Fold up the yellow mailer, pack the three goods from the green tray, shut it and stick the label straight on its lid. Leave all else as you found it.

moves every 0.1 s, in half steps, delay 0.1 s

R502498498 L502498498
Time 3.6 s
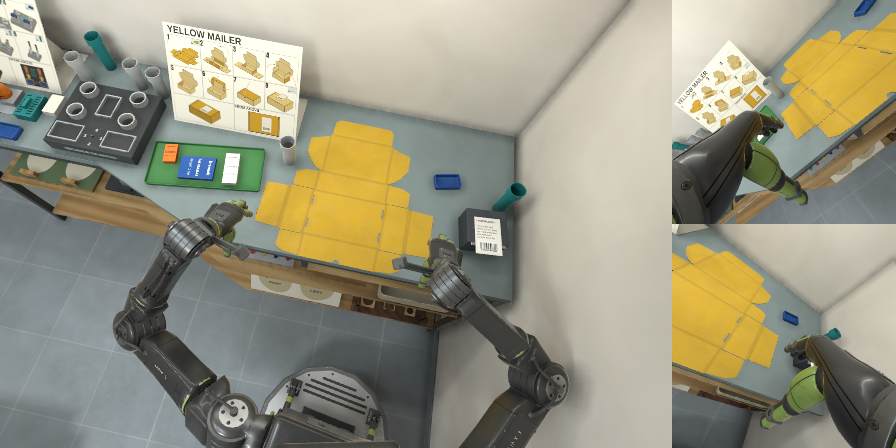C567 R567721317500600501533499594096t515488623i521606624m504606625r487607622l472604602e614704249 L449722337501600500466500406096t515512623i521394624m504394625r487393622l472396602e398725279

R502494498 L502494498
R500486498e500488500 L500484498e500488500
R500474496e500476500 L500472496e498474498
R500462496e500464500 L502462496e498464498
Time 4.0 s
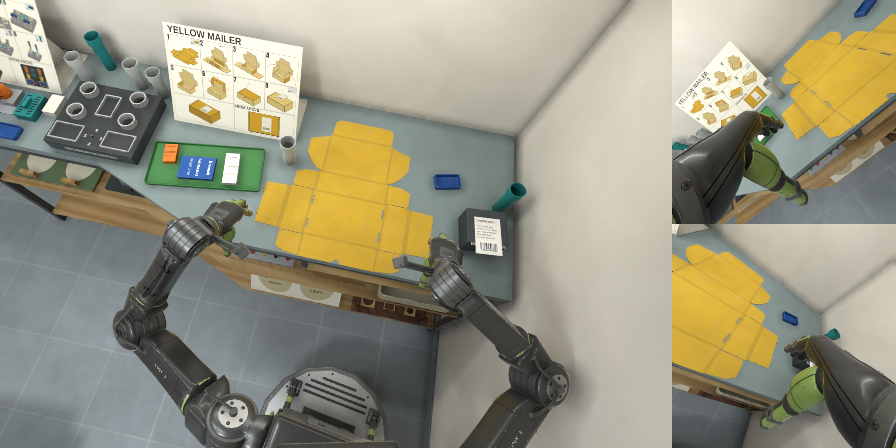C567 R567719317500600500533500594096t515488623i521606624m504606625r487607622l472604602e614703249 L449720337501600500466500406096t515512623i521394624m504394625r487393622l472396602e398724279

R502452498e498458500 L502452498e502458502
R502446498e498454502 L502446498e506458506
R502448498e498454502 L502448498e504456504
R500454496e500456500 L502454498e500456500
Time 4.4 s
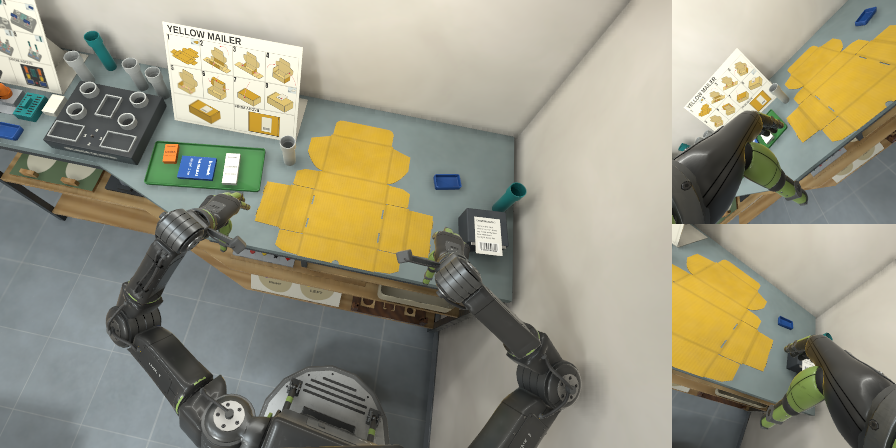C567 R567710317500600501533499594096t515488623i521606624m504606625r487607622l472604602e614694250 L449711337501600500466500406096t515512623i521394624m504394625r487393622l472396602e399716280

R500458496e500458500 L500456498e498458498
R502458496e500458500 L500456496e500460500
R502456498e500458500 L500454496e500460500
R502456498e500458500 L502454498e500458500
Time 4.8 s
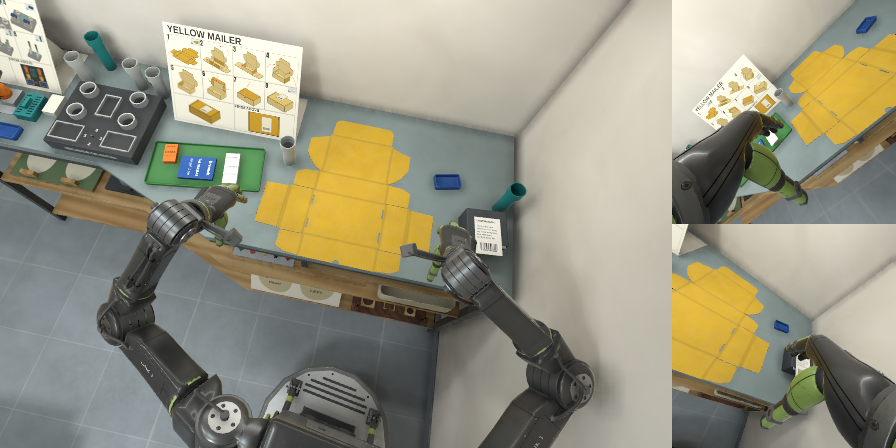C567 R567701317500600500533499594096t515488623i521606624m504606625r487607622l472604602e614685249 L449702337501600500466500406096t515512623i521394624m504394625r487393622l472396602e399706280

R500456498e500458500 L502454498e500456500
R500458496e500460500 L502456498e500458500
R500458496e500460500 L500458496e500460498
R502454498e500458500 L500454496e500458500
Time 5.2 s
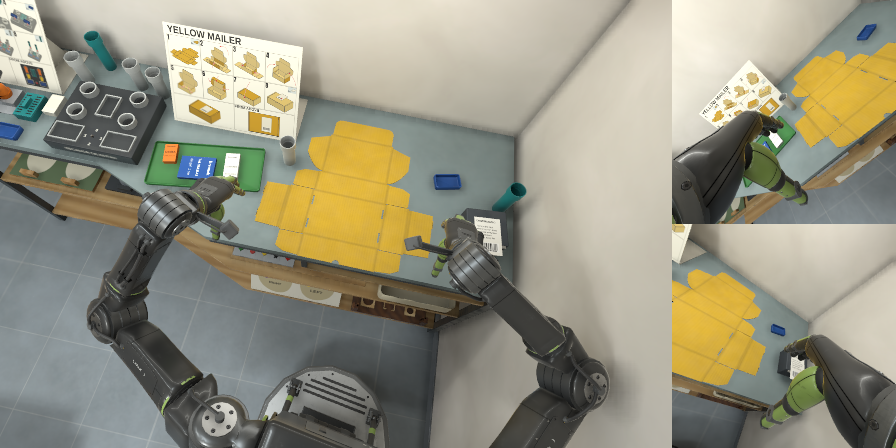C567 R567692317500600500533499594096t515488623i521606624m504606625r487607622l472604602e614676249 L449692337501600500466500406096t515512623i521394624m504394625r487393622l472396602e399697280

R502458498e500460500 L502458496e500460500
R502460496e500462500 L502460498e500462500
R502460496e500462500 L502460498e500462500
R502464496e500464500 L500462498e498462498
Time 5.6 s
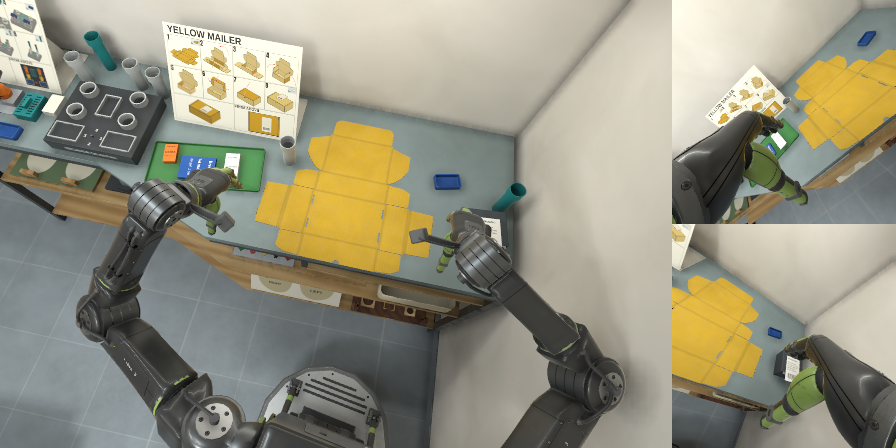C567 R567683317500600500533499594096t515488623i521606624m504606625r487607622l472604602e614667249 L449684337501600500466500406096t515512623i521394624m504394625r487393622l472396602e399689280

R500474498e502472500 L502474496e494468492
R500486498 L502486496
hold
R502500496
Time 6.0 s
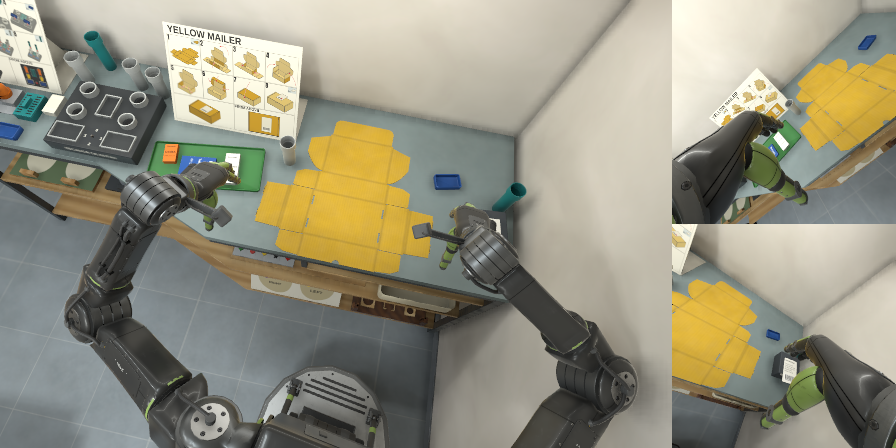C567 R567678317500600500533500594096t515488623i521606624m504606625r487607622l472604602e614661249 L449679337501600500466500406096t515512623i521394624m504394625r487393622l472396602e398682278

hold
hold
hold
B504504503
B513514509
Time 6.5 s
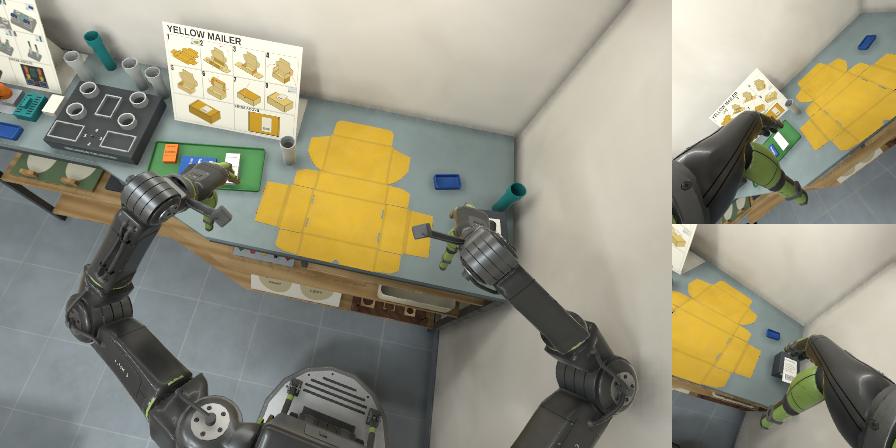C567 R567678317500600500533499594096t515488623i521606624m504606625r487607622l472604602e614661249 L449679337501600500466500406096t515512623i521394624m504394625r487393622l472396602e398682279

B524525515
B532534521
B538540525
B540543527
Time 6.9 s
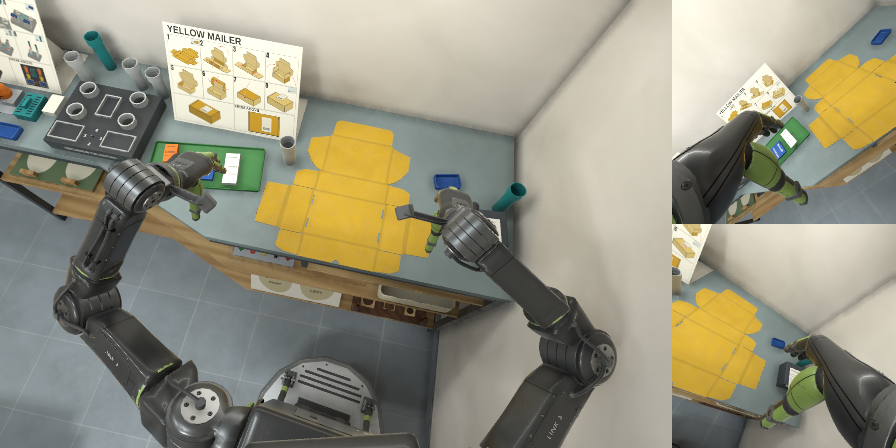C567 R557677329500600501529499596096t515488623i521606624m504606625r487607622l472604602e606661265 L439678345500600501469501405096t515512623i521394624m504394625r487393622l472396602e389682285

B538541526
B534536523
B526528517
B517518511
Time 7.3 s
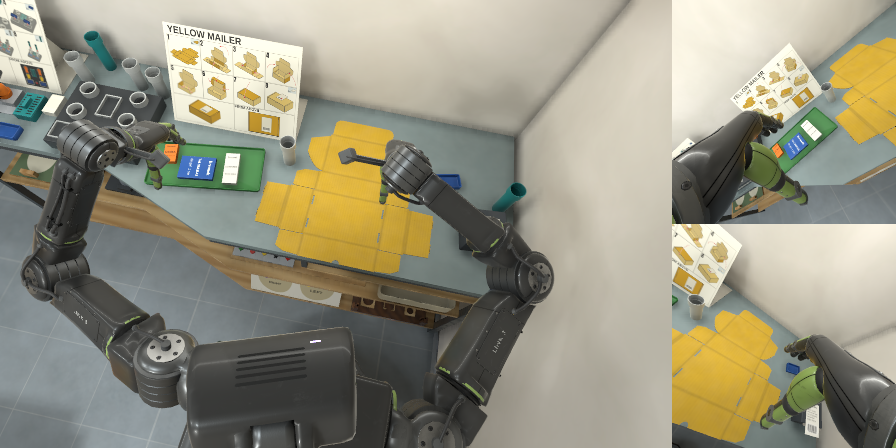C567 R537678354501600500523500597096t515488623i521606624m504606625r487607622l472604602e590661294 L417679361501600500476500403096t515512623i521394624m504394625r487393622l472396602e372682297

hold
hold
B500500500
hold
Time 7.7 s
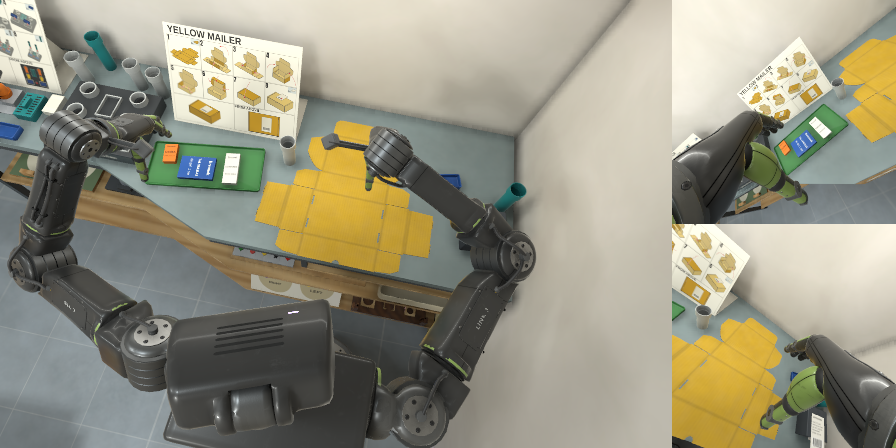C567 R529678362501600500520500598096t515488623i521606624m504606625r487607622l472604602e586661300 L409679366501600500479500402096t515512623i521394624m504394625r487393622l472396602e367682300

R487504506500500502500 L493504507
R481506507499498508500
R480506499500498516500
R477506492501498522500e507512497
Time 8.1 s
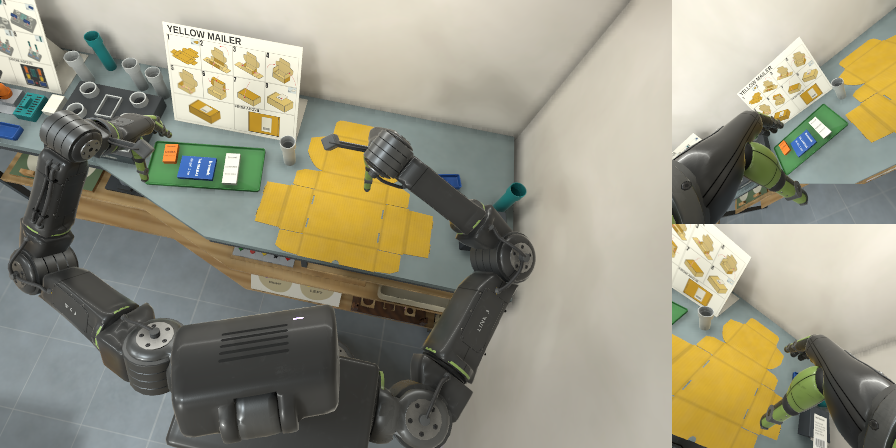C567 R527678362498600500519500598096t515488623i521606624m504606625r487607622l472604602e585662302 L409679366501600500479500402096t515512623i521394624m504394625r487393622l472396602e367682300

R471508491500498528500e509512495
R461506492497498534500e507518497
R451506492495500542500e507524497
R445504489495500548500e509528495
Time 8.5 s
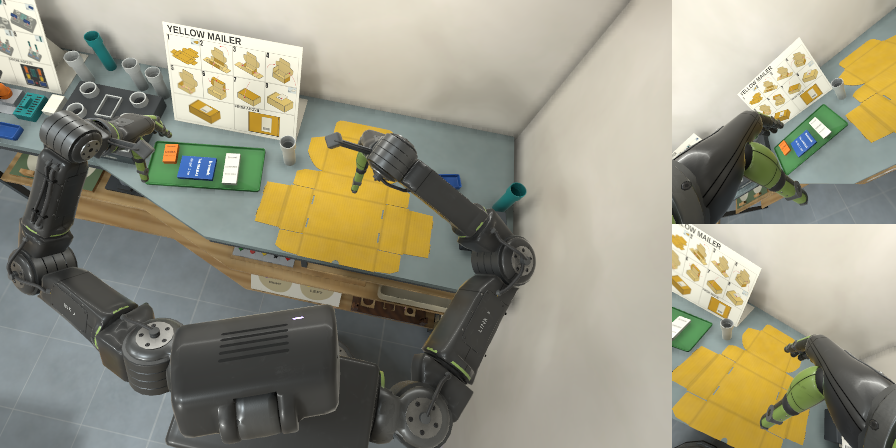C567 R520680361478597499517505598096t515488623i521606624m504606625r487607622l472604602e586665301 L410678365501600500479500402096t515512623i521394624m504394625r487393622l472396602e366682300

R442498485491502555500e511528494
R440490481486502561500e514532490
R441480477484504566500e509538491
R441466475481506572500e510540489
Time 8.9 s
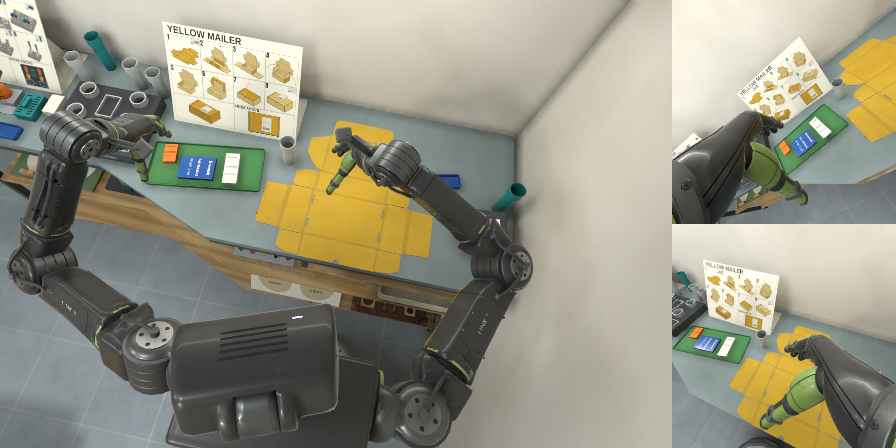C567 R505680358442581493514518597096t515488623i521606624m504606625r487607622l472604602e589671299 L409679365501600500479500402096t515512623i521394624m504394625r487393622l472396602e367682300

R445458475474508577500e512540486
R455448475467508582500e515542482
R469434477462510585500e515544480
R487424480458510589500e516544478
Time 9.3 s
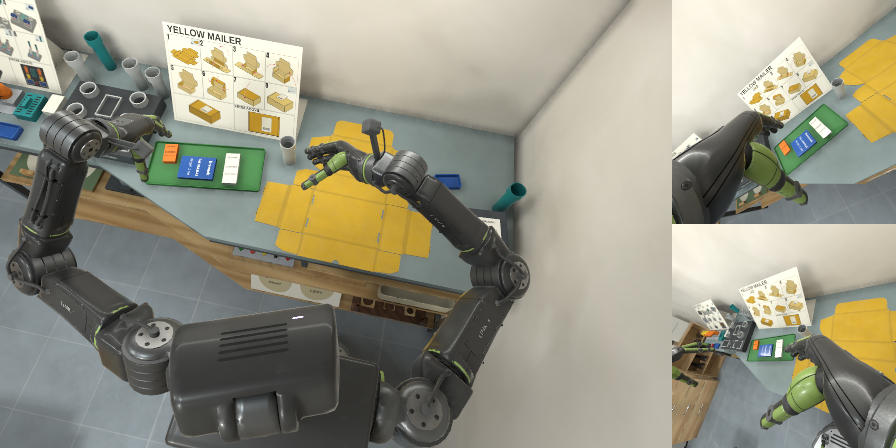C567 R493671354411543486504538593096t515488623i521606624m504606625r487607622l472604602e591679296 L409679365501600500479500402096t515512623i521394624m504394625r487393622l472396602e366682300

R506418487453510592500e514546476
R525416496449508595500e514546474
R547418507444508599500e513544472
R569426515440508600500e513546468
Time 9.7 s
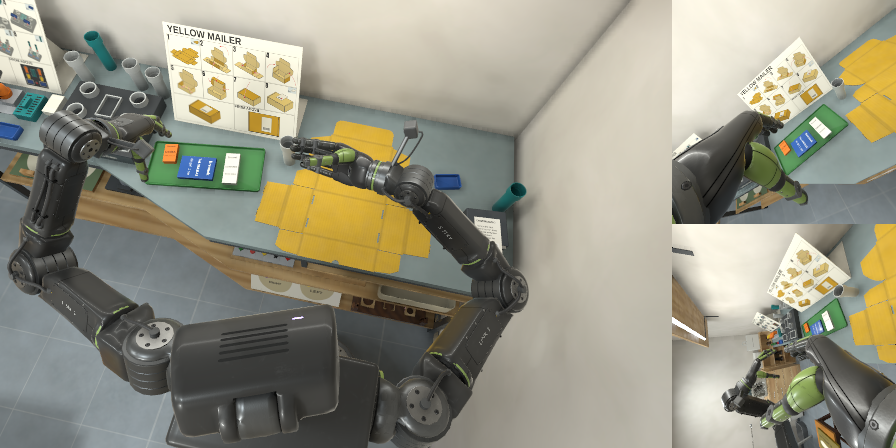C567 R492650351407465493471562573096t515488623i521606624m504606625r487607622l472604602e594688291 L409678365501600500479500402096t515512623i521394624m504394625r487393622l472396602e367682300

R589438524438506602500e511546467
R608454531435504603500e510546465
R624474538437504604500
R626490538444504603500
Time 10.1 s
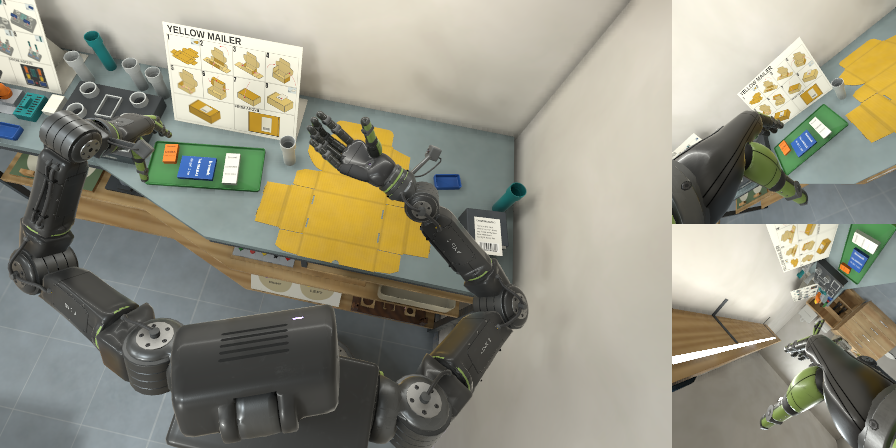C567 R508635356447418521433555550096t515488623i521606624m504606625r487607622l472604602e598697284 L409679365501600500479500402096t515512623i521394624m504394625r487393622l472396602e367682300

R616500536456508598500
R598504532467514592500e469548501
R586516530471518584500e455550513
R579536528468520578500e451548517
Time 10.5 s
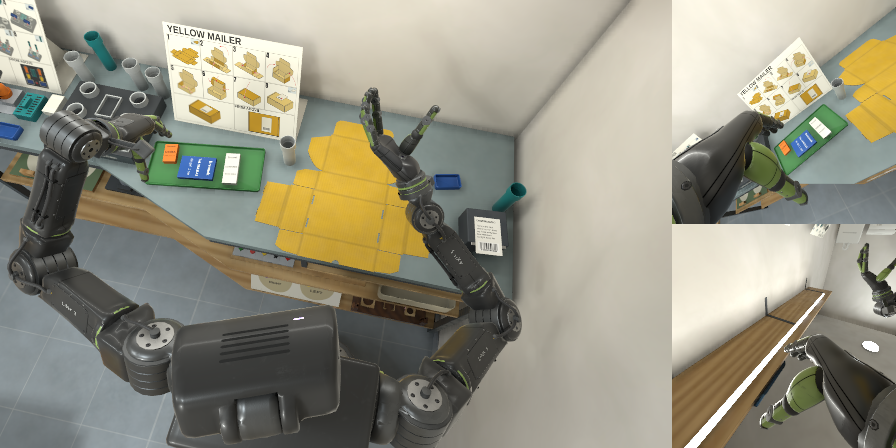C567 R539634367521421557409504541096t515488623i521606624m504606625r487607622l472604602e596706280 L410678365501600500479500402096t515512623i521394624m504394625r487393622l472396602e367682300

R571560525462522573500e449546514
R564580520459520568500e450542510
R554600517455518568500
R545622513448514571500
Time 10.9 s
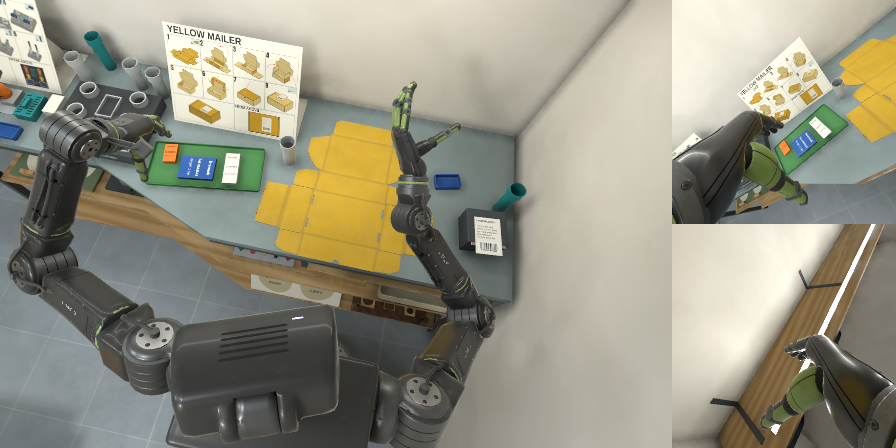C567 R555645373561456566421473555096t515488623i521606624m504606625r487607622l472604602e586715282 L409679365501600500479500402096t515512623i521394624m504394625r487393622l472396602e367682300

R538642506444512576500e466530499
R529654494443510580500e477526492
R521658481445512582500e486522488
R513650470447516583500e492516487
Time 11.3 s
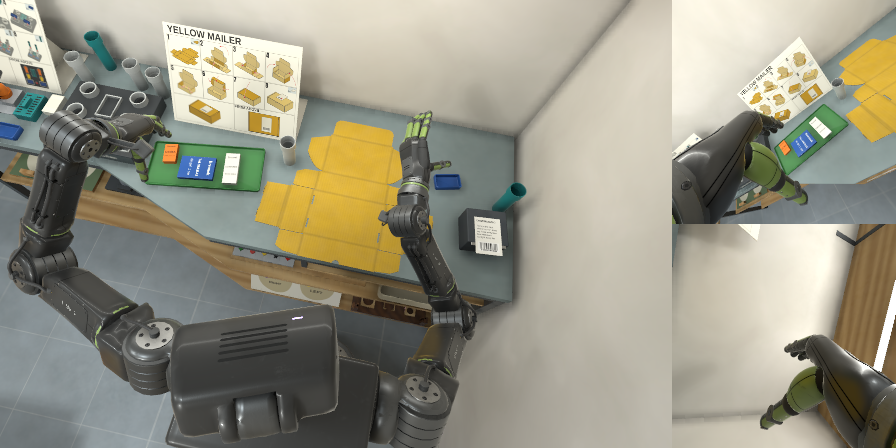C567 R565680375572529563449461577096t515488623i521606624m504606625r487607622l472604602e580722281 L409679365501600500479500402096t515512623i521394624m504394625r487393622l472396602e367682300

R510626463453520578500e502508486
R510602463461522569500e513502484
R514578464468524560500e517500484
R513562466474524551500e518498487
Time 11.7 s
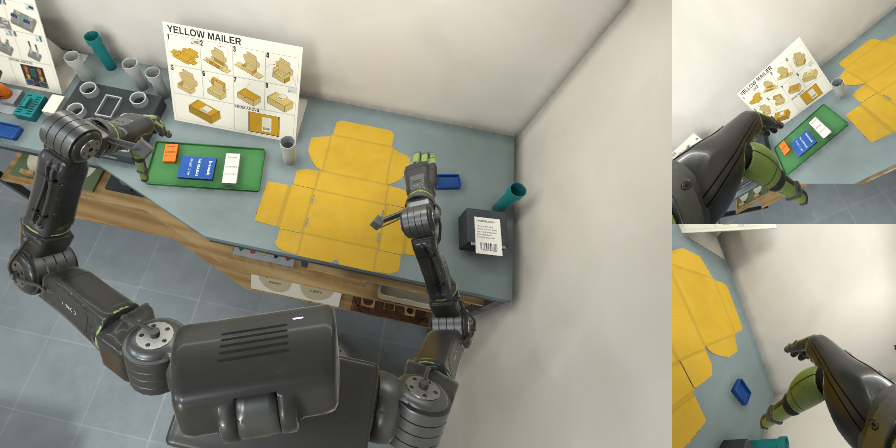C567 R566711368546582535481471594096t515488623i521606624m504606625r487607622l472604602e580725277 L409679365501600500479500402096t515512623i521394624m504394625r487393622l472396602e367682300

R511550467477524543500e516498488
R509540471480522537500e514496490
R508532473483520532500e514496490
R506526475484518526500e511496492
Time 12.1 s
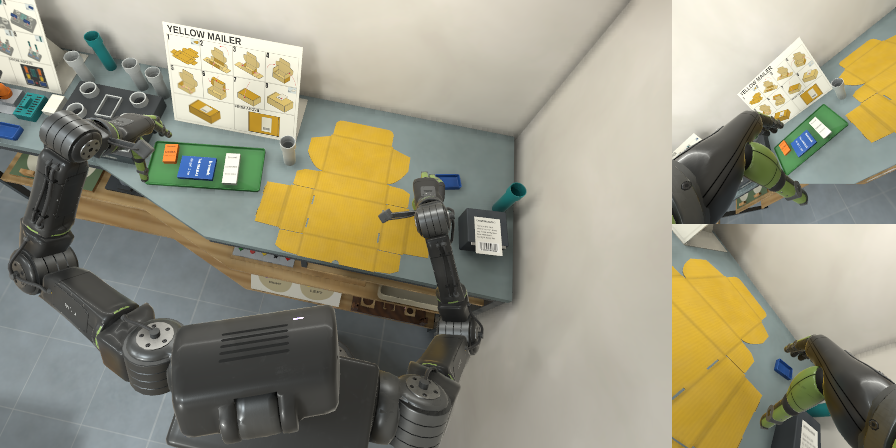C567 R567722361522596515503484599096t515488623i521606624m504606625r487607622l472604602e584725274 L409678365501600500479500402096t515512623i521394624m504394625r487393622l472396602e367682301

R506520477486516522500e509496493
R505512483489512517500e507498495
R504508488492508511500e504498499
R503504492497506508500
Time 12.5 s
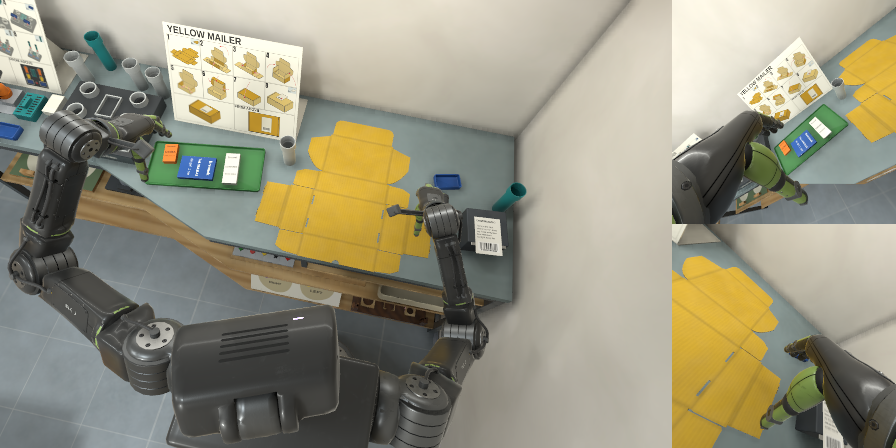C567 R568729355503600502518498598096t515488623i521606624m504606625r487607622l472604602e586724272 L409679365501600500479500402096t515512623i521394624m504394625r487393622l472396602e367682300

hold
hold
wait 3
R503496496
hold
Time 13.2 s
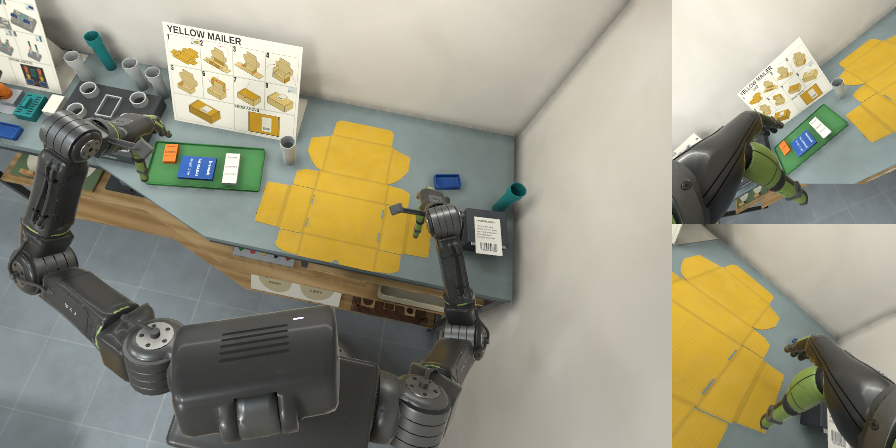C567 R568729355500600500521500598096t515488623i521606624m504606625r487607622l472604602e586724272 L409679365501600500479500402096t515512623i521394624m504394625r487393622l472396602e367682300

hold
hold
R509516507496500499500 L518514503e498498498
R517538519494500501500 L535534510e498500498
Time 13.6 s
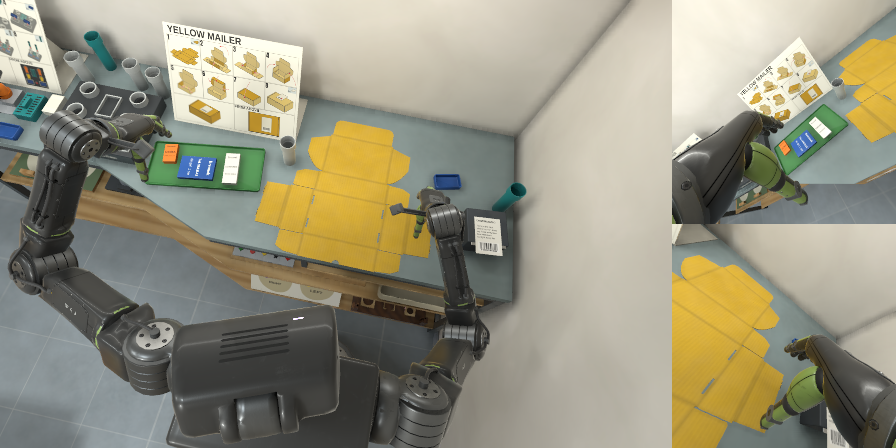C567 R568729355500600500521500598096t515488623i521606624m504606625r487607622l472604602e586724272 L409679365501600500479500402096t515512623i521394624m504394625r487393622l472396602e367682300

R523564532492500501500 L556556517498500500500
R527580537492500501500 L572572521
R521580532494500501500 L579582525498500502500
R513572520 L579582525498500502500
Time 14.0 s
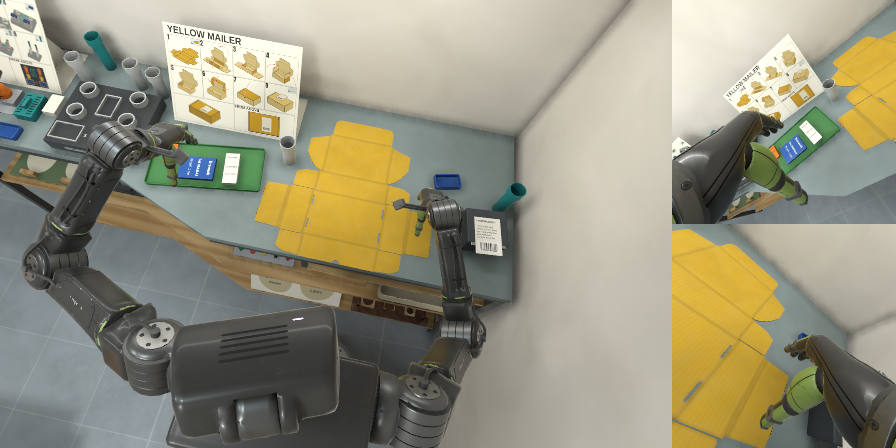C567 R573744362499600493521507598096t515488623i521606624m504606625r487607622l472604602e584725273 L422692370501600499479499402096t515512623i521394624m504394625r487393622l472396602e369686303

R505562509 L579582523
R500548502 L580582521498500500500
R500528500 L579582523
R502510500 L579582525498500500500
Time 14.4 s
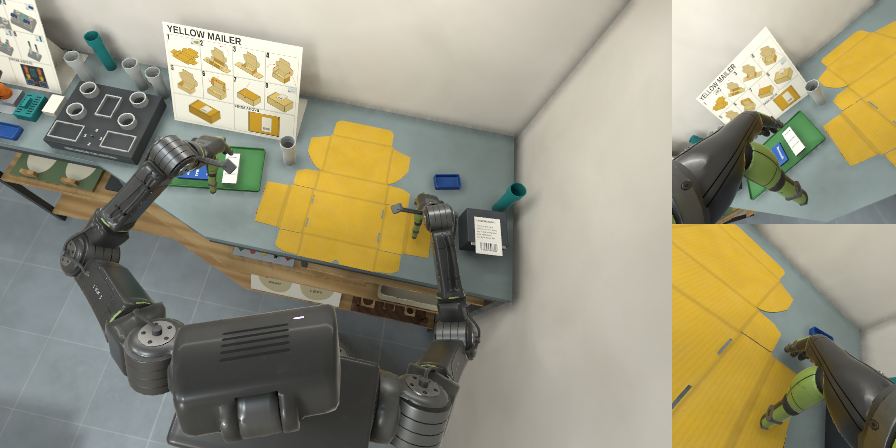C567 R573756364499600493520507598096t515488623i521606624m504606625r487607622l472604602e582728271 L440711375500600496479496402096t515512623i521394624m504394625r487393622l472396602e378696310

L577584524498498502500
R500500498 L579584525
L579582525498500500500e570550519
L575582524
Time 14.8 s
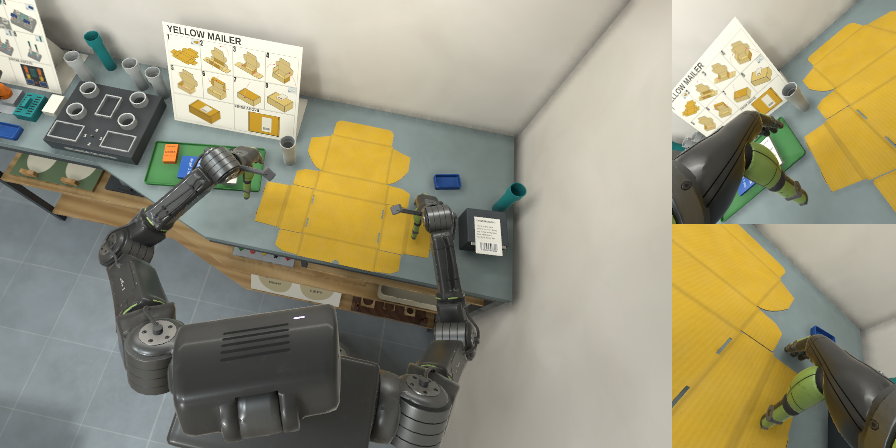C567 R574757364499600493521507598096t515488623i521606624m504606625r487607622l472604602e582728271 L457729381499600495479494402096t515512623i521394624m504394625r487393622l472396602e391706316

L566582520500500500500
L554578519500500500500
L534572513
L515564508
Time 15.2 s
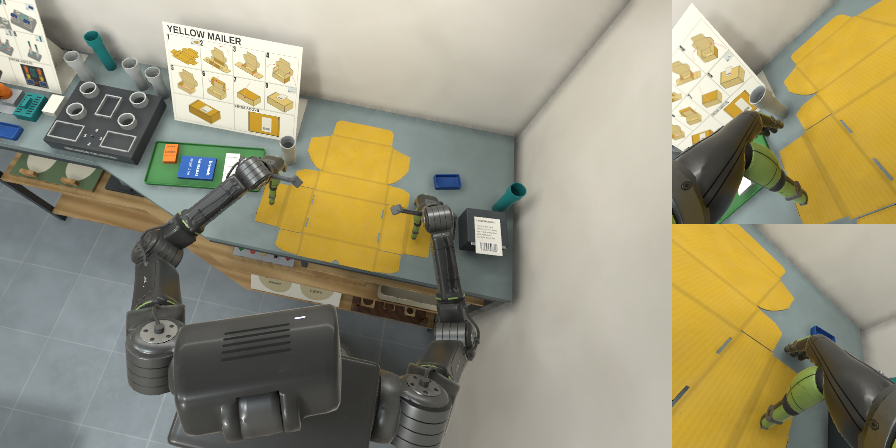C567 R574757364499600493521507598096t515488623i521606624m504606625r487607622l472604602e582728271 L470747385499600493479493403096t515512623i521394624m504394625r487393622l472396602e405714318

L503550505
L500536502
L500516502
L500504500
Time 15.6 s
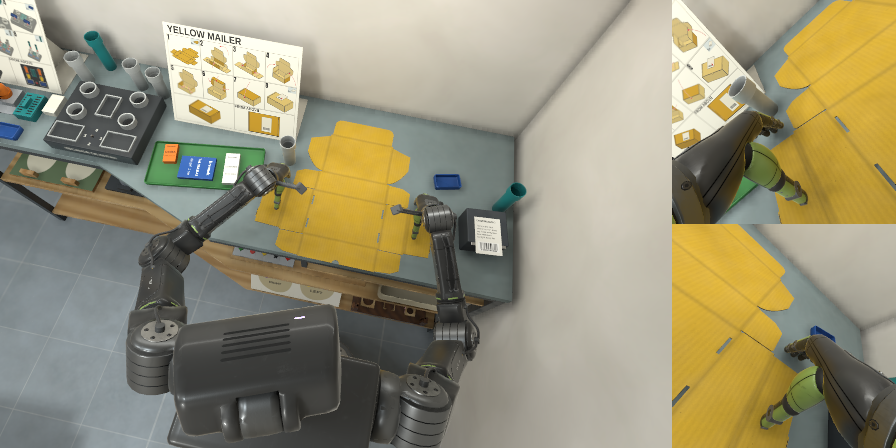C567 R574757364499600493521507598096t515488623i521606624m504606625r487607622l472604602e582728271 L472757386499600493479493403096t515512623i521394624m504394625r487393622l472396602e408718316

hold
L498498498
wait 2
R498496498 L498496498
R496496499 L497496495
hold
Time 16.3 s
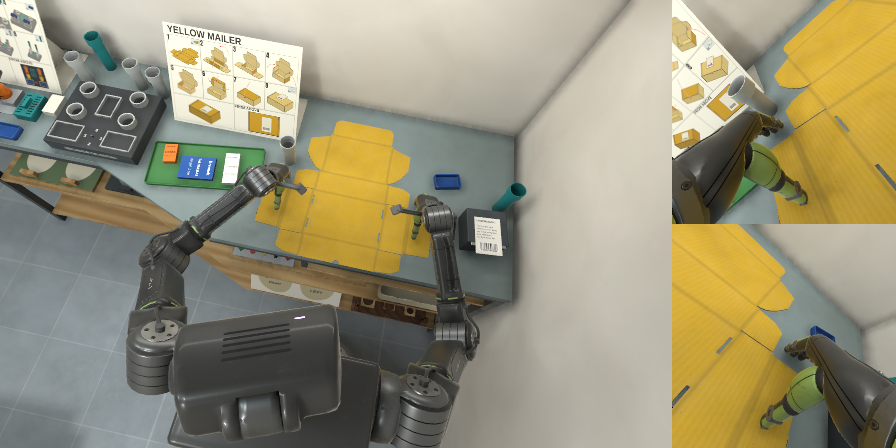C567 R574757364499600493521507598096t515488623i521606624m504606625r487607622l472604602e582728271 L472757386499600494479493403096t515512623i521394624m504394625r487393622l472396602e408718316

R498498498 L498496498
hold
hold
Le510506498
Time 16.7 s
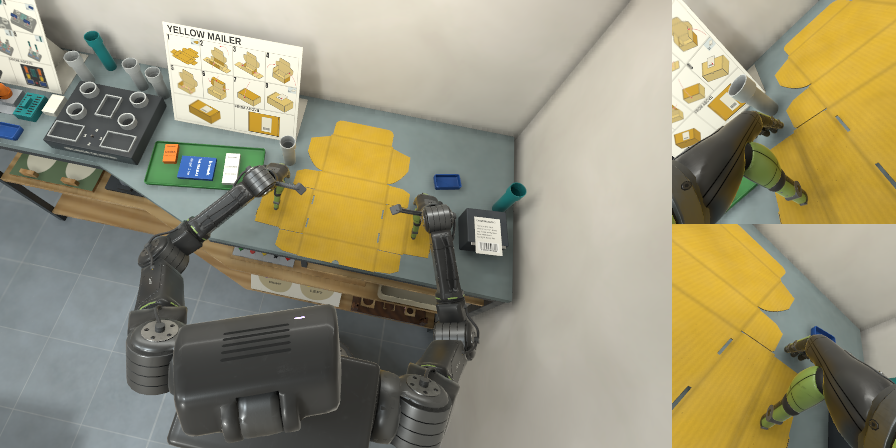C567 R573757364499600493521507598096t515488623i521606624m504606625r487607622l472604602e582728271 L471757386499600493479493402096t515512623i521394624m504394625r487393622l472396602e407718316

Le526526486
Le540542478
Le546546475
Le551542474
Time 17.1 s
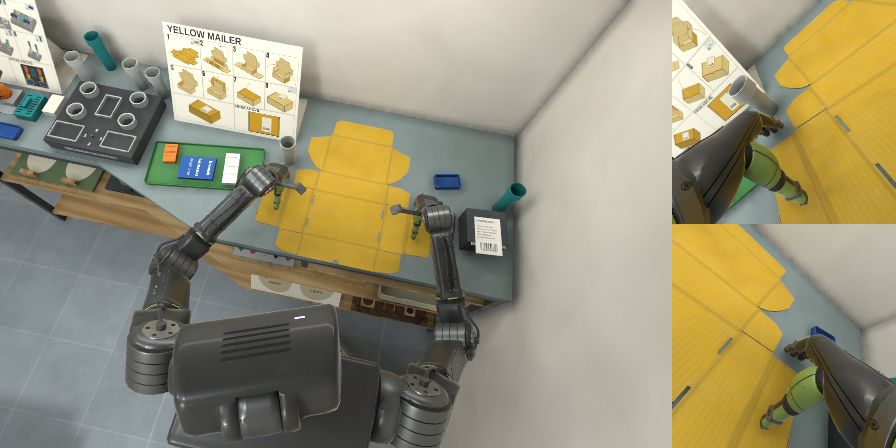C567 R573757364499600493521507598096t515488623i521606624m504606625r487607622l472604602e582728271 L471757386499600493479493403096t515512623i521394624m504394625r487393622l472396602e412723313

Le557536474
L498500498e559532475
Le563530475
Le565526476
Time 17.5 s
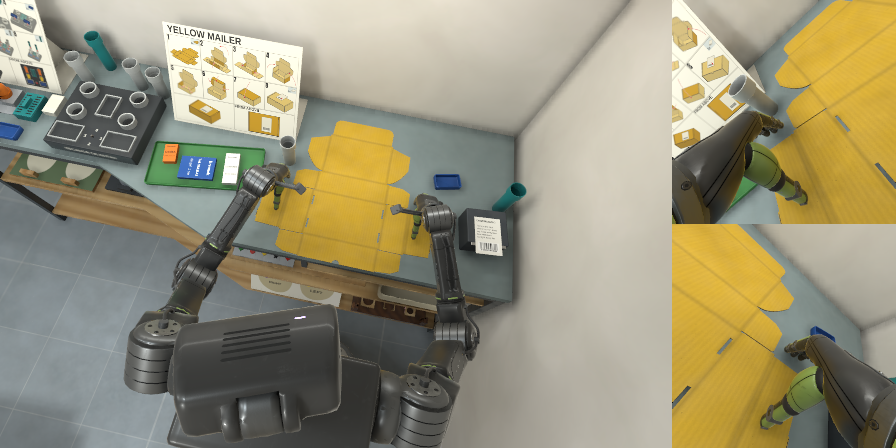C567 R574757364499600493521507598096t515488623i521606624m504606625r487607622l472604602e582728271 L472757386499600493479493403096t515512623i521394624m504394625r487393622l472396602e423732307

L498498498500500502500e549516483
Le523504494
L498498500
hold
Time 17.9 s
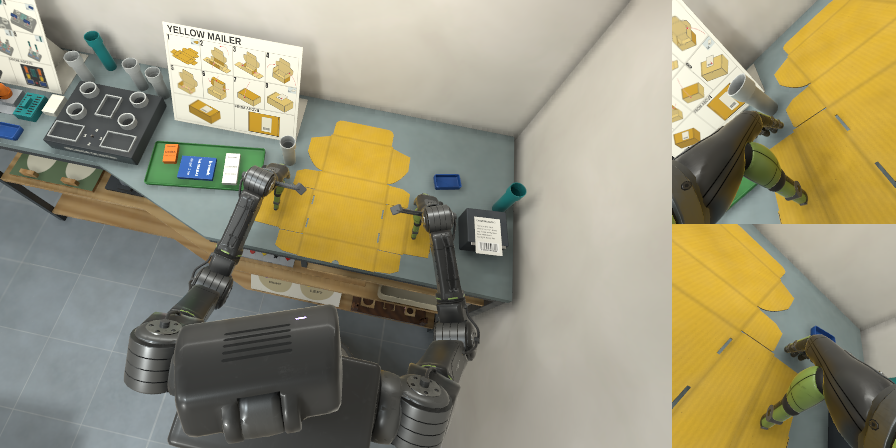C567 R574757364499600493521507598096t515488623i521606624m504606625r487607622l472604602e582728271 L471757386498600493479493403096t515512623i521394624m504394625r487393622l472396602e432735303

hold
hold
Re483510505
Re460522508
Re446528510
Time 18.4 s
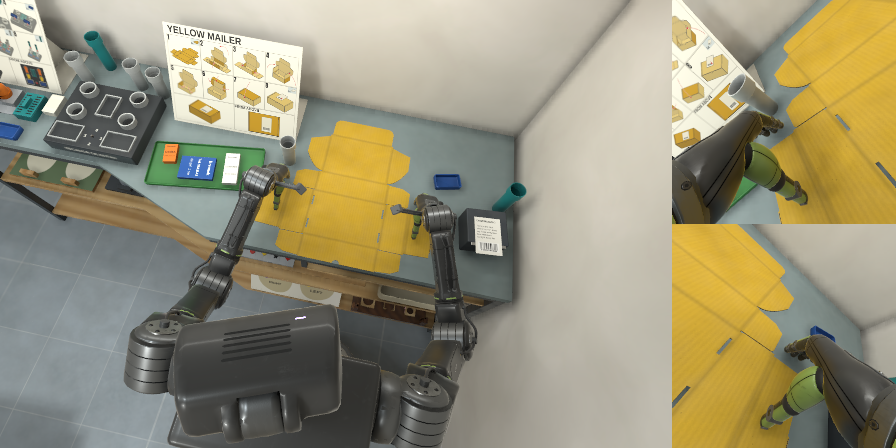C567 R574757364499600493521507598096t515488623i521606624m504606625r487607622l472604602e580729271 L471757386498600493479493403096t515512623i521394624m504394625r487393622l472396602e432735303

Re442524511
R498498500e439522513
Re447516514
R498500498
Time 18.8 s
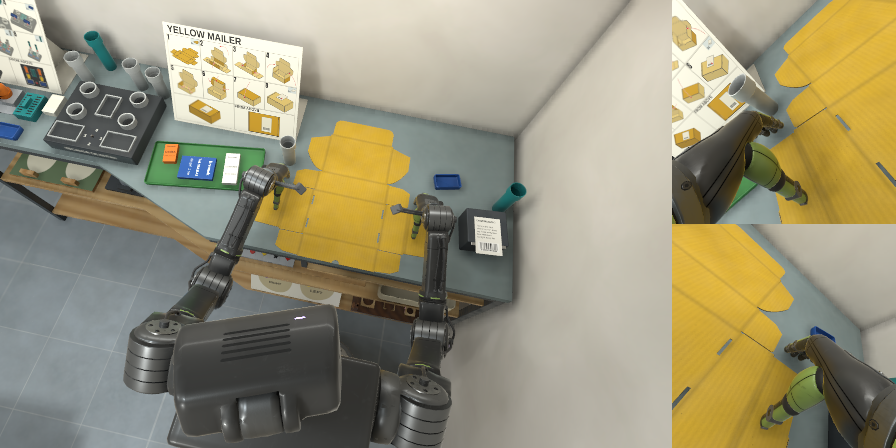C567 R574757365499600493521507598096t515488623i521606624m504606625r487607622l472604602e568734273 L471757386498600493479493403096t515512623i521394624m504394625r487393622l472396602e432735303

hold
hold
hold
L498500498
R498500498 L498504498500498500500
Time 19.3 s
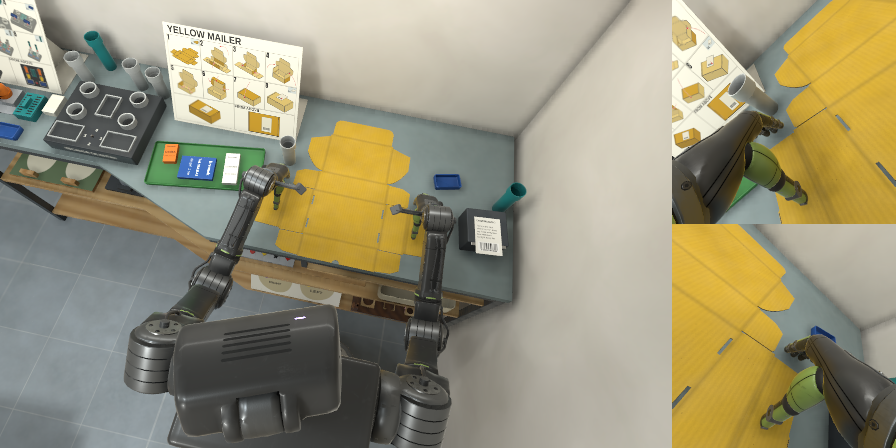C567 R574757364499600493521507598096t515488623i521606624m504606625r487607622l472604602e565736274 L471757386498600493479493403096t515512623i521394624m504394625r487393622l472396602e432736304

R498504500 L498506498
R500504500500502502500 L500506498
R500502498 L500506498
R500502498500500500500
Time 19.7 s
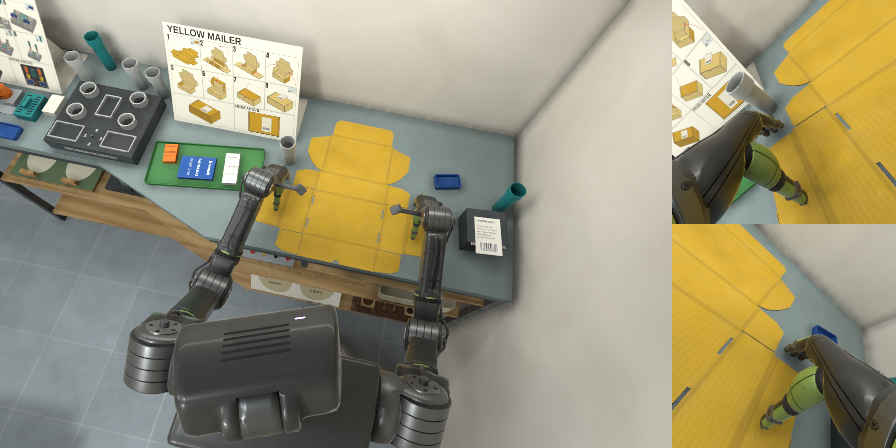C567 R574758365498600493521507597096t515488623i521606624m504606625r487607622l472604602e565736273 L471759386498600493480493402096t515512623i521394624m504394625r487393622l472396602e432736303

R498502498 L500502498
R498500498
R498500498 L498502498
R498502498 L498502498
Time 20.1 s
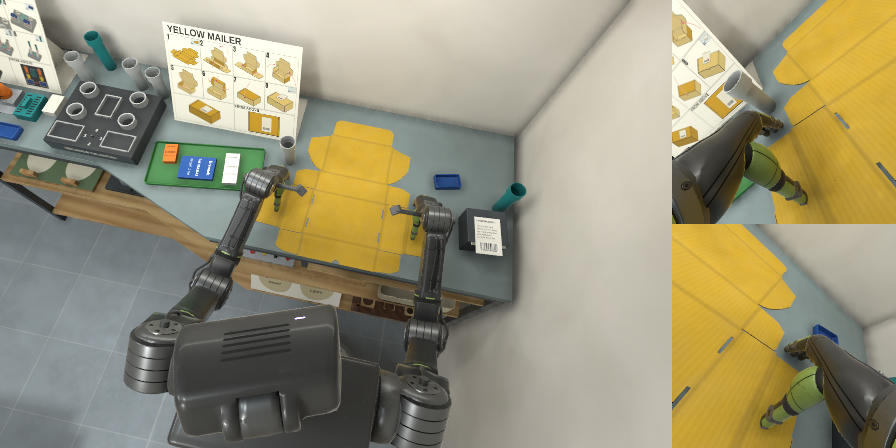C567 R574759364499600493521507597096t515488623i521606624m504607625r487607622l472604602e565736273 L471759386498600493480493402096t515512623i521394624m504394625r487393622l472396602e432736303

R499502496 L499502496
R498502490 L501504492
R497502483 L506502485
R495502477 L510502477
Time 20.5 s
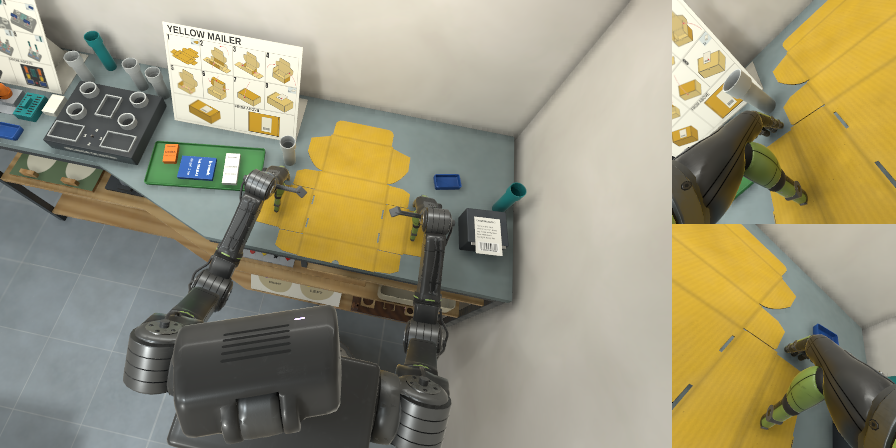C567 R573759363499600493521507598096t515488623i521606624m504608625r487607622l472604602e565736272 L472760385498600494480494402096t515512623i521394624m504392625r487393622l472396602e432736302

R497502469m500497501 L509502469
R500500462 L508502461m501503501
R503500454 L507500455
R504500450m500497501 L508500451m500504501
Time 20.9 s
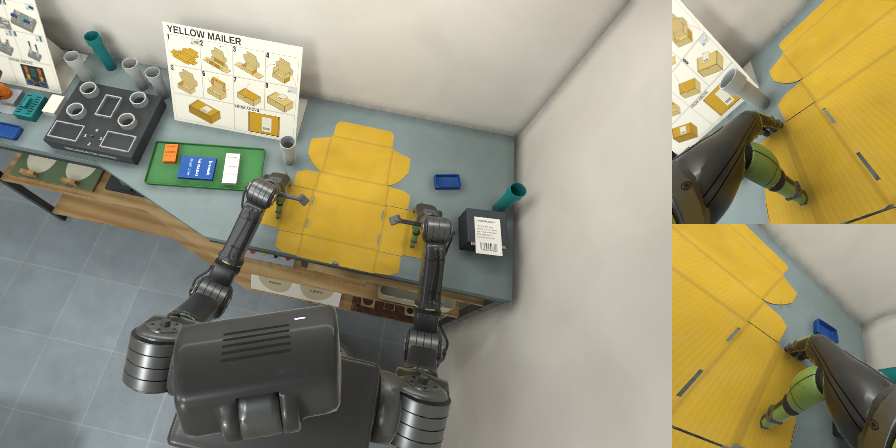C567 R573759357499600494521506598096t515488623i521606624m504607625r487607622l472604602e565739267 L473760379498600494480494402096t515512623i521394624m504392625r487393622l472396602e432739298

R504500450 L508500449m500504501
R504500450 L506500446
R504500450m500497500 L506500448
R504500450 L506500450
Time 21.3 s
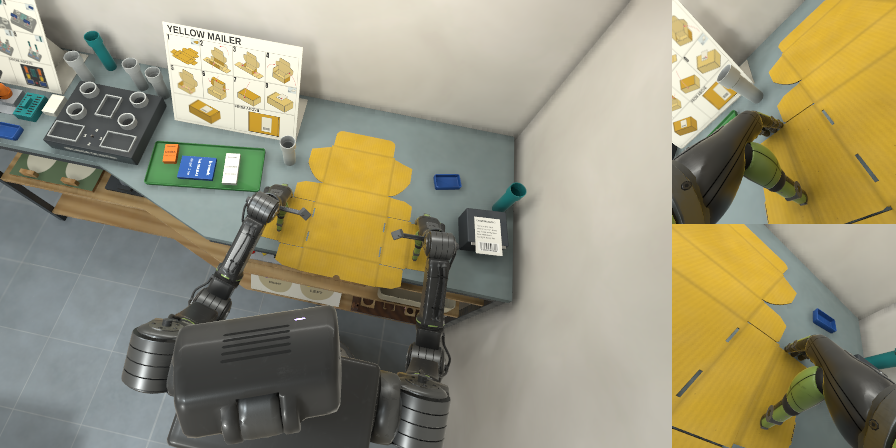C567 R574759347499600494521506598096t515488623i521606624m504607625r487607622l472604602e566742259 L475760369499600494480494402096t515512623i521394624m504394625r487393622l472396602e431742291

R503500454 L505500454
R502500464 L504500462
R502500476 L502500474
hold
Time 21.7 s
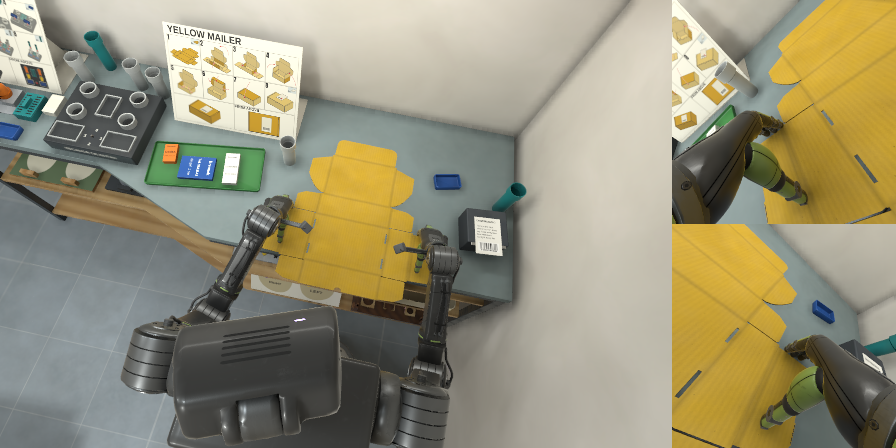C567 R575759338499600494521507597096t515488623i521606624m504606625r487607622l472604602e567743251 L476760360499600494480494402096t515512623i521394624m504394625r487393622l472396602e430745285

Rm500499501
hold
hold
R500482500t500504501i500495501r500495500l500497502 L502484502e491492517
R498466500500496500500m500501500 L507466509e482482540
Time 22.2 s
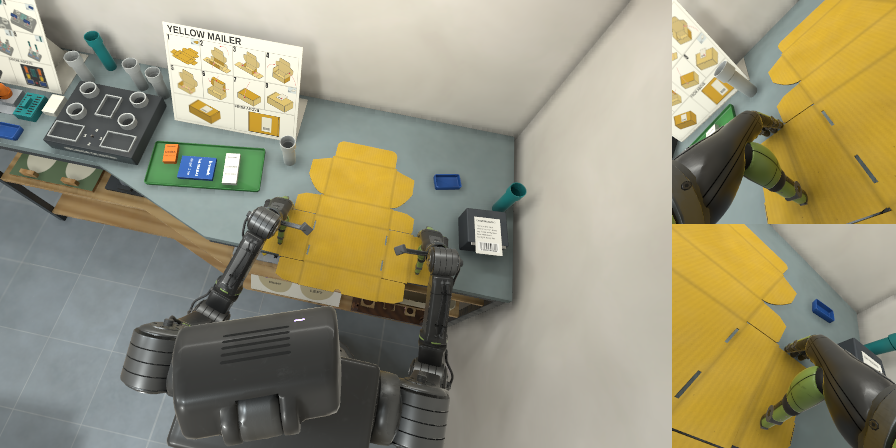C567 R575759338499600493521507597096t515488623i521606624m504606626r487607622l472604602e567743250 L476760359499600494480494402096t515512623i521394624m504394625r487393622l472396602e430745284

R485454492500482500500t500506501i500493501r500495500l500497502 L520450527502500498500m500499500e481470568
R469456477500468502500t500506502i500497501m500499500r500495500l500496502 L535444546504500499500e484456591
R455466463500452502500t500518503i500492502m500495500 L554450567506500499500e499442599
R445480451500440500500t500503500i500498500 L566462581507502497500e515436596
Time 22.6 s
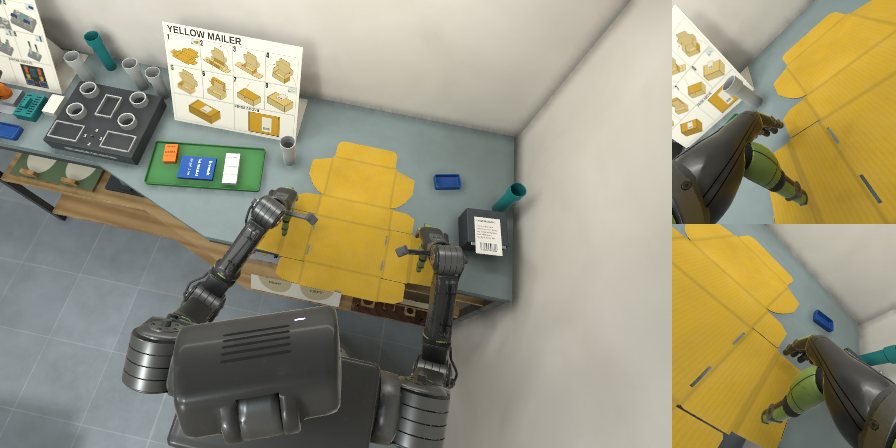C567 R572751336499600493509507599093t515494625i521599626m504606626r488600622l472600604e570742251 L480751365499600495480495402096t515512623i521394624m504395626r487393622l472396602e427739298

R439488448502434502500 L569470590507502497500e523432587
R439490450502432502500m500496500 L560476596509500497500e535434572
R438490454500432502500 L548482609509500495500e548440556
R436492456500434502500t500503500i500499500m500499500 L537490613509500495500e556444545
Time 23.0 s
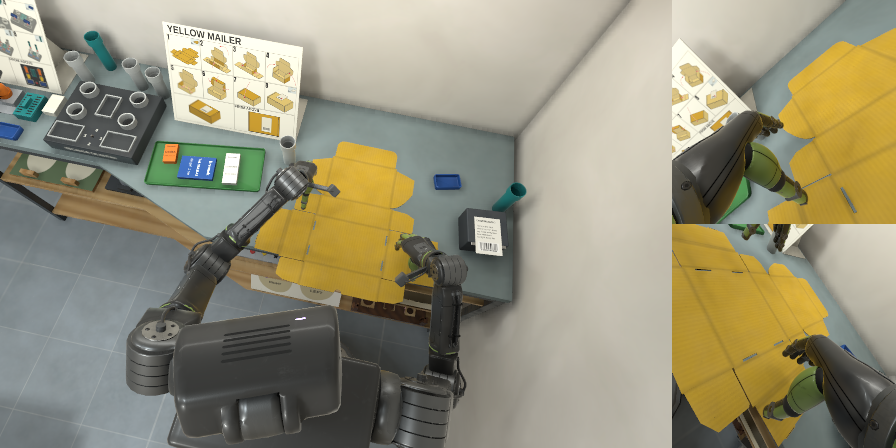C567 R560748326502600495463506593085t515498625i521596626m504600626r488598622l472598606e574741245 L494744385499600499479499402096t515512623i521394624m504394626r487393622l472396602e432724316

R434494457500436502500t500516501i500492501m500497500 L533492614509500495500e560438542
R432500457500440502500t500499500i500501500m500498500e517492497 L531492610511500496500
R427512450500446502500e523490485 L526494593
R426526442500454502500e510496475 L519496570509500497500
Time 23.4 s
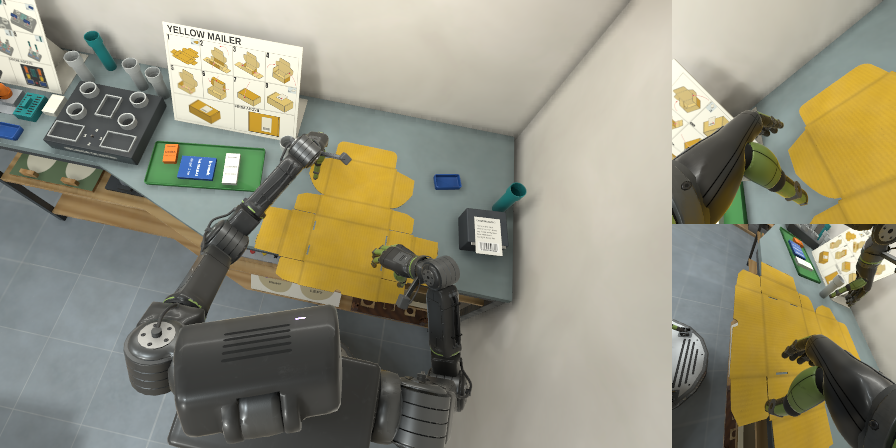C567 R548748318504600496428506570074t515506625i521592626m504598626r488598622l472598606e578739244 L501743406501600503479504402096t515512623i521394624m504394626r487393622l472396602e445710326

R432536443500462502500e494506471 L512496538
R443538453500470502500e488510474 L504498513
R464534472500482502500e489508480
R483530489500492502500e492504485
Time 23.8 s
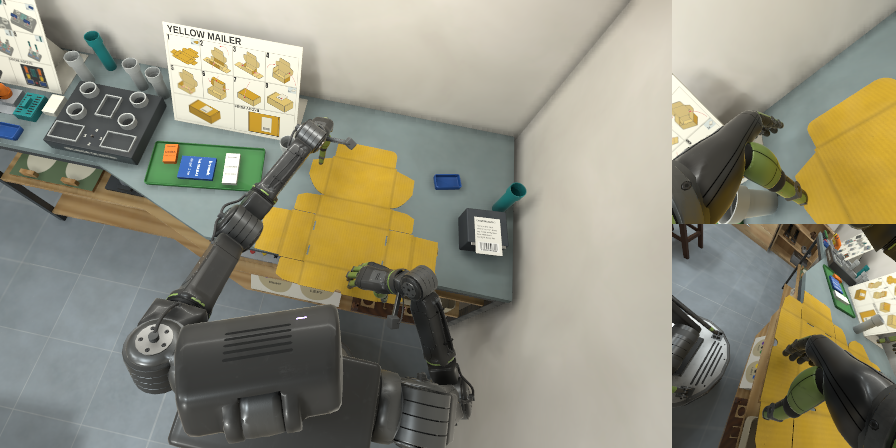C567 R532755306505600497409506541084t515498625i521597626m504597626r488598622l472598606e578740239 L504742419502600507479508402096t515512623i521394624m504394626r487393622l472396602e453700329

R496526497500498500500 L500498498
R500520502
R500514500
R500510500m499500500
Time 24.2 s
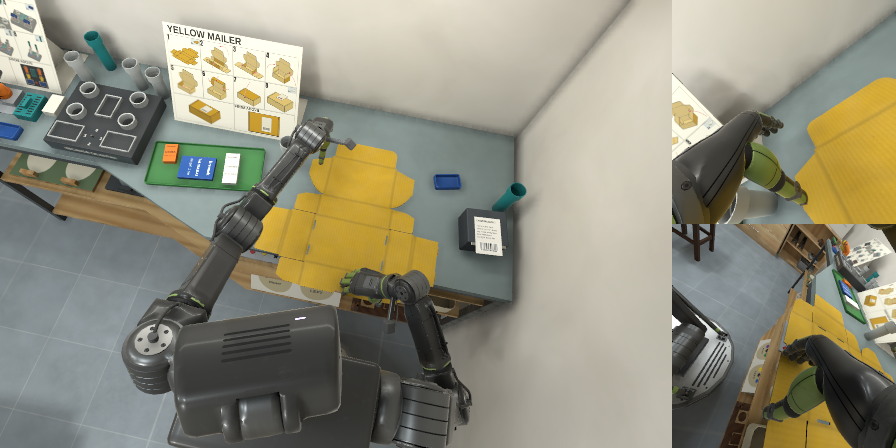C567 R530761305505600498407505538084t515497625i521597626m505597626r488598622l472598606e577740236 L504742419502600508479508403096t515512623i521394624m504394626r487393622l472396602e453701329

hold
hold
hold
Lt504498501i500498499m500499500
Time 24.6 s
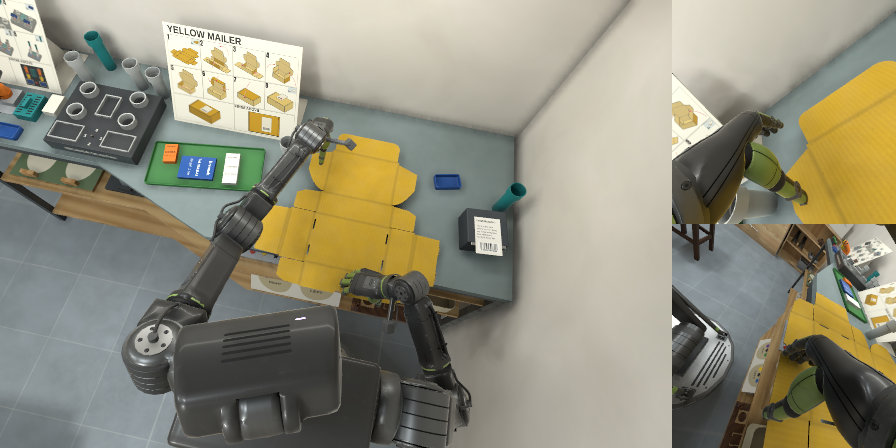C567 R530762305505600498407505538084t515497625i521597626m504597625r488598622l472598606e577740235 L505742419502600508479508403096t515512623i521394624m504394626r487393622l472396602e453701329

Lt530479502i501494497m500492499r500498499
Rm499500500 Lt555449491i503477487m500480496r499488496l498497498
Lt555422471i505468480m500466486r497480491l494491493
Lt521411454i505469477m500467483r496468480l490485487
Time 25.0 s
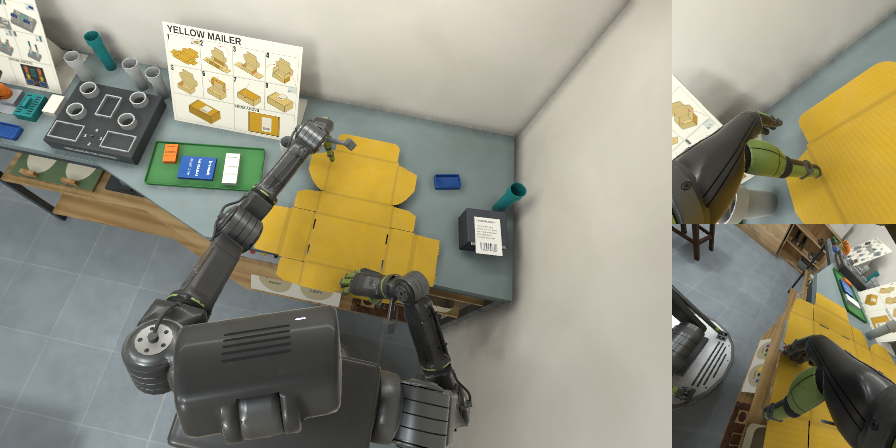C567 R530762305505600498407505538084t515497625i521597626m504597625r488598622l472598606e577740235 L505742419502600508479508403085t559481622i523383619m504380624r487386619l471395602e453701329

Lt487430459i503483485m500478486r496476482l490482483
Lt476460476m500489491l493489488
Lt487488494i500496495m500494494r499499499l498497496
Lt497498500i499511505m501503502r500504504l500501501
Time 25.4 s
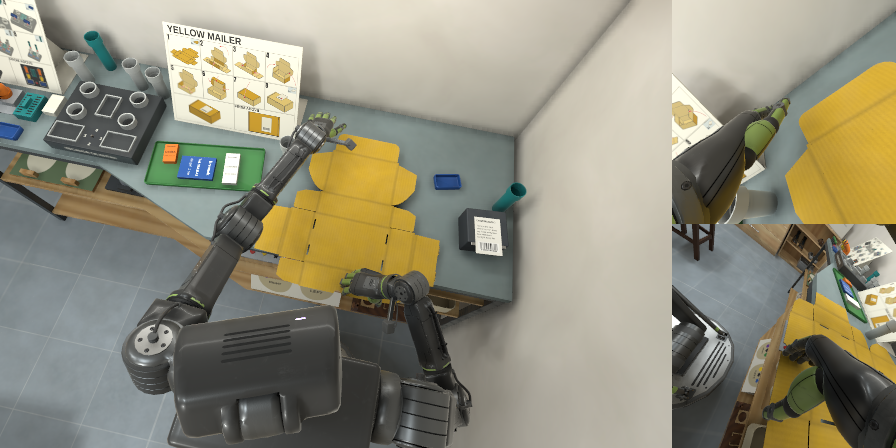C567 R530762305505600498407505538084t515497625i521597626m504597625r488598622l472598606e577740235 L505742419502600508479508403027t560399576i526363604m504351606r483358600l461379587e453701329

Lt503503503i498535510m501529514r502520513l501508507
Lt502503502i497549505m501552511r503542512l504526512
Lt505505503i498543494m500553500r503551502l506543507
Lt503504501m500536493r502540494l506540498
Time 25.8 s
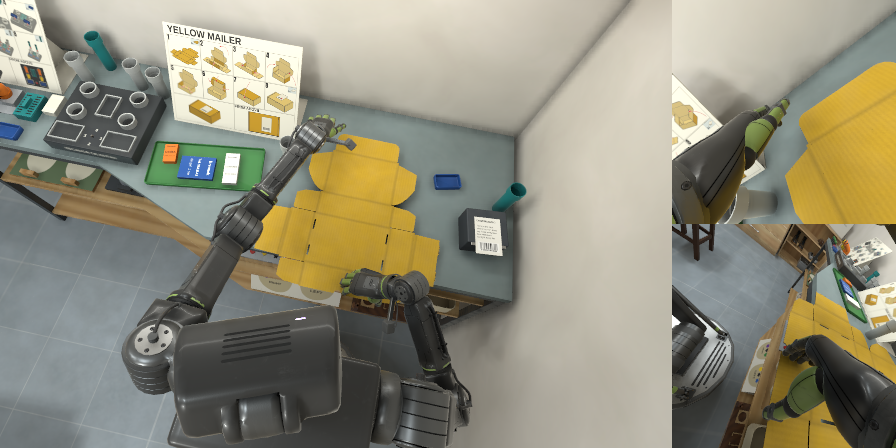C567 R530762305505600498407505538084t515497625i521597626m504597625r488598622l472598606e577740235 L505742419502600508479508403000t561401578i524396614m505379619r484380614l462389596e453701329

Lt503502500i500509495r501519493
Lt501501500m500506498r501507497l501508496
Lr500503498l500503497
Lt509505497m500501499
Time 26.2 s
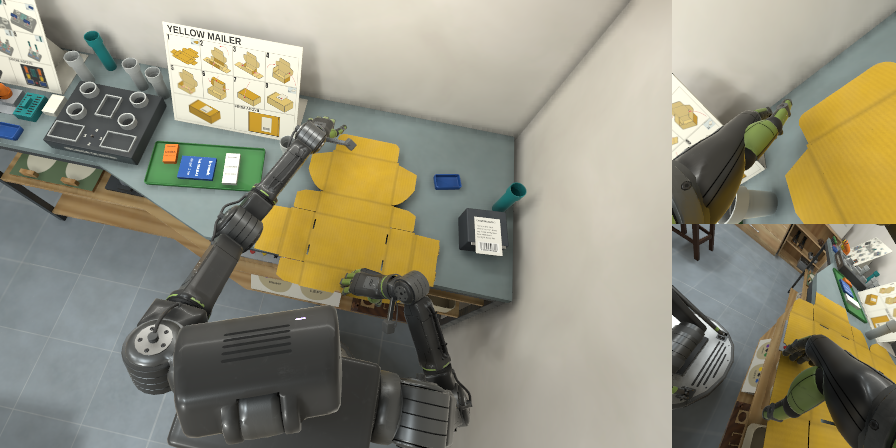C567 R530762305505600498407505538084t515497625i521597626m504597625r488598622l472598606e577740235 L505742419502600508479508403000t564404579i523419605m505415612r487420607l468429594e453701329

Lt506503494l500502498
Lt511505493
Lt531522490
Lt531522491
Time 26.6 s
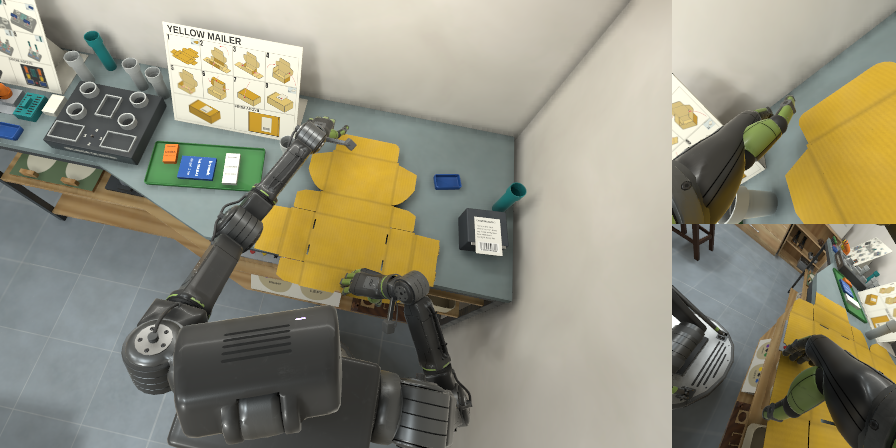C567 R530762305505600498407505538084t515497625i521597626m504597625r488598622l472598606e577740235 L505742419502600508479508403000t574409573i523419605m505416611r486421606l468431591e453701329

Lt528525489
Lt521529486
Lt516527487
Lt513529487
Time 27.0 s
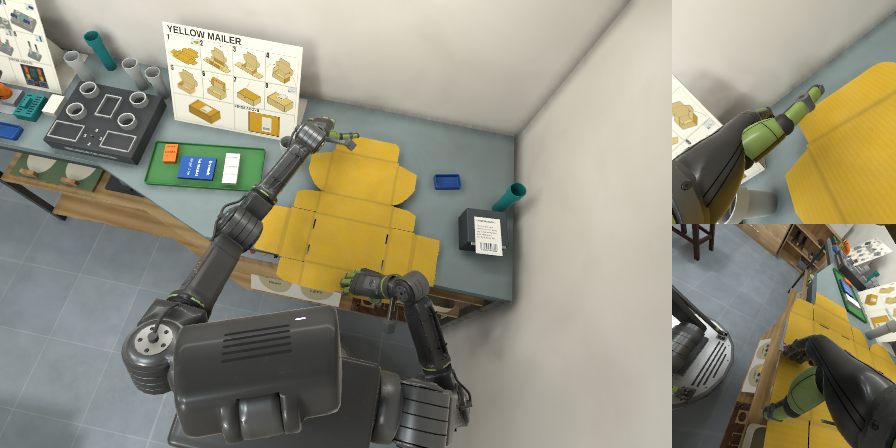C567 R530762305505600498407505538084t515497625i521597626m504597625r488598622l472598606e577740235 L505742419502600508479508403009t610441559i523419605m505416611r486421606l468431591e453701329

Lt510530486
Lt507532485
Lt503532484
Lt500525487
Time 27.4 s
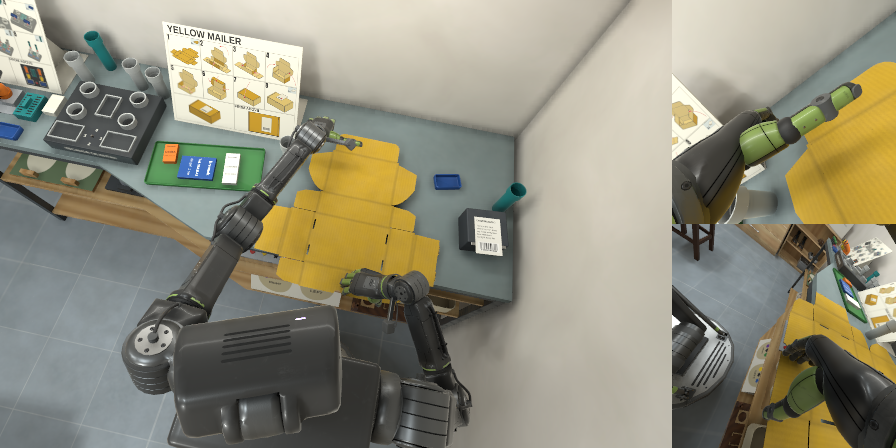C567 R530762305505600498407505538084t515497625i521597626m504597625r488598622l472598606e577740235 L505742419502600508479508403046t623478542i523419605m505416611r486421606l468431591e453701329

L498504498
L497520495t499506497
L497542493
L495564491e499512496
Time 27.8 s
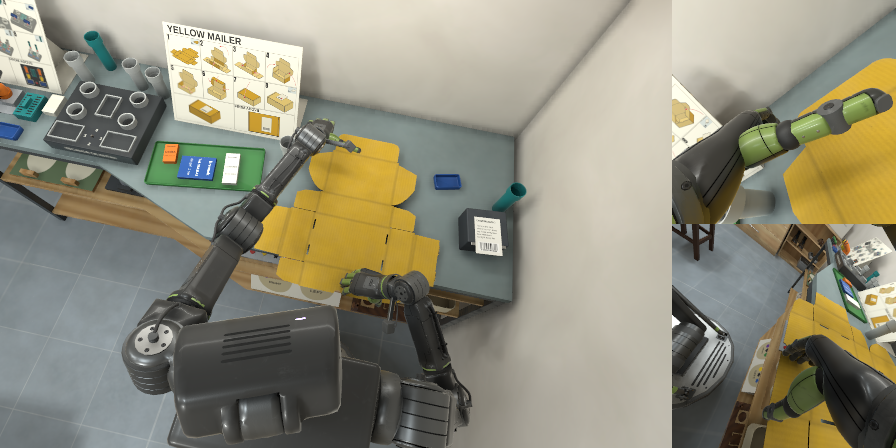C567 R530762305505600498407505538084t515497625i521597626m504597625r488598622l472598606e577740235 L504746419502600508479508403064t623496533i523419605m505416611r486421606l468431591e453701329

L494572487e493516495
L490564484502500500500e491526491
Rm499499500 L492546474e483536489
L491524466
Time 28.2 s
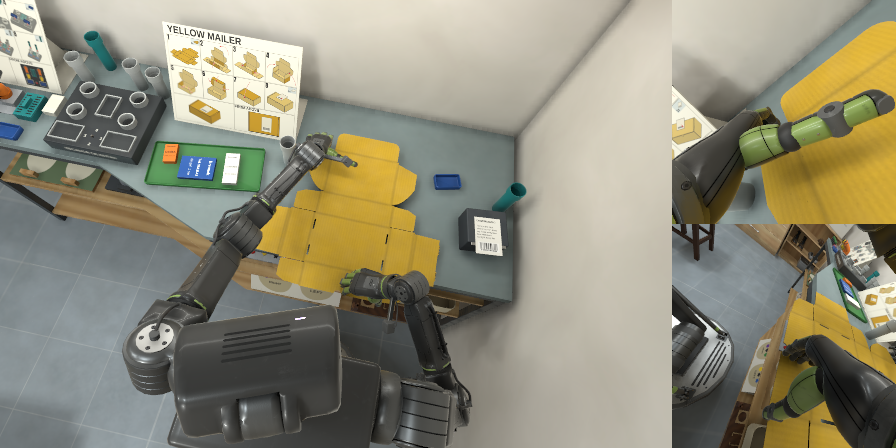C567 R530762305505600498407505538084t515497625i521597626m504597625r488598622l472598606e577740235 L504759417502600508479508403065t622497532i523419605m505416611r486421606l468431591e452706327

L489504464
L492488470
R500498500 L495478481502500500500
R500492502 L497472491
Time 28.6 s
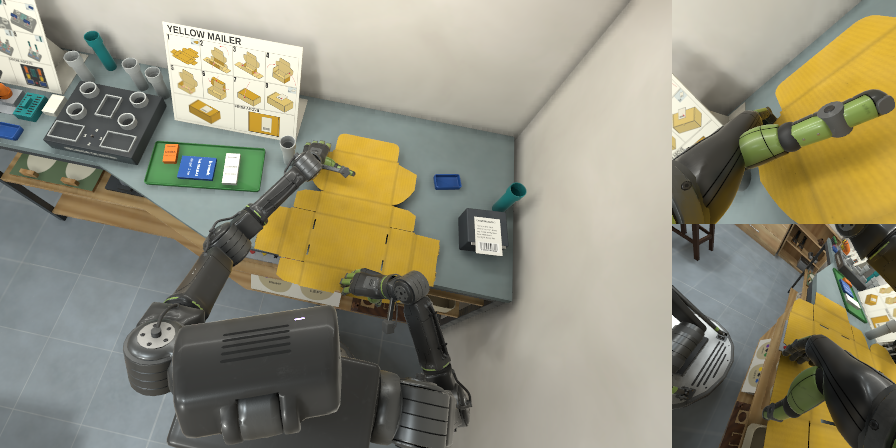C567 R530762305505600498408505538084t515497625i521597626m503596625r488598622l472598606e577740235 L502760410502600509479509403065t622497533i523419605m505416611r486421606l468431591e445713324

R500480514500504500500 L498472498502500500500
R498466536500512500500 L500478500
R496460566502526500500m501501501 L498488500
R493462598502542500500m501501500e461508581 L498492500
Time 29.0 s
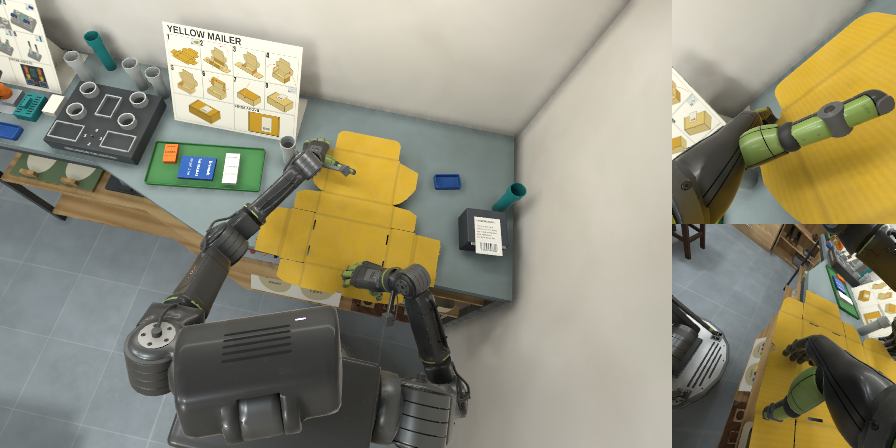C567 R531757311504600497410505544084t515497625i521597626m503596625r488598622l472598606e576740240 L502756410502599510479510403065t622497533i523419605m505416611r486421606l468431591e443714324

R494472618502550500500e452506586
R499488623502552500500e455500580
R506508606502546500500e462498559
R510528578502534498500
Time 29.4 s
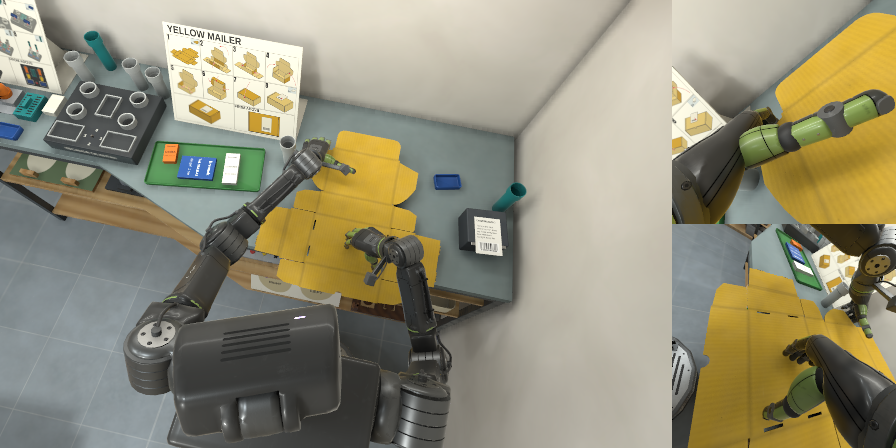C567 R530753332503600496428504569084t515497625i521597626m504597625r488598622l472598606e568741257 L502756410502599510479510403065t622497533i523419605m505416611r486421606l468431591e443713324

R509538548502520498500
R505536519 L501494496
R502528502502504500500 L499486494502500498500
R503522496 L498472488506500499500
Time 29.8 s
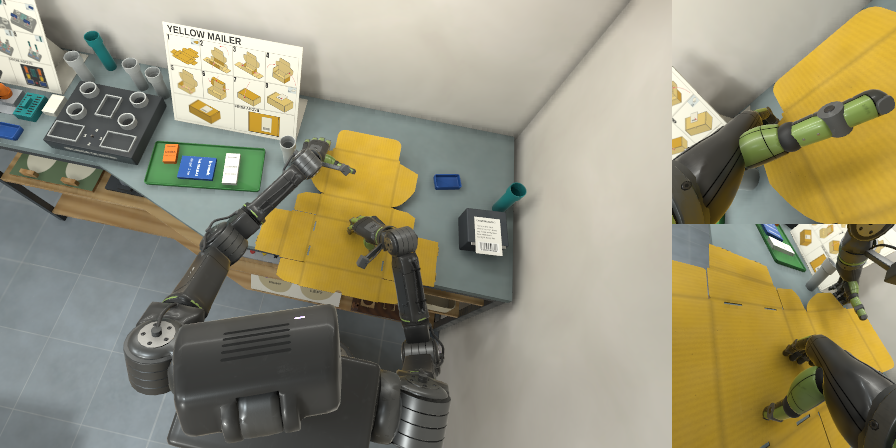C567 R532759345502600498441503581084t515497625i521597626m505595624r488598622l472598606e564741262 L502755410502599510479511403065t622497533i523419605m505416611r486421606l468431591e443714324

R503520496498500498500 L495460483508500499500
R503520496m499503502 L493452479510500498500
Rm498504502 L494446473512500498500
Ri499500499 L491442464512500498500
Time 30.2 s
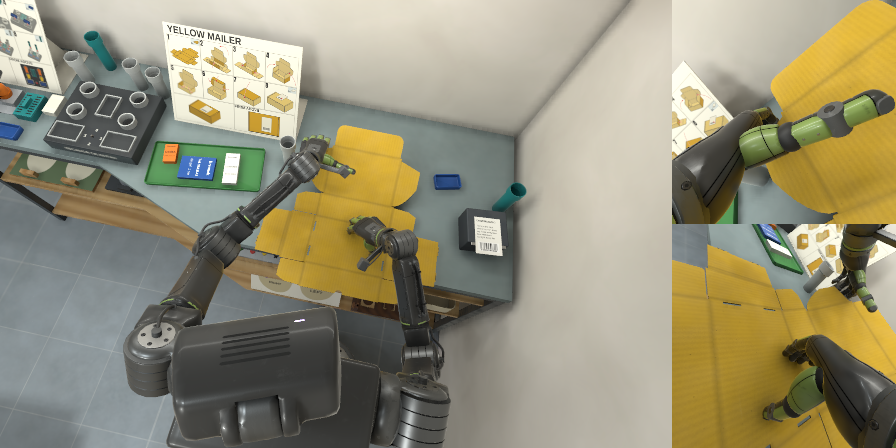C567 R531760345500600500441500581083t515497625i521596626m505594624r488598622l472598606e564742260 L501747406504598517479518404065t622497533i523419605m505416611r486421606l468431591e438716323

Rm498505502 L490442458512500498500
Rm498506502 L489444452515500496500
Ri500501500m498507502 L490456458512500498500e467510491
Rm497508502 L495480479
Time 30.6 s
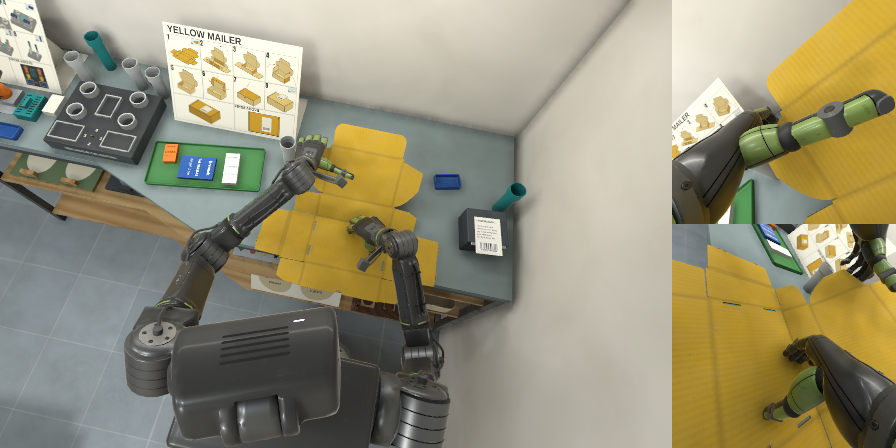C567 R531760345501600501441500581082t515497625i520596625m505594624r488598622l472598606e564742260 L499735397506596527480528406066t622497533i523418605m505416611r486421606l468431591e431720320

Rm497508502 L502510510496500501500
Rm497509502 L510544540488500502500
R505514497 L514564555483500503500
R504502501m497510502 L512570552481500503500
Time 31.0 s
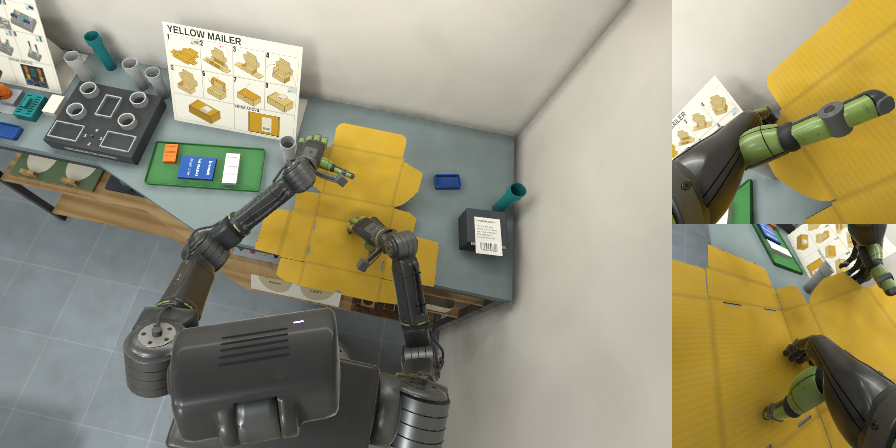C567 R531760345501600501441500581083t515497625i521597625m504594625r488598622l472598606e564742260 L500740401504597523480523405065t622497533i523418605m505416611r486421606l468431591e431719321

R514488500492504497500 L510560542486500502500
R533472497494510497500 L504538525492500501500
R561462485496520497500m500501500 L503516509
R590468469498530500500m502495499
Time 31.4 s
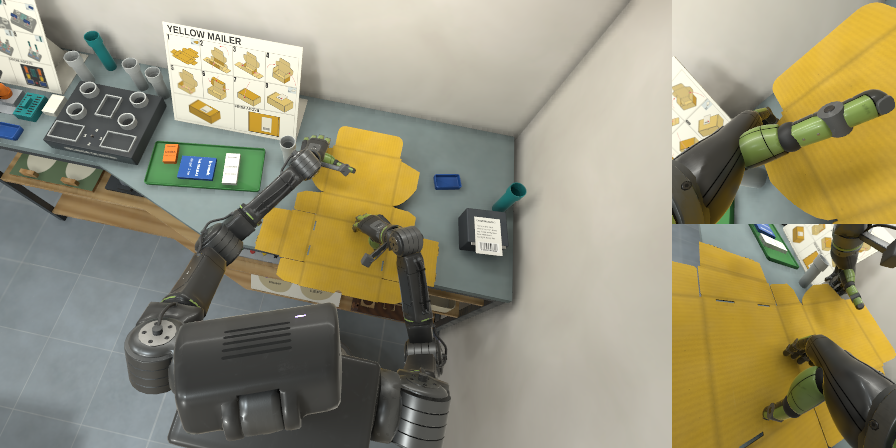C567 R537756345502600498445503584088t515497625i521597625m501604627r488598622l472598606e565741262 L501751408502599513480514403065t622497533i523419605m505416611r486421606l468431591e439715324

R609480460500536500500m502493499e536500453
R620486460500538498500e534500449
R619494466500538498500e532496452
R613508475500536500500e525496457
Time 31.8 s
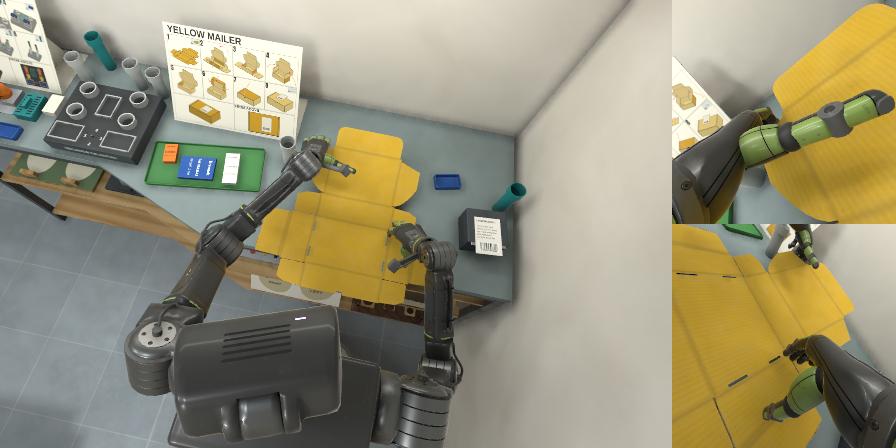C567 R557752338501600497466503594085t515497625i521597625m503598626r488598622l472598606e573740253 L502751408503599514479514403065t622497533i523419605m505416611r486421606l468431591e440715324

R596522485502530500500 L498498500
R564536492502520498500
R533538495500512498500
R510532498
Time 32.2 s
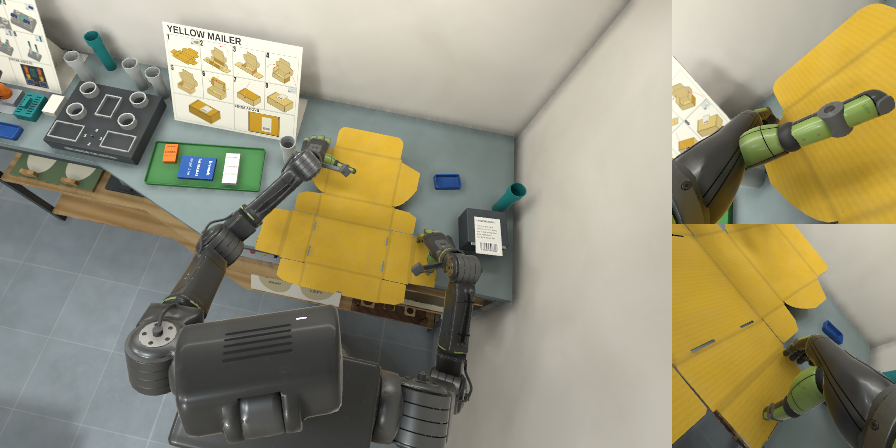C567 R578758334500600498488502599085t515497625i521597625m503597626r488598622l472598606e576740244 L502751408503599514480514403065t622497533i523419605m505416611r486421606l468431591e440715324

R498524498
R497524495m500501500 L498498500
R499526496m500501501
hold
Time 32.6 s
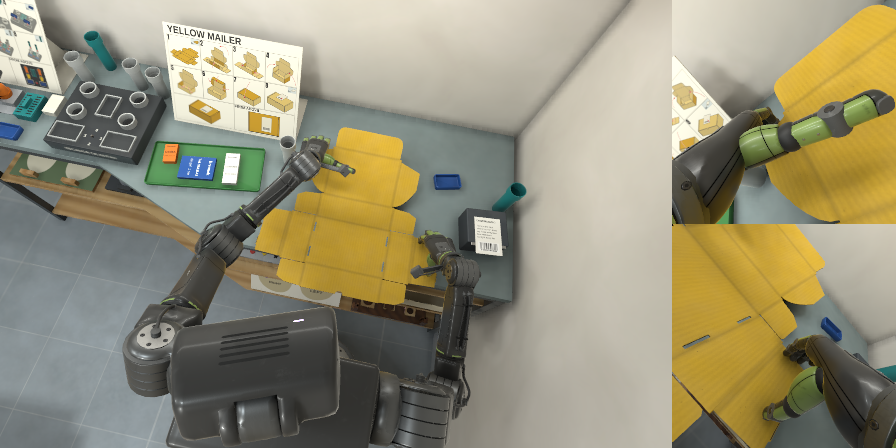C567 R579760335501600501490499599084t515497625i521597625m504596624r488598622l472598606e575741242 L501751408503599514480514403065t622497533i523419605m505416611r486421606l468431591e440715324

Rm500502502
Rt499501500m500503502
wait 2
Rm499504503
Ri501500501 L504500503
Rm499505503
Rt499502500i500499500
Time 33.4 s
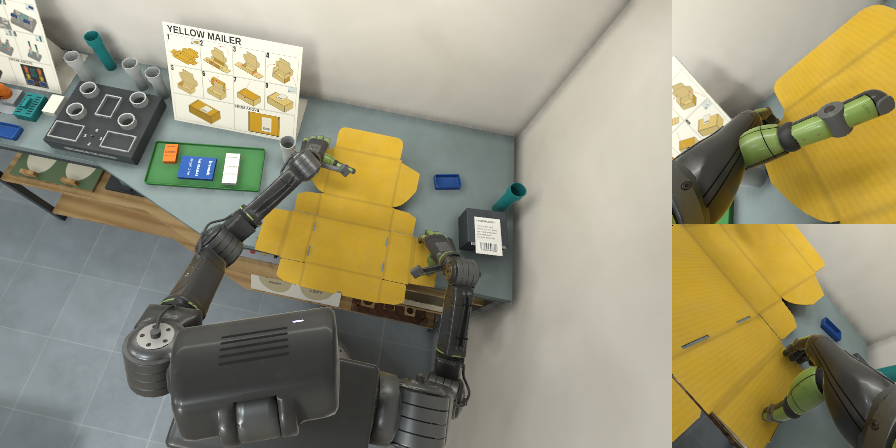C567 R579760335501600502490498599085t515496624i521597625m504595625r488598622l472598606e575741242 L501751408503599514480514403065t622497533i523419605m505416611r486421606l468431591e440715324

hold
Rm499506502
hold
R499526496492500501500t498502500m499507502
R499526496494500501500
R499526496496498501500 L500496498
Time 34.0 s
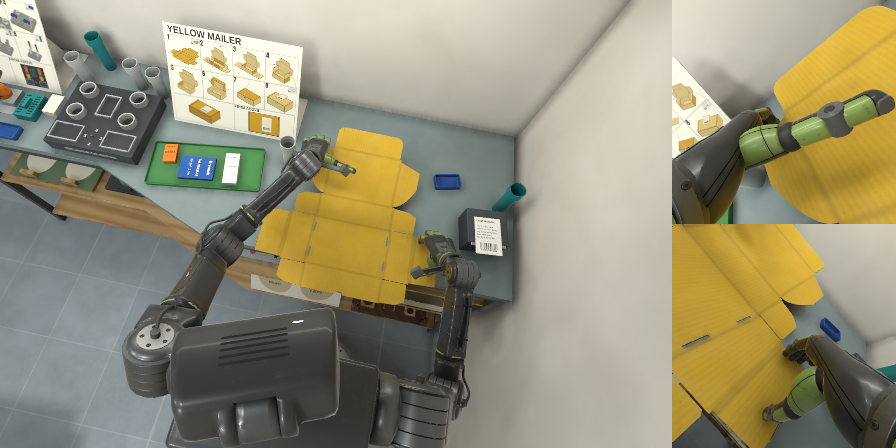C567 R579760335501600503490498599084t515496624i521596625m504595625r488598622l472598606e575741241 L502751408503599514480514403065t622497533i523419605m505416611r486421606l468431591e441715324

R499528496496498501500m499508501 L499488492502500498500
L498464475509500497500
R499528494496500501500t498503501m499509501 L495440457514500498500
Rm499510500 L491426442517500497500
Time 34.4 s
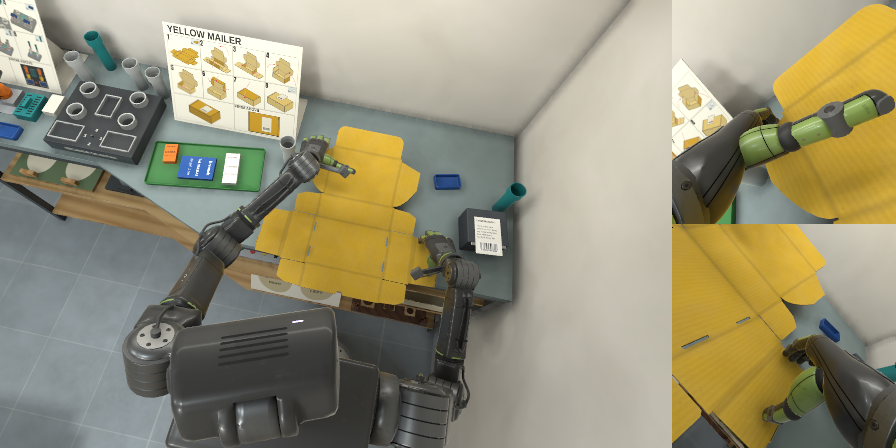C567 R579760335501600503490497599085t515496624i521596625m504595626r488598622l472598606e575741241 L501748406504599517480517404065t622497533i523419605m505416611r486421606l468431591e438716323

Rt499503501 L488424431519500497500e450520484
Rt499503501 L488432423521500497500e450520480
Rm499508500 L487440415523500497500
L484452408523500495500
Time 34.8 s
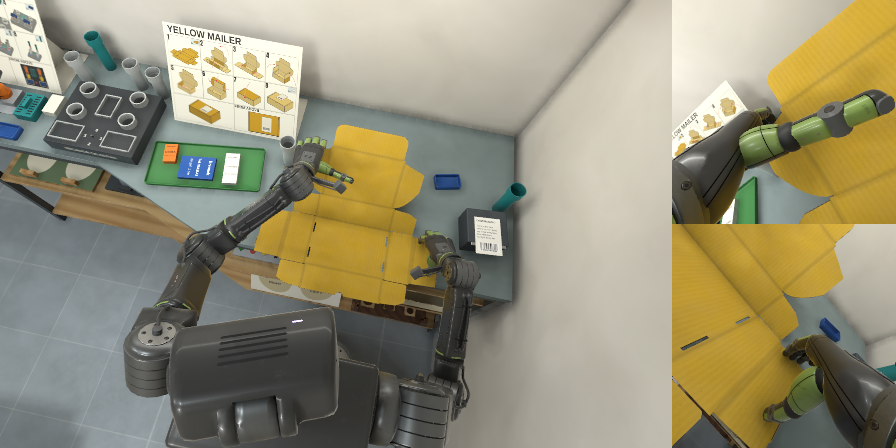C567 R579760335501600503490497599086t514496624i521596625m504598626r488598622l472598606e575741241 L498732392507595531481532407066t622497533i523418605m505416611r486421606l468431591e427721319

Rt500502500m499506500 L483464402525502496500
Rt501505501i500498501m500501500 L484480398527502496500
Rt501510501i500495501m500498500 L482492396529500496500e454536444
R499528496t501512502i500494501m500497500 L482506396529500494500e453534436
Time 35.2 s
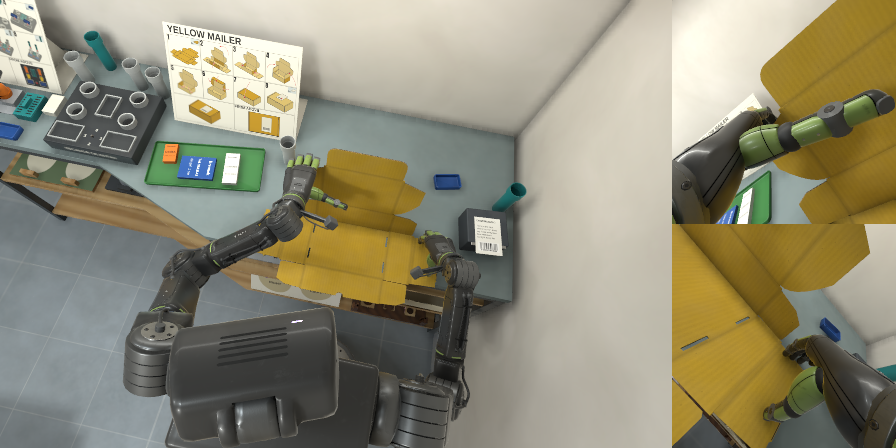C567 R579760335501600503490498599085t514497625i521596626m504599625r488598622l472598606e575741241 L494724372511587549482550415066t622497533i523418605m505416611r486421606l468431591e418729310

L484518398527500496500e453534428
L483532400523500495500e456530420
Rt501512501 L485542404521500497500e456524418
Rt501513501i500496500 L484556408516500499500e456518418
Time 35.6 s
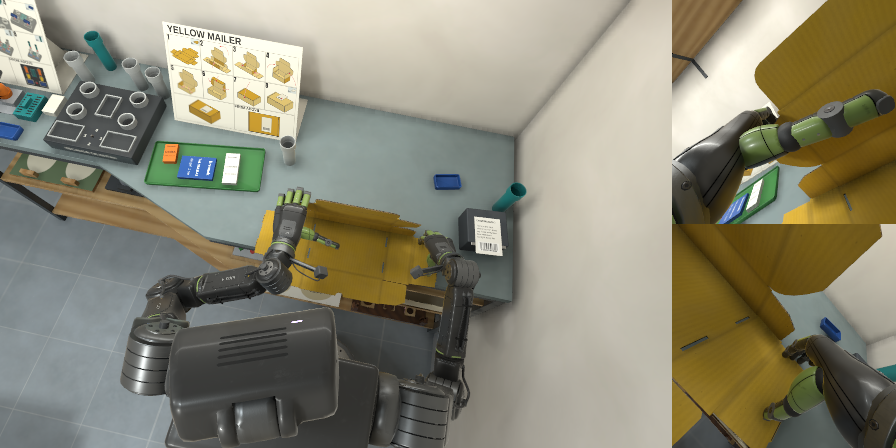C567 R579760335501600502490498599084t514497625i521594626m504598625r488598622l472598606e575741241 L489726350514575565485566427065t622497533i523419605m505416611r486421606l468431591e407736294

Rt501514501i500495500m500496500 L485566415514500498500e457512423
Rt501513501 L489570427514500498500e464504434
Rt501511501i500498500 L491570440512500500500e472500447
Rt501508501i500499501 L495560457508500499500
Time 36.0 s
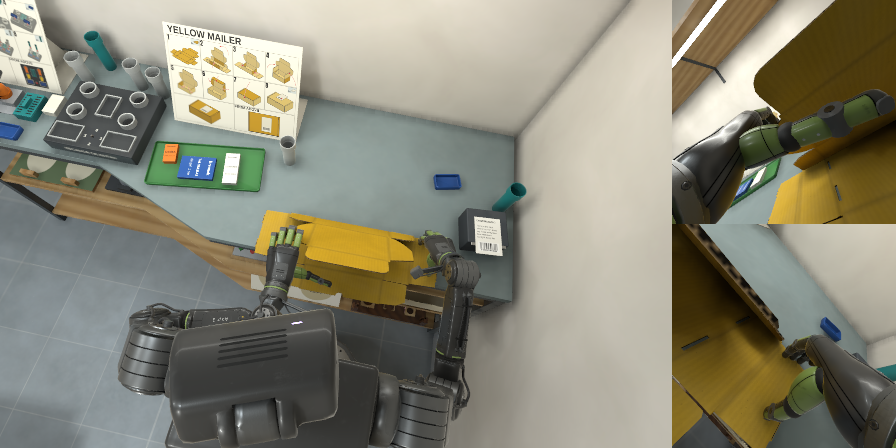C567 R579760335501600502490498599082t514498625i521593626m504598625r488598622l472598606e575741242 L486739332516566574487575436065t622497533i523419605m505416611r486421606l468431591e398739278

Rt501506501i500500501m500498501 L496546473506500499500
Rt501504501i500501500 L501516494502500500500
Rt501503500 L506486515496500501500
Rt501502500i500502499m499500500 L511450544490500502500
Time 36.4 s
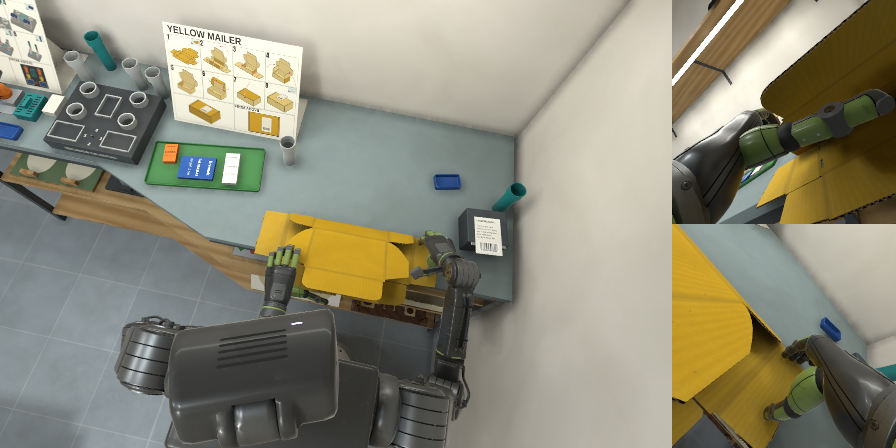C567 R579760334501600502490498599082t514498625i521593626m504596625r488598622l472598606e575741241 L484748325516562577487579439066t622497533i523418605m505416611r486421606l468431591e396738272

Rt501502500m500501500 L516424567485500504500e526500555
Rt501502501i500503500 L521416588483500503500e541496577
L523424599481502503500e549490589
Rt501502501m500501501 L524438607479502505500e553482591
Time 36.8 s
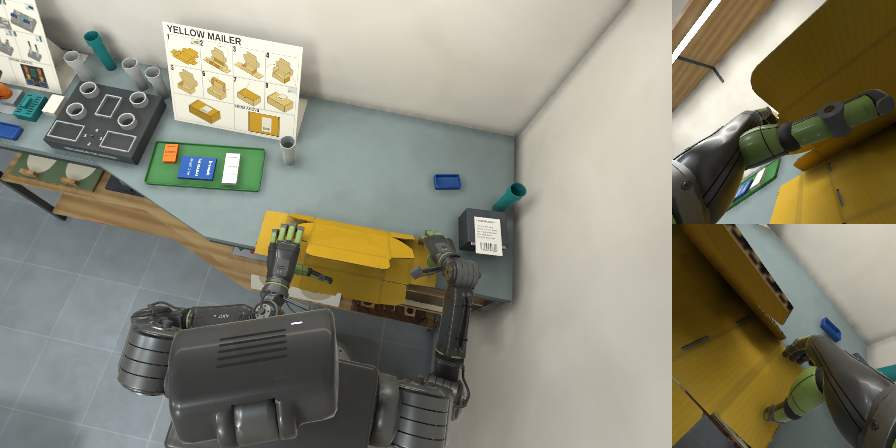C567 R579760335501600502490498599083t514497624i521595626m504596624r488598622l472598606e575741242 L487734338515569571486572432065t622497533i523419605m505416611r486421606l468431591e401738283

L525450611477500505500e554472593
Rt501501500 L520452608477500505500
R499526496t501502500 L509450597477500505500
R499514494 L493442572483500503500
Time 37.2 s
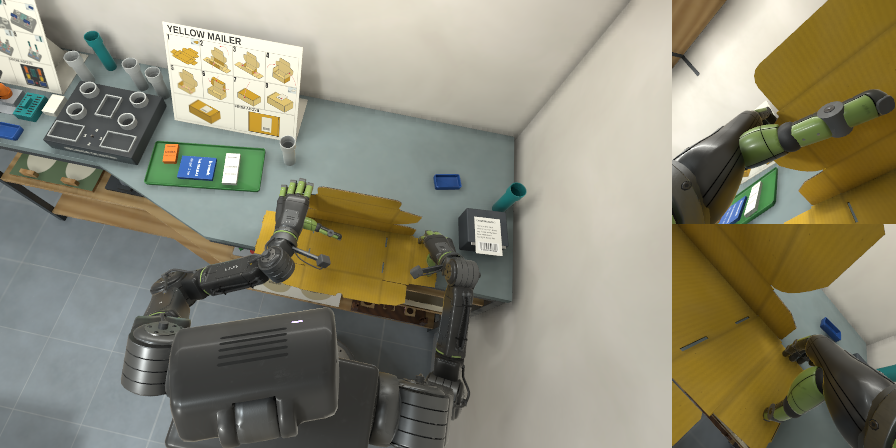C567 R579760335501600502490498599084t514496624i521596626m504595625r488598622l472598606e575741242 L492723361513580558483560422065t622497533i523419605m505416611r486421606l468431591e413733302

R499498494 L477436545492504501500
R499476496 L453456515507516497500
R496454497 L437486490521530493500e372482452
R494454497t500499500 L437508476524532492500e359480427
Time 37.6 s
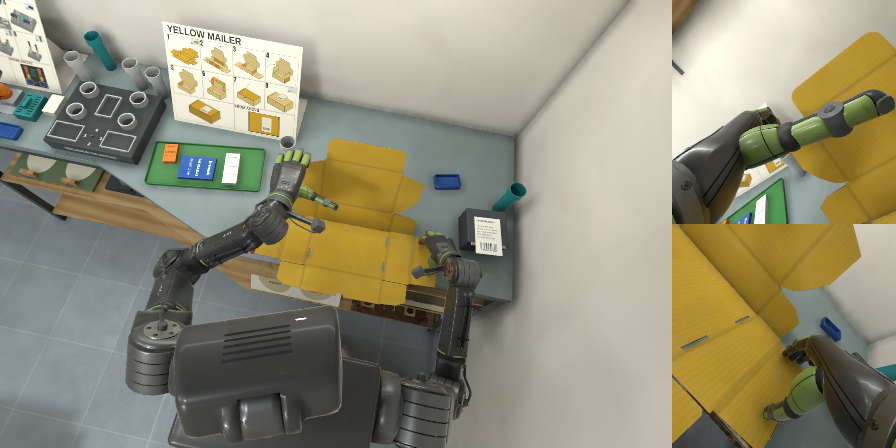C567 R579759334500600501490499599083t515498624i521596626m504597625r488598622l472598606e576741242 L489712371513585552480553418065t622497533i523419605m505416611r486421606l468431591e410726310

R494472497 L449516474522530491500e384476427
L474512484513518496500e432484453
R502498500 L493506495504508499500e476494482
hold
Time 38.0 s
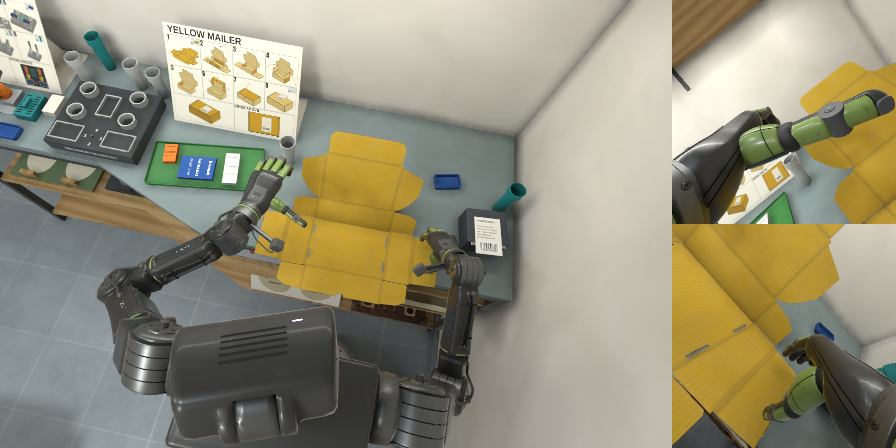C567 R578752334500600502490498599084t515497624i521596626m504597625r488598622l472598606e577740244 L477714367530575559466566433065t622497533i523419605m505416611r486421606l468431591e387721297

hold
hold
hold
L497498495
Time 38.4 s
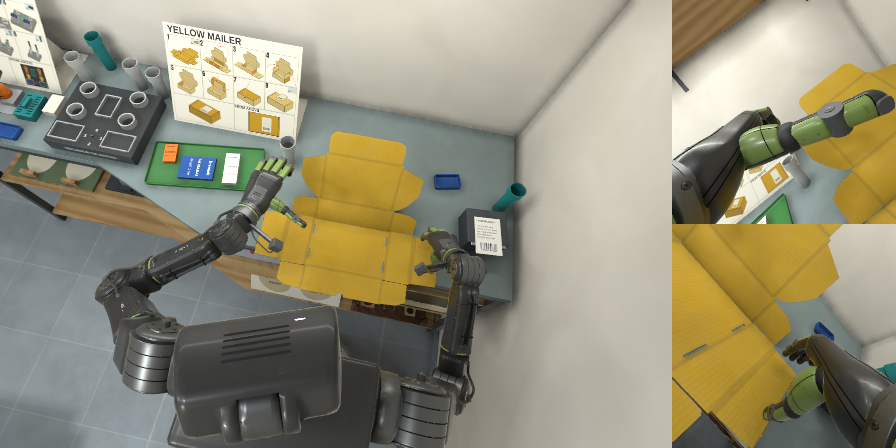C567 R579752334500600502490498599084t515497624i521596626m504597625r488598622l472598606e578740244 L478714368531575559466567434065t622497533i523419605m505416611r486421606l468431591e386721297

L497498495
hold
hold
hold
B495505500
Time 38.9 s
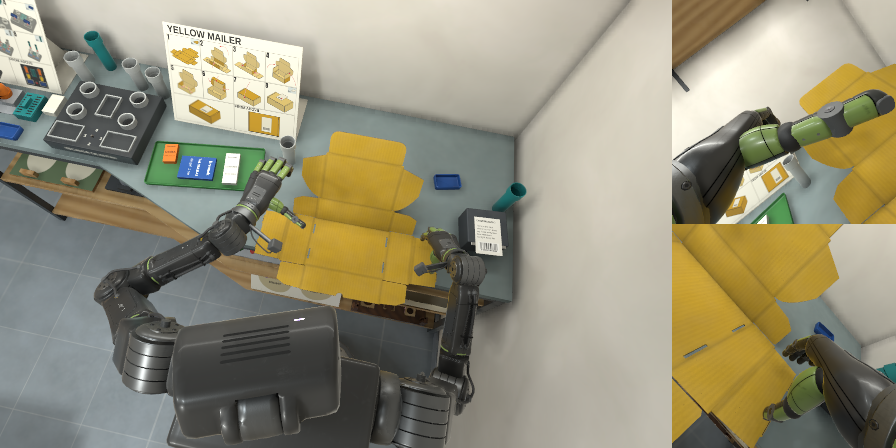C567 R579752334500600502490498599084t515497624i521596626m504597625r488598622l472598606e577740244 L477714367531575559466567434065t622497533i523419605m505416611r486421606l468431591e386721297

B486516500
B475527500
B468535499
B465538499
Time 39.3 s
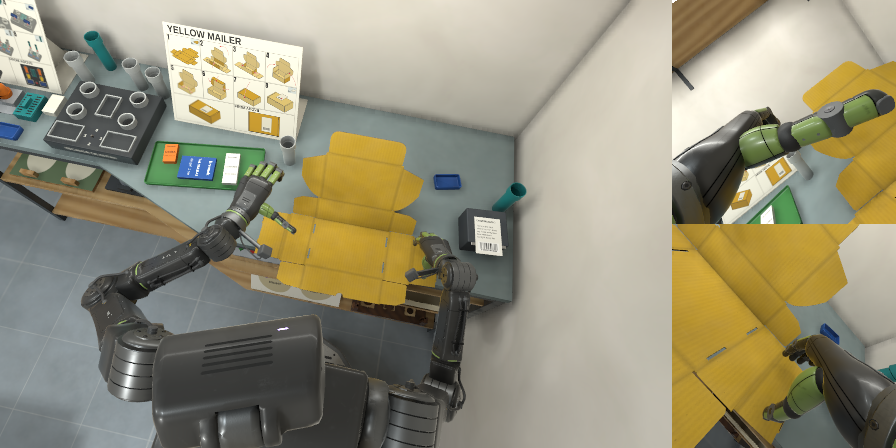C567 R570753329500600501490499599084t515497624i521596626m504597625r488598622l472598606e570740239 L469714362530575559466566433065t622497533i523419605m505416611r486421606l468431591e378721292

B469534500
B478524500
B490511500
hold
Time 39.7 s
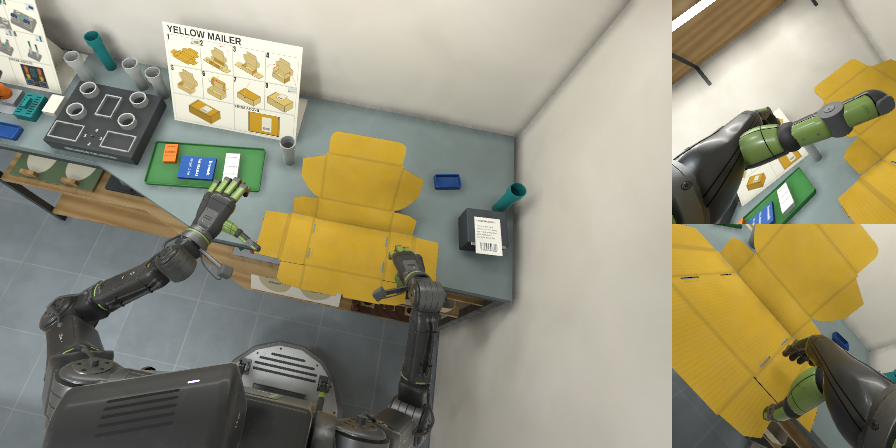C567 R553751319501600502490498599084t515497624i521596626m504597625r488598622l472598606e554740230 L451714352531574559466567434065t622497533i523419605m505416611r486421606l468431591e362721283

hold
hold
hold
hold
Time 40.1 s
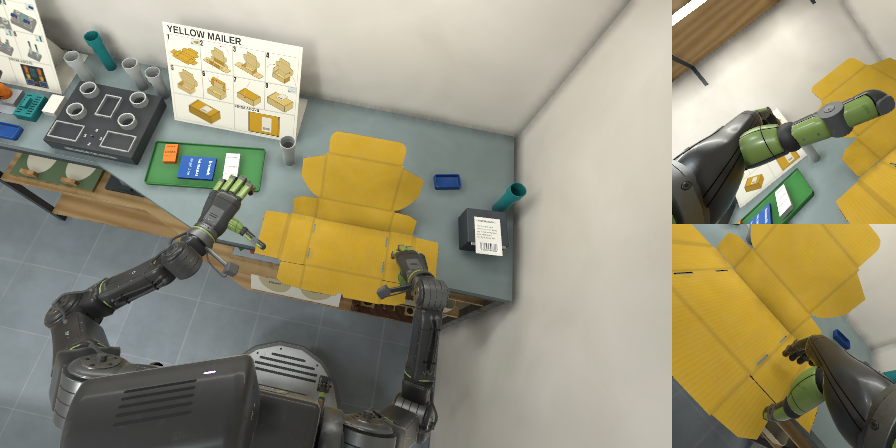C567 R556753320500600501490499599084t515497624i521596626m504597625r488598622l472598606e554740229 L455714354530575559466566434065t622497533i523419605m505416611r486421606l468431591e362721283

hold
hold
hold
hold
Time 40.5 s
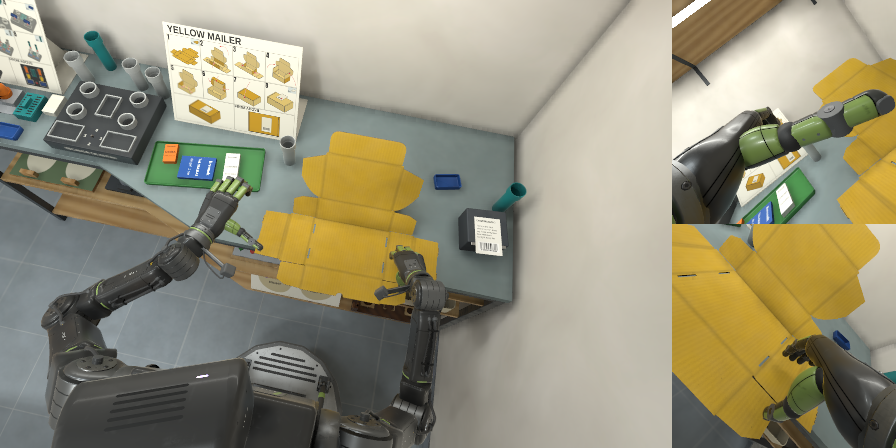C567 R555752320500600502490498599084t515497624i521596626m504597625r488598622l472598606e553740229 L453714353531575559466567434065t622497533i523419605m505416611r486421606l468431591e362721283

hold
Lt498504510i500499504m500500501
Lt485514540i499492514m500496505r500498503l500499502
Lt462519564i499480518m500488510r501490510l501492509
Lt433515570i498481514m499482512r501483513l502477513
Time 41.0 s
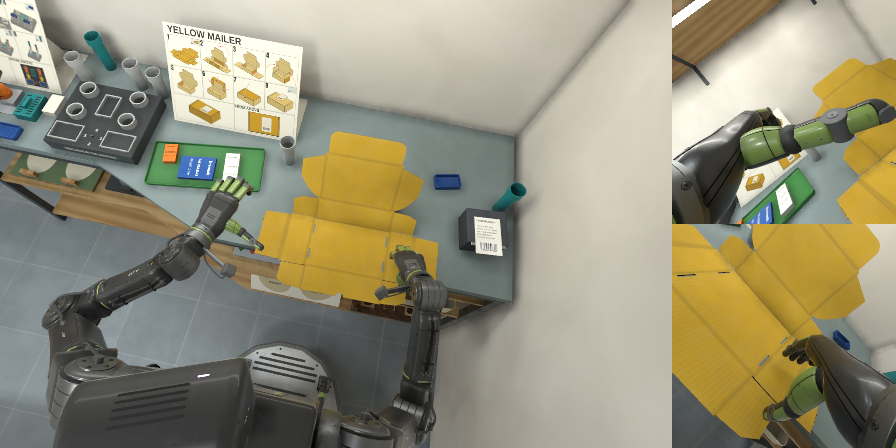C567 R555752320500600502490498599084t515497624i521596626m504597625r488598622l472598606e553740229 L453714353531575559466567434072t619503546i523417611m505415613r486421607l468431592e362721283

Lt409502552i499488505m499483508r501479511l503469509
Lt431495527i499498501m499490504r500482506l502472500
Li500497499l502488497
Lt488496501r500496500
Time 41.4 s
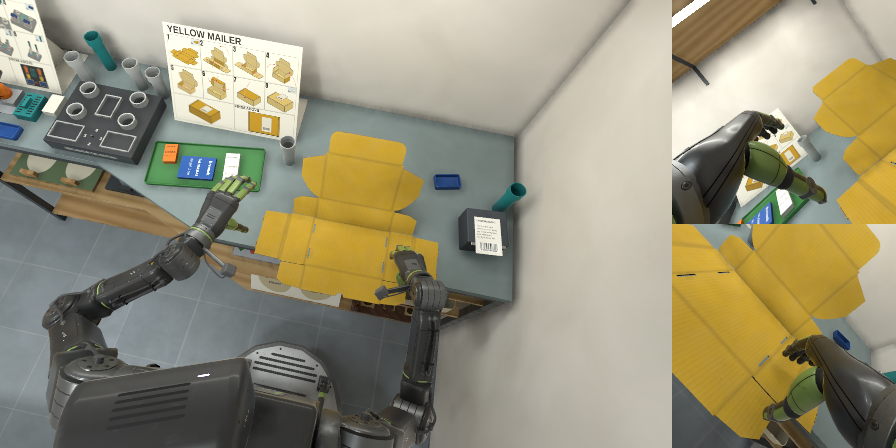C567 R555752320500600502490498599084t515497624i521596626m504597625r488598622l472598606e553740229 L453714353531575559466567434096t528516622i521397625m504394625r487397621l470398604e362721283

Lt495499500
Li500499500e514520488
Le532544475
Le546558465
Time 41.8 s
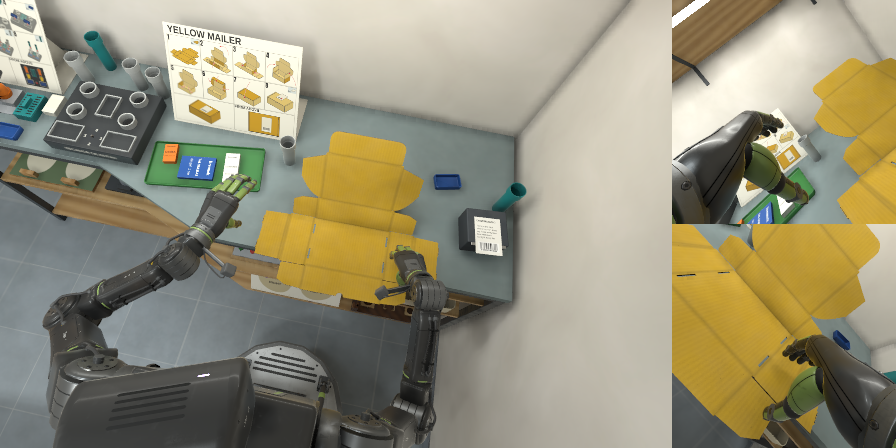C567 R555752320500600502490498599084t515497624i521596626m504597625r488598622l472598606e553740229 L453714353531574559466567434096t515512623i521394624m504394625r487393621l473399604e363723282

Le554558462
Le560556463
L498500498e567552462
Le571548462
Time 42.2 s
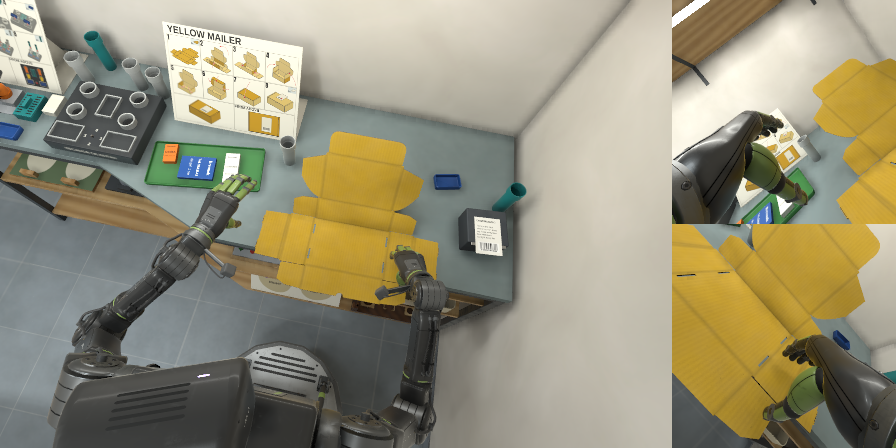C567 R555752320500600502490498599084t515497624i521596626m504597625r488598622l472598606e553740229 L453714353531574559466567434096t515513623i521394624m504394625r487393621l473399604e374735274

Le577542463
L498500498e582536464
Le586530465
Le579522472
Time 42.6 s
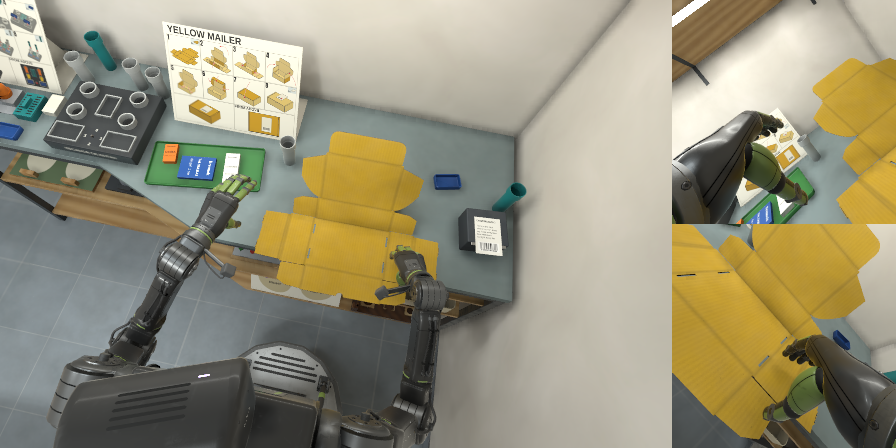C567 R555752320500600502490498599084t515497624i521596626m504597625r488598622l472598606e553740229 L453714353531574559466567434096t515513623i521394624m504394625r487393621l473399604e390744266

Le549510483
hold
hold
hold
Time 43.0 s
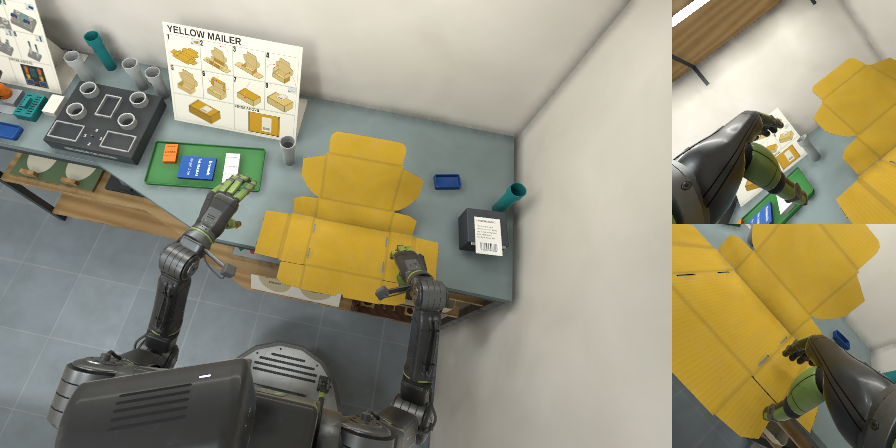C567 R555752320500600502490498599084t515497624i521596626m504597625r488598622l472598606e553740229 L454714353531574559466567434096t515513623i521394624m504394625r487393621l473399604e401747262

hold
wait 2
L498498498
R498498500500498500500t500506500i500496500m500494500r500494500l500499501 L501500494
R495496507500486500500t500512500i500490500m500488500r500488500l501493503 L515510480500504500500e481500491
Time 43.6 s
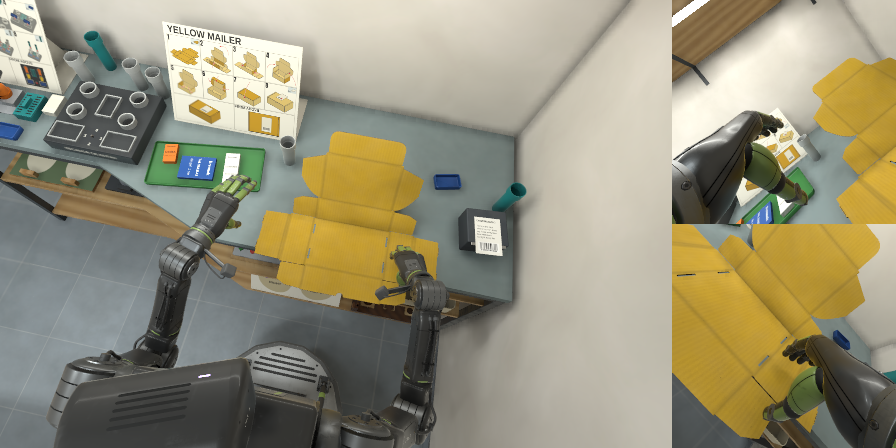C567 R555752320500600502490498599084t515497624i521596626m504597625r488598622l472598606e553740229 L453714353531574560466567434096t515513623i521394624m504394625r487393621l473399604e401747262

R493492517500470500500i500490500m500488500r500488500l501492503 L534522461500508500500e463500480
R492490527498452500500t500511500i500491500m500488500r500488500l501489503 L554538438502510498500e468504457
R489490535498438500500t500504500i500492500m500495500r500495500l500492501 L571548422502514498500e479506438
R488490537498432500500t500503500i500497500m500496500r500495500l499498500 L578552413502516498500e488504433
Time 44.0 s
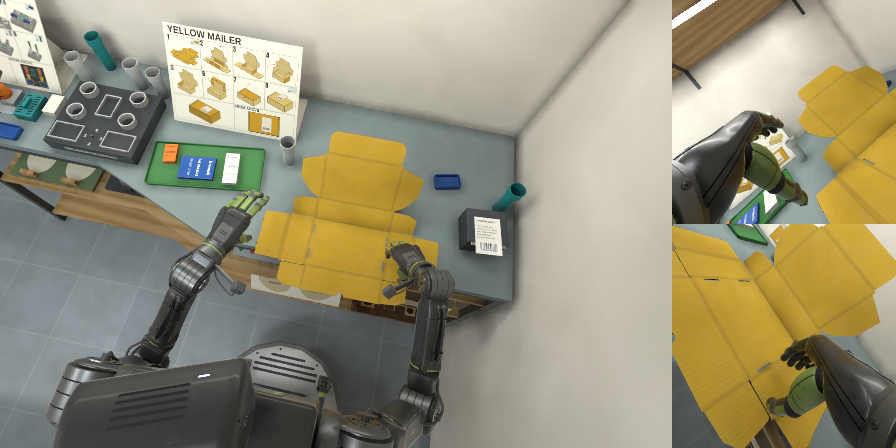C567 R554751325500600500463500593057t515510625i521584626m504582625r488583622l474585610e558737234 L463721343534574558463568436096t515513623i521394624m504394625r487393621l472398604e396747257

R486490538498430500500t500503500i500496500r500498500l499503498 L581554411505516497500e492502434
R475494541498434500500t500507499i500497499m500497499l499501498 L576558415505514495500e491500442
R458500546500438500500t500502500i500498500m500499500l499505498 L571560420505516495500e495498441
R433510554500446500500l499499499 L559568434509516493500e498494433
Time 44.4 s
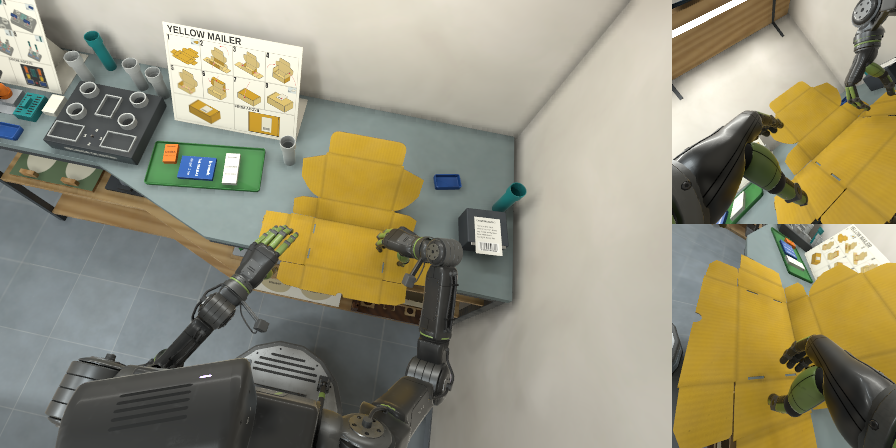C567 R550750334501600499423501564048t515516624i521579625m504579625r488580622l473582611e562728250 L480733324542571556457570443096t515513623i521394624m504394625r487393621l472398604e394748243

R414520558500454500500i500501500l499500499 L547580445512516488500
R422532545500468498500 L538586453514516486500
R445538530502480498500l500499500 L534584463514516486500
R474536512502490500500 L537564483512514488500
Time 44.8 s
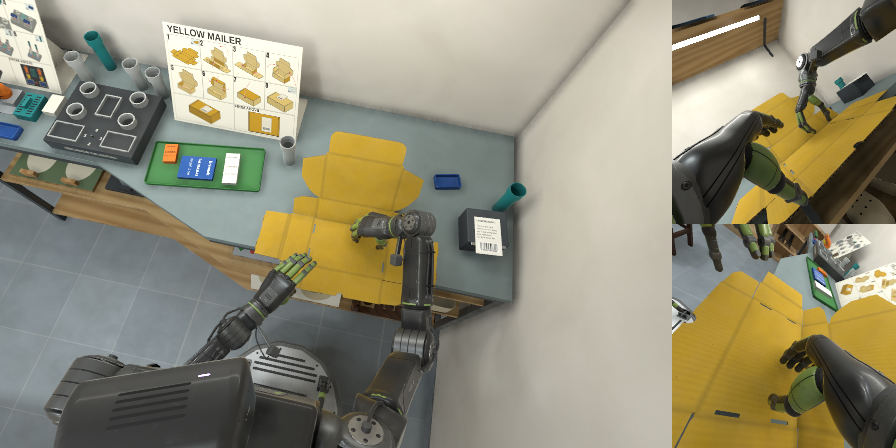C567 R534756344502600499407502538050t515514624i521579625m504579625r488580622l472582609e555724266 L491750313554562557457579455096t515513623i521394624m504394625r487393621l472398604e395746228

R493530503 L542538506507508491500
R500522498 L540512526
R502524498 L537494534
R502524498m499502501 L526476526
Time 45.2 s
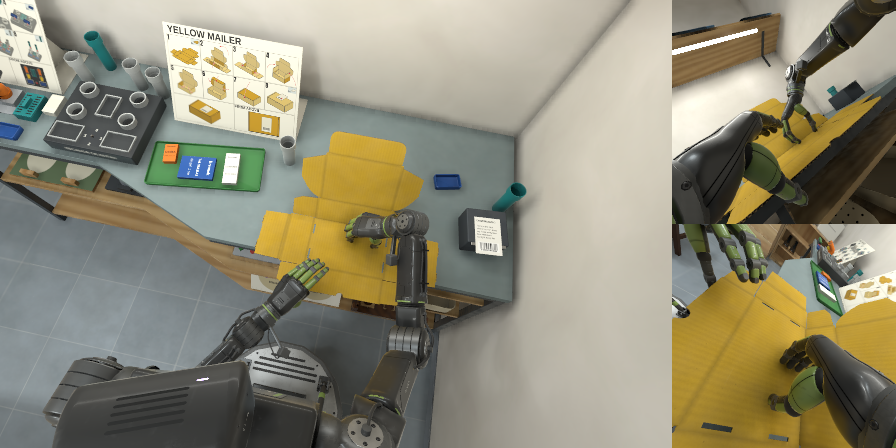C567 R532759346500600501406500535049t515514624i521579625m505578625r488580622l472582610e552724268 L500756315560556557459583461096t515513623i521394624m504394625r487393621l472398603e403747228

L516466515
Rm499503501 L511460510500502502500t500496501
Rt500501500 L510456512t500494502
Ri500502501 L511452522495500503500t500492503
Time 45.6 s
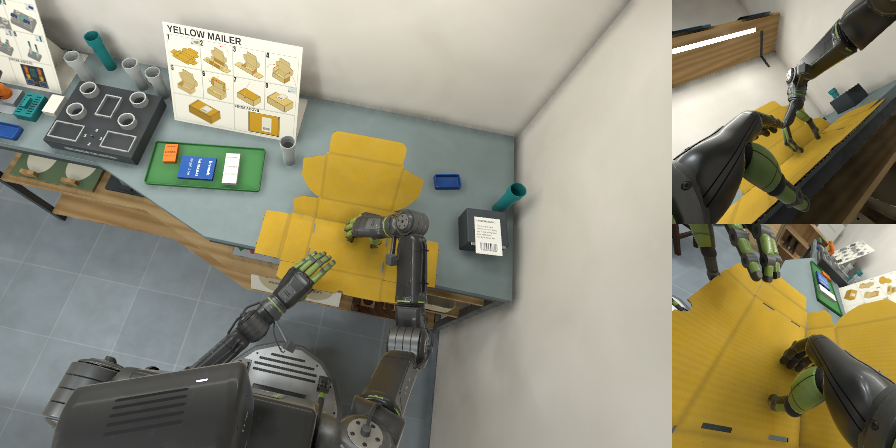C567 R532759346500600501406500535049t515514624i521579625m504578625r488580622l472582610e552724268 L503750317560557556458582461096t516517621i521394624m504394625r487393621l472398603e405748234

Rm499504501 L511448532493500507500t499492503
L513450545490500511500t499489504
L517458557488500512500t499487504
Rm500504501 L520472570488500512500t499488504
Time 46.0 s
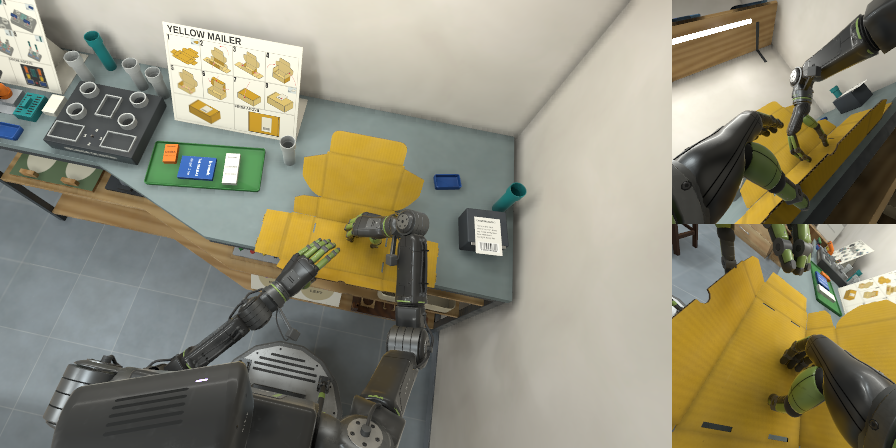C567 R532759346500600501406500535049t515514624i521579625m503579625r488580622l472582610e552724268 L505741323556564553453577456096t515516622i521394624m504394625r487393621l472397603e404749246

Ri500502501 L519488574488500512500t499489503
L517504571488500512500
Ri500503501 L516518567490500511500
Rt500501500 L512524554493500507500
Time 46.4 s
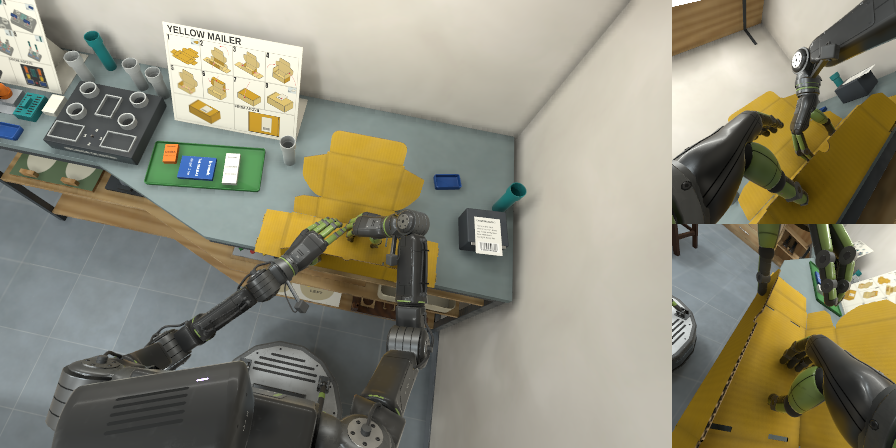C567 R532759346500600501406500535050t515514624i521579625m504580625r488580622l472582610e552724268 L509740337549574546446567449096t516512623i521394624m504394625r487393621l472397603e408746266

L508524540497500506500
Rm500503501 L501512518500500502500t498492502
L495498495502500498500
R501526496 L485484465507500493500t496491502
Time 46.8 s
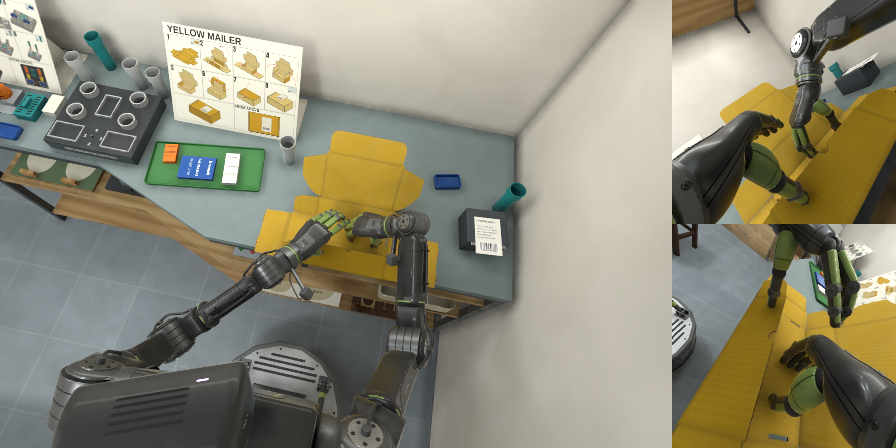C567 R532759346500600501406499535050t515515624i521579626m504580625r488580622l472582610e552724268 L510743342547577544444564447096t517512623i521394624m504394625r487393621l472397603e410744273

Rm501502501 L475474441509498491500
Ri500503500 L449482437500492500500t497496500
L421498445488484510500t498500500e449508452
Rt499500500m500502501 L402512454479478517500t499502499e440500470
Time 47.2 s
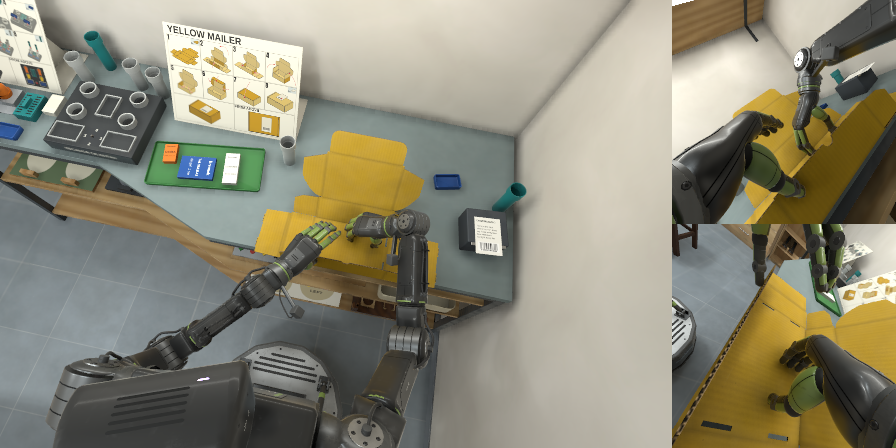C567 R532759346500600501406499535050t516515624i521579626m504580625r488580622l472582610e552724268 L503739331546576547448566446095t514504625i521394624m504394625r487393621l472397603e406747263

L391516457472476524500t501506499e448500472
L393512447465478527500t502506499e466500472
Rm500502501 L401504434463480529500t502505499
L423500437468484525500
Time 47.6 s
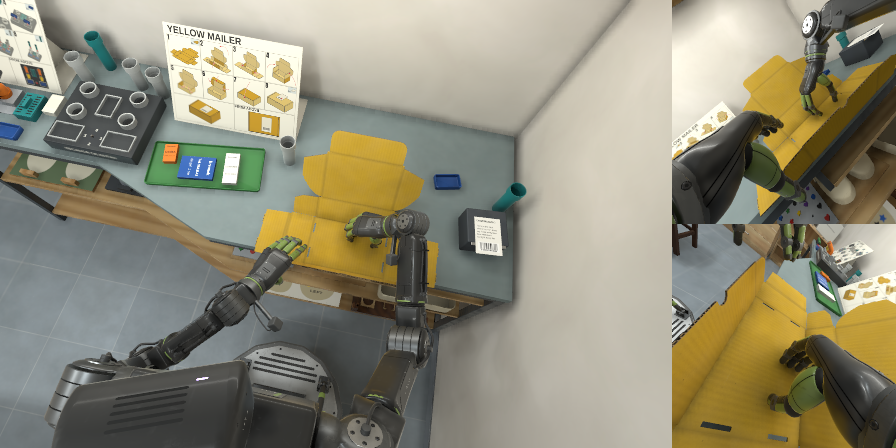C567 R532759346500600501406500535050t516514624i521579625m504580625r488580622l472582610e552724268 L480742320526590535449543426096t514510624i521394624m504394625r487393621l472397603e396747256

Rt498501500 L445498451475490518500
Ri499504500 L470498473484494512500t500501500
hold
L498500502498500502500
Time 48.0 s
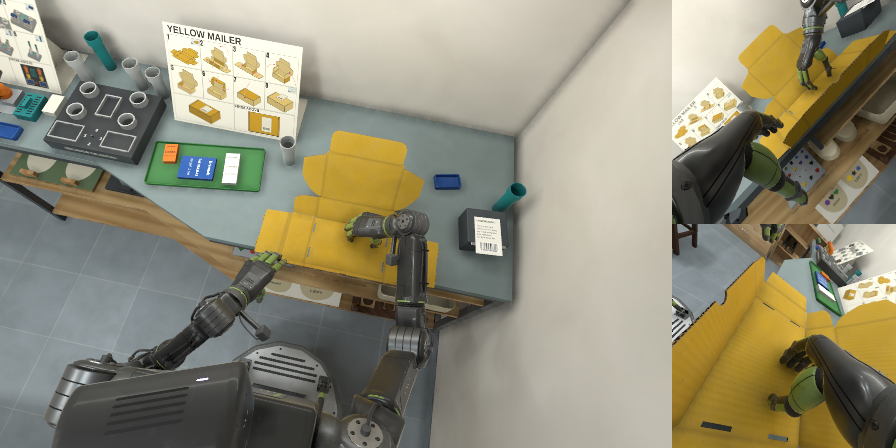C567 R532759346500600501406500535050t515514624i521579625m504580625r488580622l472582610e552724268 L469742311513596523451526417096t515512623i521394624m504394625r487393621l472397603e395748253

Ri499504501
hold
hold
hold
L501500504
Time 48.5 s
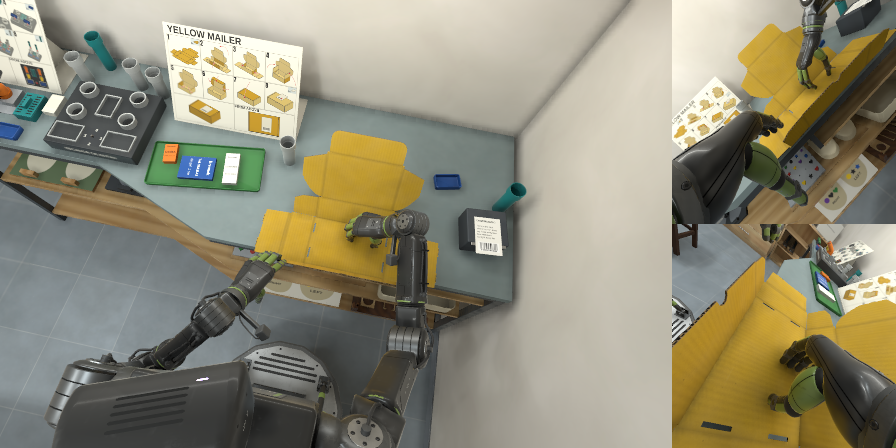C567 R532759346500600501406500535050t515514624i521579625m504580625r488580622l472582610e552724268 L469742311513597522451526417096t515513623i521394624m504394625r487393621l472397603e395748253

Rm500501502 L501502506
Ri500505501 L501502506
hold
hold
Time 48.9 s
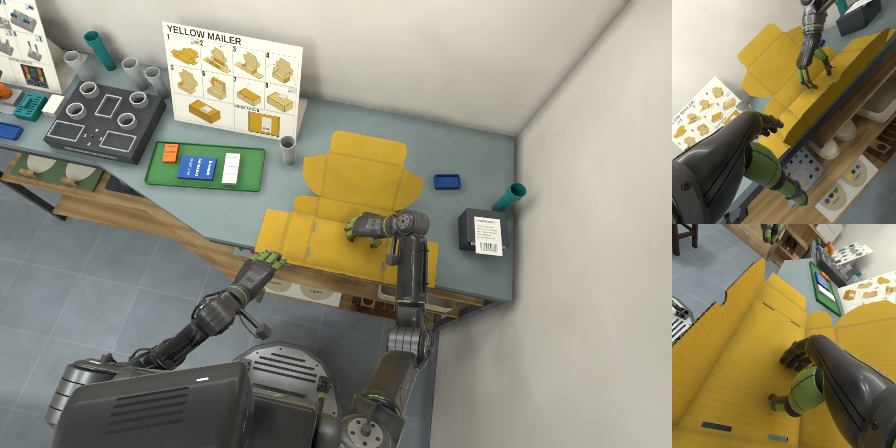C567 R532759346500600501406499535049t515514624i521578626m504579626r488580622l472582610e552724268 L469743312513597522451526417096t515513623i521394624m504394625r487393621l472397603e396748253

L499500506500502500500
L493496531498510502500
L486494565498520502500
Rt499500501m501501501 L478490604498530502500
Ri499506500 L472488631495540503500
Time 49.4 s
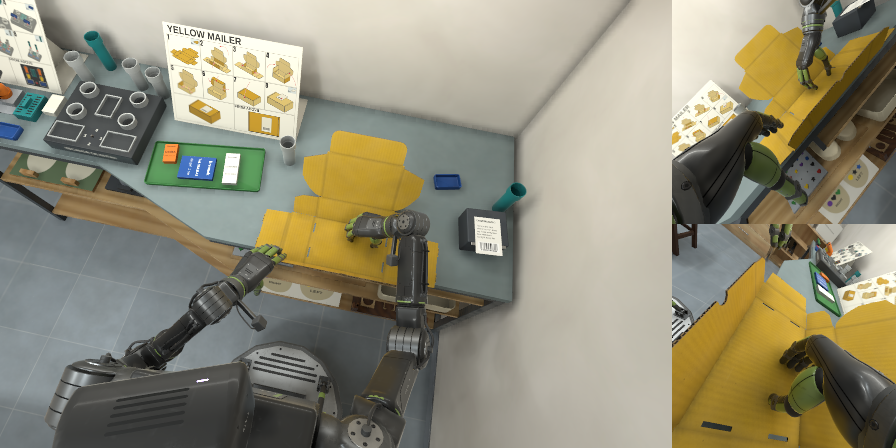C567 R532759346500600502406499535049t515515624i521579626m504580626r488580622l472582610e552724268 L468742318514597520444525421096t515513623i521394624m504394625r487393621l472397603e393746260

L469486645495544503500
L472488643496542501500
L484504631496532501500
Ri500506500m500502501 L498526617495522503500
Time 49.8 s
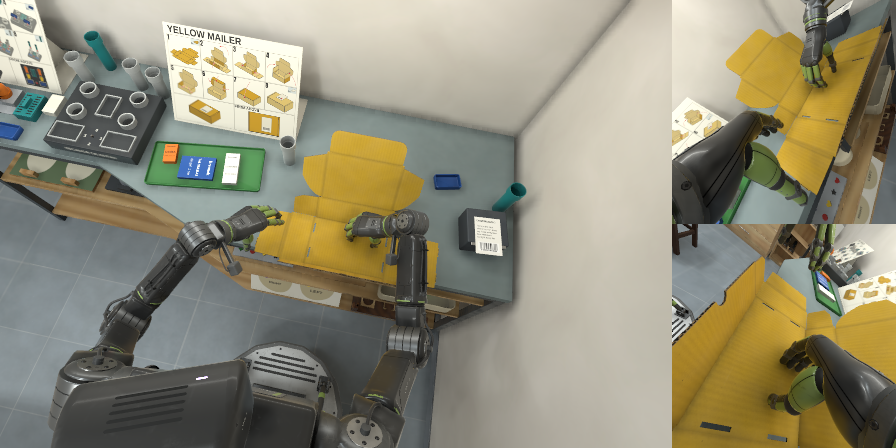C567 R532759346501600501406500535050t515514625i521579626m504579625r488580622l472582610e552724268 L462740346516598513422520440096t515512623i521394624m504394625r487393621l472397603e385734284

Rt498500499 L510546605495516505500
L518554594495512507500
Rt498500499m500502501 L524558579497508508500
L531556559499504506500
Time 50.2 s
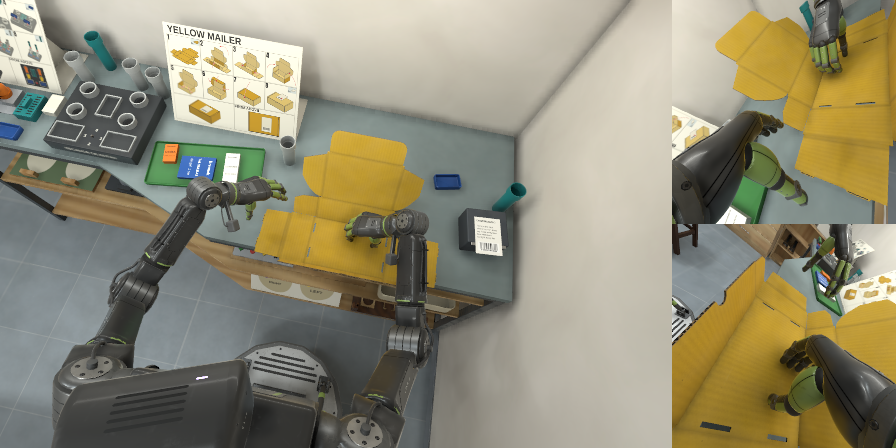C567 R532759346500600501406500535050t515514625i521579625m504579625r488580622l472582610e552724268 L463748369513599506414514450096t515512623i521394624m504394625r487393621l472397603e392726299

L544542529500502502500
L550526502
Rt498501500m499502501 L541508484502498500500
L523496471502492498500
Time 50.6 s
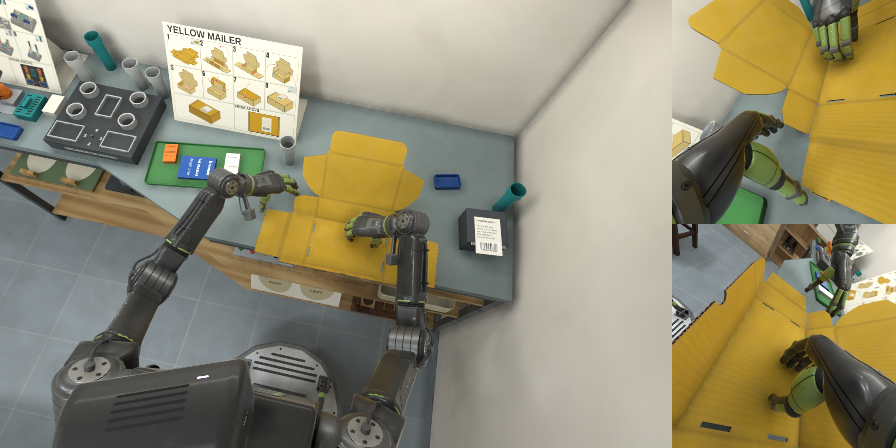C567 R532759346500600501406500535050t515514624i521580625m504579625r488580622l472582610e552724268 L471757377511599505413512452096t515512623i521394624m504394625r487393621l472397603e402723303

L509482455505488497500
L501474439503486496500
L509474431500484500500
L523478429498480502500
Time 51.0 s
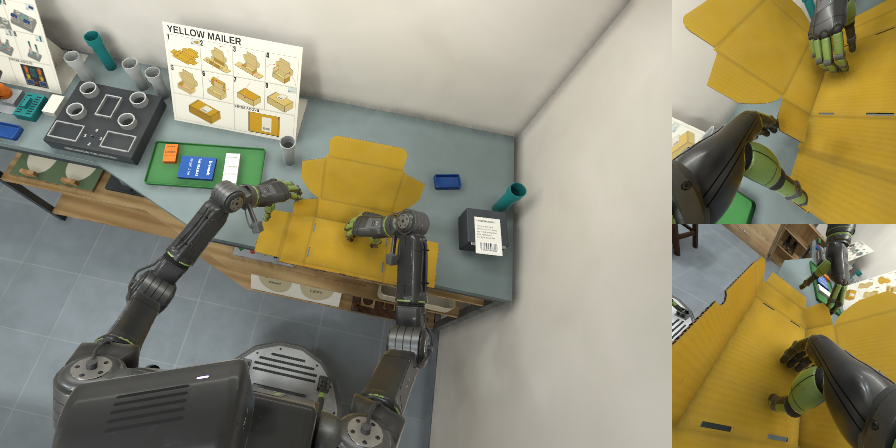C567 R532759346500600501406500535050t515514624i521580625m504580625r488580622l472582610e552724268 L474753368513599508417515446096t515512623i521394624m504394625r487393621l472397603e399728297

L541490429495476505500
L558498436493472509500i501500500
Ri500505501 L572504450490470511500e557498509
L578506469488470510500e558480529
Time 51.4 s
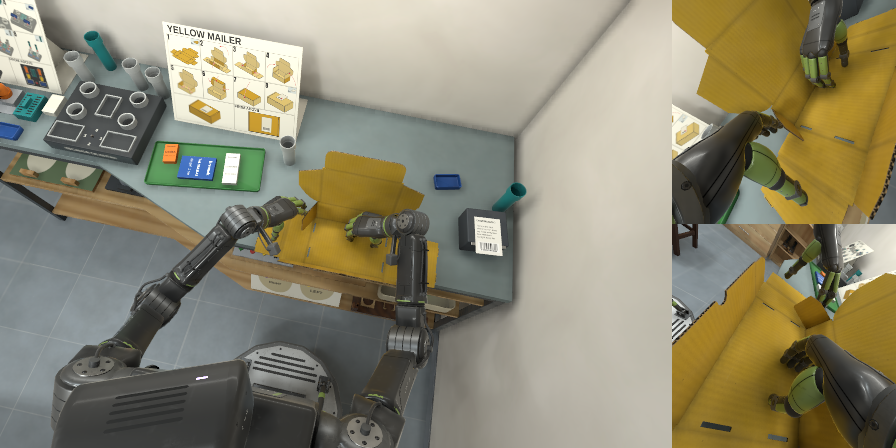C567 R532759346500600501406500535050t515514624i521580625m504580625r488580622l472582610e552724268 L481751353508599507428511432096t515513623i521394624m504394625r487393621l472397603e403734291

Ri501504501 L575510487491470509500e571480523
L571514499493470507500e582486509
Rt499500501 L560518507495470503500e573488501
L543518511498476502500i501499499e548486505
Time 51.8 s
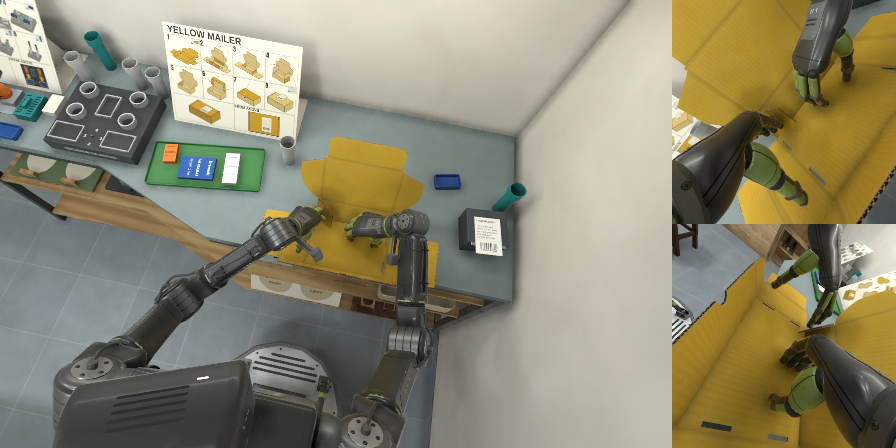C567 R532759346500600501406499535050t515514624i521580625m504580625r488580622l472582610e552724268 L497753348501600501445502416096t515513623i521395624m504394625r487393621l472397603e418731295

Rm499501501 L518504499500490500500e510488512
L496484485502504498500i501500500e482496509
L478458474507512497500i500501500e463504502
L467440465509514495500i500503501e455508501
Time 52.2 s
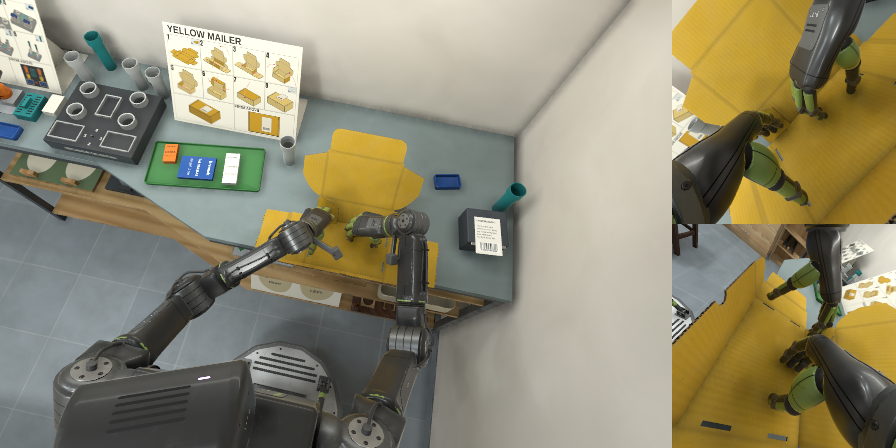C567 R532759346500600501406500535050t515515625i521580626m504580625r488580622l472582610e552724268 L502753348501600501453502412096t515512623i522395624m504394625r487393621l472397603e422729296

Ri500503500m500501501 L460430457511512494500
Rt499499499 L453436452511508494500i499500501e447504500
L441462434511502494500i499498500e434514484
L430490414511496494500i500497499e423530460
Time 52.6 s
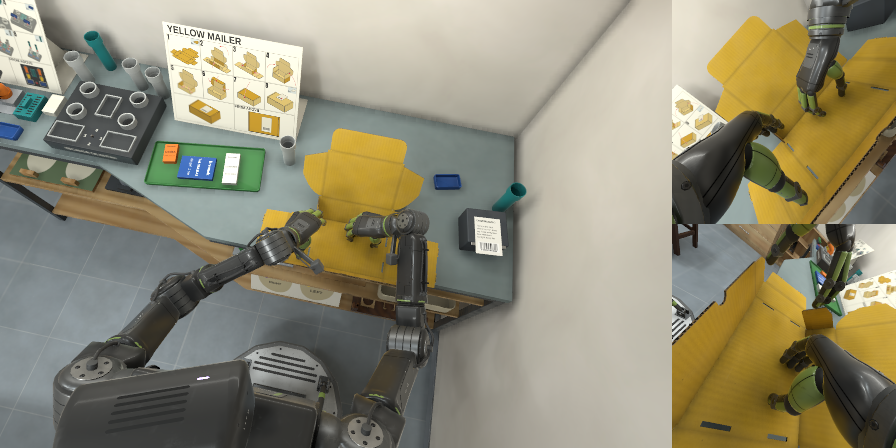C567 R532759346500600501406500535050t515515625i521580625m504580625r488580622l472582610e552724268 L494740339506599509446511416096t515512623i522397625m504394625r487393621l472397603e412730296

L424508401511494494500e418536439
Rt498500500 L425514397511494494500e416532428
L430522402509494495500i500497499e419526423
L438530414507492497500e427520424
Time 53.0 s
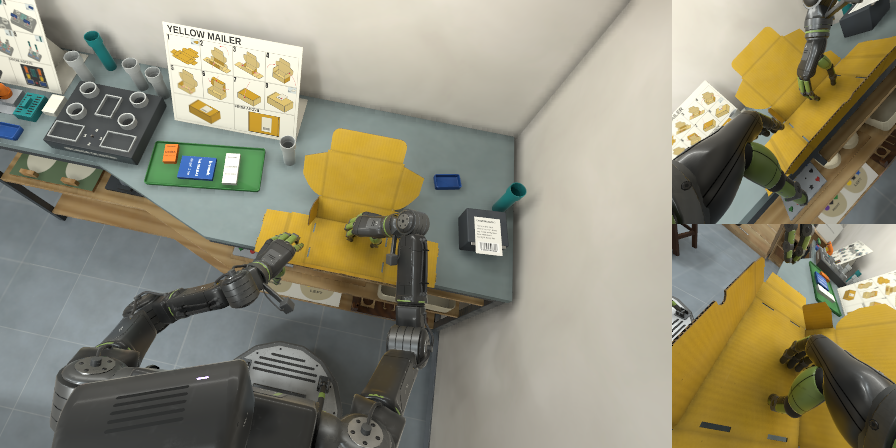C567 R532759346500600501406499535050t515514624i521579625m504579625r488580622l472582610e552724268 L479740320511598519450522416096t515513623i521398625m504394625r487393621l472397603e395737285

L461548439504492499500e444514433
L483562467e460508447
L496562499e468498473
Rt499501501 L498550524500504500500e470490497
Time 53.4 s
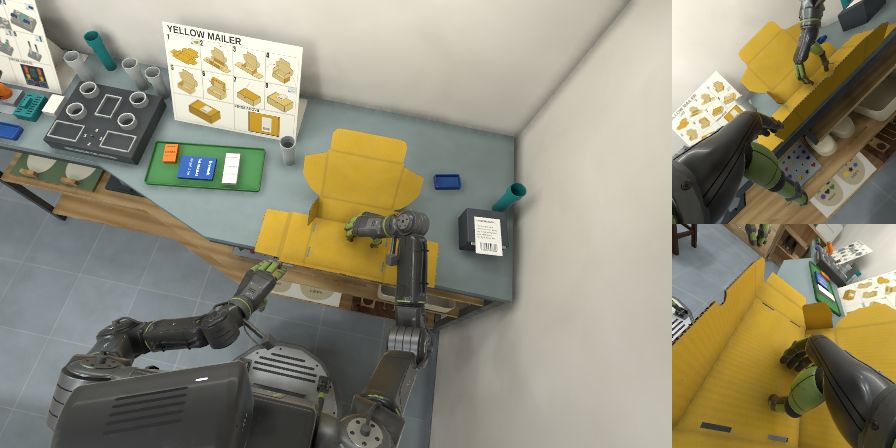C567 R532759346500600501406499535050t515514624i521579625m504579625r488580622l472582610e552724268 L470749306512597523455526415096t515513623i521396625m504394625r487393621l472397603e382740271

L495522548500510500500e470478524
L494496564498516500500
L503482573498522502500
Rm501502502 L517484573495526503500
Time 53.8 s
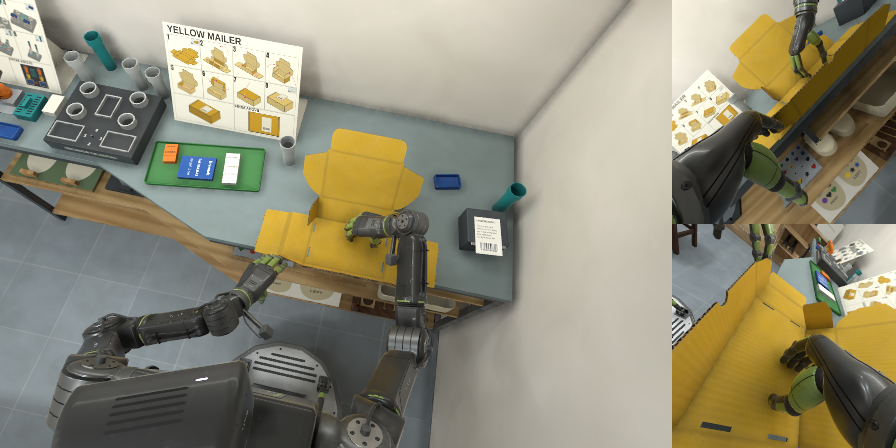C567 R532759346501600501406500535050t515514625i521580625m504579625r488580622l472582610e552724268 L469755315514597522449526418096t515513623i521396625m504394625r487393621l472397603e376736274

L528490569491540507500
L533496564486556512500m501499500
L538498554486564514500m501499500
Rt499501499 L542498543488566514500i500497499
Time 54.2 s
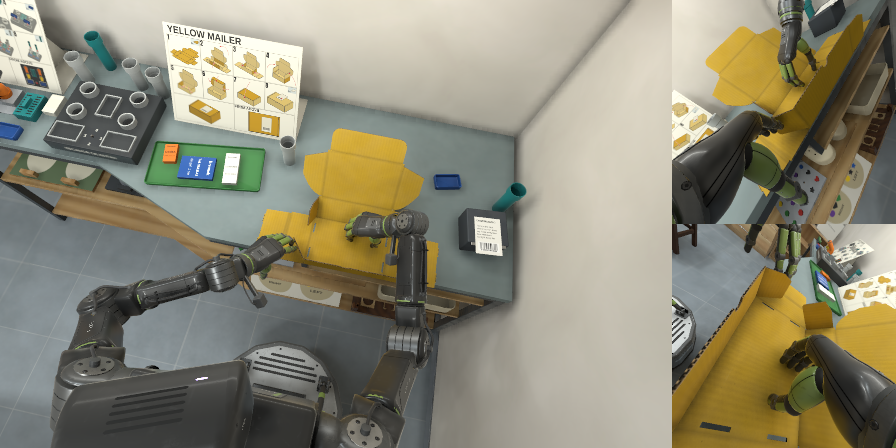C567 R532759346501600501406500535050t515514625i521579625m504579625r488580622l472582610e552724268 L474753329512599512426517435096t515513623i521397625m504394625r487393621l472397603e376725291

L548500528490566515500
L552502514492564515500i501496499
Ri500504501 L549504495496552512500i501497499
Rm500503501 L539508482499538508500i501497499
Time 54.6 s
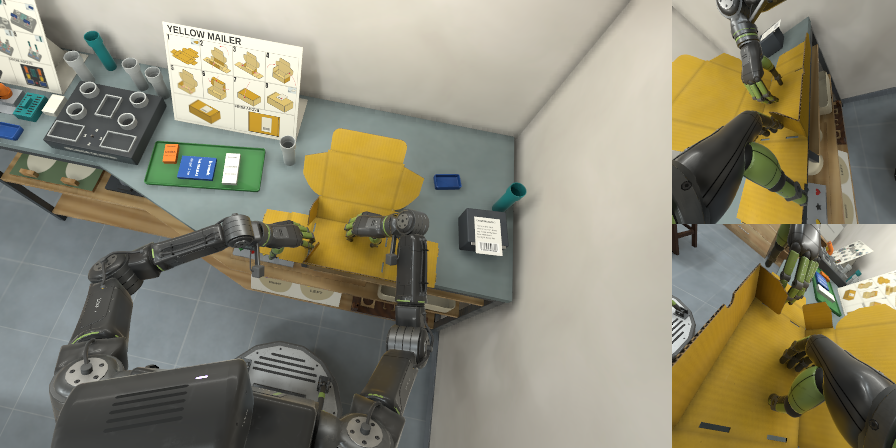C567 R532759346500600501406499535049t515514624i521579625m504579625r488580622l472582610e552724268 L483753336503600501403503476096t515513623i520395624m504393625r487393621l472397603e386714307

L528510478499526504500
Rt499500500 L517506482500514502500
Ri499504500 L507490495499498496500
L498466510500484490500i501500500
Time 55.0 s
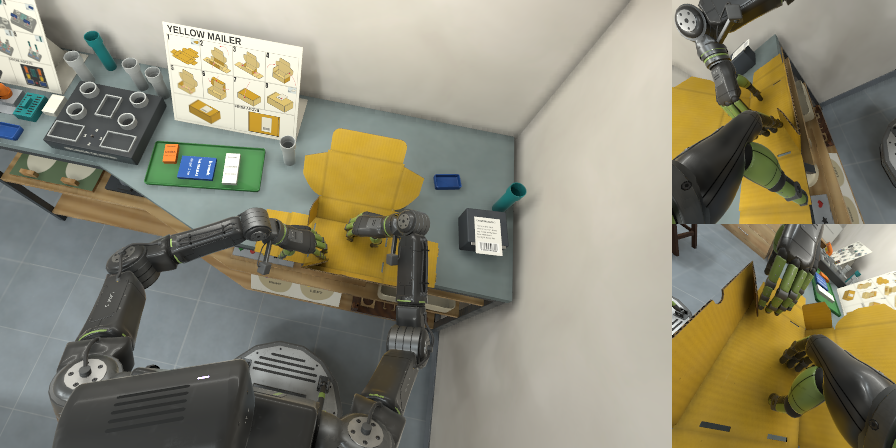C567 R532759346499600501406499535049t515515624i522579626m504579625r488580622l472582610e552724268 L489755332499600500400499497096t515513623i521393624m504393625r487393621l472397603e394713310

Ri499503500 L488440514502474484500
L482424509505470481500
L483430503505472481500i500501500
Rt500499501 L488448500502480484500
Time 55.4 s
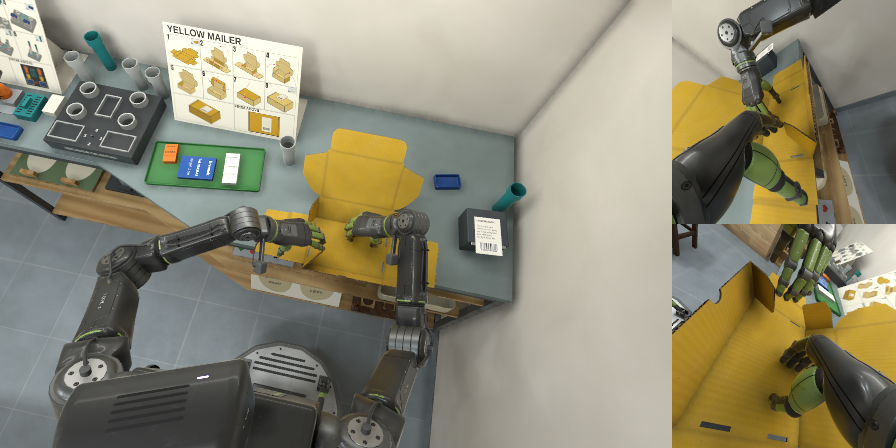C567 R532759346500600501406499535050t515515624i521580625m504579625r488580622l472582610e552724268 L488744334510599502402510481096t515512623i522393624m504393625r487393621l472397603e388712308

L492472499501490492500
hold
Ri499503501
hold
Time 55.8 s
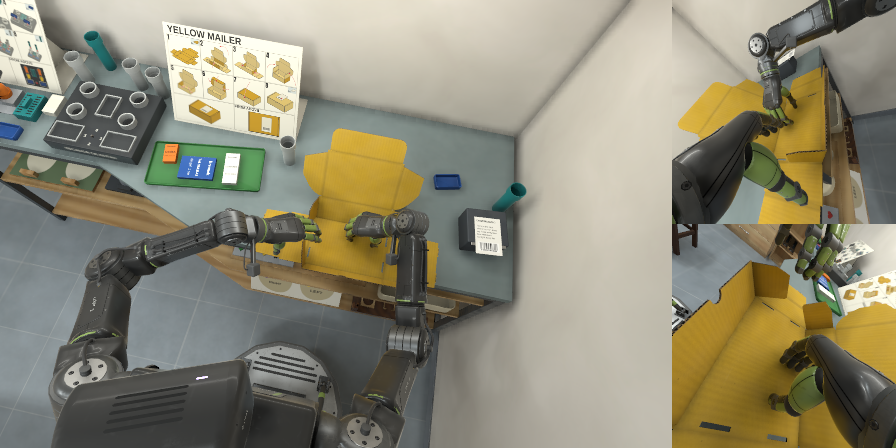C567 R532759346500600501406500535049t515515625i521579625m504579625r488580622l472582610e552724268 L486736334517598505406518472096t515512623i522394624m504393625r487393621l472397603e384712307

hold
Rm500503501
Rt500498500
L502500498
Rt501498500
hold
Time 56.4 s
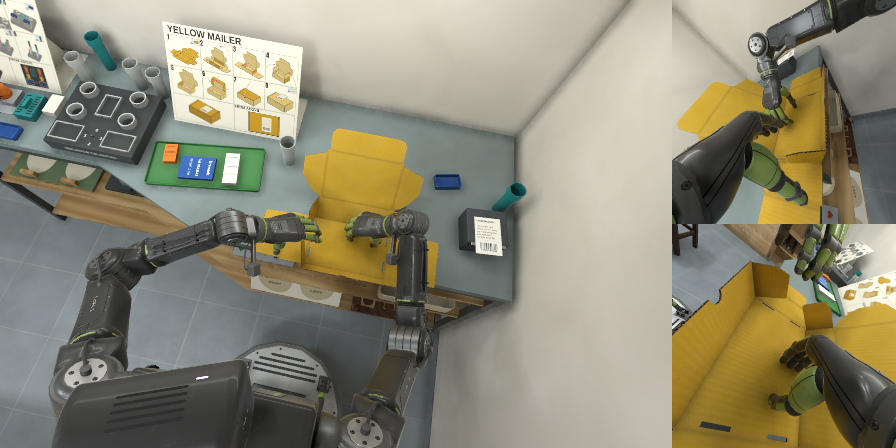C567 R532759346500600501406500535049t514515625i521579626m504579625r488580622l472582610e552724268 L486736334517598505406517472096t515512623i522394624m504393625r487393621l472397603e384712307

Ri499503500
hold
Rt501498500 L492500499503496492500
L478502497507492481500
L457508493515486468500
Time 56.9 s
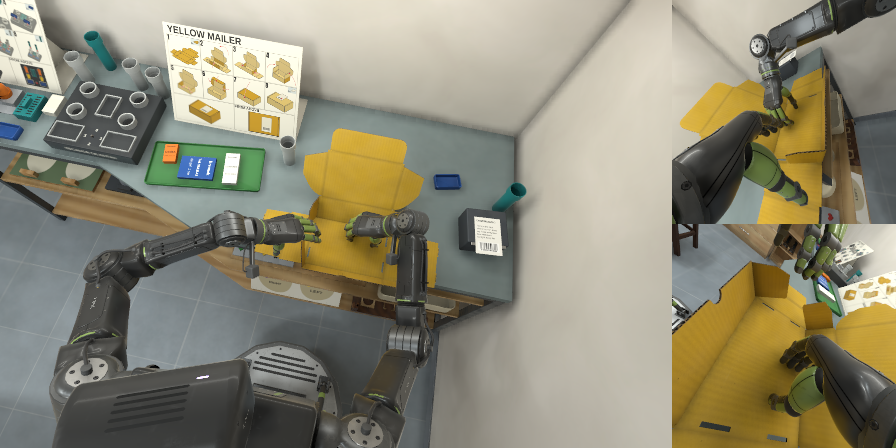C567 R532759346500600501406500535049t515515624i521579625m504579625r488580622l472582610e552724268 L485737333521598507407522471096t515512623i522394624m504393625r487393621l472397603e383713306

Rt501497500 L437512488521480455500
L426518484525476445500
L426524484525476445500e410528363
Rm500504502 L439540489524482451500e444524380
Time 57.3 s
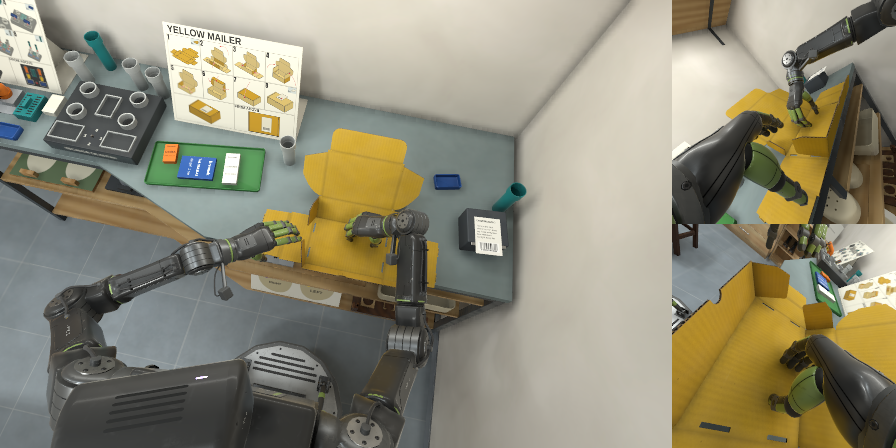C567 R532759346500600501406500535050t515514624i521579625m504579625r488580622l472582610e552724268 L473739332550583526426556463096t515512623i522394624m504393625r487393621l472397603e363720286

L462564498520490461500
Rt502498501 L480582509517496470500
L495578521514498478500
Ri500504501 L507558533508498485500
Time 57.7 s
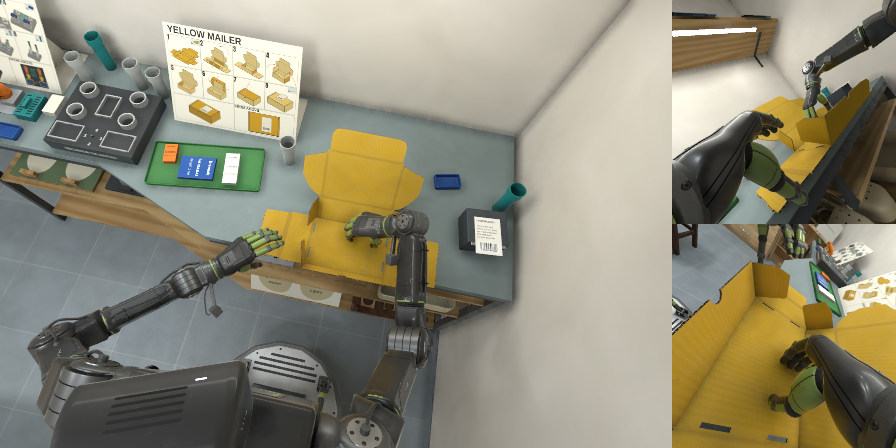C567 R532759346500600501406500535050t515514624i521579625m504579625r488580622l472582610e552724268 L465752332568562540447579469096t515512623i522394624m504393625r487393621l472397603e357725267

Rt502498500 L517528545
Rm500505502 L522500544
Rm500505501 L517482531497500504500
Rt501499500 L512470516497502506500
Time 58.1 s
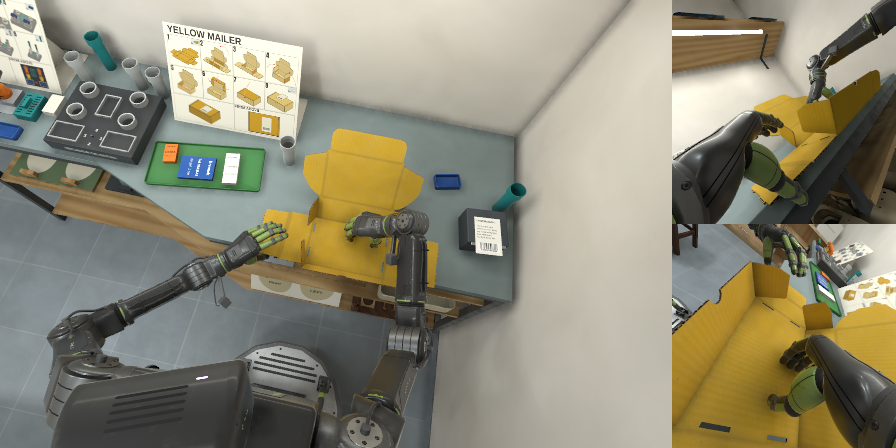C567 R532759346500600501406499535050t515514624i521579626m504579625r488580622l472582610e552724268 L469756340570558541451582471096t515513623i522394624m504393625r487393621l472397603e363728272

L509462507497502506500
L512454504497502508500t498497501
L518448503495504509500t498496501
Rt501499500i500504500 L524442504495504509500t498495502
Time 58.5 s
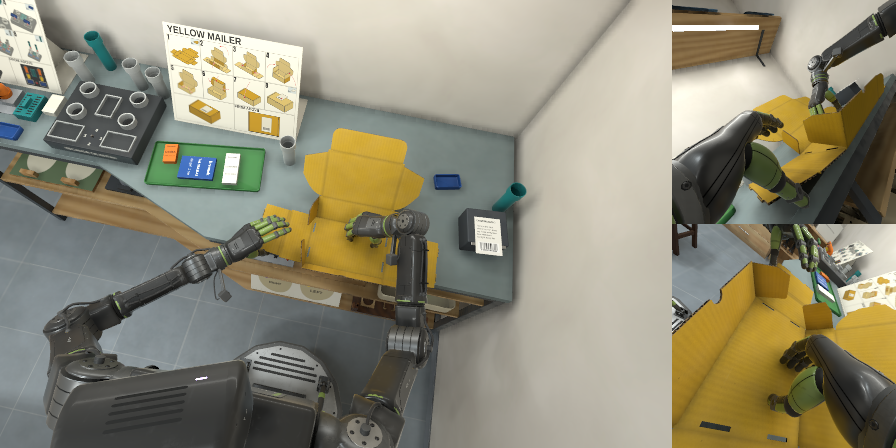C567 R532759346500600501406499535050t515514624i521579626m504579625r488580622l472582610e552724268 L471748341568562539446578469096t516515622i522394624m504393625r487393621l472397603e362725276

L532438501494504511500
Rm501505501 L546434501494504513500t497494502
L564434504492506515500
Rm501504501 L572440505492506515500e552486567
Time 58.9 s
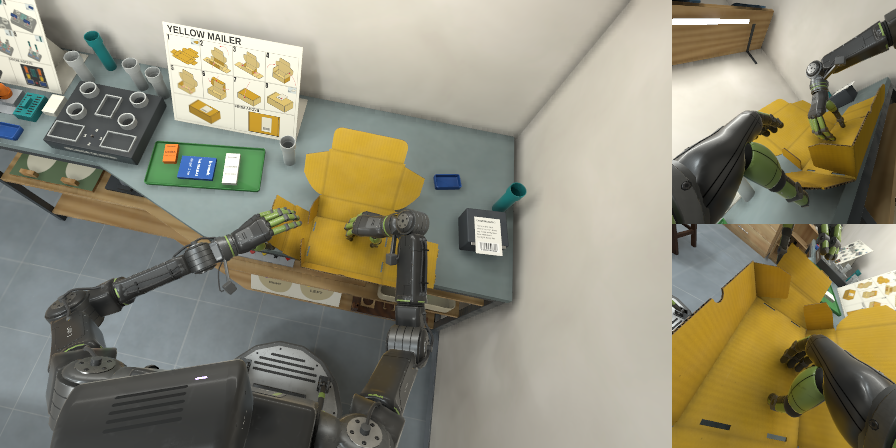C567 R532759347500600501406500535051t516514624i521580625m504580625r488580622l472582610e552724268 L479736341563570533438571467096t516514622i522394624m504393625r487393621l472397603e363721284

Ri501502500 L570452503494506513500t497494502
Rt499498501 L547460495494506511500t497494502
Ri501501501m500503502 L502466484497504508500
Rm500502502 L464470470497504508500t500498501
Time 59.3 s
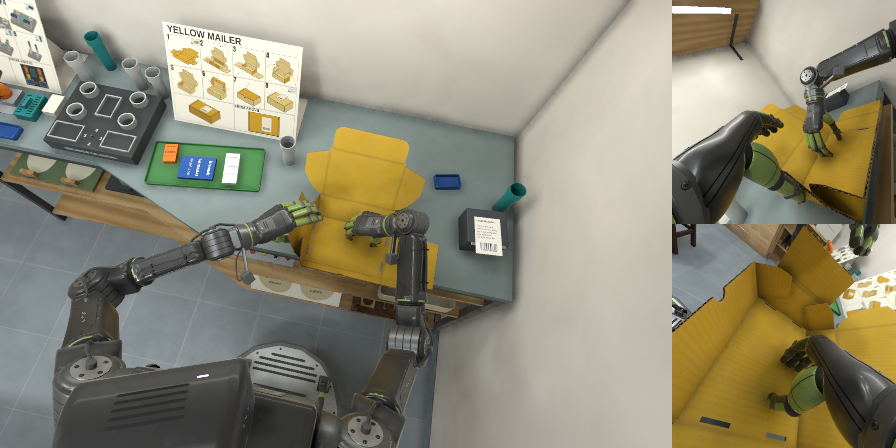C567 R532759347500600501406500535051t517515624i521581625m504581625r488580622l472582610e552724268 L490727341557577527431563466096t513510624i522394624m504393625r487393621l472397603e374718297

Rt498497500i501500501 L447482453494508513500t501500500
Rm500502501 L447490447493512517500
Rt498497500m500502501 L459500453491512519500t502503499
Rt497498500i501500500 L475504466492510515500t502504499
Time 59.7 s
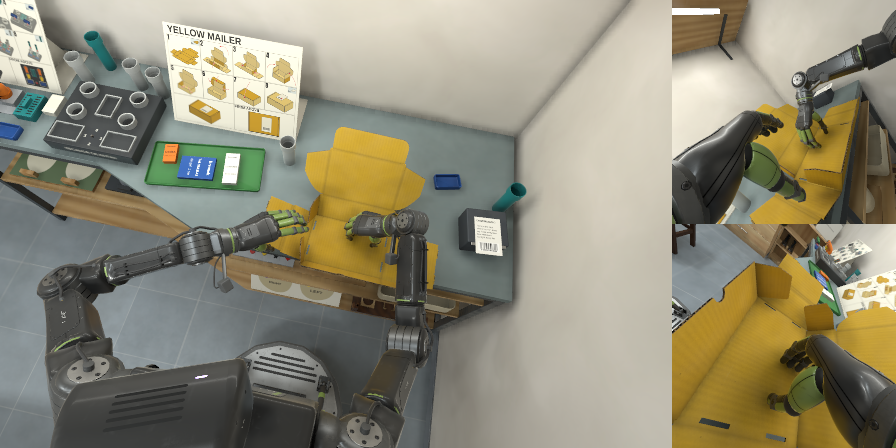C567 R532759347500600502407500536050t516514625i520580626m504580626r488580622l472582610e552724268 L480724333552582522424557468096t513508624i522394624m504393625r487393621l472397603e364709296

Ri502500500m500502501 L491502482
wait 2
Rt497498500
Rm500502501
hold
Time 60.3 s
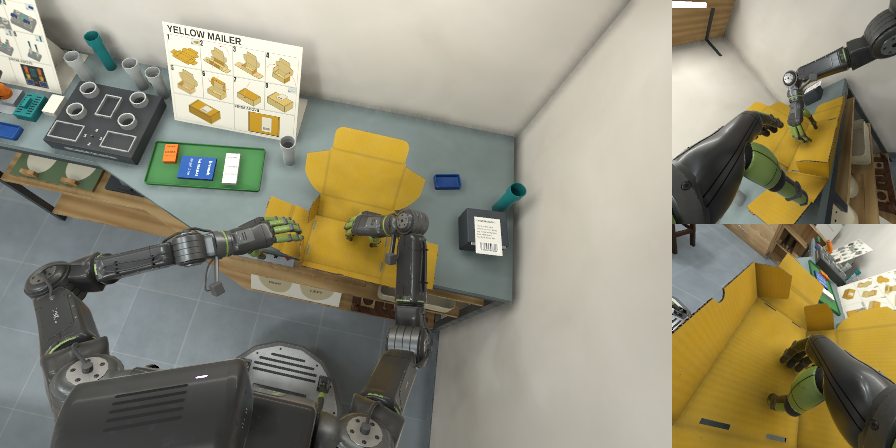C567 R532759347500600501407500536051t516514625i521580625m504580625r488580622l472582610e552724268 L476724328547586517419550469096t515512623i522394624m504393625r487393621l472397603e360705296

Ri501499500m500501501 L504498499
Rt496498499
hold
Rt496498500
hold
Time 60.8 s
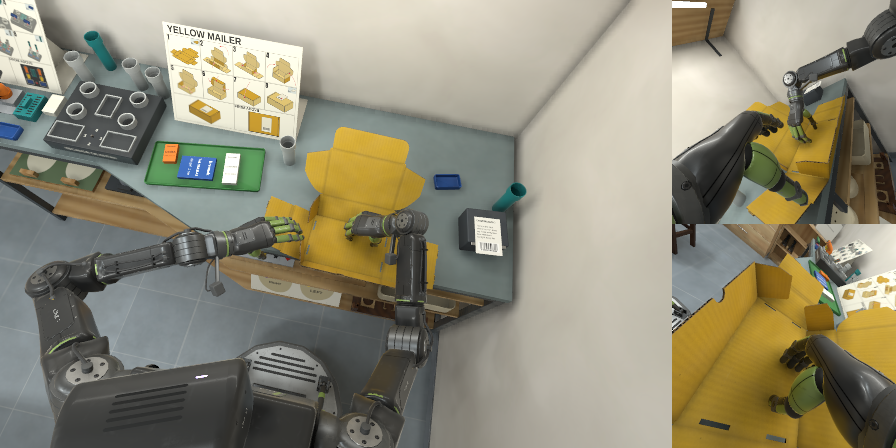C567 R532760347500600502407499535052t513513624i521580625m504579625r488580622l472582610e552724268 L476724328547586517419550469096t515512623i522394624m504393625r487393621l472397603e360705296

R504522488t499494501i501505501m501508502r500505500l500506500 L504500499500500502500t500496501i499507502m500505500r500505500l500504502
R504506488t499480499i501519500m501522500r500517500l500516496 L520504503496502512500t500488502i499510502m500512500r500513500l500509505
R504482488t500471497i501529498m501529500r500525500l500519493 L541510508493504521500t500489501i500509501m500512500r500512500l500505502
R503446492t502478497i500526496m501529498 L565516512489506535500t500494500i500505500m500505500r500505500l500504502
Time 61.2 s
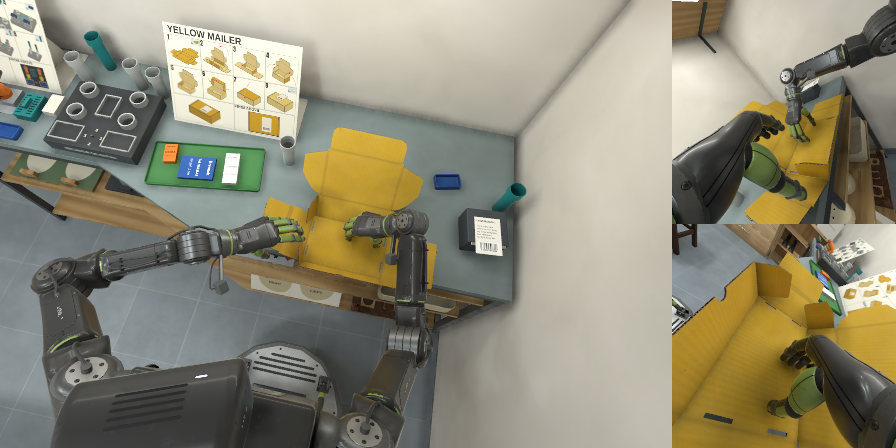C567 R532759346501600500406501535075t512501624i522591626m504591626r488591622l472593608e552724268 L479725329543589515416545469088t515505625i521402626m504401625r487402621l472404606e363705299

R505412495500504500500t503491499i499509498m500515498r500511499l500508496 L581522513485508546500t500497500i500504500m500505500r500503500
R516410478502518502500m499501500l500502499 L584522519487510547500t500498500i500502500m500502500
R527426458503536505500t501502501i499498501m499495501 L577520526490510539500t500487501i500507501m500505500
R538442439505552507500l500501499e527534429 L561516536494510527500t500496500i500502500m500501500r500501500
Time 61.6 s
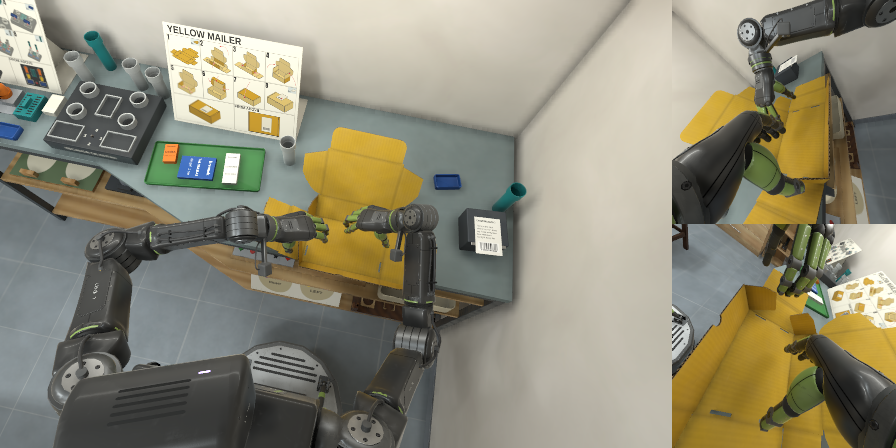C567 R533745344501600500408500540096t515486622i521605624m505612624r488606622l472603603e556722267 L493730332517598505406517471079t515500625i521406625m504407625r487406621l472406607e387701314

R546452428507562509500l500501500e522542412 L550516546496508516500t500488500i500507500m500504500
R549466419509564509500m500499500 L542518553496508510500t500505499i500498499m500499500
R552480411511564510500 L538524554499508508500
R556498401513560510500l500501500e494544368 L528550543499506506500
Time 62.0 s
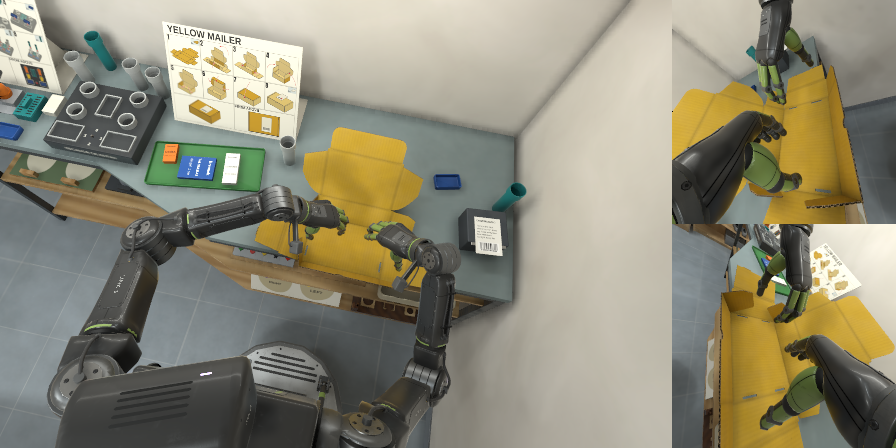C567 R544734328495600508438490578096t515487623i521606624m504607625r488607621l472604603e561730249 L505735343500600500402500478068t515493625i521411625m504409625r487407621l472406608e406697319

R559512394513554508500e473542358 L518580529i500499500
R552518401513546506500e457534370 L506596515
R541516417512540504500 L499594508502500500500
R524510449506526503500 L495576503
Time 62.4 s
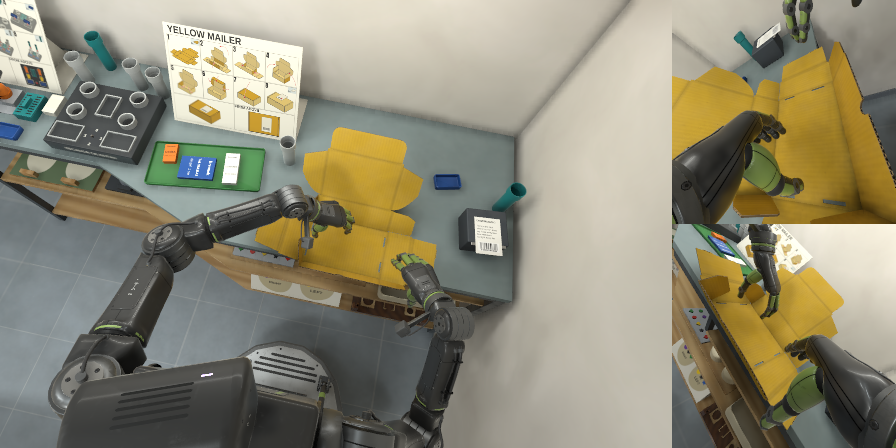C567 R556737307494598521473478594096t515487623i521606624m504607625r488607621l472603603e556739219 L509752349498600499402497480075t515498624i521408625m504408625r487407621l472406608e416701317

R509504479 L498550500
R503502496498502500500 L498528500
L496520499
L494520499
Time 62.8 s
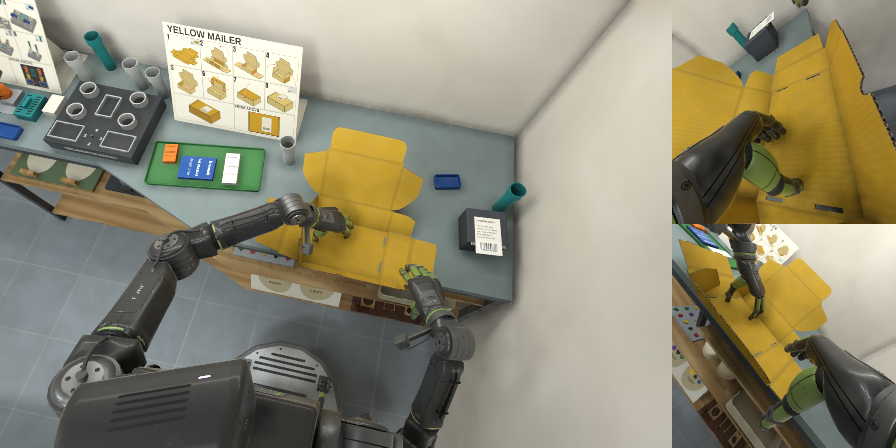C567 R559738302495597523481477595096t515487623i521606624m504607625r488607621l472603603e551740211 L510760349499600500402499480073t515498624i521409625m505410624r487407621l472406608e418706315

R500500500 Lm499497501
Lm499496501
Li500498500
Lm499495502
Lm499494502
R499500504
Lt500501500i500497500m499493502
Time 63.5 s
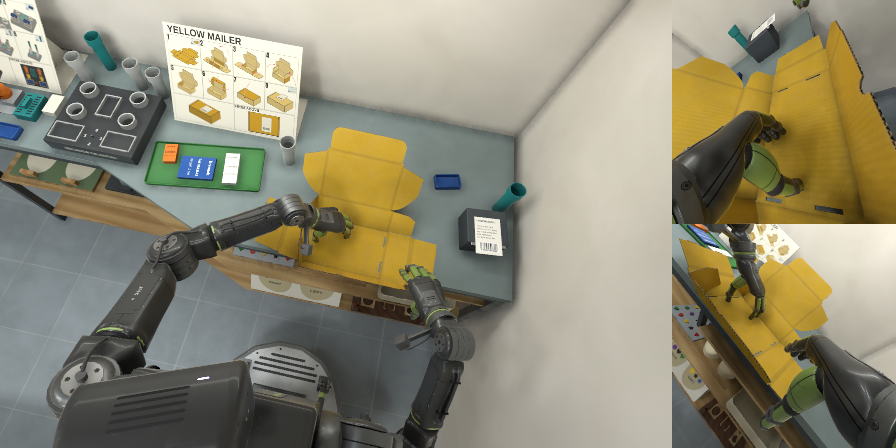C567 R559738302495597523481477595096t515487623i521606624m504607625r488607621l472603603e551740211 L510760349500600501402500480073t515498624i521409625m504411624r487407621l472406608e417707315

R499500504
Lm499492502
Lm499491502
hold
R508500511500496500500 Lm498490502
R530500531500488500500
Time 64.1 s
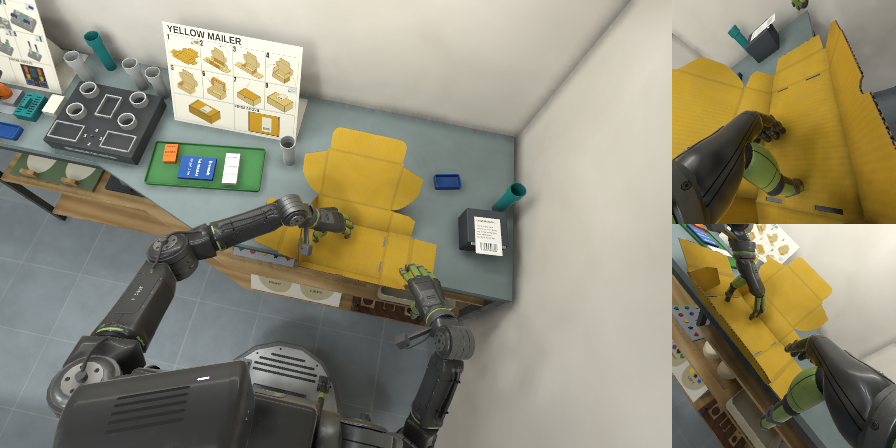C567 R559738303495597523481477595096t515487623i521606624m504607625r488607621l472603603e552740211 L510760349500600501402500480075t515499624i521407625m504411624r487407621l472406608e417707315

R554500557498478500500 Li500501500m498489502
R578500583498468500500e571458588
R588502597498462498500e568446608 Lm499488502
R582508600496464497500 Li500501500
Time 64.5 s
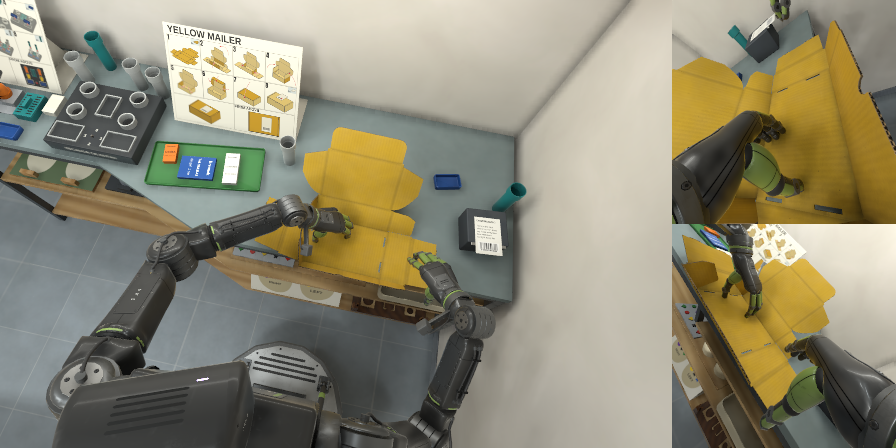C567 R569738313492598520466478592096t515487623i521606624m504607625r488607621l472603603e562735223 L510760349500600501402501481075t515499624i521407625m504410625r487407621l472406608e417707315

R568520598495472495500
R548536594493480495500 Lm498486502
R530548592491486493500
R519554586491492491500 Lm498485502
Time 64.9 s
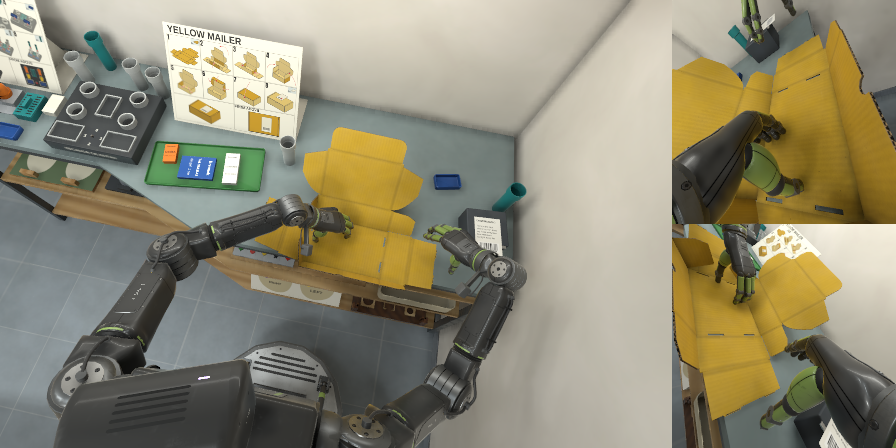C567 R584743334490599514446483583096t515487623i521606624m504607625r488607621l472603603e571721247 L510760349500600501402501481074t515499624i521408625m504411625r487407621l472406608e417707315

R510552578493494491500 Lm498484502
R492548564
R475540547499496496500 Lm498485502
R460526526498498498500 Lm498485501
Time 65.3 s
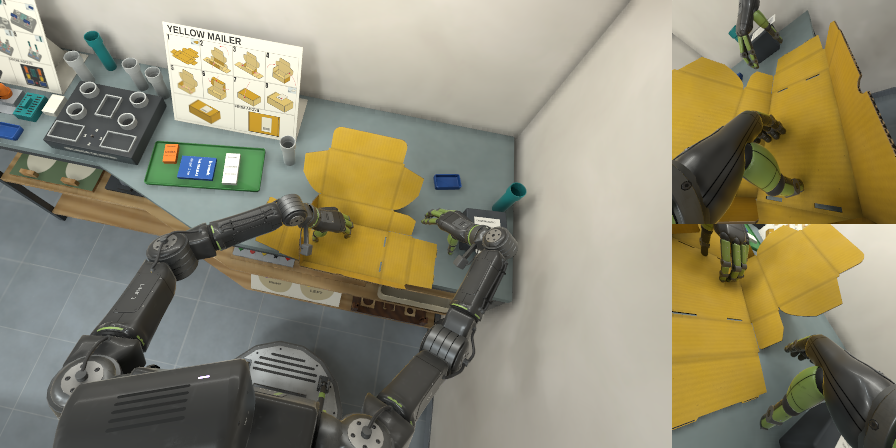C567 R587753350494599508441490580096t515487623i521606624m504607625r488607621l472603603e568711266 L510760350501600501402501481075t515499624i521408625m504409625r487407621l472406608e417707315

R452510509500502500500
R464496486506508501500
R475482466508512503500
R477472450507514505500
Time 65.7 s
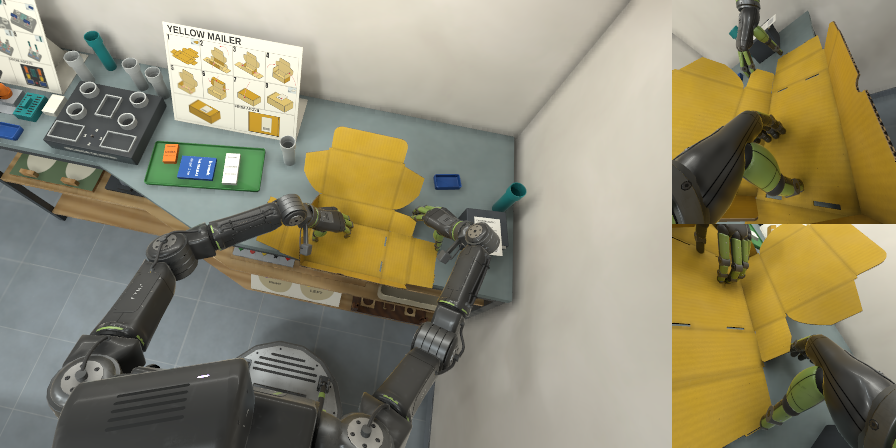C567 R580757353494600508442490581096t515487623i520606624m504607625r488607621l472603603e565716265 L510760350501600501402501481076t515499624i521408625m504407626r487407621l472406608e417707315

R468470444503514505500i501500500
R452476446500518502500
R437482452496524497500i502500500
R425490464490526496500e472540457 Lm498487501
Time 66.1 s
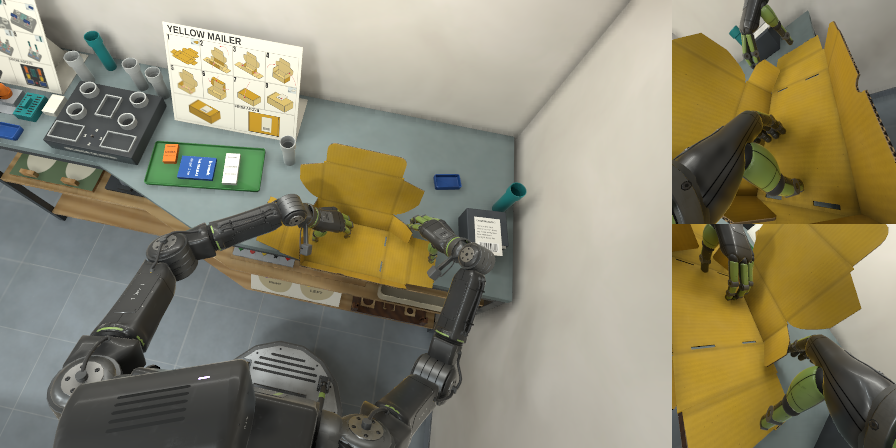C567 R572751342494599513453486587096t515487623i520606624m504607625r488607621l472603603e565727248 L510760350501600501402501480076t515499624i521408625m504407626r487407621l472406608e417707315

R418500479486528496500e464534482
R417506499486528496500e459526506
R421508514486528496500 Lm499488500
R433514526490530498500
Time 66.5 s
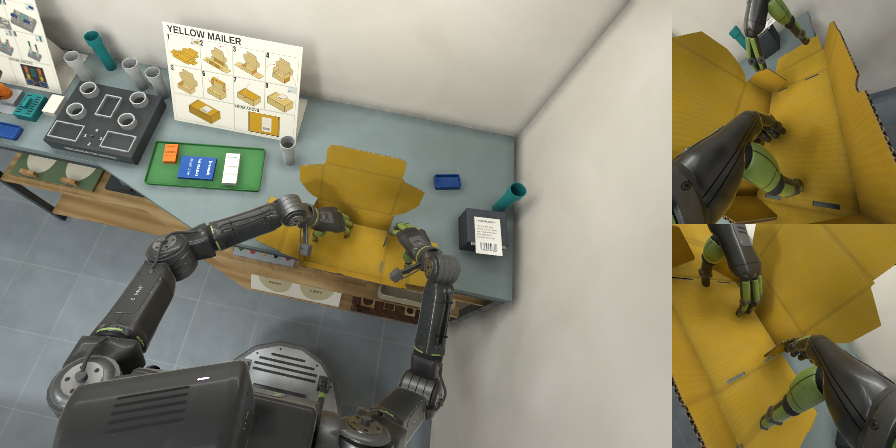C567 R556750336499600506473494596096t515487623i521605624m504607625r488607621l472603603e558734243 L510760349501600501402501480076t515499624i521408625m504407626r487407621l472406608e417707315

R447518530494530499500
R462518526496524499500 Lm499489501
R476512514498516500500 Lm499490501
R491492491502502500500
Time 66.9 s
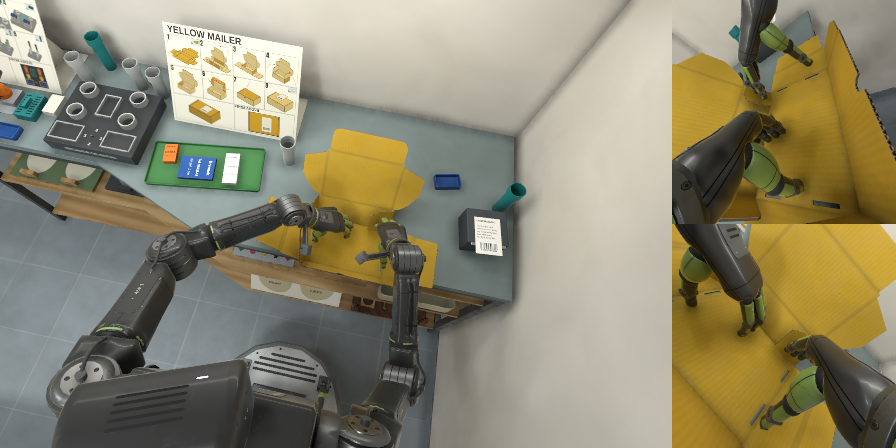C567 R544754341500600501493499600096t515487623i522605624m504607625r488607621l472603603e548737249 L509760350501600501402501480077t515499624i521408625m504406625r487407621l472406608e417707315

R503470468506490501500i500501499
R513446455510486502500 Lt500499500
R516430450512486502500i500500499 Lm499491501
R521434441512490502500i499500500 Lm499491502
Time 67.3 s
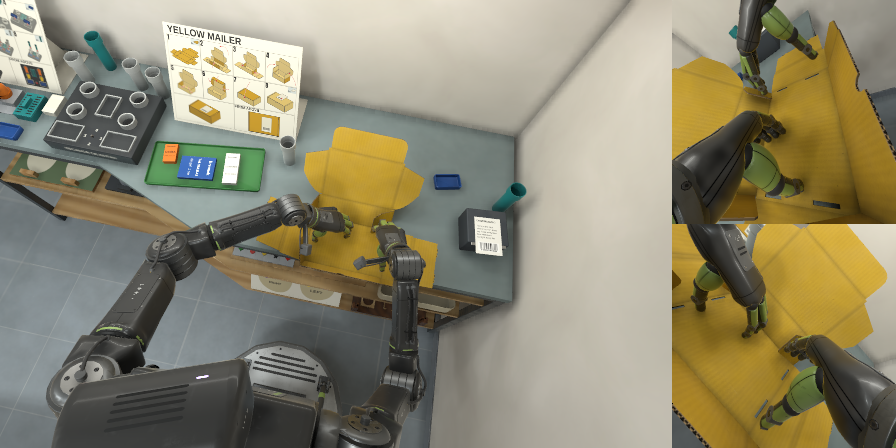C567 R544748336500600505490495599096t515487623i522605624m504607625r488607621l472603603e550738245 L509760350501600501402501480076t515499624i521408625m504407625r487407621l472406608e417707315

R523452427512496502500i499500501
R525480403512502502500e505516400 Lm499492502
R526504385514504502500e487518364 L494520497
R527516375514506502500e472512344
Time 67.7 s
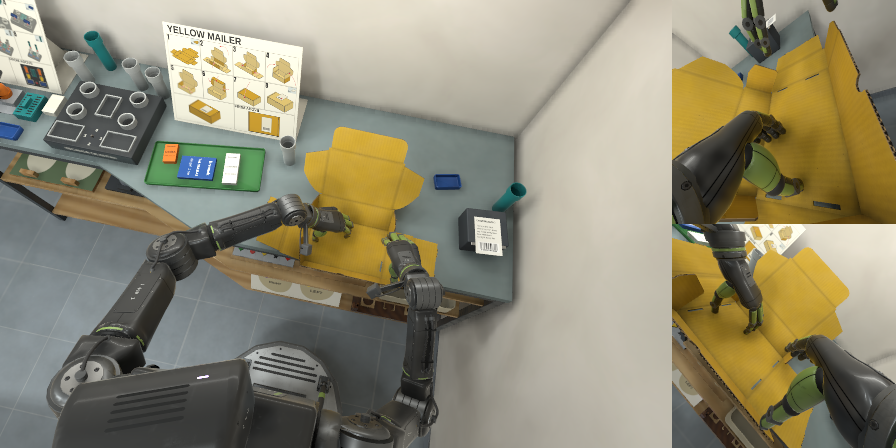C567 R548738321499599515487485598096t515487623i521606624m504607625r488607621l472603603e555739230 L510760350501600501402501480075t515498624i521408625m504407625r487407621l472406608e417707315

R525520376512506502500e456500341
R521530390510506502500e439492355
R514540411506508501500
R507558444502508500500
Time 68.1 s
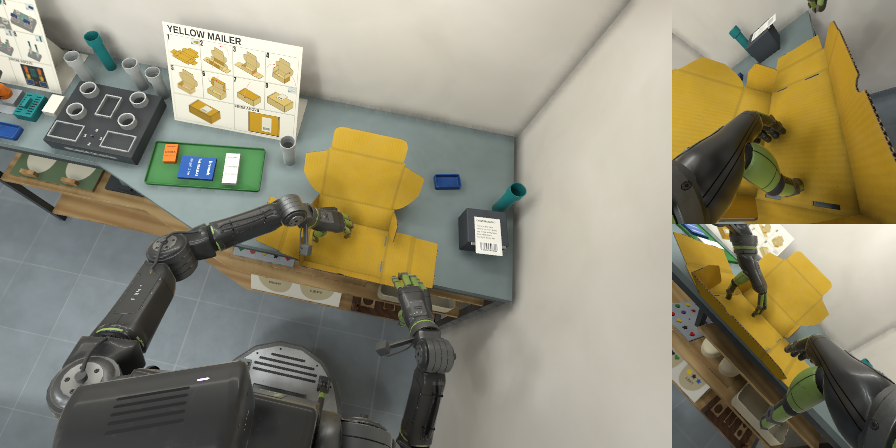C567 R553742295498597525492475596096t515487623i521605624m504607625r488607621l472603603e545740197 L510760349501600502402501480076t515498624i521408625m504407625r487407621l472406608e417707315

R501566478
R507558509500498500500 Lm499493501
R517536531500492500500
R529506547498488500500
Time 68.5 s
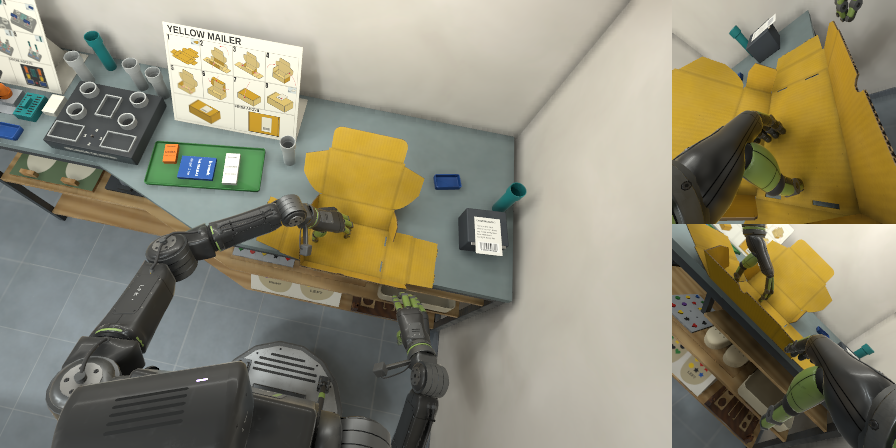C567 R554753288499597526495474596096t515487623i521605624m504607625r488607621l472603603e536738186 L509760349501600502402501480076t515498624i521408625m504407625r487407621l472406608e417707315

R532482558498484500500e567502563
R522476568496478499500e575498578 Lm500494502
R511480573492470499500e580488587
R501488573486456496500e588474597 Lm500494502
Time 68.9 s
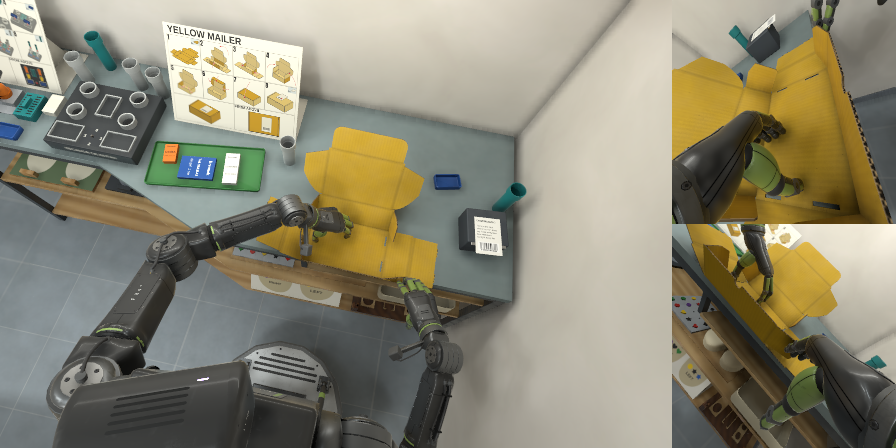C567 R560753300496597525482475595096t515487623i521605624m504605625r488607621l472603603e549738199 L510760349501600502402501480075t515498624i521408625m503407625r487407621l472406608e417707315

R495492570485444494500e585464606
R486496563483436491500e570460612
R478498553483436489500i501502499e548462611
R469500542486438488500e525468601
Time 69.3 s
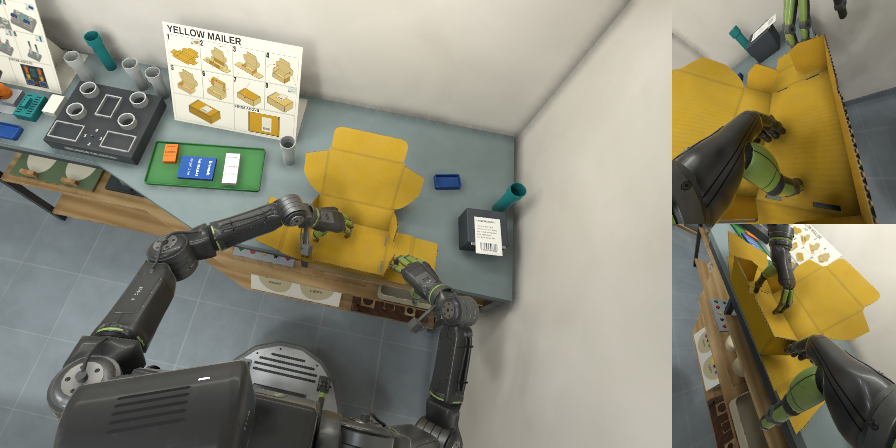C567 R559752314493599511446487583096t515487623i520604625m504606625r488607621l472603603e566732221 L510760350501600502402501480075t515498624i521408625m504408625r487407621l472406608e417707315

R461502530490440488500i501503499
R457506516493452491500i501503499 Lm500493501
R459512502495466493500i501503499
R467512493499480496500
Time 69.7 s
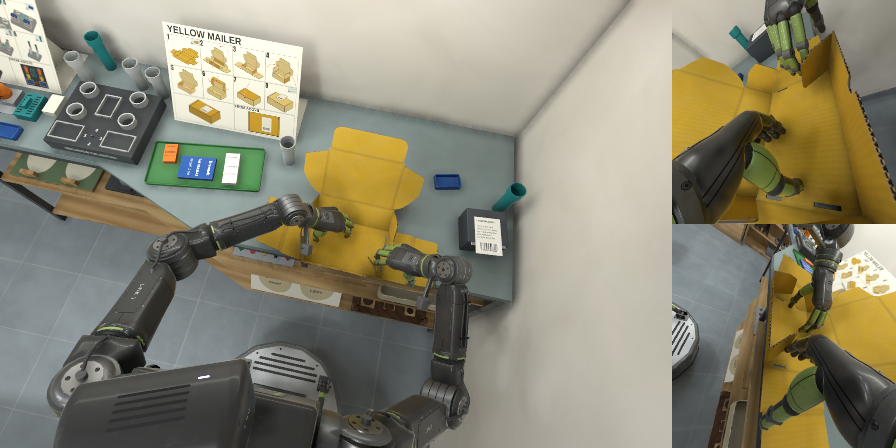C567 R552753320499600501415499553096t515487623i521606624m504606625r488607621l472603603e569726239 L510760350501600501402501480075t515498624i521408625m504408625r487407621l472406608e417707315

R479506495500490500500
R493486503503504505500
R508462513507518509500
R517438511510528516500 Lt499501500m499493501
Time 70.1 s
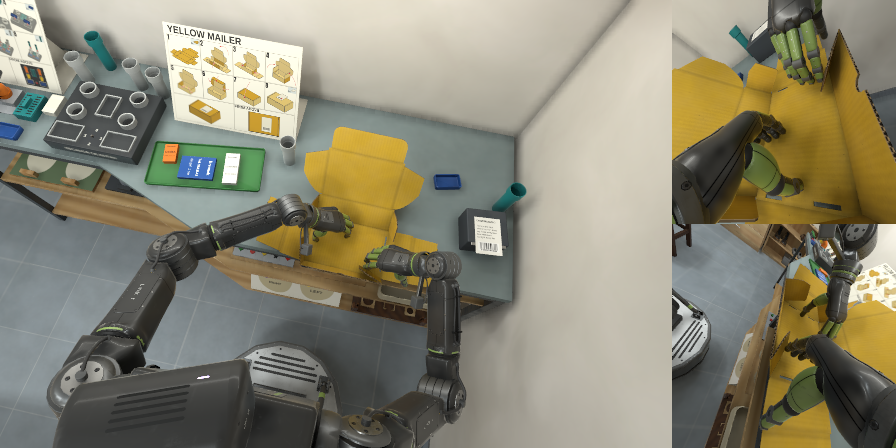C567 R547753320500600501411500546096t515487623i521607624m504606625r488607621l472603603e568727241 L510760350501600501402501480075t515498624i521408625m504408625r487407621l472406608e417707314

R518424503511530518500i500499500
R515432494510526516500 Lm499493502
R509450493508518511500i500499501
R505474497505510507500
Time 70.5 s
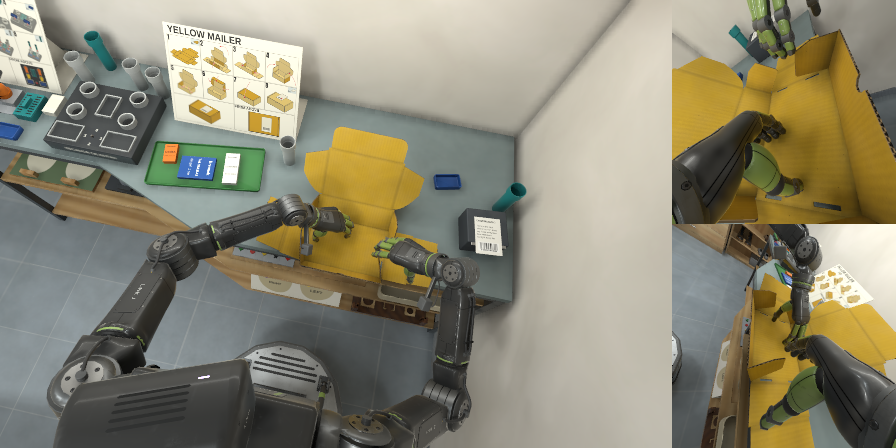C567 R550739321489599509423486562096t515487623i521606624m504606625r488607621l472603603e570726237 L510760350500600501402501480075t515498624i521408625m504408625r487407621l472406608e417707315

R500490500
hold
Lm499494502
hold
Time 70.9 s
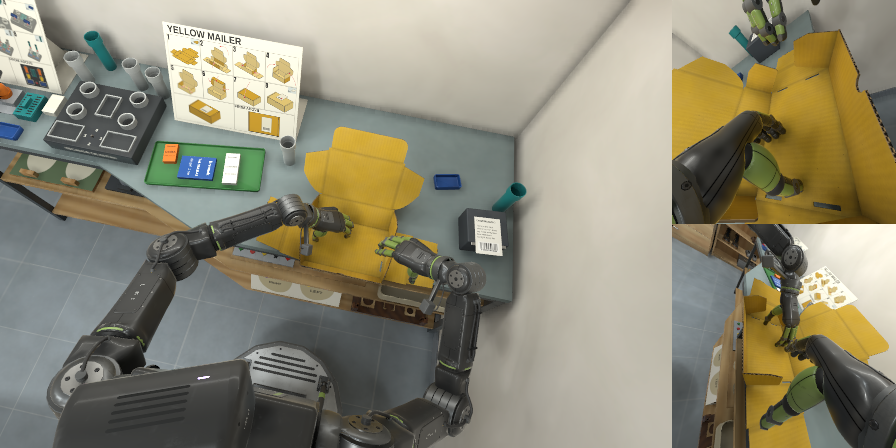C567 R551736321487598512426482565096t515487623i521606624m504606625r488607621l472603603e571726235 L510760350501600501402501480076t515499624i521408625m504408625r487407621l472406608e417707315

hold
R509502495508510503500
R522504491517522509500 Lm499493502
R535506483528534514500e463542427 Lt500499500
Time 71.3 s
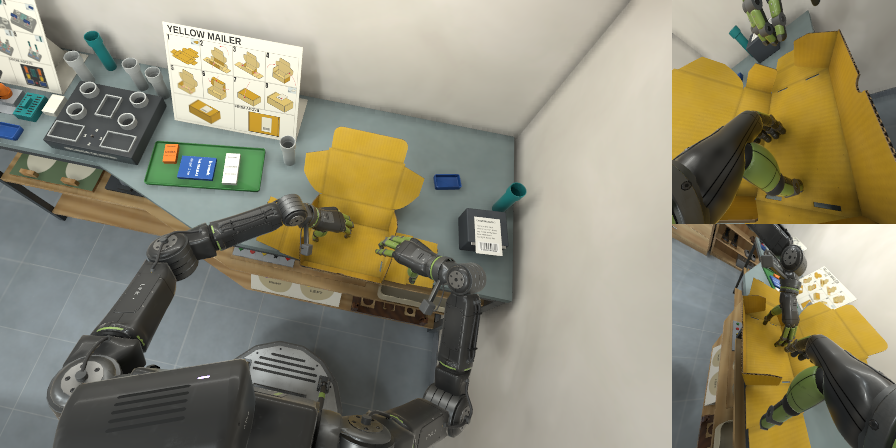C567 R552736321486598514428480567096t515487623i521606624m504606625r488607621l472603603e570727234 L510760350501600501402501480076t515499624i521408625m504408625r487407621l472406608e417707314

R546508479535544520500
R551510473539550520500
R553512470539552520500
R552518468539550520500
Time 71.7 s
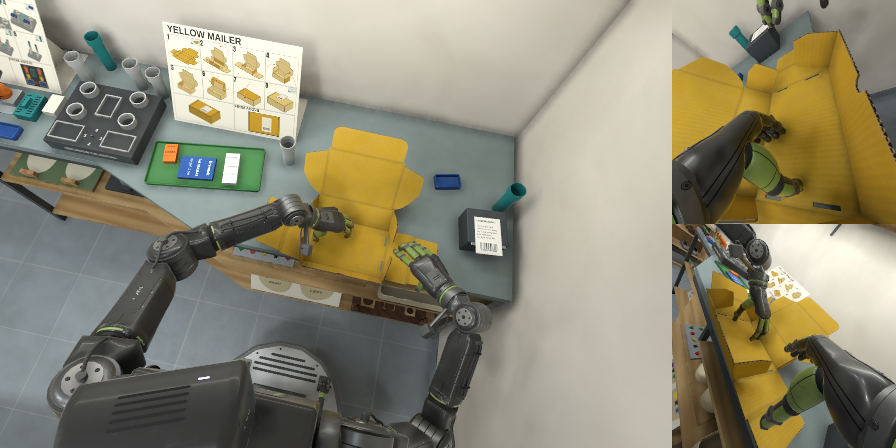C567 R561737317482589542455454577096t515487623i522606624m504606625r488607621l472603603e559737217 L510760350501600501402501480075t515498624i521408625m504408625r487407621l472406608e417707314

R547526469538546518500
R536546479534532513500
R522568491531518511500e423520498
R511576508527508506500e459512506
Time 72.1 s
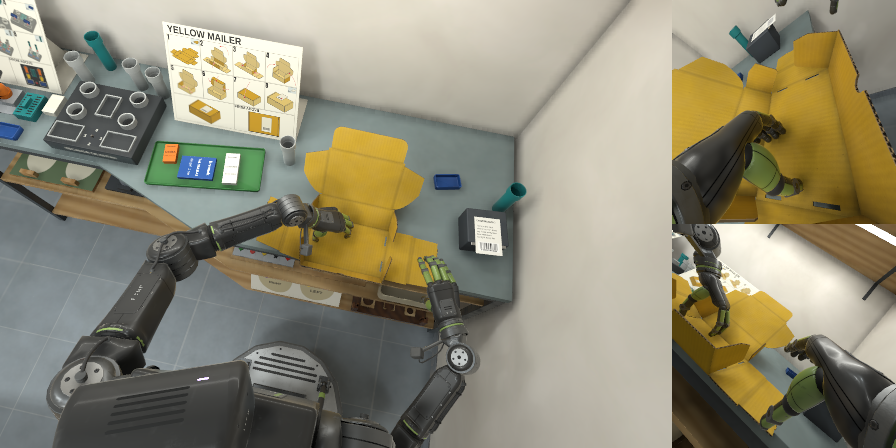C567 R570741312489573568485432571096t515487623i522606624m504606625r488607621l472603603e537745206 L510760349501600501402501480075t515498624i521408625m504408625r487407621l472406608e417707315

R505572519522504503500e490506511 Lm500494502
R503548535512500502500e513500518 Lm500494502
R499520546504500499500e525498522
R498496542498500498500e526496516
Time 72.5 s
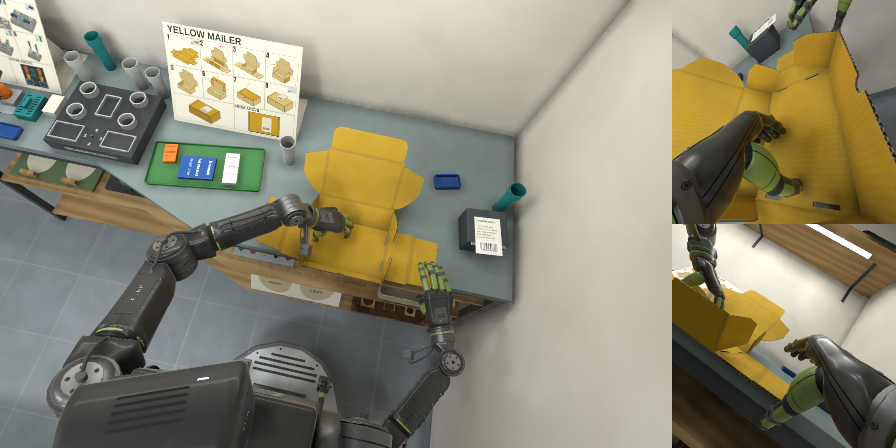C567 R573756315489558581493418557096t515487623i522606624m504606625r488607621l472603603e533747209 L510760350501600502402501480075t515498624i521408625m504408625r487407621l472406608e417707315

R496480528e521496507
R496468516494498499500
R495460509492498499500
R493454507492498499500
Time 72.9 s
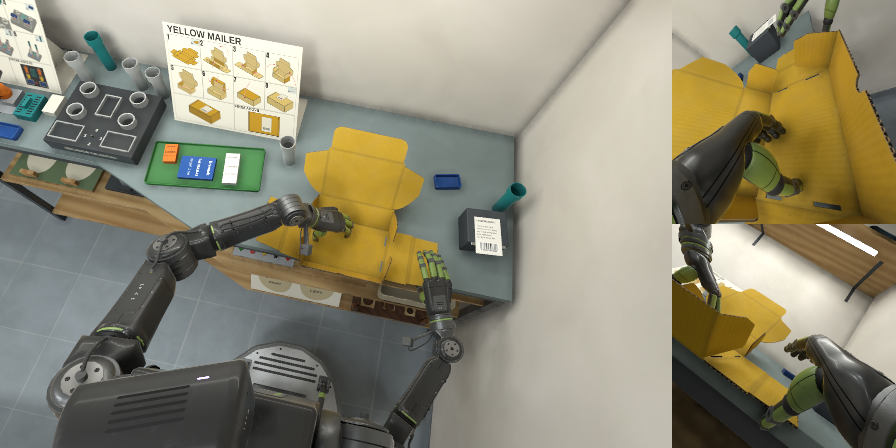C567 R572753322489560580492420559096t515487623i522606624m504606625r488607621l472603603e538745211 L510760350501600502402501480075t515498624i521408625m504408626r487407621l472406608e417707315

R489450508492496499500
R482444511490496498500t500502501
R473440516486496498500 Lm500494501
R460438524484496498500t500504501
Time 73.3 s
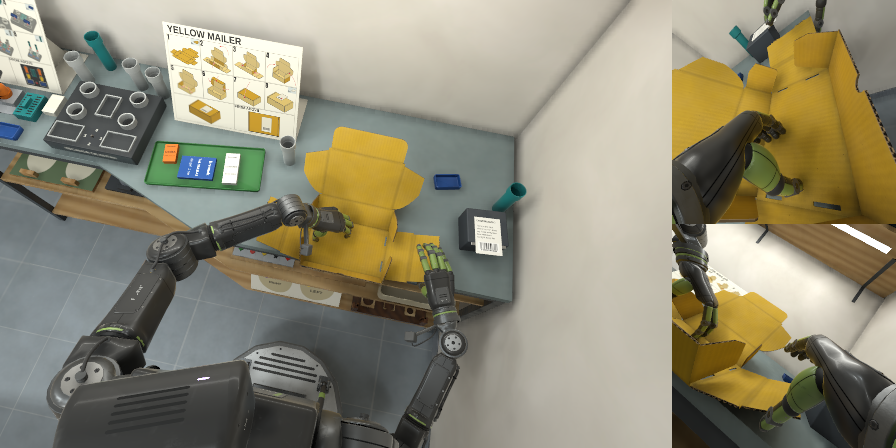C567 R570743323488565575489424564096t515485622i522606624m504606625r488607621l472603603e546742208 L510760350501600502402501480075t515498624i521408625m504408626r487407621l472406608e417707315

R450438533484496498500
R439444541484496498500t500505502e525494548
R428456544484494498500t501506502e506504564
R421470540482494497500t501506502e494510568 Lm501498502
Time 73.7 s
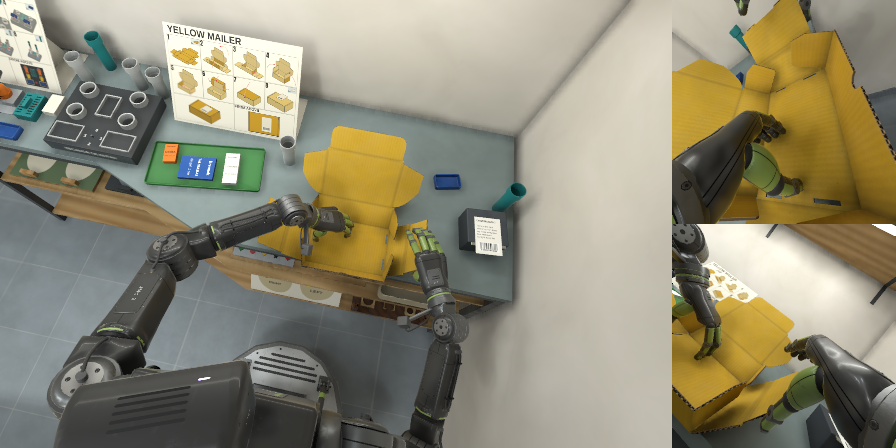C567 R562732328488573567486431571096t515485622i522606624m504606625r488607621l472603603e556738212 L510760350501600502402501480076t515498624i521408625m503406625r487407621l472406608e417707315

R416484536482494497500t500507502 Lt500501500
R412500531482494497500 Lm502500502
R417512526484496496500t501503501
R430516520486496496500t503503501 Lm502501502
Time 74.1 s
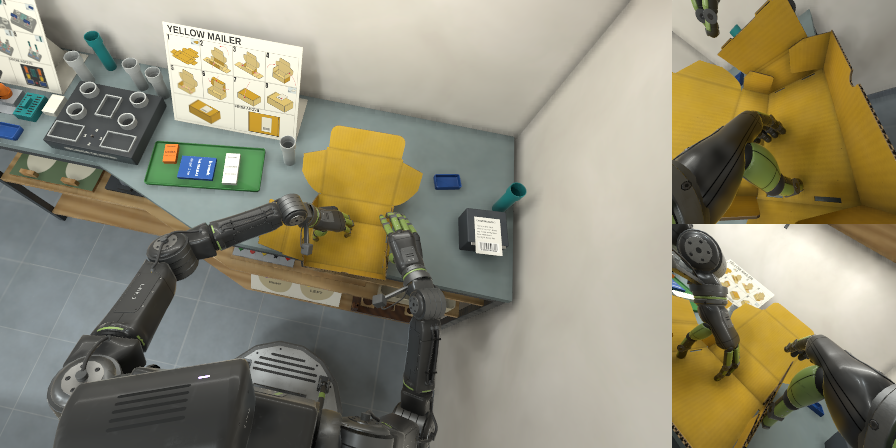C567 R542728337487582555481443580096t513489623i522606624m504606625r488607621l472603603e553740226 L510760350501600502402501480077t515498624i521408625m503405625r487407621l472406608e417707315

R448514510490496498500 Lm502501502
R483500489494498499500t506501501
R516484464t507499500 Lm502502502
R536480439500498502500t507495498e528492450
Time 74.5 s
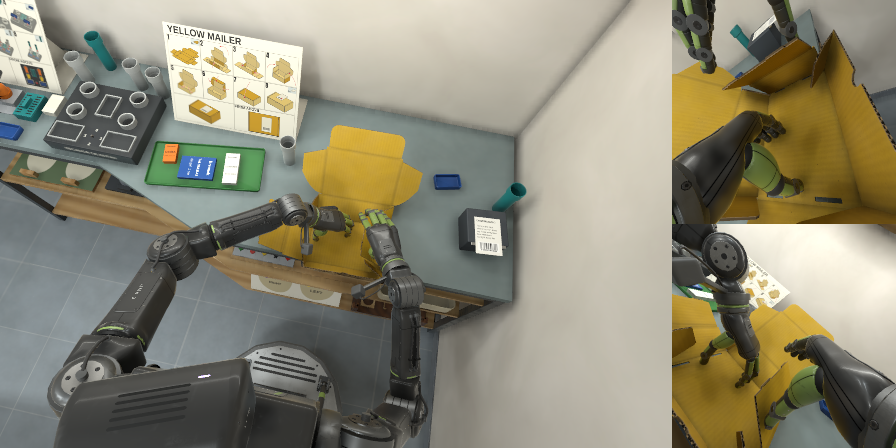C567 R533730338488587548477450584096t511491623i522606624m504606625r488607621l472603603e550741232 L510760350501600502402501480077t515499624i521408625m503405625r487407621l472406608e417707315

R538482425500494502500t505493497e529488432 Lt500499500m502503502
R531490432500494500500t501497499e525486433 Lt500499501
R520496448500496500500t498501501 Lm503504502
R510498473t497503502 Lm503505502
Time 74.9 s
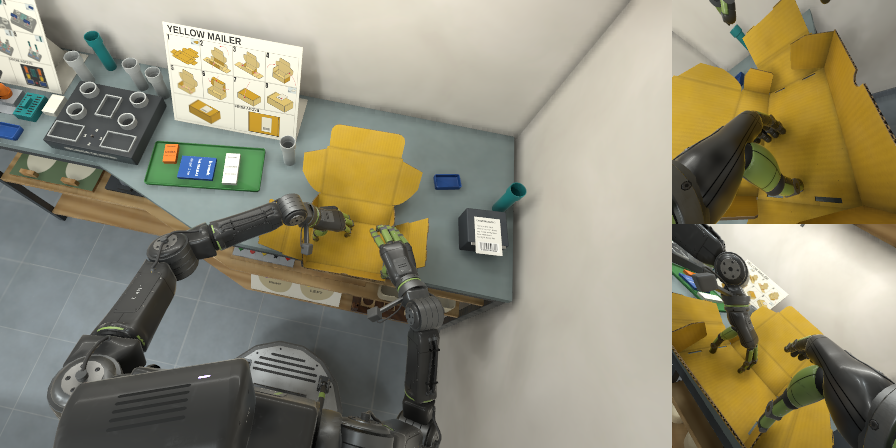C567 R540727324486587548475450583096t518485621i522606624m504606625r488607621l472603603e556738219 L510760350501600502402501480077t515498624i521408625m503405625r487407621l472406608e417707315

R501496492500498500500 Li500501500m502501501
R498498500 Lt500494500i500504501m501502500
Lt500487500i500507501m500504500
Lt501480499i500510500m500506500
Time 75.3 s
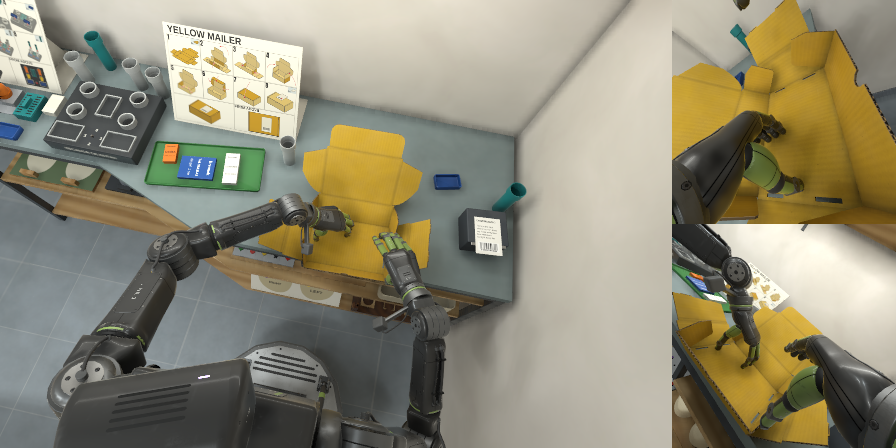C567 R541727321485587547474450583096t515488623i522606624m504606625r488607621l472603603e557737216 L510760350500600502402501480076t515498625i521409625m504405625r487407621l472406608e417706315

Lt501483499i500508500
Lt501490500i500505500
R500500498 Lt500499500i500501500
Lt500504500i501499500m501503500
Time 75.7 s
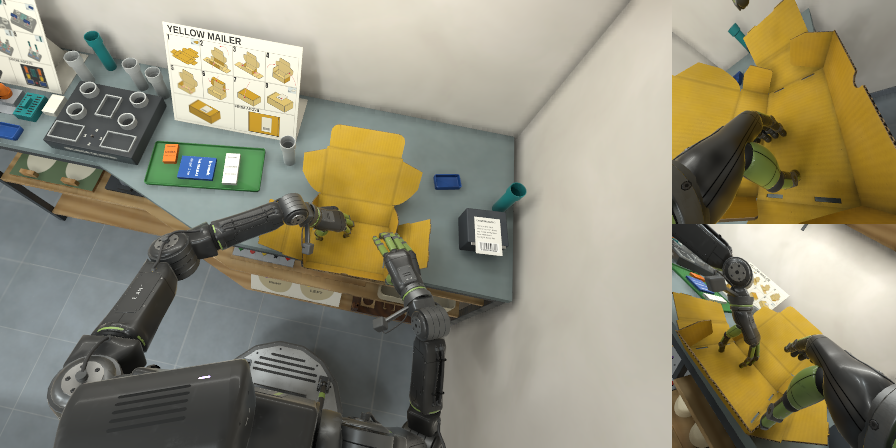C567 R541727321485587547474450583096t515488623i522606624m504606625r488607621l472603603e557737216 L510760350500600501402500480060t515485624i520413625m503407625r487407621l472406608e418706315

Lt500506500i501498500
Lt500508500
Lt500509500i501497500m501501500
Lm500501501
Lt500507500i501497500
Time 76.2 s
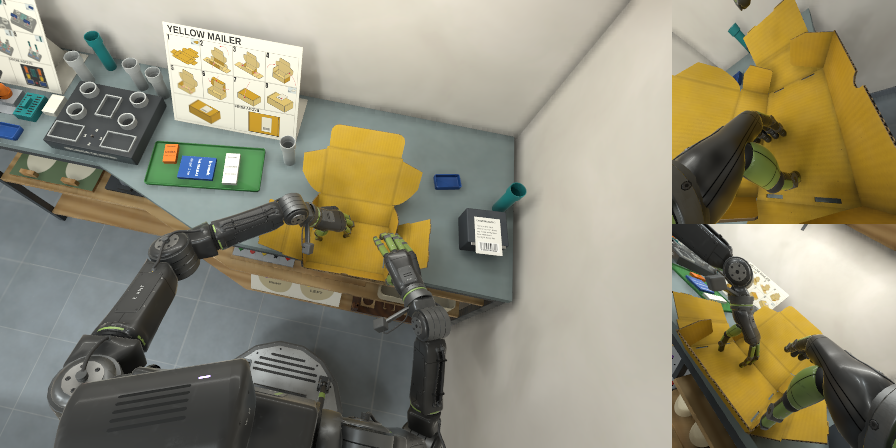C567 R541727321485587547474450583096t515488623i522606624m504606625r488607621l472603603e557737215 L510760350500600501402500480064t515489624i520413625m504408624r487407621l472406608e418706315

Lm500501501
R498498500 Li501497500
Lt500504500
hold
Lt500504500i500497500
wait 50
R496502489488494496500
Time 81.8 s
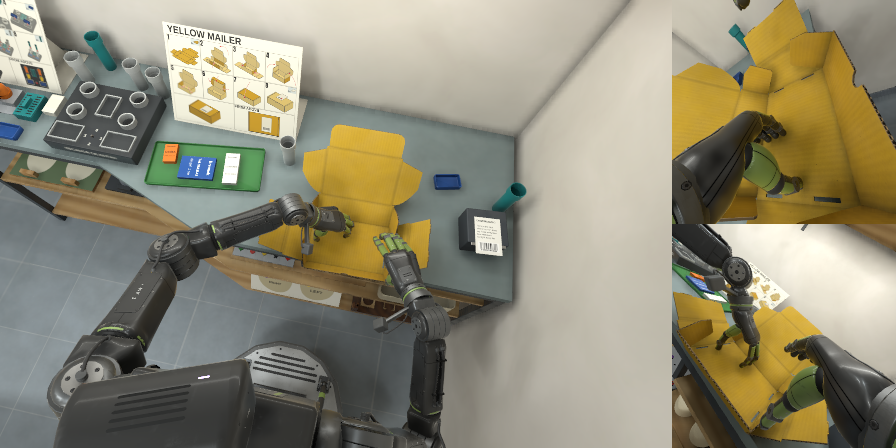C567 R541727321485587547474450583096t515488623i522606624m504606625r488607621l472603603e557737215 L510760350500600501402500480071t515496625i520412625m503407624r487407621l472406608e418706315

R491508478477488490500
R486516470464482484500
R481522469454478481500
R473530490456486483500
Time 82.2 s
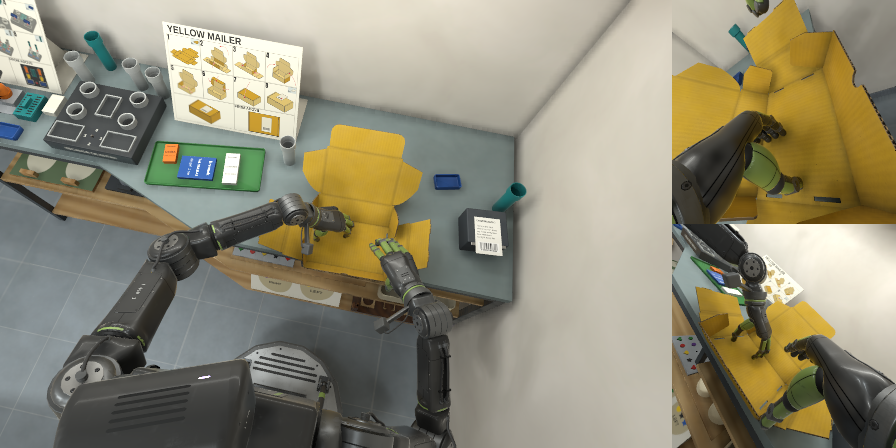C567 R540729316488594532464466587096t515488623i522606624m504606625r488607621l472603603e564733218 L510760350500600501402500480071t515496625i520412625m503407624r487407621l472406608e418706315

R467538515466494487500
R465550529479500491500
R473560528489504494500
R485570516
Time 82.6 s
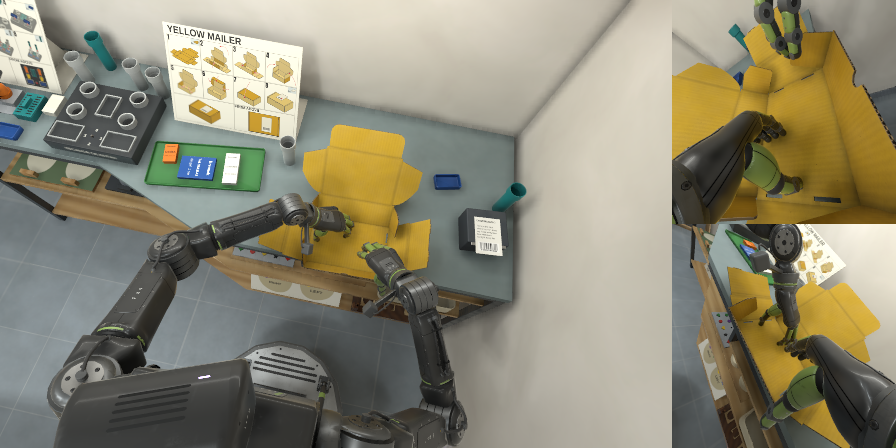C567 R534738316497600507456493590096t515488623i522606624m504606625r488607621l472603603e568729231 L510760350500600501402500480071t515496625i520412625m503407624r487407621l472406608e417706315

R495572507e475524476
R499566506
R502552514
R504532525
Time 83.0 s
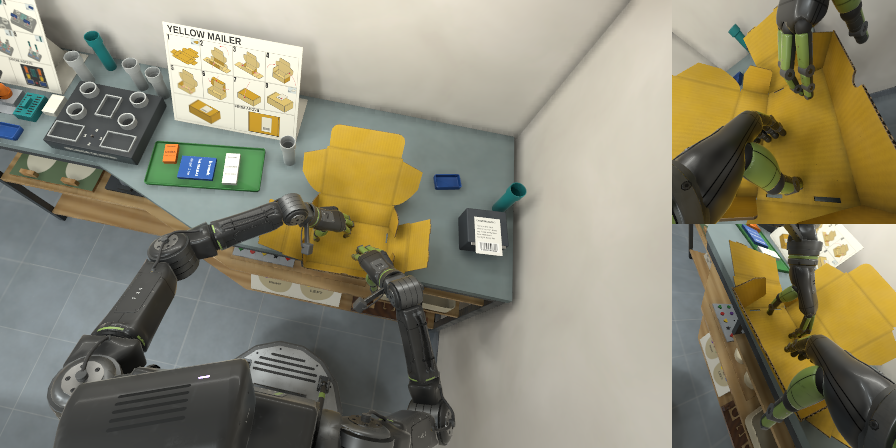C567 R532753319498600504458495590096t515488623i522606624m504606625r488607621l472603603e563734229 L510760350500600501402500480071t515496625i520412625m503407624r487407621l472406608e418707315

R503516533
R505508535
R505514531
R505514523
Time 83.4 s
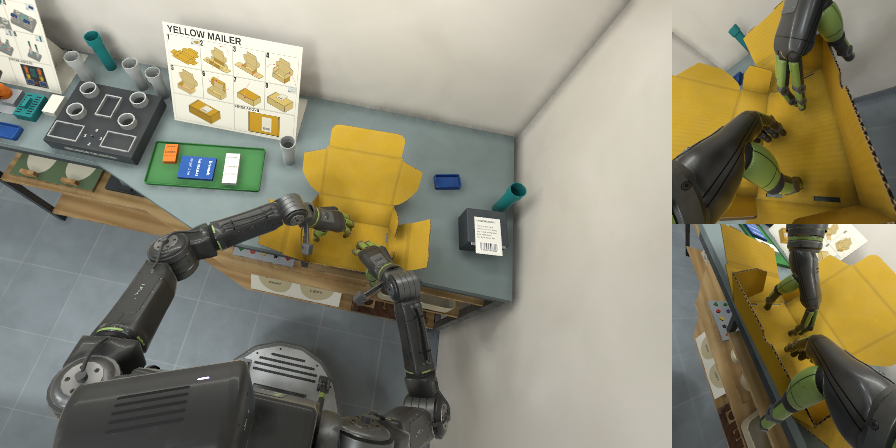C567 R533758324498600505458495590096t516486622i522606624m504606625r488607621l472603603e561734232 L510760350500600501402500480072t515496625i520412625m503407624r487407621l472406608e418707315

R502514512
R499514504t499501500
R500516500
R500518500 L493518495
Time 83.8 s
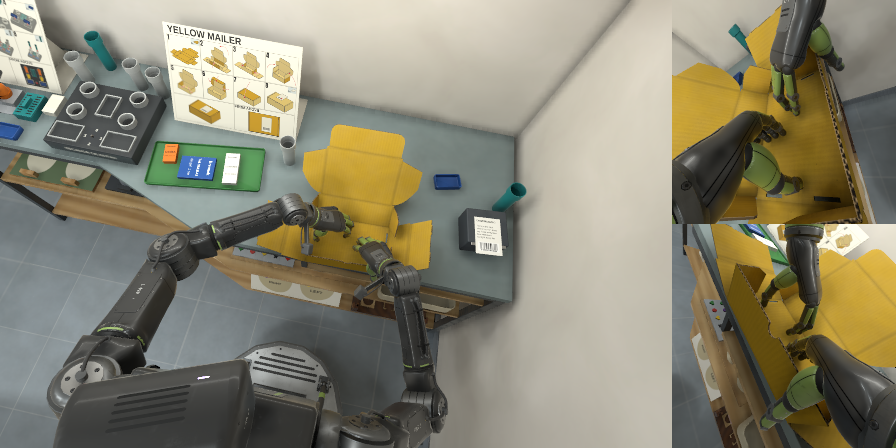C567 R534761329498600506458494590096t515487623i522606624m504606625r488607621l472603603e560735234 L510760350500600501402500480072t515496625i520412625m503407624r487407621l472406608e418706315

R500518500t500502500 L493510495
L494486497
Rt500501500 L496454499t500502500i501498500
Rt500498499m499501502 L499416504t500501500e493456521
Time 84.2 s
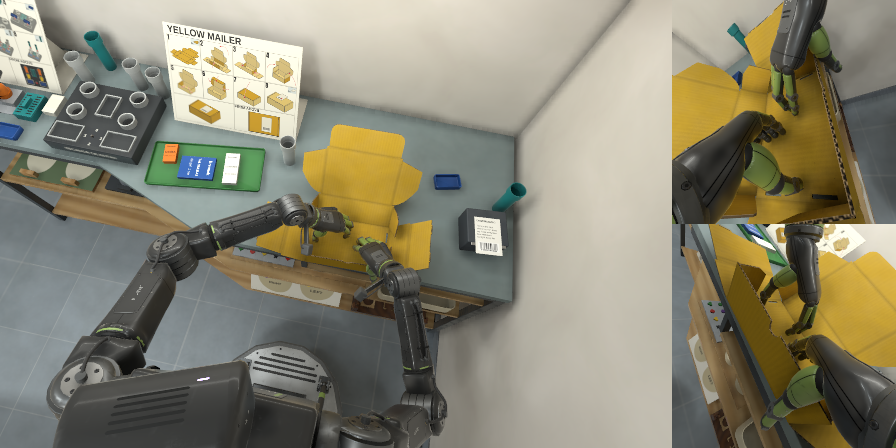C567 R534761329497600508458491590096t515488622i522606624m505606624r488607621l472603603e560735233 L509760349498600500402499480074t515497625i520409625m503407625r487407621l472406608e417706315

Rt499496498 L495400505498502498500e486450522
L476408510496506485500
L453424519494510473500
Rt500498500m499496502 L424446531490516460500
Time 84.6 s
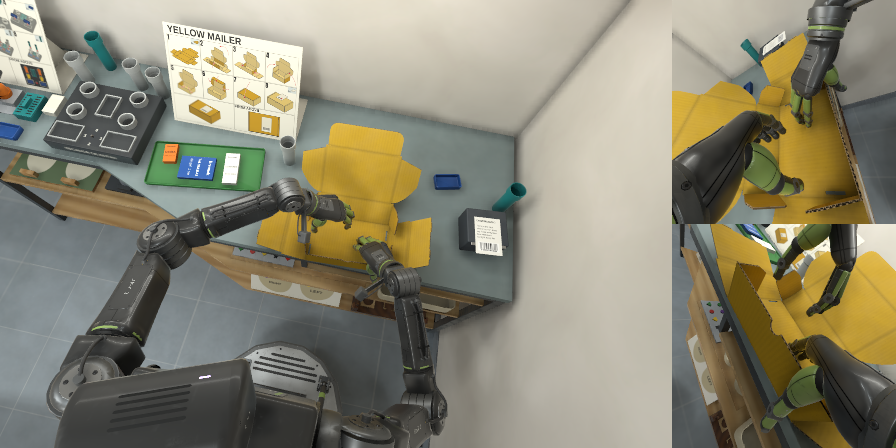C567 R534761329497600508458491590096t515485621i522606624m504610625r488607621l472603603e560735233 L508741351502600499402502482075t515498625i521408625m504408625r487407621l472406608e413698319

Rm499495502 L411460539488518450500
L420474536489516454500
Rt500500499m500494502 L441482525493512465500
Rt500501500 L470490512497506481500
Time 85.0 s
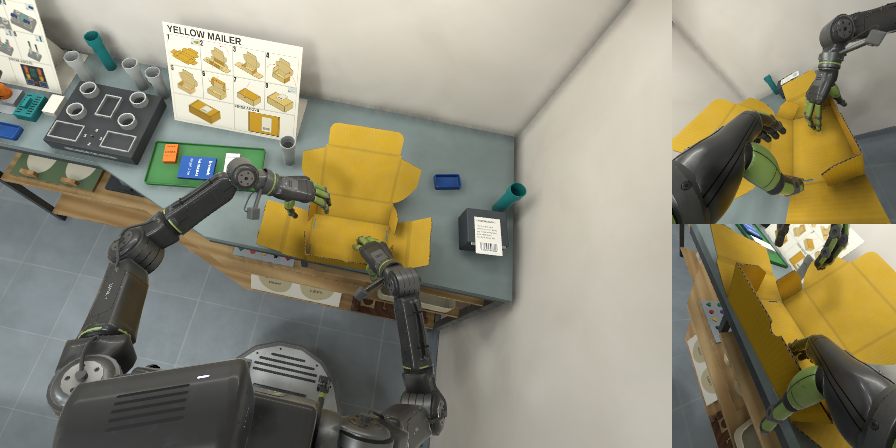C567 R534761330497600509458491590096t515484621i522606624m503609625r488607621l472603603e560735233 L493732357533594490406532492075t515498625i521408625m504408625r487407621l472406608e397704315

Rt500501500m500494502
hold
Rm500493502
Rm500492502
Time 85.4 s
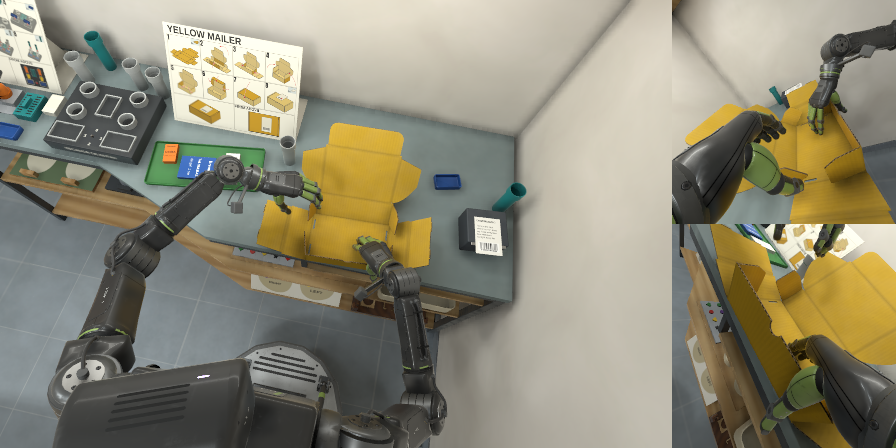C567 R534761330497600509458491590096t515484620i522606624m503609625r488607621l472603603e560735233 L489730359540591487408540494075t515498625i521408625m504408625r487407621l472406608e395706314

hold
Rm501491502 L498498500
L496498497
hold
Rm501490502
hold
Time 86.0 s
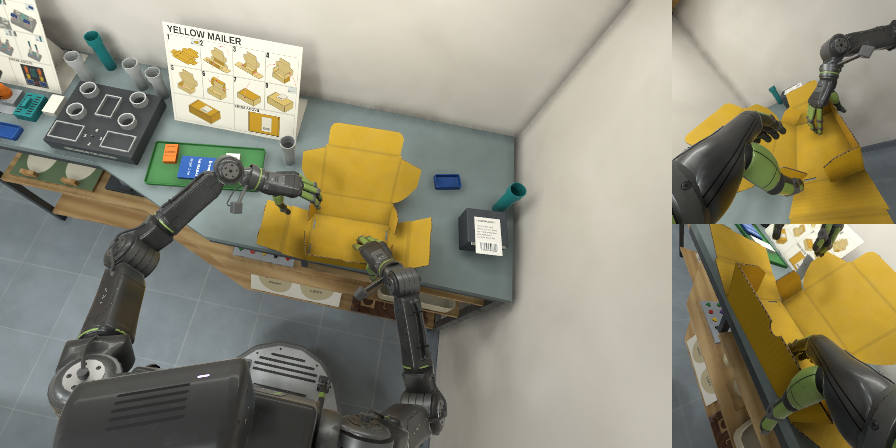C567 R534761330497600509458491590096t515484620i522606624m504608625r488607621l472603603e560735233 L489730359540591487408539494075t515498625i521408625m504408625r487407621l472406608e395706314

hold
Rm500489503 Lt505498501i500497500m500499500
Lt532480499i501488498m500490500r500497500
R499516492 Lt553454487i503469488m500468497r499485498l498495498
Rm501489502 Lt550431468i504461480m500455489r497463489l494487493
Rm501488502 Lt518422454i504467480m501453478r496457481l490476483
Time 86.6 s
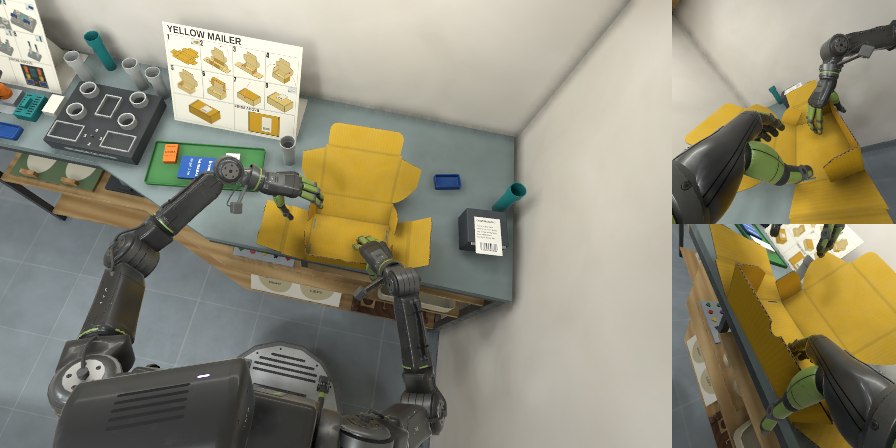C567 R534761330497600509458490590096t515484620i522606624m504608625r488607621l472603603e560735233 L489730359540591487408539494070t546480624i522394622m504396626r487403621l472405607e395706314

Lt489439460m501470480r496467480l490476480
Li502491492m501486489l493483485
Lt488489494i501494493m500495495r499493493l497493492
Rm501488502 Lt493497499m500498498l499497496
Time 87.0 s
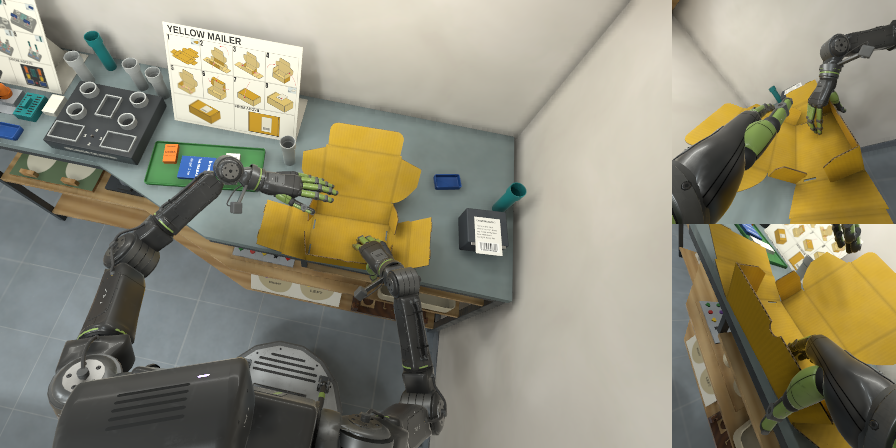C567 R534761330497600509458490590096t515484620i522606624m504608625r488607621l472603603e560735233 L489730359540591487408539494032t566403578i526362603m504350605r483360602l463383592e395706314

L502510500
Rm501487502 L503528505i500499499l499498497
L507554507t500499499
L510578512498500500500t500499499
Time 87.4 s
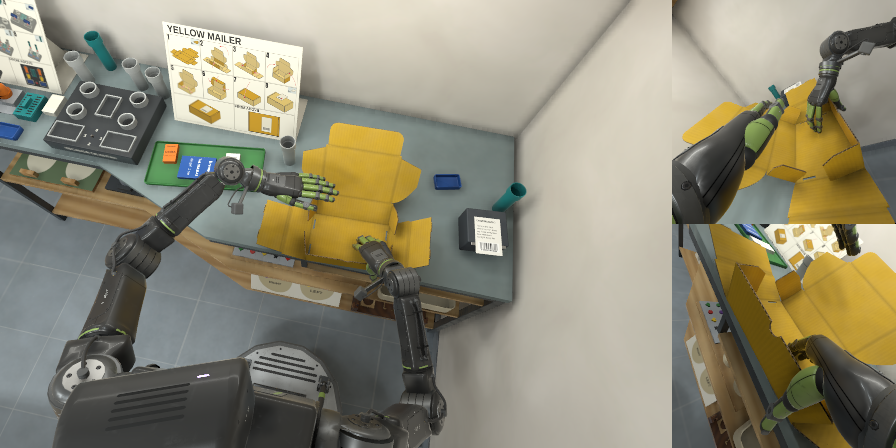C567 R534761330497600509458490590096t515484620i522606624m504608625r488607621l472603603e560735233 L489733359540591487408539494030t555397575i527357597m505347602r482355598l461378586e396708313

L511588510498498500500
L507582507
Rm500486502 L503562505e523512495
L502538502
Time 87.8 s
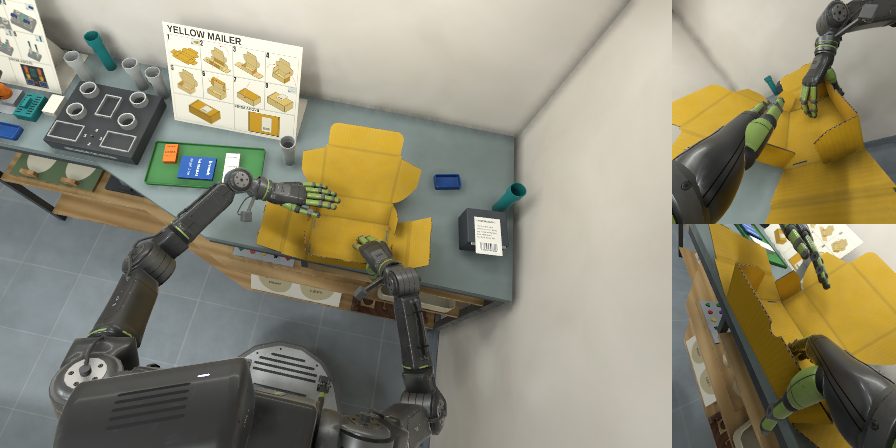C567 R534761330497600509458490590096t515484620i522606624m504607625r488607621l472603603e560735233 L491751361540591486408539493029t555396574i527357597m505347602r482355598l460377585e403713311

L500518500
hold
hold
hold
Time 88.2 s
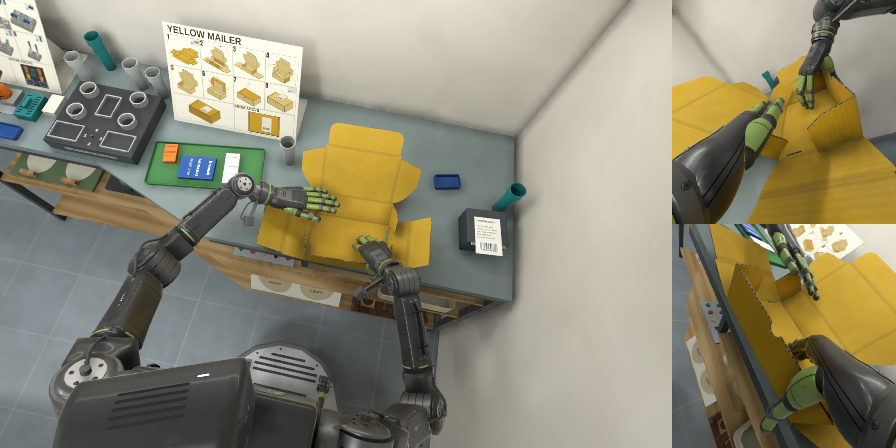C567 R534761330497600509458490590096t515484620i522606624m504607625r488607621l472603603e560735233 L491756362540591487408539493029t555396574i527357597m505347602r482355598l460377585e405714310

Rm501486502 L500502500
L498504498
Rm501485502 L499506496
L499508496
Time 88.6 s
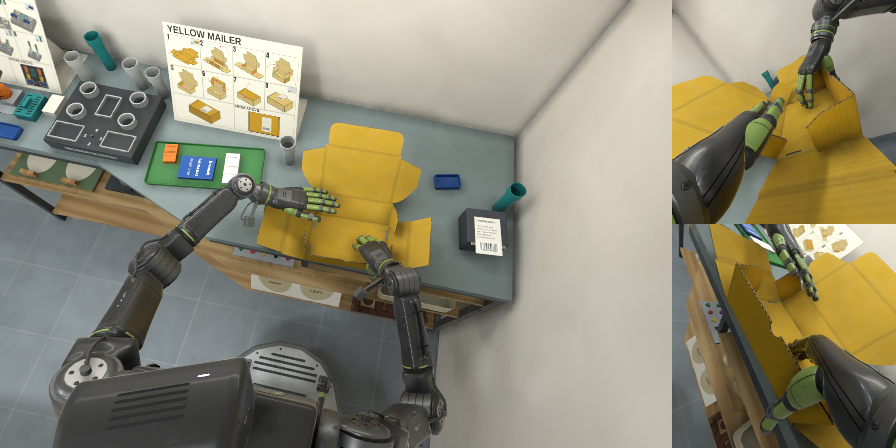C567 R534761330497600509458490590096t515484620i522606624m504607625r488607621l472603603e560735233 L491757362540591487408539493029t555396574i527357597m505347602r482355598l460377585e405714310

L499508492
L500508484502498502500
L502508476
L502508472
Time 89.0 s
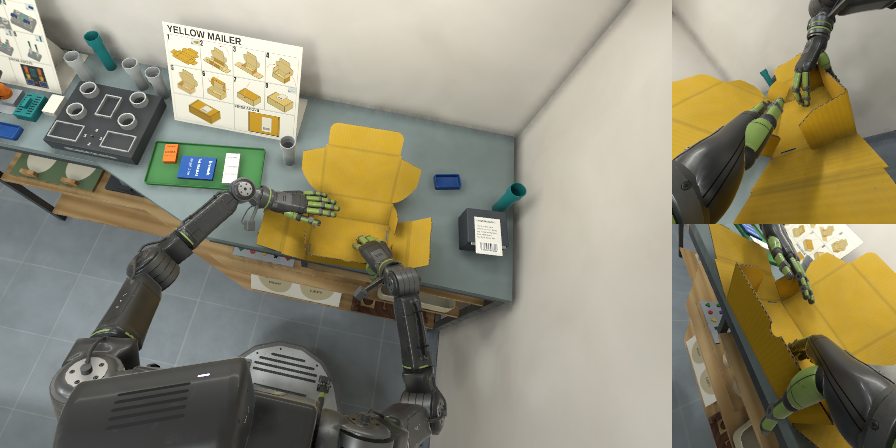C567 R534761330497600509458490590096t515484620i522606624m504607625r488607621l472603603e560735233 L491759359539591488408538492029t555396574i527357597m505347602r482355598l460377585e404716309

L500512472
L500514472l500501501
Rm501484502 L503514470
L502514472l500501502
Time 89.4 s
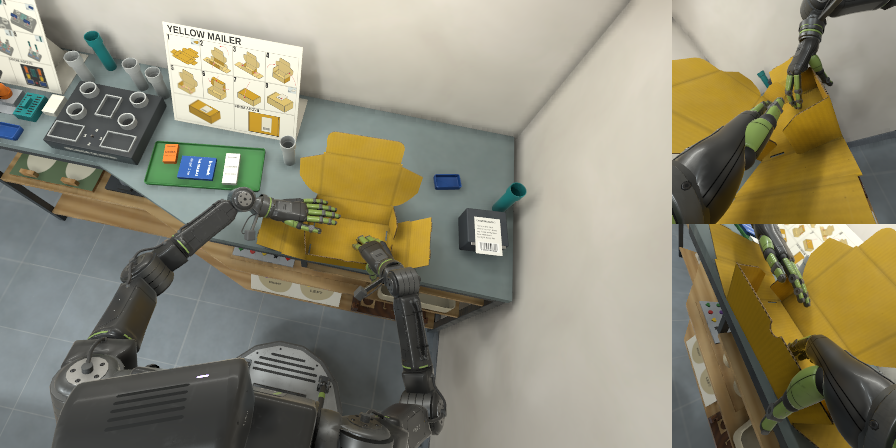C567 R534761330497600509458490590096t515484620i522606624m504607625r488607621l472603603e560735233 L492761354540591489408539493029t555396574i527357597m505347602r483355597l460377584e400719306

L504514472l500500501
L504514474l500501502
L502516476l500503504
L501514482
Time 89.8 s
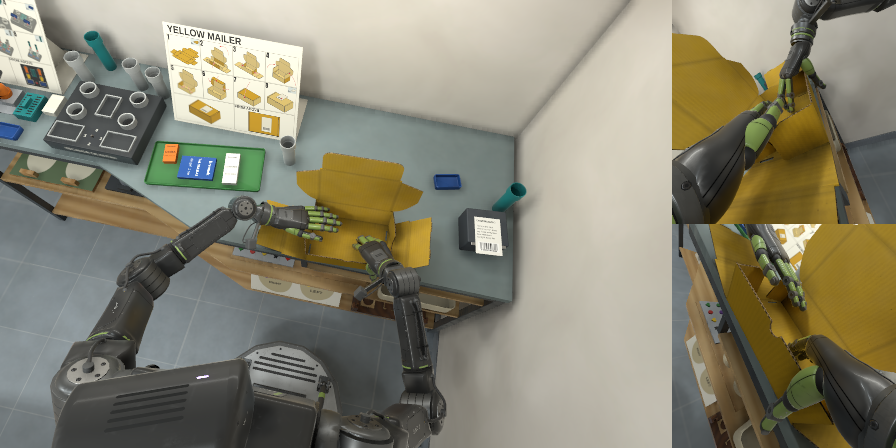C567 R534761330497600509458490590096t515484620i522606624m504607625r488607621l472603603e560735233 L493762349540591490408540493029t555396574i527357597m505347602r483355598l461375582e397721304

L500512488l500504504
Ll499503504
Rm501484503 Lt499500500
hold
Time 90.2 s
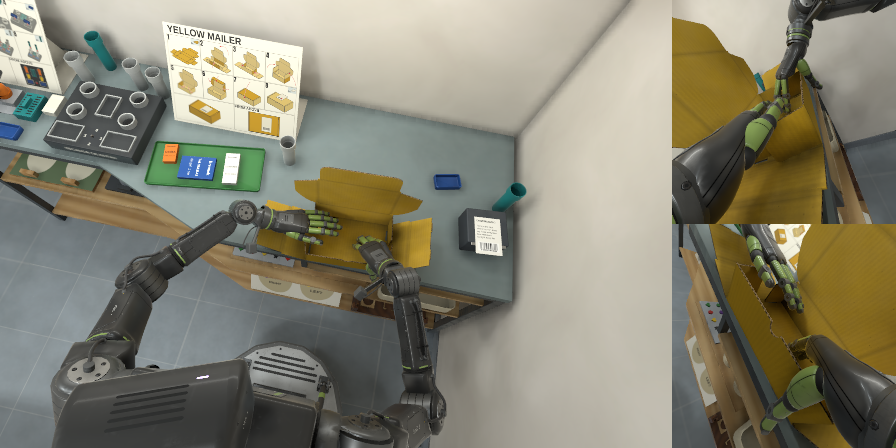C567 R534761330497600509458490590096t515484620i522606624m504607625r488607621l472603603e560735233 L493762347540591490408540493029t555396574i527357597m505347602r483355598l461376584e396722303

Lt501500500l498502502
Ll498503502
Ll498503503
Ll498502501
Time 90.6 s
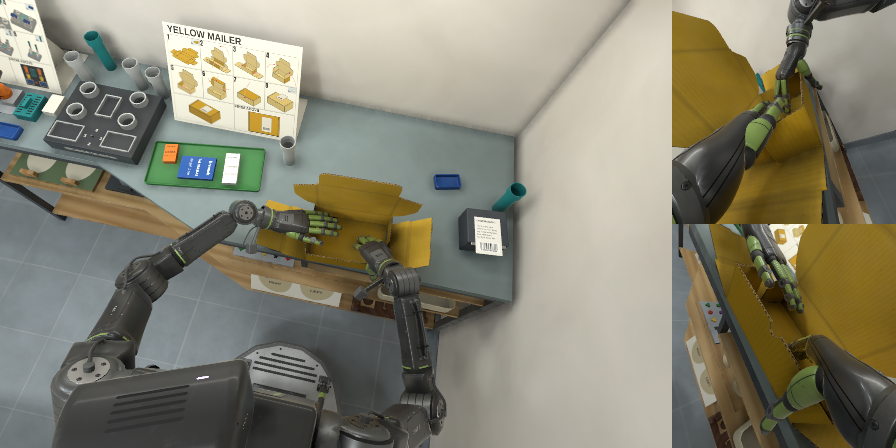C567 R534761330497600509458490590096t515484620i522606624m504607626r488607621l472603603e560735233 L493762347540591490408540493029t556396574i527357597m505347602r483355598l461378587e396722303

L498514500
Rm502484502 L500520498
L505526497
L509532493l498500499
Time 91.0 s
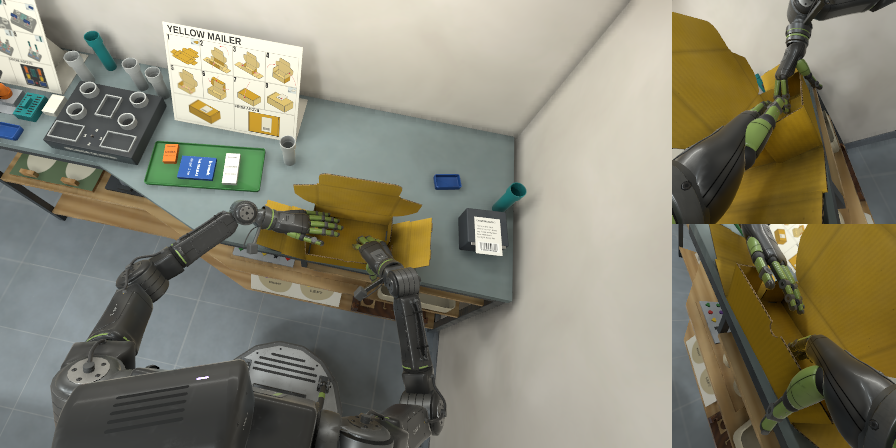C567 R534761330497600509458490590096t515484620i522606624m504607626r488607621l472603603e560735233 L494762347540591490409540494029t556396574i527357597m505347602r483355598l460379587e396722303

L509534493l498500498
Rt500503502m501483501 L505534493t500501501l498500498
L501534492t501501501l498499497
Rt500503502 Ll499498496
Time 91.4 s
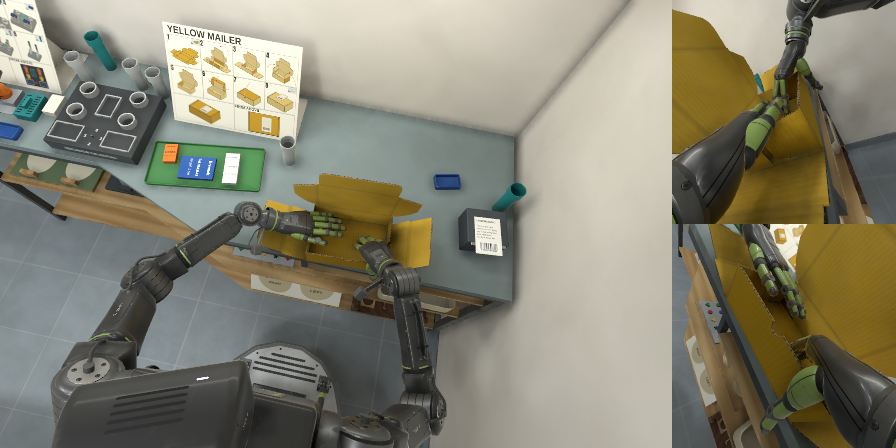C567 R534761330497600509458490590096t515486622i522606624m504606625r488607621l472603603e560735233 L497763346541591490409540494028t553395574i527357597m505347602r483355598l460379587e399722303

Ll499497495
Lt503502501l499497494
Ll499497494
Rm501486502 Lt504502502l499497494
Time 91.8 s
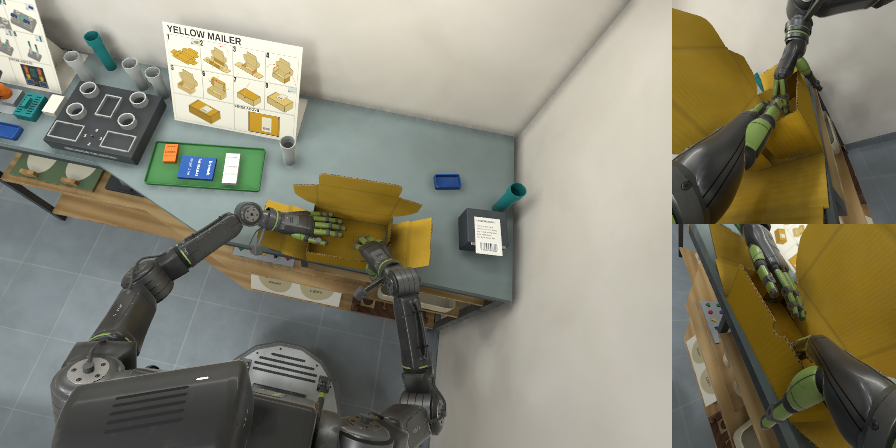C567 R534761330497600509458490590096t515488623i522606624m504605625r488607621l472603603e560735234 L497763346540591490409540493028t554395574i527357597m505347602r483355598l459376584e399722303

Lt503502502l499497493
Rm501487502 Lt503502502l499498494
L495530495t503502501l499498494
R502512490 Lt504502501l499499496
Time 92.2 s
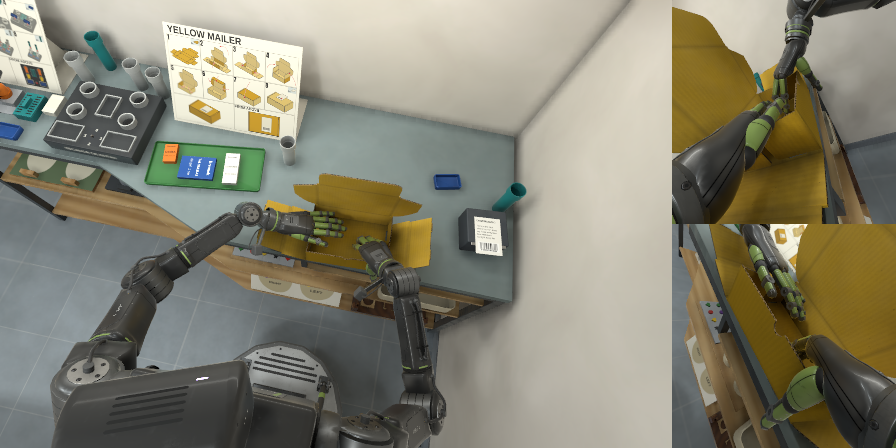C567 R534761330497600509458490590096t515488623i522606624m504605625r488607621l472603603e560735234 L497764346540591489409540493029t556396574i527357597m505347602r483355598l459372578e399723303

R504502484m501488503 Ll500503501
R507478483 Lt502502502l500502502
R507444483m500491502 Lt500501502l500502503
R504412486m499504499 Lt501502502l500501503
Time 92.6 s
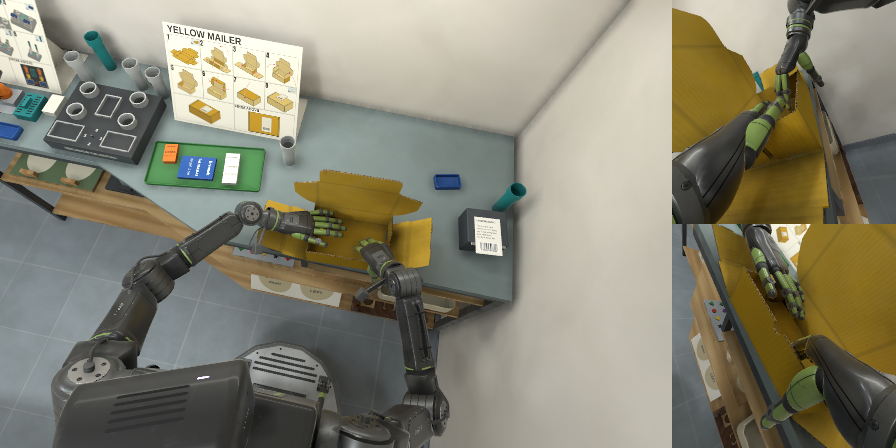C567 R535758327497600506458494590096t515488623i522606624m505594628r488607621l472603603e561734233 L497764346540591488408539492030t558397574i527357597m505347602r483355598l459374577e399722303

R500398490500502500500m499511498e518480527 Ll500502504
R482400499510506504500m499511498e504492525 Lt501501502l500502504
R456412509525510510500m500507498e483510516 Lt501501502l500502504
R434424522534514513500m500503499 Ll500502504
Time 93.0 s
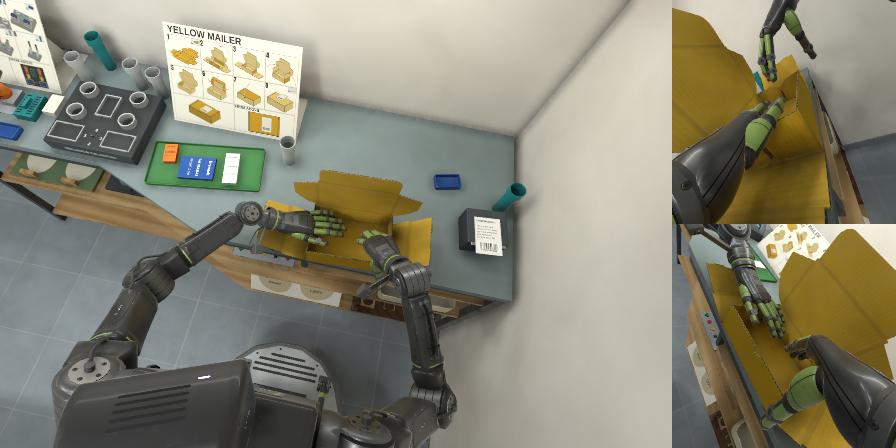C567 R533737326496599511461488591096t515488623i522606624m504604626r488607621l472603603e565731238 L497764346540591488408539492030t557397575i527357597m505347602r483355598l459374580e399722303

R422434532540518516500 Ll500502504
R424444547536516514500
R438458561523510508500 Lt501501501l500502503
R452468572512504504500
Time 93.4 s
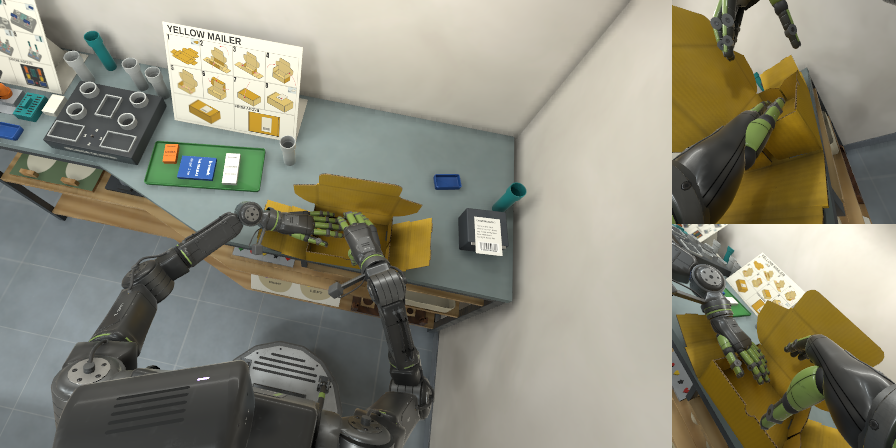C567 R517723335489592538474461588096t515488623i522606624m504606625r488607621l472603603e554737242 L497764346540591489408540493030t556396575i527357597m505347602r483355598l460375583e399723303

R464476577
R476486575 Ll499502503
R489496569
R502504565 Ll499503504
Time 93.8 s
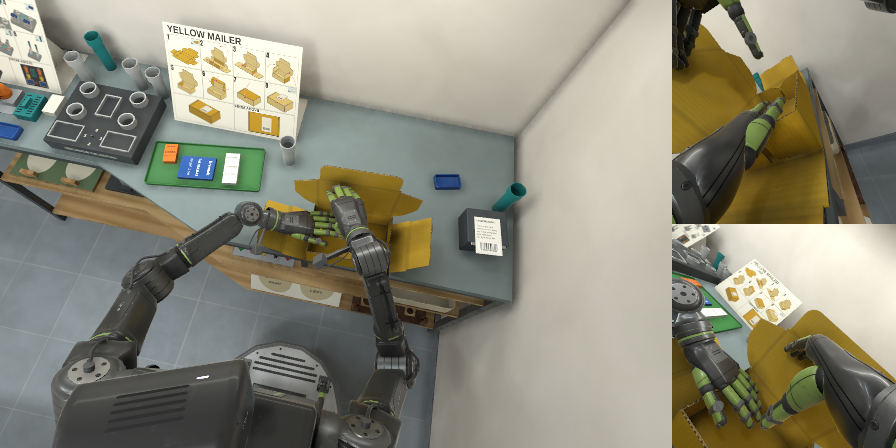C567 R510719349488591540475458587096t515488623i522606624m504606625r488606622l472603603e546735257 L497764346540591489409540493030t556396575i527357597m505347602r483355598l460376583e399723303

R508510564 L495530493l499502502
R509512562r500503500 Lt501501500
R511510562 Ll500501501
R511506548r499505499 Ll501502503
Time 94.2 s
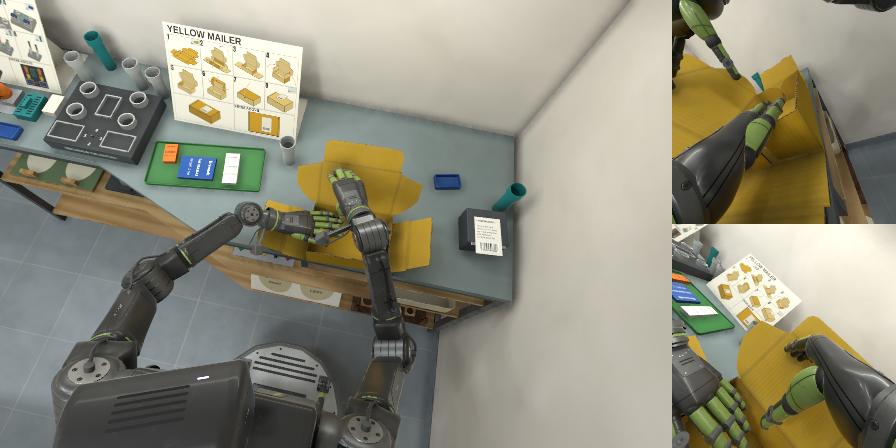C567 R512721365488591540475458587096t515488623i522606624m504606625r488604622l472603603e544731265 L497764347540591490409540493029t555396574i527357597m505347602r483355598l459377584e399723303

R509504522 Lt500501501l501503503
R511496479r499504498 Ll500503503
R517488430r499504499 Lt501501501l500502501
R526484399e530528434 Ll500502502
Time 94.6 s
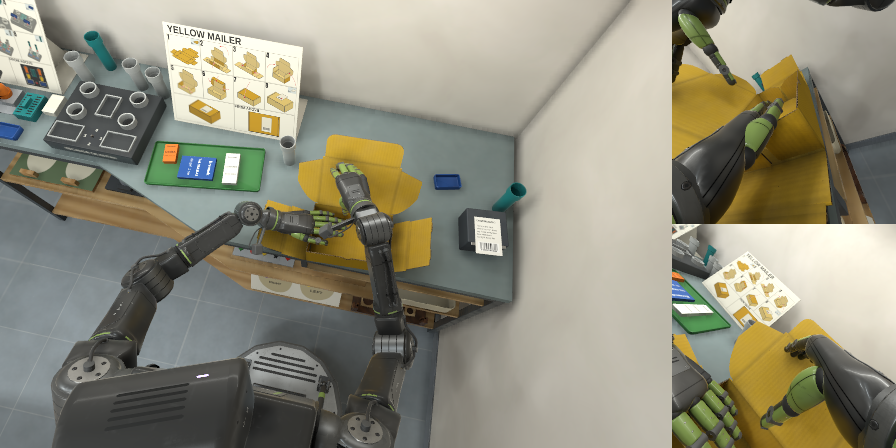C567 R513721368488591541475458587096t515488623i522606624m504606625r488608621l472603603e545729267 L497764347540591490409540493029t553396574i527357597m505347602r483355598l460378586e399723303

R540484389r499500500
R559488396498498500500 Ll499501502
R581494407496496499500r500498500
R594498415r500498501 Lt503501500l499502502
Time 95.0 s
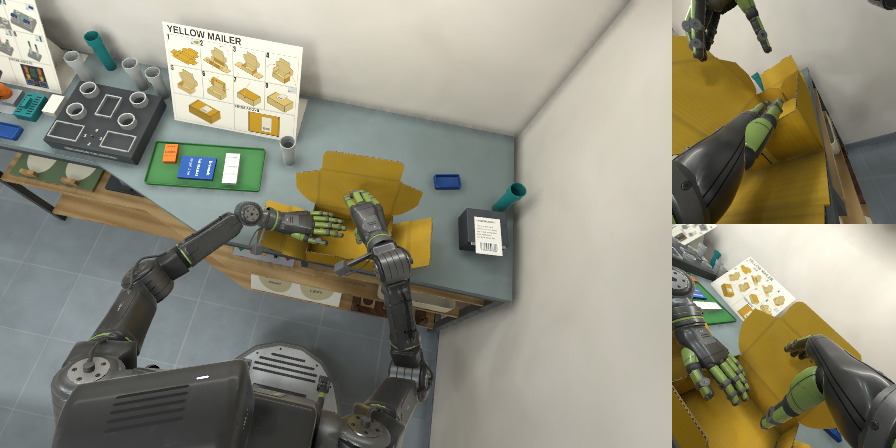C567 R522718346489590541475457587096t515488623i522606624m504606625r487609621l472603603e554734251 L497764346540591490409540493029t553396574i527357597m505347602r483355598l461378586e399723303

R600498416498496502500e562486402 Ll499502502
R600498416498494500500e550482400
R600500418e540478401 Lt503501501
R597510422502502500500e518488398
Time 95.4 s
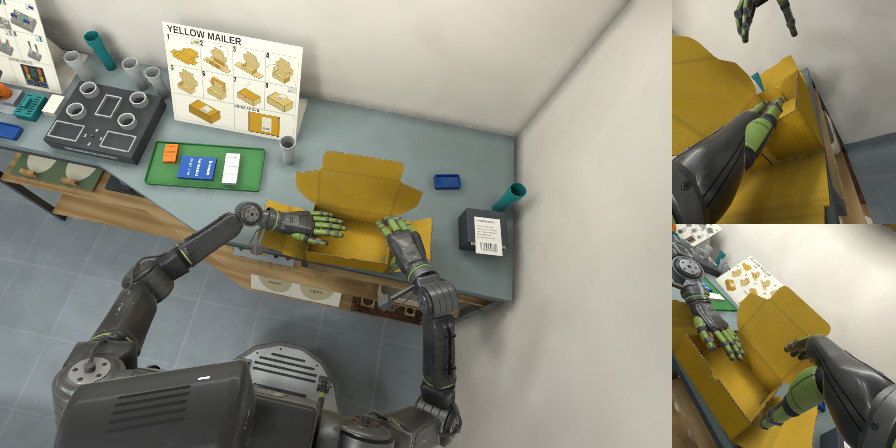C567 R545718325487591540472458586096t515488623i522606624m504606625r487607622l472603603e566731230 L497764346540591490409540493029t554396574i527357597m505347602r483355598l460378586e399723303

R591528425506510503500e484508394 Ll499500501
R584544430512516504500e451522395 Lt502501501
R581556432516522502500e426530402 Lt502502501l500501501
R572556440516524502500 Lt502502501l500501501
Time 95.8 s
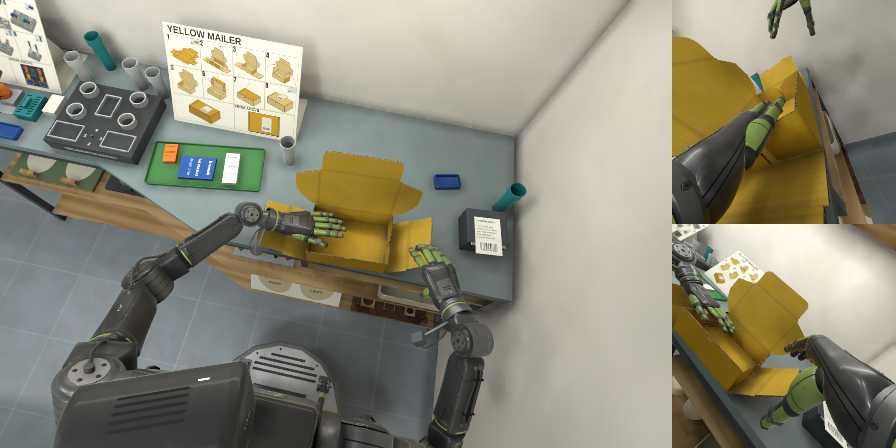C567 R564725310489587547480451585096t515488623i522606624m504606625r487607622l472603603e564732208 L497764346540591490409540493030t558397574i527357597m505347602r483355598l459377585e399723303

R553544456512520502500 Lt501501501
R535528473508514501500 Lt499500501l500501501
R516514490
Lt499500501
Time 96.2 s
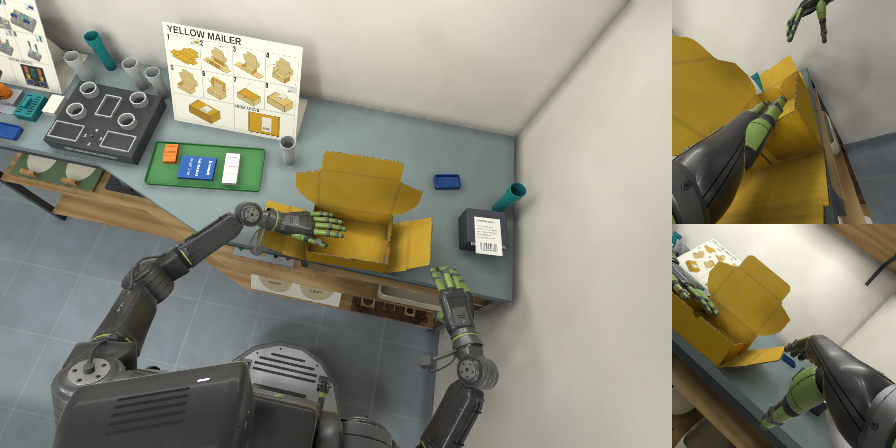C567 R575732302494583556491444582096t515488623i522606624m504606625r487607622l472603603e550736196 L497764346540591490409540493031t559397574i527357597m505347602r483355598l460377585e399723303

Lt498500501l500501501
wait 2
Lt500501502l500501501
R497500506 Lt500501502
hold
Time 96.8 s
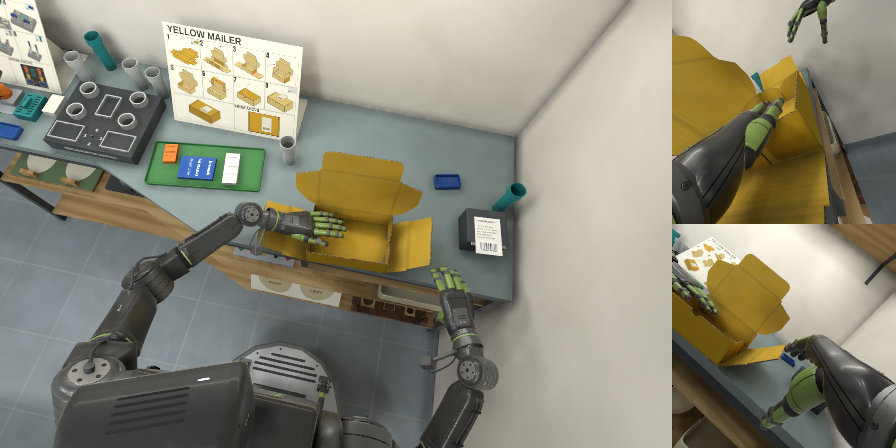C567 R575733301494583556492444582096t515488623i522606624m504606625r487607622l472603603e550737195 L497764346540591490408540493029t555396574i527357597m505347602r483355598l460377585e399723303

Lt500501501l500501502
Lt501501501
Ll500501502
Lt501501501l499501501
Lt501501501
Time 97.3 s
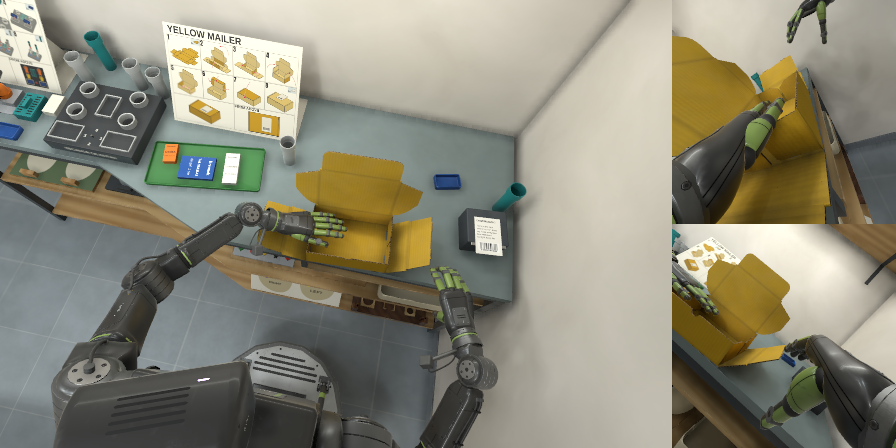C567 R575733302494583556492444582096t515488623i522606624m504606625r487607622l472603603e550737196 L497764346540591490408540493029t555396575i527357597m505347602r483355598l461377585e399723303

hold
Ll500502501
Ll499501500
hold
Lt502500500
Ll499499498
hold
Lt501501500l500499497
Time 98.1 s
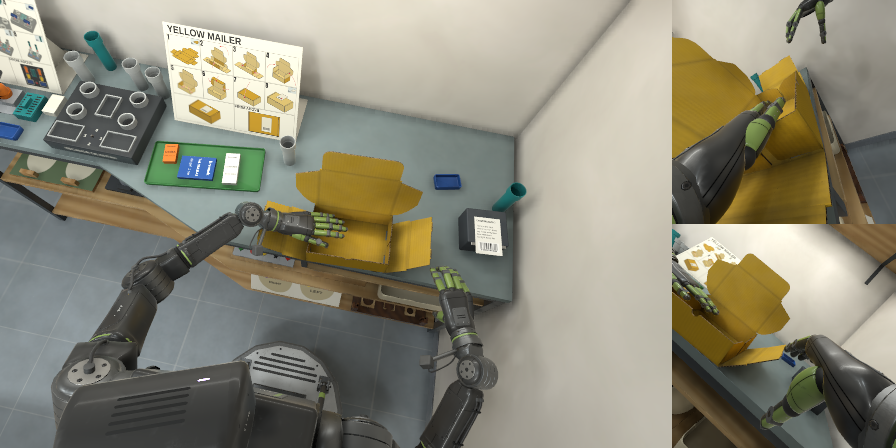C567 R575733302494583556492444582096t515488623i522606624m504606625r487607622l472603603e550737196 L497764346540591491408540494030t557396574i527357597m505347602r483355598l460379587e399723303

Lt500500501l499499497
Ll499498496
Lt500500501l499498495
Ll499497494
Ll499497494
Lt501501501l499498494
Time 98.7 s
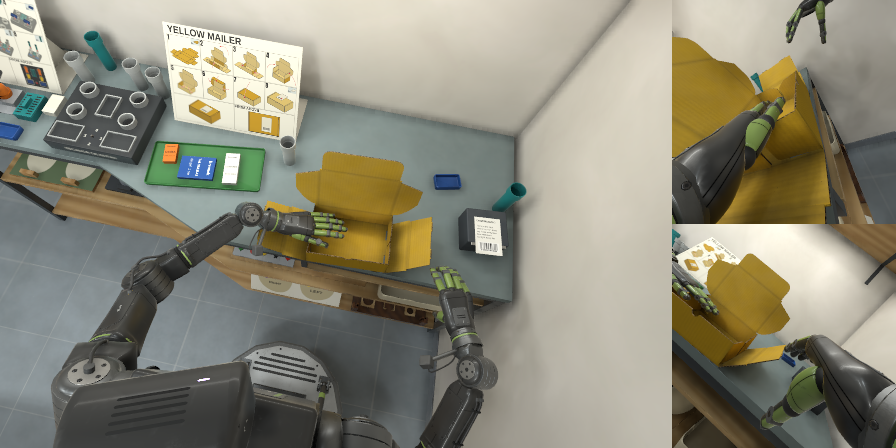C567 R575733302494583556492444582096t515488623i522606624m504606625r487607622l472603603e550737196 L497764346540591490408540494030t557396574i527357597m505347602r483355598l460376584e399723303

Lt500501501l499497494
Ll499498494
Lt499500501l499502500
Lt500501502l500504503
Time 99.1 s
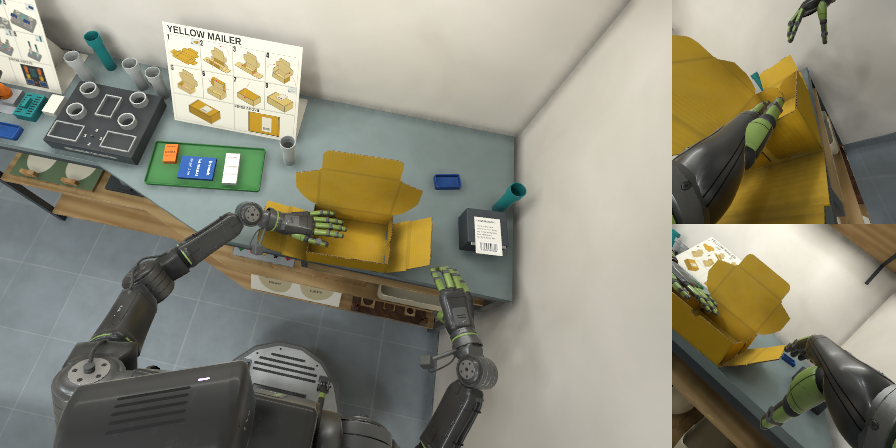C567 R575733302494583556492444582096t515488623i522606624m504606625r487607622l472603603e550737196 L497764346540591489408539492029t555396574i527357597m505347602r483355598l459372576e399723303

Ll500502503
Ll500500502
hold
Ll500501503
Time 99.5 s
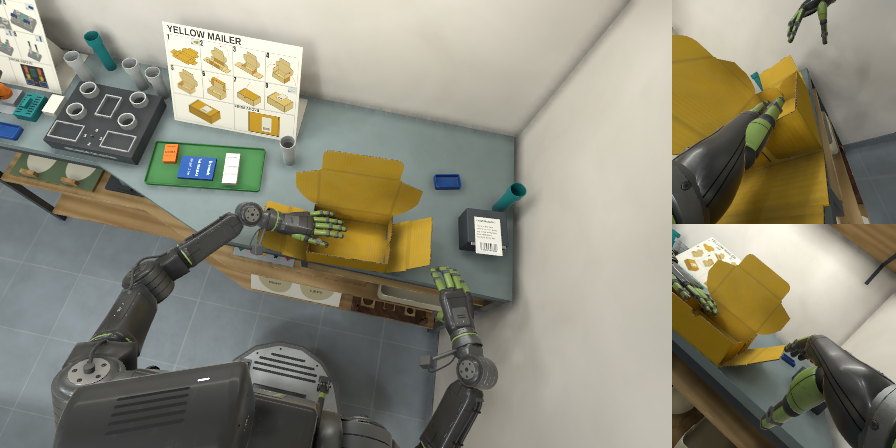C567 R575733302494583556492444582096t515488623i522606624m504606625r487607622l472603603e550737196 L497764346540591489408539492029t556396574i527357597m505347602r483355598l459374579e399723303

hold
Lt500501502l500502503
Ll500502503
Ll500502503
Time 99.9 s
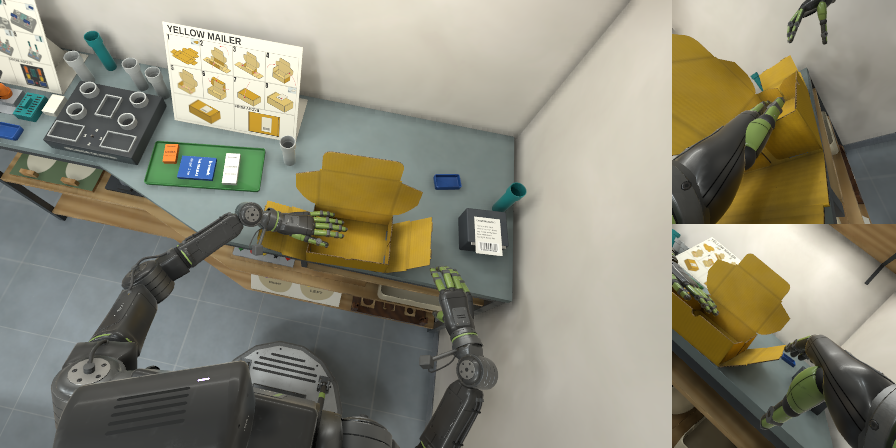C567 R575733302494583556492444582096t515488623i522606624m504606625r487607622l472603603e550737196 L497764346540591489408540493029t556396574i527357597m505347602r483355598l460375581e399723303

Lt500501502l500502503
hold
Lt501502502l500502503
Lt499501502l500500501
Ll500501502
hold
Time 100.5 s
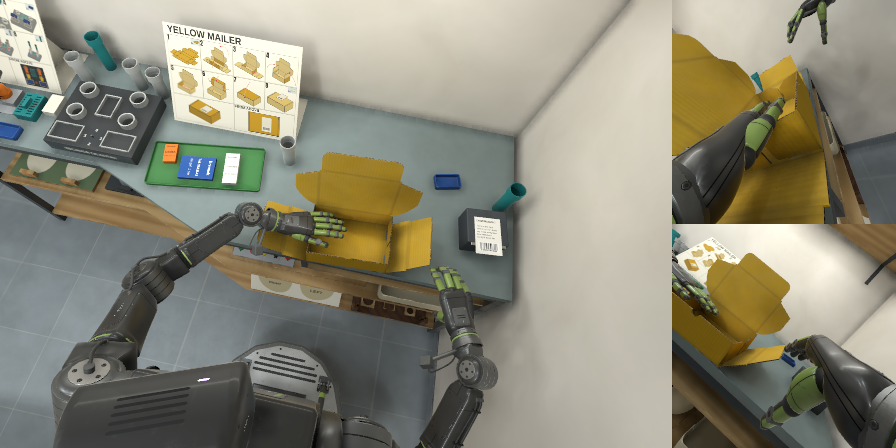C567 R575733302494583556492444582096t515488623i522606624m504606625r487607622l472603603e550737196 L497764346540591489408540493030t556396575i527357597m505347602r483355598l460376584e399723303

Ll499501501
Lt500500501l499501501
Lt501500500
Ll500502502
hold
Ll500502502
hold
Lt501501502
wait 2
Lt501501501
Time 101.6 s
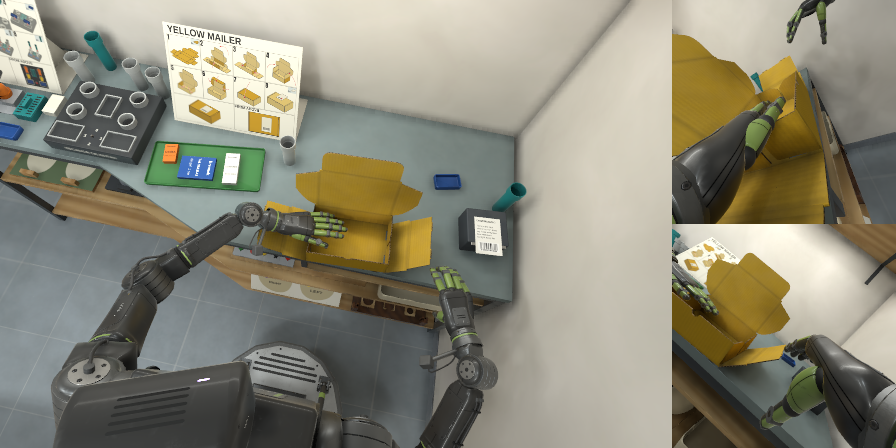C567 R575733302494583556492444582096t515488623i522606624m504606625r487607622l472603603e550737196 L497764346540591489408540493030t557396574i527357597m505347602r483355598l460378585e399723303

Lt500501501
Lt499501501
hold
Lt500501501
Lt500501501
Lt501501501
hold
Lt503501502
hold
Lt502501501
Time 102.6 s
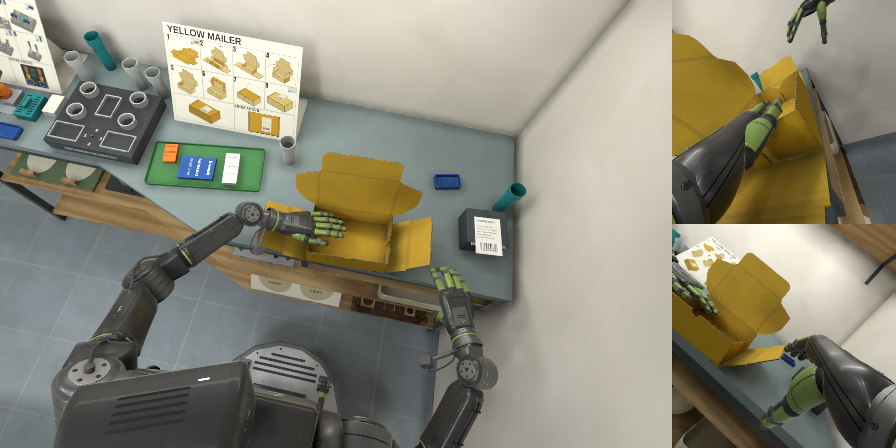C567 R575733302494583556492444582096t515488623i522606624m504606625r487607622l472603603e550737196 L497764346540591489408539493029t553395574i527357597m505347602r483355598l460378585e399722303

Lt503502501
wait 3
Lt501501501
Ll499500501
hold
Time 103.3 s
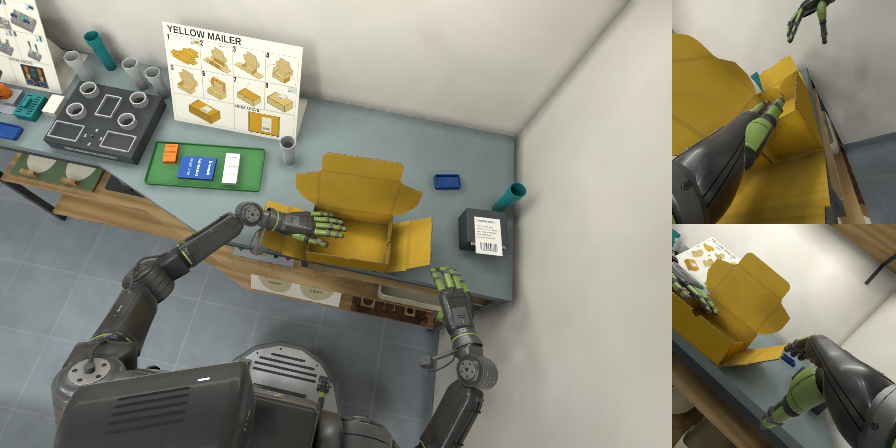C567 R575733302494583556492444582096t515488623i522606624m504606625r487607622l472603603e550737196 L497764346540591489408539493029t555396574i527357597m505347602r483355598l460378585e399722303

hold
Ll499501501
hold
Lt501501501l499501502
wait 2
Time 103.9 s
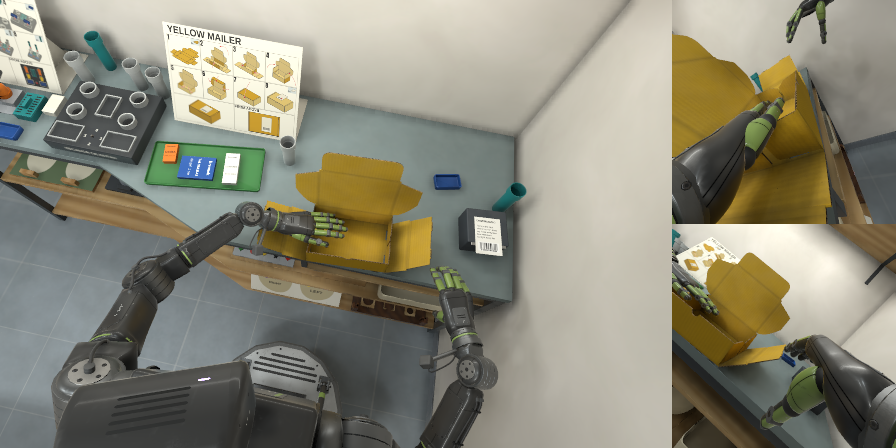C567 R575733302494583556492444582096t515488623i522606624m504606625r487607622l472603603e550737196 L497764346540591490408539494029t555396574i527357597m505347602r483355598l460377585e399722303

Lt501501501l499500500
hold
Ll499500500
Lt500501501l500502501
Ll500502502
Lt500500501l500501501
Ll500502502
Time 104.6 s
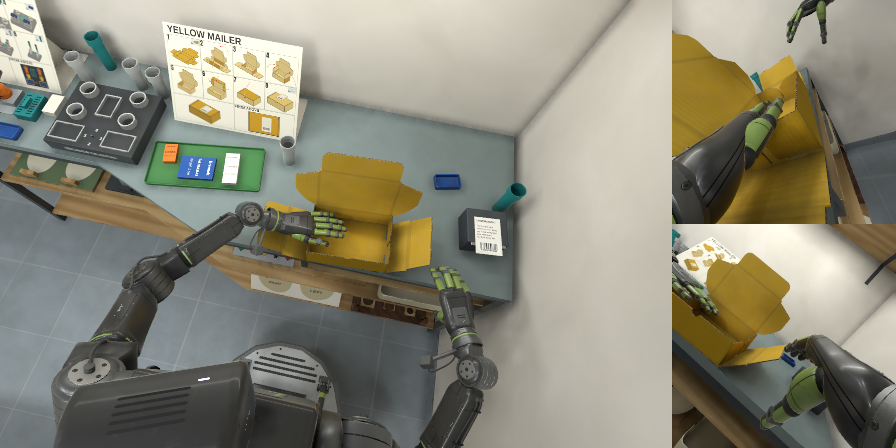C567 R575733302494583556492444582096t515488623i522606624m504606625r487607622l472603603e550737196 L497764346540591489408539493029t553396574i527357597m505347602r483355598l460377584e399722303

hold
Lt501502501
Lt502502501l499501502
Lt502502501
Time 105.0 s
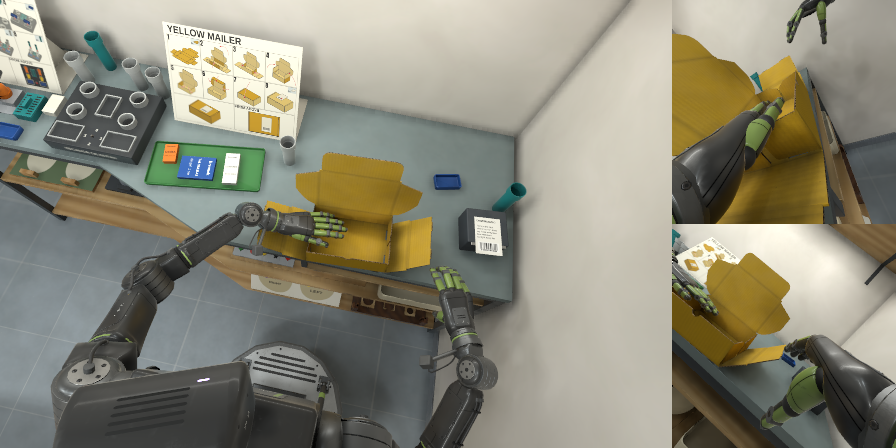C567 R575733302494583556492444582096t515488623i522606624m504606625r487607622l472603603e550737196 L497764346540591489408539493029t555396574i527357597m505347602r483355598l460378585e399723303

Lt500501501l500502502
Lt501501501l499501501
R498502502 Ll499501501
R500524502508500501500
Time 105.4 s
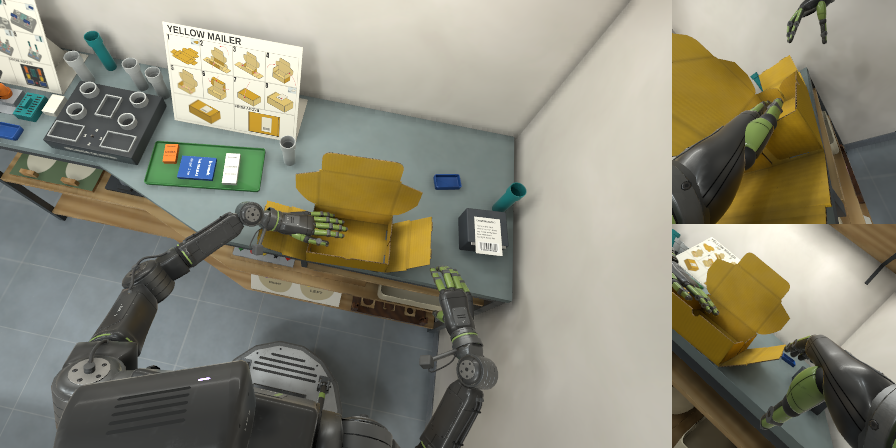C567 R575733302494583556492444582096t515488623i522606624m504606625r487607622l472603603e550737196 L497764346540591489408539493029t553396574i527357597m505347602r483355598l460377586e399722303

R501554504516500502500
R501588506524500502500
R500606510530498503500e419536524
R499596522526500502500 Lt501501501l500501501
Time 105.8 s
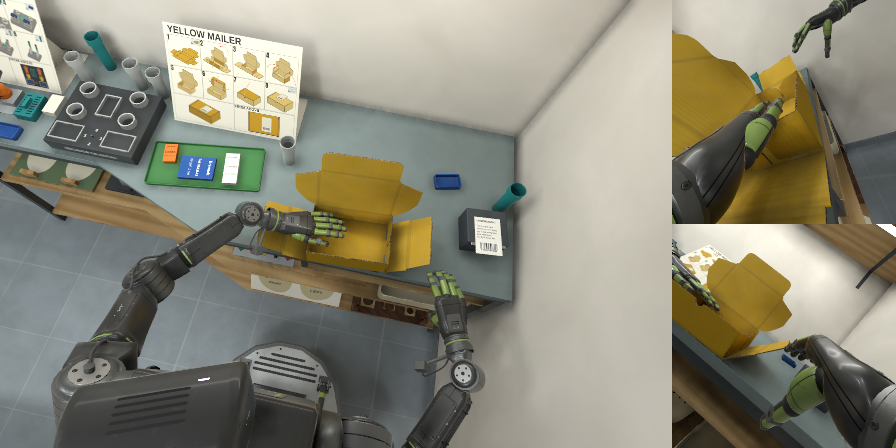C567 R575744303493576564492435576096t515488623i522606624m504606625r487607622l472603603e541740195 L497764346540591490408539493029t553396574i527357597m505347602r483355598l460377585e399722303

R498570538516500500500e475520547 Lt500500501
R494536550506494499500e514508539
R492506553496484497500 Lt498500501
R489474545489468494500 Lt500501501
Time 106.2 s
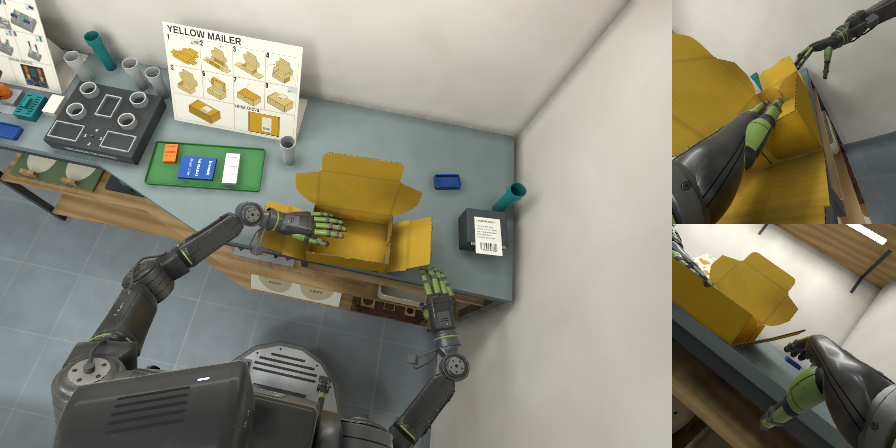C567 R575759312489567574491425566096t515488623i522606624m504606625r487607622l472603603e534745204 L497764346540591489408539493029t554395574i527357597m505347602r483355598l460377585e399723303

R485452532483454493500
R484444526479446493500
R482444526479442491500 Lt501501501
R479450531481438489500 Lt500500501
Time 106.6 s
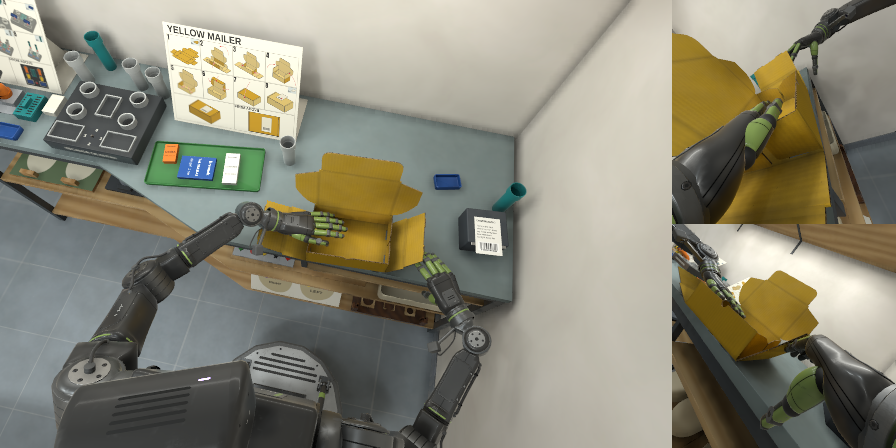C567 R571750318470576557463435567096t515488623i521606624m504606625r487607622l472603603e554739212 L497764346540591489408539493028t552395574i527357597m505347602r483355598l460377585e399723303

R476460535485438490500
R474468536487440490500i500501500 Lt499500500
R472474536491446491500
R477480531495460493500e520456580 Lt499501501
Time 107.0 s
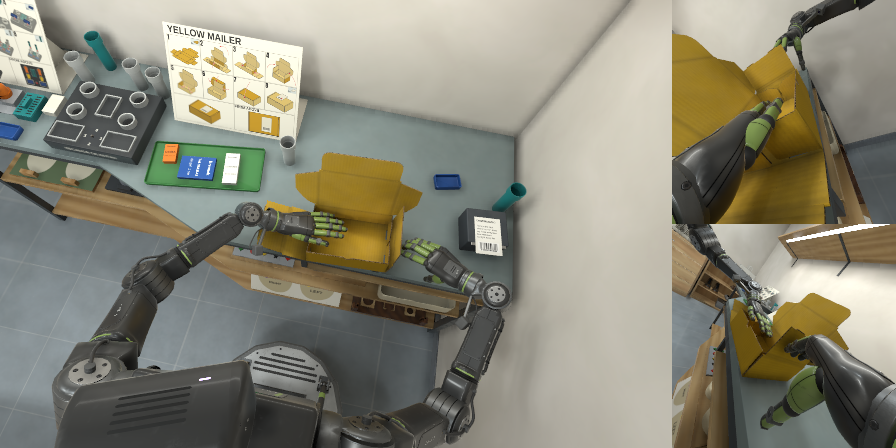C567 R565742324456584532432446549096t515488623i521605624m504606625r487607622l472603603e570727232 L497764346540591490408540493028t552395574i527357597m505347602r483355598l460377585e399723303

R482486522497474495500 Lt500501501
R492492511498488498500i500502499 Lt500501501
R495498503 Ll499501500
Ri500503499 Lt501501502
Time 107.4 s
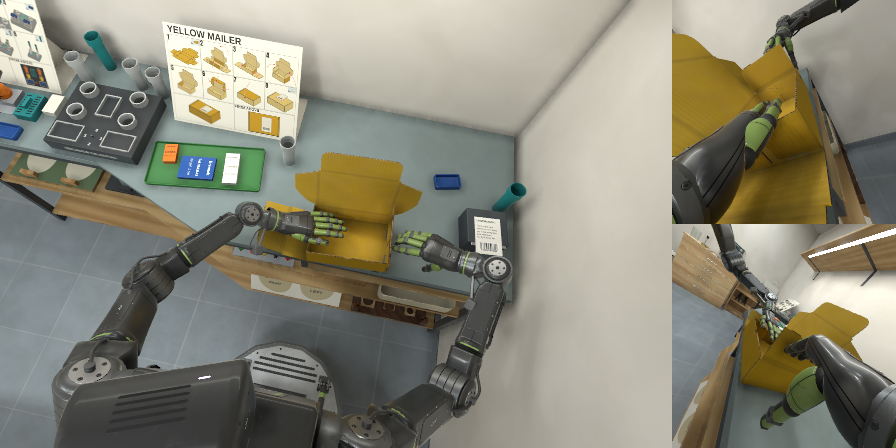C567 R563740327454586523423449538096t515488623i521603625m504606625r487607622l472603603e573720245 L497764346540591490408540493028t550395573i527357597m505347602r483355598l460377585e399723303

Ri500505498 Lt502501502
Lt501501502l500502501
Ri500505498 Ll500501501
Ll500501502
R496500499i500506498 Ll500500501
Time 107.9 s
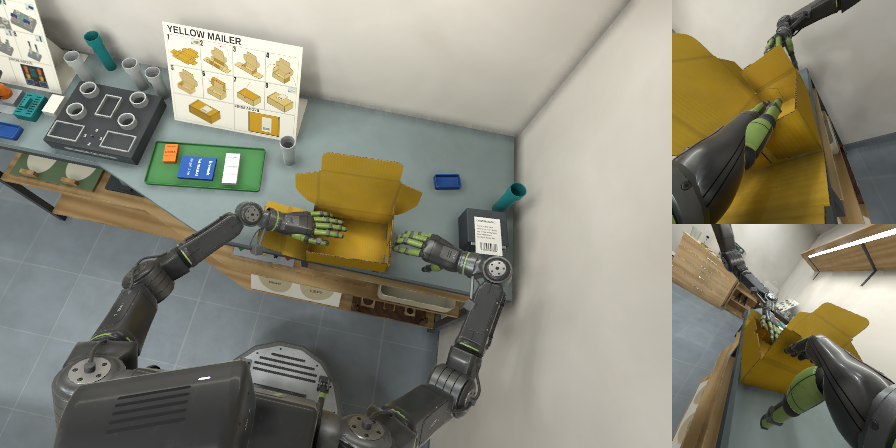C567 R563740327454586523423449538096t515488623i521604625m504606625r487607622l472603603e573721245 L497764346540591489408540493028t551395574i527357597m505347602r483355598l460379585e399723303

Ll500501502
Ri501505498
R498498502
Ll499501501
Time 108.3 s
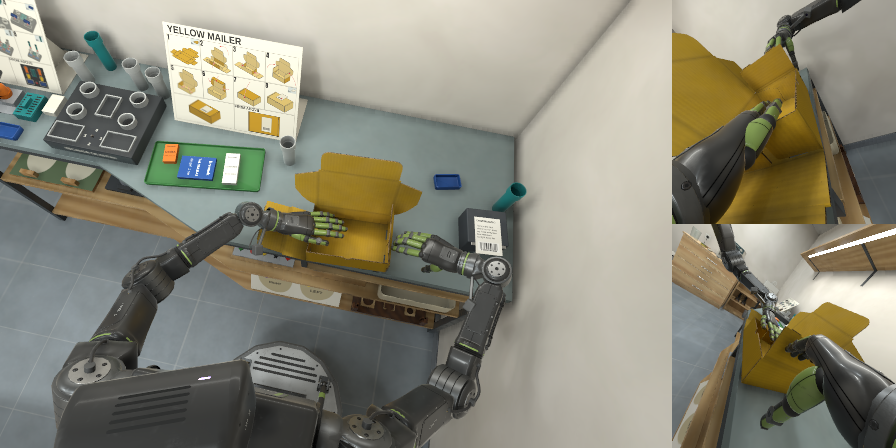C567 R562740327454586523423449538096t515488623i521607624m504606625r487607622l472603603e573721244 L497764346540591489408540493028t551395574i527357597m505347602r483355598l461378586e399723303

R495496503500498500500t500516501i501488501m500488500r500488500l500490505
R493494509498492500500
R487494516498486498500t500514501i500487501m500488500r500490499l500490505
R482494522499482496500t500512500i500487500m500488500r500490499l500489503 Ll499500500
R478496523499480496500t500511500i500487500m500488500r500489500l500489502
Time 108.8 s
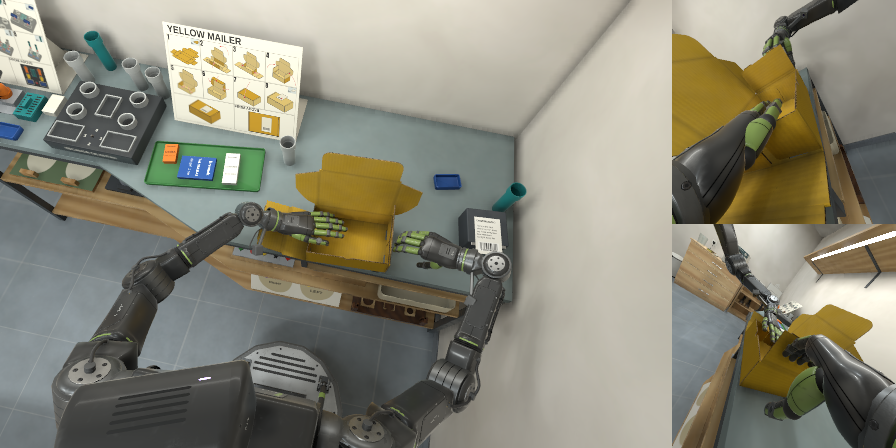C567 R561740328453586520422449535078t515502624i521595625m504595625r487596622l472595607e572719248 L497764346540591489408540493028t551395574i527357597m505347602r483355598l460378586e399723303

R476498523499478496500t500505500i500489500m500488500r500487500l500494500 Ll500500501
R477502521499480496500t500504500m500495500r500495500l500496500
R475504520499482496500i500499500m499500500r500495500
R473508518499486496500t501513499i500495500m500498500 Ll499501501
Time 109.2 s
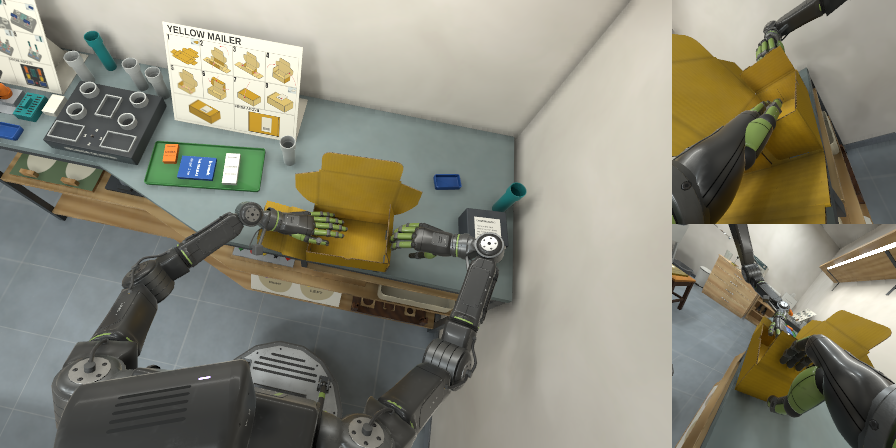C567 R557739333453587512415451522052t515512624i521578625m504580625r487582621l472583609e570715259 L497764346540591490408540493028t551395574i527357597m505347602r483355598l460376584e399723303

R471510516499490494500t502522496i499491499m500495499 Lt500501500
R472514514499492494500t500499500i500504501m500500501 Lt500501500
R474520512499496492500i500508501 Lt500500501
R476522510498498488500i500512501m499505501 Lt502500501l500501500
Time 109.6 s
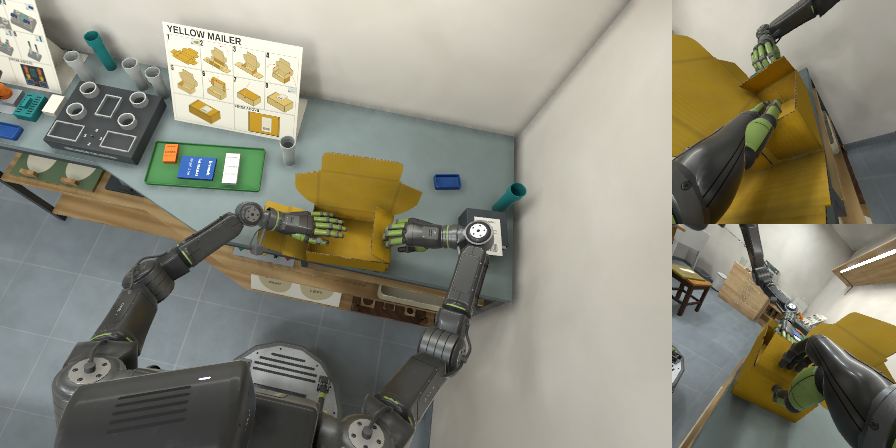C567 R552741335455589507412454514030t516527623i521570624m504576624r487580622l472582610e567713265 L497764346540591490408540493028t550395574i527357597m505347602r483355598l460376584e399722303

R479522507497498483500i500510500 Lt503501501
R483520507497498477500i500502500m500505501 Lt500501500l500502502
R487524508496498473500i500498500 Lt499501501
R492524511494496471500m500503502
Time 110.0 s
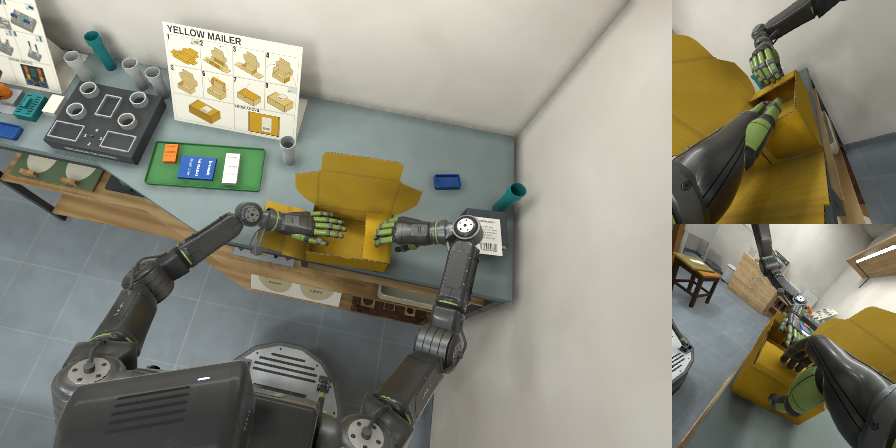C567 R548744337465594505407465513051t515515624i521583625m504579624r487580622l472582610e566714266 L497764346540591489408540493028t552395574i527357597m505347602r483355598l460377584e399723303

R496524514494494471500 Ll500502502
R500524514496494473500 Ll500501502
R508522515497494477500i500498500m500498500 Ll500501502
R512520512499494484500m500497500
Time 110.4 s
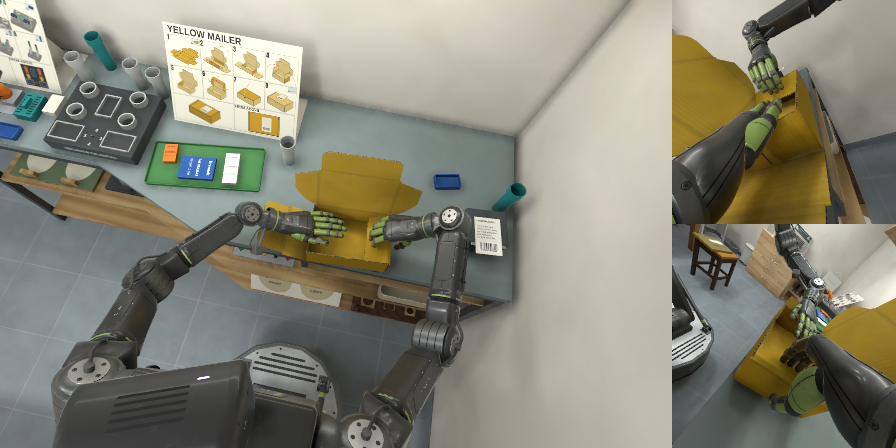C567 R548749340484599501402484509052t515514624i521581625m504583626r487580622l472582610e564712269 L497764346540591489408540493028t551395574i527357597m505347602r483355598l460377585e399722303

R511516508500496488500m500497500 Ll500502502
R507510505i499496500m500497500 Ll500502502
hold
R502500502500500498500m500497499 Ll500501500
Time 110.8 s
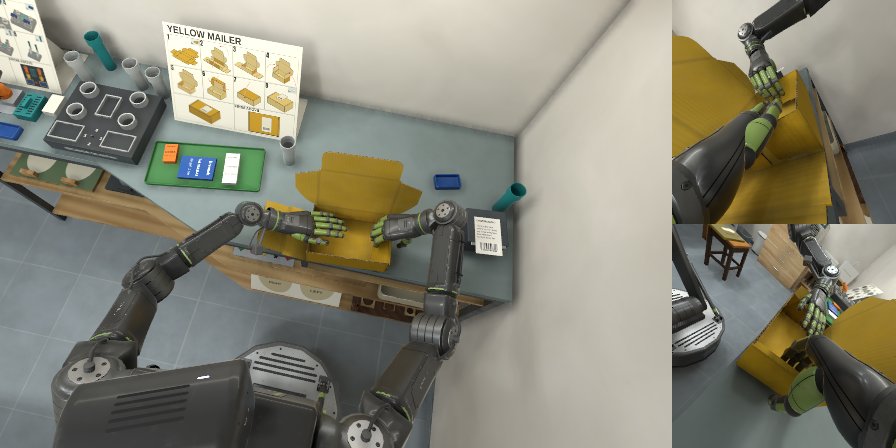C567 R550752342492600500400492506051t515514624i521581625m504581626r487580622l472582610e563710272 L497764346540591490408539493028t551395574i527357597m505347602r483355598l460378586e399722303

Ri500496500 Ll499500500
hold
R502502500500500500500t500505500i500499500m500499500r500495500l500497500
Ri500501500
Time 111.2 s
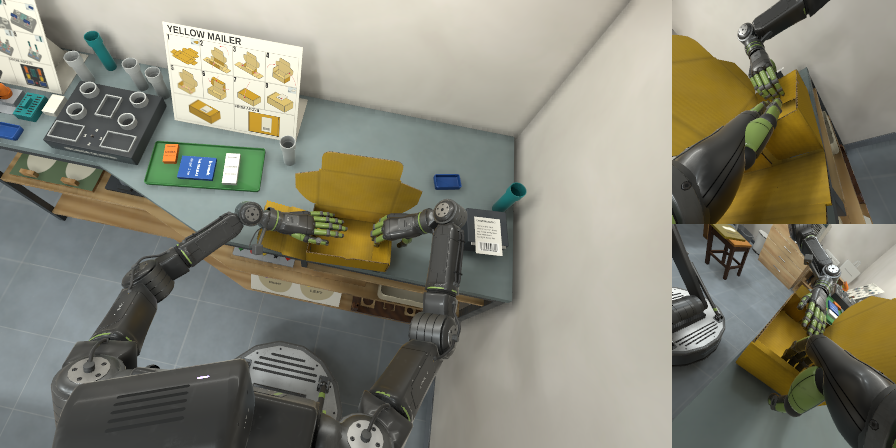C567 R550752342493600500400493506050t515514624i521580626m504579625r487580622l472582610e563709273 L497764346540591489408540493028t551395574i527357597m505347602r483355598l460377585e399722303

R504504501500498500500r500495500l500497500
R506506503500496500500t500504500r500498500l500496500 Lt500501502
R505506505500496502500t500504500r501500500
R505506505t500504500l500497500
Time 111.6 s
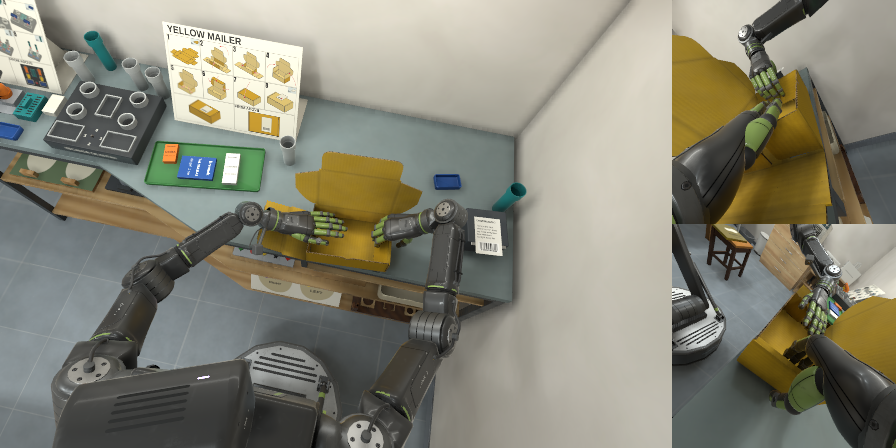C567 R551753342493600500400493505046t515519624i521581626m504580626r487576622l472578610e563709274 L497764346540591490408540493028t551395574i527357597m505347602r483355598l460377585e399722303

R505506505500498500500t500504500l500496500 Lt500500501
R505506505500496500500t500504500l500496500
R505506505500496500500t500504500r499500500l500496500 Lt499500501
R506508503500496500500t500504500l501495500 Ll500502502
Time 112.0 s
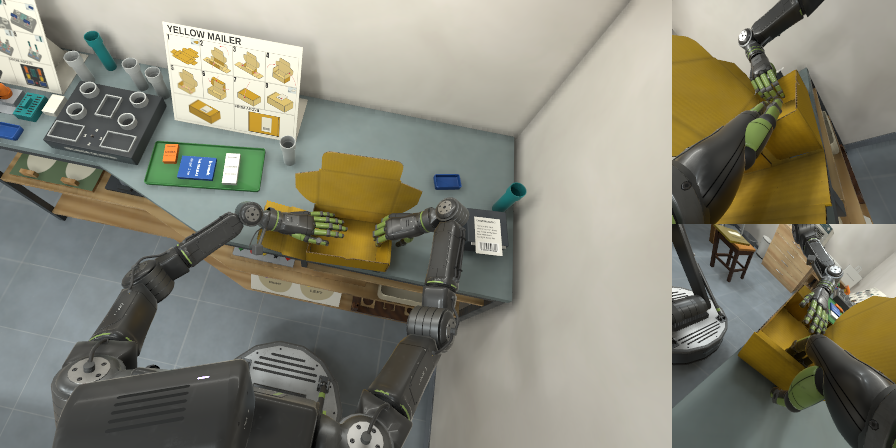C567 R552754343491600500400491502041t515524624i521582626m504580626r488577622l472573610e561706276 L497764346540591489408540493028t552395574i527357597m505347602r483355598l460377585e399722303

R506508503500496502500t500504500l501495500
R505508505l500500499 Lt499501501
R505508505500498500500t500504500
R508506503500498500500l500501500
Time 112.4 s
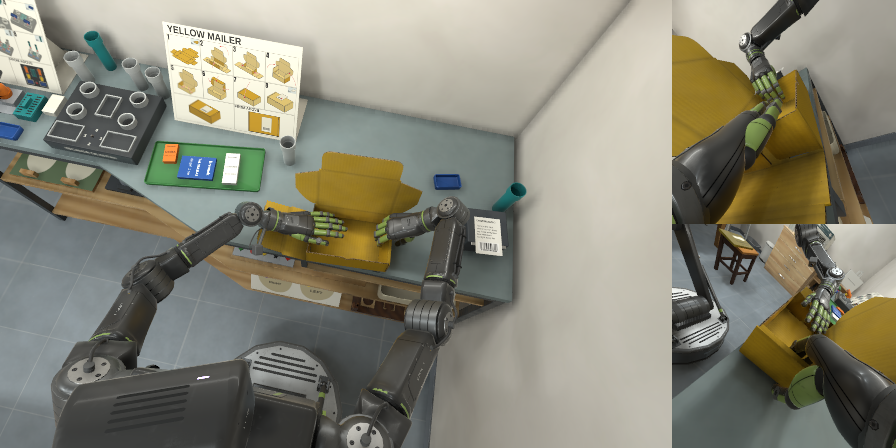C567 R553756344490599500401490499036t515529624i521581626m504579626r487577622l473570609e560704279 L497764346540591490408540493028t552395574i527357597m505347602r483355598l460378586e399722303

R506502503500498500500t500503500 Lt500500501
R502502502t500503500 Lt502501501l500501500
Rt500503500 Lt500500501l500501500
R500500500500500500500t499503500 Ll500501501
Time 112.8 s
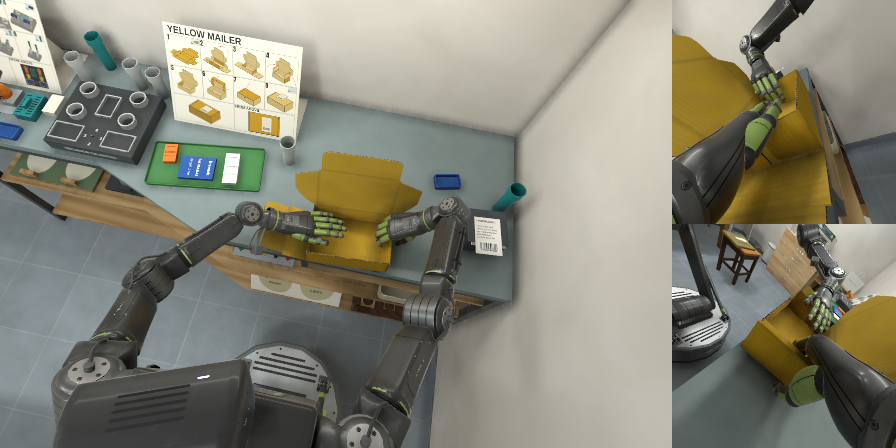C567 R554757345490599500401490497033t516532624i521582626m504579626r487577622l473572609e558702281 L497764346540591489408540493028t552395574i527357597m505347602r483355598l460378586e399722303

Rt499503500 Ll500500501
Rt500503500 Ll500500501
Rt500503500 Lt499501501l500501502
Rt500503500 Ll500500501
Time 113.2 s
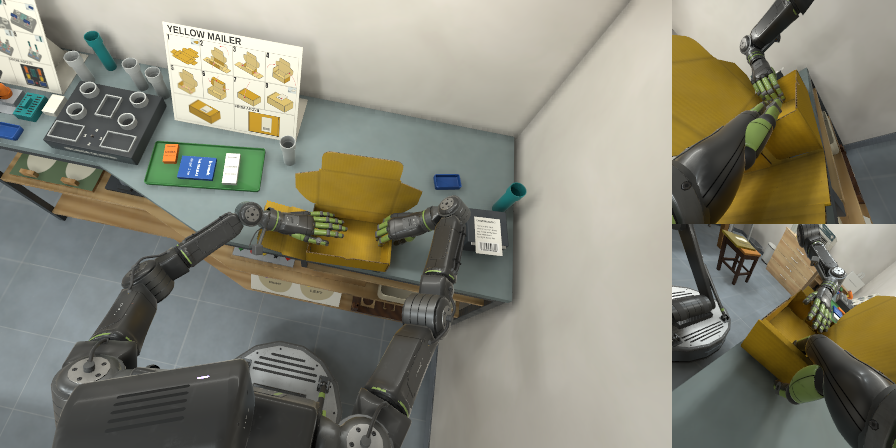C567 R554757345490599500401490497029t515536625i521582626m504579626r487577622l473572609e558701282 L497764346540591489408540493028t552395574i527357597m505347602r483355598l460377585e399723303

Rt500503500
Rt500503500 Lt500501502l499500500
Rt500503500 Lt501501502l499503503
Rt500504500 Lt502501502l500504504
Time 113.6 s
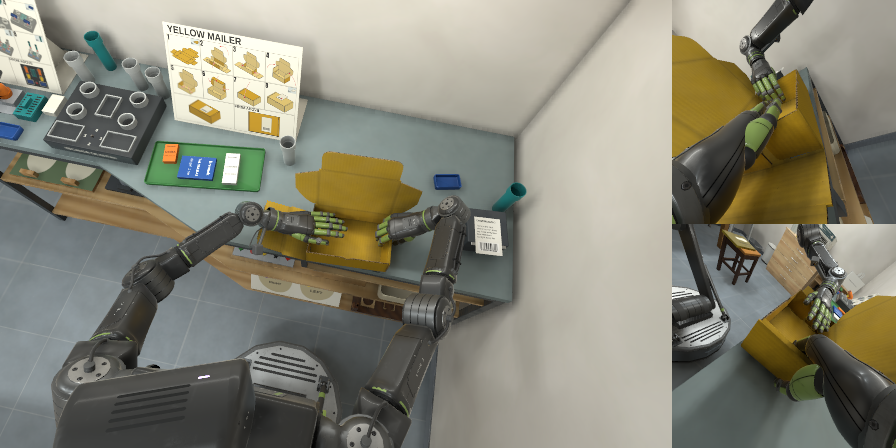C567 R554757345490599500401490497026t515540625i521582626m504579626r487577622l473572609e558701281 L497764346540591490408540493028t551395574i527357597m505347602r483355598l461376584e399722303

Rt501507497i500495499m500497499r500499500l500504500 Lt500500501l500504504
Rt502518491i499488498m500493498r500497499 Ll499499498
Rt504528484i499482497m500490498r501495499 Lt497499500l499498496
R500494500500500502500t503524485i499483497m500491498r501495499l500500499 Ll498497495
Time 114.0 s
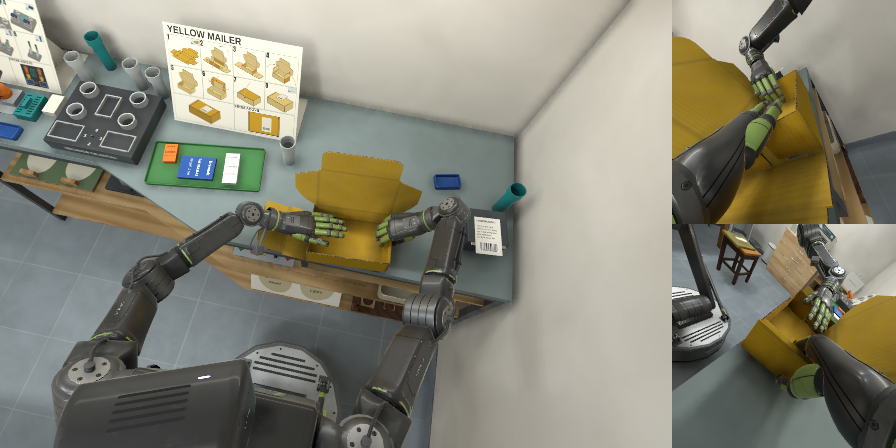C567 R554757345490599500401490497014t516549622i521579625m504577625r487576622l473575610e558701281 L497764346540591490408539494029t553395574i527357597m505347602r483355598l461381590e399722303

R498490502501500504500t503519489i500486498m500493499r500496500l500499500 Lt498500501l499498495
R496486501501500506500r500497500 Lt498500501
R498484500501500508500i500486497r500497500l500498500 Lt498500501
R498486500t502520488i500485497m500494498r500497500 Lt499501501
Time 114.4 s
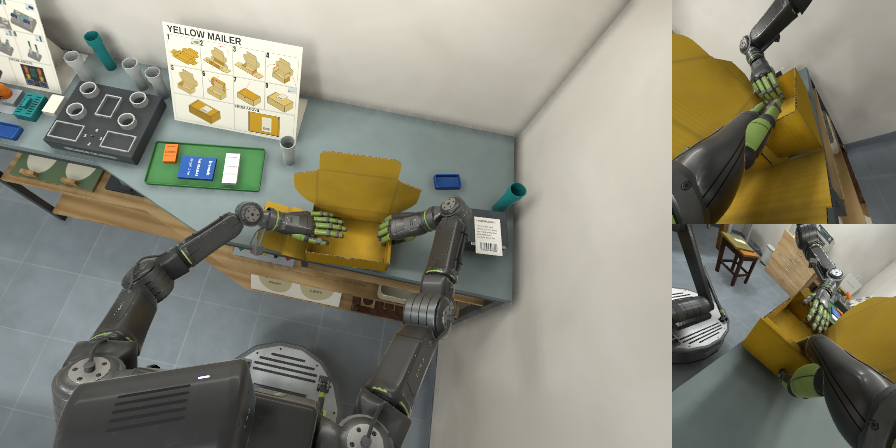C567 R555756345488599500401488497003t517554619i521574625m504572624r488571621l473575609e558701282 L497764346540591490408540493028t552395574i527357597m505347602r483355598l460378586e399723303

Rt502521488r500497500 Lt499501502l500500499
R500496500t502522487i499487497r500499500l500498500
R500502500500500500500r500501500
R498506500500500498500 Ll500500501
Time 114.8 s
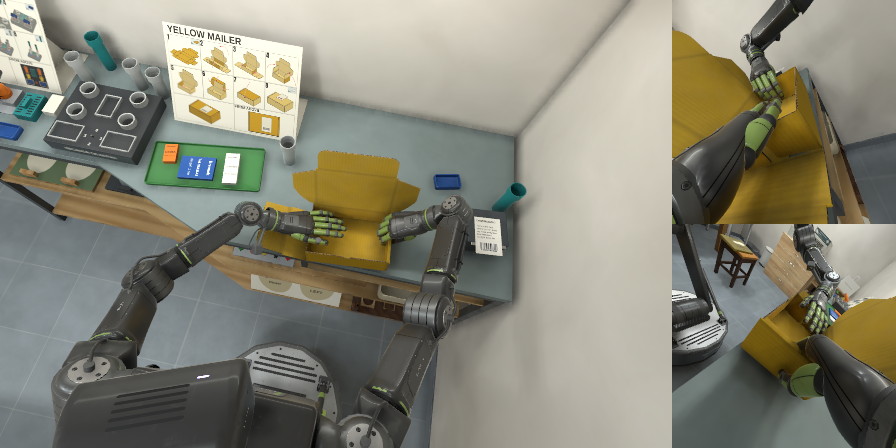C567 R554755345487599500401487497003t517554620i521573625m504571624r488569621l473573609e558700282 L497764346540591489409540492028t551395573i527357597m505347602r483355598l460377582e399723303

R498508498501500496500
Ri500485497m501493498r500496499l499498500 Ll500500502
hold
R496498499 Lt499501502
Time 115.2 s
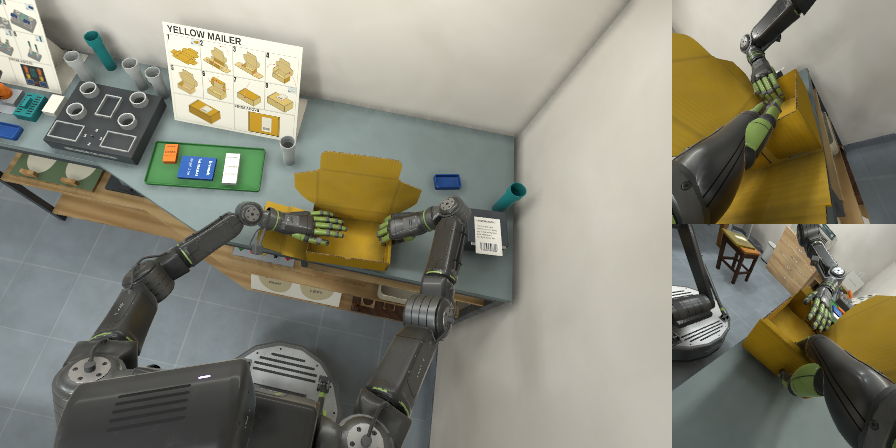C567 R555757345490600500401490498003t516555620i520573625m504571624r488570621l473571609e559702281 L497764346540591489408540492028t551395574i527357597m505347602r483355598l460376583e399723303

Ri500484496l500501500 Ll499501502
L493528495
L493518495l499502502
L493504495l500502503
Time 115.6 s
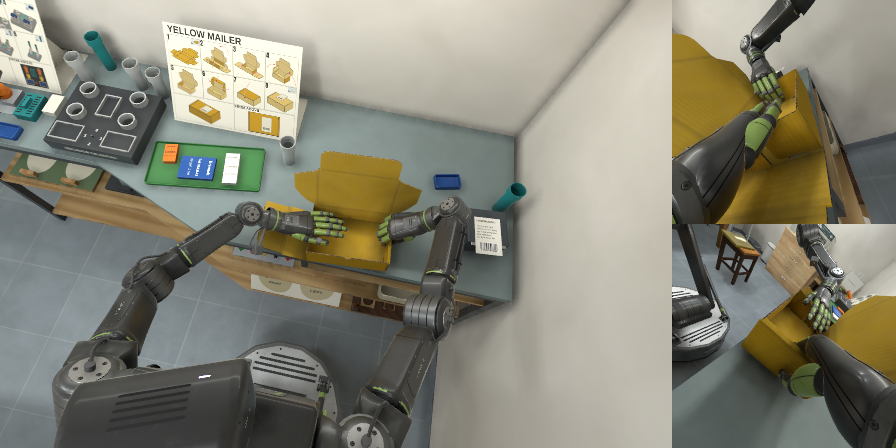C567 R555757345490599500401490498003t516554620i521573625m504571624r487569621l472571609e559702281 L497764346540591489408539493028t551395574i527357597m505347602r483355598l460376584e399723303

L495484495
R496498497 L497462493
L518448478502494500500t501500500
R499496494 L539450457503486505500t503500499l500500499
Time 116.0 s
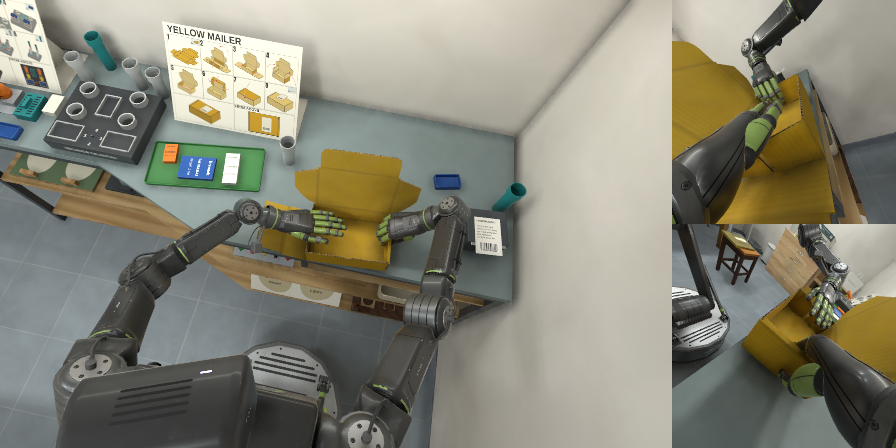C567 R554757345489599500401489497003t517554620i521573625m504571624r487569621l472571609e559702281 L497759345539591488408538492029t550396576i527357597m505347602r482355598l460378586e397721304

R499496492 L560462438507480505500t504500499l500499499
R499498492 L574472426509476505500t504500499
R499498492 L584476418510476504500
R499498492 L586478418510474504500
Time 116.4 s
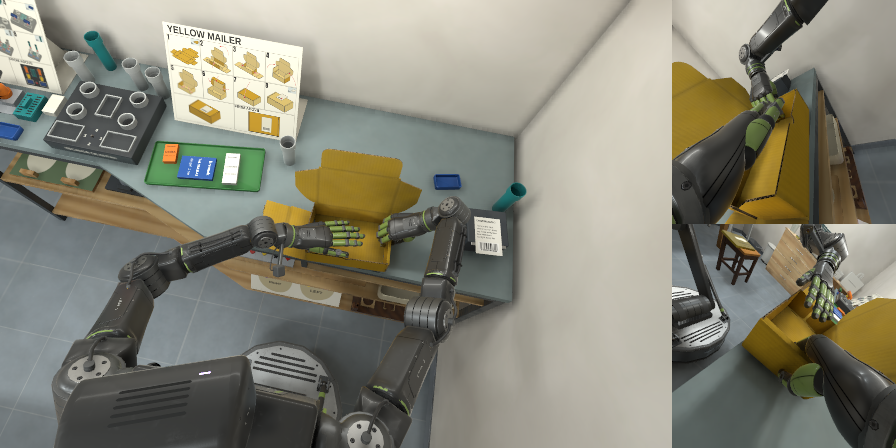C567 R554757344489599500401489497003t517554620i521573625m504571624r487569621l472571609e559703280 L511752332536593499409535480029t555396574i527357597m505347602r482355598l460377585e397720305

R499498492 L585478422509472505500t501500500
R497498491 L583484436510474504500
L576496451510478504500
R497498495 L555508474t497499500
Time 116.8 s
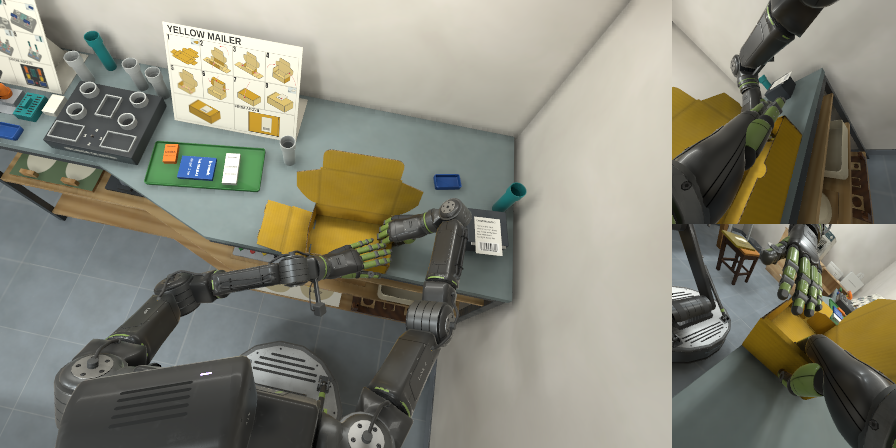C567 R555757343489599500401489498003t517554620i521573625m504571624r487569621l472571609e560705278 L529748317533594511412535466030t557396574i527357597m505347602r482355598l460377585e415729297

L531512495502496500500
R496496497498500500500 L512510504
Rt501521488m500493498r501497500l500499500 Lt502501500
Lt502501500
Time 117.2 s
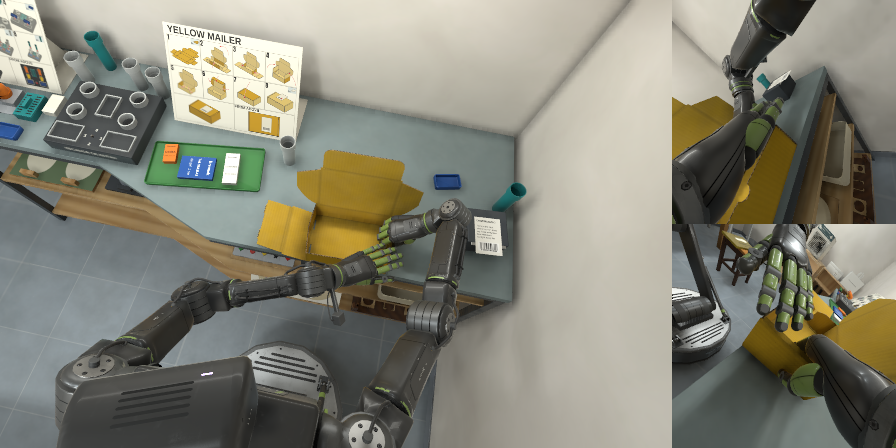C567 R555757343489599499401489498003t517554620i521573625m504571624r487569621l472571609e560705278 L536750315531594514413534464029t554395574i527357597m505347602r482355598l460377585e424731293

hold
Rr500499499
hold
R499496496 L496498499
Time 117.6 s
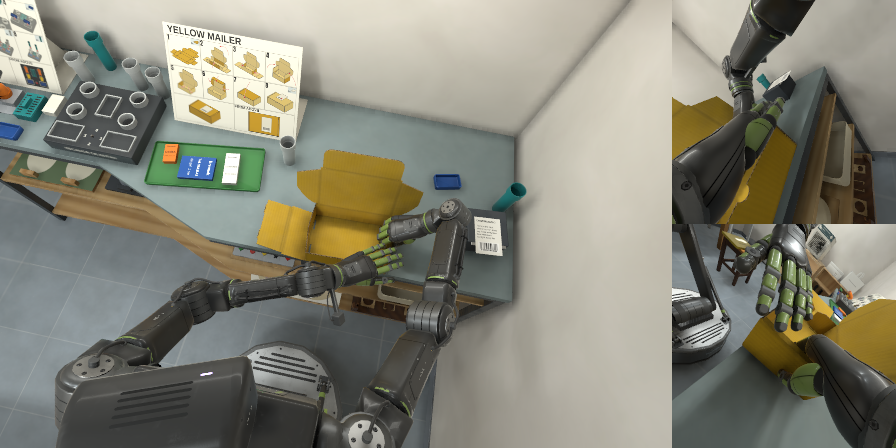C567 R555757343489599499401489498003t517554620i521573625m504571625r488569621l473571609e560705278 L536750315532594514413535464030t556396574i527357597m505347602r482355598l460377585e424731293

R497496493r500497499 L494498499
R497496493
hold
hold
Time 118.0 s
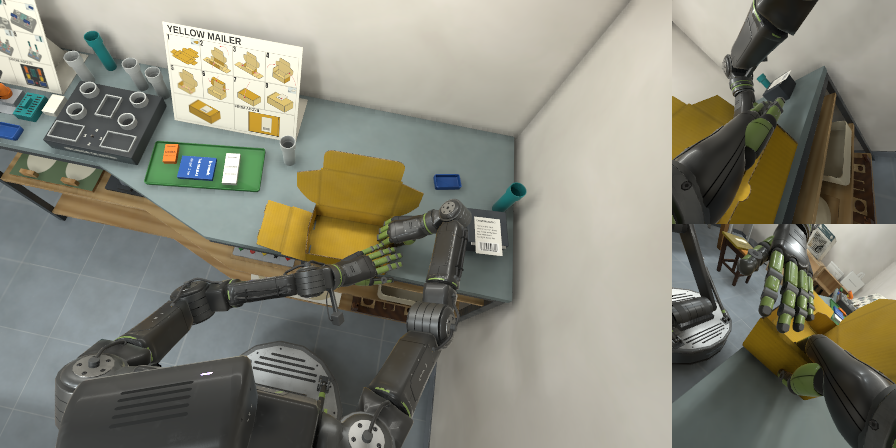C567 R555757342490599499401489498003t517554620i521573625m504571625r488569621l473571609e561706277 L535750315532594514413534464030t556396574i527357597m505347602r482355598l460377585e424731293

L502508500500496500500
L506518501500494500500
L506526499500494500500
L504530499500494500500e505504493
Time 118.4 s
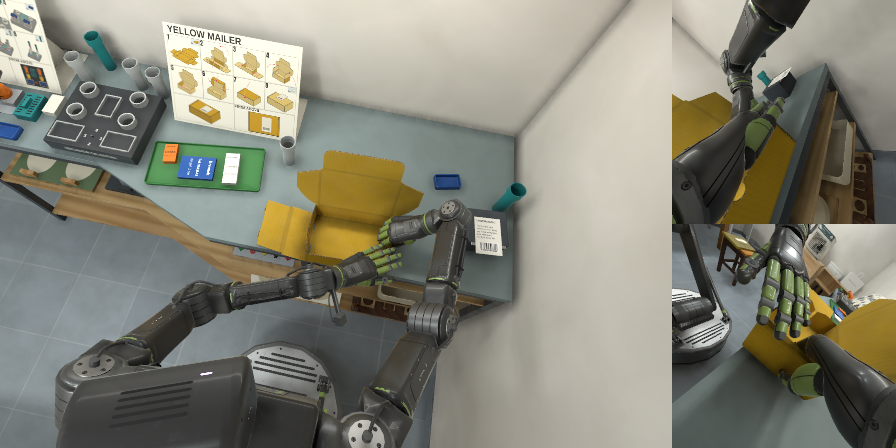C567 R555757342489599499401489498003t517554620i521573625m504571625r488569621l473571609e561705277 L536752315531594514414534462030t556396574i527357597m505347602r482355598l460377585e425732291

L502534498e499498504
L500532500e497498506
L496534499
L494540499r499502503
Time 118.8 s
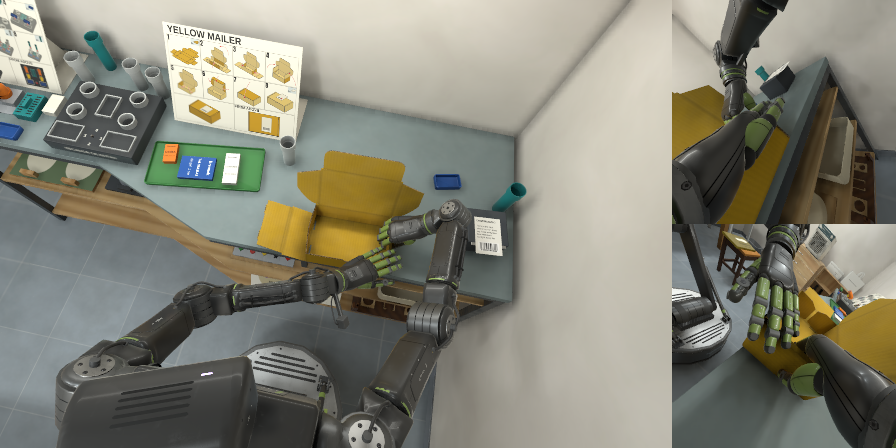C567 R555757342490599499401490498003t517554620i521573625m504571625r488569621l473571609e561706277 L537759316532594516415535460030t556396574i527357597m505347602r483351593l460377585e425732291

L494546499r499504505
L494552499r500505507
L492556499r500508511
L490558498r501510514
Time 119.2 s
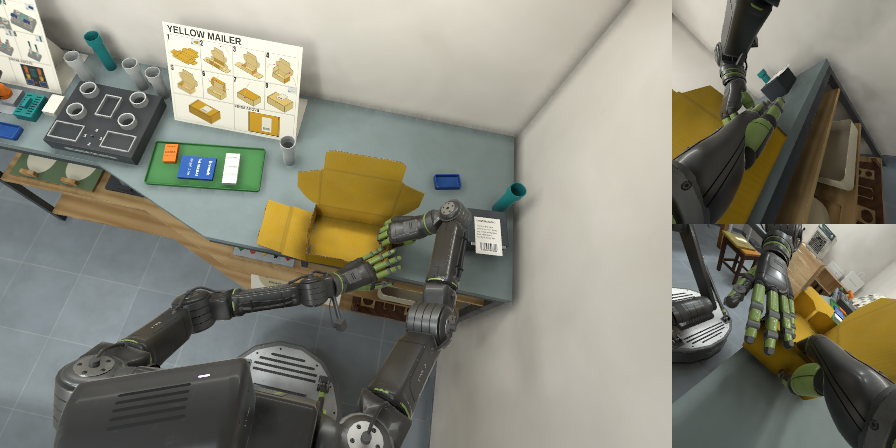C567 R555757342490599499401490498003t516554621i521573625m504571625r488568621l473571609e561705277 L538762316536591519417541462032t556396574i527357597m504342596r481346584l460377585e424734288

L488554498m500506508r501511516
Lm500508510r502514519
Lm500509511r502515519
L488550496m501510512r503517521
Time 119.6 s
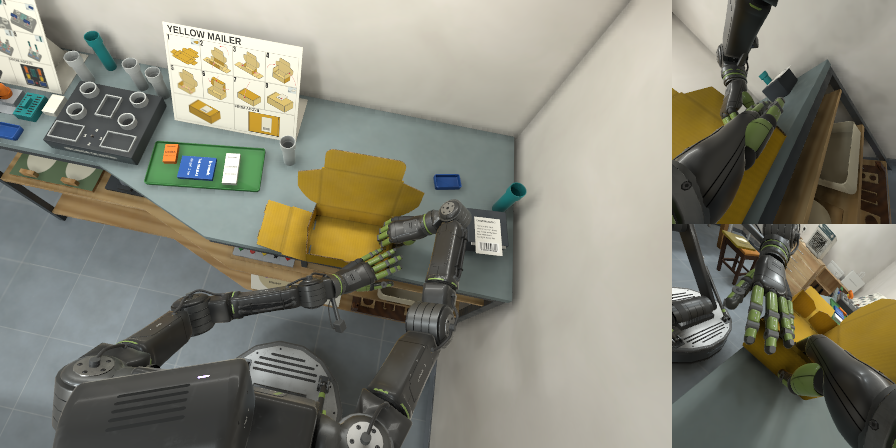C567 R555757342490599499401490498003t516554621i520573625m504571625r488568621l473571609e561705277 L538763316538590521418543463032t556396574i527357597m504341595r480346584l460377585e424735287

Lm501510512r503518521
Lm501510512r503519522
Lr503519521
Rt500519489i500486497r500498500 Lm501511513r503522522
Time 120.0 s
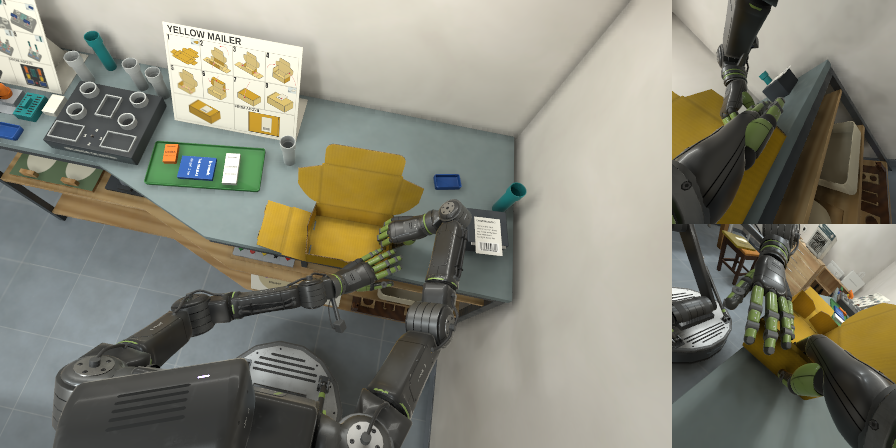C567 R555757342490599499401490498003t516554621i521573625m504571625r488568621l473571609e561705278 L539763316539590521418544463032t556396574i527357597m504343597r482349588l460377585e424736287

Rt499511494i501490498m500495498r500499500l500501500 Lm501512514r503522523
Rt498505498i501494499m500497499 Lm501512514r503523523
Rt498502499i501496499m500498499 Lm501510512r503524524
Rt498500500i500498500m500499499r500500501 Lm501511513r503525524
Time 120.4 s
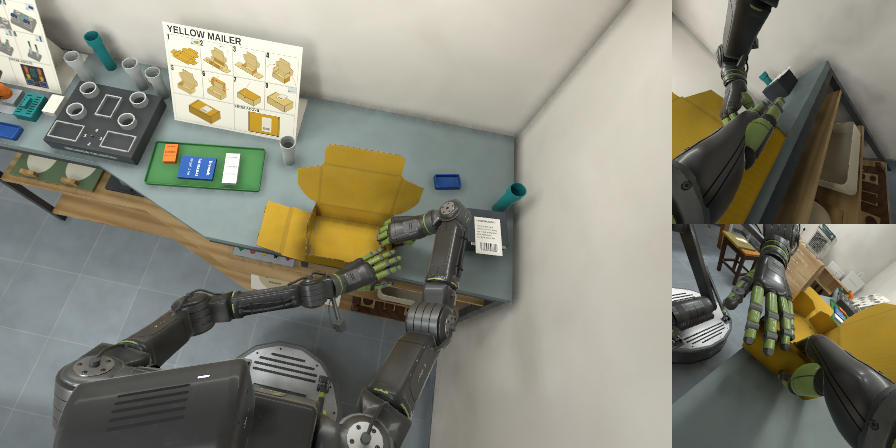C567 R554757342490599499401490498004t516553621i521573625m504571625r488569621l473571609e561705277 L539763316539590520418544463031t556396574i527357597m504344598r482350590l460377585e424735287

Rt498499500i500499500m500500499 Lm501512514r503525524
Rt499499501 Lm502513515r503525524
Rt499499500i500499500m500501500r500501500 Lm502513514r503526524
Ri500500499
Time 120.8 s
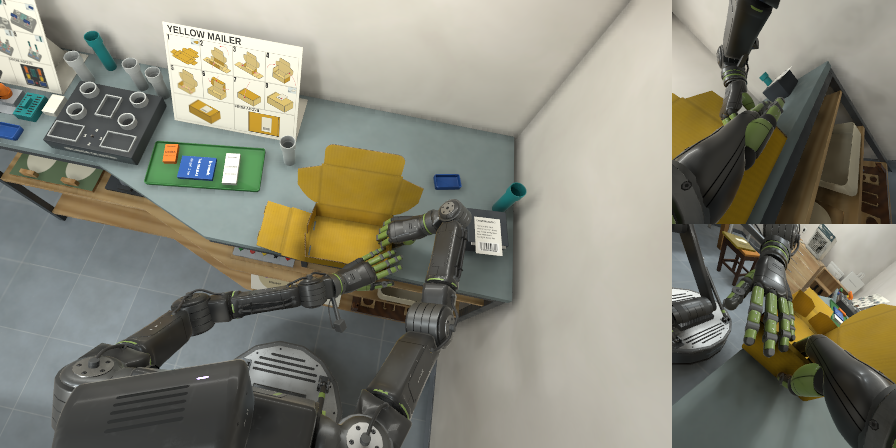C567 R554757342490599499401490498007t515550622i521574625m504571624r488569622l473571609e561705277 L539762316539590520418544463031t556396574i527357597m503343598r482352592l460377585e424735287

Ri500501500m500501501 Lr502525523
Rt501499500i499500500 Lm503514515r502524521
Lm503514514r502524521
Ri500499500 Lm503514514r502525521
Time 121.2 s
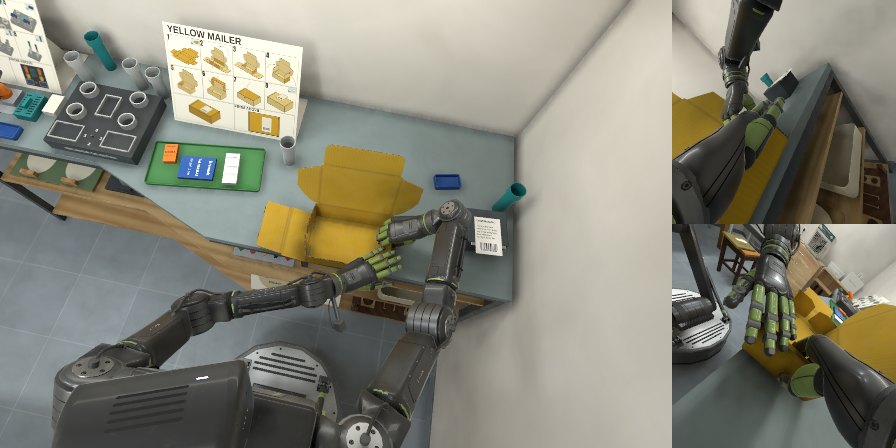C567 R554756342490599499401490498009t515549622i521575625m504572625r488570622l473571609e561705278 L539761316540589521418545463030t556396574i527357597m503345601r483354596l460377585e424735287

Lm503513513
Rt500499501 Lm503515514r502525521
Lm504513512
Lm504514513
L500500500500500500500m504512510
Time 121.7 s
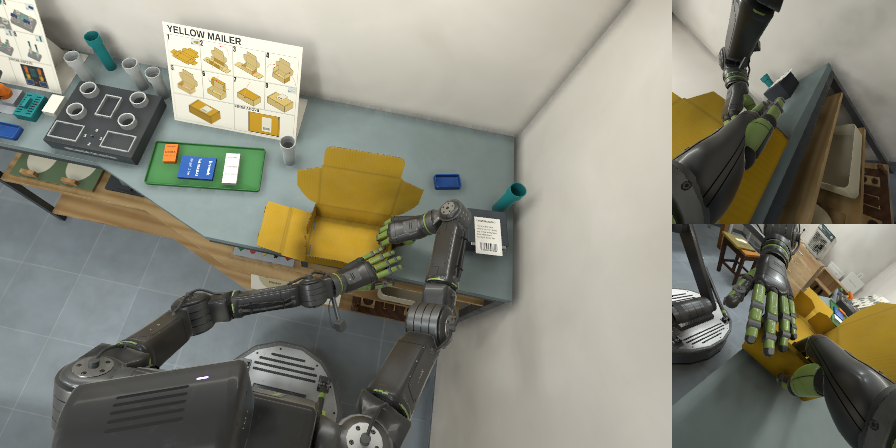C567 R554756342490599499401490498011t515548623i521575625m504572625r488570622l473571609e561705277 L539761316540589521419545463030t556396574i527357597m504346602r483355597l460377585e424735287

Lm504512511
Ri500499500 Lm502506503r501521516
Rr500499500 Lm498493493r501517512
Lm497489490r500515510
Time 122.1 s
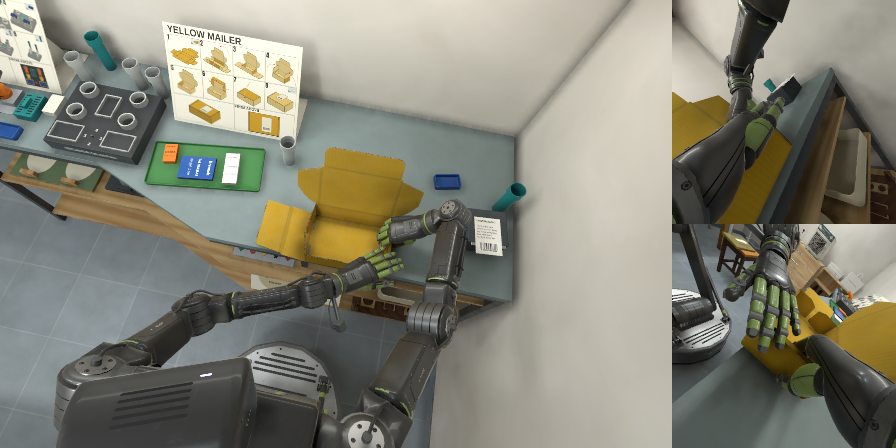C567 R555757342489599499401489498012t515547623i521576625m504573625r488570622l473571609e561705277 L540759316543587523420549465024t556396574i527357597m508359613r484365607l460377585e424736287

Lm497490491r500513509
Lr500511508
Lr499510507
Lm500499499r499509506
L492520501491498509500r499507506
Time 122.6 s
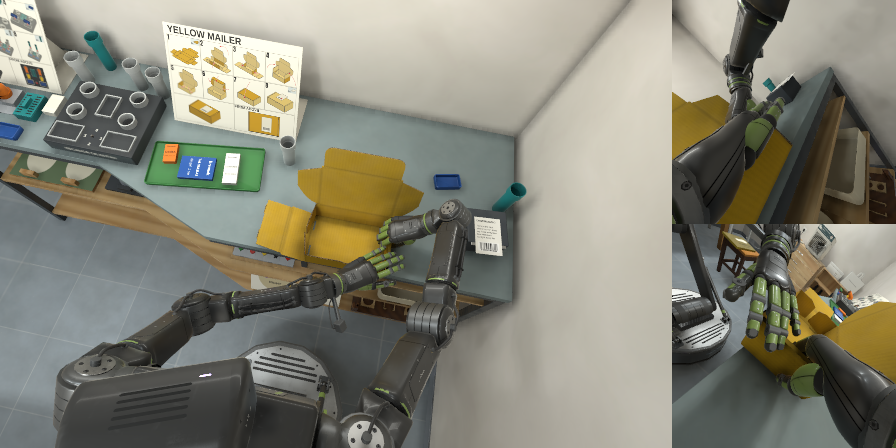C567 R554757342489599499401489498012t515547623i521576625m504573625r488570622l473571609e561705277 L540759316542588523419548465029t556396574i527357597m504347603r484365607l460377585e424735287

R498496500 L488528502485498516500r499507505
L488530502485498516500r498507506
Lr498508507
R498498500 Lr497507507
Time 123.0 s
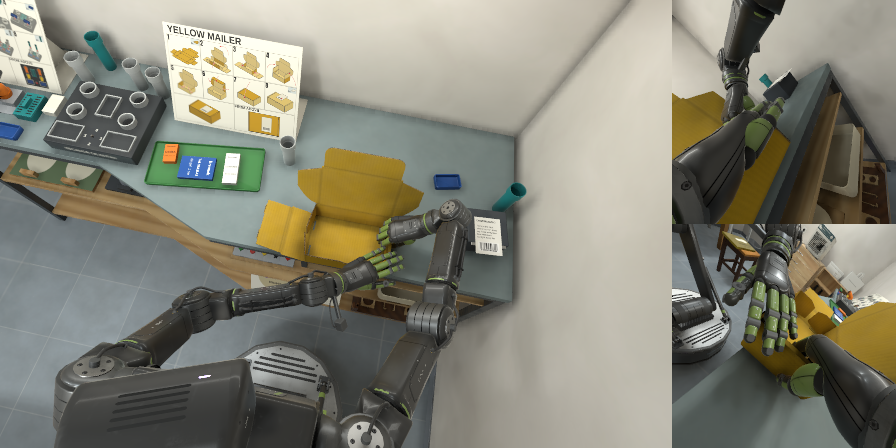C567 R554756342490599499401490498012t515547623i521576625m504573625r488569622l473571609e561705277 L539760316539590520418543464030t556396574i527357597m504346602r485359601l460377585e424734289

L500498500500500500500r496507507
hold
Lr497506506
R498498498
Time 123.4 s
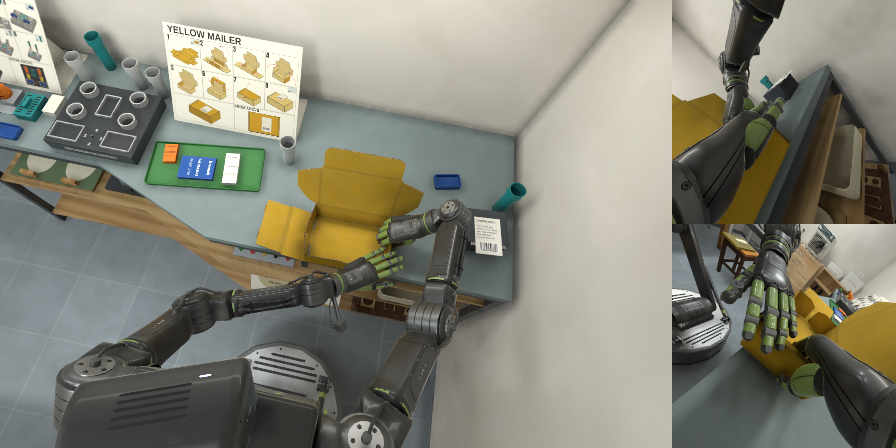C567 R554757342489599499401489498011t515547623i521575625m504573625r488569622l473571609e561705277 L540760316540589521418545465030t556396574i527357597m504346602r482359602l460377585e424735288

hold
Lr499503503
hold
Lr499502502
hold
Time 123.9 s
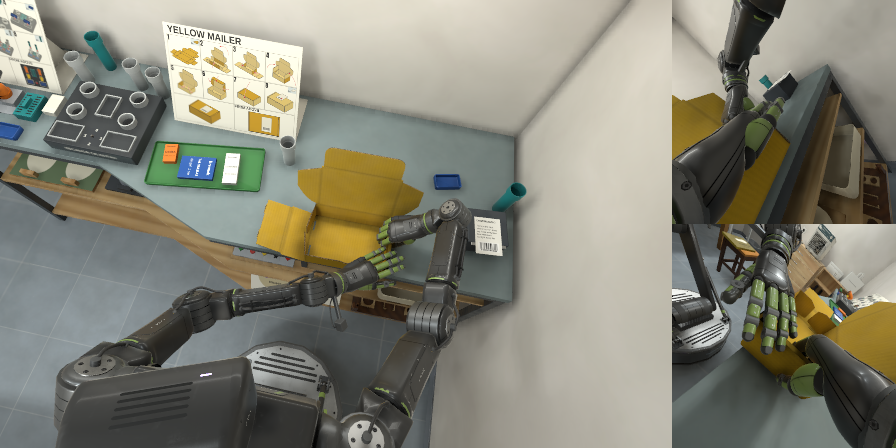C567 R554757342489599499401489498011t515547623i521575625m504573625r488569622l473571609e561705277 L540760316539590520418544464030t556396574i527357597m504346602r481359601l460377585e424734288

Lr500501502
Lr500501501
hold
Lr500502502
Lr500501501
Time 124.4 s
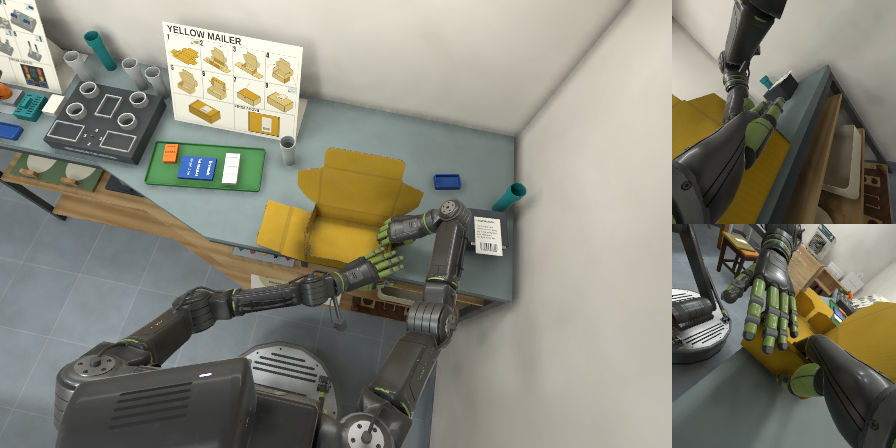C567 R554757342489599499401489498011t515547623i521575625m504573625r488569622l473571609e561705277 L540759316539590520418544464030t556396574i527357597m504346602r482357600l460377585e424734288

Lr500501500
Lr500501500
Lr500501500
Lr500501499
Lr500501499
Lr499501499
Lr499500498
Lr499499497
Lr499499496
Lr499498495
Lr499498494
Lr500499498
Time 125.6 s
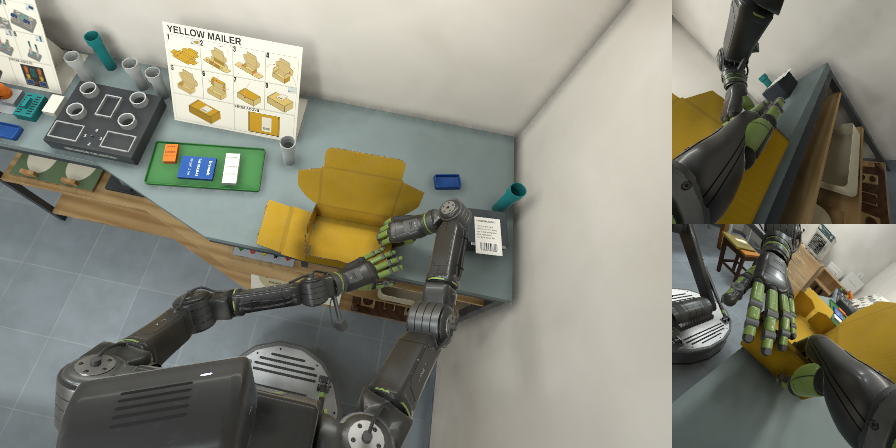C567 R555757342489599499401489498011t515547623i521575625m504573625r488569622l473571609e561705277 L539761316538590520417543464030t556396574i527357597m504346602r482355595l460377585e424735288

Lr501500501
Lr501499501
Lr500501502
Lr500502503
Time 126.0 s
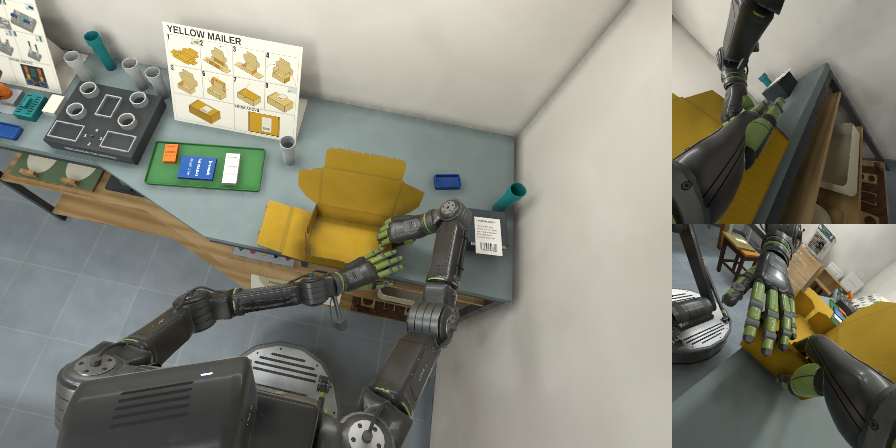C567 R555757342489599499401489498011t515547623i521575625m504573625r488569622l473571609e561705277 L539761316538590519417543463030t556396574i527357597m504346602r482353594l460377585e424734288

hold
hold
hold
Lr500501502
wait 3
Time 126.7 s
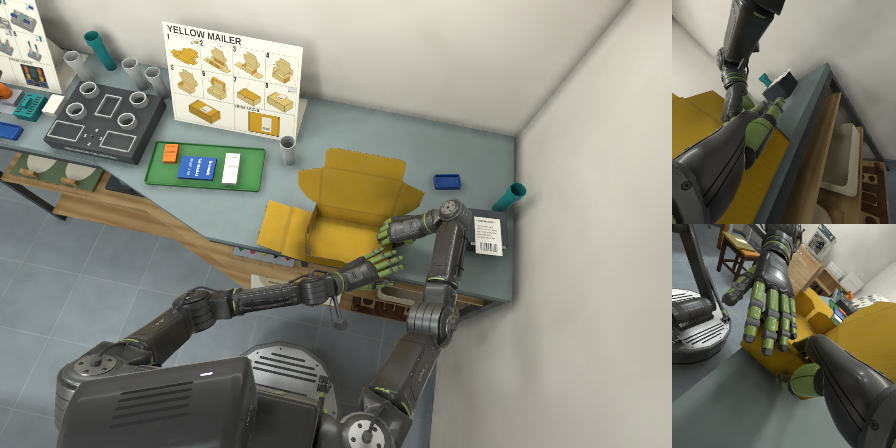C567 R555757342489599499401489498011t515547623i521575625m504573625r488569622l473571609e561705277 L539760316538590520417543463030t556396574i527357597m504346602r482354596l460377585e424734288

Lr501502502
hold
hold
Lr500502502
hold
hold
hold
hold
Lr500502502
hold
Lr500502503
Lr500502503
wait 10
Lr499502502
hold
hold
Lr500502502
hold
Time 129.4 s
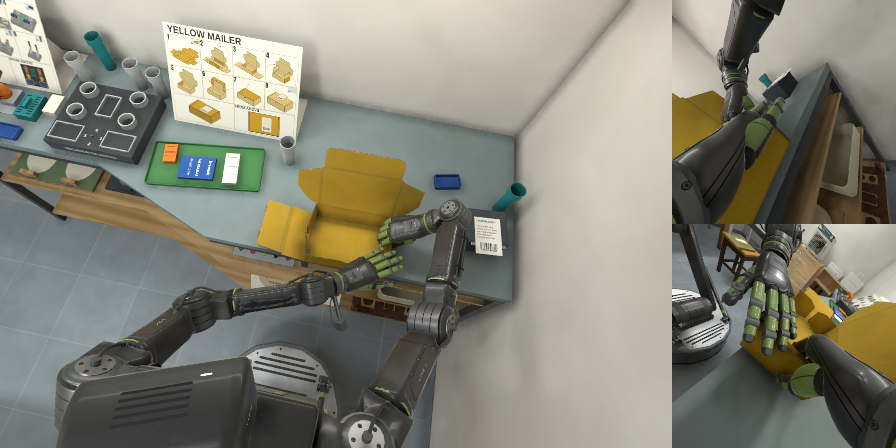C567 R555757342489599499401489498011t515547623i521575625m504573625r488569622l473571609e561705277 L539760316538590520417543464030t556396574i527357597m504346602r482355597l460377585e424734288

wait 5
Lr500502503
Rt501502499i500499500
Rt502512495i500493499m500497499 L498496500
Rt503523488i499487497m501493498l500499500 L498494500r500502502
Rt504528483i499483495m501491497r500499499 L498492498500500498500r500503502
Rt503525485i499483496 L498488498r499501501
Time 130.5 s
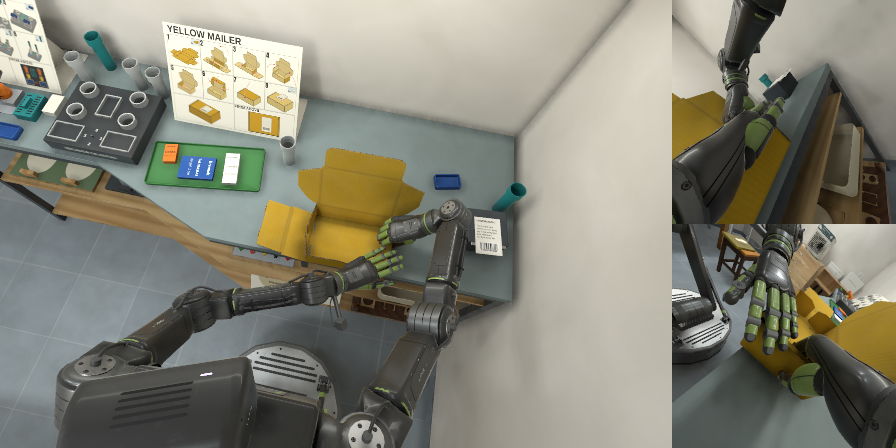C567 R555757342489599499401489498004t516553621i521573625m504571624r488569622l473571609e561705277 L539760316538590520417543464030t556396574i527357597m504346602r483356598l460377585e424734289

L499482496
Rt503523486i500483496r500497499 L500472498r500498499
Rm500492498r500496499 L497454495497500506500r501499499
L491434495492500511500
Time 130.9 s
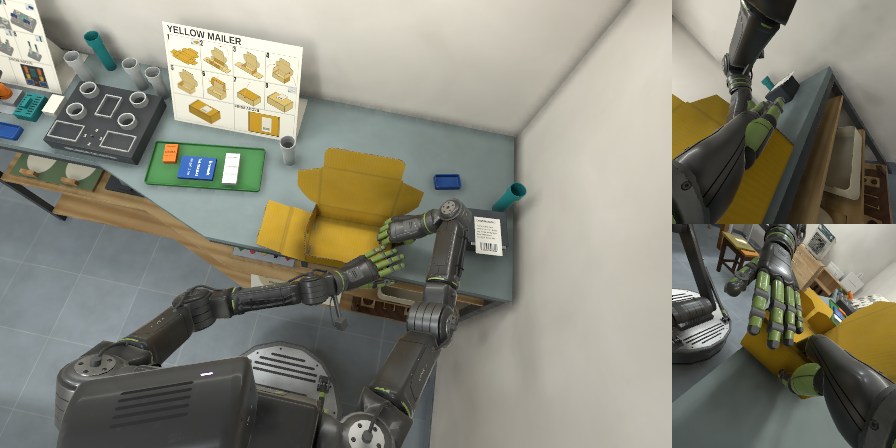C567 R555757342489599499401489498003t516554621i521573625m504570624r488568621l473571609e561705277 L539756316538590520418543463030t556396574i527357597m504346602r482355598l460377585e424734289

Rr500498500 L465422489490500511500r500498498
L433426486491500509500r500497497
L405436487e433488530
L390446493500500500500r500498497e410490522
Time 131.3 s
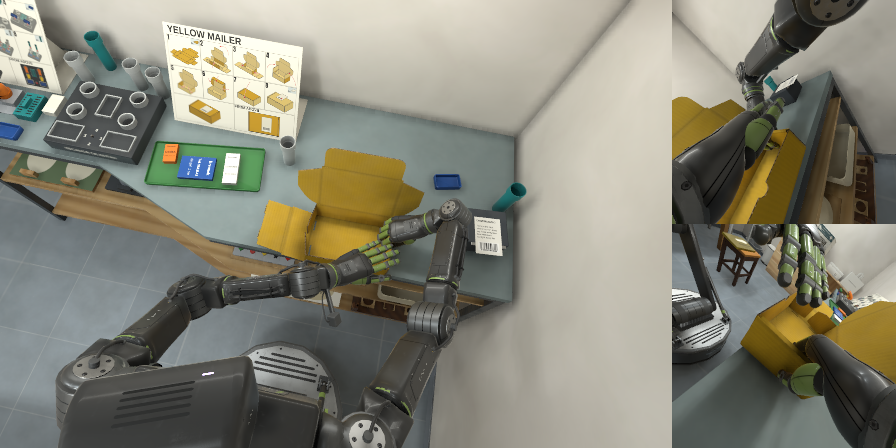C567 R555757342489599499401489498003t516553621i521573625m504570624r487568621l473571609e561705277 L530741314532594514415535461030t556396574i527357597m504346602r483355598l460377585e422730295

Rr500499500 L382460506503500494500r500499499
L378470520505500493500r500501500
L376476529505500491500
L376476531506500489500r500501501
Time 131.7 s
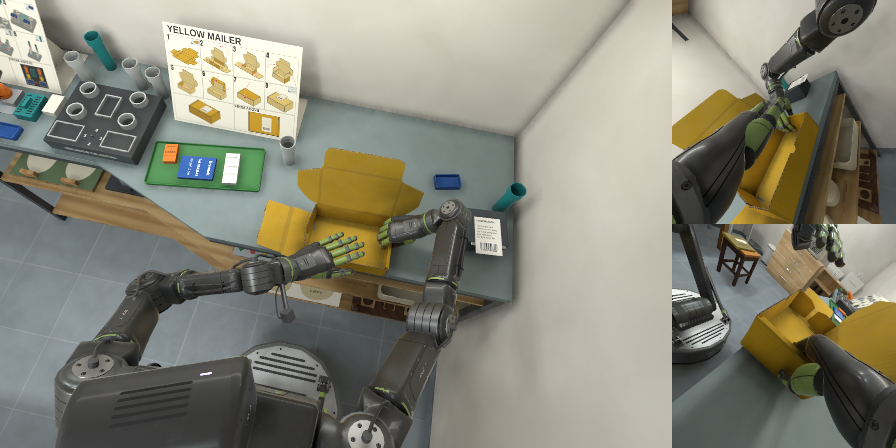C567 R554757342489599499401489498003t516553621i521573625m504570624r487568622l473571609e561705277 L505733316536592517417540462030t556396574i527357597m504346602r483355597l460377585e399728298

L376480531506500489500
L378482530504500488500
L379498524506502487500
L382518516506502485500
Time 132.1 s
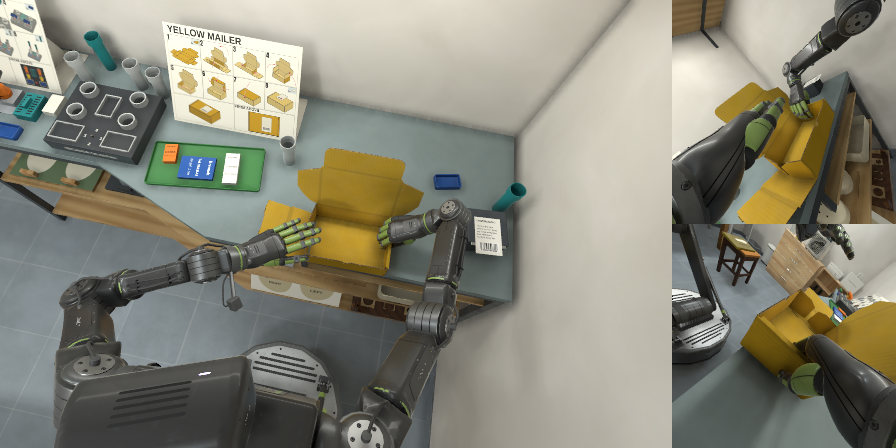C567 R554757342489599499401489498003t516553621i521573625m504570624r487568622l473571609e561705277 L479729324544587520421549463030t556396574i527357597m504346602r483355597l460377585e369720292

Rt502522487 L385540511507502483500
L388556507507502483500
L406554506506502485500
L428538507506500487500
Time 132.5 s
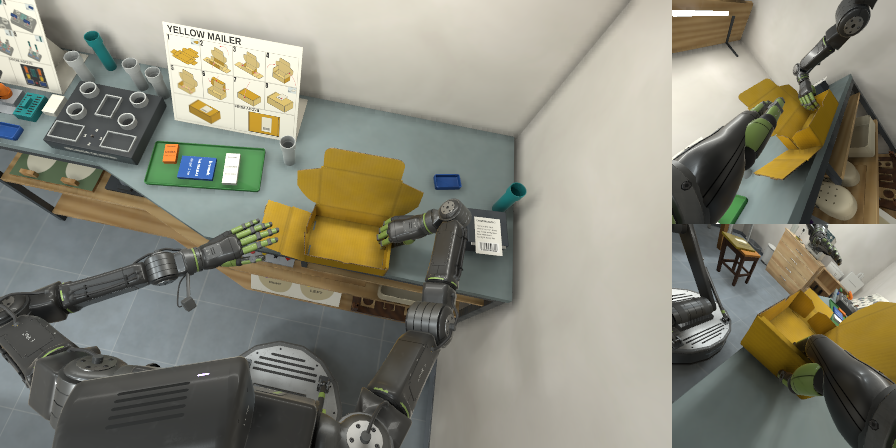C567 R554757342489599499401489498003t516553621i521573625m504570624r487568622l473571609e561705277 L457737326554581523426559467030t556396574i527357597m504346602r483355597l460377585e344702277

L459520504
L486506498
L501500496
hold
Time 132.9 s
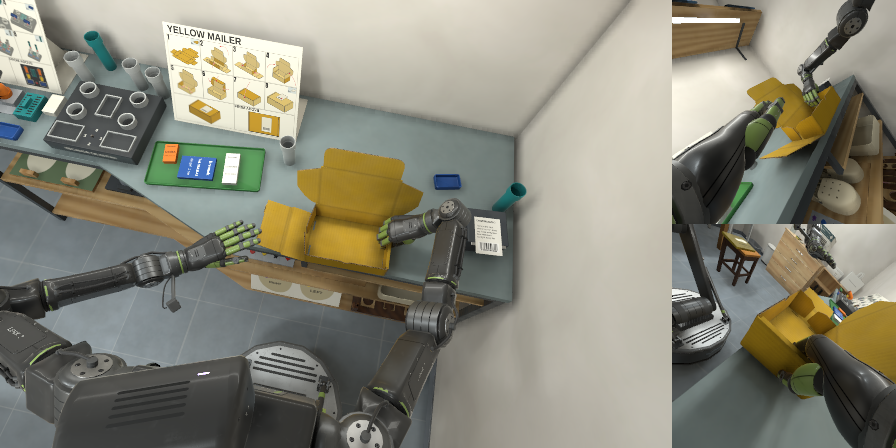C567 R554757342489599499401489498003t516553621i521573625m504570624r487568622l473571609e561705277 L447742327559577526430564469030t556396574i527357597m504346602r483355597l460377585e340690277

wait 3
R502498498 L505496497
hold
L503498496
R501498496
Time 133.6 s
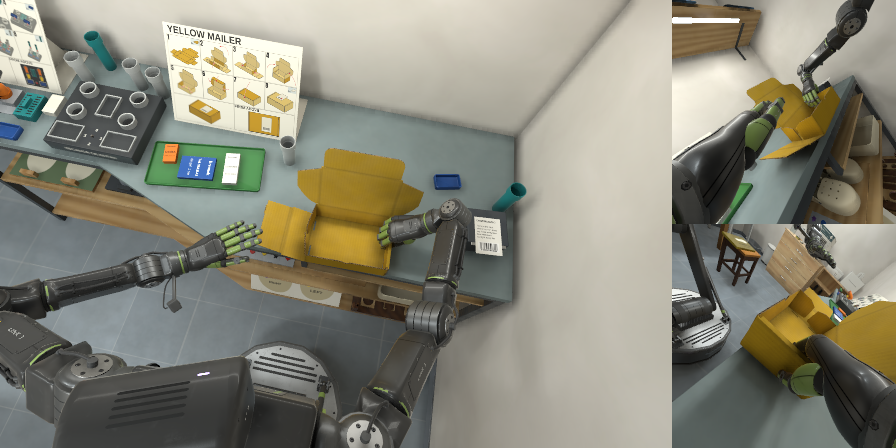C567 R555757342489599499401489498003t516553621i521573625m504570624r487568622l473571609e561705278 L448742327559577525430564469030t556396574i527357597m504346602r483355597l460377585e340691278

hold
Rt501521488m500492497r501499499l500499500
Lt512510505i499505506m500503503r500501501
Lt523536522i497515515m500514512r501507507l501502502
Rr500496499 Lt512565540i495530524m500528519r503519516l504506507
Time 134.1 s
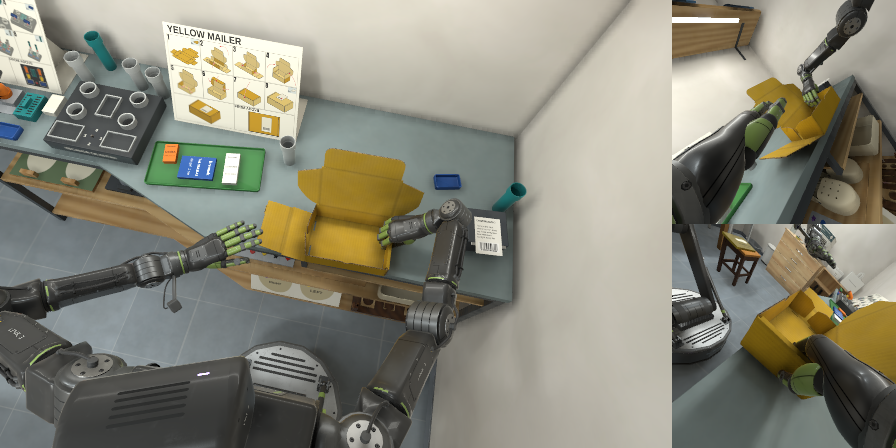C567 R555757342489599499401489498003t516553621i521573625m504570624r488568621l473570609e561705278 L448742327559577525430564469031t558398575i527358598m504347602r483355598l460377585e340691277

Lt476587544i495530520m500535517r504524517l508512512
Lt444583530m500528511r503523514l510513512
Lt450551512i499511505m500518505r502516508
Lt471528499m500510502r501514506l504505504
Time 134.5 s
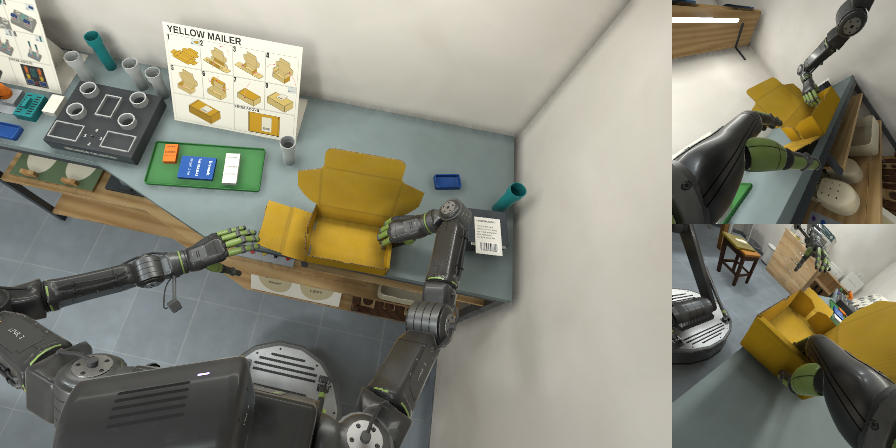C567 R555757342489599499401489498003t516553621i521573625m504570624r488567621l473570609e561705278 L448742327559577525430564469083t549484625i521390622m504383623r486380616l467388597e340691277

Lt489512497r501509503l502504503
Lt492506498
Rt501516492i500488497m500494498r500498500
Rt500505498i500496500m500498500r500499500
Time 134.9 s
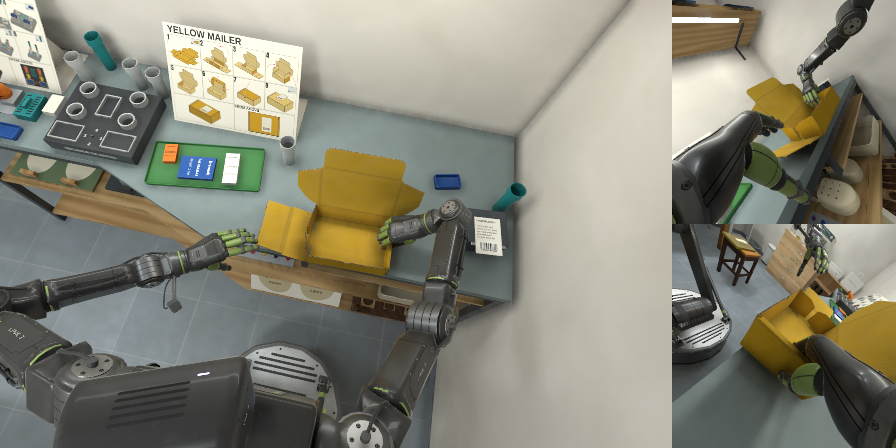C567 R555757342489599499401489498003t516553621i521573625m504570624r488567621l473570609e561705278 L448742327559577525430564469096t517512623i521394624m505393625r488393621l472395602e340691278

Rt500499500i500501500m500501500r500501500l500501500
Rt500497500i500504500m500504500r500504500l500504500
Rt500493500i500505500m500506500r500506500l500506500
Rt500471502i500518500m500517500r500516500l500514500
Rt500468502i500514500m500513501r500511500l500509500
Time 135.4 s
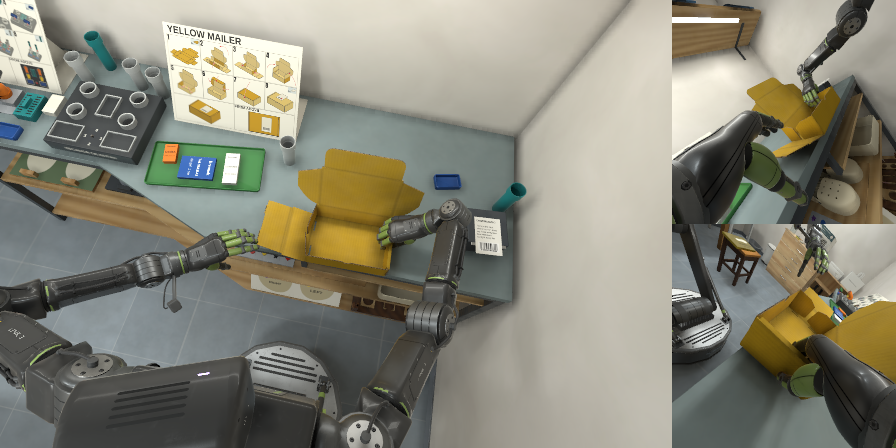C567 R555757342490599499401490498011t516549622i521576625m504574624r488571621l473573609e561705278 L448742327559577525430564469096t515512623i521394624m505393625r488393622l472395602e340691277

Rt499473502i500506500m500506501r500505500
Rt499486500i500495500m500496500
Ri500491500m501493500
Ri500492500
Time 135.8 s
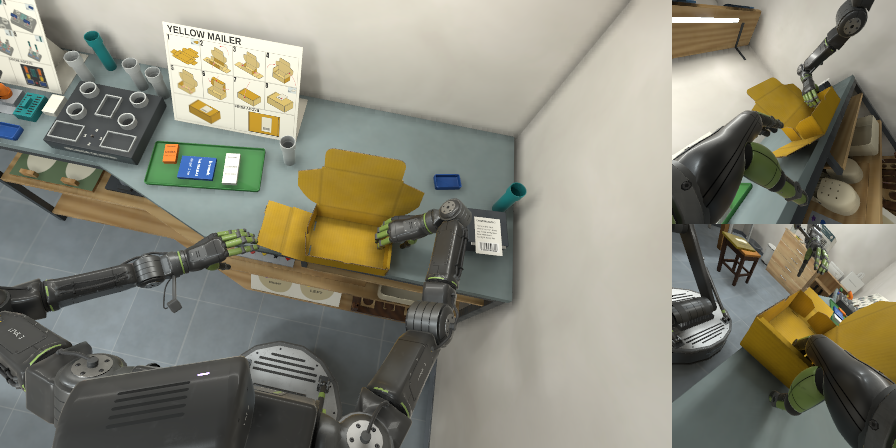C567 R555757342490599499401490498053t515518624i521588625m503585625r488581621l473582609e561705278 L448742327559577525430564469096t515512623i521394624m505393625r488393622l472395602e340691277

hold
hold
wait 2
R500494498
R500488498
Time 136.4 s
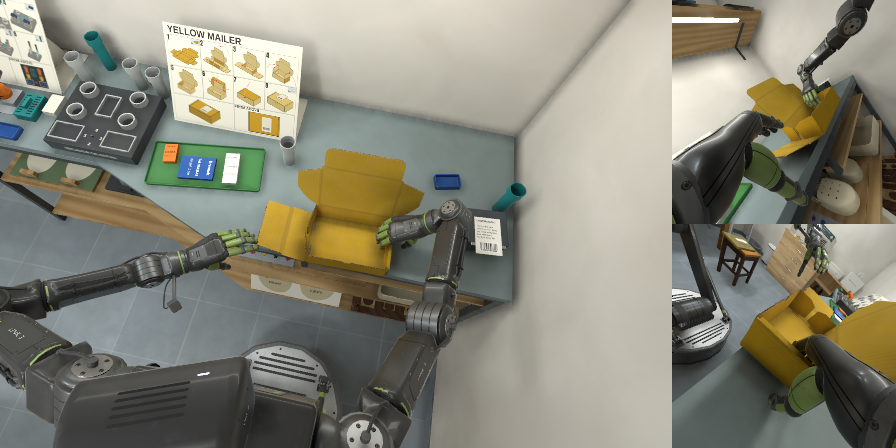C567 R555757342490599499401490498049t515515624i521579626m504579625r488580621l473582609e561705278 L448742327559577525430564469096t515512623i521394624m505393625r488393622l472395602e340691277

R500470498
R498450498
R500434498
R496426497500502500500
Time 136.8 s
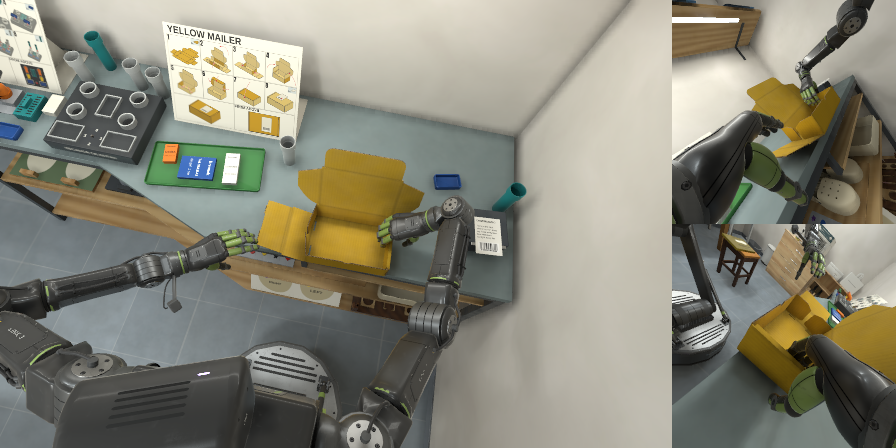C567 R555751342490599499401490498049t515515624i521579626m504579625r488580621l473582609e562704277 L448742327559577525430564469096t515512623i521394624m505393625r488393622l472395602e340691278

R484430500500506498500
R465442501499514494500
R443460501498524490500
R427476503500530488500
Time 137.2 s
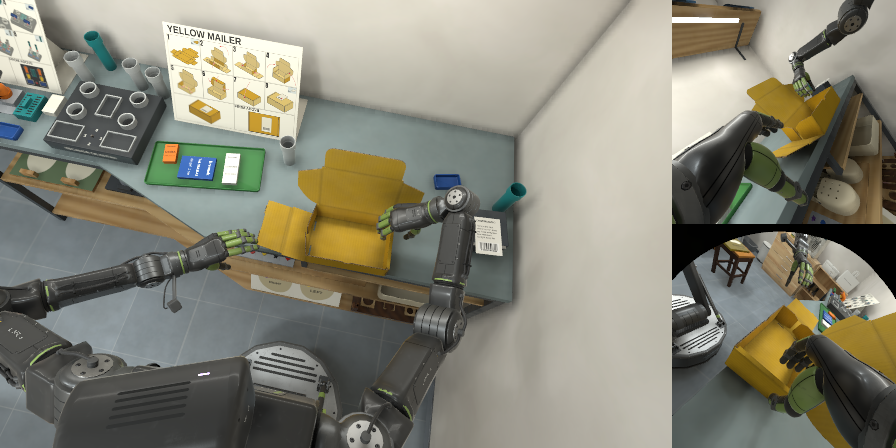C567 R551737343492600500400492503049t515515624i521579626m504579625r488580621l473582609e565704275 L448742327559577525430564469096t515512623i521394624m505393625r488393622l472395602e340691278

R427496503500530488500
R439522501499526492500
R464564498499516496500
R486596498500506498500
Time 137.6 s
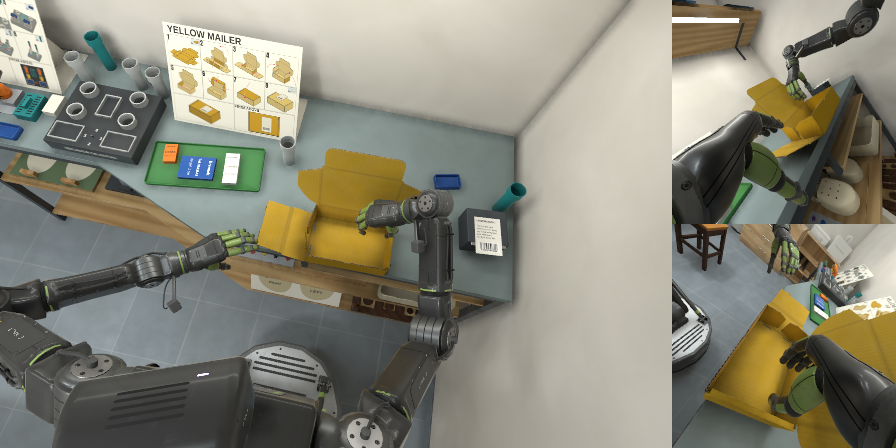C567 R537736343501600500403501524049t515515624i521579626m504579625r488580621l473582609e562712271 L448742327559577525430564469096t515512623i521394624m505393625r488393622l472395602e340691278

R498600498
R500586498
R502560498
R501538496
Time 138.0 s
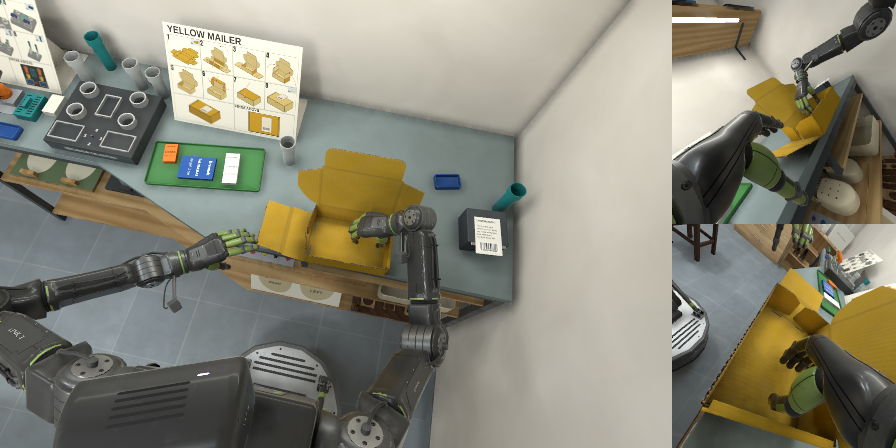C567 R535756344502600499404502526049t515515624i521579626m504579625r488580621l473582609e559719267 L448742327558577525430564469096t515512623i521394624m505393625r488393622l472395602e340691278

R501520496
R503522496
Ri500502500m499502500
Rm499503501
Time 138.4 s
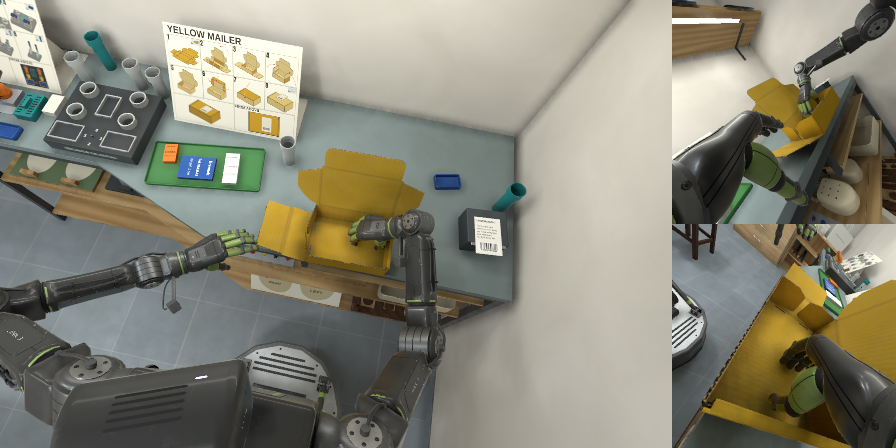C567 R535760344500600501404500526048t515515624i521578625m504577625r488580621l473582609e558720267 L447742327559577525430564469096t515512623i521394624m505393625r488393622l472395602e340691278

Ri500502501
Rt500499501i500502501
Ri500503501m500503501 L504504499502500498500
Rm500504501 L507526497505498493500e506536487
Ri499503501 L509554495508494485500e513562480
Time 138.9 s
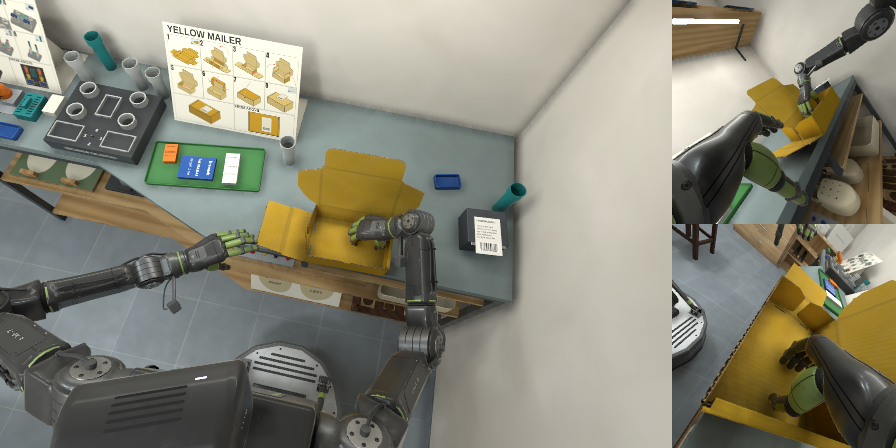C567 R535759344500600501404500526048t515515624i521578625m504578625r488580621l473582609e558720267 L448742327559576526430564469096t515512623i521394624m505393625r488393621l472395602e340691278

Ri499504501 L511586492512488478500e526586476
Rt500498500 L515604494514484472500
Rm500503501 L518606499514486472500
L521592509514488478500
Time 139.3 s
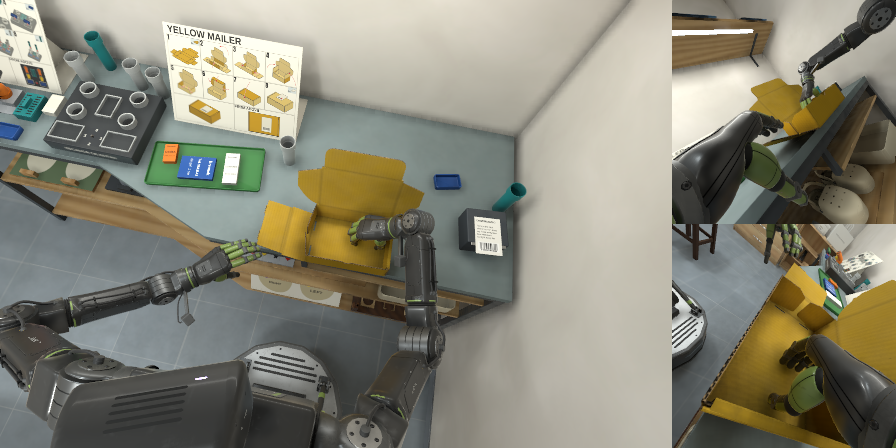C567 R535759344500600501403500526048t515515625i521578625m504579625r488580621l473582609e558720267 L450758325568564536444577470096t515512623i521394624m505393625r488393621l472395602e346708273

Ri499505501 L524562526508492487500
L526526542
Rt500497500 L524490542497498506500
Ri499506500 L522464530492498513500
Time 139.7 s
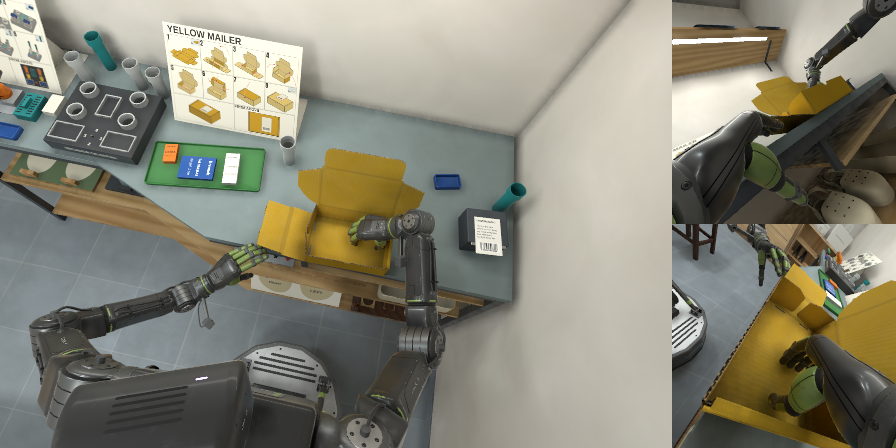C567 R535759344500600501403500526049t515515624i521578626m504580625r488580621l473582609e558720267 L455772330573553544455585473096t515512623i521394624m505393625r488393621l472395602e357722274

L522442516489500519500
L523430508487502520500
L528430502487502520500m499500500
L535436499489504521500
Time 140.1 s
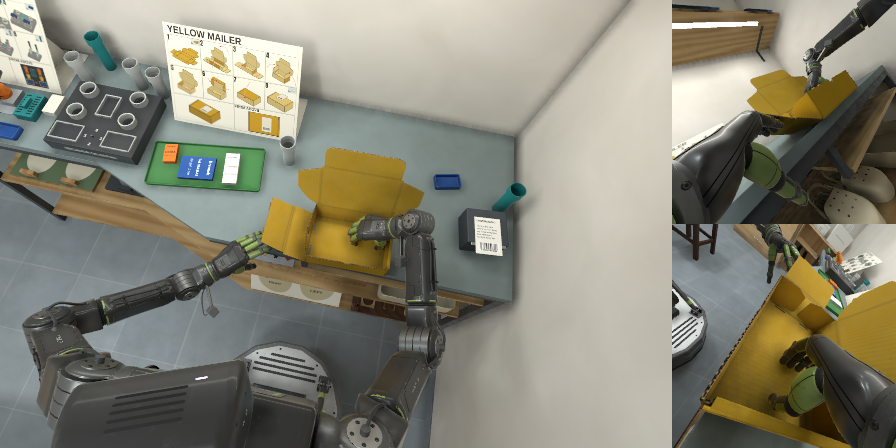C567 R535759344500600501403500526049t515515624i521578625m504580625r488580621l473582609e558720267 L459761335565564540445577466096t515512623i521394624m505393625r488393621l472395602e354719275

L541440498489508519500
Ri499507500 L542444502489510521500
Rt500497500i499507500 L543452511491520521500
Ri499507501 L546458515493530519500i500498499e524470591
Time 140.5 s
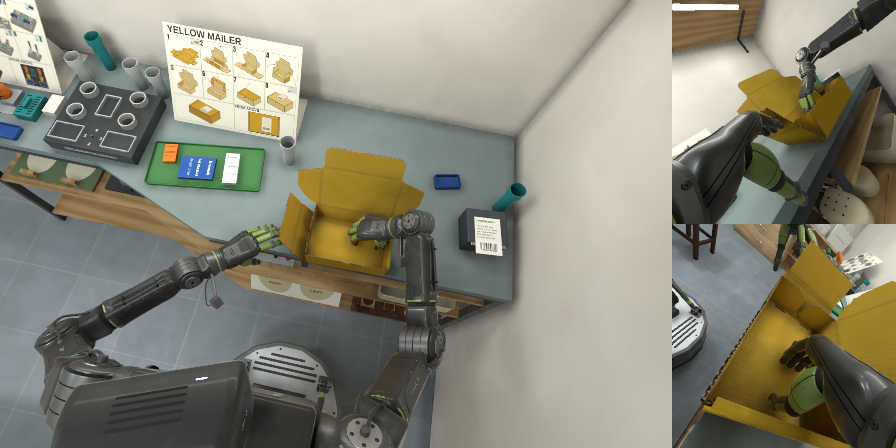C567 R535759344500600501403500526049t515515624i521578625m504580625r488580621l473582609e558720267 L467749334557576531433564463096t515512623i521396625m504394625r488393621l472395602e361728270

L545466521494538515500e527456599
Rm499502502 L545474521494542513500i500497499
L536480518496534510500i501496499
L524486512497522504500
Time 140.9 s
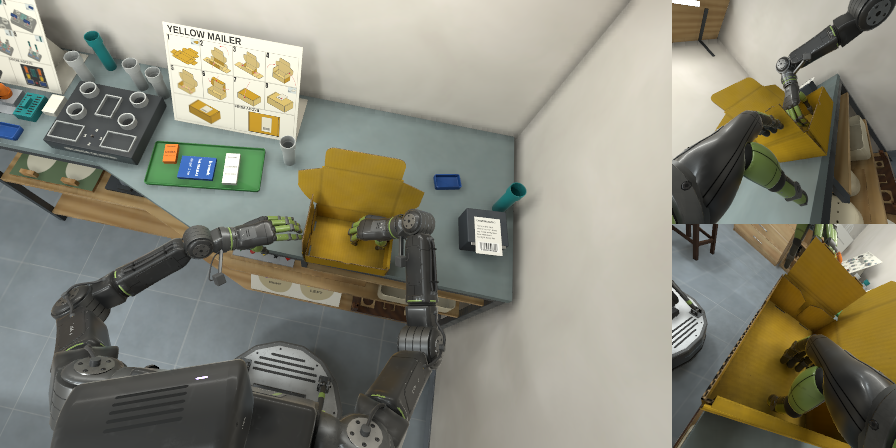C567 R535759344500600501403500526052t515513624i521580625m504580625r488580621l473582609e558720267 L477742338552584513418553481096t515512623i521395624m504393625r488393621l472395602e367720289

L511494506498512500500
L504496503500504500500
Ri500506500
Rt500500501
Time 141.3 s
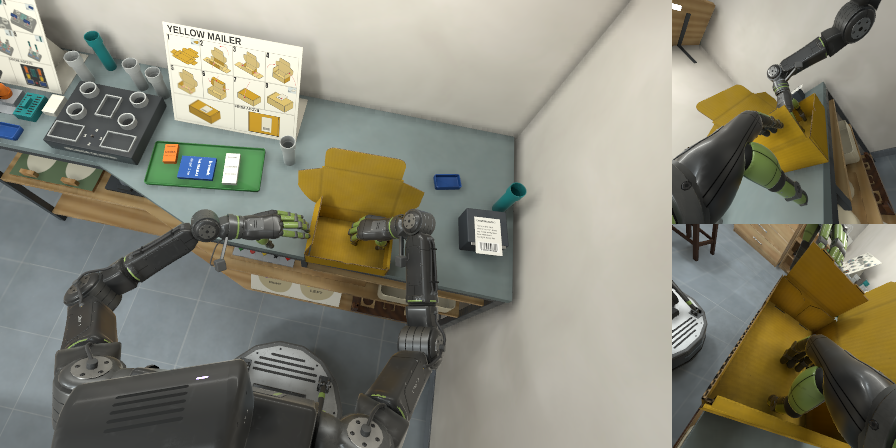C567 R535759344500600501403499526052t515513624i521579626m504580625r488580621l473582609e558720267 L480740339551586507415552489096t515512623i521394624m504393625r488393621l472395602e372719294

hold
Rt500501500
Rt500503500i500499500m500499500 L502502502
Rt500509499i500495500m500498500
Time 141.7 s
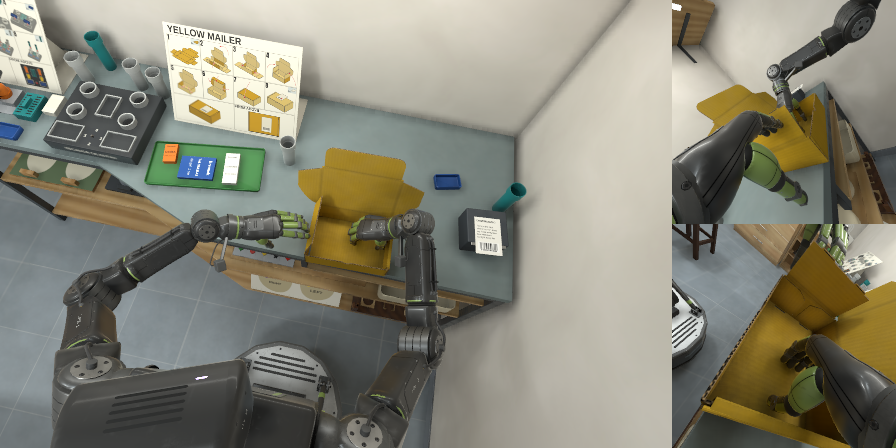C567 R535759344500600501403500526053t515513625i521582625m504579625r488580621l473582609e558720267 L479740339551586507415552489096t515512623i521394624m504393625r488393621l472395602e372719294

Rt501515498i500492499m500496499 L502502502
Rt501516497i500491499
Rt501512499 Li499500500
Rt500503500i500494500m500501500
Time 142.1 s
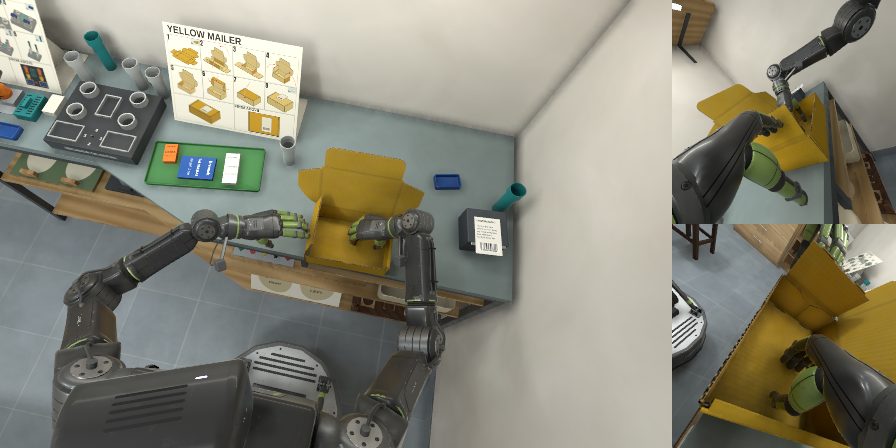C567 R535760344500600501403500526042t515521623i521581625m504576624r488580621l473582609e558720267 L479741339551585507415552489096t515512623i522393624m504393625r488393621l472395602e372719294

Rt499488502i500500501m500504501 L506500501500502502500t500490501i499511502m500511500r500511500l500508504
Rt499485502 L510498504500506502500t500488501i500513501m500512500r500512500l500509505
R507520493t499483501m500503501 L513496506500508502500t500486501i500514501m500512500r500512500
Rt499483501m500503501 L510496504500506502500t500487500i500511500m500512500r500512500l500506503
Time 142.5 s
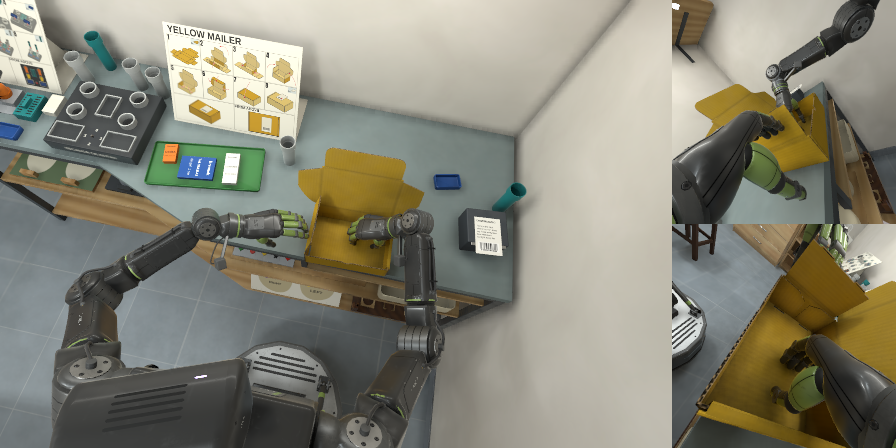C567 R534760344500600501403499526038t516525623i521579625m504577625r488580621l473582609e558720267 L480741339551586506415551490093t515507624i521400625m504399625r488400622l472399604e373719295

Rt499484501 Lt500487500i500512500m500512500r500512500l501510503
Lt500489500i500511500m500512500r500512500l501511502
R502500498500500500500t499491500i499499501m500503501 Lt500496500i500501500m500501500r500505500l500508501
Lt500496500i500501500m501500500r500503500l500505500
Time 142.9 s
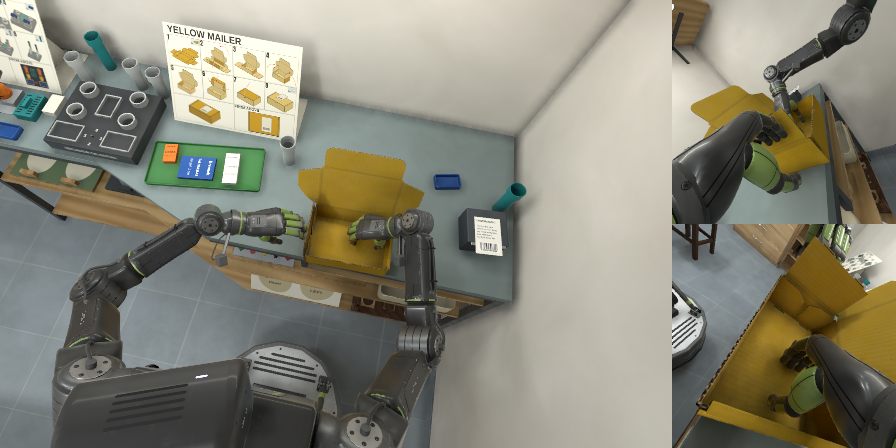C567 R534760344500600501404500526052t515512625i521580625m504578625r488580621l473582609e558720267 L481740340551586504414551493057t515489624i521418625m504417625r488417622l473413609e374719296

R500500500t500501500 Lt500496500i500501500m501500500
Rt500507500 Ll500502500
Rt500508500 Lt500497500i500502500m500502500
Rt500506500m499501500 Lt500494500i500504500m500503500
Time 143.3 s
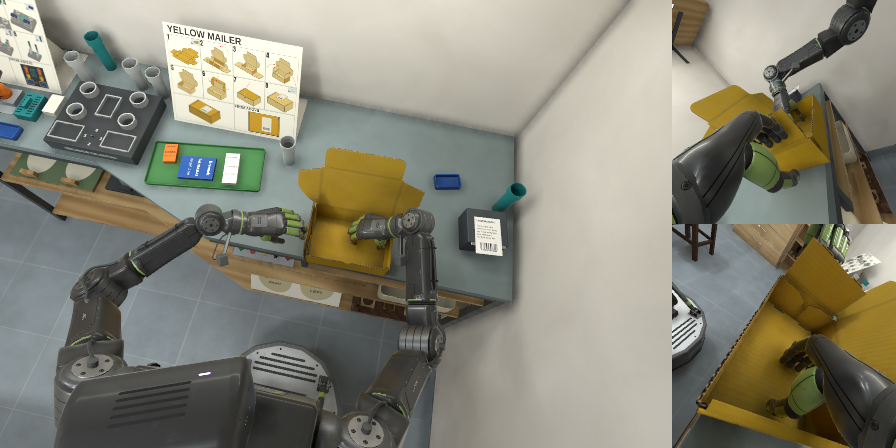C567 R535759344499600501404499526056t515508625i521579626m504580626r488580621l473582609e558720267 L481740340550586504414551493051t515485624i521420626m504418625r488419622l473418609e374719296

Lt500502500i500501500
Ri500500499
Rm500499500
R501506494498500498500i501500499 L512498504500510502500
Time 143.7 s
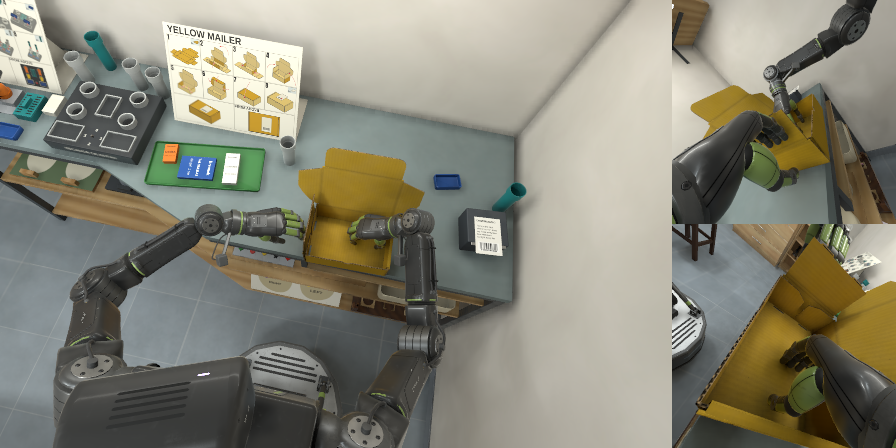C567 R534759344500600501403499526051t515514625i521579626m503581626r488580621l473582609e558720267 L481740340550586504414551493048t515484624i521421626m504421625r488419622l473418609e374719296

R502516490499500494500 L530494513499526504500m499500500
R504520488497500493500 L542492517499532504500
Rt501501500i500501501 L538496514501526504500
R506520489m501499501 L533504509501518504500
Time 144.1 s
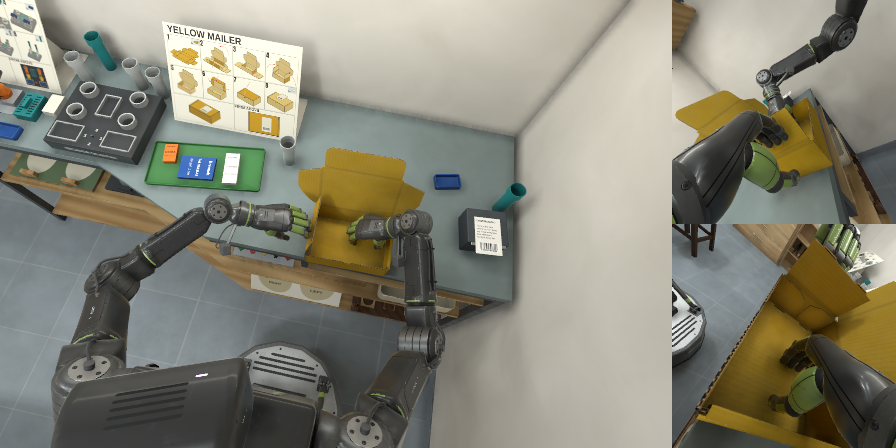C567 R534759344501600502404501526051t514513625i521579625m503580625r488580621l473582609e558720267 L485740342549587498413549503049t515486624i521422625m504422625r488419622l473418609e383718302

Rt501502500 L532510505501512506500i500495500m500498500
Rt500501500 L530514503501506506500i500494500
Rm501499501 L528516500501504508500i500493501
Rm501498501 L524518500502502512500i500493501m501498501
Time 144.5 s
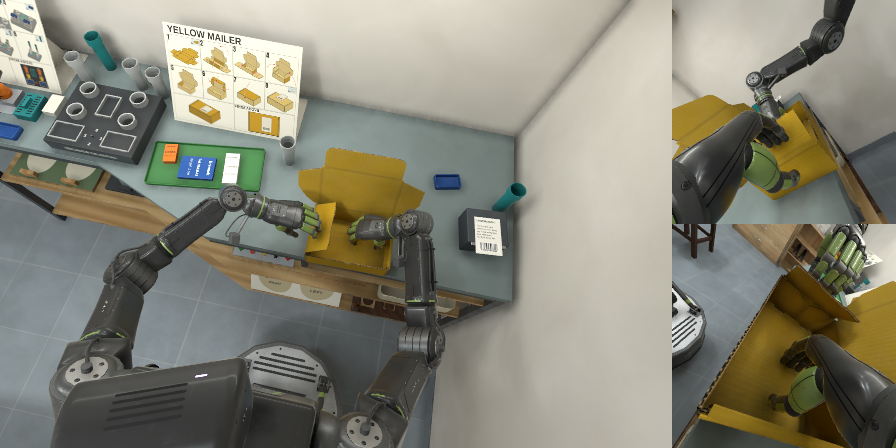C567 R534759344501600501404500527050t515514625i521579625m503580625r488580621l473582609e558720267 L492741344545589492412546515048t515486624i521424625m504422625r488419622l473418609e392717306

Ri501501501 L522520499503500517500
L518522501505500521500i500499500
L514518504504502525500i500503499m500497501
R504522490 L511518508506506527500
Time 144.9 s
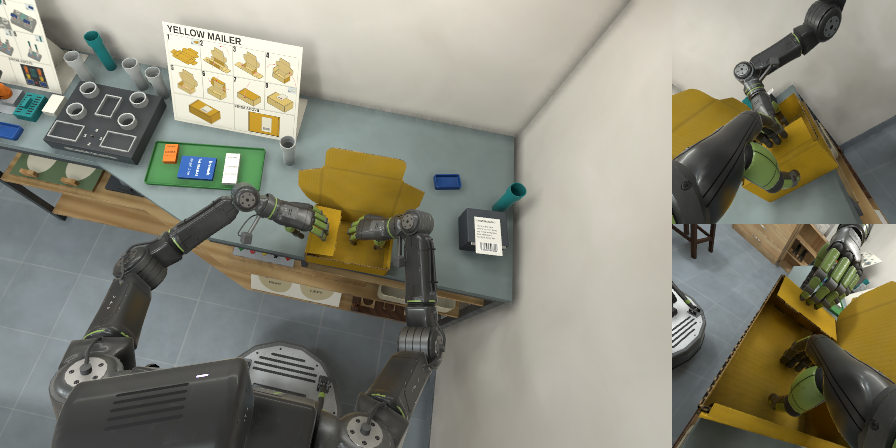C567 R534759344500600501404500527050t515515625i521579626m504580625r488580621l473582609e558720267 L496745344535594494408535517052t515486624i521417626m505421625r488419622l473418609e397715309

Ri501501500m501497500 L509518509506508529500i500502500
L504518513504508527500m499500500
L498518516505506521500m499501500
Rt500499500 L494518515506506515500i500501500m499502500
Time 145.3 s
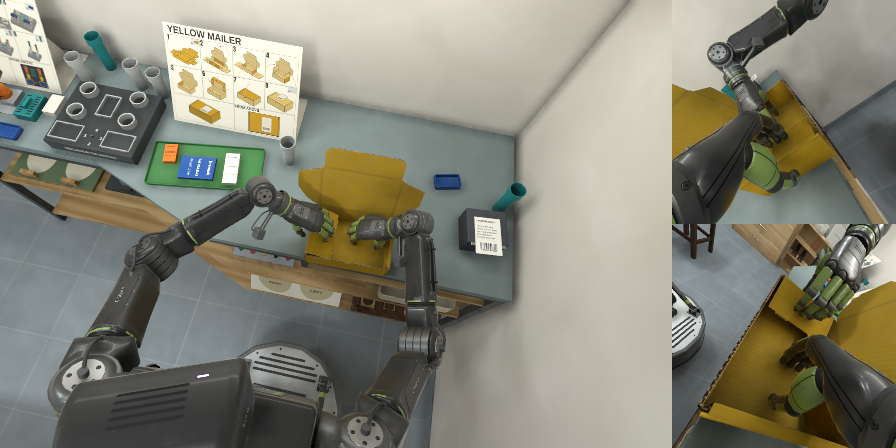C567 R534759344500600501404500527050t515515624i521579625m504580625r488580621l473582609e558720267 L497749346515599496404516523052t515486624i521420625m504418626r488419622l473418609e405709314

Rm501496501 L492514511504504511500i500502500m500503500
L493508507501502506500i500503500m500503500
L495504503i500504500m500503500
Lm500503500
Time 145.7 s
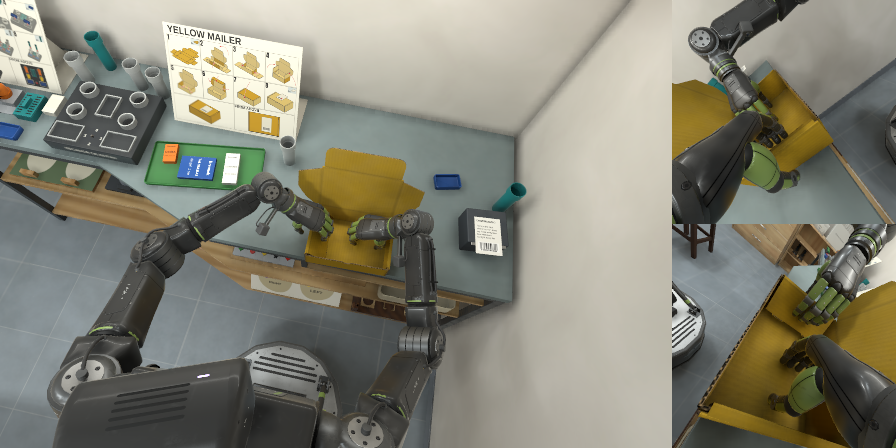C567 R534759344500600502404500527050t515514624i521579625m504580625r488580621l473582609e558720267 L495752348507600498404507526052t515486624i521418626m504419626r488419622l473418609e409707315

Ri500502501 Li499504500
Rm500497500 Li499504500
hold
L498500502t500495500i500501500r500505500l500505500
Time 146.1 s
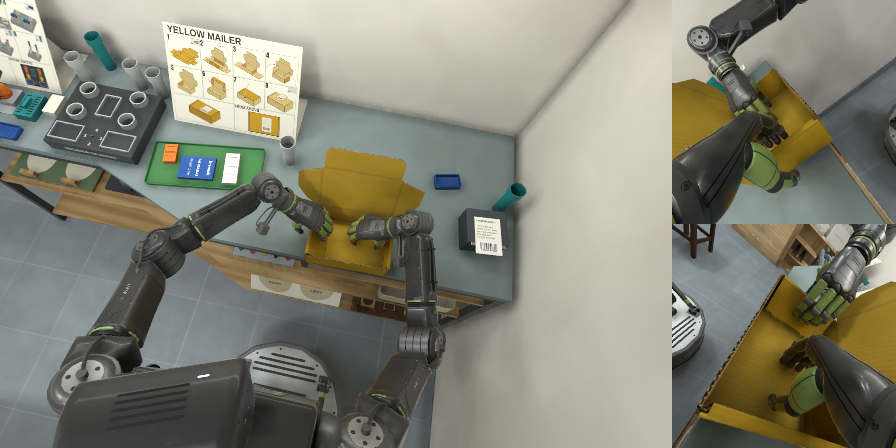C567 R534759344500600502404500527050t515514624i521579626m504580626r488580621l473582609e558720267 L495752349507600498404507527051t515486624i521420626m504420626r488419622l473418609e409707315

L497502504i500500499m500501500
L495504505r500505500l500505500
Ri501501500 L495506505500500498500t500496500r500505500l500505500
Rm500499500 L495506507500502498500t500496500m500501499r499500500l500505500
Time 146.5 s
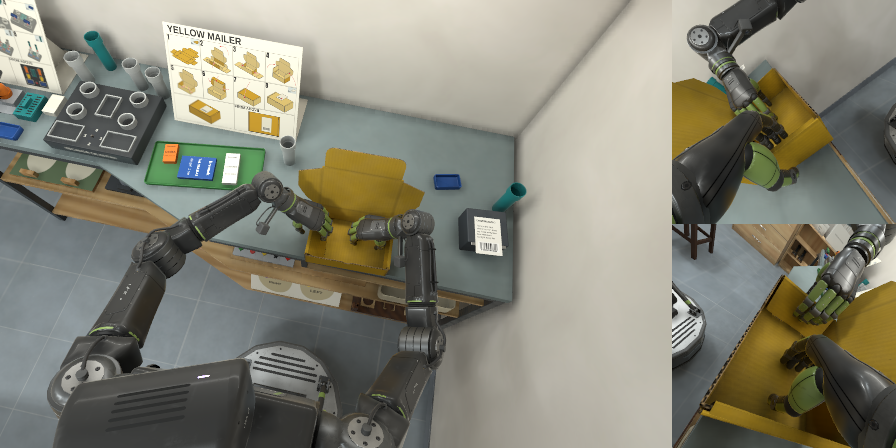C567 R535759344500600501404500527050t515514624i520580626m504578625r488580621l473582609e558720267 L495753349507600498404507527047t515482624i521419625m504420626r488424622l472423609e409707315

L495508507l500505500
Ri502501501 L495506507t500496500i500500501r500499500l500505500
Rm500500501 L495508507500500498500t500496500m500501500l500505500
Ri502500501 L495508505m500500501l500505500
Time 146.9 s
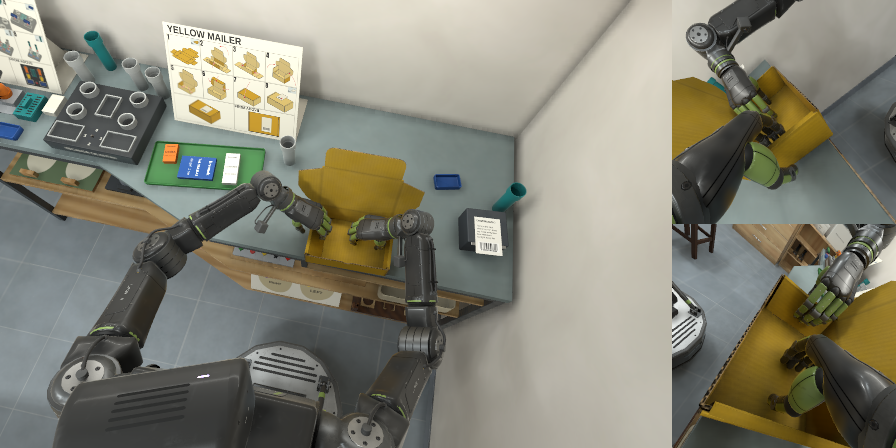C567 R535759344500600501404500527050t515514624i520580625m505578625r488580621l473582609e558720267 L494754350508600498404508528044t515478624i521418625m504420625r487423622l472429609e410707315

L495508505498502498500t500496500i500501500m500500501l500499500
Rm499501500 L493506507t500496500m500500499l500499500
L493508507m500500499
Rt500501500m499502500 L495506507500500498500t500497500
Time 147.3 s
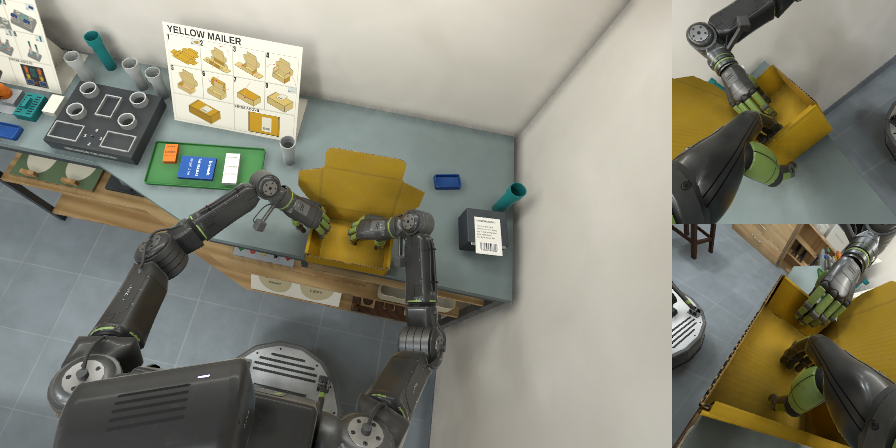C567 R535759344500600501404500527050t515514624i521580626m505578625r488580621l473582609e558720267 L494756352509600497405509529039t515473624i521418626m504420626r488423622l473429609e411707315

L495506505t500497500l499501500
L495506505t500497500i499500500l499500500
Lt500497500
Ri502499500 Lm500500501r500501500
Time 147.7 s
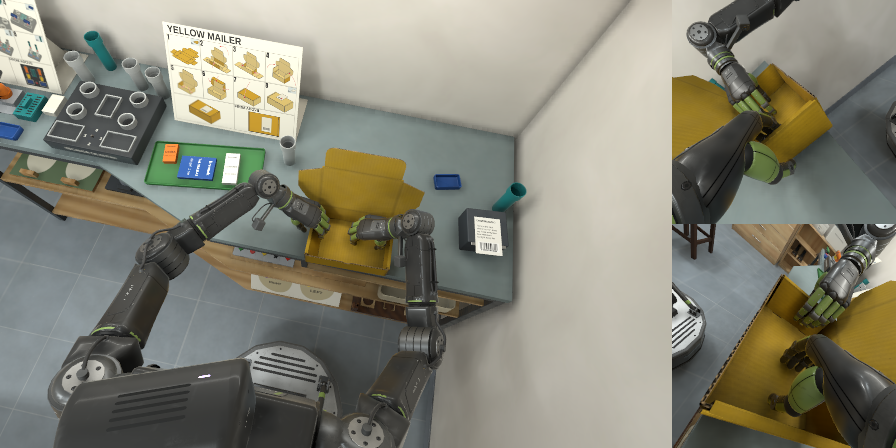C567 R535759344500600501404500527050t515515624i521580626m504579625r488580621l473582609e558720267 L493757353510599498405510530036t515469624i521417626m504419625r488422622l473428609e411708314

Lt500497500i501500500r500501500l500501500
Ri502498500m500501501 Li501500500
Lt499497500r500501500l500501500
Rt499500500m499502501 Lt499497500
Ri501498501 Li499500500m500501499r500501500l499500500
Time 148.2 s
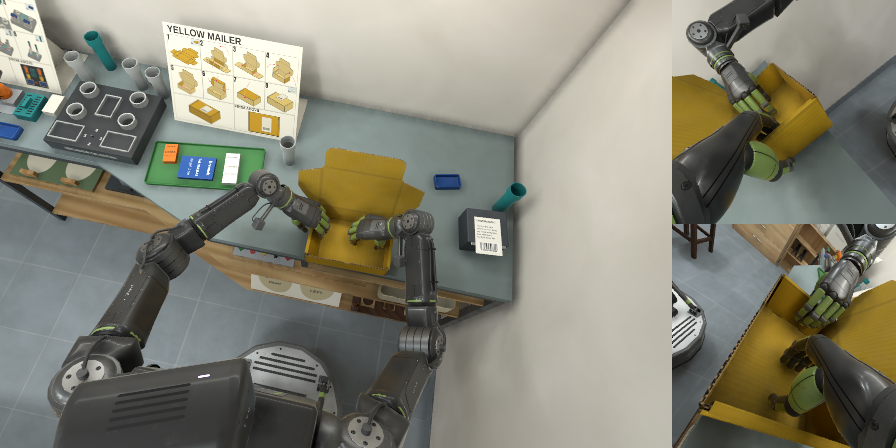C567 R535759344501600501404500527050t515514624i521580625m504579625r488580621l473582609e558720267 L493757353510599498405510530033t515465624i521416626m504418626r488422622l473427609e411708314

Lt500497500
Ri501497501 Lt500497500
Lt500497500m500501500
Rm500502501 Lt500497500m500501500r500501500
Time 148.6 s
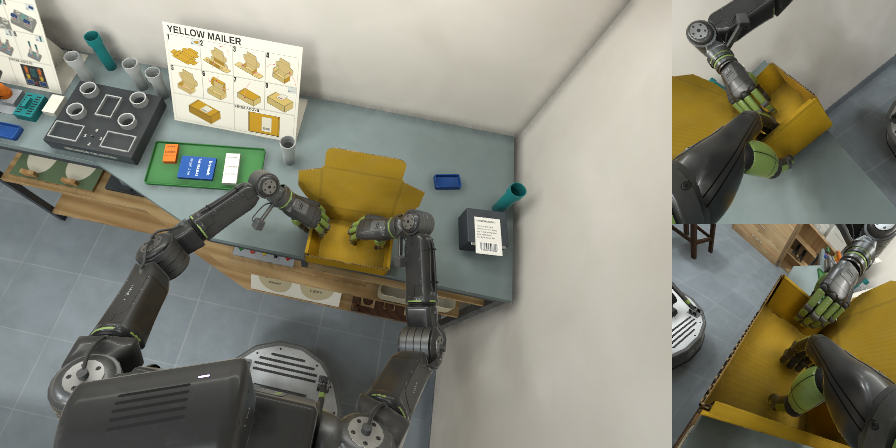C567 R535759344500600501404500527050t515514624i521580626m503579625r488580621l473582609e558720267 L493757353510599498405510530030t515462624i520416626m504418625r488421622l473426609e411708314

Lt500497500i501500500m500501500
Ri501497500m501503501 Lt500497500m500501500
Lt501495498i500504500m500503500l500494500
L496498501498500500500t502484493i500510499m500506499r500503499
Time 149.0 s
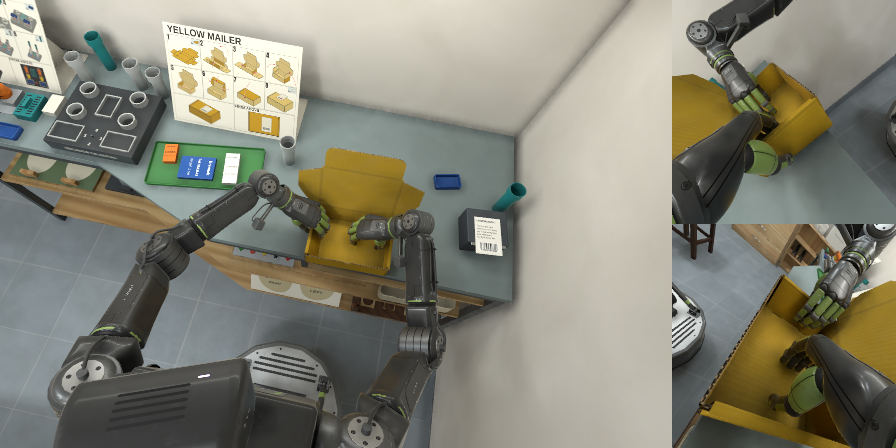C567 R535759344500600501404500527050t515514624i521580626m504579625r488580621l473582609e558720267 L493757353510599498405510530027t515458624i521415626m504418625r488421622l473426609e411708314

L496494499498500498500t503474486i499517498m500510498r500505499
L498490500499500494500t504472483i499520497m500512497r500506499l500501500
L500484500497500491500t504474485
L500480498
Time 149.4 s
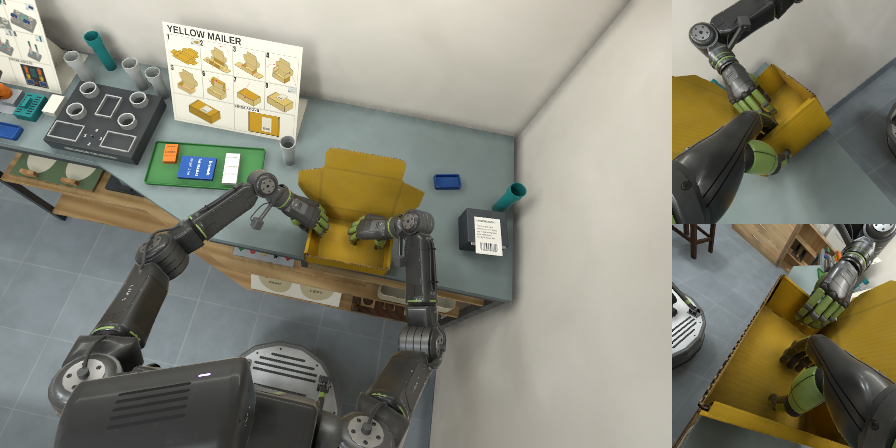C567 R535759344500600501404500527050t515514624i522580625m504579625r488580621l473582609e558720267 L493757353512599496406513530018t516452622i520419625m504420625r487423622l473422609e411708314

Ri500497500 L502478498499498494500i500518497r500505499
Rm500504501 Lt503474485r500505499l500501500
Rt501500500 Lt501474485m501506499r500503500
L504498499500500502500m501506499l500502500
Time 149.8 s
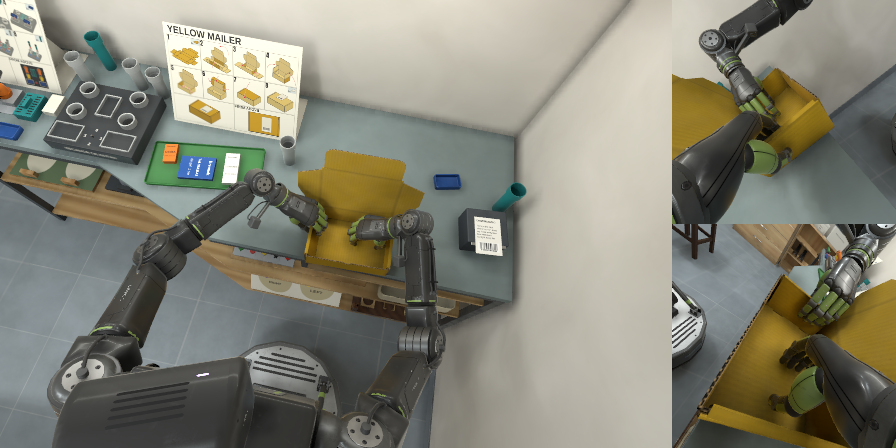C567 R534760344501600501404500527049t514514624i522578625m504579625r488580621l473582609e558720267 L493755353515599496406515529012t518451622i521423625m504424624r487426621l473423609e409708314

Rm500504501 L504504499501500504500t501474485i500516497m501507499r500504500
L505508497501500506500
Rt502501500i499499501m500505501 L505512497501500506500l500501500
Lt500473485m500507499r501502500
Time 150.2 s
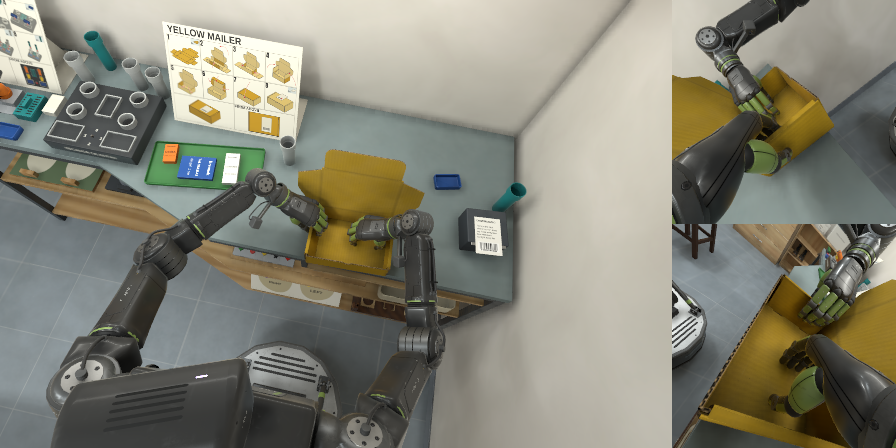C567 R534760344501600501404500527049t514514624i522578625m504579625r488580621l473582609e558720267 L493755353512599496405513529012t518451622i521423625m504425624r487427621l473425609e410708314

Rm500505502
Ri500500501
Rt499500500m500503501
Ri500501500
Rm500502501 L504510499
L502508498500500500500
Ri500502500 L502504500498500498500
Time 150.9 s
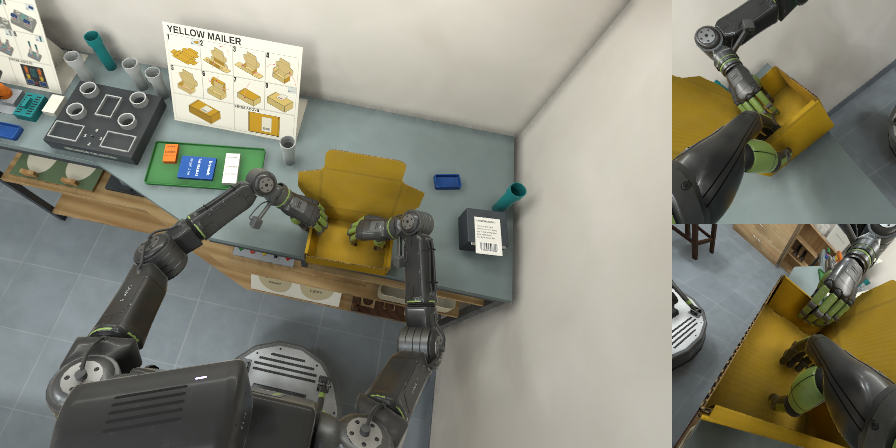C567 R534759344500600501404500526049t515515624i521578625m504581625r488580621l473582609e558720267 L493755353512599497405512530012t518451622i521423625m504424624r488426622l473425609e411708314

L502500502498500498500t499474484r500503499
Ri500502501
Rt500499500m500501502 L502500500500500500500
Ri500502501 L502502498500500502500
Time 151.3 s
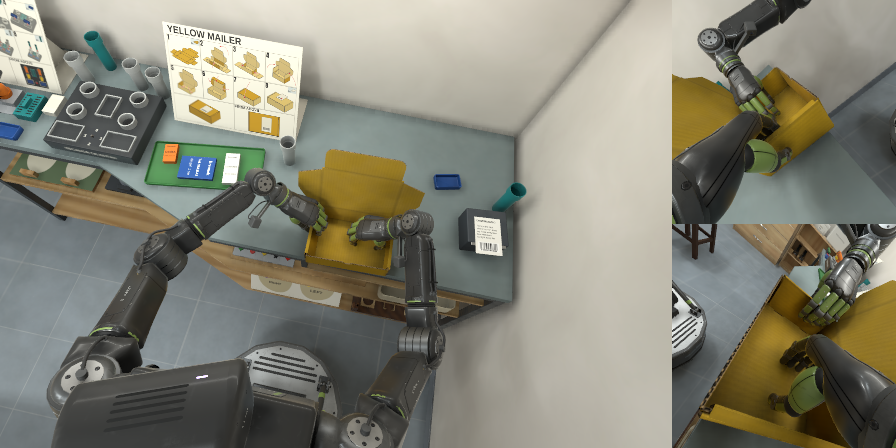C567 R534759344500600501404500526050t515515624i521578625m504581625r488580621l473582609e558720267 L493755353514599496406514530011t517450622i521423625m504425625r488427621l473425609e410708314

Ri500503501 L504508499501500504500t498475485r500504499
Rm499500501 L504512499503500507500
L504516499501500508500
hold
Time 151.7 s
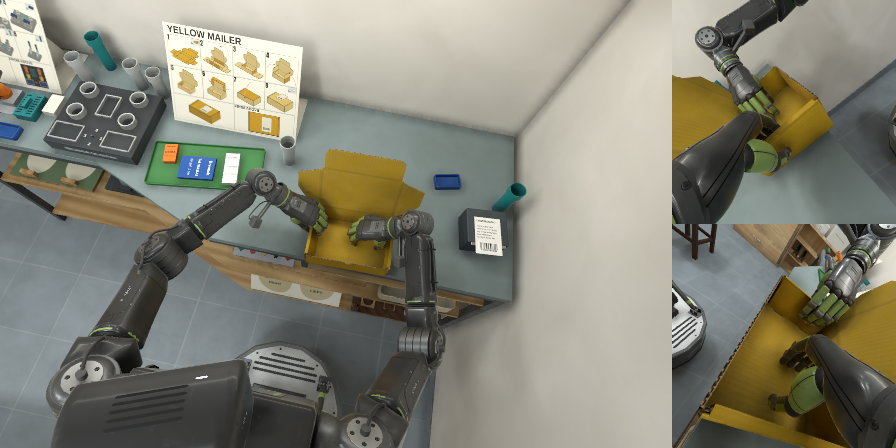C567 R534759344500600501404500526050t515514624i521578626m504581626r488580621l473582609e558720267 L493755353512599497405512530011t517450622i521423625m504425624r488427621l473425609e411708314

Ri501504500m500500501
Rm500499501
Ri501505500
Lt497475485
L502514500502498502500
Ri501506500m500499501 L500512498500498500500e494500501
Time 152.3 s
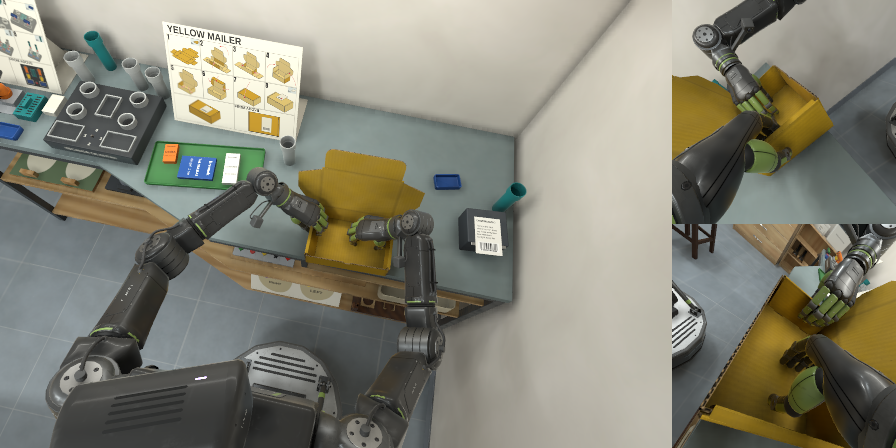C567 R534759344500600501404500526050t515514624i521578625m504580625r488580621l473582609e558720267 L493755353511599497405511530011t517450622i521423625m504425624r488427621l473425609e411707315

L500508498499498496500
Rm500498501 L500502498497498493500
Ri501506501 L500498498497496493500
L500494498499498494500t497476486
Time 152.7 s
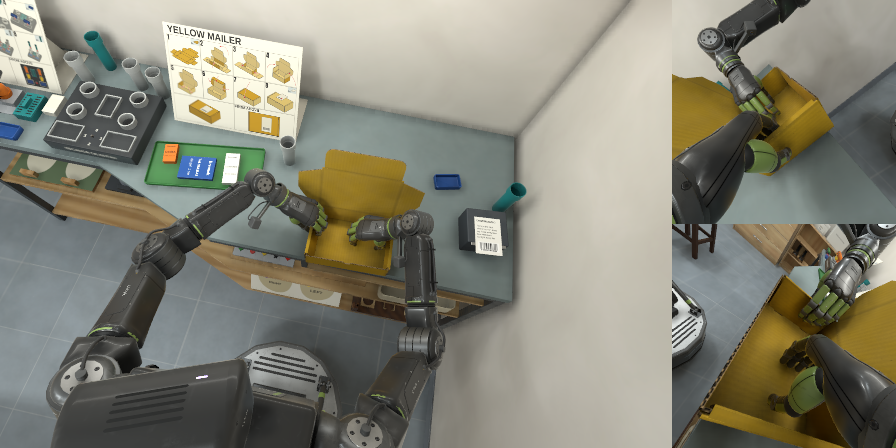C567 R534760344500600501404500526051t515514624i521579625m504580625r488580621l473582609e558720267 L492755353514599496405515529011t516450622i521424625m504425624r487427621l473425609e409708314

Rt500501500 L500492498499498494500
Lt498475486i501515497m501507498r501505499l500502500
Rm499497501
hold
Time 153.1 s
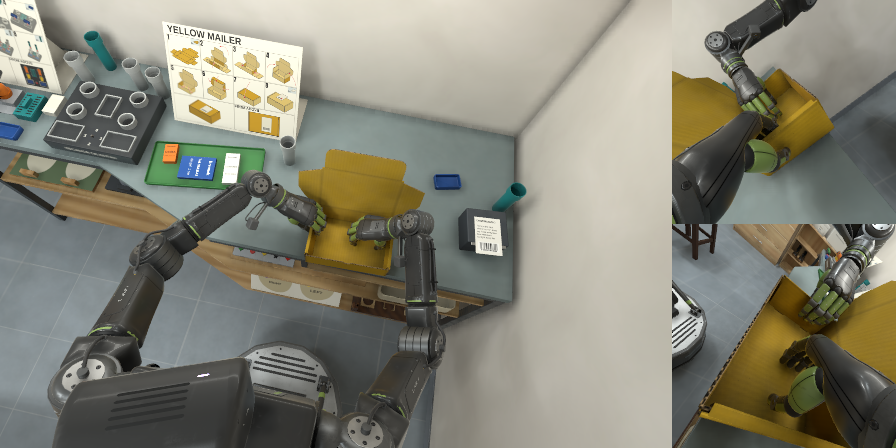C567 R534759344500600501403500526051t515514624i521579625m504581625r488580621l473582609e558720267 L492755353518598495406519527008t515449622i521426625m504427624r488428621l473426609e407709314

Lt499477487m500505499r500503500l500501500
hold
Ri500507501 Lt500476487
Rt499500500 Lt500475487i499513497r500504499l500501500
R503520492 Lm500506499
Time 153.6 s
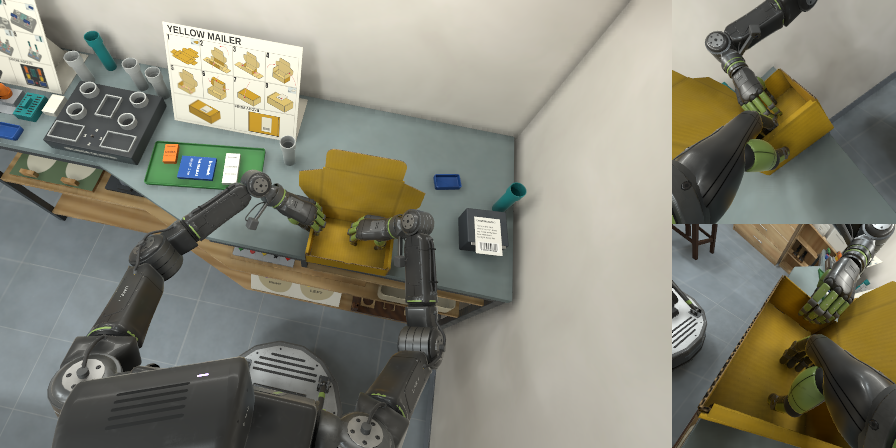C567 R535759344500600501403500526050t515514624i521578625m504580625r488580621l473582609e558720267 L492755353518598495405518527004t514447622i522428625m504429624r488430621l473427609e407709314

R503516492 L505496497502502502500t501475486l500502500
R503508494m500497501 L505500497501500504500l500501500
R501480494i501507500 L503504496501500508500
R501444494 L501508494502500510500
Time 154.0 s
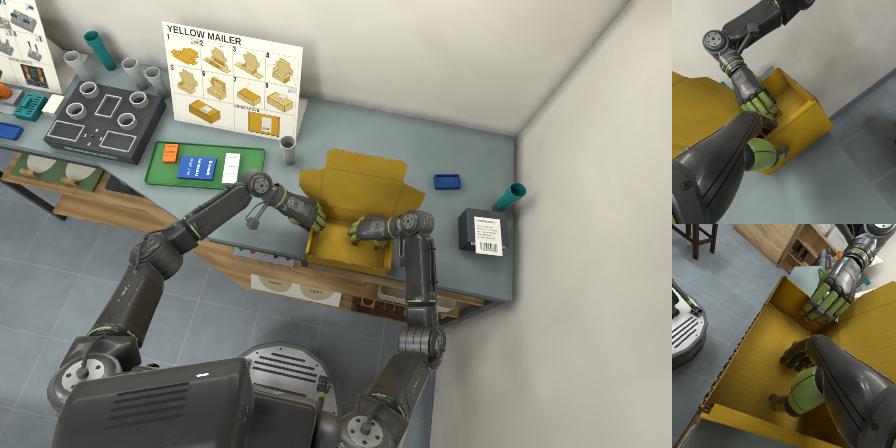C567 R535759344501600501403501526050t515514624i521580626m503580626r488580621l473582609e559720267 L492755353516599496405517527004t514447622i521428625m504429625r488430621l473428609e407708314

R497414493500502498500i500498499m500500499 L499510494502502510500t501478488i500513497m500506498l500499500
R490410484502506502500i499495499m500502499 L497512495501502508500
R472432459508520511500i499495500 L496514497499504506500t502476486i500514496
R454460430513536520500t501500500i500497500 L496514499499506504500l500501500
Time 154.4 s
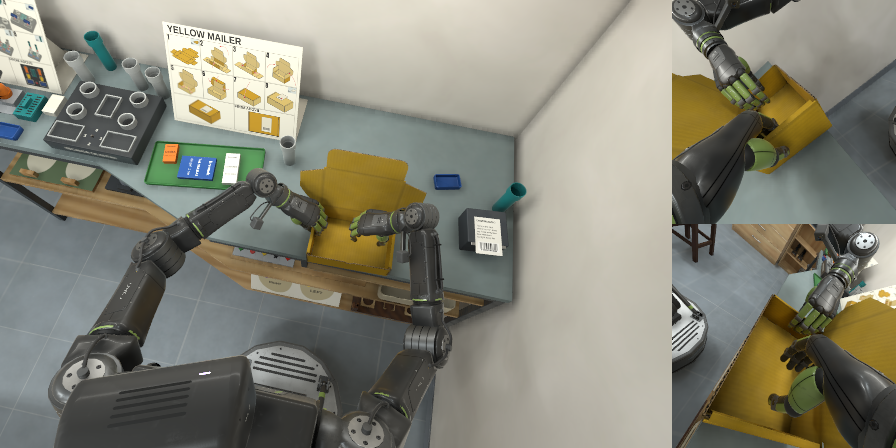C567 R534745342501600500404501528051t514514624i521583625m504578626r488580621l473582609e562717267 L493755353511599497405511528004t514446622i521427625m504428624r488430621l473428609e409707315

R435480409516546529500 L497512504500506502500
R424488401519552533500 L499512504500506502500
R429494412517548531500e471568362 L497512506500508502500
R438494430514540526500e457554386 L497512508500508502500t501478487i500516496m500507498l500499500
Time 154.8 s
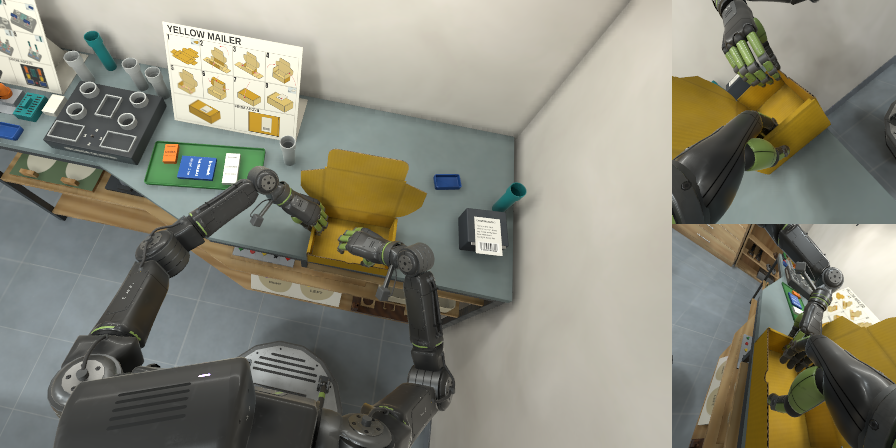C567 R521739325485598515419479555050t515514624i521580625m504579625r488580621l473582609e563730242 L493755354511599497406511532003t515446622i521426625m504428624r488430621l473429609e412706315

R460496457508526515500 L497512508500506502500
R482496483503512507500 L495512505
R494498497 L495512503499502504500
hold
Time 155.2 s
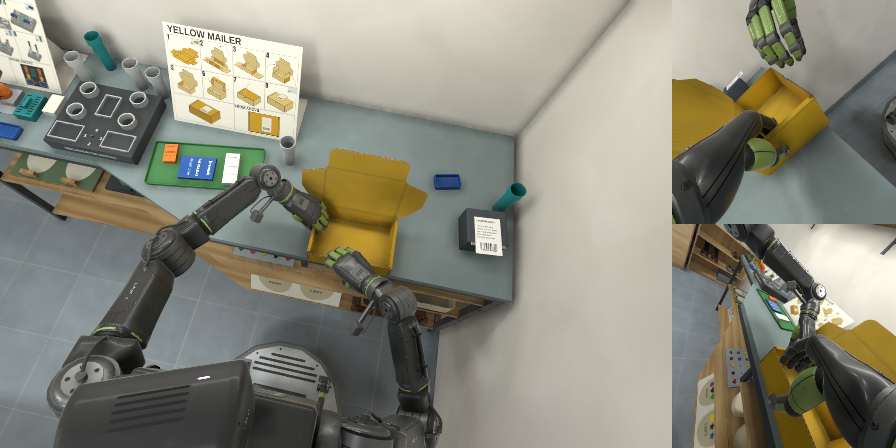C567 R512738315477594526436466568050t515514624i521580625m504579625r488580621l473582609e557738226 L493755355511599496408512537003t515445621i521426625m504428624r488430621l473428609e415705316

hold
R498500498 Lt500479488i500517496r500504499l500501500
R500498498
R516490502498498498500
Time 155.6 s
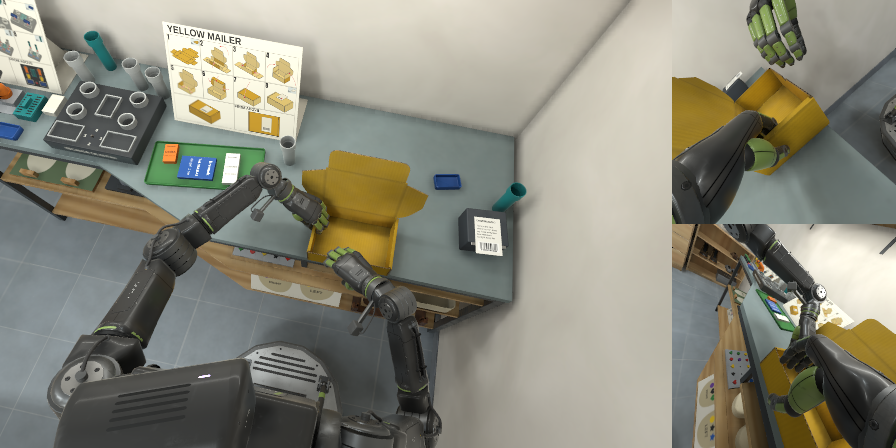C567 R512738315477594526436466568050t515514624i521580625m504579625r488580621l473582609e557738225 L493755355510599496408511537003t515445621i521426625m504428624r488430621l473428609e416704316

R537478510495498495500 L496510499502498502500
R564466518491500493500 L498508500
R585460525489500492500 L500506498501498504500
R594466535489498490500 L502504498
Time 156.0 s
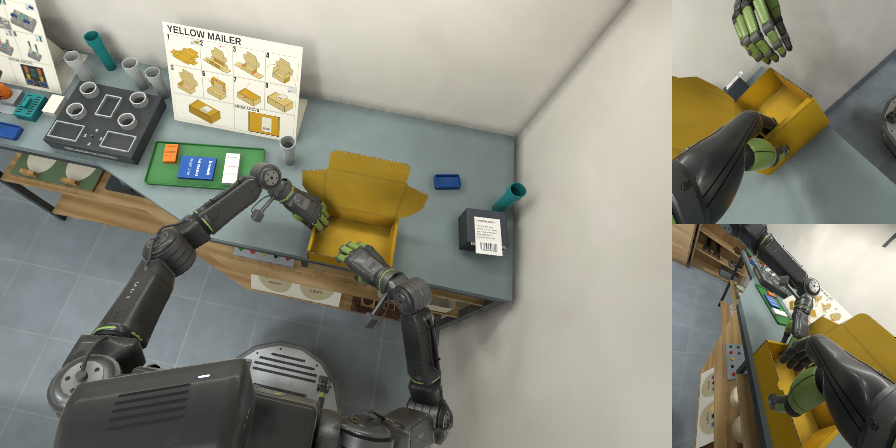C567 R520734317480595522434470569050t515514624i521580625m504579625r488580621l473582609e562734230 L494755355510599496408511537003t515445622i521426625m504428624r488430621l473429609e416704316

R598478544489498490500 L503502496501498504500
R600486548489500490500e527458551 L501502496502498502500
R600492548489502490500e521460550 L499500496t500482491i500515497m500506499l499499500
R599498540490504488500e522460542 Lt501479488i500516496m500507498
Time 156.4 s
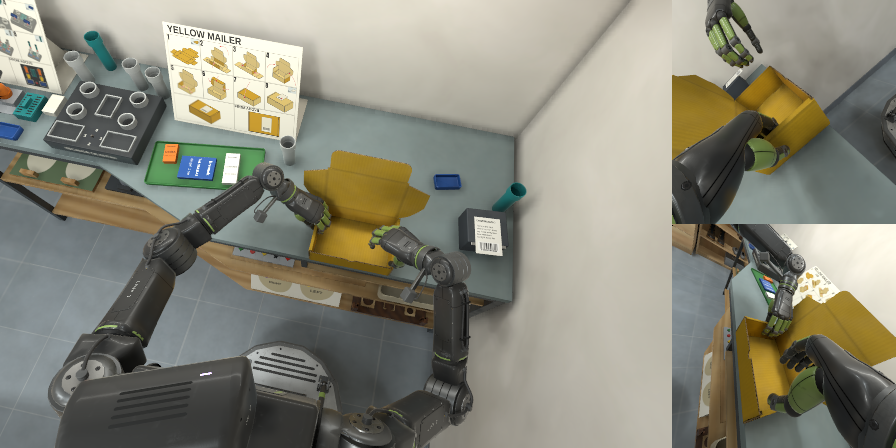C567 R544729327487598513432482571050t515514624i521580625m504579625r488580621l473582609e571724240 L495755355509600497407509536004t515446622i521426625m504428624r487430621l473429609e416704316

R603502530490506488500 Lt501481490i500515497m500506499
R606506518488508488500 Lt501480489
R603510512488510488500 Lt501478488i500516496m501507498r500505499
R584510509492508489500 Lt501477488i499518496m501509498l500502500
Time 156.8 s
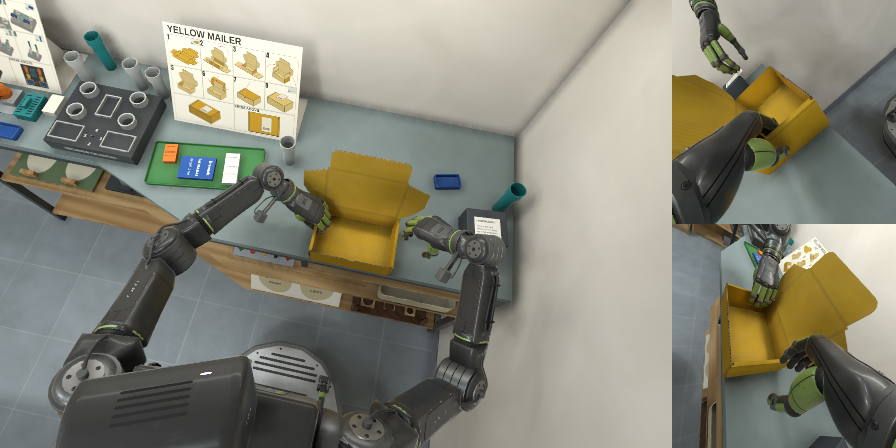C567 R568731333495600504434494575050t515514624i521580625m504579625r488580621l473582609e576715247 L495755355509600497407509535004t515446622i521426625m504428625r487430621l472428609e415704316

R558508505493506491500
R530502501 L496502497
R510498500 Lt502476487l500502500
hold
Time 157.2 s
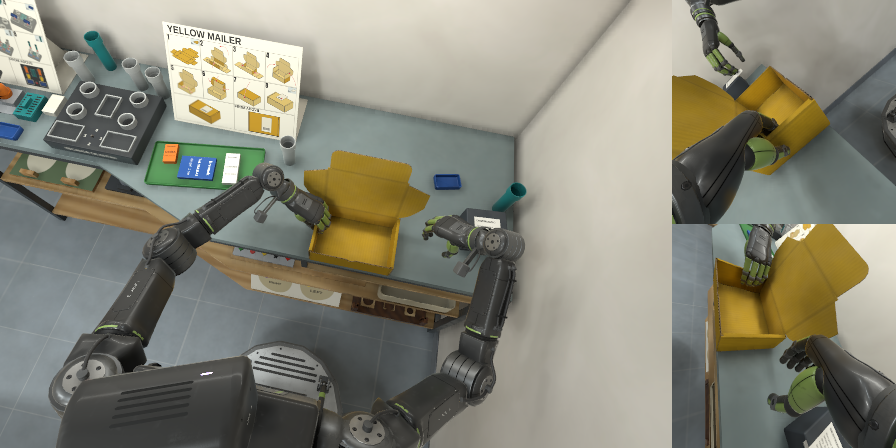C567 R579732334499600500437500578050t515514624i521580625m504579625r488580621l473582609e578710250 L495755355509600497407509536003t515446622i520427625m504429625r487431621l472429609e415704316

hold
Ll500499500
hold
R496498499
R494498501
hold
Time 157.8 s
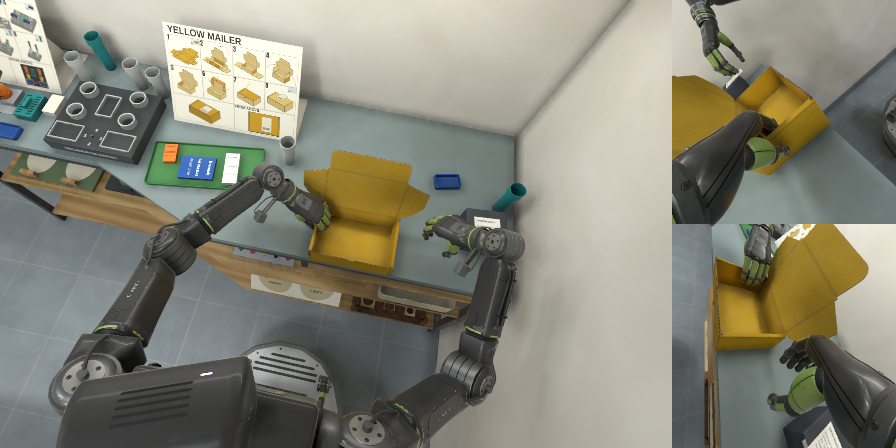C567 R579732334500600500437500578050t515514624i521580625m504579625r488580621l473582609e578710250 L495755355509600497407509536003t515446622i520427625m504429625r487431621l472430609e415704316

R496496499
hold
hold
B502503500
B509512500
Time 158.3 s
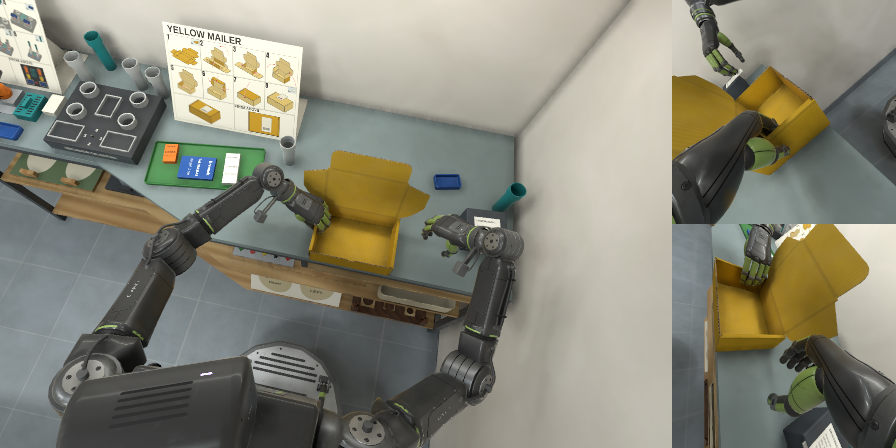C567 R579732335500600500437500578050t515514624i521580625m504579625r488580621l473582609e578710251 L495754355509600497407509536003t515446622i520427625m504429625r487431621l472430609e416704316

Lm500508497r501506498l500501500 B518522500
L491502507500500500500t502479489i500516496m500508498r501505498 B522528499
Lt501485493i501513497m500506498 B519525499
L496502499t501480490i500516496m500507498 B511514500
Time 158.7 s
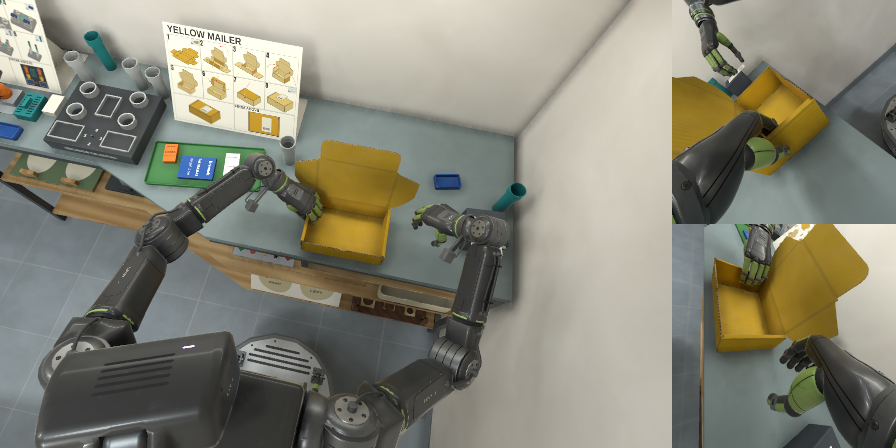C567 R571732344500600500437500578050t515514624i521580625m504579625r488580621l473582609e572710259 L487755365509600497407509536004t515446622i520426625m504429625r488431621l472430609e409704324

Lt502476487i500518496m500508498l500499500
hold
Ll500500499
Ll500501500
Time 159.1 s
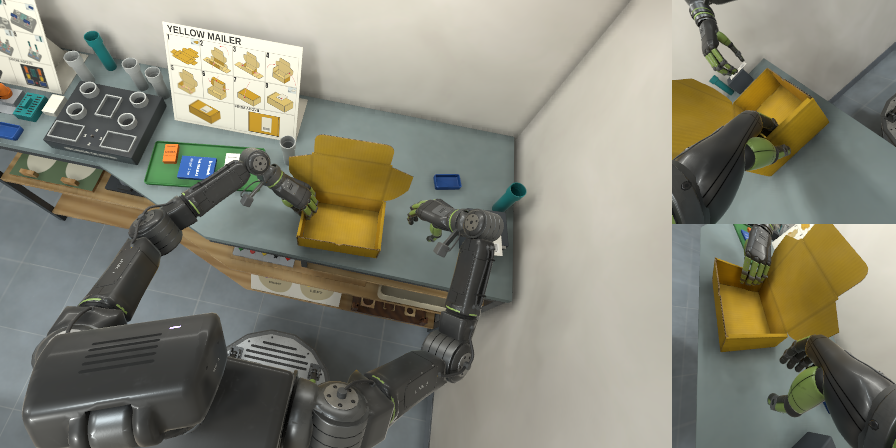C567 R570732345500600500437500578050t515514624i521580625m504579625r488580621l473582609e569710261 L486754366508600498407508536003t516446623i521427625m504429625r488432620l473430609e406704327

Lt501479489i500516496m500506498r500503499
Lt501476487i500518496m500508498
Li500518495
Li500519495
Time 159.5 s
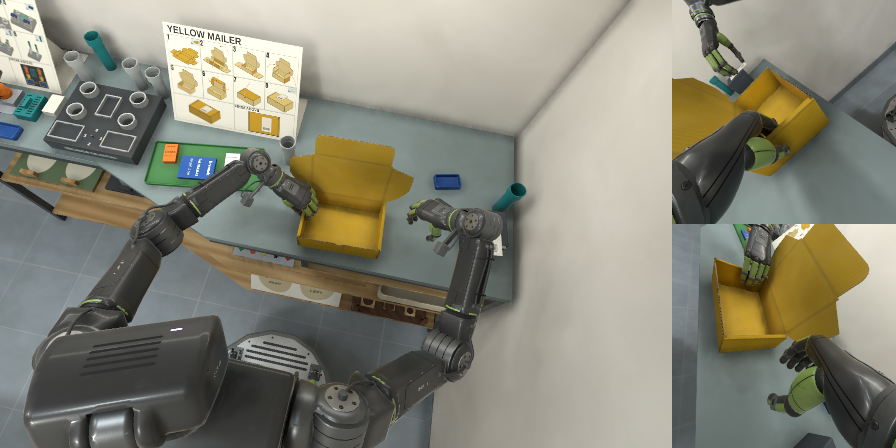C567 R569732346500600500437500578050t515514624i521580625m504579625r488580621l473582609e569710262 L486755366509600497407509536003t516446622i521426625m503429625r488432620l473431609e406704327

hold
L498498498500500500500
hold
hold
hold
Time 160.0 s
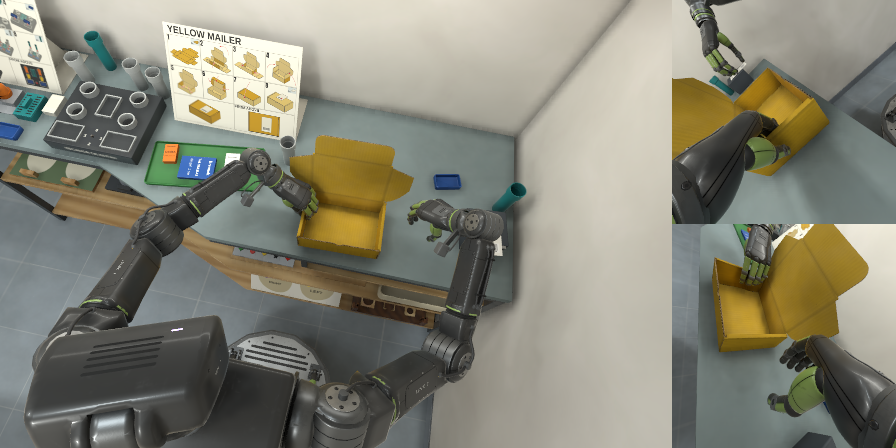C567 R570732346500600500437500578050t515514624i521580625m504579625r488580621l473582609e569710261 L486754366509600497407509536003t516446623i521427625m503430625r488432620l473431609e406704327

R494496497500502500500 Lt501477488i500517496
R482496485500508500500 Lt500489495i500508498m500504499r500502500
R469496475500514498500 Lt500501500i500499500m500499500r500499500
R469496475500514498500 Lt500502500i500498500m500497500r500497500l500497500
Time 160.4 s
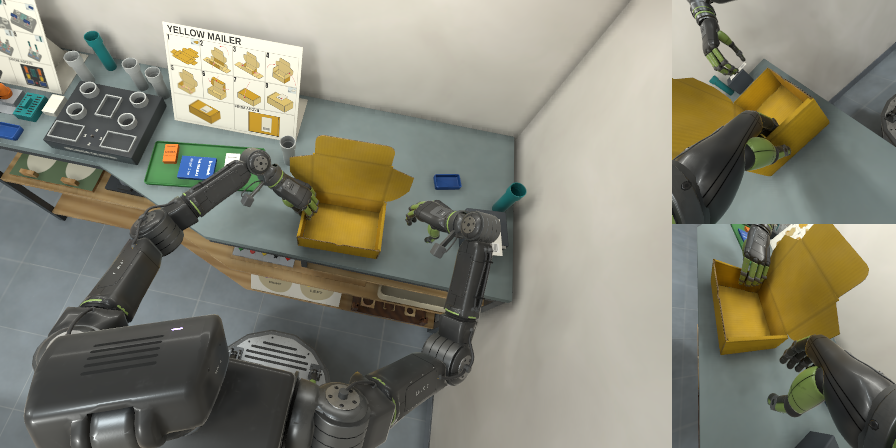C567 R568732345499600500439500579050t515514624i521580625m504579625r488580621l473582609e569711260 L486754366509600497407509536004t516447623i521427625m503430625r488432620l473431609e406704327

R476494482500510500500 Lt500504500i500496500m500495500r500495500l500495500
R487496490 L498496498t499520500i500489500m500489500r500488501l500489500
R494498497500502500500 L498490500t499545499i500474499m500479500r500483502l500482500
L498466500t500545501i500476500m501475501r500470501l499476496
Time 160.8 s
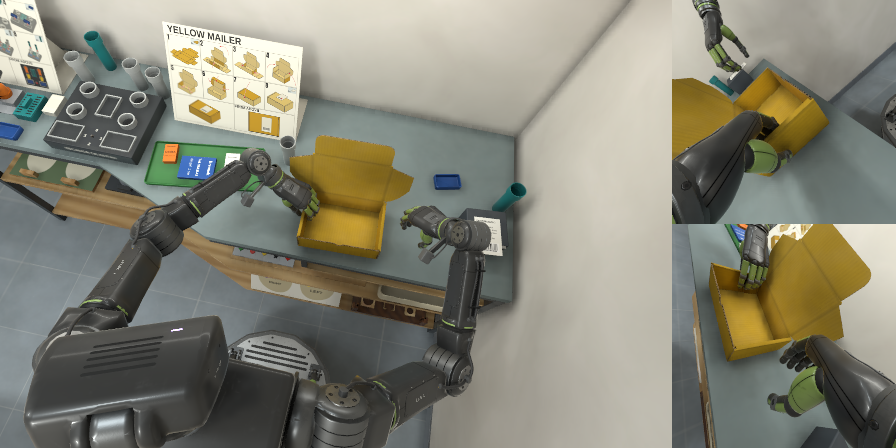C567 R564732341500600500445500584050t515514624i521580625m504579625r488580621l473582609e570714255 L486754366508600497407509536024t515459623i521418625m503421625r487423621l473422610e406704327

L496442497t500541501i500481499m501477500r500475500l500481494
L494424497t500523500l500487494
L490418497500494502500r500494499l500495497
L477430492501478504500t500504499m500501499r500501500
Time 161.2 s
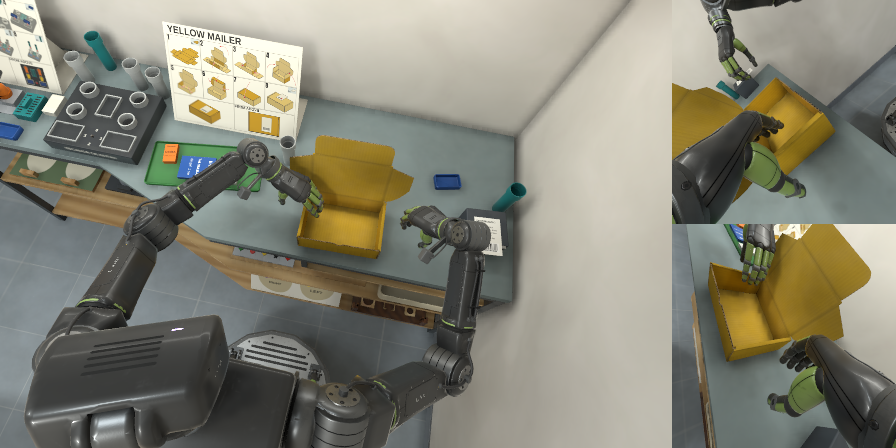C567 R564732341500600500446500584050t515514624i521580625m504579625r488580621l473582609e569714255 L485742366508600498407509535096t515506625i521395625m504395626r487395622l473400605e404701329

L457454487501458508500i500501501m500503500
R496496497 L442476485500442510500t500501500i500502501m500503500e408496494
L435488490500434510500r500501500e409494488
L433498502499430506500e418496483
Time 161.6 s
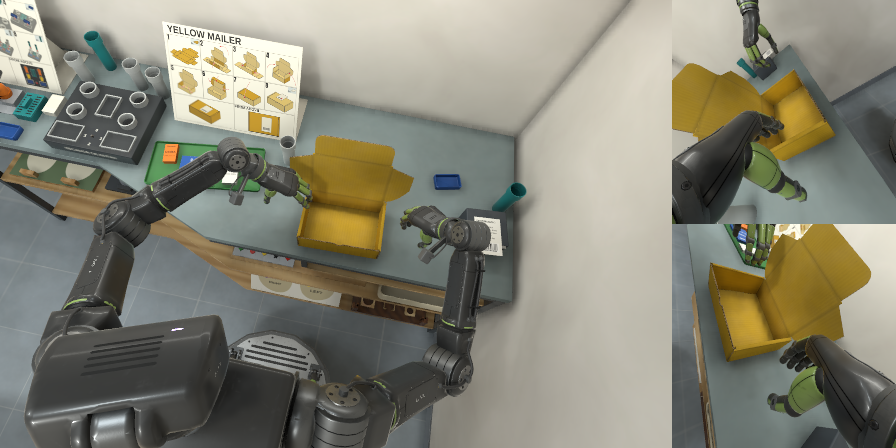C567 R563732341500600500446500584050t515514624i521580625m504579625r488580621l473582609e569714255 L476733364503600501400503502096t515509624i521397625m504397625r487396622l473402605e389698329

L437502513498432502500
L447504516498444502500
L461502514498458500500
L479500507500478500500
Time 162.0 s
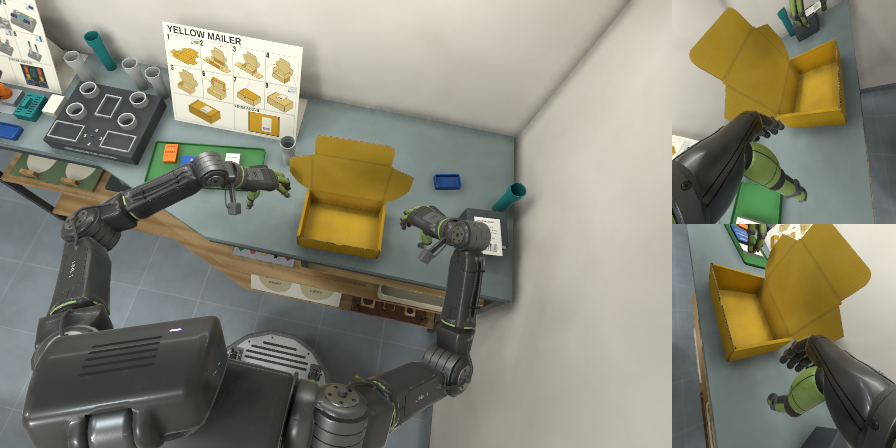C567 R563732341500600500446500584050t515514624i521580625m504579625r488580621l473582609e569714255 L464734367501600500409501459096t515509624i521398625m504397625r487397622l473402605e374698325

hold
hold
L498498500500500500500
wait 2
L496498497
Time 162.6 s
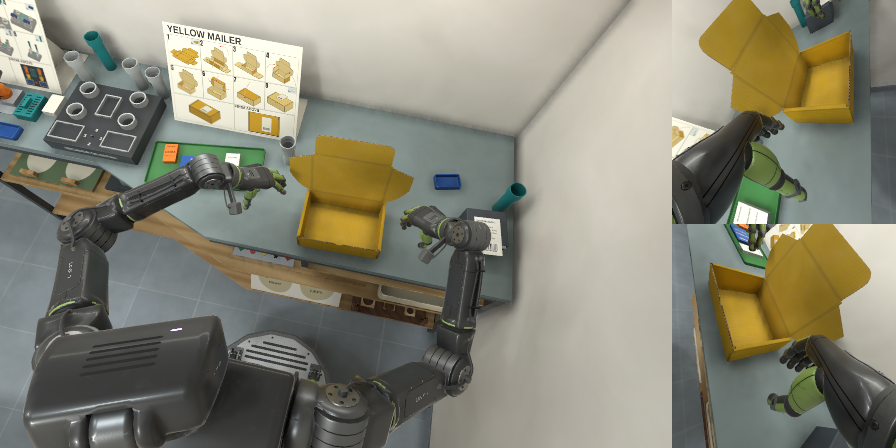C567 R563732341500600500446500584050t515514624i521580625m504579625r488580621l473582609e569714255 L462734368501600501412501453096t515509624i521398625m504397625r487397622l473402605e372698324

L495496495
hold
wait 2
L496498499
L496498499500498500500 B500500499
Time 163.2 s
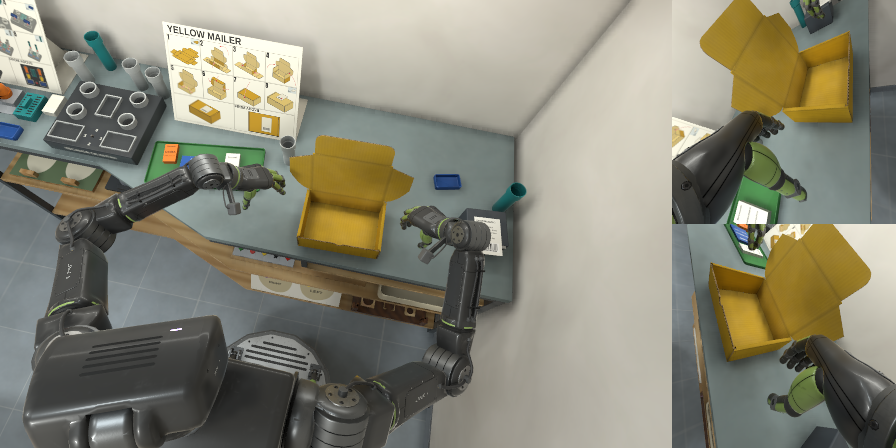C567 R563732341500600500446500584050t515514624i521580625m504579625r488580621l473582609e569714255 L462734367501600501412501453096t515509624i521398625m504397625r487397622l473402605e371698324

L494498499 B500501498
L494498499 B499501496
L490498500500498500500 B499501495
L490498499 B499502493
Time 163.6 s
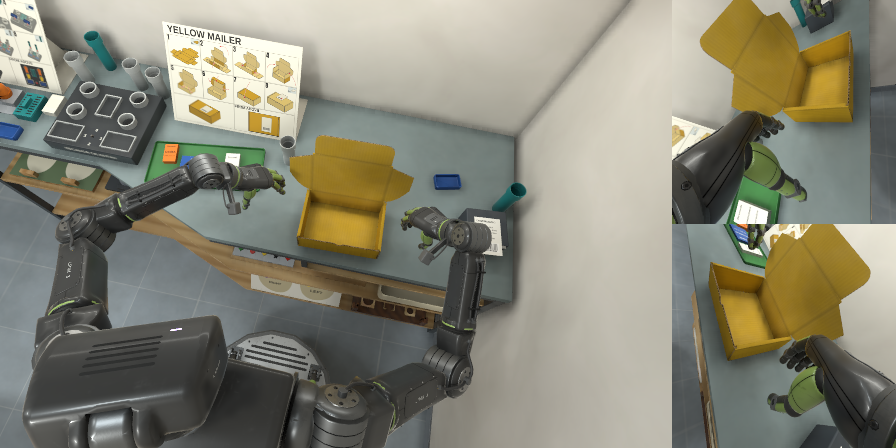C567 R564732340500600500446500584050t515514624i521580625m504579625r488580621l473582609e569714254 L462734368501600500412501453096t515509624i521398625m504397625r487397622l473402605e371698324

L488498498500496500500 B499503492
L486498500500496500500 B499503491
L484498502500496500500 B499503490
L484498502500496500500 B499503488
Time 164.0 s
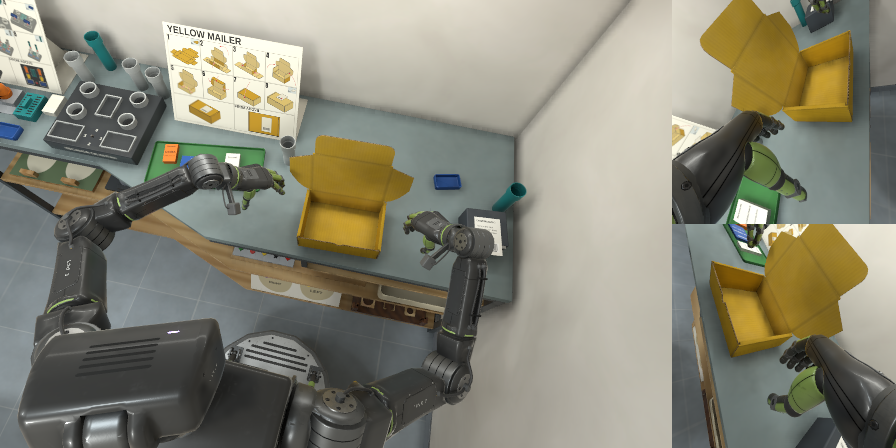C567 R565732337500600500448500586050t515514624i521580625m504579625r488580621l473582609e569714251 L461734367501600500412501453096t515509624i521398625m504397625r487397622l473402605e370698325

L482498502500494500500 B499503487
L480498502500494500500 B498504486
L478498502500494500500 B498504485
L476498502500494500500 B498504484
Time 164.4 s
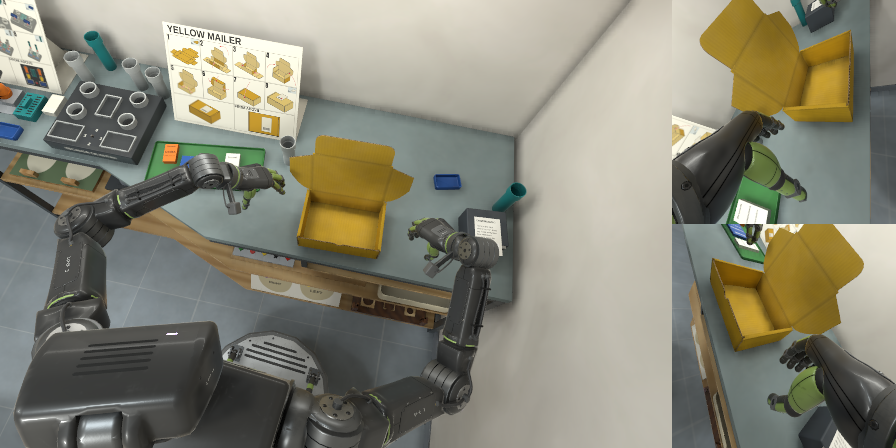C567 R568732332500600500452500588050t515514624i521580625m504579625r488580621l473582609e568714246 L461734367501600500412500453096t515509624i521398625m504397625r487397622l473402605e370698327

L476498502500494500500 B498505483
L476498503500492500500 B498505482
L472498503500492500500 B498505481
L472498503500492500500 B498506480
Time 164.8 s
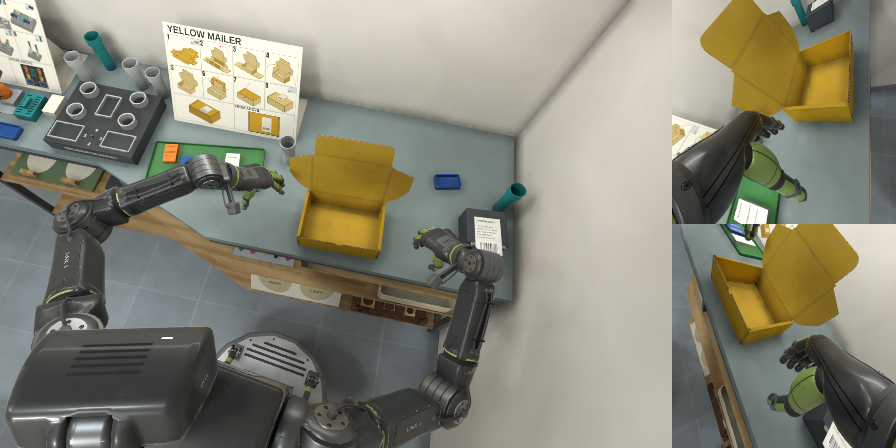C567 R570732325500600500457500590050t515514624i521580625m504579625r488580621l473582609e566714240 L461734367501600500412501452096t515509624i521398625m504397625r487397622l473402605e369697329

L472498503500492500500 B497506479
L470498504500492500500 B497506478
L468498504500490500500 B497506478
L468498503500490500500 B498507477
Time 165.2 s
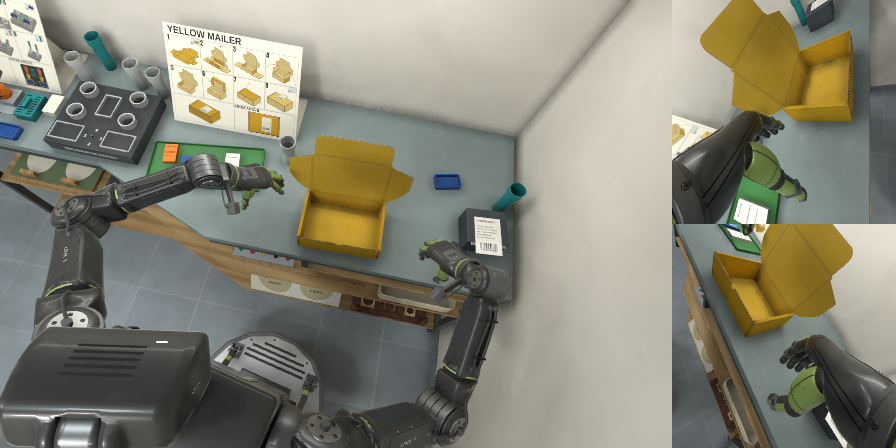C567 R573732317500600500462500593050t515514624i521580625m504579625r488580621l473582609e563714232 L461734367501600500412501453096t515509624i521398625m504397625r487397622l473402605e367697332

L468498503500490500500 B498507477
L468498504500490500500 B497507476
L466498505500490500500 B497506476
L466498503502490500500 B497507475
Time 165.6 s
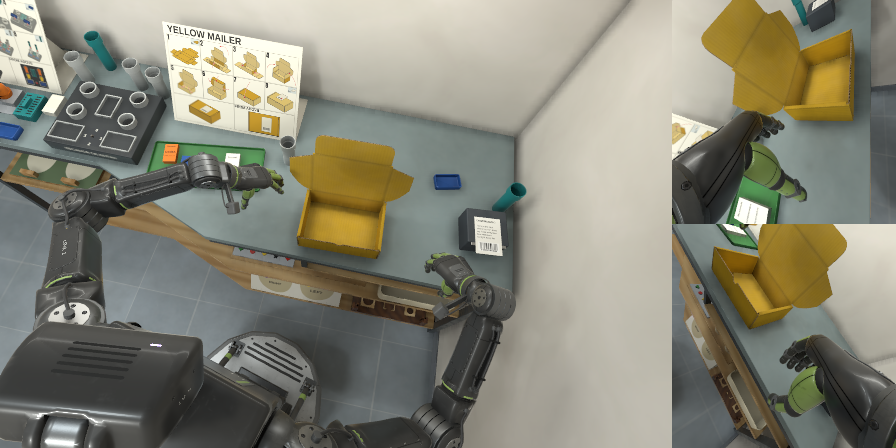C567 R576732308500600500469500595050t515514624i521580625m504579625r488580621l473582609e560714224 L461734368501600500412501452096t515509624i521398625m504397625r487397622l473402605e366696335

L466498504502490500500 B497507475
L466498505500490500500 B497507475
L466498505500490500500 B497507475
L466498504500490500500 B497507475
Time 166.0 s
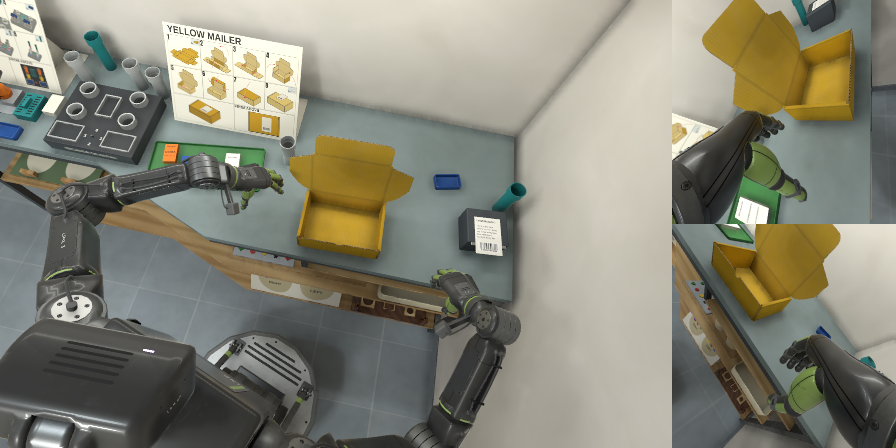C567 R578732298500600500476500597050t515514624i521580625m504579625r488580621l473582609e556714215 L461734367501600500412501452096t515509624i521398625m504397625r487397622l473402605e364695339

L466498505500490500500 B497507475
L466498503500490500500 B497507475
L466498504500490500500 B497507475
L466498504500490500500 B497507476
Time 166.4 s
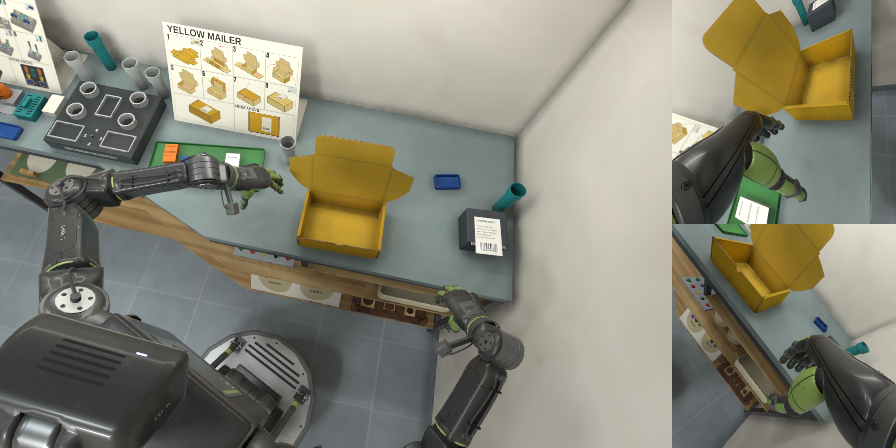C567 R579732287500600500484500599050t515514624i521580625m504579625r488580621l473582609e551714207 L460734367501600500412501452096t515509624i521398625m504397625r487397622l473402605e363693343

L468498505500490500500 B498507476
L468498503501492502500 B498506476
L470498503501492502500 B497506476
L472498503500490500500 B497506477
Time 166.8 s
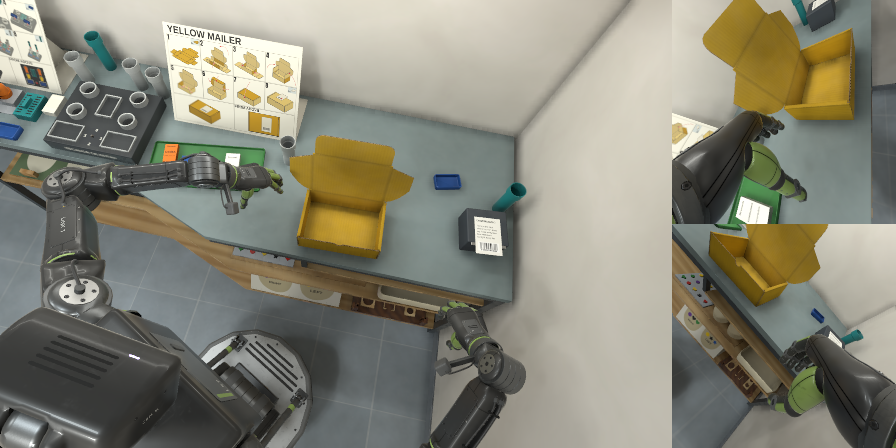C567 R579732279500600500490500599050t515514624i521580625m504579625r488580621l473582609e545714199 L460734368501600501412501452096t515509624i521398625m504397625r487397622l473402605e362691347

L469496502500490500500 B497506478
L470498505500492500500 B498506479
L474498504500492500500 B498506480
L476498504500492500500 B498506481
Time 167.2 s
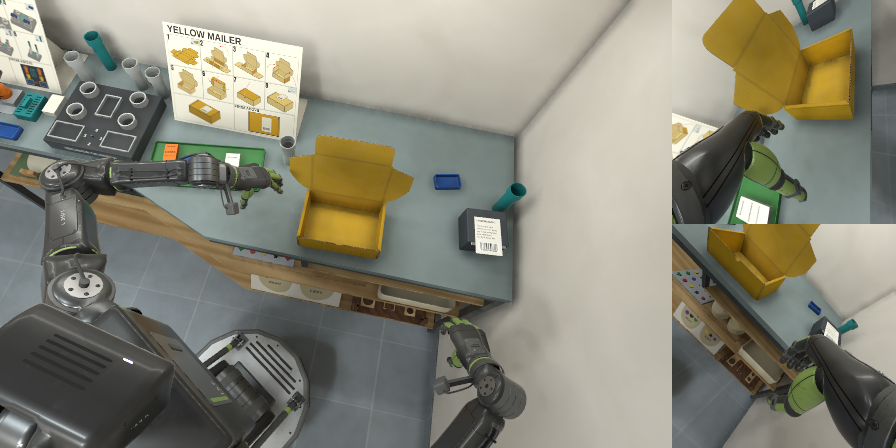C567 R579732268500600500497500600050t515514624i521580625m504579625r488580621l473582609e540714192 L460734368501600501412501452096t515509624i521398625m504397625r487397622l473402605e361689350

L476498504500492500500 B497505481
L475498502500494500500 B498505482
L476498500500494500500 B498505483
L479498501500494500500 B498505484
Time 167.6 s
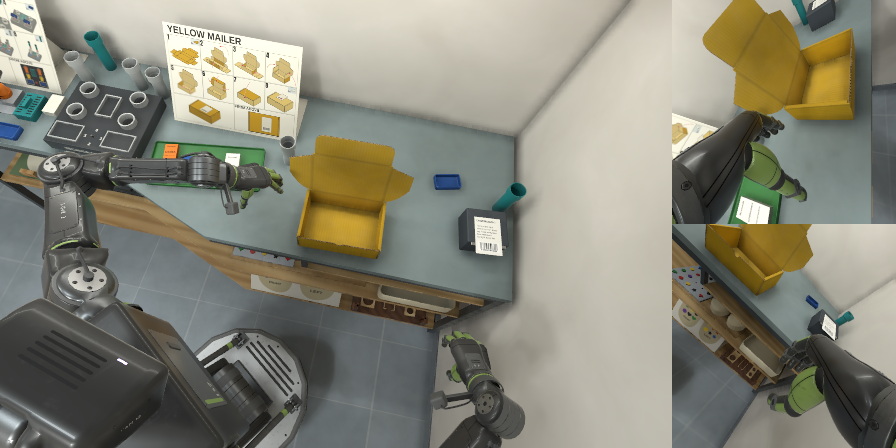C567 R578732261500600500503500600050t515514624i521580625m504579625r488580621l473582609e535714187 L460734368501600500412501452096t515509624i521398625m504397625r487397622l473402605e361686353

L481498503500494500500 B498504486
L481498503500494500500 B499503487
L483498502500496500500 B499503488
L487498500500496500500 B499503489
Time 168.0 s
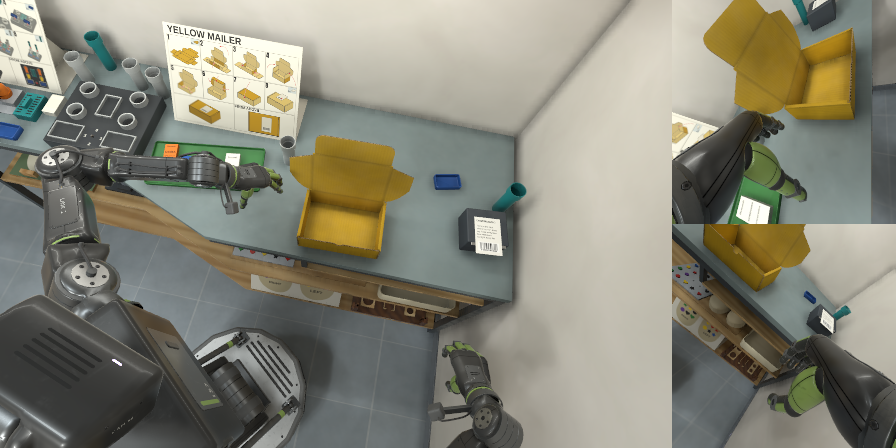C567 R577732255500600500507500600050t515514624i521580625m504579625r488580621l473582609e531714183 L460734368501600500412501452096t515509624i521398625m504397625r487397622l473402605e361684355

L487498500500496500500 B498503490
L487498501500496500500 B499503491
L488498500 B499502493
L493498500500498500500 B499501495
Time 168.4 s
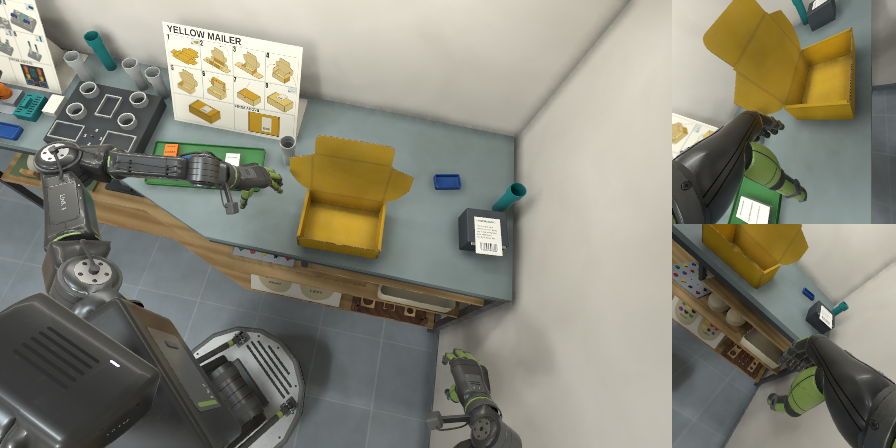C567 R577732251500600500510500600050t515514624i521580625m504579625r488580621l473582609e528714181 L460734368501600500412501452096t515509624i521398625m504397625r487397622l473402605e361682357

L495498499 B499501496
B500501497
L496498500 B500501498
hold
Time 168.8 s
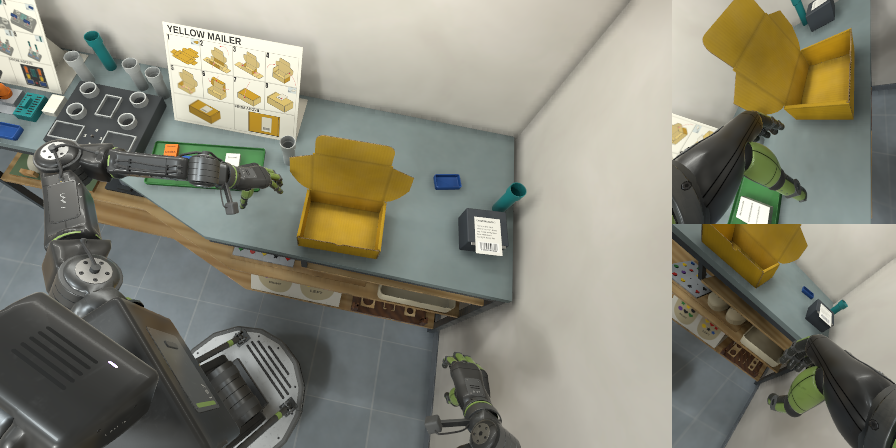C567 R576732250500600500511500599050t515514624i521580625m504579625r488580621l473582609e527714179 L460734368501600500412501452096t515509624i521398625m504397625r487397622l473402605e361682358

L497498499500498500500
hold
hold
hold
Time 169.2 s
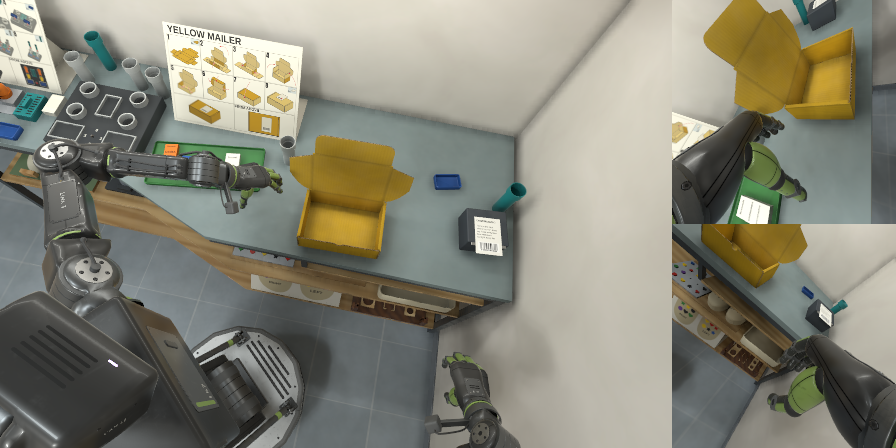C567 R576732250500600500511500599050t515514624i521580625m504579625r488580621l473582609e526714179 L460734368501600500412501452096t515509624i521398625m504397625r487397622l473402605e361681358

hold
Le501518497
Le501530495
Le500534493
Le504540491
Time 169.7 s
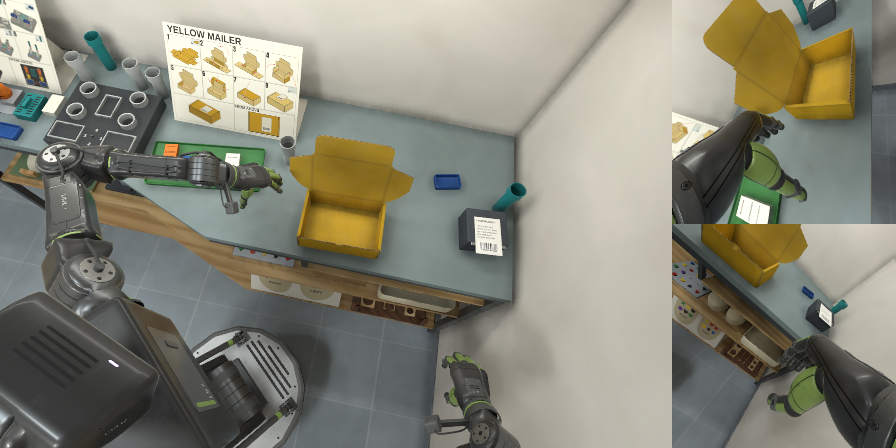C567 R576732250500600500511500599050t515514624i521580625m504579625r488580621l473582609e526714179 L460734368501600500412501452096t515509624i521398625m504397625r487397622l473402605e361685357

Le505548488
Le508554486
Le513562483
Le517570478
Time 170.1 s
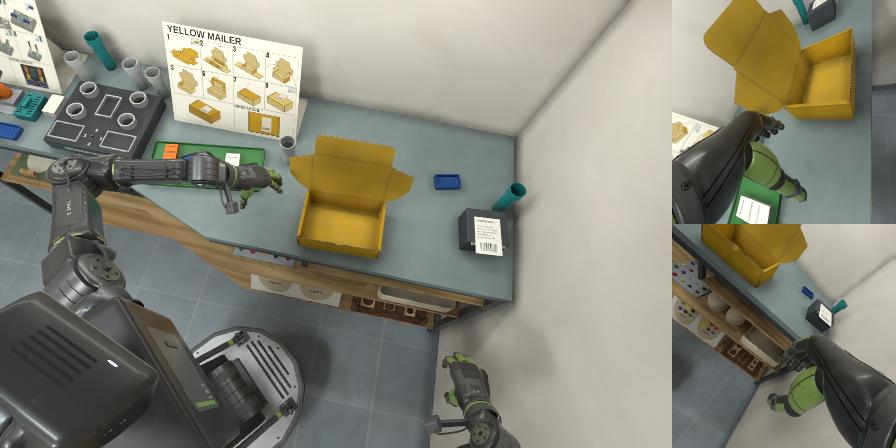C567 R576732250500600500511500599050t515514624i521580625m504579625r488580621l473582609e526714179 L460734368501600500412501452096t515509624i521398625m504397625r487397622l473402605e361694355

Le521574473
Le528578469
L497498499e535580465
Le543578463
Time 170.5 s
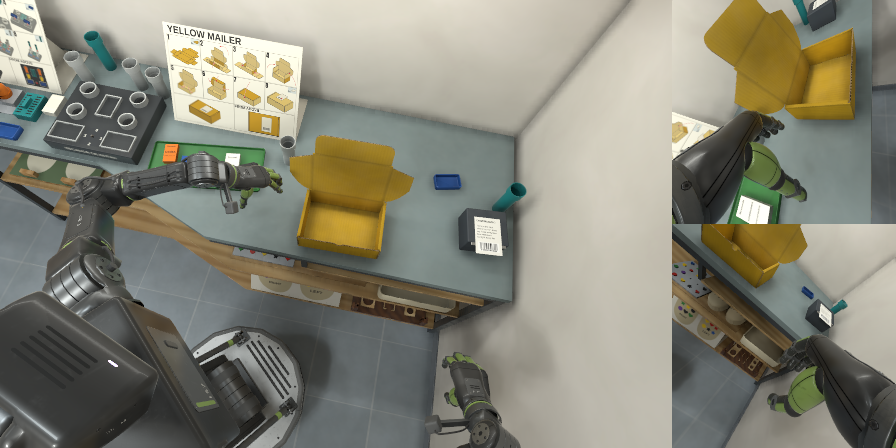C567 R576732250500600500511500599050t515514624i521580625m504579625r488580621l473582609e526714179 L460734368501600500412501452096t515509624i521398625m504397625r487397622l473402605e365710349

Le550574459
Le556568457
Le561562454
L497498499e566556454
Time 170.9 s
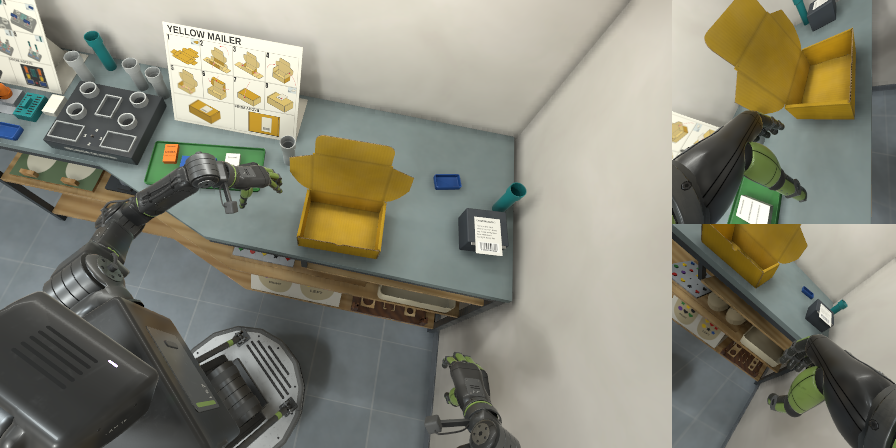C567 R576732250500600500511500599050t515514624i521580625m504579625r488580621l473582609e526714179 L460734368501600500412501452096t515509624i521398625m504397625r487397622l473402605e375726340

Le570550454
Le573544454
L497500499e576536452
Le577528454
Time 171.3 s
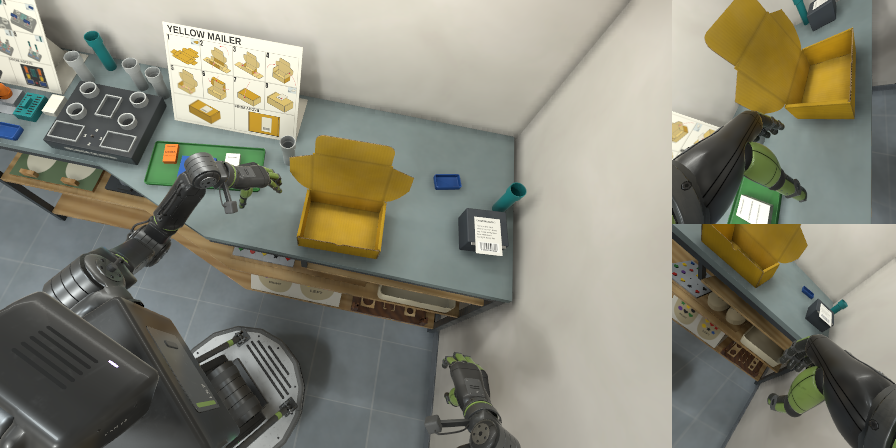C567 R576732250500600500511500599050t515514624i521580625m504579625r488580621l473582609e526714179 L460734368501600500412501452096t515509624i521398625m504397625r487397622l473402605e390737330

Le561516466
hold
hold
hold
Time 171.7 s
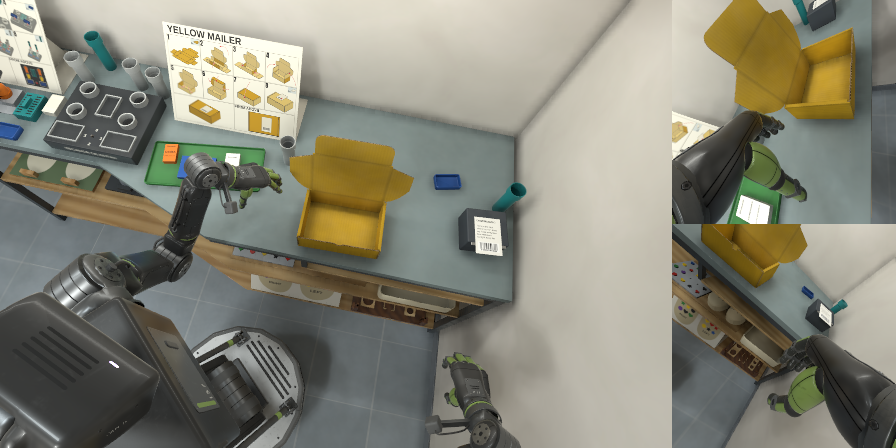C567 R576732250500600500511500599050t515514624i521580625m504579625r488580621l473582609e526714179 L460734368501600500412501452096t515509624i521398625m504397625r487397622l473402605e402741323

L476502514500486500500
L451506531500472500500
L423508550500458500500
L403510567500446500500
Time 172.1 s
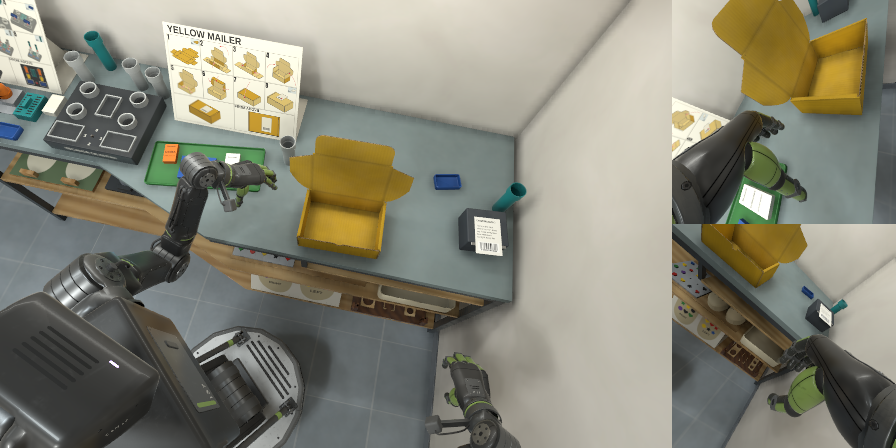C567 R576732250500600500511500599050t515514624i521580625m504579625r488580621l473582609e526714179 L455734371501600500417501444096t515509624i521398625m504397625r487397622l473402605e399741322

L392512573500440500500e473504493
L392514573500438500500
L394514572501438502500
L394514572501440502500
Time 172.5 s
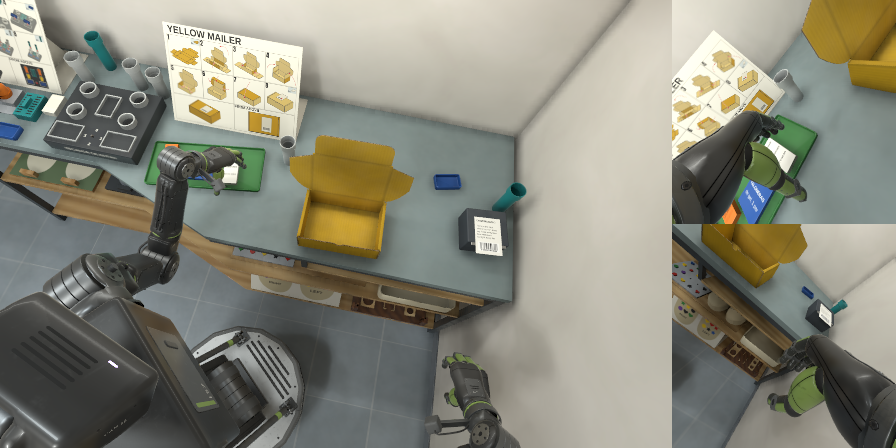C567 R576732250500600500511500599050t515514624i521580625m504579625r488580621l473582609e526714179 L434737386501600500448500415096t515509624i521398625m504397625r487397622l473402605e393742321

L396516571501444502500
L404522566501450502500
L422536553501466502500
L444550538501482502500
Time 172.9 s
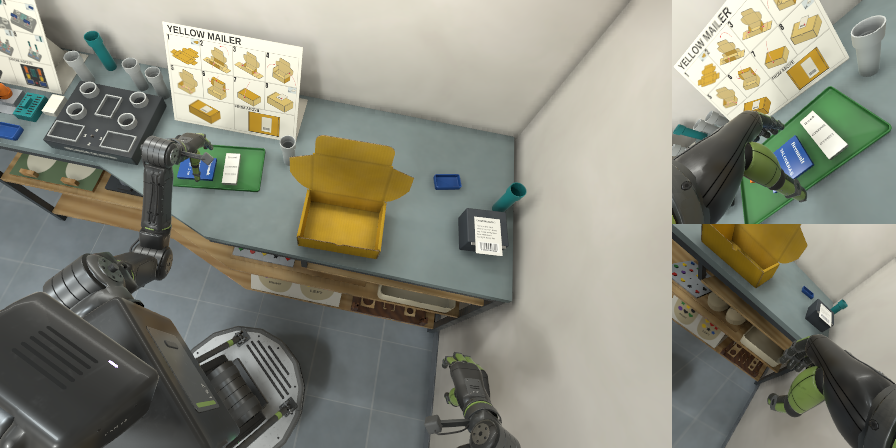C567 R576732250500600500511500599050t515514624i521580625m504579625r488580621l473582609e527714179 L412742401500600499487499401096t515509624i521398625m504397625r487397622l473402605e389741323

L463548524
L476538514
L488520507
hold
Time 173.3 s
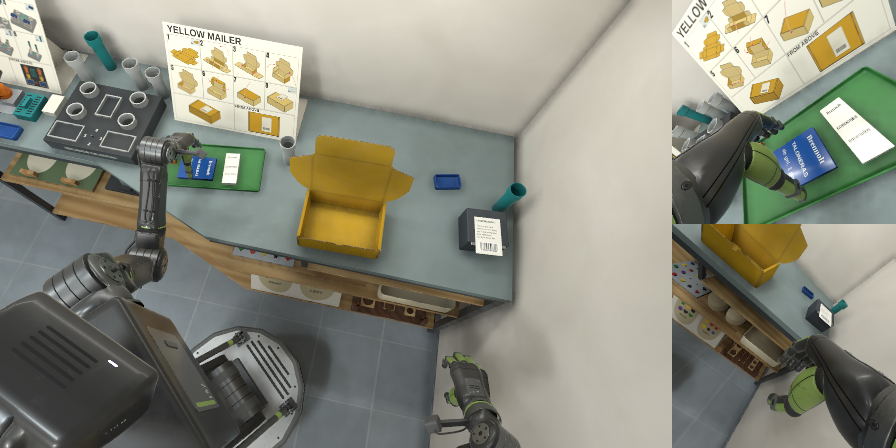C567 R576732250500600500511500599050t515514624i521580625m504579625r488580621l473582609e527714179 L403752408500600499495499400096t515509624i521398625m504397625r487397622l473402605e387741321

hold
hold
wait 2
L501498497
hold
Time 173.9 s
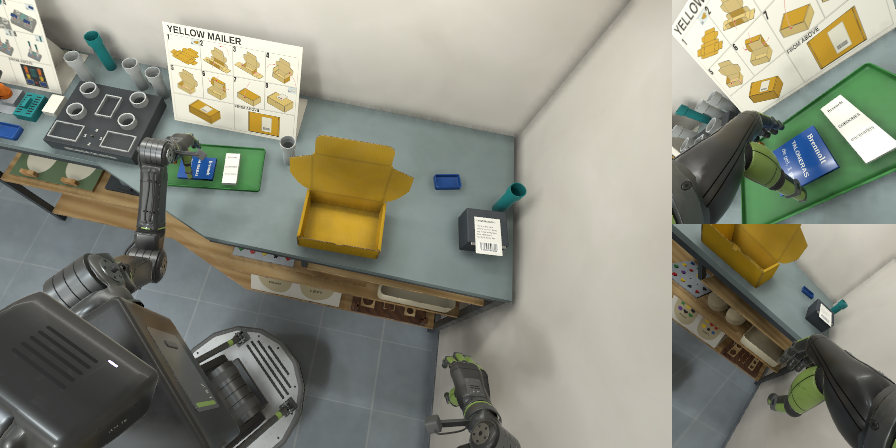C567 R576732250500600500511500599050t515514624i521580625m504579625r488580621l473582609e527714179 L403753408500600500495500400096t515509624i521398625m504397625r487397622l473402605e386742320

hold
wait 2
L502500499
L502504496
L502506496502500499500
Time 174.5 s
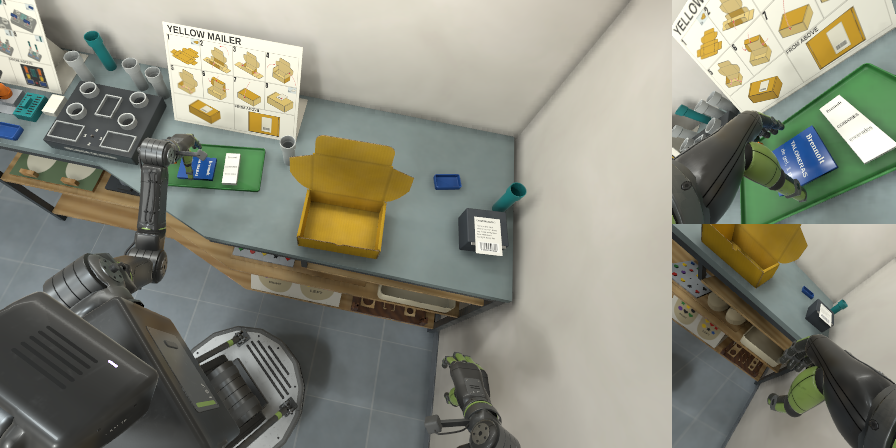C567 R576732250500600500511500599050t515514624i521580625m504579625r488580621l473582609e527714179 L403753408500600500495500400096t515509624i521398625m504397625r487397622l473402605e387742320

L502508496
L501508497
L501510497
L499510498
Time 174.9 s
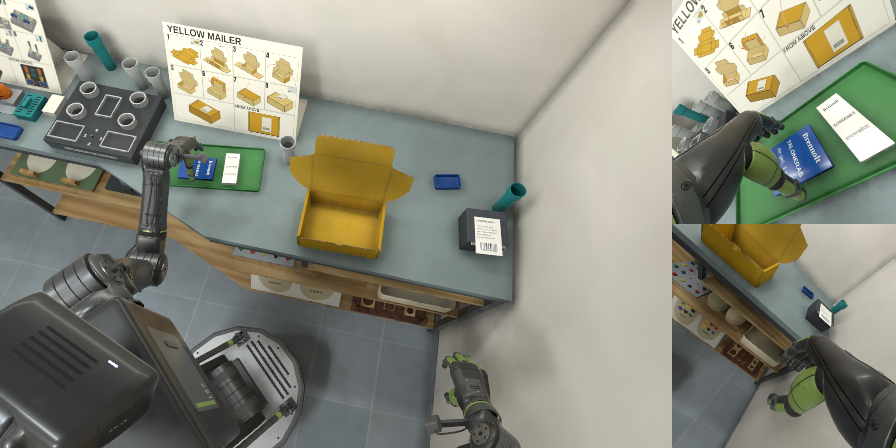C567 R576732250500600500511500599050t515514624i521580625m504579625r488580621l473582609e527714179 L404755407500600500495500400096t515509624i521398625m504397625r487397622l473402605e387743318

L500510500
L498508501
L499508498
L499510498
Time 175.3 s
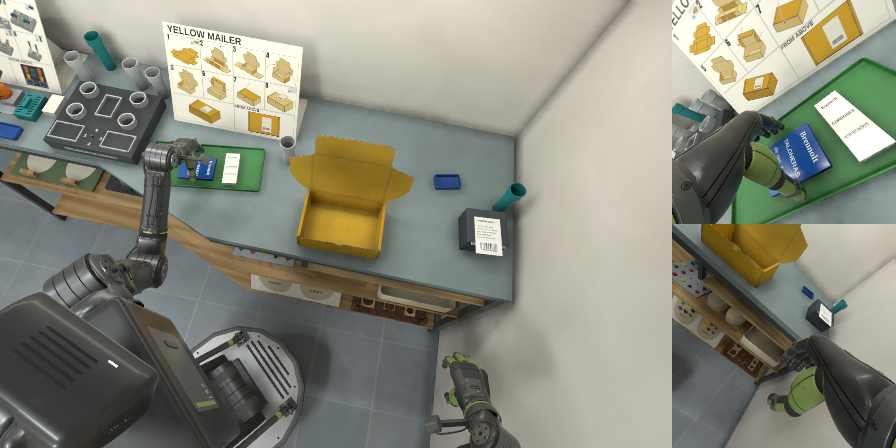C567 R576732250500600500511500599050t515514624i521580625m504579625r488580621l473582609e527714179 L404757407500600500495500400096t515509624i521398625m504397625r487397622l473402605e387743317

L499510498
L497510499
L497508499
L499508498
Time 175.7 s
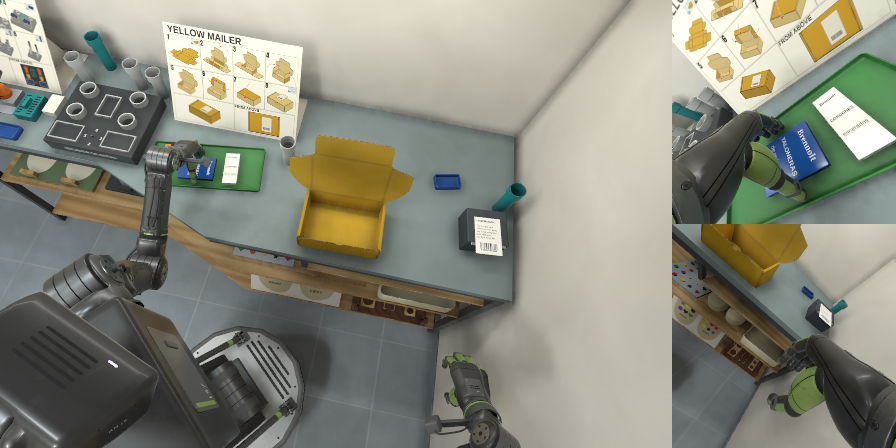C567 R576732250500600500511500599050t515514624i521580625m504579625r488580621l473582609e527714179 L404760407500600500495500400096t515509624i521398625m504397625r487397622l473402605e387743316

L499508498
L499506498
L499498498
hold
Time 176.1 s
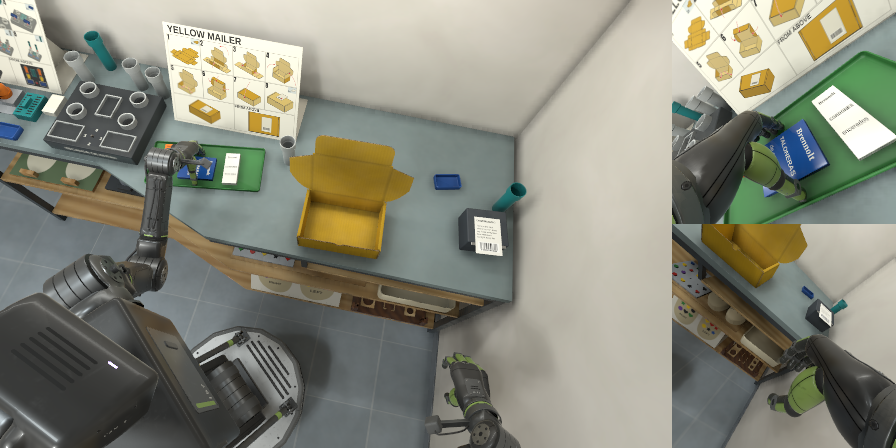C567 R576732250500600500511500599050t515514624i521580625m504579625r488580621l473582609e527714180 L404761407500600501495501400096t515509624i521398625m504397625r487397622l473402605e387744315

hold
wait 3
Lt500495500i500505500m500505500r500505500l499506503
hold
Lt500495500i500504500m500505500l500505502
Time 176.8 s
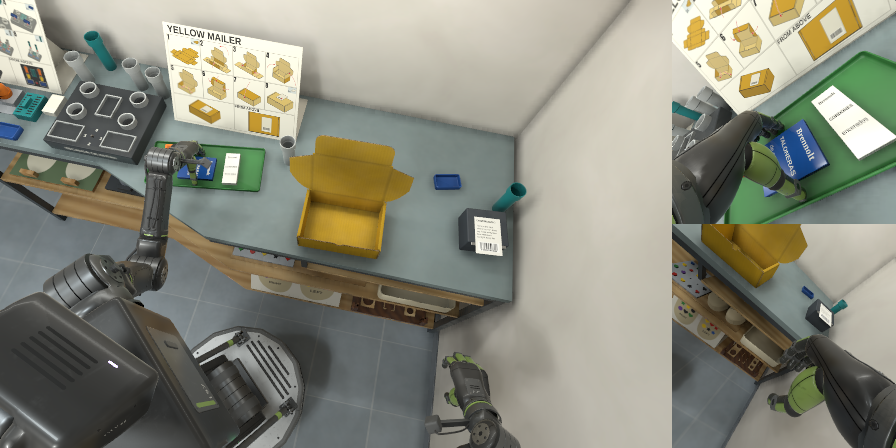C567 R576732250500600500511500599050t515514624i521580625m504579625r488580621l473582609e527714180 L404761407500600501495501400094t515507624i521399626m504398625r487398622l473403606e387744316

Lt500496500i500504500m500505500r500505500l500505502
Lt500495500i500505500m500505500
Lt500495500m500505500r500505500l500507501
Lt500495500i500504500m500505500r500505500l500504500
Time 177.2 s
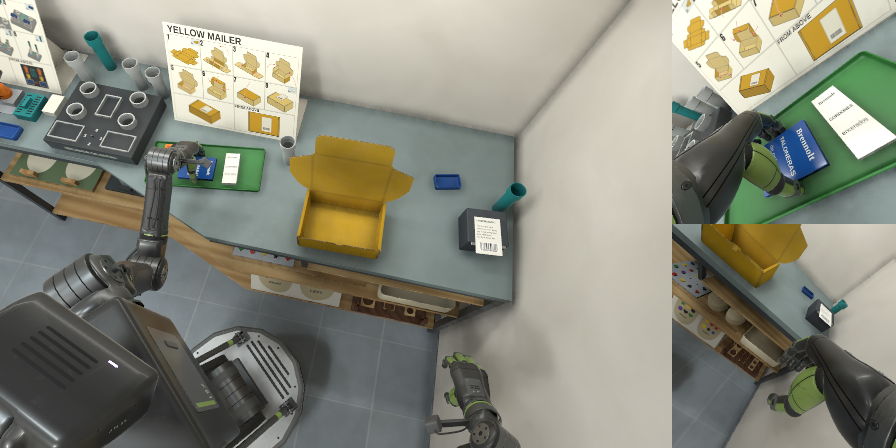C567 R576732250500600500511500599050t515514624i521580625m504579625r488580621l473582609e527714180 L404761407500600501495501400081t515501624i521406626m504404625r488405622l472410609e387744316

Lt500501500i500499500m500505500r500505500l500503500
Lm500505500r500499500l500503500
Lt500494500i500502500m500501500r501500500l500496500
Lt500484500i500507500r500501500
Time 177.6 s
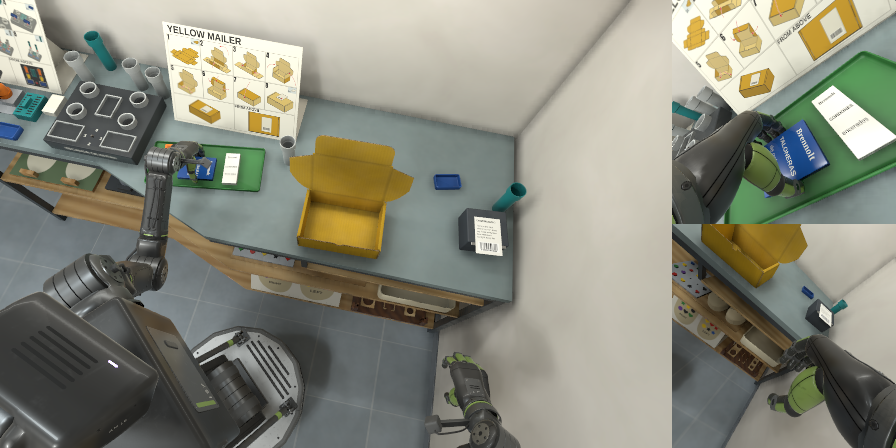C567 R576732250500600500511500599050t515514624i521580625m504579625r488580621l473582609e527714179 L404761407500600501495501400079t515501624i521406625m504408625r487408622l473416610e387744316

Lt500478500i500510500m500502500
Li500509501m500505500
Lt500480500i500511501m500507500r500503500l500501500
L498496501t500481500m500508500
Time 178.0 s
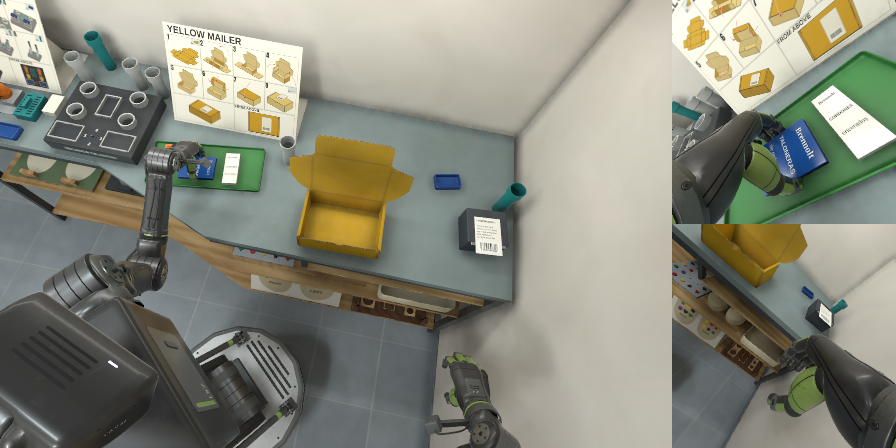C567 R576732250500600500511500599050t515514624i521580625m504579625r488580621l473582609e527714179 L404761407500600500495500400075t515497624i521408625m504407625r488407622l473411609e387744316

Li500512500l500501500
Lm500507500
L499498498
hold
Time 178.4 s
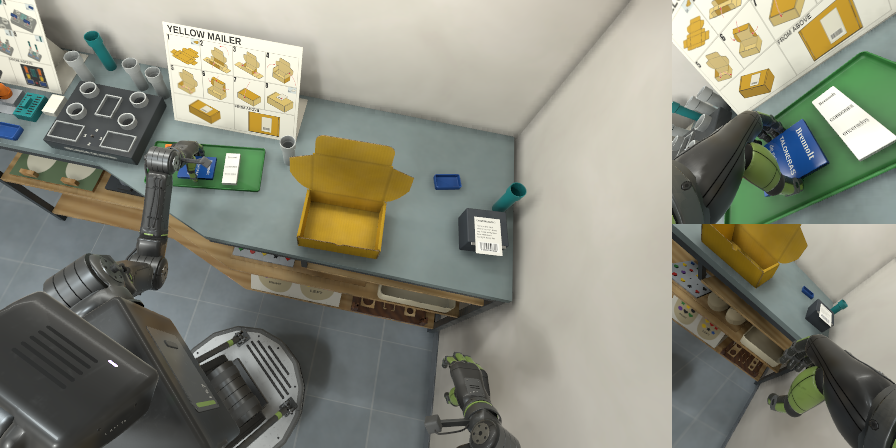C567 R576732250500600500511500599050t515514624i521580625m504579625r488580621l473582609e527714180 L404761407500600500495500400074t515498624i521409625m504408625r488408621l473412609e387744316

L499496498
L499494498
L499482498
L499468498
L499448498
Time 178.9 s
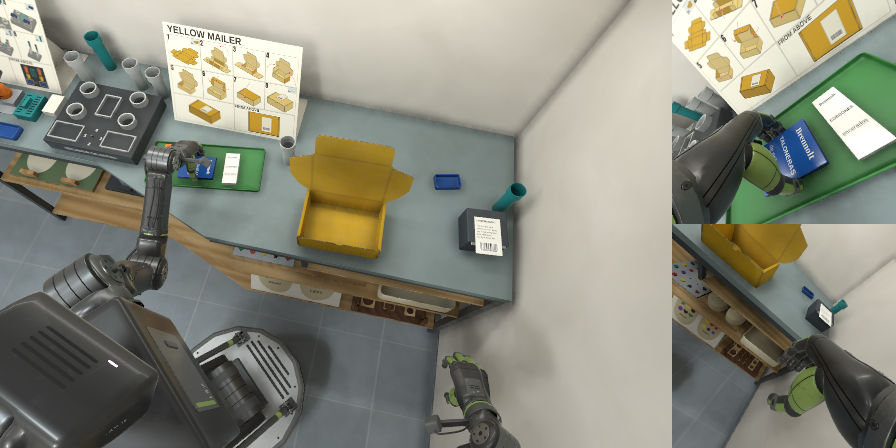C567 R576732250500600500511500599050t515514624i521580625m504579625r488580621l473582609e527714179 L404759407500600500495500400074t515498624i521409625m504408625r488408621l473412609e387743316

L499434498
L499438498
L499454498
L498472501
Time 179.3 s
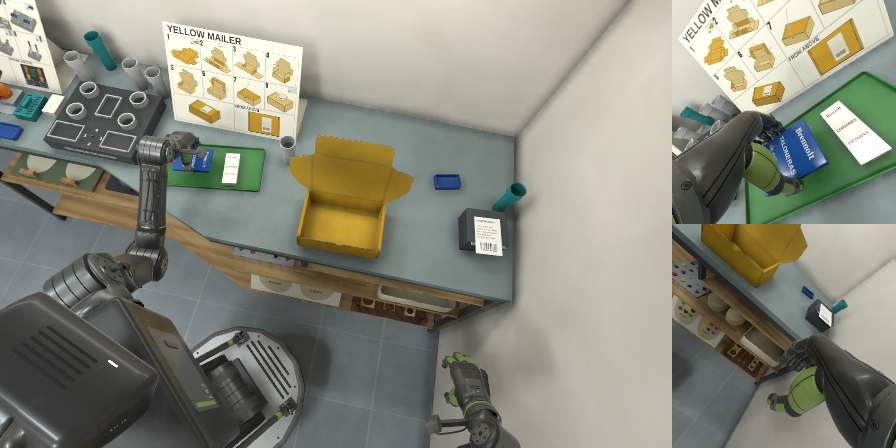C567 R576732250500600500511500599050t515514624i521580625m504579625r488580621l473582609e527714179 L404747407500600501495501400074t515498624i521409625m504408625r488408621l473412609e387741322

hold
hold
hold
L520490486499504498500
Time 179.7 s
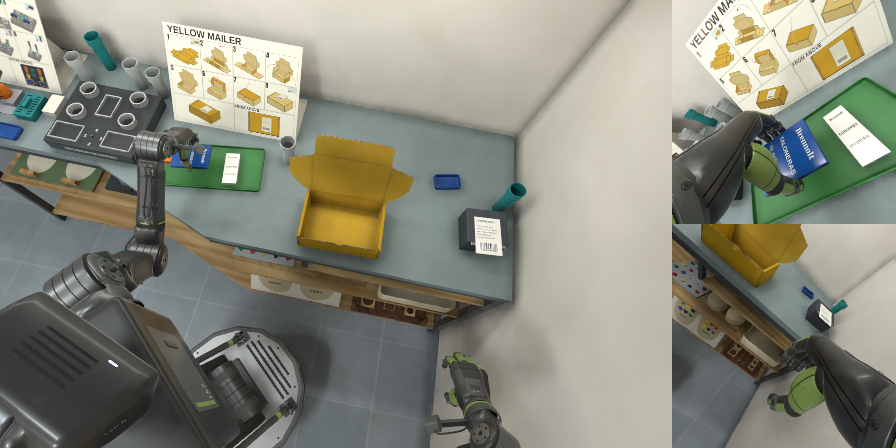C567 R576732250500600500511500599050t515514624i521580625m504579625r488580621l473582609e527714179 L404744407500600500495500400074t515498624i521409625m504408625r488408621l473412609e387740324

L544482472499510498500
L567480456500528500500
L581482445500546500500
L588486436500560500500
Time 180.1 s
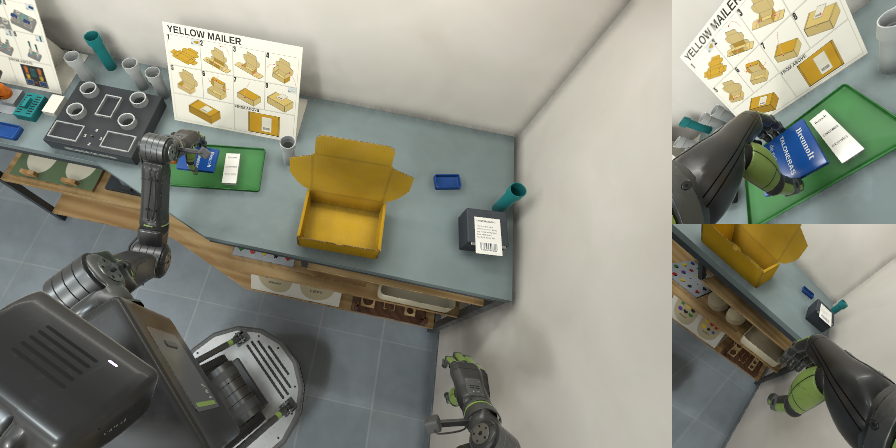C567 R576732250500600500511500599050t515514624i521580625m504579625r488580621l473582609e527714179 L413742402500600500485500401074t515498624i521409625m504408625r488408621l473412609e389741323

L587490435500566500500
L585494436498570501500
L585494436497570499500
L585492436499570498500
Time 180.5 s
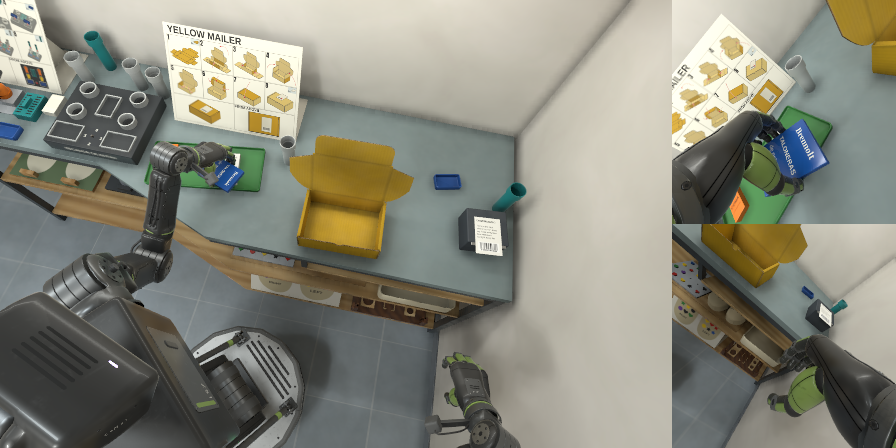C567 R576732250500600500511500599050t515514624i521580625m504579625r488580621l473582609e527714179 L429740390500600500447500415074t515498624i521409625m504408625r488408621l473412609e390741321

L586490437499570498500e504492519
L586490437499570498500e485478537
L587492439499568498500e489474544
L594494447499558498500
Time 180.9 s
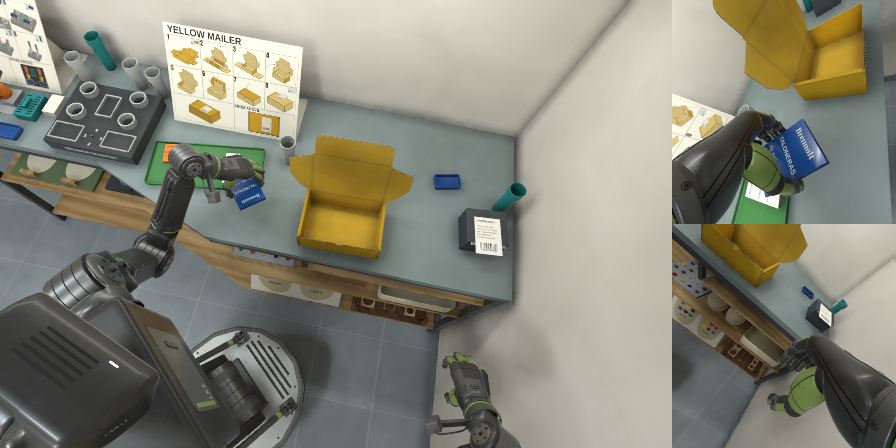C567 R576732250500600500511500599050t515514624i521580625m504579625r488580621l473582609e526714179 L450738374500600500409500458074t515498624i521409625m504408625r488408621l473412609e389739326

L605494457499546498500
L616494468499536498500
L623494476499528498500t499480500i499510501m501506500r501503500
L626494481499524498500
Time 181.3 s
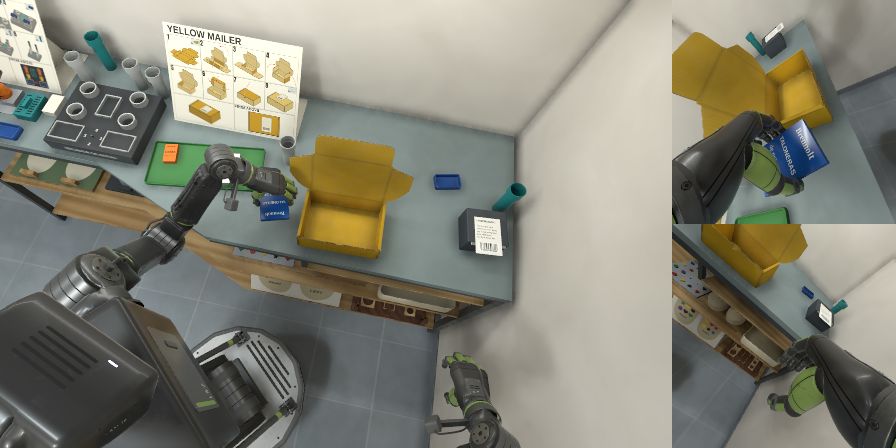C567 R576732250500600500511500599050t515514624i521580625m504579625r488580621l473582609e526714179 L469737365499600500400499491074t515498624i521409625m504408625r488408621l473412609e400735333

L626496481498524497500e600472508
L617506482500522496500e592472499
L605518485501518497500
L573538489501512497500
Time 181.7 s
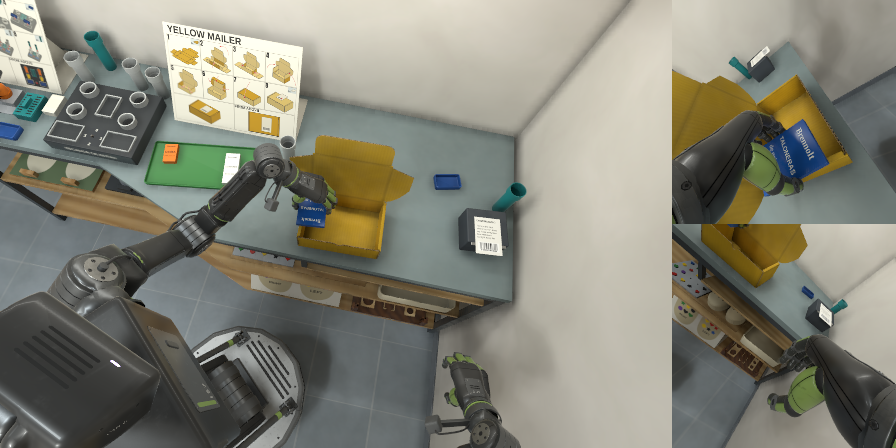C567 R576732250500600500511500599050t515514624i521580625m504579625r488580621l473582609e526714179 L496737361500600499400500510074t515498625i521409626m504408625r488408621l473412609e420729336

L541558494
L515570498
L501568502
L497558502500500500500
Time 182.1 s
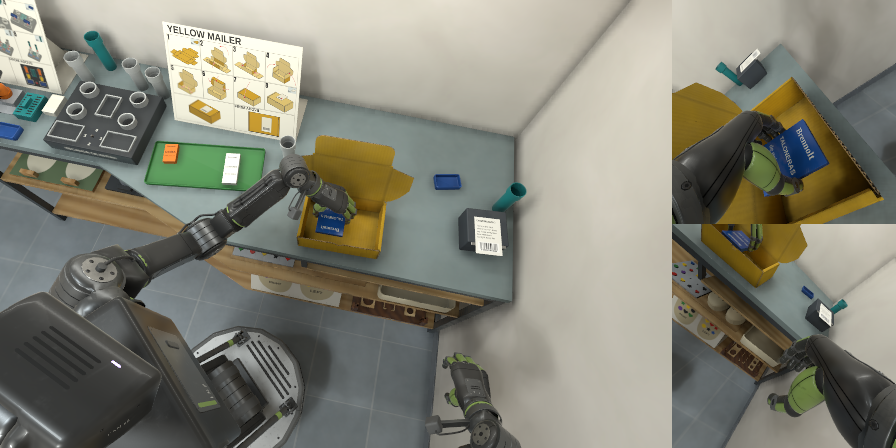C567 R577732250500600500511500599050t515514624i521580625m504579625r488580621l473582609e526714179 L510748358500600500401500517074t515498625i521409626m504408625r488408621l473412609e425728333

L497544499
L499528498
L497514499
L498504501
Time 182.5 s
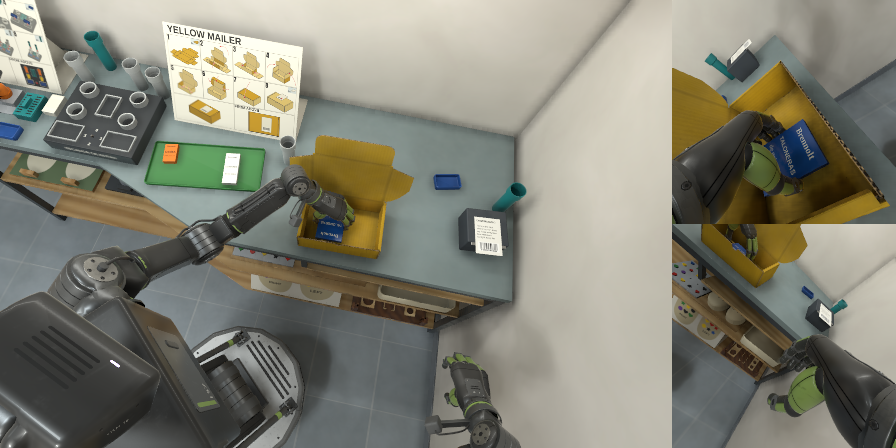C567 R576732250500600500511500599050t515514624i521580625m504579625r488580621l473582609e526714179 L510759358500600500401500517074t515498625i521409626m504408625r488408621l473412609e423731331

hold
hold
Lt501480499r500503500
hold
hold
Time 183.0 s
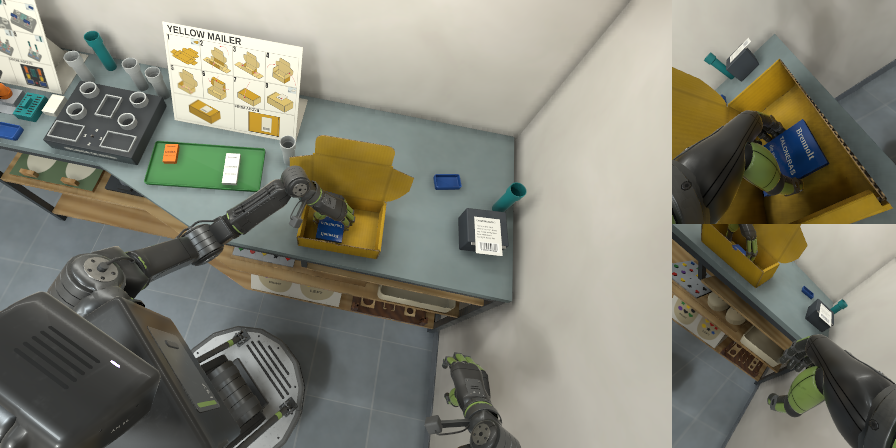C567 R576732250500600500511500599050t515514624i521580625m504579625r488580621l473582609e526714179 L511760359500600500401500517074t515498625i521409626m504408625r488408621l473412609e423731331

L496496500
hold
hold
hold
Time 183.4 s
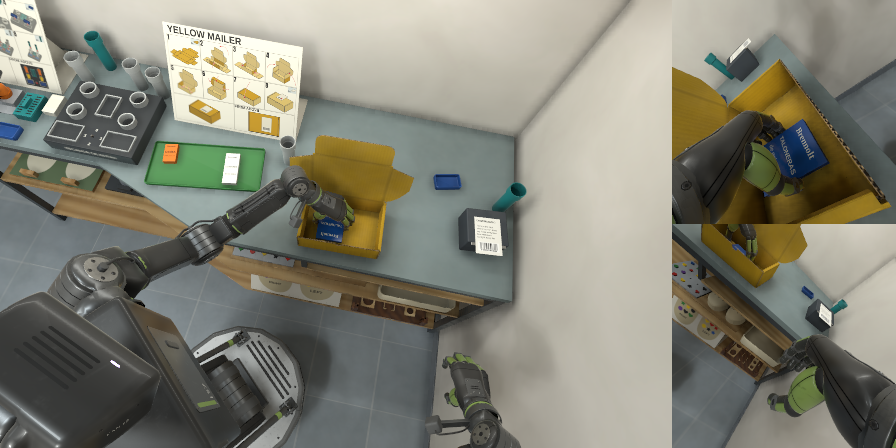C567 R576732250500600500511500599050t515514624i521580625m504579625r488580621l473582609e526714179 L510759359500600500401500517074t515497624i521408626m504408625r488408621l473412609e423731331

Lt500490500i500505500m500503500r500502500
Lt500500501i500501500m500501500r500501500
Lt500502500i500498500m500498500r500498500l500498500
Lt500503500i500496500m500495500r500495500l500496499
Lt500509499i500489499m500489500r500489500l500487495
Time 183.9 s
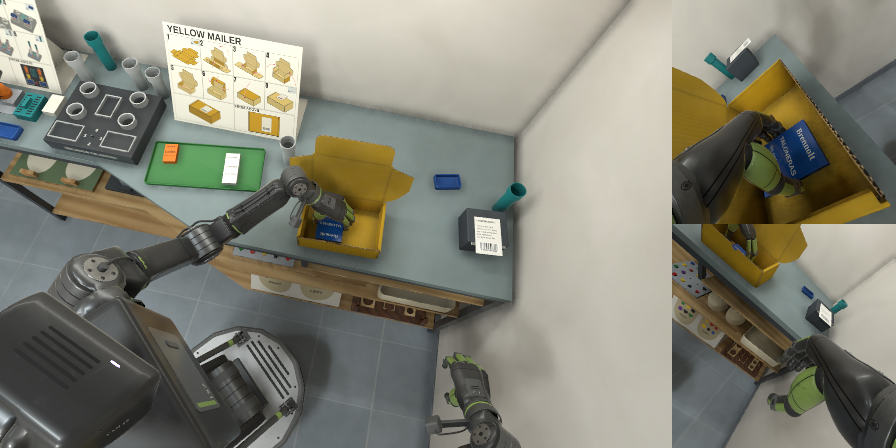C567 R576732250500600500511500599050t515514624i521580625m504579625r488580621l473582609e526714179 L510759359500600500401500517079t515500624i521407626m504407625r488407621l473411609e423731331

Lt500513498i500489499m500488500r500490500
Lt500510499r500493500
Lr500496500l499494497
hold
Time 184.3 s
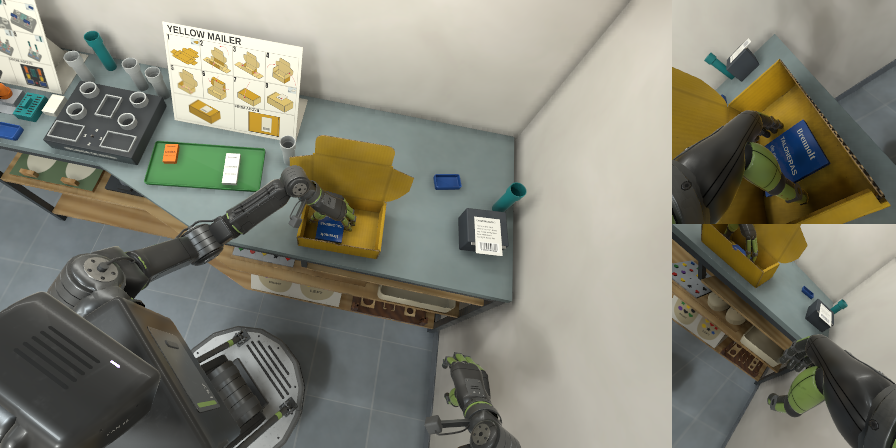C567 R576732250500600500511500599050t515514624i521580625m504579625r488580621l473582609e526714179 L510759359500600500401500517096t515512623i521395624m504395625r488396622l473400605e423731331

Lt500499500
hold
hold
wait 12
L496494500
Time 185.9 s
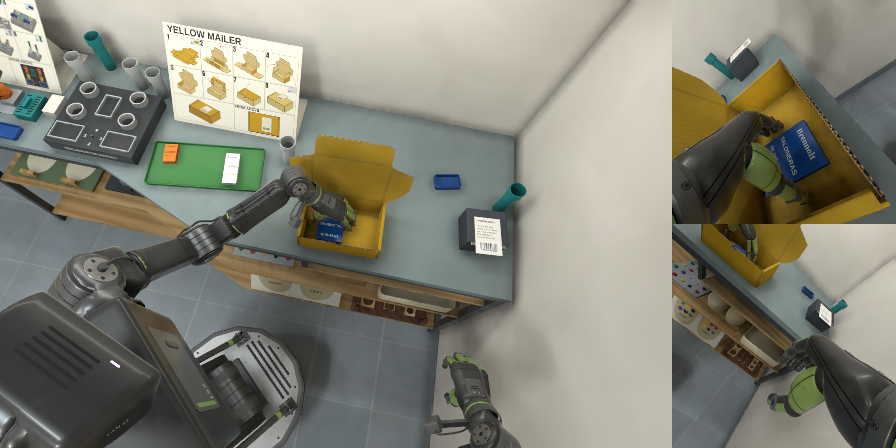C567 R576732250500600500511500599050t515514624i521580625m504579625r488580621l473582609e526714179 L510759359500600500401500517096t515512623i521395624m504394625r488394622l472396602e423731331

L496486500
L498470501
L498452501
L497446499
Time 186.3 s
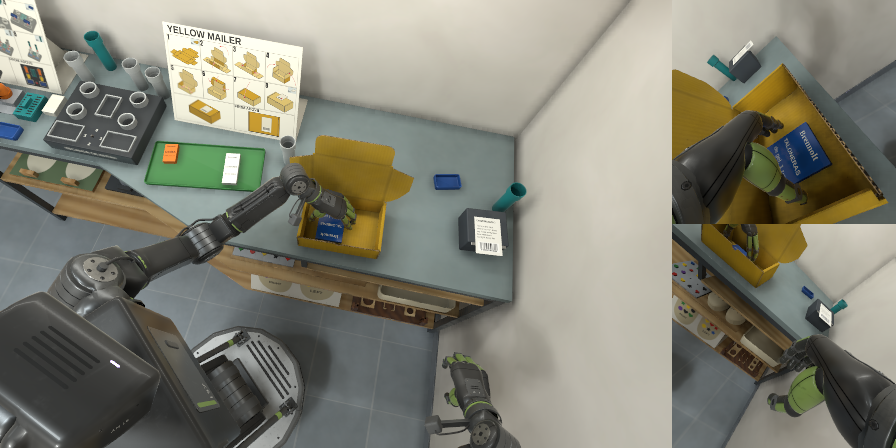C567 R576732250500600500511500599050t515514624i521580625m504579625r488580621l473582609e526714179 L510755359500600500401500517096t515512623i521395624m504394625r488394622l472396602e423730331

L497454499
L497470499
L498484501
hold
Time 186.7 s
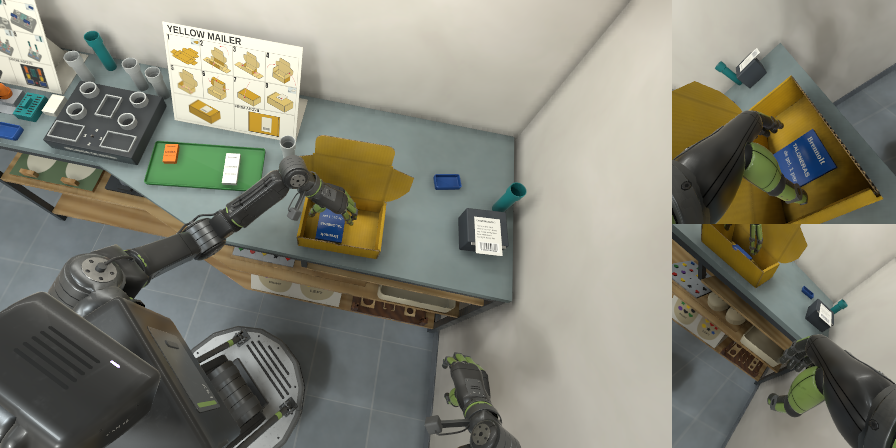C567 R576732250500600500511500599050t515514624i521580625m504579625r488580621l473582609e526714179 L510747359500600500401500517096t515512623i521395624m504394625r488394622l472396602e425728333

hold
hold
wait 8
L496480500t500497501i500503501m500504500r500503500l500502501
L494460501
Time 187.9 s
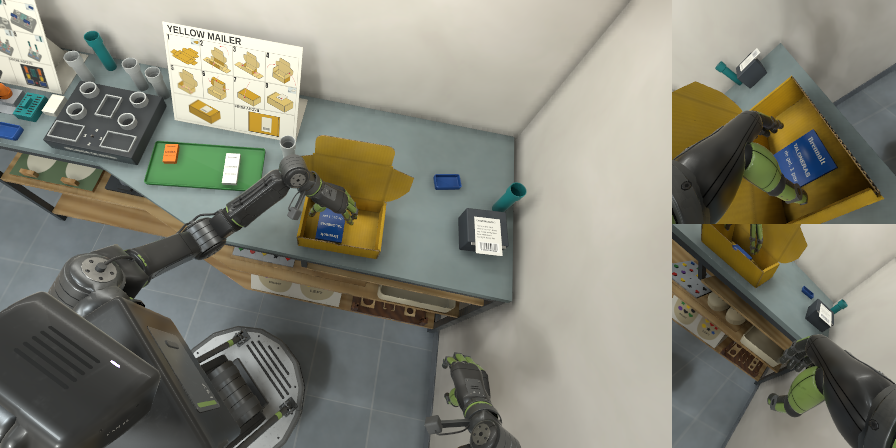C567 R576732250500600500511500599050t515514624i521580625m504579625r488580621l473582609e526714179 L510747359500600500401500517096t515512623i521395624m504394625r488394622l472396602e425728334

L477448504502498499500m500503500
L453450507500496500500
L419468513500494500500e457514507
L394486517500492500500
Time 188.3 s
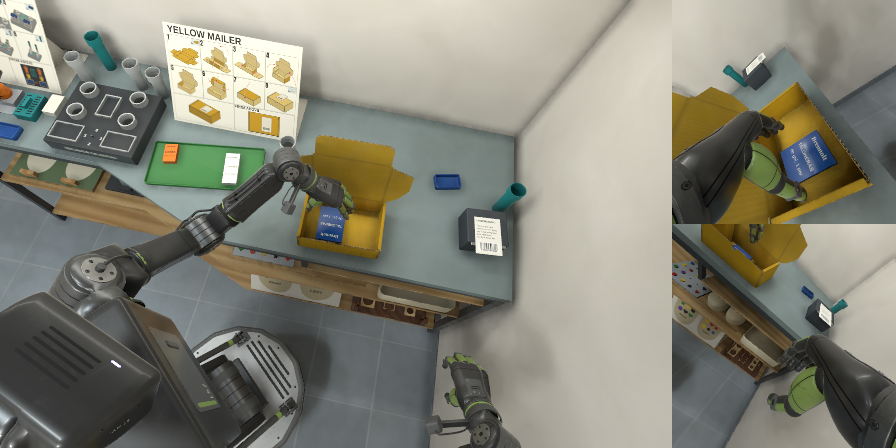C567 R577732250500600500511500599050t515514624i521580625m504579625r488580621l473582609e526714179 L506738359500600500401500515096t515509624i521398625m504398625r488397622l472398604e423726336

L380500517500494500500
L378502518500494500500
L378502518
L381502522499496503500e396500508
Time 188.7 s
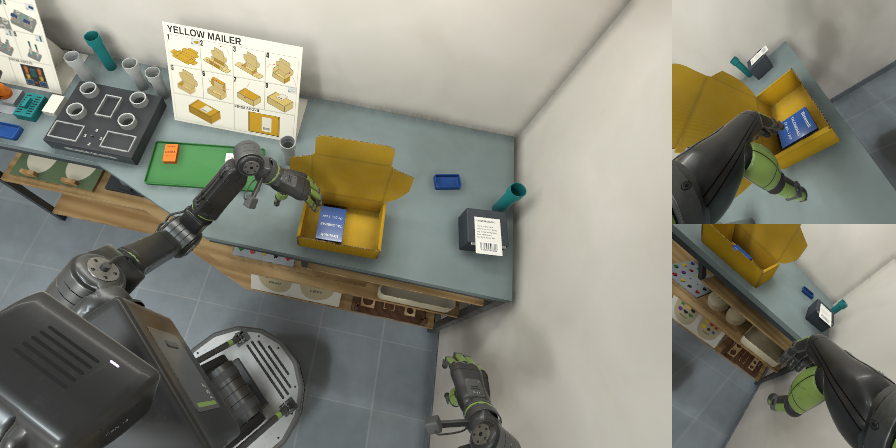C567 R576732250500600500511500599050t515514624i521580625m504579625r488580621l473582609e526714179 L482737363501600501401501510096t515509624i521398625m504398625r488397622l472398603e406732336

L390504537e400488512
L403504555498496501500
L417506575498496501500
L425508589500496500500
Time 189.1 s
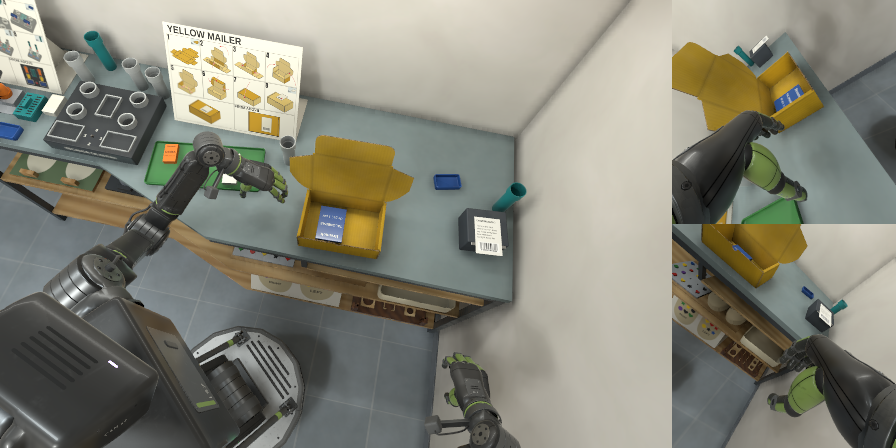C567 R576732250500600500511500599050t515514624i521580625m504579625r488580621l473582609e526714179 L461738370501600500400501508096t515509624i521398625m504398625r488397622l472398603e386731337

L429508596500496500500
L430508597501494502500
L434512588501494502500
L438520576e492478518
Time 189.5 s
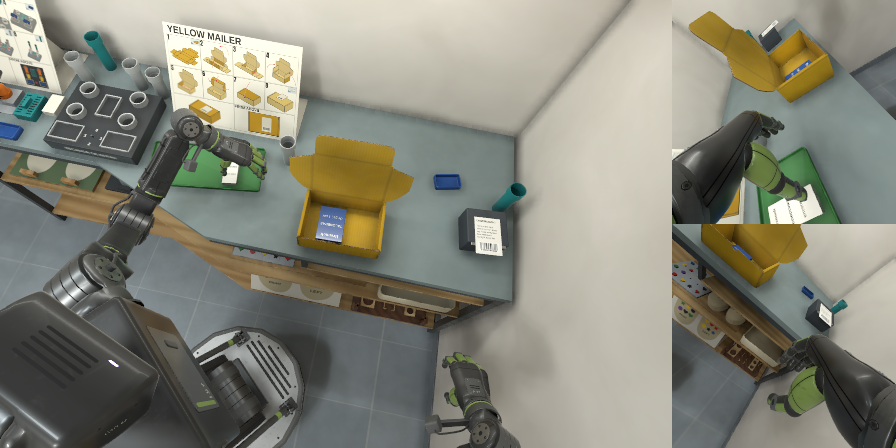C567 R576732250500600500511500599050t515514624i521580625m504579625r488580621l473582609e526714179 L443740392500600500400500504096t515509624i521398625m504398625r488397622l472398603e379725343

L447536555502498499500
L459546536
L470544520
L478532511
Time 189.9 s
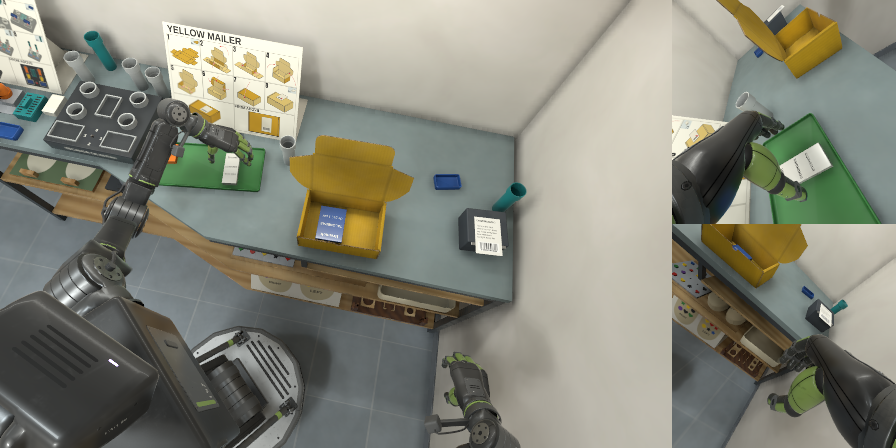C567 R576732250500600500511500599050t515514624i521580625m504579625r488580621l473582609e526714179 L432748405501600500400501502096t515509624i521398625m504398625r488397622l472398603e377722345

L488516503
L497504499
hold
hold
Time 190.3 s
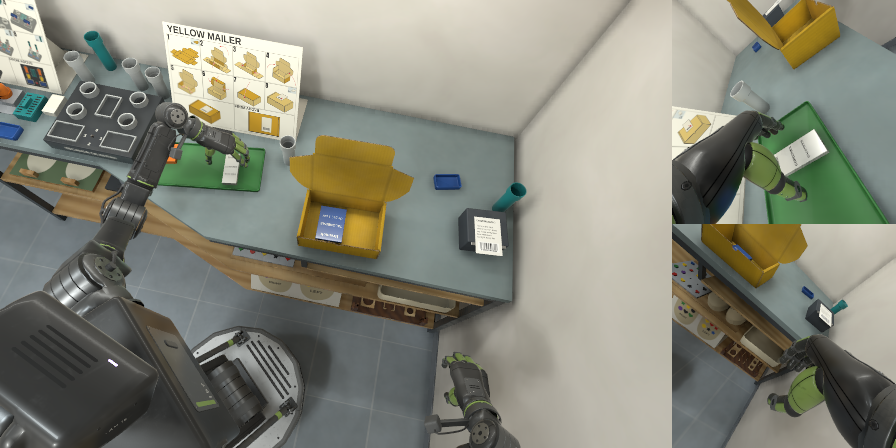C567 R576732250500600500511500599050t515514624i521580625m504579625r488580621l473582609e527714179 L429753407501600500400501502096t515509624i521398625m504398625r488397622l472398603e376722344

hold
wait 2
L500498496
hold
hold
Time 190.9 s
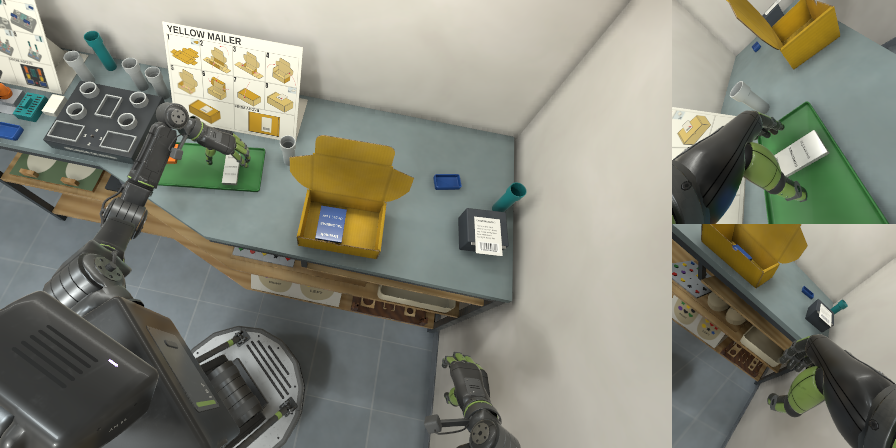C567 R576732250500600500511500599050t515514624i521580625m504579625r488580621l473582609e527714179 L429753406500600500400500502096t515509624i521398625m504398625r488397622l472398603e376722344

hold
Lt500486501i500510500m500512500r500512500l500506503
hold
L501500497t500488500i500510499m500512500r500512500
Lt500497499i500502499m500505500l500506503
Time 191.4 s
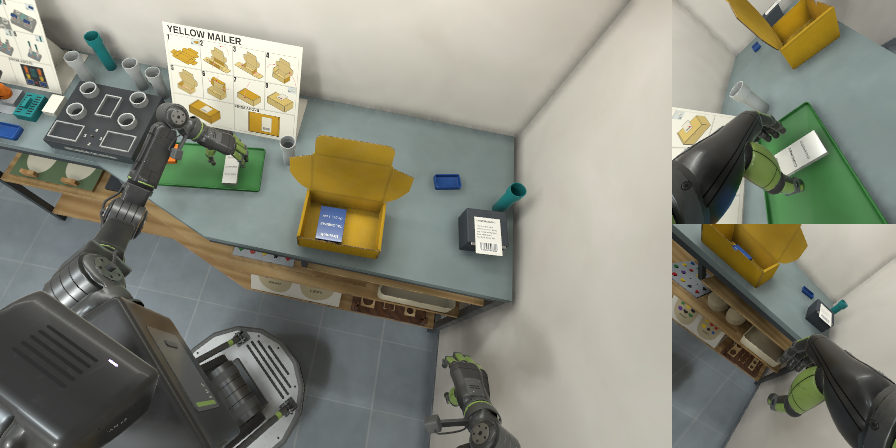C567 R576732250500600500511500599050t515514624i521580625m504579625r488580621l473582609e527714179 L429753406500600500400500502074t516497625i521408626m504408625r488408622l472403606e376722344

L500502496t499498500i500504500m500503500l500507503
hold
L500502496
hold
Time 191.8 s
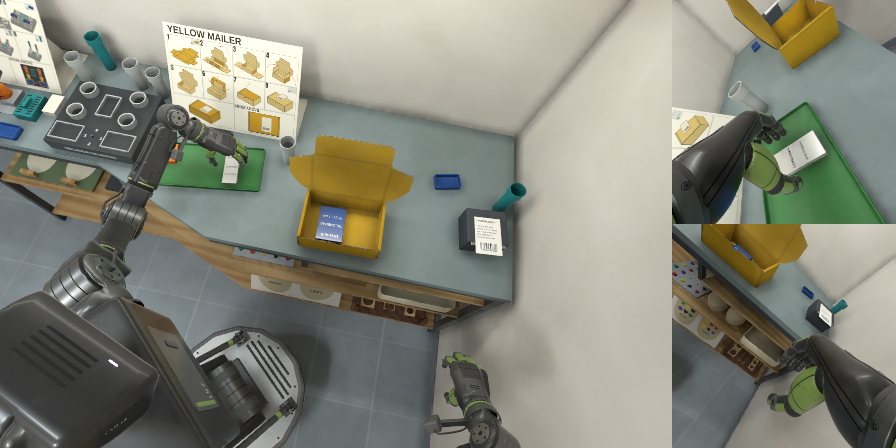C567 R576732250500600500511500599050t515514624i521580625m504579625r488580621l473582609e526714179 L429754406500600500400500502067t515494625i521412625m504412625r488411622l472410609e376723344

L501502497
hold
L500502496
L500502496
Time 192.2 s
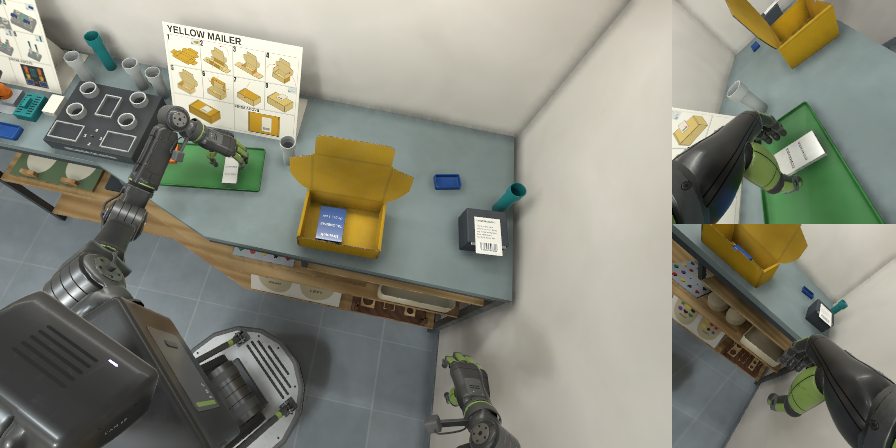C567 R576732250500600500511500599050t515514624i521580625m504579625r488580621l473582609e527714179 L430754406500600500400500502066t515493625i521412625m504412625r488411622l472410609e376723343

L498506497
L499508498
L499510498
L499508498
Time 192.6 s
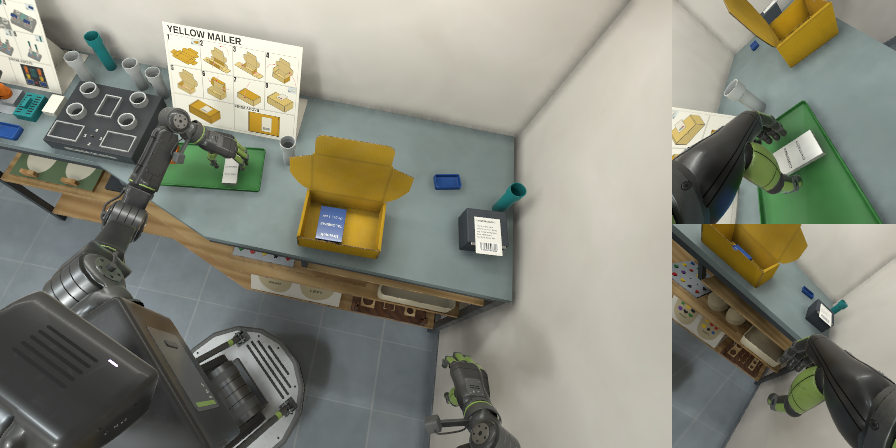C567 R576732250500600500511500599050t515514624i521580625m504579625r488580621l473582609e527714179 L430756405500600500400500502066t515493625i521412625m504412625r488411622l472410609e376724343

L499508498
L499508498
L499510498
L499510498
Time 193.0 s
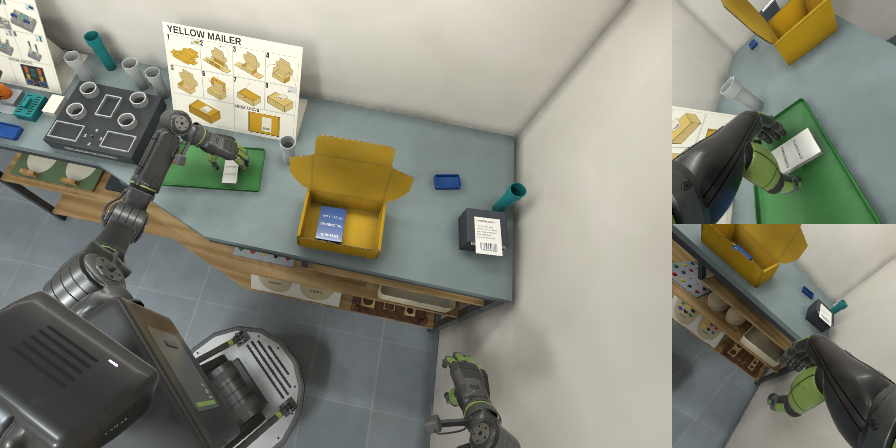C567 R576732250500600500511500599050t515514624i521580625m504579625r488580621l473582609e527714179 L430759405500600500400500502066t515493625i521412625m504412625r488411622l472410609e377724342

L499508498
L499508498
L499508498
L499506498
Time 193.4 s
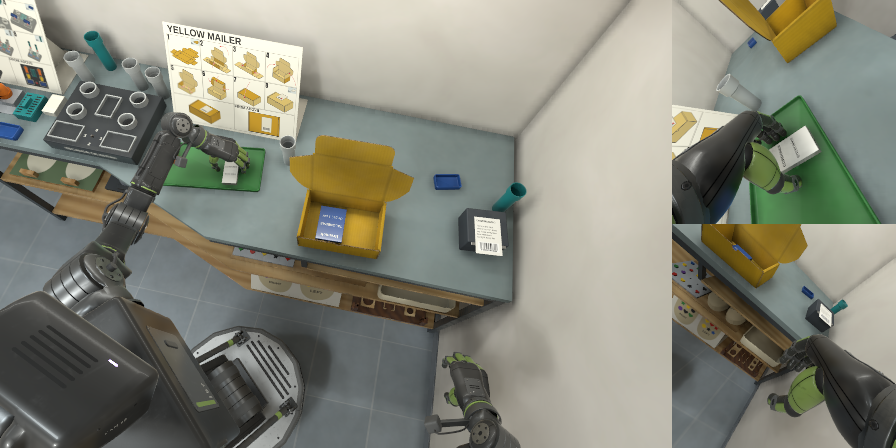C567 R576732250500600500511500599050t515514624i521580625m504579625r488580621l473582609e527714179 L430761405501600500400501502066t515494625i521412625m504412625r488411622l472410609e377725342

L499498498t500498500i500501500m500501500
Lt501493500i500504500m500502500
Lt501489500i500506500m500504500
Lt501489499i500506500
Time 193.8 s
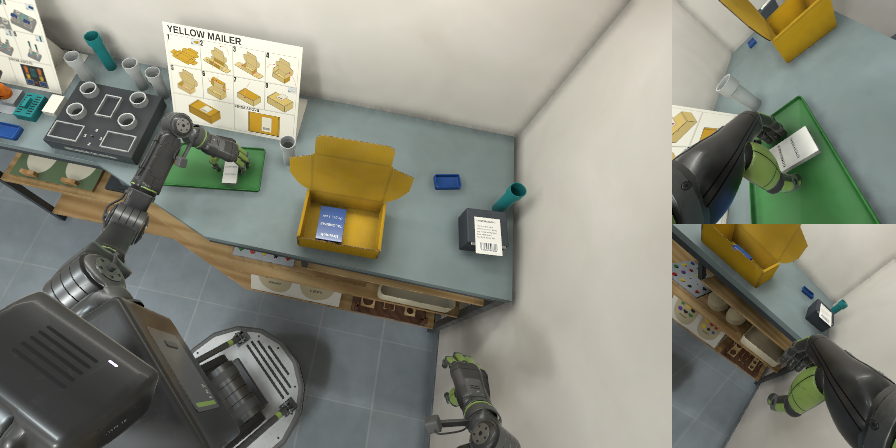C567 R576732250500600500511500599050t515514624i521580625m504579625r488580621l473582609e527714179 L430761405500600500400500502062t515490625i521415625m504413625r488411622l472410609e377725342

hold
L499498498
Lt500489498i500510499m500509499r500514500l500513500
Lt500488498i500511499
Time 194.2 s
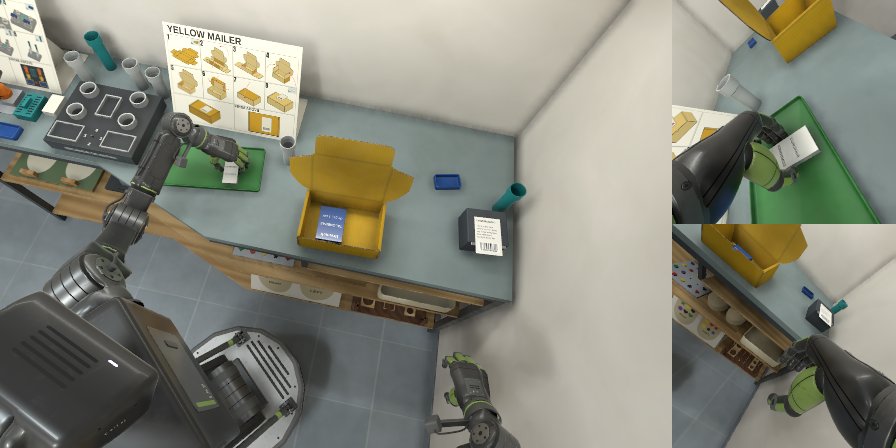C567 R576732250500600500511500599050t515514624i521580625m504579625r488580621l473582609e527714179 L430761405500600500400500502049t516481624i521419625m504416625r488411622l472410609e377725342

L499496498t500488498i500510499m500509499r500513500l500511499
Lt501488498i500510499m500506500r500502499l500505499
Lt501486498r500502499
Lt500485497i500509499m500505500l500503500
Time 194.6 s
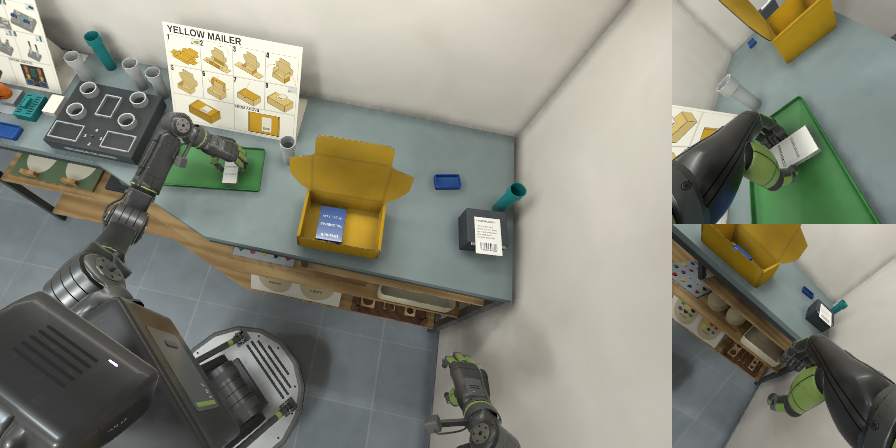C567 R576732250500600500511500599050t515514624i521580625m504579625r488580621l473582609e527714179 L430761405500600500400500502040t516479624i521424625m504423625r488423622l472425609e377725342

Lt500484497i500510499r500501500l500503500
L499492498m500506499
L499482498
L499466498
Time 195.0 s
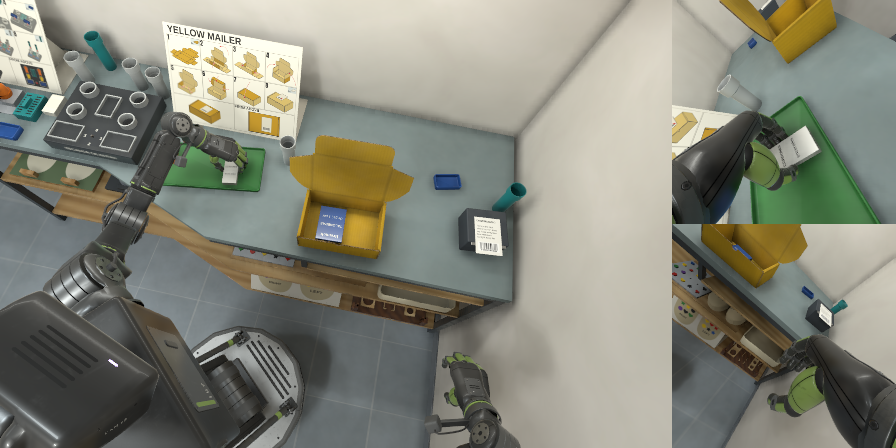C567 R576732250500600500511500599050t515514624i521580625m504579625r488580621l473582609e527714179 L430760405500600500400500502040t516479624i521424626m504424626r488423622l472429609e377725342

L499444498
L499432498
L499438498
L499456498
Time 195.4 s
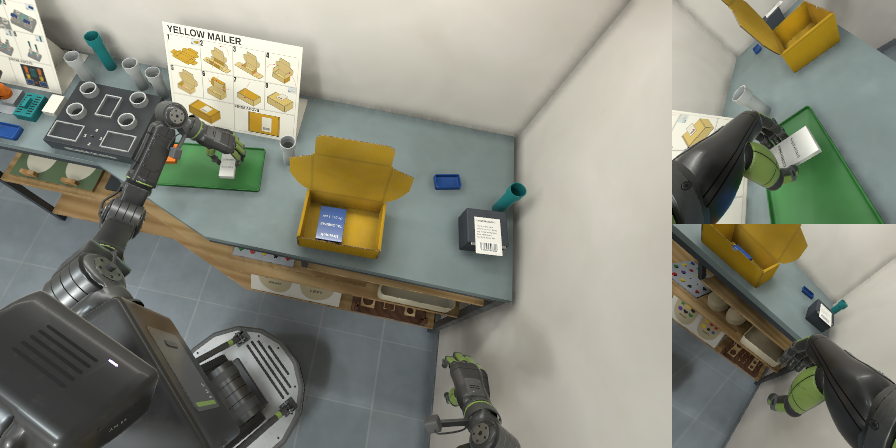C567 R576732250500600500511500599050t515514624i521580625m504579625r488580621l473582609e527714179 L430748405500600500400500502040t516479624i521424626m504424626r488423622l472429609e376722344

L501476497
hold
L499498498
hold
L504496495
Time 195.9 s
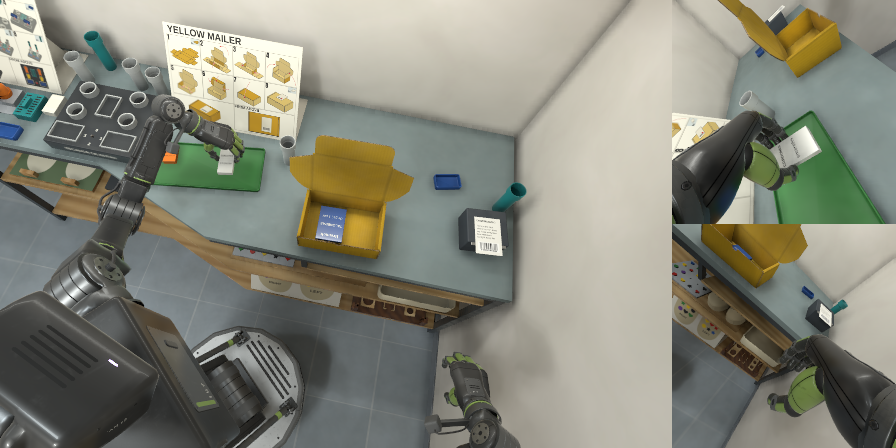C567 R576732250500600500511500599050t515514624i521580625m504579625r488580621l473582609e527714179 L430744405500600500400500502040t516479624i521424626m504424626r488423622l472429609e376720346

L520488483
L540482465500502500500
L558478440500504500500
L569480420499506503500
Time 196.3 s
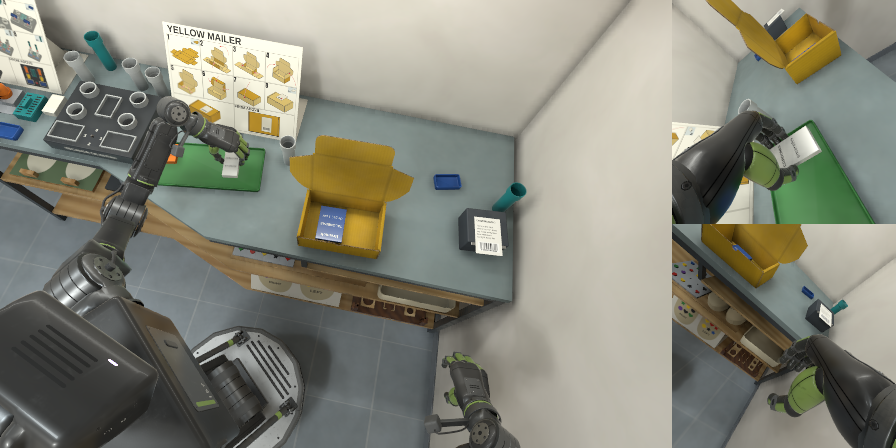C567 R576732250500600500511500599050t515514624i521580625m504579625r488580621l473582609e527714179 L436742400500600500400500503040t516479624i521424626m504424626r488423622l472429609e377721345

L571484407498506501500e526530478
L567488402500508500500e529532474
L567490402500508500500
L572490409500506500500
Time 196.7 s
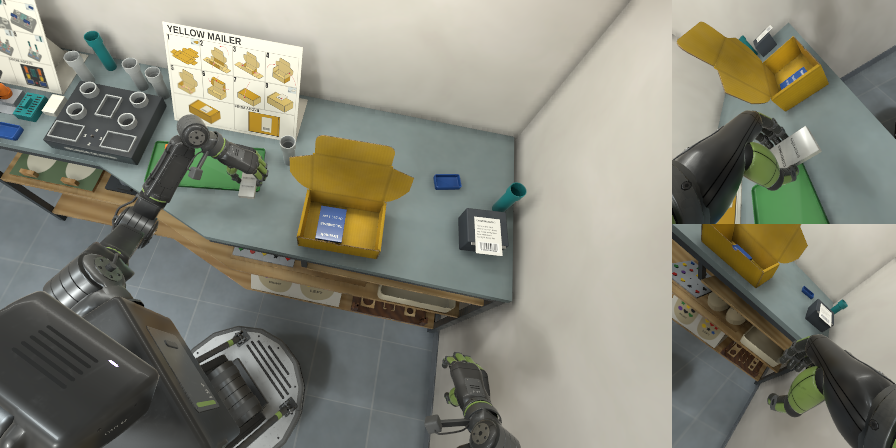C567 R576732250500600500511500599050t515514624i521580625m504579625r488580621l473582609e526714179 L451739381499600501400499508040t516479624i521424626m504424626r488423622l472429609e382727340

L581490424499506498500
L594492442
L606494463499504498500e586502505
L614496477499504498500e596494506
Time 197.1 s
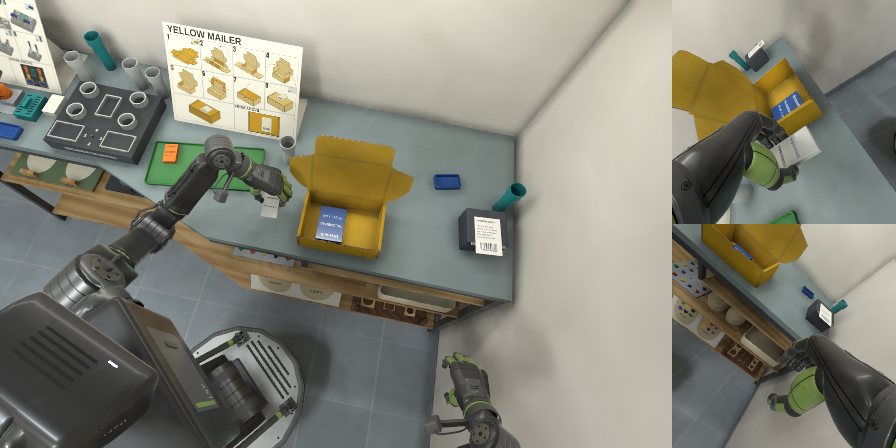C567 R576732250500600500511500599050t515514624i521580625m504579625r488580621l473582609e526714179 L470737365500600500401500512040t516479624i521424626m504424626r488423622l472429609e391731339

L617496482499504498500e598486505
L615498483499504498500e596480501
L613502482499504498500
L602514484501504497500
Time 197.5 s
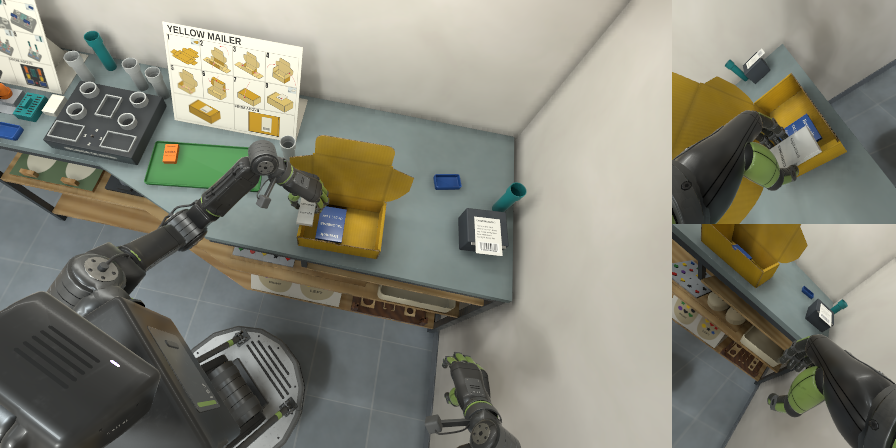C567 R576732250500600500511500599050t515514624i521580625m504579625r488580621l473582609e527714179 L495737361499600499401499515040t516479624i521424626m504424626r488423622l472429609e412728339

L575536488
L543554493
L518564499
L503564501
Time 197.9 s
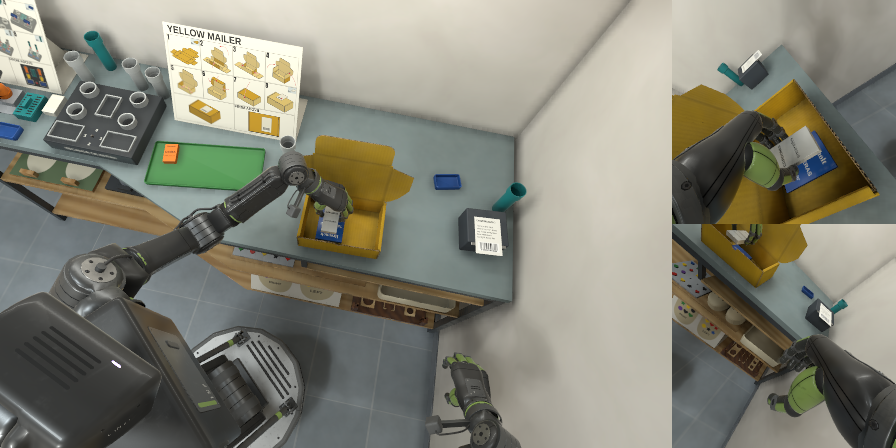C567 R577732250500600500511500599050t515514624i521580625m504579625r488580621l473582609e526714179 L510744359499600500401499517040t516479624i521424626m504424626r488423622l472429609e424726337

L497552502
L496538500
L497522499500500500500
L497512499
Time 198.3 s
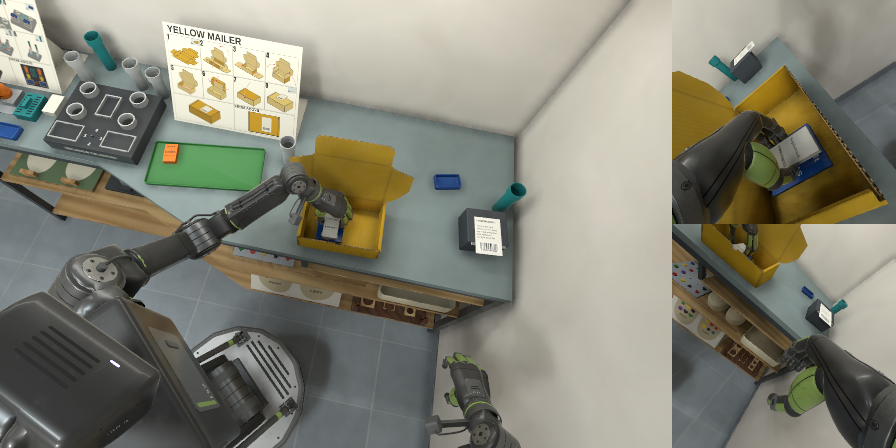C567 R576732250500600500511500599050t515514624i521580625m504579625r488580621l473582609e526714179 L510756359500600500401500517040t516479624i521424626m504424626r488423622l472429609e422729334

hold
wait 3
L497500502
L495500503
hold
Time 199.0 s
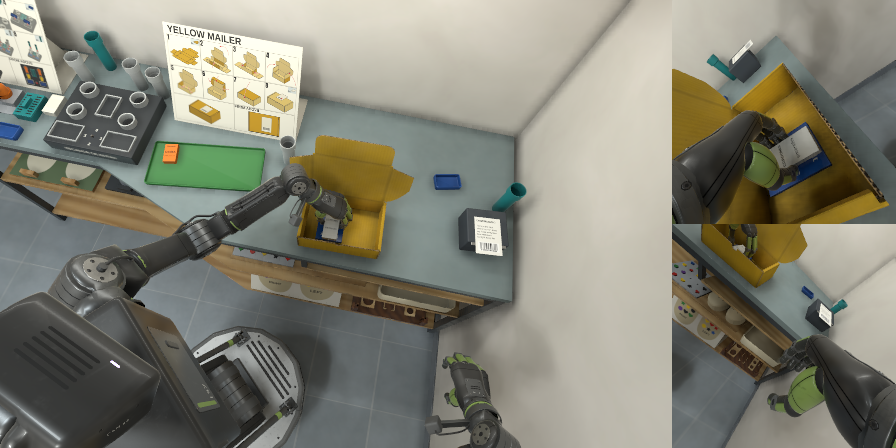C567 R576732250500600500511500599050t515514624i521580625m504579625r488580621l473582609e526714179 L510757359500600500401500517040t516479624i521424626m504424625r488423622l472429609e422729334

hold
Lt501485497i499509499r500500501
Lt500493499i500504500m500502500r500500501
Lt500501500i500499500m500499500r500499500
Lt500503500i500497500m500497500r500498499l500497500
Lt500504500i500495500m500495500r500495499l500495500
Lt500514500i500487500m500487500r500488500l500483500
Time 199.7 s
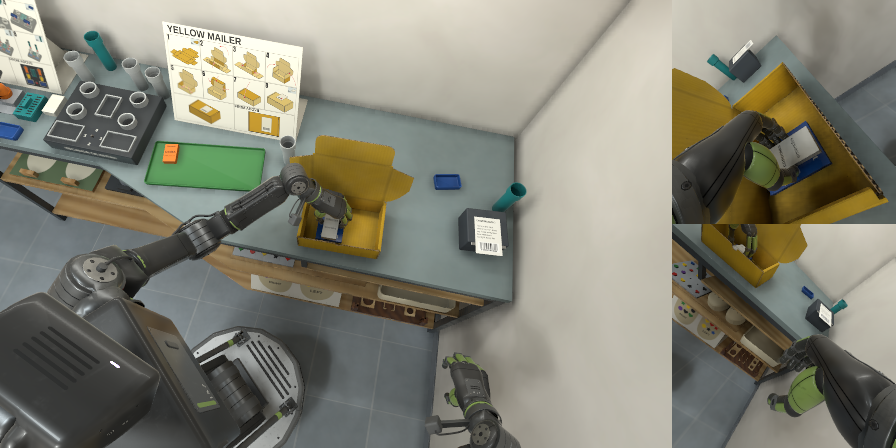C567 R576732250500600500511500599050t515514624i521580625m504579625r488580621l473582609e526714179 L510757359500600500401500517043t516481624i521423626m504422626r488422622l473428609e422729334

Li500486499m500486499r500492500l500484500
Lt500509500i500488499m500487499
Li500497499
Li500503500m500501500
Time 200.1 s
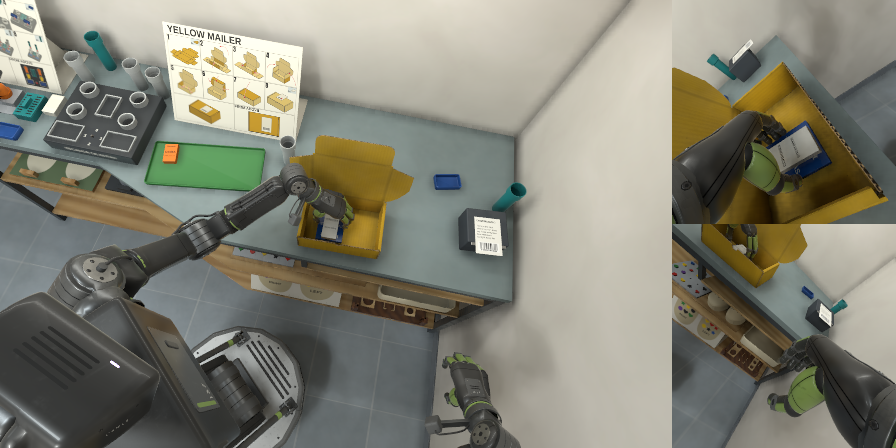C567 R576732250500600500511500599050t515514624i521580625m504579625r488580621l473582609e526714179 L510757359500600500401500517070t516493624i521409625m504409625r488412622l472411609e422729334

Lt499500500m500506501
Li500503500
hold
Lm500502500
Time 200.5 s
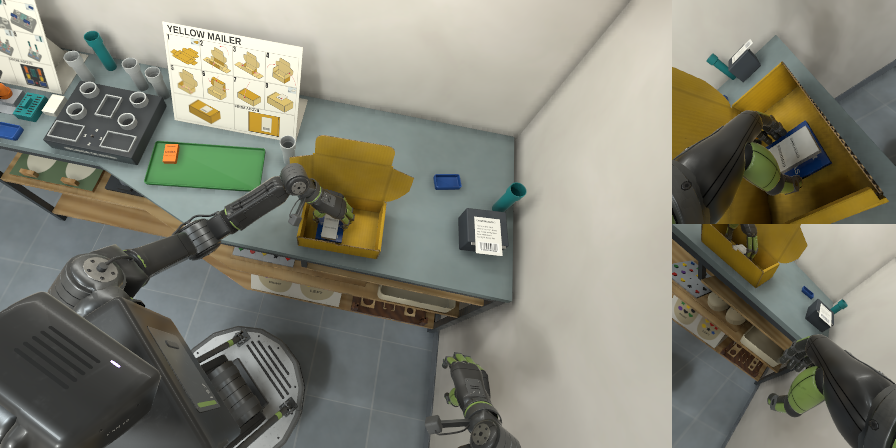C567 R576732250500600500511500599050t515514624i521580625m504579625r488580621l473582609e526714179 L510757359500600500401500517068t515494624i521412625m504411625r488412622l473410609e422729334

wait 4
Lm500502500
L498492501
L498482501m500501500
L497466499
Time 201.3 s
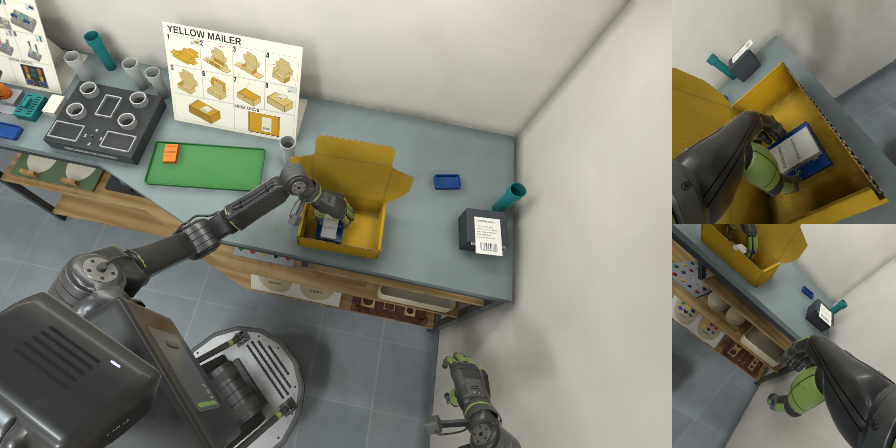C567 R576732250500600500511500599050t515514624i521580625m504579625r488580621l473582609e526714179 L510757359500600500401500517066t515494624i521413625m504413625r488412622l473410609e422729334

L497450499m500499500
L497448499
L498456501
L498472501
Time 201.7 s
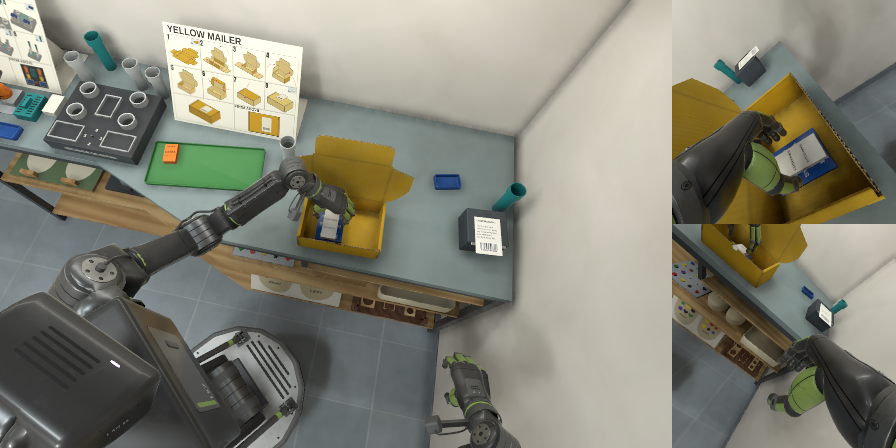C567 R576732250500600500511500599050t515514624i521580625m504579625r488580621l473582609e526714179 L510748359500600500401500517066t515494624i521413625m504413625r488412622l473410609e423727336

hold
hold
hold
L496480500
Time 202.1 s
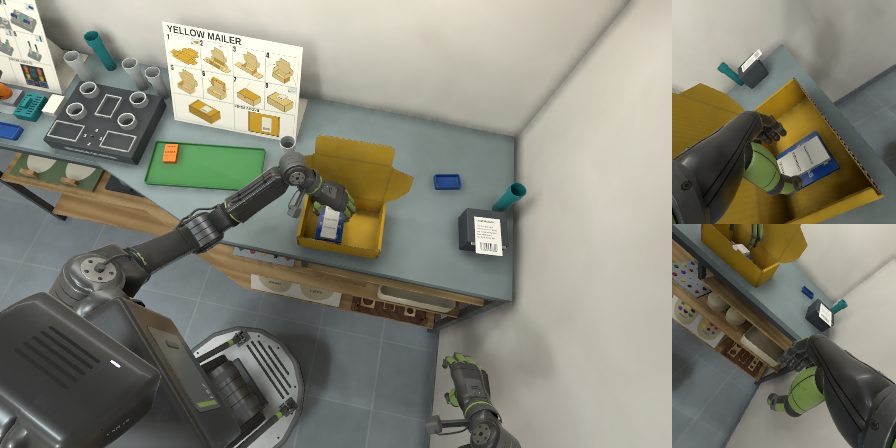C567 R576732250500600500511500599050t515514624i521580625m504579625r488580621l473582609e526714179 L510745359500600500401500517066t515494624i521413625m504413625r488412622l473410609e424726337

L487462501
L461456505500498500500
L432464510500494500500
L402480516500492500500e435522504
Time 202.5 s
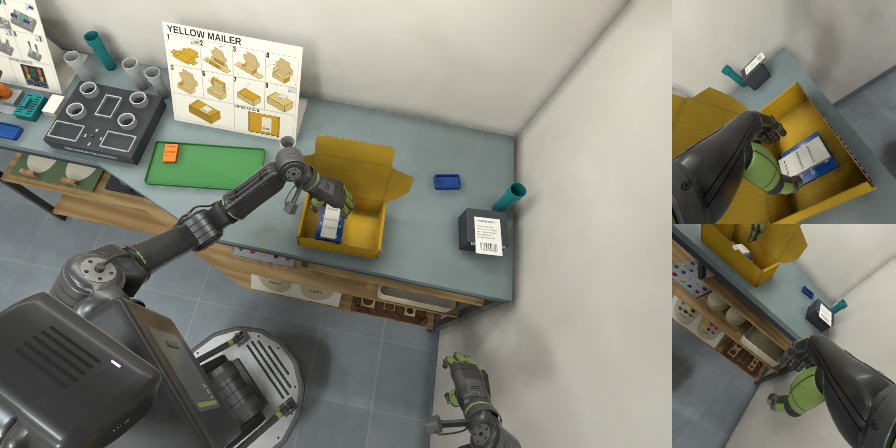C567 R577732250500600500511500599050t515514624i521580625m504579625r488580621l473582609e526714179 L507739359500600500401500516066t515494624i521413625m504413625r488412622l473410609e422725338

L385494517500492500500
L377500517500492500500
L377502517500494500500
L379502520498494501500
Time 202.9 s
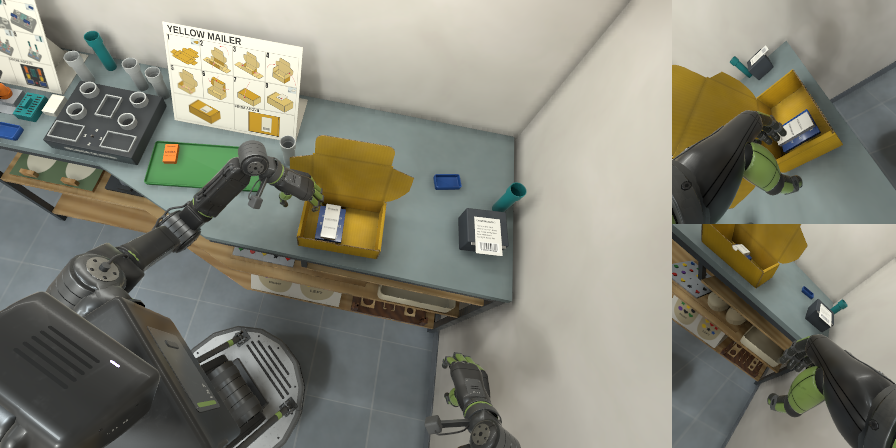C567 R576732250500600500511500599050t515514624i521580625m504579625r488580621l473582609e526714179 L484736363501600500400501510066t515494624i521413625m504413625r488412622l473410609e405730339

L380502525
L384502536501496502500e419498490
L390504549e430494492
L395504558498498501500e439486499
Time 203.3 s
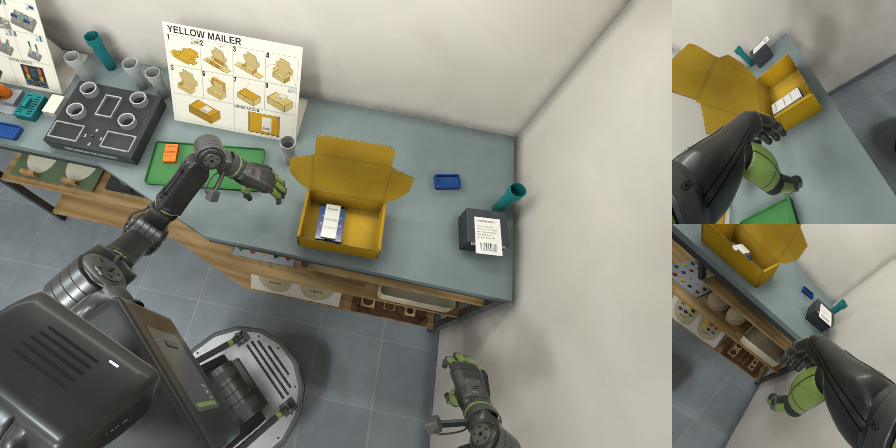C567 R576732250500600500511500599050t515514624i521580625m504579625r488580621l473582609e526714179 L462737368501600500400501507066t515494624i521413625m504413625r488412622l473410609e385731337

L396504564498496501500e445482502
L397502566
L399502565501498502500e435464508
L399502565501496502500e437458512
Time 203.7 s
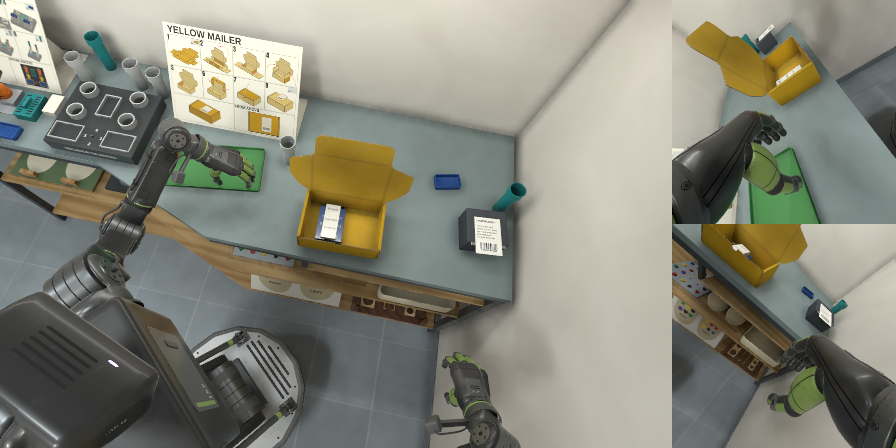C567 R576732250500600500511500599050t515514624i521580625m504579625r488580621l473582609e527714179 L437739383501600500400501504066t515494624i521413625m504413625r488412622l473410609e373728337

L397502566
L398502563500496500500
L399502565500496500500
L399502565
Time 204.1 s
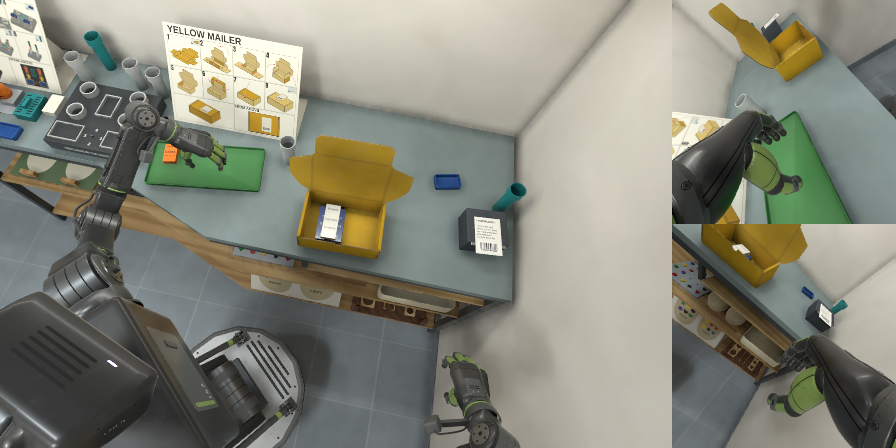C567 R576732250500600500511500599050t515514624i521580625m504579625r488580621l473582609e526714179 L414740397501600500400501501066t515494624i521413625m504413625r488412622l473410609e362720339

L400502564501496502500
L405506559
L414516551
L432534538501498502500
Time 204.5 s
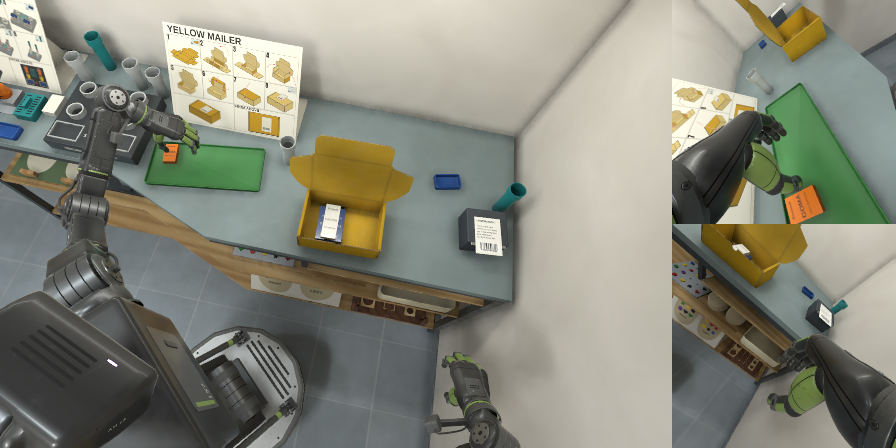C567 R576732250500600500511500599050t515514624i521580625m504579625r488580621l473582609e527714180 L393742411501600499400501498066t515494624i521413625m504413625r488412622l473410609e358711344

L451546527
L465544516
L477532509503500501500
L489516502
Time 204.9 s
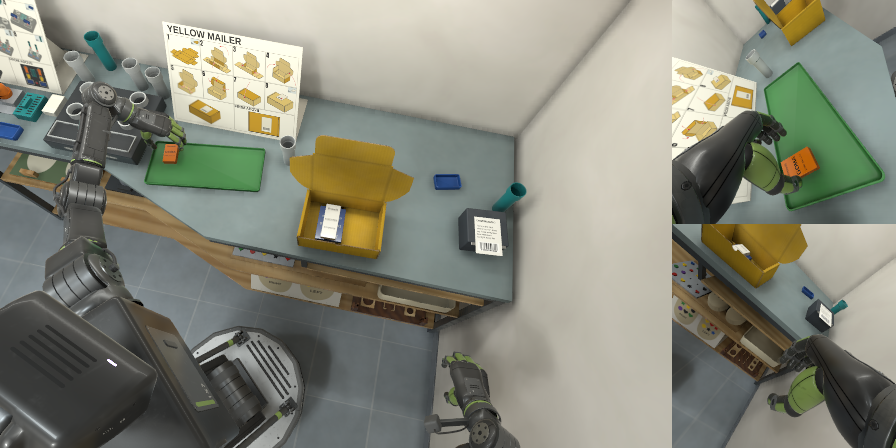C567 R576732250500600500511500599050t515514624i521580625m504579625r488580621l473582609e527714180 L381750418500600499400500497066t515494624i521413625m504413625r488412622l473410609e359706348

L497504499
hold
L501496497500500500500
Li500501500r500503500l500503500
L500498496t501493500i500505500m500502500
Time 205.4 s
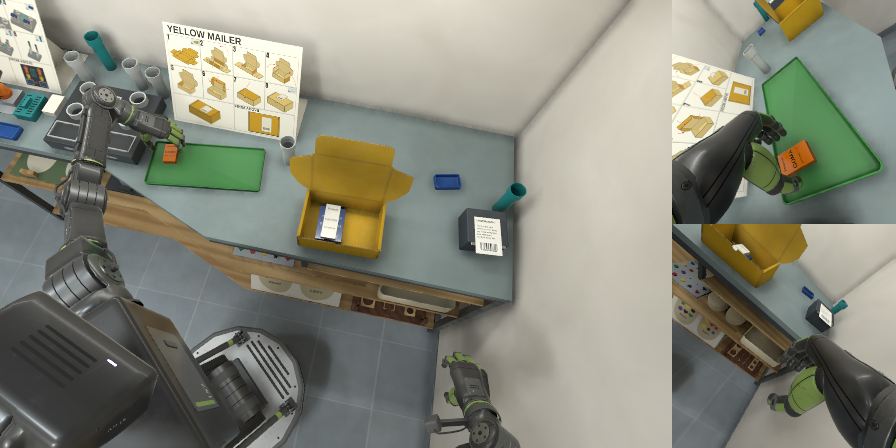C567 R576732250500600500511500599050t515514624i521580625m504579625r488580621l473582609e527714180 L380753418500600500400500497066t515494624i521413625m504413625r488412622l473410609e359706348

L499500494t500497500i500503500m500503500
L498504492t501490500i500506501m500503500
L498504489t500501500i500500501m500501500
L499506491i500499500
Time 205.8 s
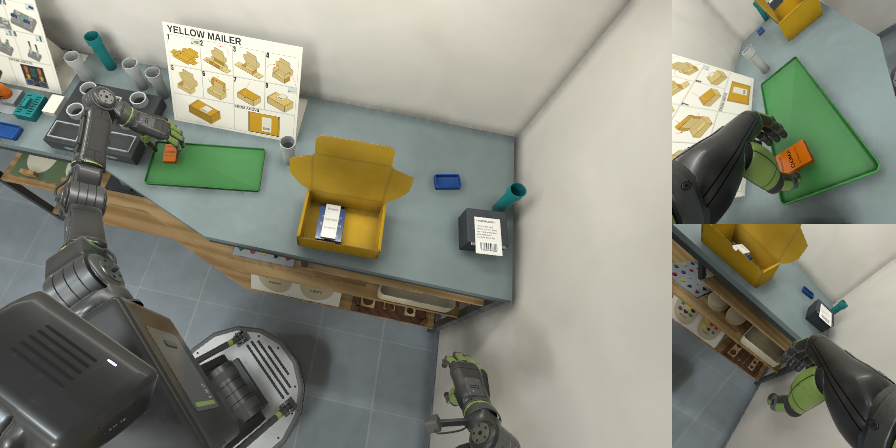C567 R576732250500600500511500599050t515514624i521580625m504579625r488580621l473582609e527714180 L380754418500600500400500497056t515487624i521418626m504416625r488415622l473413609e359707347

L498506492
L499506494
L501508497
L499508498
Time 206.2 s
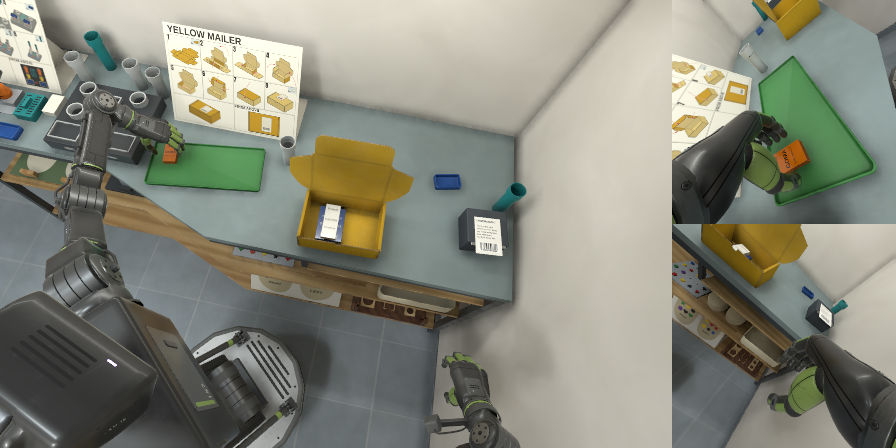C567 R576732250500600500511500599050t515514624i521580625m504579625r488580621l473582609e527714180 L379756417500600500400500497060t515491624i521416625m504415625r488415622l473413609e358708346

L499508498
L501508497
L501508497
L499508498
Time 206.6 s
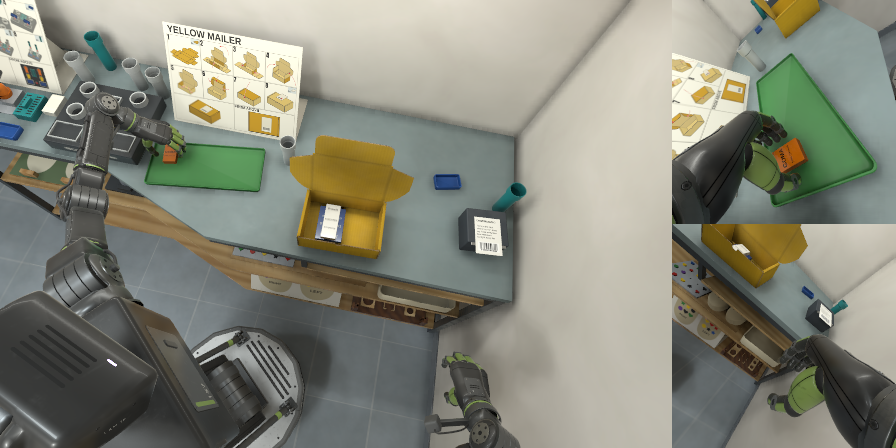C567 R576732250500600500511500599050t515514624i521580625m504579625r488580621l473582609e527714180 L380758417500600500400500497060t515491624i521416625m504415625r488415622l473413609e359709346

L499508498
L501510497
L501508497
L499506498
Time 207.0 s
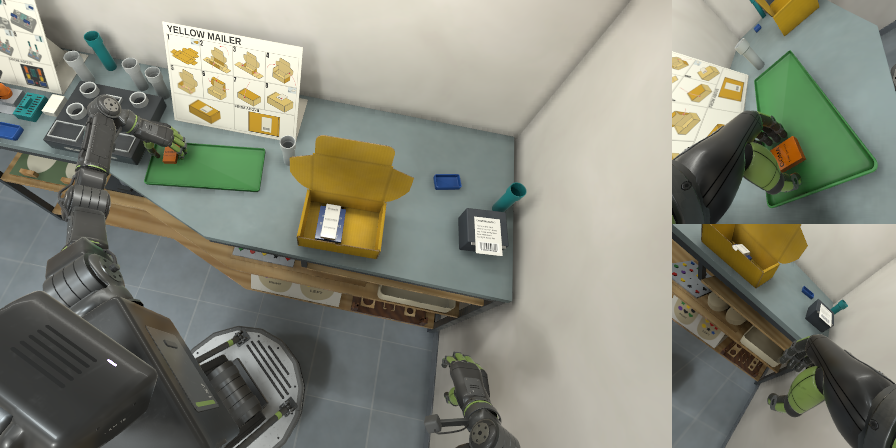C567 R576732250500600500511500599050t515514624i521580625m504579625r488580621l473582609e527714180 L380761417500600500400500497060t515491624i521416625m504415625r488415622l473413609e360709346

L499502498
L499496498
hold
hold
hold
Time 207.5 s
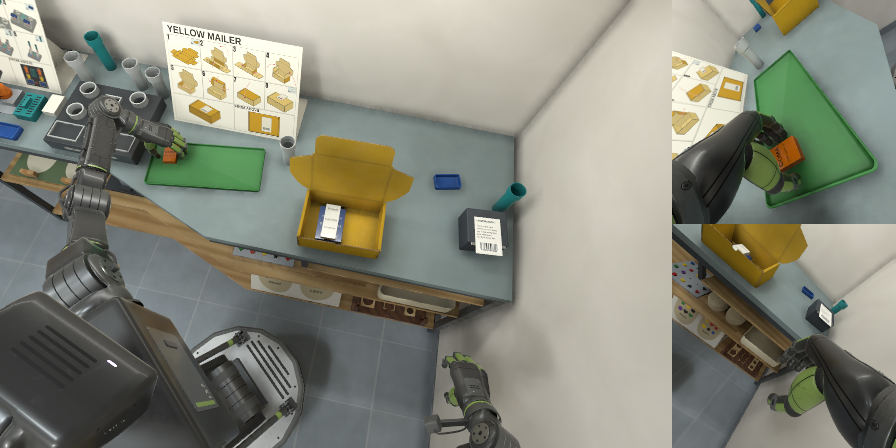C567 R576732250500600500511500599050t515514624i521580625m504579625r488580621l473582609e527714180 L380761417500600500400500497060t515491624i521416625m504415625r488415622l473413609e360709347

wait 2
Lt500495500i500505500m500505500r500505500l500506500
hold
Lt500495500i500505500m500505500r500505500l500505500
Lt500496500i500505500m500505500r500505500l500505500
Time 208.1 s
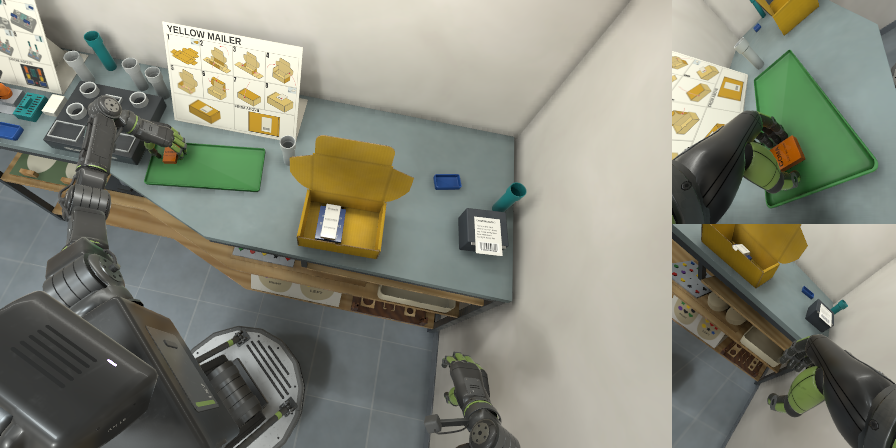C567 R576732250500600500511500599050t515514624i521580625m504579625r488580621l473582609e527714180 L380761417500600500400500497052t515487624i521420625m504419625r488419622l473419609e360709347

Lt500496500i500505500m500505500r500505500l500506500
Lt500496500i500505500m500505500r500505500
Lt500496500i500505500m500505500r500505500l500505500
Lt500496500i500505500m500505500r500505500l500505500
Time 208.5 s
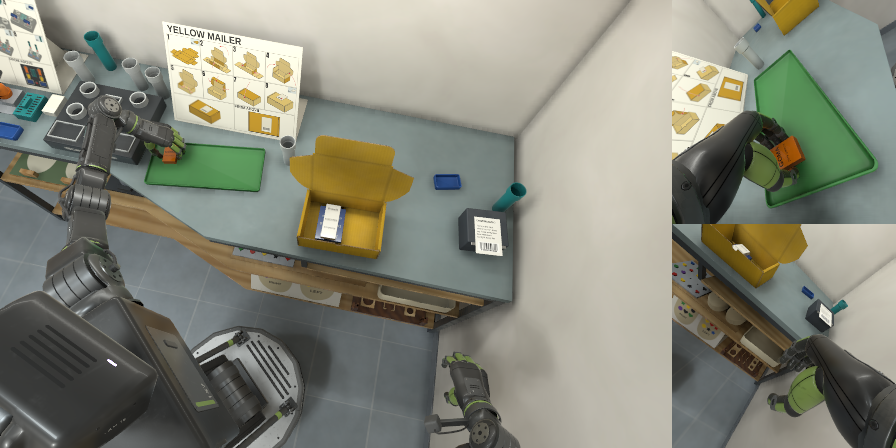C567 R576732250500600500511500599050t515514624i521580625m504579625r488580621l473582609e527714180 L380761417500600500400500497043t515483624i521425625m504425625r488425622l473425609e360709347

L500496496t500496500i500505500m500505500r500505500l500505500
Lt499500500i500505500m500505500r500505500l500505500
Lt500496499i500501499m500501499r500505500
Lt500488498i500503499m500501499r500501500
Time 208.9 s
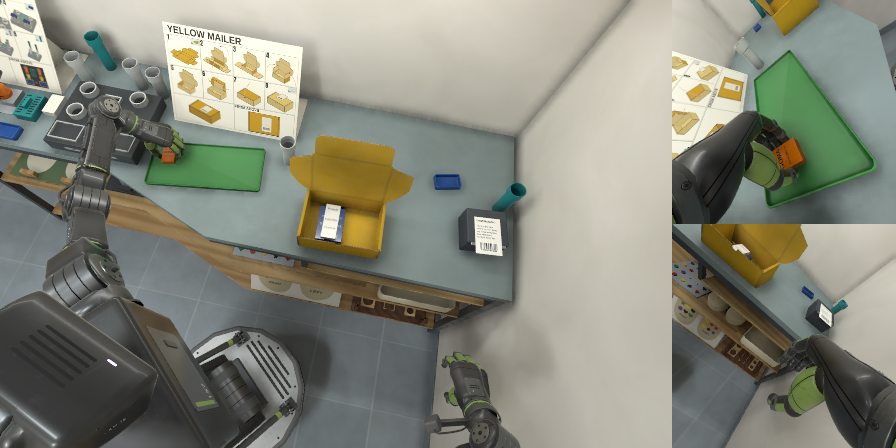C567 R576732250500600500511500599050t515514624i521580625m504579625r488580621l473582609e527714180 L380761417500600500400500497038t515483625i521430626m504430626r488430622l473431609e360709346

Lt501480496i500505499m500502499r500501500
Lt501481496i500508499m500503499r500502499
Lt500482496i500510498m500506499l500501500
Li500511497r500504499
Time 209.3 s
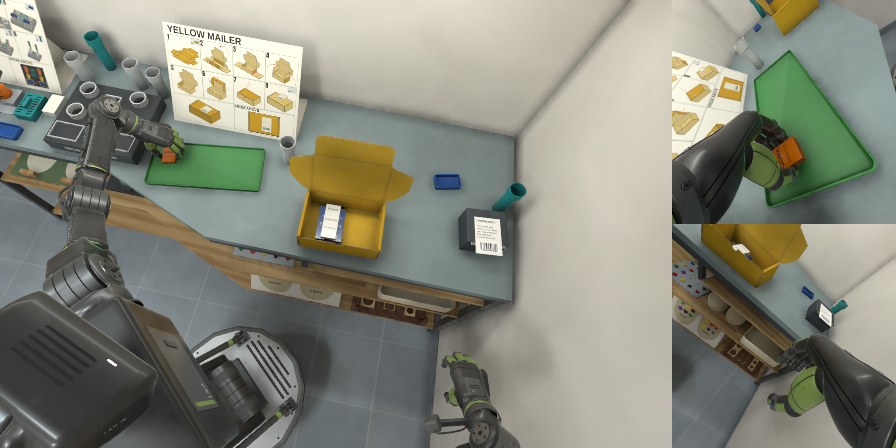C567 R576732250500600500511500599050t515514624i521580625m504579625r488580621l473582609e527714180 L380761417500600500400500497035t516479624i521429626m504429625r487430622l473432609e360709346

L499496498r500503499
Li500510498
hold
hold
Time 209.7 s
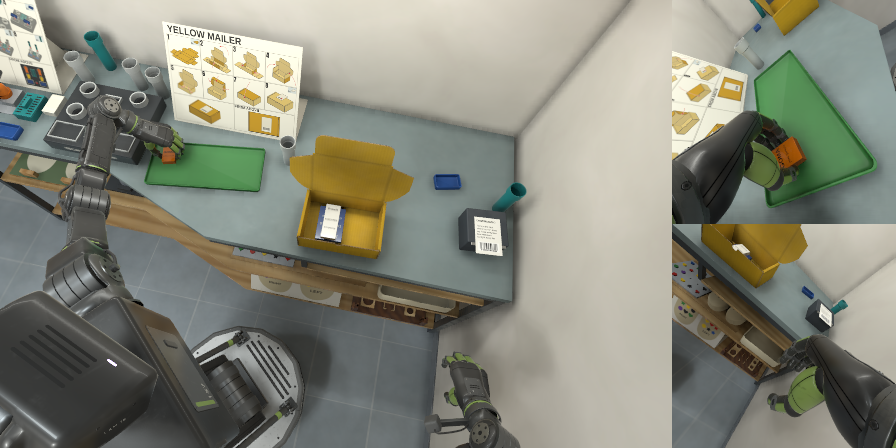C567 R576732250500600500511500599050t515514624i521580625m504579625r488580621l473582609e527714180 L379761417500600500400500497035t516479624i521429625m504429626r487430622l473433609e360709346

hold
hold
L501494497
L501486497
L499474498
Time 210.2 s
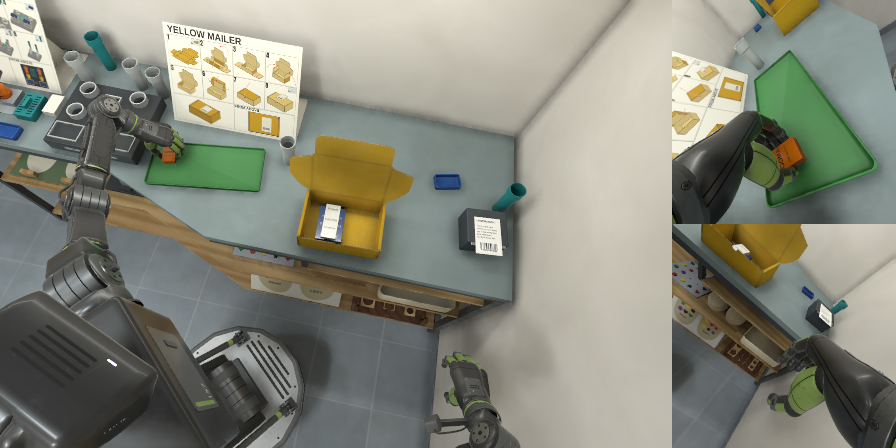C567 R576732250500600500511500599050t515514624i521580625m504579625r488580621l473582609e527714180 L380761417500600500400500497035t516479624i521429625m504429626r487430622l473433609e360709346

L499452498t498483496r501503499
L500432496
L500432496
L501446497
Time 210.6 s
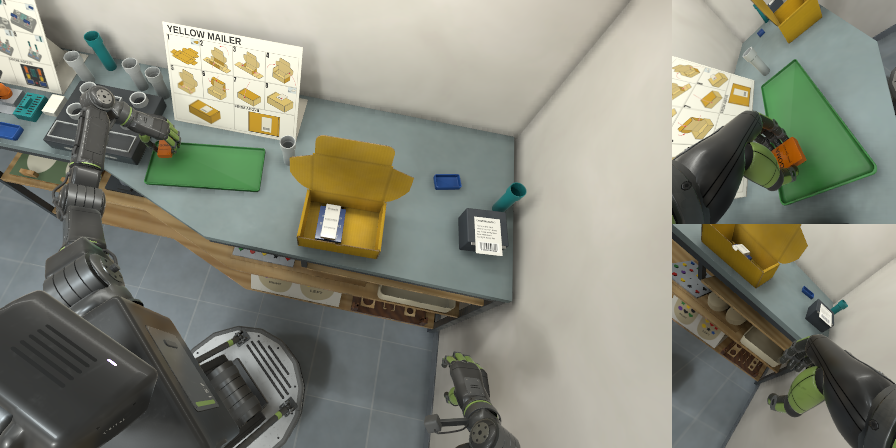C567 R576732250500600500511500599050t515514624i521580625m504579625r488580621l473582609e527714180 L379750417500600500400500497035t515479624i521429625m504429626r488430622l473433609e358707346

L501468497
hold
hold
hold
hold
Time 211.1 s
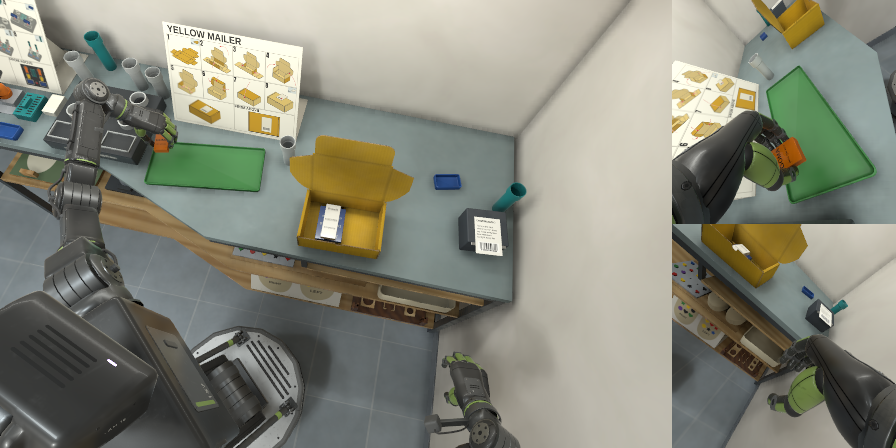C567 R576732250500600500511500599050t515514624i521580625m504579625r488580621l473582609e527714180 L380745417500600500400500497035t515479624i521429625m504429626r488430622l473433609e357705347

hold
L500496496
L501494495
hold
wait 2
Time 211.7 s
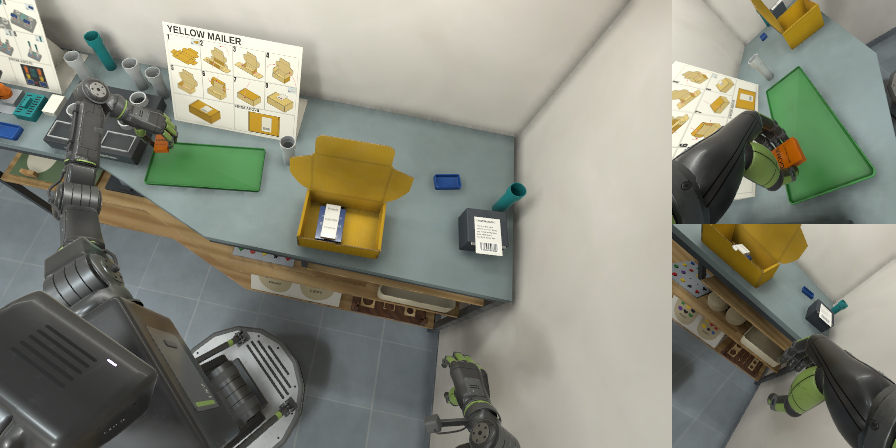C567 R576732250500600500511500599050t515514624i521580625m504579625r488580621l473582609e527714180 L380745416500600500400500497035t515479624i521429625m504429626r488430622l473433609e356706346

L522488489
L549478476500498500500
L577478457499498503500
L596482443499496503500
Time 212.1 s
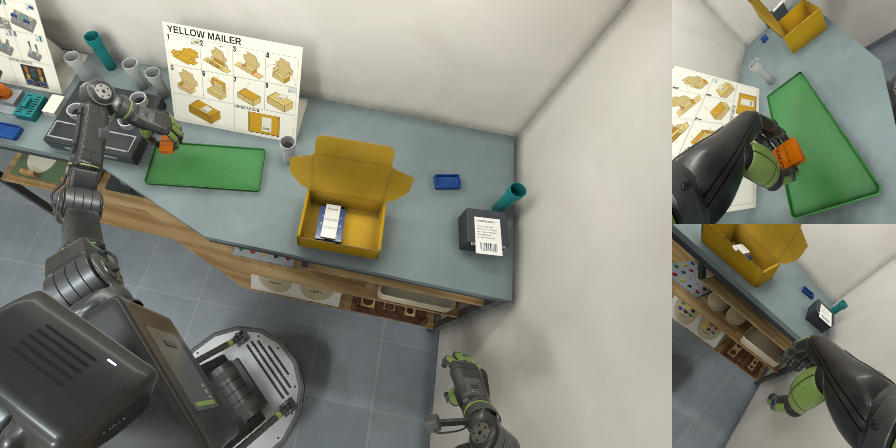C567 R576732250500600500511500599050t515514624i521580625m504579625r488580621l473582609e527714180 L387742413500600500400500496035t515479624i521429625m504429626r488430622l473433609e357708345

L607488434500496500500
L607492430499496498500
L607494430499494498500
L607494430499494498500
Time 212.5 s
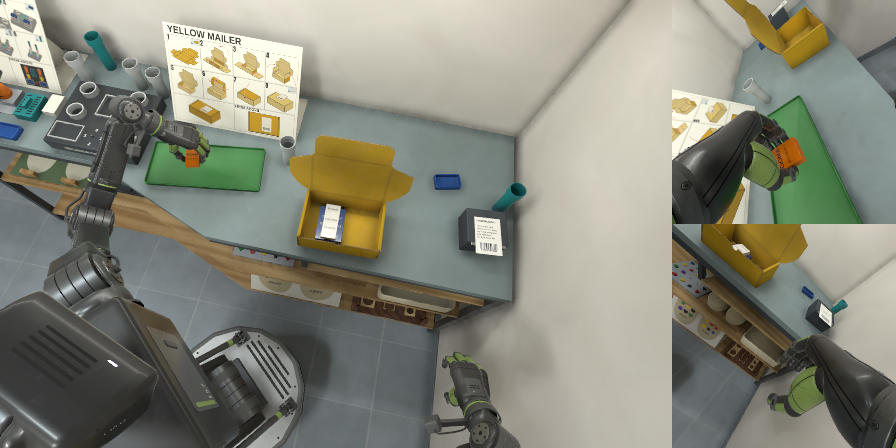C567 R576732250500600500511500599050t515514624i521580625m504579625r488580621l473582609e527714180 L410740399499600500400499494035t515479624i521429625m504429626r488430622l473433609e360718339

L608494431499496498500
L608494431500496500500
L608492431502494499500
L605492431501494497500e550526498
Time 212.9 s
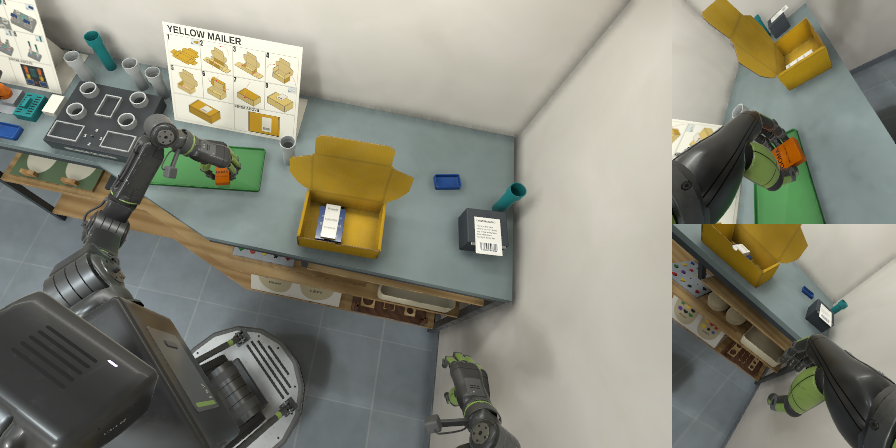C567 R576732250500600500511500599050t515514624i521580625m504579625r488580621l473582609e527714180 L433739385499600500401499490035t515479624i521429625m504429626r488430622l473433609e366725336

L607494430499494498500e561526501
L607494434499492498500e568522504
L611494444499482498500e578520503
L615496455501468497500t500483497m501506498r500503499e594518498
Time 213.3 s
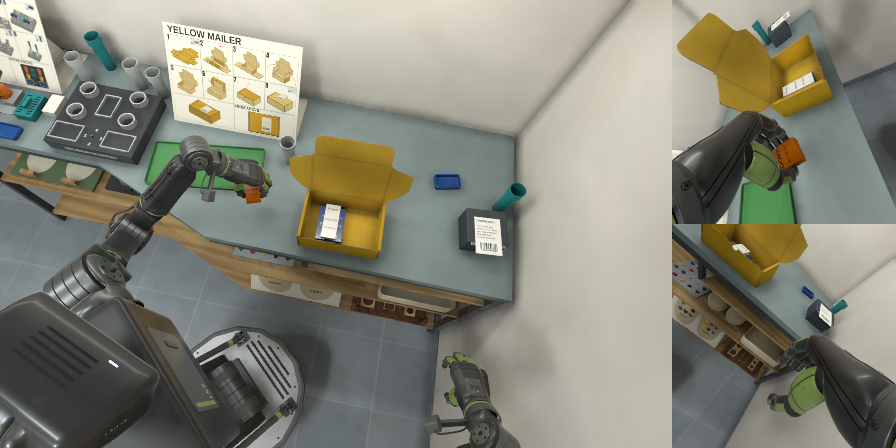C567 R576732250500600500511500599050t515514624i521580625m504579625r488580621l473582609e527714179 L457737370499600500401499484035t515479624i521429625m504429626r488430622l473433609e378730337

L621496468502454499500e607518492
L623496476502442499500e619512485
L623496481499438498500e628504477
L624498482499436498500
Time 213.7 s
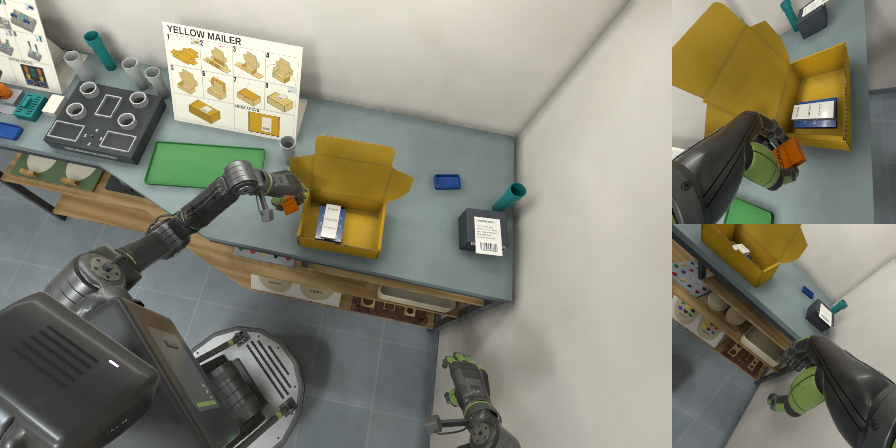C567 R576732250500600500511500599050t515514624i521580625m504579625r488580621l473582609e526714179 L484737363499600500413499450035t515480625i521430625m505430625r488430621l473433609e401733335

L623500480500434500500e630480472
L623500481502434499500t501482496m500505498r500502500e619456492
L622500482502434499500e614432504
L617502486500434500500e620422487
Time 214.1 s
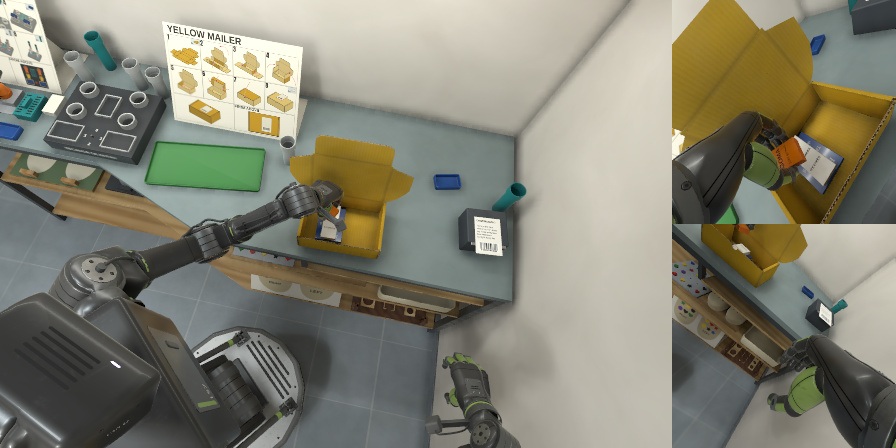C567 R577732250500600500511500599050t515514624i521580625m504579625r488580621l473582609e526714179 L508736359500600499441499420035t515480625i521430625m505430625r488430621l473433609e428728331

L606512486500442500500e615426462
L590526484500454500500e598428461
L560544488500472500500e559446479
L530562496500488500500e525472495
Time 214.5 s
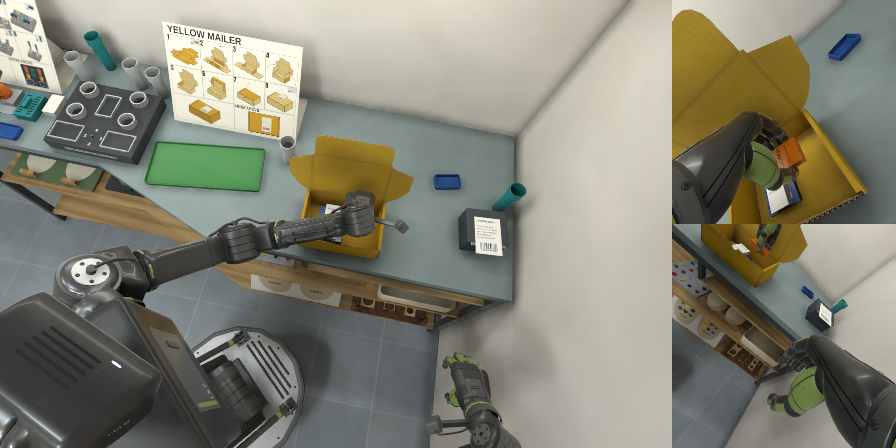C567 R577732250500600500511500599050t515514624i521580625m504579625r488580621l473582609e526714179 L534740355500600500481500402035t515480625i521430625m505430625r488430622l473433609e451712325

L505572501e505492504
L497570502e497498506
L494558501e497498506
L496544500e500498504
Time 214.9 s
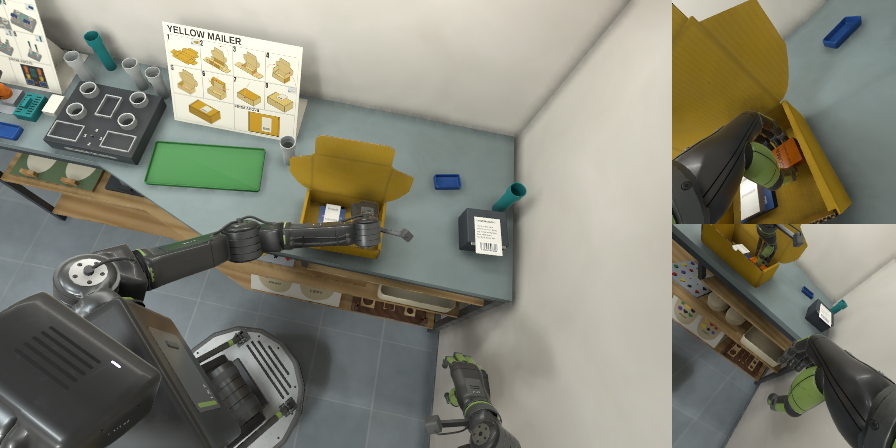C567 R576732250500600500511500599050t515514624i521580625m504579625r488580621l473582609e526714179 L536752355499600500484500401035t515480625i521430625m505430625r488430622l473433609e454709325

L497528499e501496502
L497514499e503496501
L496504500e503494501
hold
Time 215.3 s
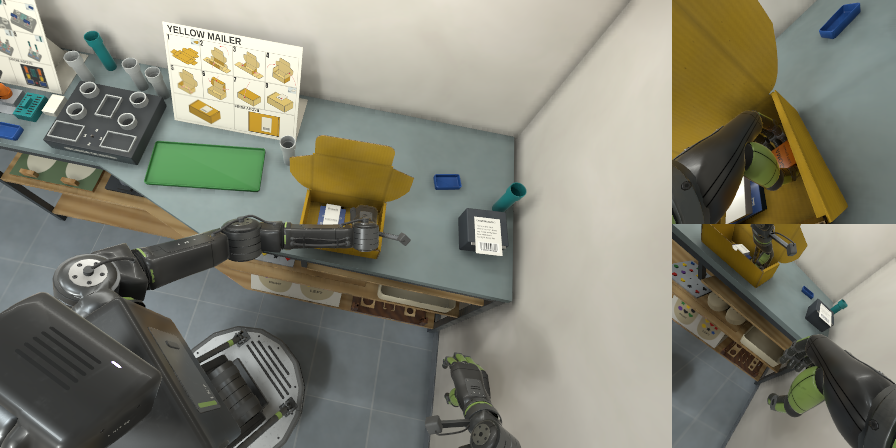C567 R577732250500600500511500599050t515514624i521580625m504579625r488580621l473582609e526714179 L536759355500600500484500401035t515480625i521430625m505430625r488430622l473433609e454708326

hold
hold
L497498499500500500500
hold
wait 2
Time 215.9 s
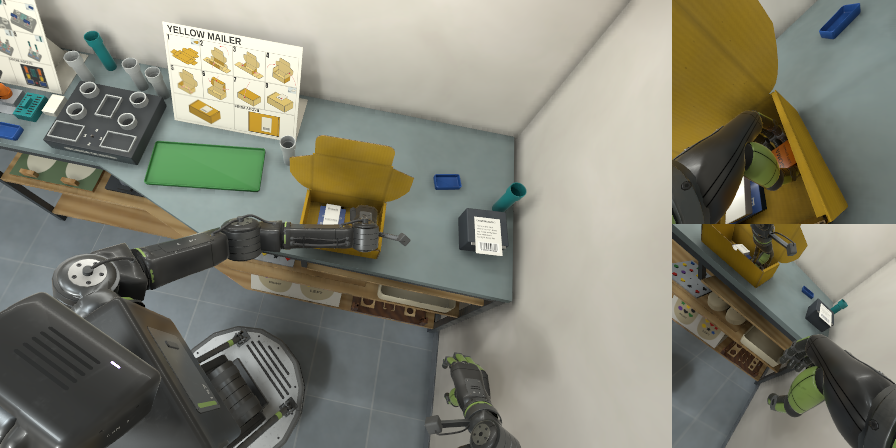C567 R576732250500600500511500599050t515514624i521580625m504579625r488580621l473582609e526714179 L536759355500600500484500401035t515480625i521430625m505430625r488430622l473433609e454708327

Lt501484496i499508498m500504499r500503499
Lt500493499i500504500m500502500r500501500
Lt500501500i500499500m500499500r500499500
Lt500503500i500497500m500497500r500497500l500497500
Lt500504500i500495500m500495500r500495500l500495500
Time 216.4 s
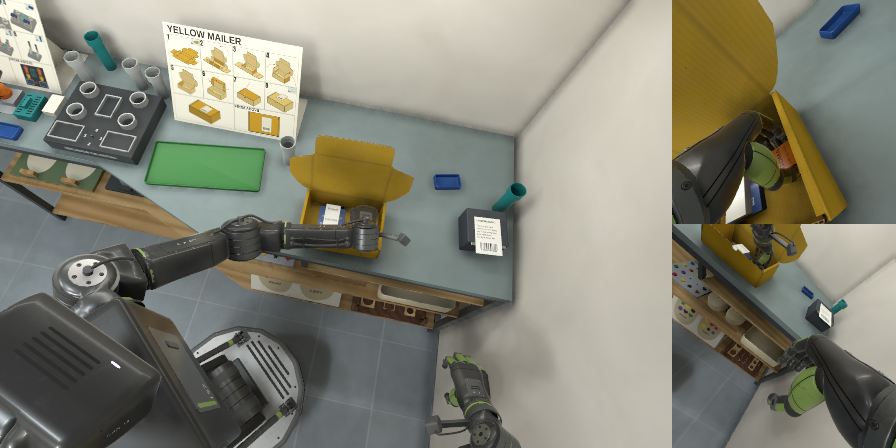C567 R576732250500600500511500599050t515514624i521580625m504579625r488580621l473582609e526714179 L536759355500600500483500401038t516482625i521429626m505429625r487429622l473433609e454708327

L497498502t500511500i500486500m500488500r500487500l499481500
Lt500511500i500482500m500487500r500487500l500481500
Li500482499r500489500
Lt500503500i500489499r500495500
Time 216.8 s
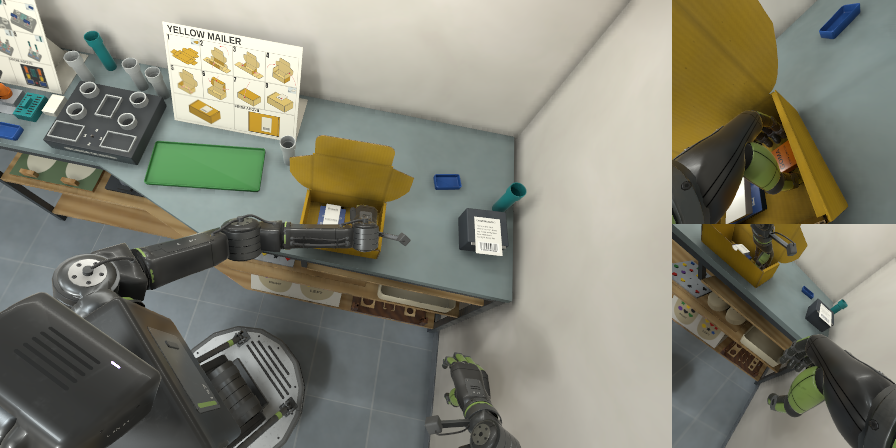C567 R576732250500600500511500599050t515514624i521580625m504579625r488580621l473582609e526714179 L536759355500600500483500401062t516492625i521414626m504416625r487416622l472414609e454708327

Li500499500m499497500l500499500
Li500505501
hold
Li500504500
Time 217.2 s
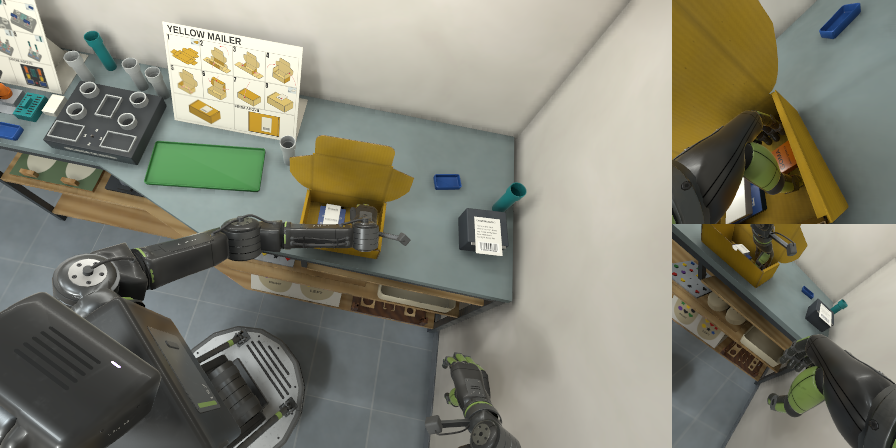C567 R576732250500600500511500599050t515514624i521580625m504579625r488580621l473582609e526714179 L536759355500600500484500401066t515493625i521411625m504413625r487413622l473411609e454708327

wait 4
L497500499m501500501
hold
L496494500
L496486500
L497468499
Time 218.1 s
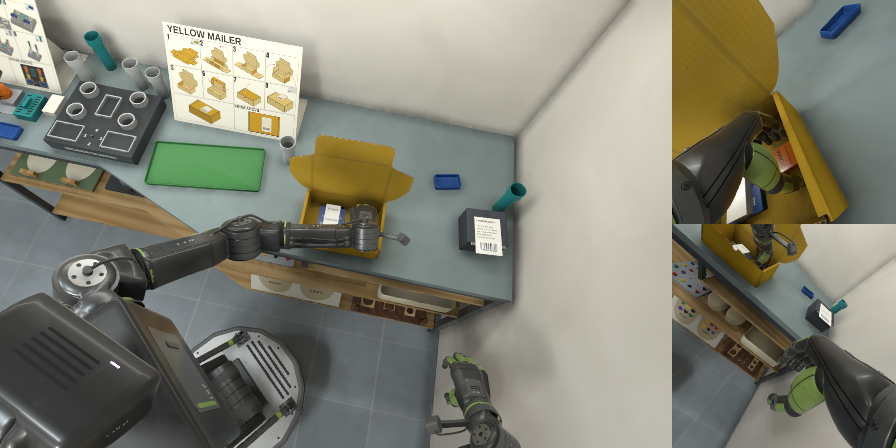C567 R576732250500600500511500599050t515514624i521580625m504579625r488580621l473582609e526714179 L536759355500600500484500401065t515493625i521414625m504413626r487413622l473411609e453708327

L497448499m500501499
L497446499
L497456499
L498472501
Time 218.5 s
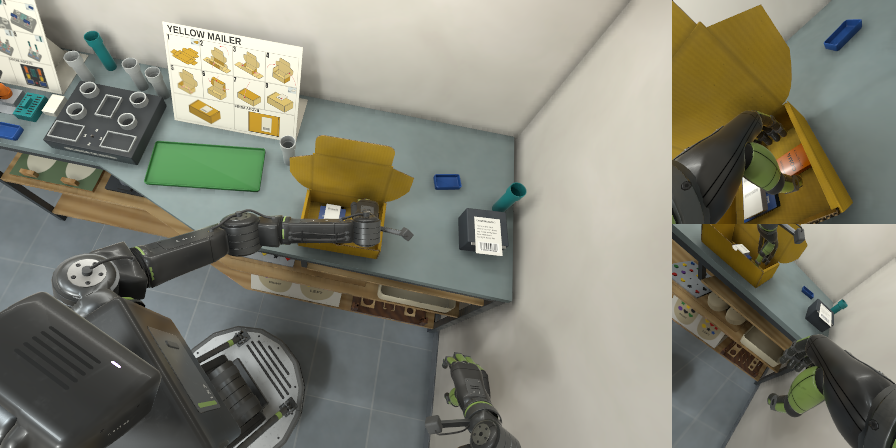C567 R576732250500600500511500599050t515514624i521580625m504579625r488580621l473582609e526714179 L536750355500600500484500401065t515493625i521414625m505414625r487413622l473411609e453706329

hold
hold
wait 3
L496498500
L494498501
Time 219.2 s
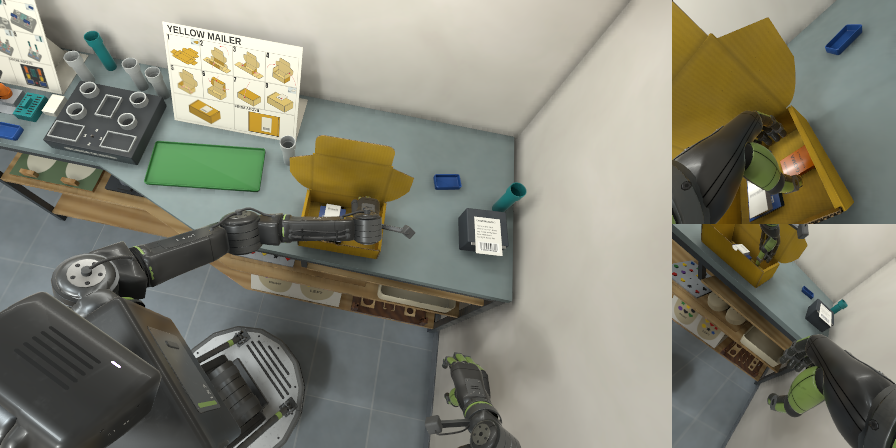C567 R576732250500600500511500599050t515514624i521580625m504579625r488580621l473582609e526714179 L536747355500600500484500401065t515493625i521414625m505414625r487413622l473411609e454705329

hold
hold
hold
L497480499
L495460499
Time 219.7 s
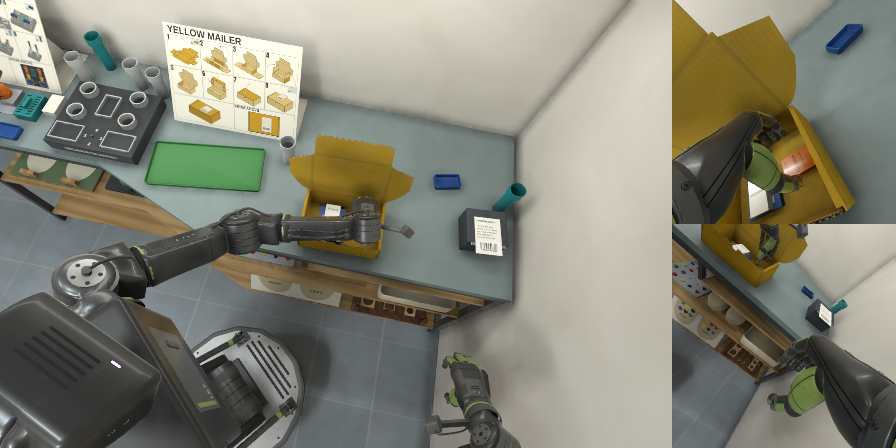C567 R576732250500600500511500599050t515514624i521580625m504579625r488580621l473582609e526714179 L536748355500600500484500401065t515493625i521414625m505414625r487413622l473411609e453705330

L480442498502504499500
L459438494503510498500
L435450488507518496500e439522550
L413468482511522496500e419532555
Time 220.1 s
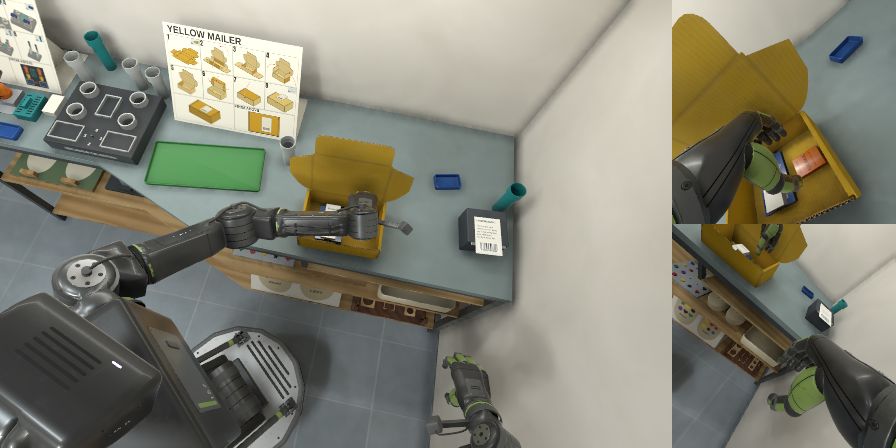C567 R577732250500600500511500599050t515514624i521580625m504579625r488580621l473582609e526714179 L532737355501600502480502402065t515493625i521414625m505414625r487413622l473411609e450705334

L396478478511526496500e403534553
L389480473511528496500e396530548
L386480472513530495500e392522545
L387480474513530495500e391512539
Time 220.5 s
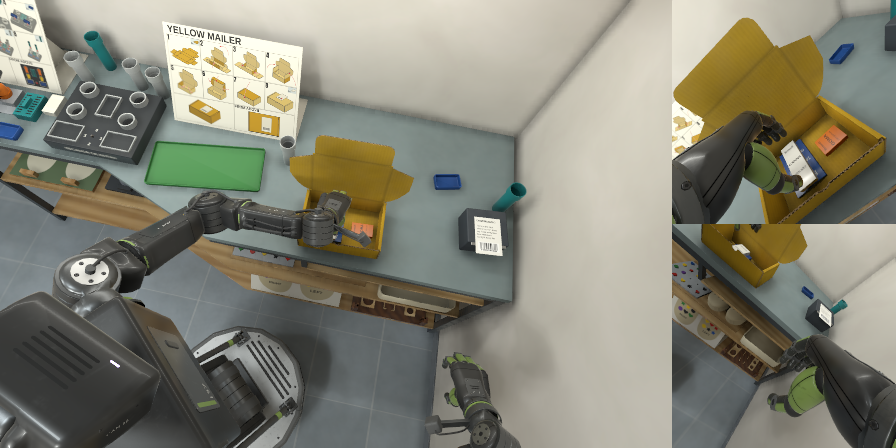C567 R576732250500600500511500599050t515514624i521580625m504579625r488580621l473582609e526714179 L515732351505599509465510407065t515493625i521414625m505414625r487413622l473411609e429712346

L387480474514530496500e388502534
L390480475512530497500e387492530
L408484478510524497500e402488523
L433488484507518496500
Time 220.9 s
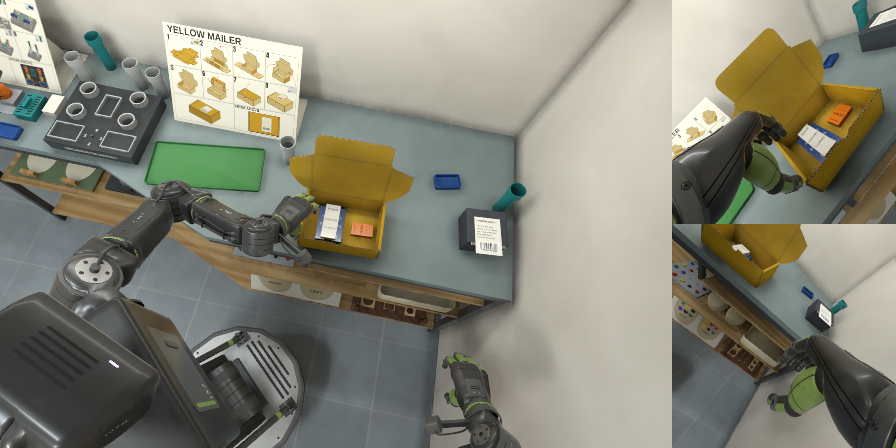C567 R576732250500600500511500599050t515514624i521580625m504579625r488580621l473582609e526714179 L489727345513597518445522420065t515493625i521414625m505414625r487413622l473411609e405713354

L462492490503510498500
hold
hold
hold
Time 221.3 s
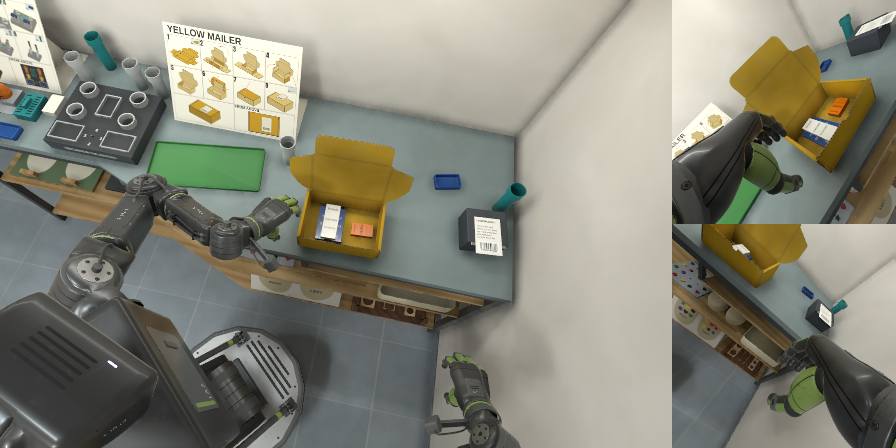C567 R576732250500600500511500599050t515514624i521580625m504579625r488580621l473582609e526714179 L479726343517596520439526426065t515493625i521414625m505414625r487413622l473411609e395711356

hold
hold
B500499502
B502495509
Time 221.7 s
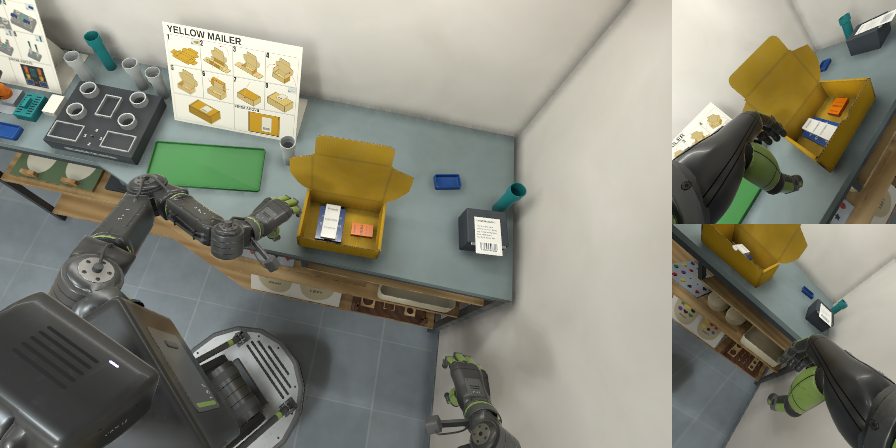C567 R576732250500600500511500599050t515514624i521580625m504579625r488580621l473582609e526714179 L480726343517597520439526425065t515493625i521414625m505414625r487413622l473411609e395711356

B504489521
B506483534
B508477546
B511472556
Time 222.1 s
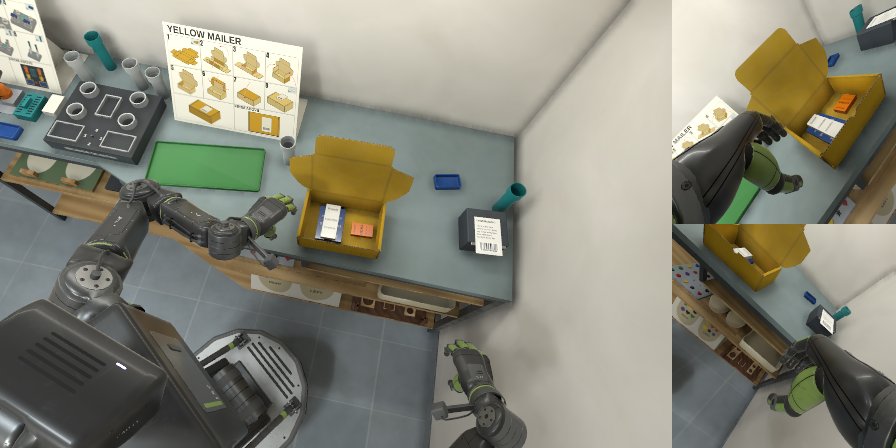C567 R580732259500600500504500600050t515514624i521580625m504579625r488580621l473582609e533714183 L476726345515597521444526421065t515493625i521414625m505414625r487413622l473411609e392711351

B513468565
B514466571
B515464575
B516462577
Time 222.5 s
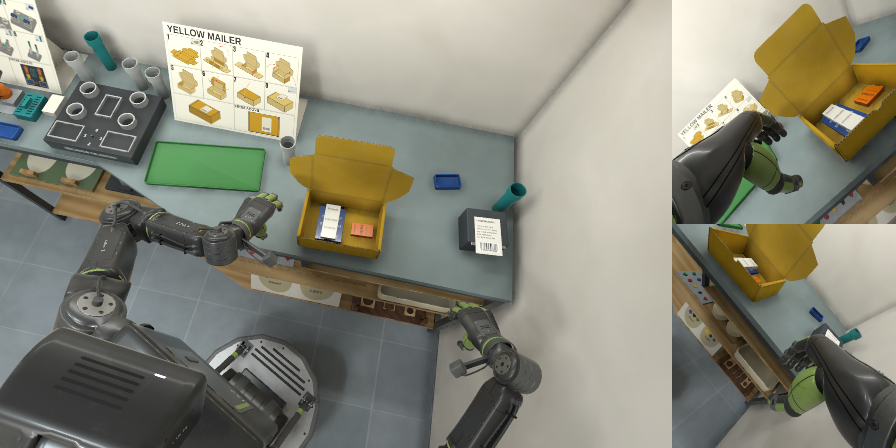C567 R586732282500600500484500599050t515514624i521580625m504579625r488580621l473582609e554714198 L468726346511597523461526412065t515493625i521414625m505414625r487413622l473411609e384711337

B515462576
B515464574
B514467569
B512470562
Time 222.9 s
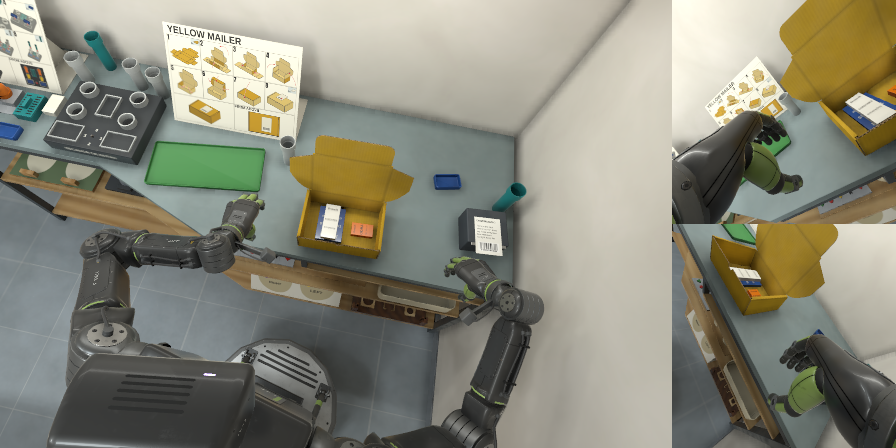C567 R588732310500600500462500593050t515514624i521580625m504579625r488580621l473582609e576714222 L458726346505597525482526405065t515493625i521414625m505414625r487413622l473411609e378711318

B510474553
B508479543
B506484532
B503490519
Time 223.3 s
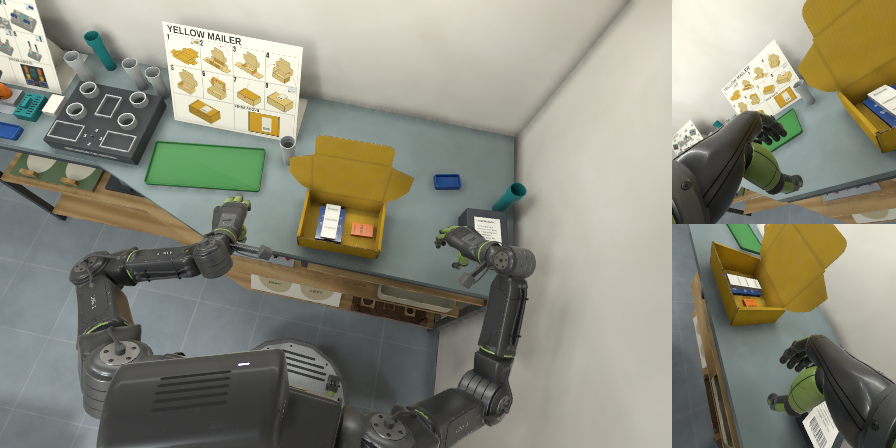C567 R585732329500600500449500586050t515514624i521580625m504579625r488580621l473582609e587714241 L452726345501597526496526403065t515493625i521414625m505414625r487413622l473411609e376711304

hold
hold
hold
hold
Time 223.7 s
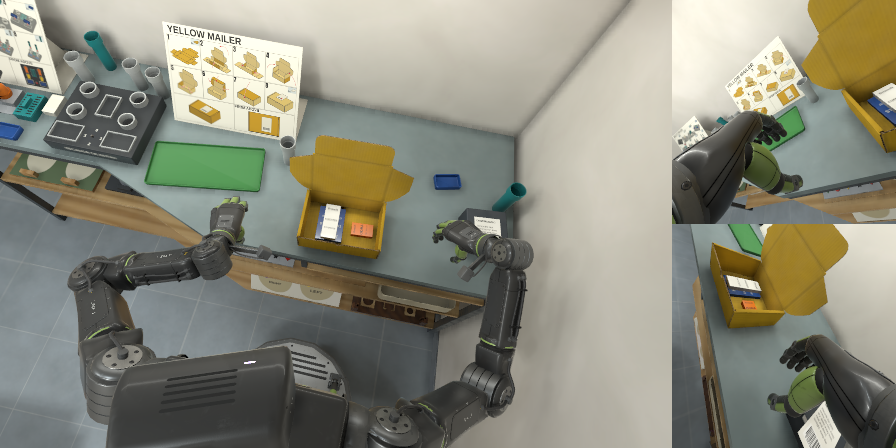C567 R584732331500600500447500585050t515514624i521580625m504579625r488580621l473582609e589714245 L450726344501597526498526403065t515493625i521414625m505414625r487413622l473411609e376711301

hold
hold
hold
hold
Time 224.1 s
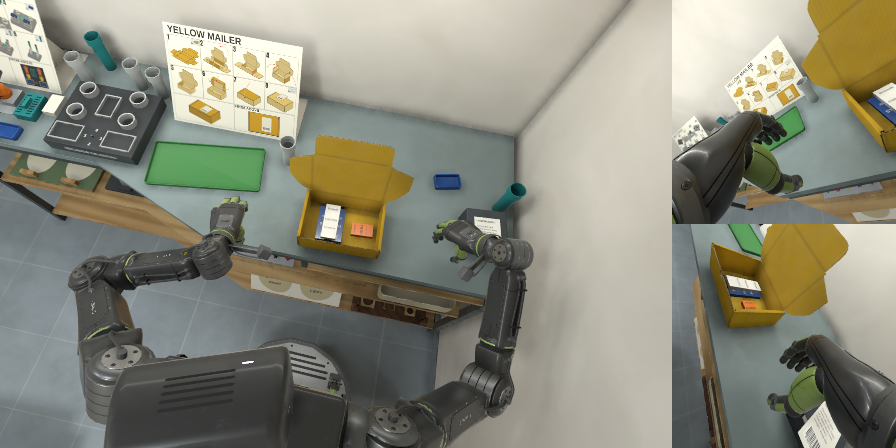C567 R585732331500600500447500585050t515514624i521580625m504579625r488580621l473582609e589714245 L451726344501597526498526403065t515493625i521414625m505414625r487413622l473411609e377711301

hold
Le509520491
Le523548477
Le537566467
Le544570462
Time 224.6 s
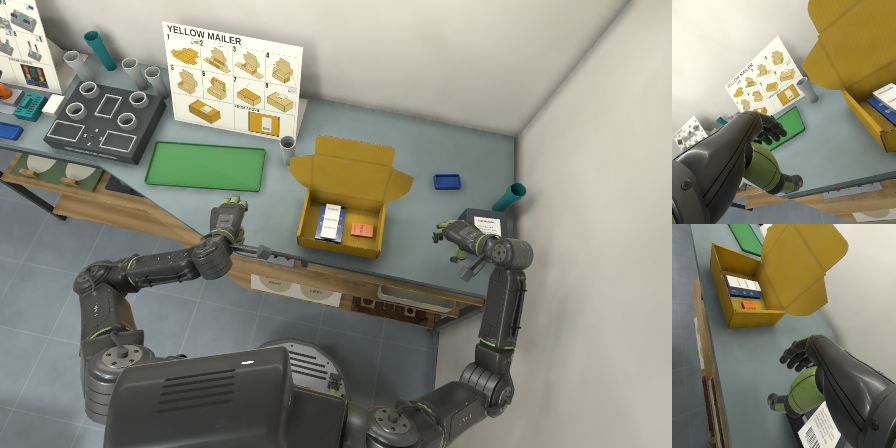C567 R585732331500600500447500585050t515514624i521580625m504579625r488580621l473582609e589714245 L451726344501597526498526403065t515493625i521414625m505414625r487413622l473411609e379716299

Le550568460
Le556564459
L498500498e563560456
Le567556455
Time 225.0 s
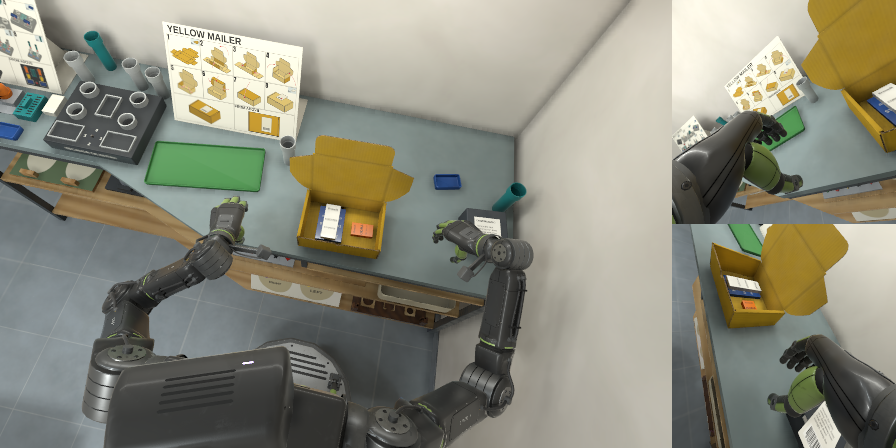C567 R585732331500600500447500585050t515514624i521580625m504579625r488580621l473582609e589714245 L451726344501597526498526403065t515493625i521414625m505414625r487413622l473411609e389730290

Le573550453
L498500498e579544452
Le583538453
L496500497e587530453
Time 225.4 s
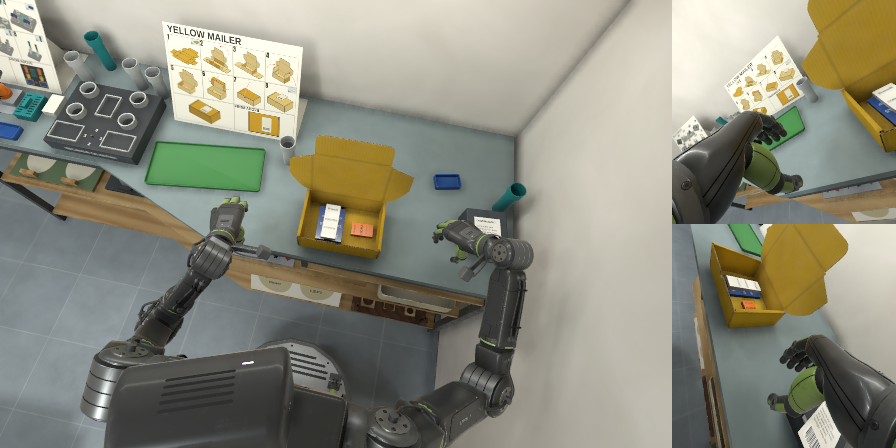C567 R585732331500600500447500585050t515514624i521580625m504579625r488580621l473582609e589714245 L451726344501597526498526403065t515493625i521414625m505414625r487413622l473411609e405741280

L496500497500500500500e574518462
Le539508481
hold
hold
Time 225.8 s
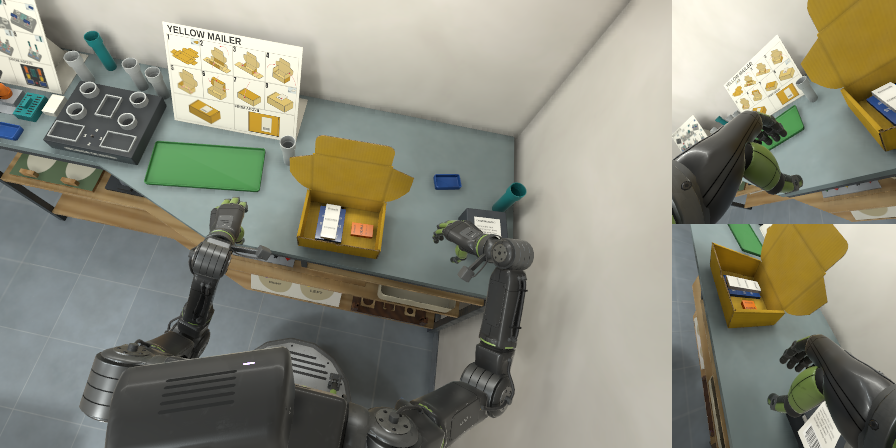C567 R585732331500600500447500585050t515514624i521580625m504579625r488580621l473582609e589714245 L451726344501597526498526403065t515493625i521414625m505414625r487413622l473411609e419746273

L498498500
Rt500502500i500498500m500497500r500498500l500498500 Lt500498500i500503500m499502500r500502500l500502500
R487484506504504501500t500505500i500495500m500495500r500495500l500495500 L506500503500510502500t500489500i500512500m499512500r500512500l500512500e484494510
R472466516510510503500 L517502508497524504500m500511500e463488523
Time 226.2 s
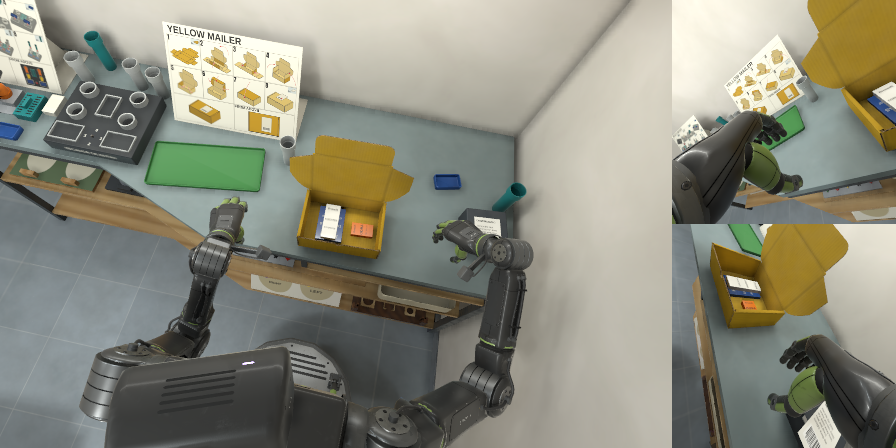C567 R585732331500600500447500585049t515515624i521579625m504579625r488580621l473582609e589714245 L451726344501597526498526403064t516493625i521414625m504414625r487413622l473412609e419746273

R449440531518518504500t500507500m500498500 L528504516495542503500t499490500i500505500m500505500r500505500l500504500e440478542
R431422545524524505500t499500500 L539508522491560505500t499497500i500502500m500503500r500503500l500502500e441474550
R422410550525528507500t499500500 L545510524491568507500t500501500m500501500e461472549
R422408550527528508500t500499500 L547510525491570507500t501494499i500506500m500503500
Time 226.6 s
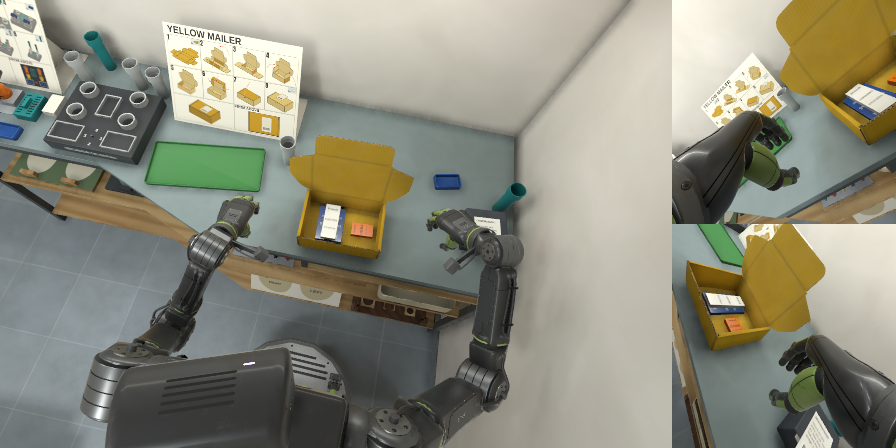C567 R575721338498599512458489590039t515521624i521575625m504574625r488575621l473578609e587715249 L457727347504598521469521407043t515482625i521424625m504424625r487423622l473421609e409742280

R424410550527528508500 L549510523491570507500t500497499i500501500m500501500
R422410550529528508500 L551508523491570505500t500499500
R421410550529528508500 L551510525491570505500
R421410550527528508500 L551510525491570505500
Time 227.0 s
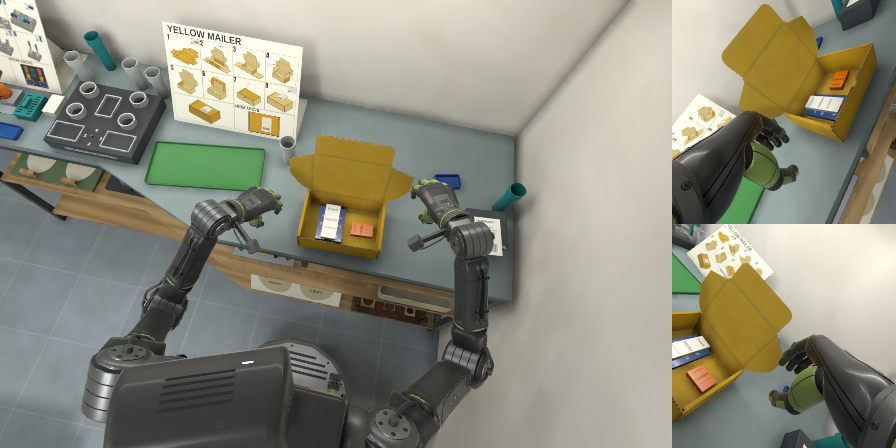C567 R559701350497595532479468592040t515519624i521575625m504574625r488575621l473577609e581715260 L468730352506599512426512434038t515479624i521427625m504426625r487425622l473423609e406735292

R428424555521524507500 L551510523491570505500
R437442562515520506500 L551512523493570505500e544454559
R452466572506514503500 L549522525495570503500e551454553
R465488580496508499500 L547534525496570501500e550450549
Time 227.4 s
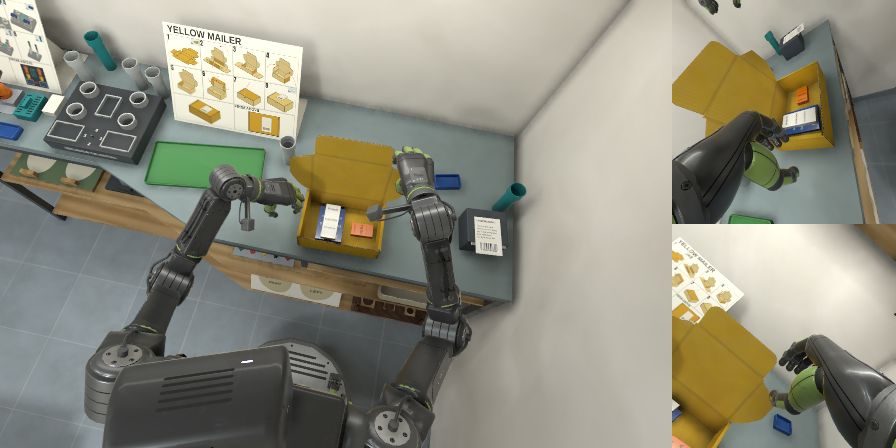C567 R544685363499588547498453588040t515519624i521575625m504574625r488575621l473577609e570712276 L479733358504600502402504478040t515481625i521426625m504426625r487425622l473423609e412725305

R473504579490504499500 L537546521498560500500e535452541
R478512572490504501500 L524556515500548498500e528464528
R485526550 L511564508502534498500
R494540527 L504566501502524498500
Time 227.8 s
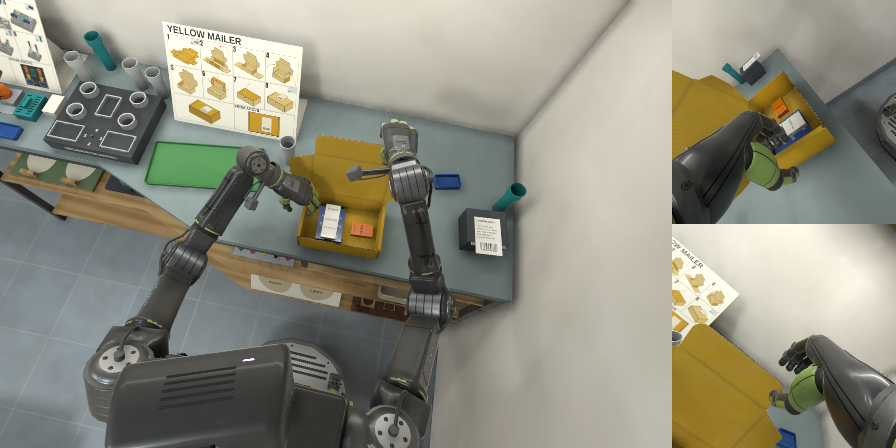C567 R537685380501591542502458591040t515519624i521575625m504574625r488575621l473577609e560704288 L487744362503600498403503523040t515481625i521426625m504426625r487425622l473423609e420716313

R502544512 L501554496500516498500
R503534506504500501500 L501534496500510500500
R502520502 L500514498
L498504498502502500500
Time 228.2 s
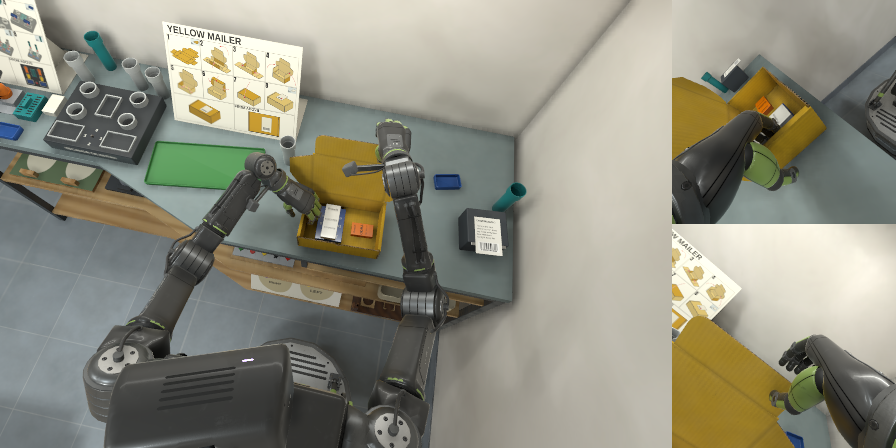C567 R537692385501591541502459591040t515519624i521575625m504574625r488575621l473577609e558707287 L487755363503600498406504535040t515481625i521426625m504426625r487425622l473423609e424716313

L498498498
hold
hold
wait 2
R503498496 L502496498
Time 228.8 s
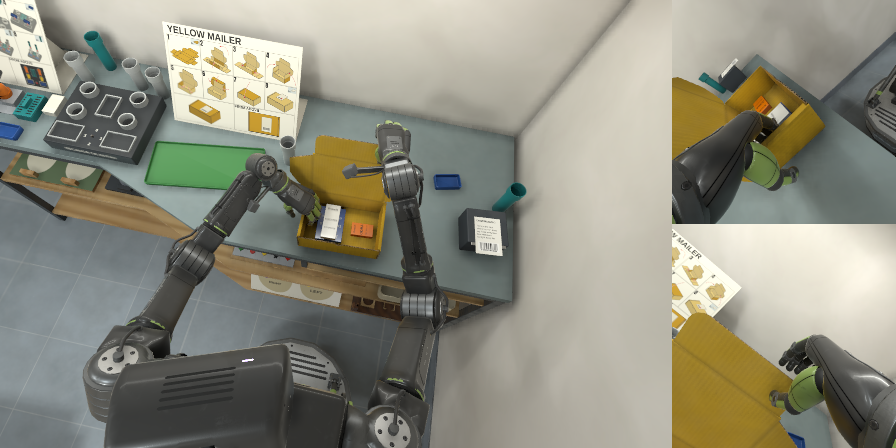C567 R537694385501591542503458590040t515519624i521575625m504574625r488575621l473577609e558708286 L487756363503600499407503537040t515481625i521426625m504426625r487425622l473423609e424716313

hold
L500498498
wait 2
Lt500495500i500505500m500505500r500506500l500504500
hold
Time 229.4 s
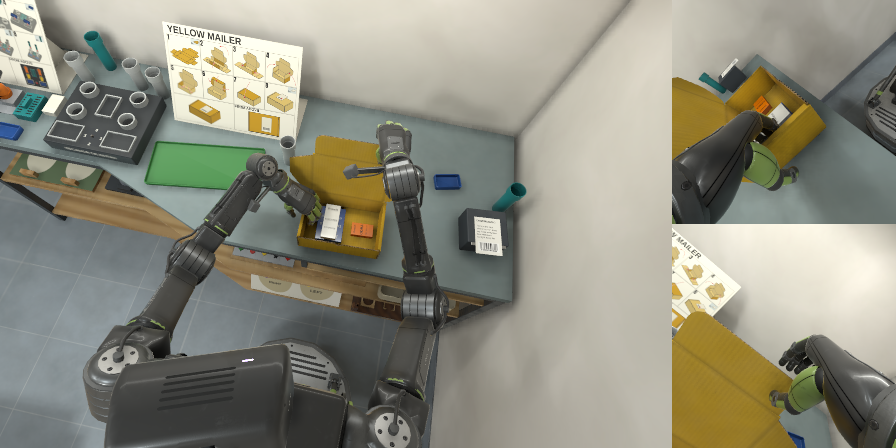C567 R537694385501591542503458591040t515519624i521575625m504574625r488575621l473577609e558708286 L488756363503600499407503537040t515481625i521426625m504426625r487425622l473423609e424716313

Lt500495500i500505500m500505500r500506500l500504500
Lt500495500i500505500m500505500r500506500l499504500
Lt500495500i500505500m500505500r500506500l499504500
Lt500495500i500505500m500505500r500506500l500505500
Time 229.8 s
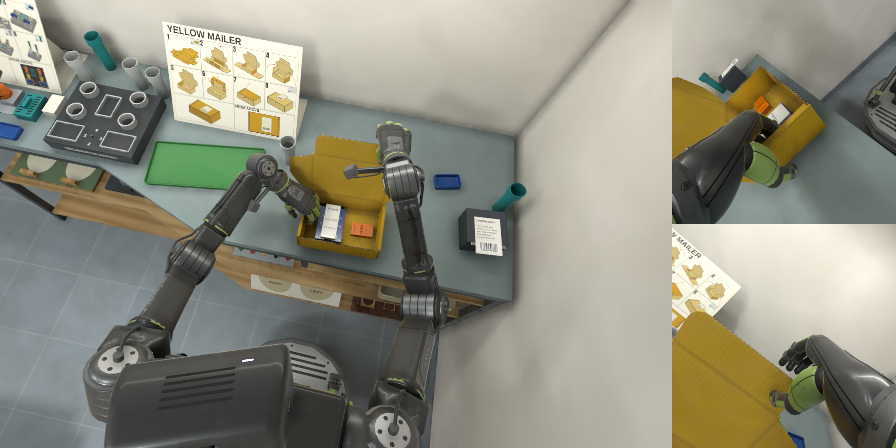C567 R537694385501591542503458591040t515519624i521575625m504574625r488575621l473577609e558708286 L488756363503600499407503537029t515475625i521432625m504432625r487433622l473428609e424716313

Lt500495500i501500500m500505500r500506500l500505500
Lt500495500i500499500m500505500r500506500l500506500
Lt500495500m500505500r500506499l500506500
Lt500495500m500500499r500506499l500506500
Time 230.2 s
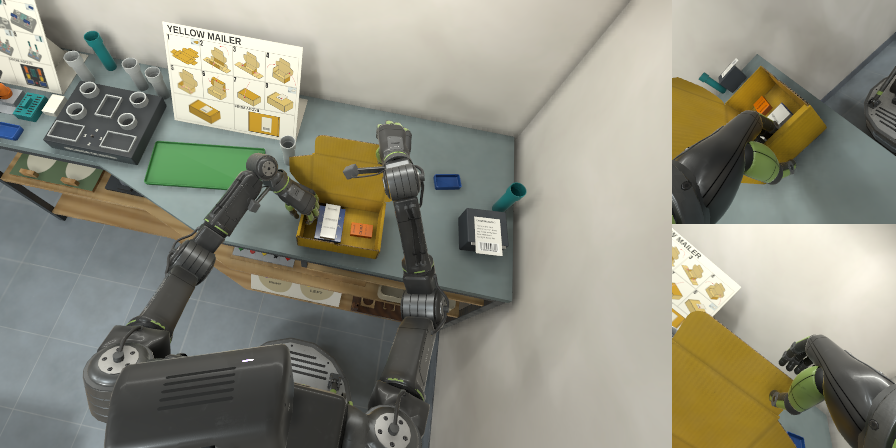C567 R537694385501591542503458590040t515519624i521575625m504574625r488575621l473577609e558708286 L488756363503600499407503537019t515469625i521434626m504438625r487440622l472434609e424716313

Lt500495500m500499500r500506500l500506500
Lt500495500r500503500l500506500
Lt500495500r500499500l500506500
Lt500497499i500502500m500501500r500496499
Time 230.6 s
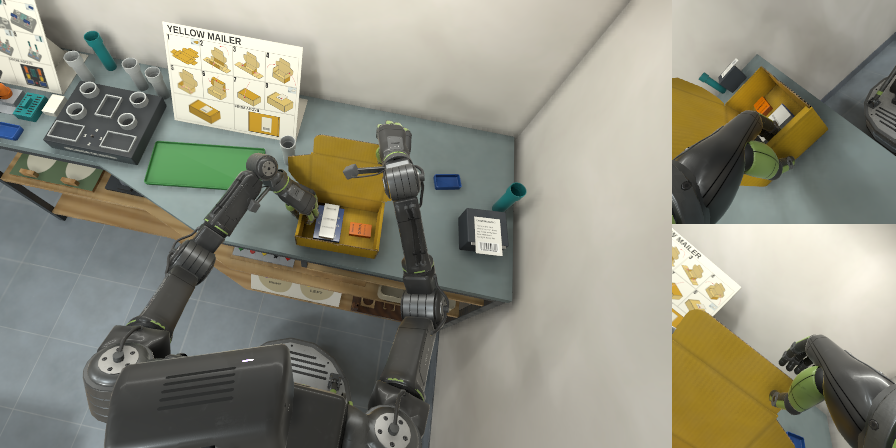C567 R537694385501591542503458590040t515519624i521575625m504574625r488575621l473577609e558708286 L488756363503600499407503537013t515464625i521433626m504438625r487446622l472442609e424716313

Lt501485494i500509498m500504498l500496500
Lt503473487i500515495m501508497
Lt502477489r501502499
Li499512496m500507497l500499500
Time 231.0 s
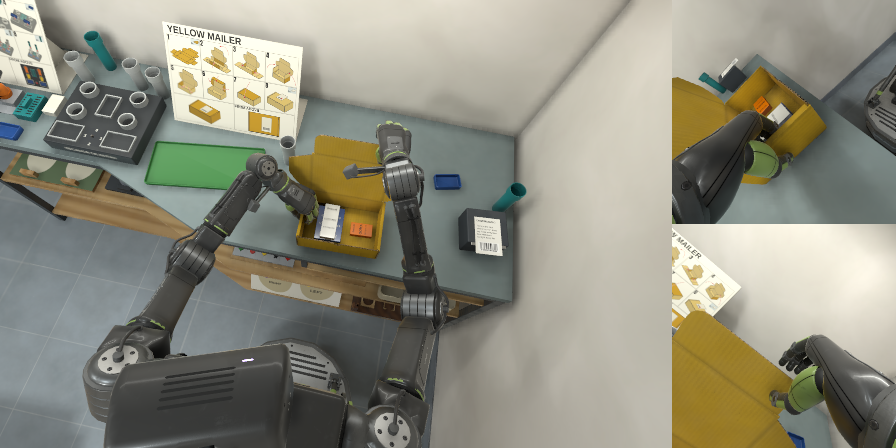C567 R537694385501591542503458591040t515519624i521575625m504574625r488575621l473577609e558708286 L488756363503600499407503537005t516458623i521437625m504440625r487442621l472442610e424716313

R498498498 Li499513496m500508497
R498502498502500498500 Lt502479490
R498512502506500499500 Lt502478490
R493528505514500500500 Lt502477489i499514495
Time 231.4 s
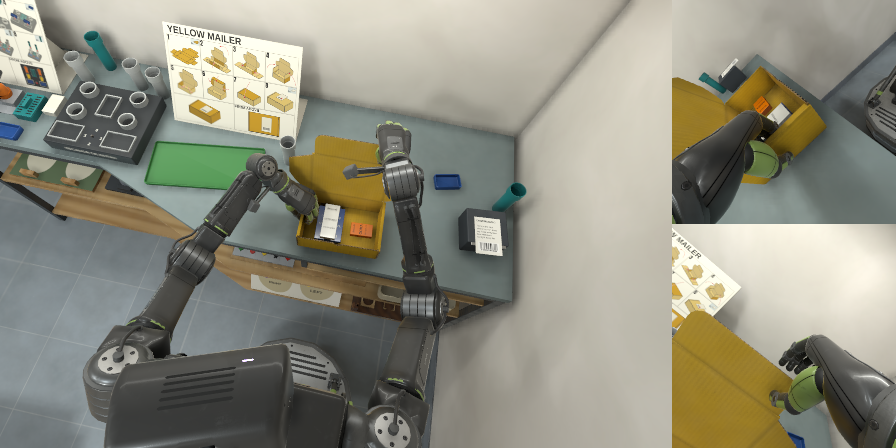C567 R537695385501590543502457590040t515519624i521575625m504574625r488575621l473577609e558708286 L488756363503600499407503537004t516457623i521437625m504440625r488443621l472441610e424716313

R491542509520500499500 Lm500508496r500502499
R488552511527500498500 Lt502476488i500515495m500509496
R487550506533500498500 Lt502475487
R487538492538500499500 Lt503473486i500516494r500503499
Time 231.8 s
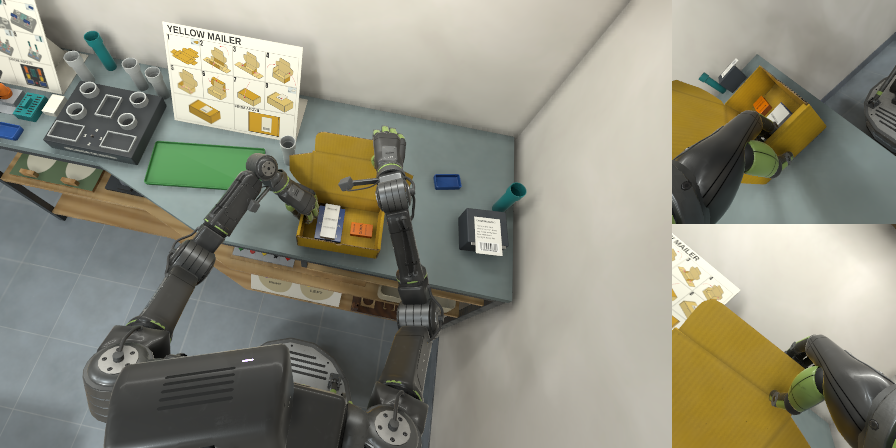C567 R536703388502583555502445583040t515519624i521575625m504574625r488575621l473577609e557717280 L488756363503600499407503537004t516457623i521437625m503440625r488443621l472441610e424716313

R487528478540500499500i500498500 Lm501509496
R486530470541498497500i500498500 Li499517494m501510496
R488534472541498497500t501505499i500495500m500498499r500496500 Lt503472485
R489542478539500497500t501511498i500490500m500497499 Lt503471484i499517493
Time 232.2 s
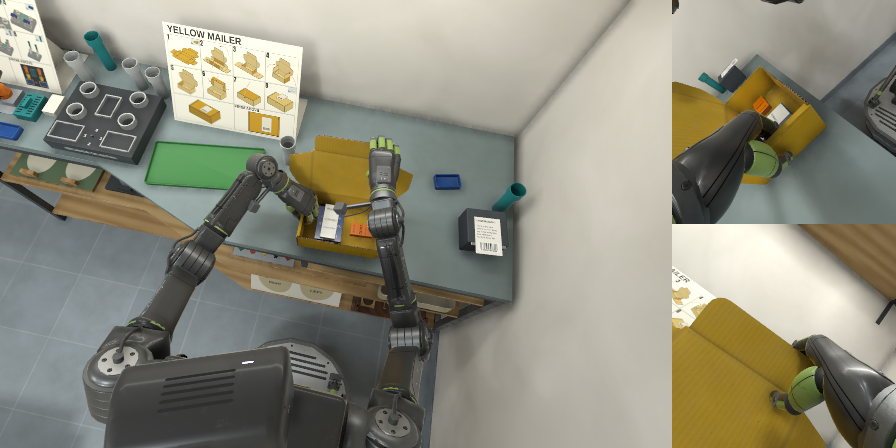C567 R534705385502563578502422563044t515519624i521583625m504574625r488575621l473578609e553730268 L488756363503600499407503537003t516457623i522437625m504441625r487443621l472441610e424716313

R492552487534500499500t501518497i500485500m500495499
R493550493533500498500t501516496i500485499m500496499
R495542495531500498500t499490502i501496501m500503501r500503500l501498500
R494542497525500497500t499484503r500503500
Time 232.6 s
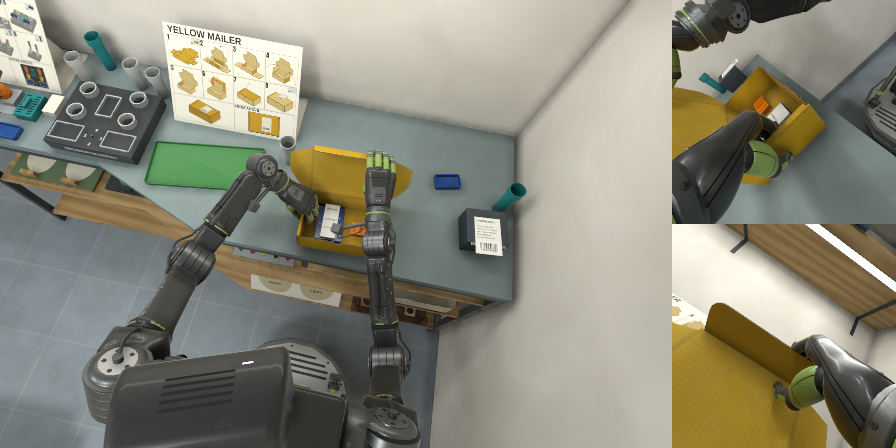C567 R533711383502539592501408539023t516535622i520574625m503572625r488572622l472578609e540740258 L488756363503600499407503537003t516457623i522438625m504441625r487443621l472441610e425715313

R496538497516502498500m501501500r500502500
R497520494i500495499
R496498485494500501500i500493499m501496499
R494472471482500502500i500492499m501495499r500497499
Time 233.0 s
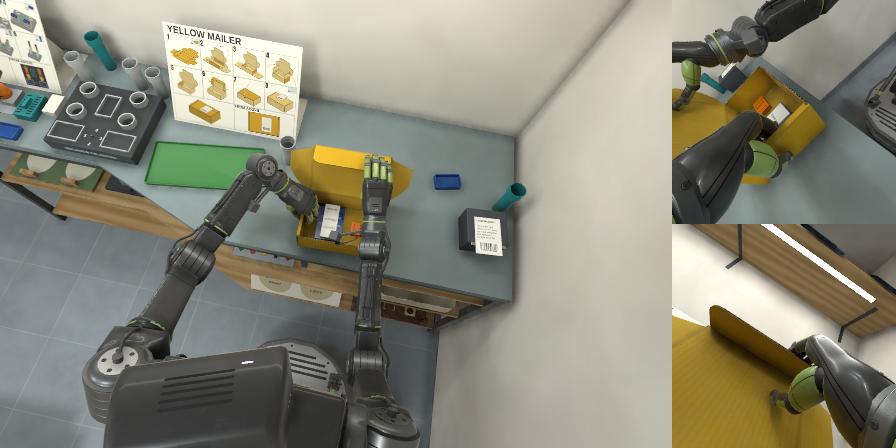C567 R533716382503526597500403526043t515520624i521579626m504579626r487578622l473577609e529743256 L488756363503600499407503537003t517457623i522437625m504441625r487443621l472441610e425716313

R494456457478500501500m501495499r500497499
R496452439482498500500i500493499m500495499r500498500
R500456423486494500500i500494499
R509466408490490501500m499500500
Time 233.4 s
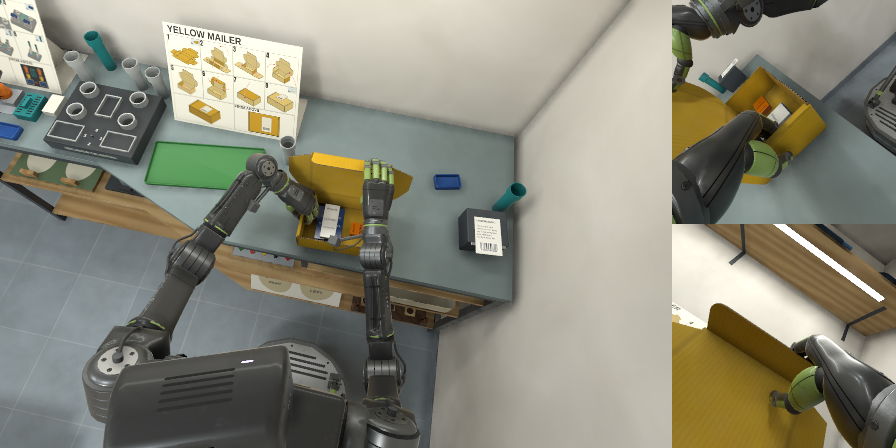C567 R531708373502538593500407538039t515519625i521573625m505574625r487575621l473577609e542743250 L488756363503600499407503537003t516457623i522437625m504441625r487443621l472441610e424716313

R513478405492488501500m500502501
R513486421494488499500i500500499 Lt502472485m501510495r501503499
R510490445498492500500
R504494472500496500500i500501500
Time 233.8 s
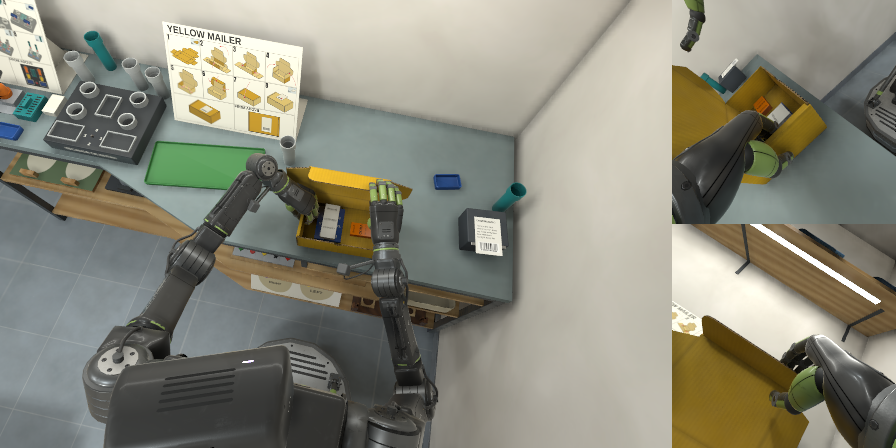C567 R533704356496543590498410543038t515519625i521571625m504574625r487574622l473577609e559741237 L488756363503600499407503537003t516457623i522437625m504441625r487443621l472441610e424716313

hold
Ri500501501
hold
Ri500501500
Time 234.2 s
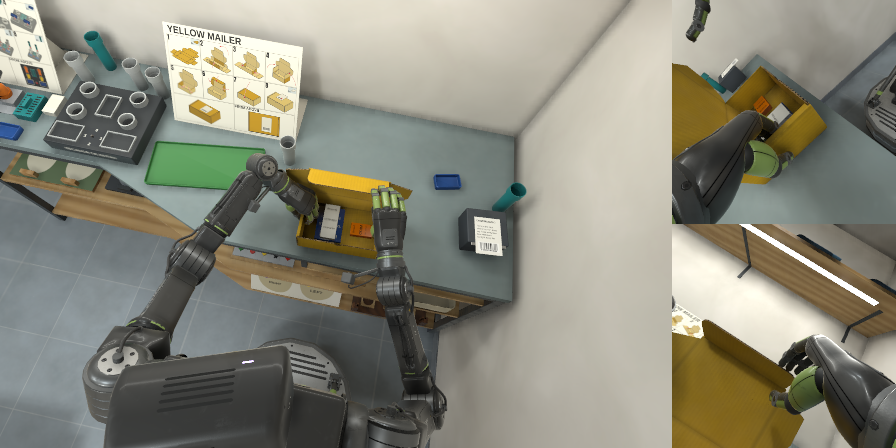C567 R534703351493544590496410544039t515519625i521573625m504574626r487574622l473577609e562740234 L488756363503600499407503537003t516457623i522438625m504441625r488443621l472441610e424716313

hold
R496498497
hold
hold
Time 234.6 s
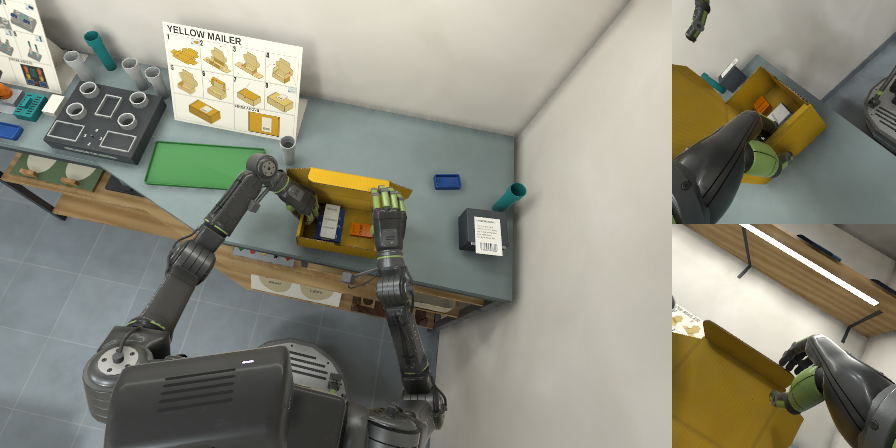C567 R534703351493544590496410544040t515519625i521575625m504574626r487574622l473577609e562740234 L488756363503600499407503537003t516457623i522438625m504441625r488443621l472441610e424716313

hold
Re484508502
Re466516501
Re455518502
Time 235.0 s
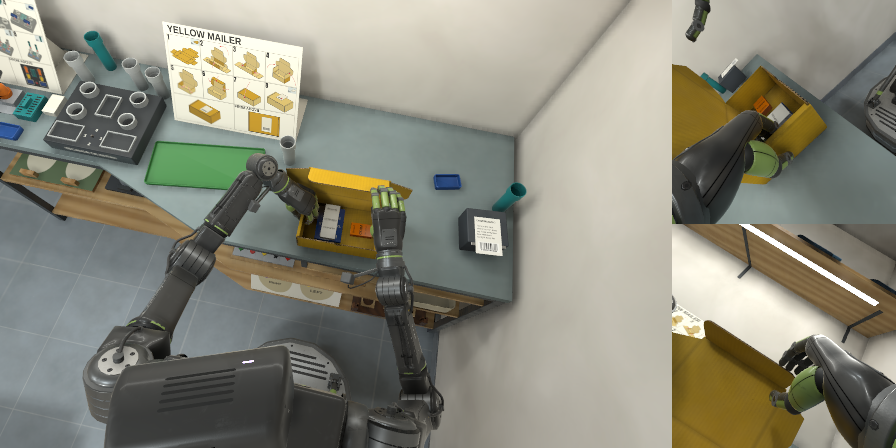C567 R534703351493544590496410544040t515519625i521575625m504574626r487574622l473577609e560741234 L488756363503600499407503537003t516457623i522438625m504441625r488443621l472441610e424716313

Re451518503
Re449516503
Ri500498501e449514505
Re447512507
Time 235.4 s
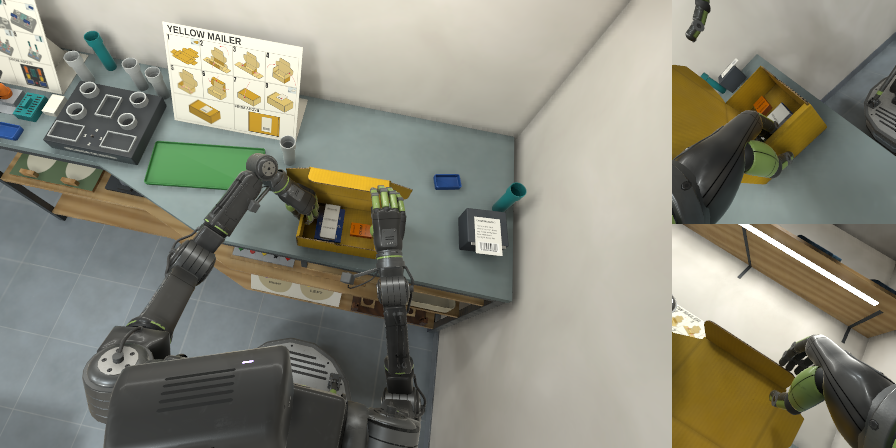C567 R534703351493544590496410544040t515519625i521575625m504574626r487574622l473577609e550745235 L488756363503600499407503537003t516457623i522438625m504441625r488443621l472441610e424716313

Re451510507
hold
Ri500499499
hold
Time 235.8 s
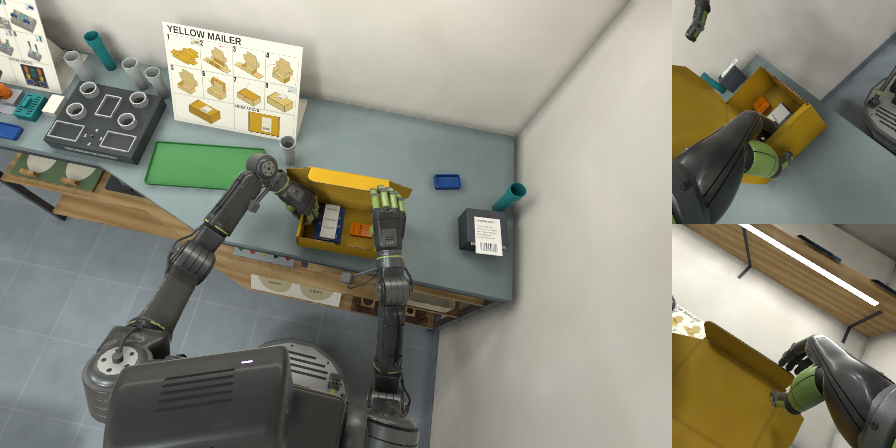C567 R534703351493544590496410544040t515519625i521574626m504574626r487574622l473577609e541747235 L488756363503600499407503537003t516457623i522438625m504441625r488443621l472441609e425716313

hold
hold
R510500483t500504500i500498500m500499500r500494500l500494500 Lt500484493i499510497m500506497r500502499
R528502470498498502500t501508498i500496499m500497499 Lt500498500i500501500m500501500r500501500
R554504459489494509500t501508499l500495500 Lt500502500i500498500m500498500r500498500l500498500
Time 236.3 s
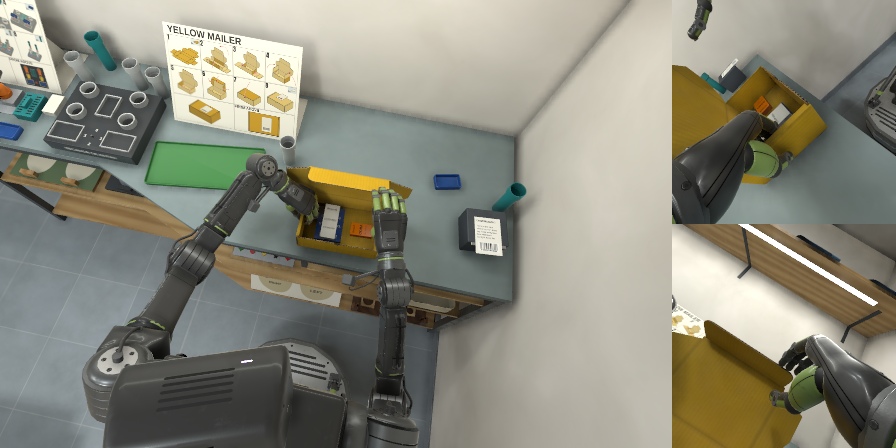C567 R534703350493544590496410544039t515520625i521574625m504575626r487573622l473576609e542747234 L488756363503600499407503537003t516457623i522437625m504441625r488443621l472441610e424716313

R576504458477490517500t500506499i500496500m500497499r500502500l500502500 Lt500504500i500496500m500496500r500496500l500495500
R591506468464484527500t500505500i500497500m500498500 Lt500513500i500491500m500491500r500489500l500489500
R595508483457478536500t499495501i500501501m500500501 L500496498500498500500t499519500i500486500m500489500
R585512502462474543500e624416495 L497486495498492498500t499515500i500492500m500493500r500490500l500491500
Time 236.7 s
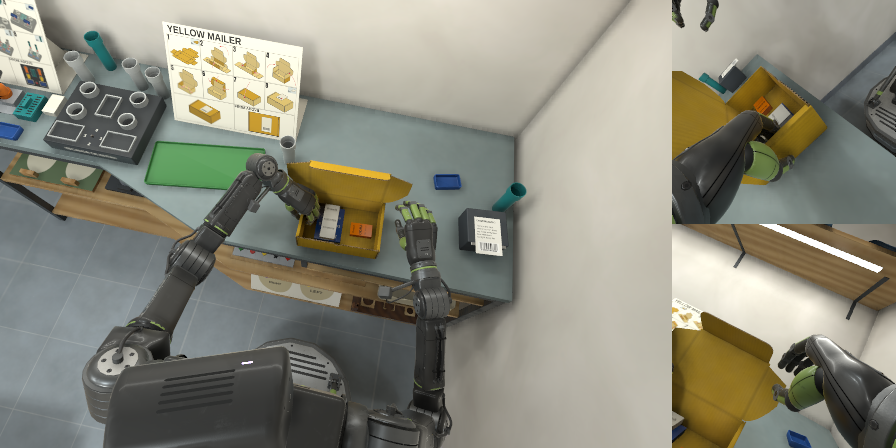C567 R551706342477559578504421561026t515529623i521569625m504571625r487572622l472574609e563740226 L488756363503600499407503537019t516466624i522430625m504434625r488436621l472433610e424716313

R572518516471472547500e575440514 L491474489498486498500t499508500i499500500
R565526525477470549500e533470539 L486458482499478496500i499505500
R562530533479470554500e507486566 L483442475499468494500
R556528536480474558500 L475430474497462492500
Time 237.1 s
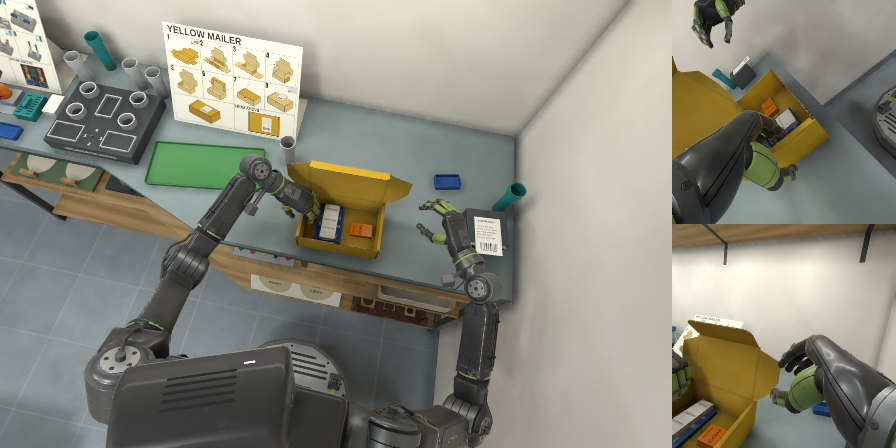C567 R566712345441559555513440579034t515523624i521571626m504572626r487572622l472574609e581728229 L487749360506600499403506524035t515478624i521428625m504429625r488429621l472426610e420719311

R547526537480480560500 L467428479493458489500
R531524537478496560500 L445440492484456484500
R513516538474514559500 L422454509475452478500
R501512538470524556500 L412466522469450474500
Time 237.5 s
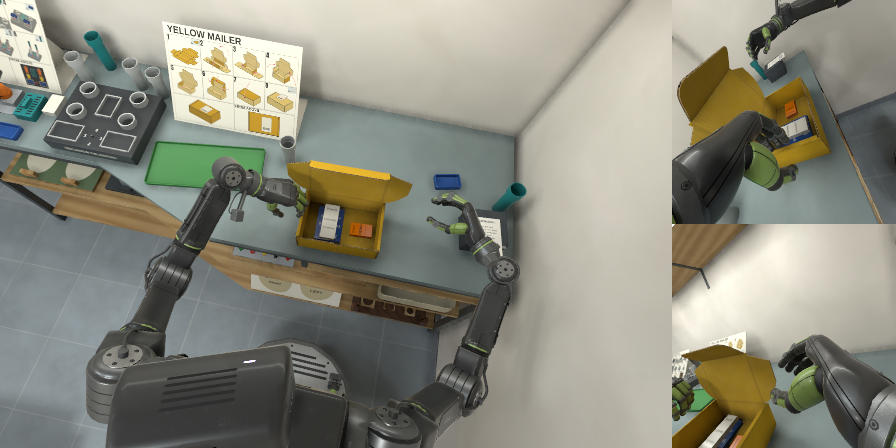C567 R575716353415533541528462588034t515523624i521571626m504572626r487572622l472574609e579726244 L478736357517598494402516491034t515478624i521429625m504429625r488428621l472426610e410724306

R499510538470528556500 L418472527466452471500
R497508536473528553500 L441476530464454465500
R498506530478524543500 L470482530465454461500
R499504520486516528500 L488486529467456459500
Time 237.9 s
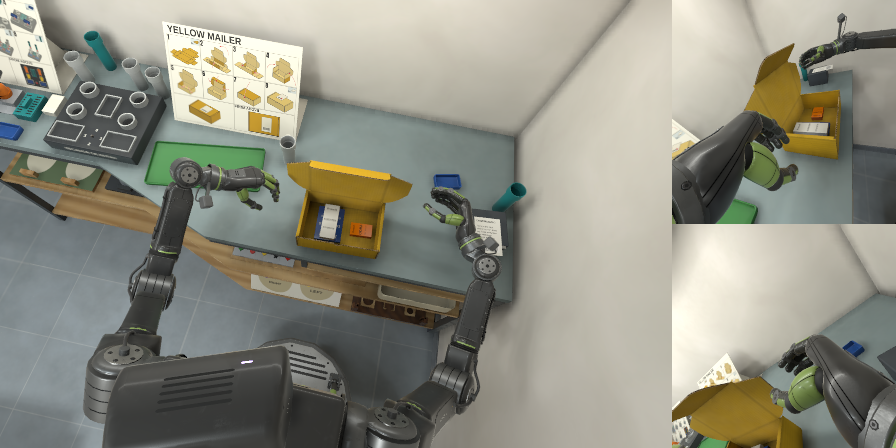C567 R574717362415509553553497585034t515523624i521571626m504572626r487572622l472574609e576728245 L464729364545587481418531452034t515478624i521429625m504429625r488428621l472426610e401727300

R499500508492508513500 L494486527467456459500
R500498500497502504500 L494486525468456457500
L494486525468456457500
R498498498500500500500 L494486525468456457500
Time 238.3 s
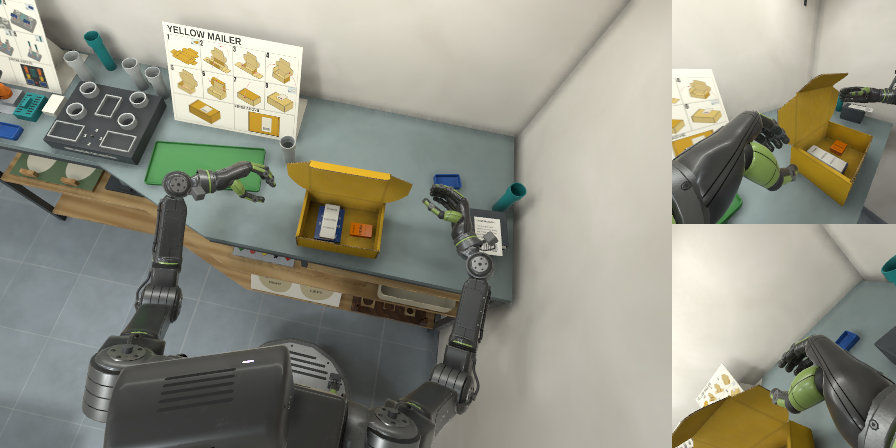C567 R575718364418503557557506582034t515523624i521571626m504572626r487572622l472574609e576728245 L464726370575563481450536421034t515478624i521429625m504429625r488428621l472426610e404734293

L496486526468456457500
L499488524468456457500e520526460
L499488522466456457500e501522460
L499486522466456457500e491518462
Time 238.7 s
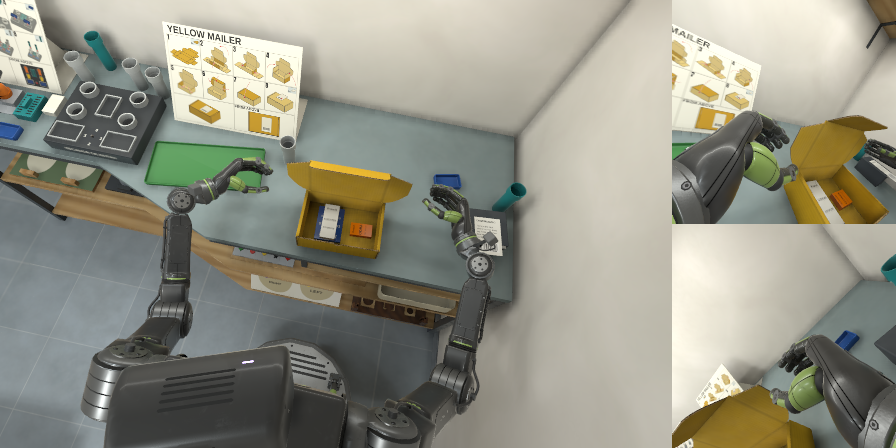C567 R575718364418503557557507582034t515523624i521571626m504572626r487572622l472574609e576728245 L465722376595533497489523403034t515478624i521429625m504429625r488428621l472426610e409740285

L499486520468456457500e492514467
L500488518473462464500e500510474
L500490512478470473500e512508484
L501492508486482482500e513504492
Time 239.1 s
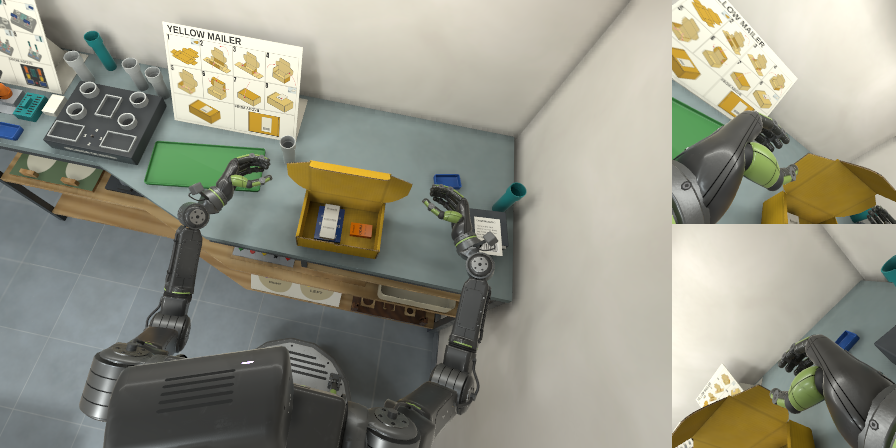C567 R575718364418503557557506582034t515523624i521571626m504572626r487572622l472574609e576728245 L465719382597507522522499402034t515478624i521429625m504429625r488428621l472426610e408743277

hold
hold
hold
hold
hold
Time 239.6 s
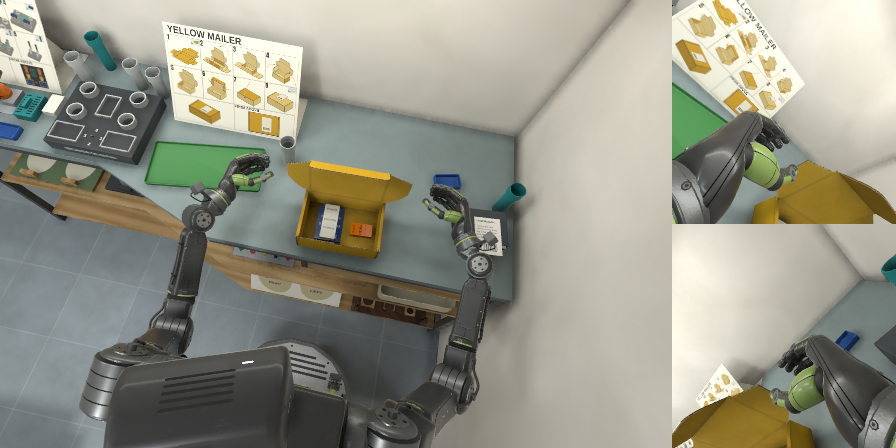C567 R575718364418503557557507582034t515523624i521571626m504572626r487572622l472574609e576728245 L465718383596503526526494404034t515478624i521429625m504429625r488428621l472426610e410743276

hold
hold
L496498497
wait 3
R489498509500498500500 L511498506500502500500e490494513
R477498519500494500500 L525500511500506500500e485488524
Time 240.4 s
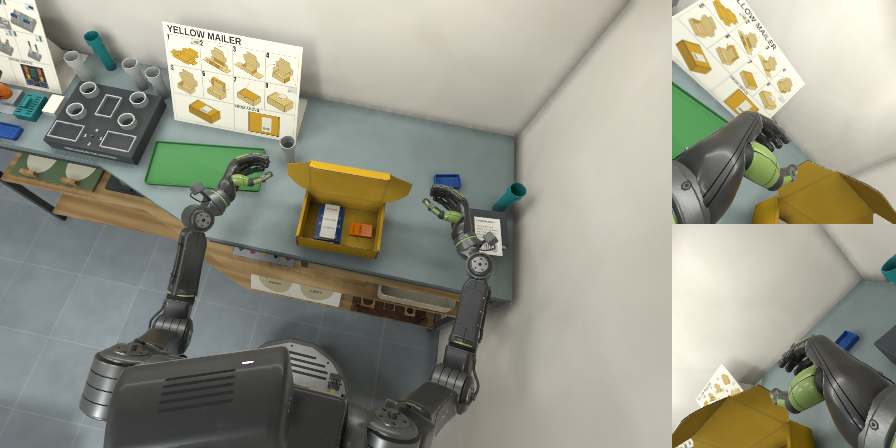C567 R574718364418503557557507582034t515523624i521571626m504572626r487572622l472574609e576728245 L465718383596503526526494404034t515478624i521429625m504429625r488428621l472426610e409743276

R462498527500492500500 L539500513500506500500e500490528
R452496528500494500500 L547500510500506498500e517492525
R449496521502496500500 L550498503e520494517
R450496511 L547496494e513496512
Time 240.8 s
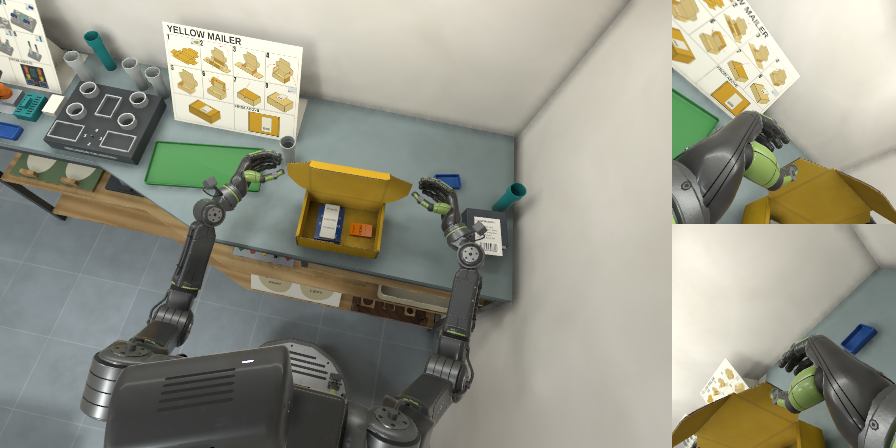C567 R566718370415503553553507585034t515523624i521571626m504572626r487572622l472574609e573728251 L474719385598502522522494403034t515478624i521429625m504429625r488428621l472426610e409742281

R457498504500500500500 L538498491e509498507
R469498502 L525498493e507498505
R484496500 L513496496
hold
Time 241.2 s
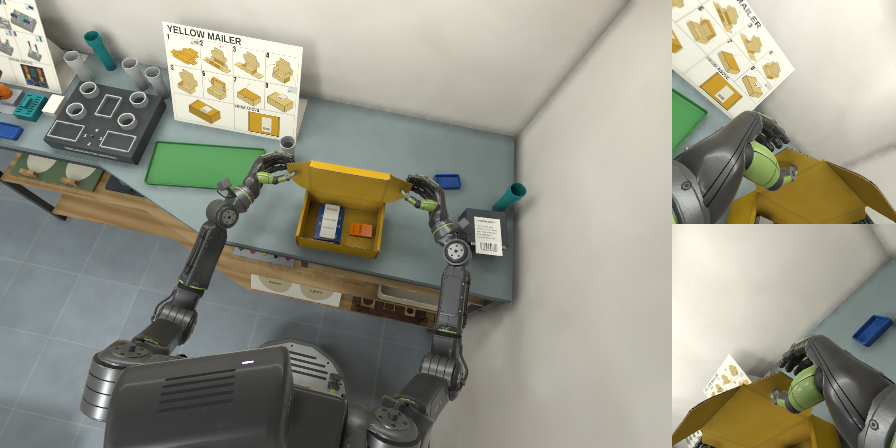C567 R559718371415503552552506585034t515523624i521571626m504572626r487572622l472574609e571729251 L481718384598502522522494403034t515478624i521429625m504429625r488428621l472426610e411741282

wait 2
Rt500505500i500494500m500494500r500495500l500495500 Lt500496500i500504500m500504500r500504501l500504500
hold
Rt500505500i500494500m500494500r500495500l500495500 Li500504500m500504500r500504500l500504500
Rt500504500i500494500m500494500r500495500l500495500 Lt500497500i500504500m500504500r500506500l500505500
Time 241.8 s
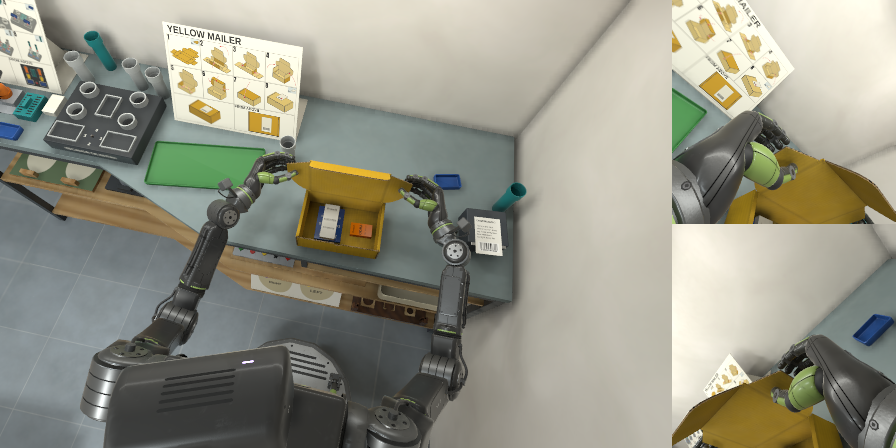C567 R558718371415503552552507585026t515526624i521567626m504567626r487568622l472571609e571730251 L482718384598502522522494403029t515475624i521432625m504432625r488431622l472429610e412741282

Rt500504500i500494500m500494500r500495500l500495500 Li500504500m500504500l500505500
Rt500504500i500494500m500494500r500495500l500495500 Lt500498500i500504500m500504500r500505500l500506500
Rt500504500i500493500m500494500r500495500l500495500 Lt499497500i500504500m500504500r500506500l500506500
Rt500504500i500494500m500494500r500495500l500495500 Li500504500m500504500l500506500
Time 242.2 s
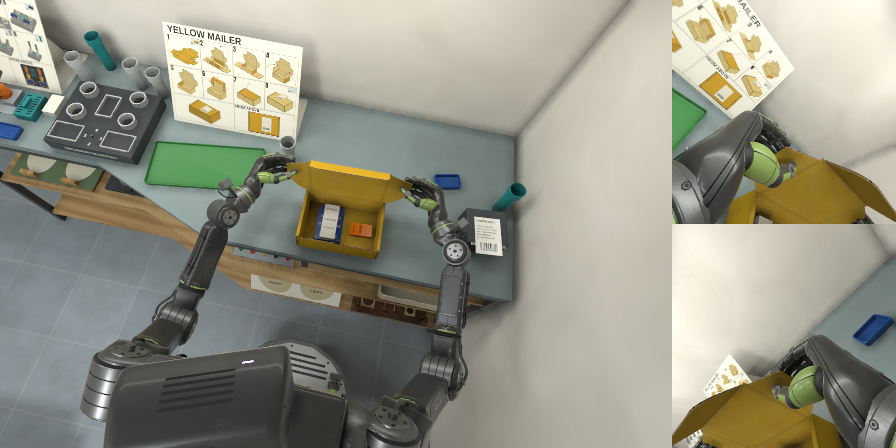C567 R558718371415503552552507585015t515531624i521560626m504560626r487563622l472565609e571730251 L482718384598502522522494403021t516473624i521436625m504436625r488437622l472435610e412741282

Rt500504500i500493499m500494499r500495500l500495500 Lt500497500i500504500m500504500r500505500l500506500
Rt500505500i500494499m500494499r500495500l500495500 Lt500497500i500504500m500505500r500506500l500506500
Rt500505500r500494500l500495500 Lt500497500i500504500m500505500l500506499
Rt500501500i500499500m499500500r500491500l500492500 Lt500496500i500504500m500505500r500506500
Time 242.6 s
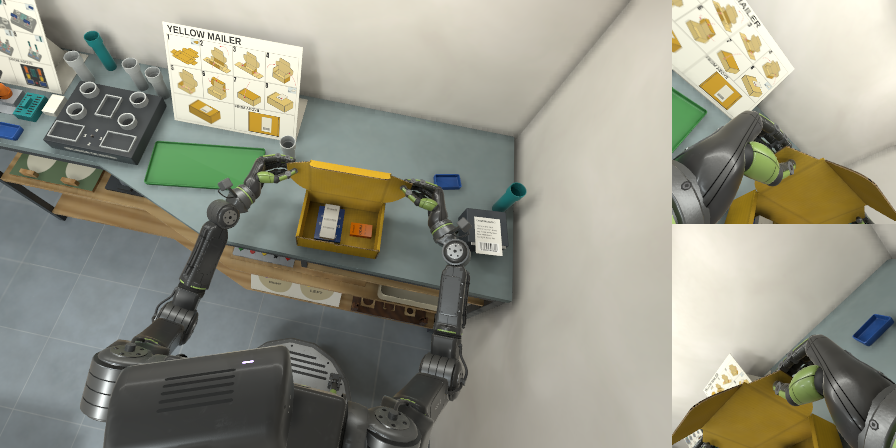C567 R558718371415503552552507585003t515535625i521552625m504553625r487557622l472559609e571730251 L482718384598502522522494403013t515470624i521441625m504441625r488444622l472442610e412741282

Rt501507497i499497498m500500499l501499500 Li500505500m500505500l500501500
Rt501513495i499495497m500498498l501499500 Lt500496500i500505500m500505500
Rt501516494i499494497r501496498l501498499 Lt500501500i500505500
Rt501514495r501495498l500498499 Lt500496499i500501499m500500499r500502499l500501500
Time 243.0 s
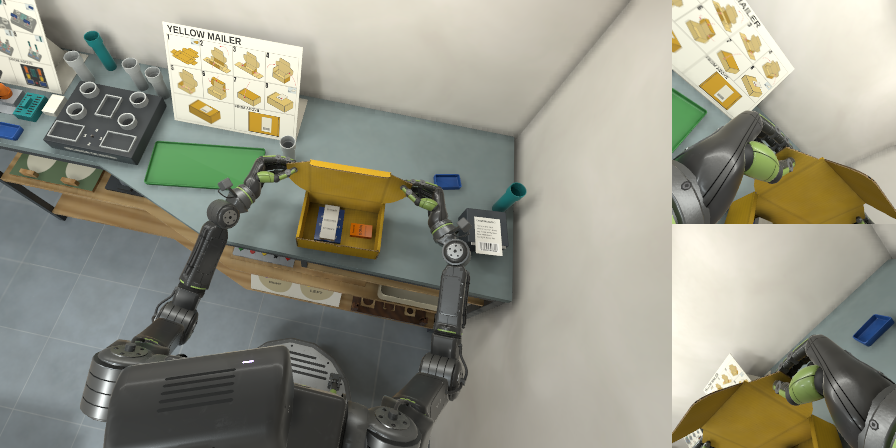C567 R558718371415503552552506585001t515535625i521551625m504552625r487550623l472555610e571730251 L482718384598502522522494403005t515467624i521446625m504447625r488449622l472445609e412741282

Ri500493498m500498499 Lt501491497i500503498m500500499
Rr501495498 Lt502484495i500506497m500503498r500502499l500502499
Rl501500500 Lt501486496i500507498r500502499
Rt501513496 Lm500504499r500503499
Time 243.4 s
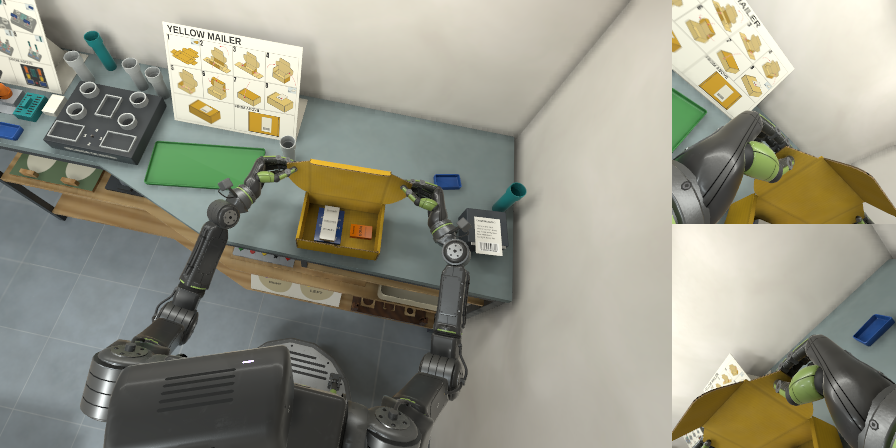C567 R558718371415503552552506585000t515537624i521551625m504551624r487549623l472554609e571730251 L482718384598502522522494403000t515463623i521448625m504449624r488449622l472446609e412741282

Li499507497
hold
Lr501503499l501500500
hold
L498498500498500500500
hold
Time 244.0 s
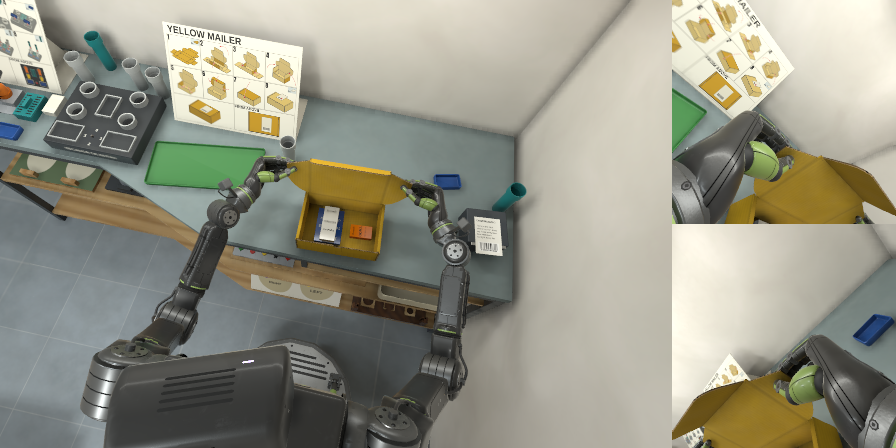C567 R558718371415503552552506585000t515536624i521551625m504551624r487549622l473554609e571730251 L482718384598502522522494403000t515463624i521449625m504450625r488450622l473446609e412741282

Le481494509
Le451484520
Le438474526
Le440470528
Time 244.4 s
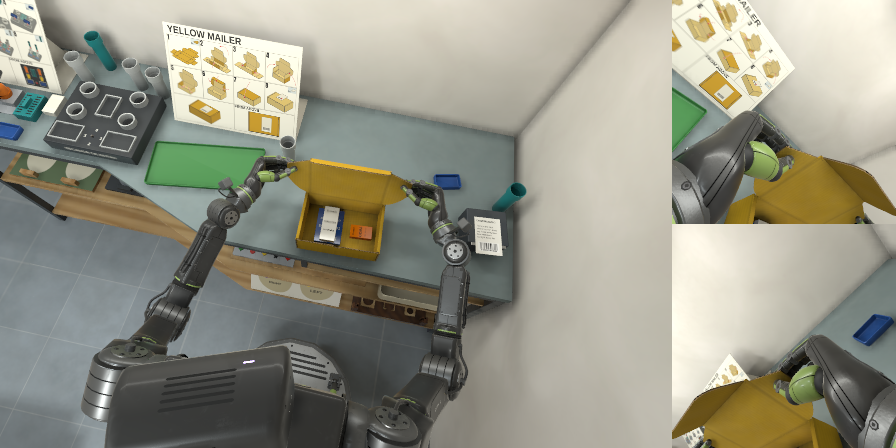C567 R558718371415502552552506585000t515536624i521551625m504551624r487549622l473554609e571730251 L482718384598503522522493403000t515463624i521449625m504450625r488450622l473446609e407740284

Le448468527
Le454468526
Le462470525
Le469472522
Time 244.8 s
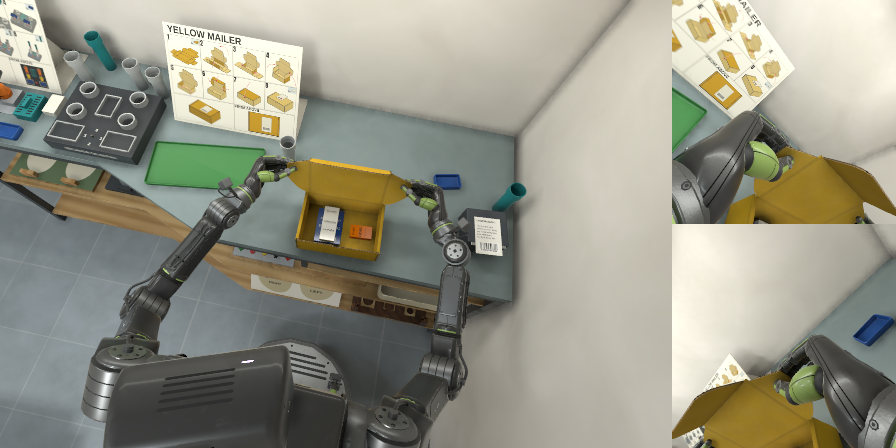C567 R558718371415503552552506585000t515536624i521551625m504551624r487549622l473554609e571730251 L482719384598502521522493403000t515463624i521449625m504450625r488450622l473446609e395733290

L498496500e473472521
Le477472521
Le479476519
L498496498500498500500e481476518
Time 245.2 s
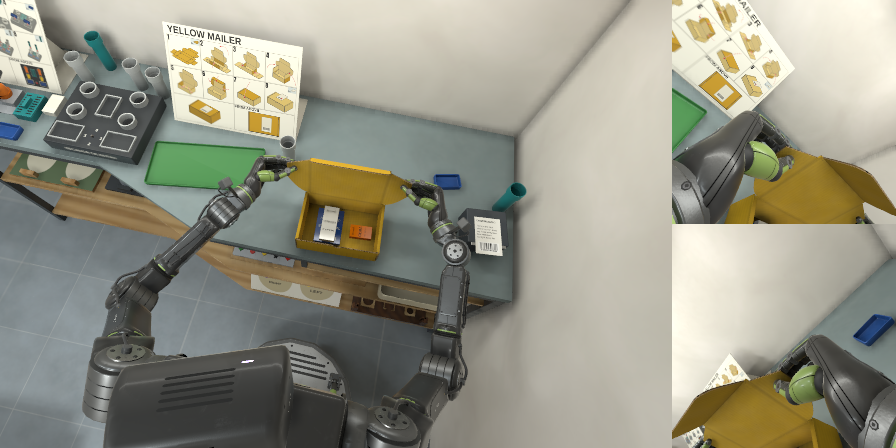C567 R558718371415503552552506585000t515537624i521551625m504551624r487549622l473554609e571730251 L482719384598503521521493403000t515463624i521449625m504450625r488450622l473446609e389727294

Le484476516
Re521484497 Lm501504498
Re539472493
Re543466494
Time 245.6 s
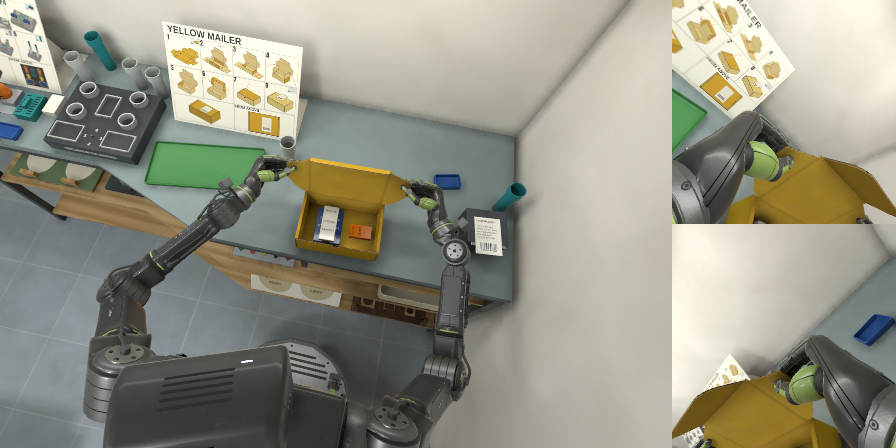C567 R558718371415503552552506585000t515537624i521551625m504551624r487549622l473554609e573729251 L482718384598503522522493403000t515463624i521449625m504450625r488450622l473446609e386723296

Re539466495
Re536466499
Re532468500
Re528468502
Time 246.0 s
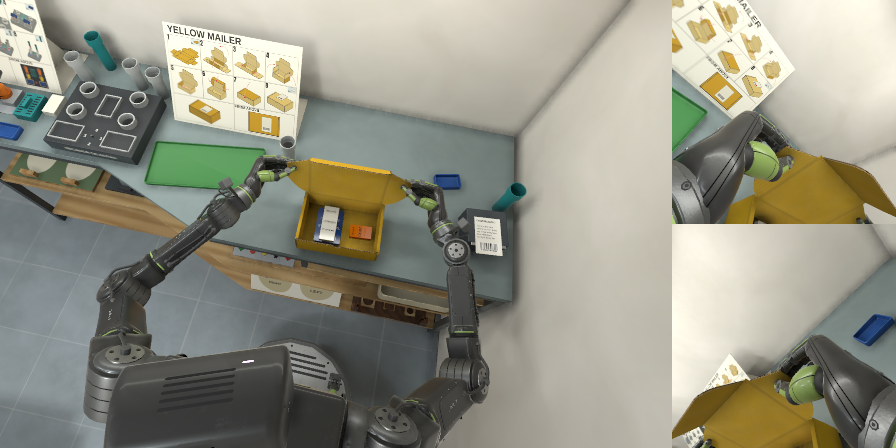C567 R558718371415502552552506585000t515537624i521551625m504551624r487549622l473554609e581721249 L482719384598503522522493403000t515463624i521449625m505450625r488450622l473446609e386723296

R500496498t500512496i499492497e522472503
R500498498500502500500e514482502
R499498496500506500500e509490495 L499498496500494500500
R495496489498520498500 L500498488500480502500
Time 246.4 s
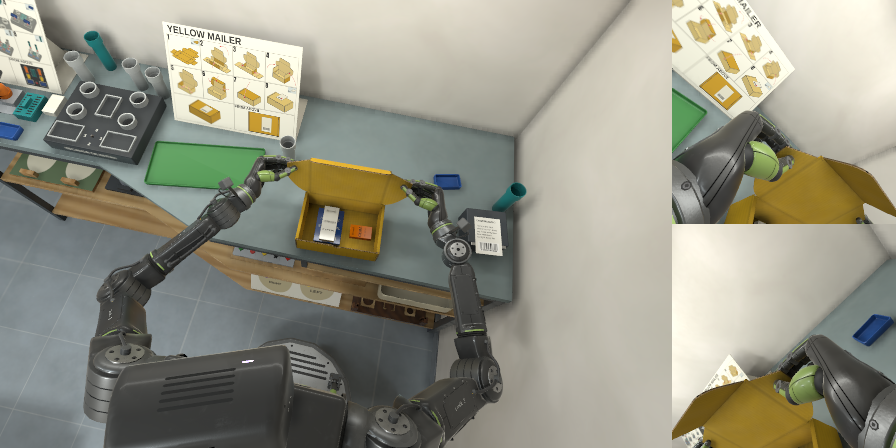C567 R558718371415502553553507585000t515536624i521551625m504551624r487549622l473554609e586716249 L482718384598503522522493403000t515463624i521449625m505450625r488450622l473446609e386723296

R492494483501536496500 L501496478500464502500e562570448
R487492474503546496500e544440490 L504498472500454502500e588580433
R486496472501550496500e526456502 L504498470501448504500e611576428
R479500473499552496500 L509500467499448504500e616558433
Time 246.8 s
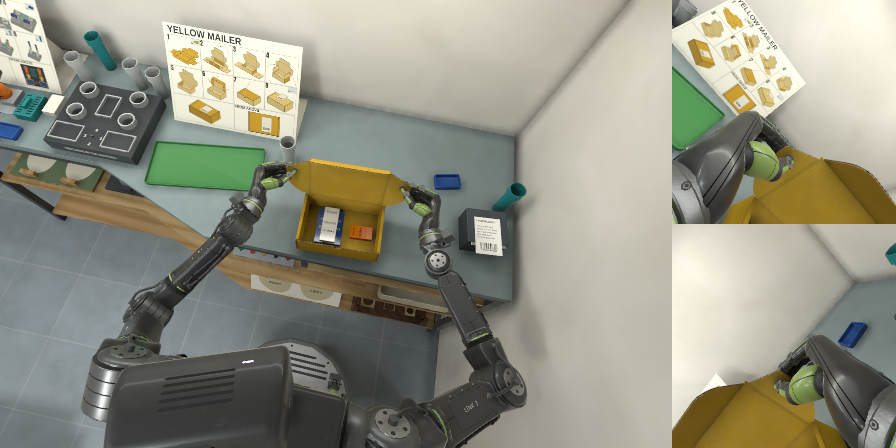C567 R557717368433503574574505567000t515536624i521551625m504551624r487549622l473554609e593707245 L482718381588505547547494412000t515463624i521449625m505450625r488450622l473446609e397736287

R472500472499550496500 L513500463500448502500e602536451
R464500471498544498500 L515502462500454502500e586520463
R459504472498534498500 L520506460500464502500t500488496i500506498m500505497r500504498e576514464
R457508472498526498500 L524510461498472500500e567510465
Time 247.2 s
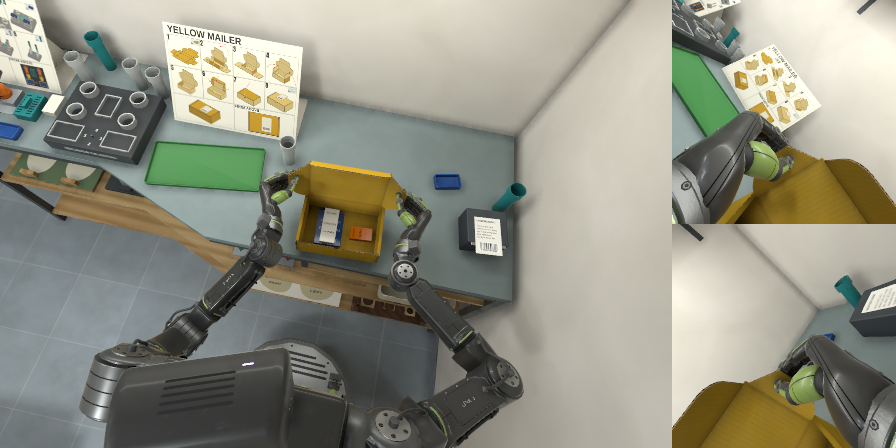C567 R554717362462506592593503538000t515537624i521551625m504551624r487550623l473554609e592708248 L484717374567507574574497433000t516463624i521449625m505449625r488449622l473445609e417744275

R457510474498520500500 L526514461498478500500
R457512478498516500500 L529516466498482500500e543504478
R457514486500512500500t499511496i499493496r501494497 L532516470498488502500i499504498r502506497e527498496
R457516490500508500500 L534518476498492502500e513496508
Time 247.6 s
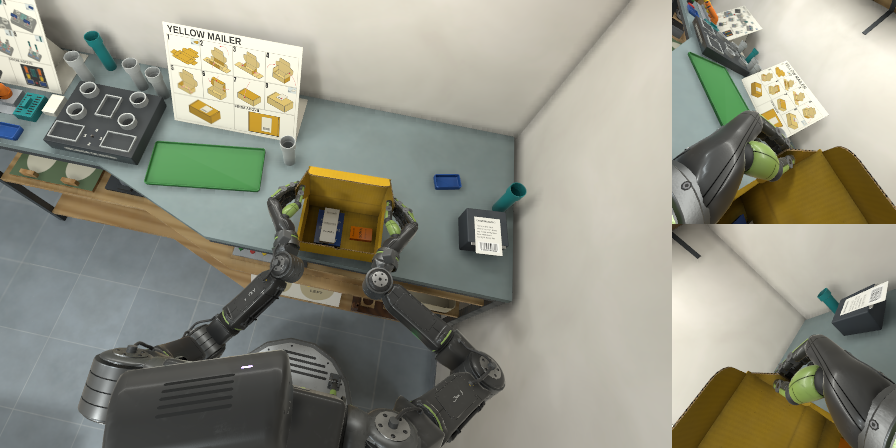C567 R547718357476506597597502523000t516537624i521550625m504551624r487550623l473554609e586715251 L488718367554506584584497446000t516463624i521450625m504449625r487449622l473446609e429746269

R459518490498504502500 L529520478498494500500e504496515
R468522485498502502500 L521524477e497498508
R477526479 L511528475t498488496i500504499r500504498e491504493
R479530475 L504532472
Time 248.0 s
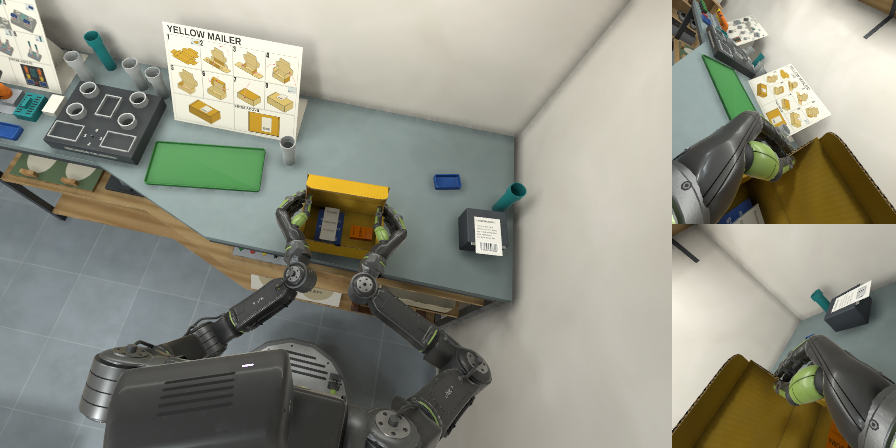C567 R542721353481506598598502519001t515536624i521551624m504552624r486550622l473554609e581719253 L492721362550506586586498450000t516464624i521449625m504448625r488450622l473446609e430745271

R483534475498494500500 L502536472498504500500
R487536478 L499536476498506500500
R489536480498494502500 L499538478
R490534484 L500536482i499507497m500508496
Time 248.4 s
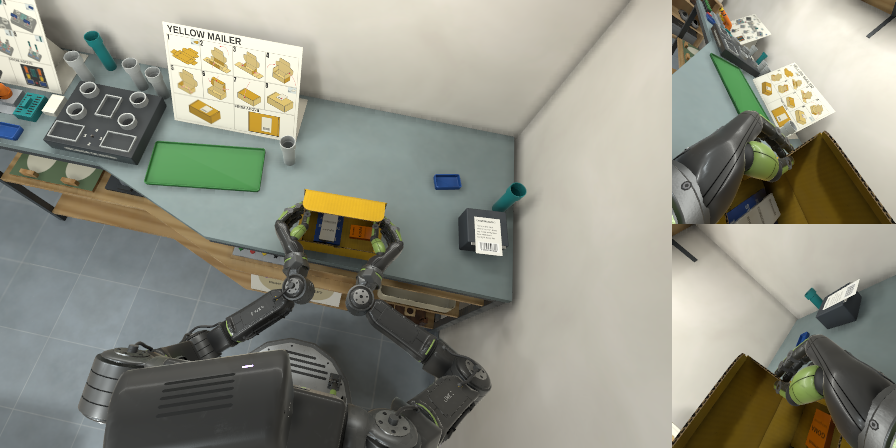C567 R541728347480506598598502520001t514536624i521552625m504552624r487549622l473554609e581722249 L491728356551506586586498449001t514463624i521447625m504448625r487450622l473446609e426747266

R489528490 L502528488
R491518495 L501520492
hold
Rt502512497i499491497m500497499r501497499
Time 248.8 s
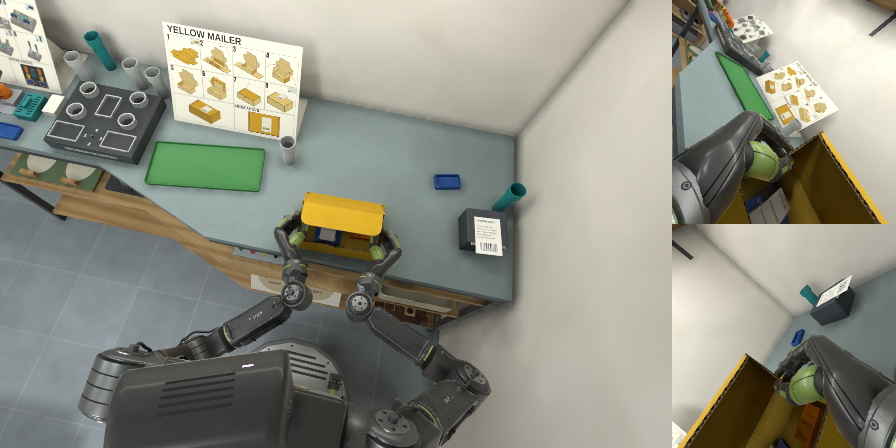C567 R541732345480506598598502520001t514536624i521552625m504552624r487548622l473554609e581723246 L490732353551506586586498449001t513464624i521448625m504448625r487450622l473446609e424748263

Lt502488496
hold
Rt501506498i500495498m500498499r501498499 Lt502490497i499505498r501503499
Rt500500499i500500499m500500499r500500499 Lt502491497m501507496
Rt500498500i500502500m500502500r500502500l500502500 Lr501502499
Rt500496500i500504500m500505500r500504500l500505500 Lt502492498i500504499m501506497r500502499
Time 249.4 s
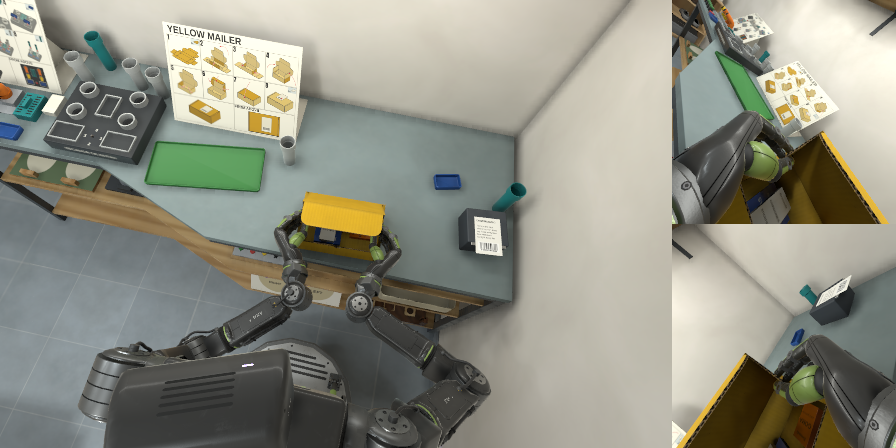C567 R540732345479506598598502520003t514535624i521553625m504552624r487548621l473554609e581723246 L490732353551507586586498449001t514464624i521448625m504448625r488451622l473446609e424748263

R494502503t500490500i500513500m500509500r499515500l499513500
Rt500478500i501528499m500522500r499530501l499523501 Lt501492498r500501499
Rt501478500i500528499m500525501r500532500l499522501 Lt500492498
Ri499520499m501522500r501521499l500516500 Lm500505498
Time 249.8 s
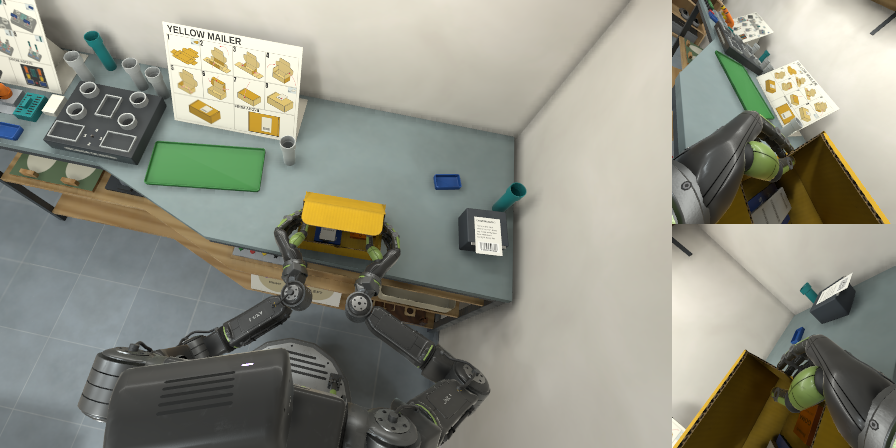C567 R540733345479507597598503521025t514525624i522567625m504563624r486563622l472567609e581723246 L490732353552507585586498448001t516464624i521448625m504449625r487451621l473446609e424748263

Ri499506500m501514500r501509499l501508499
Rm500505500l501506499 Li500502499r500501500
hold
Rl500503500
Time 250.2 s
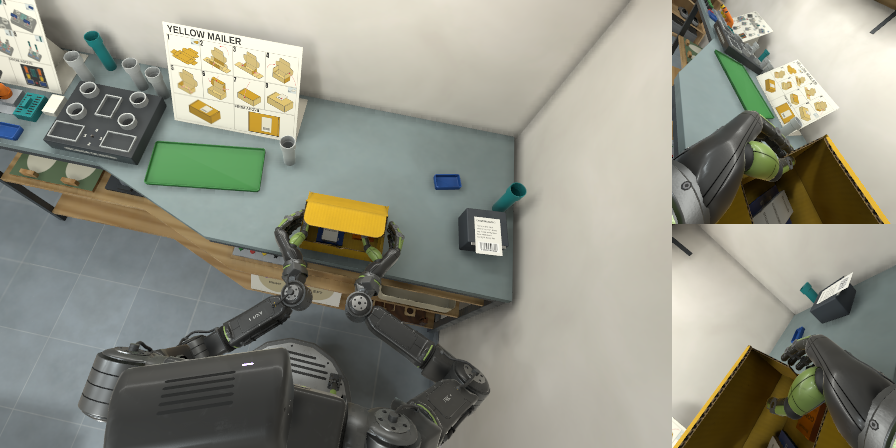C567 R540733345478507597598503522061t515509624i521585625m504586625r487585622l473585609e581723246 L491732353552507585585497448000t516464624i521449625m504449625r488450621l473446609e424748263

R498496500m500499500
R498494500
R498490498e505492505
R499488496
R499486490
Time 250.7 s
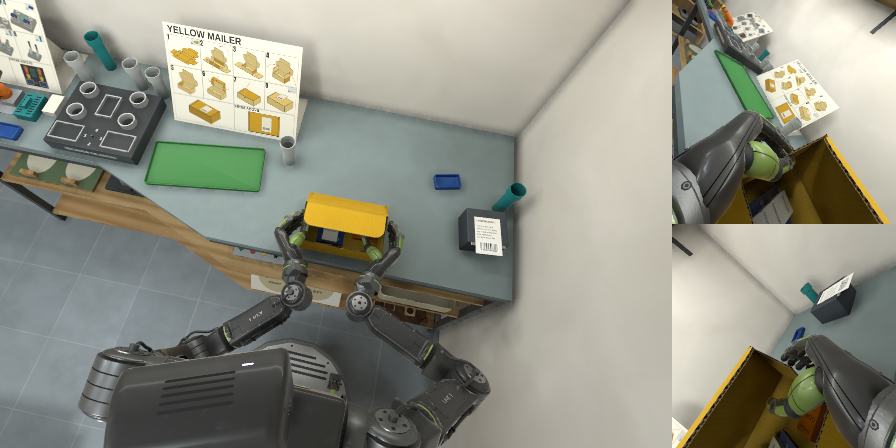C567 R540732345478507597598503522061t515509624i521585625m504585625r487585622l473587609e581723246 L491732353552507585585497448000t516464624i521449625m504449625r487450621l473446609e424748263

R505486478498498500500
R513488465496494499500
R523490451496490501500
R536490446496482501500
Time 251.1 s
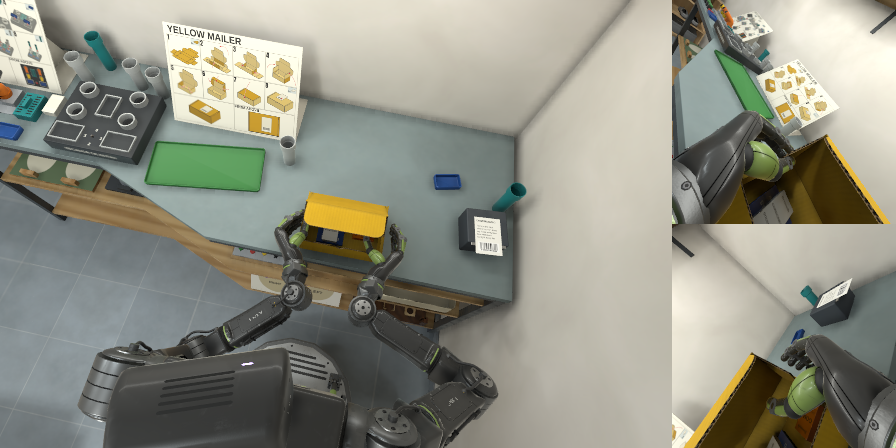C567 R541730341476508597597503524061t515509624i521585625m504585625r487585622l473587609e585720243 L491733353552507585585497448000t516464624i521449625m504449625r487450621l473446609e424748263

R551484452494470499500
R553474467496462487500
R539464483498460469500 Lt498492498
R521460497502458456500
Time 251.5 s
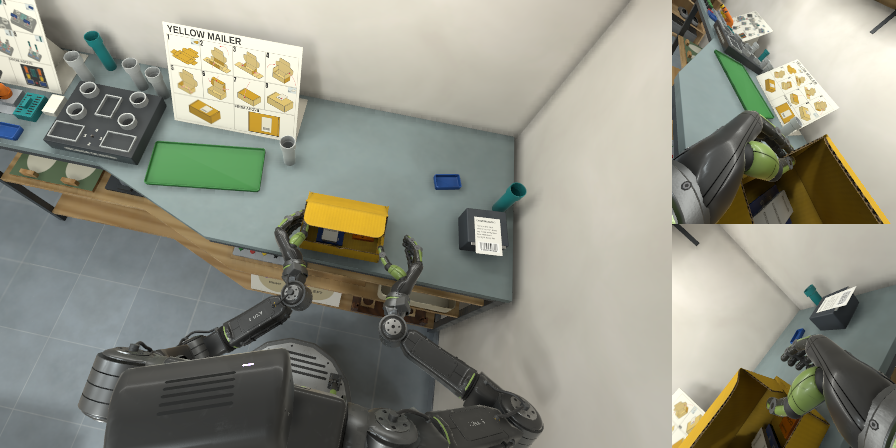C567 R550727331458513590591501542060t515509624i521585625m504585625r487585622l473587609e599703228 L491733353552507585585497448000t516464624i521449625m504449625r487450622l473446609e424748263

R512458504505458450500
R507456505505458446500
R503456505505458446500
R499456504505458446500
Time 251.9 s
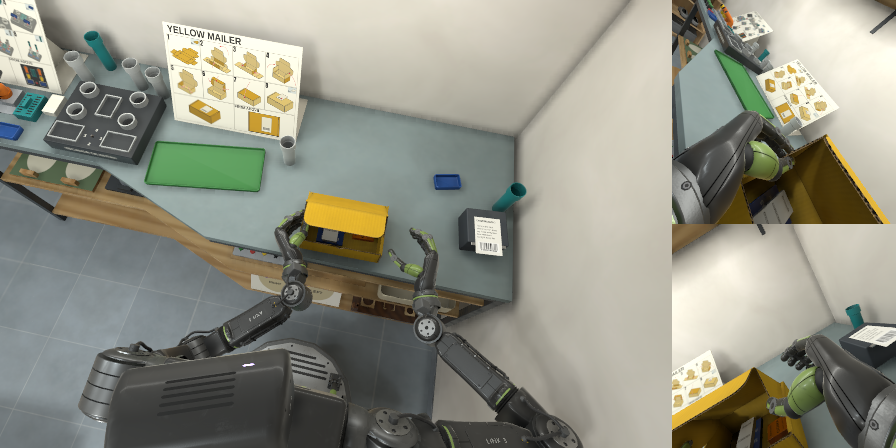C567 R553720330441527577573475564060t515509624i521585625m504585625r487585622l473587609e604687221 L491733353552507585585497448000t515464624i521449625m504449625r487450622l473446609e424748263

R495458503505458446500
R495466503504464456500
R495480505500478474500
R493488507498490488500
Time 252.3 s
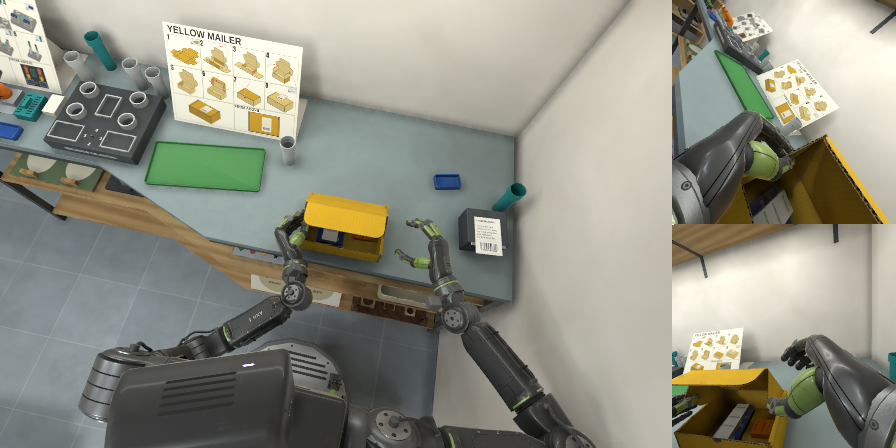C567 R553712330436551557531449580060t515509624i521585625m504585625r487585622l473587609e605680218 L491733353552507585585497448000t515464624i521449625m504449625r487450622l473446609e424748263

R491488507499492494500
R489486507501492494500
R491488505499492494500e501494508
R493488507499492494500e502488512
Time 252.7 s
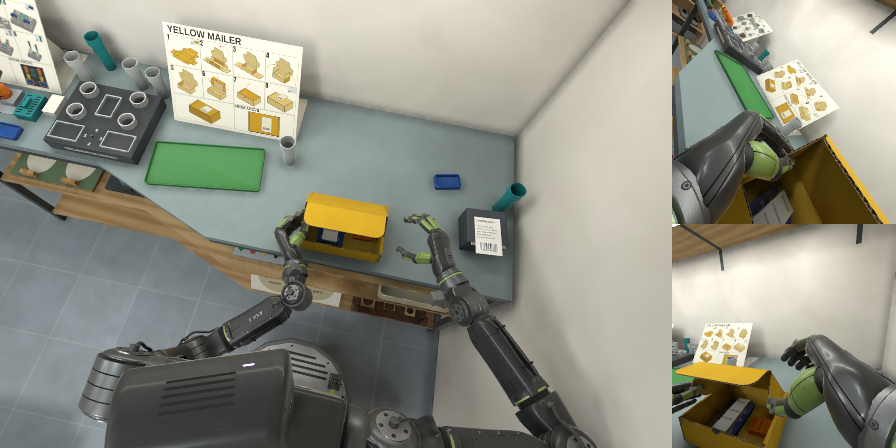C567 R552710331436556552522448583060t515509624i521585625m504585625r487585622l473587609e605680219 L491733353552507585585497448000t515464624i521449625m504449625r487450622l473446609e424748263

R493488509499492494500e502482516 Le500500500
R491490507499492492500e503474521
R493488505499492492500e504470515
R491488505499492494500e504472515
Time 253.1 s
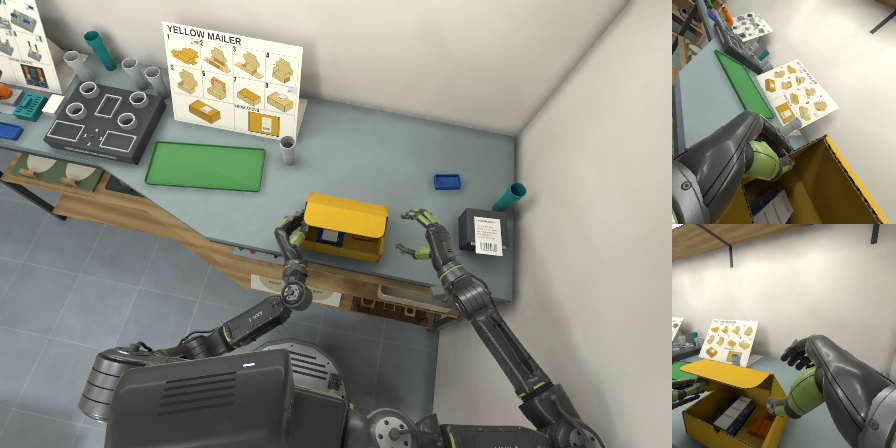C567 R551708333436560548514448584060t515509624i521585625m504585625r487585622l473587609e606676222 L491733353552507585585497448000t515464624i521449625m504449625r487450622l473446609e424748263

R491488507497492494500e503472519
R493488507497490492500
R490484511497488490500
R486482516496486487500 Lt500492497
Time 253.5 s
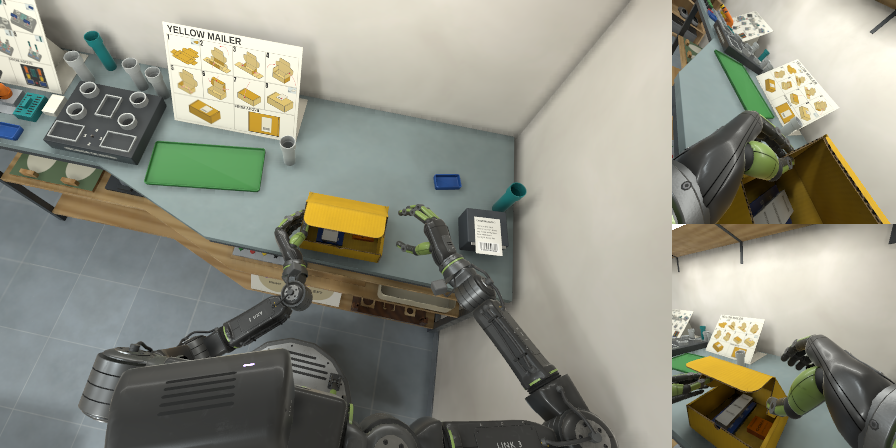C567 R550706334437564544507448585060t515509624i521585625m504585625r487585622l473587609e606670226 L491733353552507585585497448000t515464624i521449625m504449625r487450622l473446609e424748263

R483480518496486485500
R486478516496486485500
R486478516496486487500
R484478516494486487500
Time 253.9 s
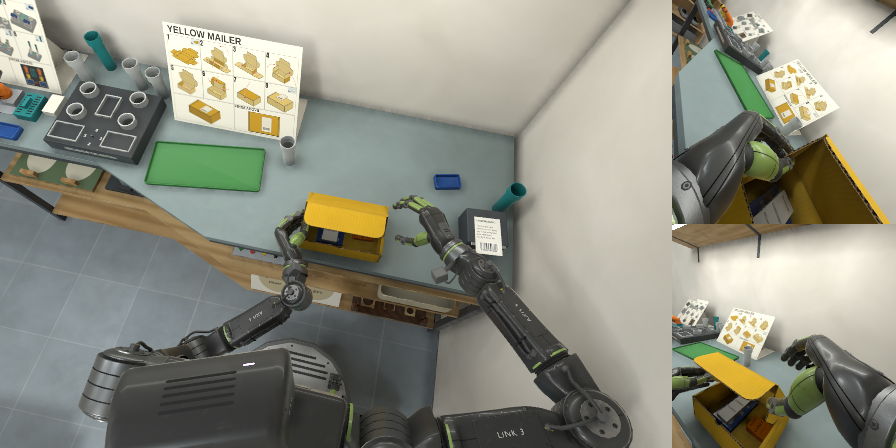C567 R547703338439572535491451587060t515509624i521585625m504585625r487585622l473587609e604658234 L491733353552507585585497448000t515464624i521449625m504449625r487450622l473446609e424748263

R462478525495490477500
R428476539497496463500
R401484543498508455500
R390496537502520456500
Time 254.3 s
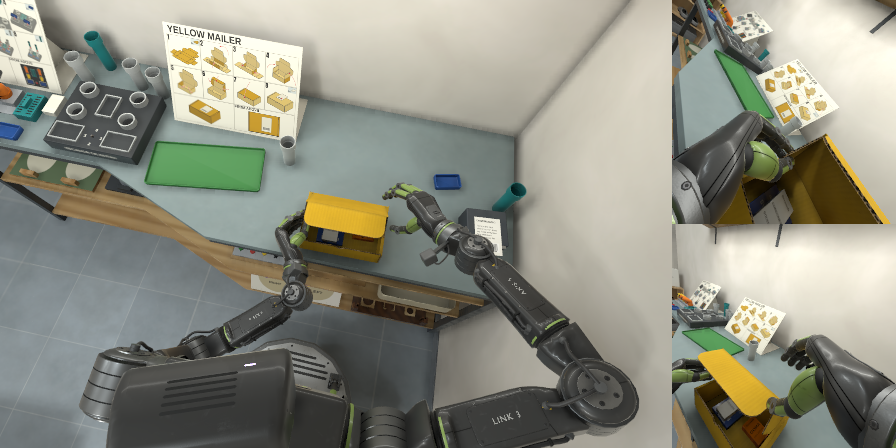C567 R540699343451582528477457587060t515509624i521585625m504585625r487585622l473587609e598642246 L491733353552507585585497448000t515464624i521449625m504449625r487450621l473446609e424748263

R392506525503526462500
R399512516501528466500e413458589 L500500498500498500500
R416518511500524472500e426486581 L499502496500494500500
R431524505499518480500e444510571 L497502492500490500500
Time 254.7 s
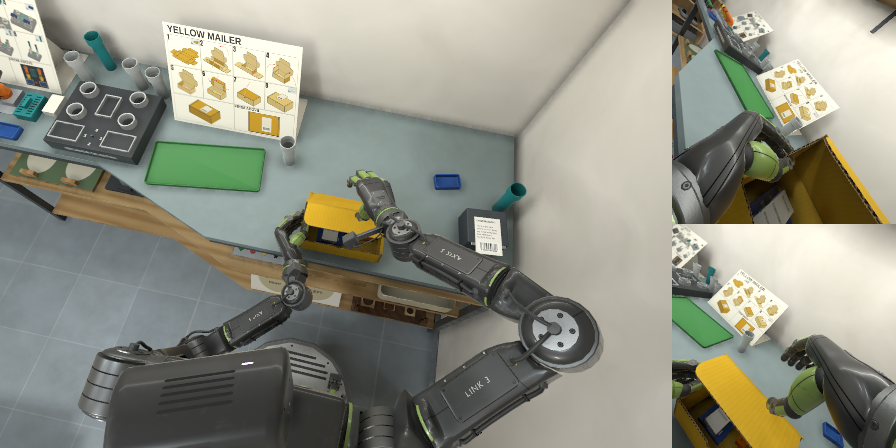C567 R519700350482592534481463591060t515509624i521585625m504585625r487585622l473587609e580627265 L491733353552507585586497448000t515465624i521449625m504449625r487450621l473446609e424748263

R451526501500512488500e468530554 L497502492500492502500
R470528496e497544536 L497502494502496502500
R485526492500502498500e511544522 L499502496500498500500
R491520493e512534514
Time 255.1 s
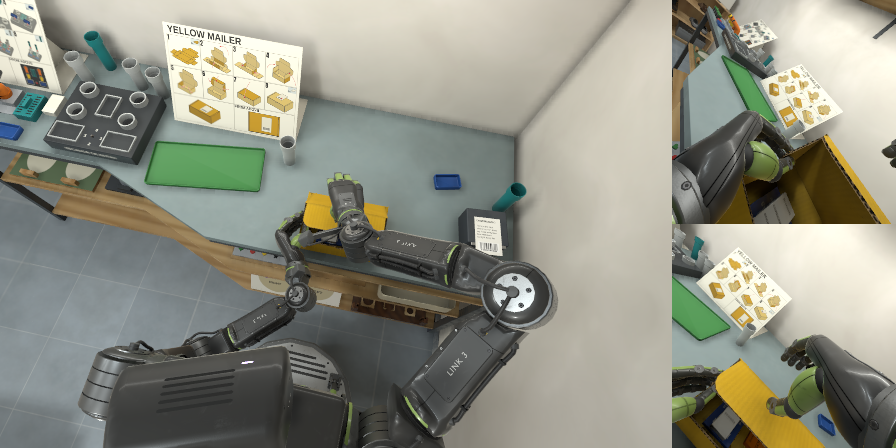C567 R508706351495594534486466593060t515509624i521585625m504585625r487585622l473587609e572632277 L490733353547507588588498453000t515465624i521449625m504449625r487450621l473446609e426748262

R495512495e507522509
R496504497
hold
hold
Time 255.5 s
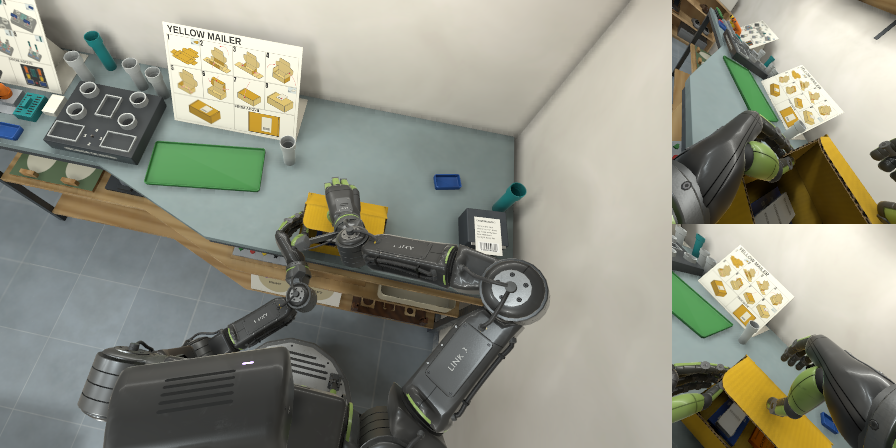C567 R507709350495594534486466593060t515509624i521585625m504585625r487585622l473587609e574637279 L490733353547507588588498453000t515464624i521449625m504449625r487450621l473446609e427747262

hold
hold
R498500500
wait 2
Lm500504498
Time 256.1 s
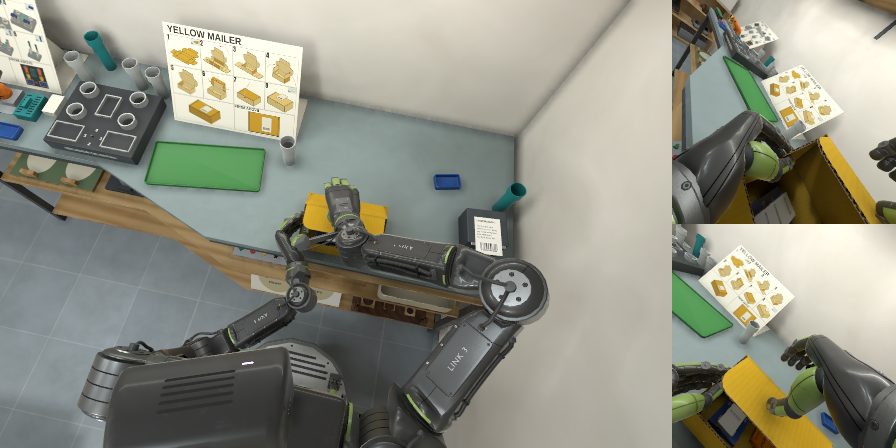C567 R507709350495594534486466593061t515509624i521585625m504585625r487585622l473587609e573637279 L490733353547507588588498453000t515464624i521449625m504449625r487450621l473446609e427748262

R503498494 Lt500496499i500501500m500502499
R507498491500502500500 Lt500501500i500499500m500499500r500499500
R507496491 L498496498t500502500i500497500m500497500r500497500l500497500
R505496493500502500500 L498494498t500504500i500495500m500496500r500496500l500495500
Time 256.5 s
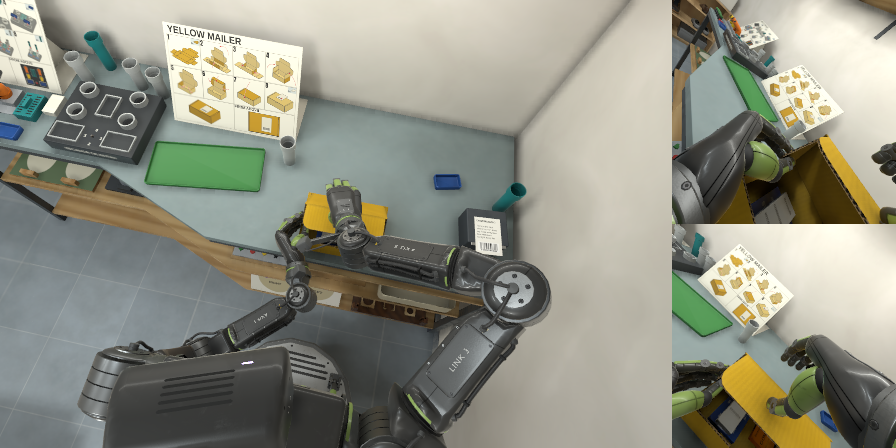C567 R508709349495594534487466593060t515509624i521585625m504585625r487585622l473587609e574637279 L490733353547507588588498453002t515466624i521449625m504448625r487450621l473446609e427748262

L498490498t500512500i500485501m500485500r500487500l500487500
L497486494t500522500i500479500m500475500r500475501l500477501
L490484484500504500500t500531500i500466500m500466500r500470501l498470500
R498498498 L481484473498512500500t500522500r500471500l499475499
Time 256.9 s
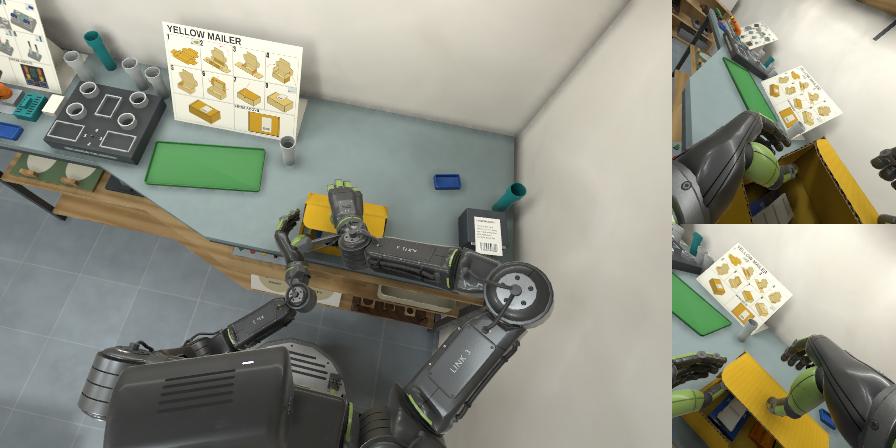C567 R509709349495594534487466593060t515509624i521585625m504585625r487585622l473587609e575637278 L490731352547507588588498453036t515481625i521431625m504429625r487431622l473428610e427748261

L467484463496520497500i500483500m500485500l500485498e432506483
L453484459494528497500e401500482
L442488470495538503500l501498499e372486493
L441490488501546510500e353468512
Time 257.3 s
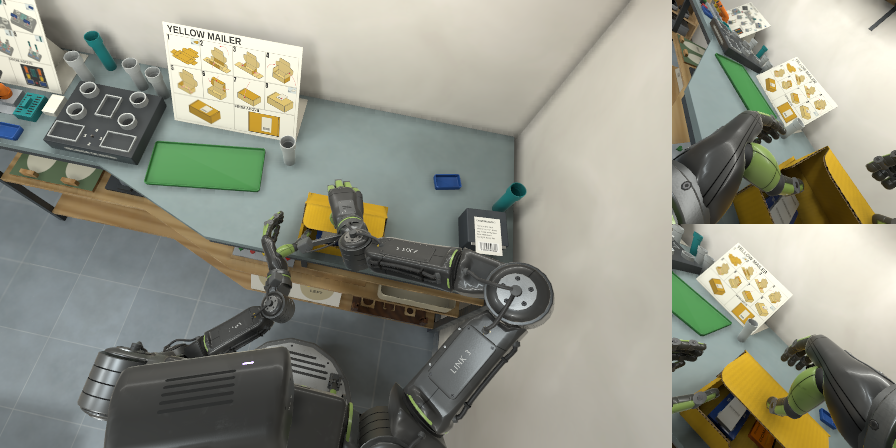C567 R509709348495594534487466593060t515510624i521585625m504585625r487585622l473587609e575637278 L483729344561510578579495439075t515499624i521409625m504408625r487408622l473408608e413748258

L460498509509548521500t500499500e361452540
Rt500499501 L483508524516550532500
L493512533521550539500
L497512538523550541500
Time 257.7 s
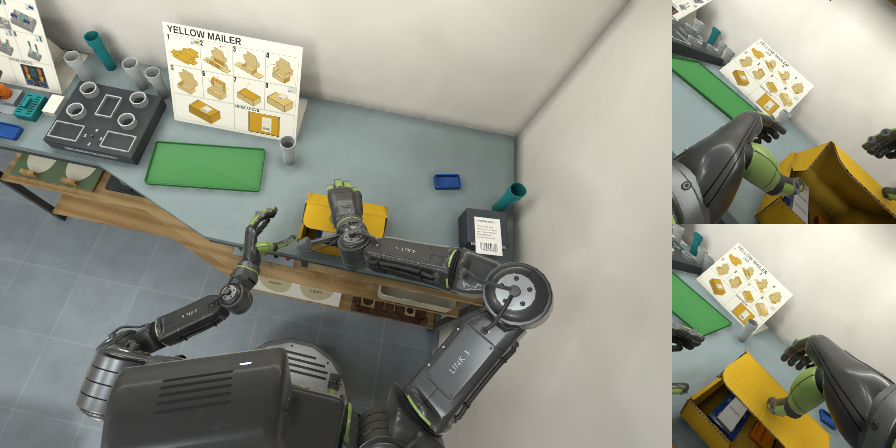C567 R509709349495594534487466593060t515509625i521585625m504585625r487585622l473587609e575637278 L476731346582519553552513415075t515498624i521409625m504408625r487408622l473409608e385739265

L497510540523550541500e431422573
L496510542523550539500e447420576
L496508546523552541500e463422576
Rt501500499 L497506548523552541500e479422576
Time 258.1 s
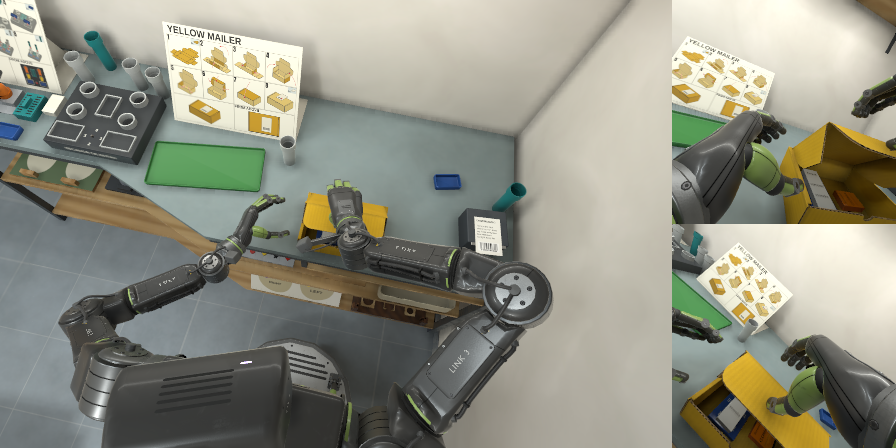C567 R509709349496594534487466593060t515509625i521585625m504585625r487585622l473587609e575637278 L476734354589538526510538408075t515498624i521409625m504408625r487408622l473409608e370723280

L499502550523550541500
L503502553523550541500
L510504558521550541500
Rt500499500 L520506563518548543500
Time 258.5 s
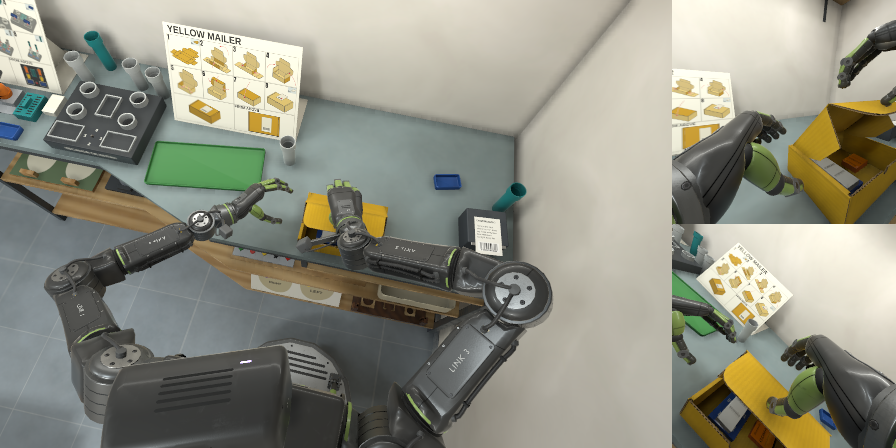C567 R509709349496594534487466593060t515510624i521585625m504585625r487585622l473587609e575637278 L475737364579562502463549421075t515498624i521409625m504408625r487408622l473409608e368707296

L535512569512546544500e586448593
L547518571506544543500
L544518559503536539500
L534512545502526529500
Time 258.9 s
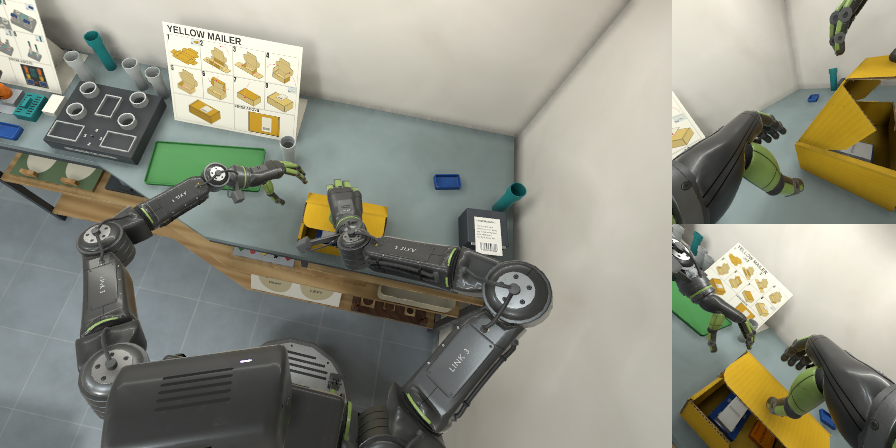C567 R509709349496594534487466593060t515509624i521585625m504585625r487585622l473587609e575637278 L481741378553583484426537443075t515498624i521409625m504408625r487408622l473409608e386696315

L517506523502514516500
L507500505
hold
hold
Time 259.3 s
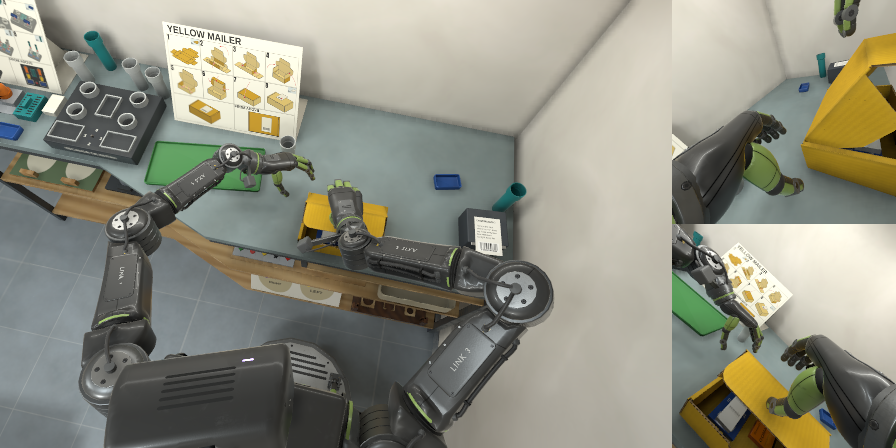C567 R509709349495594534487466593060t515509624i521585625m504585625r487585622l473587609e575637278 L484742383543588480418529451075t515498624i521409625m504408625r487408622l473409608e400692322

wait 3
R502498498
Rt499499500
hold
hold
R492498499504504501500 L511506493
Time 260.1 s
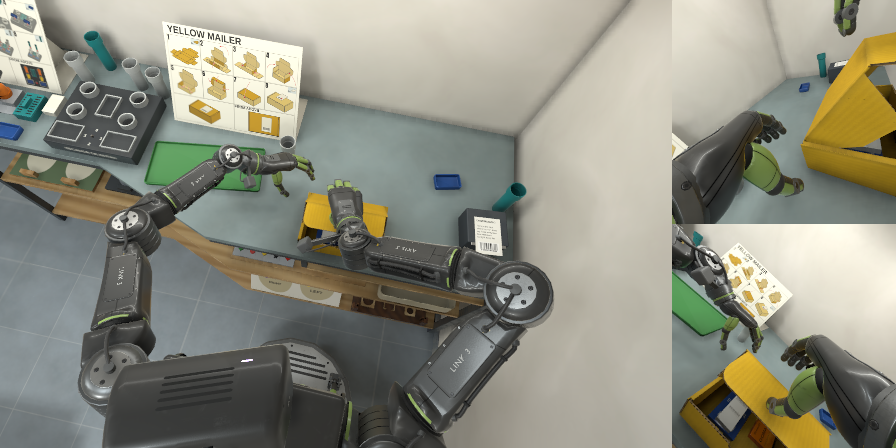C567 R509709349495594534487466593060t515509624i521585625m504585625r487585622l473587609e575637278 L484743383543588481418529450075t515498624i521409625m504408625r487408622l473409608e400692322

R480498499506508501500 L522514487
R472500500504510501500 L533522480
R472502500502510500500t500500501 L536526477
R478510499498506500500e471500520 L532526472
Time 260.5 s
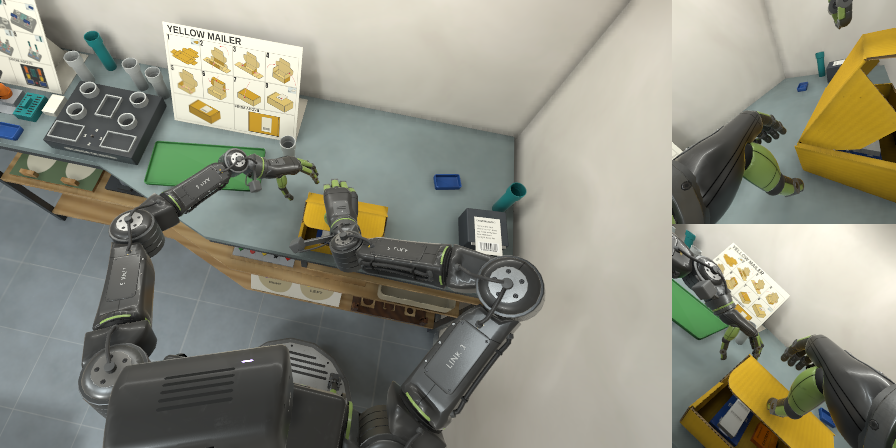C567 R506709349497593536492464593061t514509624i521585625m504585625r487585622l473587609e572638281 L488746381543588481418529450075t515498624i521409625m504408625r487408622l473409608e402694322

R482520496492502499500 L522522473
R485528494486500500500t501501500 L511516475
R482536496482500500500 L505508478
R486540498486500498500 L502504484
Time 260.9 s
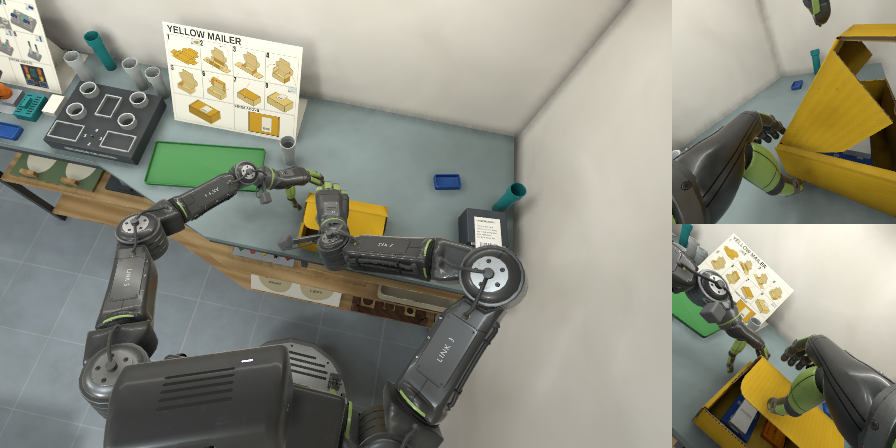C567 R502712349498595532494467594060t514509625i521585625m504585625r487585622l473587609e567638285 L493751376543588481418529450075t515498624i521409625m504408625r487408622l473409608e402697321

R490538499490500499500t502499500 L501502492
R496538501e490522517 L501500496498500502500
R501538504e492524515
R503540508500500500500t502503500i500497500m500499500r500494500l500494500e494528515 L503496496500500500500
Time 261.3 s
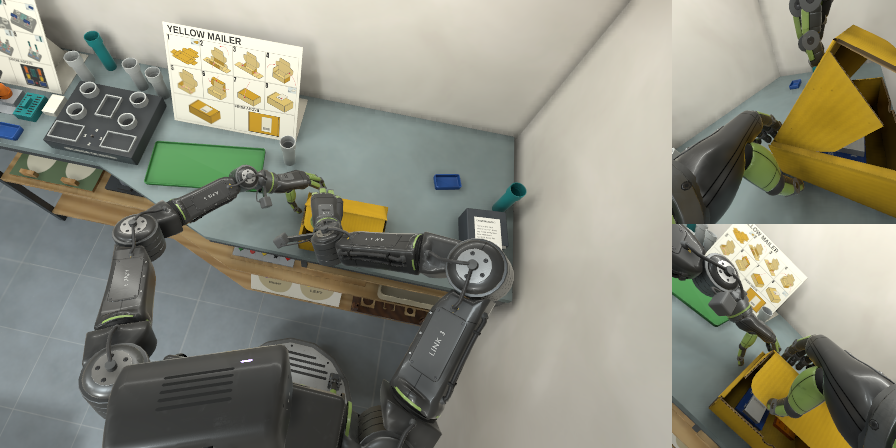C567 R499722348499597522494478597062t514508625i521585625m504585625r487585622l473587609e563642289 L494752374543588480418528450075t515498624i521408625m504408625r487408622l473409608e401697321

R502540512496500499500t501508500i500495500m500498500 L501498496
R502540512
R503540506t500509500 L500498498
R502540498504500501500 Li500501500
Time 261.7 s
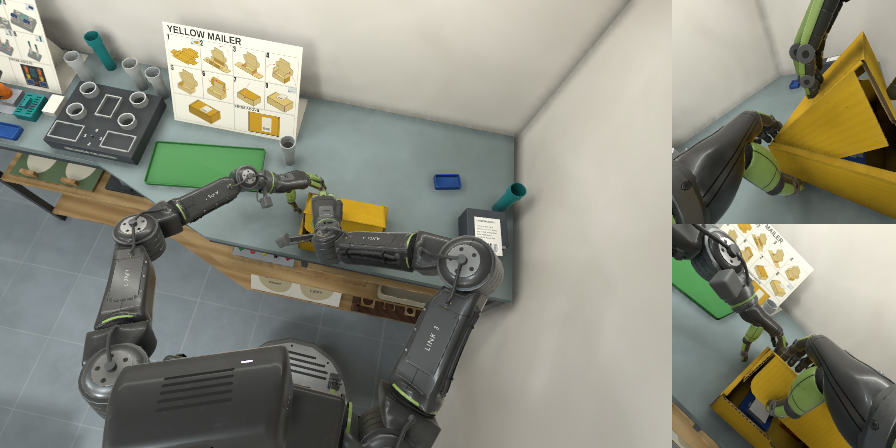C567 R499730351499598521494479598063t514506625i521585625m504583625r487579622l473581609e562647292 L494752374543588480418528450075t515498624i521408625m504408625r487408622l473409608e401697321

R501538492506500501500
R501534490500500500500e497524508
R503528492496500499500i500498501e491512507
Re495508503
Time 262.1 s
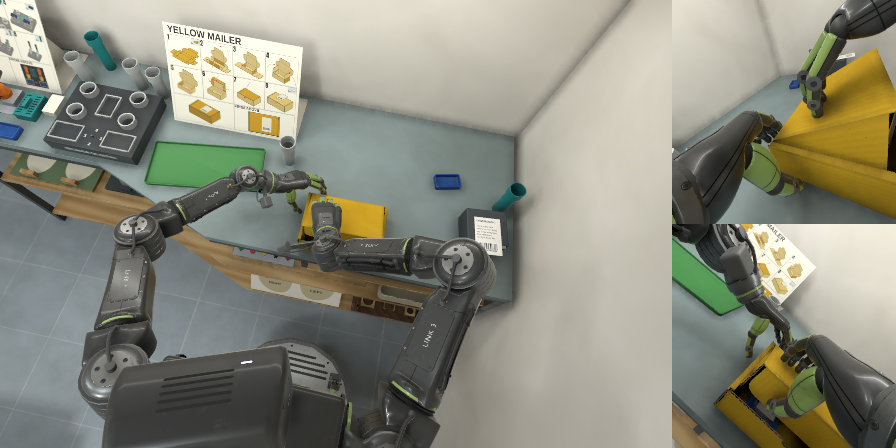C567 R499736350498597524494476597061t515507625i521583625m504584625r487579622l473581609e562654293 L494752373543588480418528450075t515498624i521408625m504408625r487408622l473409608e402697321

R502510500496500499500t500508500i500497501
R504506501i500497500
hold
Li501502500
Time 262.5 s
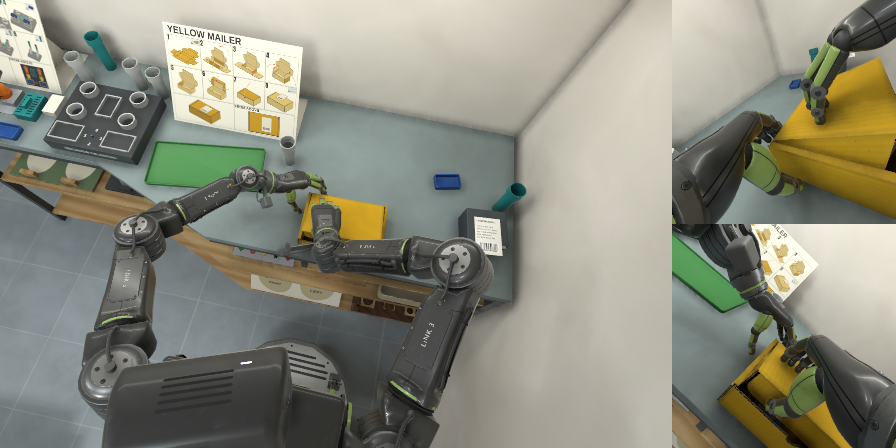C567 R499738350498597523494477597062t516507625i521584626m504584625r487579622l473581609e562654293 L494752374543588480418528450075t515498624i520408625m504408625r487408622l473409608e402697321

R502506498t499503500i500501500m500503501r500505500l499505500
R503506496t499494500i500509500m500510501r500514501l500510499 Li501502501
R503508494t499489500i500514500m500514501r500519500l500516496
R505506495t499490500i500513500m500513500r500515499l500511497
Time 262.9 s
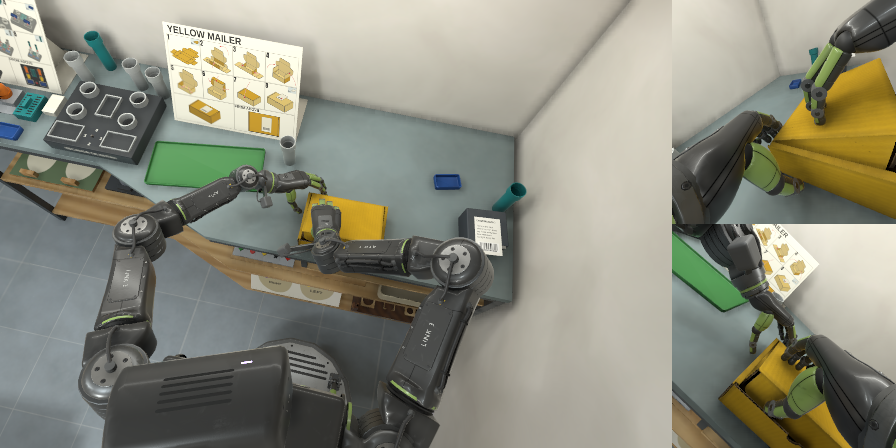C567 R499739349498597522494478597073t516501625i521589625m504590625r487588623l472589609e562654294 L494752374543588480418528450075t515498624i521408625m504408625r487408622l473409608e402697321

R503504494502500498500t499493500i500510500m500509500l500506498 Li501502500
R501500490t500498500m500503500l500503499
R501500490i500501500l500502499
R501500490502502500500i500497500m500499500e512518498
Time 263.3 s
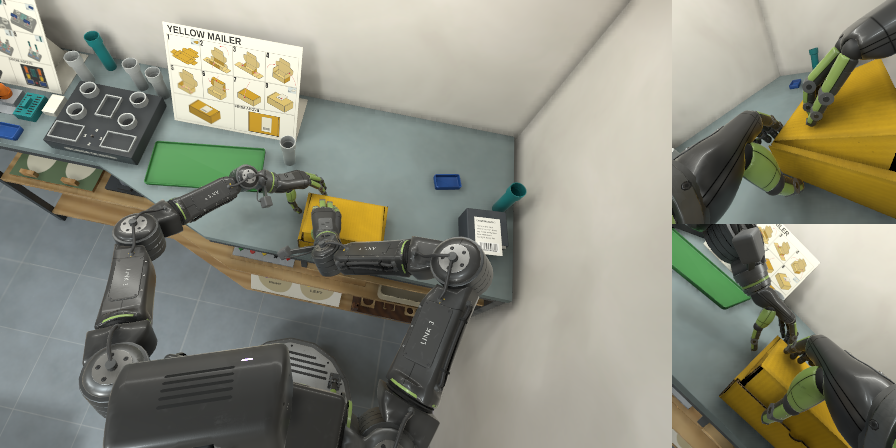C567 R499740348499597523494477597093t515493624i521602625m504601625r487599621l472598606e562656294 L494752374543588480418528450074t515498624i522409626m504408625r487408622l473409608e401697321

R501502490e512524498
R501502492502500500500e510518497 Li500499500
R501508492i500498500m500499500e506516499
R501512492 L500496498i499499500
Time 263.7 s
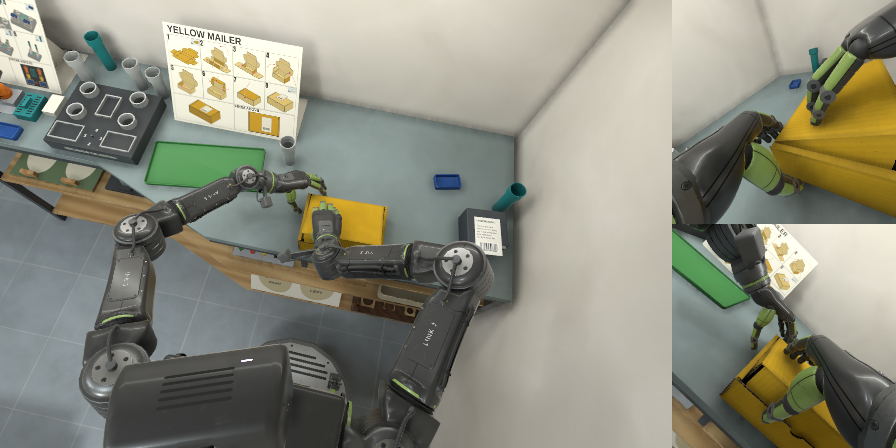C567 R500740347499597524495476597092t515494625i521601625m504601625r487599621l472599605e564659293 L494752374543588480418528450074t515498624i522410626m504408625r487408622l473409608e401697321

R501520494i500496501 L497494504
R501528496m500496501 L494488511
R502528498i500495502 L489478521
R502526498 L482470528502498498500
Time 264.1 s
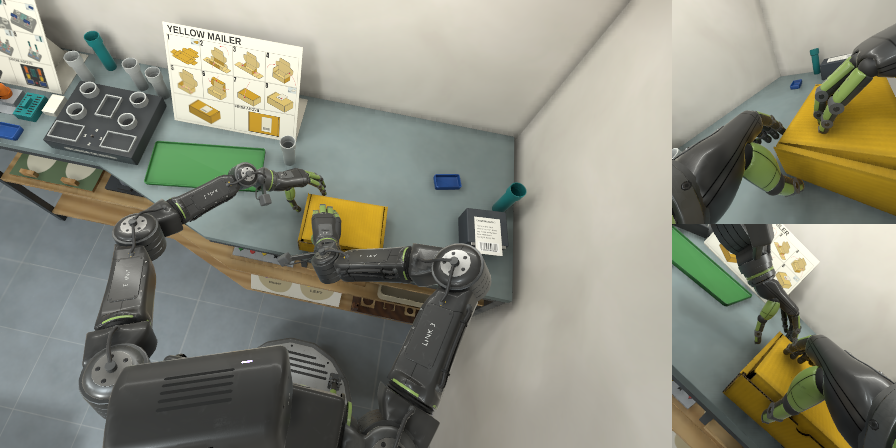C567 R499744347499597525494475597091t515494625i521599625m504600625r487599621l472599605e565662293 L493751375543588480418528450075t515498624i521409626m504408625r487408622l473409608e402697321

R503526496m500498501 L464458523503492494500
R503526496i500499500m500498501 L444448510506486489500
R503526496 L428440498508480485500
R503526496 L424442492510478483500
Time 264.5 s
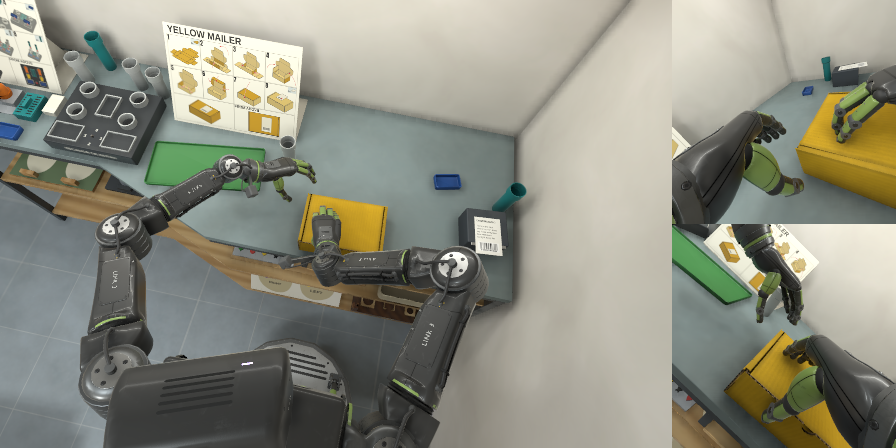C567 R500746347499596528494472596091t515494625i521599626m504601624r487599621l472599605e565666294 L484741379549586487424535445075t515498624i521409626m504408625r487408622l473409608e395694320

R502520498492500501500i500498500m500496502e494502503 L445458492506482487500
R502512498e494490503 L471476494503490492500
R504492499i501498500m501495502 L490488499
R506470497m501495502
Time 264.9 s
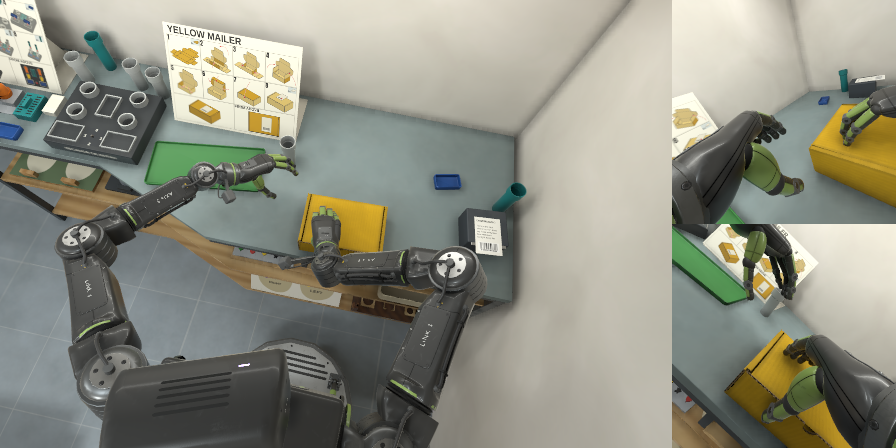C567 R499746347499596528495472596091t515494625i521598625m504601625r487599621l472599605e564666294 L474733378557582496434543439075t515498624i521409626m504408625r487408622l473409608e379691313

R517440494
R528418490i500502500m500501500e530434472
R534422489m500503499e529434468
R532440490
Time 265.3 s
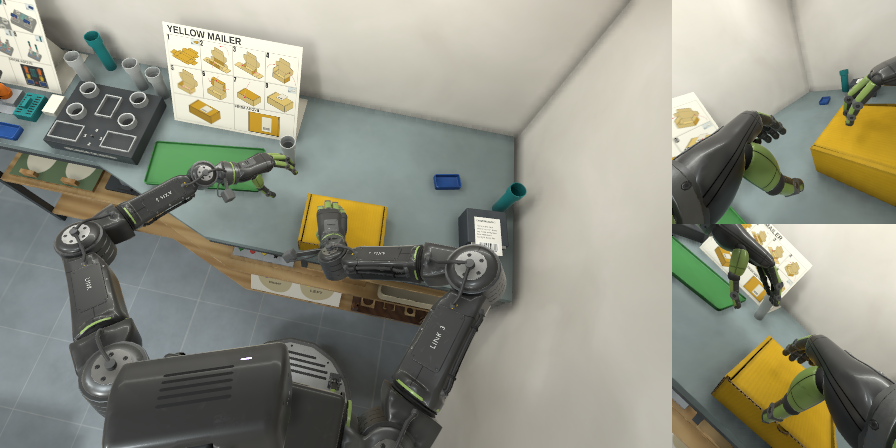C567 R504734346499597525495475597089t515494625i522599626m504597626r487599621l472599605e568656290 L474733379557582496434543439075t515498624i521409626m504408625r487408622l473409608e378691313

R521466495
hold
hold
hold
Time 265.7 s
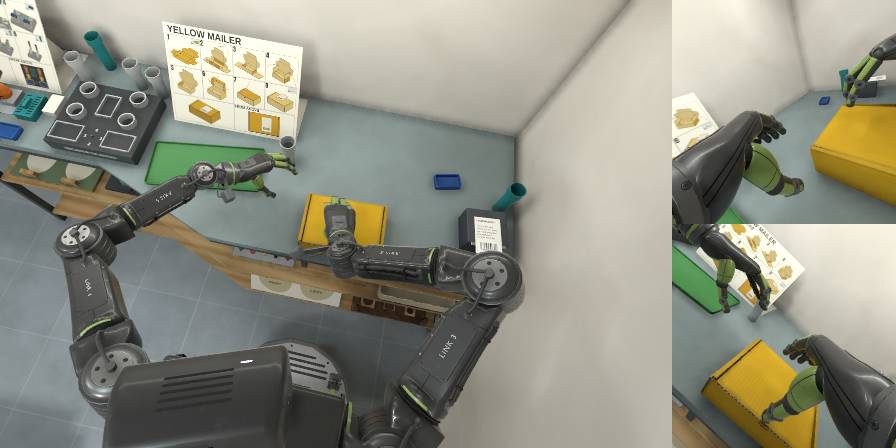C567 R507728345499597525494475597090t515494625i521599626m504599625r487599621l472599605e572649286 L474733379557582496434543439075t515498624i521409626m504408625r487408622l473409608e378691313

hold
Re519536497
Re533572492
Re538586487
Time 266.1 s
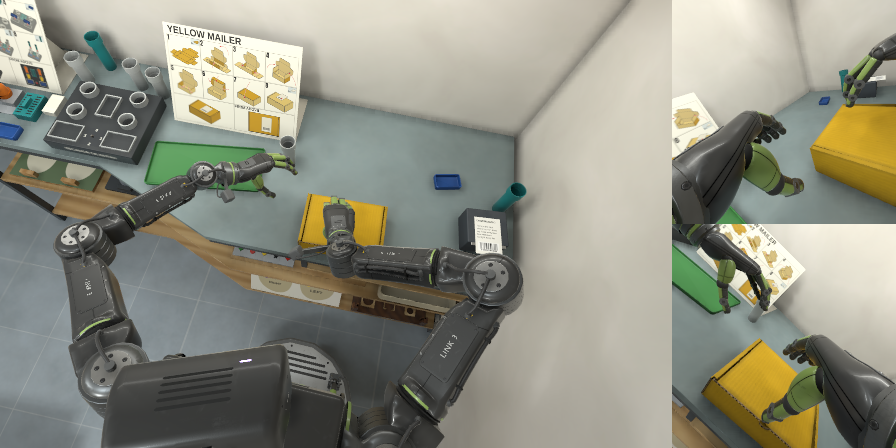C567 R507728345499597524494476597090t515494625i521599626m504599625r487599621l472599605e574652286 L474733379557582496434543439075t515498624i521409626m504408625r487408622l473409608e378691313

Re530588486
Re520590487 Le502502500
Re514590484
Re504588484
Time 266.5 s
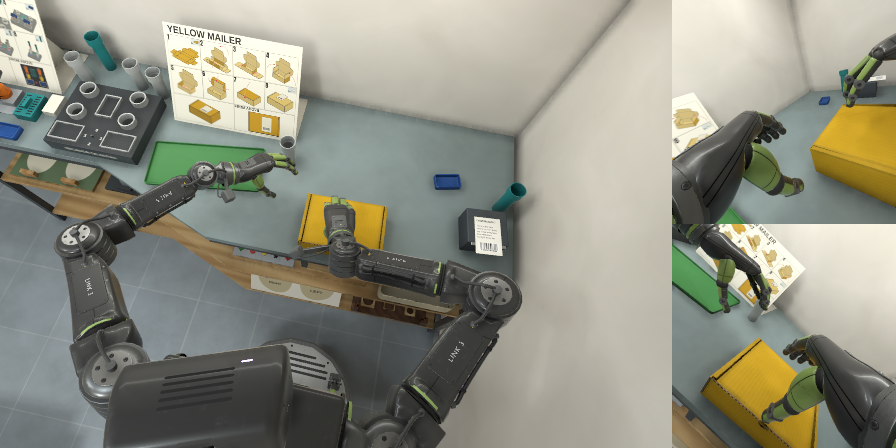C567 R507728345499597524495476597090t515494625i521599626m504599625r487599621l472599605e580671283 L474733379557582496434543439075t515498624i521409626m504408625r487408622l473409608e378691313

R500500498e498586484
Re492586483
Re489586480
Re481584479
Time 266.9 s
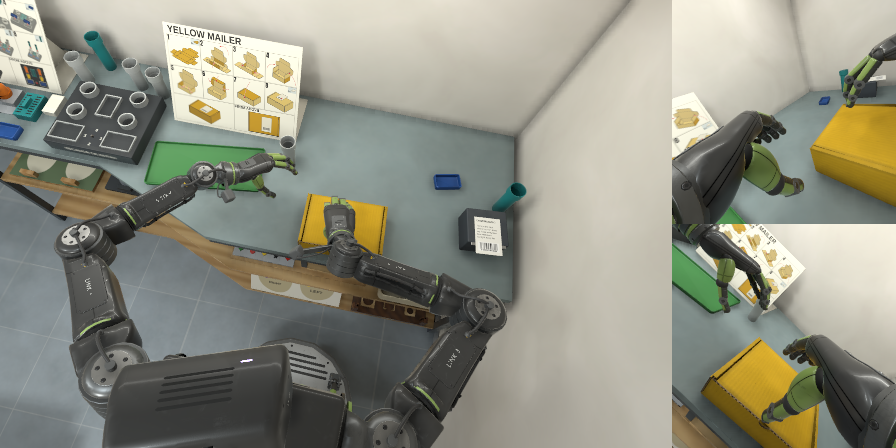C567 R507728345499597524495475597090t515494625i521599626m504599625r487599621l472599605e581689279 L474733379557582496434543439075t515498624i521409626m504408625r487408622l473409608e378691313

Re475584478
Re465584479
R499500496e459582478
Re453578477
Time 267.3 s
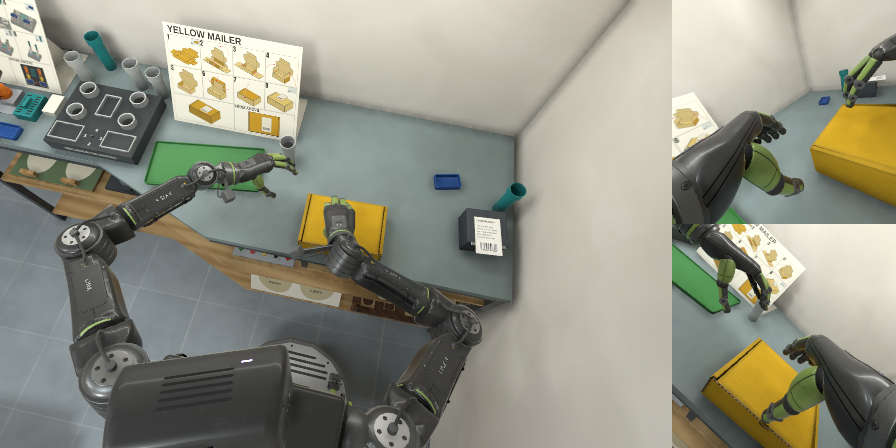C567 R507728345498597524495476597090t515494625i521599626m504599625r487599621l472599605e575707274 L474733379557582496434543439075t515498624i521409626m504408625r487408622l473409608e378691313

Re445576476
Re437572475
Re429566474
Re421562475
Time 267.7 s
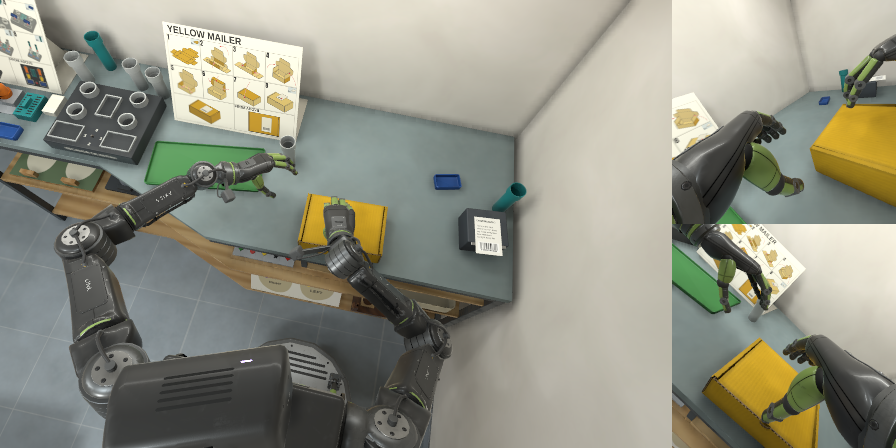C567 R507728345498597525495475597090t515494625i521599626m504599625r487599621l472599605e564724269 L474733379557582496434543439075t515498624i521409626m504408625r487408622l473409608e378691313

R500498498500500498500e414556476
Re408548477
R500498498e422534481
Re457516490
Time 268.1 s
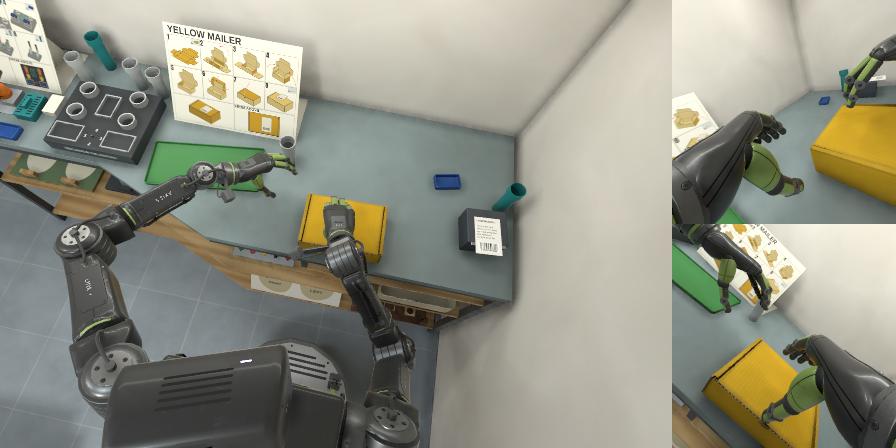C567 R507728345498597524495476597090t515494625i521599626m504599625r487599621l472599605e546736264 L474733379557582496434543439075t515498624i521409626m504408625r487408622l473409608e378691313

hold
hold
hold
R523494495512492504500t500501500i500498500m500498500r500497500l500498501e541500481 L484492498505508507500t500498500i500501500m500502500r500502500l499502501
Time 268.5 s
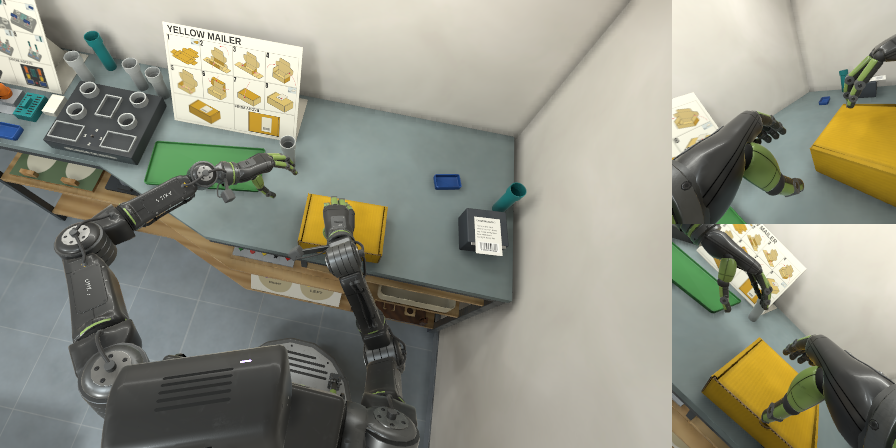C567 R507728345499597524495475597090t515494625i521599626m504599625r487599621l472599605e540738262 L474733379557582496434543439075t515498624i521409626m504408625r487408622l473409608e378691313

R547490492523484507500t500511500i500488500m500488500r500487500l500489504e583500455 L462484497512520518500t500488500i500511500m500512500r500511500l499513501
R576486488535474511500r500487500e610500416 L438474498518532529500t500488500r500511500
R595482485545466512500t500509500i500490500m500488500r500487500l500491502 L422470495523540537500t500489500i500510500m500512500r500511500l500510499
R603480484549464513500t500508499i500489500m500488500r500487500l500487500 L416470497523544539500t500490500i500511500m500512500r500512500l500509499
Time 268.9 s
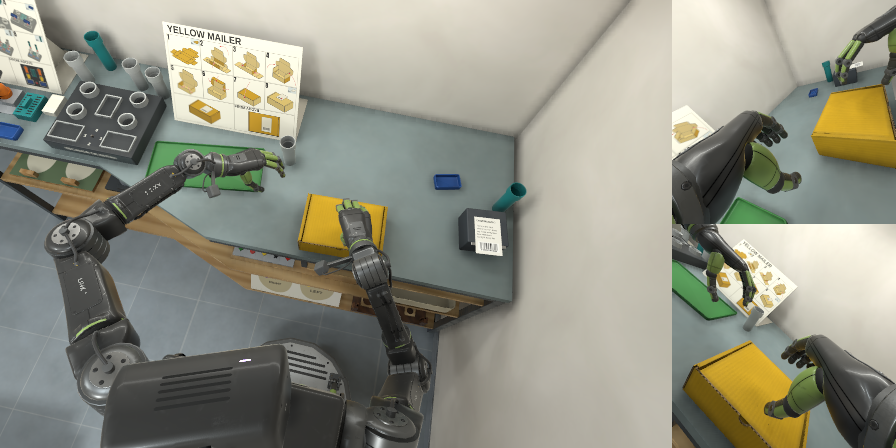C567 R518725345489590542483457589069t515504625i521588626m504588625r487587621l472589609e555738253 L463730379543590496418537456054t515488624i521418626m504419625r487418622l473421610e376687313

R605482486548470515500t500509500i500489500m500488500r500488500l500488500 L420474497521542537500t500490500i500512500m500512500r500512500l500511500
R611488487543490512500t500510500i500489500m500488500r500489500l500489500 L438480498516532528500t500491500i500513500m500512500r500513500l500512500
R617498488533512507500t500511500i500495500m500495500r500495500 L460486497511520520500t500490500i500509500l500505500
R613508485524530503500t500510500i500494500m500495500r500496500e496506429 L480492497t500490500i500507500m500505500r500506500l500504500
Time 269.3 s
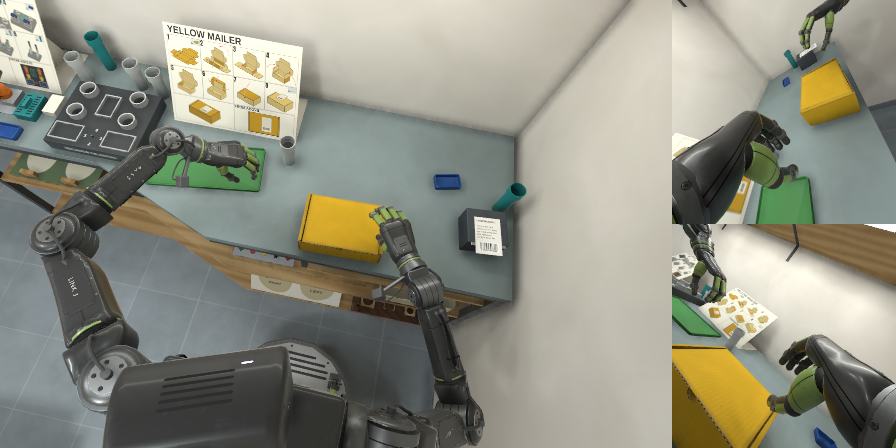C567 R540722342476571566475430567046t515514625i521576626m504574625r487573621l473575609e578730229 L447726379520598501403520484029t515477625i521432626m504433625r487433622l473434609e374679313

R611512485520542503500t500501500m500498500 Lt500498499i500504499r500504500
R609516485516548502500t501511498i499489498m500493499 L498498498500502500500t501488496i500510497m500506498
R607516486514548502500t500504499i500497499m500499499 Lt500498499i500503499m500501499
R588516490512540502500t501515497i500493499m500497499 Lt501488497i500506499m500503499
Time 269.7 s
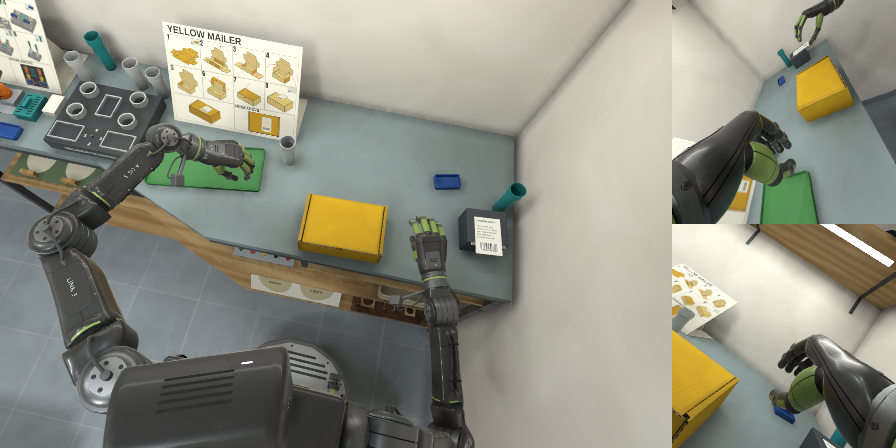C567 R565724340496561579496420560029t515524624i521567625m504569625r487571621l473573609e572734215 L445725379518598502402518487012t516467623i521441624m504439624r487438622l473436609e374678313

R566512491510530501500t499498501i500504501m500502501 Lt502482494i500508497m501503499
R535506495504516501500 Lt502480492i500510496m501505498
R512502498 Lt499508503i500495502m500499501
R502498498500502500500t500497500 Lt499514505i500493502m499496502
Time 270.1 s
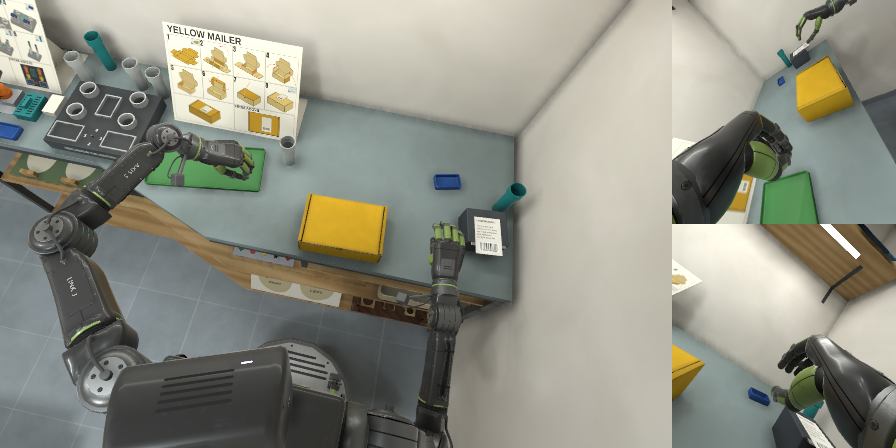C567 R577726339510556582507417556030t515525624i521569625m504570626r487570621l473573609e561740214 L446725379518598502402518487000t516454619i521445623m505442623r487438622l473436609e374678313

hold
Lm500498501
B499494500
B497482501
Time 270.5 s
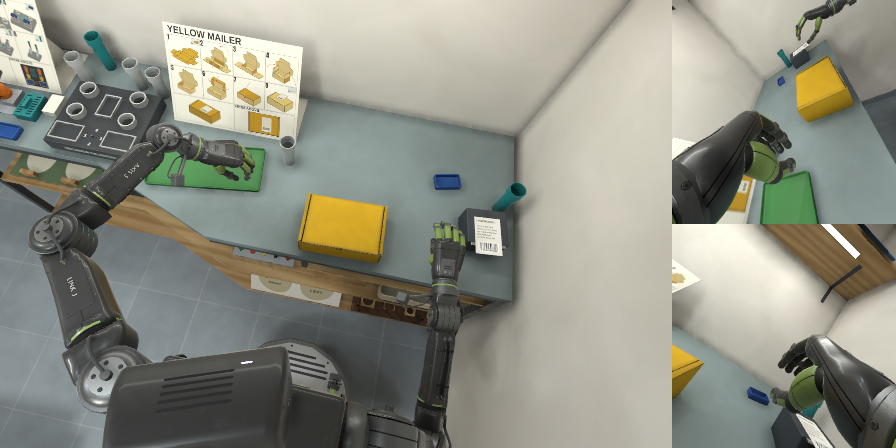C567 R577726339510556582507417556032t515523624i521570625m504570626r487570621l473573609e561741214 L446725379518598502403518487015t515468624i521439625m504438625r487438622l473436609e374678313

R505500497 B495468502
B493457502
B492449502
B491444503
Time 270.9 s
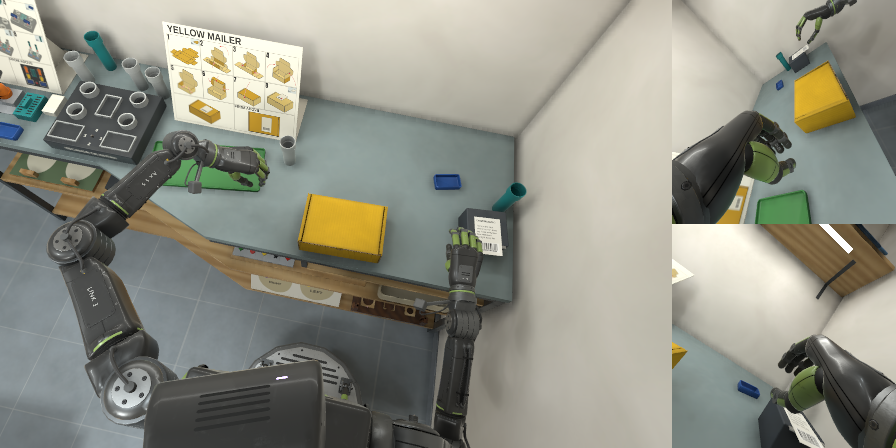C567 R590726334510556582507417556032t515523624i521570625m504570626r487570621l473573609e572741210 L459725373518598502403518487015t515468624i521439625m504438625r487438622l473436609e385678308

B491443504
B491446503
B492453502
B494463502
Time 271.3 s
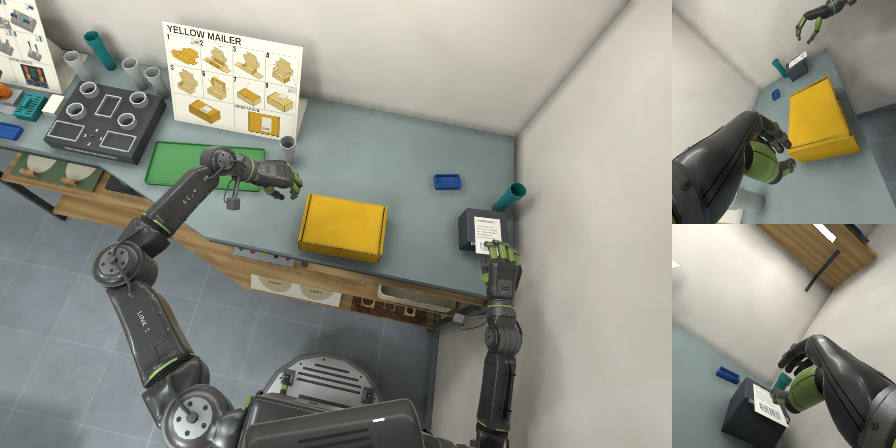C567 R612726326509556582506417556032t515523624i521570625m504570626r487570621l473573609e594741202 L480725364518598502403518486015t515468624i521439625m504438625r487438622l473436609e407678298

B497476502
B499490501
hold
hold
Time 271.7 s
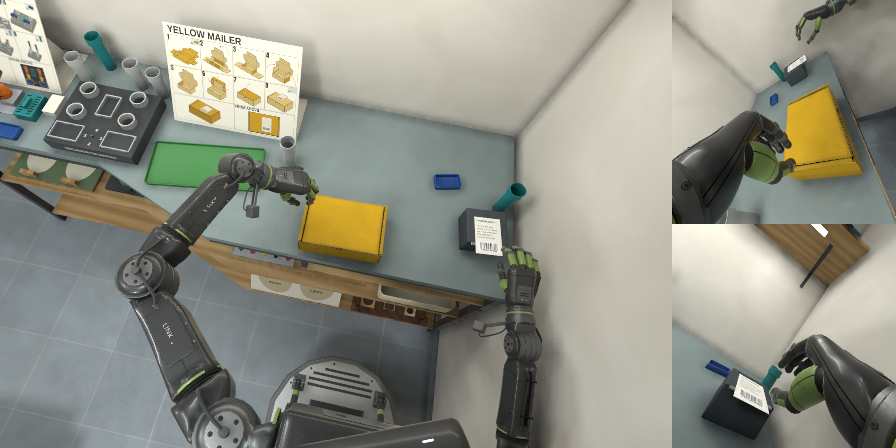C567 R620726323509556582506417556032t515523624i521570625m504570626r487570621l473573609e605741199 L488725360518598502403518486015t515468624i521439625m504438625r487438622l473436609e417679294

hold
hold
hold
hold
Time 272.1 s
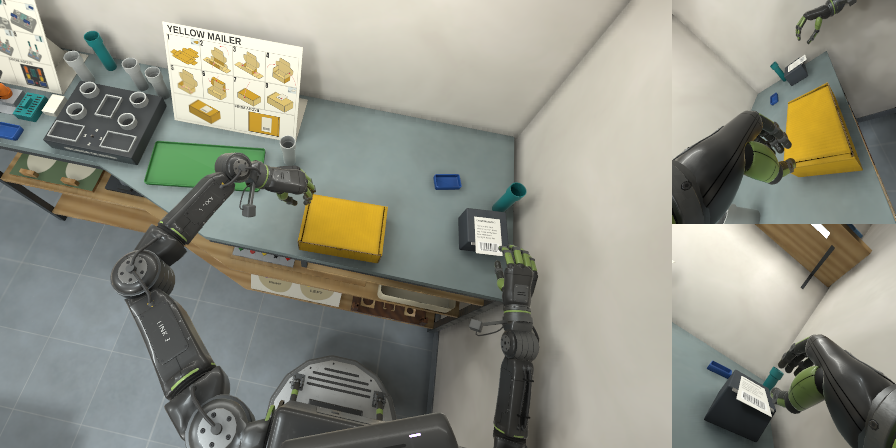C567 R619726323509556582506417556032t515523624i521570625m504570626r487570621l473573609e605741198 L487725361518598502403518485015t515468624i521439625m504438625r487438622l473436609e417678294

hold
hold
hold
R501516494
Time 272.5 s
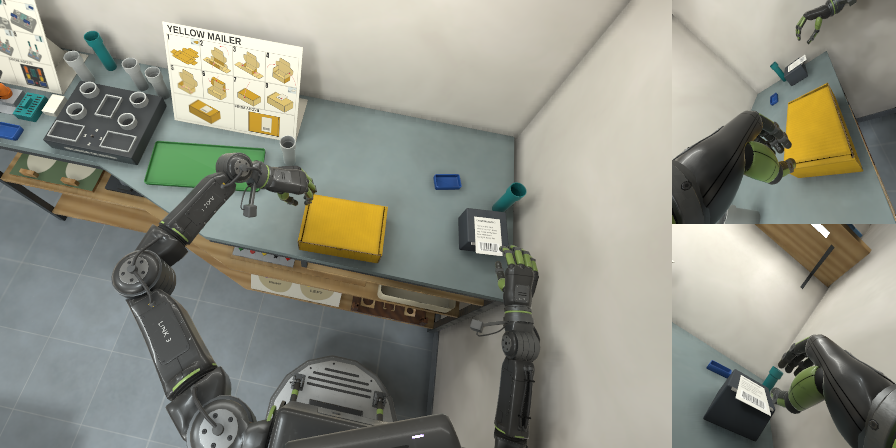C567 R619726323509556582506417556032t515523624i521570625m504570626r487570621l473573609e605741198 L487725361518598502403518485015t515468624i521439625m504438625r487438622l473436609e417678294

R502538490
R502556490
R503566494502502500500
R502556498
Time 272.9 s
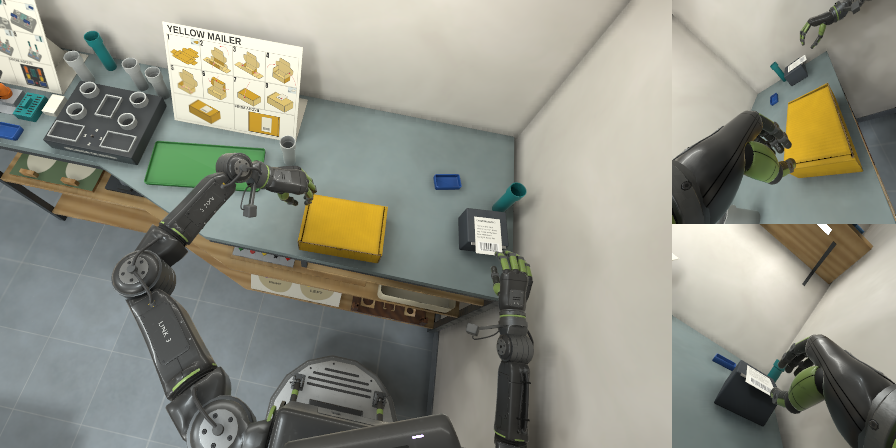C567 R619735322509556582506417556032t515523624i521570625m504570626r487570621l473573609e606740195 L487725361518598502403518485015t515468624i521439625m504438625r487438622l473436609e417678294

R500536500
R500516500
hold
hold
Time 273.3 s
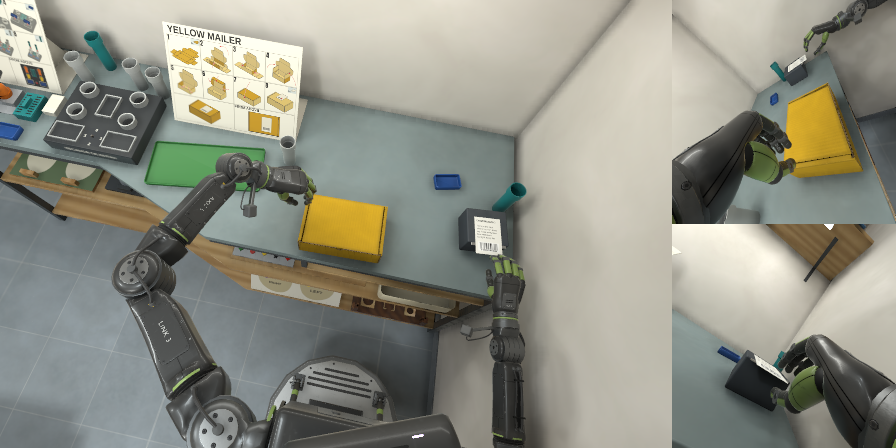C567 R620743323509556583507417555032t515523624i521570625m504570626r487570621l473573609e606740194 L487725361518598502403518485015t515468624i521439625m504438625r487438622l473436609e417678294

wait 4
R498496498
hold
R500498498
hold
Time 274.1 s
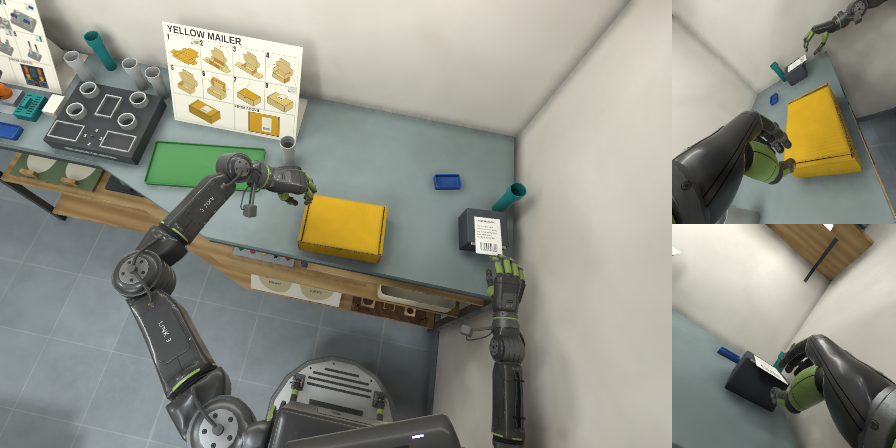C567 R620742323510556583507417555032t515523624i521570625m504570626r487570621l473573609e606740194 L487725361518598502403518485015t515468624i521439625m504438625r487438622l473436609e417678294

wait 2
Re493504503
hold
Re485508504
hold
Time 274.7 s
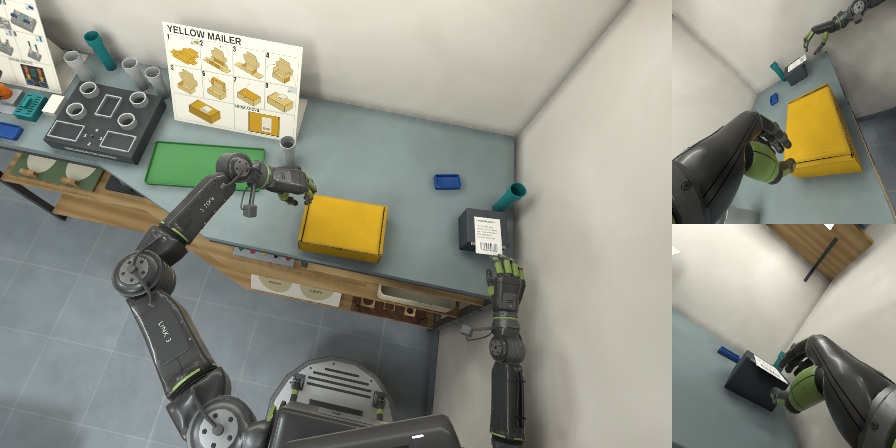C567 R620742323509556583507417555032t515523624i521570625m504570626r487570621l473573609e605740195 L487725361518598502403518485015t515468624i521439625m504438625r487438622l473436609e417678294

Re477510506
Re466516509
Re455520515
Re442524521
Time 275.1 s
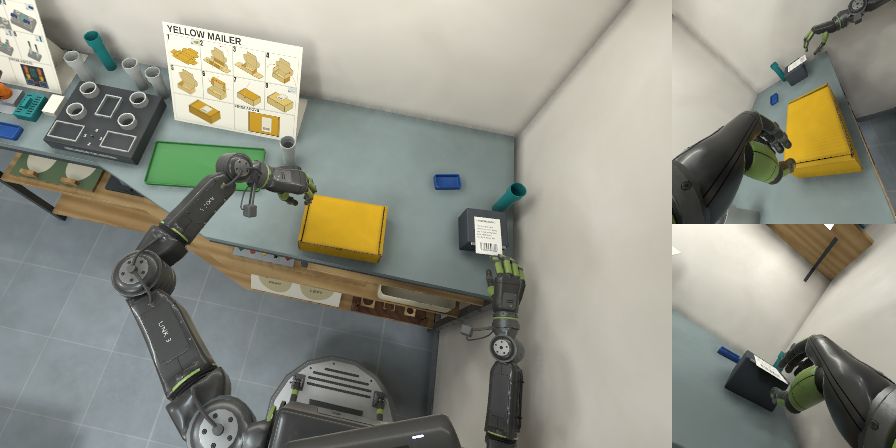C567 R620742323509556583507417555032t515523624i521570625m504570626r487570621l473573609e600743196 L487725361518598502403518485015t515468624i521439625m504438625r487438622l473436609e417678294

Re440520523
hold
hold
hold
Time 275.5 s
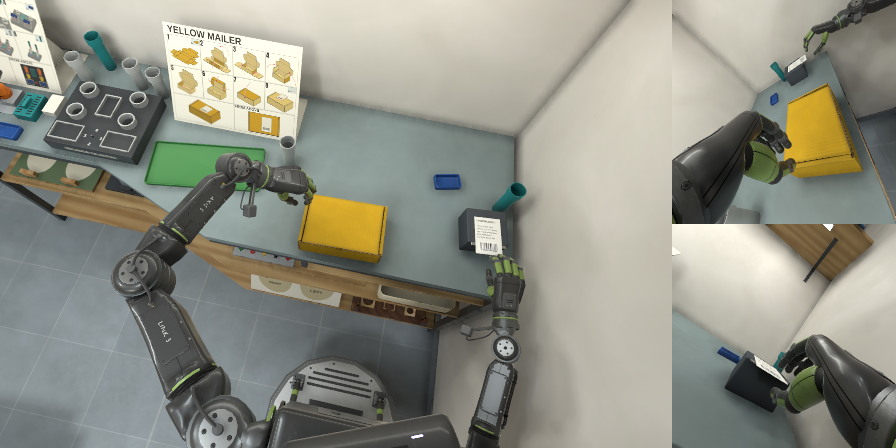C567 R619742323509555583506417555032t515523624i521570625m504570626r487570621l473573609e590746199 L487725361518598502403518485015t515468624i521439625m504438625r487438622l473436609e417678294

hold
hold
R501500504
R504504515498500500500
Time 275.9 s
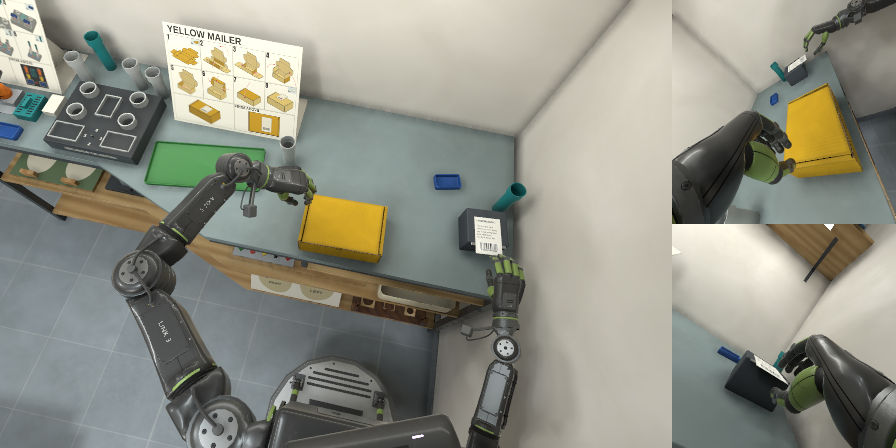C567 R620742323509556583507417555032t515523624i521570625m504570626r487570621l473573609e590746199 L487725361518598502403518485015t515468624i521439625m504438625r487438622l473436609e417678294

R506504525
R507504533
R506502537
R504500537
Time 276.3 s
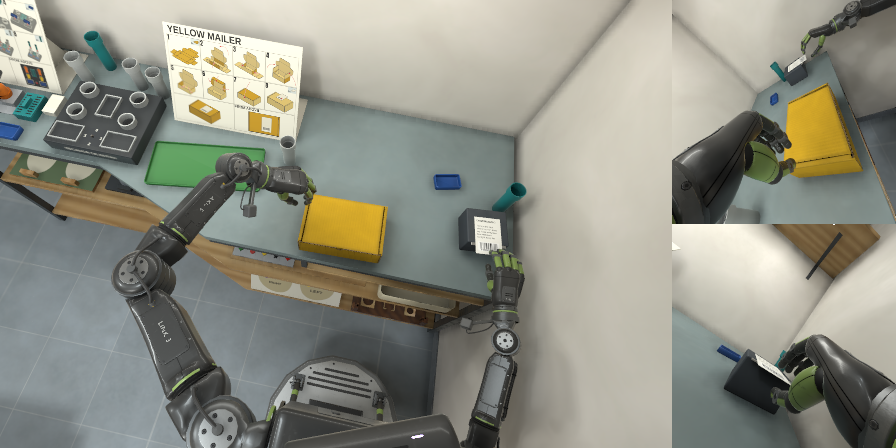C567 R621743328510556582506417556032t515523624i521570625m504570626r487570621l473573609e591746204 L487725361518598502403518485015t515468624i521439625m504438625r487438622l473436609e417678294

R504498529
R503498519
R501498508
hold
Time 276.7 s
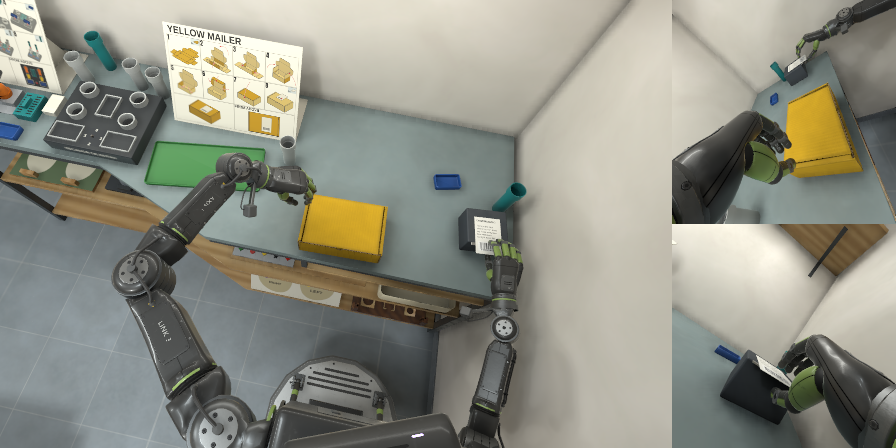C567 R621744335509556582506417556032t515523624i521570625m504570626r487570621l473573609e593746211 L487725361518598502403518485015t515468624i521439625m504438625r487438622l473436609e417678294

hold
hold
Rt500505500i500495500m500494500r500495500l500495500
hold
Ri500495500m500494500l500495500
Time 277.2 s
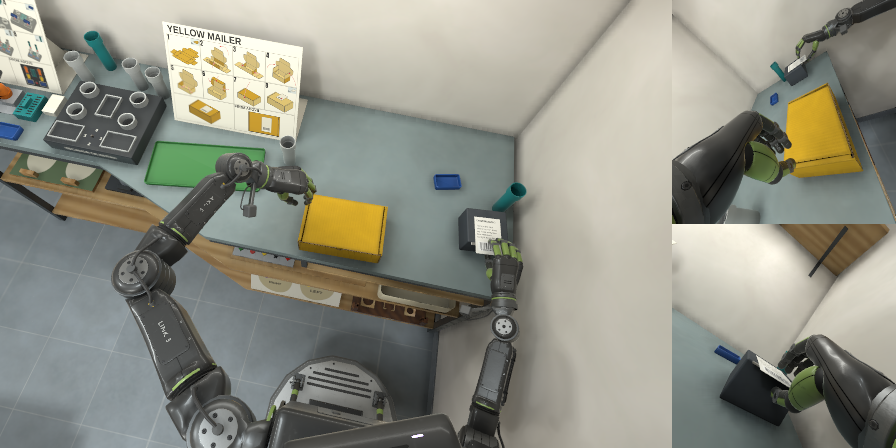C567 R621744335510556582506417556027t515525624i521568626m504568626r487568621l473571609e593746211 L487725361518598502403518485015t515468624i521439625m504438625r487438622l473436609e417678294

Rt500504500i500495500m500494500r500495500l500495500
Ri500495500m500494500l500495500
Rt500504500i500494500m500494499r500495500l500495500
Rt500504500i500494500m500494499r500495500l500495500
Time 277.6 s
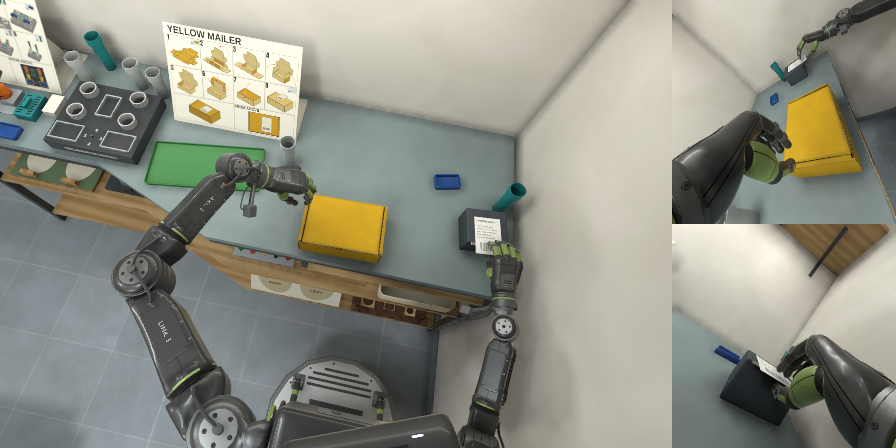C567 R621744335510556582506417556016t515530624i521562626m504560626r487562621l473564609e593746211 L487725361518598502403518485015t515468624i521439625m504438625r487438622l473436609e417678294

Rt500504500i500494500m500495500r500495500l500495500
Rt500504500i500494500m500496500r500495500l500495500
Rt500504500i500494500m500495500r500495500l500495500
Rt500504500i500495500m500499500r500495500l500495500
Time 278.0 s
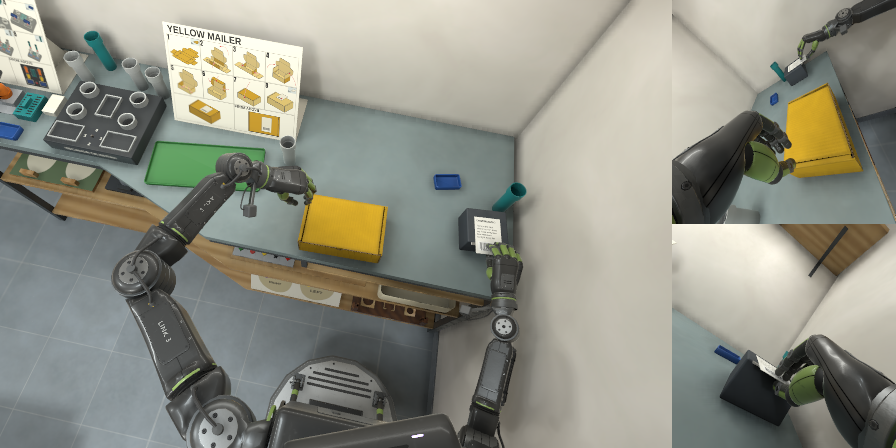C567 R621744335510556582506417556005t515534624i521555626m504555626r487556621l473558609e593746211 L487725361518598502403518485015t515468624i521439625m504438625r487438622l473436609e417678294

Rt500505500i500499499r500495500l500495500
Rt500504499i500495498m500498499r500493500l500493500
Rt501511497i499491497m500495498
Rt502518493i499489495m500493497r501497499
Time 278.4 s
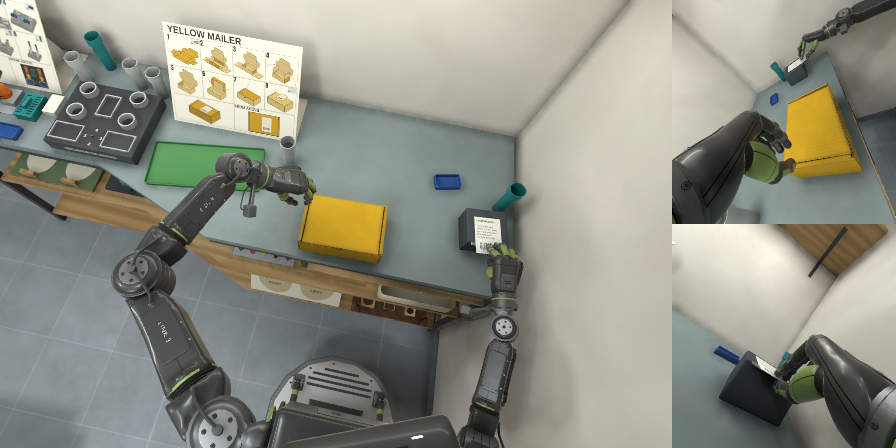C567 R621743335510556582506417556003t515535625i521553626m504554626r487551622l472553610e593746211 L487725361518598502403518485015t515468624i521439625m504438625r487438622l473436609e417678294

Rt502522491i499489495r501496498
Rt502520492i499487494m500494497
Rt502517493i499486494m500493497
Rt502517494
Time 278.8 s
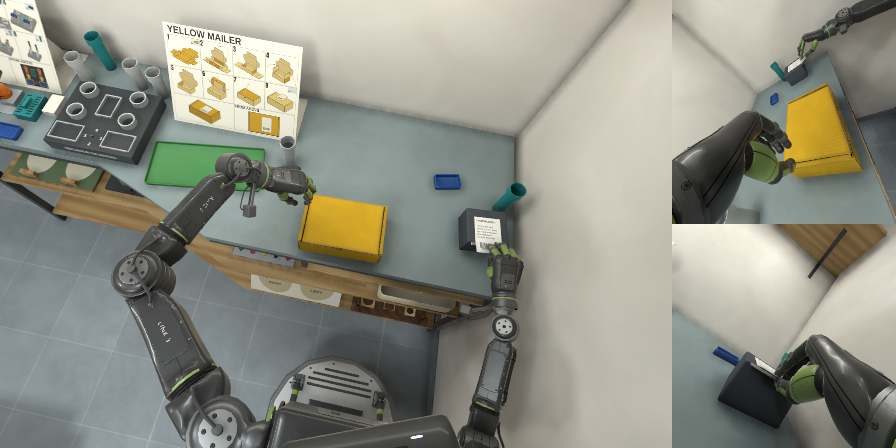C567 R621743335510556582506417555000t515539623i521552626m504552625r487550622l472549609e593746211 L487725361518598502403518485015t515468624i521439625m504438625r487438622l473436609e417678294

Ri499486495r502495498
hold
hold
hold
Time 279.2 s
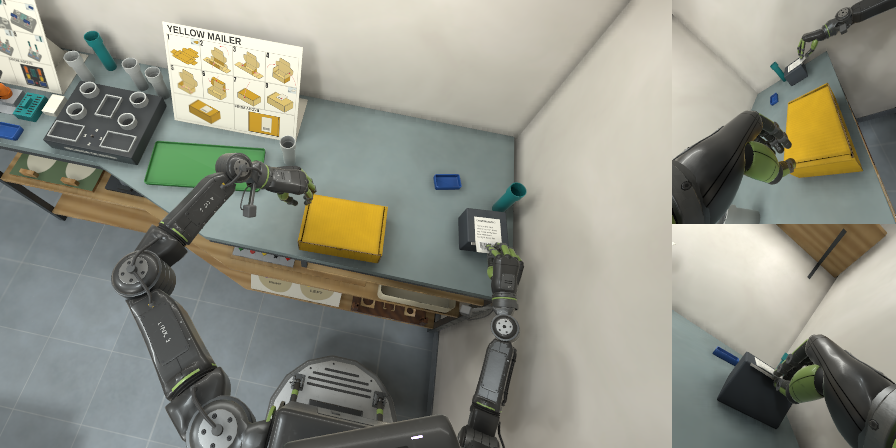C567 R621742335510555583506417555000t516539624i523551626m503551625r488549622l472549609e593746211 L487725361518598502403518485015t515468624i521439625m504438625r487438622l473436609e417678294

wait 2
R500508498
R500504498
R500494498
R500480498
R498464498500502500500
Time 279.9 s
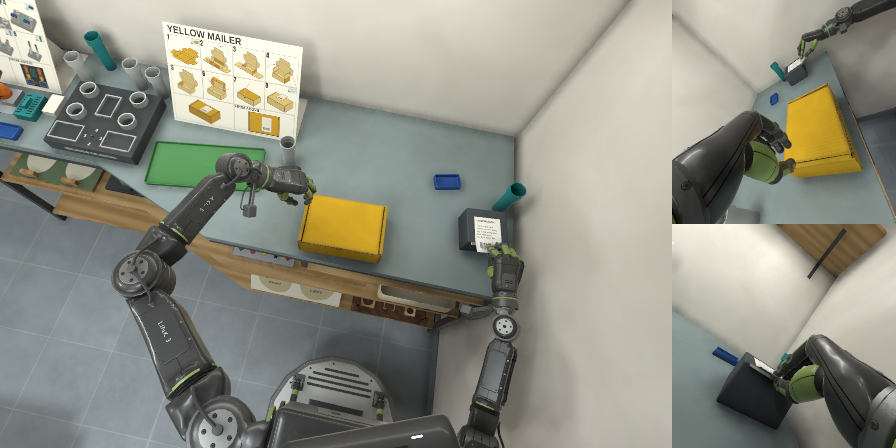C567 R621742335510556582506417555000t516539624i523550626m503551625r488549622l472549609e592746212 L487725361518598502403518485015t515468624i521439625m504438625r487438622l473436609e417678294

R499444496i497489495m501496498r500498499e487502516
R498430498e503498519
R494424499e503498523
R478424501e492500527
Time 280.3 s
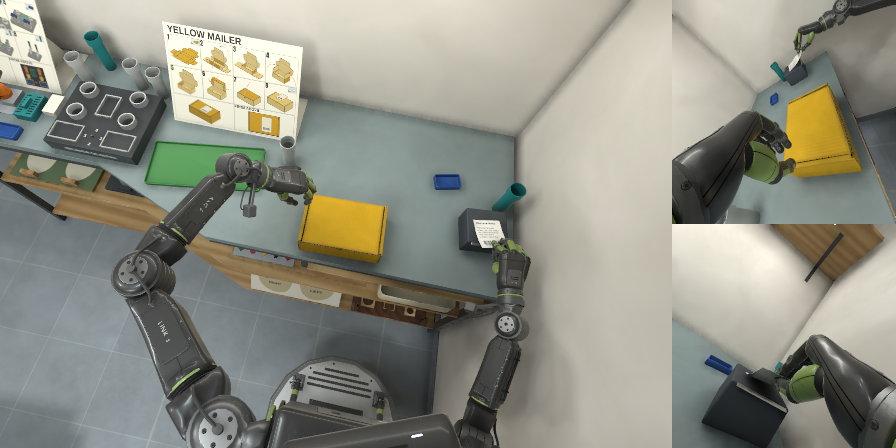C567 R621732335511556582507417555000t515539624i520548625m504551625r488546620l472549609e590747215 L487725361518598502403518485015t515468624i521439625m504438625r487438622l473436609e417678294

R461438502e484500522
R451462503e478502513
R461482502e481502507
R480494499e491502503
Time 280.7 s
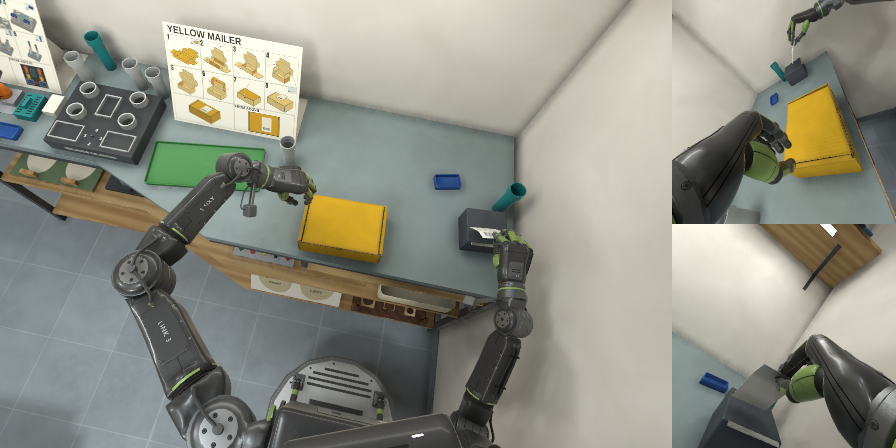C567 R614719336511556582507417556000t514540624i520550625m504551625r488546620l472549609e587747219 L487725361518598502403518485015t515468624i521439625m504438625r487438622l473436609e417678294

hold
hold
R502498498
hold
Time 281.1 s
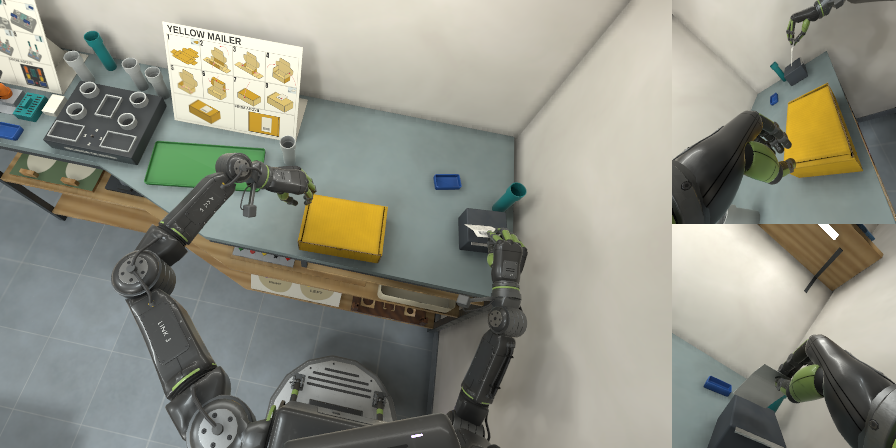C567 R611719336511556582507417556000t514540624i520550625m504551625r488546620l472549609e586747219 L487725361518598502403518485015t515468624i521439625m504438625r487438622l473436609e417678294

B500501500
B500508500
B500521500
B500535500
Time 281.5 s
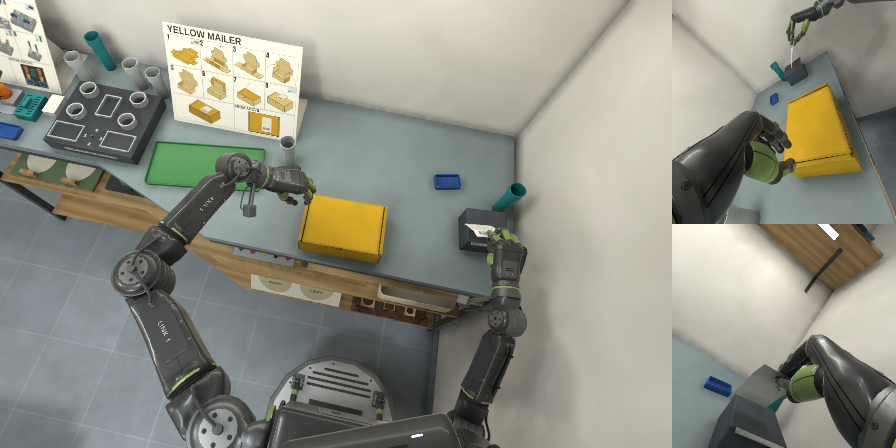C567 R611719336511556582507417556000t514540624i520550625m504551625r488546620l472549609e585747219 L487725361518598502403518485015t515468624i521439625m504438625r487438622l473436609e416678294

B500545500
B501548500
B501544500
B500534500
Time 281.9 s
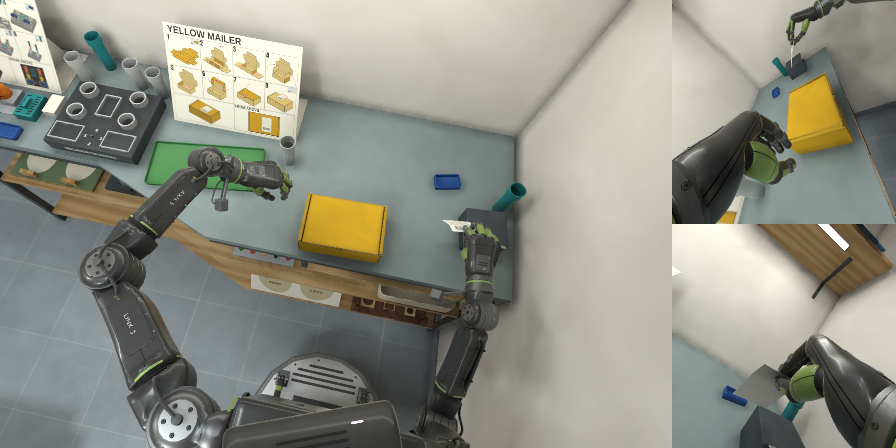C567 R596719339511556582507417556000t514540624i520550625m504551625r488546620l472549609e567747223 L471725364518598502403518485015t515468624i521438625m504438625r487438622l473436609e399679298

B500520500
hold
hold
hold
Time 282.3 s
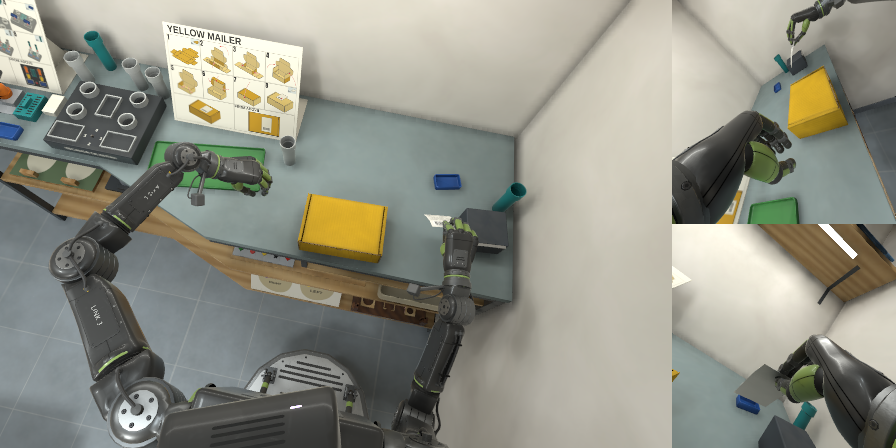C567 R583718342511556582507417556000t514540624i520550625m504551625r488546620l472549609e558747225 L458725367518598502403518485015t515468624i521438625m504438625r487438622l473436609e389678300

hold
hold
hold
hold
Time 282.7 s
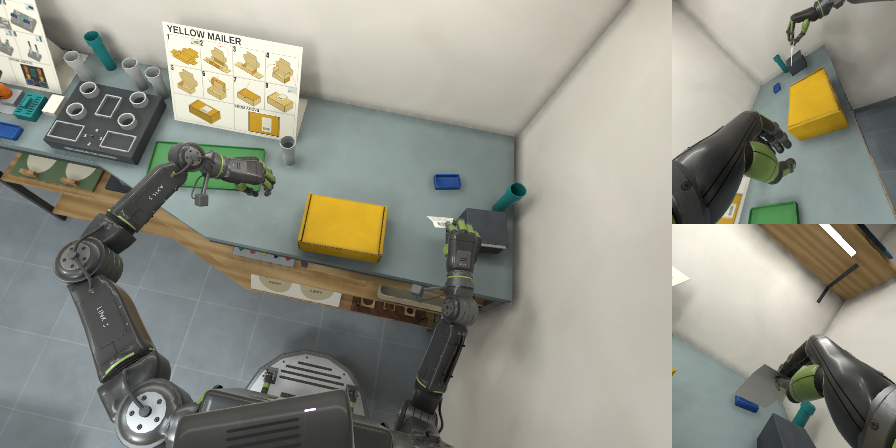C567 R584719342511556582507417556000t514540624i520550625m504551625r488546620l472549609e558747225 L460725367518598502403518486015t515468624i521438625m504438625r487438622l473436609e390678300

hold
hold
Re515498496
Re543492484
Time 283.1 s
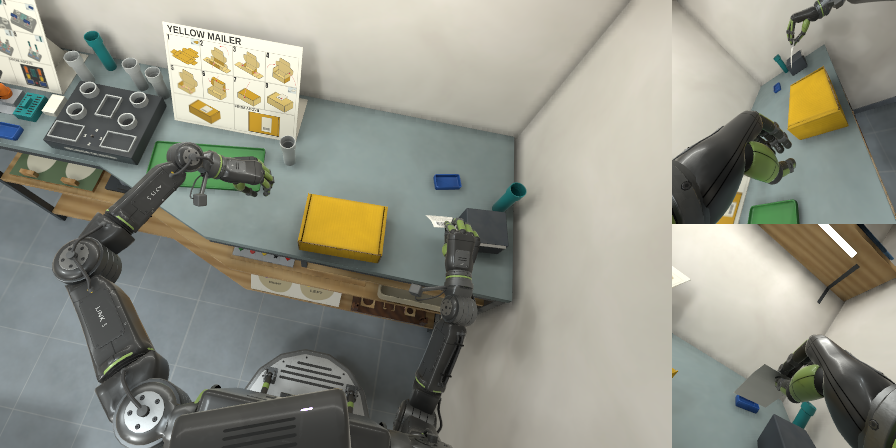C567 R584719342511556582507417556000t514540624i520550625m504551625r488546620l472549609e558747225 L459725367518598502403518485015t515468624i521438625m504438625r487438622l473436609e389678300

Re564486478
Re568482478
Re564478482
Re559476483
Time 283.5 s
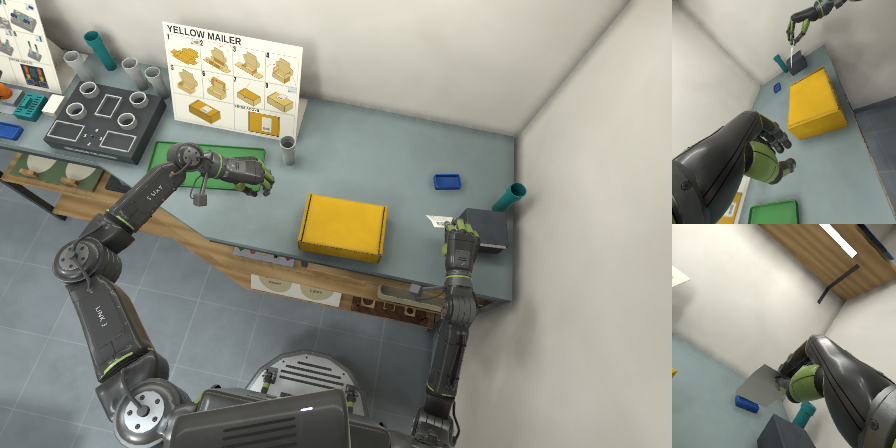C567 R584719342511556582507417556000t514540624i520550625m504551625r488546620l472549609e569745221 L459725367518598502403518485015t515468624i521438625m504438625r487438622l473436609e389679300

Re557474487
Re554474490
Re552472492
Re552470494
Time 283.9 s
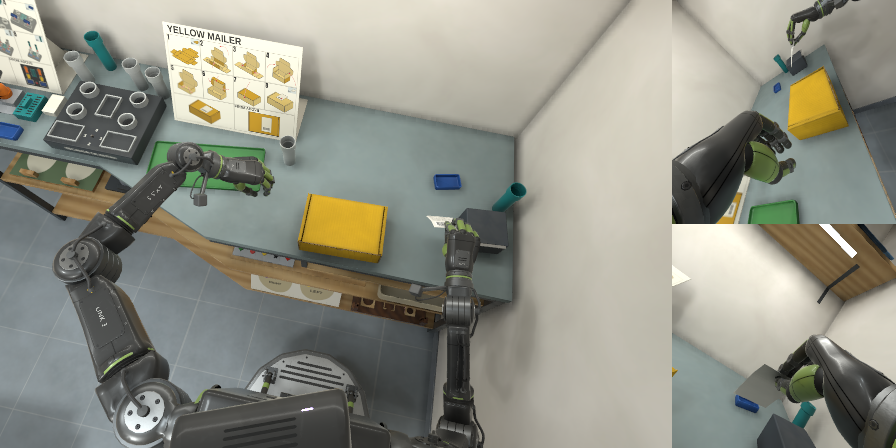C567 R584719342511556582507417556000t514540624i520550625m504551625r488546620l472549609e581739218 L459725367518598502403518485015t515468624i521438625m504438625r487438622l473436609e389678300

Re551466496
Re549464497
Re549460499
Re548458501
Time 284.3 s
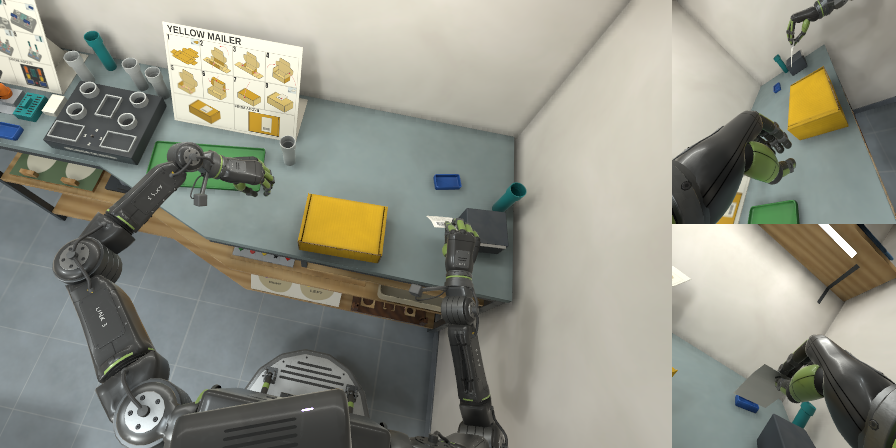C567 R584719342511556582507417555000t514540624i520550625m504551625r488546620l472549609e592732216 L459725367518598502403518485015t515468624i521438625m504438625r487438622l473436609e389678300

Re548454503
Re549450508
Re549444510
R492498497e538452514 L507498497
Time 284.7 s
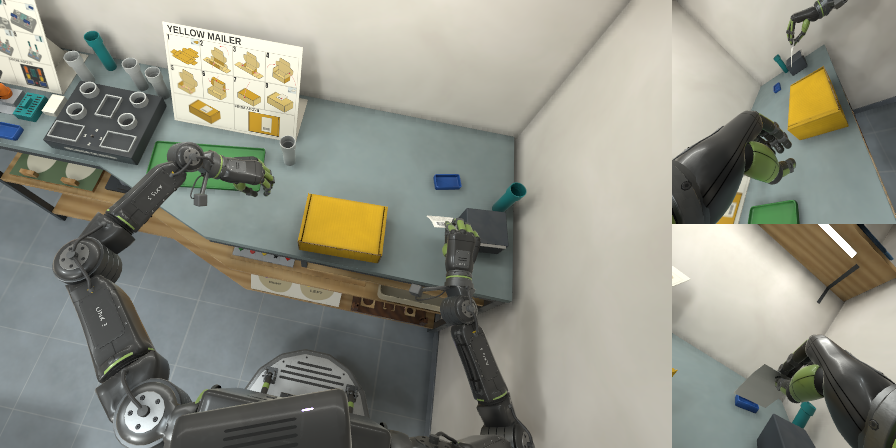C567 R584719342511556582507417555000t514540624i520550625m504551625r488546620l472549609e602723217 L459725367518598502403518485015t515468624i521438625m504438625r487438622l473436609e389678300

R470498499e513482518 L531496495
R439500501e486514528 L560496489
R404500503500502500500e461540541 L594496484
R382500504e443554552 L612496483
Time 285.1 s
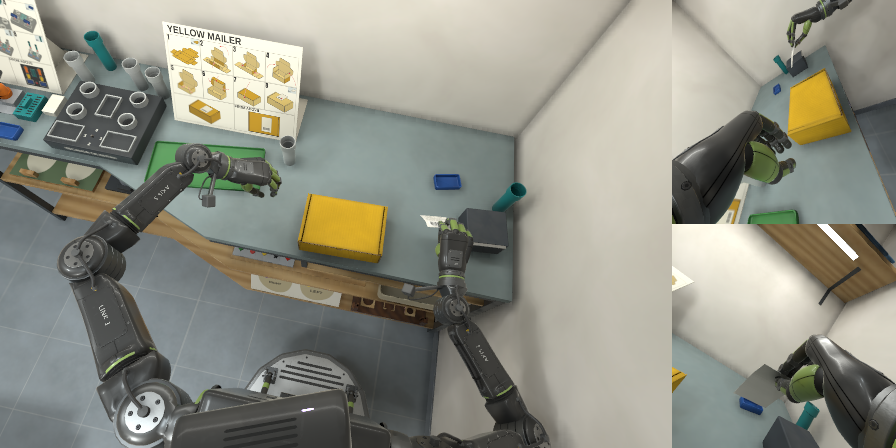C567 R577719342510556582507417555000t514540624i520550625m504551625r488546620l472549609e606718221 L466725366518598502403518485015t515468624i521438625m504438625r487438622l473436609e392678302

R370500504500502500500e428558558 L610496483
R370500504500502500500e418556558 L593496486500498500500
R370500504500502500500e410552557 L569500497
R372502504500502500500e405546554 L556508507
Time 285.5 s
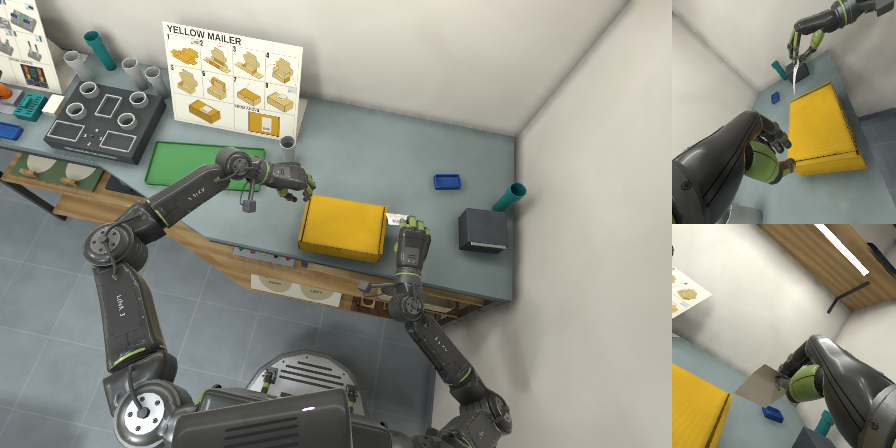C567 R551719344512556582508417555000t514540624i520550625m504551625r488546620l472549609e591730232 L488725363517598502403517485015t515468624i521438625m504438625r487438622l473436609e402677308

R381502508e405536548 L560514517
R395504510e413526541 L572518519
R419514512e431516530 L581520513
R444522509e451510517 L583522501
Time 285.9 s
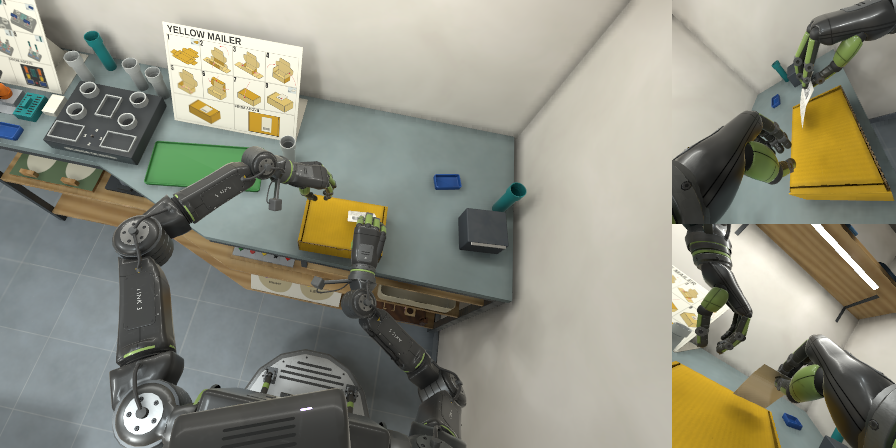C567 R528720345513556582509417555000t514540624i520550625m504551625r488546620l472549609e571738242 L500727366517598502403518485015t515468624i521438625m504438625r487438622l473436609e415679312

R469530503e473508502 L581524488
R488538498e489508490 L573530483
R497540493e498506486 L555536482
R500536490 L535540485
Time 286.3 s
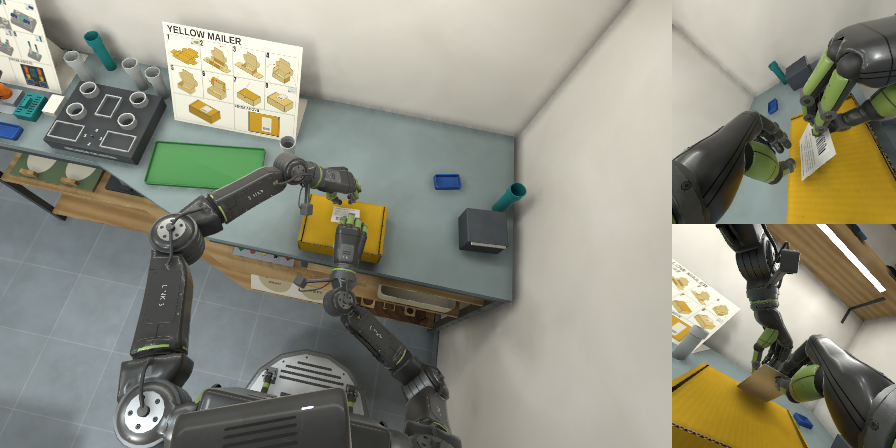C567 R517727347513556582509417555000t514540624i520550625m504551625r488546620l472549609e564741243 L519734365517598502403517485015t515468624i521438625m504438625r487438622l473436609e430682315

R500530488 L515536492
R498524488 L505528497500500500500
R498514490 L498516498
R499508494 L499510496
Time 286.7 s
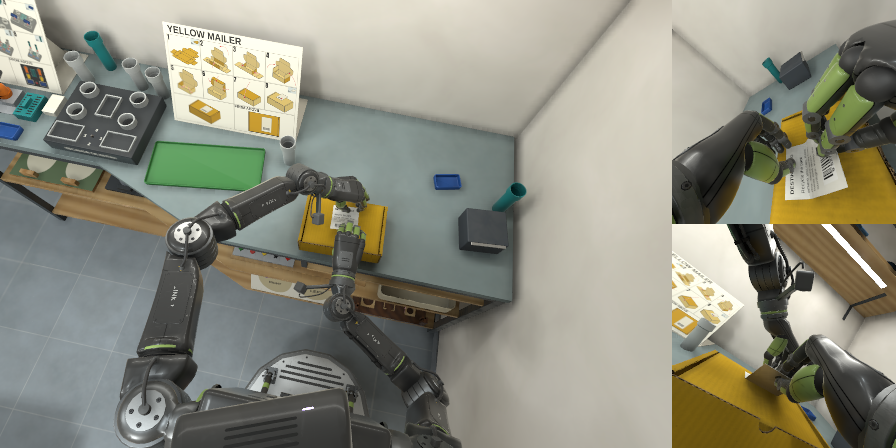C567 R517734345513556582509417555000t514540624i520550625m504551625r488546620l472549609e564742240 L524741364517598503403518485015t516468624i521438625m504438625r487438622l473436609e434686314

hold
Lt499501501
hold
Lt499502501
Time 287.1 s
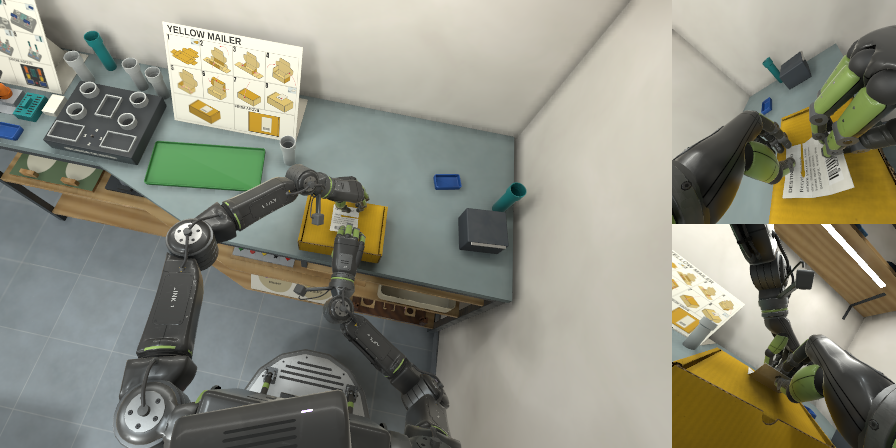C567 R517735345513556582509417555000t514540624i520550625m504551625r488546620l472549609e564742239 L524742364517598503403518485014t515467624i521438625m504438625r487438622l473436609e434686314

hold
hold
hold
hold
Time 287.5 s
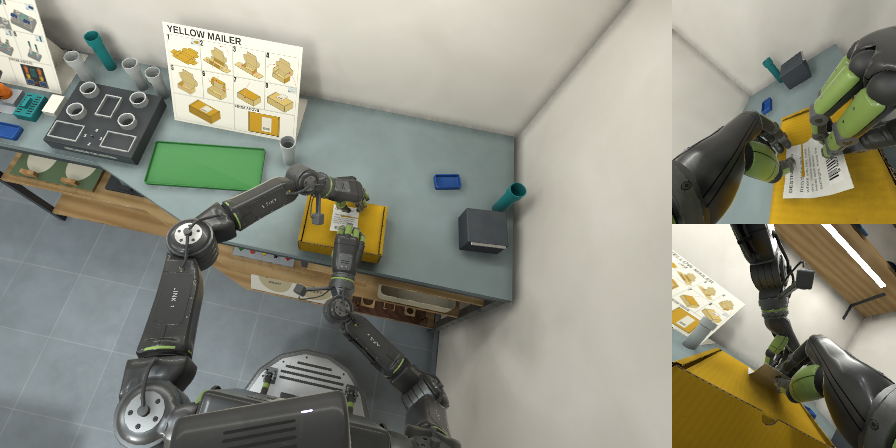C567 R517735345513556582509417555000t514540624i520550625m504551625r488546620l472549609e564742239 L524742364517598503403517485014t515467624i521438625m504438625r487438622l473436609e435686314

R500500500 Lt499503501
hold
hold
Rt502510496i500493497m500496498 Lt498503500
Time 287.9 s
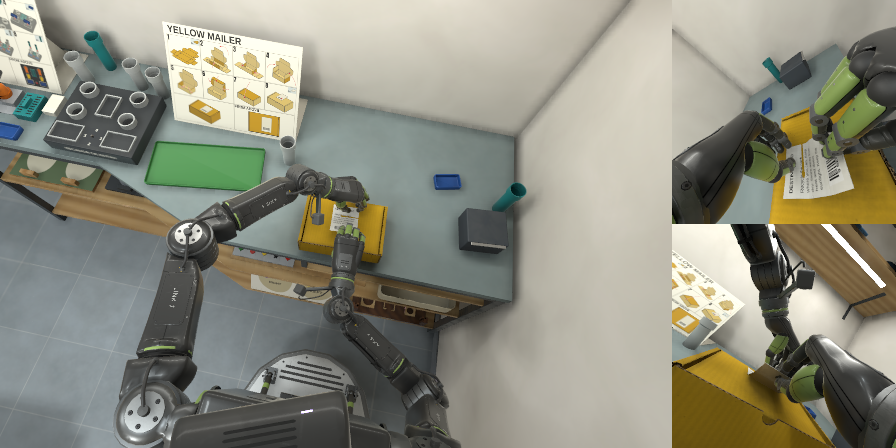C567 R517735345513556582509417555000t514540624i520550625m504551625r488546620l472549609e564742239 L524741364517598503403517485014t515467625i521438625m504438625r487438622l473436609e435686314

Rt500502499i500498499m500499499
Rt500498500i500501500m500502500r500502500l500502500 Lt498503500
Rt500496500i499503500m500504500r500504500l500504500
Rt500493500i499509500m500509500r500510501l500507500 Lt498503501
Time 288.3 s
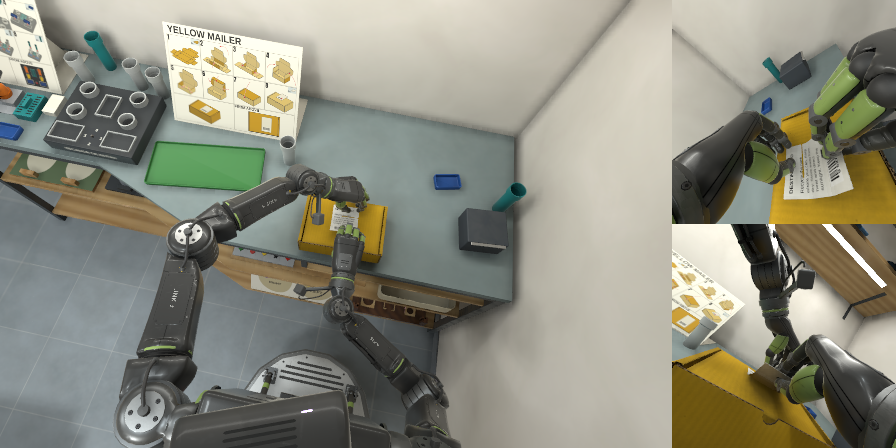C567 R517735345513556582509417555000t514539623i520551626m504552625r488547620l473550609e564742239 L524742364517598503403517485015t515468624i521438625m504438625r487438622l473436609e435686314

Rt501485501i500516500m500513500r500513501l500517500
Rt501484500i501514500m500511500r500510500
Rt502486500i502508500r500511500l500510500 L498510498
Rt502491500i501502500l500505500 Lt499504501
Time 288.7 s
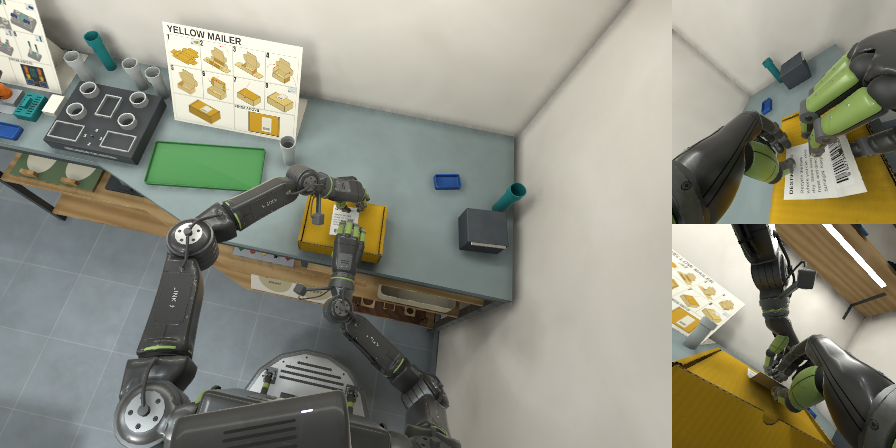C567 R517735345513556582509417555027t514524624i520566625m504565625r488560621l473566609e564742239 L524742364517598503403517485015t515468624i521438625m504438625r487438622l473436609e435686314

Rl500502500
Rt502499500 Lt498504501
Rt501501500
Rt501503500r499501500
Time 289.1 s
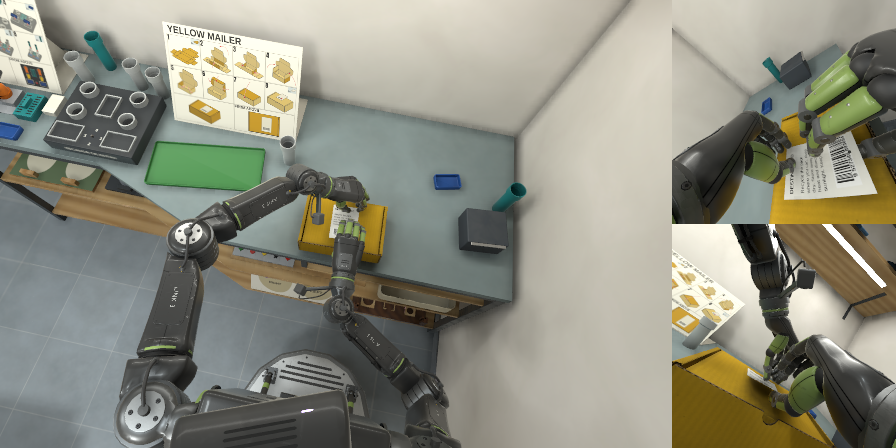C567 R517735345513556582509417555033t515518624i521567625m504566625r488566621l473569609e564742239 L524742364517598503403517485015t516468624i521438625m504438625r487438622l473436609e435686314

Rt501504500
Rt501504500
Rt501504501
Rt501504501
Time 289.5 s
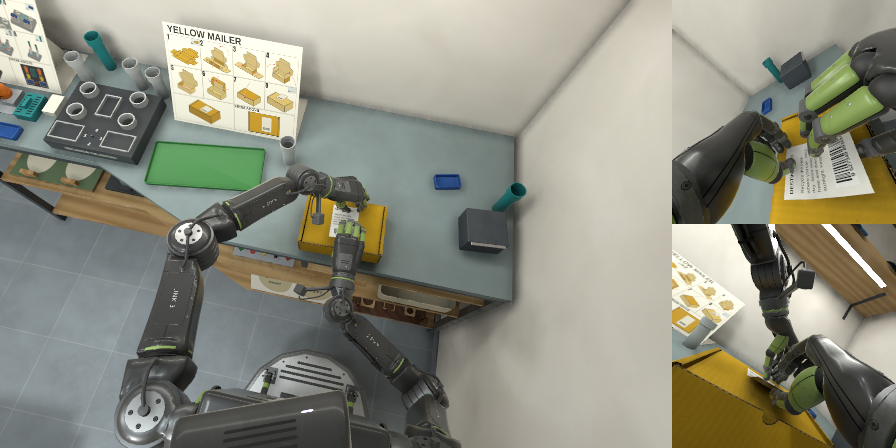C567 R517735345513556582509417555030t515522624i521567625m504566625r487567621l473569609e564742239 L524742364517598503403518485015t515468624i521438625m504438625r487438622l473436609e435686314

Lt497504501
Rt501503500
R500498500
R500498498
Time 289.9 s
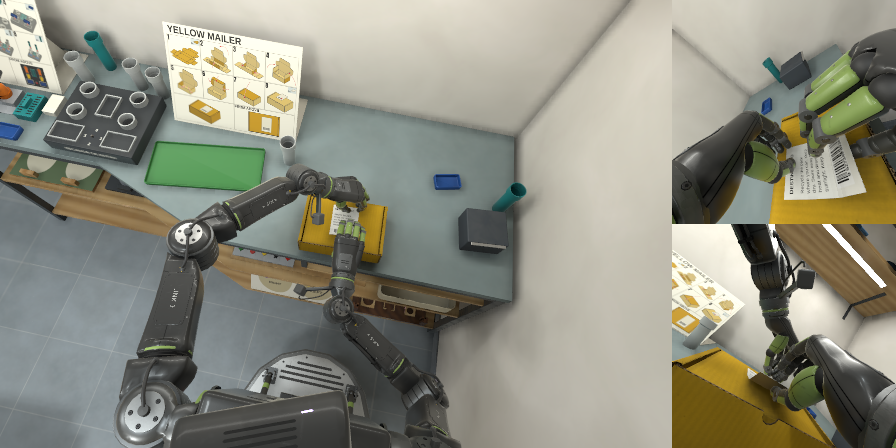C567 R517735345513556582509417555026t515525625i521567625m504566625r487567621l473569609e564742239 L524741364517598503403518485015t515468624i521438625m504438625r487438622l473436609e435686314

R499498494t501500500
R498498486
R496496475
R493492465t500500499 Lt497504500
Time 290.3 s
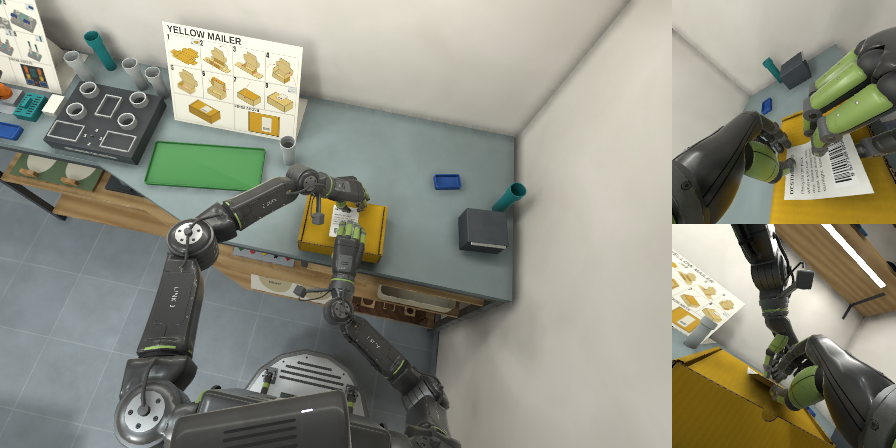C567 R517736344513556582509417555026t516526625i521567625m504566625r487567621l473569609e564742238 L524741364517598502403518484015t515468625i521438625m504438625r487438622l473436609e435686314

R493490452
R500490447t499499499e514504472 Lt495505500
R525490455t499502500e533498471 Lt495505501
R550490465e549490469
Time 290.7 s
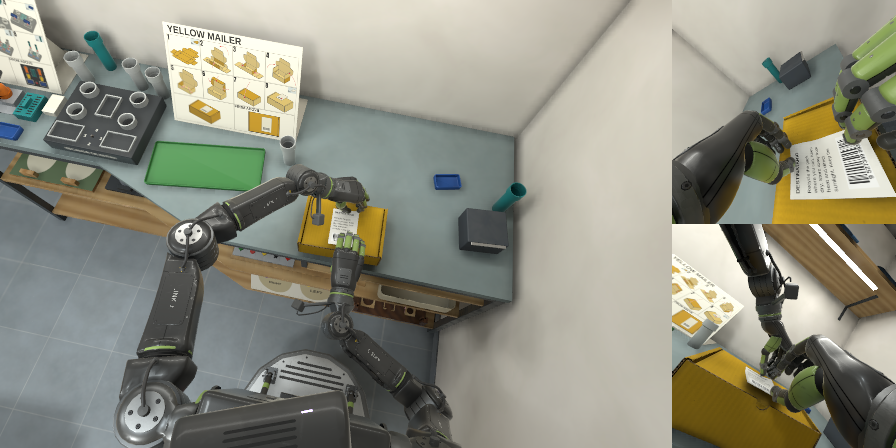C567 R517734334513556582509417555026t516525624i521567625m504566625r487567621l473569609e566744233 L524742363517598502403518485014t516467624i521438625m504438625r487438622l473436609e435686314

R575490473e566480464
R589488477e577472461 Lt495506501
R594486478e579464460
R589488477e573460459 Lt495506501
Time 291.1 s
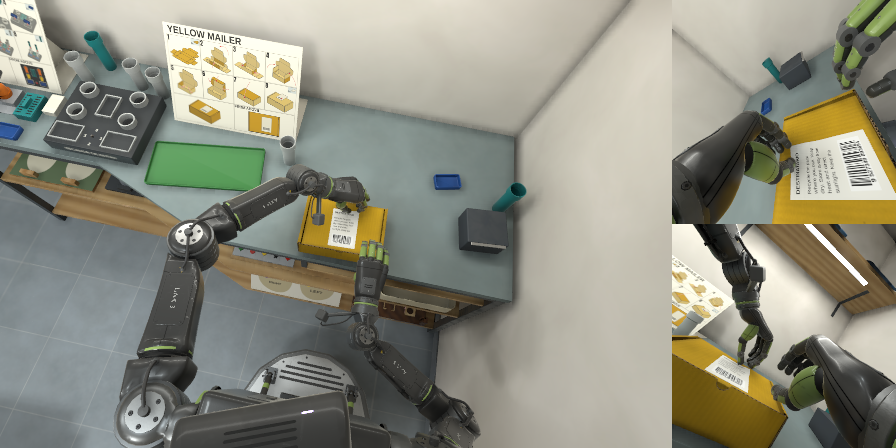C567 R531732329513556582509417555024t515528624i521567625m504566625r487567621l473569609e579740225 L524742363517598502403518485014t516468624i521438625m504438625r487438622l473436609e435686314

R570490482e558464468
R546494489e538474480
R521494495e518488491
Re503496496 Lt495505502
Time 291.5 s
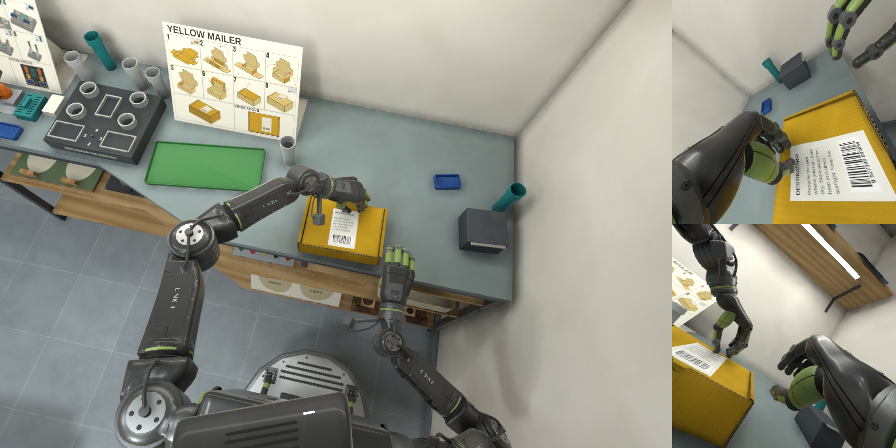C567 R547730325513556582509417555024t515528624i521567625m504566625r487567621l473569609e592732218 L524742363517598502403517485015t515468624i521438625m504438625r487438622l473436609e435686314

hold
R498500500
L494508499
L494496499
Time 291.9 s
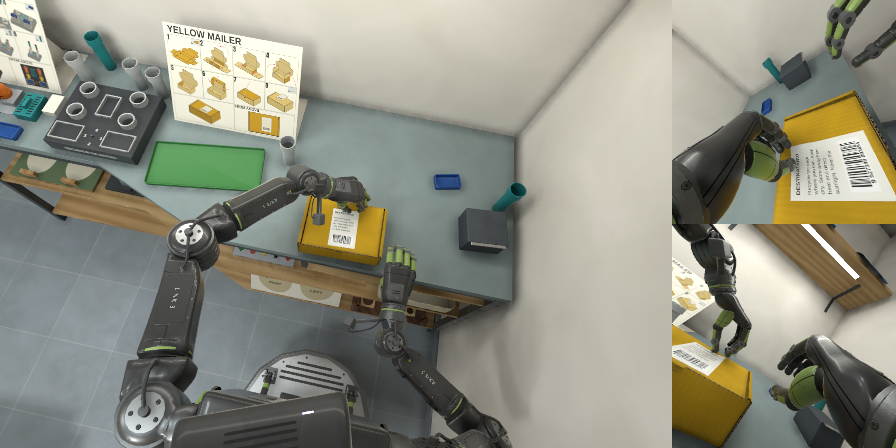C567 R547730325513556582509417555024t515528624i521567625m504566625r487567621l473569609e593732217 L524741363517598502403518485015t515468625i521438625m504438625r487438622l473436609e435686314

L493482495t495506500
L491468478
L490468462t502498499
L489490454t504496499
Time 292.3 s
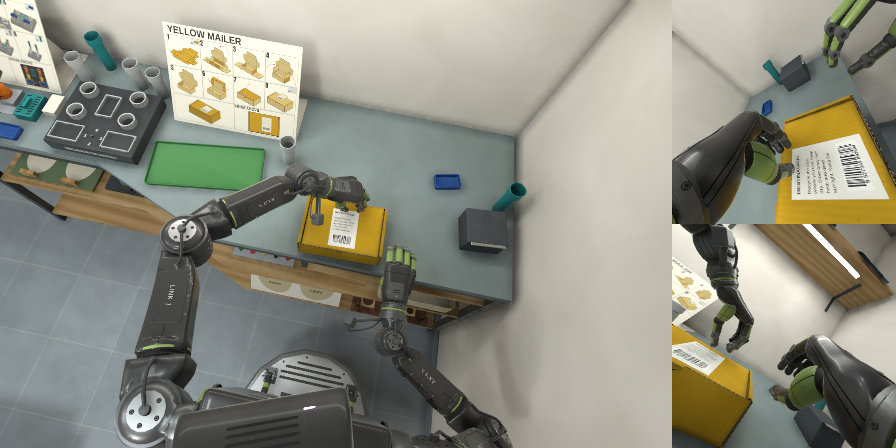C567 R547731325513556582509417555024t515528624i521567625m504566625r487567621l473569609e593732217 L524739362517599502403517485020t510473625i521438625m504438625r487438622l473436609e432683314

L492514460t504496499
L495526477
L499526492
L498516498
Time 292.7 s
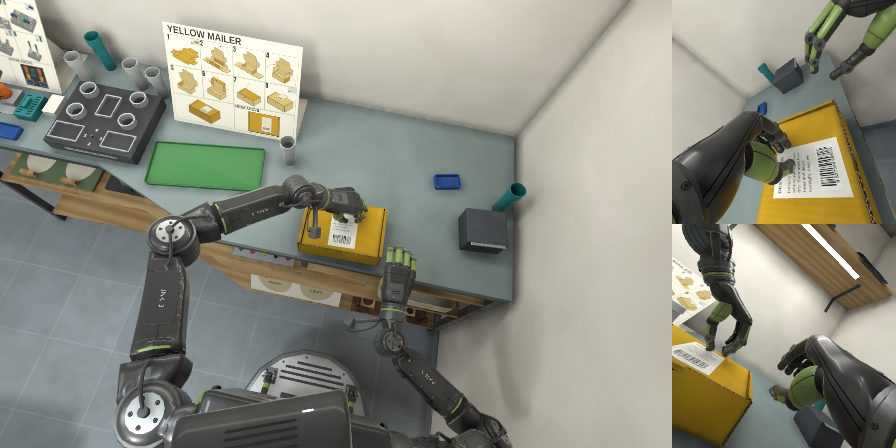C567 R547730325513556582509417555024t515528624i521567625m504566625r487567621l473569609e593732217 L522741354517599503403517485016t514469624i521438625m504438625r487438622l473436609e426682314

L498502498
L499488496
L498474490t501500501
L496466475
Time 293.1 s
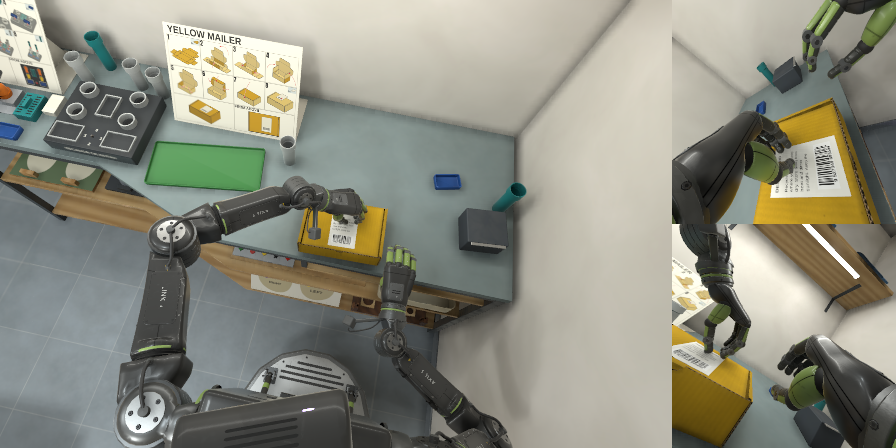C567 R547730325513556582509417555024t515528624i521567625m504566625r487567621l473569609e593732217 L522741354517599503403517485015t514468624i521438625m504438625r487438622l473436609e426683314

L492474460
L493496456
L494516463
L497524477
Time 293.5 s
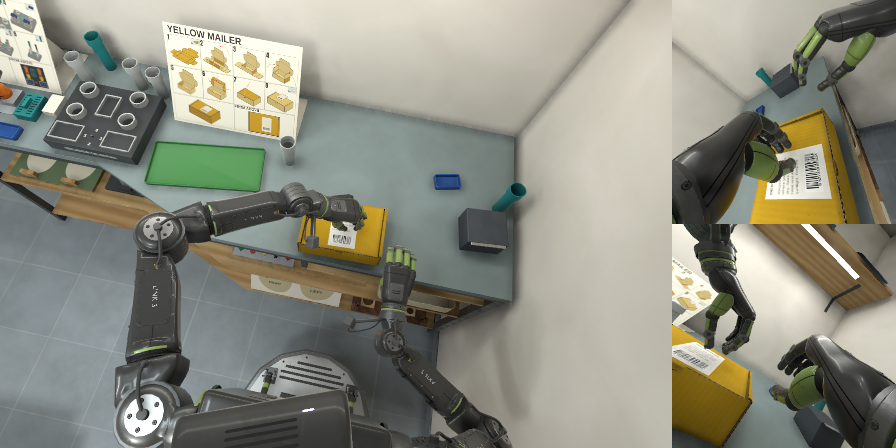C567 R547730325513556582509417555024t515528624i521567625m504566625r487567621l473569609e593732217 L521737348517598503403517485015t515468625i521438625m504438625r487438622l473436609e421678314

L497524491
L498516498
L498502500
L498484498
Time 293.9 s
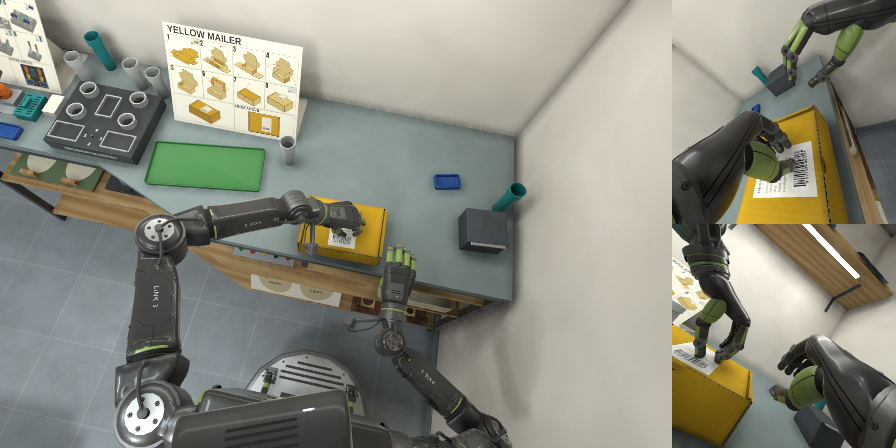C567 R547730325513556582509417555024t515528624i521567625m504566625r487567621l473569609e593732217 L520742345517598503403517485015t515468625i521438625m504438625r487438622l473436609e421680314

L500468498
L500460498
L498466498
L498480498
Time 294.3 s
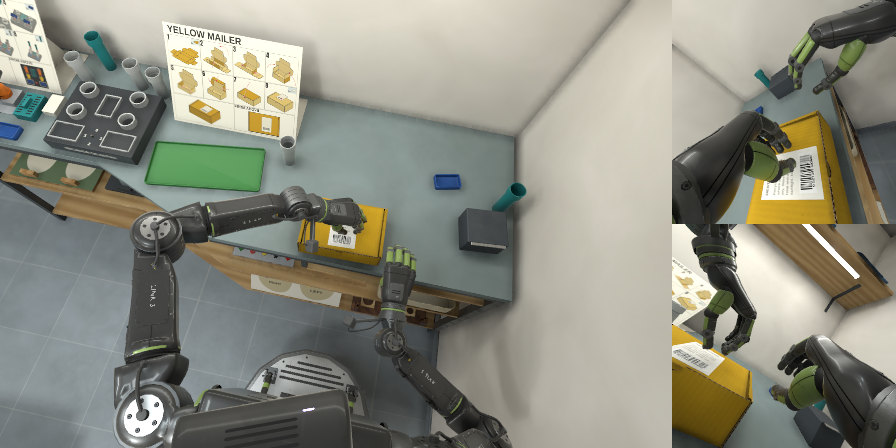C567 R547730325513556582509417555024t515528624i521567625m504566625r487567621l473569609e593732217 L521737345517599503403517485015t515468625i521438625m504438625r487438622l473436609e420677314

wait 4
L498498498
hold
hold
R508496501t500491500i500508500m500509500r500509500l500509500 L474482498t500508500i500492501m500493500r500492500l500492500
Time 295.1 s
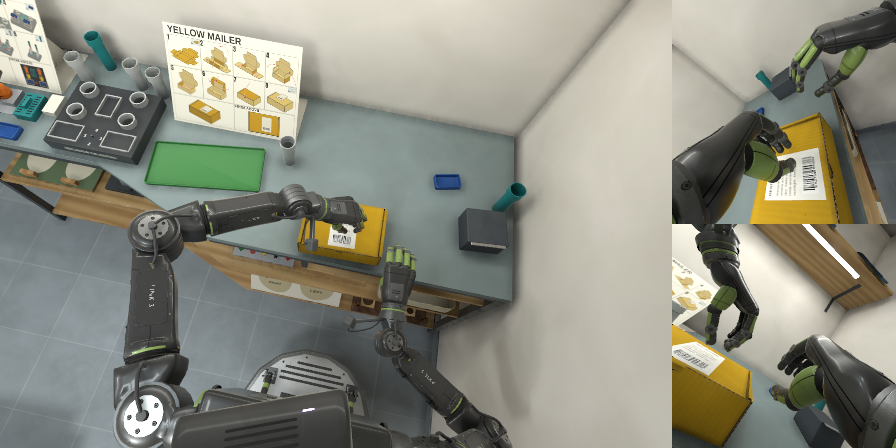C567 R547730325513556582509417555024t515528624i521567625m504566625r487567621l473569609e593732217 L520735345517599503403517485015t515468625i521438625m504438625r487438622l473436609e420676314

R518492503t500482500i500518500m500516500r501516501l500518500 L448464498t500520500i500480501m500483500r500480500l499484501
R530488505t500483500m500516500r500516500 L415450499502498500500t500521499i500479500l500483500
R537486508r500510500 L393448496500494500500m500485499r500486499l501488500
R541486508 L377456495500486502500m500492499r500494499l501493499
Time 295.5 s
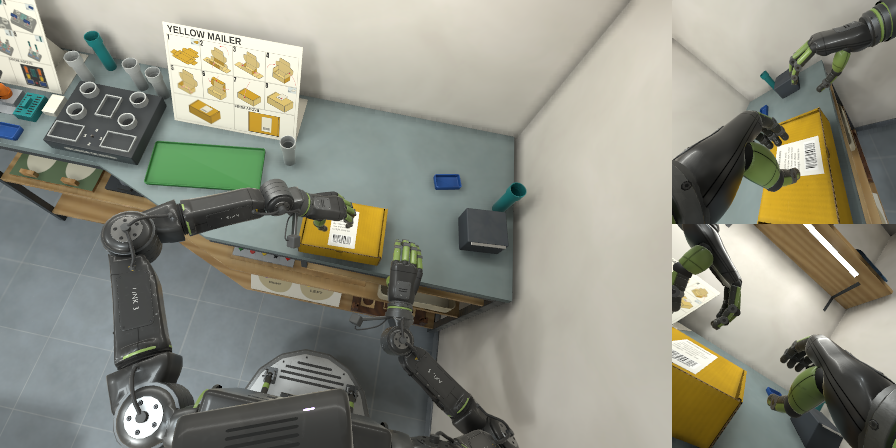C567 R552729326513556582509417555056t515512624i521583625m504582625r487583622l473586610e595730217 L507728345517598504403517483051t515486625i521419626m504422625r487420622l472420610e410673311

R541486508 L371470496497478504500m500495500l500495499
R543486511e528472500 L369480496497472504500
R541486510e526472502 L373484496497472504500
R533490507e520478499 L395486496499476504500l500499500
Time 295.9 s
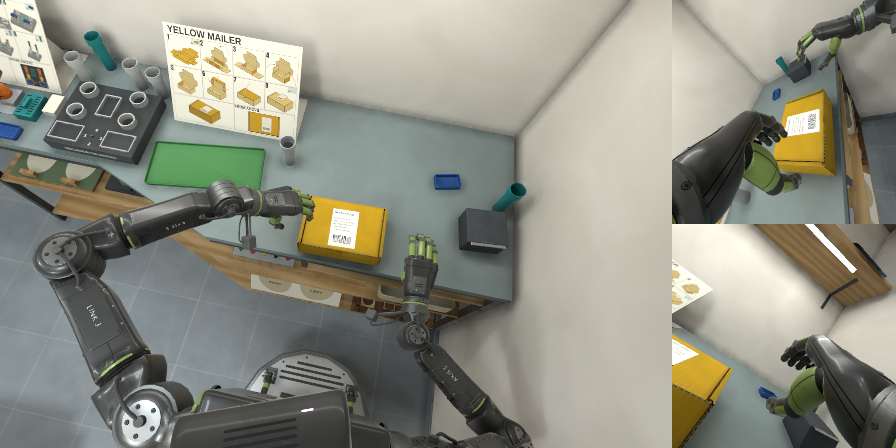C567 R561727329513556582509417555060t515509624i521584625m504584625r487585622l473587609e601724216 L480722345515599506407516467059t515490624i521416625m504416625r487416621l473414609e388668299

R524492504 L426488497499484504500
R514494500 L462494498500492502500
L488498500
hold
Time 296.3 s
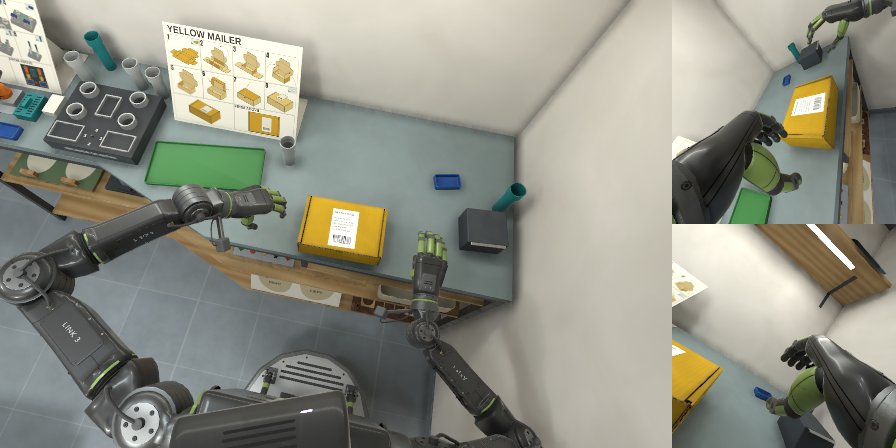C567 R565725329513556582509417555060t515509624i521584625m504584625r487585622l473587609e604721215 L466720345513599507411515457060t515490624i521416625m504416625r487415621l473413609e377667289

L500498498
R500498498
hold
hold
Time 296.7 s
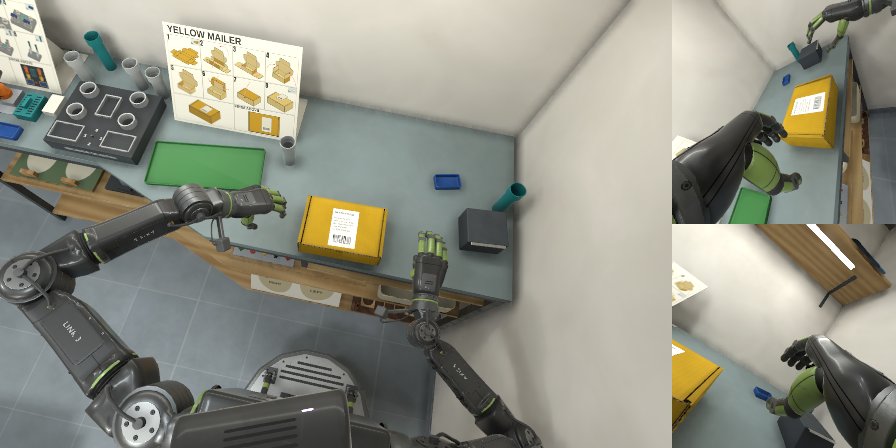C567 R565725330513556582509417555060t515509624i521584625m504584625r487585622l473587609e604720215 L466720345513599507411514457060t515490624i521416625m504416625r487415621l473413609e377667289

hold
hold
hold
hold
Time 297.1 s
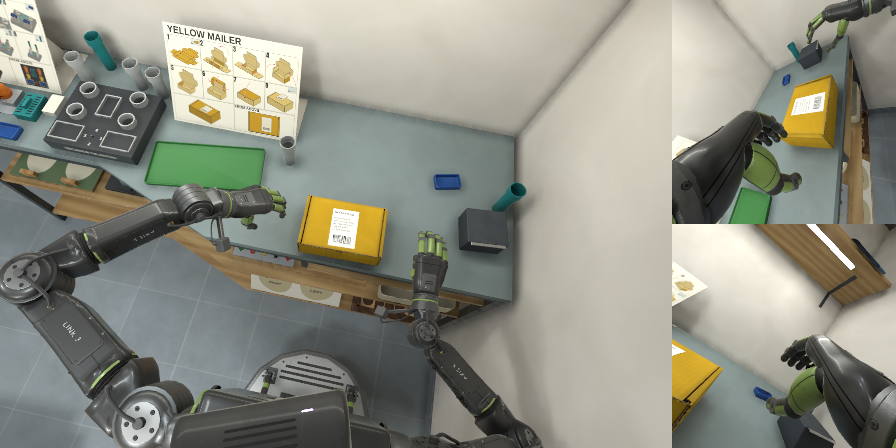C567 R565725330513556582509417555060t515509624i521584625m504584625r487585622l473587609e604720215 L466720345513599507411514457060t515490624i521416625m504416625r487415621l473413609e377667289

hold
hold
hold
hold
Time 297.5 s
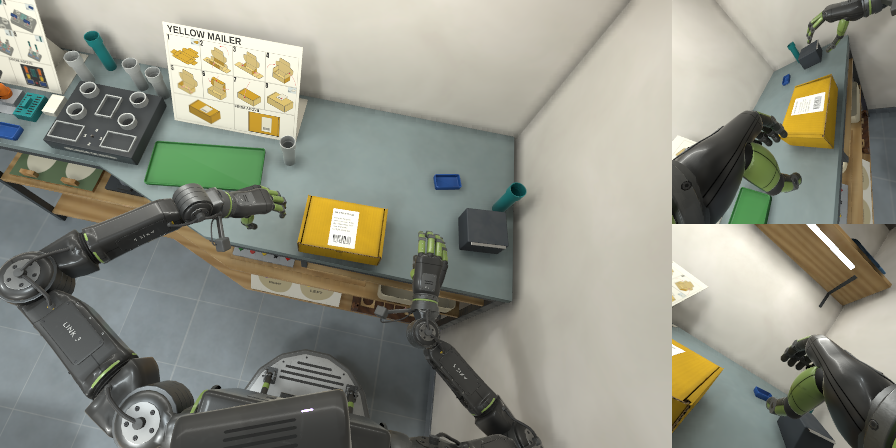C567 R565725330513556582509417555060t515509624i521584625m504584625r487585622l473587609e604720215 L466720345513599507411514457060t515490624i521416625m504416625r487415621l473413609e377667289

done
